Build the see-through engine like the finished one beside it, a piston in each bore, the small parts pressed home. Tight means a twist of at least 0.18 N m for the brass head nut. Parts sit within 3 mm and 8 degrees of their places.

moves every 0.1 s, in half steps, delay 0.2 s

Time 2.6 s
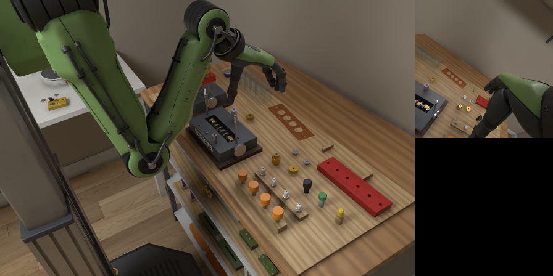C539 R515607424500600500590500544096t515488623i521606624m504606625r487607622e455615389

hold
Rm500498500
Ri498500500m500481499r500489501
Ri496500500m500456485r500458494
Ri495500500m502445462r502437467
Rm502458456r503449447
Ri498500500m502482469r502477457
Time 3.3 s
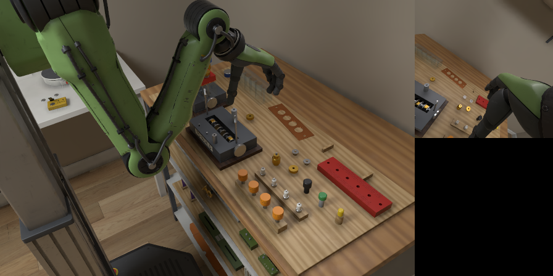C539 R515607424500600500590500544086t515488623i518605624m504573618r487578620e455615389

Rr501496479
Rm500499494r500499493
Rt500501500i500499500m500500495r500500495
R509498496500504500500t500509501i500491501
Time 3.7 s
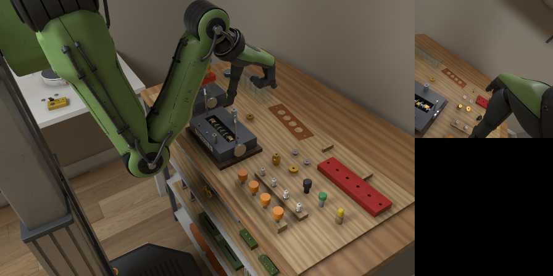C539 R515607424500600500590500544072t515488623i516605624m506544579r490540571e455615389

R523498489500512500500t500513501i500488501
R542504482500520500500t500515501i500485501
R558516475500526500500t500513500i500486500
R571530471500530500500t500513500i500487500
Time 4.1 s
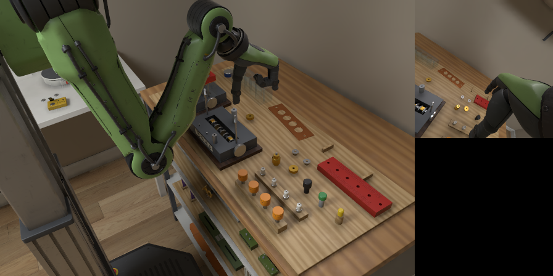C539 R518607422500600500592500540056t515498624i516595625m506544574r490540566e457615388

R578538468500530500500t500514500i500488500
R579546466500530498500t500513500i500488500
R577550466500526498500t500509500i500495500
R568552470500522498500t500502500i500496500
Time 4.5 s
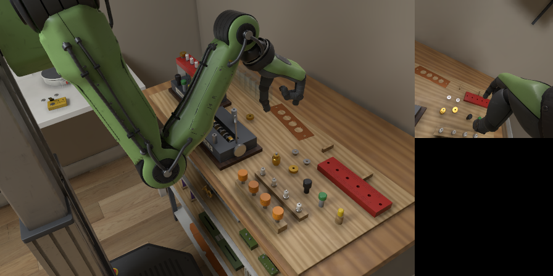C539 R533613416499600500598501520031t515515624i516578625m506544574r490540566e464613379

R556552473500516498500t500502500i499498500
R540548481500510500500t500502499i500495499r500500499
R523540489t501516497i501484497m500500498r500500497
R512526495t500505499i500495499m501500500r500500499
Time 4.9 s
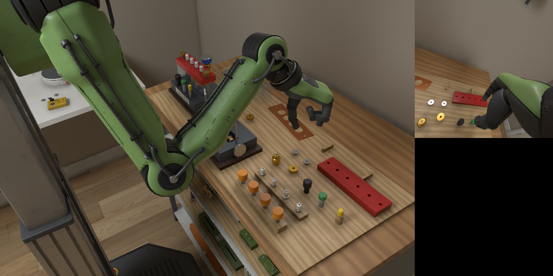C539 R546624411500600500600500506023t515520624i515573625m506544574r490540566e468611372

R503512497500500498500t501512498i501489498m500500498r500501498
Rt499492502i499509502m500500501r500500502
hold
hold
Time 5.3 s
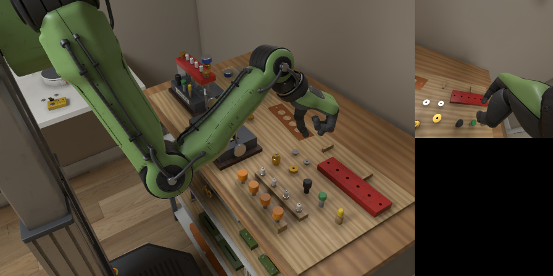C539 R548629410500600500600500505009t516530623i516563624m507543573r490540564e468611371

hold
R500502500
R500512500e500512500
R500526500e502528500
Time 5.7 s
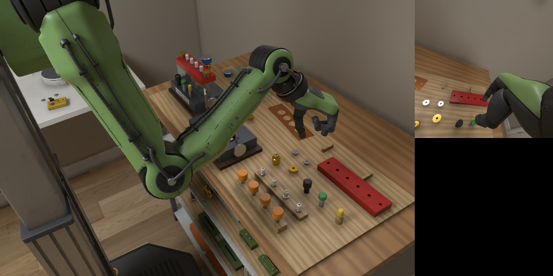C539 R548629410500600500600500505020t515522625i515571626m506544574r490540566e468611371

R500540500e502542500
R500550500e498546500
R500556500e496546499
R500552502e498546500
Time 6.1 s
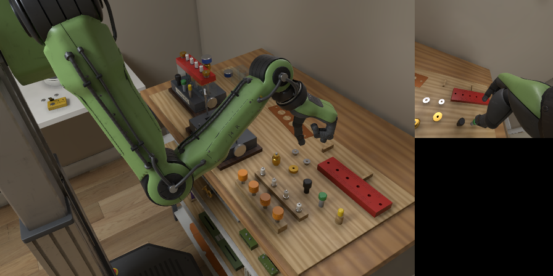C539 R548634410500600500600500505021t515522625i515571626m506544574r490540566e468616370

R500548502e500546502
R500544502e500546500
R500544500e500544500
R500544500e500544500
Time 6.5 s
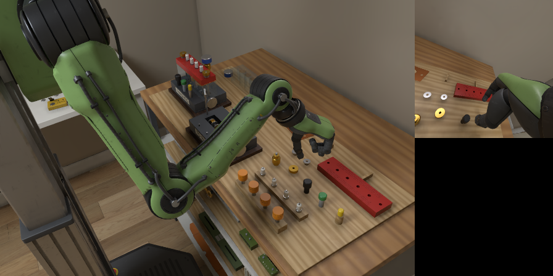C539 R548646410500600500600500505021t515522625i515571626m506544574r490540566e467626370

R500542500e502544500
R498544500e500544500
R500542500e500544500
R500542500e502544500
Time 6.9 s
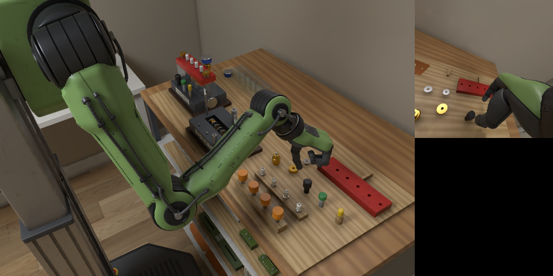C539 R548654410500600500600500505021t515522625i515571626m506544574r490540566e467635370

R500536500e506544501
R500524500e506534501
hold
hold
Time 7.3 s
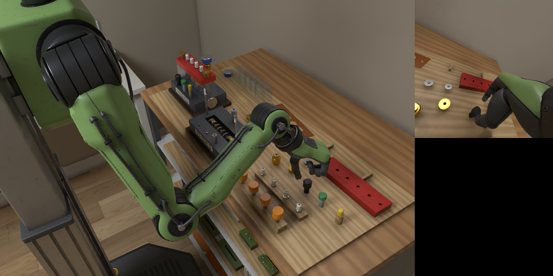C539 R548663409500600500600500505021t515522625i515571626m506544574r490540566e467644370

hold
hold
hold
R500514500
R498526500500498500500
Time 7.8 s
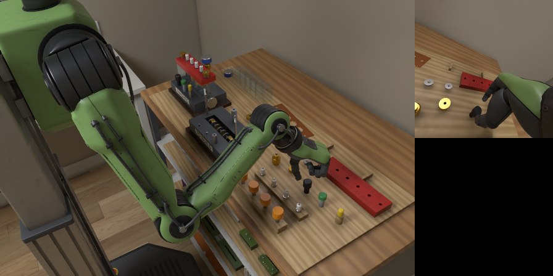C539 R548663410500600500600500505021t515522625i515571626m506544574r490540566e468646370

R498530500
R498524500500498500500
R500514500
hold
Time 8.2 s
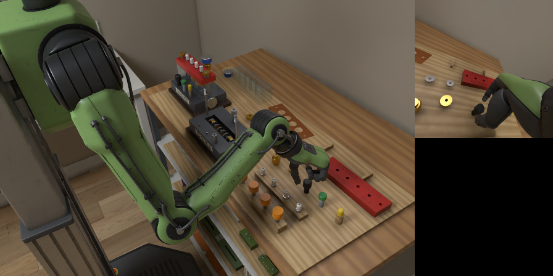C539 R548667409500600500600500506021t515522625i515571626m506544574r490540566e466646370

hold
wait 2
Rt501507500i500494500
hold
Rt500507500i500494500
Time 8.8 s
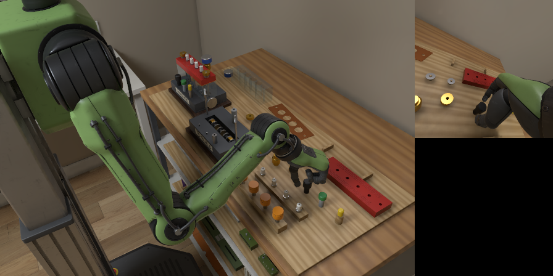C539 R548669409500600500600500506021t515522625i515571626m506544574r490540566e465647370

Rt500506500i500494500
Ri500494500
Ri500496500
Rt500505498i501494498r500500499
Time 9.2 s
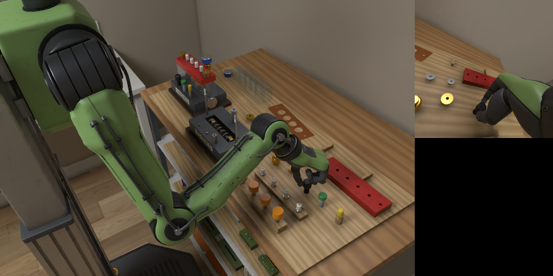C539 R548669409500600500600500506009t515530625i515564626m506543574r490540566e465647370

Rt501510497i502490497m500500497r500500497
Rt501514495i502487495
Rm500500497r500500497
R500490502t501514496i502487496m500500497r500500497
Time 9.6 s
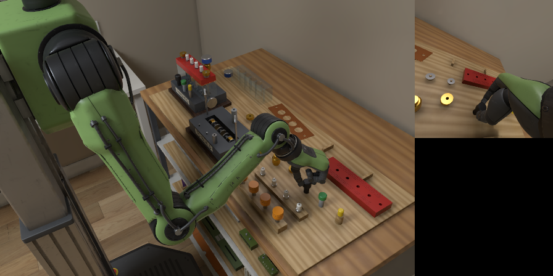C539 R548669409500600500600500506008t515530625i516563626m506544572r490540564e465647370

R500472502500502500500m500500497
R500452502500504500500m500500497r500500497
R500440500500506500500
R500438500500506500500m500500497r500501497
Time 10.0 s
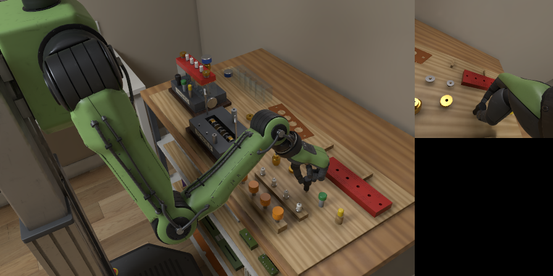C539 R548666410500600500600500505007t515531624i516563626m506544569r490540561e466646370

R500444500500504500500
R500460500
R500480500500502500500m500500497r500501498
R500496500
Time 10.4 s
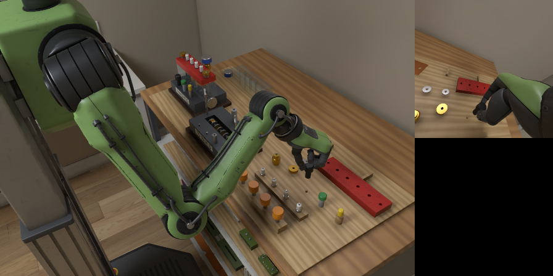C539 R548655409500600500600500502007t515531624i516563626m506544566r490541558e472645372

hold
Rt502513497m500501499r500501499
B497500503
B488500514
B476499529
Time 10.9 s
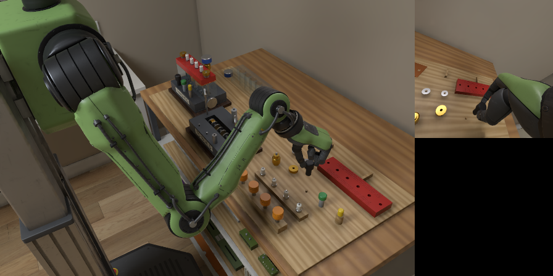C539 R548652409500600500600500501007t515531624i516563626m507544563r490542556e473644372

R496496501t503514496 B463498545
B451498557
B443497566
R497498497500498500500 B438496573
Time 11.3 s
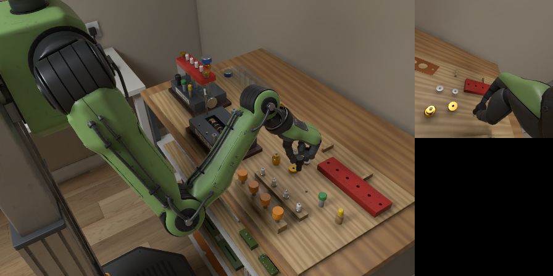C539 R543653414500600500600500506008t515531625i516563626m507545563r490543556e469644373

R498500500 B435495577
B436496575
B440496569
B447497562
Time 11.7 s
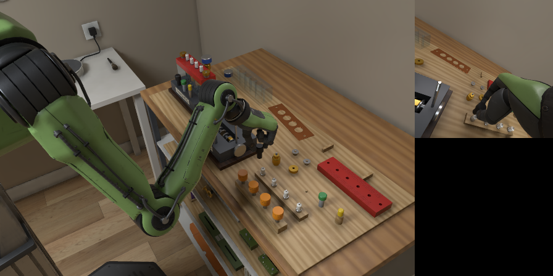C539 R519652428500600500597500526008t516531625i516563626m507545563r490543556e454644374

R504502501 B455497552
B467498539
B480499523
R504502501
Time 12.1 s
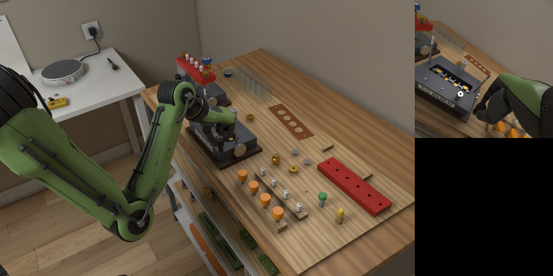C539 R491652437500600500589500546008t516531625i516563626m507545563r490543556e442644371

R504502501500502500500
hold
hold
hold
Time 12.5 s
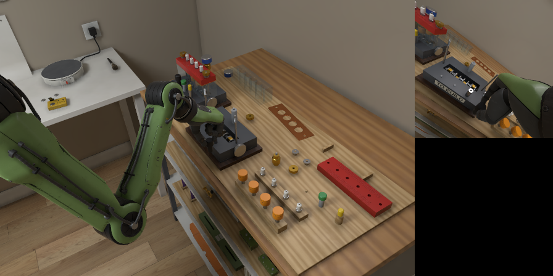C539 R486652438500600500587500549008t516531625i516563626m507545563r490543556e439644370

hold
hold
hold
hold
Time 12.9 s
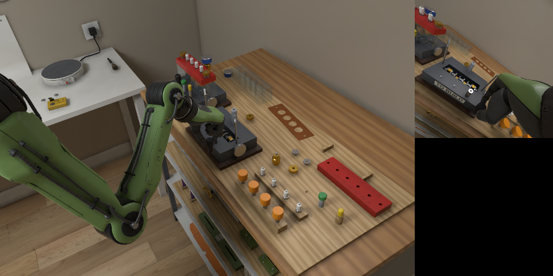C539 R486652438500600500587500549008t516531625i516563626m507545563r490543556e439644370

R500500500
hold
R498492510500496500500
R494482525500490500500
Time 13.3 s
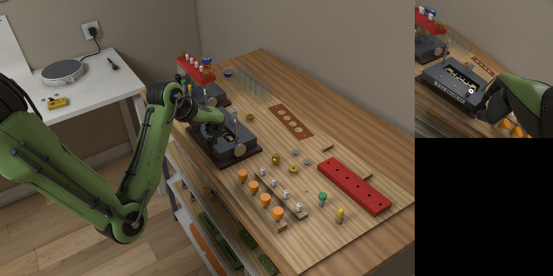C539 R486652438500600500587500549008t516531625i516563626m507545563r490543556e439644370

R488480547500482500500
R484484564500474500500
R480488578500470500500
R478490585500468500500
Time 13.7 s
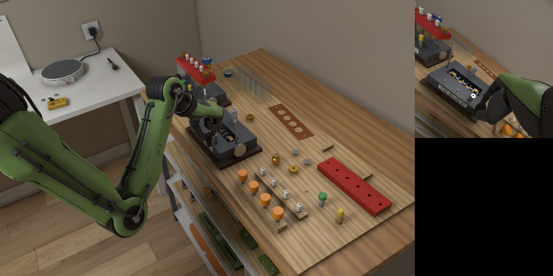C539 R485650443500600500584500555008t516531625i516563626m507545563r490543556e439644375

R476496587500468500500
R476500585500470500500
R479506573500476500500
R485508560502480500500
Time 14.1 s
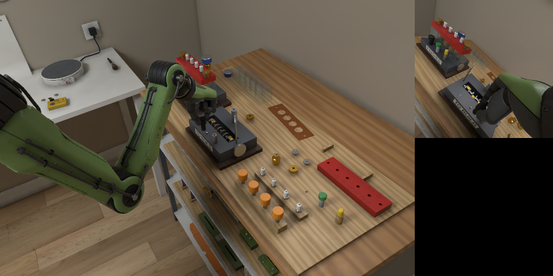C539 R481648460500600500570500572008t516531625i516563626m507545563r490543556e435642390

R490516541502488500500
R492524523500492500500
R496522509
hold
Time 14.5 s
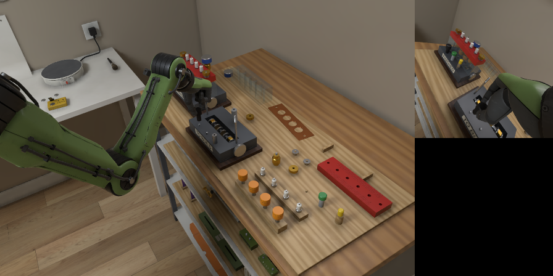C539 R478650472500600500559500581008t516531625i516563626m507545563r490543556e432639399

R500502500
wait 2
R500502498
R500504498
R500506498
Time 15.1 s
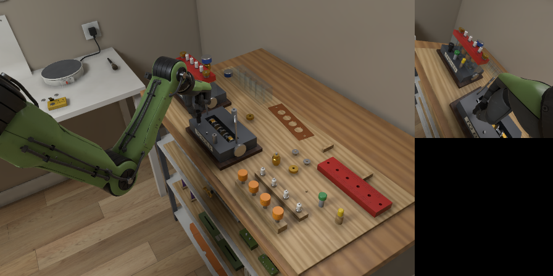C539 R478653474500600500557500582008t516531625i516563626m507545563r490543556e431639399

R500508500
R500512500
R498512500
hold
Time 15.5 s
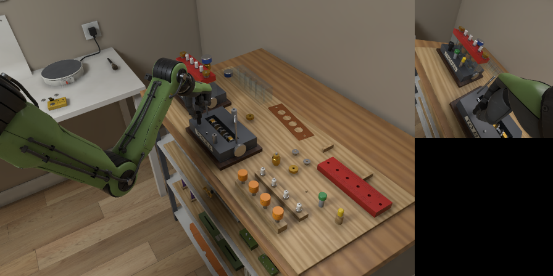C539 R478654473500600500557500582008t516531625i516563626m507545563r490543556e430640399

hold
hold
hold
R500500500t503517495i502484495
R500502500t504525490i504475490m500500501r500500501
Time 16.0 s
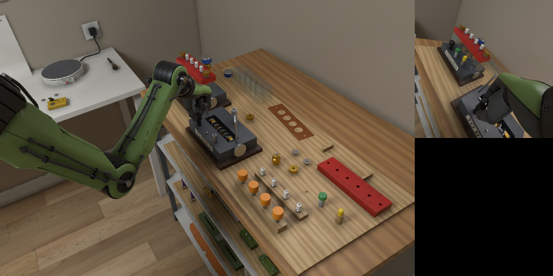C539 R478656473500600500557500582008t516531625i516563626m507545563r490543556e430640398

Rt504528488i504472488
R500504500t504528488i502471487
R500504500t507527489i498470486m500500499r500500499
R500508500t509527489i501471487
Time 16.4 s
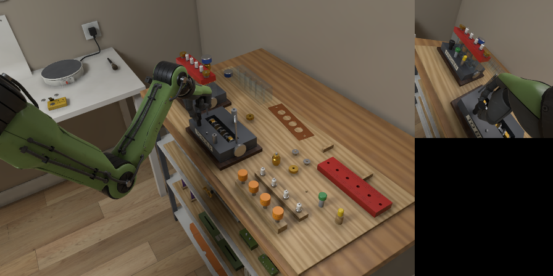C539 R478656473500600500557500582005t513534624i522563626m507545563r490543556e430640398

R500516498500502500500
R500524498
R500532498
R500538498
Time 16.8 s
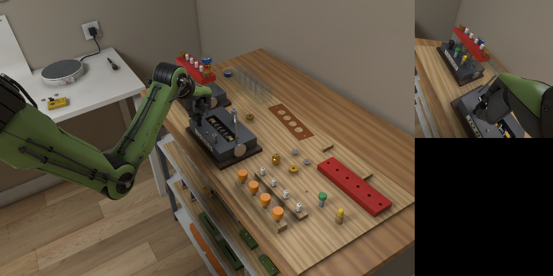C539 R478656473500600501558499582006t517532624i516562625m507545562r490543555e430640398

R500540498t501528489
hold
hold
R502524499
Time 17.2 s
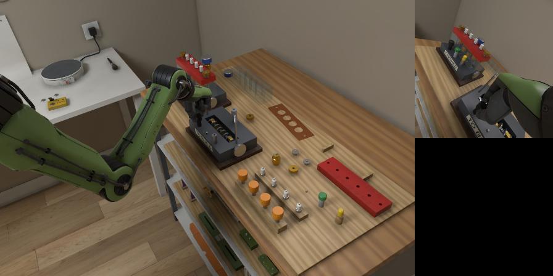C539 R478657473501600502558498581006t517532624i516562625m507545562r490543555e429641397

R502510499
R502504500
R500498500
R500496500
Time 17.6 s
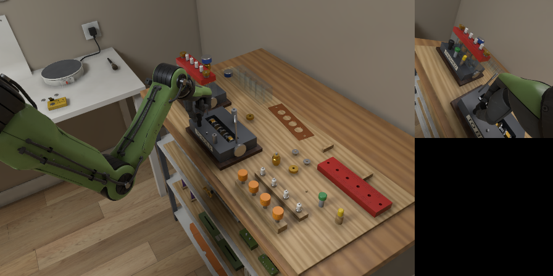C539 R478657473500600500558499581007t517532624i516562625m507545562r490543555e430641397

R500496500
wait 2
R500494500t500515495i502485495
Rt499500500i500499500
R500492500t500498500i500501500
R500488500t500498500i500503500
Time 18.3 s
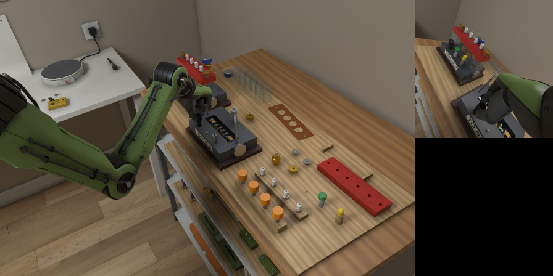C539 R478656473500600500558500581007t517532624i515562625m507545562r490543555e430640398

R498472500t500497500i500503500
R500456498t500493500i500507500m500500502r500499503
R509444490500506500500t499494500m500499507r500499505
R522440479500512500500i500504500m500498508r500499506
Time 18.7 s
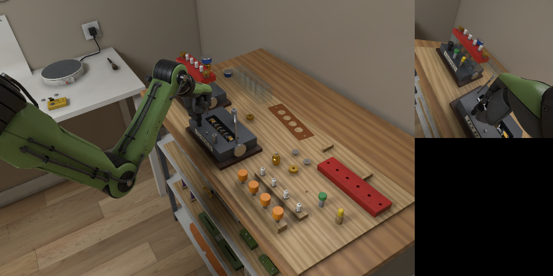C539 R478653473500600500558500582012t516529625i515565626m507545562r490543555e431640399

R538444462500522500500m500499507r500499506
R552456449500530500500m500500505r500499505
R560470441500534500500m500500502r500499504
R561484439500536500500m500500502
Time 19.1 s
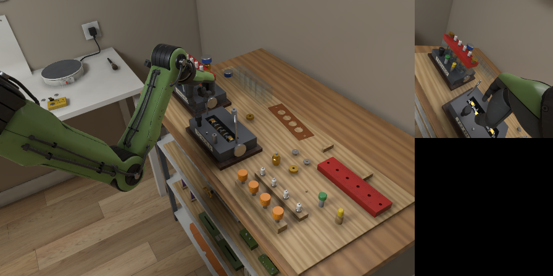C539 R482641469500600500564500576019t516523625i515571626m507543570r490541562e437637400

R561492439500538500500m500500502
R561498437498538501500
R563502438498536500500
R563504440498536500500
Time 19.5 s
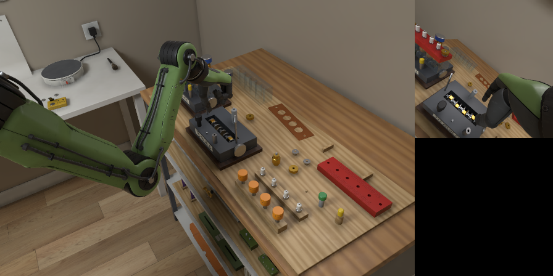C539 R493637459500600501580499560019t516523625i515571626m507543573r490540566e447635393

R561508439500538500500
R558508441500538500500
R559512439500538500500
R561514439500536500500
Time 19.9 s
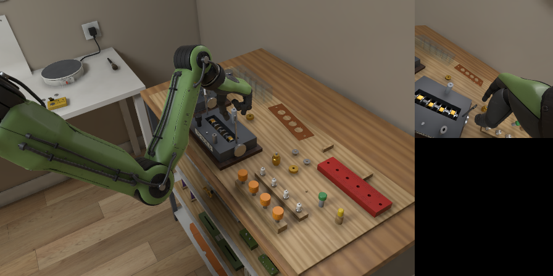C539 R507638445500600500594500534020t516523625i515571626m507543574r490540566e455633384

R561516439500536500500
R561518439500536500500
R561520437500536500500
R561522437500538500500
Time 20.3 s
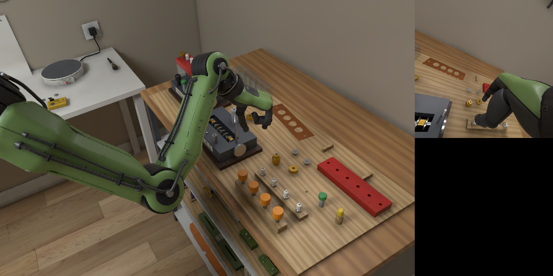C539 R517640434500600500599500511020t516523625i515571626m507543574r490540566e461629375

R564526436500538500500
R567530432500536498500
R570534429499536498500
R570540427500534500500
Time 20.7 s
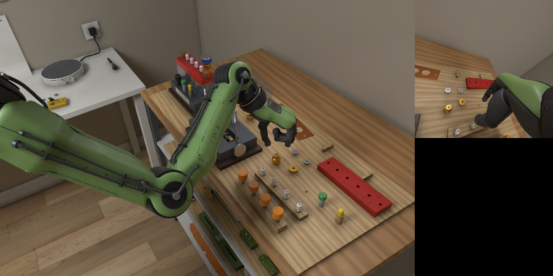C539 R530645422499600500599501484020t516523625i515571626m507543574r490540566e466625369

R569546431500530500500
R564552434500524500500
R551556447500514498500
R535556459
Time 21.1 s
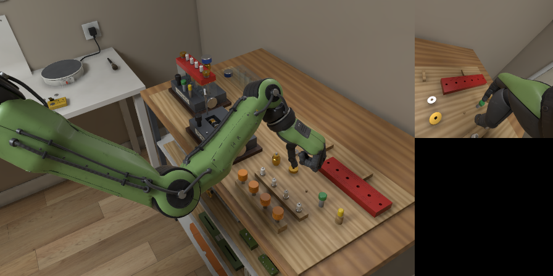C539 R546654406499600500591501458020t516523625i515571626m507543574r490540566e471621366

R518552478500496498500
R506544491500492500500
R498526500
R498510501
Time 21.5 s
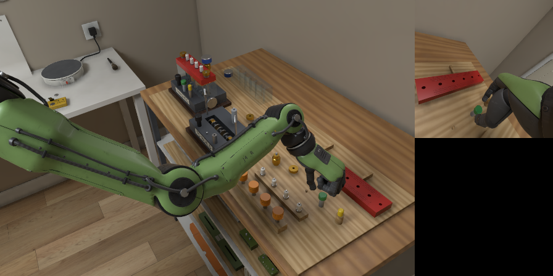C539 R555665397500600500588500453020t516523625i515571626m507543574r490540566e472620365

hold
hold
hold
hold
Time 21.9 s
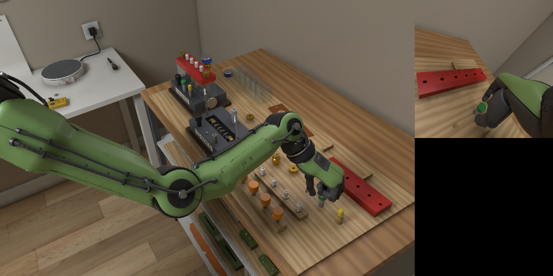C539 R555669397500600500589500455020t516523625i515571626m507543574r490540566e471621365

Rt500505500i500494500
R500500500500498500500t500506500
Ri500493500
Rt499505500i500493500
Rt499505500i500493500
Rt500505500i501493500
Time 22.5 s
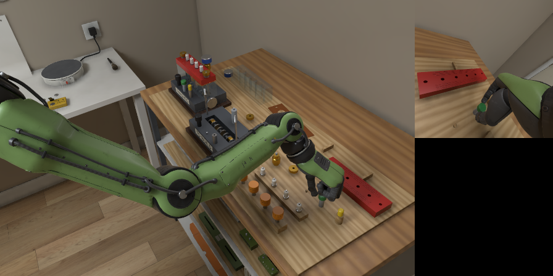C539 R555669397500600500590500456012t516528625i515565626m507543574r490540566e471621365

Rt500503499i500495499
Rt501508498i502491497m500500498r500500499
Rt501513496i502487495m500500497r500500497
Rt501515495i502486495m500500497
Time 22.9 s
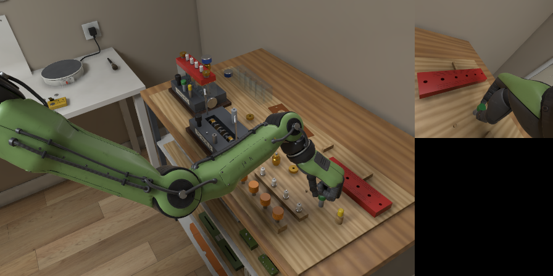C539 R555669397500600500590500456007t515530625i515561627m507543574r490540566e471621365

Rt501516495i502486495m500500497r500500497
R498496501500500500500m500500497r500500497
R495480505500502500500t502515496m500500497
R489460512500504500500m500500497r500500497
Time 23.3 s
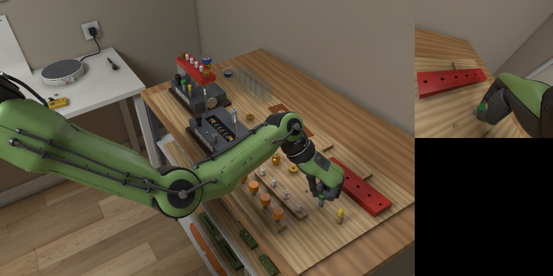C539 R555669397500600500590500456006t515531624i515560626m507543571r490540563e471621365

R473444526500500500500
R454438542500494500500m500500497r500501497
R439438555500486500500
R435438560500480500500m500500497r500501498
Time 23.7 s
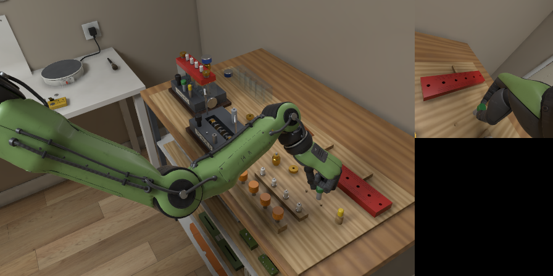C539 R552662400500600500589500455006t515531625i515560626m507544568r490540559e471620365

R432440563500474502500
R429444567500470502500
R429448569500466502500m500501498r500501499
R429452567500464502500
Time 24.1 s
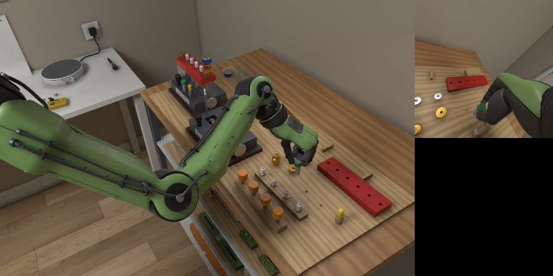C539 R539649411501600500594499467006t515531625i515560626m507544564r490541557e469623366

R432456563500462500500
R435460562500462500500
R437466562500464500500
R437468560500464502500
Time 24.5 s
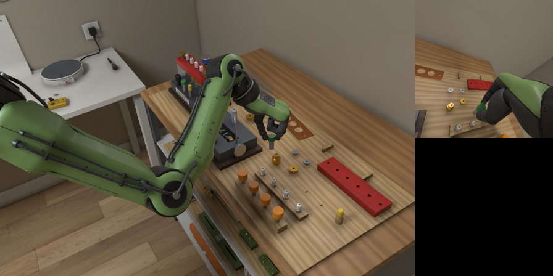C539 R525639424500600500600500492007t515531625i515560626m507545563r490542556e465626371

R438472558500464502500
R438476558500464500500
R440482559500462500500
R440486557500462500500
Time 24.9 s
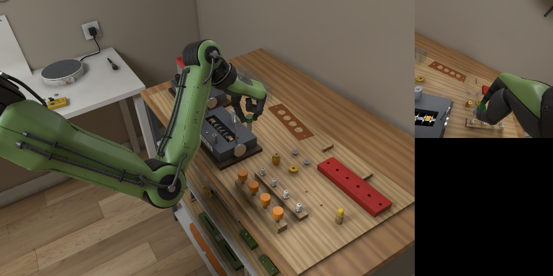C539 R514633435500600500599500515007t515531625i515560626m507545563r490542556e461629380

R438494557500464500500
R438502557502464500500
R438514557500464502500
R441526555500464502500
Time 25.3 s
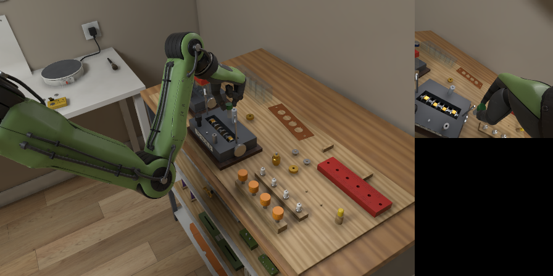C539 R500629448500600500590500543007t515531625i515560626m507545563r490542556e454631389

R446548550500468500500
R455566540502474500500
R468576527500482500500
R482574516500488500500
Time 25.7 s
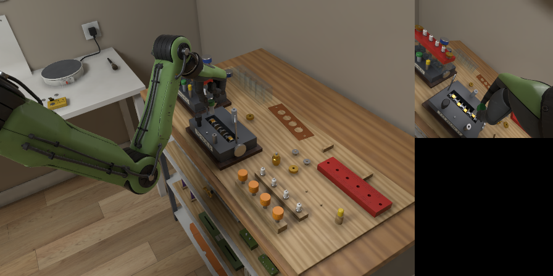C539 R488635459500600500576500564007t515531625i515560626m507545563r490542556e444635395

R492562508
R497546503
R500524502
hold
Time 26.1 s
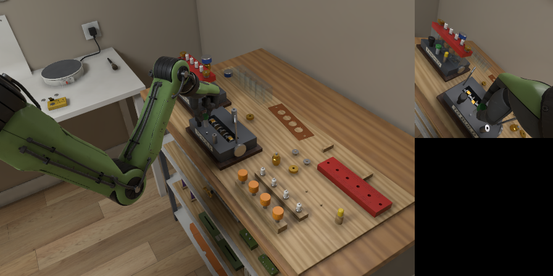C539 R484649462500600499570500572007t515531625i515560626m507545563r490542556e436641392

hold
R498500500500500500500
hold
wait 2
R500502500
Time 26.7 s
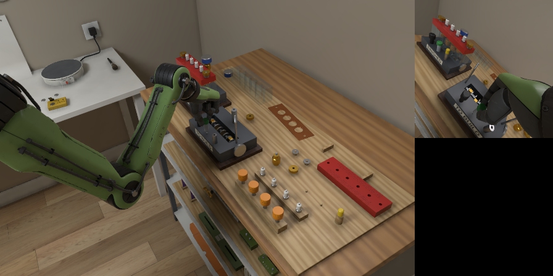C539 R484653463500600500570500572007t515531625i515560626m507545563r490542556e435641391

R498504500
R498506500
R498508500
R500510500
R500512500500498500500
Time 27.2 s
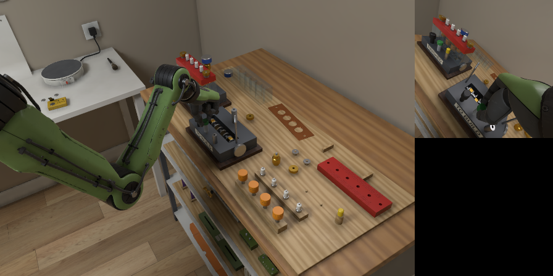C539 R483653463500600500570500572007t515531625i515560626m507545563r490542556e434642391

hold
hold
R500500500500500500500
hold
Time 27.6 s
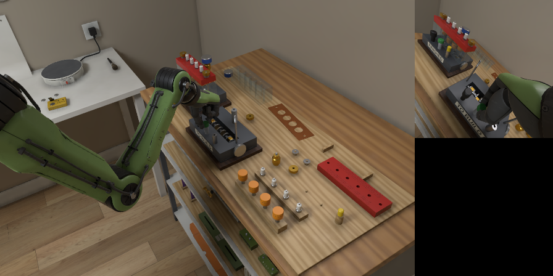C539 R483655463500600500569500572007t515531625i515560626m507545563r490542556e434642390

Rt502518494i503483494r500501500
Rt504527490i505474489m500500501
Rt504530488i506472487
R500502500i506471487
hold
R498506500m500501499
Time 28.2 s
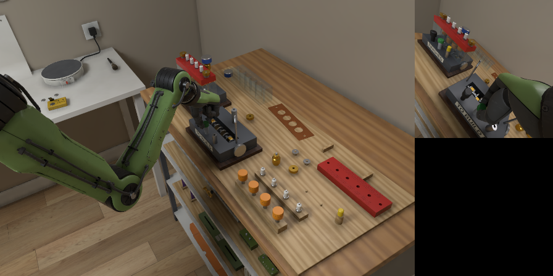C539 R484655463500600500569500572006t515532624i515560626m507545563r490543556e434642390

R498508500
R500514500
R500522498
R500532498
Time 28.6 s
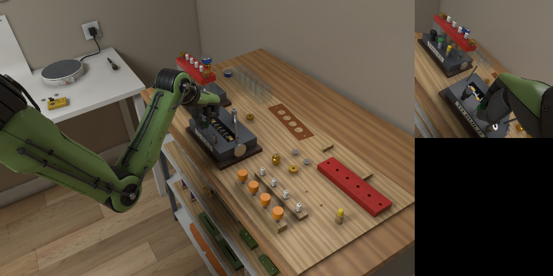C539 R483656463500600500569500572006t515532624i515560626m507545563r490543556e434642390

R499538496
hold
hold
R500536498
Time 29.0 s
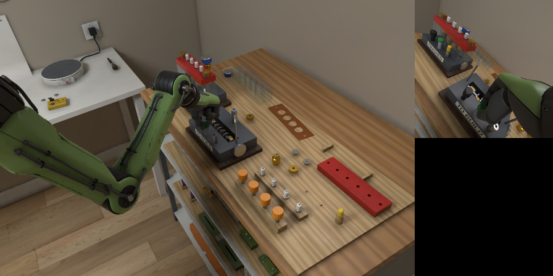C539 R484657463501600501569498572006t515532624i515560626m507546562r490543556e433643389

hold
R500534498
R500522498
R500510498
R500504500
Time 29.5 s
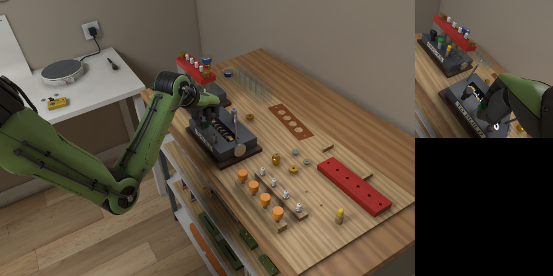C539 R483657463501600502569498572005t515532624i515560626m507546562r490543556e433643389

R500498500
R498496500
R498496500
hold
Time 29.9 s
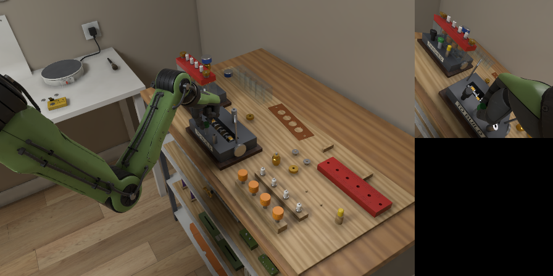C539 R484656463500600500569500572006t515532624i515560626m507546562r490543556e434642390

hold
R498496500t501515496i503484495
R498494500t500499500i500499500
Rt500499500i500501500
R500490500t500497500i499502500
R500472500t500497499i499503499
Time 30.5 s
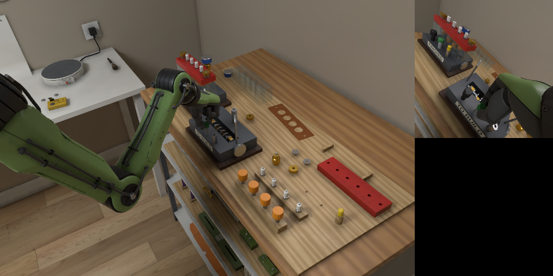C539 R483656463500600500569500572007t515531625i516562626m507546562r490543556e434642390

R502454499500502500500t500494500i500506499m500500502r500499502
R508438492500506500500t500497500i500505499m500497504r500499505
R519430482500512500500i500503499m499498508r500499505
R533434467500522500500m499500506r500499505
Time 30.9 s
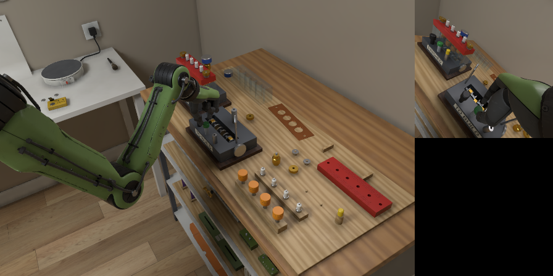C539 R484652463500600500569500572011t515528624i515564626m507546562r490543556e435641391

R545446454500530500500i500499500m499500506r500499505
R553464445500534500500m500500505r500499504
R555478444500536500500m500499503r500499503
R558490442500538500500m500500502
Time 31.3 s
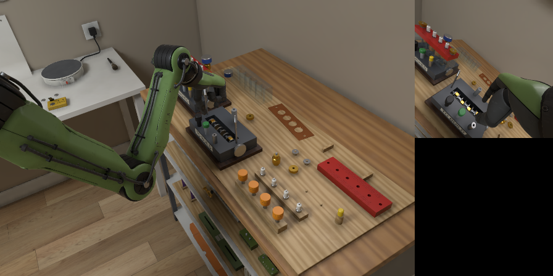C539 R490637456500600500579500561015t515526624i515569625m506544570r490541563e444637392

R558496442500538500500
R558502442498536500500m500501501
R556506442498536500500
R555510444500538500500
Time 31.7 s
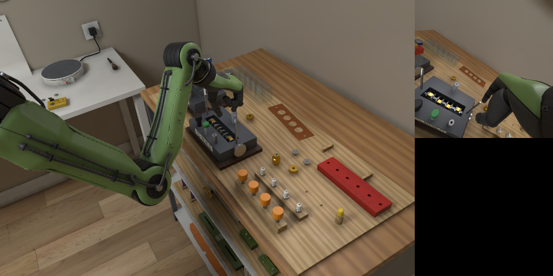C539 R501635445500600501592500538014t515526624i515568625m506543574r490540566e453634385

R555512444500538500500
R555514444498536500500
R556516442498536500500
R556518442500538500500
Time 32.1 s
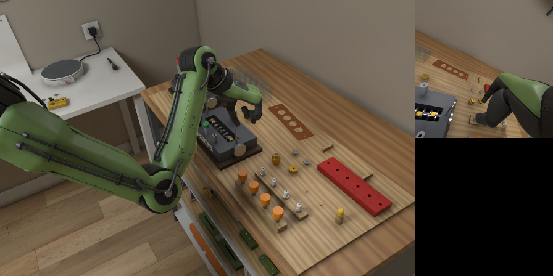C539 R511636435500600501599500516015t515526624i515568625m506544574r490540566e460630376

R556520442500538500500
R556522442500536500500
R556522442500536500500
R559524439500536498500
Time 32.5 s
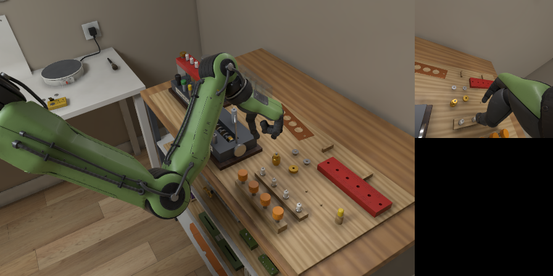C539 R524640422499600500599501486015t515526624i515568625m506544574r490540566e465627370

R561528437500536498500
R564534434500536500500
R567536430500536500500
R570540427500532500500
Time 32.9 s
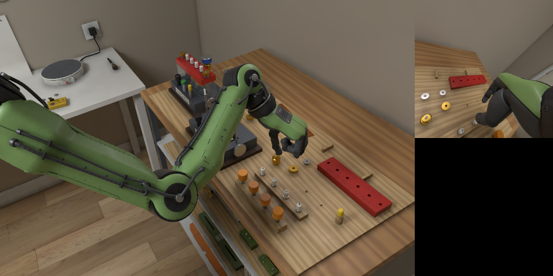C539 R536645410500600500592500461015t515526624i515568625m506544574r490540566e469623365

R571542425500526498500
R565544430500518498500
R559544437500512500500
R548546450500504500500
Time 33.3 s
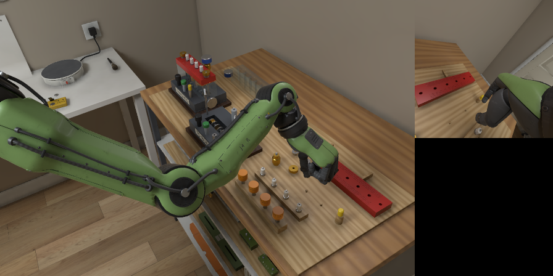C539 R551654396500600500581501441015t515526624i515568625m506544574r490540566e473618364

R534546463500498498500
R517544482500492498500
R506540493500490498500
R498526500
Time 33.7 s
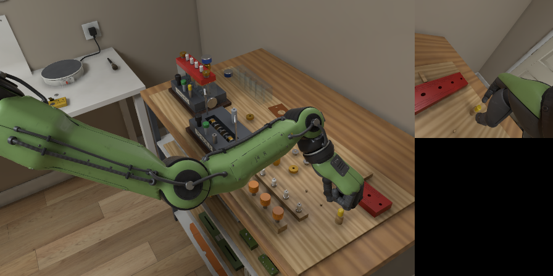C539 R561663385499600500578501437015t515526624i515568625m506544574r490540566e476614364

hold
hold
hold
hold
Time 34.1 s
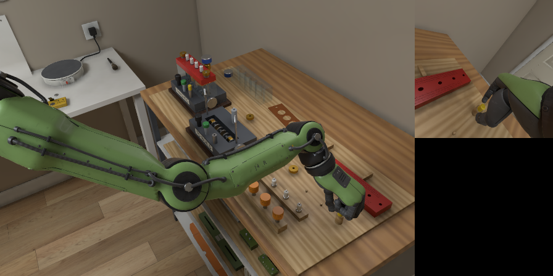C539 R562669384500600500580500440015t515526624i515568625m506544574r490540566e475615364

R500498502500498500500t500505500i500496500
hold
R500500502t500505500i500495500
Rt500504500i500495500
R500500502t500504500i501495500
Rt500504500i501495500
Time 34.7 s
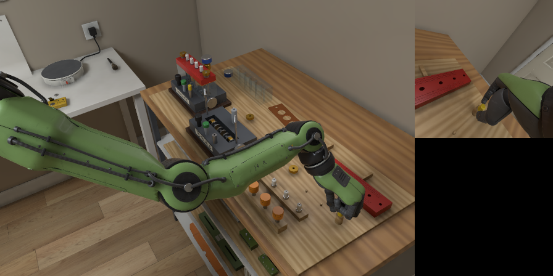C539 R562669384500600500581500441008t515531624i515564625m506544574r490540566e475615364

Rt500504500i501495500
Rt500501500i500499500
Rt500506498i500494498m500500499r500500499
Rt501511496i502490496m500500497r500500497
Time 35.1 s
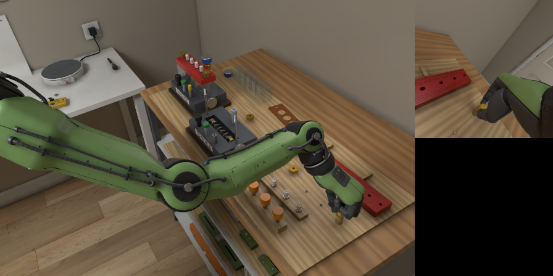C539 R562669384500600500581500441003t515534625i516559626m506544574r490540566e475615364

Rt501513495i502488495
R500496500t501512496m500500497r500500497
R500476500500504500500t501512496i502487496m500500497r500500497
R498452501500508500500i502487496m500500497
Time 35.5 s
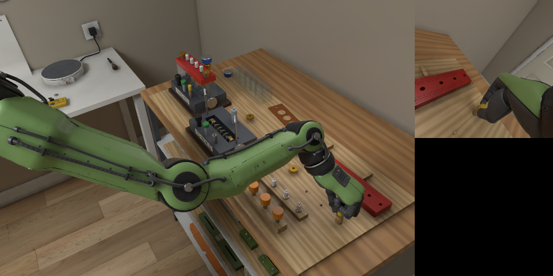C539 R562669384500600500581500441001t515535624i516558625m506544573r490540564e475615364

R489434510500512500500m500500497r500500497
R479428519500510500500
R459430539500504500500m500500497r500501497
R441436555500496502500
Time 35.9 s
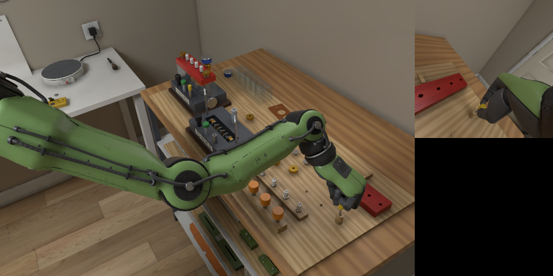C539 R561661385500600500578500437001t515535624i516558625m506544569r490540560e476614364

R427446566500486502500
R424452572500476502500m500500497r500501498
R422462573500470500500
R424468573500464500500
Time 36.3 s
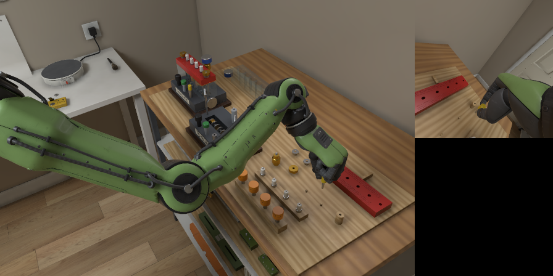C539 R550647395500600500579500439001t515535624i516558625m506544566r490541557e475616363

R427474568500462502500
R434478566500462502500
R437484562500462502500
R439486561500460502500
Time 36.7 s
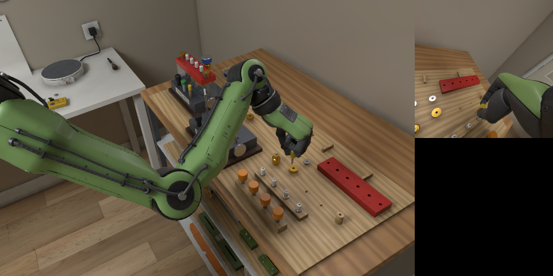C539 R535640409501600500591499459001t515535624i516558625m506544563r490542556e470622365

R440488559500460500500
R440490557502462500500
R442492558500462500500
R442494558500462502500
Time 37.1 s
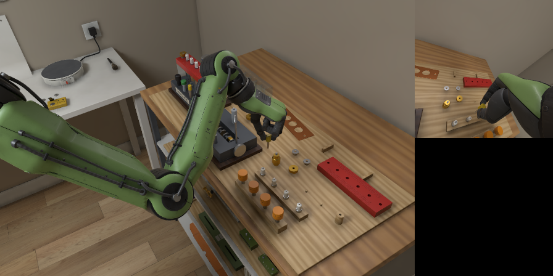C539 R522637421500600500599500486001t515535624i516558625m506544563r490542556e466626369

R443496556500462500500
R443498556500462500500
R441502555500462500500
R441506555500462500500
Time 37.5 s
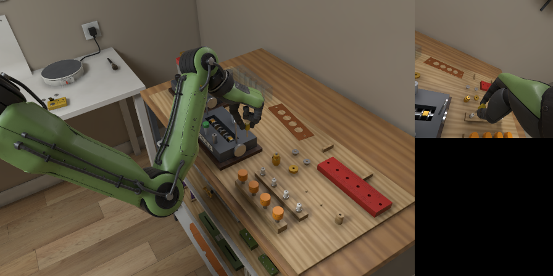C539 R511636432500600500599500513001t515535624i516558625m506544563r490542556e460631375

R441512555500462500500
R443518556500464502500
R448530551501466502500
R457542541500472500500
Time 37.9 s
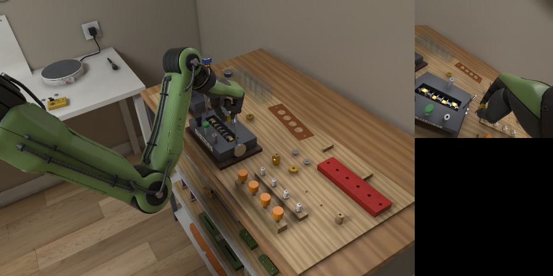C539 R499637443501600500592500540001t515535624i516558625m506544563r490542556e452635382

R473546526500482500500
R487540511502492500500
R495524503502498500500
R498510501
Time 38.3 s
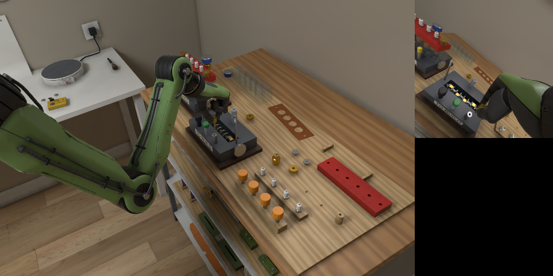C539 R491643451500600499583500556001t515535624i516558625m506544563r490542556e443640385

hold
hold
hold
hold
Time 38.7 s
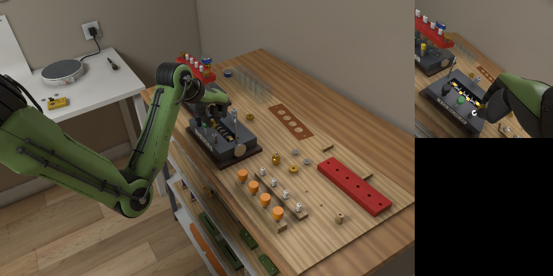C539 R490647452500600500581500558001t515535624i516558625m506544563r490542556e441641384

R500502500
R500504502500498500500t502512496m500501499r500501500
R500506502
R500508500
R499512498
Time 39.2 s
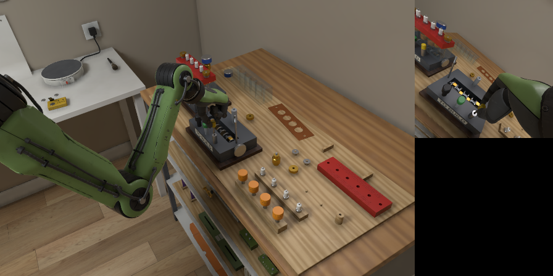C539 R490648452500600500581500558001t516535624i516558625m506545563r490543556e441641384

R499512498
R500508500
hold
hold
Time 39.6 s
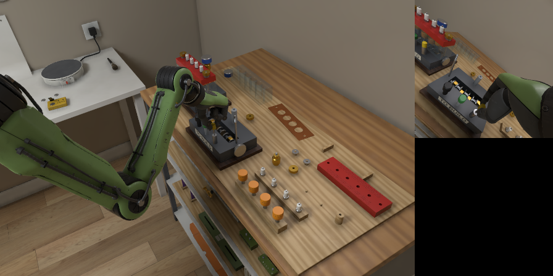C539 R489650452500600500581500559001t516535624i516558625m507545563r490543556e440641383

hold
R500506500t502515495i502484494
R500516500500498500500t502516495
R498522500i503483493
R498522500
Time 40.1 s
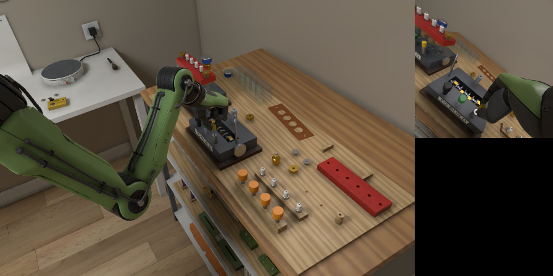C539 R490651452500600500581500559001t516535624i516558625m507545563r490543556e440642383

R500520500
R500518500
hold
hold
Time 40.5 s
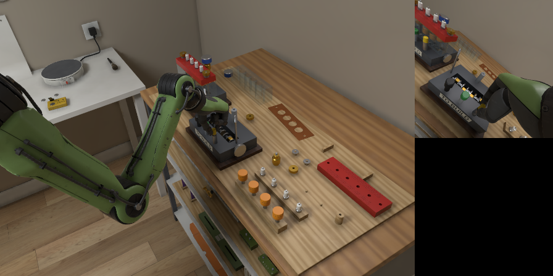C539 R489655452500600500581500559001t516535624i517557625m507545563r490543556e439643381

R500502502
R500498502t503517494i502484494
hold
R500498500
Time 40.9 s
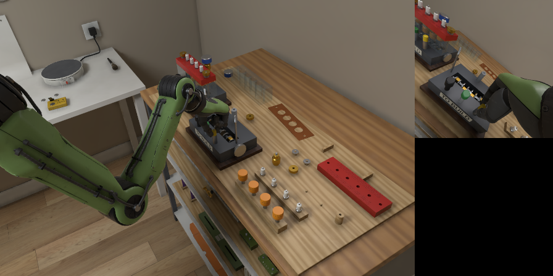C539 R490656452500600500580500559001t516535624i517557625m507545563r490543556e438643381

hold
hold
Rt502513496i501488495
R500496502t501504499i500496499
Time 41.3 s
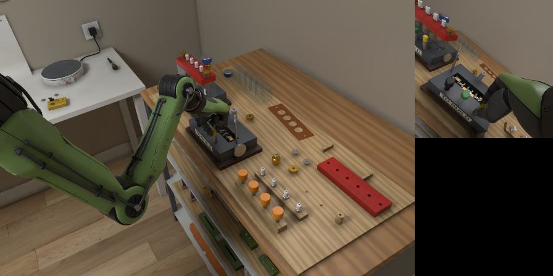C539 R490655452500600500581500559001t516535624i517557625m507545563r490543556e438643381

Rt500499500i500501500
R500492502t500498500i500502500
R500476500t500497500i500503500
R500456500500502500500t500496500i500504500
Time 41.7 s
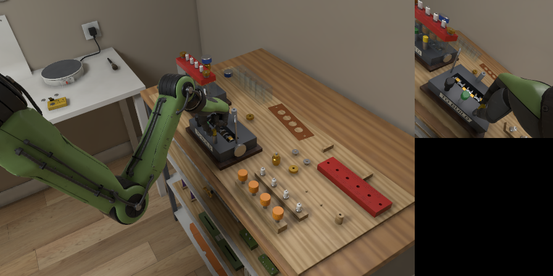C539 R490655452500600500581500559003t516534625i517558626m507545563r490543556e439643381

R500438500i499504500m500499505r500498504
R500430500500502500500m500499506r500499505
R500434500500502500500r500499505
R500446500i499501500r500499506
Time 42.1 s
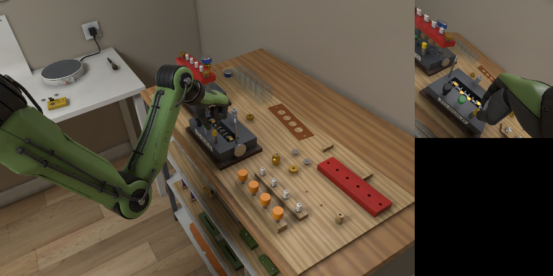C539 R489647452500600500581500558009t515530625i517563626m507545563r490543556e441641384

R498468500i499500500m500498504
Rm500499504r500499504
Rm500499504
R500500500
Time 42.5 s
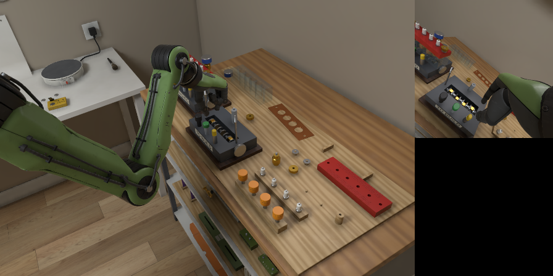C539 R489636452500600500582499558010t515529625i516564626m507544568r490541563e445637389

hold
Rt499496501i500506501m499500505
Rt499483502i501519502m499504521
Rt499469501i504531501m498524543
Rt500465498i506533498m499556546
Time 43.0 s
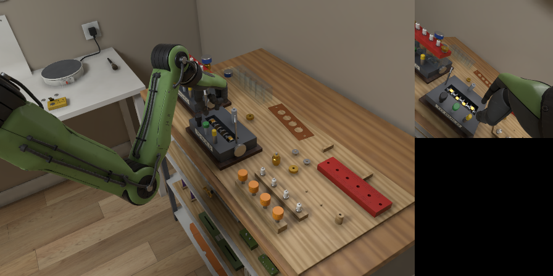C539 R489636452500600500582500558010t515529625i515566626m506542574r490540566e445637389

Rt501474496i506523496m500554529
Ri505511497m502540508
Rm502518500
Rm501508500
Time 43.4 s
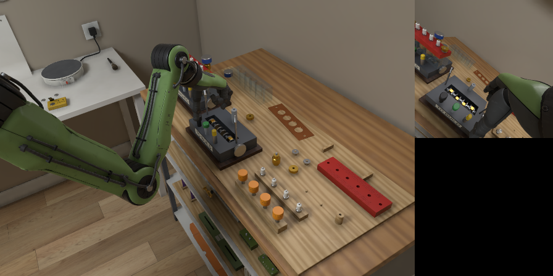C539 R489636452500600500582500558087t515493624i521601626m505589626r490540566e445637389

hold
hold
B503500507
B508500520
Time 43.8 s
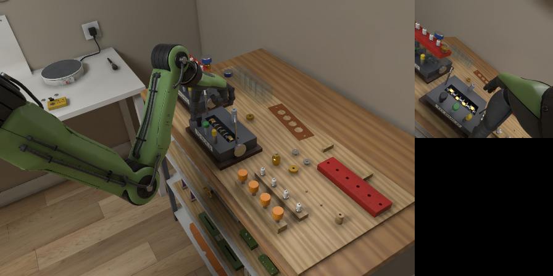C539 R489636452500600500582500558096t515488623i523605625m506606626r490540566e445637389

B514500538
R502502507 B519501556
R500502506 B524502570
R499500504 B528502580
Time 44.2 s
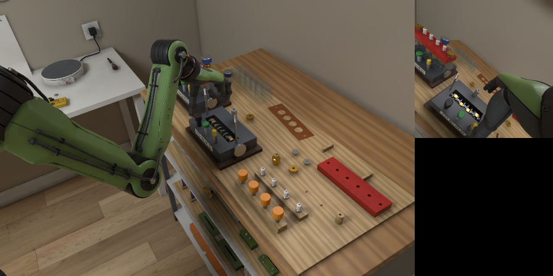C539 R487636461500600500579500562096t515488623i523605625m506606626r490540566e446637395

B530503585
R500500502 B530503587
B529503584
B527503576
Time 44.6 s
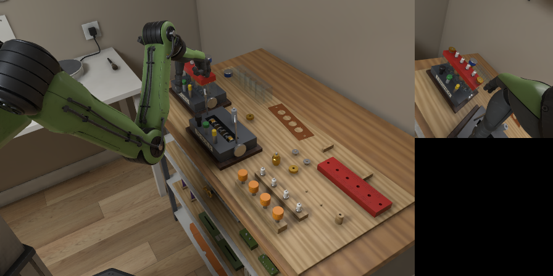C539 R475636491500600500567500574096t515488623i523605625m506606626r490540566e446637420

B524503566
B518502551
B512502533
R501498494 B506502515
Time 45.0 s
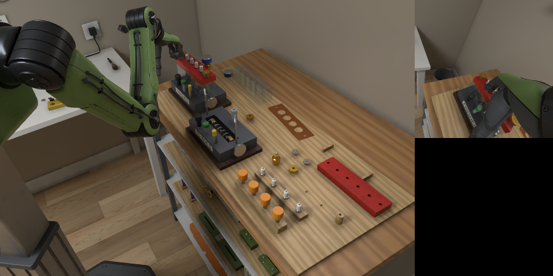C539 R452636524500600500548500587096t515488623i523605625m506606626r490540566e440637446

R502498492500502500500
hold
hold
R500500502
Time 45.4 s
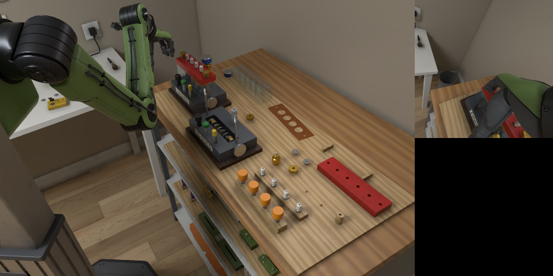C539 R447636529500600500545500589096t515488623i523605625m506606626r490540566e438637453

hold
hold
hold
B500500500
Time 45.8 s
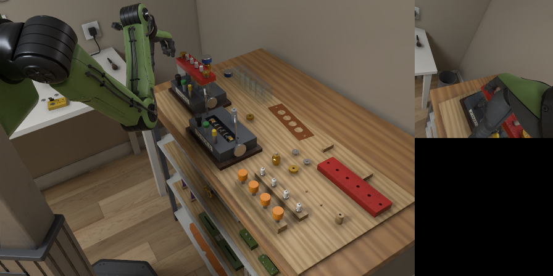C539 R447636529500600500545500589096t515488623i523605625m506606626r490540566e438637453

hold
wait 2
R518492502500508500500t500508502i500496501m500497500
R538484504500518500500t500517502i500488501m500488500
R564480508500526500500i500489500
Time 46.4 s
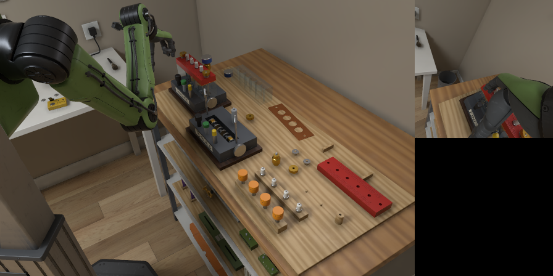C539 R448636529500600500546500589096t515488623i523605625m506606626r490540566e438637453

R580484510500532500500i500493499m500489500
R590488511500534500500t500501499m500496500
R595492510500536500500t500500499i500497500m500496500
R600496511500536498500t500503500m500499500
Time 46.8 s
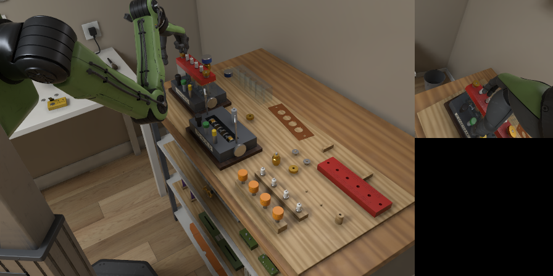C539 R459633530500600500560500580074t515504625i523592625m506594626r490540566e446633455

R606498513500534498500t500512500i500493500m500494499r500500498
R608504513500532498500t499500500i501499500m500498500r500500501
R608508513500530498500m500499500r500500501
R607516511500526498500
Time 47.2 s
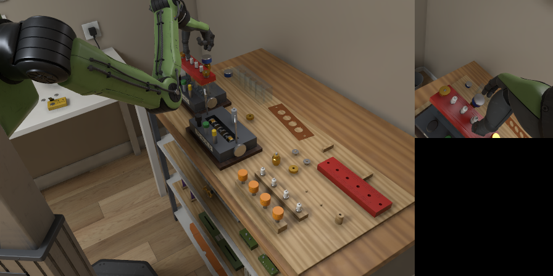C539 R482632533500600500579501561063t515510625i523587625m506589625r490540565e456625457

R605522510500522498500t500497500i500501500
R600532511500516498500
R596540510500512498500
R587554508500508498500
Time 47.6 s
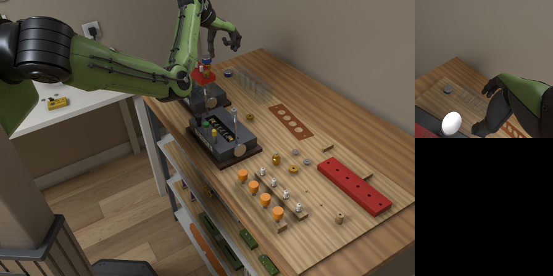C539 R501635536499600500588501547069t515505624i524589625m506589625r490540566e464618459

R575566507
R554572506
R534572504502496499500
R516560502
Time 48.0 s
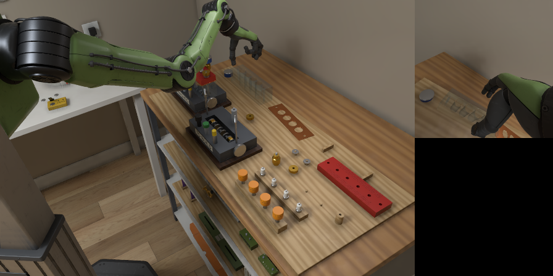C539 R521647538499600499591501541070t515504624i524589625m506589625r490540566e467612461

R504548499500496498500
R500526500
R498510500500498500500
hold
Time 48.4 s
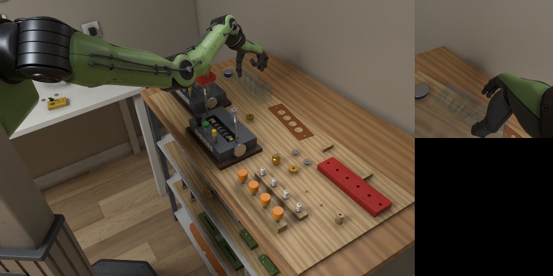C539 R524658538500600500590500543070t515504624i524589625m506589625r490540566e467612462

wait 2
R500512500500498500500
R498524500500496500500
R498530500
R498524500
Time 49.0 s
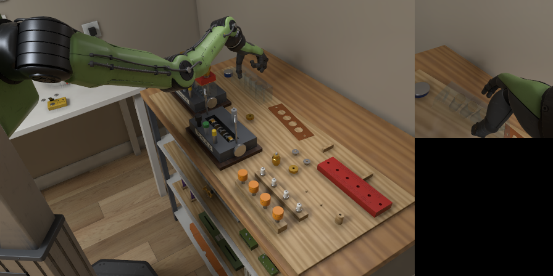C539 R524660538500600500590500544070t515504624i524589625m506589625r490540566e466612462

R500514500
hold
R500500500
hold
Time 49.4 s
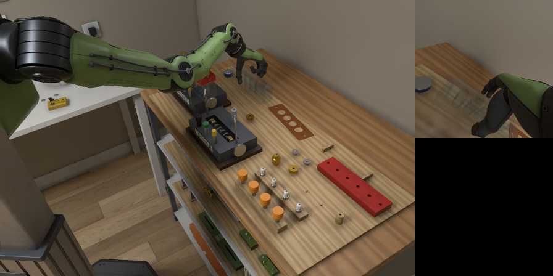C539 R524665538500600500589500545070t515504624i524589625m506589625r490540566e466613462

hold
Rt500505500i500495500m500495500
hold
Ri500495500m500495500
Rt500504500i500495500m500495500
Rt500504500i500495500m500495500
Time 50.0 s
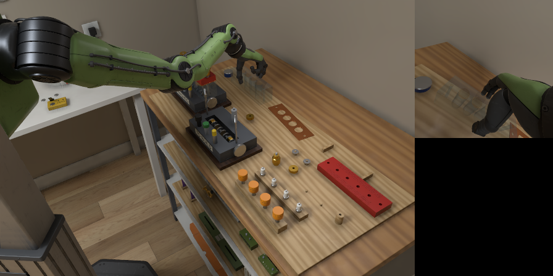C539 R524665538500600500589500545062t515508624i524585625m506585625r490540566e466613462

Rt500504500i500495500m500495500
Rt500504500i500501500m500500499
Rt500501500i500499500m500499500
Rt501508499i499496499m500496499r500500499
Rt501515498i499491499m500491498r500500497
Rt501520497i499489499m500489498
Rr500500497
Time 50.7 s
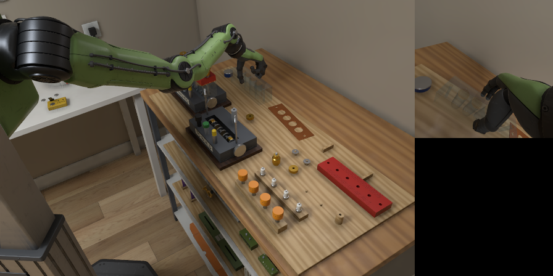C539 R524665538500600500589500545053t515513624i524580625m506580625r490540566e466613462

R500486500t501521497i499489499m500489498r500500497
R500464500500504500500
R500434502500506500500r500500497
R500408502500506500500
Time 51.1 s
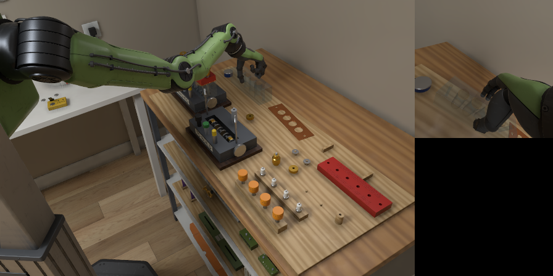C539 R524665538500600500589500545051t515513624i524579625m506579625r490540562e466613462

R498398500500506500500r500501497
R498400500500506500500
R498412500
R500424500r500501498
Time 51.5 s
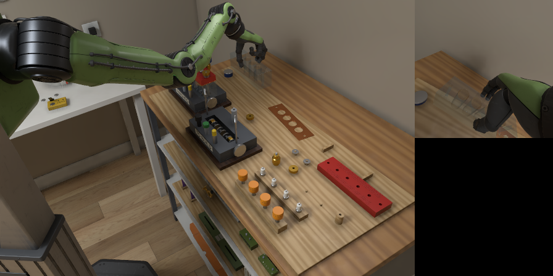C539 R524646538500600500591500541051t515513624i524579625m507579625r490541558e468610462

R500448500
hold
hold
hold
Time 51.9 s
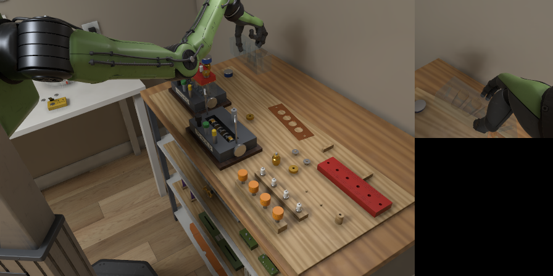C539 R524633538500600500592500540051t515513624i524579625m507579625r490542556e470605464

hold
R499496498 B497500500
B489500500
B476500500
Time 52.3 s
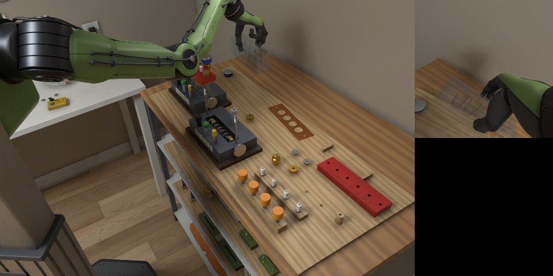C539 R524633538500600500592500540051t515513624i524579625m507579625r490542556e470605464

B463500500
R498492491 B452500500
B443500500
B437500499
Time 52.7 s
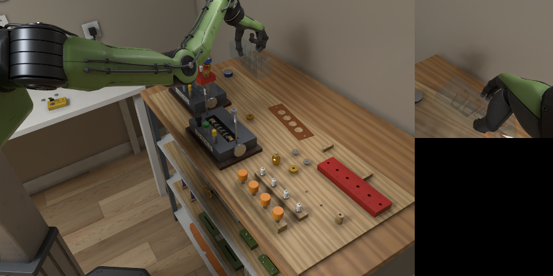C539 R523634527500600499592501540051t515513624i524579625m507579625r490542556e469605455

B433500499
B433500499
B434500499
B439500499
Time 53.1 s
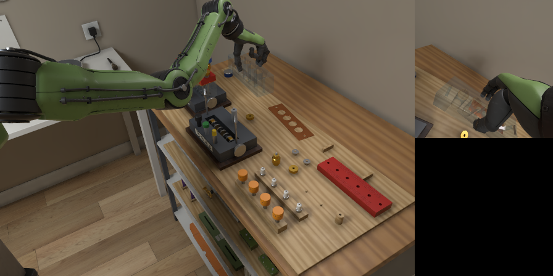C539 R520633501500600500592500540051t515513624i524579625m507579625r490542556e466605430

B446500499
B455500499
B466500500
B479500500
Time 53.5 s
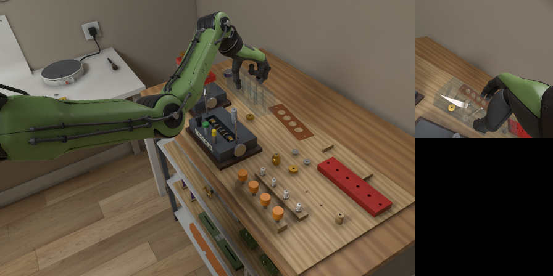C539 R518633476500600500592500539051t515513624i524579625m507579625r490542556e463605405

hold
hold
hold
hold
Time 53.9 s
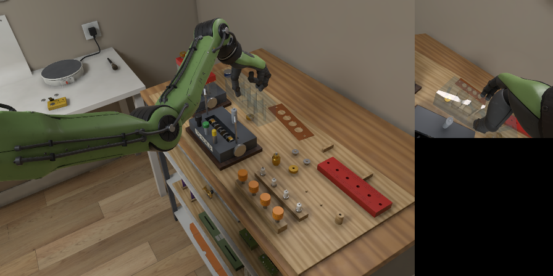C539 R517633468500600500592500539051t515513624i524579625m507579625r490542556e462605395

hold
hold
hold
hold
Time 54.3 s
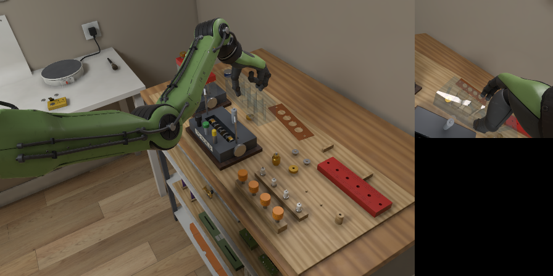C539 R517633469500600500592500539051t515513624i524579625m507579625r490542556e462605395

R492482500
R480464499500498500500
R457452499500496500500
R438452499500494500500
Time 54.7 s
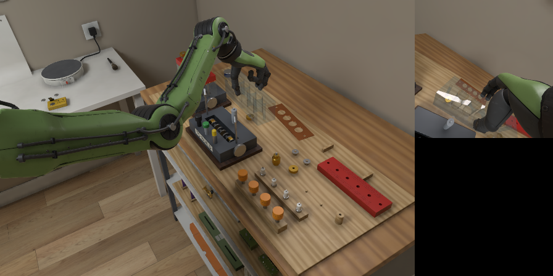C539 R517633469500600500592501539051t515513624i524579625m507579625r490542556e462605395

R428458500500492500500
R428468500502492500500
R436482500500492502500
R449492499500492502500
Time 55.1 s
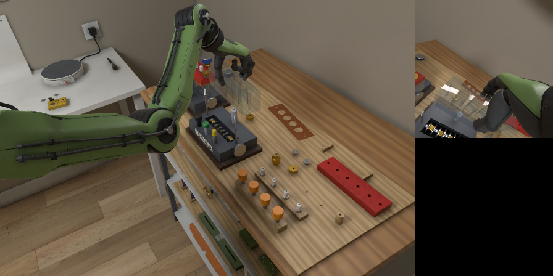C539 R504623469500600500590500544051t515513624i524579625m507579625r490542556e460607395

R467508500
R484518500500498500500
R494514500
R498504501
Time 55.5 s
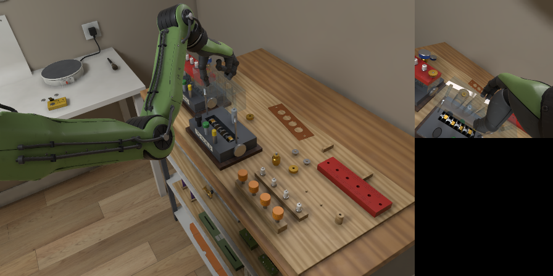C539 R495623469499600500588500547051t515513624i524579625m507579625r490542556e457611395

hold
hold
hold
hold
R498500500
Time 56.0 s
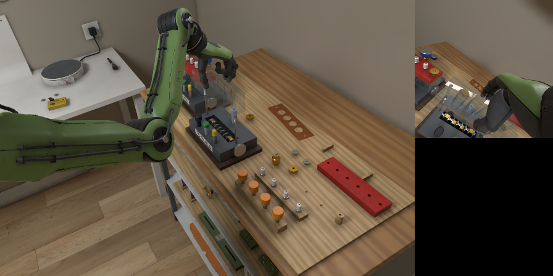C539 R495624469499600500588500548051t515513624i524579625m507579625r490542556e457612394

R498502500
R499508498
R499512498
R498514500
R500512500
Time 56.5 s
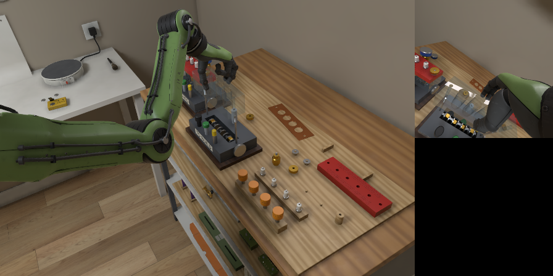C539 R494626469499600500588500548051t515513624i524579625m507579625r490542556e457613394

hold
R498500500i500490499m499490498r500501499
hold
R498498500
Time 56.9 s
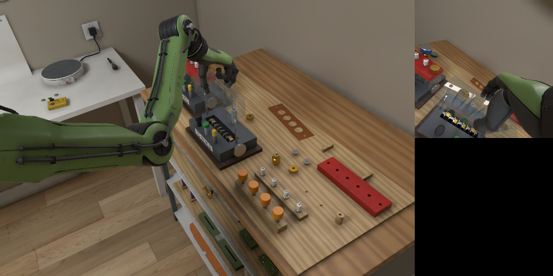C539 R494628469499600500588500548051t515513624i524579625m506579625r490543556e456614393

R498500500
R500514500
R500530500
R499544498
R498550500
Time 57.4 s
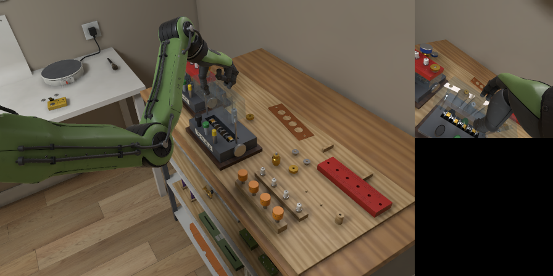C539 R495631469499600500588501548051t515513624i524579626m506579625r490543555e456615393

R498556500502500499500
R498556500504500499500
R498550500504500499500
R498544500504500501500
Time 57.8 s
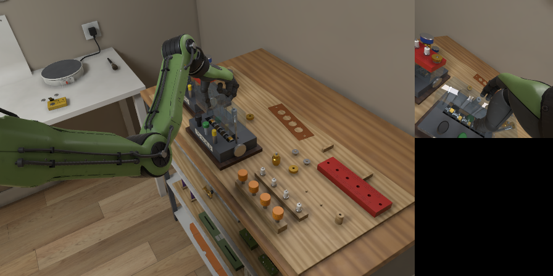C539 R494642469499600501588500548051t515513624i524579626m506579625r490543555e455619389

R498534501
R498524501
R498512501
R498504500
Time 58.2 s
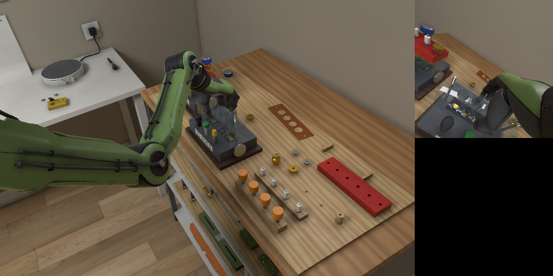C539 R494651469499600503588499548051t514513624i524579626m506579625r490543555e454623386

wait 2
Rt501511499i500495499m500495499
Rt500499500i500499500m500499500
R498496501t500498500i500502500m500501500
R498492501t500497500i500503500m500503500
R498476500500502500500t500497500i500504500m500504500
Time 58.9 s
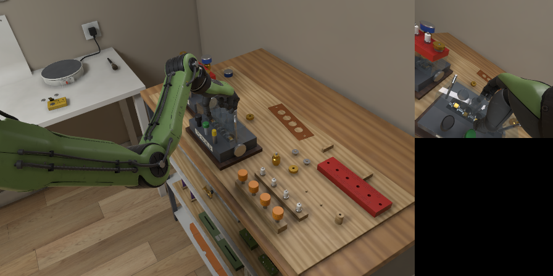C539 R494652469499600503588499548053t514512624i524580626m506580626r490543555e453623386

R500458500
R500438500500504500500i500502500m500502500r500498504
R500430500500504500500t501500500r500497506
R500434498r500497507
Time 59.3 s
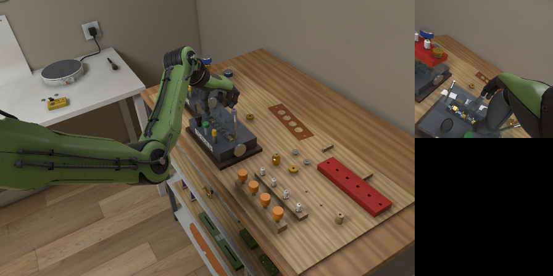C539 R494646469499600504588499547060t514509624i524584626m506584626r490543555e454622387

R500446498i499500500r500499506
R500468500r500500505
hold
hold
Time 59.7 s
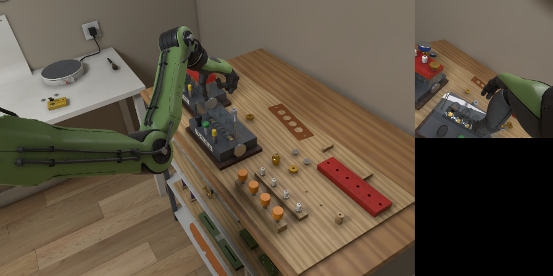C539 R494633469499600504589499545061t515509624i524584626m506584626r490540564e456617390

hold
B500500497
B501500486
B503500471
R502500499500502500500 B505500455
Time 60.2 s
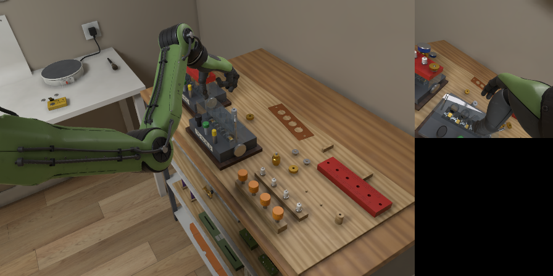C539 R494633469499600504589499545060t515509624i523584626m506584626r490540566e456617391

R505500497 B506500443
B507500433
B508500427
B508499423
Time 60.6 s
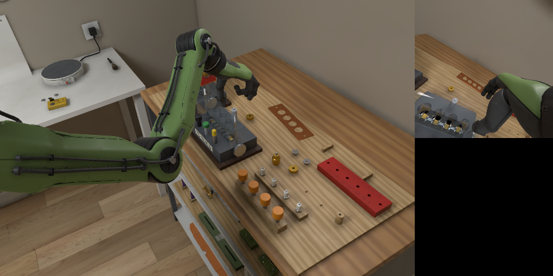C539 R510633454500600504594499534060t515509624i523584626m506584626r490540566e463617381

R500500500 B508499424
B507499428
B506500436
B505500446
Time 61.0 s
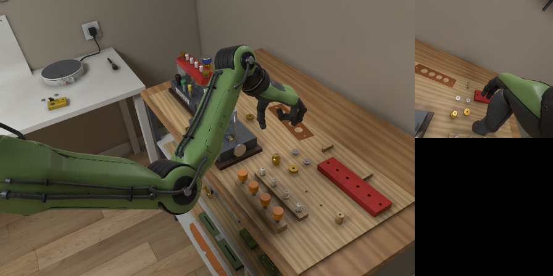C539 R531633427500600504599499516060t515509624i523584626m506584626r490540566e472617362

R498498501 B505500458
B503500473
R497500503 B501500488
R497500503
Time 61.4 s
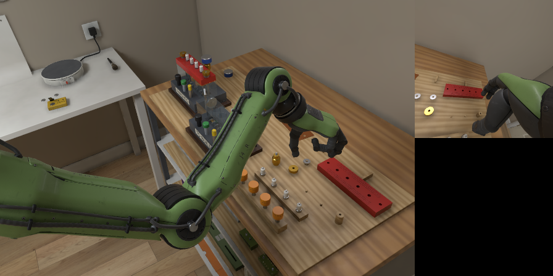C539 R546633399501600504600499498060t515509624i523584626m506584626r490540566e476617346

hold
hold
hold
R500500500500500500500
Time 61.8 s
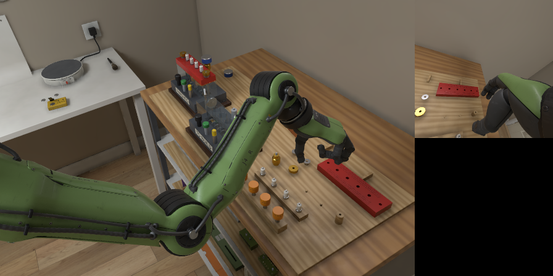C539 R548633393501600504600499495060t515509624i523584626m506584626r490540566e476617344

hold
hold
R483500510500494500500t500509500i500492500m500491500
R464502520498488500500t500506500i500498500m500497500
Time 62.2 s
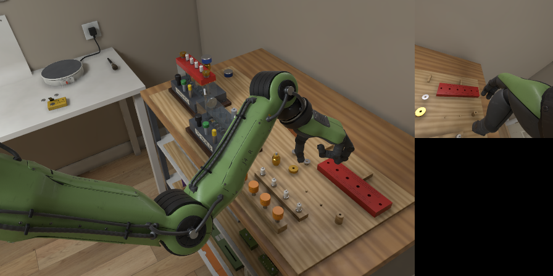C539 R548633394501600504600499495060t515509624i523584626m506584626r490540566e476617344

R442514533498480500500t501522497i499490499m500490498r500500498
R428526541498474500500t500504500i500495500m500495500r500500501
R417538549498468500500t500502500r500500501
R415544551498466500500t500509498i500494499m500494499r500501500
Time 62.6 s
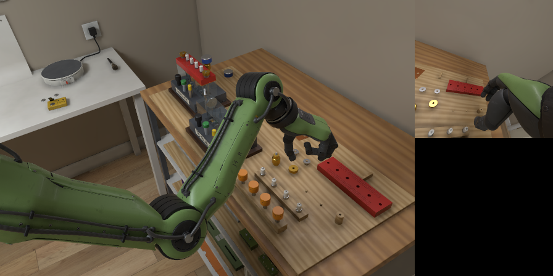C539 R539635398501600503600499505039t516523624i523577625m506576625r490540565e473620345

R415550551498464501500t500498500i500499500m500499500r500501500
R417552549498464501500m500501500r500499500
R422558548498464501500r500499501
R427562545498464500500
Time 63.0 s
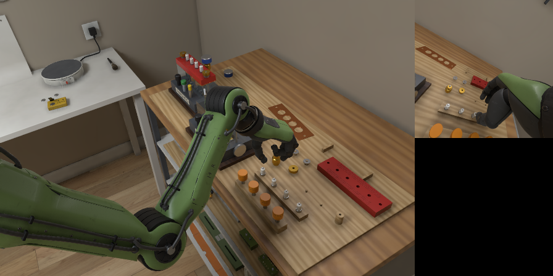C539 R522644408500600501595499530032t515525623i523572625m506572625r490541566e463630346

R441564537498470500500
R456562526500478500500
R476558514500488500500
R490548506500494500500
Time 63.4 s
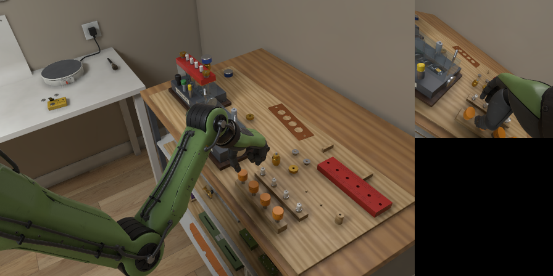C539 R509657416500600500586500551039t515520624i523573625m506574625r490540566e451638347

R500528502
hold
hold
hold
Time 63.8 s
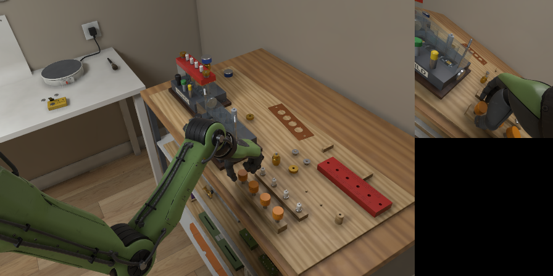C539 R507665417500600500584500555039t515520624i523573625m506574625r490540566e447640346

hold
Rt500504500i500495500m500495500
hold
Rt500504500i500495500m500495500
Rt500504500i500495500m500495500
Ri500495500m500495500
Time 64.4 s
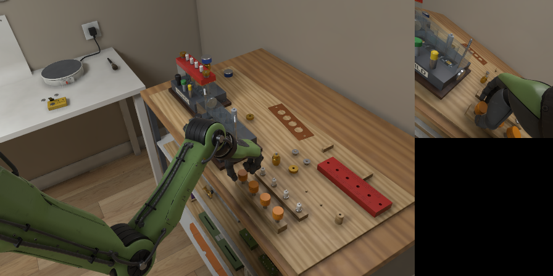C539 R507665417500600500584500555033t515522624i523570625m506570625r490540566e447640346

Rt500503500i500495500m500495500
Rt500503500i500495500m500495500
Rt500503500i500495500m500495500
Rt500499500i500499500m501500500
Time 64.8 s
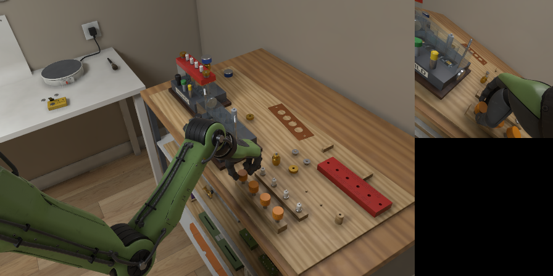C539 R507665417500600500584500555023t515526624i523564626m506564625r490540566e447640346

Rt500505499i500498499m500499499r500500499
Rt501511497i500496498m500497498r500500497
Rt501514497i499494498m500495498
R498488500t501512497m500495498r500500497
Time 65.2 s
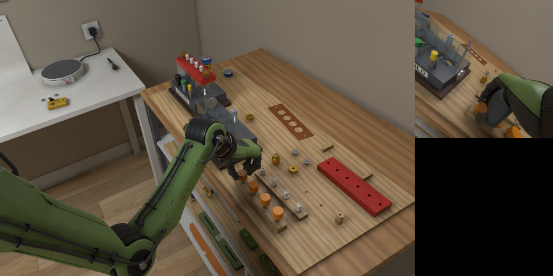C539 R507665417500600500584500555022t515525624i524562626m506563626r490540566e447640346

R498466500500502500500t501512497i499493498m500494498r500500497
R499442506r500500497
R496422516500500500500r500500497
R492412533500492500500r500501497
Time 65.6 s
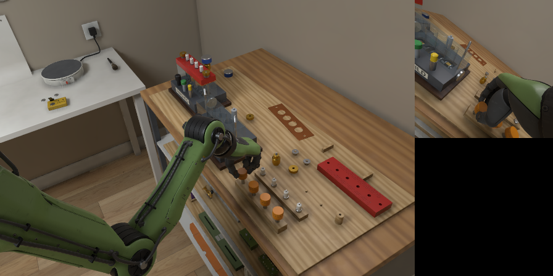C539 R507662417500600500584500554019t515528624i524562625m506562625r490540562e448640346

R485412552500484502500
R478422571498476501500r500501497
R474434584500472500500
R473446592500470500500
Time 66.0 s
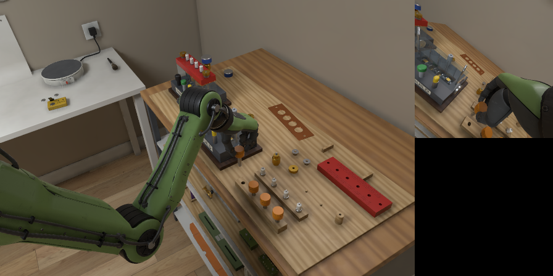C539 R505645423500600500581500558019t515528624i524562625m507562625r490541559e451635356

R469456597500468500500r500501499
R468464601500468500500
R468474603502470500500
R467480605502472500500
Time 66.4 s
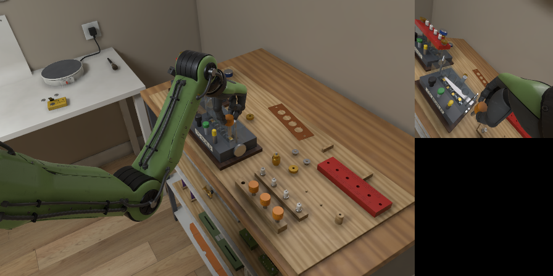C539 R500633441500600499567501574019t515528624i524562625m507562625r490541556e450625373

R467488607502474500500
R468494601502478500500
R471502592502482500500
R475514574502486499500
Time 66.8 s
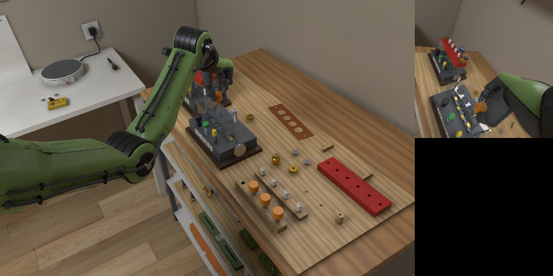C539 R493629463500600499551501586019t515528624i524562625m507562625r490542556e448613387

R482526555502490499500
R490540532
R496554516
R499562504
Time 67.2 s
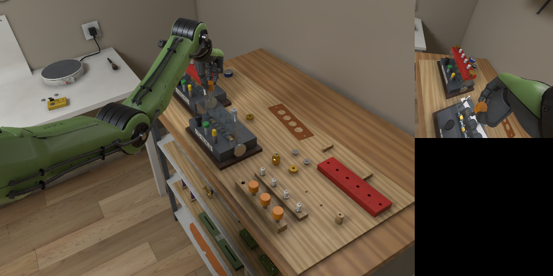C539 R488632479500600499541500591019t515528624i524562625m507562625r490542556e446603395

R500554498t502512497r500501500
R500534498500500500500
hold
hold
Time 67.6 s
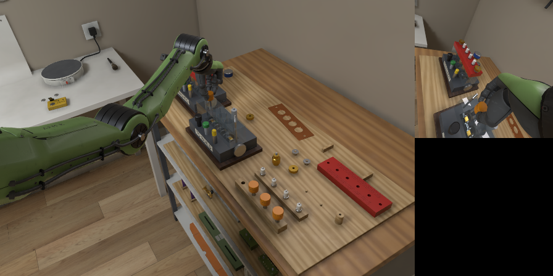C539 R488642481500600500541500591019t516528624i524562625m507562625r490542556e445604394

hold
R500500500
hold
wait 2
R500502500
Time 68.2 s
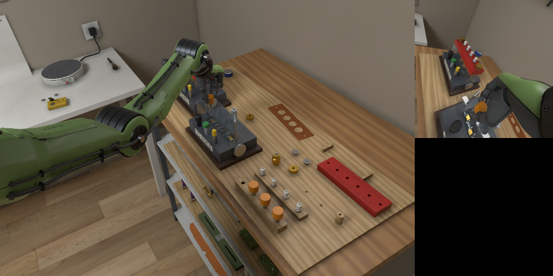C539 R488644480500600500541500591019t516528624i524562625m507562625r490543556e445605394

R501504502
R501508502
R500510500
R500514498
R500514500
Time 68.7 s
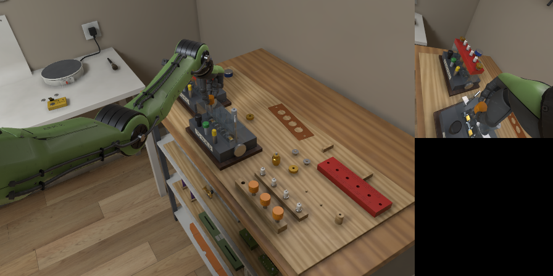C539 R488646481500600500541500591019t516528624i524562625m507562625r490543556e445604394

R500510500
hold
hold
hold
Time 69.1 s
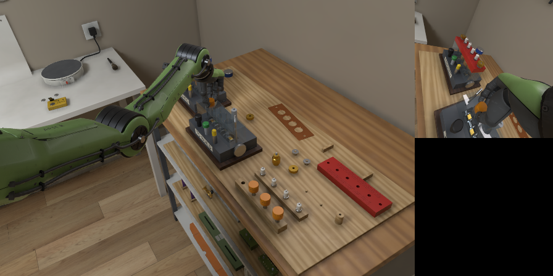C539 R488648481500600500541500591019t516528624i524562625m507562625r490543556e445605394

R500498500t501506499i499496499m500497499
Rt500499500i500499500m500499500
R500496500t500499500i500502500m500502500
R500492500t500498500i500503500m500503500
R500476500t500497500i500504500m500504500
R500458498t500493500i500510500m500510500r500499502
R503446486500502500500t499495500r500498506
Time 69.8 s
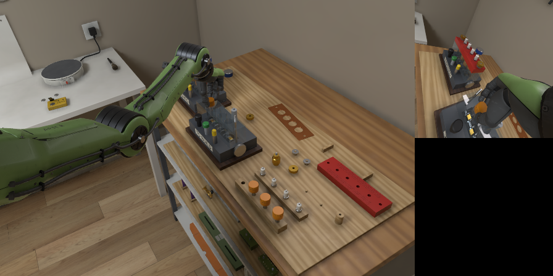C539 R488647481500600500541500591023t516526624i524564626m507564625r490543556e445605394

R510446469500504500500r500497507
R519456443500510500500r500498506
R526468422500514500500r500499504
R532484407500520502500r500500503
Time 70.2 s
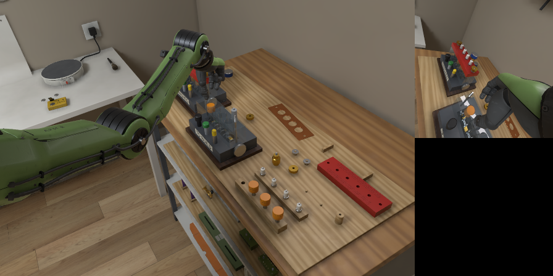C539 R489636477500600500543500590038t515520624i524574626m507573625r490540562e445606393

R536494400500524502500
R536506398500526500500
R535512395498528500500
R535520395498530501500
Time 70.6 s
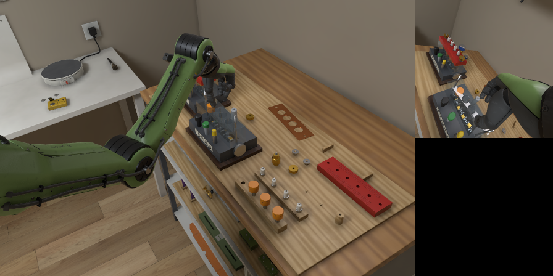C539 R496633457500600501556499583039t515520624i524574626m507574625r490540566e447617384

R536524398498532501500
R536530400500534500500
R535534402500534500500
R533542403498534500500
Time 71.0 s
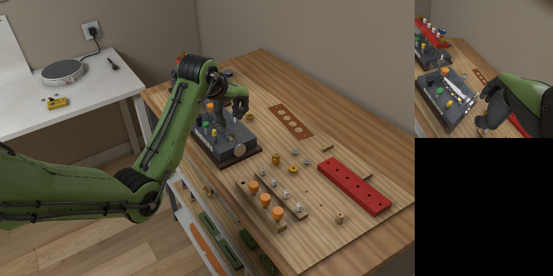C539 R503637437500600500572500569039t515520624i524574626m507574625r490540566e450627370

R532548405498534500500
R530556413498532500500
R528562422500528500500
R521568441500520500500
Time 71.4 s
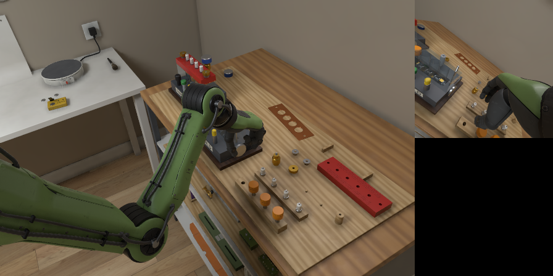C539 R509646417500600500587500550039t515520624i524574626m507574625r490540566e453634353

R512570462500510500500
R504560483
R501546494
R500526500500498500500
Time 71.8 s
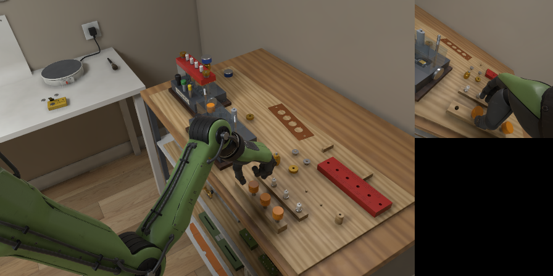C539 R513660406500600500592500539039t515520624i524574626m507574625r490540566e452639340

R500510500
hold
hold
hold
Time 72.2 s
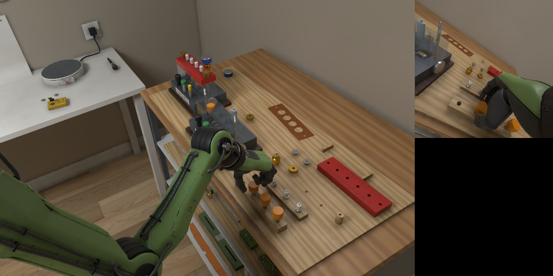C539 R513665406500600500592500540039t515520624i524574626m507574625r490540566e451640338

Rt500505500i499494500m500495500
hold
Ri500494500m500495500
Rt500504500i500494500m500495500
Rt500504500i500494500m500495500
Ri500494500m500495500
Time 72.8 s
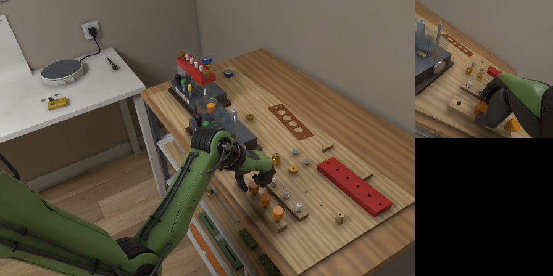C539 R513665406500600500592500540029t515524624i524568626m507569625r490540566e451640338

Rt500504500i500494500m500495500
Rt500499500i500499500m500495500
Rt500503499i499497499m500499499
Rt500509498i499496498m499498498r500500499
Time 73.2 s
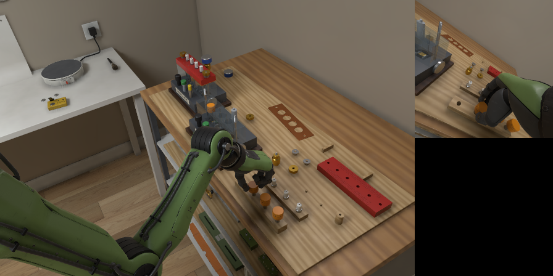C539 R513665406500600500592500540021t515527625i524562626m507563626r490540566e451640338

Rt501514497i499494498m499497498r500500497
Rt501510498i499495499
R500488500t501510498m500496499r500500497
R500466500500502500500i499494499r500500497
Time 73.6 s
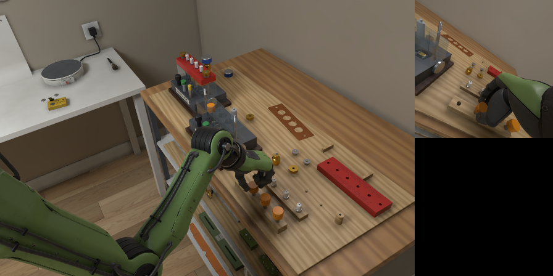C539 R513665406500600500592500540020t515528624i524562625m506563625r490540565e451640338

R498444510i499493498
R492434525500496500500m500495498r500500497
R484432546498486501500t501510497r500501497
R478432569498476501500t501511497
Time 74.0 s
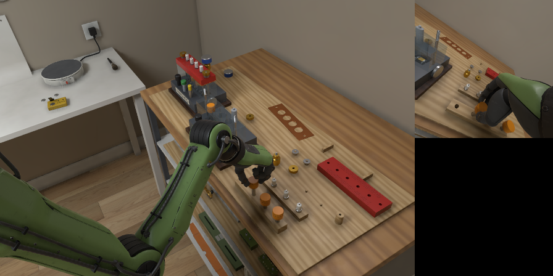C539 R513660406500600500592499539019t515528624i524562626m506563625r490540561e452639339

R474436586500470500500r500501498
R470442594500466500500r500501498
R470448595500466500500t501512497
R469452597500466500500r500501499
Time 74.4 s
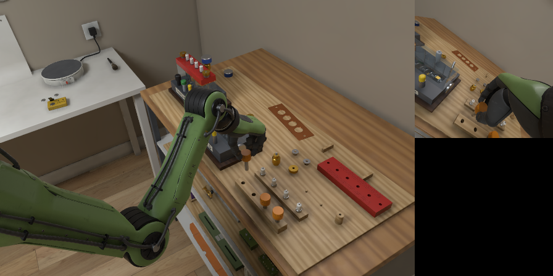C539 R509645419500600500585500552019t515528624i524561626m506562625r490541558e454634353

R466458601502466500500r500501499
R466462603502468500500
R466468603502470500500t501513497i499493498m500495498
R466472603500472500500
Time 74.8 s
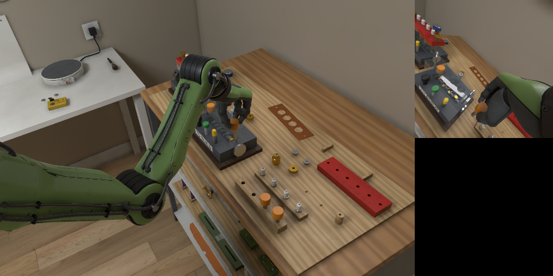C539 R503635439500600499570501571019t515528624i524561626m506563625r490542556e452626371

R467480599500474500500
R471488592502478499500i499493497
R475506576502484499500
R482522555502488500500
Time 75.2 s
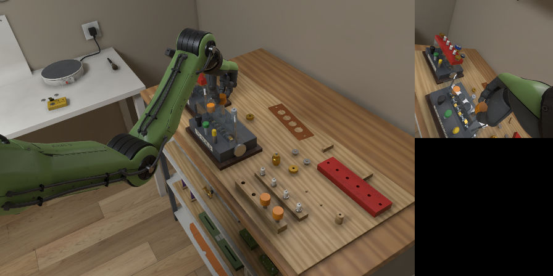C539 R496629460499600499554501584019t515528624i524561626m506563625r490543556e449614385

R490542532
R497558514
R498562501
R498552500
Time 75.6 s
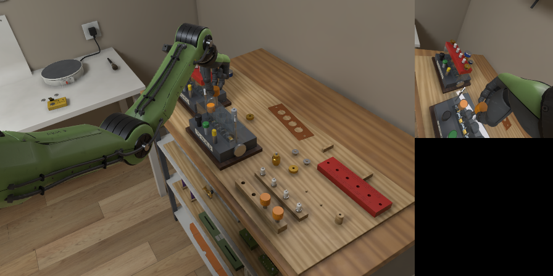C539 R492633472500600500546501589019t515528624i524561625m506563625r490543556e447608391

R500536500
hold
R500504498
Rt502513496
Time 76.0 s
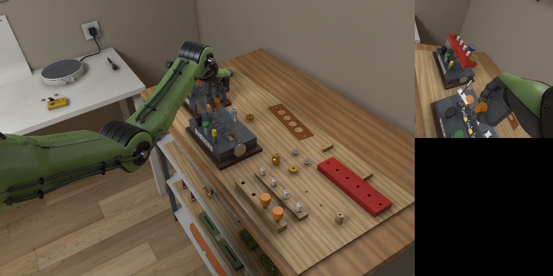C539 R492644473500600500547500589019t515528624i524561625m506563625r490543556e446611389

hold
hold
R498502501
R498504501500498500500
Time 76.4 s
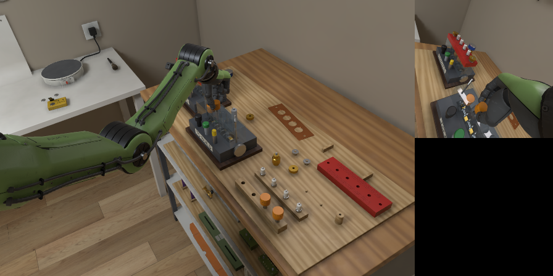C539 R492645472500600500547500588019t515528624i524561625m506563625r490543556e446612389

R498508501
R500510500
R500514500500500500500
R500514500
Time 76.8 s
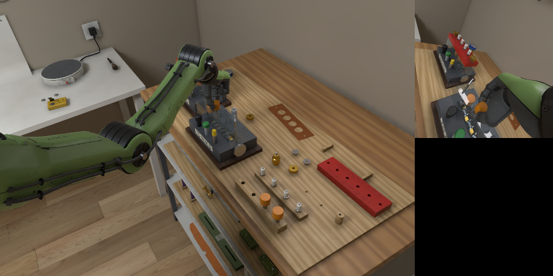C539 R492645473500600500546500589019t515528624i524561625m506563625r490543556e446612389

hold
R498504500
hold
hold
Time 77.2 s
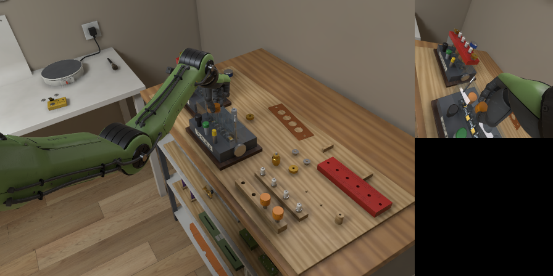C539 R492648473500600500546500589019t515528624i524562625m506563625r490543556e445612389

Rt501506499i499496499m500497499
R500498500t500499500i500499500m500499500
R500496500t500498500i500501500m500501500
R500492500t500498500i500503500m500503500
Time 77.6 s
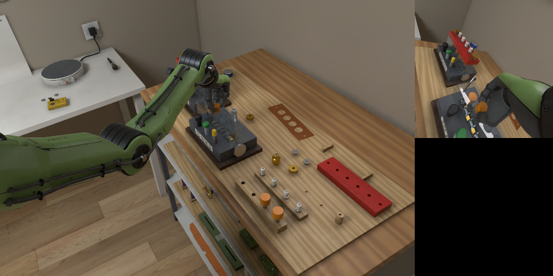C539 R492648473500600500546500589019t515528624i524562625m507563625r490543556e445613389

R499476498t500497500i500504500m500504500
R501458494t500493500i500510500m500509500r500499502
R507452479500504500500t500494500i500509500m500508500r500499505
R514456460500508500500r500499506
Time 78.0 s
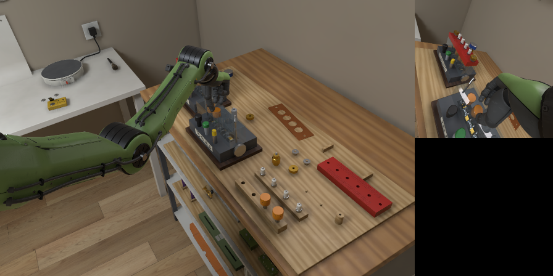C539 R492646472500600500546500589025t515525624i524565626m507566625r490543556e445612389

R524468432500516500500r500499506
R533476411500522500500r500499505
R536488398500526502500r500499504
R537494394500530500500
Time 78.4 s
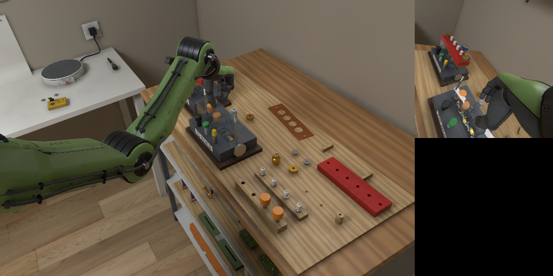C539 R495637462500600500553499585039t515520624i524574626m507574625r490541563e447615386

R538504392498532500500
R539508394498534500500
R539514394498536501500
R539518396498536500500
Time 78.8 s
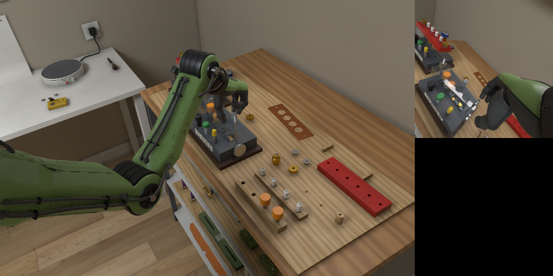C539 R503636441500600501570499572039t515519624i524574626m507574625r490540566e450625373

R536522400498538500500
R535526404500538500500
R534532407500538500500
R531540409498536500500
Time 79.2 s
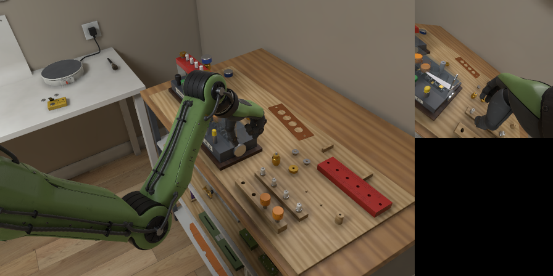C539 R510640420500600500586500551039t515519624i524574626m507574625r490540566e455631358

R530552413498534500500
R528562422498532500500
R521570441500522500500
R514570462500510500500
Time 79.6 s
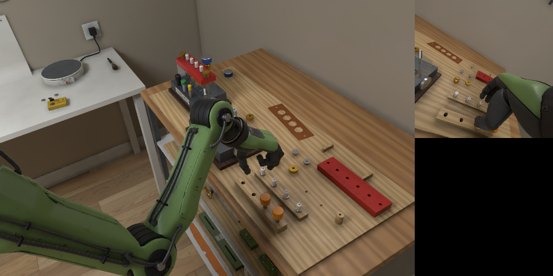C539 R516649402500600500596500528039t515519624i524574626m507574625r490540566e458635341

R506562483
R501548494500496500500
R500528500
hold
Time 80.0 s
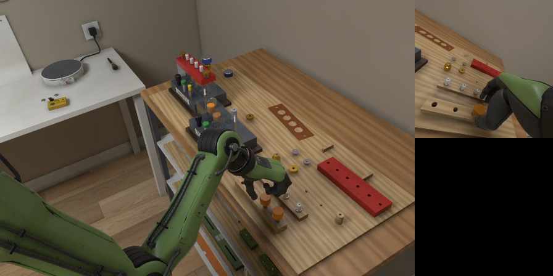C539 R519662395500600500598500521039t515519624i524574626m507574625r490540566e456638331

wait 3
Rt500505500i499494500m500495500
hold
Ri500494500m500495500
Rt500503500i500494500m500495500
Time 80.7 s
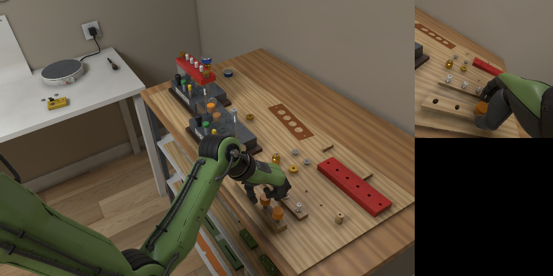C539 R519665395500600500597500523037t515520624i524573626m507573625r490540566e455638330

Rt500503500i500494500m500495500
Rt500503500i500494500m500495500
Rt500504500i500494500m500495500
Rt500499500i500499500m500495500
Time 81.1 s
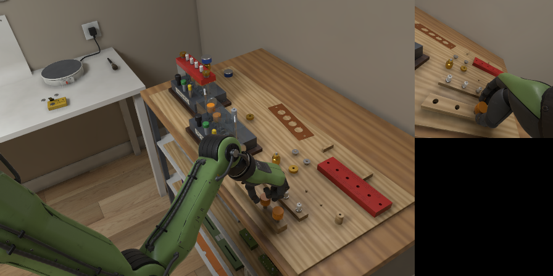C539 R519665395500600500597500523025t515525624i524564626m507566625r490540566e455638330

Rm500497500
Rt501506499i499496499m500498499
Rt501512498i499493498m499497498r500500497
hold
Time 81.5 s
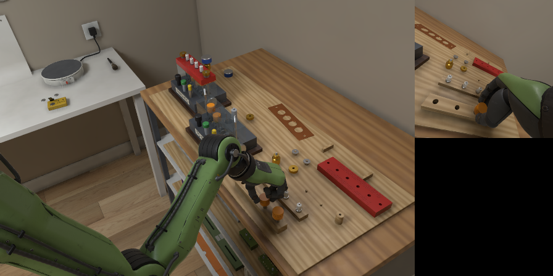C539 R519665395500600500597500523022t515525624i524562626m507562626r490540566e455638330

R498488500500502500500m500496498r500500497
R498468500500504500500i499493498r500500497
R499444506
R496424516t501511497r500500497
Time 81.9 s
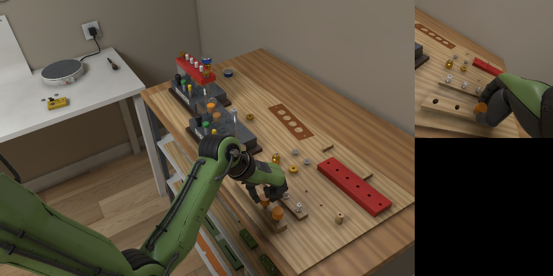C539 R519664395500600500598500522020t515527624i524561626m506562625r490540563e455638331

R490414532500494502500
R483414551500484502500r500501497
R479422567500474500500
R474428578500468500500t501512498r500501498
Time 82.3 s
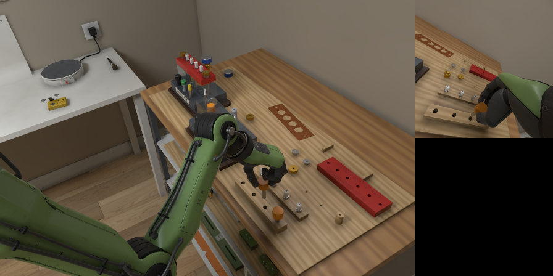C539 R518650398500600500598500522019t515527624i524560626m507562625r490540560e459635336

R472438586500464500500t502512497m499495498r500501498
R471448590500464500500i499493498
R471456592500464500500r500501499
R468460595500464500500t502512497i498492497
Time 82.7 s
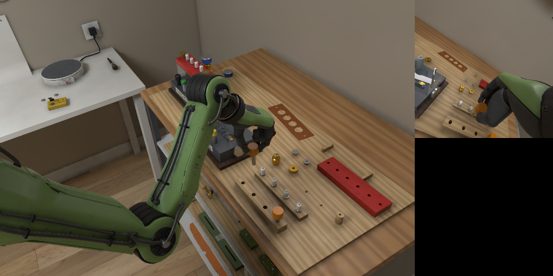C539 R513635413500600500591500542019t514527624i524560626m506562625r490542557e459630353

R467466599500464500500
R466472601500466500500
R466480603502466500500t501514496i499491497m500494498
R463488604502468500500
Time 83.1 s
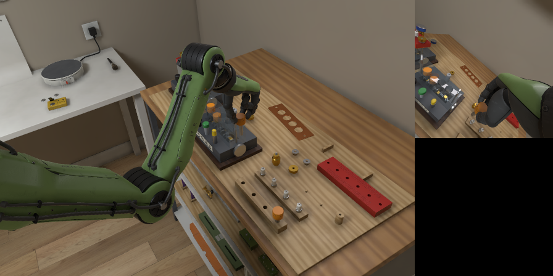C539 R507627432500600500577500564019t515527624i524561626m506562625r490543556e457623369

R465502598502472500500
R470514587502476500500t502513497
R476532568502482500500
R484546547502488500500
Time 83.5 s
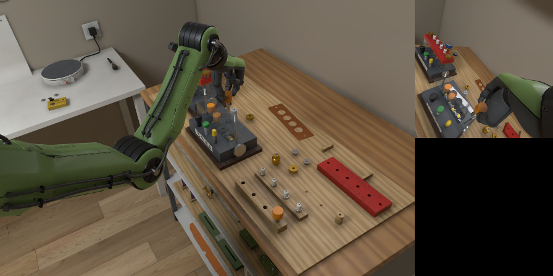C539 R500624453500600499561501580019t514527624i525560626m506562625r490543556e452615383

R491560527
R496568509
R500566502
R500554500
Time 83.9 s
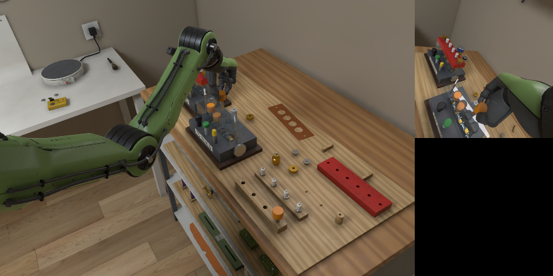C539 R497631464500600499553501585019t515527624i525560626m506561625r490543556e449613387

R500534500
R500514498
hold
R500500500
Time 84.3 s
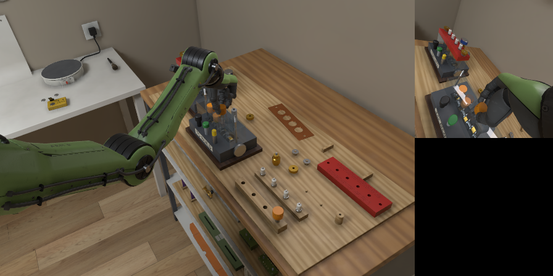C539 R496644465500600500553500585019t515527624i525560626m506561625r490543556e447616385

R500500500
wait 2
R500502502500498500500
R499504504
R499506504
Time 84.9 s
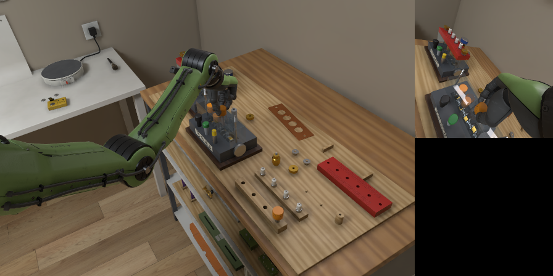C539 R496644464500600500553500585019t515527624i525560626m506561625r490543556e447617384

R500510502
R500514500500500500500
R500516500
hold
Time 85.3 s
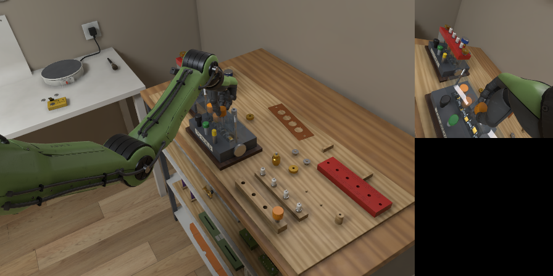C539 R496645465500600500552500585019t515527624i525560626m506561625r490543556e447617384

R500504500
hold
hold
R500498500t502511498i498493498m500496499
R500496500t501504499i499498499m500499499
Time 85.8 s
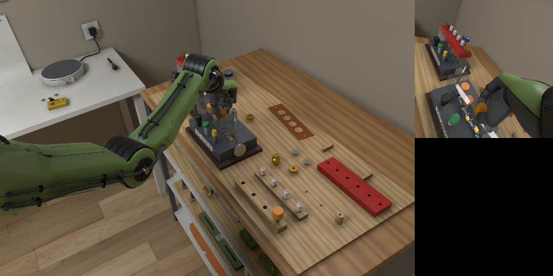C539 R496648465500600500552500585019t515527624i525560626m506561625r490543556e447617384

Rt500499500i500501500m500501500
R500492500t500498500i500502500m500502500
R500478498t500497500i500503500m500503500
R501460496t500496500i500504500m500504500
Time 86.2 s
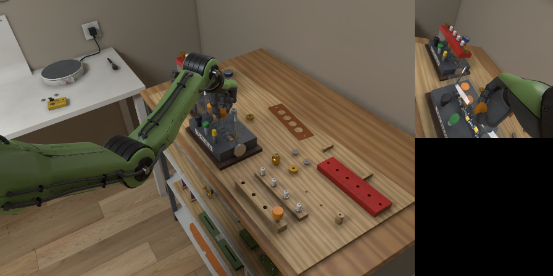C539 R496648465500600500552500585022t515525624i524562626m506562625r490543556e447617384

R507454481500504500500t500492500i500512500m500510500r500498504
R513460464500510500500t500496500i500510500r500499505
R522472438500516500500r500499505
R529480417500522500500r500499506
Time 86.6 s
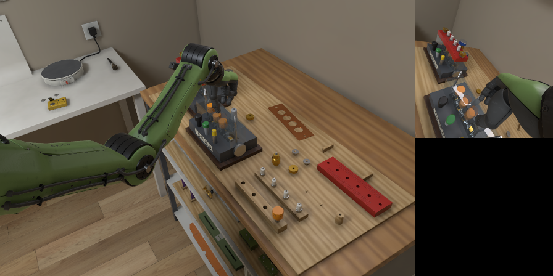C539 R497641464500600500553500585031t515521624i524567626m506567625r490542557e448616384

R535490404500528500500m500501500r500499505
R536496400500530502500
R536504398498532501500r500500502
R536508398498534500500
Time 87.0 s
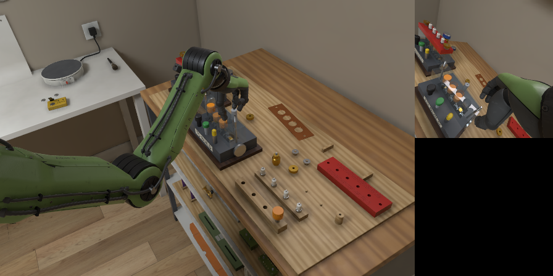C539 R503636446500600501567499574040t515519624i524574626m506574625r490540565e451623376

R536512400500536500500
R535514404500536500500
R534516407498536500500
R531520411498536501500
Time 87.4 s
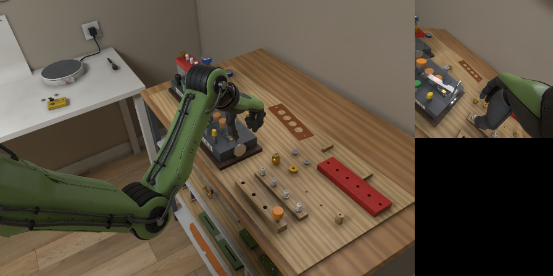C539 R510638427500600501581500558040t515519624i524574626m506574625r490540566e455629362

R530522415500536500500
R529526417500536500500
R529530419498536500500
R528534421498534500500
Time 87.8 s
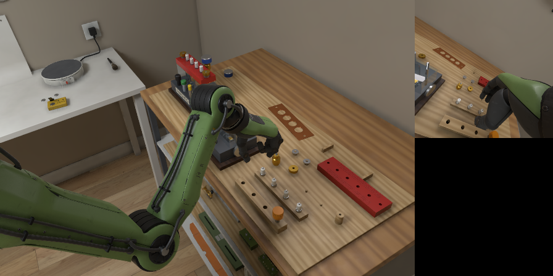C539 R517642407500600501595500532040t515519624i524574626m506574625r490540566e459632347

R528544422498534500500
R527552426500532500500
R521560443500522500500
R514564462500512500500
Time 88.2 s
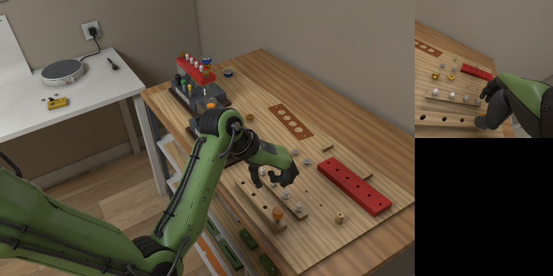C539 R522650391500600500600500508040t515519624i524574626m506574625r490540566e461633334

R505558481500502500500
R501544494500496500500
R500524500
hold
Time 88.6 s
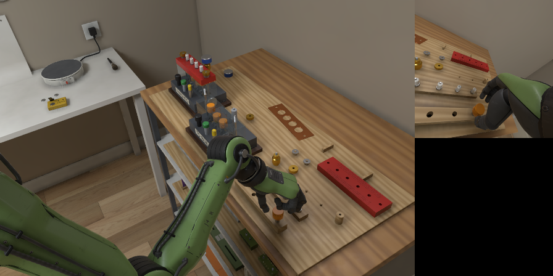C539 R525663384500600500600500501040t515519624i524574626m506574625r490540566e460635325

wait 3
Rt500505500i499494500m500495500
hold
Rt500505500i500494500m500495500
Rt500505500i500494500m500495500
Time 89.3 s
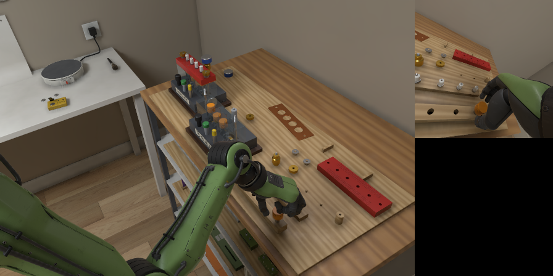C539 R525665384500600500600500502040t515519624i524574626m506574625r490540566e459636324

Rt500504500i500494500m500495500
Rt500504500i500494500m500495500
Rt500505500i500493500m500495500
Rt501500500i500499500m500495500
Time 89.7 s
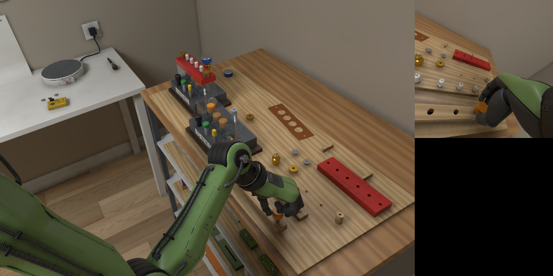C539 R525665384500600500600500502025t515526624i524565626m506567626r490540566e459636324

Rt500502499i500497499m500499499
R498502500t501507498i499495498m500498498r500500499
Rt501513497i499493498m500497498r500500497
hold
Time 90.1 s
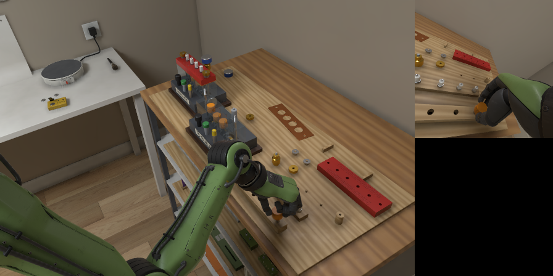C539 R525664384500600500600500502021t515526625i524562626m506562626r490540566e459636324

R500488500m500496499r500500497
R500466500500504500500r500500497
R497446512500502500500i498493498
R491436529500494500500r500500497
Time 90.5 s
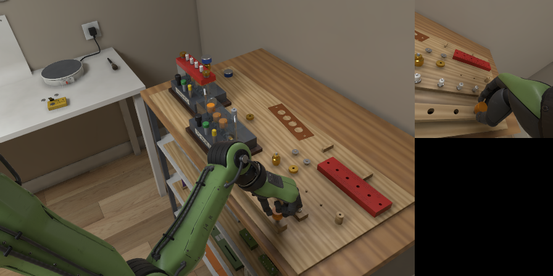C539 R525665384500600500600500502019t515528624i524562626m506563625r490540563e459636324

R483432549500482500500r500501497
R476430568500472500500
R474432580500466502500r500501497
R470436585500464502500
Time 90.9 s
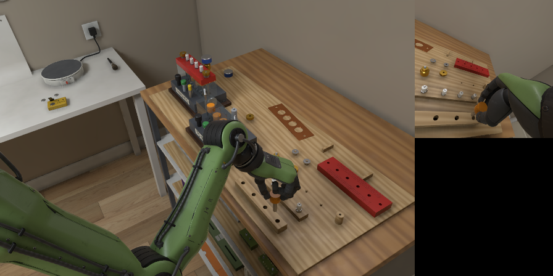C539 R523652389500600500600500506019t515528624i524562626m506562625r490541559e461634330

R470440587500462500500
R469444589500462500500r500501499
R469448591500462500500
R468452595500462500500
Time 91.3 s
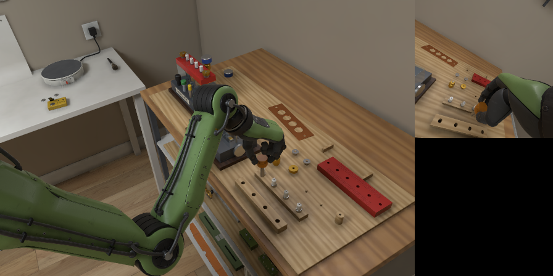C539 R518638406500600500595500531019t515528624i524562626m506562625r490542556e461631346

R467456597502464500500
R467458599502464500500
R466466603500464500500
R463474604500464500500
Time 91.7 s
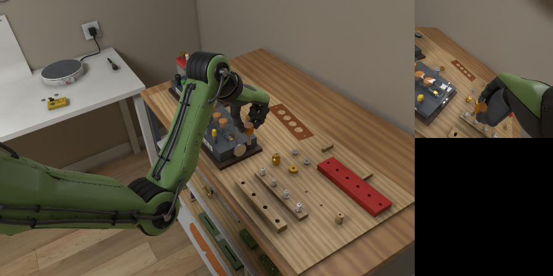C539 R511628425500600500584500555019t515528624i524562626m506562625r490543556e459625363

R465490598502468500500
R470506585502474500500t501513497i499491498m500495498r500501500
R477530566502482500500t501514496i499491497m500494498
R484550546502488500500
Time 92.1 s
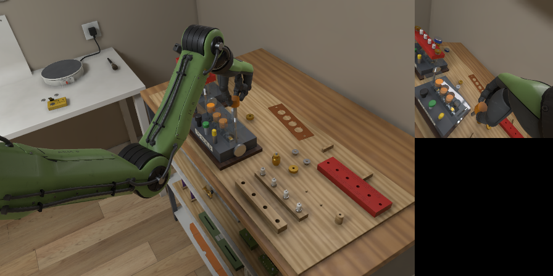C539 R504623446500600499567501574019t515528624i524562626m506562625r490543556e455617379

R489568526502492500500
R495574511
R497570503
R500556500
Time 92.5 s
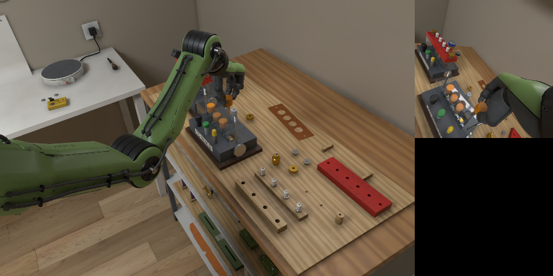C539 R501630456500600500560501580019t514528624i524561626m507562625r490543556e451616382

R500536498
R500516498
R500504500500500500500
hold
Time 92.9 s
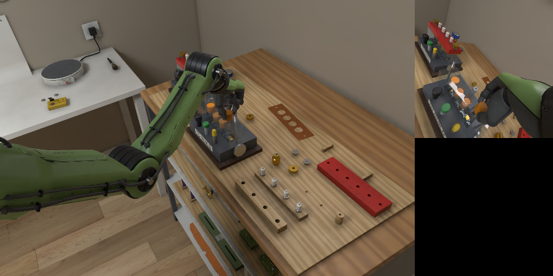C539 R501644457500600500559500580019t514528624i524561626m507562625r490543556e449620380

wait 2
R500500502
R499504504t503514497
R499508504
R500510502
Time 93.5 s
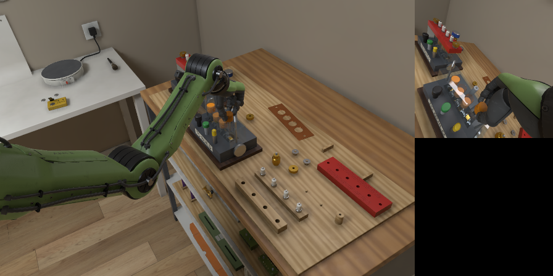C539 R501645457500600500559500581019t514528624i524561626m507562625r490543556e449620380

R498512500
R499514498
hold
R500506500
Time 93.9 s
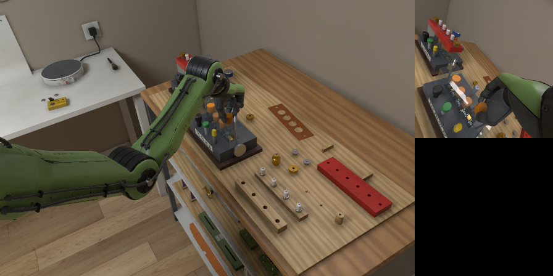C539 R501647457500600500559500581019t515528625i524561626m507562625r490543556e448621380

hold
hold
R500498500t501511497i499494498m500496498
R500496500t500504499i500498499m500499499
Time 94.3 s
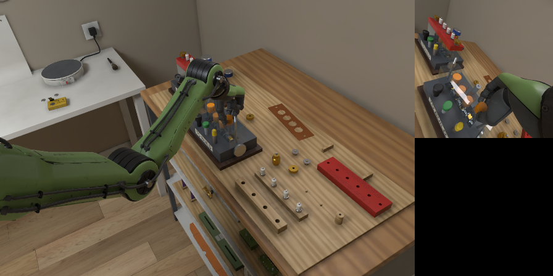C539 R501648457500600500559500581019t515528625i524561626m507562625r490543556e448621379

Rt500499500i500501500m500501500
R500490500t500498500i500502500m500502500
R500470500t500497500i499503500m500503500
R500446502t500496500i500504500m500504500
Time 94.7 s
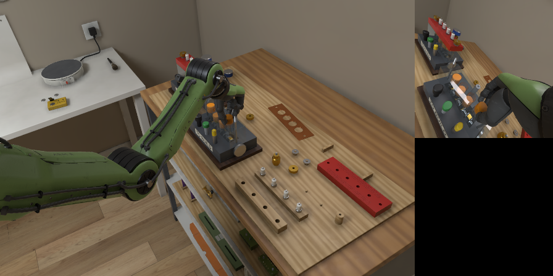C539 R501648457500600500559500581021t515527625i525562626m507563625r490543556e448621379

R500432502i499506500m500505500r500498504
R498436500t500499500r500497506
R498460500t500501500r500497507
R500484500r500499506
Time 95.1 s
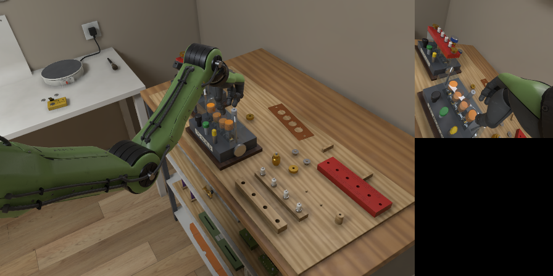C539 R501637457500600500559500581030t515523625i524568626m507568625r490542558e450618381

hold
hold
Rr500500501 B501500501
Rr500500501 B506500509
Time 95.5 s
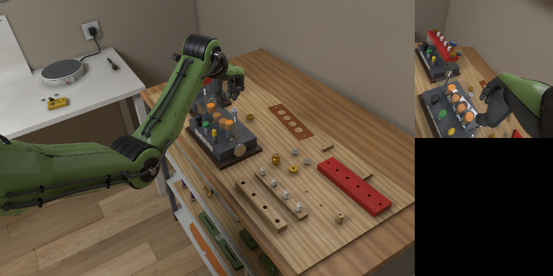C539 R501633457500600500559500581031t515524625i524570626m507569625r490540565e451616382

B515500523
R499504504 B526501541
R499506510 B536502556
R499506510498498500500 B543503566
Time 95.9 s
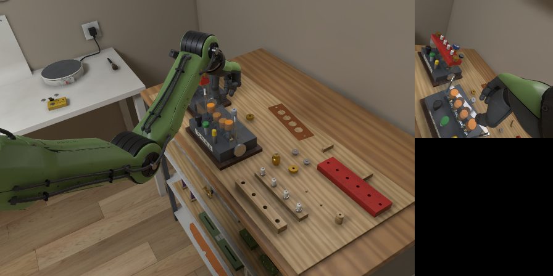C539 R498632464500600500556500583031t515524625i524570626m507569625r490540566e451616387

B546503570
B546503570
B544503567
B538502559
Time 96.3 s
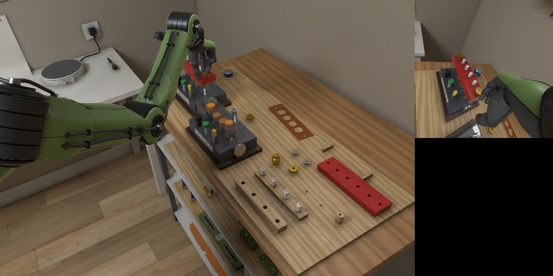C539 R480634504500600500538500592031t515524625i524570626m507569625r490540566e449616415

B530502545
B519501529
R500494494 B508501513
R502494492502502500500
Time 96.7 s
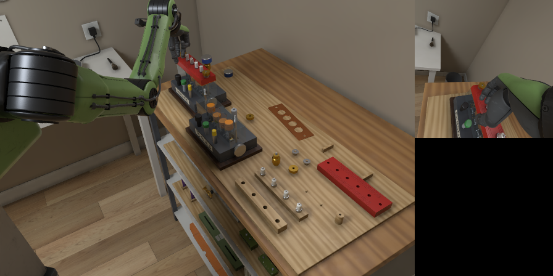C539 R460634533500600499523501597031t515524625i524570626m507569625r490540566e443616442

hold
hold
hold
hold
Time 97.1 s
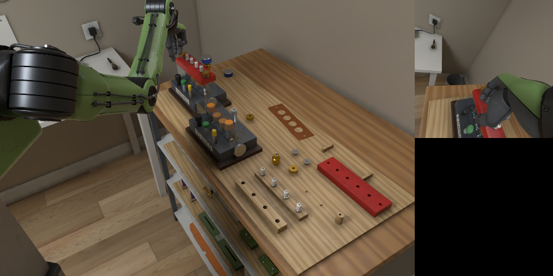C539 R460633533500600500523500597031t515524625i524570626m507569625r490540566e442616445

hold
hold
R500500498
hold
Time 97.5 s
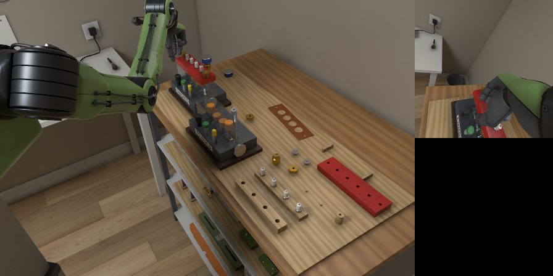C539 R459633534500600500523500597031t515524625i524570626m507569625r490540566e442616445

hold
R517496492500506500500t500493500i500507500m500508500
R538492481500512500500t500487500i500513500m500514500
R564496467500522500500
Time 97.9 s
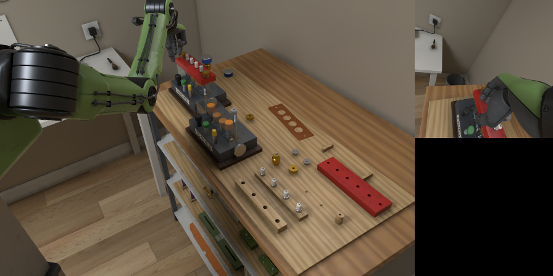C539 R459633534500600500523500597031t515524625i524570626m507569625r490540566e442616445

R583504459500528500500
R592510453500532500500
R595512452500534500500
R597516450500536500500
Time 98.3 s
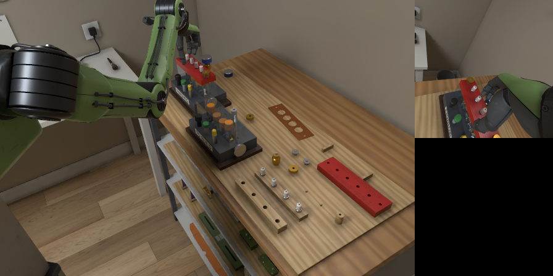C539 R473633527500600500539500592056t515512625i524582626m507583625r490540566e449618442

R597518450500536500500
R597520450498534500500
R597522450498534500500
R597524450500534500500
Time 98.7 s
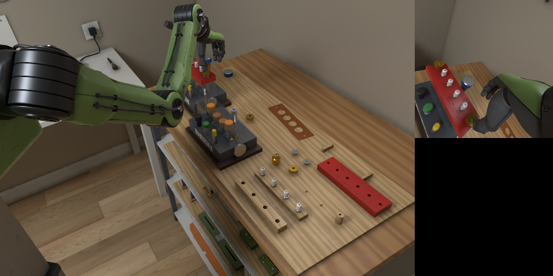C539 R493636517500600500561500579057t515511625i524583626m507583625r490540566e459621434

R595526452500534498500
R595530450500534500500
R593532451500532500500
R593536451500530500500
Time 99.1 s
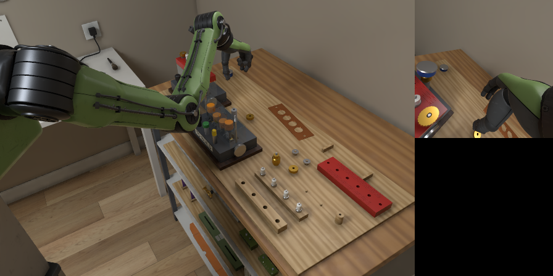C539 R512642507500600500578500562057t515511625i524583626m507583625r490540566e469621427

R592540453500530498500
R588544454500528500500
R586550456500524500500
R581558457500518498500
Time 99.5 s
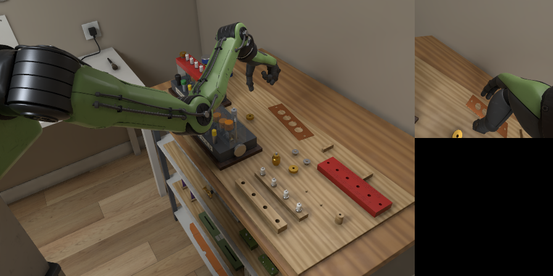C539 R531650498500600500590500544057t515511625i524583626m507583625r490540566e477619422

R572564460500514498500
R555568469
R541566477
R522558487500496498500
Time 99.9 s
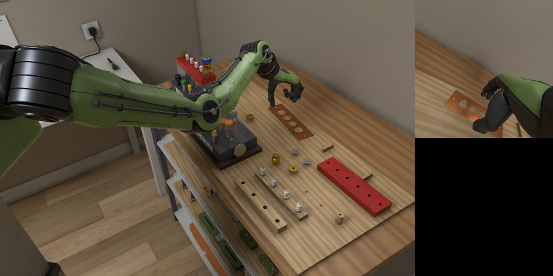C539 R547662489500600500595500532057t515511625i524583626m507583625r490540566e482616419

R510544494
R500524498500496500500
hold
hold
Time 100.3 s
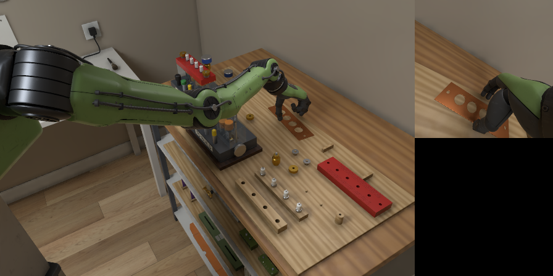C539 R551673487500600500594500533057t515511625i524583626m507583625r490540566e483614421

hold
hold
R500512500500498500500
R498524500500496500500
R498520501
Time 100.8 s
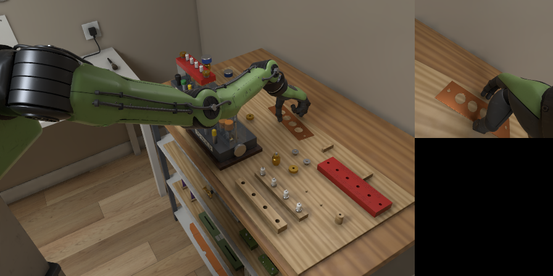C539 R551674487500600500594500534057t515511625i524583626m507583625r490540566e483614421

hold
hold
hold
hold
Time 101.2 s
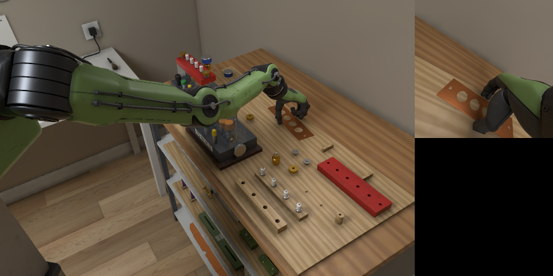C539 R551676487500600500593500536057t515511625i523582626m507583625r490540566e482613422

Rt500507499i500496499m500495500
Ri500496500
Rt500506500i500495500m500495500
R499506498t500504500i500495500m500495500
R499506498t500504500i500495500m500495500
Ri500495500m500495500
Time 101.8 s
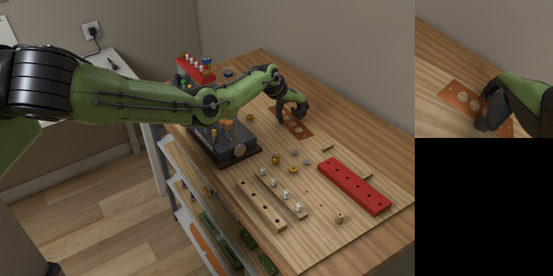C539 R551676487500600500593500536047t515516624i523579626m507578625r490540566e482613422

Ri500495500m500495500
Rt500504500i500495500m500495500
Ri500495500m500495500
Rt500499500i500495500m500495500
Rt501503499i500498499m500498499
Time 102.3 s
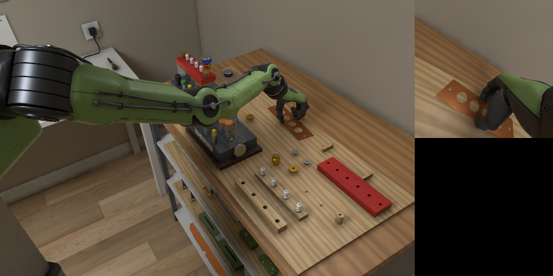C539 R551676487500600500593499536040t515519624i524572626m507575626r490540566e482613422

Rt501508499i500497499m499497499r500500498
Rt501514498i499495499m499495498r500500497
hold
R499494498500502502500r500500497
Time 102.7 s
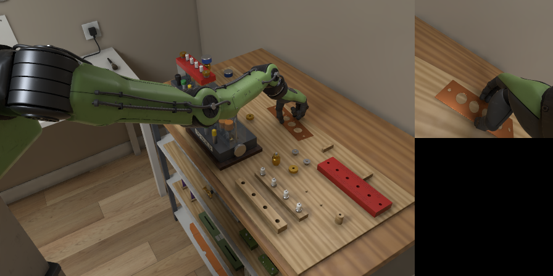C539 R551676487500600500593499536040t514517624i524571625m506573625r490540565e482613422

R499470498500506500500r500500497
R502438500500510500500
R500412500500512500500r500500497
R498398501500512500500
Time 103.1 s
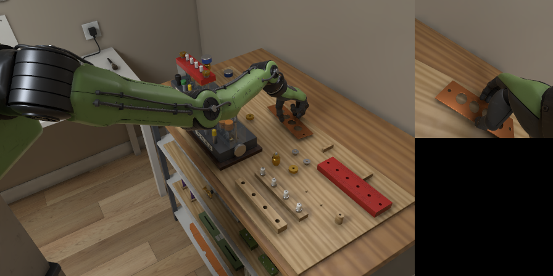C539 R551673487500600500594500533039t514518624i523571626m506574625r490540561e482614421

R498394500500510500500
R502394500500508500500r500501498
R500398500500506502500
R500410500
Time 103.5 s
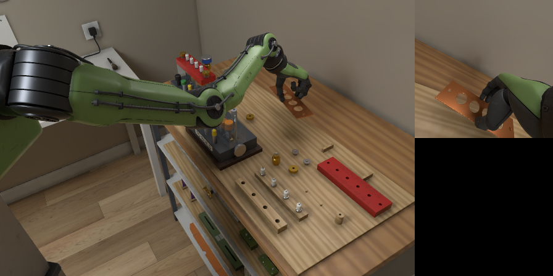C539 R551652487501600500597499526039t514518624i523571626m506574625r490540559e485613419

R500426500r500501499
R498450500500500500500
hold
R500494500r500501499
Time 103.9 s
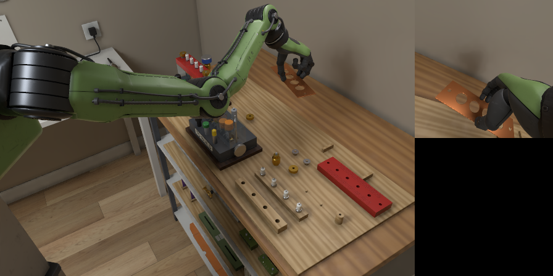C539 R551635487500600500597500523039t514518624i523571626m506574625r490542557e488607421

hold
R500500500
B496500502
B486500510
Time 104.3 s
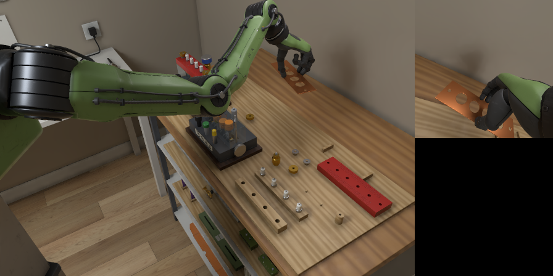C539 R551633487500600500597500523039t514518624i523571626m506574625r490543556e488606421

B472499523
R497496495 B457498540
B446497552
R492494498 B439496555
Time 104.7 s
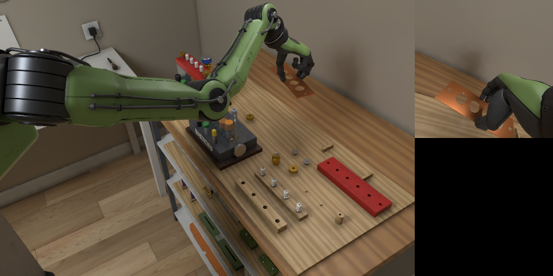C539 R548634483500600500597500525039t514518624i523571626m506574625r490543556e487606417

B437495556
B438495554
B444495547
B454496538
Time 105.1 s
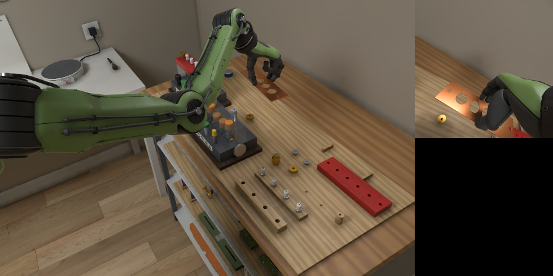C539 R526633480500600500593500538039t514518624i523571626m506574625r490543556e475606407

B467496526
R503504505 B482497513
hold
hold
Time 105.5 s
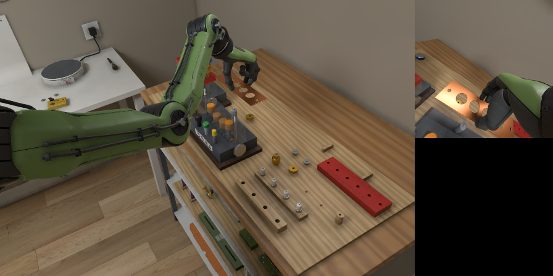C539 R510633477500600501588500547039t514518624i523571626m506574625r490543556e466606398

R501502504
hold
hold
hold
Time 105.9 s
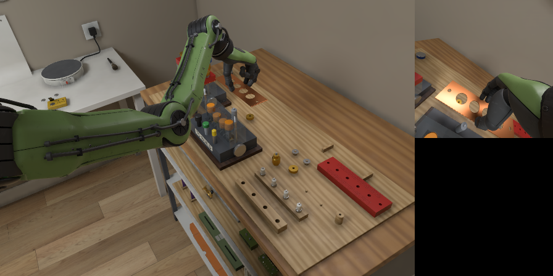C539 R511634477500600500588500547039t514518624i523571626m506574625r490543556e466606397

R500500500
hold
hold
hold
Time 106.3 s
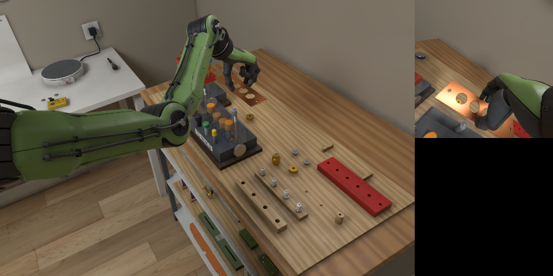C539 R511633477500600500588500547039t514518624i523571626m506574625r490543556e466606397

R487488495 B500500500
R472480489500502500500
R452482479500502498500
R437492472
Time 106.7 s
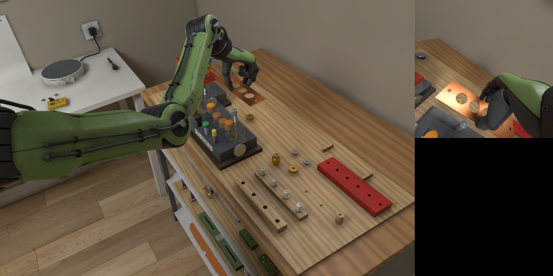C539 R510632476500600500589500546039t514518624i523571626m506574625r490543556e466606397

R437504472502500499500
R448514477502498499500
R467524485500498500500
R483528494
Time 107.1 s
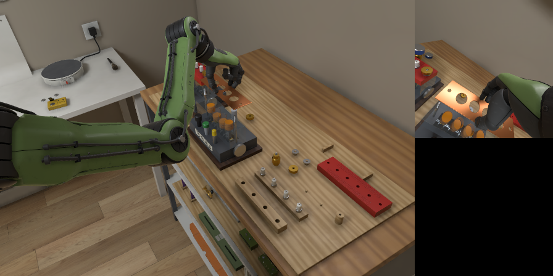C539 R499631471501600501589498546039t514518624i523571626m506574625r490543556e465613392

R494520500
R498508501
R500500502500498500500
hold
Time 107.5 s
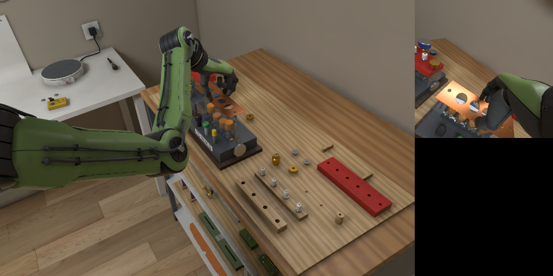C539 R495636469501600502588498547039t514518624i523571626m506574625r490543556e464618389

hold
R498500500
R498504500
R498510500
R500514500
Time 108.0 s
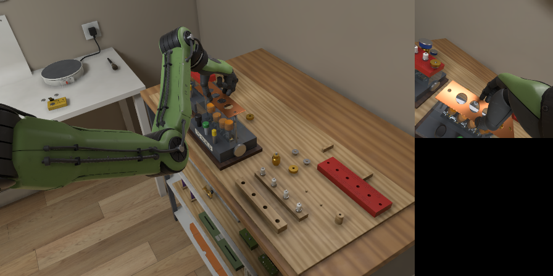C539 R495636469501600501588498547039t514518624i523571626m506574625r490543556e464618389

R500514500
R500512500
hold
R498502500
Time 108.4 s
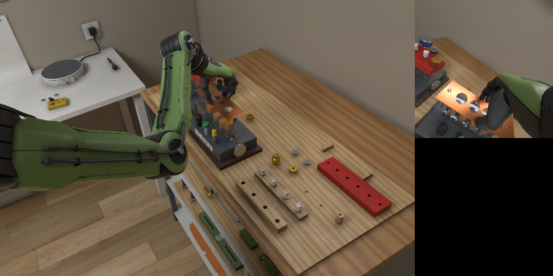C539 R495638469501600502588498548039t514518624i523571626m506574625r490543556e464618388

hold
hold
R500518500
R500536500
R500544500500500502500
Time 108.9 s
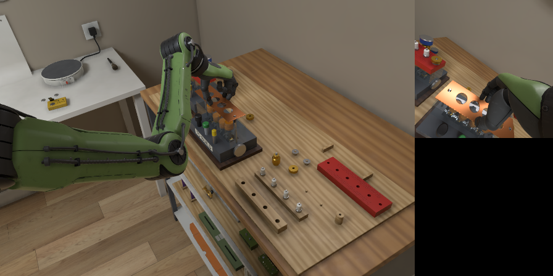C539 R495639469501600502588498548039t514518624i523571626m506574625r490543556e464619388

R500536500
R500520500
R500506500
hold
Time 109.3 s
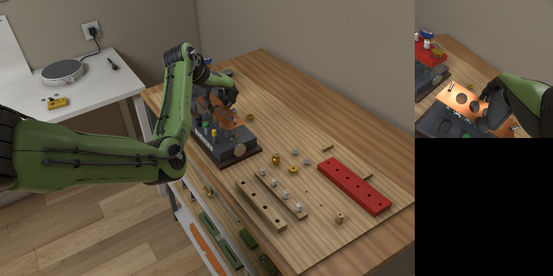C539 R495647469500600501588499548039t514518624i523571626m506574625r490543556e463621386

hold
Rt502512499i500495499m500495499r500500501
R498498500t502505499i500501499m500500499r500498504
Rt501498500i500507500m500504500r500498508
Rt501495500i500508500m500506500r500500507
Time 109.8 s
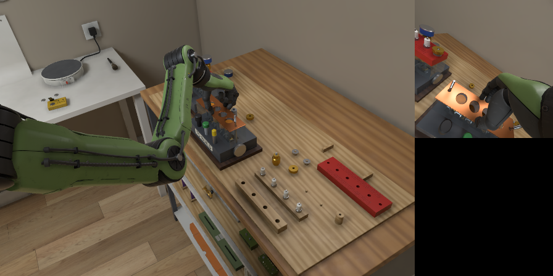C539 R495648469500600502588499548039t514518625i524571626m506574625r490543556e463621386

Ri500507500r500499506
Ri500503500
hold
hold
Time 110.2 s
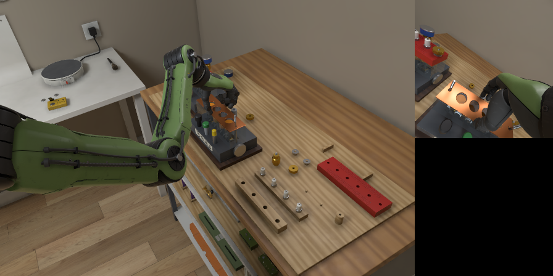C539 R495647469500600502588499548050t515515624i524579625m506580625r490541565e463621386

hold
R499498498
hold
R499498498
R498498500
hold
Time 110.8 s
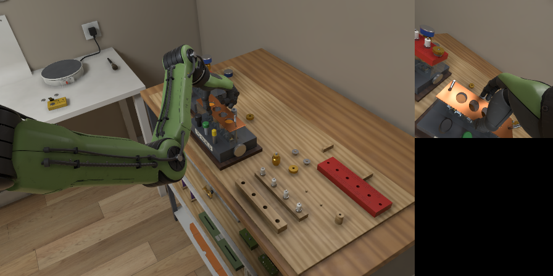C539 R494647469500600501588499548051t515514625i524580626m506580625r490540566e463622386

R498490500
R498474500500502500500
R498458500
R498448500500504500500
R500448500
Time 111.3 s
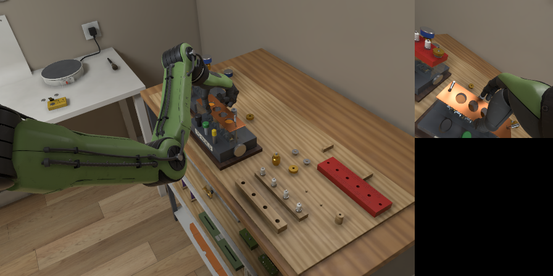C539 R494646469500600501588499547051t515514625i524580626m506580625r490540566e463621386

R500452500
R500466500
hold
hold
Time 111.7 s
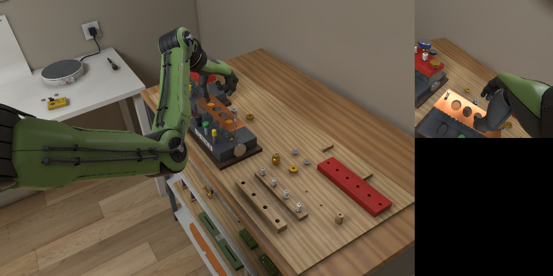C539 R494635469500600502589499546051t515514625i524580626m506580625r490540566e464617389

hold
hold
B500500494
B500500483
B500500468
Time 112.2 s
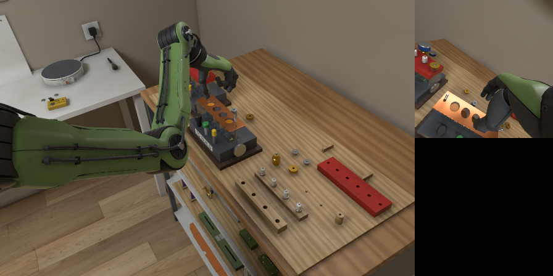C539 R494633469500600502589499546051t515514625i524580626m506580625r490540566e464617390

R502498499 B500500456
R503498497502502500500 B500500445
B500500436
R500500498500500500500 B500500429
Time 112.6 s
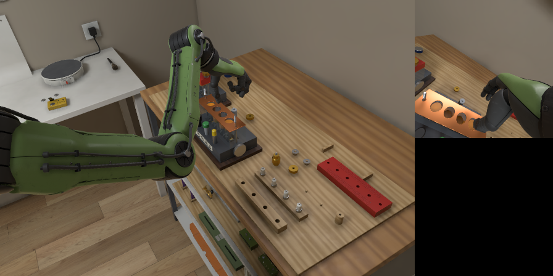C539 R505633459501600501592499539051t515514625i524580626m506580625r490540566e469617383

B500500424
R500500500500500500500 B500500420
B500500419
B499500420
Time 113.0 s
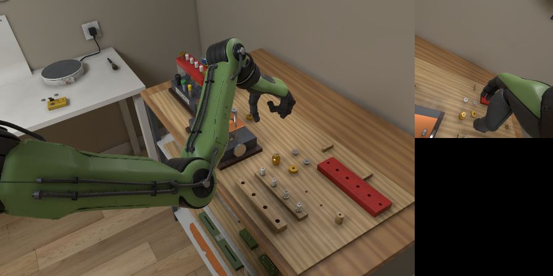C539 R530633431501600501598499519051t515514625i524580626m506580625r490540566e479617363

B499500423
B500500428
B500500436
B500500445
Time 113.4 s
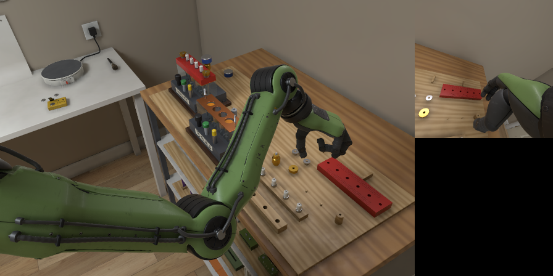C539 R550633393501600501600499496051t515514625i524580626m506580625r490540566e486617338

B499500456
B500500467
R498498501 B500500481
B502500490
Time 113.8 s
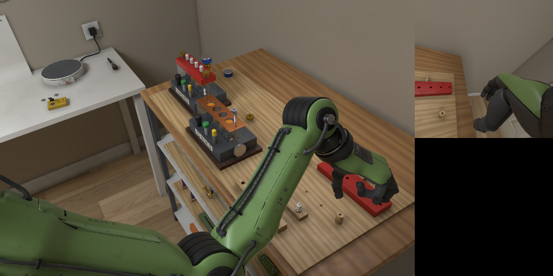C539 R560633363501600501598499480051t515514625i524580626m506580625r490540566e487617320

R499500504 B510500487
B525499471
B541498454
R508506502 B553497442
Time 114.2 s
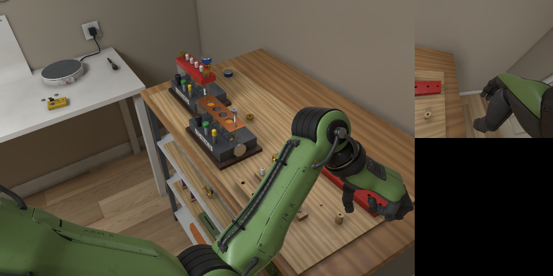C539 R562632355502600501597499475051t515514625i524580626m506580625r490540566e488617316

B557497438
B555497439
R499498498 B547498448
B534499461
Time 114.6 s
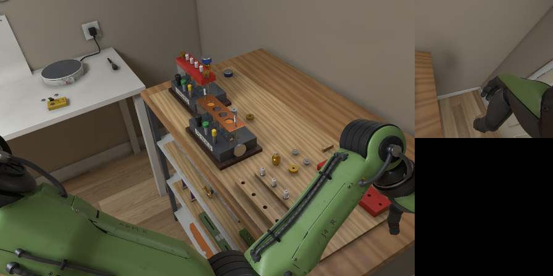C539 R579633340502600501592499460051t515514625i524580626m506580625r490540566e499617312

B517500480
R494496500
hold
R494496500
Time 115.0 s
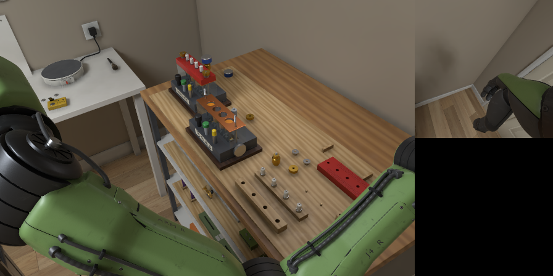C539 R590633327501600501587499450051t515514625i524580626m506580625r490540566e507617309

hold
hold
hold
hold
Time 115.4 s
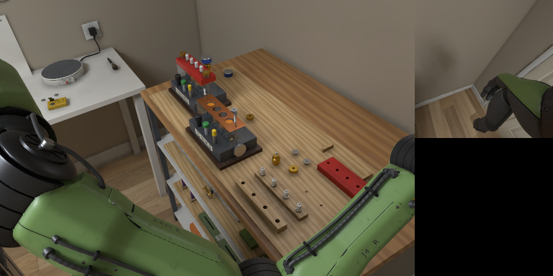C539 R589632327502600501587499450051t515514625i524580626m506580625r490540566e507617309

R495498519500492500500t500499500i500501500m500501500
R495500544500482500500t500491500i500508500m500508500
R493508566500472500500m500508500
R492516579498466500500
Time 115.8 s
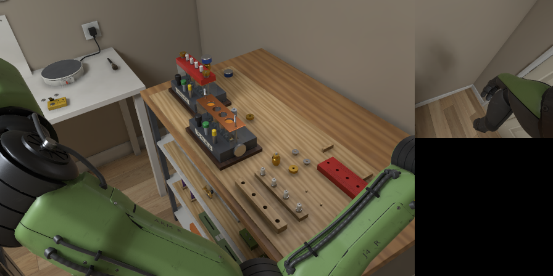C539 R589633327502600501587499450051t515514625i524580626m506580625r490540566e507617309

R489524584500464500500t500498500
R488526588500464500500i500501500
R489528590500464500500
R491530593500464500500
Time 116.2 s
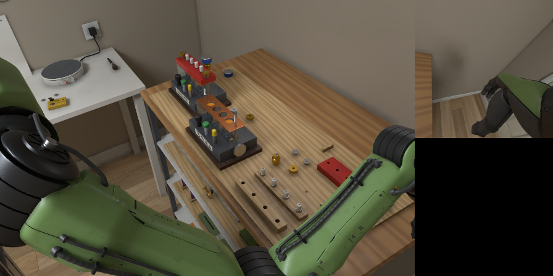C539 R588636343502600501596499472067t515505625i524588626m506588625r490540566e505620317

R490532596500464500500
R489534598500464500500
R489538600500464500500
R489540600500464500500
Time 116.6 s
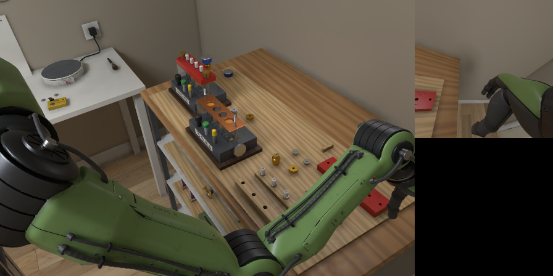C539 R585642361501600501600499498068t515505625i524588626m506588625r490540566e502623327

R487544602500466500500
R487546602500468500500
R488550598500470500500
R489552594500472500500
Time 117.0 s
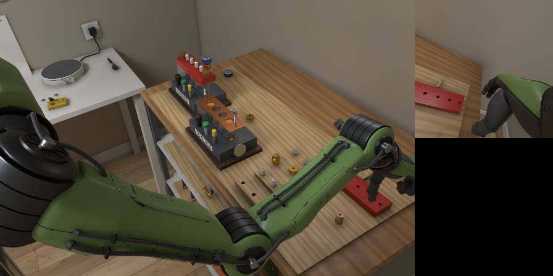C539 R583650382501600500597499523068t515505625i524588626m506588625r490540566e499624339

R490554582500476500500
R492552566500482500500
R496548540500490500500
R497540522500494500500
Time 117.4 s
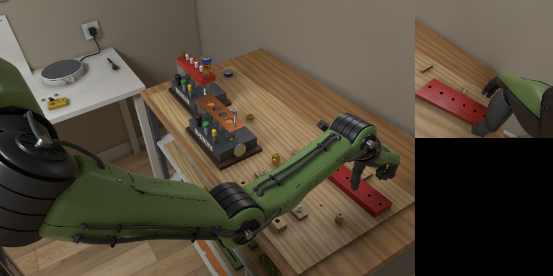C539 R581659399500600500592500540068t515505625i524588626m506588625r490540566e498621350

R498524508
hold
R500500502
hold
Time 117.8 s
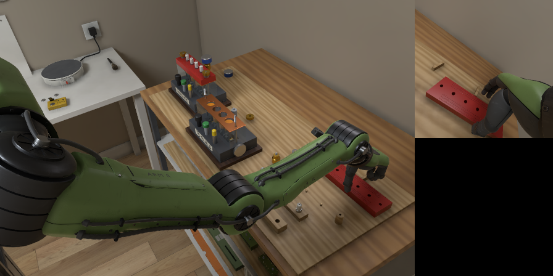C539 R580669406500600499588501547068t515505625i524588626m506588625r490540566e498618354

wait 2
R500512500
R500526500
R498530501500498500500
R500524502
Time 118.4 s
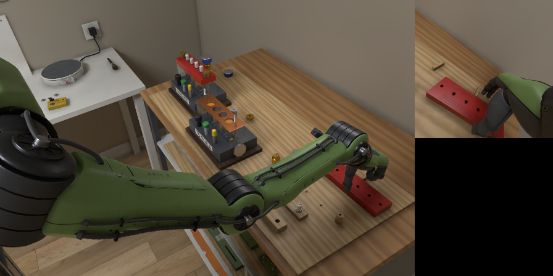C539 R580670407500600500588500547068t515505625i524588626m506588625r490540566e498618354

R500514500
hold
hold
hold
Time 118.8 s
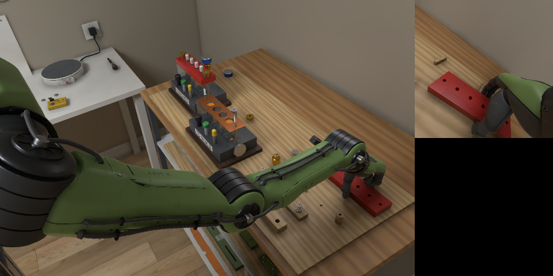C539 R580675407500600500588500548068t515505625i524588626m506588625r490540566e498617354

hold
Rt500504500i500496500m500495500
hold
Ri500496500m500495500
Rt500504500i500495500m500495500
Rm500495500
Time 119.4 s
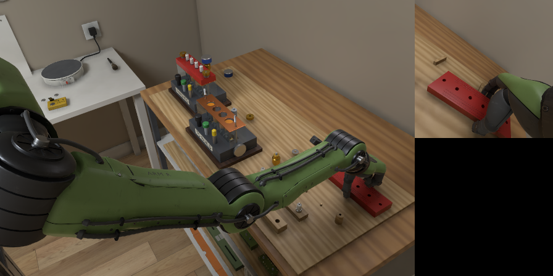C539 R580675407500600500588500548061t515509625i524585626m506584625r490540566e498617354

Rt500504500i500495500m500495500
Rt500504500i500495500m500499500
Rt500499500i500495500
Rt500505499i500498499m500497499
Rt501516498i499494499m500492498r500500498
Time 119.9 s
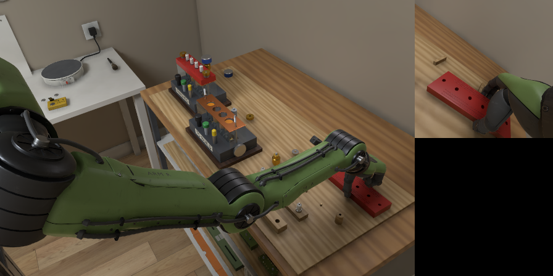C539 R580675407500600500588500548054t515511625i524579626m506580626r490540566e498617354

Rt502526496i499490498m500488497r500500497
Rt502527495i499488498m500487497
R500486500t502527495i499486498m500486497r500500497
R500464500r500500497
R500434500
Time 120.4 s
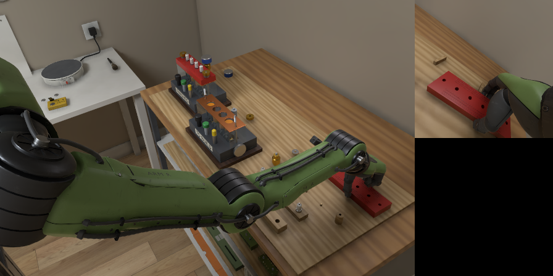C539 R580675407500600500588500548051t515513624i523579625m506579625r490540563e498617354

R500412500500502500500r500500497
R500398502
R500392502
R500394502r500501498
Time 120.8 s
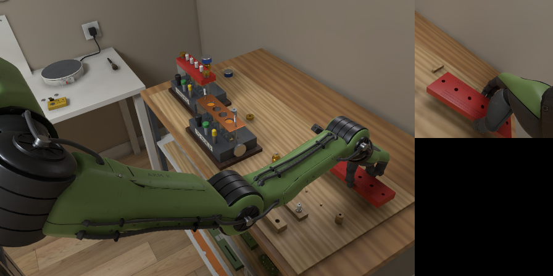C539 R580664406500600500588500547050t515513624i524578625m507578625r490540560e498618354

R500398500
R498412500
R500426500r500501499
R500450502
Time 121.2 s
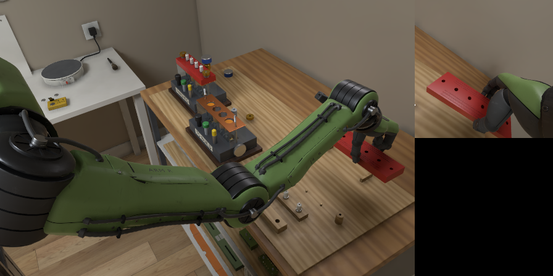C539 R580642407500600500588500547050t515513624i524578625m507578625r490541557e501614355

R500476502
Rr500501499
hold
hold
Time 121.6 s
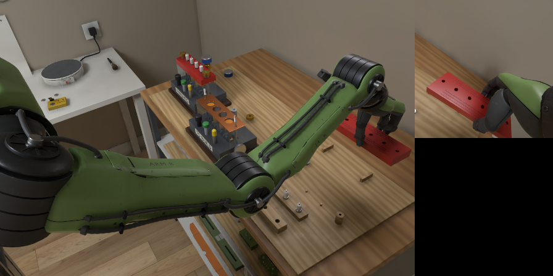C539 R580631407500600500588500547050t515513624i524578625m507578625r490542556e503610357

R499498498 B498500505
B493500517
R498498500 B485500535
R495496503 B477499553
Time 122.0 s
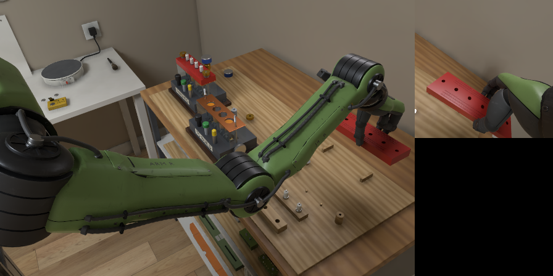C539 R580631407500600499588500547050t515513624i524578625m507578625r490543556e503610357

R495494505 B472498566
B470498573
R498498501 B469498573
B471498568
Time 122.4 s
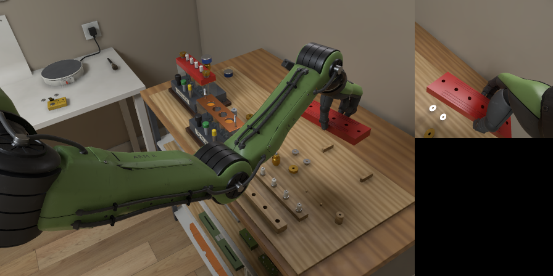C539 R561631427500600500580500560050t515513624i524578625m507578625r490543556e494610364

R500500498 B476498558
B483499542
R502502500 B490499523
R504502499 B497499510
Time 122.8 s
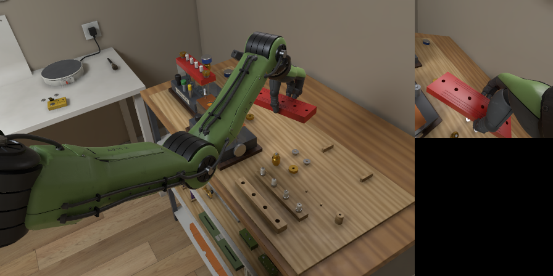C539 R535631447500600500568500573050t515513624i524578625m507578625r490543556e480610374

B500499513
B501499526
B500499543
R493498504 B500499555
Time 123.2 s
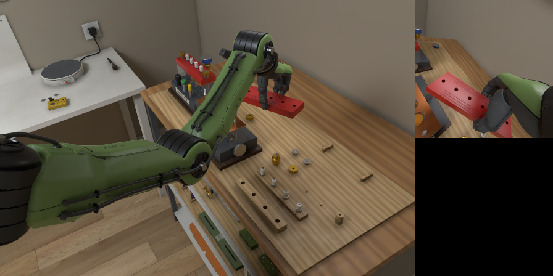C539 R529631453500600500565500576050t515513624i524578625m507578625r490543556e476610377

R495498503 B500499565
B500499572
R500498502 B500499577
B500499579
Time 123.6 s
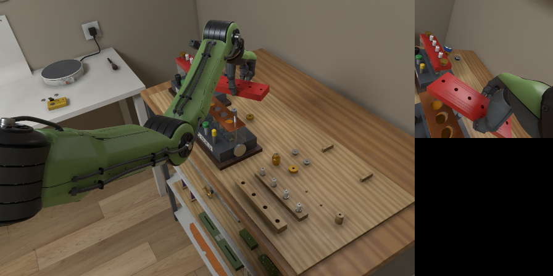C539 R507631475500600500551500586050t515513624i524578625m507578625r490543556e468610390

B500499577
B500499572
B500499565
B500499556
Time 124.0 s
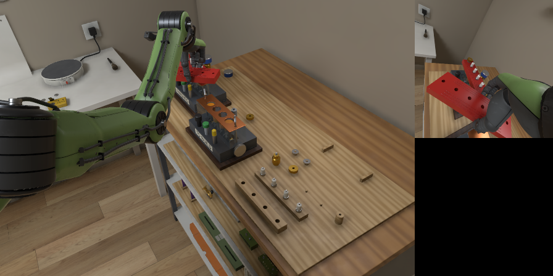C539 R476631496500600500533500594050t515513624i524578625m507578625r490543556e453610407

R500500498 B500499543
R500500498 B500499529
R502498499 B500499515
R505498497502502500500
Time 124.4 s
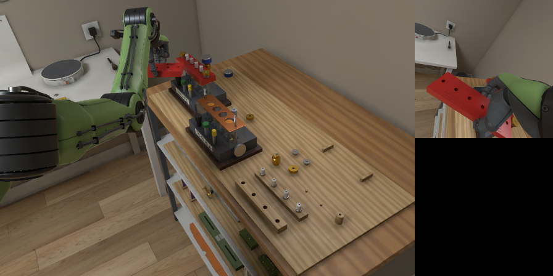C539 R446631509500600500516500599050t515513624i524578625m507578625r490543556e439610417

R502498499
hold
hold
hold
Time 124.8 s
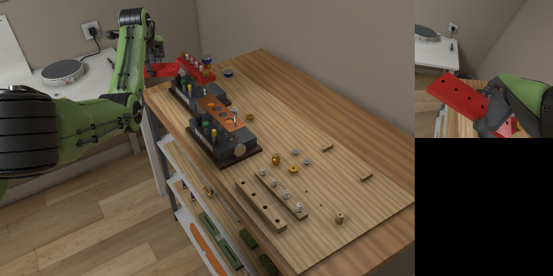C539 R444631510500600500516500599050t515513624i524578625m507578625r490543556e437611418

hold
hold
R514492487500504500500 B500500500
R532486473500510500500
R553486454500518500500
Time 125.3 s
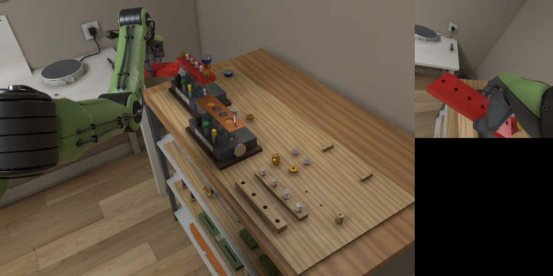C539 R443631510500600500516500599050t515513624i524578625m507578625r490543556e437610418

R566490443500526502500
R576492435500530502500
R581494432500532500500
R581498432500534500500
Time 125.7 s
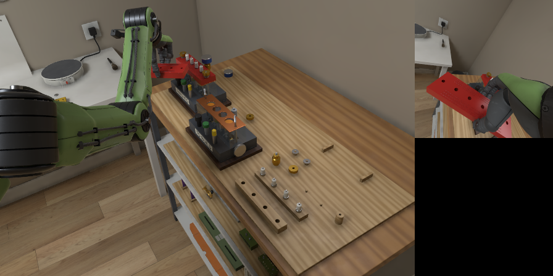C539 R451629504500600501525499597050t515513624i524578625m507578625r490543556e443615414

R579500433500536500500
R574500436500536500500
R572500438498534500500
R569502441498534500500
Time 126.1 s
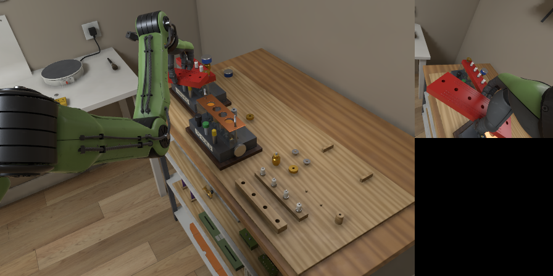C539 R469629488500600501550499587050t515513624i524578625m507578625r490543556e454621405

R566504444500536500500
R563506448500536500500
R560506449500536500500
R555508452500534500500
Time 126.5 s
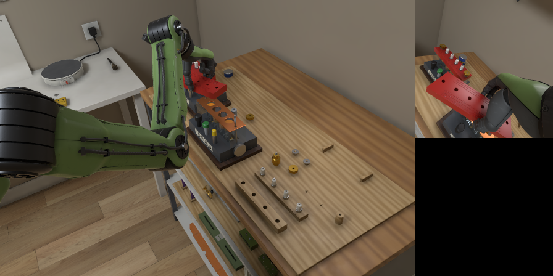C539 R483629476500600501570499572050t515513624i524578625m507578625r490543556e465623397

R548512458500530500500
R532518471498520500500
R517522484498510500500
R506518493
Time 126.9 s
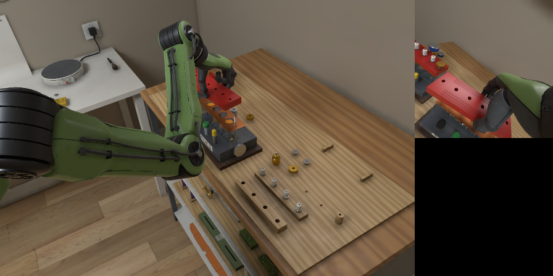C539 R495631467500600501585499553050t515513624i524578625m507578625r490543556e473623390

hold
hold
hold
hold
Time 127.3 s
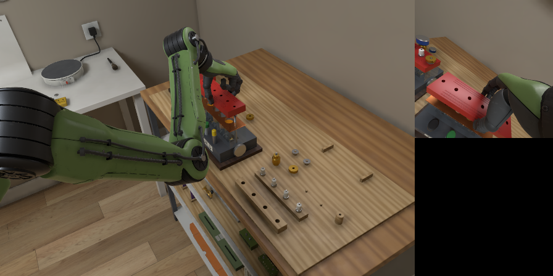C539 R497635464500600500587499549050t515513624i524578625m507578625r490543556e474624388

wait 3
R498496501
hold
hold
R498500500
hold
R498502500502502500500
R498504500
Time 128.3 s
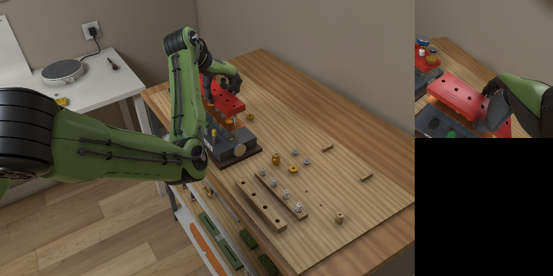C539 R497634465500600500587500549050t515513624i524578625m507578625r490543556e474624388

R498510500502502500500
R498514500
R500516500
R500514500
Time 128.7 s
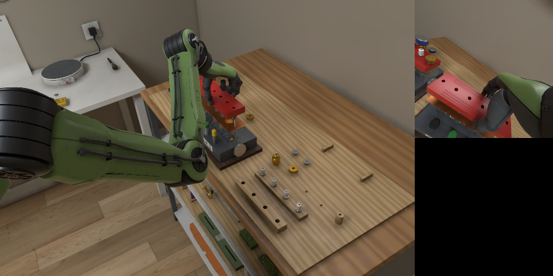C539 R497636464500600501588499548050t515513624i524578625m507578625r490543556e474625387

R500510500
hold
hold
R498498501
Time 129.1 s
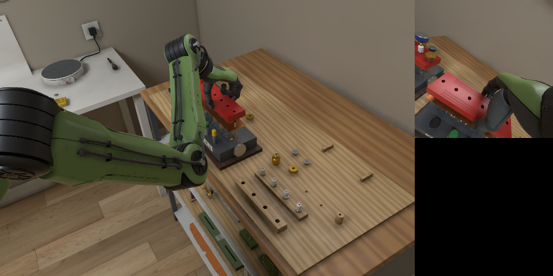C539 R497639464500600502588499548050t515513624i524578625m507578625r490543556e474626386

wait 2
R498516500500500500500
R498534500502500500500
R500540500
R500532500
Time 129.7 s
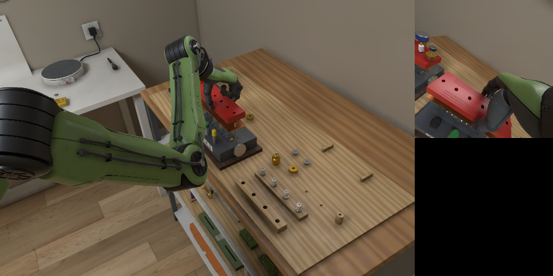C539 R497640465500600502588499548050t515513624i524578625m507578625r490543556e474626386

R498518500500500502500
hold
hold
hold
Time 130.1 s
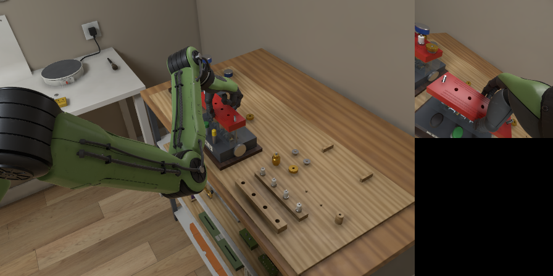C539 R497647464499600502588500548050t515513624i524578625m507578625r490543556e473628383

Rt500514498i500494499m499493498
R500498500t500501500i500500501m500499500
R500496500t500499500i500502500m500501500
R500492500t500498500i500503500m500503500
R500480500500502500500t500497500i500504500m500504500
R500468500t500496500i500504500m500504500
R498474500500502500500t500497500r500500501
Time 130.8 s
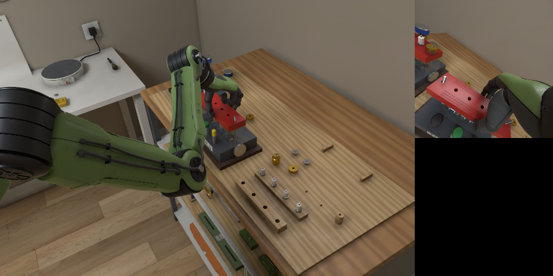C539 R497646465499600502588500548056t515510624i524581625m506581625r490543556e473628384

Rt500499500r500499505
Rt500501500
Rt500502500r500499505
Rr500499505
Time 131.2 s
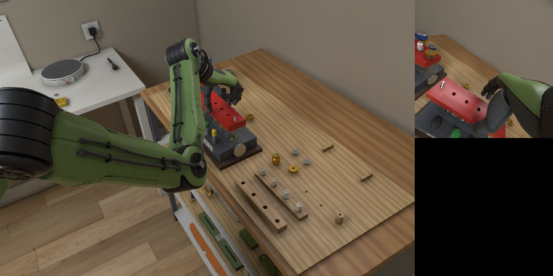C539 R497641464499600502588500547062t515507624i524584626m506584625r490543557e473627385

R500500500r500499505
Rr500499504
R502500500
hold
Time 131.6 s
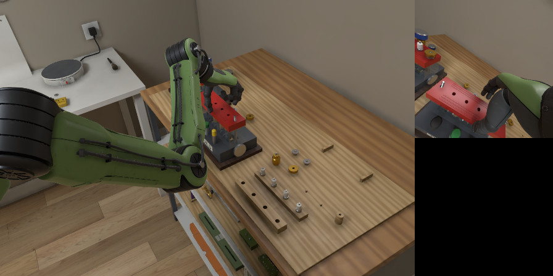C539 R497642464499600502588500547060t515509624i524584625m506584625r490541564e473627385

R500500500
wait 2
Ri500501500
Rt500495501i498506501m499490498
Rt500488500i495514500m498470481
Rt500482499i494518499m499463462
Rt500484498i493514497m501472458
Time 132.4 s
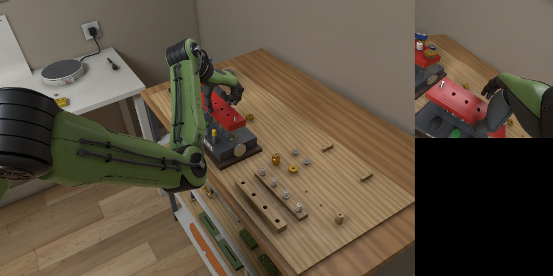C539 R497642464499600502588500547061t515508625i524586626m506582625r490540566e473627385

hold
hold
Rm500499494
Rm500500495
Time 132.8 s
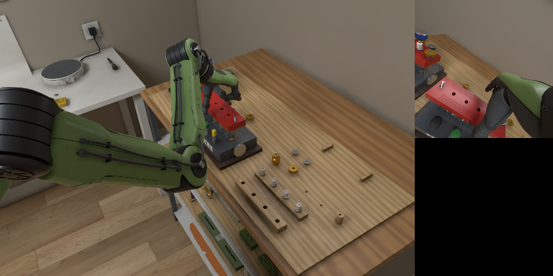C539 R497642464499600502588500547070t515489623i516604624m506544581r490540566e473627385

Rm500501496
hold
R505498497500502500500t500507501i500486502
R516494494500508500500t500512501i500481496
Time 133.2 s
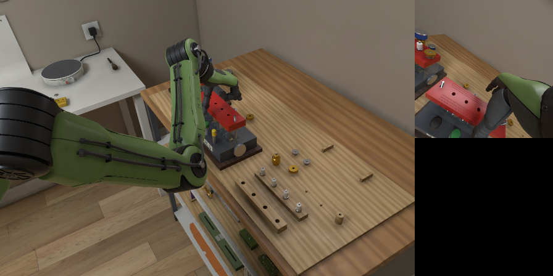C539 R497642464499600502588500547072t515488623i515605623m506543574r490540566e473627385

R527494490500514500500t500513501i500483494
R539496485500520500500t500511498i501487484
R548502481500524500500t500511492i501489487
R552506480500526500500t501513483i502490491
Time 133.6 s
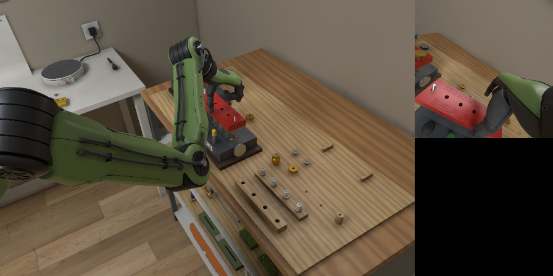C539 R500641464499600502591500542051t515499624i515586621m506544574r490540566e475626385

R554510481498526500500t501510485i501491497
R552514480498526500500t501510490i501495500
R555516479500526500500t500507498i500499500
R557518477500526500500t500506499i501494498m500500499r500500499
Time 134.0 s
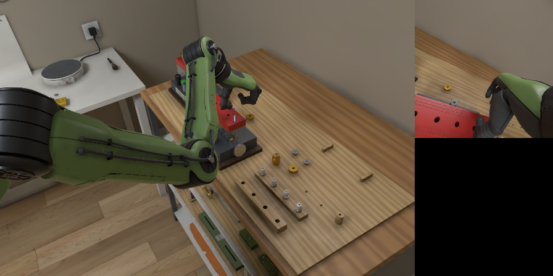C539 R511642459499600502597501523027t516515609i517572608m506544574r490540566e479623384

R562522476498524500500t500499499i500499500m501500500r500499500
R562526476498524500500t501502499r500499500
R564530475500524500500t500502499m500500501r500500501
R562534475500522498500
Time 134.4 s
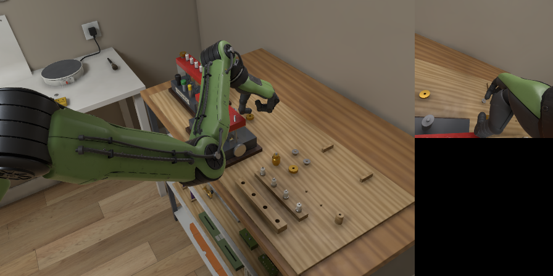C539 R522646456499600501600501508020t516521607i517568607m506544574r490540566e483620383

R560540476500518498500t500504499i501495498m499500500r500501500
R558546475498514500500t500501500i500499500
R555552479498508500500i500501500
R548556481
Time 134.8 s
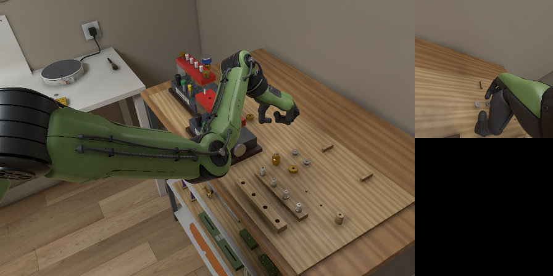C539 R536654450499600501600501491016t517524606i518567607m506544574r490540566e486617382

R539560485500498498500
R530560487500492498500
R519558490500490498500
R510552494500488500500
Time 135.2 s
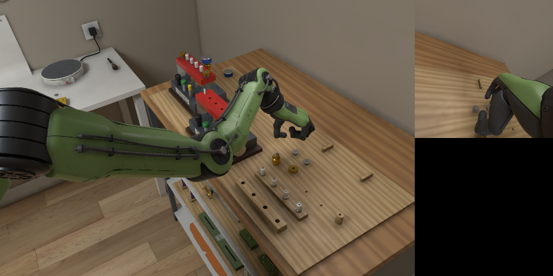C539 R546666447499600500599501490018t517524606i517570608m506544574r490541566e486616383

R504544499500488500500
R502532500500490500500
R500522500500492500500
hold
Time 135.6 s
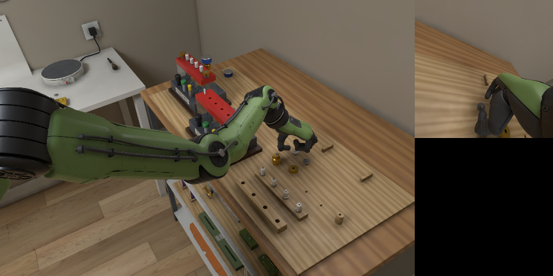C539 R548677446500600500600500498018t517524606i517570608m506544574r490541566e485618382

hold
hold
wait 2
Rt501505500i500495500
hold
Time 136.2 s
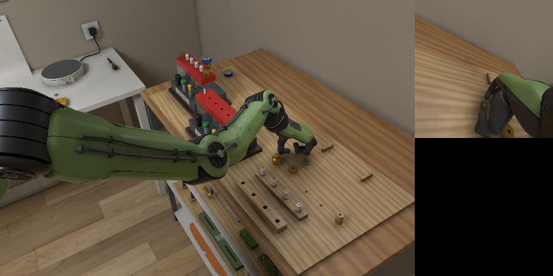C539 R548679446500600500600500500018t517524606i517570608m506544574r490541566e485618382

hold
Ri500495500
Rt500501500i501495500
Rt500502500i501495500
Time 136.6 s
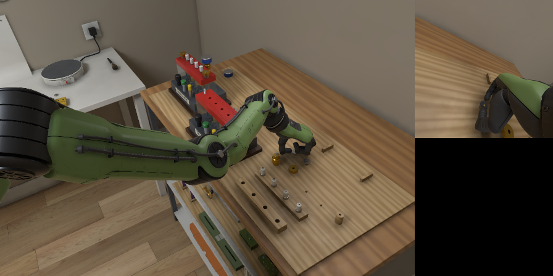C539 R548679446500600500600500500011t517528606i517566608m506544574r490541566e485618382

Rt500503500i501495500
Rt500503500i500495500
Ri500497500
Rt500501499i500497498
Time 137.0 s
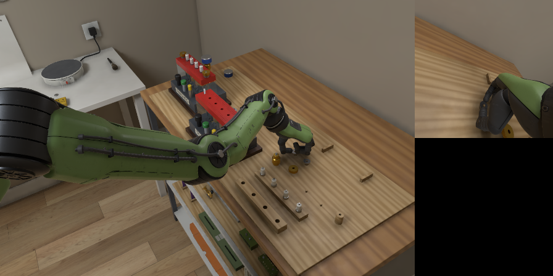C539 R548679446500600500600500500006t517531606i518560608m506543574r490541566e485618382

Rt501504497i501495496m501500497r500500497
Rt501507496i502493495
R498492500500502500500m500500497r500500497
R498470500500508500500t500507497i502491496m500500497r500500497
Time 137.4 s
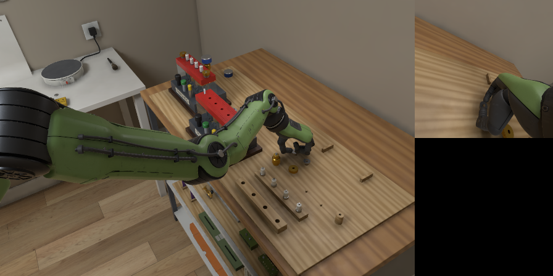C539 R548678446500600500600500500006t518531607i518560608m506544573r490541565e485618382

R493444504500512498500m500500497r500500497
R480424514500510500500m500500497r500500497
R463418524500502500500
R446418536500492500500t500507496m500500497r500501497
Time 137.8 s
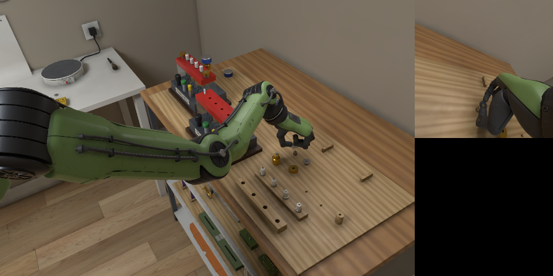C539 R547671446500600500600500495005t518532607i519560608m506544568r490541561e486618382

R433426543500480500500
R426438549500472502500
R423448551500466502500m500501498r500501498
R423456551500464500500
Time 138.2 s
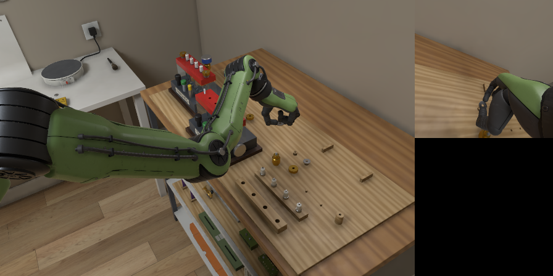C539 R537656453500600500600500500005t518532607i519560609m506544566r490541558e485617383

R425462551500462500500
R426466549500462500500
R426470549500464500500
R428476550500464502500
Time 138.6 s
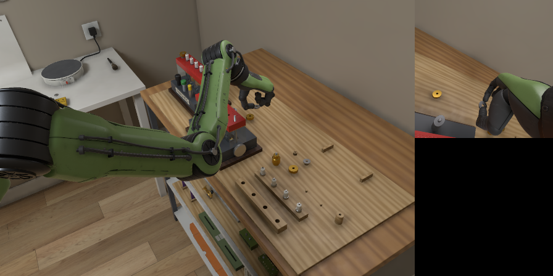C539 R520646464500600500596500528006t518532607i519560609m506545564r490542556e481619386

R427478552500464502500
R425480551500462500500
R423482551500464500500
R423486551500464500500
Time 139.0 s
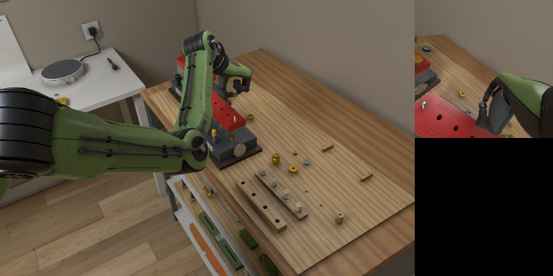C539 R505641474500600500585500552006t518532607i519560609m506545564r490542556e474621392

R426490549502466500500
R433496543500470500500
R450502533500478500500
R468514521500486500500
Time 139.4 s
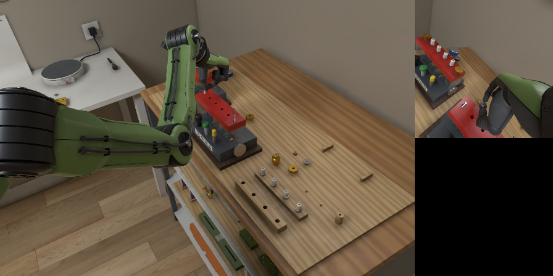C539 R490638484500600500570500572006t518532607i519560609m506545564r490542556e466621399

R482520512
R493514504500498500500
R498504501
R498500500500500500500
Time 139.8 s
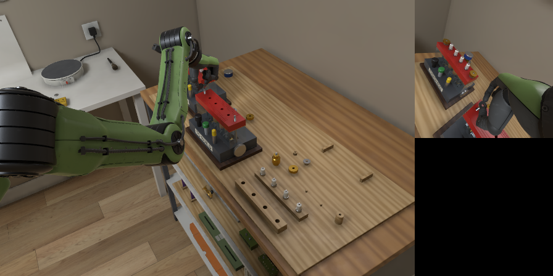C539 R484641488500600500563500578006t518532607i519560609m506545564r490542556e461622401

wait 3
R502502500
R502504500
R502506500
R500508500
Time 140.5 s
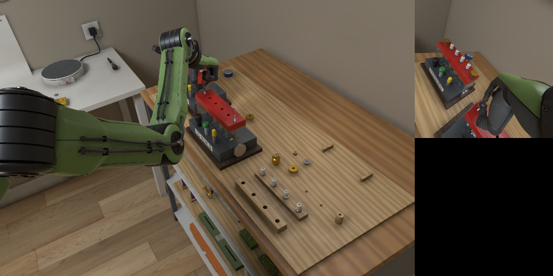C539 R484641488500600500563500578006t518532607i519560609m506545564r490542556e461622401

R500508500
R500508500
hold
hold
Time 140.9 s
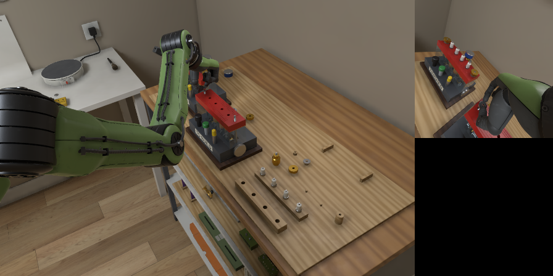C539 R485643488500600500563500578006t518532607i519560609m506545564r490542556e461623401

hold
R500504500
R500508500
R498512500
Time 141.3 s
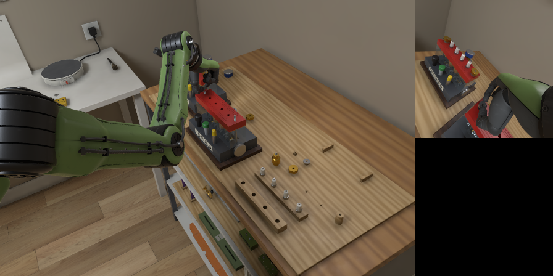C539 R485643488500600500563500578006t518532607i519560609m506545564r490542556e461623400

R498514500
R498512500
R500508500
hold
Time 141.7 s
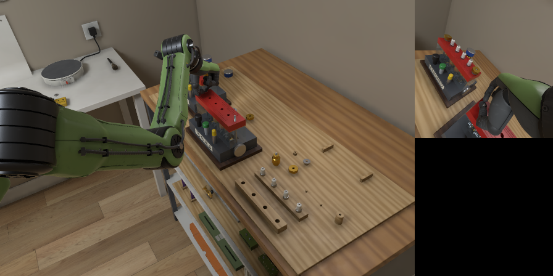C539 R485646488500600500563500578006t518532607i519560609m506545564r490542556e461624400

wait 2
Rt500504498i500495498
R500498500t499500500i500499500
R500496500t500498500i500502500
R500492500t500497500i500503500
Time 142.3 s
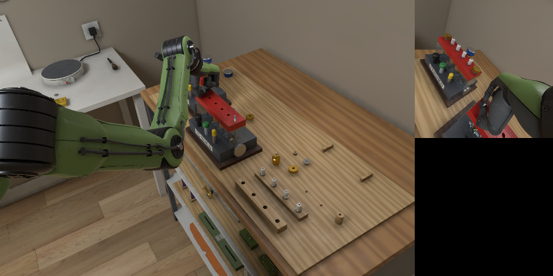C539 R485646488500600500563500578006t518532607i519560609m506545564r490542556e461624399

R500478500t500495500i500506500m500500501
R500462498500502500500t500493500i499508499m500499505r500498505
R513464489500508500500t499495500i498506499m500500506r500497506
R531476477500516500500m500500506r500498508
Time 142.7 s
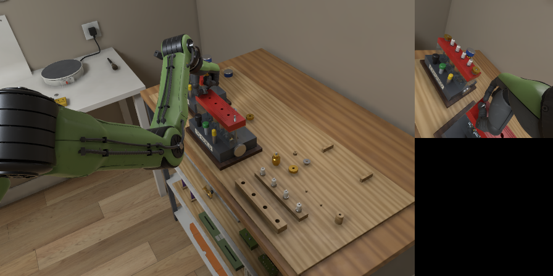C539 R485645488500600500563500578010t518529607i519563609m506545564r490542556e461623400

R552494459500526500500m500500505
R567502449500532500500t500501500m500499504r500501504
R572508444500536500500
R572510444500538500500m500500502r500500501
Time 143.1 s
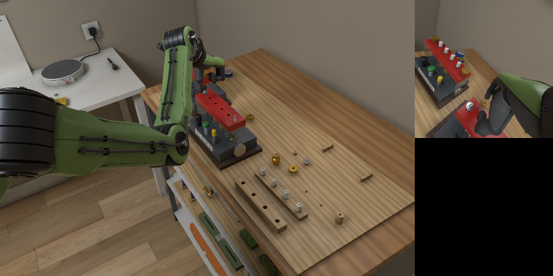C539 R490639483500600500571500571018t517524607i517569608m506544571r490540564e465622399

R571512446500538500500
R569514447500538500500
R567518447498538500500
R567518449498538500500
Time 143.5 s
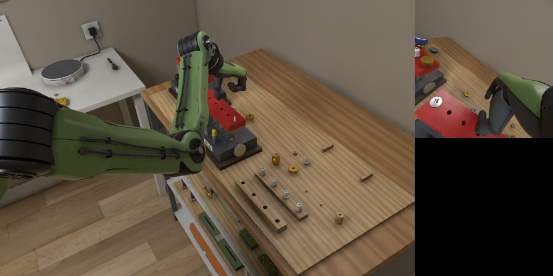C539 R505641472500600501587500550017t517524607i517569608m506544574r490540566e474622391

R567518449500538500500
R564520450500538500500
R562524450500538500500
R562526452500538500500
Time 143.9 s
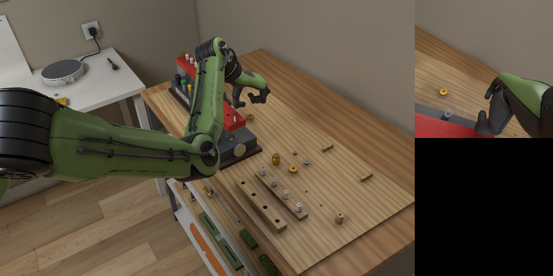C539 R519645462500600500597500525017t517525607i517569608m506544574r490540566e481620386

R562528450500538500500
R562530450500538500500
R565538448500538500500
R567546447500536500500
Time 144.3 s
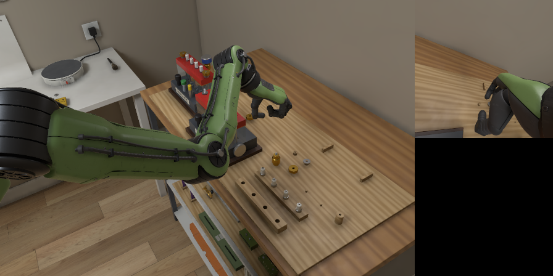C539 R532650452500600500600500497017t517525607i517569608m506544574r490540566e485618382

R570558445500532500500
R565568448500524500500
R550576457500510500500
R535574470500496498500
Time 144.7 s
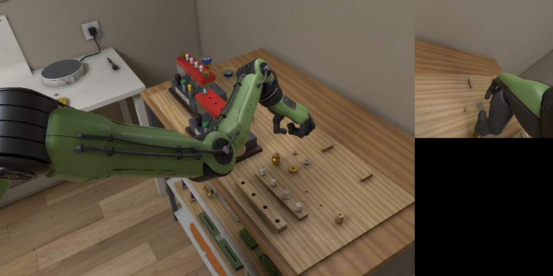C539 R544658443500600500597500474017t517525607i517569608m506544574r490540566e488615381

R517564484500488498500
R506550493500486498500
R500528500500490500500
hold
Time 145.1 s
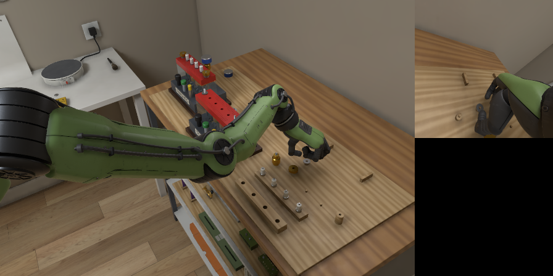C539 R554675435500600500596500470017t517525607i517569608m506544574r490540566e488616381

hold
hold
hold
Rt500505500i500495500
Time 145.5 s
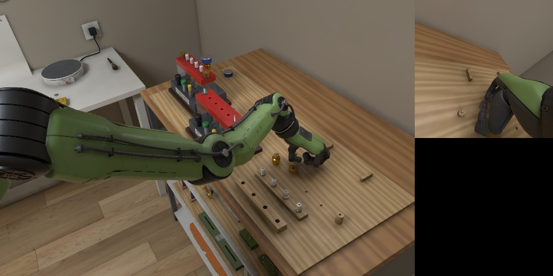C539 R554679435500600500597500475017t517525607i517569608m506544574r490540566e487617381

hold
Ri501495500
Ri501495500
Ri501495500
Rt500502500i500495500
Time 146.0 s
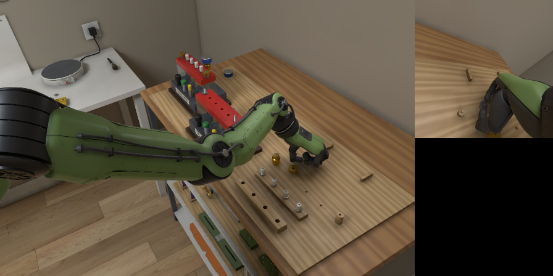C539 R554679435500600500597500475010t517529607i517565608m506544574r490540566e487617381

Rt500503500i500495500
R500500502t501501499i500498499
Rt501503497i501497497m500500498r500500498
Ri501497497m500500497r500500497
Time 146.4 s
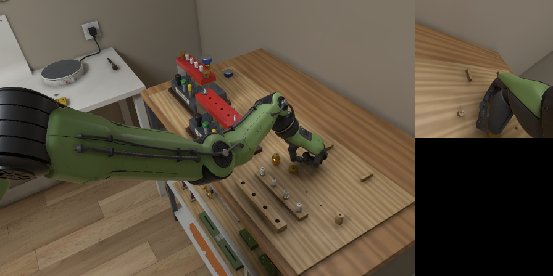C539 R554679435500600500597500475007t517530607i518560609m506544574r490540566e487617381

Rt500505498i501494498m500500497
R500498500i501493498m500500497r500500497
R500486500500504500500t500505498i501492497m500500497r500500497
R500474500500508500500t500506497m500500497
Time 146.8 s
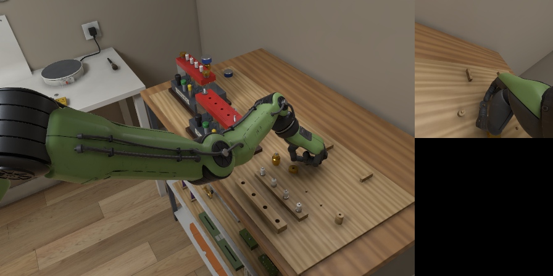C539 R554679435500600500597500475006t518531606i518561608m506544572r490540563e487616381

R500466500500512500500i502491496m500500497r500500497
R500468500500510500500
R500478500500506500500t500507496i502491495m500500497r500501498
hold
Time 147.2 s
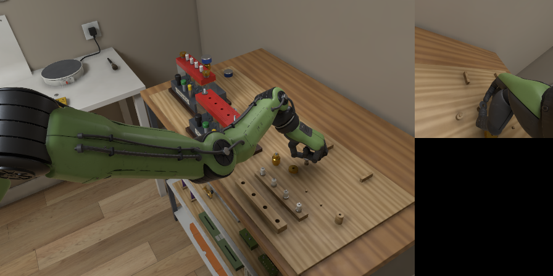C539 R554674435500600500595500470006t518531607i518560609m507544568r490540560e488615381

Rm500500497r500501498
hold
B500500499
Rt499507496m500501499r499501499 B497500491
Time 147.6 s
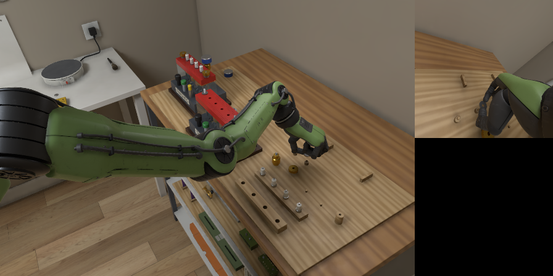C539 R554672435500600500595500467006t518531607i518560609m507544565r490541558e489615381

B492500475
R501500496 B487501456
R502498492 B483501441
R504498493 B480501433
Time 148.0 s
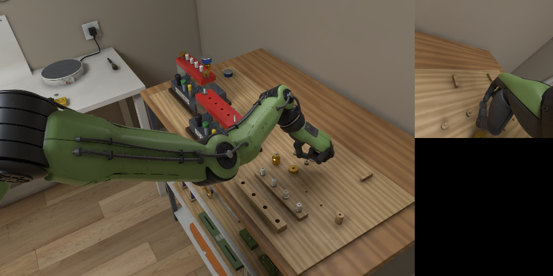C539 R558672426500600499593500463006t518531607i518560609m507545563r489542556e490615377

B478501431
B479501433
B482501442
B487501456
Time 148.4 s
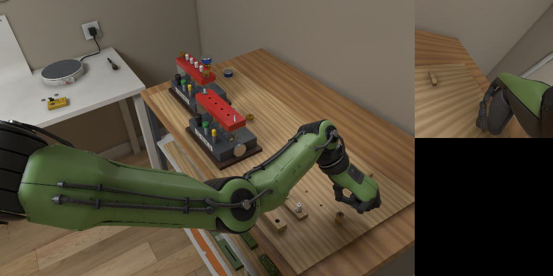C539 R572672383500600500584500446006t518531607i518560609m507545563r489542556e496615350

R497500503 B492500474
R496500507
R496500507
hold
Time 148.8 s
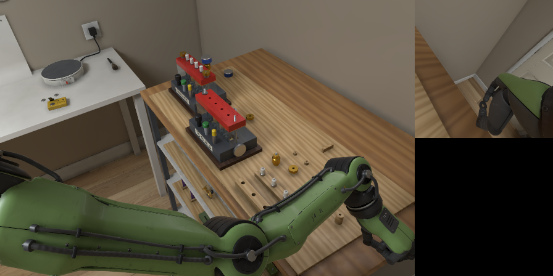C539 R576672356500600500578500437006t518531607i518560609m507545563r489542556e497614329

hold
hold
R492482508500502500500
R481466524
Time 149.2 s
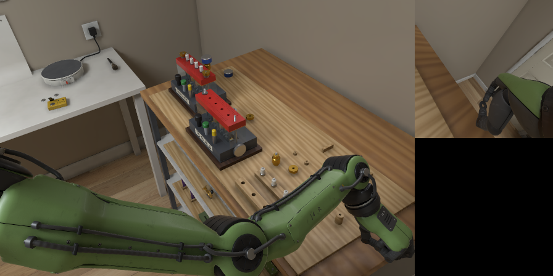C539 R576672358500600500578500437006t518531607i518560609m507545563r489542556e496615329

R465456547500494500500
R452456560500482500500
R445460569500472500500
R445464571500466500500
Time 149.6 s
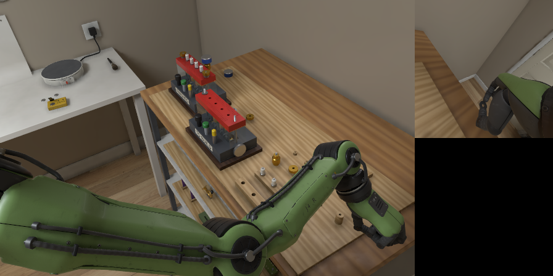C539 R571665364500600500580500439006t518531607i518560609m507545563r489542556e496615328

R449470570500464502500
R453472564500464502500
R453476562500464500500
R456478561502464500500
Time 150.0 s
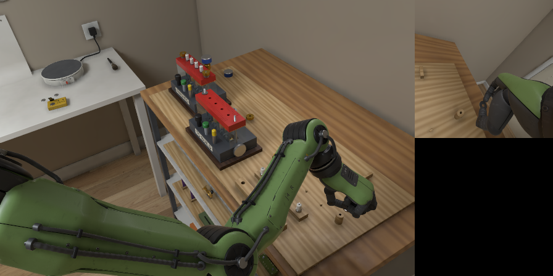C539 R561658376500600500590500457006t518531607i518560609m507545563r489542556e493620328

R455480563502464500500
R455478563500464500500t498507497i501490494r500501500
R453480562500464500500
R453480562500464500500
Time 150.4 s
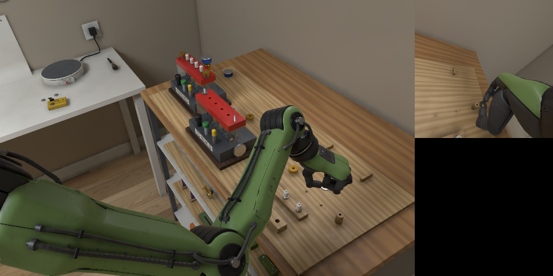C539 R552654388500600500598500481006t518531607i518560609m507545563r489542556e490623331

R451480562500464500500
R451480564500464500500
R450480566500464500500t500505497i502493496m500500499
R449480570500464500500t500503497i501495497m500501500
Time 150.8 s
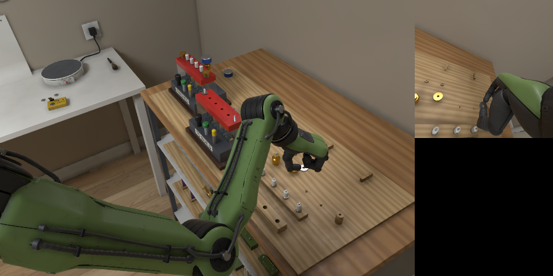C539 R541649402500600500599500511007t516531608i518560608m507545563r489543556e486625336

R447480569500464500500m500500501r500499501
R447480571500464500500m500499502
R444482573500466500500m500499502r501499502
R444482575502466500500
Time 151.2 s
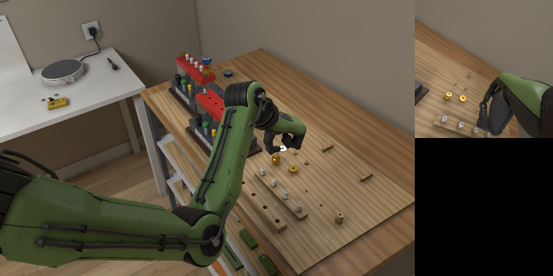C539 R531645416500600500593500536007t517531607i518560608m507545563r489543556e481627344

R442482576500464500500
R439482577500464500500
R439484577500466500500
R442486574500468500500
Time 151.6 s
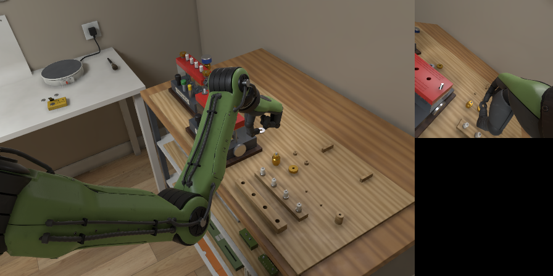C539 R520641431500600500581500558006t517531607i518560608m507544565r490542558e474626354

R448490565500472500500
R458494553500478500500
R472506536502486500500
R482516520502492500500
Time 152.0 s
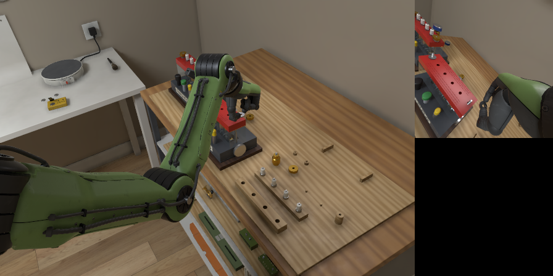C539 R509639445500600499567501575006t517531607i518560608m507544565r490542558e467623365

R492516508
hold
hold
hold
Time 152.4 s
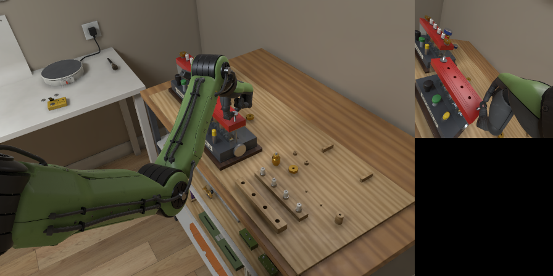C539 R506641449500600500562500578006t517531607i518560608m507544565r490542558e465623368

hold
R500500502
R500502502500498500500
R500506502
R500508500
R500508500500500500500
R500508500
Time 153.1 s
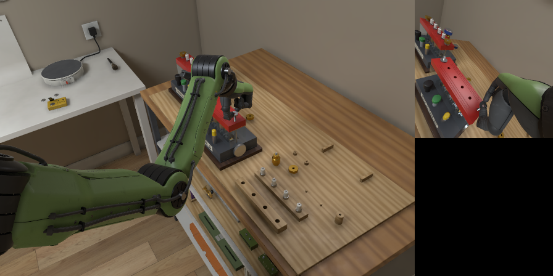C539 R506641449500600500562500578006t517531607i518560608m507544565r490542558e464623368

hold
hold
hold
R500504500
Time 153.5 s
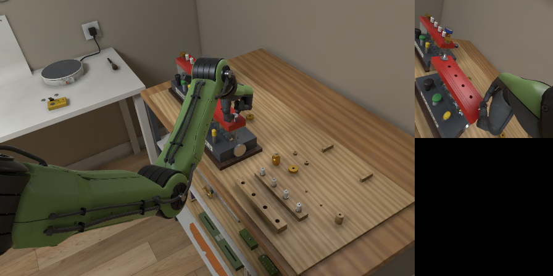C539 R506643449500600500562500578006t517531607i518560608m507544565r490542558e464623368

R500510500
R500514500
R500514500
R500512500
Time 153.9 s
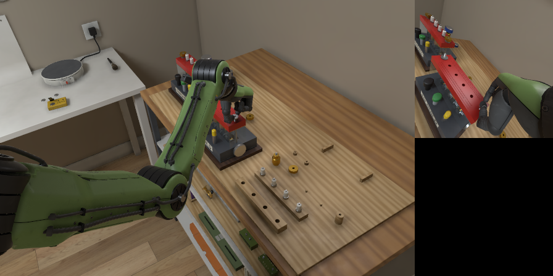C539 R506644449500600500562500578006t517531607i518560608m507544565r490542558e464623367

R498508500
hold
R500500500
hold
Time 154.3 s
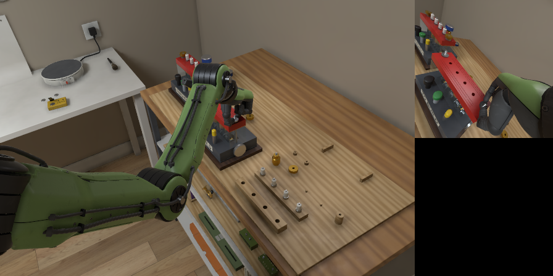C539 R506647449500600500562500578006t517531607i518560608m507544565r490542558e464624367

hold
R500498500t500502499i501496498
R500496500t500501499i500498499
Rt500499500i500501500
R500494500t500498500i500502500
R500478500t500496500i500504500
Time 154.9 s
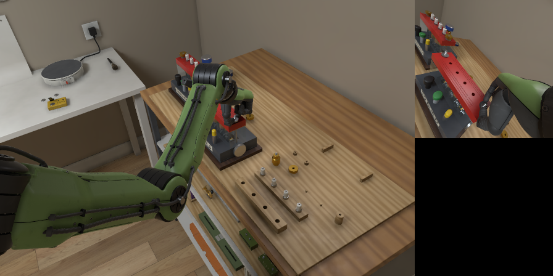C539 R506646449500600500562500578006t517531607i518560608m507544565r490542558e464624367

R500464500t500496500i499506500m500499503r500499503
R500470500m500500506r500499505
Rm500500506r500499505
Rt500500499i500501499m500500505r500499505
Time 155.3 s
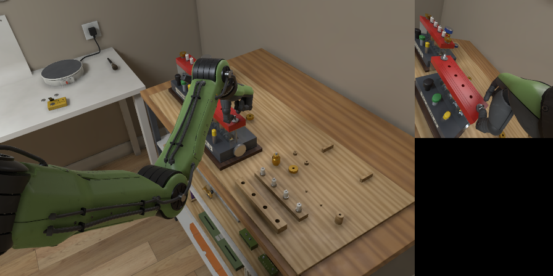C539 R506642449500600500562500578012t517528607i518564608m507544566r490542559e464623368

Rm500500504
hold
Rt501498504i499504506
Rt501488514i498515515
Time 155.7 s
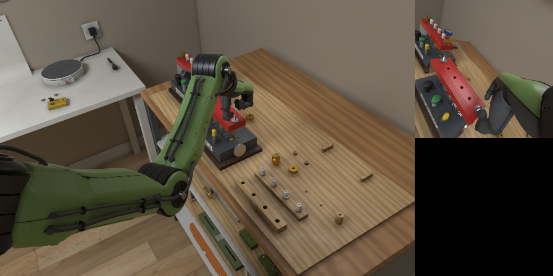C539 R506641449500600500562500578014t517527606i517567608m507544573r490540565e465622368

Rt502474518i498529517
Rt498468512i499532508
Rt499473503
Rt497486499i501509498
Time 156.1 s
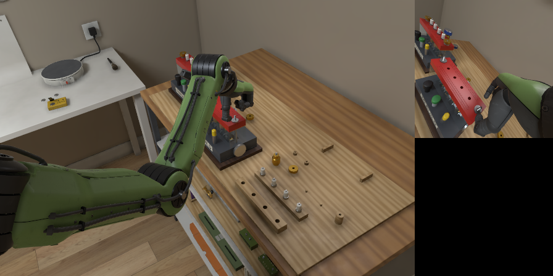C539 R506641449500600500562500578026t518520616i515578619m507544574r490540566e465622368

Rt498494499
hold
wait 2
R501496496500502500500t500504501i499488502
R504492491500504500500t500511501i499481502
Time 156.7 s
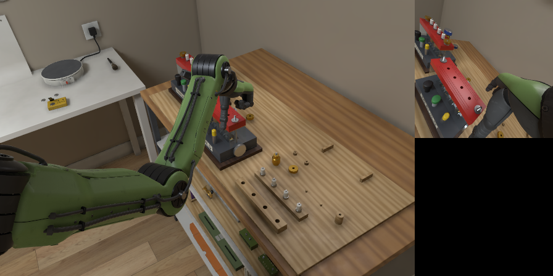C539 R506641449500600500562500578071t515488623i516605623m507544574r490540566e465622368

R510492484500506500500t500513501
R513498481500506500500t500513500i500488500
R514502477500508500500t500511500i500488500
R515506475500510500500t500512500i500488500
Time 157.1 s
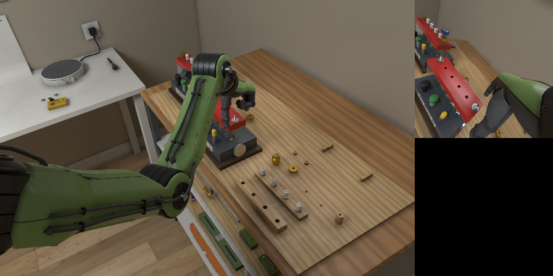C539 R507640447500600500564500576051t515500625i515587625m507544574r490540566e465622367

R518510470500512500500t500512500i500488500
R521514466500512500500t500511500i500489500
R523518465500514500500t500510500i500494500
R524522463500514500500t500509500i500496500
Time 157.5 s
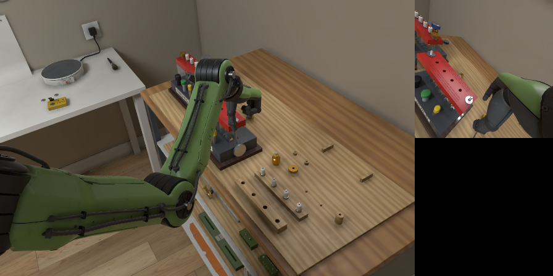C539 R510641441500600500570500572029t515514624i515573625m507544574r490540566e467625363

R523526465500514500500t500502500i501494499
R523528465500514500500t501517496i503479494m500500498r500500498
R521530466500514500500t500502500i500499500m499500500r500500501
R520532468500512500500t501514497i501491497m500500499r500500499
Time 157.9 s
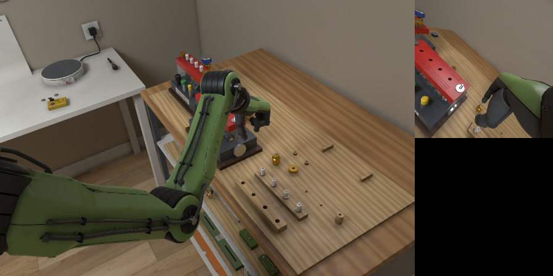C539 R515646434500600500577500564017t515523624i515565625m507544574r490540566e470628357

R518536471500510500500t499496502i498512503m500500501r500500501
R517540475500508500500
R513542481498506500500i499510502
R510542484498504500500t500497500
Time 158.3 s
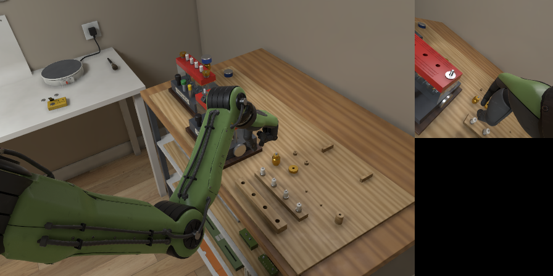C539 R519653428500600500582500558006t515531624i516561624m506544574r490540565e471630351

R507540489500502500500
R504538493
R501536496
R500532498500498500500
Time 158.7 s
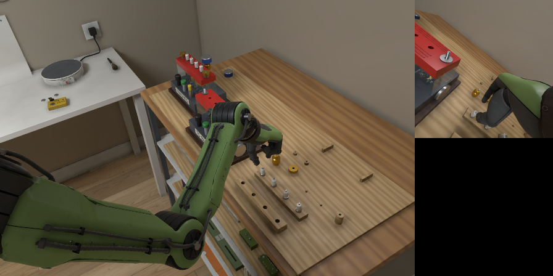C539 R521661425500600500583500556014t515527624i515567625m506544574r490540566e471633347

R500528500
R500522500500498500500
R500518500
R498516500500498500500
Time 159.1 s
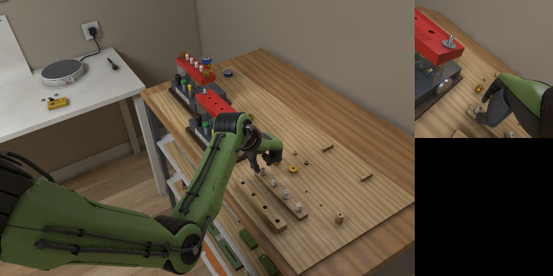C539 R521668425500600500583500556014t515527624i515567625m506544574r490540566e470634345

hold
R500502500
hold
hold
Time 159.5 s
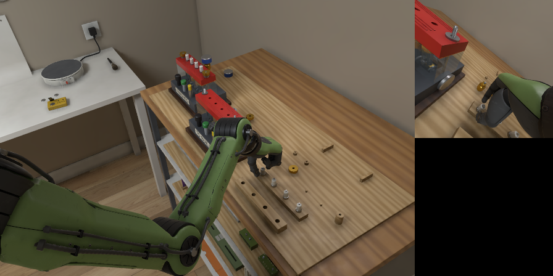C539 R521670425500600500582500557014t515527624i515567625m506544574r490540566e469635345

hold
Rt500505500i500496500
hold
Ri500496500
Rt500504500i500496500
Rt500504500i500496500
Ri500496500
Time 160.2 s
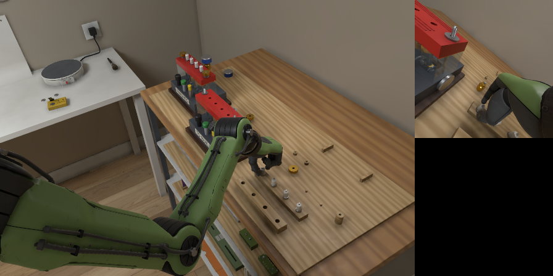C539 R521670425500600500582500557008t515531624i515564625m506544574r490540566e470634345

Rt500504500i500495500
Rt500504500i501495500
Rt500501499i500498499
Rt501506498i501494498m500500499r500500499
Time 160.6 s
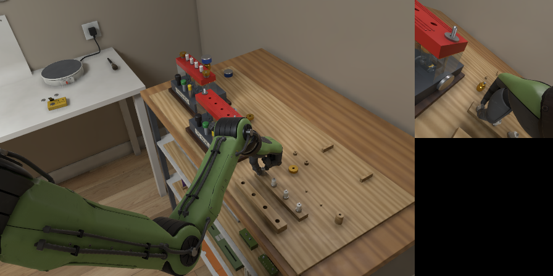C539 R521670425500600500582500557002t515534624i516560626m506544574r490540566e470634345

Rt501511496i502490496m500500497r500500497
Rt501513496i502489496
R500488500i502488496m500500497r500500497
R500468500500502500500m500500497r500500497
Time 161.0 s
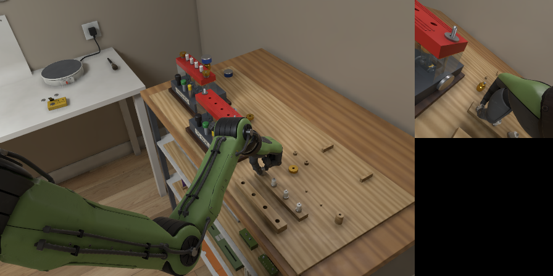C539 R521670425500600500582500557001t515535624i516558625m506544573r490540565e470634345

R497440503500504500500m500500497
R494418509m500500497r500500497
R489404520500498500500
R482400530500492500500t502512496m500500497r500501497
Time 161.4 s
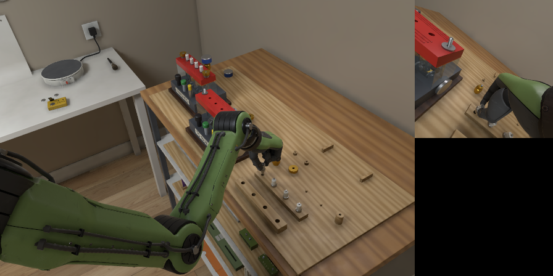C539 R521666425500600500583500556000t515536624i516558625m507544570r490540561e471633346

R472406545500486500500
R465414557500480500500
R459426570500474500500m500500497r499501499
R453438579500470500500
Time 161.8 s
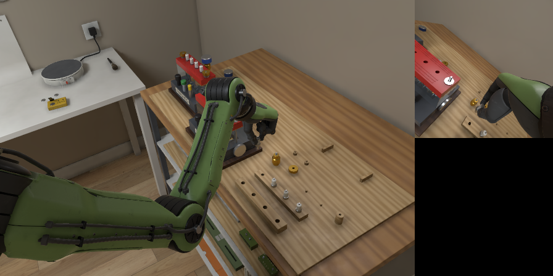C539 R518645431500600500580500560000t515536624i516558625m507544566r490541557e472628354

R447452586500468500500
R444464589500468500500m500501499r500501499
R443476593500468500500
R443486595500470500500
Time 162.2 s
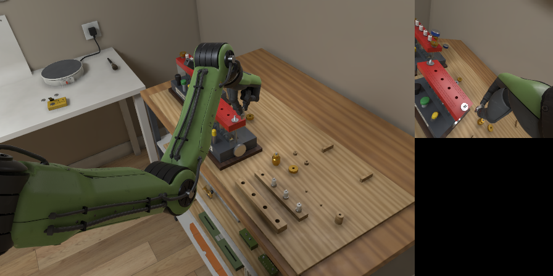C539 R509631446500600500566500575000t515536624i516558625m507544563r489542557e468619369

R443498595500472500500
R446506591502474500500
R450516582502478499500
R458522568502484500500
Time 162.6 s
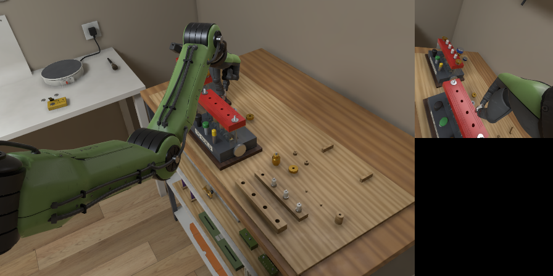C539 R499628463500600499550501586001t515536624i516558625m507545563r490543556e461608382

R469530548502490500500
R485534527502494500500
R493530511
hold
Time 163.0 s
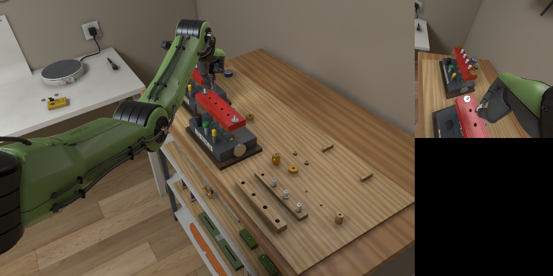C539 R489632479500600500537500593001t515536624i516558625m507545563r490543556e457598389

R500504500500500500500
hold
hold
hold
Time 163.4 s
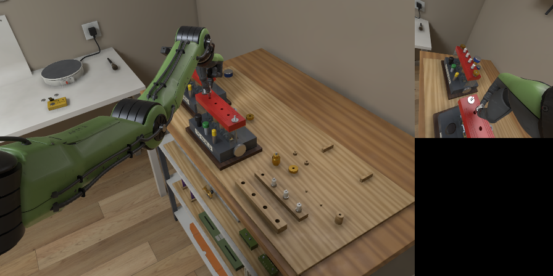C539 R488636481500600500536500593001t515536624i516558625m507545563r490543556e456598390

R500502498
R502504499
R502506499
R500508500
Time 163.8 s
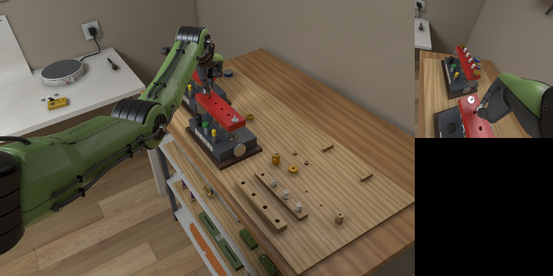C539 R488636481500600500536500593001t515536624i516558625m507545563r490543556e456598390

R500510500
R500512500
hold
hold
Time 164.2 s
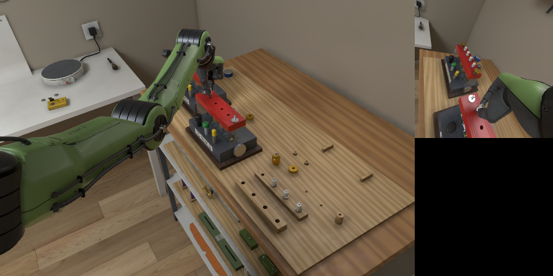C539 R488638481500600500536500593001t515536624i516558625m507545563r490543556e457598389

hold
R500502500t502515495i502486494
R500506500t503523491i504477490m500500501r500500501
R500510500t504526489i505475488
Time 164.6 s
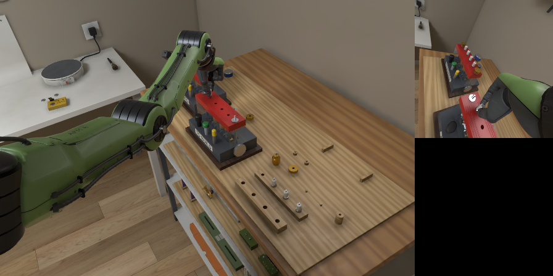C539 R488639481500600500536500593000t515536624i516558625m507545563r490543556e456598389

R500510500t504527488i505475488
R500514500r500500499
R500520500m500500499
R500528500
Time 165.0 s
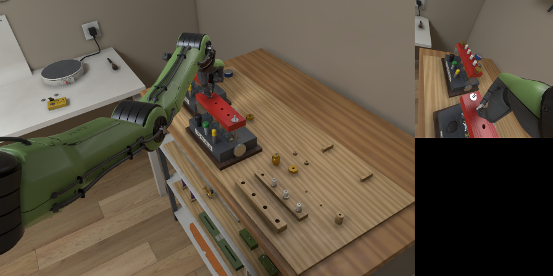C539 R488640481500600500536500593000t516537624i516557625m507545563r490543557e456599389

R500536500
R500542500
R500548498
R502554499
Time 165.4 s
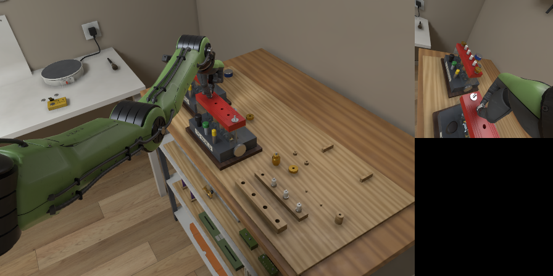C539 R488641481501600502536498593000t516537624i516557625m507545563r490543555e456599389

R502556499
R502558499
R503560497
hold
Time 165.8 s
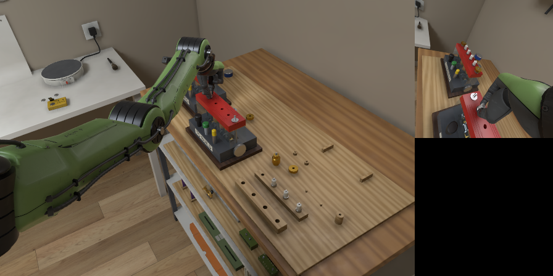C539 R488642481501600503536497593000t515536624i516556624m507545563r490543555e457599389

hold
hold
R500532500
R498514500
R498506501
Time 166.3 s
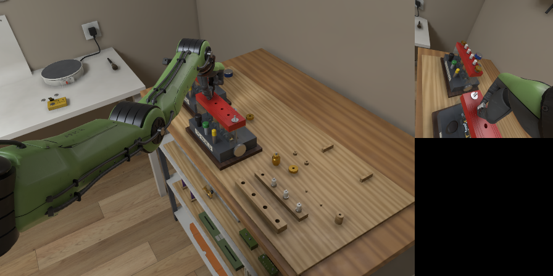C539 R489642481501600503536497593000t516536624i516556624m507545563r490543555e457599389

R498498500
R498496500
hold
Rt501520493i503482493r500501500
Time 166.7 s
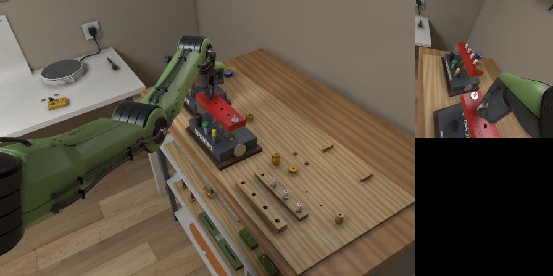C539 R489642481500600500536500593000t516536624i516556624m507545563r490543555e456599389

Rt501512496i502489496
hold
Rt501513496
Rt501510497i502492497
R500498500t500504499i500497499
R500496500t500499500i499501500
Rt500498500i499502500
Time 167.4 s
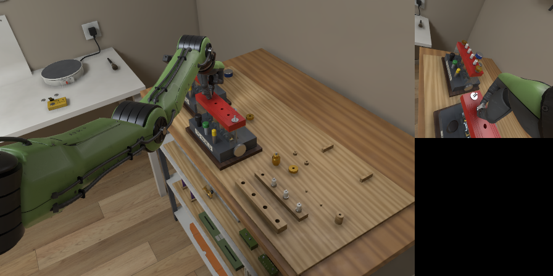C539 R488642481500600500536500593001t515535624i517557625m507545562r490544555e456599389

R500492500t500497500i499503500
R500476500t500496500i499504500
R500460498t500494500i499507500m500499505r500498504
R505458487500502500500i499507500m500499504r500499505
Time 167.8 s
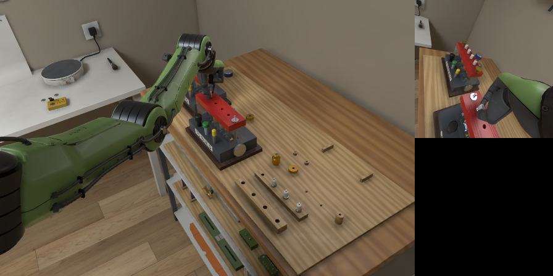C539 R488641481500600500536500593005t515532624i516559625m507545562r490544555e456599389

R516470471500506500500i500505500m500499508r500499505
R529486450500512500500m499500504r500499505
R540498432500518500500m499501504r500499505
R550508416500522500500m500500502r500499504
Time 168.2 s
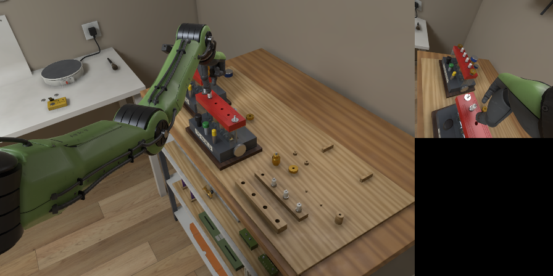C539 R491633477500600500539500592014t515527624i515567625m507544569r490542561e457600388

R552516408500526500500m500500502r500499503
R555522405500528500500m500500502
R555526407498530501500m500500502
R557530407498532501500m500500502
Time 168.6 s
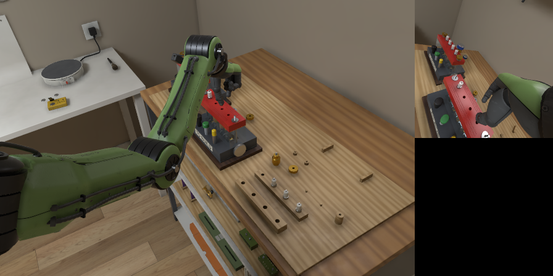C539 R499634462500600501551499586014t515526624i515567625m506544572r490541565e461614378

R554534409500534500500
R554538409500534500500
R554540409498534500500
R553546412498534500500
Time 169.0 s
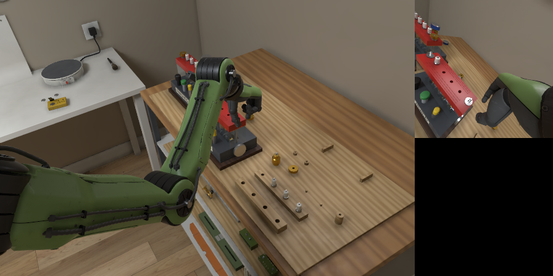C539 R510640443500600501569500572014t515526624i515567625m506544574r490540566e467624364

R550552416500534500500
R545560421500532500500
R541568430500526500500
R529572450498516500500
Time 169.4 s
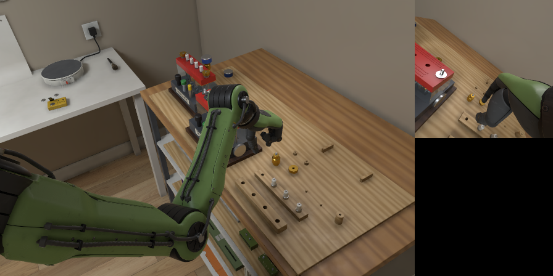C539 R522651423500600501586500551014t515526624i515567625m506544574r490540566e473630349

R518572470
R507562487500500500500
R501546496500496500500
R498526500
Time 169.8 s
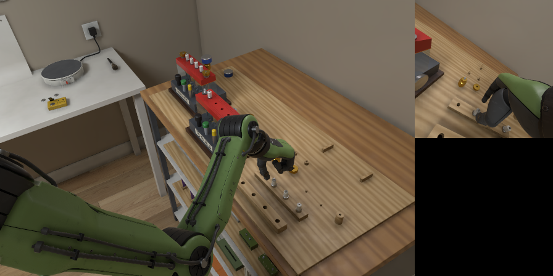C539 R527666414500600500591500542014t515526624i515567625m506544574r490540566e474634338

hold
R500500500
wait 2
Rt500505500i500496500
hold
Rt500505500i500496500
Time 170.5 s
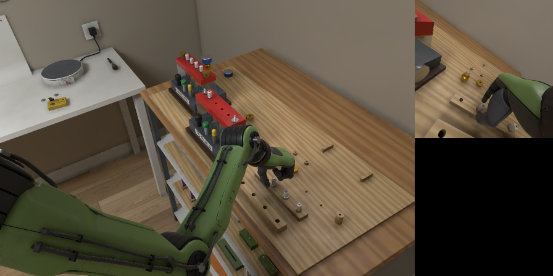C539 R527670414500600500590500544014t515526624i515567625m506544574r490540566e473635337

Rt500504500i500496500
Rt500504500i500496500
Rt500504500i500496500
Rt500505500i500496500
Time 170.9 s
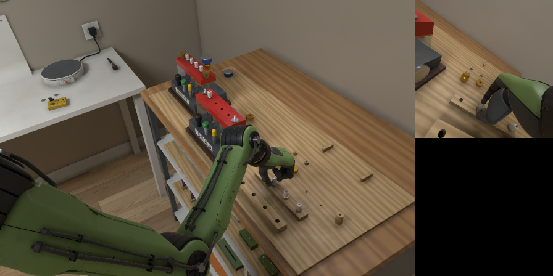C539 R527670414500600500590500544007t515532624i516563625m506544574r490540566e473635337

Rt500505500i501496500
Rt500502499i500498499
Rt500507497i501493497m500500499r500500498
Rt501511496i502489496m500500497r500500497
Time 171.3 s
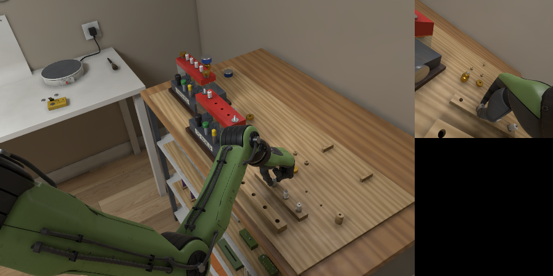C539 R527670414500600500590500544001t515535625i516560626m506544574r490540566e473635337

Rt501513496i502488496
R500488500500502500500m500500497r500500497
R500466500500504500500m500500497r500500497
R496440507m500500497
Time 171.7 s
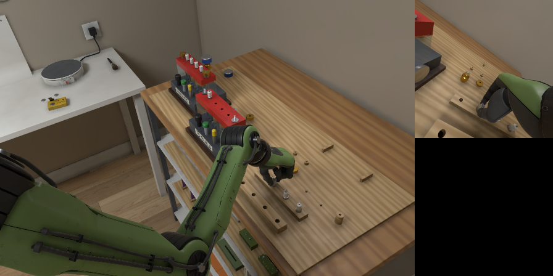C539 R527670414500600500590500544000t515536624i516558625m506544572r490540564e473635337

R492418515m500500497r500501497
R485406527500496500500
R475404543500488500500t502512496m500500497r500501497
R465414557500478500500
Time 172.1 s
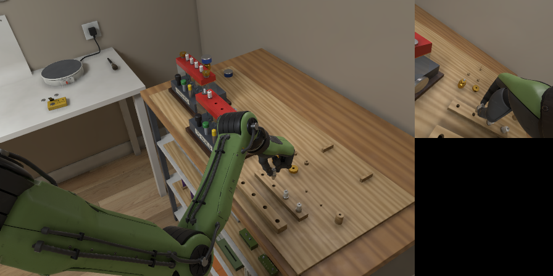C539 R527660415500600500591500542000t515537624i516558625m506544568r490541560e475633339

R458424570500472500500
R454434577500468500500m500500497r500501498
R450444584500466502500
R447454588500464500500
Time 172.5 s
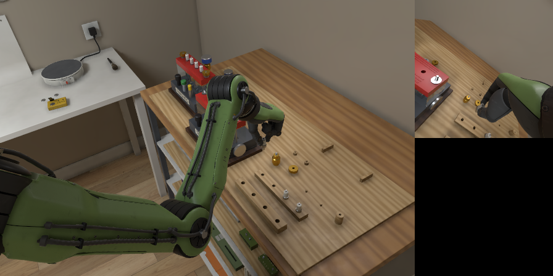C539 R520642426500600500584500554000t515537624i516558625m507544566r490542557e474628352

R446462591500464500500
R445468593500466500500
R443476595502466500500
R443488595502468500500
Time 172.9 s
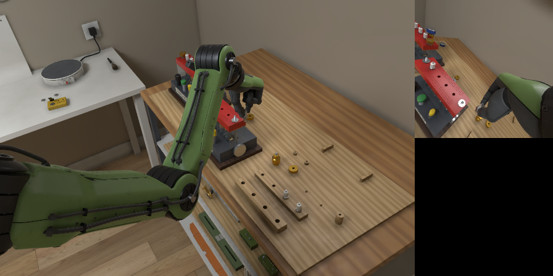C539 R511632441500600500571500571000t515537624i516558625m507545563r490543556e469620367

R443498593502472500500
R451508580500476500500
R459520564500482500500
R472532545502488500500
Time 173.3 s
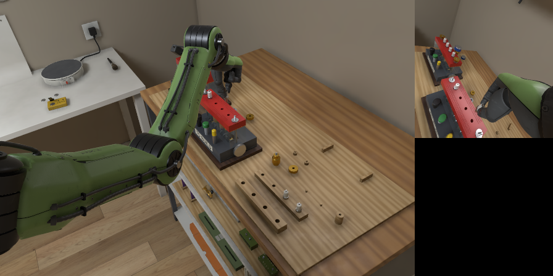C539 R500628460500600500552500585000t515537624i516558625m507544563r490543556e462611380

R486538523502494500500
R496530509
hold
R498504500
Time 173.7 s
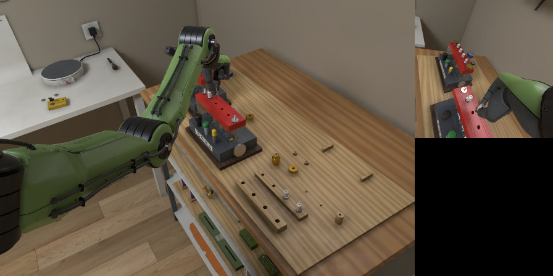C539 R493634473500600500542500591000t515537624i516558625m507544563r490543556e458606385

hold
hold
hold
R500502498
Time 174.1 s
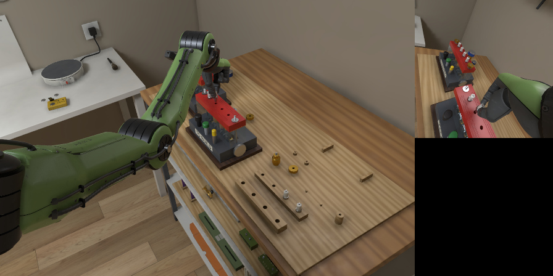C539 R492636473500600500542500591000t515537624i516558625m507544563r490543556e458607384

R500504498
R500506498
R500508498
R500510500
R500510500
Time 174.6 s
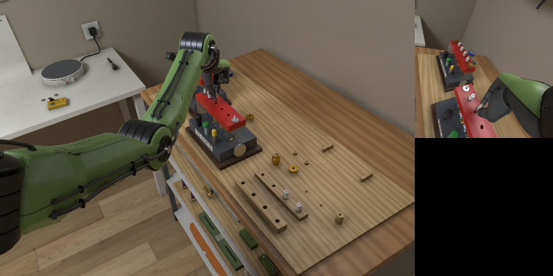C539 R492637473500600500542500591000t515537624i516558625m507544563r490543556e458607384

R500508500
hold
hold
hold
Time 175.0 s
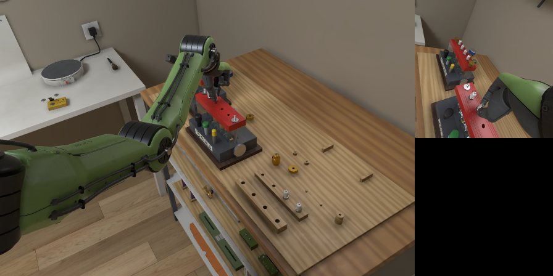C539 R492639472500600500542500591000t515537624i516558625m507544563r490543556e458608384

R500502500t503519493i503482493
R500504500t505526489i505475489
R500508500t504526488i505475488
R500510500t504527488i505474488r500501500
R500516500m500501500
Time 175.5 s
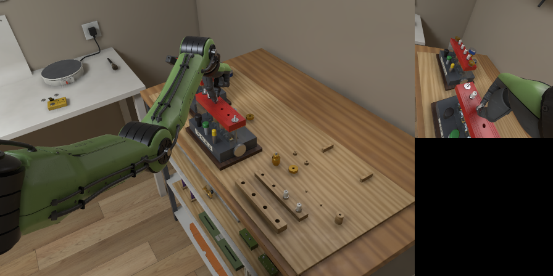C539 R492639472500600500542500591000t516537624i516558625m507544563r490543556e458608384

R500520500
R500528500
R500536498
R500542498
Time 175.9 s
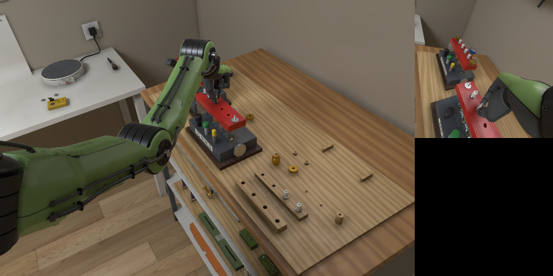C539 R492640472500600501542499591000t516537624i516558625m507545563r490543556e458608383

R500548498
R502552499
R502558499
R502554499t503526488
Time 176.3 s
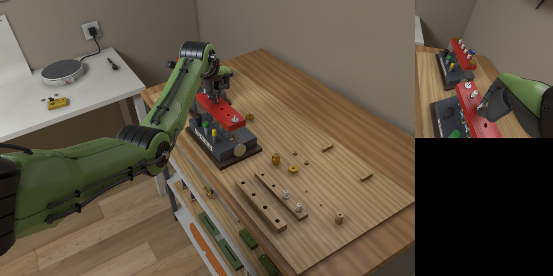C539 R492641472501600503542497591000t515538624i516558625m507545563r490543556e458609383

R499552498
hold
R500552498493500502500
hold
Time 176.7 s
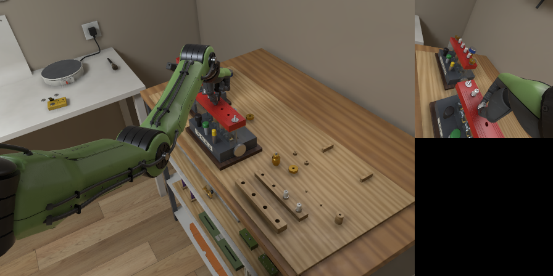C539 R493642472501600503542497591000t514538624i516557625m507545563r490543556e458609383

hold
R500532500
R498514501
R498506501
R498498501
R498496501
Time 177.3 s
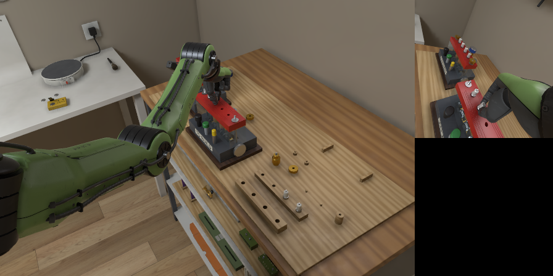C539 R493642472501600502542498591000t514538623i516557625m507545563r490543556e458609383

hold
Rt503519492i503481492
Rt504521491i504480491
Rt504524490i505477490
Rt504527488i505475488
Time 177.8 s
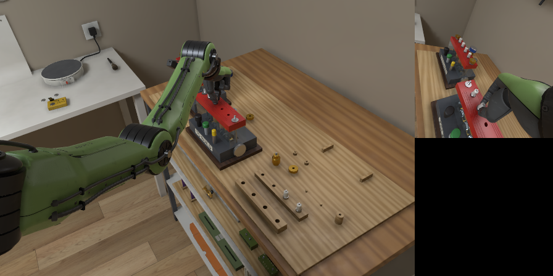C539 R493642472500600500542500591000t514538624i516557625m507545563r490543556e458609383

Rt503521492i504481492
R498496501t501507498i501493498
Rt500499500i499501500
R496496501t498498500i496502500
R498492501t499497500i498503500
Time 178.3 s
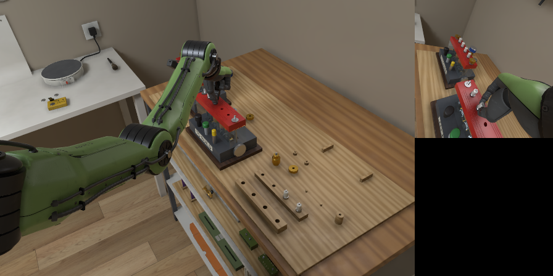C539 R493642472500600500542500591000t516537624i520558625m507545563r490543556e458609383

R498476500t500497499i499504499
R501462496t501491500i500508500m500498503r500498504
R508464484500504500500t501493500i500506500m500499504r500497506
R519478468500508500500m500500506r500497507
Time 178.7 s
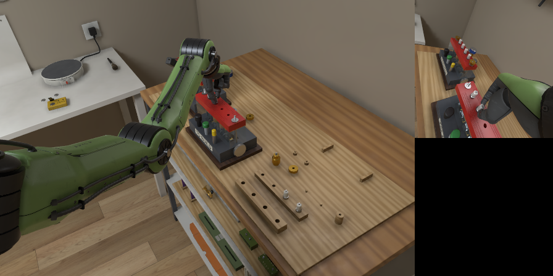C539 R492639473500600500542500591005t514533624i515561625m507545563r490543556e458608384

R533494444500514500500m500500504r500499506
R545504427500522500500m500498505
R554514410500528500500m500498504
R557518405498530500500r500500501
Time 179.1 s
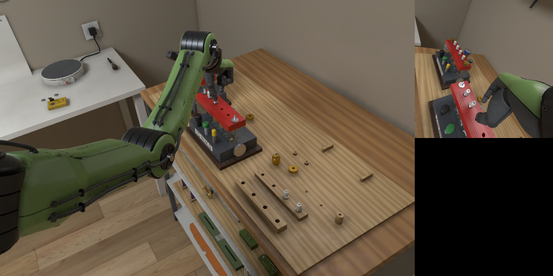C539 R495634468500600501545499589014t515527624i516567625m507544568r490540562e460611381

R558522401498532500500m499500502
R558524403498536500500m499501502
R558528403500538502500
R557530405500538500500m500501501
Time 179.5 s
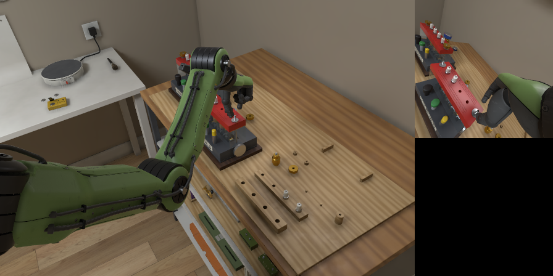C539 R507637447500600500564499577013t515526624i516567625m507542573r490540565e466622368

R554532409498538500500
R552534410498538500500
R551540412498538500500
R550546416500538500500
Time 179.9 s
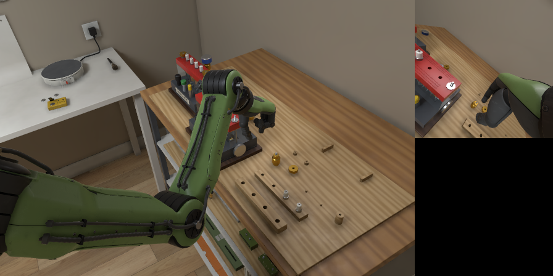C539 R518643428500600501582500557014t515526624i516567625m506543574r490540566e473628353

R547554419500536500500
R543562426498532500500
R533570444498520500500
R521570466
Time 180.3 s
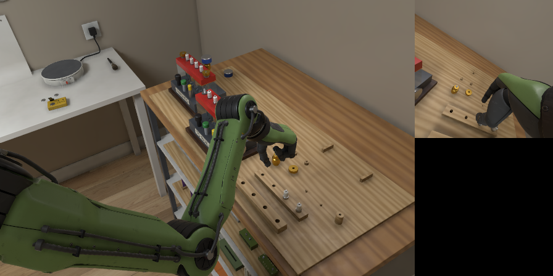C539 R528653411500600501594500533014t515526624i516567625m506543574r490540566e478631338

R508562485500498500500
R501548494500496500500
R498528500500496500500
R500510500
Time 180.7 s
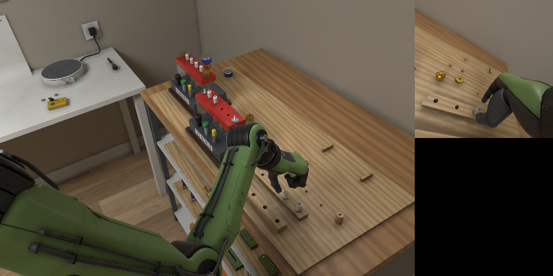C539 R533667403500600500597500525014t515526624i516567625m506543574r490540566e478633330

hold
hold
hold
Rt500504500i499496500
hold
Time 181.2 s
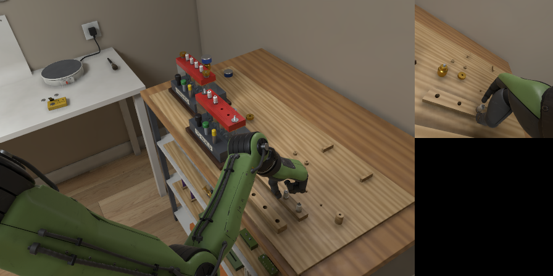C539 R533670403500600500596500527014t515526624i516567625m506543574r490540566e477634330

R500500502t500504500i500496500
Rt500504500i500495500
hold
Rt500503500i501495500
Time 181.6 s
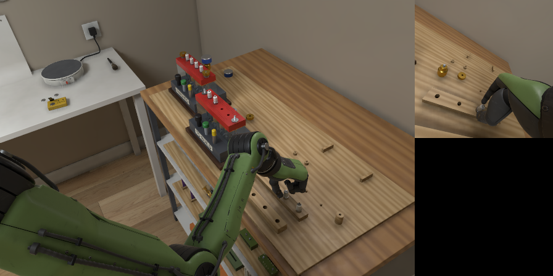C539 R533670403500600500596500527009t515530624i515564625m506543574r490540566e477634330

Rt500503500i501495500
Rt500503500i501495500
Rt500499500i500499500
Rt500505499i500495498m500500499
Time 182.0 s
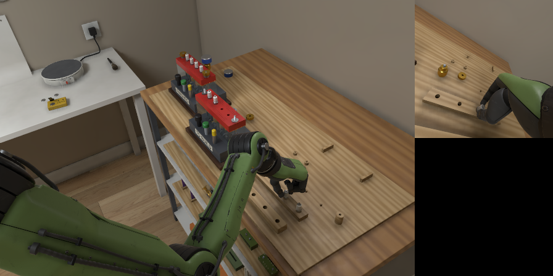C539 R533670403500600500596500527003t515533624i516559626m506543574r490540566e477634330

Rt501510497i501491496m500500497r500500497
R500496500t502513496i502489496
R498478500500502500500m500500497
R498454501500506500500t501513496i502489496m500500497r500500497
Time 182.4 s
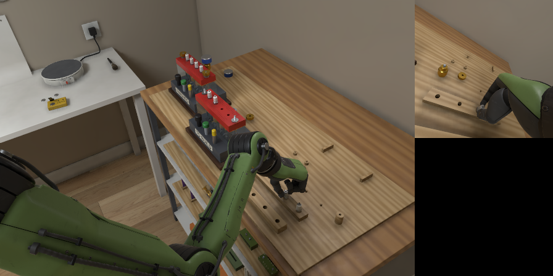C539 R533670403500600500596500527001t515534624i516556625m506543573r490540565e477634330

R492428515500504500500t501512496i502488496m500500497
R484414529500496500500m500500497r500500497
R472410546500484500500m500500497r500501497
R462418560500476500500
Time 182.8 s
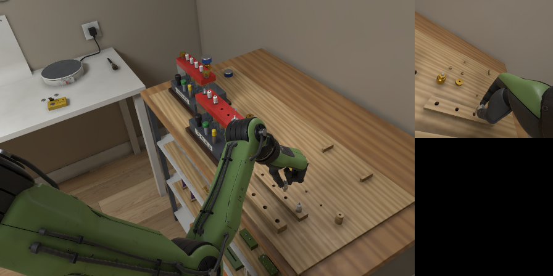C539 R532660405500600500597500525000t515535624i517557625m506544569r490540561e479632332

R457426574500468500500m500500497r500501497
R453436579500464500500
R450446582500462500500
R449454586500462500500m500501498r500502499
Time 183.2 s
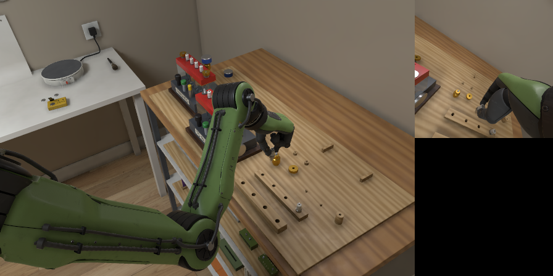C539 R526645415500600500592500539000t515535624i517557625m506544566r490541558e478629344

R446458590500462500500
R446464591500464500500
R443470593500464500500
R443476595500464500500
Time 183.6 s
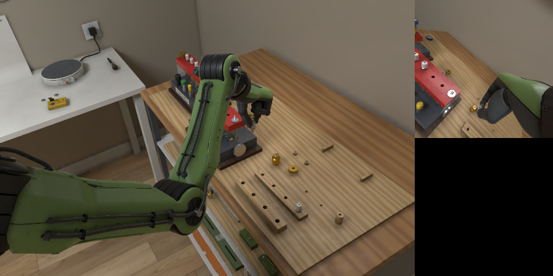C539 R514634435500600500576500565001t515535624i517557625m506545563r490543556e473624359

R443484595500466500500
R446494591502470500500
R454508575502476500500
R463520557502482500500
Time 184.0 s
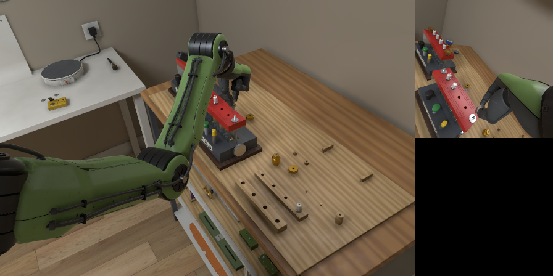C539 R505630452500600499560501580001t515535624i517557625m506545563r490543556e465617373

R477530533500490500500
R490532516
R497524503
R498510501502500499500
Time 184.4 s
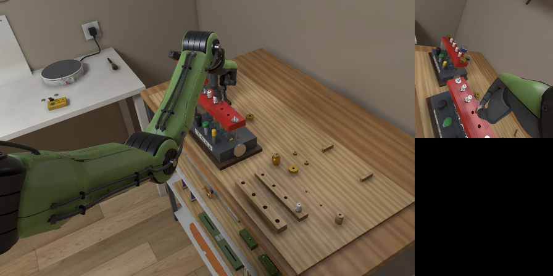C539 R497634464500600499548501588001t515535624i517557625m506545563r490543556e461612380

Rt502511496
R500498500500500500500
hold
hold
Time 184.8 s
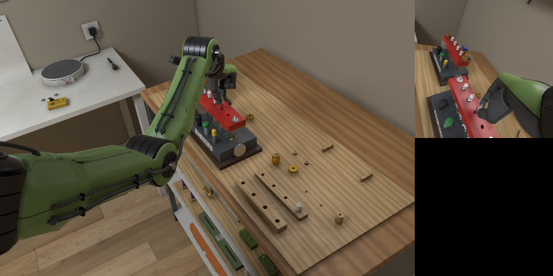C539 R497636465500600500548500588001t515535624i517557625m506545563r490543556e460613379

R500500500
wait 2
R500502502
R501504502
R501506502
R502508500
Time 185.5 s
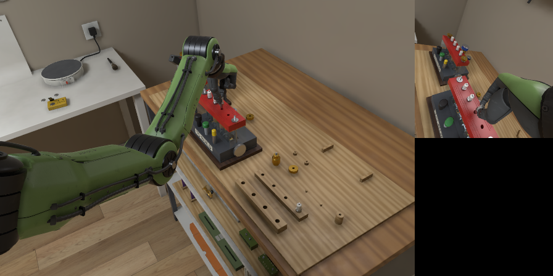C539 R497636465500600500548500588001t515535624i517557625m506545563r490543556e460613380

R500510500
R500510500
R498506500
hold
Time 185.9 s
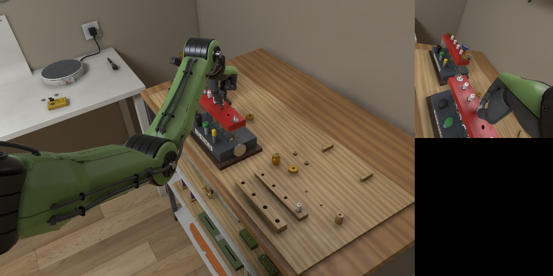C539 R497638465500600500548500588001t515535624i517557625m506545563r490543556e460613379

R500500500t503511497
R500500500
Rt503514496i502485494
R500504500t503523491i504477489
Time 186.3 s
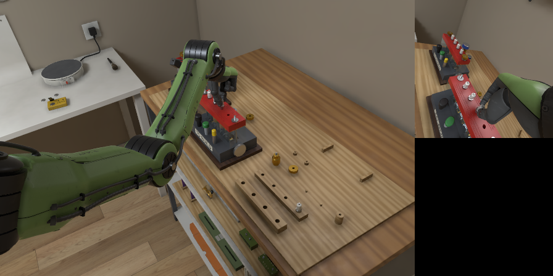C539 R497639465500600500548500588001t516535624i517557625m506545563r490543556e460613379

R500508500t503526489i504474487
R500510500t503527489i505474487
R500510500
R500516500
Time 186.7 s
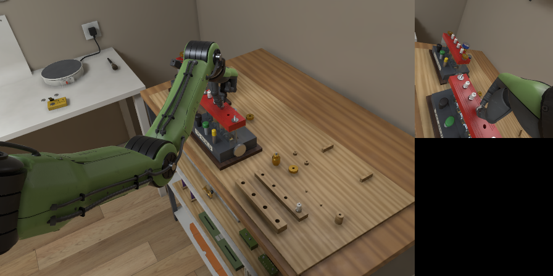C539 R497639465500600500548500588000t517535624i516556625m506545563r490543556e460613379

R500522500
R500530500
R500538498
R500544498
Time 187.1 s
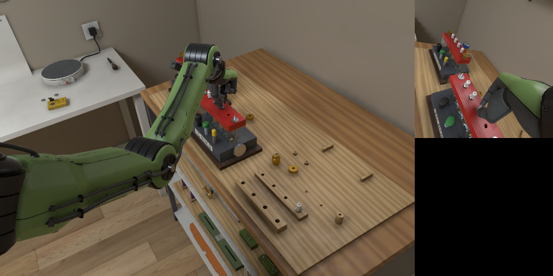C539 R497640465500600501548499588000t516535624i516556625m506545563r490543556e460614379

R502550499t502526488
R502556499
R502558499
R503560497
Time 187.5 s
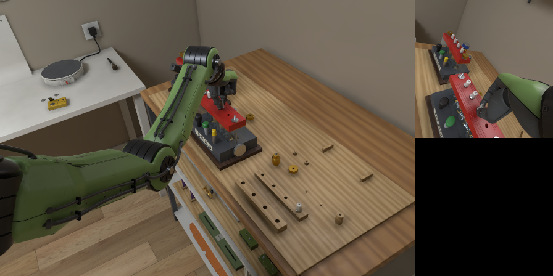C539 R497641465501600502548498588000t516536624i516556625m506545563r490543556e460614378

R503554497
hold
hold
R502534499
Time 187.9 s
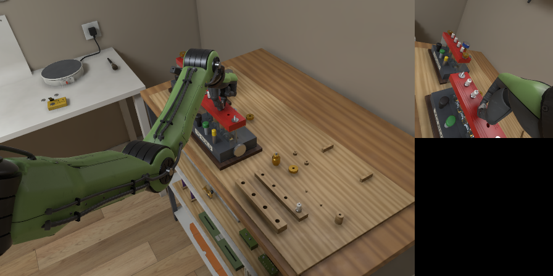C539 R497642465501600503548497588000t516535623i516555624m506545563r490543556e459615378

R500514500
R500504500
R500498500
R500496500
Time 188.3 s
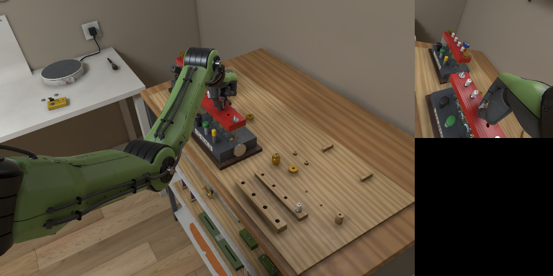C539 R497642465500600501548499588000t516535623i516555625m506545563r490543556e460615378

hold
hold
hold
R498496500t501514496i502487495
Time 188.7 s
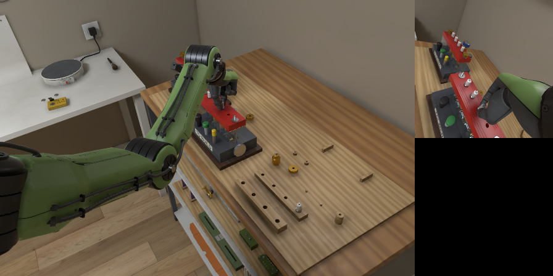C539 R497642465500600500548500588000t516535623i516555625m506545563r490543556e460614379

Rt500499500i500499500
R498496500t500499500i500501500
R500492500t500498500i500503500
R500476500t500497499i500504499
R500462498t500493500i499509500m500500502r500499502
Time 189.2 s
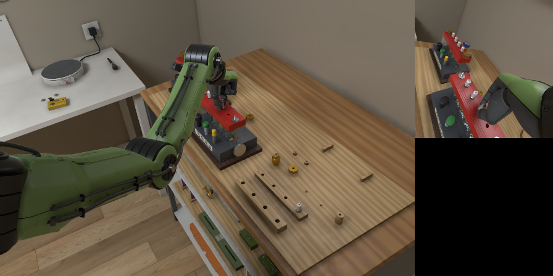C539 R497641465500600500548500588003t516532624i516556625m506545563r490543556e460614379

R507466487500504500500t500494500m500499505r500499505
R516480471500508500500t499497501m500499504r500499505
R529498450500514500500i500502500m500499506r500499505
R540510432500522500500i500501500m500501504r500499505
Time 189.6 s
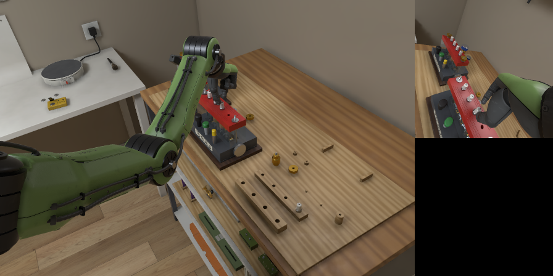C539 R497636465500600500548500588011t516528624i516563625m506545564r490543557e460613379

R548518417500528500500m500501504r500499504
R552524408500532500500m500500502r500499503
R555528405498534500500m500500502
R555530407498536500500m500500502
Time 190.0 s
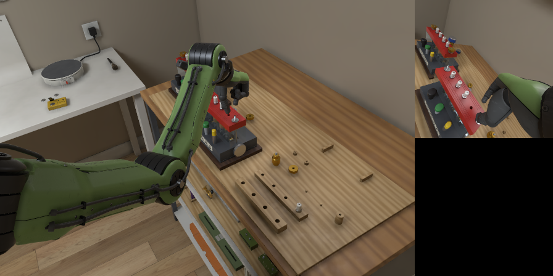C539 R505636451500600501561500579014t515526624i515567625m506544571r490541564e465620371

R554528409500536500500
R552530410500536500500m500500502
R551530414498536500500
R550532416498538501500
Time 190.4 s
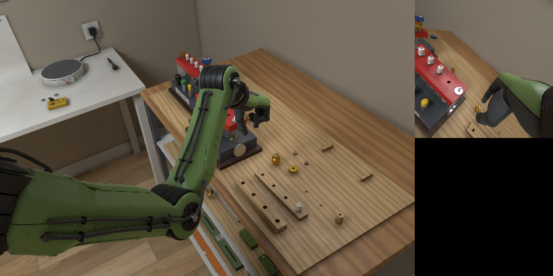C539 R514641435500600501576500564014t515526624i515567625m507544573r490541566e471627356

R547534419500538500500
R545534421500536500500
R544534423498536500500
R544536424498538500500
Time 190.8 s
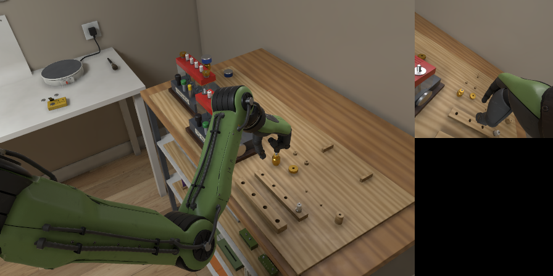C539 R526649415500600501592500539014t515526624i515567625m507544574r490541566e477630342

R541542428500536500500
R540544434500534500500
R530550448500524500500
R520552464498512500500
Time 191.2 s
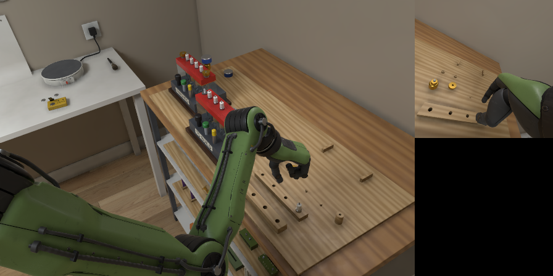C539 R534655402500600500599500517014t515526624i515567625m507544574r490541566e481631331

R509552480498500500500
R504542493500494500500
R500526500
hold
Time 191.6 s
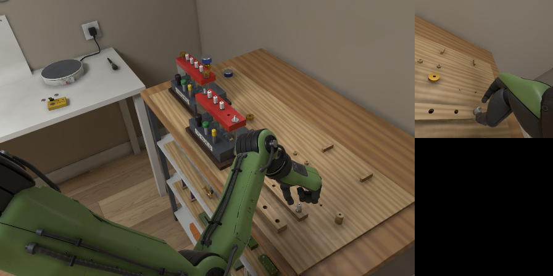C539 R539667392500600500600500503014t515526624i515567625m507544574r490541566e482631325

hold
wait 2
Rt500506500i500496500
hold
Ri500496500
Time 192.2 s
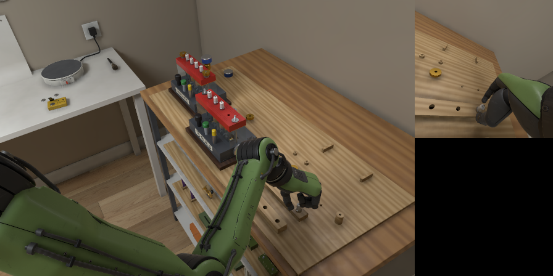C539 R539670392500600500600500505014t515526624i515567625m507544574r490541566e481632324

Rt500505500i500496500
Rt500505500i500496500
Ri500496500
Rt500505500i500496500
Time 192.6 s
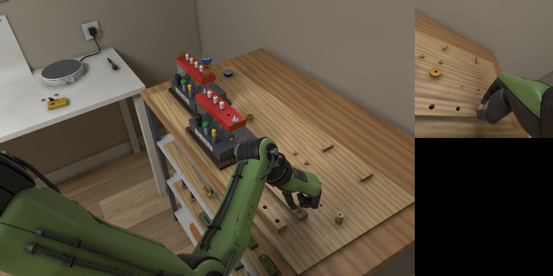C539 R539670392500600500600500505004t515533625i516562625m507544574r490541566e481632324

Rt500502499i500498499
Rt501507498i501494498m500500498r500500499
Rt501511496i502489496m500500497r500500497
R500490500500502500500t501513495i502488496
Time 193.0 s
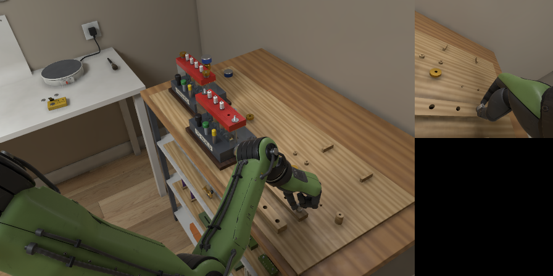C539 R539670392500600500600500505001t515536625i516560626m507544575r490541566e481632324

R500470500500506500500i502488496m500500497r500500497
R496446509m500500497r500500497
R486428523500498500500t502512496m500500497
R475424541500486500500m500500497r500501497
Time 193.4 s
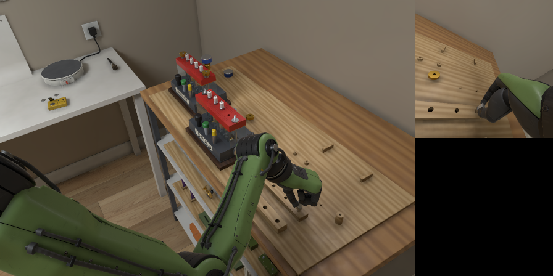C539 R539666392500600500600500503000t515537624i516559625m507544571r490541562e482632324

R465426557500474500500
R460434566500468500500m500500497r500501497
R457442572500464500500
R457450572500464500500m500500497r500501498
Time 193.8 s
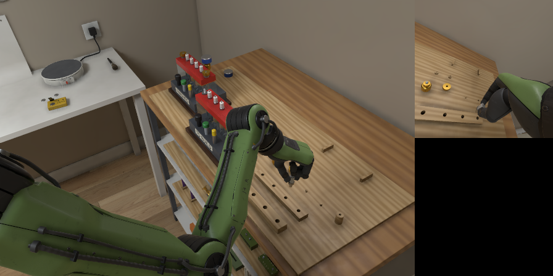C539 R535653399500600500599500512000t515537624i516559625m507544568r490541559e482629331

R457456574500464500500
R456460576500464500500m500500497r500501499
R456462577500464500500
R453464579500464500500
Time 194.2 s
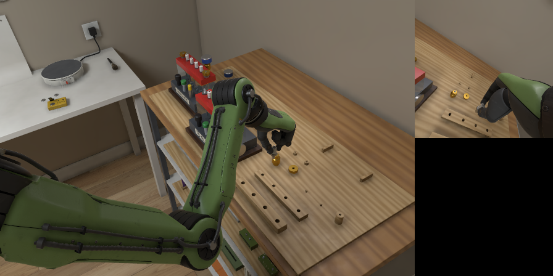C539 R526642414500600500593500536000t515537624i516559625m507544565r490542557e479628343

R453468581500466500500
R450472584500466500500
R447474588500464500500
R447478588500466500500
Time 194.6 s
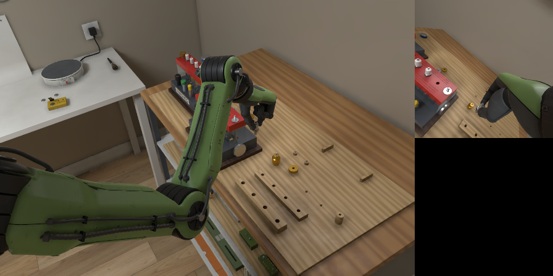C539 R517635430500600500581500559000t515537624i516559625m507544563r490543556e474625357

R449486586500468500500
R454498575502474500500
R462510560502480500500
R475520541500486500500
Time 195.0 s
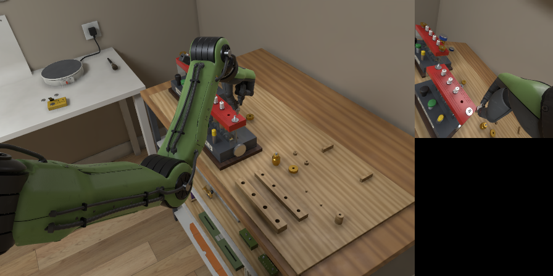C539 R506630449500600499562501578000t515537624i516559625m507544563r490543556e467619370

R486528523500492500500
R494528509
R498518501
hold
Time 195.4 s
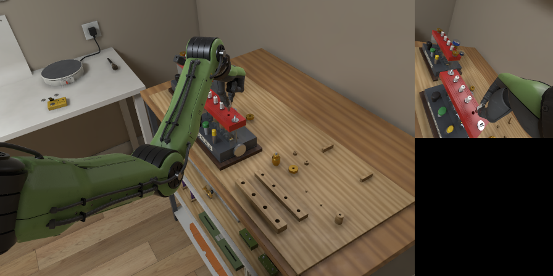C539 R501635457500600499555501583000t515537624i516559625m507544563r490543556e463616375

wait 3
R500502500
R500504500
R500506500
R500506500
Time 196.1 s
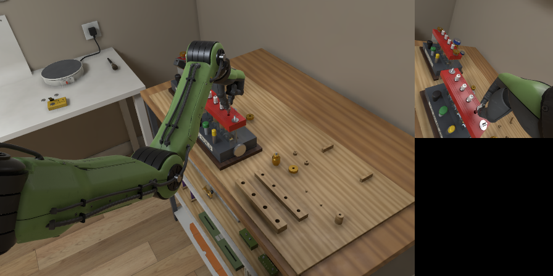C539 R501636457500600500555500583000t515537624i516559625m507544563r490543556e463617375

R500508500
R500510500
hold
hold
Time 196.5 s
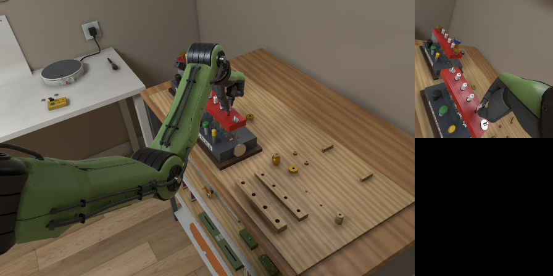C539 R501638457500600500555500583000t515537624i516559625m507544563r490543556e462618374

hold
R498504500t503519493i503481492m500501501
R498508500t504526489i505474488
R500510500
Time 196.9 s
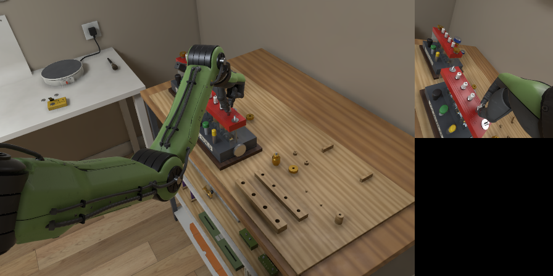C539 R501638457500600500555500583000t515537624i516559625m507544563r490543556e462618374

R500512500
R500516500i505474488m500500499
R500520500
R500528500500500500500
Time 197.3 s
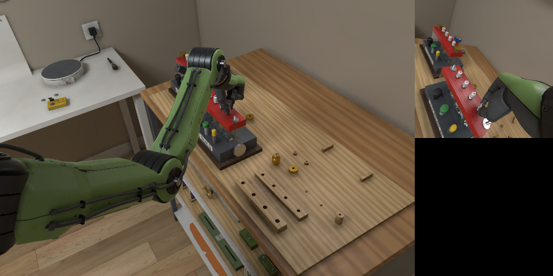C539 R501640457500600500555500583000t515538624i516558625m507545564r490543556e462619374

R500536498
R500542498
R502548499t504527488i505475488
R502554499
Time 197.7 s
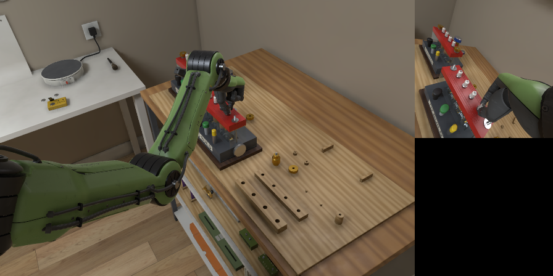C539 R501641457501600502555498583000t515538624i516558625m507545563r490543556e462619373

R502558499
R502556499
R500552498
R502554499
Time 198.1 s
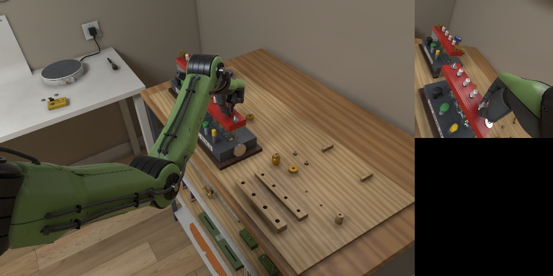C539 R501642457501600503555497583000t513538624i516557624m507545563r490543556e462620372

hold
hold
R500532500
R500514500
R500504502
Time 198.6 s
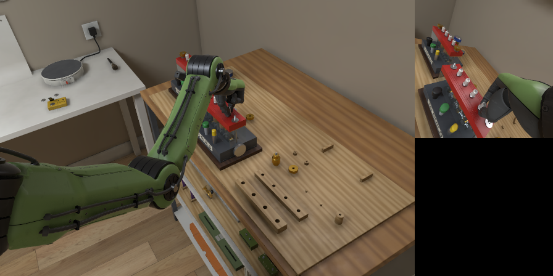C539 R501643457502600503555496583000t513538624i516557624m507545563r490543556e462620372

R500498502
R498496501
R498496501
Rt504520492i503483493
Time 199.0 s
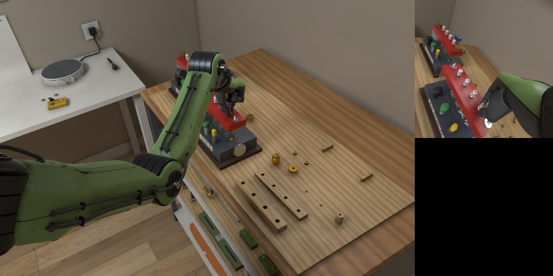C539 R501642457500600500555500583000t513537624i516557624m507545563r490543556e462620373

Rt503517494i502486495r500500499
Rt504519493i503484494
Rt504522491i503481492
Rt503515495i502488496
R500498500t501505499i501496499
R500496500t500499500i500501500
Rt500498500i500502500
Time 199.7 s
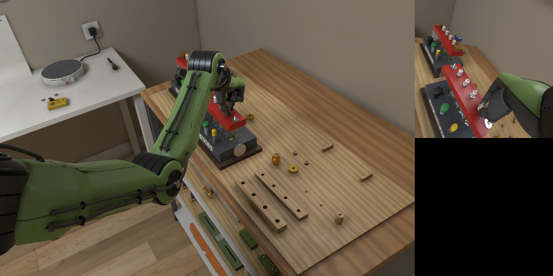C539 R501642457500600500555500583000t513537624i516558625m507545563r490543555e462619373

R500494500t500497500i499503500
R500478500t500497500i499504500
R502464499t501491500i499508500m500499505r500498505
R510464494500504500500t502493500i500506500m500499504r500497506
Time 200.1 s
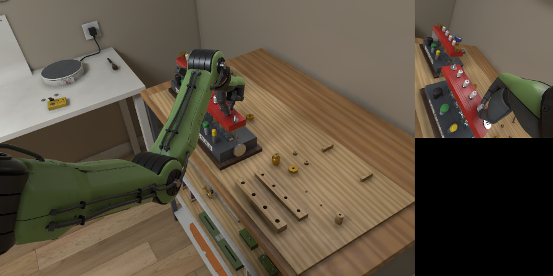C539 R501640457500600500555500583004t512534624i516560625m507545563r490543555e462619373

R522478485500508500500m499499508r500497507
R539498475500514500500m499500504r500499506
R558516465500520500500m499501504
R570534458500524500500m500500502r500501503
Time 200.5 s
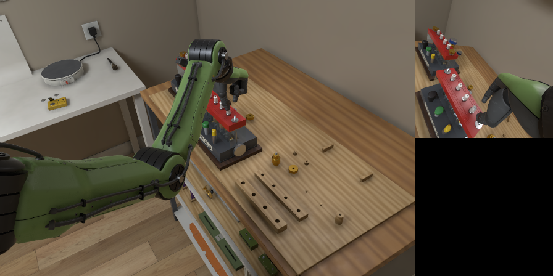C539 R504634455500600500558500581014t514526624i515567625m506544569r490540562e464617374

R578546454500526500500m500500502
R578558452498526500500m500500502
R573564455500524500500t501500500m500500502
R564576460500520500500m500500502
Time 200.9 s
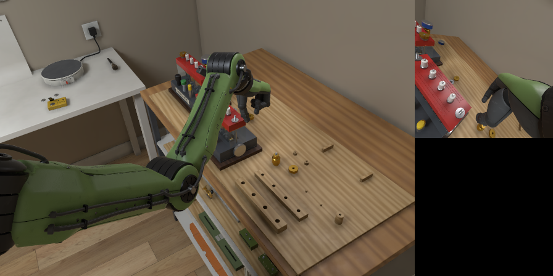C539 R519642447500600500571500570015t514526624i516568625m506544572r490540566e470619368

R554584466500516500500i499500500
R537584476m500500501
R520578486
R505562495
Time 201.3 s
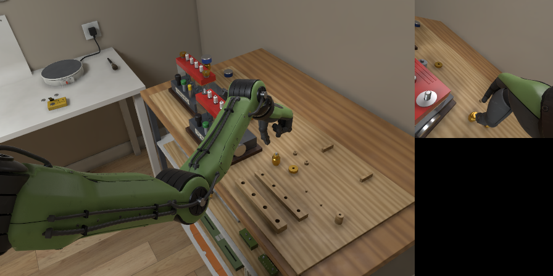C539 R531658439500600500580501560015t515526624i515568625m506544574r490540566e475620362

R500548498500498500500
R500524500
R500508500
hold
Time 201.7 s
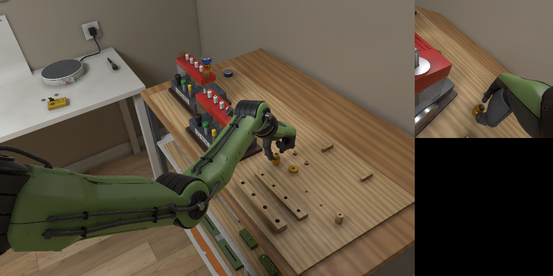C539 R533670438500600500580501560015t515526624i515568625m506543574r490540566e474622360

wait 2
Rt500505500i500496500
hold
Rt500505500i500496500
Rt500504500i501496500
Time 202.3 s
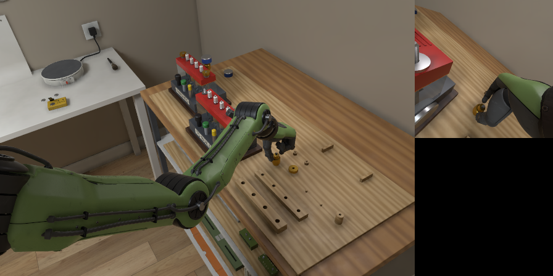C539 R533670438500600500580500560012t515528624i515566625m506543574r490540566e474622360

Rt500504500i501496500
Rt500504500i501496500
Rt500502500i500496500
Rt500504499i500497499
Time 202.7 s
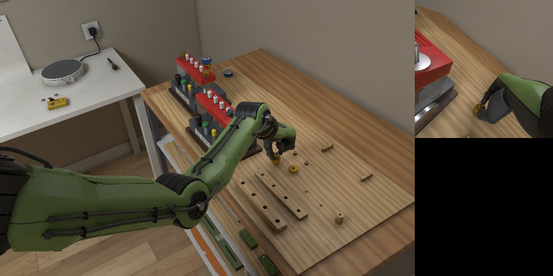C539 R533670438500600500580500560005t515533625i516562625m506544574r490540566e474622360

Rt501509497i501492497m500500497r500500498
Rt501513495i502489495r500500497
R500490500i502489496m500500497
R500470500t501512496i502488496m500500497r500500497
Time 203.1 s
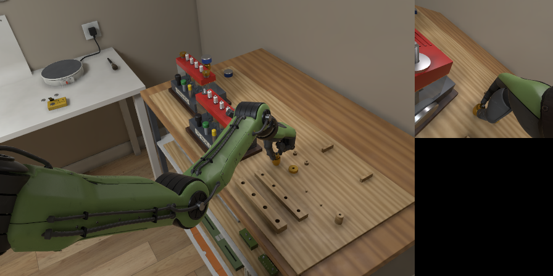C539 R533670438500600500580500560003t515534624i516561625m506544573r490541565e474622360

R495446505m500500497r500500497
R488426515m500500497
R478418530500494500500m500500497r500501497
R468418544500486500500
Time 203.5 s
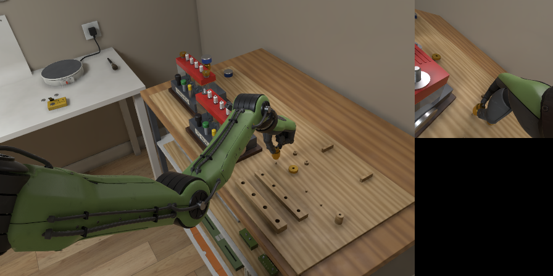C539 R532663439500600500580500560002t515535624i516560625m506544569r490541561e475621361

R459428558500480500500m500500497r500501497
R452438566500476500500
R444450573500474500500m500500497r500501498
R441460578500474500500
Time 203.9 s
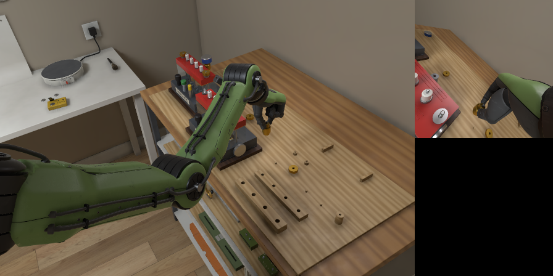C539 R525647448500600500573500568003t515535624i516560625m506544566r490542558e474616367

R443470578500474500500
R446480575500476500500
R450490566500478500500m500501499r500501499
R457498555502482500500
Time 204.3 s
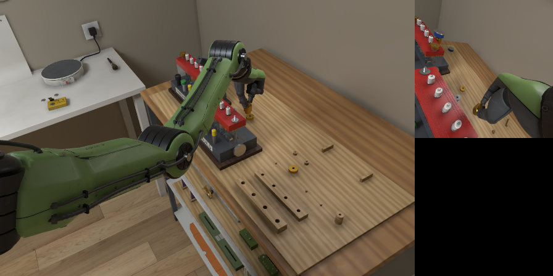C539 R515640462500600500561500579002t515535624i516560625m507544563r490543556e469607378

R469508540502488500500
R481518524
R491520512500496500500
hold
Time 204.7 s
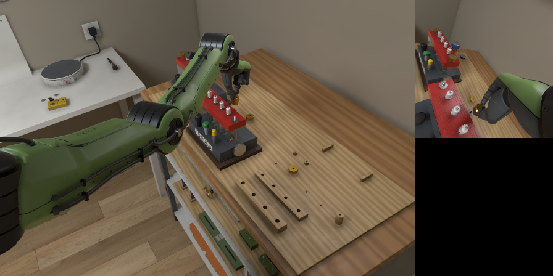C539 R506639474500600500550500587003t515535624i516560625m507545563r490544555e465598386

hold
hold
hold
hold
R500502498
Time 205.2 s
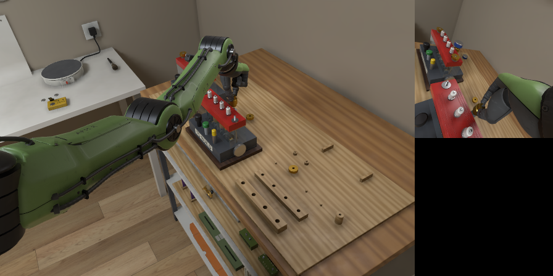C539 R505641475500600500549500587003t515535624i516560625m507545562r490544555e464596387

R501504496
R501508496
R500512498
R500514500
R500512500
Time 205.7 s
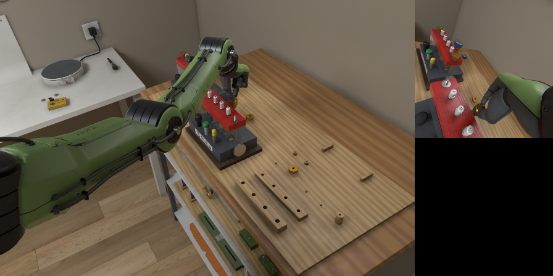C539 R506642474500600500549500587003t515535624i516560625m507545562r490544555e464597386

hold
R498502500
hold
hold
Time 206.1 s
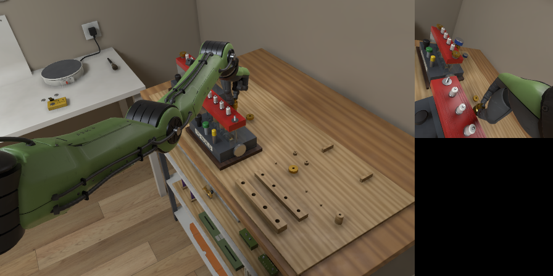C539 R506644474500600500549500587003t515535624i516560625m507545562r490544555e464598386

R500500500t502515495i502486495
Rt503523491i503477491m500500501r500499501
R500502500t503526489i504475489
Rt503526489i504474489
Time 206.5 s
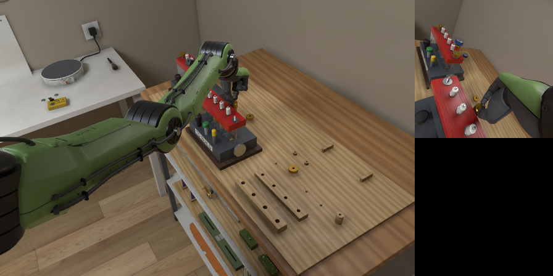C539 R505645474500600500549500587003t516535624i516560625m507545562r490544555e464598386

R500504500
R500508500m500500499r500501499
R500516498
R500524498
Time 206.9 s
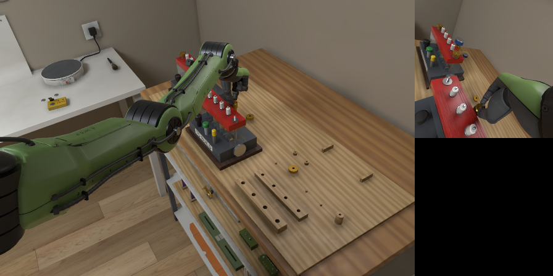C539 R506645474500600500549500587002t516535624i517560625m507545563r490543556e464598386

R501532496
R501540496
hold
hold
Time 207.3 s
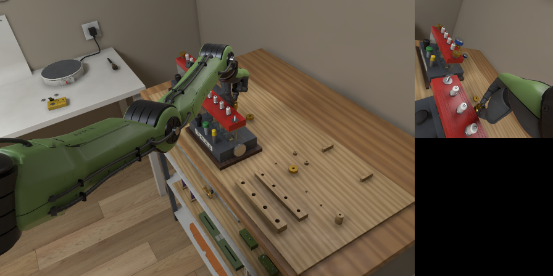C539 R506646474501600501549498587002t515535624i517559625m507545562r490544555e464597386

hold
R500524498
R500512498
R500504500
R500500498
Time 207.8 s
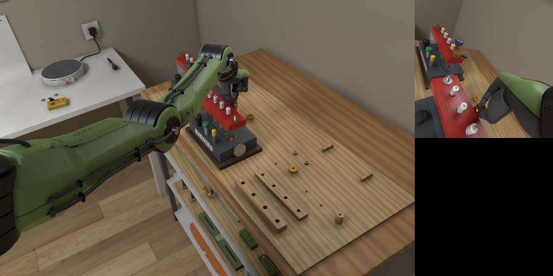C539 R506646474501600501549498587002t515535624i517559625m507545562r490544555e464597386

R500498500
R500496500
hold
hold
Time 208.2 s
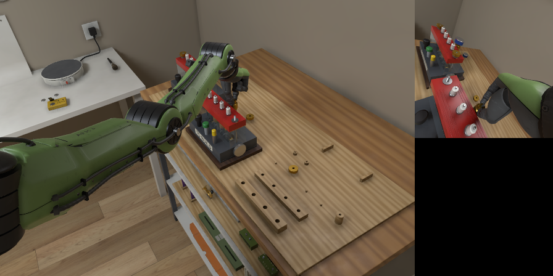C539 R506645474500600500549500587002t515535624i517559625m507545562r490544555e464598386

R500496500t502521492i502481492
R500494502t500507498i500493498
R501494502t500499500i500501500
R503488503t500498500i501502500
R501468502t501498500i501504500
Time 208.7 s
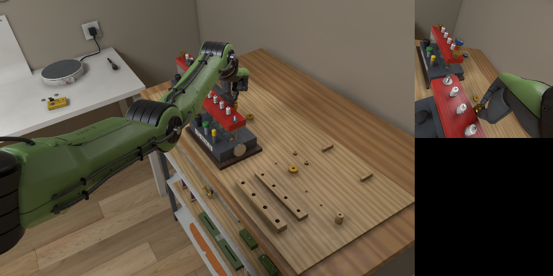C539 R506645475500600500549500587004t515534624i516560625m507545562r490544555e464597386

R500446502t500498499i500504500
R498438500t500497500m500499503r500499502
R500442500t500497500i499502500m500498507r500499505
R500464498i499501500m500499509r500499506
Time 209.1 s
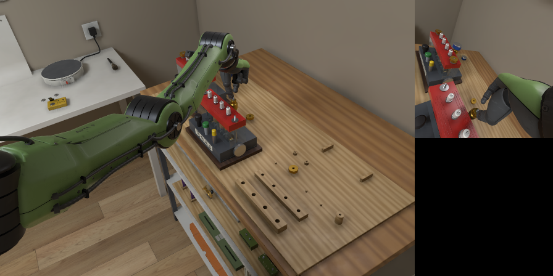C539 R506637475500600500549500587009t515531624i517564625m507545562r490544555e465595387

R500486500i499501500m500499507r500499505
Ri499501500m500500502r500499505
Rm500500502r500498504
Rm500500502r500499503
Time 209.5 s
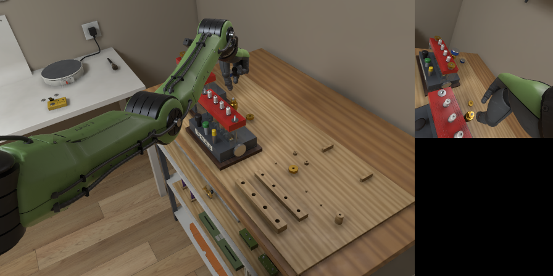C539 R506631475500600500549500587011t515528624i516565625m507543572r490542562e465593387

B500500507
Rm500501502 B500500519
R498500501 B500500535
B500500548
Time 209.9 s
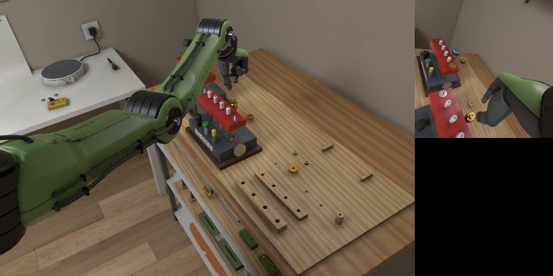C539 R504631476500600500548500588011t515528624i515566625m507543573r490541565e465593388

R495500503 B500500560
B500500568
B500500574
R500498500 B500500578
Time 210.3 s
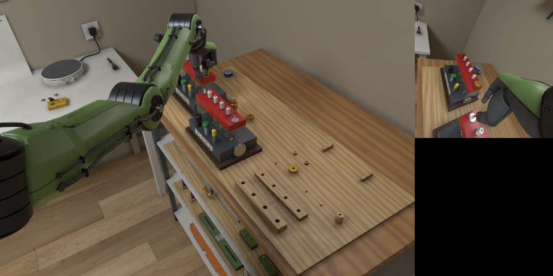C539 R479631493500600500535500594012t515528624i515566625m507544574r490541566e455593398

B501500579
R498500500 B501500577
B500500572
B500500565
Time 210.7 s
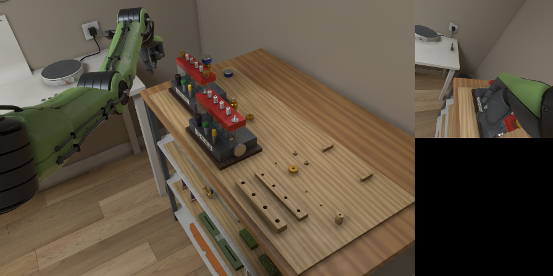C539 R438631510500600500513500599012t515528624i515566625m507544574r490541566e435593412

B500500554
R502498499 B501500542
B500500529
B500500515
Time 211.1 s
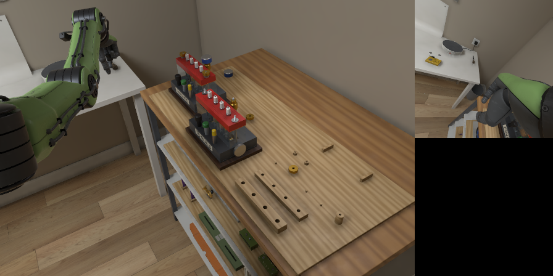C539 R403631516500600500495500600012t515528624i515566625m507544574r490541566e416593420

R504500499 B503500504
B511500498
B521500497
B531500498
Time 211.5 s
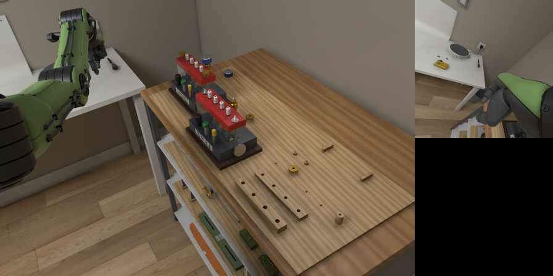C539 R396631517500600500492500600012t515528624i515566625m507544574r490541566e410593422

B541500498
B549500497
B556500496
B562500495
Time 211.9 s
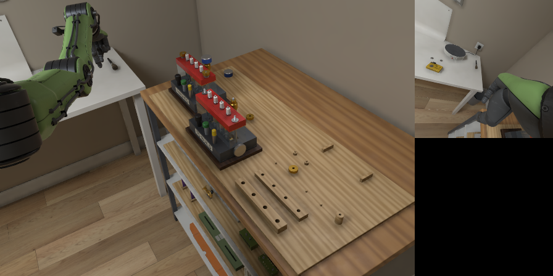C539 R395631531500600500493500600012t515528624i515566625m507544574r490541566e409594433

B567500494
B571499493
B572499492
B573499493
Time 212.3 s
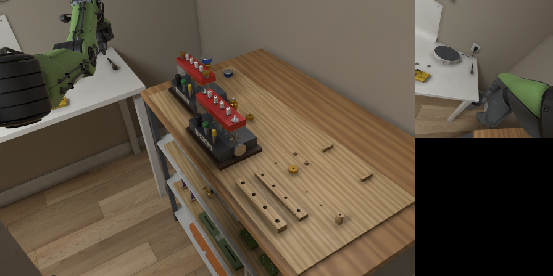C539 R393631556500600500495500600012t515528624i515566625m507544574r490541566e406594457

R500500500 B572500494
B570500494
B565500493
B559500493
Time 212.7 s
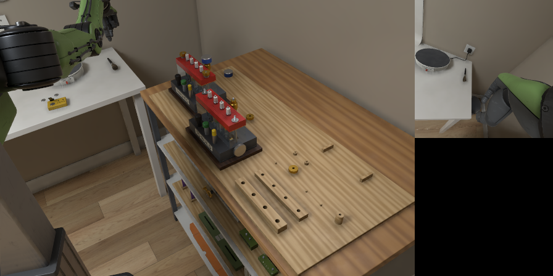C539 R392631585500600500497500600012t515528624i515566625m507544574r490541566e403593486

B553500494
R501496496 B546500495
B537500496
B527500497
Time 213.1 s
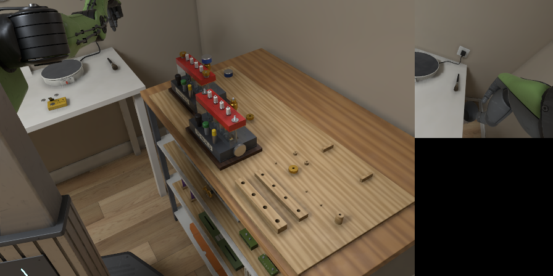C539 R392631609500600500498500600012t515528624i515566625m507544574r490541566e401593510

B517500498
hold
hold
hold
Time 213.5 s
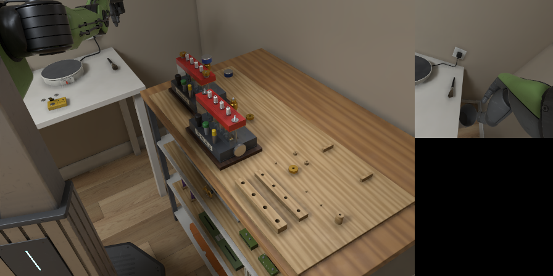C539 R392631619500600499499501600012t515528624i515566625m507544574r490541566e400593522

R519498490500506500500t500490500i500509500 B501500500
R541502484500512500500t500487500i500513500
R568508474500518500500t500488500
R586512464500524500500
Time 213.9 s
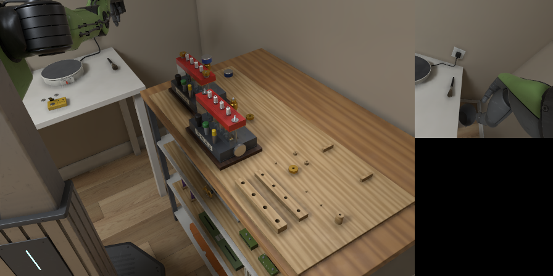C539 R393630618500600500500500600014t515526624i515568625m507544574r490541566e401594522

R598516457500528500500
R600520457500530500500
R602524458498532500500
R602524458498532500500
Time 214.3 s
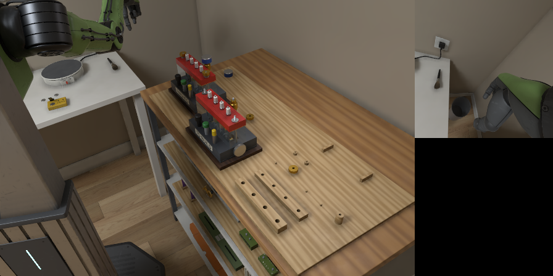C539 R409633611500600500516500599031t515515624i515579625m507544574r490541566e409606517

R602524458500534500500
R600524457500534500500
R600526457500536500500
R600526457500536500500
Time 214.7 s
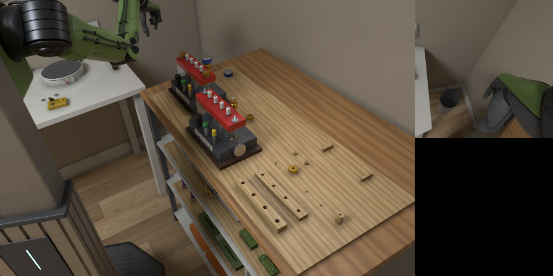C539 R430638603500600500538500592032t515515624i515579625m507544574r490541566e421614510

R600528457500536500500
R598528457500536500500
R598530457500536500500
R597530459500536500500
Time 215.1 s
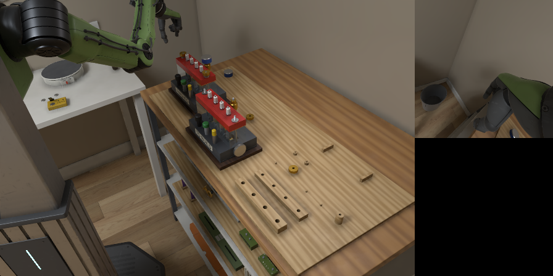C539 R450643594500600500561500579032t515515624i515579625m507544574r490541566e433617504

R597530459500536500500
R595532458498536500500
R596534456500536500500
R596536456500534500500
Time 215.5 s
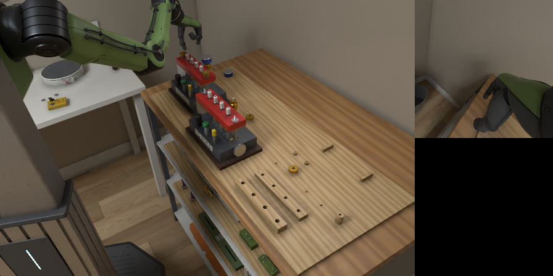C539 R472650585500600500581500558032t515515624i515579625m507544574r490541566e442617498

R596540456500532500500
R593542460500528500500
R582544463500522500500
R566542469500514500500
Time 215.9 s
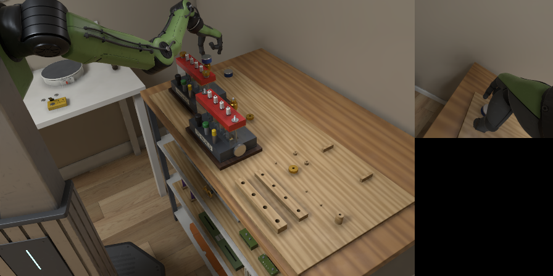C539 R492658576499600500593501537032t515515624i515579625m507544574r490541566e449615495

R543540478
R524536487
R508522494
hold
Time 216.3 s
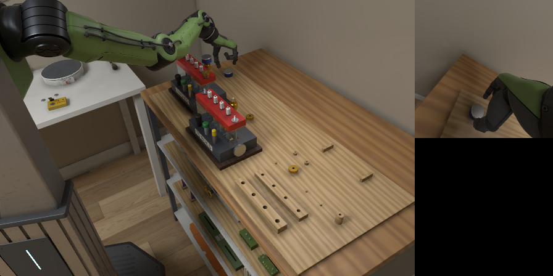C539 R504667571499600500596501529032t515515624i515579625m507544574r490541566e452612495

hold
R500498500
hold
hold
hold
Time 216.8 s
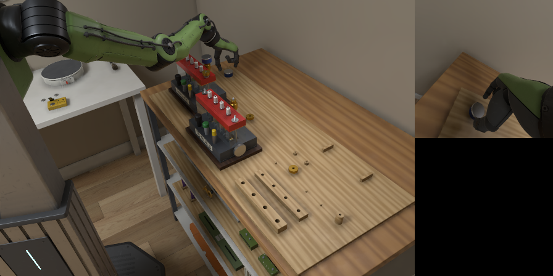C539 R505669571499600500596501529032t515514624i515579625m507544574r490541566e452612495

R500512500500494498500
R500526502500490498500
R498532500500490500500
R500526500500494500500
R500516500
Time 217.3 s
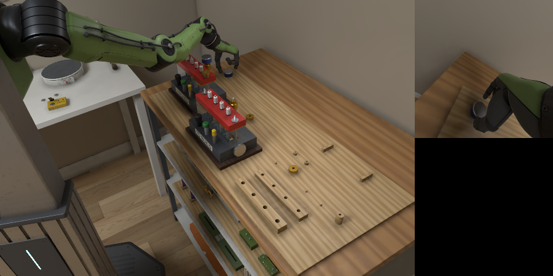C539 R505673571500600500594500534032t515515624i515579625m507544574r490541566e452612495

hold
hold
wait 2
R498500500t500506500i500495500
hold
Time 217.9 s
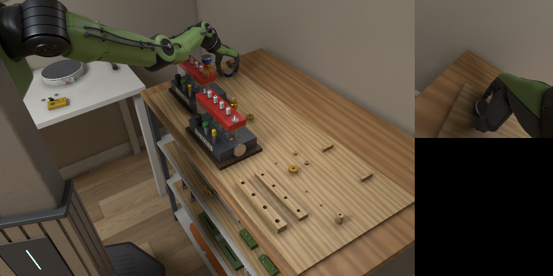C539 R505675571500600500594500535032t515515624i515579625m507544574r490541566e451613495

hold
Rt500504500i500496500
Rt500503500i500496500
Rt500503500i500496500
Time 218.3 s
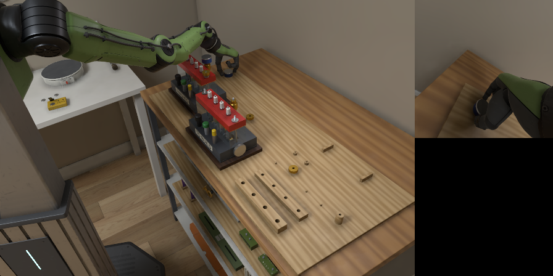C539 R505675571500600500594500535024t515520624i515574625m507544574r490541566e451613495

Rt500504500i500496500
Ri500496500
Rt500503499
Rt500508498i501492498m500500497r500500498
Rt500512497i501488497r500500497
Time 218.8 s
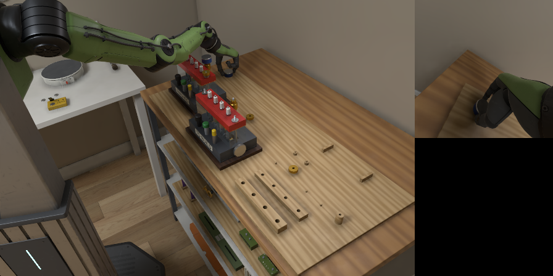C539 R505675571500600500594500535019t515523625i515571626m507544574r490541566e451613495

R498496501m500500497
R498486501500502500500t501513497i501488497m500500497r500500497
R500474500500506500500m500500497r500500497
R500468498500508500500m500500497
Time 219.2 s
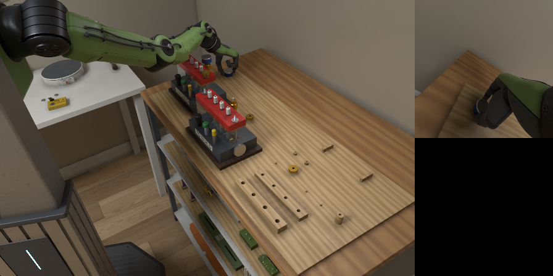C539 R505675571500600500594500535018t515524624i515569625m507544572r490541563e451613495

R500468498500508500500t501512498i502487497m500500497r500501497
R500480500
Rm500500497r500501497
hold
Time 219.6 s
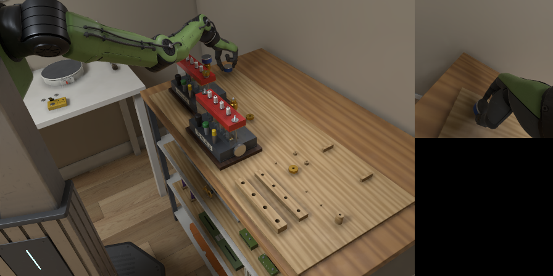C539 R505669571500600500595500530018t515524624i515569625m507544567r490541559e452612494

Rm500500497r500501498
B499500499
B493500492
Rm500501499 B483500478
R503496495 B470501461
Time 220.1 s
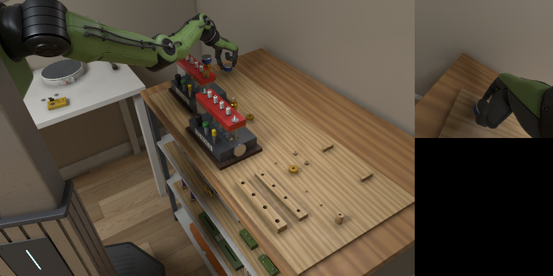C539 R505669571500600500595500530018t515524624i515569625m507544564r490542556e452612494

B459502445
R505496489 B449503434
R501498494 B444504429
B441504426
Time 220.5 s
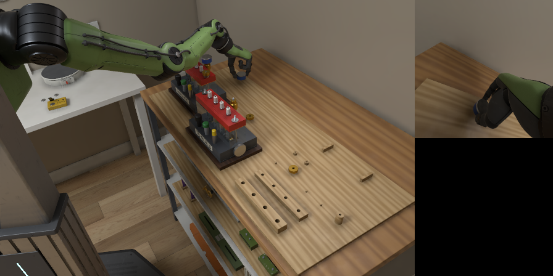C539 R520669546500600500598500521018t515524624i515569625m507545563r490543556e460612475

B442504427
R498498500500500500500 B446503432
R498498500 B453503440
B462502451
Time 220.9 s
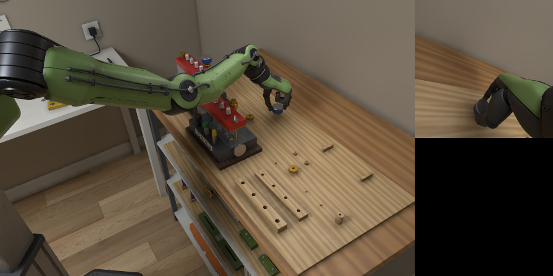C539 R544669486500600500600500500018t515524624i515569625m507545563r490543556e471612430

R497500505 B473501466
B485501483
R498502510
R498502508
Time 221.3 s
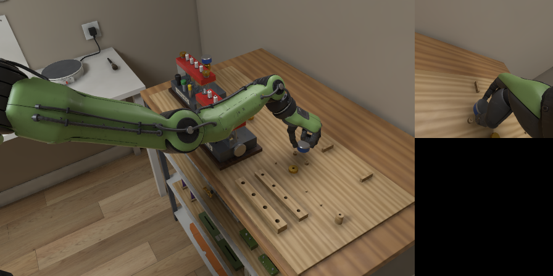C539 R553668442500600500599500485018t515524624i515569625m507545563r490543556e472612398

hold
hold
hold
hold
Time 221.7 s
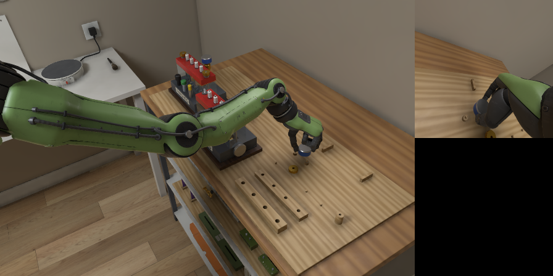C539 R553669441500600500599500485018t515524624i515569625m507545563r490543556e472612396

Rt502512497i501488497
hold
hold
R498496500
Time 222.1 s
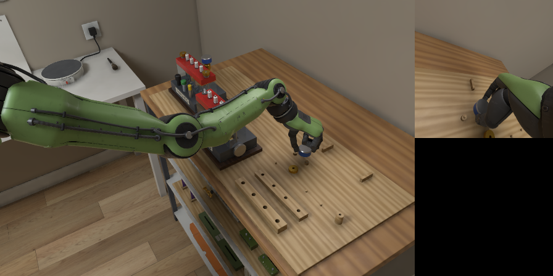C539 R553669440500600500599500484018t515524624i515569625m507545563r490543556e472612395

R490480506500504500500
R482460514500506500500
R464442528
R445434540500498500500
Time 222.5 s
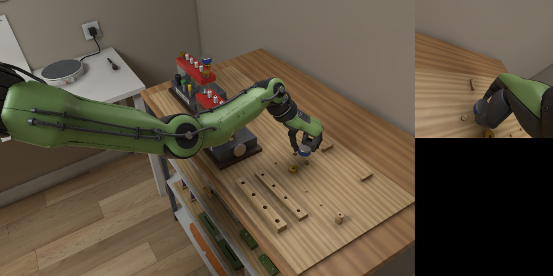C539 R553668440500600500599500484018t516524624i515569625m507545563r490543556e472612395

R429436550500490500500
R422440555500482500500
R419444558500476502500
R419448560500472502500
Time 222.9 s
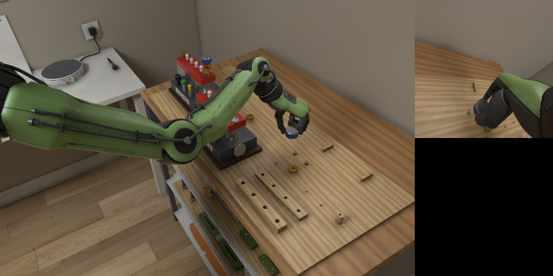C539 R542655448501600500599500485018t516524624i515569625m507545563r490543556e470615394

R418450562500468502500
R416454563500464502500
R418458562500464500500
R426464557500466500500
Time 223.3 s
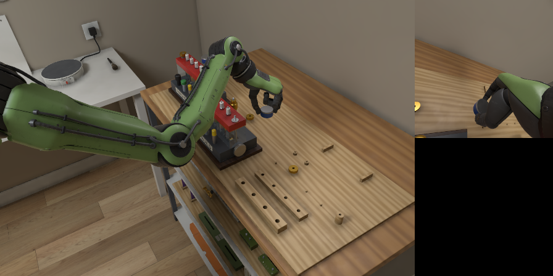C539 R528645458500600500600500500018t516524624i515569625m507545563r490543556e467619396

R436474550500470502500t500512497
R446484542500474502500
R464500530500482500500
R479514517500490500500
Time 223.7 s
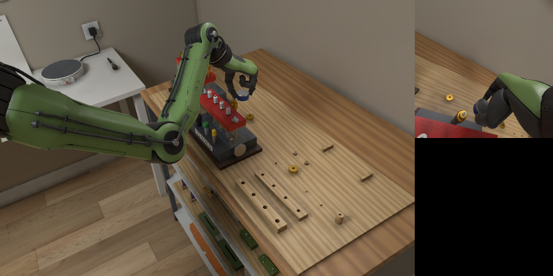C539 R511636471500600500596500527018t516524624i515569625m507545563r490543556e461621402

R490516508
hold
R500500502500500500500
hold
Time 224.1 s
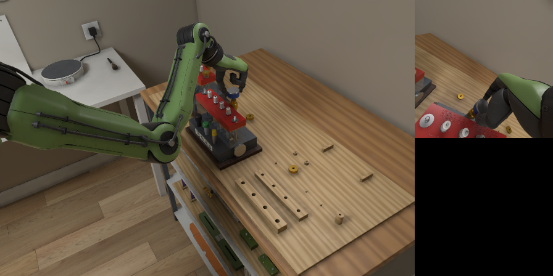C539 R505638475500600500593500536018t515524624i515569625m507545563r490543556e458623404

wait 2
R500502500
R500504500
R498508501500498500500
R498510501
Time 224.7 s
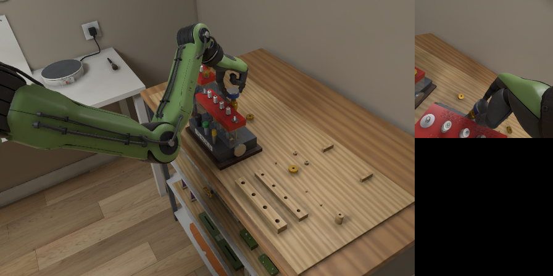C539 R505638475500600500593500536018t515524624i515569625m507545563r490543556e458623404

R500512500
R500512500t499512498i502487497
hold
hold
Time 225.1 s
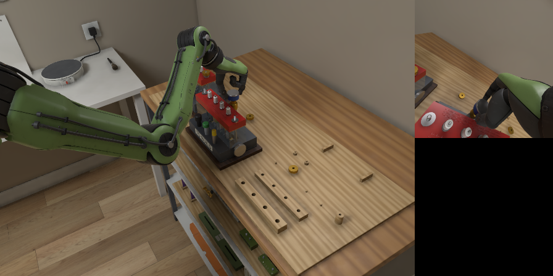C539 R505640475500600500593500537018t515524624i515569625m507545563r490543556e458624404

hold
R500500500t502516496i502484496
R500502500t503528491i504473490m500500501r500500501
Rt505536486i506465485
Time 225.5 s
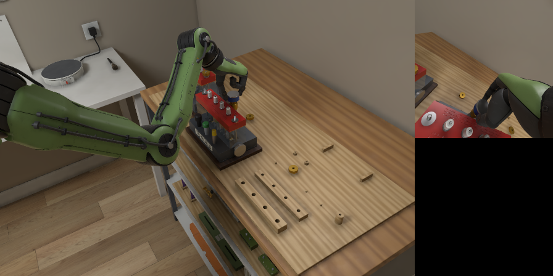C539 R505641475500600500593500537018t513524624i515569625m507545563r490543556e458624403

R500504498r500501500
R498506500t505537485i507464484m500500499
R498508500r500500499
R500516498
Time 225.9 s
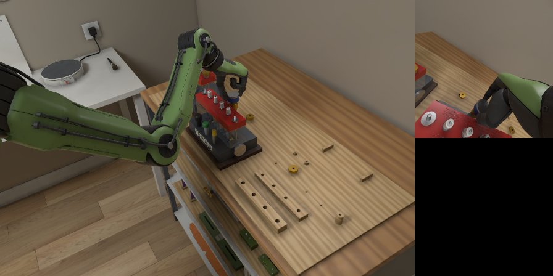C539 R505641475500600500593500537017t514525624i515569625m507545564r490543557e458624403

R500524498
R500532498
R500540498498498501500
R501540496
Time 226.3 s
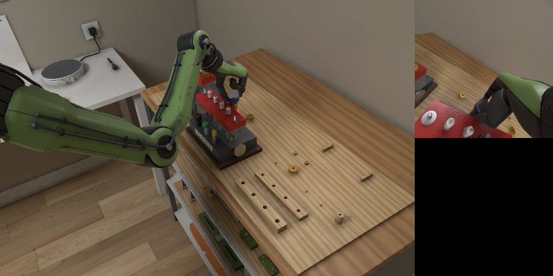C539 R505642475501600501593499537016t514526624i515569625m507545563r490543556e457625403

hold
hold
R502532499
hold
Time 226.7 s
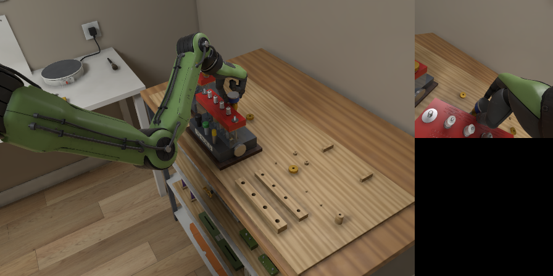C539 R505643475501600501592498538016t514526624i514569625m507545563r490543556e457625402

R502522499
R502510499
R502502499
R502498499
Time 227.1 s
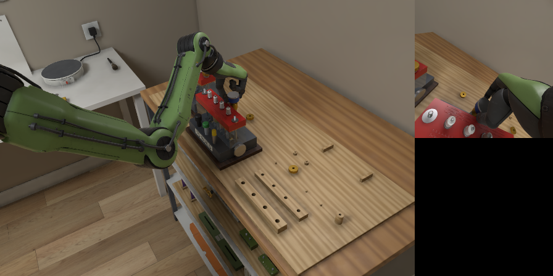C539 R505643475500600501593499538016t514526624i514569625m507545563r490543556e457625403

R502496500500500500500
R502494500
hold
hold
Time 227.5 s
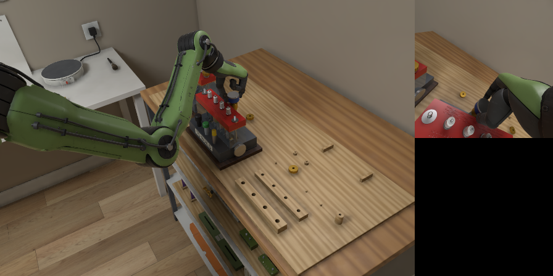C539 R505642475500600500593500538016t514526624i515569625m507545563r490543556e457625403

R500496500t504532488i506469488
R500494500t501514497i502486497
Rt500499500i500501500
R500490500t500498500i500502500
R498474500500502500500t500498500i500503500
R498456500t500497500i500504500
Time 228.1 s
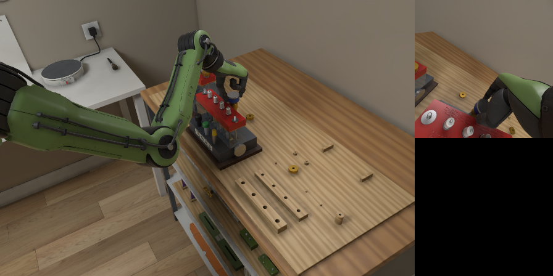C539 R505642475500600500593500538018t514524624i514569625m507545563r490543556e457625403

R500450500500502500500t500494499i500506500m500499504r500499504
R500454500t501496500i501503500m500499506r500499505
R500472498m500500506r500499505
Rm499500506r500499505
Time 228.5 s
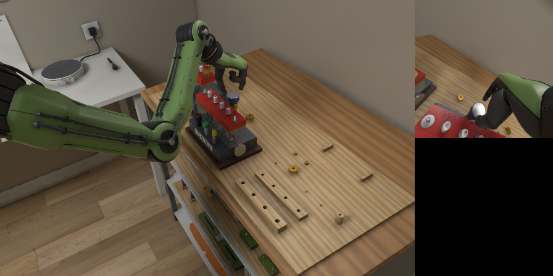C539 R505634475500600500593500537025t514520624i514575625m507544563r490543557e459622405

R498500500t500501500m499500506r500499505
Rt500501500r500499504
hold
R500500500
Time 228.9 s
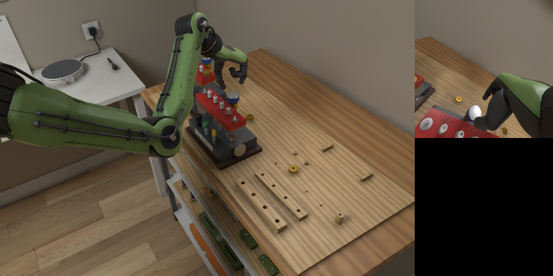C539 R505631475500600500593500536027t515517624i515576625m506544572r490541564e460620406

B501500504
B504500517
B509500534
R497502505 B513501549
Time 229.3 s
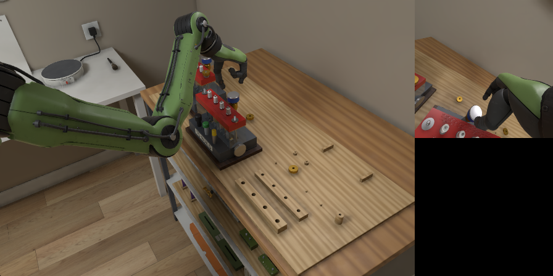C539 R504631476500600500593500537027t515518624i515576625m506544574r490540566e459620407

B516501557
B517501561
B517501561
R500498498 B515501557
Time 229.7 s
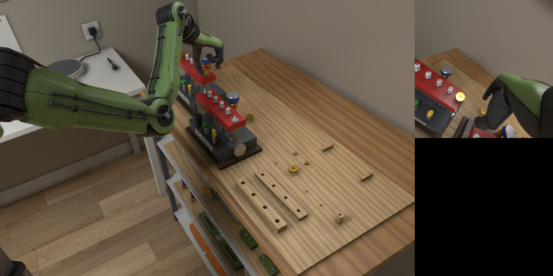C539 R486631504500600500586500552027t515518624i515576625m506544574r490540566e454621425

B512500547
B508500533
B504500517
R501498496
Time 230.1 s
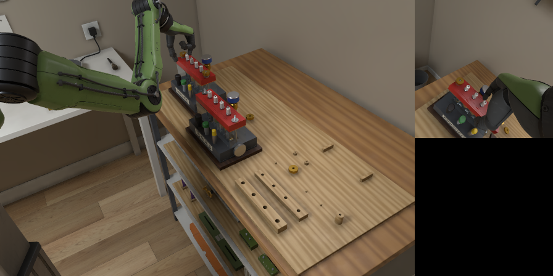C539 R465631528500600500576500564027t515518624i515576625m506544574r490540566e444620447

R503498495
hold
R498500501
hold
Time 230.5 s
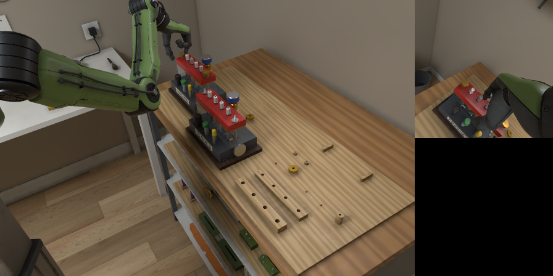C539 R464631529500600500576500565027t515518624i515576625m506544574r490540566e443620450

hold
hold
hold
R518494488500510500500t500501500i500498500
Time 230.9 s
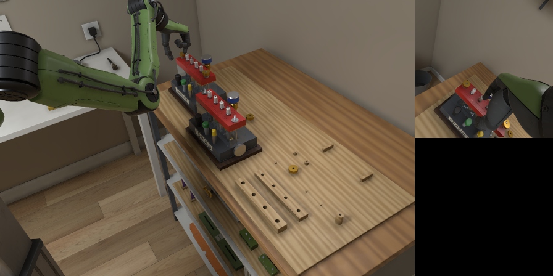C539 R462631530500600500575500566027t515518624i515576625m506544574r490540566e442621450

R537490476500520500500t500505500i500496500
R554492466500528500500t500501500i500499500
R562498460500534500500
R567504457500538500500
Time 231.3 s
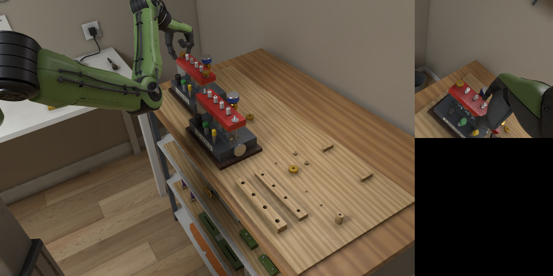C539 R467630527500600500581500559023t515520624i515574625m506544574r490540566e445620449

R564508459500538500500
R564512459500538500500
R562516458500538500500
R562518460500536500500
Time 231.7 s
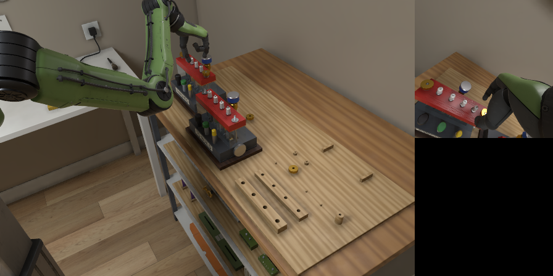C539 R480631519500600500594500535025t515519624i515574625m506544574r490540566e452618445

R559520461500536500500
R559522461500536500500
R560526459500538500500
R560532459500538500500
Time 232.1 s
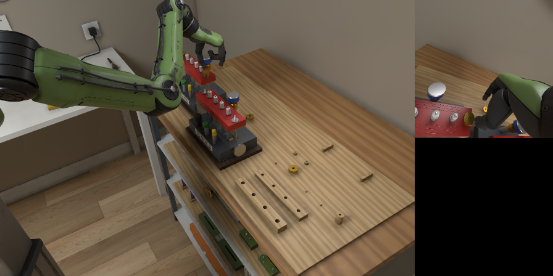C539 R493635511500600500600500509025t515519624i515575625m506544574r490540566e458615441

R560538459500538500500
R560548459500536500500
R562558460500536500500
R559572461500530500500
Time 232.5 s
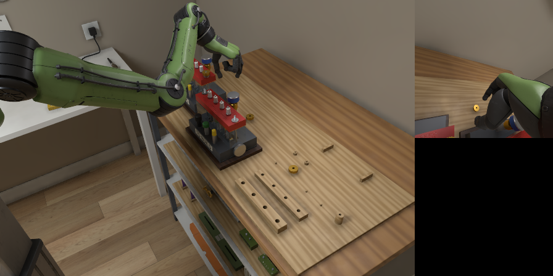C539 R505642503500600500598500482025t515519624i515575625m506544574r490540566e461613438

R553584464500520500500
R538588472
R523582483500498498500
R510566492500490498500
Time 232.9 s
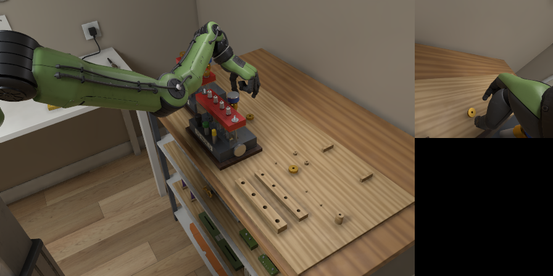C539 R516655496499600500594500465025t515519624i515575625m506544574r490540566e463613437

R503550497500490498500
R500526500500492500500
R500510500
hold
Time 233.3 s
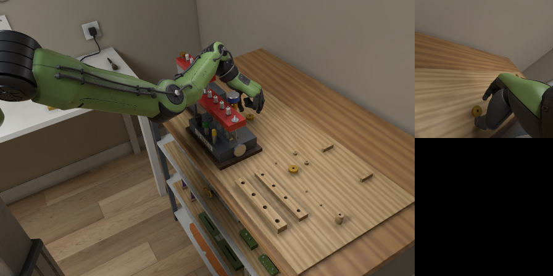C539 R519670494500600500595500469025t515519624i515575625m506544574r490540566e461616435

hold
hold
R498510500500498500500
R498522500500494500500
R500528500500492500500
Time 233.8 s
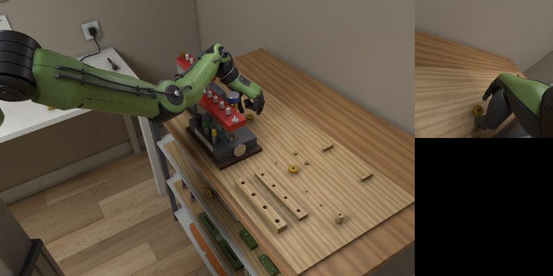C539 R519671494500600500595500470025t515519624i515575625m506544574r490540566e461616435

R500522500500492500500
R500512500
hold
hold
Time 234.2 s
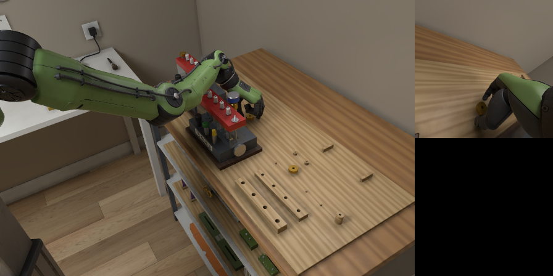C539 R519676494500600500597500475025t515519624i515575625m506544574r490540566e460618434

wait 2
Rt500505500i499495500
hold
Ri500495500
Rt500504500i500495500
Rt500504500i500495500
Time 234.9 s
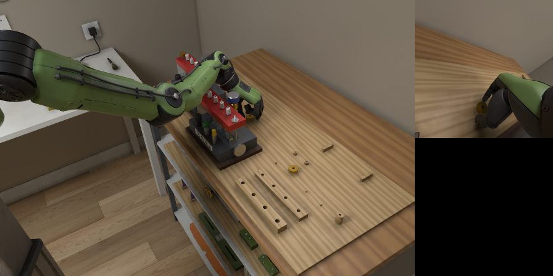C539 R519676494500600500597500475020t515522624i515572625m506544574r490540566e460618434

Rt500504500i500495500
Rt500504500i500495500
Rt500505500i500494500
Rt500503499i500496499
Rt500508497i501492497m500500499r500500499
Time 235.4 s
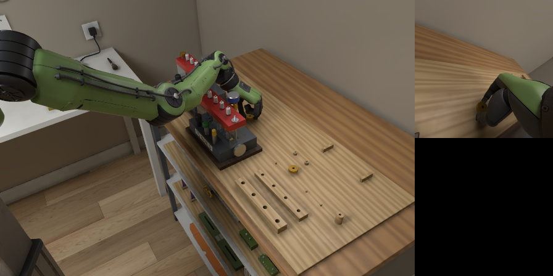C539 R519676494500600500597500475013t515527625i515566626m506544574r490540566e460618434

Rt501513496i502487496m500500497r500500497
Rt501515496i502487496
R498490500500504500500t502514496i502487496m500500497r500500497
R498472500500510498500m500500497r500500497
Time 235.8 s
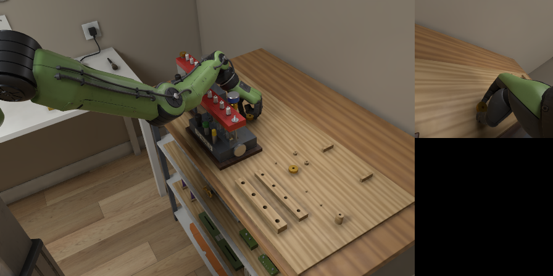C539 R519676494500600500597500475011t515528624i515564625m506544573r490540565e460618434

R500450502500514498500t502514496m500500497
R500438500500516500500m500500497r500501497
R500436500500516500500
R500442500500514500500m500500497r500501497
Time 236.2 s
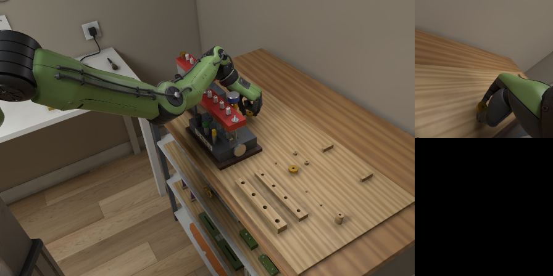C539 R519671494500600500595500470010t515529624i515564625m506544569r490541561e461617435

R500458500500510500500
Rm500500497r500501498
hold
Rm500501498r500501499
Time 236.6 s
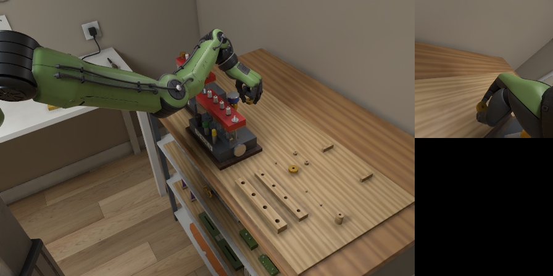C539 R519659494500600500592500461010t515529624i515564625m506544566r490542557e463613436

hold
B497500495
B487500481
R501498496 B474501462
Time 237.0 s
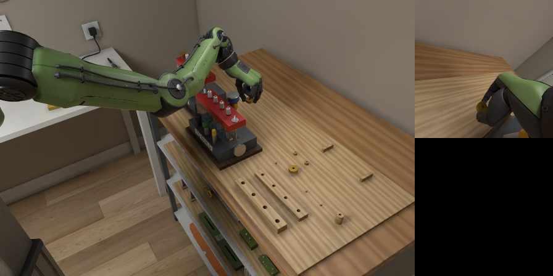C539 R519659494500600500592500460011t515529624i515564625m506545563r490543556e463613437

B463502447
R503494486 B460502443
B464502450
B475501465
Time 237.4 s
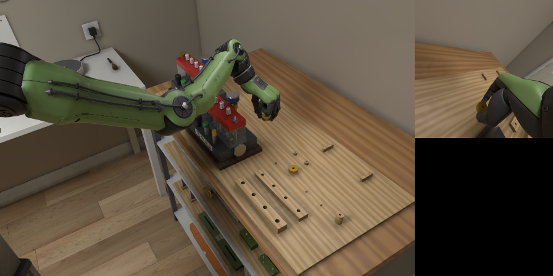C539 R531659463500600500586500450011t515529624i515564625m506545563r490543556e468613417

R497502512 B489500484
R497502514
hold
hold
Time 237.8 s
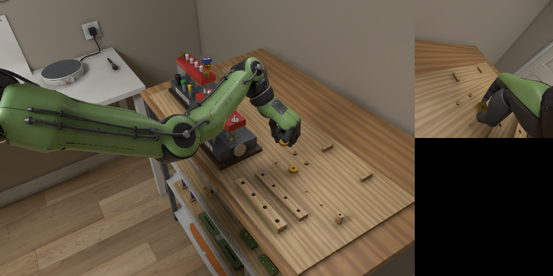C539 R537659439500600501582500443011t515529624i515564625m506545563r490543556e471613395

hold
hold
hold
hold
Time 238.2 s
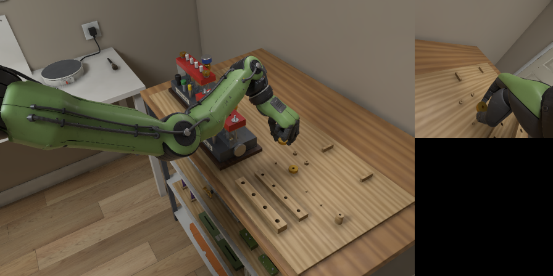C539 R537659440500600500582500443011t515529624i515564625m506545563r490543556e471613395

R494478507
R486456513500496500500
R470436528500488500500
R452434542500478500500
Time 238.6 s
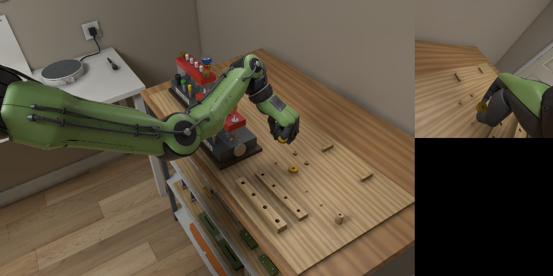C539 R537656441500600500582500443011t515529624i515564625m506545563r490543556e471613395

R442442551500468500500
R440454551500464500500
R442464549500462502500
R446468550500462502500
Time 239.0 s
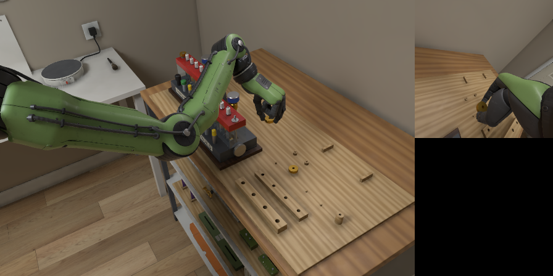C539 R527644449501600500591499458011t515529624i515564625m506545563r490543556e470613395

R448474551500462500500
R448476551500462500500
R446478548500462500500
R446480550500462500500
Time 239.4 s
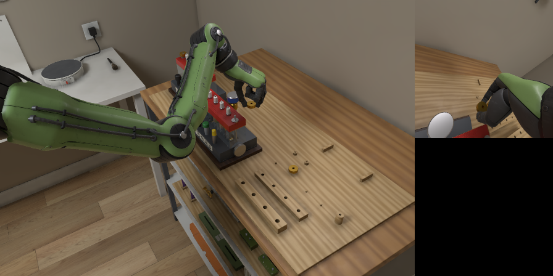C539 R516638459501600500599499484011t515529624i515564625m506545563r490543556e468616397

R446482550500462500500
R444484552500464500500
R444486552500464500500
R441488553500462500500
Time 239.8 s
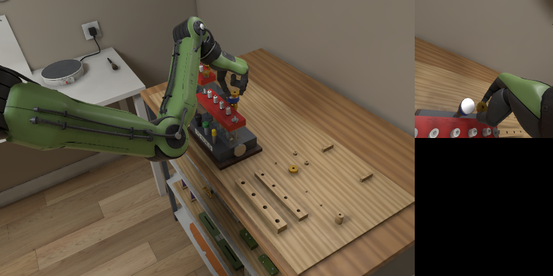C539 R505634469501600500599499511011t515529624i515564625m506545563r490543556e463618401

R441490555500462500500
R441494555500464500500t503514497
R444500552500466500500
R449506545500470500500
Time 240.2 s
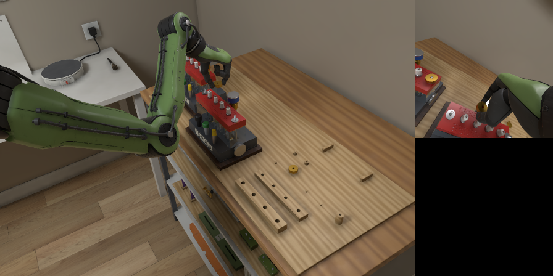C539 R493632480500600500593500537011t515529624i515564625m506545563r490543556e458621407

R465520532500480500500
R479528517500488500500
R490522506
hold
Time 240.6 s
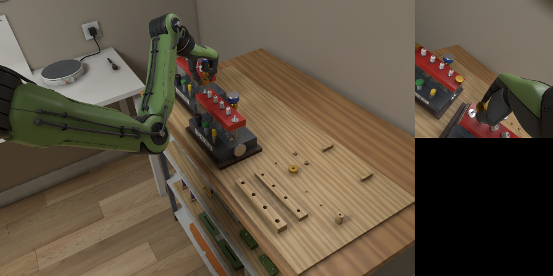C539 R485634488500600500584500554011t516529624i515564625m506545563r490543556e451623412

hold
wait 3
R500502500
R500504500
R500508500t500514496
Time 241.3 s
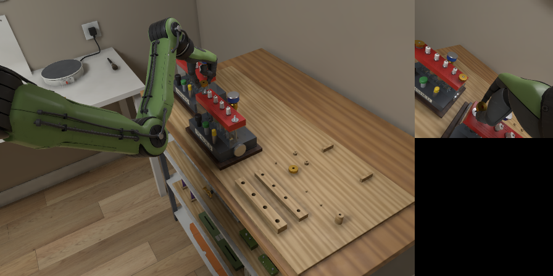C539 R484636488500600500584500555011t516529624i515564625m506545563r490543556e450624411

R500510500500500500500
R498512500
R498512500
hold
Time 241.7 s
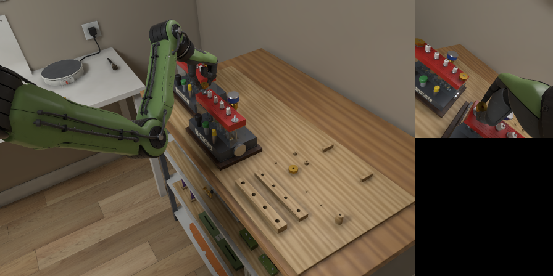C539 R484638488500600500584500555011t515529624i515564625m506545563r490543556e450625411

R500502500
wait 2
R500504500
R500508500
R500510500
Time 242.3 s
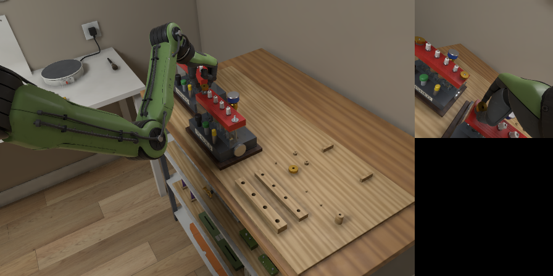C539 R484639488500600500584500555011t515529624i515564625m506545563r490543556e450625410

R500506500
R500504500
R500502500
hold
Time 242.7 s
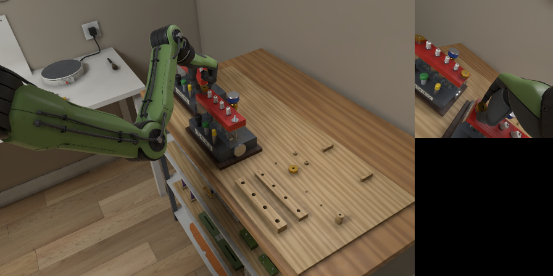C539 R484641488500600500584500555011t515529624i515563625m506545563r490543556e450626409

hold
Rt501508498i501493498m500500501r500500501
Rt500496500i500504500m500500502r500499502
Rt498495500i501505500m500500503r500499503
Rt493497500i507503500m500500503
Rt488502500i512498500r500500502
Rt486507500i514493500m500500502
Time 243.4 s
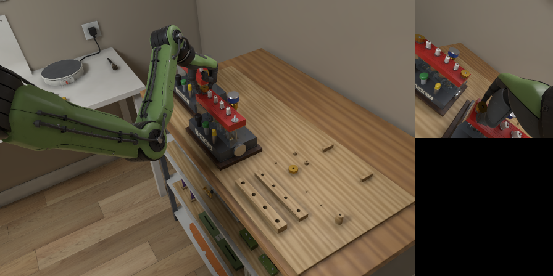C539 R484641488500600500584500555016t514525624i516567625m506545565r490542559e450626409

Rt490508500i509492500r500500502
Rt499510500i501491499m500500502
Rt508513499i494487497
Rt512515498i492485495
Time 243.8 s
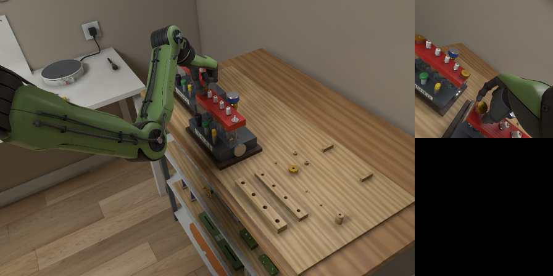C539 R484641488500600500584500555008t500530625i530562625m506545568r490542560e450626409

Rt513509499i494489496
Rr500500501
Rt513509498i494489495
Rt513510497i493489495m500500501
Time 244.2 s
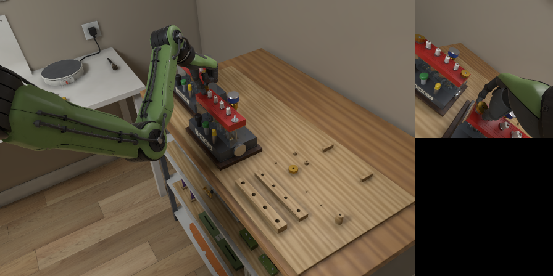C539 R484641488500600500584500555002t502535625i528558625m506545569r490542561e450626409

Rt513511496
R498500501500500500500t513513496i494488495
Rt512514495i495487494
Rt512515495
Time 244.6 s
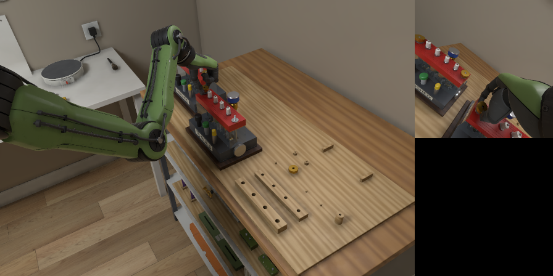C539 R484641488500600500584500555007t506531625i523561626m506545570r490542562e450626409

Ri498486495
Rt503499500i497502500
Rt502496500i499505500
Rt501496500i500505500
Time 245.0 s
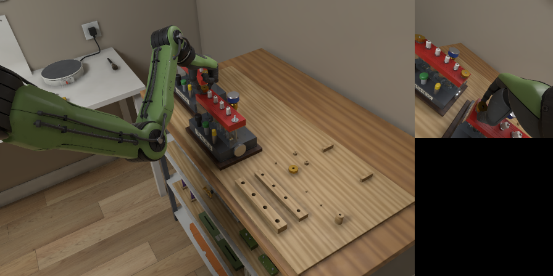C539 R484641488500600500584500555010t514529625i516563625m506545570r490542562e449626409

Rt496498500i504503500
R500500498t490501500i510499500
Rt485505500i513495500
Rt487507500i512493500
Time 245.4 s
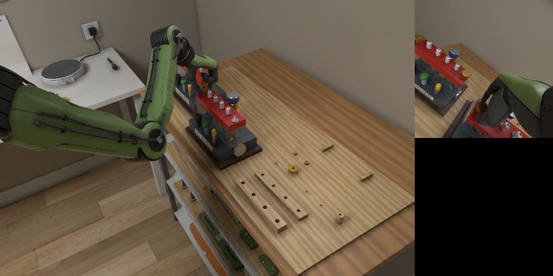C539 R484641488500600500583500555017t512525625i518568625m506545570r490542562e449626410

Rt495509499i504491499
Rt506512499i497488498
Rt512515498i492485496
Rt513509499i493489496
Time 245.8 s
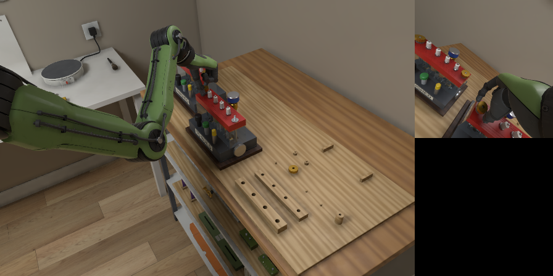C539 R484641488500600500584500555004t499533625i530559625m506545570r490542562e449626409

Rt513508499
hold
Rt512510497i494489495
Rt512512497
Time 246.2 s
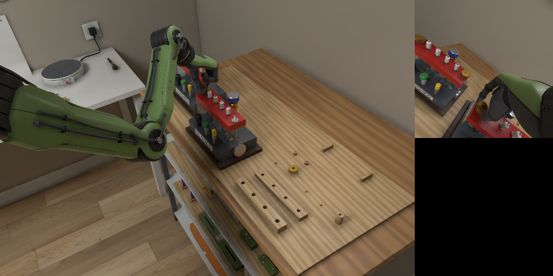C539 R484641488500600500584500555004t504533625i527559625m506545570r490542562e450626409

Rt513513496i494488495
Ri495487495
Rt511515495i496486495
Ri497485495
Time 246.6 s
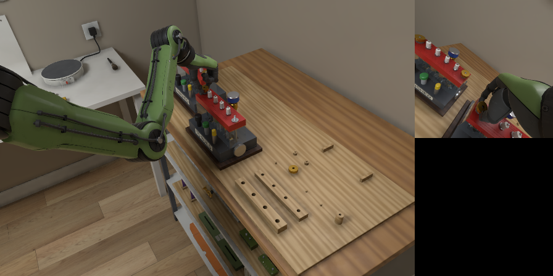C539 R484641488500600500584500555008t509530625i522562626m506545570r490542562e450626409

Rt503500499i497501499
Rt501497499i498503499
Rt500496500i500505500
Rt498497500i502503500
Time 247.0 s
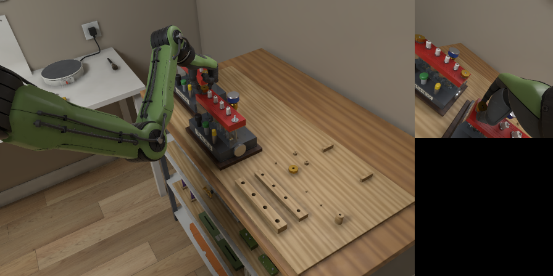C539 R484641488500600500584500555012t514528625i515564625m506545570r490542562e450626409

Rt492499500i508501500
Rt487504500i512496500
Rt486507500i513493500
Rt492508500i508492500
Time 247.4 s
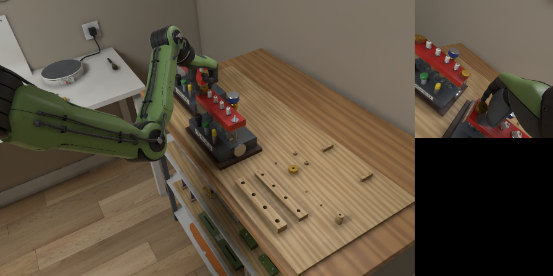C539 R484641488500600500584500555016t510525625i521567625m506545570r490542562e449626409

Rt501511499i500490498
Rt510514498i494487496
Rt512514498i492486495
Rt513508500i494489497
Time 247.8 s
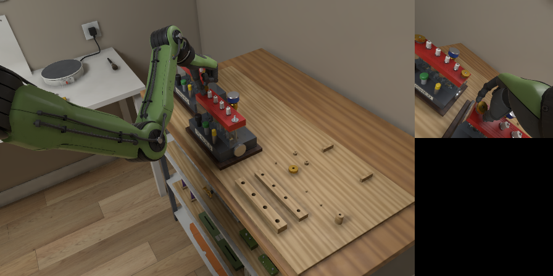C539 R484641488500600500584500555004t500533625i530559625m506545570r490542562e449626409

Rt513508499i494490496
Rt513509498i494489496
Rt513511497i493489495
Rt512512496
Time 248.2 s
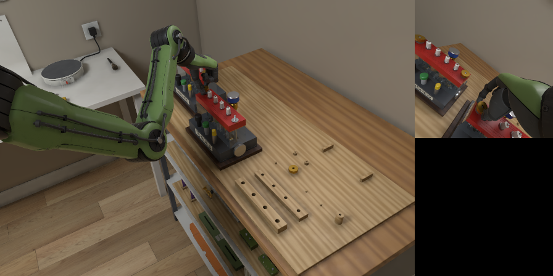C539 R484641488500600500584500555004t504533625i527559626m506545570r490542562e450626409

Rt512513495i494488494
Rt512515495
Ri496486495
hold
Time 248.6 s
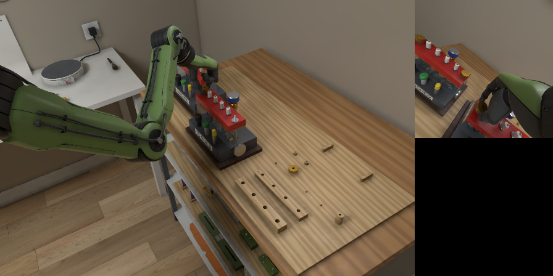C539 R484641488500600500584500555009t510530625i520562625m506545570r490542562e450626409

R498498501t502498499i497502500
Rt500495500i499505500
Rt499495500i501504500
Rt495498500i506502500
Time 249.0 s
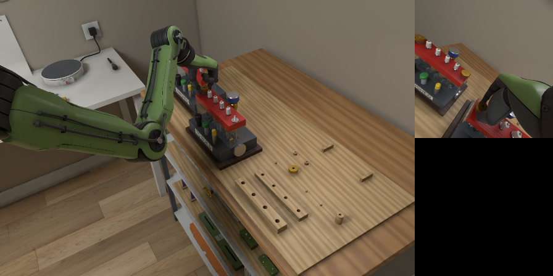C539 R484641488500600500584500555011t515529625i515564625m506545570r490542562e449626409

R500500498t489502500i511498500
Rt485506500i513494500
Rt489508500i510492500
Rt497510499i503491499
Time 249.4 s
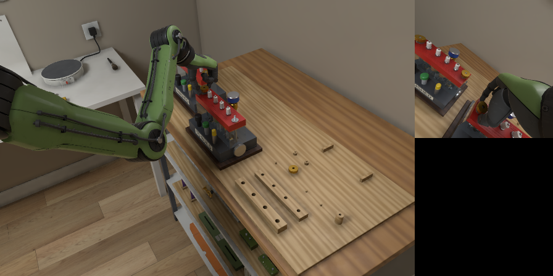C539 R484641488500600500584500555016t510525625i521567625m506545570r490542562e449626409

Rt507513499i496488497
Rt511515498i492486495
Rt513509499i493489496
Rt513508499
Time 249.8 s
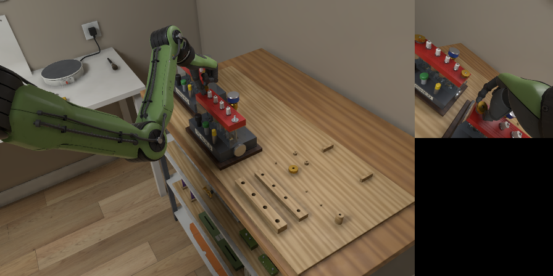C539 R484641488500600500584500555001t501535624i529557625m506545570r490542562e450626409

Ri494489496
R500500500t512510497i494489495
Rt512512496
Rt512513495i494488494
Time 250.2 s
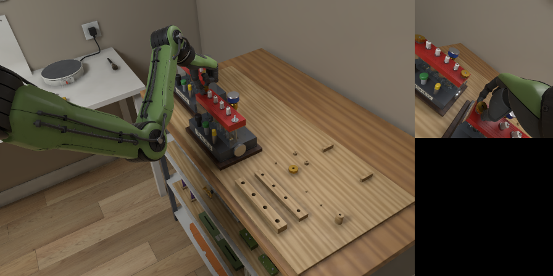C539 R484641488500600500584500555005t505532625i526560626m506545570r490542562e450626409

Rt512514495
Rt511515495i496486495
Rt509516495i498485495
R498498501t502499500i497501500
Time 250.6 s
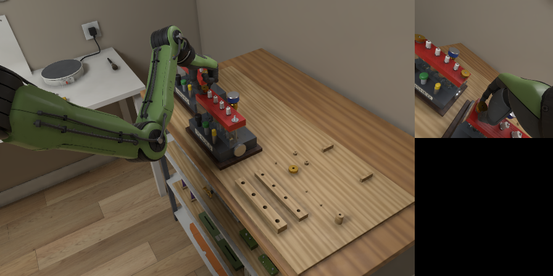C539 R484641488500600500584500555010t512529625i519563625m506545570r490542562e450626409

Rt501496500i499504500
Rt500495500i500505500
Rt496497500i503503500
Rt491500500i509500500
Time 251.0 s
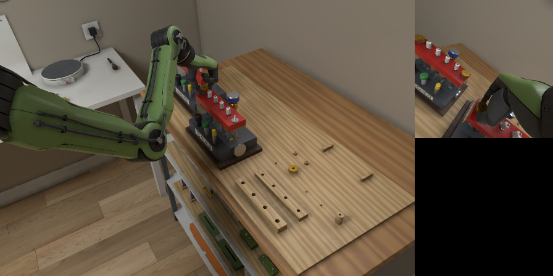C539 R484641488500600500584500555014t515526625i516566625m506545570r490542562e449626409

R500500498t486505500i513495500
Rt487508500i513493500
Rt493509499i506492499
R500500500t503512499i498489498
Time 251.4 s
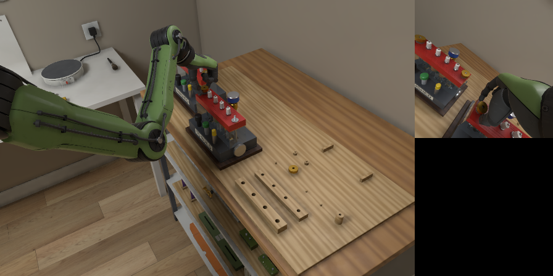C539 R484641488500600500584500555015t506526625i524566625m506545570r490542562e449626409

Rt511514498i493486496
Rt512514498i492486495
Rt513508499i494490496
Rt513508499i494490496
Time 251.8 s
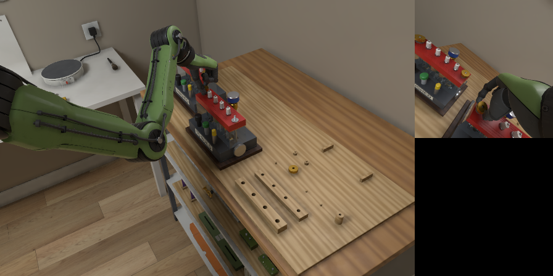C539 R484641488500600500584500555000t501536624i529557625m506545570r490542562e450626409

Rt513509498i494489496
Rt513511497i494489495
Rt513512496i494488495
Ri494487494
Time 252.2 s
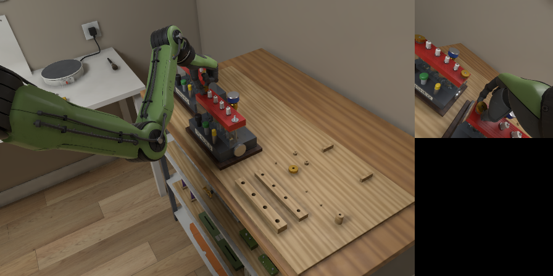C539 R484641488500600500584500555005t505532625i525560626m506545570r490542562e450626409

Rt512515495
Ri496486495
R498500501
Rt501498499i498503500
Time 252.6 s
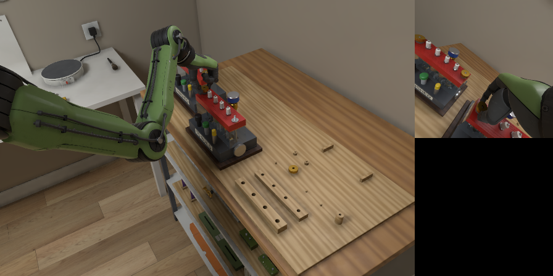C539 R484641488500600500584500555010t512529625i519563625m506545570r490542562e450626409

Rt500495499i500505500
Rt498495500i502504500
Rt493498500i506502500
Rt488503500i512497500
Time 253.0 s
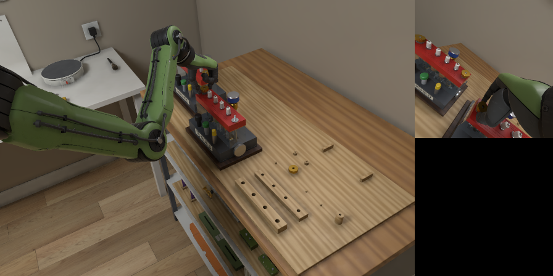C539 R484641488500600500583500555015t515526624i515566625m506545570r490542562e449626409

R500500498t486507500i514494500
Rt490508500i509492500
Rt499510500i501491499
Rt508513499i494487497
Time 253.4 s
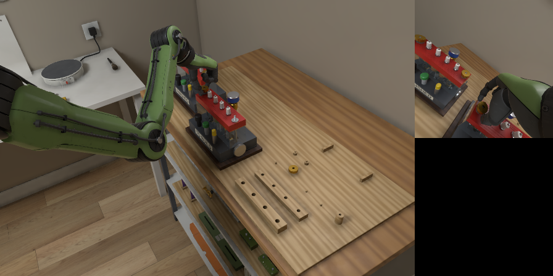C539 R484641488500600500584500555011t501528625i529564626m506545570r490542562e449626409

Rt512515498i492485495
Rt513509499i494489496
Rt513508499
Rt513509498i494489495
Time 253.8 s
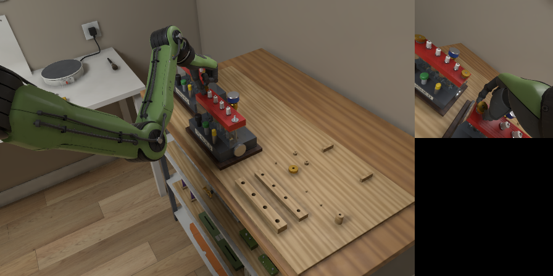C539 R484641488500600500584500555001t501535624i528558625m506545570r490542562e449626409

Rt513510497i494489495
Ri493488494
Rt512513496
Rt512514495i495487494
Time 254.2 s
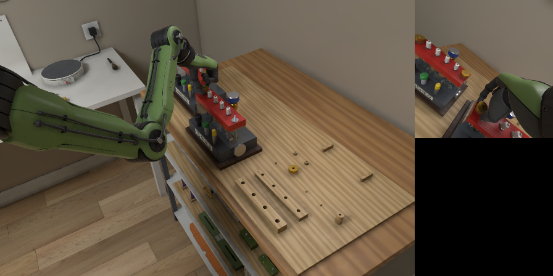C539 R484641488500600500584500555006t506532625i525560626m506545570r490542562e449626409

Ri496486495
Rt509516495
Rt502499500i497501500
Rt500496500i499504500
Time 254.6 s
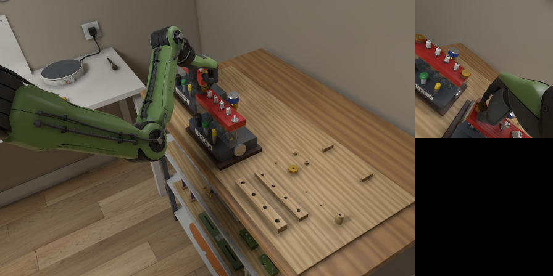C539 R484641488500600500584500555010t514529625i516563625m506545570r490542562e449626409

Rt499495500i500505500
Rt496497500i505503500
Rt490501500i510499500
Rt486506500i514495500
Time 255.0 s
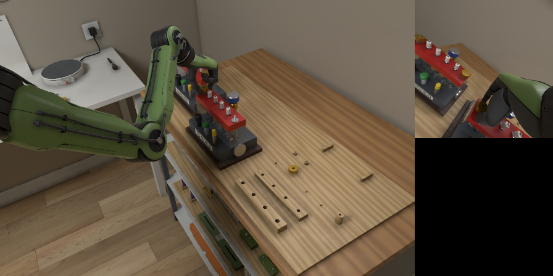C539 R484641488500600500584500555016t514525625i515567625m506545570r490542562e449626409

Rt487508500i512493500
Rt495509499i505492499
Rt505512499i497488498
Rt512515498i492485496
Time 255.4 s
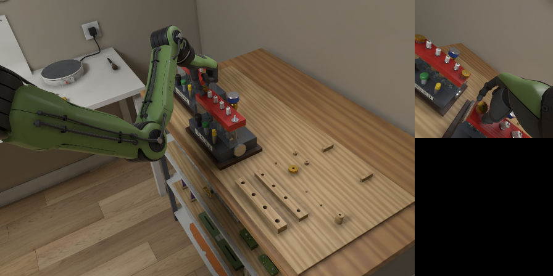C539 R484641488500600500584500555009t499530625i531562626m506545570r490542562e449626409

Rt514509499
Ri494490496
Ri494489495
R500500500t512510498i493489495
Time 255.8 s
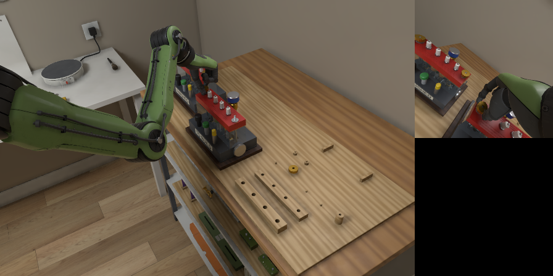C539 R484641488500600500584500555002t503535625i528558626m506545570r490542562e449626409

Rt512511497
Rt513512496i494488495
Rt512514495i495487494
Rt511515495
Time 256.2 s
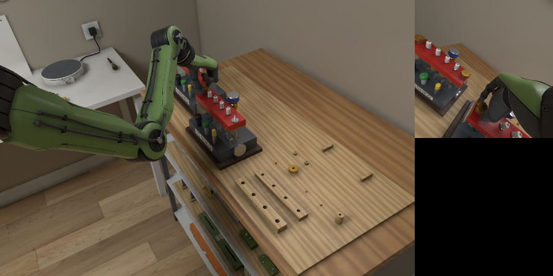C539 R484641488500600500584500555007t506531625i524561626m506545570r490542562e450626409

Rt509516495i497486495
Rt503500499i497501500
Rt501497499i498503500
Rt500496500i499505500
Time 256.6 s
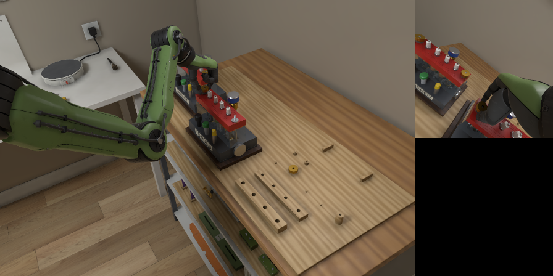C539 R484641488500600500584500555010t514529625i516563625m506545570r490542562e450626409

Rt498497500i502503500
Rt492499500i508501500
Rt487504500i513496500
Rt486507500i513493500
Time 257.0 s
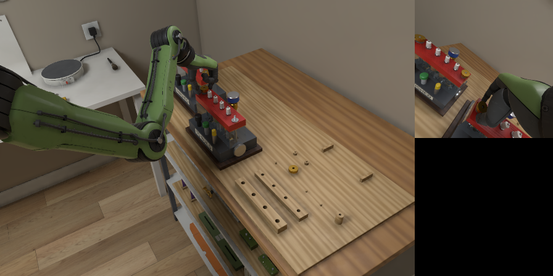C539 R484641488500600500584500555016t514525625i516567625m506545570r490542562e450626409

Rt492508500i508492500
Rt501511499i499490498
Rt509514499i493487496
Rt512514498i492486495
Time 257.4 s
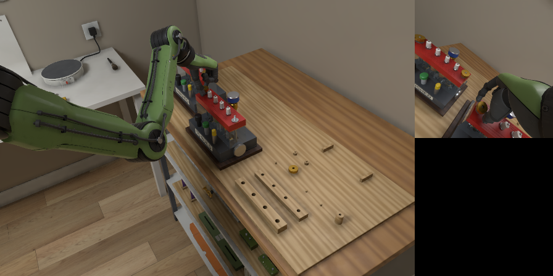C539 R484641488500600500584500555006t499532625i531560626m506545570r490542562e449626409

Rt513509499i494489496
Rt513508499
Rt513509498i494489495
Rt513511497
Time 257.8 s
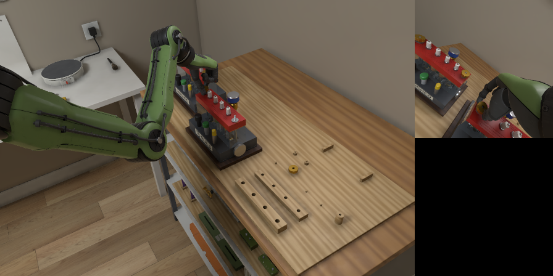C539 R484641488500600500584500555002t503534625i527559625m506545570r490542562e449626409

Rt513512496i494488495
Ri494487495
R498500501t512514495
Ri496486495
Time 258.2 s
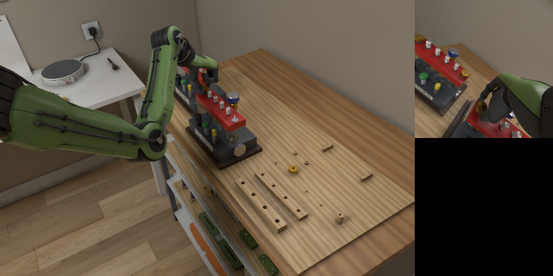C539 R484641488500600500584500555008t508531625i523561626m506545570r490542562e450626409

Rt509516495
Rt503499500i498502500
Rt501496500i499505500
Rt500496500i501505500
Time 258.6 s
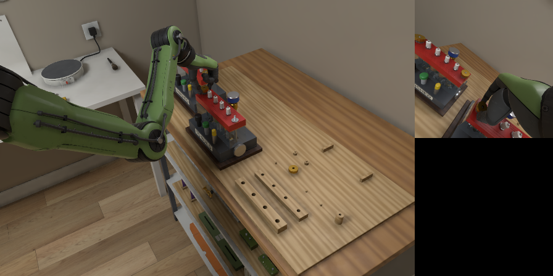C539 R484641488500600500584500555010t514529625i516563626m506545570r490542562e449626409

Rt494498499i505502499
Rt489502500i511498500
R502500499t485506500i513494500
Rt489508500i510493500
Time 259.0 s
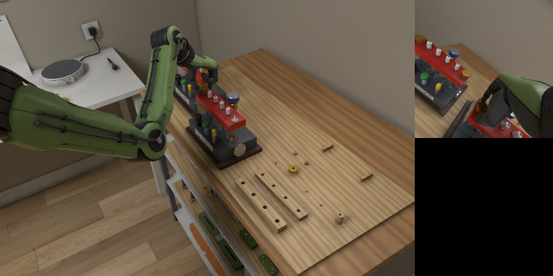C539 R484641488500600500583500555016t513525625i517567625m506545570r490542562e449626409

Rt497509500i503491499
Rt507513499i496488497
Rt512515498i493485496
Rt514509499i494489496
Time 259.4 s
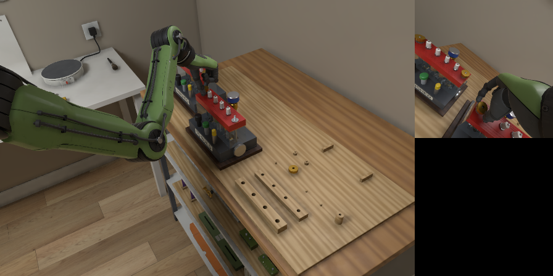C539 R484641488500600500584500555005t499532625i530560625m506545570r490542562e449626409

Ri494490496
Rt513508498i493490495
Rt512510497i493489495
Rt512512497i493489495
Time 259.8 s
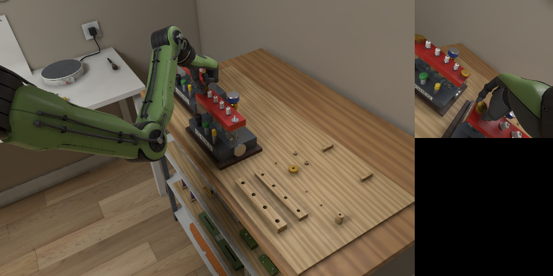C539 R484641488500600500584500555003t504533625i528558625m506545570r490542562e450626409

R498500501t512513496i494488495
Rt512514495
R498500500t512515495i497486495
Ri498486495
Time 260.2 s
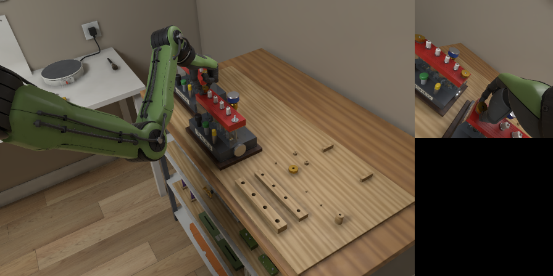C539 R484641488500600500584500555008t508530625i521562626m506545570r490542562e449626409

Rt504499500i497501500
Rt501497500i498504500
Rt501496500i500505500
Rt497497499i503503499
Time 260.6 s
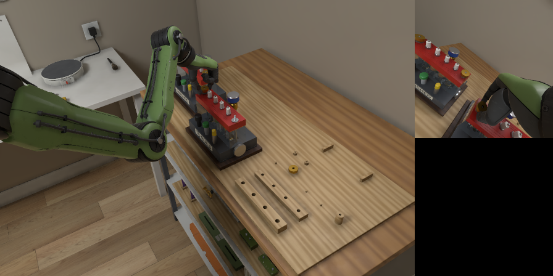C539 R484641488500600500584500555012t514528625i516564626m506545570r490542562e449626409

Rt491500500i508500500
Rt486505500i513496500
Rt487508500i513493500
Rt494509499i507492499
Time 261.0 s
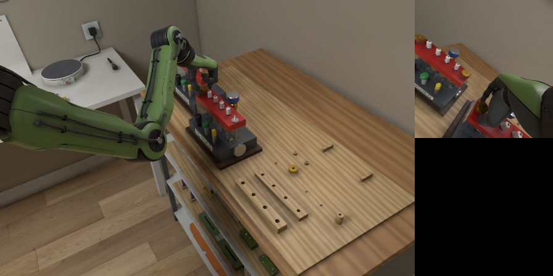C539 R484641488500600500584500555016t508525625i521567625m506545570r490542562e449626409

Rt503511499i498489498
Rt510514498i492486496
Rt512514498i492486495
Rt513509499i494490496
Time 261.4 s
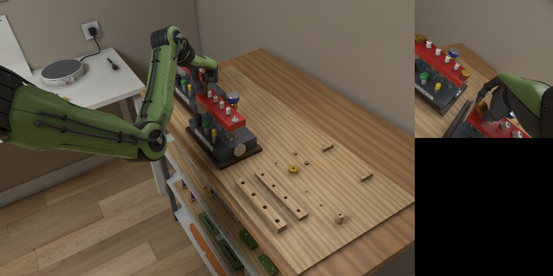C539 R484641488500600500584500555002t500535624i529557625m506545570r490542562e449626409

Rt514508499
Rt514509498i494490496
R500500500t513511497i494489495
Rt513512496i494488495
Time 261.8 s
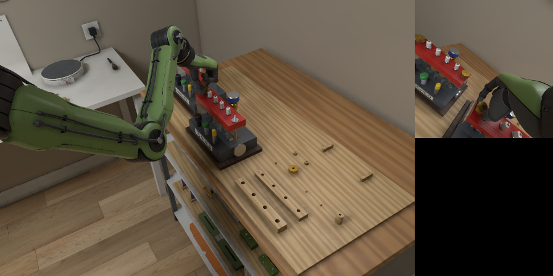C539 R484641488500600500584500555004t504533625i527559625m506545570r490542562e449626409

Ri494487495
Rt511515495
Rt510516495i497486495
hold
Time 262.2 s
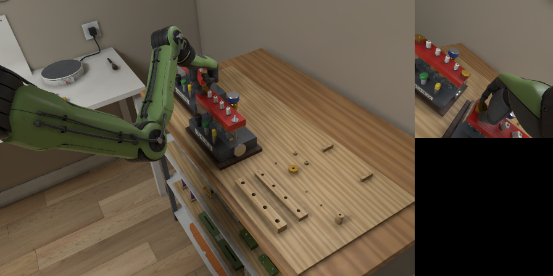C539 R484641488500600500584500555009t511529625i519562626m506545570r490542562e449626409

Rt501498500i498503500
Rt500495500i499505500
Rt498496500i501505500
Rt493499500i506502500
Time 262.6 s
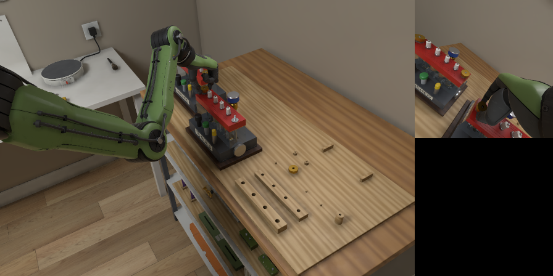C539 R484641488500600500584500555012t515527625i515564626m506545570r490542562e449626409

Rt488503500i512498500
Rt486507500i514494500
Rt491508499i510492499
Rt499510499i501490498
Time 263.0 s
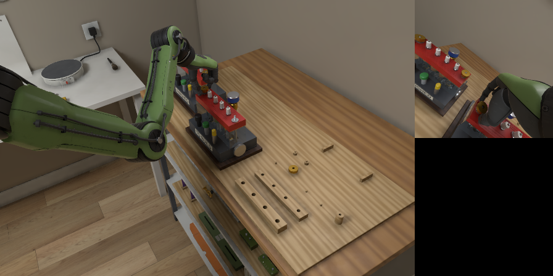C539 R484641488500600500584500555015t505526625i524566626m506545570r490542562e449626409

Rt508513499i494487497
Rt512514498i492485496
Rt513509499i494489497
Rt513509499i494490496
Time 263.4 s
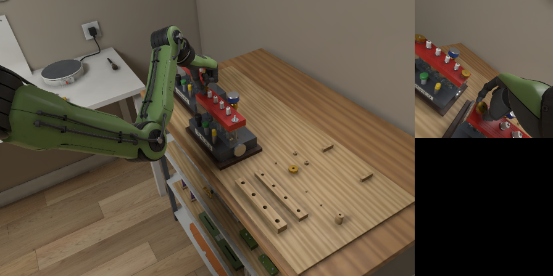C539 R484641488500600500584500555001t501535625i529557625m506545570r490542562e449626409

Rt513509498i494490495
Rt513510497i494489494
Rt513512496i494488494
Rt513513496i494488495
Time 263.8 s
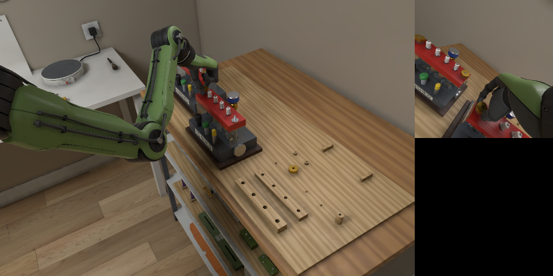C539 R484641488500600500584500555004t504533625i526559626m506545570r490542562e449626409

Rt512514495i494487495
Rt511516495
hold
Rt502499500i499502500
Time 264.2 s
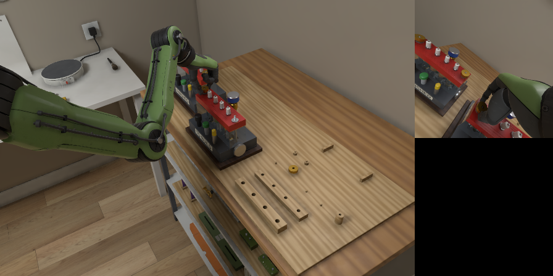C539 R484641488500600500584500555010t512529625i518563625m506545570r490542562e449626409

Rt500496499i499505500
Ri500505500
Rt496498500i504503500
Rt490501500i510499500
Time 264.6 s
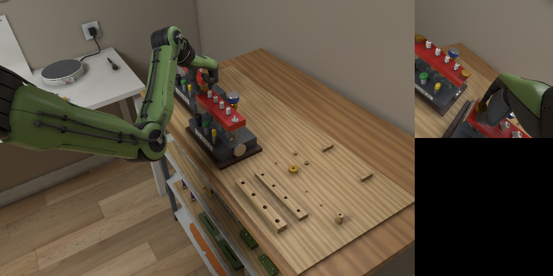C539 R484641488500600500584500555014t514526624i515566625m506545570r490542562e449626409

Rt486505500i514495500
Rt487507500i512493500
Rt495509500i504492499
Rt505512500i496488498
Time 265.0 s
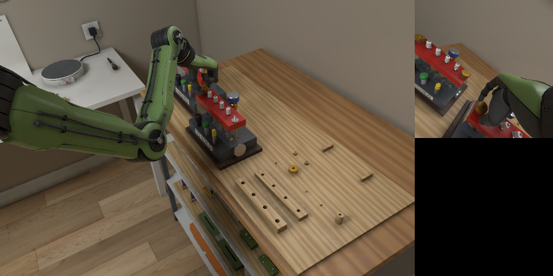C539 R484641488500600500584500555012t503528624i528565625m506545570r490542562e449626409

Rt512515498i492485496
Rt514509499i494489496
hold
Ri494490496
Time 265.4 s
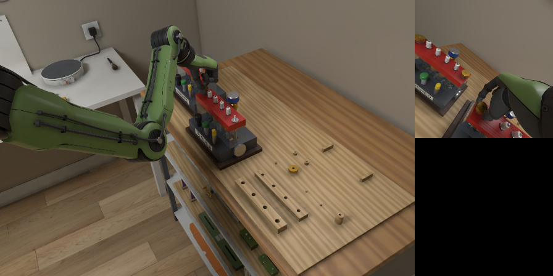C539 R484641488500600500584500555001t501535625i528557625m506545570r490542562e449626409

Rt512510497
Rt512511497i493489495
Rt512513496
Rt513514495i495487494
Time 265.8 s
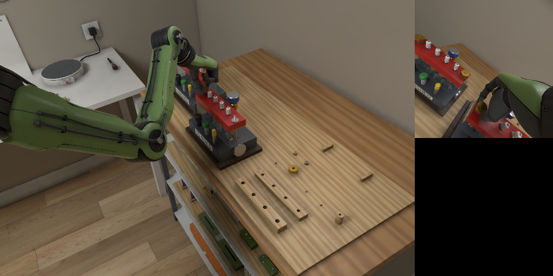C539 R484641488500600500584500555006t505532625i525560626m506545570r490542562e450626409

R498500500i496486495
Ri497486495
Rt503500500i496501500
Rt502497500i499503500
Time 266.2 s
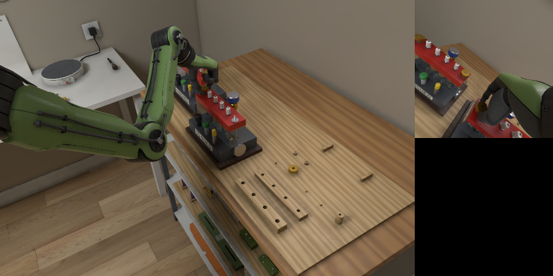C539 R484641488500600500584500555010t512529625i518563625m506545570r490542562e449626409

Rt501496500i499505500
Rt498497500i502503500
Rt492499500i507501500
Rt487504500i513496500
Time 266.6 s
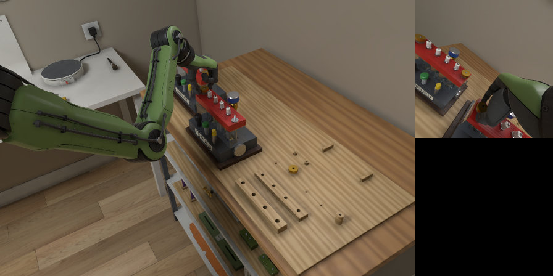C539 R484641488500600500584500555015t515526625i515567625m506545570r490542562e449626409

Rt486507500i513493500
Rt492508499i508492499
Rt502511499i500490498
Rt510514498i494487496
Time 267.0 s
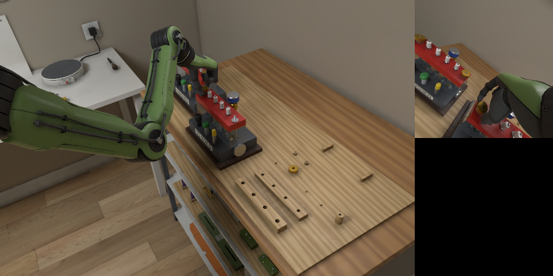C539 R484641488500600500584500555010t500529625i529563626m506545570r490542562e449626409

Rt512514498i492486495
Rt513509499i494490496
Ri494490496
Rt513509498i494490496
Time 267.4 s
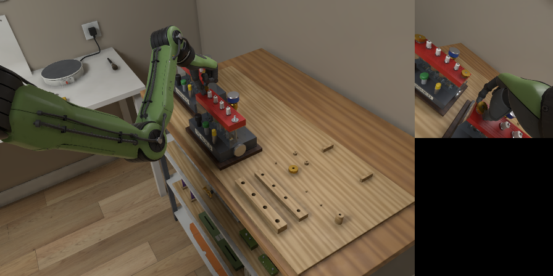C539 R484641488500600500584500555001t501535624i528558625m506545570r490542562e449626409

R500500500t513511497i493489495
Rt513512496
Ri495487495
Rt512515495i496487495
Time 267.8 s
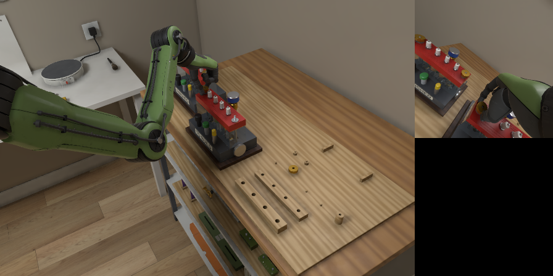C539 R484641488500600500584500555007t506531625i523561625m506545570r490542562e449626409

Ri496486495
hold
Rt502499500i498502500
Rt500496499i500505500
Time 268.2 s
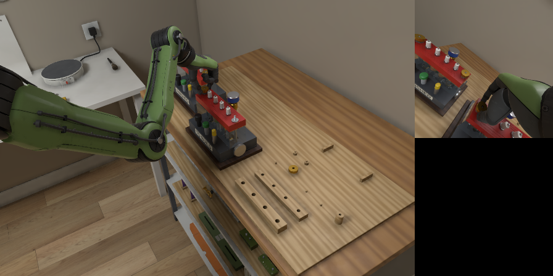C539 R484641488500600500584500555010t513529625i517563625m506545570r490542562e449626409

Rt498496500i501505500
Rt494498500i505503500
Rt488502500i511498500
Rt486506500i514494500
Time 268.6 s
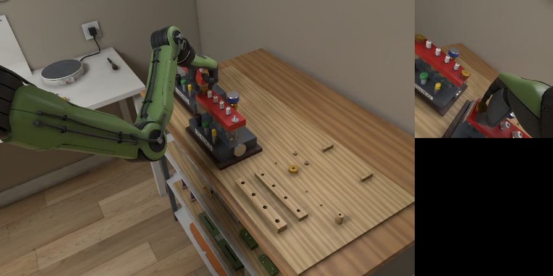C539 R484641488500600500584500555015t515526625i516567625m506545570r490542562e449626409

Rt489508500i510492500
Rt498509500i503491499
Rt507513499i496488497
Rt512515497i492485495
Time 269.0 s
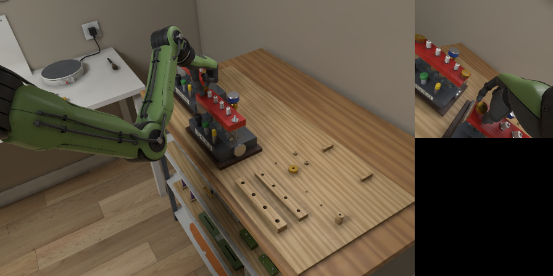C539 R484641488500600500584500555008t499530625i531561626m506545570r490542562e449626409

Rt513509499i493489496
Rt513508499
Ri494490496
Rt512511497i494489495
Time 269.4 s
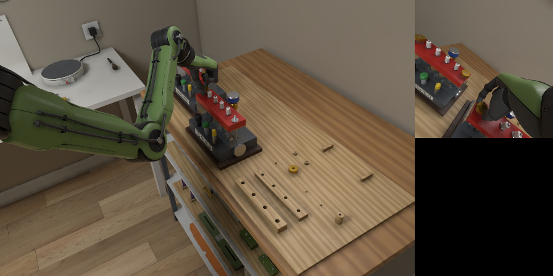C539 R484641488500600500584500555003t503534625i527558625m506545570r490542562e449626409

Rt513512496i494489495
Ri495488494
Rt512514495i495487495
hold
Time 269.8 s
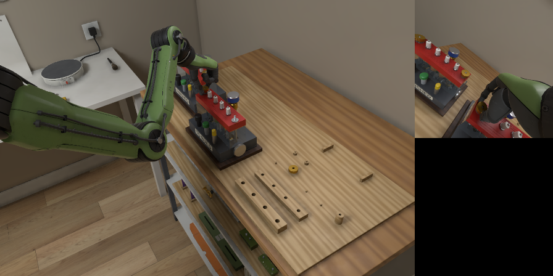C539 R484641488500600500584500555008t508530625i522561626m506545570r490542562e449626409

Rt510516495i498486495
Rt502500500i497501500
Rt501497500i499504500
Rt500496500i499505500
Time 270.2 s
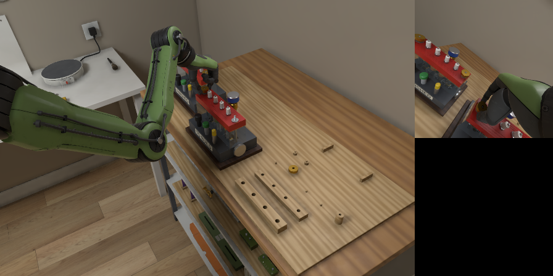C539 R484642488500600500584500555010t514529625i517563625m506545570r490542562e449626409

Rt497497499i503503499
Rt491500500i509500500
Rt486505499i513496500
Rt487508500i513493500
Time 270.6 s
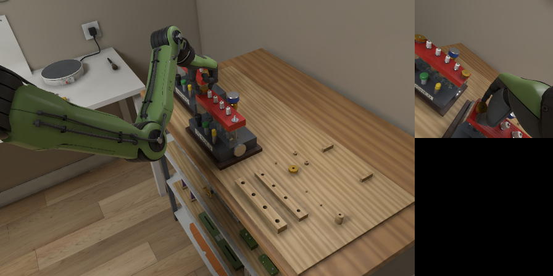C539 R484641488500600500584500555017t513525625i517567625m506545570r490542562e449626409

Rt494509500i506492500
Rt503511499i498489498
Rt511514498i493486496
Rt512514498i493486495
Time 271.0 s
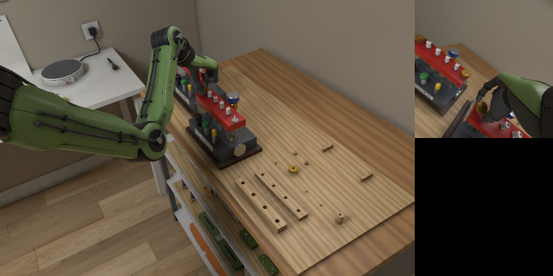C539 R484641488500600500584500555005t499533625i531560625m506545570r490542562e449626409

Rt513508499i494490496
Rt513508499i494490496
Rt513509498i493490496
Rt513511497i493489495
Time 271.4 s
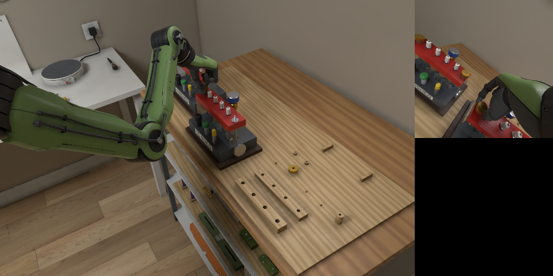C539 R484641488500600500584500555002t503535625i528558625m506545570r490542562e449626409

Rt513512496
Rt513514495i495487494
Ri496486495
Rt510516495i496486495
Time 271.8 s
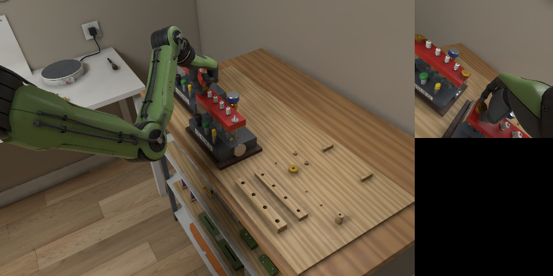C539 R484641488500600500584500555008t508530625i522562626m506545570r490542562e450626409

hold
R498500501t501498500i498503500
Rt500495500i500505500
Rt499496500i502505500
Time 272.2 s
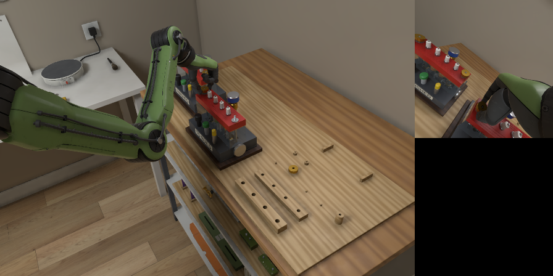C539 R484641488500600500584500555010t515529625i515563625m506545570r490542562e449626409

Rt494498500i507502500
R500500498t488503500i512497500
Rt485507500i513493500
Rt490508499i509492499
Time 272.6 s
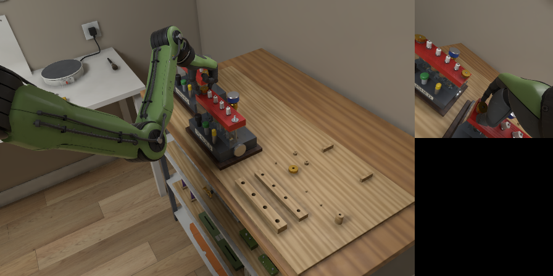C539 R484642488500600500583500555017t513525625i518568625m506545570r490542562e449626409

Rt499510499i501491499
Rt508513499i494488497
Rt512515498i492486495
Rt513509499i494489496
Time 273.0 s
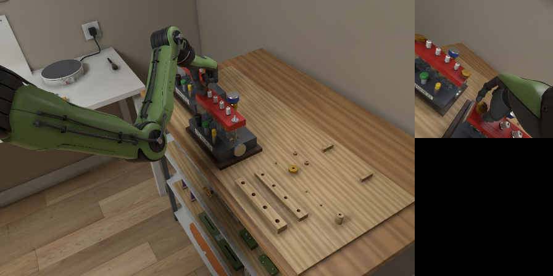C539 R484642488500600500584500555003t500534624i530558625m506545570r490542562e449626409

Rt513508499
Rt513509498i494489496
Rt512510497i493489495
Rt512511496
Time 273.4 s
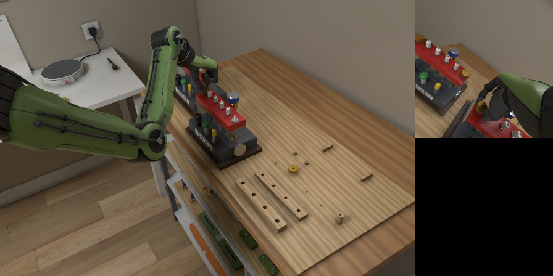C539 R484641488500600500584500555003t504534625i527559625m506545570r490542562e449626409

Rt512513495i494487494
Rt512514495
R498498501i496486495
R498498501t508516495
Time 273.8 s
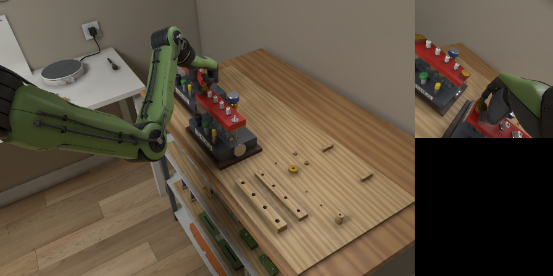C539 R484642488500600500584500555009t510530625i520562625m506545570r490542562e449626409

Rt502499500i498501500
Rt501496500i500504500
Rt500496500i501505500
Rt495498500i504503500
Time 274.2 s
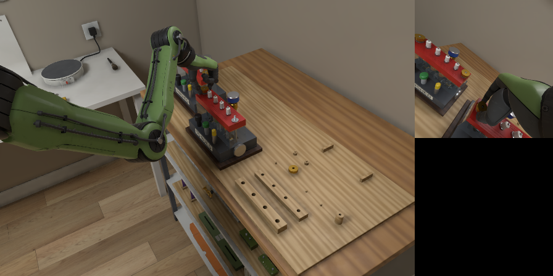C539 R484642488500600500584500555012t515528625i515564625m506545570r490542562e449626409

Rt489501500i509499500
R500500498t486505500i513495500
Rt488507500i512493500
Rt496509499i505492499
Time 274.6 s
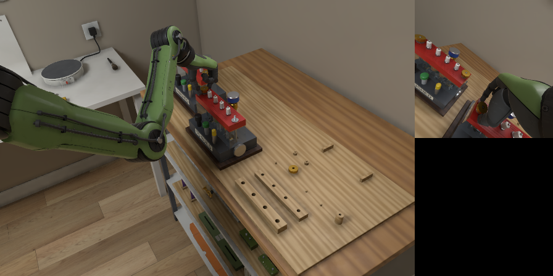C539 R484641488500600500584500555015t507525625i522567626m506545570r490542562e449626409

R500500500t505512499i497488498
Rt511515498i492485495
Rt513509499i493489496
hold
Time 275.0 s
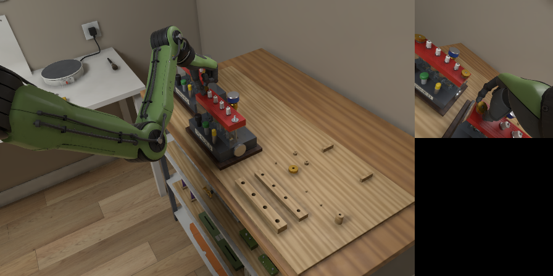C539 R484641488500600500584500555002t501534624i530558625m506545570r490542562e449626409

Rt513509499
Rt512511497i494489495
Rt512511497i493488495
Rt512512496
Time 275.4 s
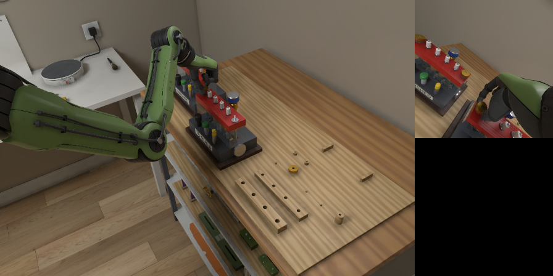C539 R484641488500600500584500555004t505533625i527559625m506545570r490542562e449626409

Rt512514495i495487494
Ri496486495
Rt510516495
Rt503500500i497501500
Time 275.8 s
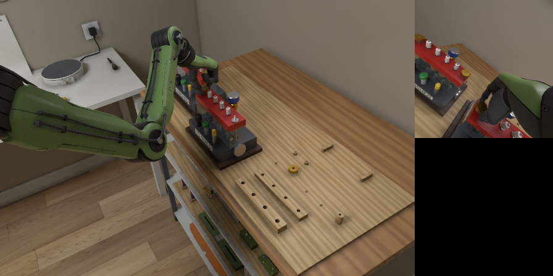C539 R484641488500600500584500555009t511529625i520562625m506545570r490542562e449626409

Rt501497500i499503500
R500500502t500495499i500505499
Rt497497499i502503499
R500500500t492499500i507501500
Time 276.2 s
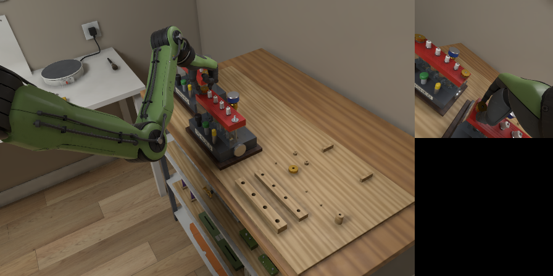C539 R484641488500600500584500555013t515527625i516565626m506545570r490542562e449626409

Rt487504500i512496500
Rt486507500i513493500
Rt492509500i508492500
Rt501511500i500490499
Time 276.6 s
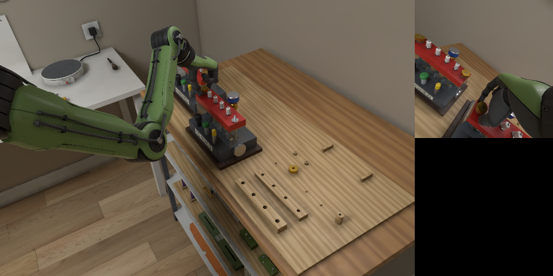C539 R484642488500600500584500555014t505526625i526566625m506545570r490542562e449626409

Rt509514499i493487497
Rt512514498i492486495
Rt513508499i494489496
Rt513508499i494489496
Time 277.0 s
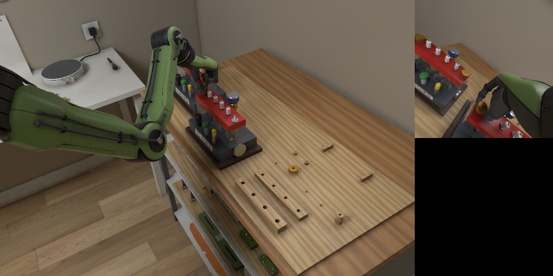C539 R484642488500600500584500555001t501536625i528558625m506545570r490542562e449626409

Rt513509498
Rt513511497i494489495
Rt512512496i494488494
Rt513513495i494488494
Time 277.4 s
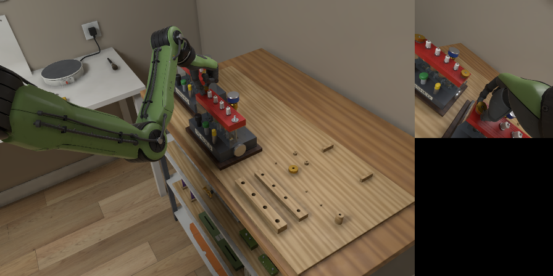C539 R484642488500600500584500555005t505532625i526560626m506545570r490542562e449626409

hold
Rt511516495i497486495
R498498501
Rt502499500i497502500
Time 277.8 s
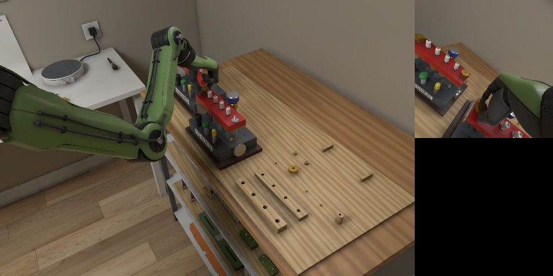C539 R484642488500600500584500555010t512529625i519562625m506545570r490542562e449626409

Rt501496500i499505500
Rt499496500i500505500
Rt495498500i505502500
Rt489502500i511498500
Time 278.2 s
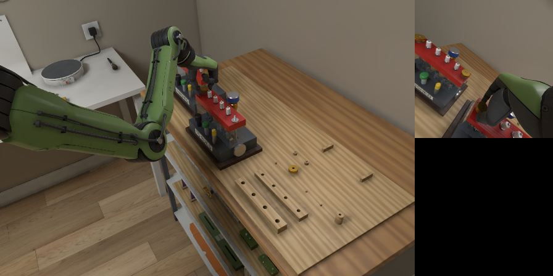C539 R484642488500600500583500555014t514526625i516566625m506545570r490542562e449626409

R500500498t486506500i514494500
Rt489508500i510492500
Rt497509499i503491499
Rt507513499i496488497
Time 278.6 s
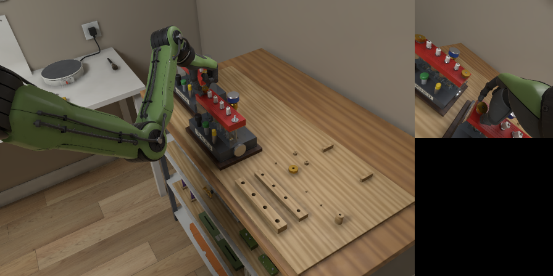C539 R484642488500600500584500555011t502528625i528564625m506545570r490542562e449626409

Rt512515497i492486495
Rt513509499i493489496
Rt513508499
Ri494489496
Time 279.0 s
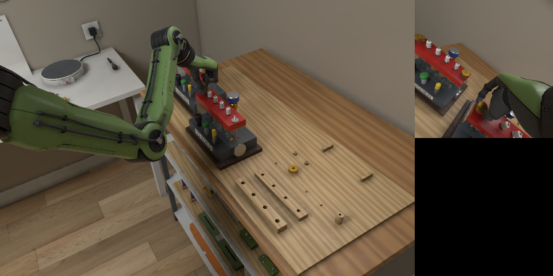C539 R484642488500600500584500555000t502536624i528558625m506545570r490542562e449626409

Rt513510497i494489495
Ri494488495
Rt512513495i494488494
Rt512514495
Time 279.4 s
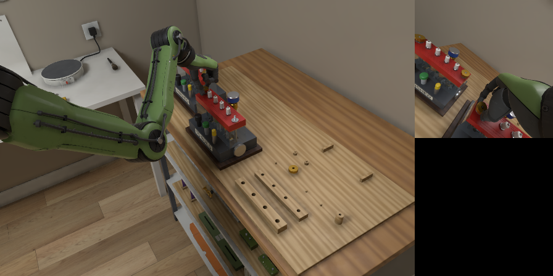C539 R484641488500600500584500555005t505532625i525560626m506545570r490542562e449626409

Rt511515495i496486495
Rt509516495
Rt503499500i497501500
Rt501496500i499504500
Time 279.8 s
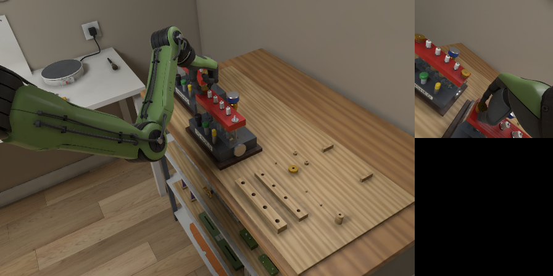C539 R484642488500600500584500555010t513529625i517563625m506545570r490542562e449626409

Rt500495500i500505500
Rt497497500i503503500
R500500500t491500500i509500500
Rt486505500i513495500
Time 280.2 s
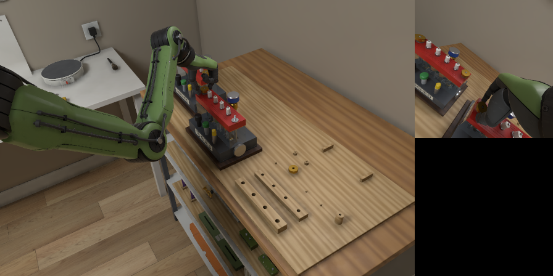C539 R484642488500600500584500555016t515525625i516567625m506545570r490542562e449626409

Rt486508500i512493500
Rt493509499i506492499
Rt503512499i498489498
Rt511514498i493486496
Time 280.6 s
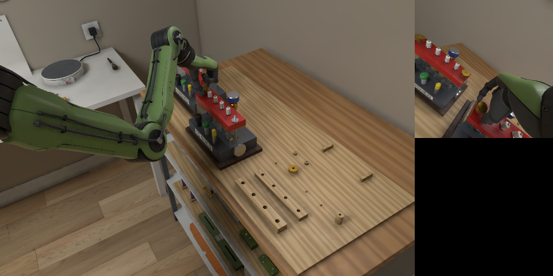C539 R484642488500600500584500555011t501528625i529564626m506545570r490542562e449626409

Rt512513498i492486495
Rt513508499i494490496
Ri494490496
Rt513509498
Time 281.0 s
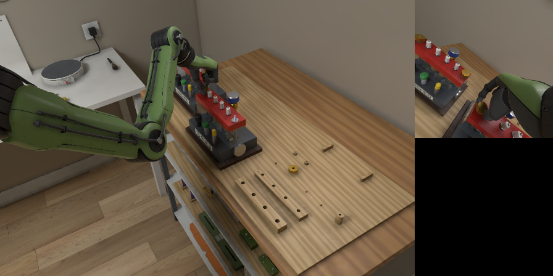C539 R484642488500600500584500555000t501536624i528557625m506545570r490542562e449626409

Rt513511497i494489495
Rt513512496i494488495
Rt513513496i494487495
Rt512515495
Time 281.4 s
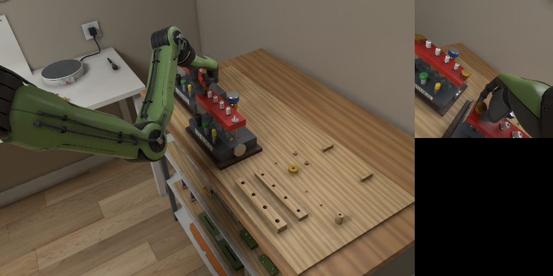C539 R484642488500600500584500555006t505532625i525560626m506545570r490542562e449626409

Ri497486495
Rt509517495
R498500501t502498499i498503499
Rt500495500i499505500
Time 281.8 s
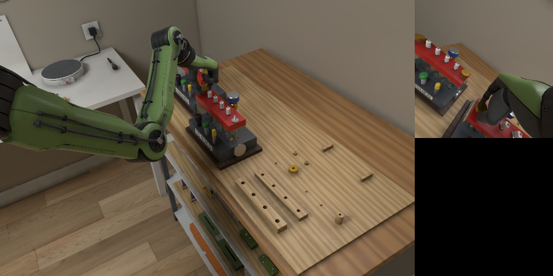C539 R484642488500600500584500555010t514529625i516563626m506545570r490542562e449626409

Rt498496500i501505500
Rt493498500i506502500
Rt488503500i512497500
R500500498t486507500i514493500
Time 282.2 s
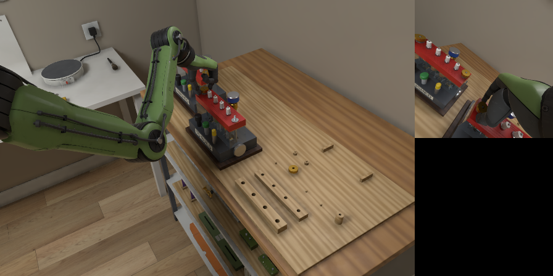C539 R484642488500600500583500555017t514525625i516568625m506545570r490542562e449626409

Rt491508500i510492500
Rt499510499i501491498
Rt508513499i494487497
Rt512515498i492485495
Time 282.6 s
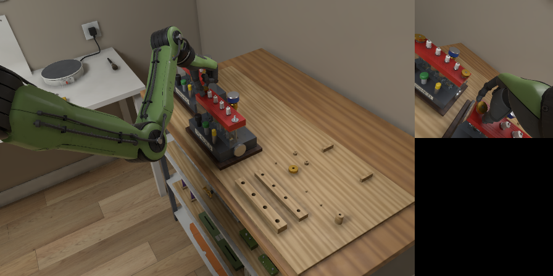C539 R484642488500600500584500555007t499531625i531561625m506545570r490542562e449626409

Rt513509499i494489496
Ri494490496
Rt513509498
Rt513510497i494489495
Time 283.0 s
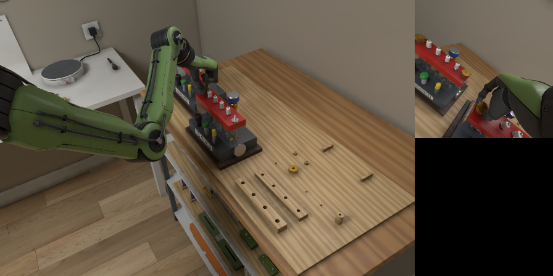C539 R484642488500600500584500555002t503535625i528558625m506545570r490542562e449626409

Ri494488494
Rt512513495i493488494
Rt512514495
Ri496486495
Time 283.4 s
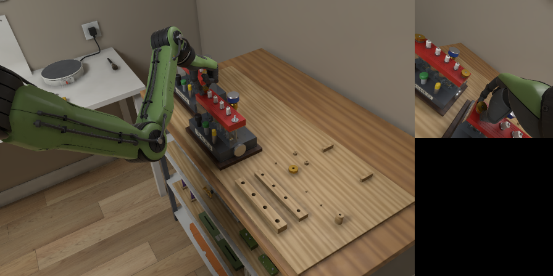C539 R484642488500600500584500555007t508531625i523561625m506545570r490542562e449626409

Rt509516495
R498498501t502499500i498501500
Rt500496500i499504500
Rt499495500i500505500
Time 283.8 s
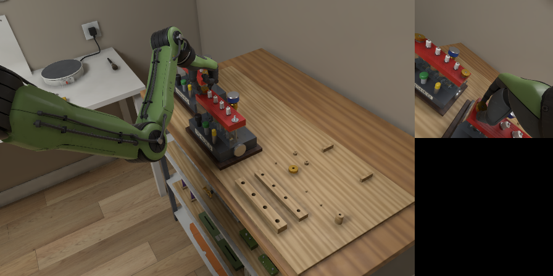C539 R484642488500600500584500555010t515529625i516563625m506545570r490542562e449626409

Rt495497500i504503500
R500500500t490501500i510499500
R502500499t486506500i513495500
Rt488508500i512493500
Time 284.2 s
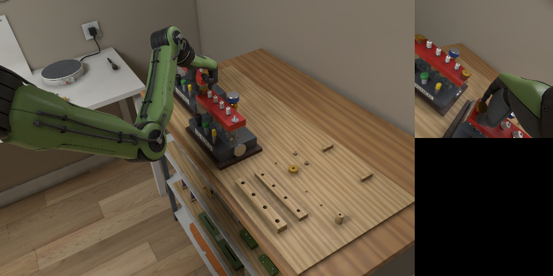C539 R484642488500600500583500555017t512524625i518568625m506545570r490542562e449626409

Rt496509499i505492499
Rt505512499i497488498
Rt511515498i492485496
Rt513509499
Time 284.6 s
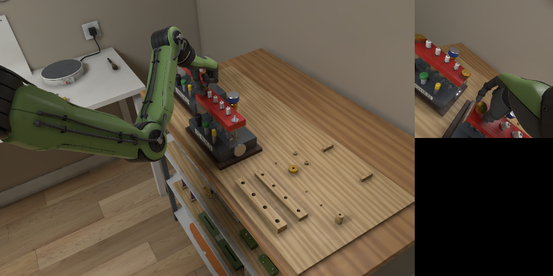C539 R484642488500600500584500555007t499531625i531561625m506545570r490542562e449626409

Ri494489496
Rt513509498i494489495
hold
Rt512511497i493489495
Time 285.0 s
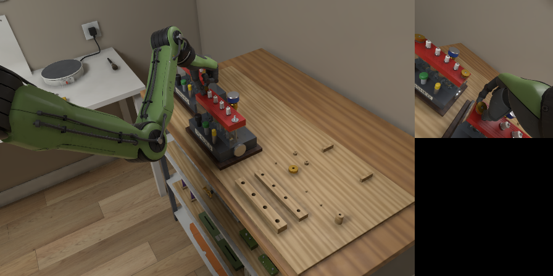C539 R484642488500600500584500555003t504533625i528558626m506545570r490542562e449626409

Rt513513496
R498500500t513514495i494488494
Ri496486495
R498500501t510516495i497486495
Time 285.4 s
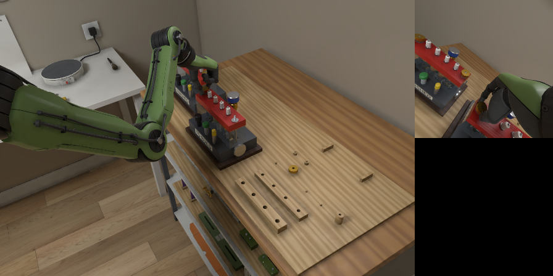C539 R484642488500600500584500555008t509530625i522562626m506545570r490542562e449626409

Rt503500500i496501500
Rt501497500i498503500
Rt501495500i500505500
Rt499497499i503503499
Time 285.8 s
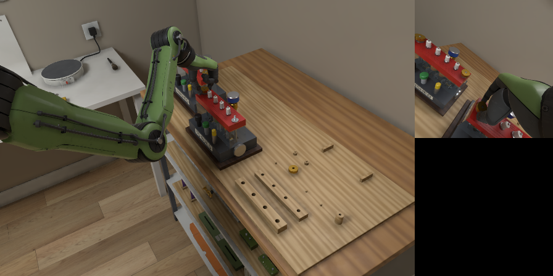C539 R484642488500600500583500555012t514528625i515564626m506545570r490542562e449626409

Rt493499500i508501500
R500500498t487504500i512496500
Rt486507500i513493500
Rt491509499i507492499
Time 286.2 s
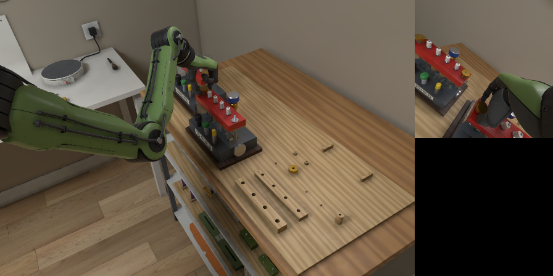C539 R484642488500600500584500555017t510525625i521567625m506545570r490542562e449626409

Rt501511499i500490498
Rt509514499i493487497
Rt512514498i492486496
Rt513508499i494489496
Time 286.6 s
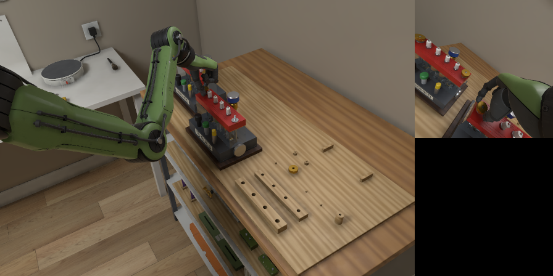C539 R484642488500600500584500555002t500535624i530558624m506545570r490542562e449626409

Rt513508499i495489496
Rt513508498i494489495
Rt513510497i493489495
hold
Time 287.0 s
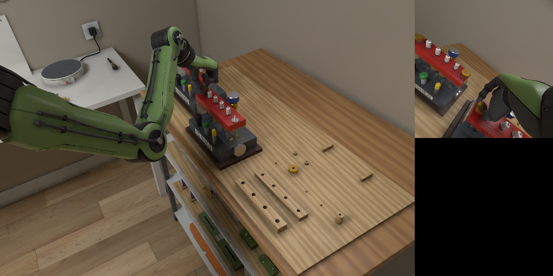C539 R484642488500600500584500555003t504534625i527559625m506545570r490542562e449626409

Rt512513496i494487495
Rt512515495
R498500501i496486495
Rt509516495
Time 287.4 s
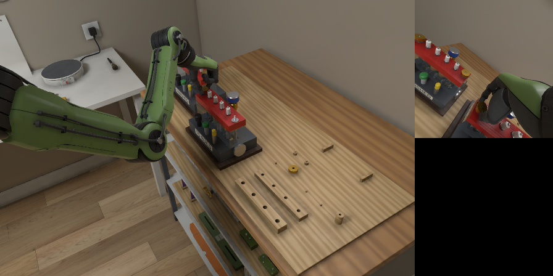C539 R484642488500600500584500555009t510530625i520562626m506545570r490542562e449626409

Rt502498500i498502500
Rt501496500i500505500
Rt499496500
Rt494498499i505502499
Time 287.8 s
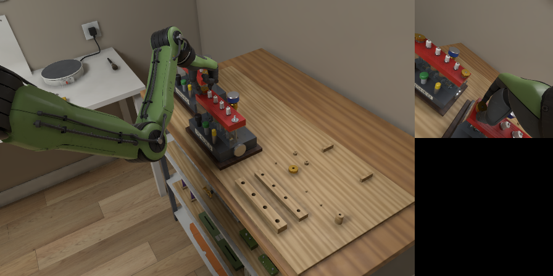C539 R484642488500600500584500555012t515528625i515564626m506545570r490542562e449626409

Rt489502500i511498500
R502500499t486506500i514494500
Rt489508500i510493500
Rt497509500i503491499
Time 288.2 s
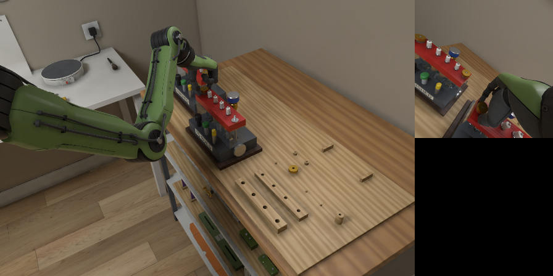C539 R484642488500600500583500555016t509525624i521567625m506545570r490542562e449626409

Rt507512499i496488497
Rt512515498i493485495
Rt513509499i493489496
hold
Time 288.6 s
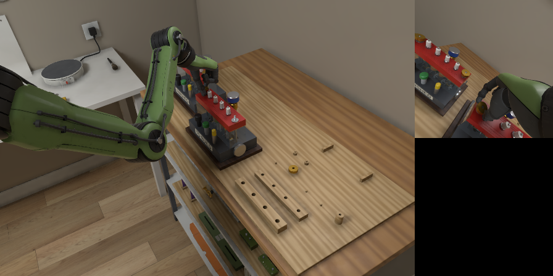C539 R484642488500600500584500555001t501535625i529557625m506545570r490542562e449626409

Rt513509498i493490496
Rt513510497i494489495
Rt513512496i494489495
Rt513513496i495488495
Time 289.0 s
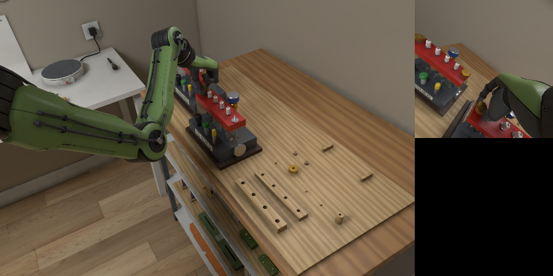C539 R484642488500600500584500555005t505532625i526559626m506545570r490542562e449626409

R498498500t512515495i495487494
R498498501i496486495
Rt509516495
R498498501t502500500i497501500
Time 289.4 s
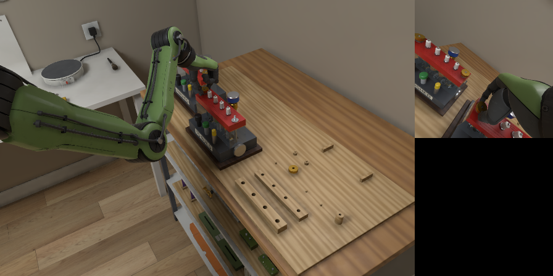C539 R484642488500600500584500555010t511529625i519562625m506545570r490542562e449626409

Rt502497500i499504500
Rt501496500i500505500
Rt497497499i503503499
Rt491500500i509500500
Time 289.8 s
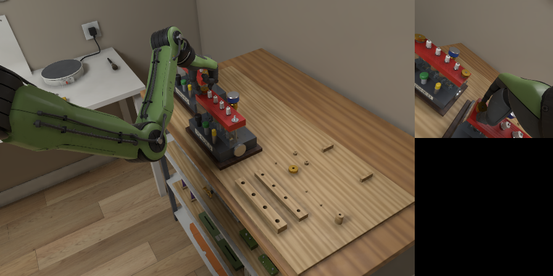C539 R484642488500600500583500555014t514527625i515565625m506545570r490542562e449626409

R500500498t486505500i513496500
Rt487508500i513493500
Rt494509499i506492499
Rt503511499i498489498
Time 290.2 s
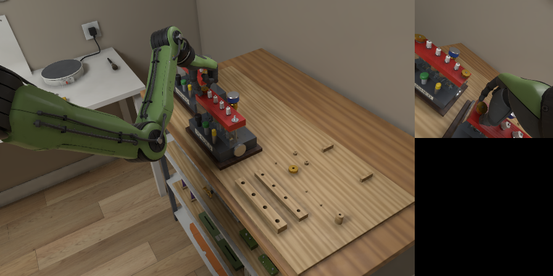C539 R484642488500600500584500555013t503527625i527565625m506545570r490542562e449626409

Rt511514498i493486496
Rt511514498i492486496
Rt513508499i494490496
Rt513508499i494490496
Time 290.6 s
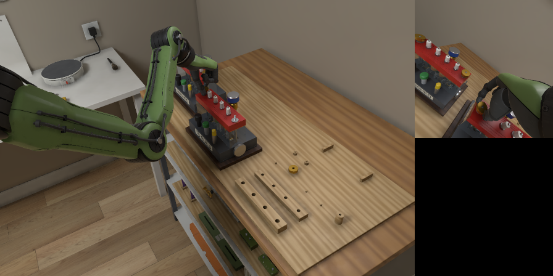C539 R484642488500600500584500555000t501536624i529557625m506545570r490542562e449626409

Rt513508498i494489495
Rt513510497i493489495
Rt513512496
Rt513513496i495487495
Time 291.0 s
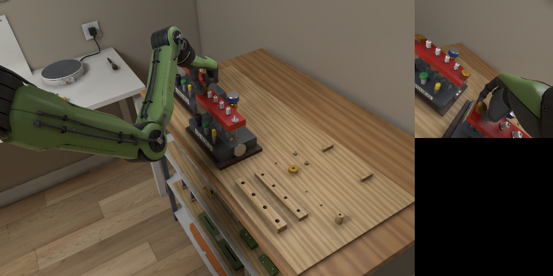C539 R484642488500600500584500555005t505532625i526560626m506545570r490542562e449626409

Ri496486495
Rt511515495i496486495
Rt510516495
Rt503498500i498503500
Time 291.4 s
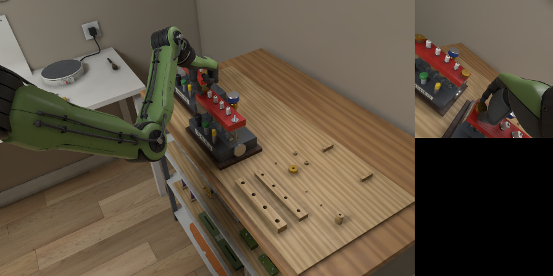C539 R484642488500600500583500555010t511529625i519562626m506545570r490542562e449626409

Rt502495500i500505500
Rt500496500i502505500
Rt494498500i506502500
Rt488503500i512497500
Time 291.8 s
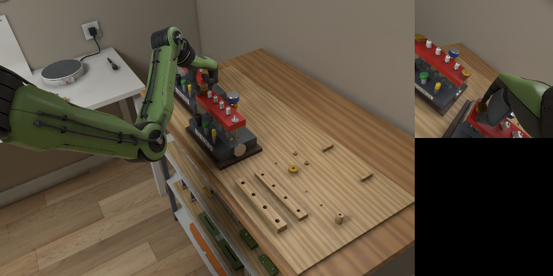C539 R484642488500600500583500555015t514526625i516566625m506545570r490542562e449626409

Rt485507500i513493500
Rt490508499i509492499
Rt499510499i501491498
R500500500t509513499i495488497
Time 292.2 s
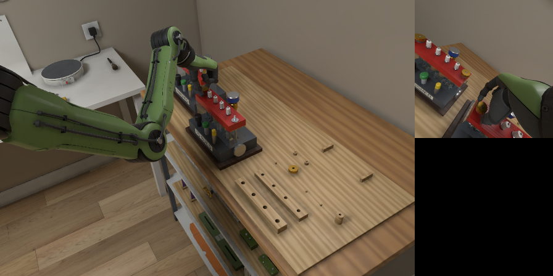C539 R484642488500600500584500555011t500528625i529563626m506545570r490542562e449626409

Rt512515498i492486495
Rt513509500i493489497
Rt513509499i494489496
Rt513509498
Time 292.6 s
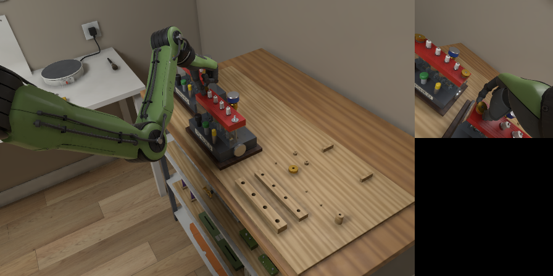C539 R484642488500600500584500555002t502535625i528558625m506545570r490542562e449626409

Rt513510497i494489495
Rt513511496
Rt514512496i493488495
Rt514513496
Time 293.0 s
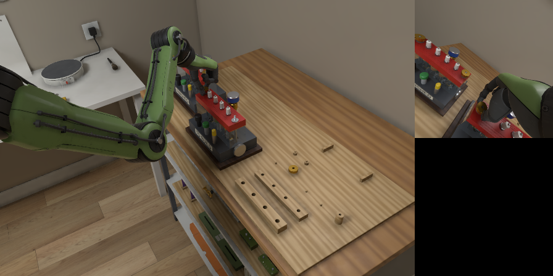C539 R484642488500600500583500555005t504533624i525560625m506545570r490542562e449626409

Rt514514496i496487495
Ri498486495
Rt506498500i496502500
Rt505495500i498505500
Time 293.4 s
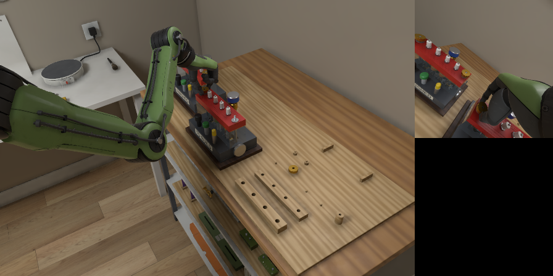C539 R484642488500600500583500555009t508530624i519562626m506545570r490542562e449626409

Rt504495500i499505500
Rt498498500i504503500
Rt490501500i509499500
Rt486506500i513495500
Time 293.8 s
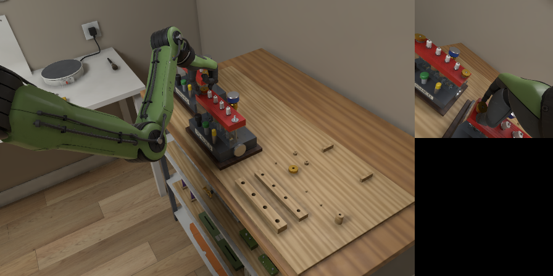C539 R484642488500600500583500555016t514525624i516567626m506545570r490542562e449626409

Rt487508500i512493500
Rt495509500i505492499
Rt505512499i497488497
Rt512515498i492485495
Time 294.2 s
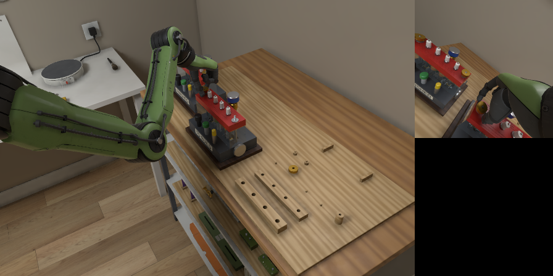C539 R484642488500600500584500555009t499530625i530562626m506545570r490542562e449626409

Rt514509499i493488496
Ri494489496
hold
Rt513509497i494489495
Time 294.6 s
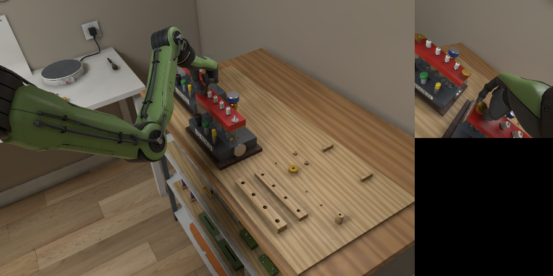C539 R484642488500600500584500555002t502535625i528558625m506545570r490542562e449626409

Rt514510497i493489495
Rt515511497i493489495
Rt515512496i494488495
Rt515513496
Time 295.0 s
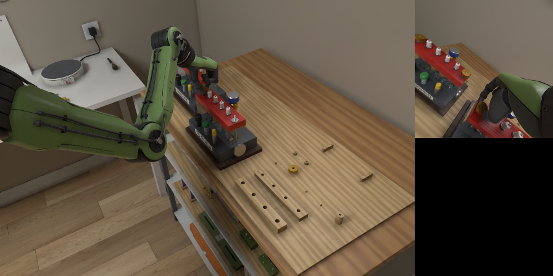C539 R484642488500600500583500555005t503533624i524560625m506545570r490542562e449626409

Rt515514496i497486495
Rt510514496i498486495
Rt509508498i498492497
Rt507498500i499502499
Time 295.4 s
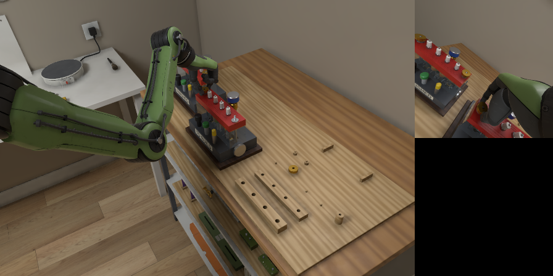C539 R484642488500600500583500555008t506530624i518562625m506545570r490542562e449626409

R496498501t507494501i500506500
R498498501500500500500
hold
hold
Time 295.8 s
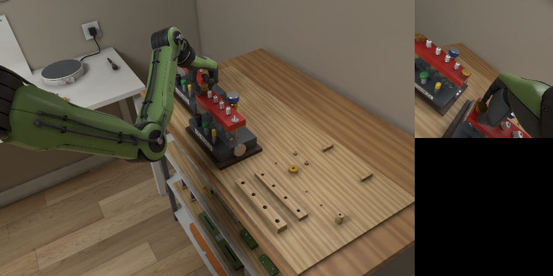C539 R484642488500600500583500555013t511527624i515565625m506545570r490542562e449626409

R500500498
hold
Rm500500502r500499502
Ri499501500r500498504
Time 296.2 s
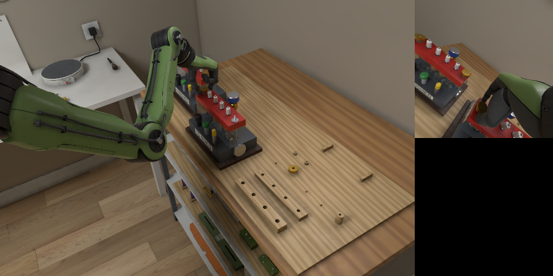C539 R484642488500600500583500555017t515525625i516568625m506545570r490542562e449626409

Rt500499500i499502500m500500502
Rt500495500i499506500m500500502
R500498500i500505500
R500482500m500499501
R500462500500502500500m500499501
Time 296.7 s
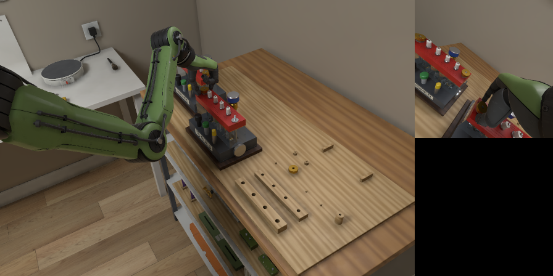C539 R484642488500600500583500555018t515524625i515570625m506545572r490540566e449626409

R508448492500508500500
R519448480500514500500
R534460465500522500500
R545472454500530500500
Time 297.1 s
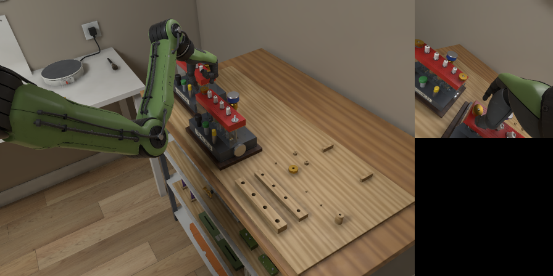C539 R484637488500600500584500554024t514520625i515574625m506544574r490540566e451624411

R553486447500536500500
R553496447500536500500
R553504447498536500500
R550508449498536500500
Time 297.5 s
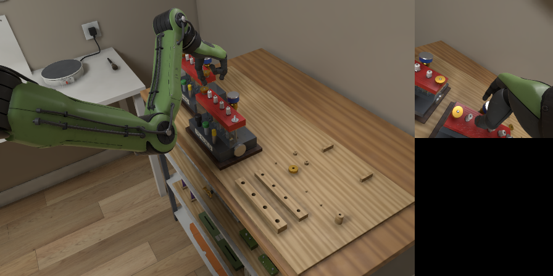C539 R492629480500600500592500539024t515520625i515574625m506544574r490540566e457620408

R548510450500536500500
R547512452500536500500
R547514452500536500500
R545518454500536500500
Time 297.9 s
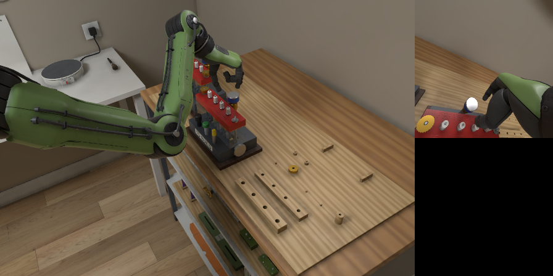C539 R502630470500600500599500514024t515520625i515574625m506544574r490540566e463618403

R545518454500536500500
R543520453500536500500
R542522455500536500500
R542524457500536500500
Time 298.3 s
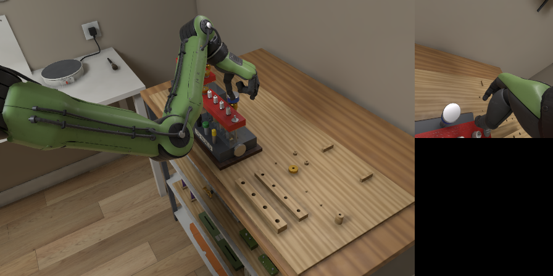C539 R513634460500600500599500485024t515520625i515574625m506544574r490540566e467616398

R542524457500536500500
R540526456500536500500
R540528456500536500500
R542532455500536500500
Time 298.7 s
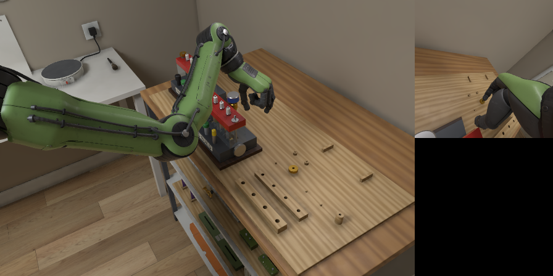C539 R521639451500600500591500459024t515520625i515574625m506544574r490540566e470614396

R545540454500536500500
R548546448500536500500
R553558447500530500500
R553570447500522498500
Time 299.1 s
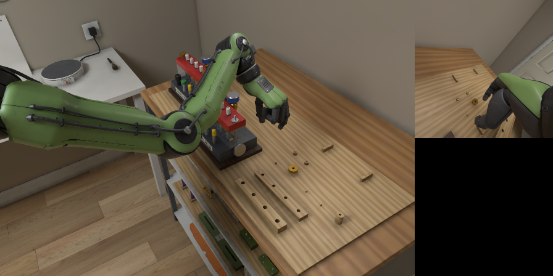C539 R530646442500600500578500437024t515520625i515574625m506544574r490540566e471611396

R542576455
R529574466500500500500
R517564482500492500500
R506550491500488498500
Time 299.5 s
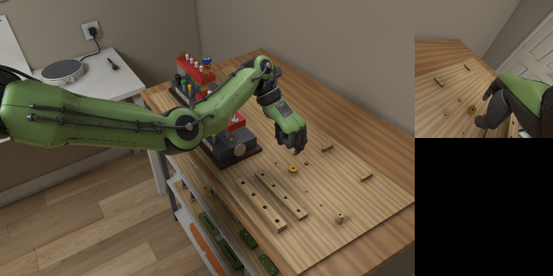C539 R540658432500600500566500425024t515520625i515574625m506544574r490540566e472610396

R501530496
R500512500500496500500
hold
hold
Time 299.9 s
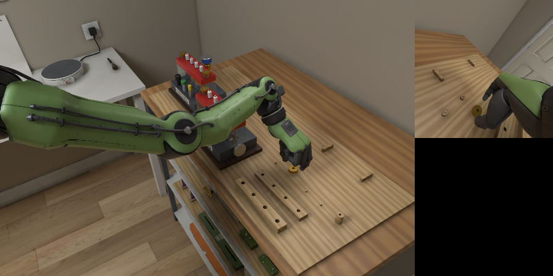C539 R543670429500600500570500429024t515520625i515574625m506544574r490540566e471612395

hold
hold
R500512500500496500500
R500522500500492500500
R500528500500490500500
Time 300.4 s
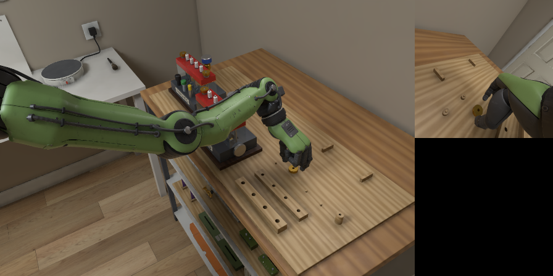C539 R543671429500600500571500429024t515520625i515574625m506544574r490540566e471612396

R500522500500490498500
R500514500
R500504502500498500500
hold
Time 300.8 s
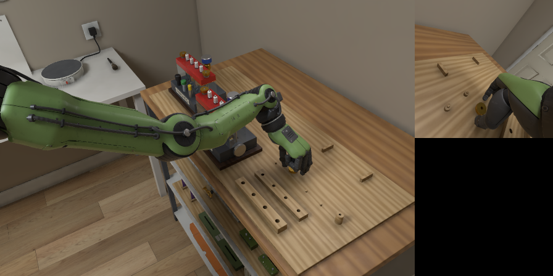C539 R543675429500600500575500434024t515520625i515574625m506544574r490540566e470613395

hold
hold
hold
hold
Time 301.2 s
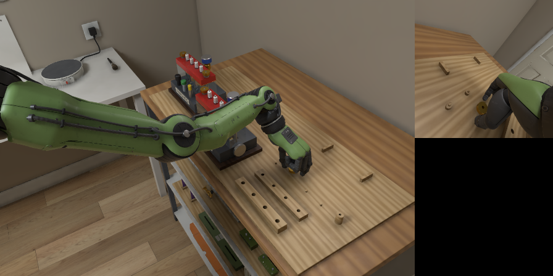C539 R543676429500600500576500435024t515520625i515574625m506544574r490540566e470614395

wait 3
Rt501506500i500496500
hold
Rt500506500i500496500
Rt500505500i500496500
Rt500505500i500496500
Rt500505500i500496500
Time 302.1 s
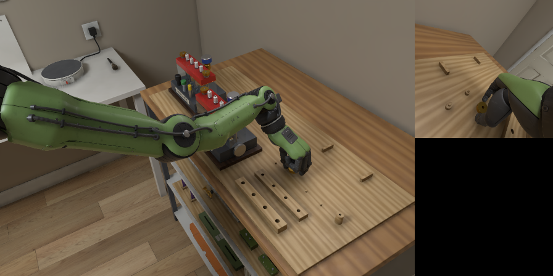C539 R543676429500600500576500435017t515525625i515571625m506544574r490540566e470614395

Rt500505500i500495500
Rt500501499i500499500
Rt500506498i500494499m500500499r500500499
Rt501512496i502489497m500500497r500500497
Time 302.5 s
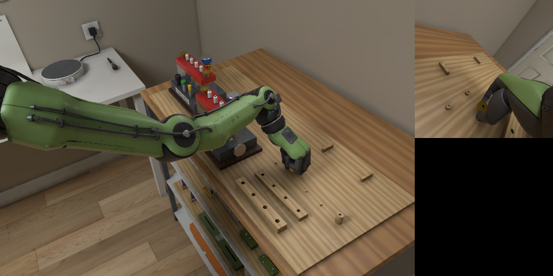C539 R543676429500600500576500435011t515529625i515567626m506544574r490540566e470614395

Rt501514496i502486496
Rm500500497r500500497
R498492501500502500500t501514496i502486496m500500497r500500497
R498478501500508500500m500500497
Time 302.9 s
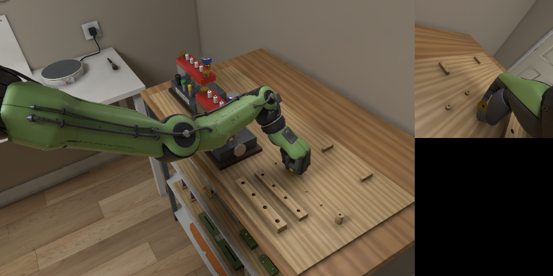C539 R543676429500600500576500435009t515531624i516566626m506544572r490540564e470614395

R500474500500508500500m500500497r500500497
R500484500
R500496500500502500500i501486496m500500497r500501497
hold
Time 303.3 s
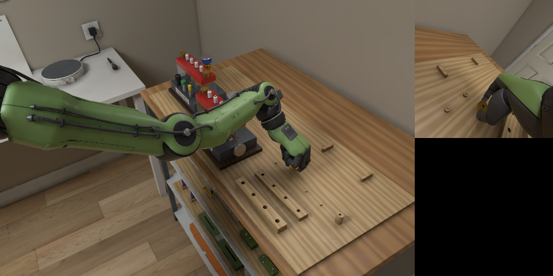C539 R543673429500600500573500432009t515531624i516566625m507544568r490540560e471613395

hold
R498496500m500501497r500501498
R498488500e500490498
R500476498e500476498
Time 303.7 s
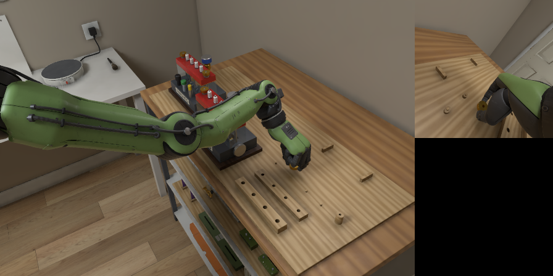C539 R543672429500600500573500431009t515531624i515566625m507544565r490541558e471612395

R500462498r500502499e500462500
R498452500e500456498
R498442500e500452498
R498444500e500452498
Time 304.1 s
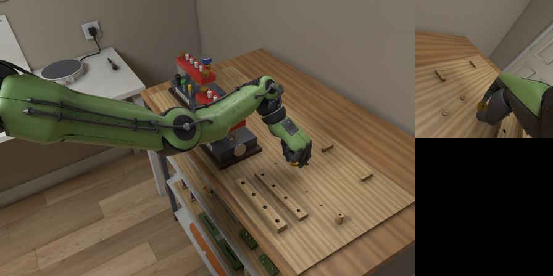C539 R543668429500600500573500431010t515531624i515566625m507545563r490542556e471608395

R500446500e500452498
R500452500e500454500
R500450500e500454500
R498452500e500454500
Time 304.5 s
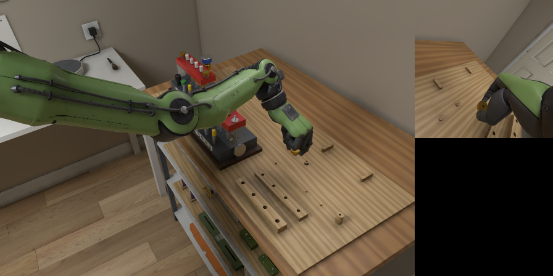C539 R543656429500600500572500431010t515531624i515566625m507545562r490544555e471598395

R498450500e500454498
R498454500e500454500
R500452500e500454500
R500454500e500454500
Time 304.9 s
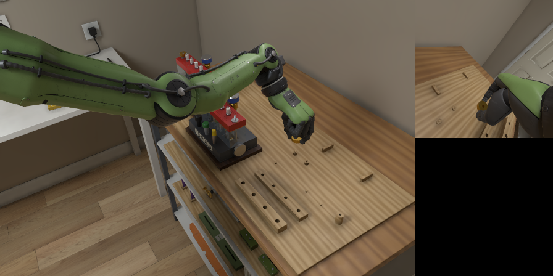C539 R543646429500600500572500431010t515531624i515566625m507545562r490544555e471588395

R500452500e500454498
R498454500e500456498
R498460500e498458500
R499472498e498462501
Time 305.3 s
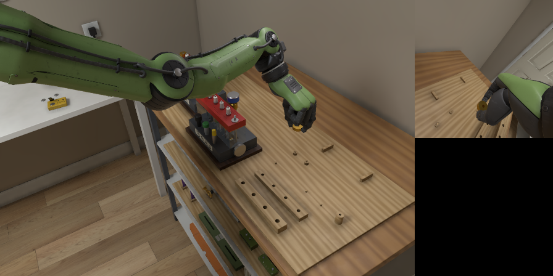C539 R543637429500600500572500431010t515531624i515566625m507545562r490544555e471578395

R498484500e498478500
R500494500
hold
hold
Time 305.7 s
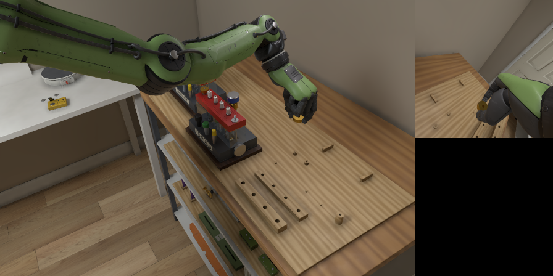C539 R543631429500600500573500431010t515531624i515566625m507545562r490544555e471571395

hold
R496496501
R482490508500504500500
R462486519500508500500
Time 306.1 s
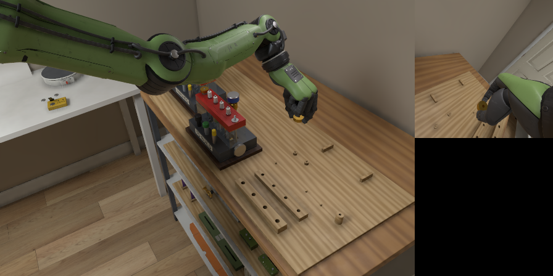C539 R543631429500600500573500431010t515531624i515566625m507545562r490544555e471571395

R440488534
R421492542500496500500
R417498541500482500500
R424502539500470500500
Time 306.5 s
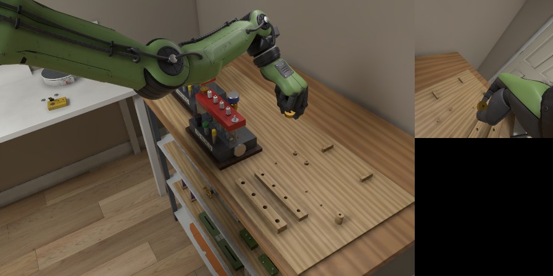C539 R536629433500600500570500429010t515531624i515566625m507545562r490544555e469573395

R438504534500464502500
R449504530500462502500
R456504526500462500500
R459506525500464500500
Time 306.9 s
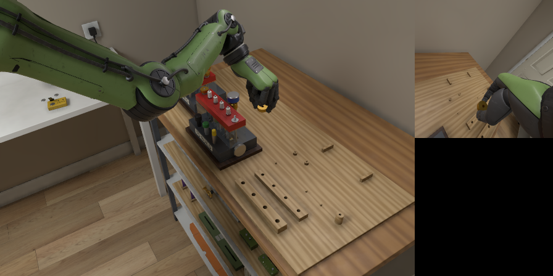C539 R521629440500600500582500443010t515531624i515566625m507545562r490544555e464582389

R459508525500464500500
R459510525500464500500
R461512523500464500500
R464516522500464500500
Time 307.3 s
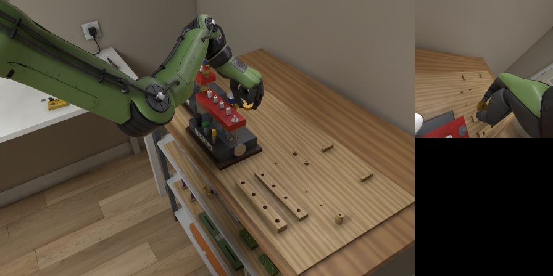C539 R512630445500600500594500466010t515531624i515566625m507545562r490544555e461586384

R473522516500470500500
R483528510500476500500
R492520506500486500500
hold
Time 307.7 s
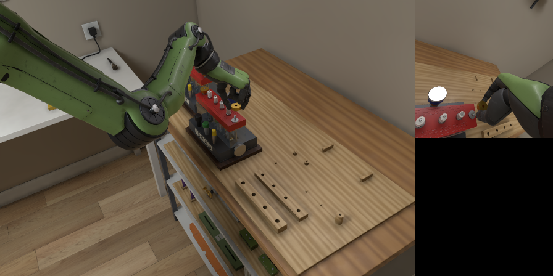C539 R505633449500600500600500490010t515531624i515566625m507545562r490544555e459589380

hold
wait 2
R498500500500500500500
R498504501500498500500t500513496
R498508501500496500500
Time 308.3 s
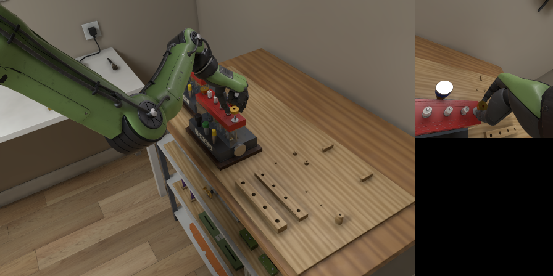C539 R504636450500600500600500496010t515531624i515566625m507545562r490544555e458590379

R500512500500494500500
R500512500500494500500
R498510500500496500500
R498506500
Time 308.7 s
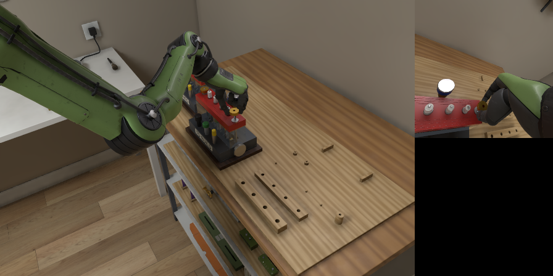C539 R504638450500600500600500499010t515531624i515566625m507545562r490544555e457590378

R498504500500498500500
hold
hold
R498494500
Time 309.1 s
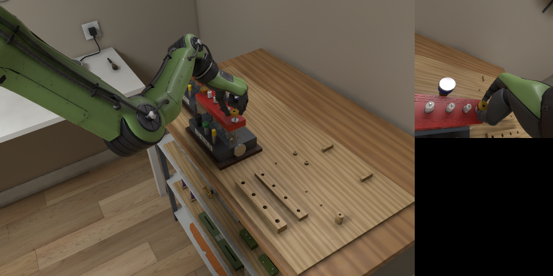C539 R504638450500600500600500501009t515531624i515566625m507545562r490544555e457591378

R498486500
hold
R500494502500500500500
hold
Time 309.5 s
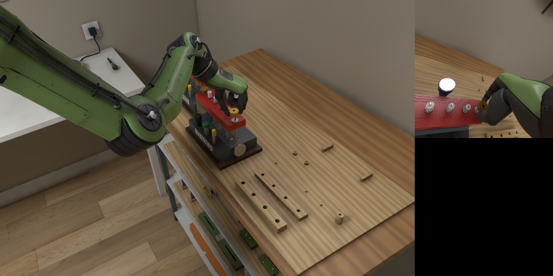C539 R504637450500600500600500501009t515531624i515566625m507545562r490544555e457591378

R500498500
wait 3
R500500498500504500500
R501502496502508500500
R501504496
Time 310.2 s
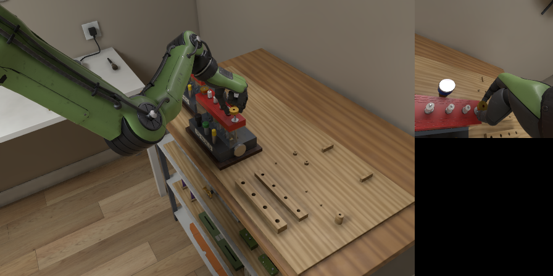C539 R504637450501600500600499501009t515531624i515566625m507545562r490544555e457590378

R500506498
R500508500500498500500
R498510500500496500500
Ri502485496
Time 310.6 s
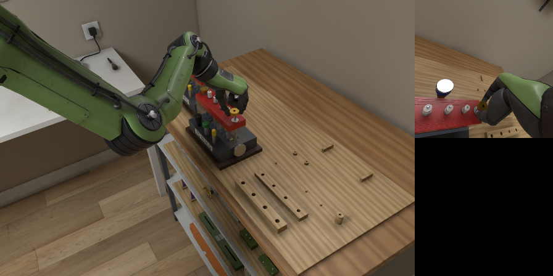C539 R504637449500600500600500498009t515531624i515566625m507545562r490544555e457590378

hold
hold
hold
hold
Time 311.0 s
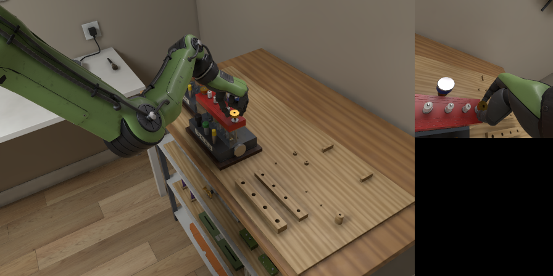C539 R504639449500600501600500499009t515531624i515566625m507545562r490544555e457591377

hold
R498500500
hold
hold
R498504500498496500500
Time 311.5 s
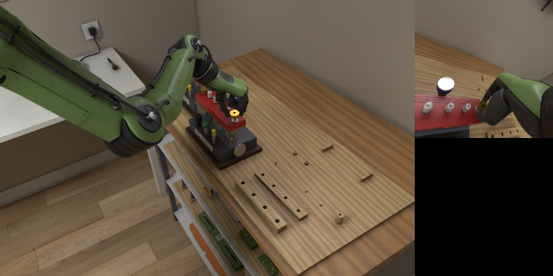C539 R504639449500600500600500499009t515531624i515566625m507545562r490544555e457591377

R498510500498494500500
R498512500
R498508501500498500500
R498504500500498500500
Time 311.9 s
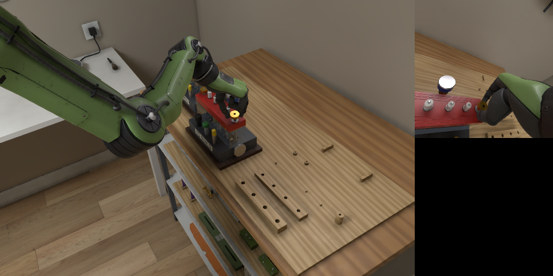C539 R504640449500600500600500502009t515531624i515566625m507545562r490544555e457591377

hold
hold
Rt500507498i501493498m500500501r500500501
Rt500496500i500504500m500500502r500499502
Rt498495500i501505500m500500503
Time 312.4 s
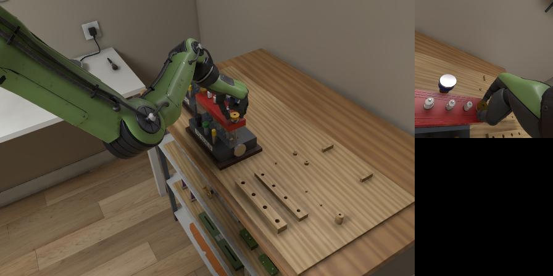C539 R504641449500600500600500503009t515531624i515566625m507545562r490544555e457591377

Rt493497500i507503500r500499502
Rt487502500i512498500m500500502r500500502
R500500502t486506500i514494500m500499502r500500502
Rt490508500i509492500
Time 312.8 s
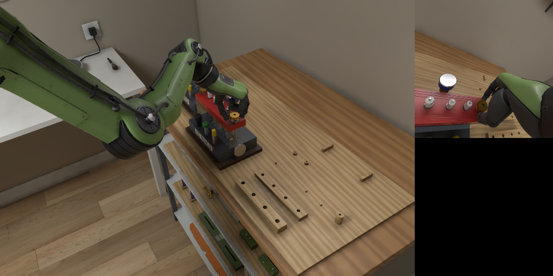C539 R504641449500600500600500503015t511527624i519570625m507545565r490542558e457591377

Rt499510500i501490499m500500502r500500501
Rt508513499i495487497r500500501
Rt512515498i493485496
Rt513509499i494489497
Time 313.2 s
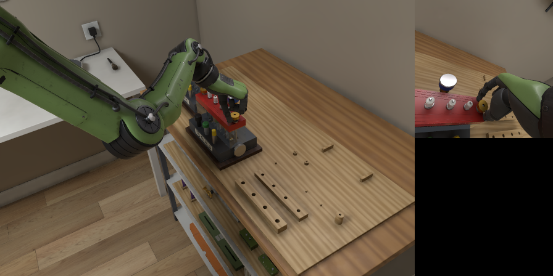C539 R504641449500600500600500503001t500537624i530562625m507544568r490543559e457591377

Rt512509498i494489496
Rt512509497m500500501r500500501
Rt512510497i494488495
Rt513511496i494487495
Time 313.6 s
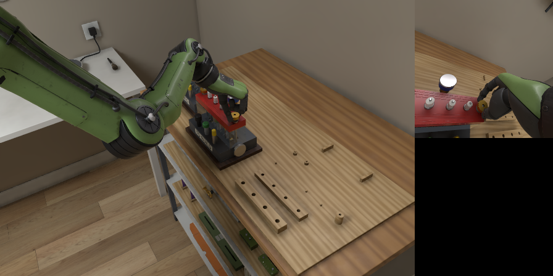C539 R504641449500600500600500503002t504536625i527563626m507545568r490543560e457591377

Ri494487495
Rt512514495i494486495
Rt511515495
Rt509516494
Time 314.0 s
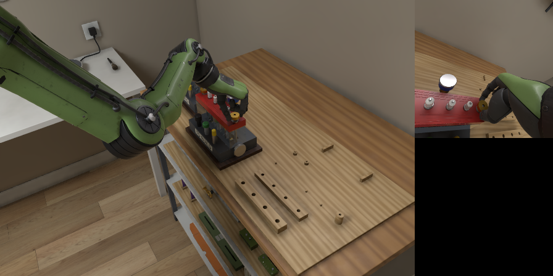C539 R504641449500600500600500503007t509533625i521566626m507545569r490543561e457591377

Rt501499499i498501499
Rt499495499i499504500
Ri500504500
Rt495497500i504502500
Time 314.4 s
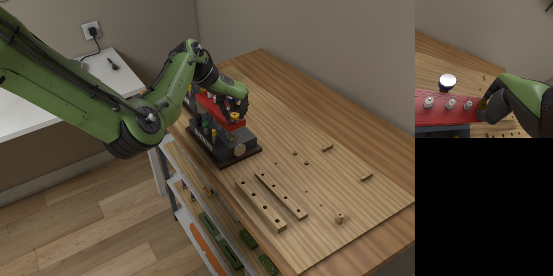C539 R504641449500600500600500503010t516531624i515568625m507545569r490543561e457591377

Rt489501500i510499500
Rt485505500i513495500
Rt487507500i512493500
Rt496509500i505492499
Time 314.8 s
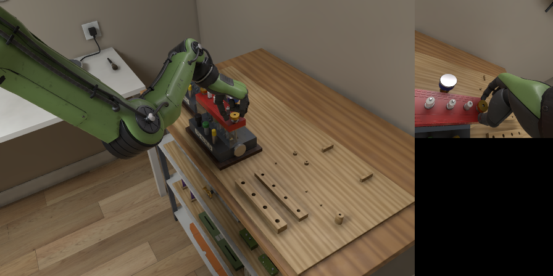C539 R504641449500600500600500503014t508528624i522570626m507545569r490543561e457591377

Rt505512499i497488498
Rt511515498i493485496
Rt513509499i494488497
hold
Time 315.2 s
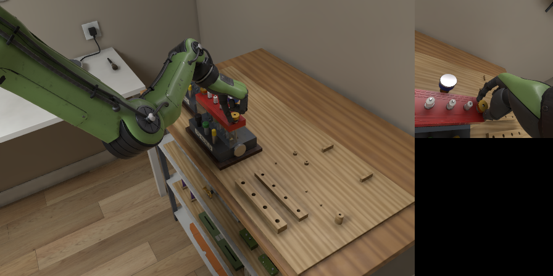C539 R504641449500600500600500503000t501538624i529561625m507545569r490543561e457591377

Rt512509498i494489496
Rt512510497i493489495
Rt512511496i493488495
Rt512513495i494487495
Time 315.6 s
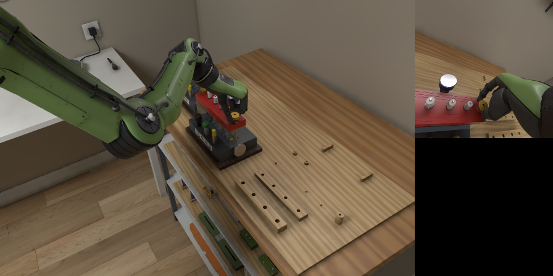C539 R504641449500600500600500503003t505535625i527562626m507545569r490543561e457591377

Rt512514495i495486495
Ri495485495
Rt508516494
Rt501499499i497500499
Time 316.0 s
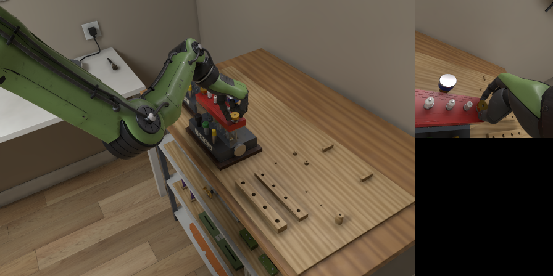C539 R504641449500600500600500503008t511533625i520566626m507545569r490543561e457591377

R498500501t499497499i500503500
Rt499495500i500504500
Rt497496500i503503500
Rt492499500i508500500
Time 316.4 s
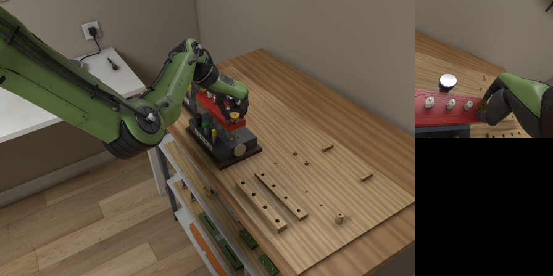C539 R504641449500600500600500503011t516530624i515568625m507545569r490543561e457591377

R500500500t486503500i512496500
Rt486507500i513493500
Rt492508500i508492500
Rt501511499i500490498
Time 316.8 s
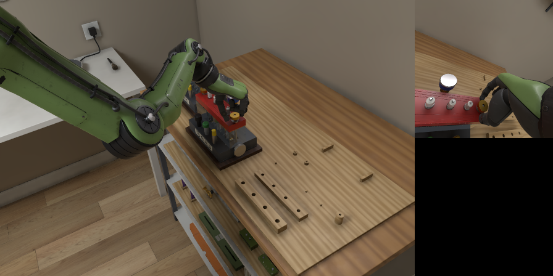C539 R504641449500600500600500503013t505529624i525568626m507545569r490543561e457591377

Rt509514498i494487496
Rt511514497i492485495
Rt512509499i494489497
Rt513508499
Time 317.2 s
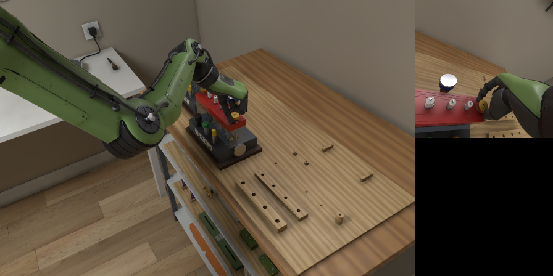C539 R504641449500600500600500503000t502538624i528561625m507545569r490543561e457591377

Rt513509498i495489496
Rt513510496i494488495
Rt512512496i493487495
Rt512513495i494487495
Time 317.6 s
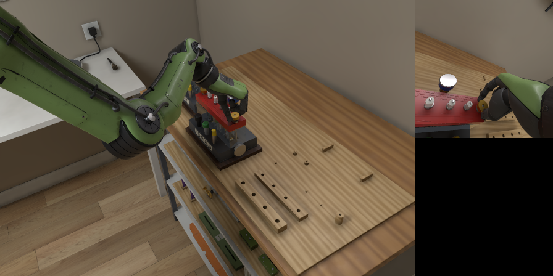C539 R504641449500600500600500503004t506535625i526563626m507545569r490543561e457591377

Ri495486495
Rt509515494
Ri498484495
R498498501t501498500i498501500
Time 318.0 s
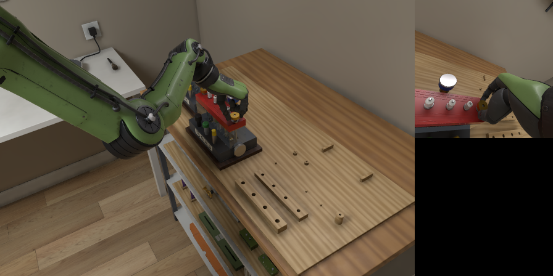C539 R504641449500600500600500503008t512532625i519566626m507545569r490543561e457591377

Rt500495500i499504500
Rt498495500i501504500
Rt494497500i505502500
R500500500t488502500i511498500
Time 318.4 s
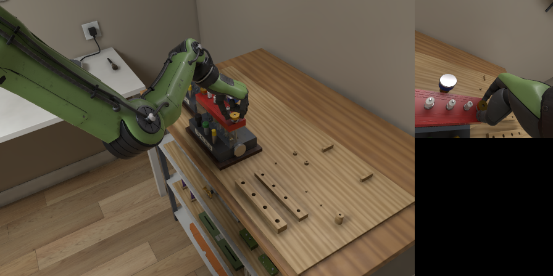C539 R504641449500600500600500503013t515529624i515569626m507545569r490543561e457591377

Rt485506500i513494500
Rt489508499i510492499
Rt497509499i503491499
Rt506512499i496488498
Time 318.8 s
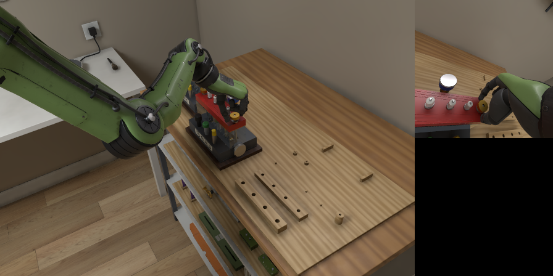C539 R504641449500600500600500503010t502531625i528567626m507545569r490543561e457591377

Rt511515498i493486496
Rt513509499i494489496
hold
Rt513509498i495489496
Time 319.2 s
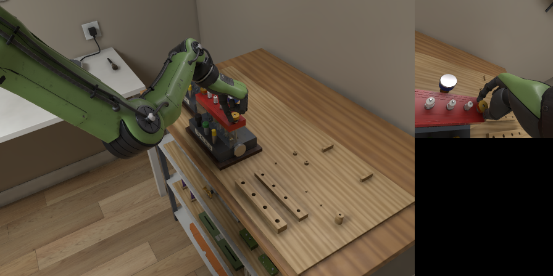C539 R504641449500600500600500503000t501538624i528561626m507545569r490543561e457591377

Rt512510497i494489496
Rt512511496i493488495
Rt512512495
Rt512514495i495486495
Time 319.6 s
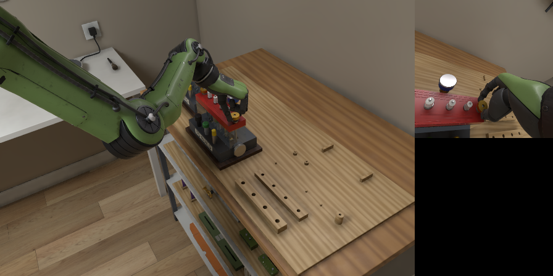C539 R504641449500600500600500503005t506535624i525563626m507545569r490543561e457591377

Ri496485495
Rt509515495
Rt502499500i497500500
Rt500496500i499503500
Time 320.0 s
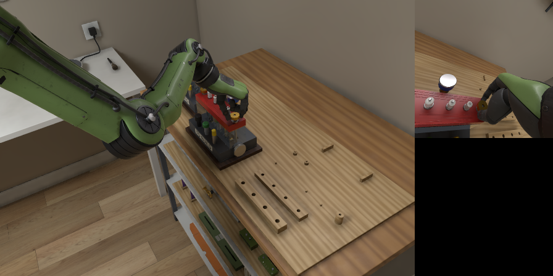C539 R504641449500600500600500503008t513532624i518566626m507545569r490543561e457591377

R498500501t499495500i499504500
Rt496497499i503503499
Rt491500499i509500499
Rt486504500i513496500
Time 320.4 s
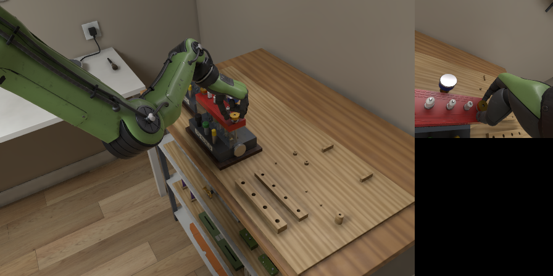C539 R504641449500600500600500503013t515529625i515569626m507545569r490543561e457591377

Rt487507500i513493500
R500500500t493508500i506492500
Rt503512499i499489498
Rt510514498i493486496
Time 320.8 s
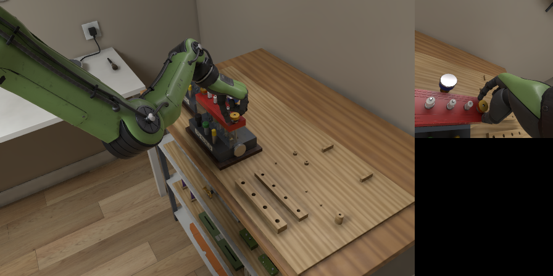C539 R504641449500600500600500503008t500532624i530565625m507545569r490543561e457591377

Rt511514498i493486496
Rt512508499i494489497
Rt513508498i495490496
Rt513509498i494489496
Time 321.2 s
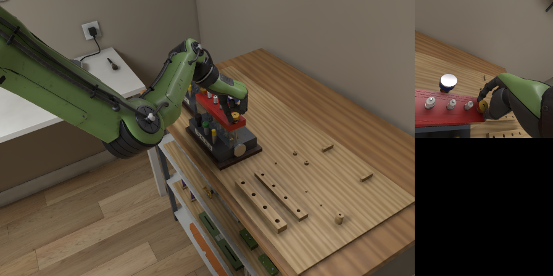C539 R504641450500600500600500503000t501538624i527561625m507545569r490543561e457591377

Rt513511496i494488495
Ri494487495
Rt512514495i495487495
Ri496486495
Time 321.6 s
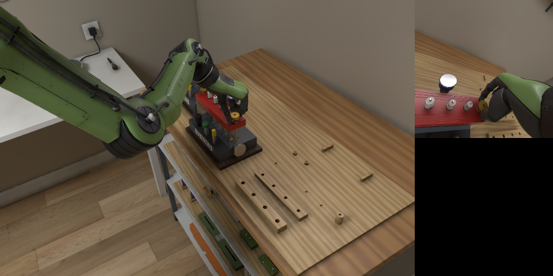C539 R504641449500600500600500503005t507534625i524564626m507545569r490543561e457591377

Rt509515494i497485495
hold
Rt500497499i498502500
Rt499495500i500505500
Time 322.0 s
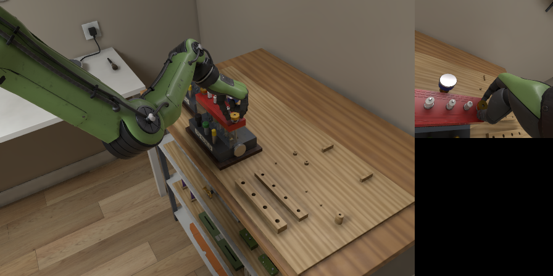C539 R504641449500600500600500503008t514532625i517566626m507545569r490543561e457591377

Rt497495500i501504500
Rt493498500i507501500
Rt488502500i512497500
R500500500t486506500i514494500
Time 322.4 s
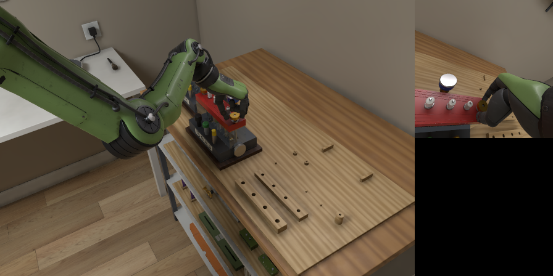C539 R504641449500600500600500503015t514528624i516570626m507545569r490543561e457591377

Rt490508500i509493500
Rt499510500i502491499
Rt508514499i495487497
Rt512515497i493485495
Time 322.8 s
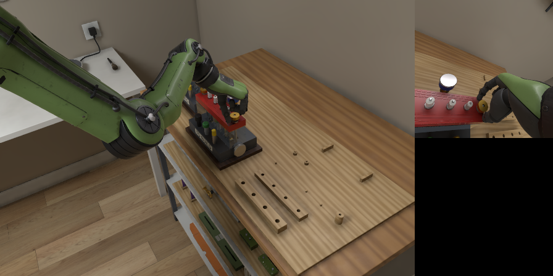C539 R504641449500600500600500503006t499533624i530564626m507545569r490543561e457591377

Rt512509499i493489497
Rt512508498
Rt513509498i494489496
Rt512510496i494488495
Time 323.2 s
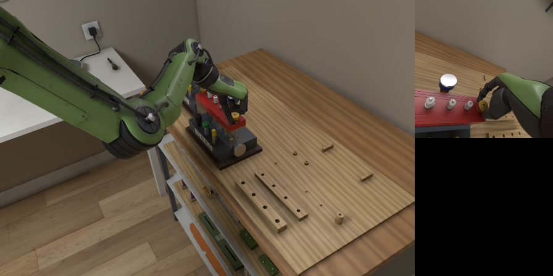C539 R504641449500600500600500503001t503537625i527562626m507545569r490543561e457591377

Rt512512496
Rt511513495i494487495
Rt510514495i495486495
Rt510515494i496485495
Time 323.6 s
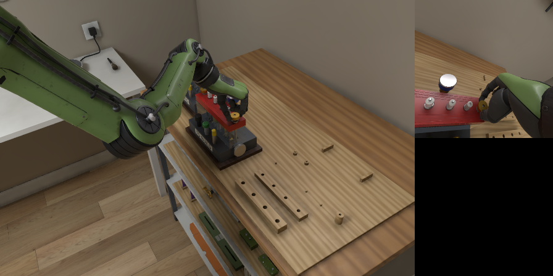C539 R504641449500600500600500503007t509533625i522564626m507545569r490543561e457591377

hold
Rt501499500i498501500
Rt499496500i499504500
Rt498495500i500504500
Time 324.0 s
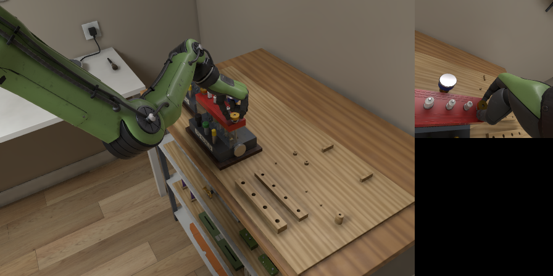C539 R504641449500600500600500503009t516532624i516566626m507545569r490543561e457591377

Rt495497499i504502499
Rt489501500i510499500
Rt486505500i514495500
Rt487507500i512493500
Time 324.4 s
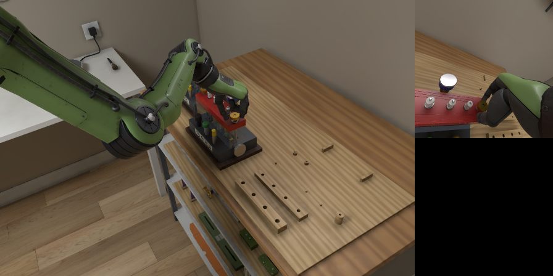C539 R504641449500600500600500503015t513527624i518570625m507545569r490543561e457591377

Rt495509499i504492499
Rt505512499i497489498
Rt511515498i493486496
Rt513509499
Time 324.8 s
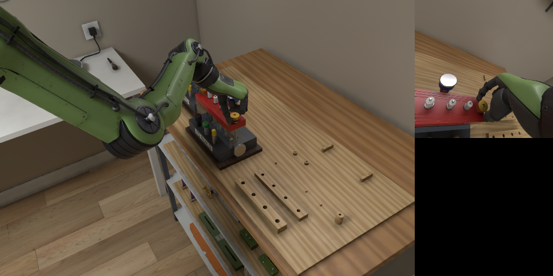C539 R504641449500600500600500503005t499534624i530563625m507545569r490543561e457591377

Ri494489497
Rt512509498
Rt512510497i494489496
Rt512511496i494488495
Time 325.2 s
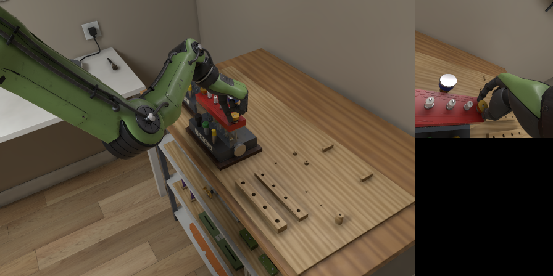C539 R504641449500600500600500503002t504536624i527562626m507545569r490543561e457591377

Rt512512496i493487495
Rt512513495
Ri496485495
Rt509515494i498485495
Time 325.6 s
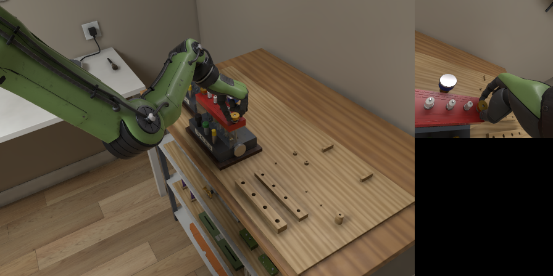C539 R504641449500600500600500503007t509533625i521565626m507545569r490543561e457591377

Rt503499499i497500499
Rt501497500i498503500
Rt500495500i499504500
Rt498497500i502503500
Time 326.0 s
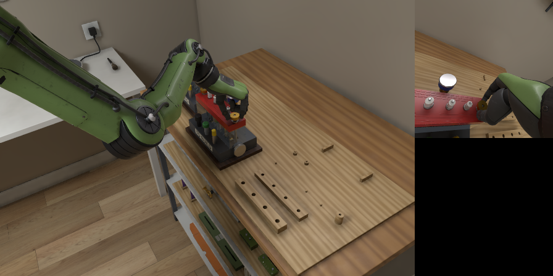C539 R504641449500600500600500503010t515531624i516567626m507545569r490543561e457591377

Rt492499500i508500500
Rt486504500i512497500
Rt485507500i513493500
Rt492508499i508492499
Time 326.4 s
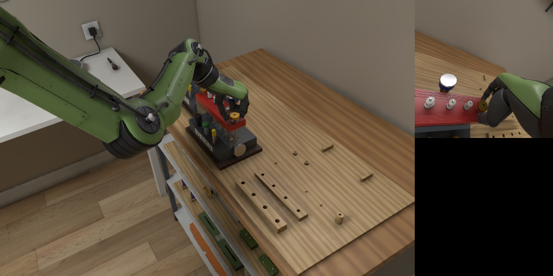C539 R504641449500600500600500503015t513527624i518570626m507545569r490543561e457591377

Rt501510499i500490498
Rt509514498i494487496
Rt512514498i493486496
Rt512509499i494489497
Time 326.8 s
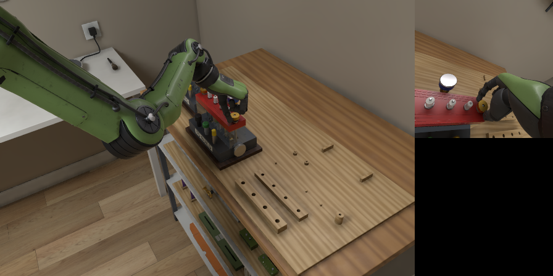C539 R504641449500600500600500503001t501537624i529561625m507545569r490543561e457591377

Rt513508499
Rt513509498i494489496
Rt513510496i494488495
Ri493488495
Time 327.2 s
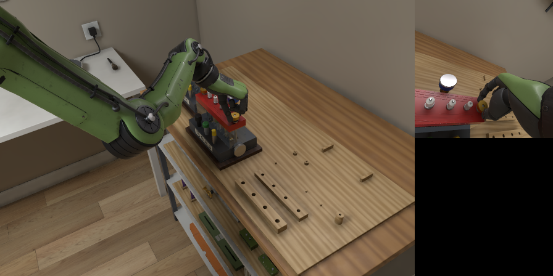C539 R504641449500600500600500503002t504536625i527562626m507545569r490543561e457591377

Rt512513495i494487495
Rt511514495i495486495
Ri497485495
Rt508516494
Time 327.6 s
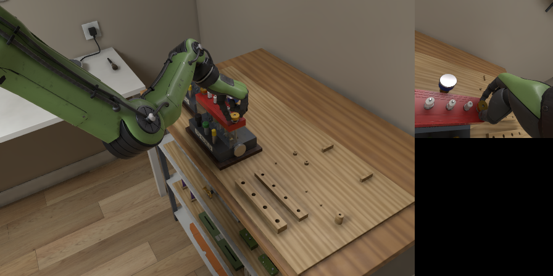C539 R504641449500600500600500503008t511533624i519566626m507545569r490543561e457591377

Rt500498500i498501500
Rt499495500i500504500
Rt498495500i501504500
Rt494497500i506502500
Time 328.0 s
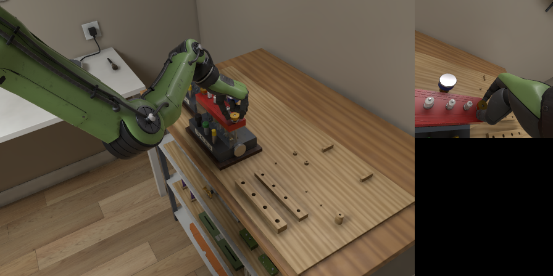C539 R504641449500600500600500503010t516531624i515567626m507545569r490543561e457591377

Rt488502500i511498500
Rt485506500i513494500
Rt489508499i510493499
Rt497509499i503492499
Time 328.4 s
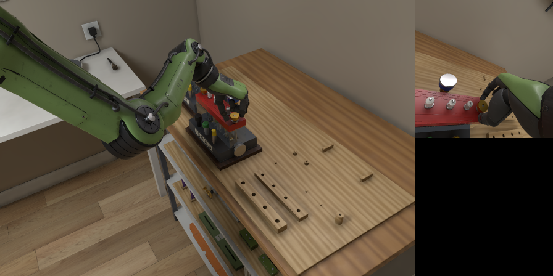C539 R504641449500600500600500503014t507528625i523569626m507545569r490543561e457591377

Rt506512499i496488498
Rt511515498i493485496
Rt513509499i494489497
hold
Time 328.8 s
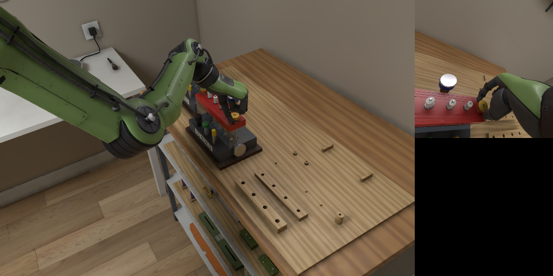C539 R504641449500600500600500503000t501538624i529561625m507545569r490543561e457591377

Rt513509498i495489496
Rt512510497i494488495
Rt512511496i493488495
Rt512512495
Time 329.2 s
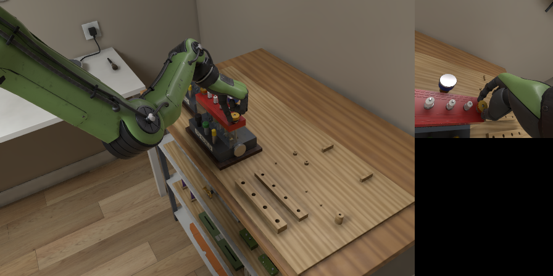C539 R504641449500600500600500503003t505536625i527562626m507545569r490543561e457591377

Rt512514495i495486495
Ri496485495
hold
Rt502499499i497500499
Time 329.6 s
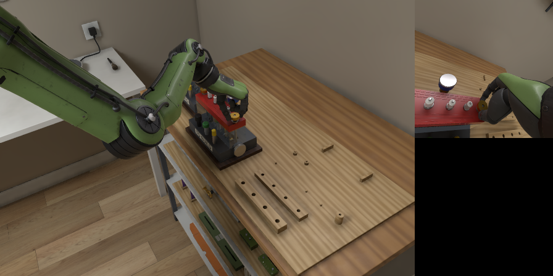C539 R504641449500600500600500503007t511533624i520566626m507545569r490543561e457591377

Rt500496499i499503500
Rt500495499i500504500
Rt496497500i503503500
Rt491500500i509500500
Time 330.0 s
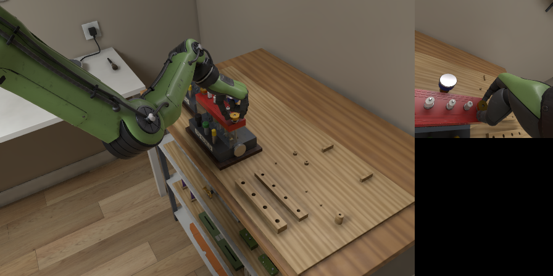C539 R504641449500600500600500503012t515530624i515569626m507545569r490543561e457591377

Rt486504500i513496500
Rt487507500i513493500
Rt493508500i506492499
Rt503511499i499489498
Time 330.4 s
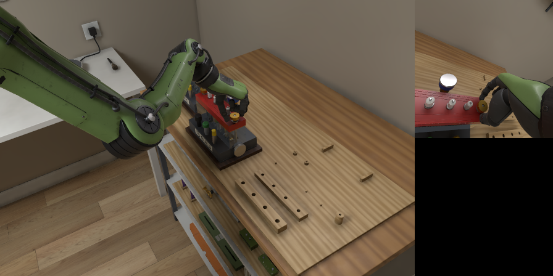C539 R504641449500600500600500503012t504529624i526568626m507545569r490543561e457591377

Rt510515498i493486496
Rt511514498i493486496
Rt512508499i494489497
Rt513509498
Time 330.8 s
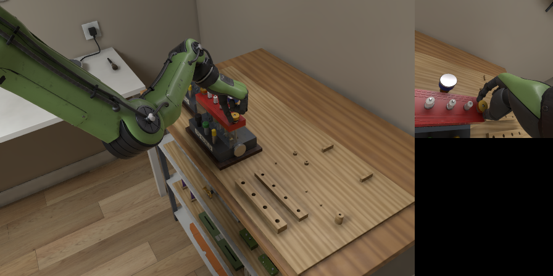C539 R504641449500600500600500503000t502538624i528560625m507545569r490543561e457591377

Ri494489496
Rt512510496i493488495
Rt512512496
Rt512513495i494487495
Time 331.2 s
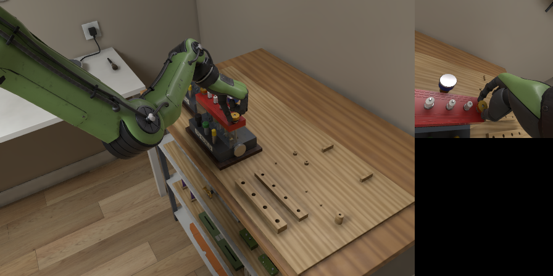C539 R504641449500600500600500503003t505536624i526562626m507545569r490543561e457591377

Rt511514495
Rt510515494i497485495
hold
Rt500497500i498502500
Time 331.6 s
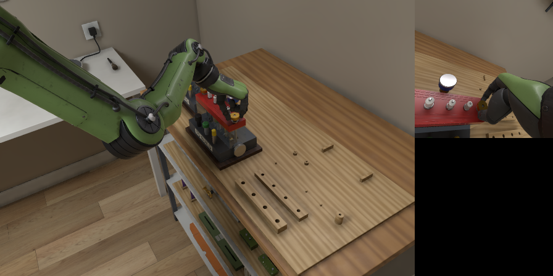C539 R504641449500600500600500503008t514532624i517566626m507545569r490543561e457591377

Rt499495500i499505500
R498500501t497495500i501504500
Rt492498500i506501500
Rt487503500i512497500
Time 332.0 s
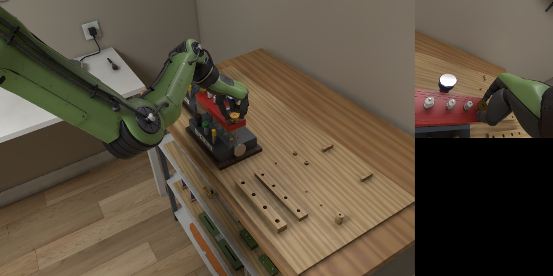C539 R504641449500600500600500503012t516530624i515568626m507545569r490543561e457591377

Rt486507500i514494500
R500500500t490508499i509493499
Rt499510499i502491498
Rt508513499i495487497
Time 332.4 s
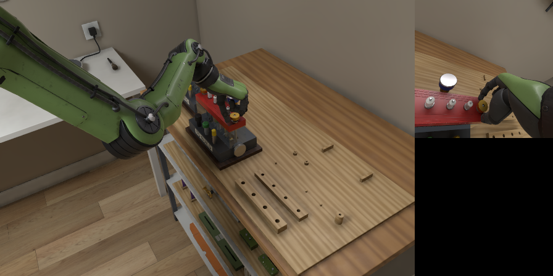C539 R504641449500600500600500503009t501531624i529566626m507545569r490543561e457591377

Rt512514498i493485496
Rt512508499i494489497
Rt512508499
Rt513509498i494489496
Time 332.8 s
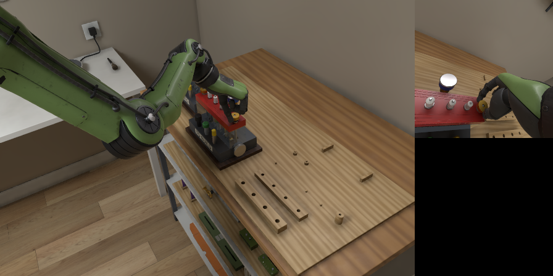C539 R504641449500600500600500503000t502538624i528561625m507545569r490543561e457591377

Rt512510497i493489496
Rt512511496i493488495
Rt512512495i494487495
Rt511514495i495486495
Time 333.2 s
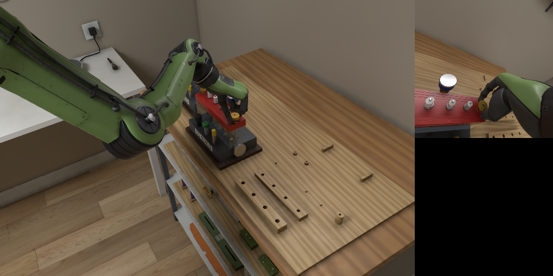C539 R504641449500600500600500503005t507534625i524564626m507545569r490543561e457591377

Rt510515494
hold
Rt501499500i498501500
Rt499495500i499504500
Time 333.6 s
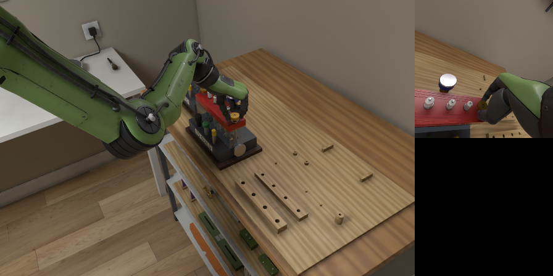C539 R504641449500600500600500503008t514532625i516566626m507545569r490543561e457591377

Ri500504500
Rt495497500i504502500
Rt489501500i510499500
Rt485505500i513495500
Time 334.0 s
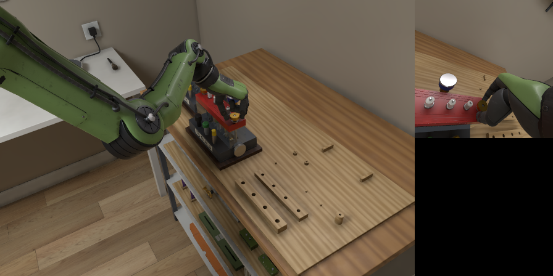C539 R504641449500600500600500503014t515528624i515570626m507545569r490543561e457591377

Rt487507500i512493500
Rt496509499i505492499
Rt506512499i498489498
Rt512515498i493485496
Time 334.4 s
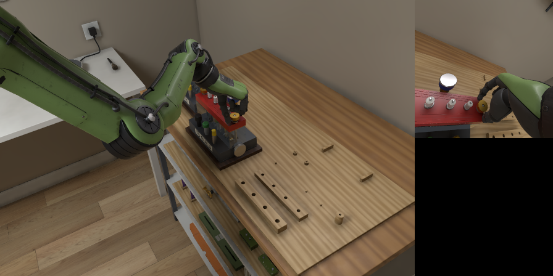C539 R504641449500600500600500503008t499532625i530565626m507545569r490543561e457591377

Rt513509499i494488497
Ri494489496
Rt512509498i494489496
Rt512510497i494489495
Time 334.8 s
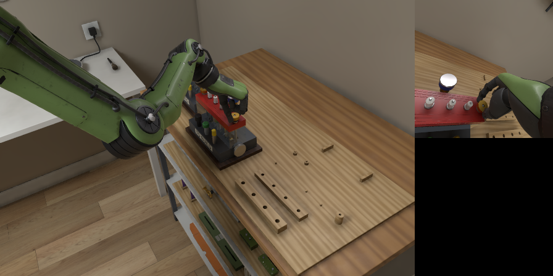C539 R504641449500600500600500503000t502538624i528561626m507545569r490543561e457591377

Rt512511496i494488495
Rt512512495i493487495
Rt512513495
Ri495485495
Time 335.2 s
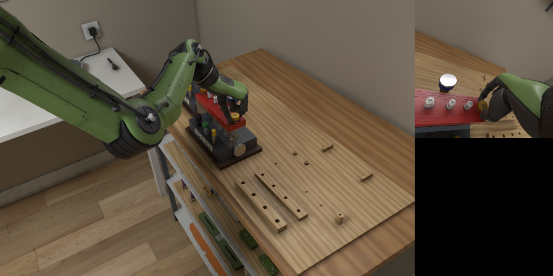C539 R504641449500600500600500503005t507534625i524564626m507545569r490543561e457591377

Rt509515494
Rt502499499i497500499
Rt500497500i499503500
Rt499495500i500504500
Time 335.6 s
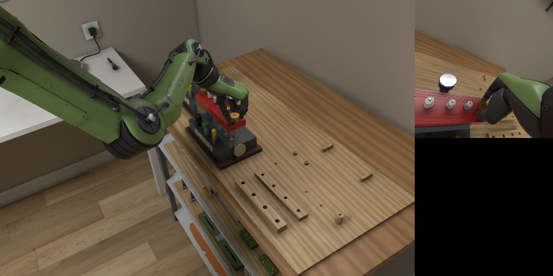C539 R504641449500600500600500503009t515532625i516566626m507545569r490543561e457591377

Rt497497500i502503500
Rt492499500i508500500
Rt487504500i513497500
Rt486507500i513493500
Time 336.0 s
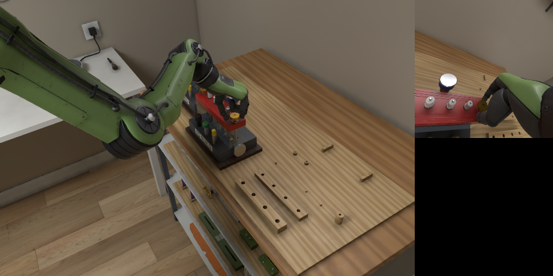C539 R504641449500600500600500503015t514527624i516570626m507545569r490543561e457591377

Rt492508499i508492499
Rt501511499i500490498
Rt509514498i494487497
Rt511514498i492486496
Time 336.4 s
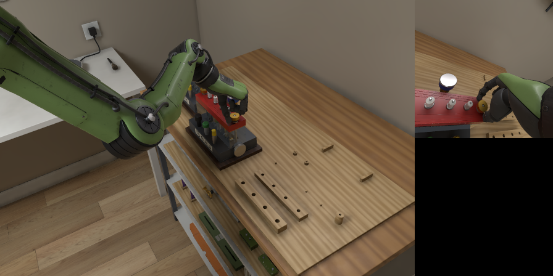C539 R504641449500600500600500503007t499533624i530564626m507545569r490543561e457591377

Rt512508499i494489497
Rt513508499
Rt513509498i495489496
Rt512510496i494488495
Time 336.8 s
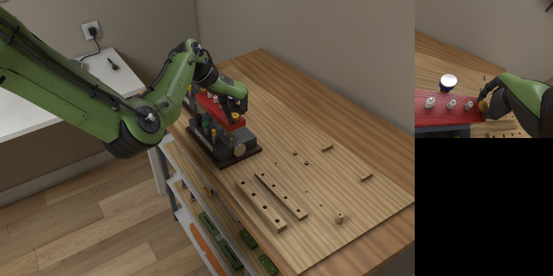C539 R504641449500600500600500503001t503537624i527562626m507545569r490543561e457591377

Rt512511496i493488495
Rt512513495i494487495
Rt511514495i495486495
Ri497485495
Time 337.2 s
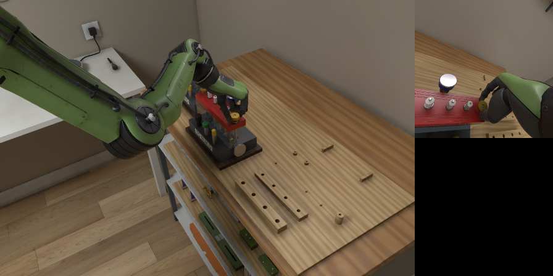C539 R504641449500600500600500503007t509533624i522565626m507545569r490543561e457591377

Rt508516494i498484495
Rt501498500i498501500
R498500501t500495500i499504500
Rt498495500i501504500
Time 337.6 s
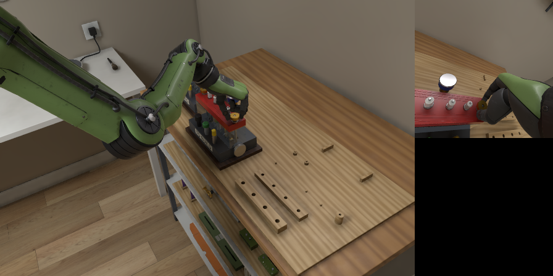C539 R504641449500600500600500503009t516532624i515566626m507545569r490543561e457591377

Rt493497500i505502500
R500500500t488502500i511498500
Rt485506500i513494500
Rt489508499i510492499
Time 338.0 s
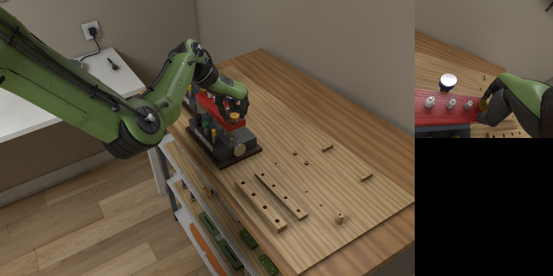C539 R504641449500600500600500503015t514527624i517570626m507545569r490543561e457591377

Rt497509499i503491499
Rt507513499i497488498
Rt511515498i493486496
Rt513509499i494489497
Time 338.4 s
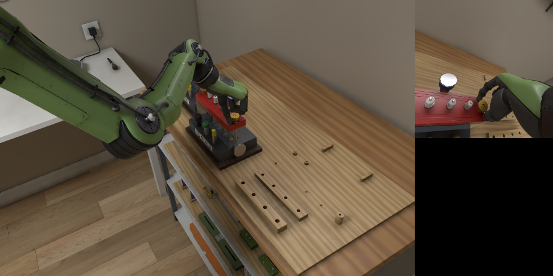C539 R504641449500600500600500503002t500536624i530562625m507545569r490543561e457591377

Ri494489496
Rt512508498i494489496
Rt512510497
Rt512511496i494488495
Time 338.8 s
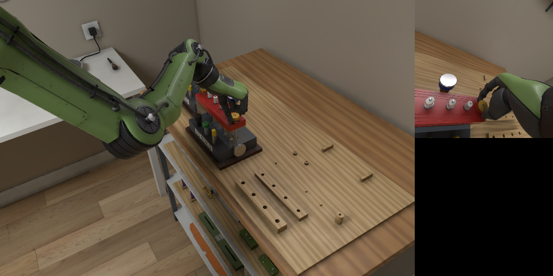C539 R504641449500600500600500503001t504537625i527562626m507545569r490543561e457591377

Rt512512495i494487495
Ri494486495
Rt510515495i496485495
hold
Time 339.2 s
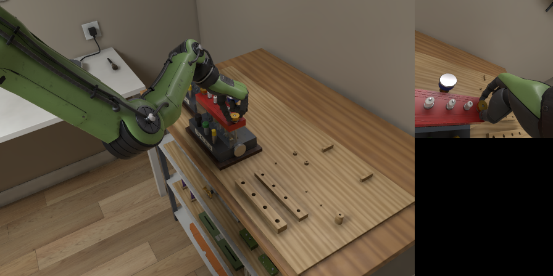C539 R504641449500600500600500503007t510533624i520565626m507545569r490543561e457591377

Rt502499499i498501499
Rt501496499i499503499
Rt500495500i499504500
Rt497497500i503502500
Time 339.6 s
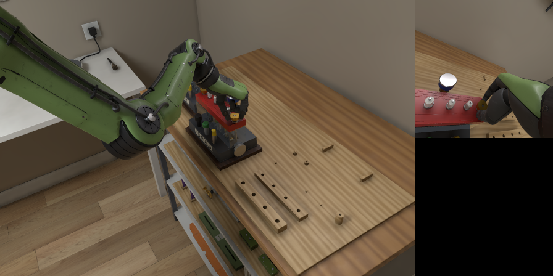C539 R504641449500600500600500503010t515531624i516568626m507545569r490543561e457591377

Rt491500500i509500500
Rt486504500i513496500
Rt486507500i512493500
Rt493508500i506492500
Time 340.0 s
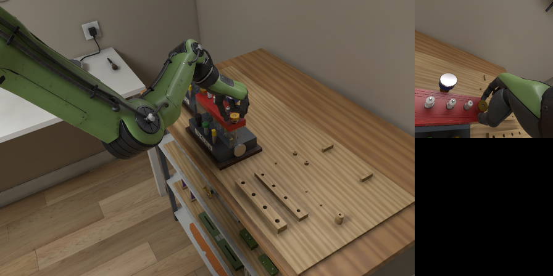C539 R504641449500600500600500503014t509528624i521570625m507545569r490543561e457591377

Rt503512499i499489498
Rt511515498i494486496
Rt511514497i493486495
Rt512508499i494489497
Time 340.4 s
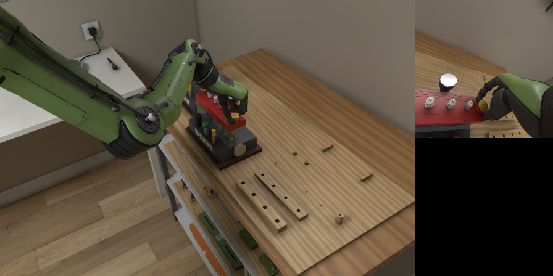C539 R504641449500600500600500503000t501538624i529561625m507545569r490543561e457591377

Rt513508498i494489496
Ri494489496
Rt512510496i493488495
Rt512512496
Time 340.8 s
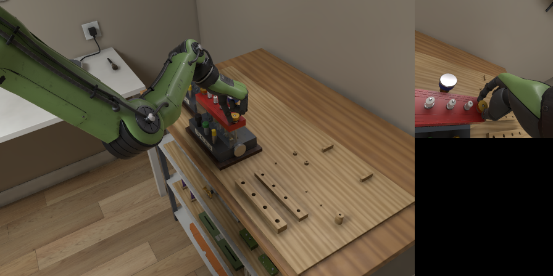C539 R504641449500600500600500503003t505536624i527562626m507545569r490543561e457591377

Rt512513495i494487495
hold
Rt510515494i497485495
hold
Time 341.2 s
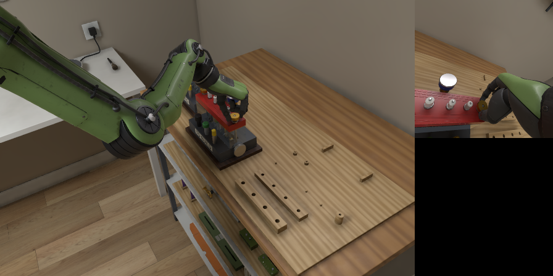C539 R504641449500600500600500503007t510533624i521565626m507545569r490543561e457591377

Rt501497500i498502500
Rt499495500i499505500
Rt497495500i501504500
Rt492498500i506501500
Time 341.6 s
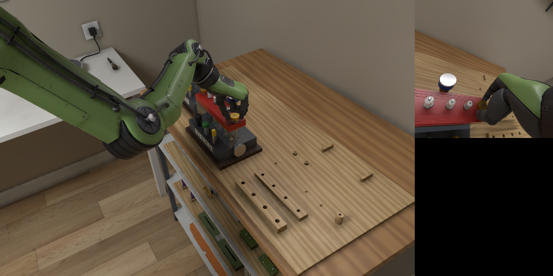C539 R504641449500600500600500503011t516530624i515568626m507545569r490543561e457591377

Rt487503500i512497500
Rt485507500i513494500
Rt490508500i509493500
Rt499510499i501491499
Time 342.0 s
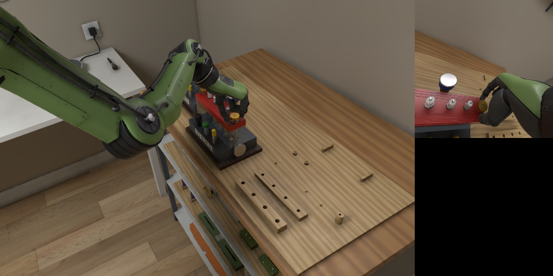C539 R504641449500600500600500503014t508528624i522569626m507545569r490543561e457591377

Rt508513498i495487497
Rt512515497i493485495
Rt513508499i495489496
Ri495489496
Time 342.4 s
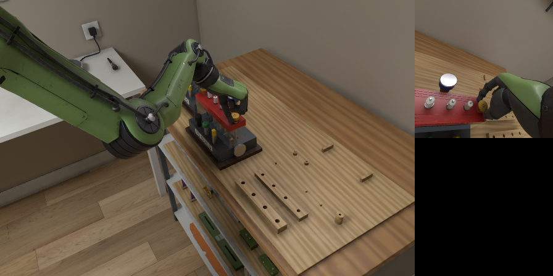C539 R504641449500600500600500503000t501538624i528561625m507545569r490543561e457591377

Rt513508498i494489496
Rt512510497i493488496
Rt512511496i493488495
Rt512512495i494487495
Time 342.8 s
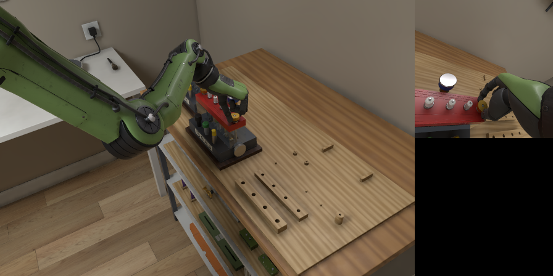C539 R504641449500600500600500503003t505536624i526563626m507545569r490543561e457591377

Rt511514495i495486495
Rt510515494
Ri499484495
Rt501499500i498501500
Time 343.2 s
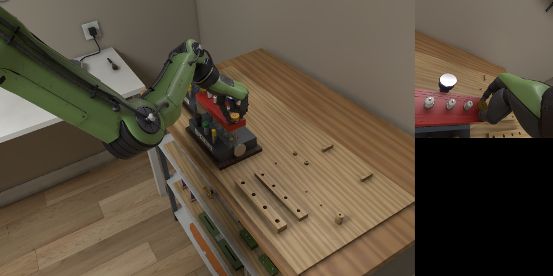C539 R504641449500600500600500503008t513532624i517566626m507545569r490543561e457591377

Rt500495500i499504500
Ri500504500
Rt496497500i504502500
Rt490501500i510499500
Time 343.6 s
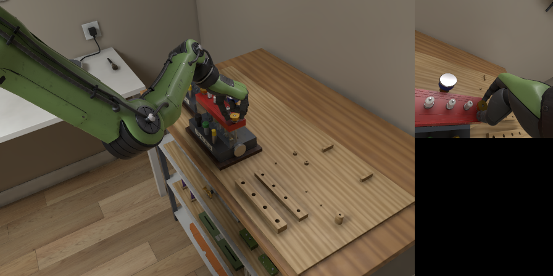C539 R504641449500600500600500503011t515530624i515568626m507545569r490543561e457591377

Rt485505500i513495500
Rt487507500i512493500
Rt495509499i505492499
Rt505512499i497489498
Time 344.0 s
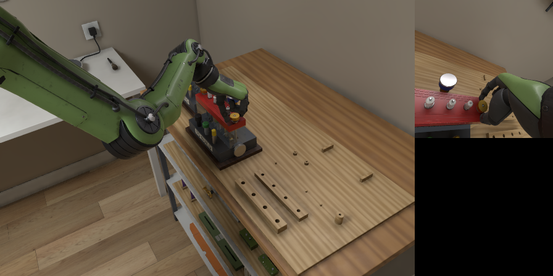C539 R504641449500600500600500503013t505529624i525569626m507545569r490543561e457591377

Rt511515498i493485496
Rt513509499i494488497
hold
Rt513508498i494489496
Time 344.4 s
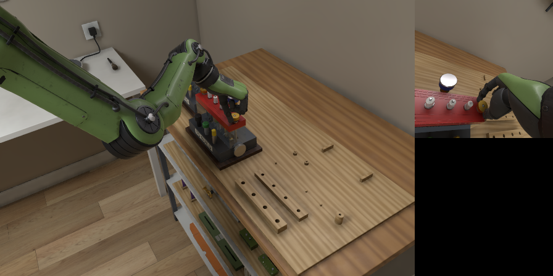C539 R504641449500600500600500503000t501538624i528560626m507545569r490543561e457591377

Rt512510497i493489495
Rt512511496
Rt512512495i494487494
Rt512514495i495486495
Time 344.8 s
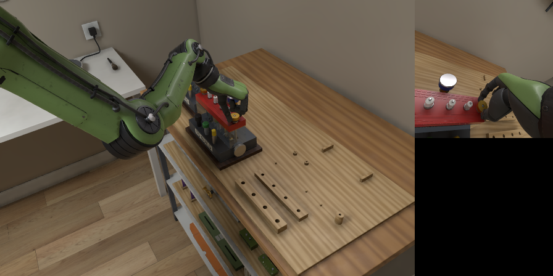C539 R504641449500600500600500503005t506535625i524564626m507545569r490543561e457591377

Ri495485495
hold
Rt502499500i497500500
Rt500497499i499503500
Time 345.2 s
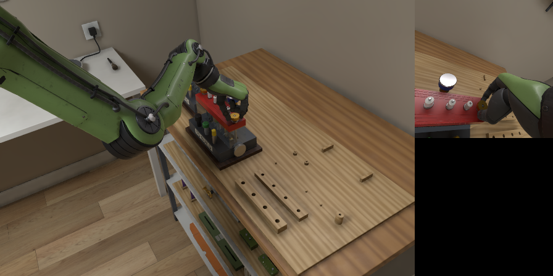C539 R504641449500600500600500503008t514532625i517566626m507545569r490543561e457591377

Rt500495499i500504500
Rt497496499i502503499
Rt492499500i508500500
Rt486503500i512496500
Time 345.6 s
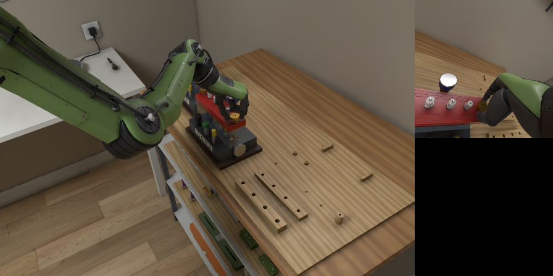C539 R504641449500600500600500503014t515529624i515570626m507545569r490543561e457591377

Rt486507500i513493500
Rt492508500i508493500
Rt501511500i500490499
R500500500t509514499i494487497
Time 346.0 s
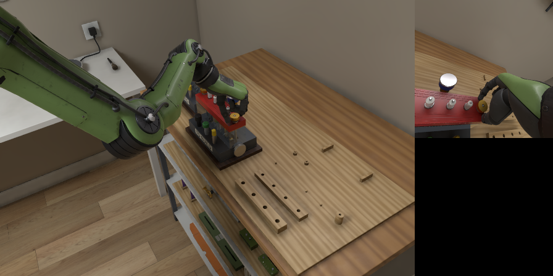C539 R504641449500600500600500503009t500531624i529565626m507545569r490543561e457591377

Rt512515497i493485495
Rt512508499i494489497
Rt513508498i495489496
Rt513509498i494489496
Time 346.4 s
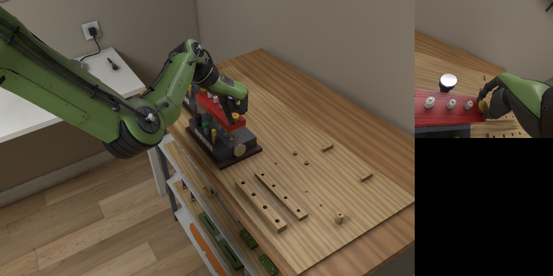C539 R504641449500600500600500503000t501538624i528561626m507545569r490543561e457591377

Rt513510497i494488495
Rt512512496i493488495
Rt512513495i494487495
Ri495486495
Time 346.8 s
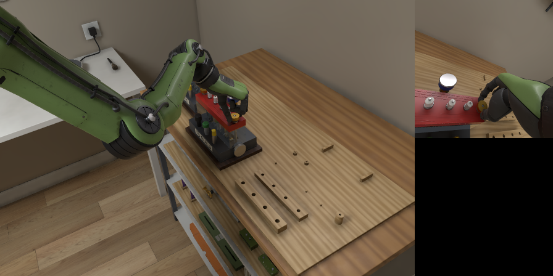C539 R504641449500600500600500503005t507534625i524564626m507545569r490543561e457591377

Rt510515494i497485495
hold
Rt501498499i498501499
Rt499495500i499505500
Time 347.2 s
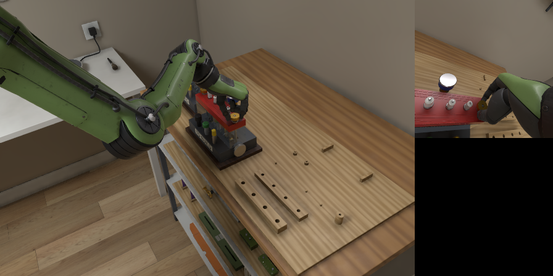C539 R504641449500600500600500503008t514532625i517566626m507545569r490543561e457591377

Rt498495500i500504500
R498500501t494498500i505502500
Rt488502500i510498500
R500500500t485506500i513494500
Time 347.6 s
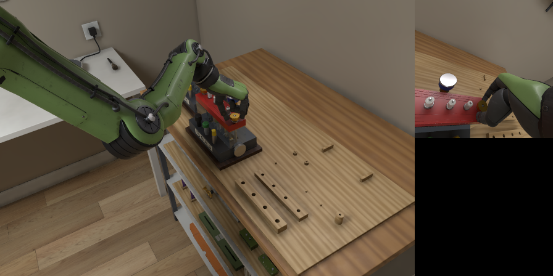C539 R504641449500600500600500503015t515527624i516570626m507545569r490543561e457591377

Rt489508500i511493500
Rt498509499i504492499
Rt507513499i497488498
Rt511515498i492485496
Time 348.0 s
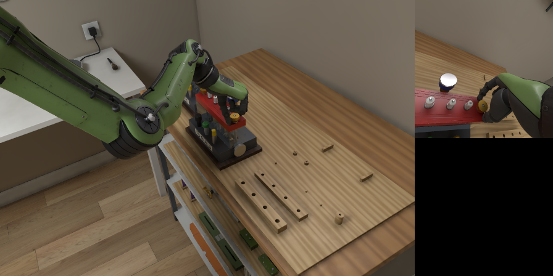C539 R504641449500600500600500503006t499533624i530564626m507545569r490543561e456591377

Rt512509499i493489497
hold
Rt513509498i495489496
Rt512511496i495489495
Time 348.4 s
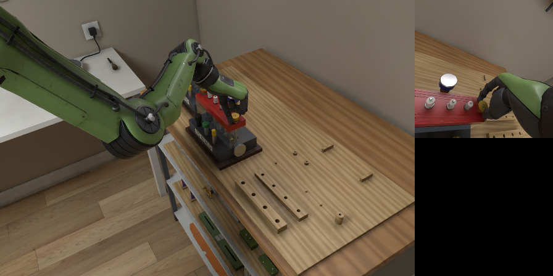C539 R504641449500600500600500503002t503537625i527562626m507545569r490543561e457591377

Rt512512496i494488495
Rt511513495i494487495
Rt511514495i495486495
Rt510515494i496485495
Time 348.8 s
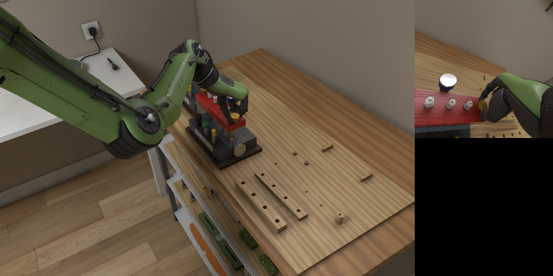C539 R504641449500600500600500503006t509533625i522565626m507545569r490543561e457591377

hold
Rt502499500i498500500
Rt499496500i499503500
Rt499495500i500504500
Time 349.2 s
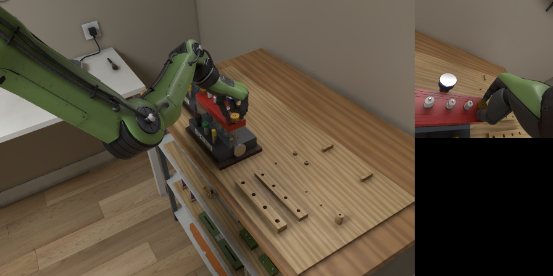C539 R504642449500600500600500503009t516532624i515566626m507545569r490543561e457591377

Rt496497499i503503499
Rt490500500i509500500
Rt486505500i513496500
Rt486507500i513493500
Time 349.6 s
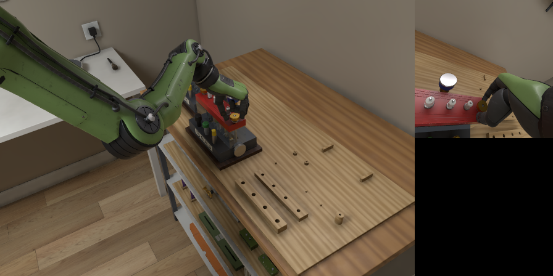C539 R504641449500600500600500503015t513527624i517570625m507545569r490543561e457591377

Rt494509499i507492499
Rt503511499i499489498
Rt510514498i493486496
Rt511514498i492486496
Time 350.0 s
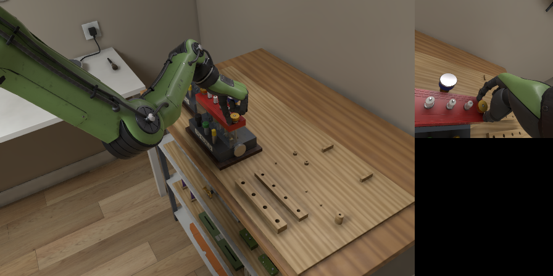C539 R504641449500600500600500503006t499533624i531564625m507545569r490543561e457591377

Rt512508499i494490497
Rt513508499
Rt513509498i495489496
Rt512511496i494488495
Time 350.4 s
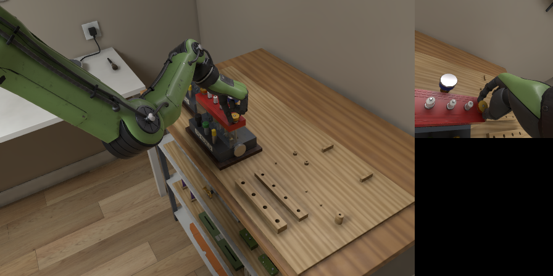C539 R504641449500600500600500503001t502537624i527561626m507545569r490543561e457591377

Rt512512495i493488495
Rt512513495
Rt511514495i496486495
Ri497485495
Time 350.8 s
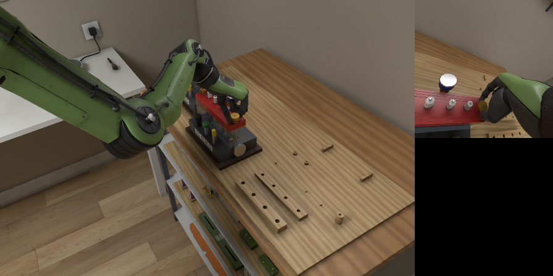C539 R504641449500600500600500503007t509533624i521565626m507545569r490543561e457591377

Rt507516494
Rt501497499i498502500
Rt499495499i499505500
Rt497495500i501504500
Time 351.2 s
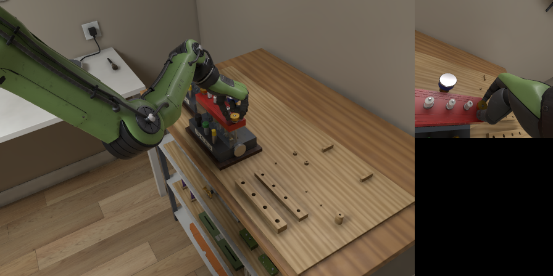C539 R504641449500600500600500503009t516532625i515566625m507545569r490543561e457591377

Rt493498500i507502500
Rt487503500i512497500
Rt486507500i514494500
Rt490508500i509492500
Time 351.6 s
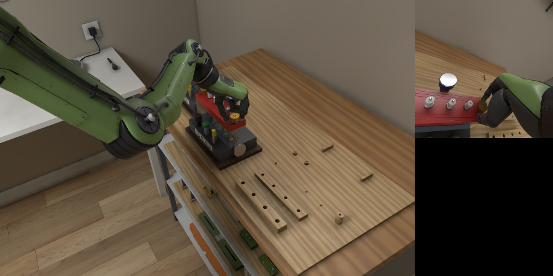C539 R504641449500600500600500503016t511527624i519570626m507545569r490543561e457591377

Rt499510500i502491499
Rt508513499i495487497
Rt512515498i493485496
Rt513508499i494489497
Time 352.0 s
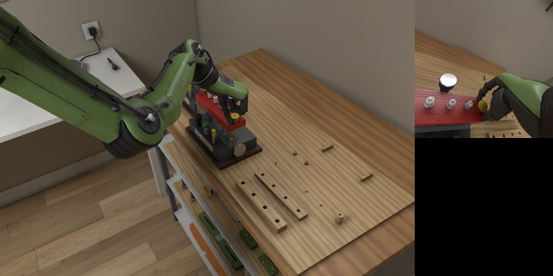C539 R504641449500600500600500503003t499535624i530562625m507545569r490543561e457591377

hold
Rt513509498i494489496
Rt512510497i494489495
Rt512511496i493488495
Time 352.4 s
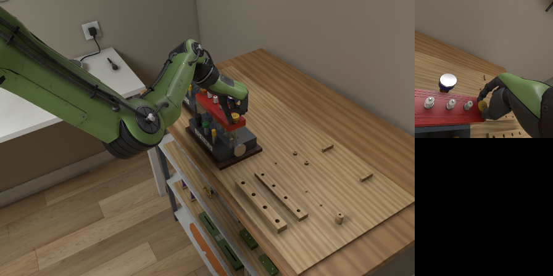C539 R504641449500600500600500503002t504536625i527562626m507545569r490543561e457591377

Rt512513495i494487495
Rt512514495i495486495
Rt510515494i496485495
hold
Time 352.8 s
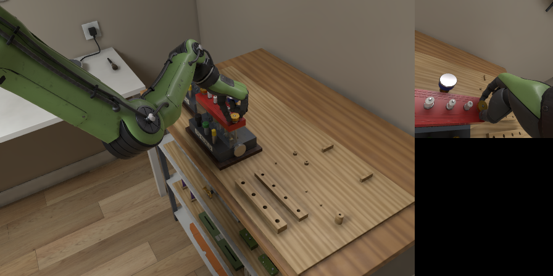C539 R504641449500600500600500503007t510533625i520565626m507545569r490543561e457591377

Rt501499499i497501499
Rt500496500i500504500
Rt499495500i501504500
Rt495497500i504502500
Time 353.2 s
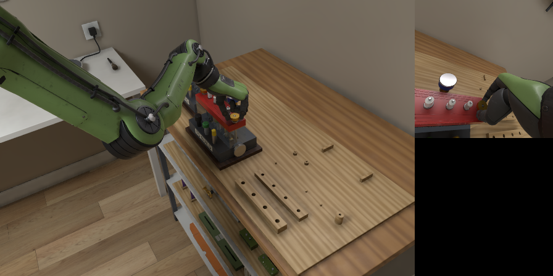C539 R504642449500600500600500503009t516531624i515566626m507545569r490543561e457591377

Rt490501500i510499500
Rt485505500i513495500
Rt487507500i512493500
Rt495509499i505492499
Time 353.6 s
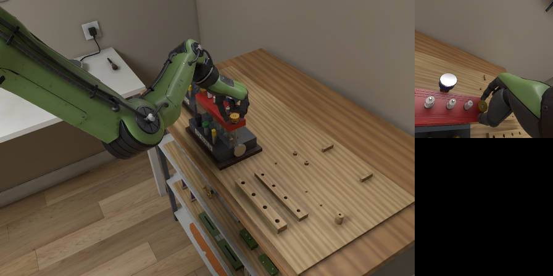C539 R504641449500600500600500503014t508528624i522569626m507545569r490543561e457591377

Rt505512499i497489498
Rt512515498i493486496
Rt513509499
R500500500500500500500i494489497
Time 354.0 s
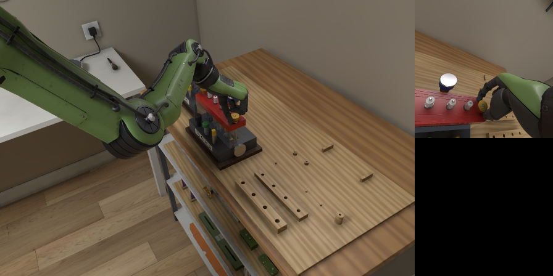C539 R504641449500600500600500503000t501538624i529561625m507545569r490543561e457591377

Rt512509498i494489496
Rt512510497
Rt512511496i494488495
Rt512512495i494488495
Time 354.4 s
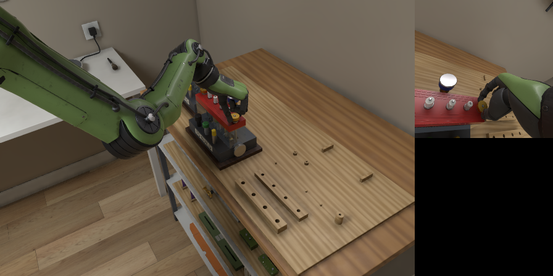C539 R504641449500600500600500503003t504536625i526562626m507545569r490543561e457591377

R498500500t512513495i494487495
Rt511515495i496486495
R498500500
Rt502500500i497500500
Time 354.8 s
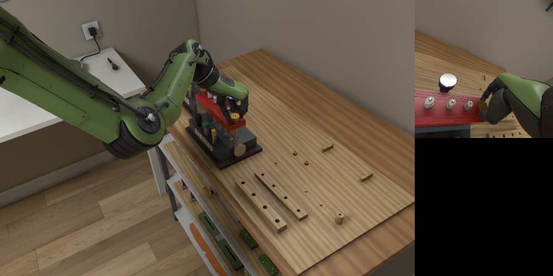C539 R504642449500600500600500503008t512532624i518566626m507545569r490543561e457591377

Rt500497499i498503500
Rt500495499i499504500
Rt498496499i503503499
Rt492499500i508500500
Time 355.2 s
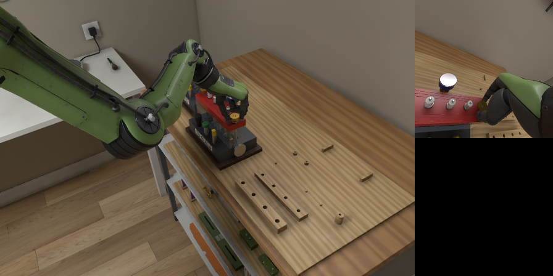C539 R504641449500600500600500503011t515530625i515568626m507545569r490543561e457591377

Rt487504500i513497500
Rt486507500i513493500
Rt492508500i508492500
Rt501510500i500490499
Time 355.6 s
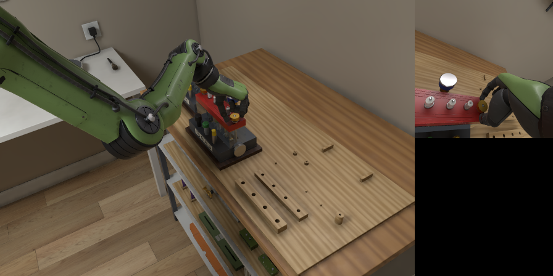C539 R504642449500600500600500503012t505529624i525568626m507545569r490543561e457591377

Rt509514499i494487497
Rt511515497i492485495
Rt512509499i494489497
Rt513508498
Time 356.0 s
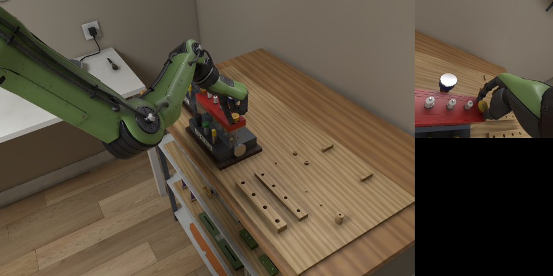C539 R504642449500600500600500503000t502538624i529560625m507545569r490543561e457591377

Ri494489496
Rt513510497i494488495
Rt512512496i493487495
Rt511513495
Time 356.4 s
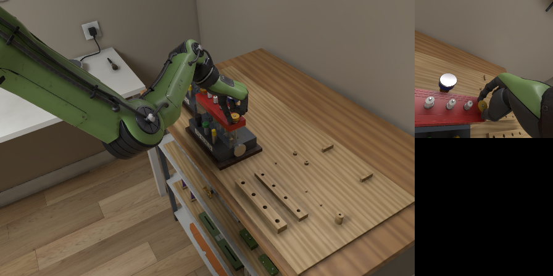C539 R504641449500600500600500503004t506535625i525563626m507545569r490543561e457591377

Rt511514495i495486495
Rt510515494
Ri498485495
Rt501498499i498502499
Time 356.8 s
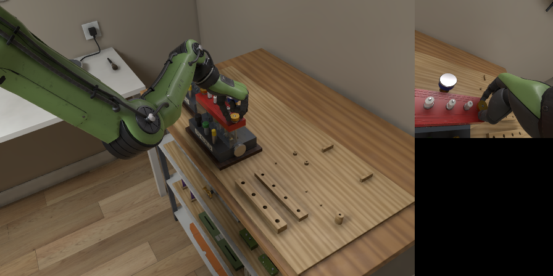C539 R504642449500600500600500503008t512532625i519565626m507545569r490543561e457591377

Rt499495500i498504500
Rt498495500i500504500
Rt494498500i505502500
Rt488502500i511498500
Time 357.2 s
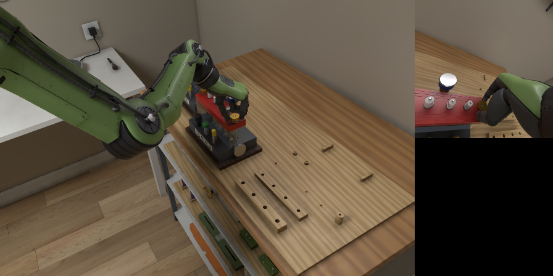C539 R504642449500600500600500503013t515529624i515569626m507545569r490543561e457591377

Rt485506500i514495500
Rt489508500i511493500
Rt497509500i503491499
Rt506513498i496488497
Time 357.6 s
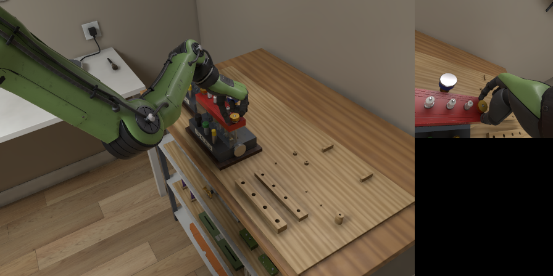C539 R504642449500600500600500503010t502530624i528567626m507545569r490543561e457591377

Rt512515498i493485496
Rt513509499i494489497
hold
Rt513509498i494489496
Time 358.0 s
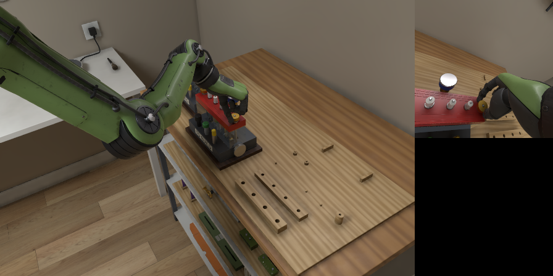C539 R504642449500600500600500503000t502538624i528560626m507545569r490543561e456591377

Rt512510497i494488495
Rt512511496i493488495
Rt512512495
Rt512514495i495486495
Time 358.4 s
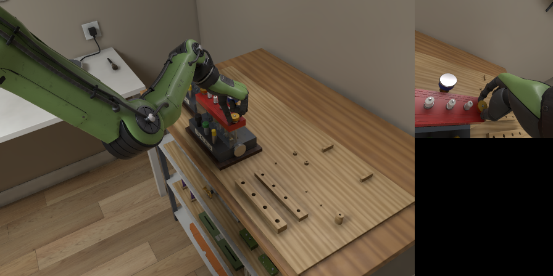C539 R504641449500600500600500503005t506535625i525563626m507545569r490543561e457591377

Rt510515494i496485495
Rt509516494
Rt502499499i497501499
Rt500496500i499503500
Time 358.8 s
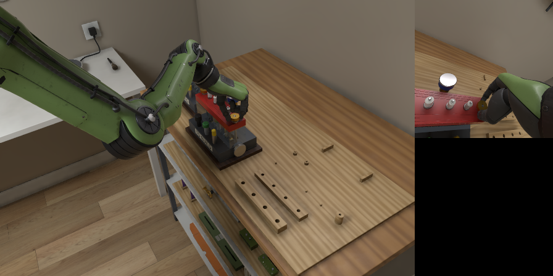C539 R504642449500600500600500503008t514532625i517566626m507545569r490543561e457591377

Rt499495500i499504500
Rt497497500i503503500
Rt491500500i509500500
Rt486505500i513496500
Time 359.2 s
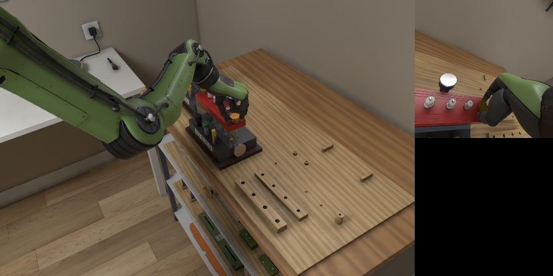C539 R504642449500600500600500503014t515528624i515570626m507545569r490543561e457591377

Rt486507500i513493500
Rt493508499i506492499
Rt503511499i499489498
Rt510514498i493486496
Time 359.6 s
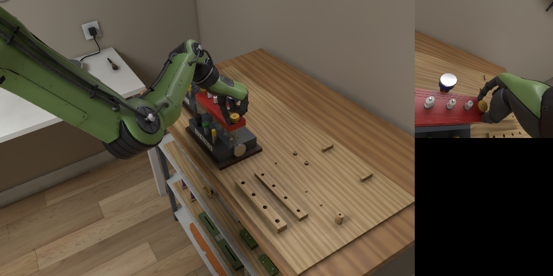C539 R504642449500600500600500503008t500532625i530565626m507545569r490543561e457591377

Rt512514498i493486496
Rt512509499i494489497
Rt513508498i495490496
Ri494489496
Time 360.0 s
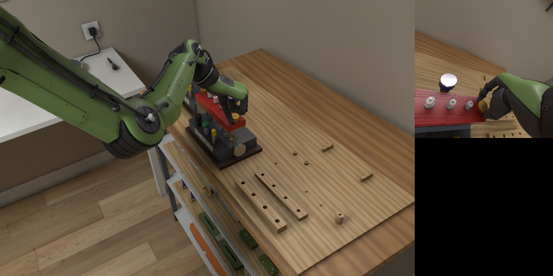C539 R504642449500600500600500503000t502538624i528561625m507545569r490543561e457591377

Rt513510496i494488495
Rt513512496i494487495
Rt512513495i494487495
Rt512514495i495486495
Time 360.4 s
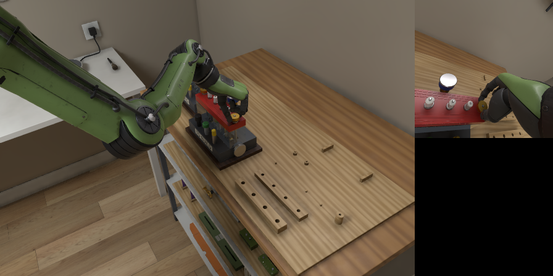C539 R504642449500600500600500503005t507534624i524564626m507545569r490543561e457591377

Ri496485495
hold
Rt503497500i498502500
Rt501495500i499505500
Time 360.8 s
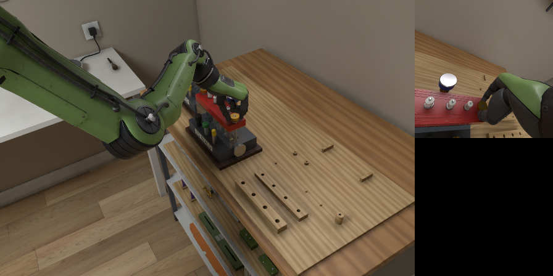C539 R504642449500600500600500503008t513532624i516566626m507545569r490543561e457591377

R498500500t500495500i501505500
Rt494498500i507502500
Rt488503500i512497500
Rt485507500i513493500
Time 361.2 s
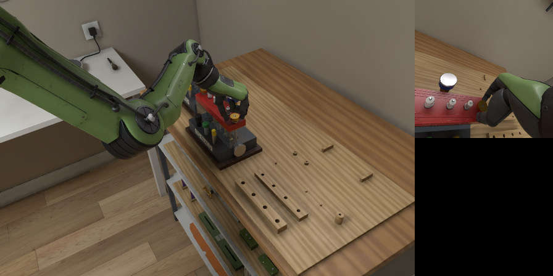C539 R504642449500600500600500503015t514528624i515570626m507545569r490543561e456591377

Rt490508499i509492499
Rt499510499i501491499
Rt508513498i495488497
Rt512515498i493485496
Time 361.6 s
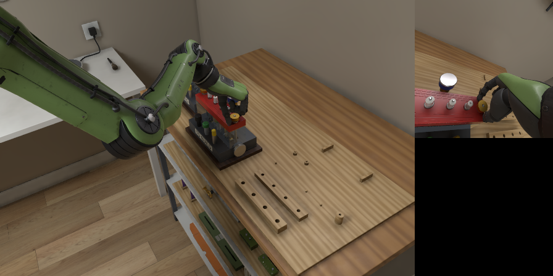C539 R504642449500600500600500503007t499532624i530565626m507545569r490543561e456591377

Rt512509499i494489497
Rt512509499
Rt512509498i494489496
Rt513510497i494488495
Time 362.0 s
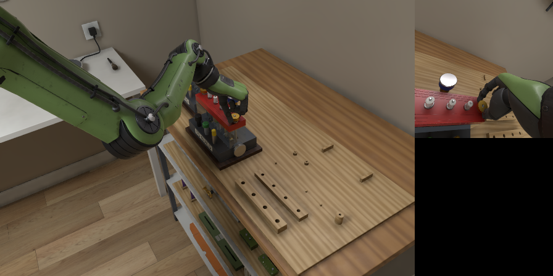C539 R504642449500600500600500503001t503537624i527562626m507545569r490543561e456591377

Rt514511496i494488495
Ri494487495
Rt514513495i495487495
Ri496486495
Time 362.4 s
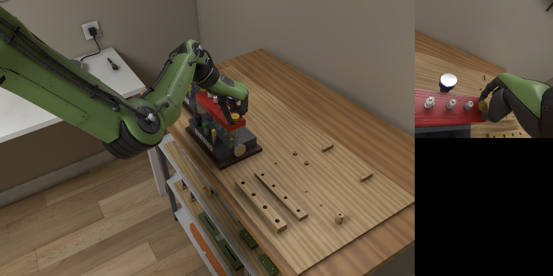C539 R504642449500600500600500503004t505535624i524563626m507545569r490543561e457591377

Rt513514495i497485495
Rt507497500i496501500
Rt506495500i498504500
Rt504495500i499505500
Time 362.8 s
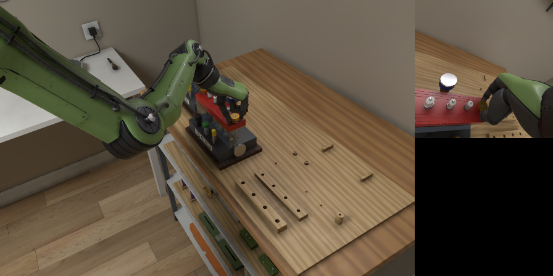C539 R504642449500600500600500504008t510532624i516566626m507545569r490543561e457591377

Rt497497500i504502499
Rt490501500i510499500
Rt486505500i514495500
Rt487507500i512493500
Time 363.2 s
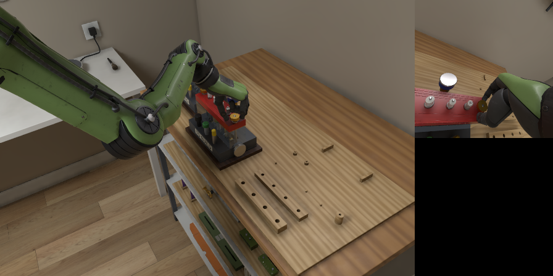C539 R504642449500600500600500503015t512527624i517570625m507545569r490543561e456591377

Rt495509500i504492499
Rt505512499i497489498
Rt512515498i493485496
Rt513509499i494488497
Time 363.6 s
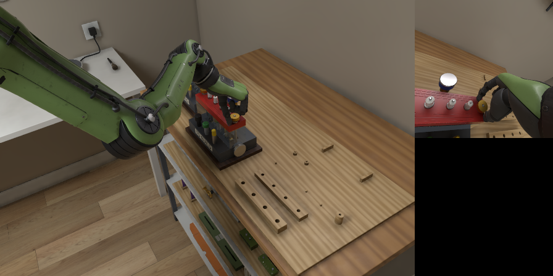C539 R504642449500600500600500503003t499535624i530562625m507545569r490543561e456591377

Rt512508499
Rt512509498i494489496
Rt513509497i494489495
Ri493488495
Rt514511496i493488495
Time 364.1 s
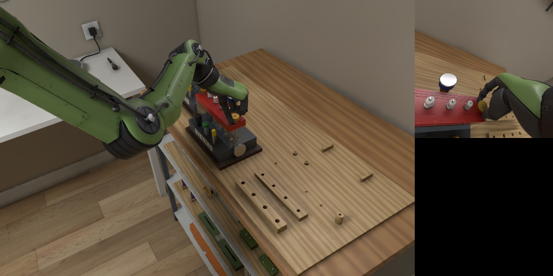C539 R504642449500600500600500503001t503537624i528561626m507545569r490543561e457591377

Rt515511496
Rt516513496i495487496
hold
Rt510514496
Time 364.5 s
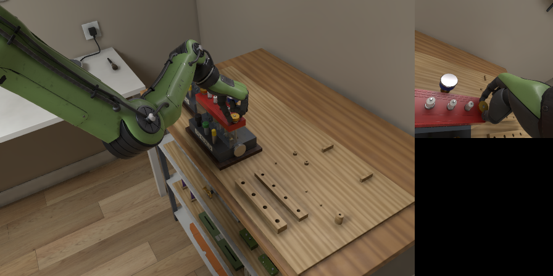C539 R504642450500600500600500504005t504534623i521564626m507545569r490543561e456591377

Rt508507498i499491497
Rt506497500i499501499
R497498505t506493500i499505499
hold
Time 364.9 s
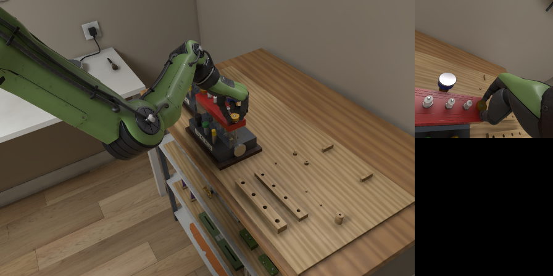C539 R504642449500600500600500503007t509534624i516566626m507545569r490543561e457591377

hold
hold
hold
R502500499
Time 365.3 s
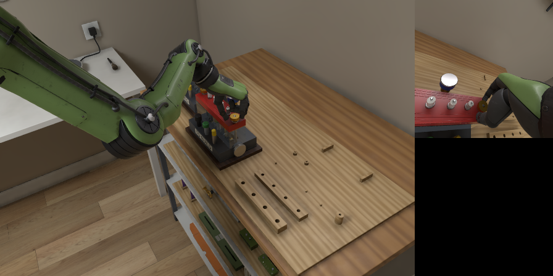C539 R504642450500600500600500503016t515527624i515571625m507545569r490543561e456591377

Rt500498501i500498501m500499504r500498503
Rr500498505
R498500500t500496500i500501500m500499504
Rt500497500
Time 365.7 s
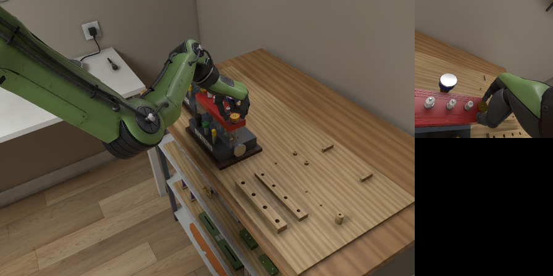C539 R504642449500600500600500503016t515526624i515571625m507544570r490542561e457591377

R498498500
R500488500500504500500
R500472500500510500500
R500472502500510500500
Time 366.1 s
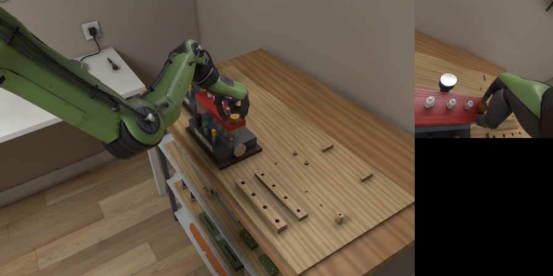C539 R504642449500600500600500503020t515523624i515571625m507543574r490541566e456591377

hold
hold
hold
hold
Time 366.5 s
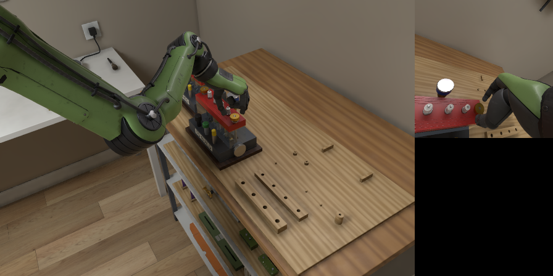C539 R504637449500600500600500498020t515522624i515572625m507543574r490541566e457590378

hold
Rt500498501i500503501m499500502
Rt500490502i501512502m499502516
Rt500478501i505524501m498514536
Rt500471499i507528499m498545547
Rt500475497i506522497m501559534
Ri505511498m502544514
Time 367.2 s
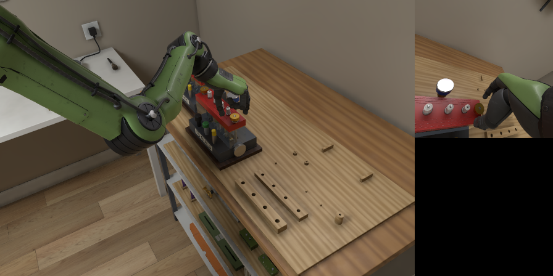C539 R504637449500600500600500498030t515516626i516580627m506543584r490541566e457590378

Ri502504499m502524501
hold
Rt500501501i500498501m500499500
R500500500500498498500t500510502i500489501m500489500
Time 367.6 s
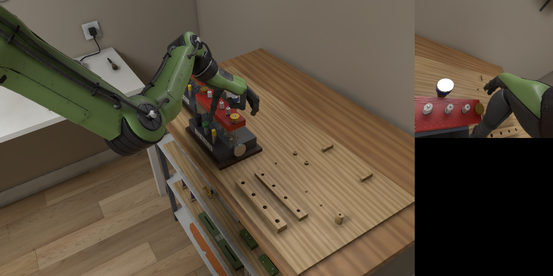C539 R504637449500600500600500498096t515488623i523605624m506602626r490541566e457590378

R500500500500492498500t500512502i500489501
R500500500499488496500t501514501i500488500m500489500
R500500500499488496500i500490500m500488500
R500500500499488496500i500489500m500488500
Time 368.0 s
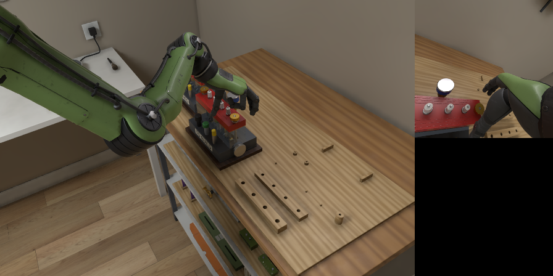C539 R504637449500600500600500499090t514492624i523598626m506598626r490541566e457591377

R502500500499488496500t500503499i500489500m500488500
R502502500499488496500t499509500i500489500m500488500
R500504500500490498500t499510500i500489500m500495500
R498504501500490498500t500509500i500495500m500494500
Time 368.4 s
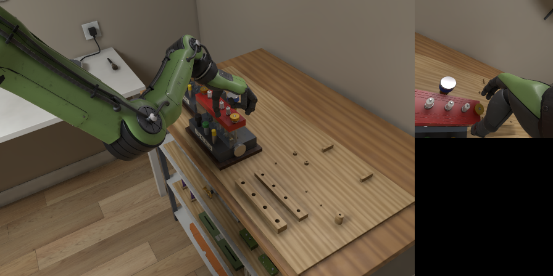C539 R505638449503600500600497509063t516504625i523583626m506582626r490541566e458590375

R498502501499488498500t500509500i500496500
R500502500499488496500t500505499i500495499m500495499
R500504500499488496500t500500499i500498500m500499500
R500506500499488498500t500502500m500499500
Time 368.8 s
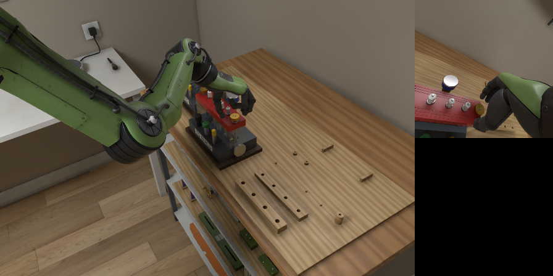C539 R505638449505600499598495517043t515516625i523573626m506573626r490541566e458590373

R498506501499488498500t501517497i500494499m500493498r500500499
R498504500499488498500t500504500i500501500m500501500r500499500
R498504500499488496500m500502500
R500504500501490496500r500500501
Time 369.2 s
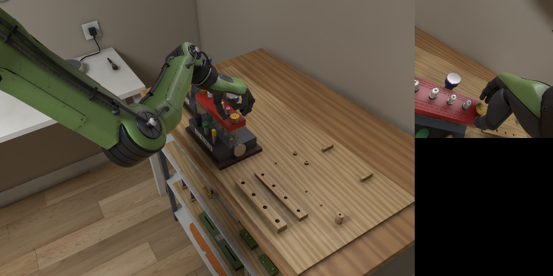C539 R505639449508600499596493525033t515522624i523570625m506570625r490541566e458590371

R500506500499490498500
R500506500499488498500
R498506500499488498500
R498504500499488496500
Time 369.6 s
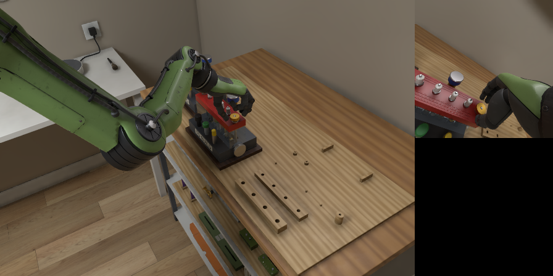C539 R505640449510599499594491533035t515522624i523572626m506572625r490540566e458590369

R500504500499488498500
R500504502499492498500
hold
hold
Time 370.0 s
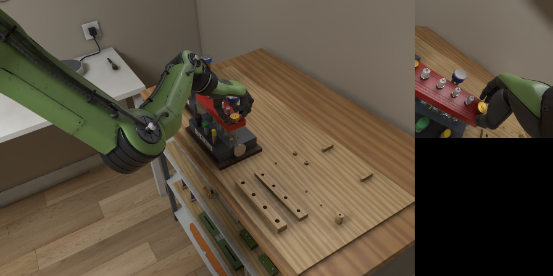C539 R505641449513599499590489541035t515522624i523572626m506572625r490540566e458590367

hold
Rt500505500i500495500m500495500
hold
Ri500494500
Rt500504500i500494500m500495500
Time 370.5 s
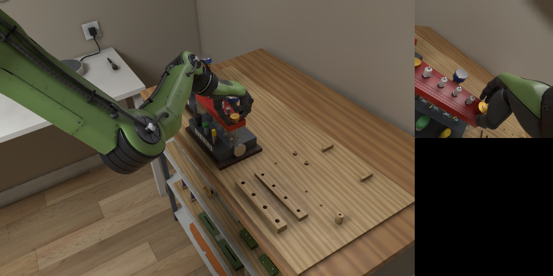C539 R505642450513599499590489542033t515522624i523571626m506571625r490540566e458590367

Rt500503500i500494500
Rt500504500i500494500m500495500
Rt500499500i500499500m500495500
Rt501505499i500496499m500498499
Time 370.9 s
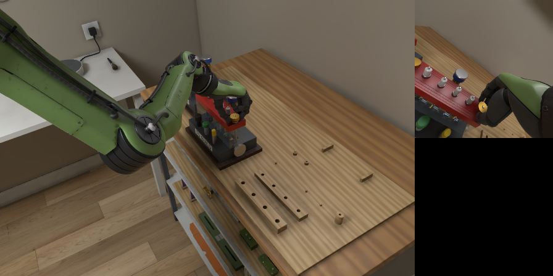C539 R505642450513599499590489542022t515527624i523564626m506565625r490540566e458590367

Rt501514496i499492497m500495497r500500497
Rt502521493i498489496m500492495
Rt502516495i498492497m500494497r500500497
Rm500493498r500500497
R500498500500502500500t502515496i499491497
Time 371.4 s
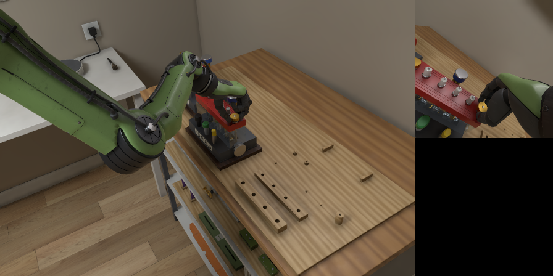C539 R505642450513599499590489542018t515529624i524561625m506563625r490540564e458590367

R500500500501508502500r500500497
R502500500500516506500r500501497
R502500500500520506500
R502502500502520507500t503516496m499492497r500501497
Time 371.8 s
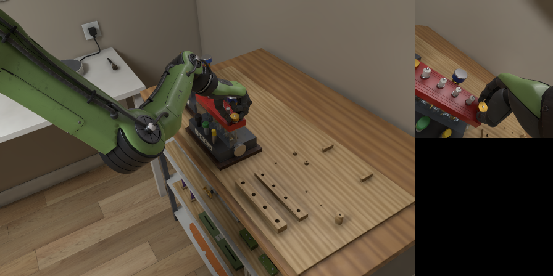C539 R505642450511599499591490539018t514529624i524561625m507563625r490541560e458591367

R500502498502522507500t504519494i498491497m499491496
R500500498502522507500t505522493i498491497m499490496r500501498
R500502498500520506500t506523492i498490496m499489495
R500500498500520506500i497490497r500501499
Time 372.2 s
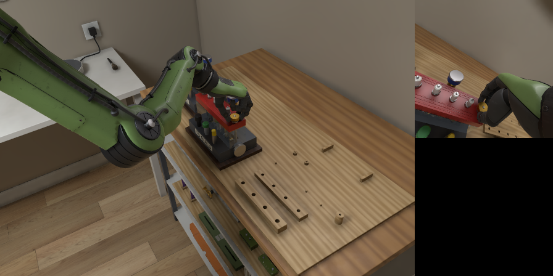C539 R505642450506600499597494525017t513529624i524560625m506563625r490542557e457591371

R501500496500522506500
R501502496501520504500
hold
hold
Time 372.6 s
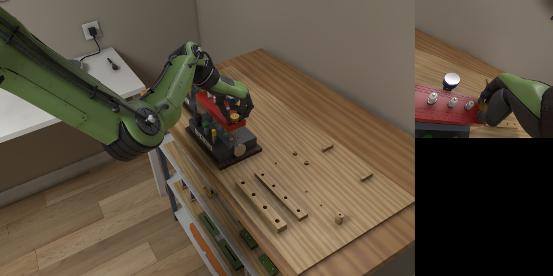C539 R505642450502600499599498513016t514530624i524560625m505563625r490543556e457591375

R500502494500502500500t505519494i499492497m500489496
R500502492t502509498i499496499m500495499
R500502492498498500500t500499500i499500500m500501500
R500502494497490497500t500498500i499502500m500502500
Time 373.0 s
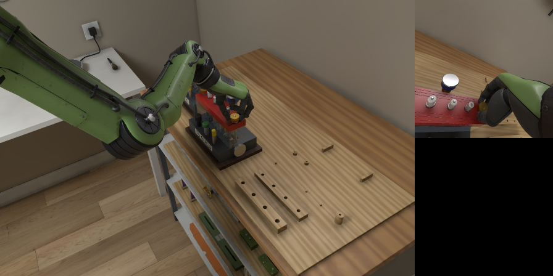C539 R505642450501600500600499508017t514530624i524559625m506563625r490543556e457591376

R499502496497482495500t500497500i499502500m500503500
R499500496498476493500t499497500i500503500m500504500
R498498500498472491500t500495500i500507499m500505500r500499503
R498498501499468489500i500508499r500499505
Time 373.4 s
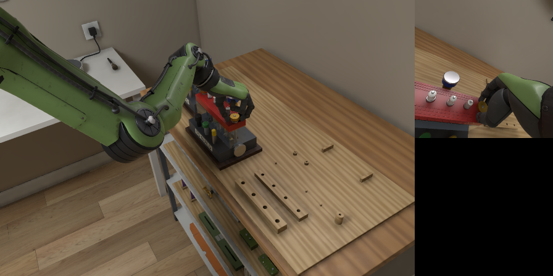C539 R505642449504600499599497516023t514527624i524564626m506566625r490543556e457591374

R497498503499468489500t501498500i500506499r500499505
R496500501498472491500i500502500m501501500r500499506
R498498501500482494500r500499505
Rr500499504
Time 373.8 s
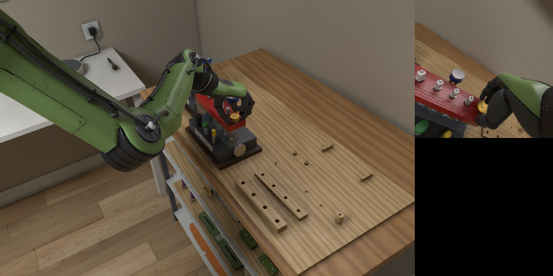C539 R505642449510599499593491535033t514523624i524571625m506570625r490542560e458591369

Ri500499500
hold
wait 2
R500500498
R500502498
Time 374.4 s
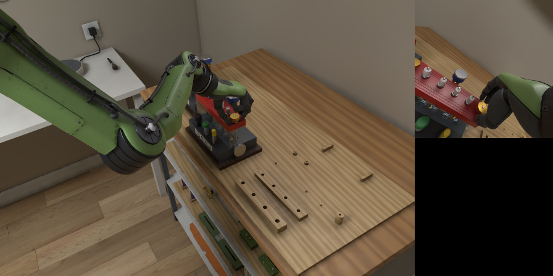C539 R505641449513599499590489542032t515523624i524570625m507570625r490540566e458590367

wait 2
R500500500
hold
Rt500504500i500496500m500495500
hold
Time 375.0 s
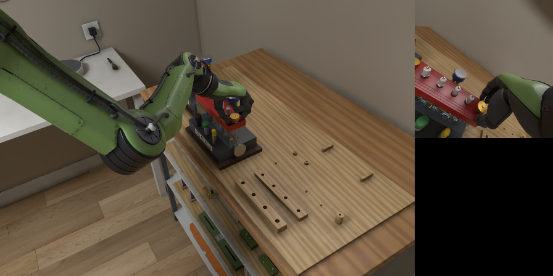C539 R505642449513599499590489542032t515523624i524570625m507570625r490540566e458590366

Rm500495500
Rt500503500i500496500m500495500
Rt500503500m500495500
Rt500504500i500496500m500495500
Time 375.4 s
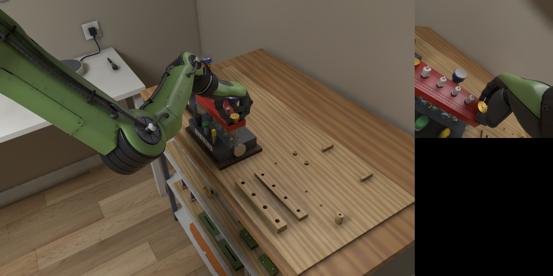C539 R505642449513599499590489542024t515527624i524566625m507565625r490540566e458590366

Rt500498500i500496500m500499500
Rt500504499i500499500m500497499
Rt501513496i499496498m499494497r500500498
Rt502521494i499493497m499491496r500500497
Rt502516496i499494498m499493497
Ri499493498m500492497r500500497
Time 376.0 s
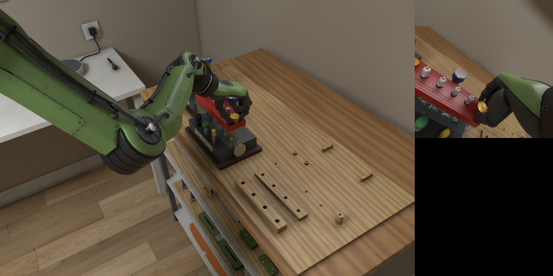C539 R505642449513599499590488542020t515527624i524563625m507562626r490540566e458590367

R500498500500504502500t502515496r500500497
R502500500499510504500
R502500500500516506500t502516495r500501497
R502500500502520507500t502517495
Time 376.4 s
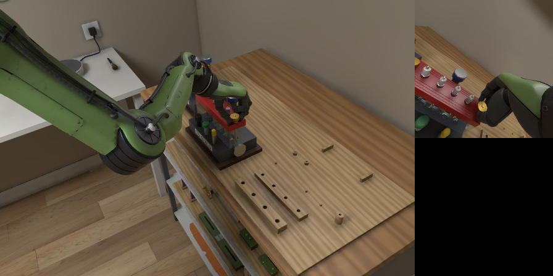C539 R505642449513599499590489542018t515529624i524563625m506561625r490540562e458590367

R502500500502520507500t503518495i498492498m499491496r500501497
R502500500500520506500t504519494
R502500500500520506500t505521493i498491497m500490495r500501498
R502500500502522507500
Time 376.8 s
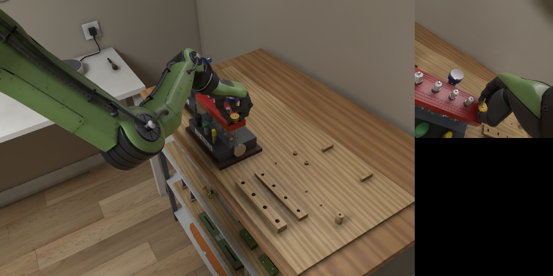C539 R505642449509600499595492531018t513529624i524563625m506561625r490541558e458591370

R502500500502522507500i499491497r500501499
R500500500502520507500
R500500500501516504500
Rt508521493m499490496
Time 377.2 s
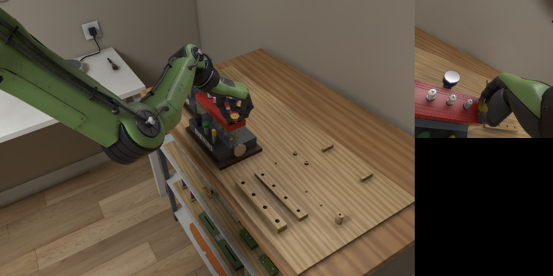C539 R505642449503600499599497515017t512529624i523562624m507560624r490543556e457591374

hold
Rt510522493
hold
R500500500500506502500
R500500500501514502500
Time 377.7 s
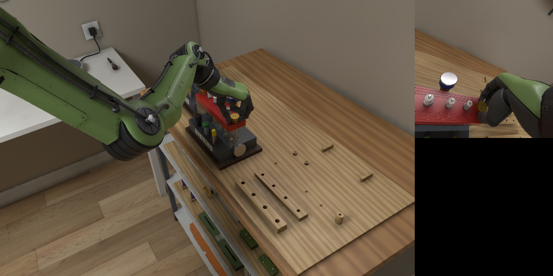C539 R505642449501600500600499508016t511530624i524562624m507561625r490543556e457591376

R500500500503518505500t511522492
R500500500503520505500
R500500500501518504500
hold
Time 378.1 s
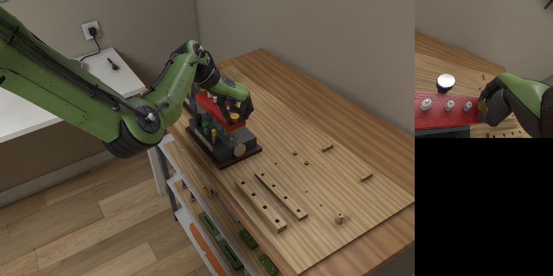C539 R505642449499600501600501499016t511530624i524562625m507560625r490543556e457591377

hold
hold
R500500500500500500500t504511497i499495499m499494498
R502500500500498500500t499500500i500499500m500499500
R500500500499494498500t500498500i500501500m500501500
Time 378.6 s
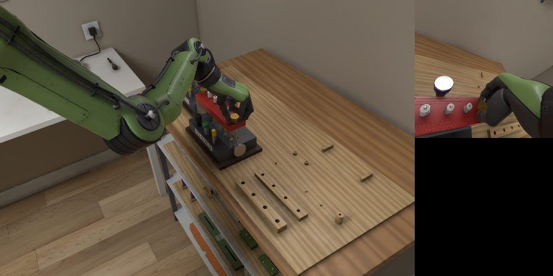C539 R505642449498600501600502494017t515530624i524562625m507561625r490543556e456591379

R500500500499486498500t500498500i500503500m500503500
R498500500498476493500t501497500i500504500m500504500
R498500500498468491500t501496500i500506500m500507500r500499502
R498500500498470491500t501496500m500506500r500499505
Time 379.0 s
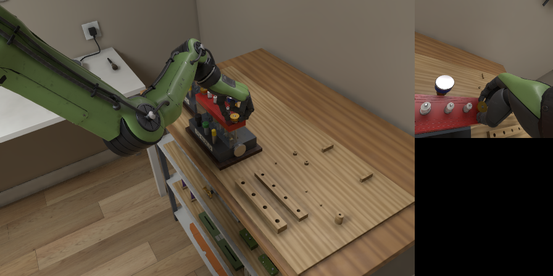C539 R505642449499600500600501499021t514527624i525563625m506563625r490543556e457591378

R498500501498474493500t500498500i499503500r500499505
R500500502498476493500i499502500r500499506
R500500502498478493500r500499505
R498500501498478493500r500499504
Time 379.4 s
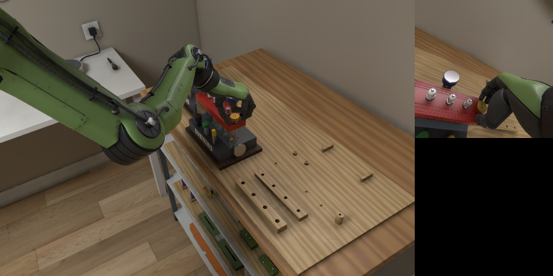C539 R505642449505600499598496519032t515523624i524569625m506570625r490542560e457591373

R496500501500480494500
R498498500500480494500
R498498500500482494500r500500501
R500500500499488496500
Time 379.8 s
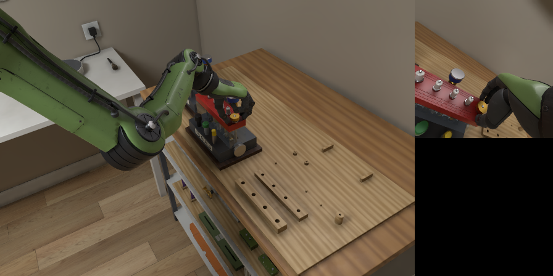C539 R505642449510600499593491534032t515523624i524570625m506570625r490540565e458591369

R500500500
hold
hold
Rt500505500i500497500m500495500
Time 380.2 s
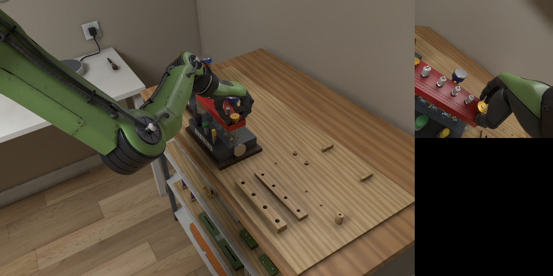C539 R505642449513599499590488543032t515523624i524570625m506570625r490540566e458590366

hold
Ri500497500m500495500
Rt500504500i500497500m500495500
Rt500499500i500497500m500495500
Ri500497500m500495500
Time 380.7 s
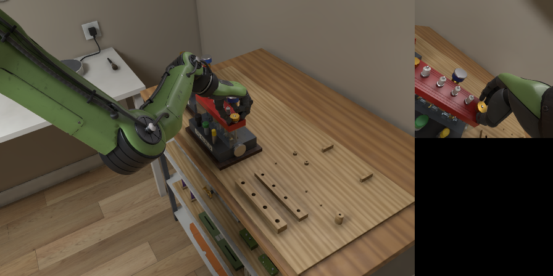C539 R505642449513599499590488542025t515527624i524567625m506565625r490540566e458590366

Ri500497501m500499500
Ri500497500
Ri500495500
Rt501502500i500499500m500498500
Rt501511498i499494499m500494498r500500499
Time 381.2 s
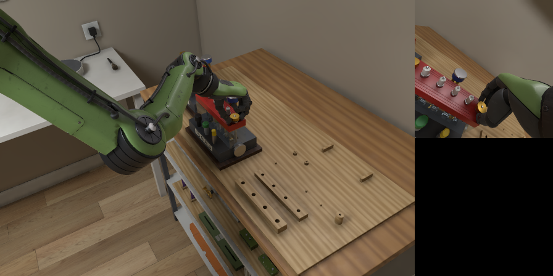C539 R505642449513599499590488542022t515526624i524563626m506562626r490540566e458590366

R498500500t502520495i498490497m499490496r500500497
Rt502519494i498490496m499490495
Rm499491496r500500497
Rt502518495i498489497m500490496r500500497
Rt502518495i499488497
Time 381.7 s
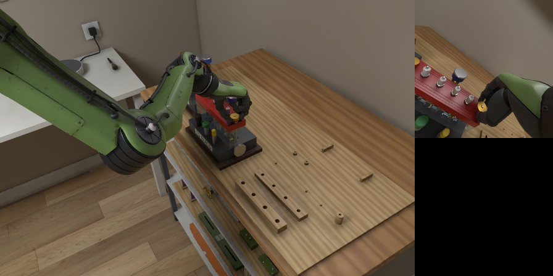C539 R505642449513599499590488542017t515529624i524562626m506560625r490540564e458590366

R500500500500504502500r500500497
R500500500501512504500t502521493i498487495m499488495r500501497
R500500500500518506500t502519494i497489496m499490495
R500502500500520506500t503521493i497488496m499489495r500501497
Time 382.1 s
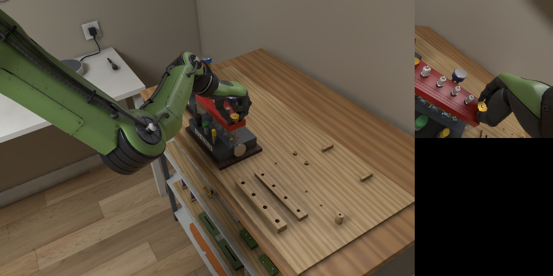C539 R505642449513599499590489542017t515529624i525562626m506560625r490540560e458590367

R500502500502520507500t504524492i497487495m500489495
R500500500502520507500t504521493i498488496m500490496r500501498
R500500500500520506500t505523492i498487495m500489495
R500500500500520506500t506526491i498486495m500488495r500501499
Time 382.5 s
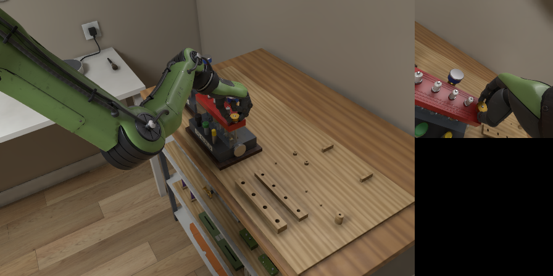C539 R505642449509600498595492531016t513529624i524562626m505559625r490542557e458591370

R500500500502520507500t507526491m500487494
R500500500502520507500
R500500500501516504500t509526491
hold
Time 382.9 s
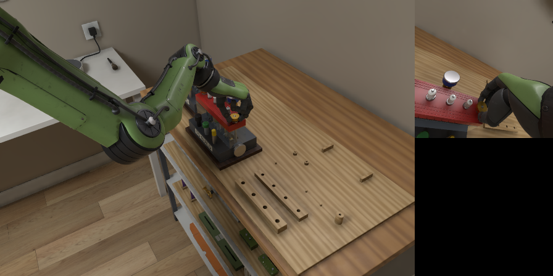C539 R505642449504600499599497515015t511530624i525561625m507559625r490543556e457591374

hold
R498500501501510502500
R498500501503518505500t511526490m498487494
R498500501503520505500
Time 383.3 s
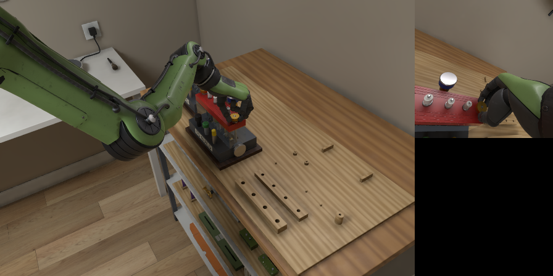C539 R505642449502600499600499508015t511530624i525560625m507559625r490543555e457591376

R498500501501520504500
hold
R500500502500506502500t513526491i496486495
hold
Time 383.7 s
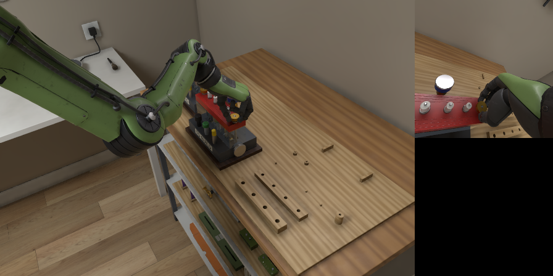C539 R505642449499600501600501496015t510530624i525561625m506559625r490543555e457591378

Rt514526490i496485494m500489495
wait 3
R500500502500500500500
Rt515526490i496483494
hold
hold
R499500506t509516495i497489496m500494497
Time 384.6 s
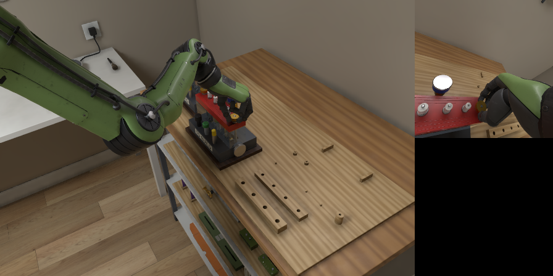C539 R505642448498600500600502494014t512530624i525562625m506557624r490543555e457591379

R499498510502500500500t500503499i500498499m500501500
R499498512502498500500t498499500i501500500m500504501
R499498510502496499500t499497500i501502500m500505501
R500498508500494498500t500496500i500503500m500505501
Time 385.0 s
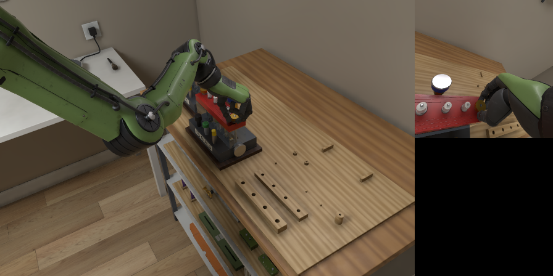C539 R505642448498600500600502494014t513530624i524563626m506555624r490543555e456591379

R500498508500492498500t501494500i500505499m500510501r500499502
R500498506500492498500t502493500i499507499m500514500r500499505
R500500502499490498500t503496501i499505500m500513500r500498507
R498500500499490498500m500506500r500498506
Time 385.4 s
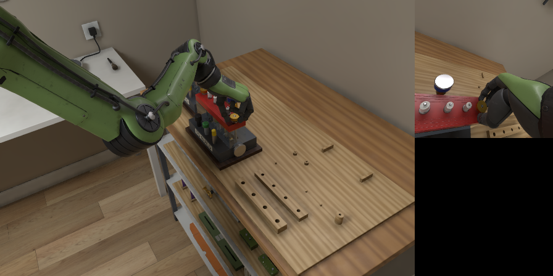C539 R505642449498600501600502497024t512526624i525567626m506563625r490543556e456591378

R498496500m500500501r500499505
R500476498500504498500t501501500
R500458500500514500500m500498500r500500502
R500448502500520500500
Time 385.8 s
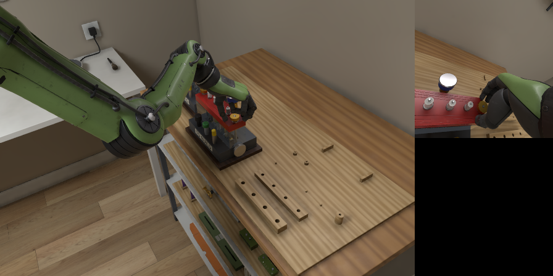C539 R505642449500600500600500503036t514522625i524572626m506573625r490540563e457591377

R500450502500520500500r500500501
R500466500500514500500
hold
hold
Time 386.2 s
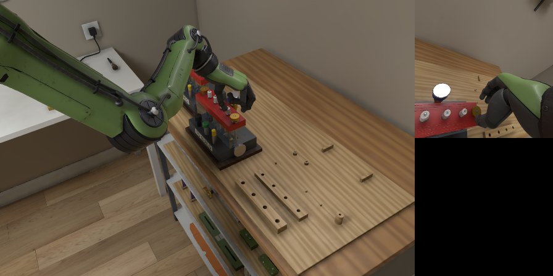C539 R505633449500600500600500491034t515522624i524572626m506571625r490540565e459589379

hold
B503500505
B513500519
R499500504 B526501539
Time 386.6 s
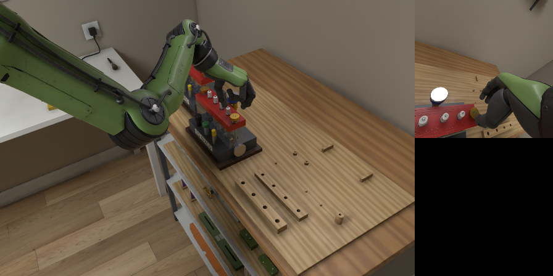C539 R505631449500600500599500489034t515522624i524572626m506571625r490540566e459589380

B537502555
R498504516498498500500 B540502561
B536502554
B526501540
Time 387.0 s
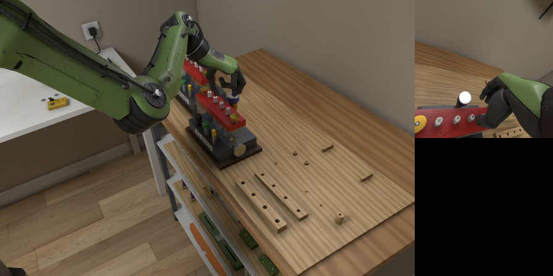C539 R500630464500600501600500495034t515522624i524572626m506571625r490540566e458589398

R500494485 B512501520
hold
R503496488
hold
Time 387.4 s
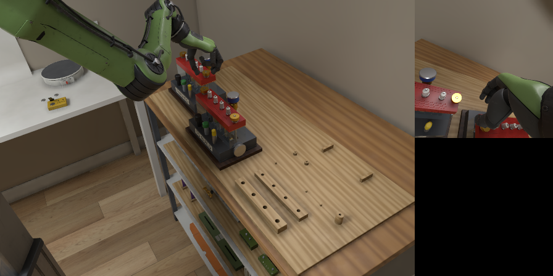C539 R485631499500600499599500510034t515522624i524572626m506571625r490540566e454589420

hold
hold
hold
hold
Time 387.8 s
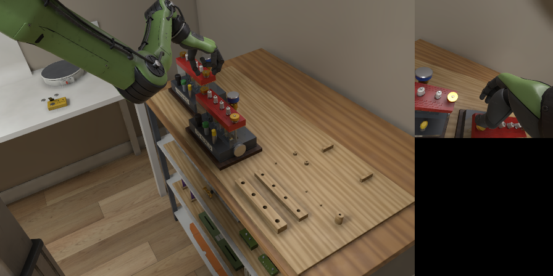C539 R486631496500600500600499510034t515522624i524572626m506571625r490540566e455589419

hold
hold
hold
R497498489500508500500t500499500
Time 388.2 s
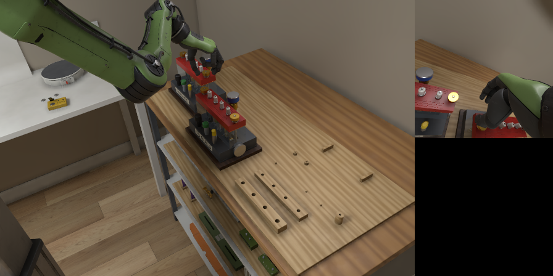C539 R486631496501600500600499510034t515522624i524572626m506571625r490540566e455589419

R492498473500516500500
R492508459500520500500
R490522456500520500500
R493530469500510500500
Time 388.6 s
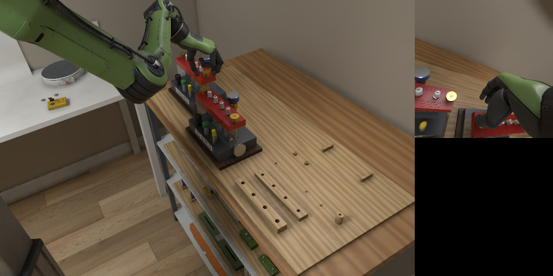C539 R485631494501600500600499504035t515522624i524572626m506571625r490540566e455589418

R496532484500498502500
R498522493
R499508498500496500500
hold
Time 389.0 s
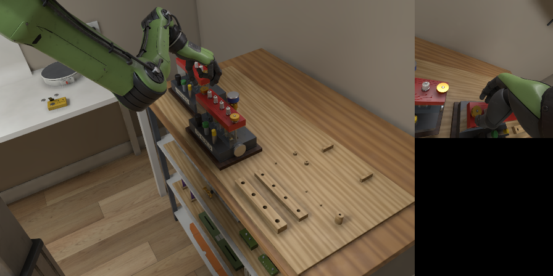C539 R484635488500600501600500497035t515521624i524572626m506571625r490540566e455591413

hold
hold
R500502502499488498500
R499504504499474496500
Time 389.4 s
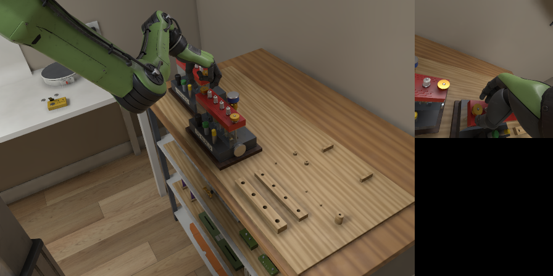C539 R484637487500600500600500499035t515521624i524572626m506571625r490540566e455591412

R497506503500464494500
R497508503500462494500
R498512501500462494500
R498514501500462492500
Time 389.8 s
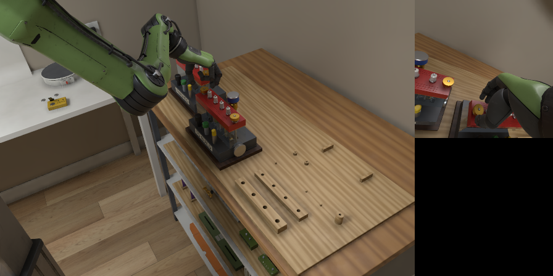C539 R484638488503600500599497514035t515521624i524572626m506571625r490540566e456591409

R498516501500462492500
R498516501500466494500
R498510500499478496500
hold
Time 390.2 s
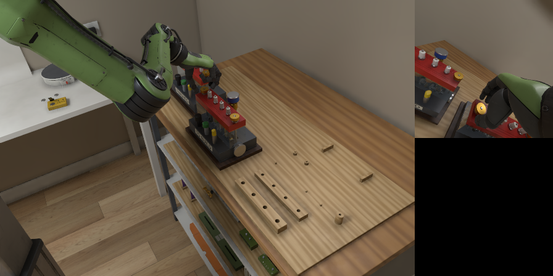C539 R484641488508600501591492540035t515521624i524572626m506571625r490540566e458590403

hold
hold
Rt500505500i500494500m500495500
hold
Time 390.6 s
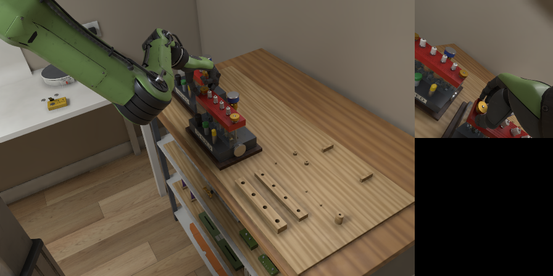C539 R484642488510599501587491549035t515521624i524572626m506571625r490540566e459589400

Rt500505500i500494500m500495500
Rt500505500i500494500m500495500
Rt500504500i500494500m500495500
Rt500502500i500494500m500495500
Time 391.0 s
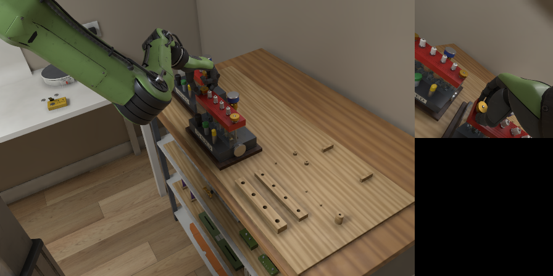C539 R484642488510599501587491549025t515526624i524566626m506567625r490540566e459589400

Ri500498500m501500500
Rt501510497i499495498m500497498r500500499
Rt502519494i498491496m500493496r500500497
Rt503524492i498488496m499490496
Ri498488496r500500497
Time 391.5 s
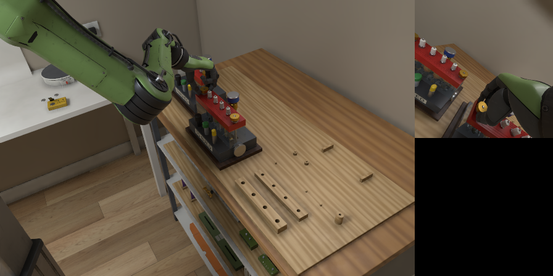C539 R484642488510599501587491549020t515528625i524562626m507563625r490540566e458589400

Rm499490496r500500497
R500500500500504502500i497488496
R501500502499512504500r500500497
R502500500499518504500
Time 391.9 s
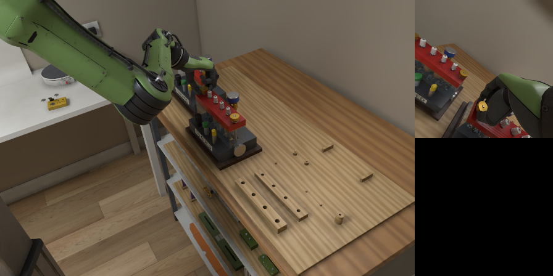C539 R484642488510599501587491549017t515530624i525561626m506562625r490540562e458589400

R502500500501520504500r500501497
R502500500501520504500
R502500500500520506500
R502500499500520506500t507523492r500501498
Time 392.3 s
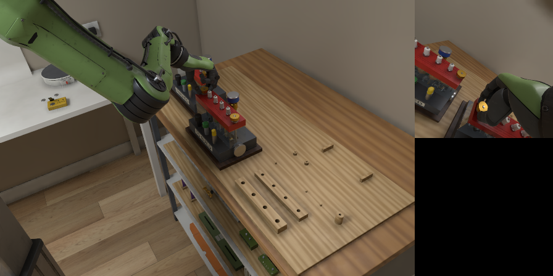C539 R484642488507600500591493540017t513530624i524561625m505562625r490541559e457590403

R502500499501522504500
R502500499499522504500
R502500499499520504500
R500500498499516504500
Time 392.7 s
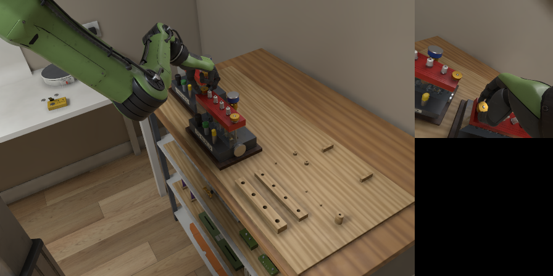C539 R484642488504600500596496528017t511530624i524560625m505562625r490542556e456591407

hold
hold
R500500498501510502500
R500500498501518502500
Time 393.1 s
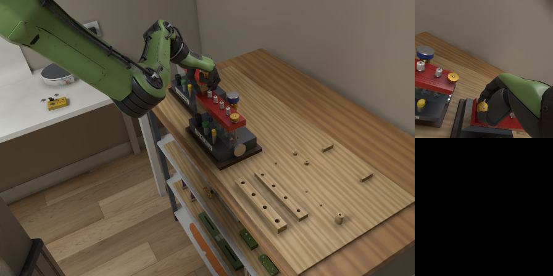C539 R484642488501600500599499516017t513530624i524560625m505562625r490542556e455591409

R500500498501520504500
R501502496499520504500t508523492r500501500
R501500496499520504500
R501500496501522504500
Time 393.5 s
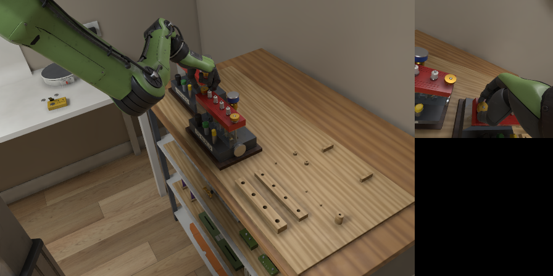C539 R484642488499600501600501507016t513530624i524560625m505562625r490542556e454592411

R500500498501522502500
R500500498501520502500
R500500498500512502500
hold
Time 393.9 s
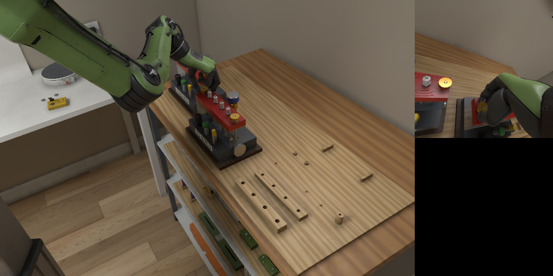C539 R484642488497600501600503494016t513530624i524560625m505562625r490543556e453592415

hold
Rt507518495i498492497m500492497
Rt502506499i499497499m500497499
R500500498500492498500t500499500i500501500m500501500
R499500498499484498500t500498500i500502500m500502500
R499500498499478498500t501498500i500504500m500504500
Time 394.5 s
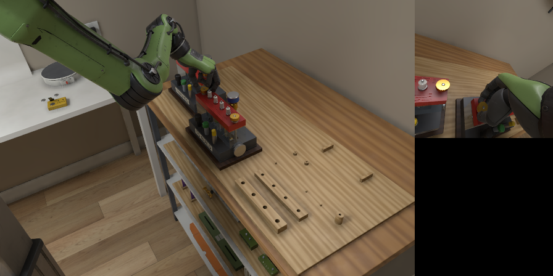C539 R484642488496600501599504487017t513529624i524560625m506562625r490543556e452592416

R498500500499476496500t500497500i500504500m500505500
R498500501499476496500t501495500i500509500m500505500r500498504
R498500501499476496500t501496500i500507500r500499505
R498500501499474496500t502498500m501502500r500499505
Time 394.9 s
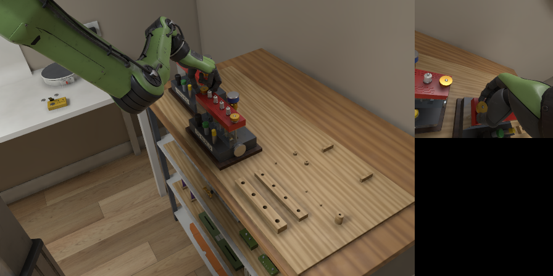C539 R484642488498600500600502501024t513526624i524564625m506566625r490543556e453592413

R500500502500472494500t501500500i499501500r500499506
R498500500500472494500t501501500
R498500500500472494500r500499504
R498500501500472494500
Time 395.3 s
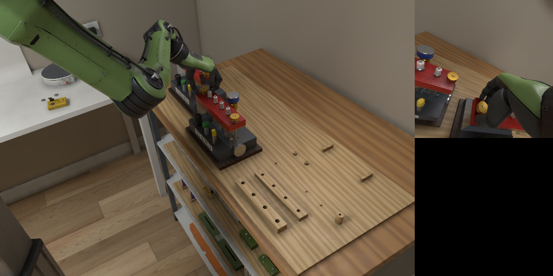C539 R484642488501600499599499517033t514522624i524571625m506570625r490542561e455591408

R498498501500474494500
R498498501501474494500
R498500500501476494500
R498500500501484496500
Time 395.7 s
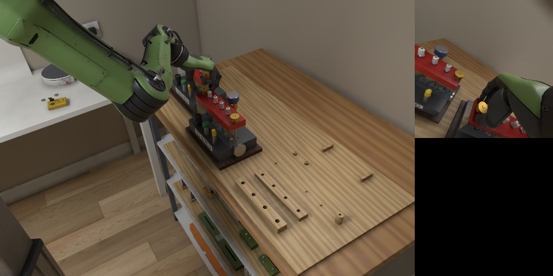C539 R484642488507600500592494538032t515523624i523571625m507570625r490540566e457590404

hold
hold
hold
Rt500505500i500495500m500496500
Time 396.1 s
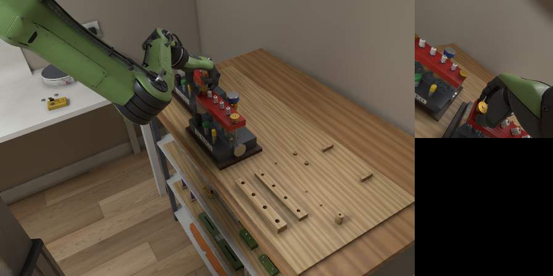C539 R484642488510600501587491549032t515523624i523571625m507570625r490540566e458589401

hold
Rt500505500i500495500m500496500
Rt500505500i500495500m500496500
Rt500499500i500495500m500496501
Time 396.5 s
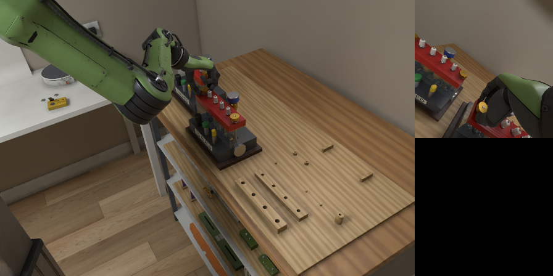C539 R484642488510600501587491549026t515527624i523567625m507567625r490540566e458589401

R500500500t500499500i500495500m500496501
Rt500502500i500499500m499500500
Rt501513497i499495498m499496497r500500499
Rt502523493i499491496m499491495r500500497
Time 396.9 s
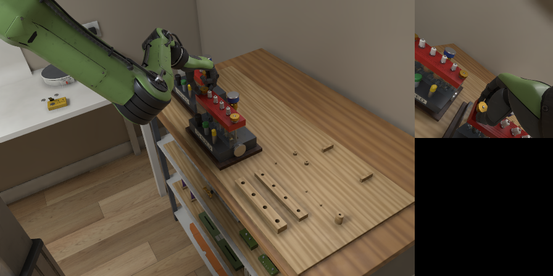C539 R484642488510600501587491548021t515527625i523562626m507563626r490540566e458589401

Rt503529489i498487495m500488494
Rt503527490r500500497
Ri498487495m500488495r500500497
R502498500500504500500
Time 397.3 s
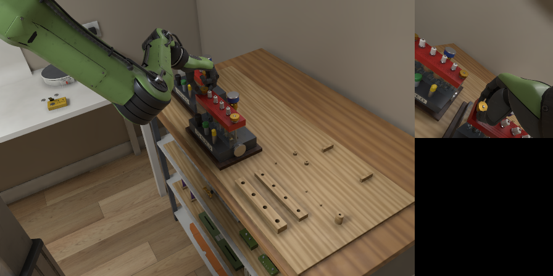C539 R483642488510600501587491548017t515530624i524561625m506562624r490540563e458590401

R502500500500510502500r500500497
R501500502499516504500
R502500500500520506500r500501497
R502500500500520506500
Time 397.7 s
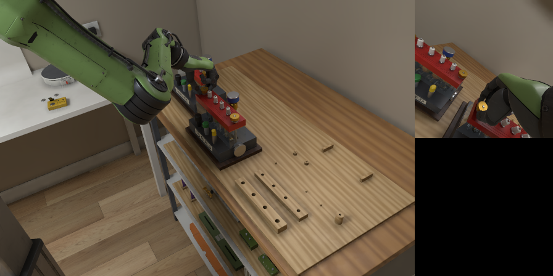C539 R484642488509600501588492546017t515530624i524561625m506562624r490540560e458590401

R502500500501520504500
R502500499501520504500t506527490i497488496r500501498
R502500499501522504500
R502500499499522504500
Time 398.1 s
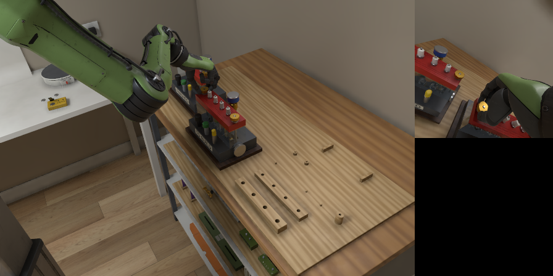C539 R484642488505600500594495533016t512530624i524560624m507563625r490541557e456591405

R500500498499520504500
R500500498499516504500t510527490i498489496r500501500
R501500496500510502500
hold
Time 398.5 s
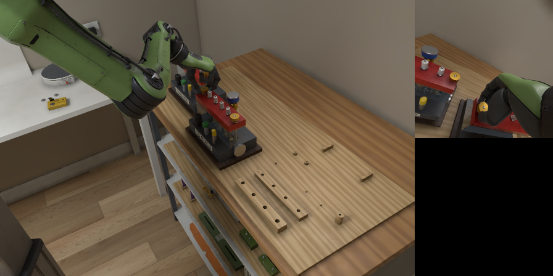C539 R484642489502600500598498520016t510530624i524560625m507563625r490542556e455591408

Rt511527489
R500500498
R500500498500504500500t512528489
R500500498501512502500
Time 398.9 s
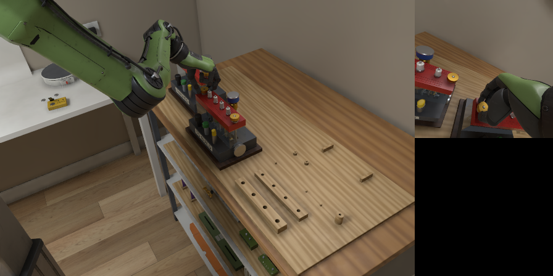C539 R484642488501600500599499516016t511530624i524560625m507563625r490543556e455591409

R500500498501520504500
R500500498501522504500
R501502496499518504500t504526490m499487494
hold
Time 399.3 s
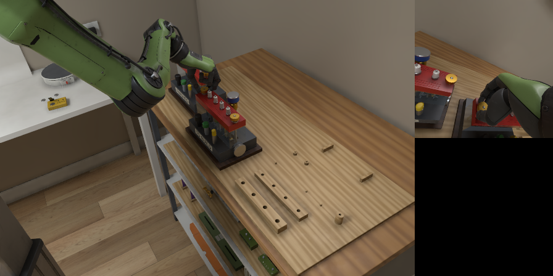C539 R484642489500600501599500511016t516530624i524560625m507563625r490543556e454592411

hold
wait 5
R501502494500502500500t502514496i499495499m499493498
R502500492500504500500t500501500i500499500m500499500
Rt500499500i500502500m500501500
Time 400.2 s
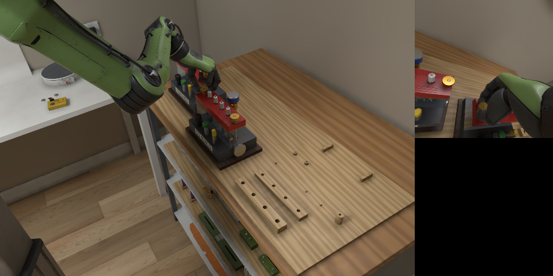C539 R484642489498600501600502502016t517531624i524559624m507564625r490543556e453592413

R500502494498500500500t500498500i500503500m500503500
R500502494498496500500t500497499i499504499m500504499
R499500498500492498500t499494499i500508500m500507500r500499502
R500500500500492498500t498494499i499509500m500505500r500498506
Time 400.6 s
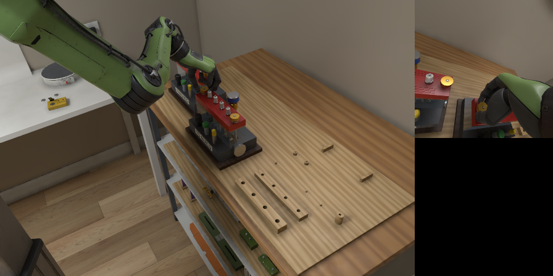C539 R484642488498600501600502500020t517528625i525561625m507565625r490543556e453592413

R500500502500490498500t498496501r500497507
R500500502499492498500t499499501i500503501r500498506
R498496500499494498500r500499504
R500478500500508500500t500501500r500500503
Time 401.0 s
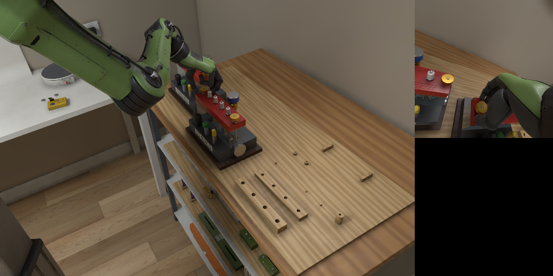C539 R484642488499600500600501506035t516521624i524571625m507571625r490541561e454592411

R500458500500522500500i500499500
R500446502500530500500
R498450501500530500500
R500468500500520500500
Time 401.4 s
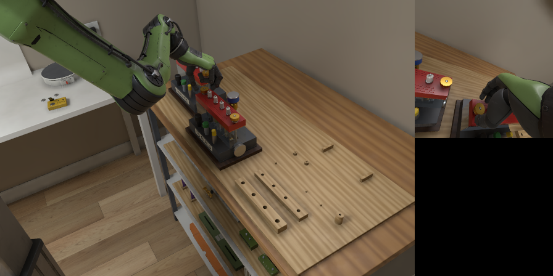C539 R484639488500600500600500504035t515522625i524572626m507571625r490540565e455591413

hold
R500498498
hold
B499500499
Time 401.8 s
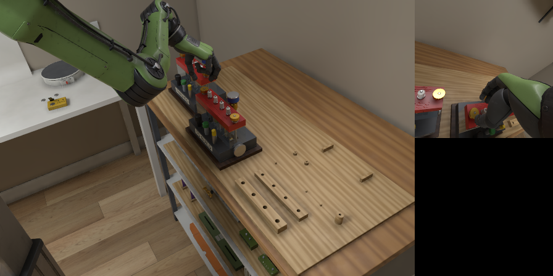C539 R484631488500600500599500487035t515522625i524571626m507571625r490540566e455589417

B493500489
B483500472
R502500492 B473501457
B469501455
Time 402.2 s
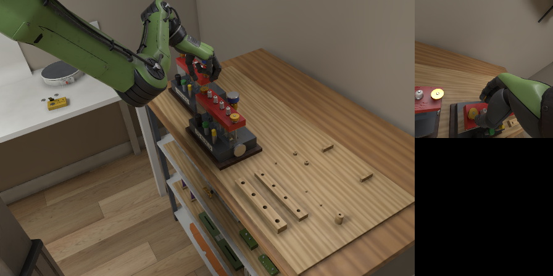C539 R484631487500600500599500487035t515522625i524571626m507571625r490540566e456589415

B471501459
B479500472
B490500490
R497502514
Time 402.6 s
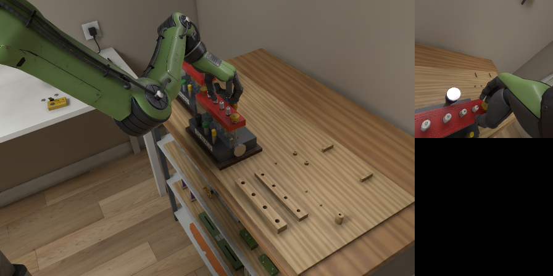C539 R498631457500600500596500473035t515522625i524571626m507571625r490540566e459589389

hold
hold
R501498494
hold
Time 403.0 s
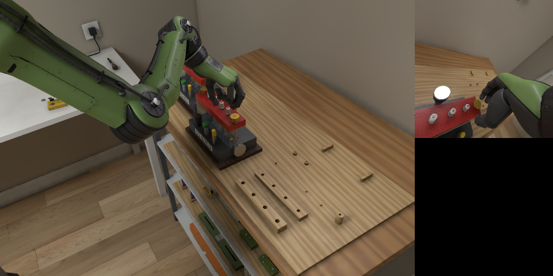C539 R499631451500600500596500471035t515522625i524571626m507571625r490540566e459590385

hold
hold
hold
hold
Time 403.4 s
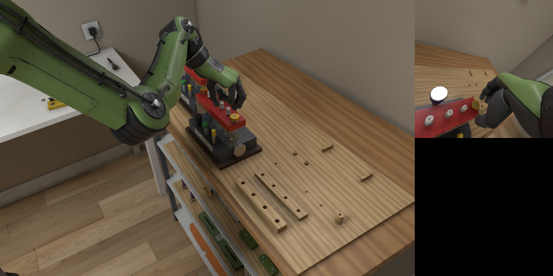C539 R500631449500600500595500470035t515522625i524571626m507571625r490540566e459589385

hold
R515506498500506500500i500501500
R527516501500510500500
R528528503500504500500
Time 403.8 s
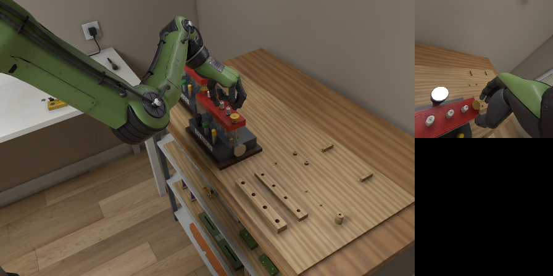C539 R500631450500600500595500470035t515522625i524571626m507571625r490540566e459590385

R520532503500492500500
R509522498
hold
hold
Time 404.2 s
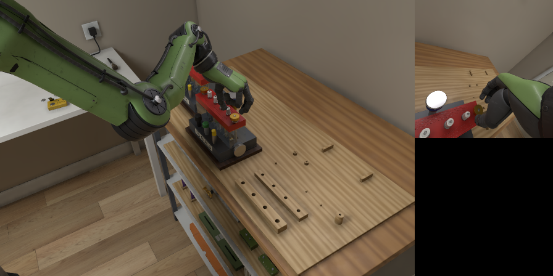C539 R505636450499600500595500468035t515522625i524572626m507571625r490540566e459589386

hold
hold
hold
R500500500
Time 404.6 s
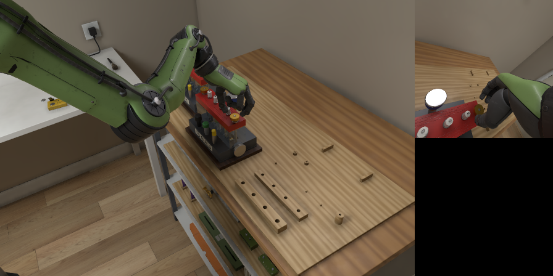C539 R505637450500600500595500470035t515522625i524572626m507571625r490540566e459589386

hold
R500500500500496500500
R500502500499484498500
R500506500500470494500
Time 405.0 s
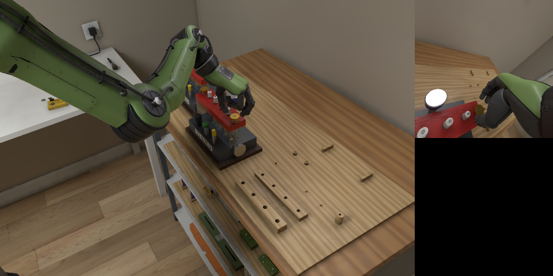C539 R505637450500600500595500470035t515522625i524572626m507571625r490540566e459589386

R499508498500464494500
R499510498498464493500
R498512500498466493500
R498514501497466495500
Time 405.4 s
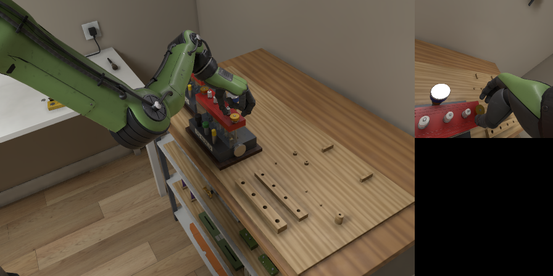C539 R505638450503600500599497487035t515522625i524572626m507571625r490540566e459589381

R498516501497466495500
R498514500497468495500
R498508500499480496500
hold
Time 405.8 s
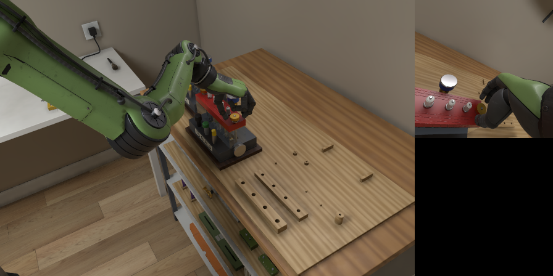C539 R505641450507600498599493511035t515522625i524572626m507571625r490540566e460589374

hold
hold
Rt500506500i500494500m500496501
hold
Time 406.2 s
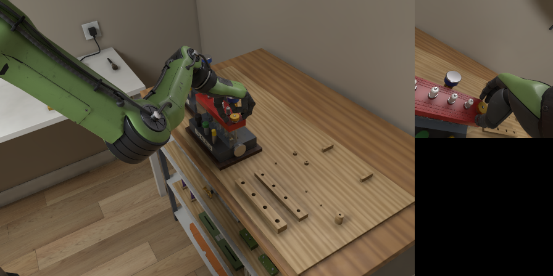C539 R505642449509600499598491520035t515522625i524572626m507571625r490540566e460589372

Rt500506500i500494500m500495501
R500500500t500505500i500493500m500494500
Rt499500500i500494500m500494500
Ri500493499m500493499
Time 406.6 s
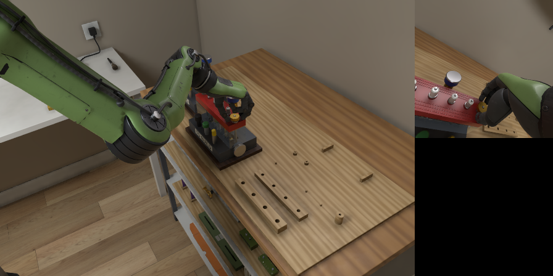C539 R505642449509600499598491520025t516527625i524566626m507567626r490540566e460589372

Rt500503499i499498499m500498499
Rt501514496i499495498m499495497r500500499
Rt502525492i498491497m499492496r500500497
Rt503530489i498487495m499488494
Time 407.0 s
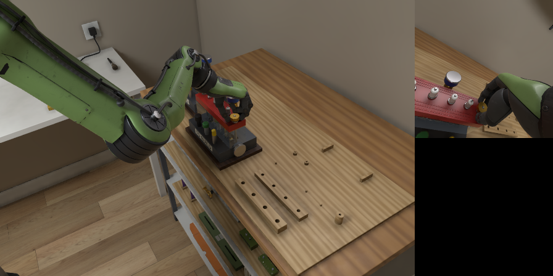C539 R505642450509600499598491520021t515526625i524561626m507562626r490540566e460589372

Rr500500497
Rt502527490r500500497
R502500500500504500500
R502500500500510502500r500501497
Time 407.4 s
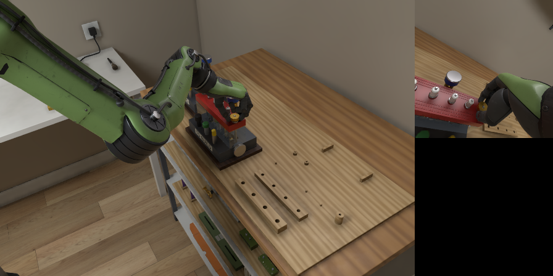C539 R505642450509600499598491520017t516529624i524561625m506562625r490540562e460589372

R502500500501516504500
R502500500501520504500m500489495r500501497
R502500499501520504500
R502500499501520504500
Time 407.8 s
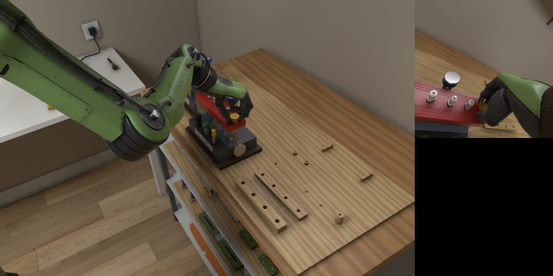C539 R505642450507600498599494512017t514529624i524560625m506562625r490541559e460589374

R502500499501520504500t505527490r500501498
R502500499501520504500
R500500498501520504500
R500500498503522503500
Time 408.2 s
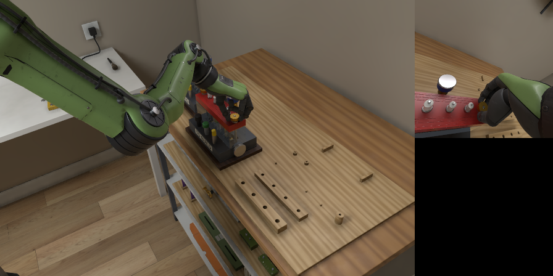C539 R505642450503600499600497498017t513529624i524560625m507562625r490542556e459590378

R500500498501518502500
Rt509527490i497489496m499487495r500501500
hold
hold
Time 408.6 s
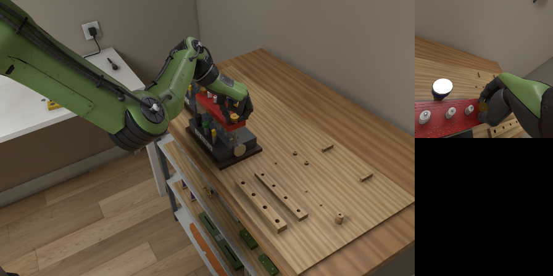C539 R505642450501600500599499485016t511530624i524559625m507562625r490542556e458590381

R500500498502508500500t511528490
R500500498501516502500
R500500498501522504500
R500500498501520504500
R500500498501514502500t512528489
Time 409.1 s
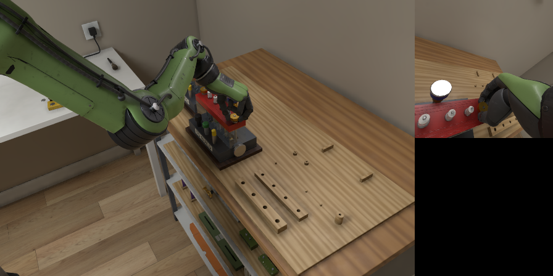C539 R505642450500600500598500480016t511529624i524559625m507562625r490543556e458590383

hold
R499500498500502500500
Rt513528489m498487494
hold
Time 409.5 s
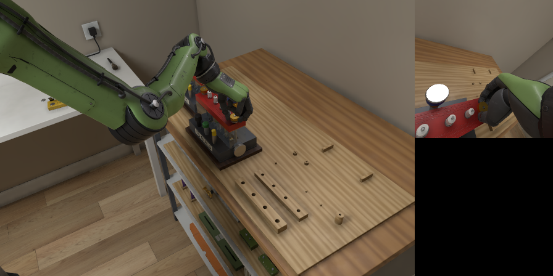C539 R505642450499600501596501471016t511530624i524559625m507562625r490543556e458590385

hold
Rt514528489i497488496
hold
R500500498
hold
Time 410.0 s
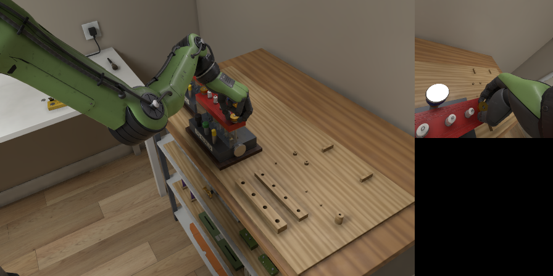C539 R505642450499600501596501471016t512530624i524560625m506562625r490543556e458590385

Rt509522493i498490497m500491497
Rt503508498i499497499m500497499
Rt500499500i500501500m500501500
R500500498498496500500t500498500i500502500m500502500
R500500500499486498500t501497500i500503500m500503500
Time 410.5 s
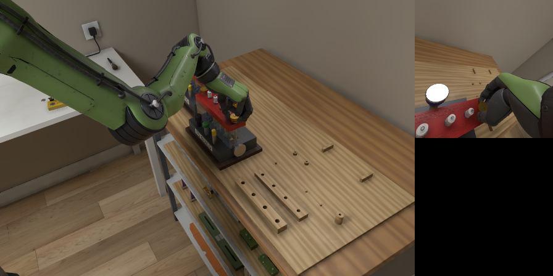C539 R505642450499600501596501471018t513529624i524561625m506563625r490543556e458590385

R498498500499476496500t501497500i500504500m500504500
R498498501497470495500t502495500i500508500m500506500r500498504
R498500501497470495500t501497500r500499505
R499500504499474496500t501499500i500504500r500499505
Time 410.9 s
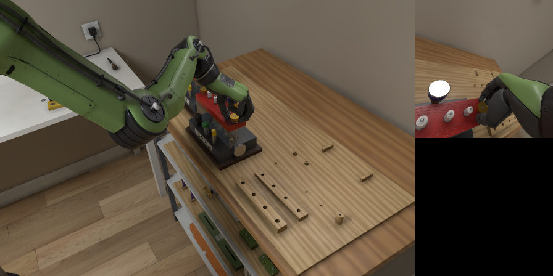C539 R505642449501600500598499483026t514525624i524565625m506566625r490543556e458590382

R498500501499476496500r500499506
R498500501497476495500
R498500500498470493500r500499504
R498498501498466491500
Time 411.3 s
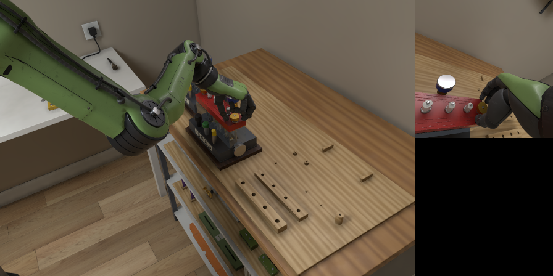C539 R505642449504600498600496502032t515523624i524570625m506570625r490541563e459590378

R498500501500476494500
hold
hold
hold
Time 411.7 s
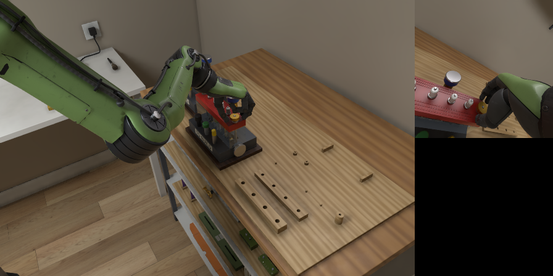C539 R505642449509600499598491520032t515523624i524570625m506570625r490540566e460589372

Rt500506500i500495500m500495500
hold
Ri500495500
Rt500500499i500494500m500495500
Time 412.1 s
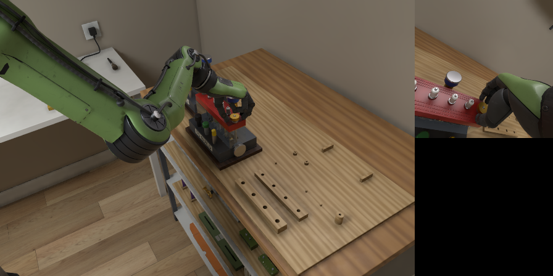C539 R505642450509600499598492520027t515525625i524568626m506568625r490540566e460589372

Rt500499500i500495500
Ri500494500m500495500
Rt500501500i500499500m501500500
Rt501511497i499495498m500496498r500500499
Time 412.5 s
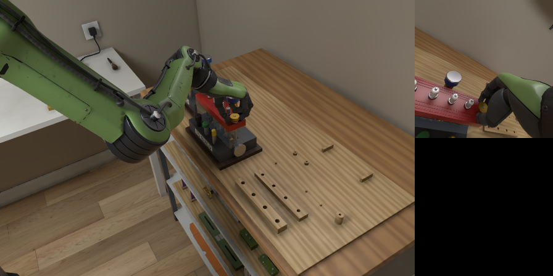C539 R505642450509600499598492520022t515526624i524562626m506563625r490540566e460589372

Rt502522494i498491496m500492496r500500497
Rt503527491i497487495m499488494
Rr500500497
Rt501522493i498488496m499488495r500500497
R500498498500504500500t501517495i499491497m500490497
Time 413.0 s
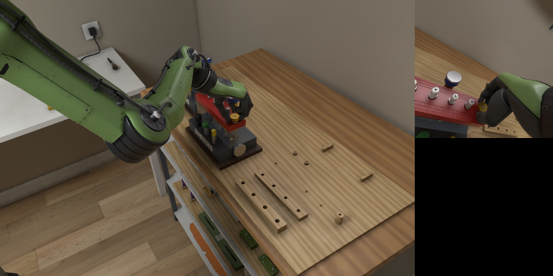C539 R505642450509600499598492520018t515528624i524560625m506562625r490540564e460589372

R500500498500510502500r500500497
R500500498501516504500m500491496r500501497
R500500498501518504500t501521493i498490496m499489495
R500500498501520504500t501518494i498491497m499490495r500501498
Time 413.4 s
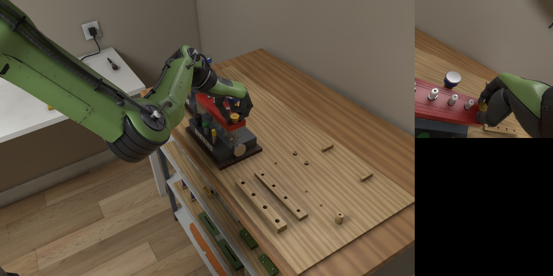C539 R505642450508600498598492517017t515528624i524559625m506562625r490540560e460589373

R500500498501520504500t502521493i498490497m499489495r500501498
R500500498501520504500t503523492m500488494
R501500496501522504500t505526491i497488496m500487494r500501499
R501500496501522504500
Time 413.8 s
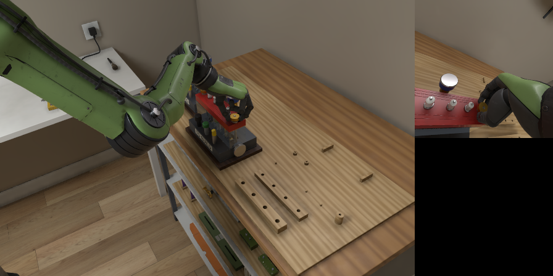C539 R505642450505600498600495504017t513528624i524559625m506562625r490542557e459590377

R499500498501520504500
R499500498501516502500
hold
Rt508526490
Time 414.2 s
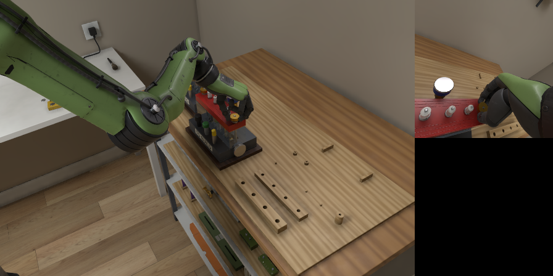C539 R505642450501600499599498489017t512528624i524559625m507562625r490543556e459590381

hold
hold
R499500498501510502500
R500500498501518502500
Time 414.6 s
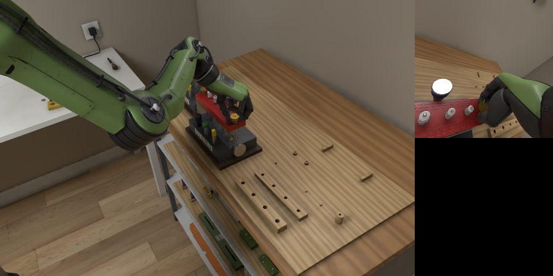C539 R505642450501600500599499486016t512529624i524559625m507561625r490543556e458590381

R500500498501520504500t509526491m498487494
R499500498501518502500
R499500498501514502500
hold
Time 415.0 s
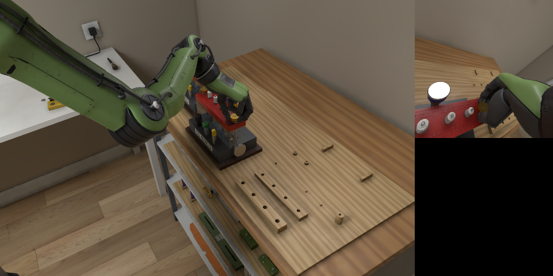C539 R505642450499600500597501475016t512529624i524559625m506561625r490543556e458590384

hold
Rt511526491i497488495m500487495
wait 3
Rt506514497i499494498m500493498
R499500498500502500500t499500500i500499500m499500500
Rt500499500i500501500m500501500
R499500498500500500500t500498500i500503500m500503500
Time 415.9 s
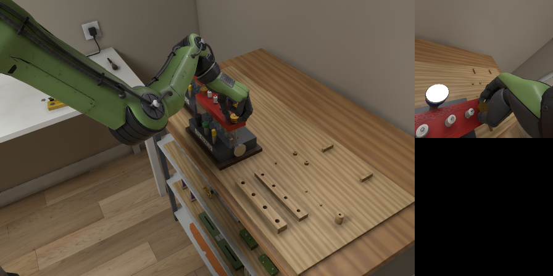C539 R505642450499600501596501471017t512529624i524559625m506561625r490543556e458590385

R498500500498496500500t501497500i499504500m500504500
R500498500498494500500t502493500i500510500m500508500r500499502
R500498500498492500500t503491500i500516499m500511500r500499505
R500500500500490498500t503494500i500512500r500497506
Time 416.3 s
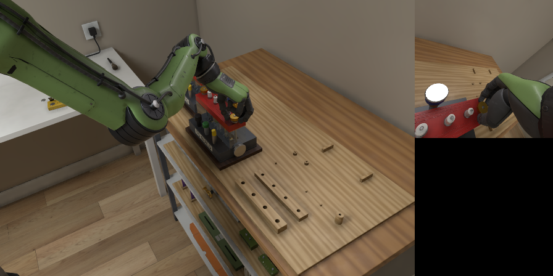C539 R505642449499600501596501472024t511525624i524563626m505565625r490543556e458590385

R500500502500490498500i500505500m501505500r500498506
R500496502r500499505
R498482501500508500500
R498466500500520500500
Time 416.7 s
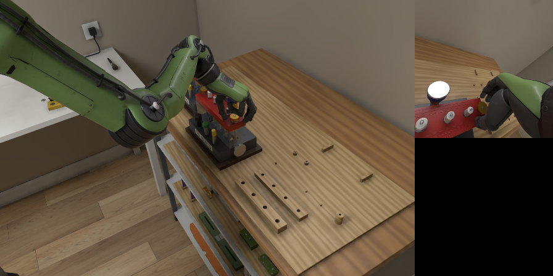C539 R505642449500600500598500478043t515518624i524576625m506575625r490540563e458590383

R500454502500528500500r500500501
R500454500500530500500
R500458500500528500500
R500466498500522500500
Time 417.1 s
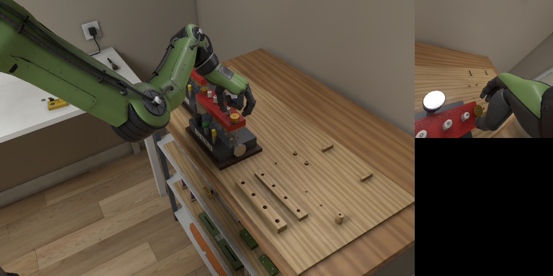C539 R505635449500600500593500465043t515518624i524575625m506575625r490540566e459589386

R500480500
R500492500500504500500
hold
hold
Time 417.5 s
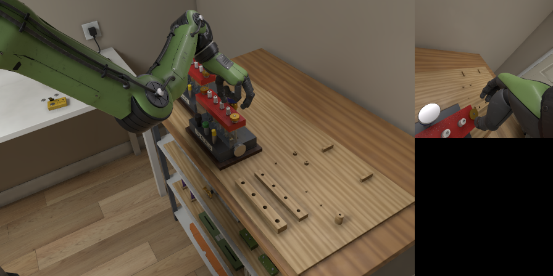C539 R505629449500600500588500453043t515518624i524575625m506575625r490540566e460587390

B496500500
B484500500
B468500500
R498496491500500500500 B453500499
B445500498
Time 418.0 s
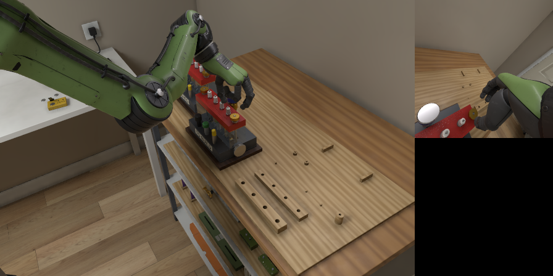C539 R505630449500600500588500453043t515518624i524575625m506575625r490540566e460587388

B444500497
B452500498
B465500499
B481500500
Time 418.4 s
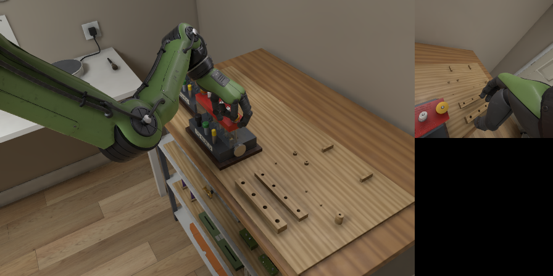C539 R501629426500600500588500453043t515518624i524575625m506575625r490540566e457587368

hold
hold
hold
hold
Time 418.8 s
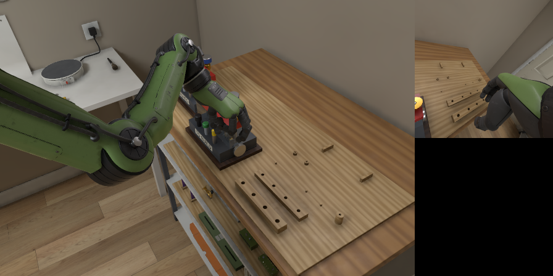C539 R500629416500600500588500453043t515518624i524575625m506575625r490540566e455587357

hold
hold
hold
hold
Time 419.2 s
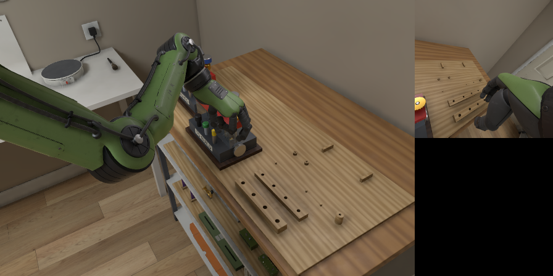C539 R500629417500600500588500453043t515518624i524575625m506575625r490540566e455587358

hold
hold
hold
hold
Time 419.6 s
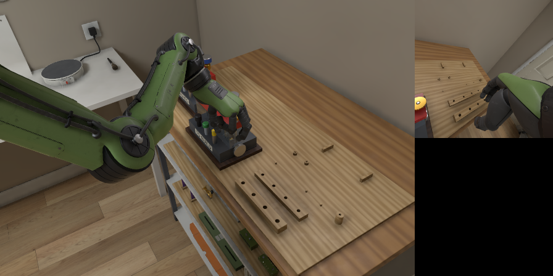C539 R500629417500600500588500453043t515518624i524575625m506575625r490540566e455587358

hold
hold
hold
hold
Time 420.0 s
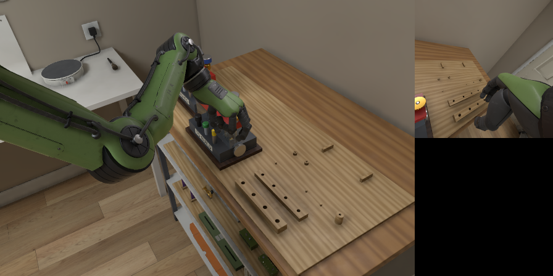C539 R500629417500600500588500453043t515518624i524575625m506575625r490540566e455587358

hold
hold
hold
hold
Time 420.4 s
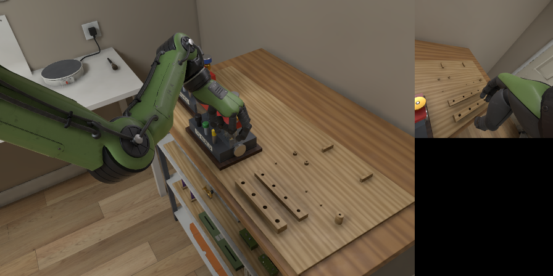C539 R500629417500600500588500453043t515518624i524575625m506575625r490540566e455587358

hold
hold
hold
hold
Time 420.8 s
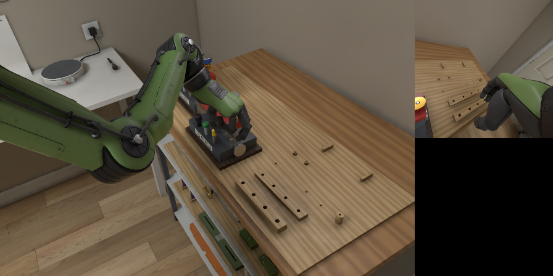C539 R500629417500600500588500453043t515518624i524575625m506575625r490540566e455587358

done
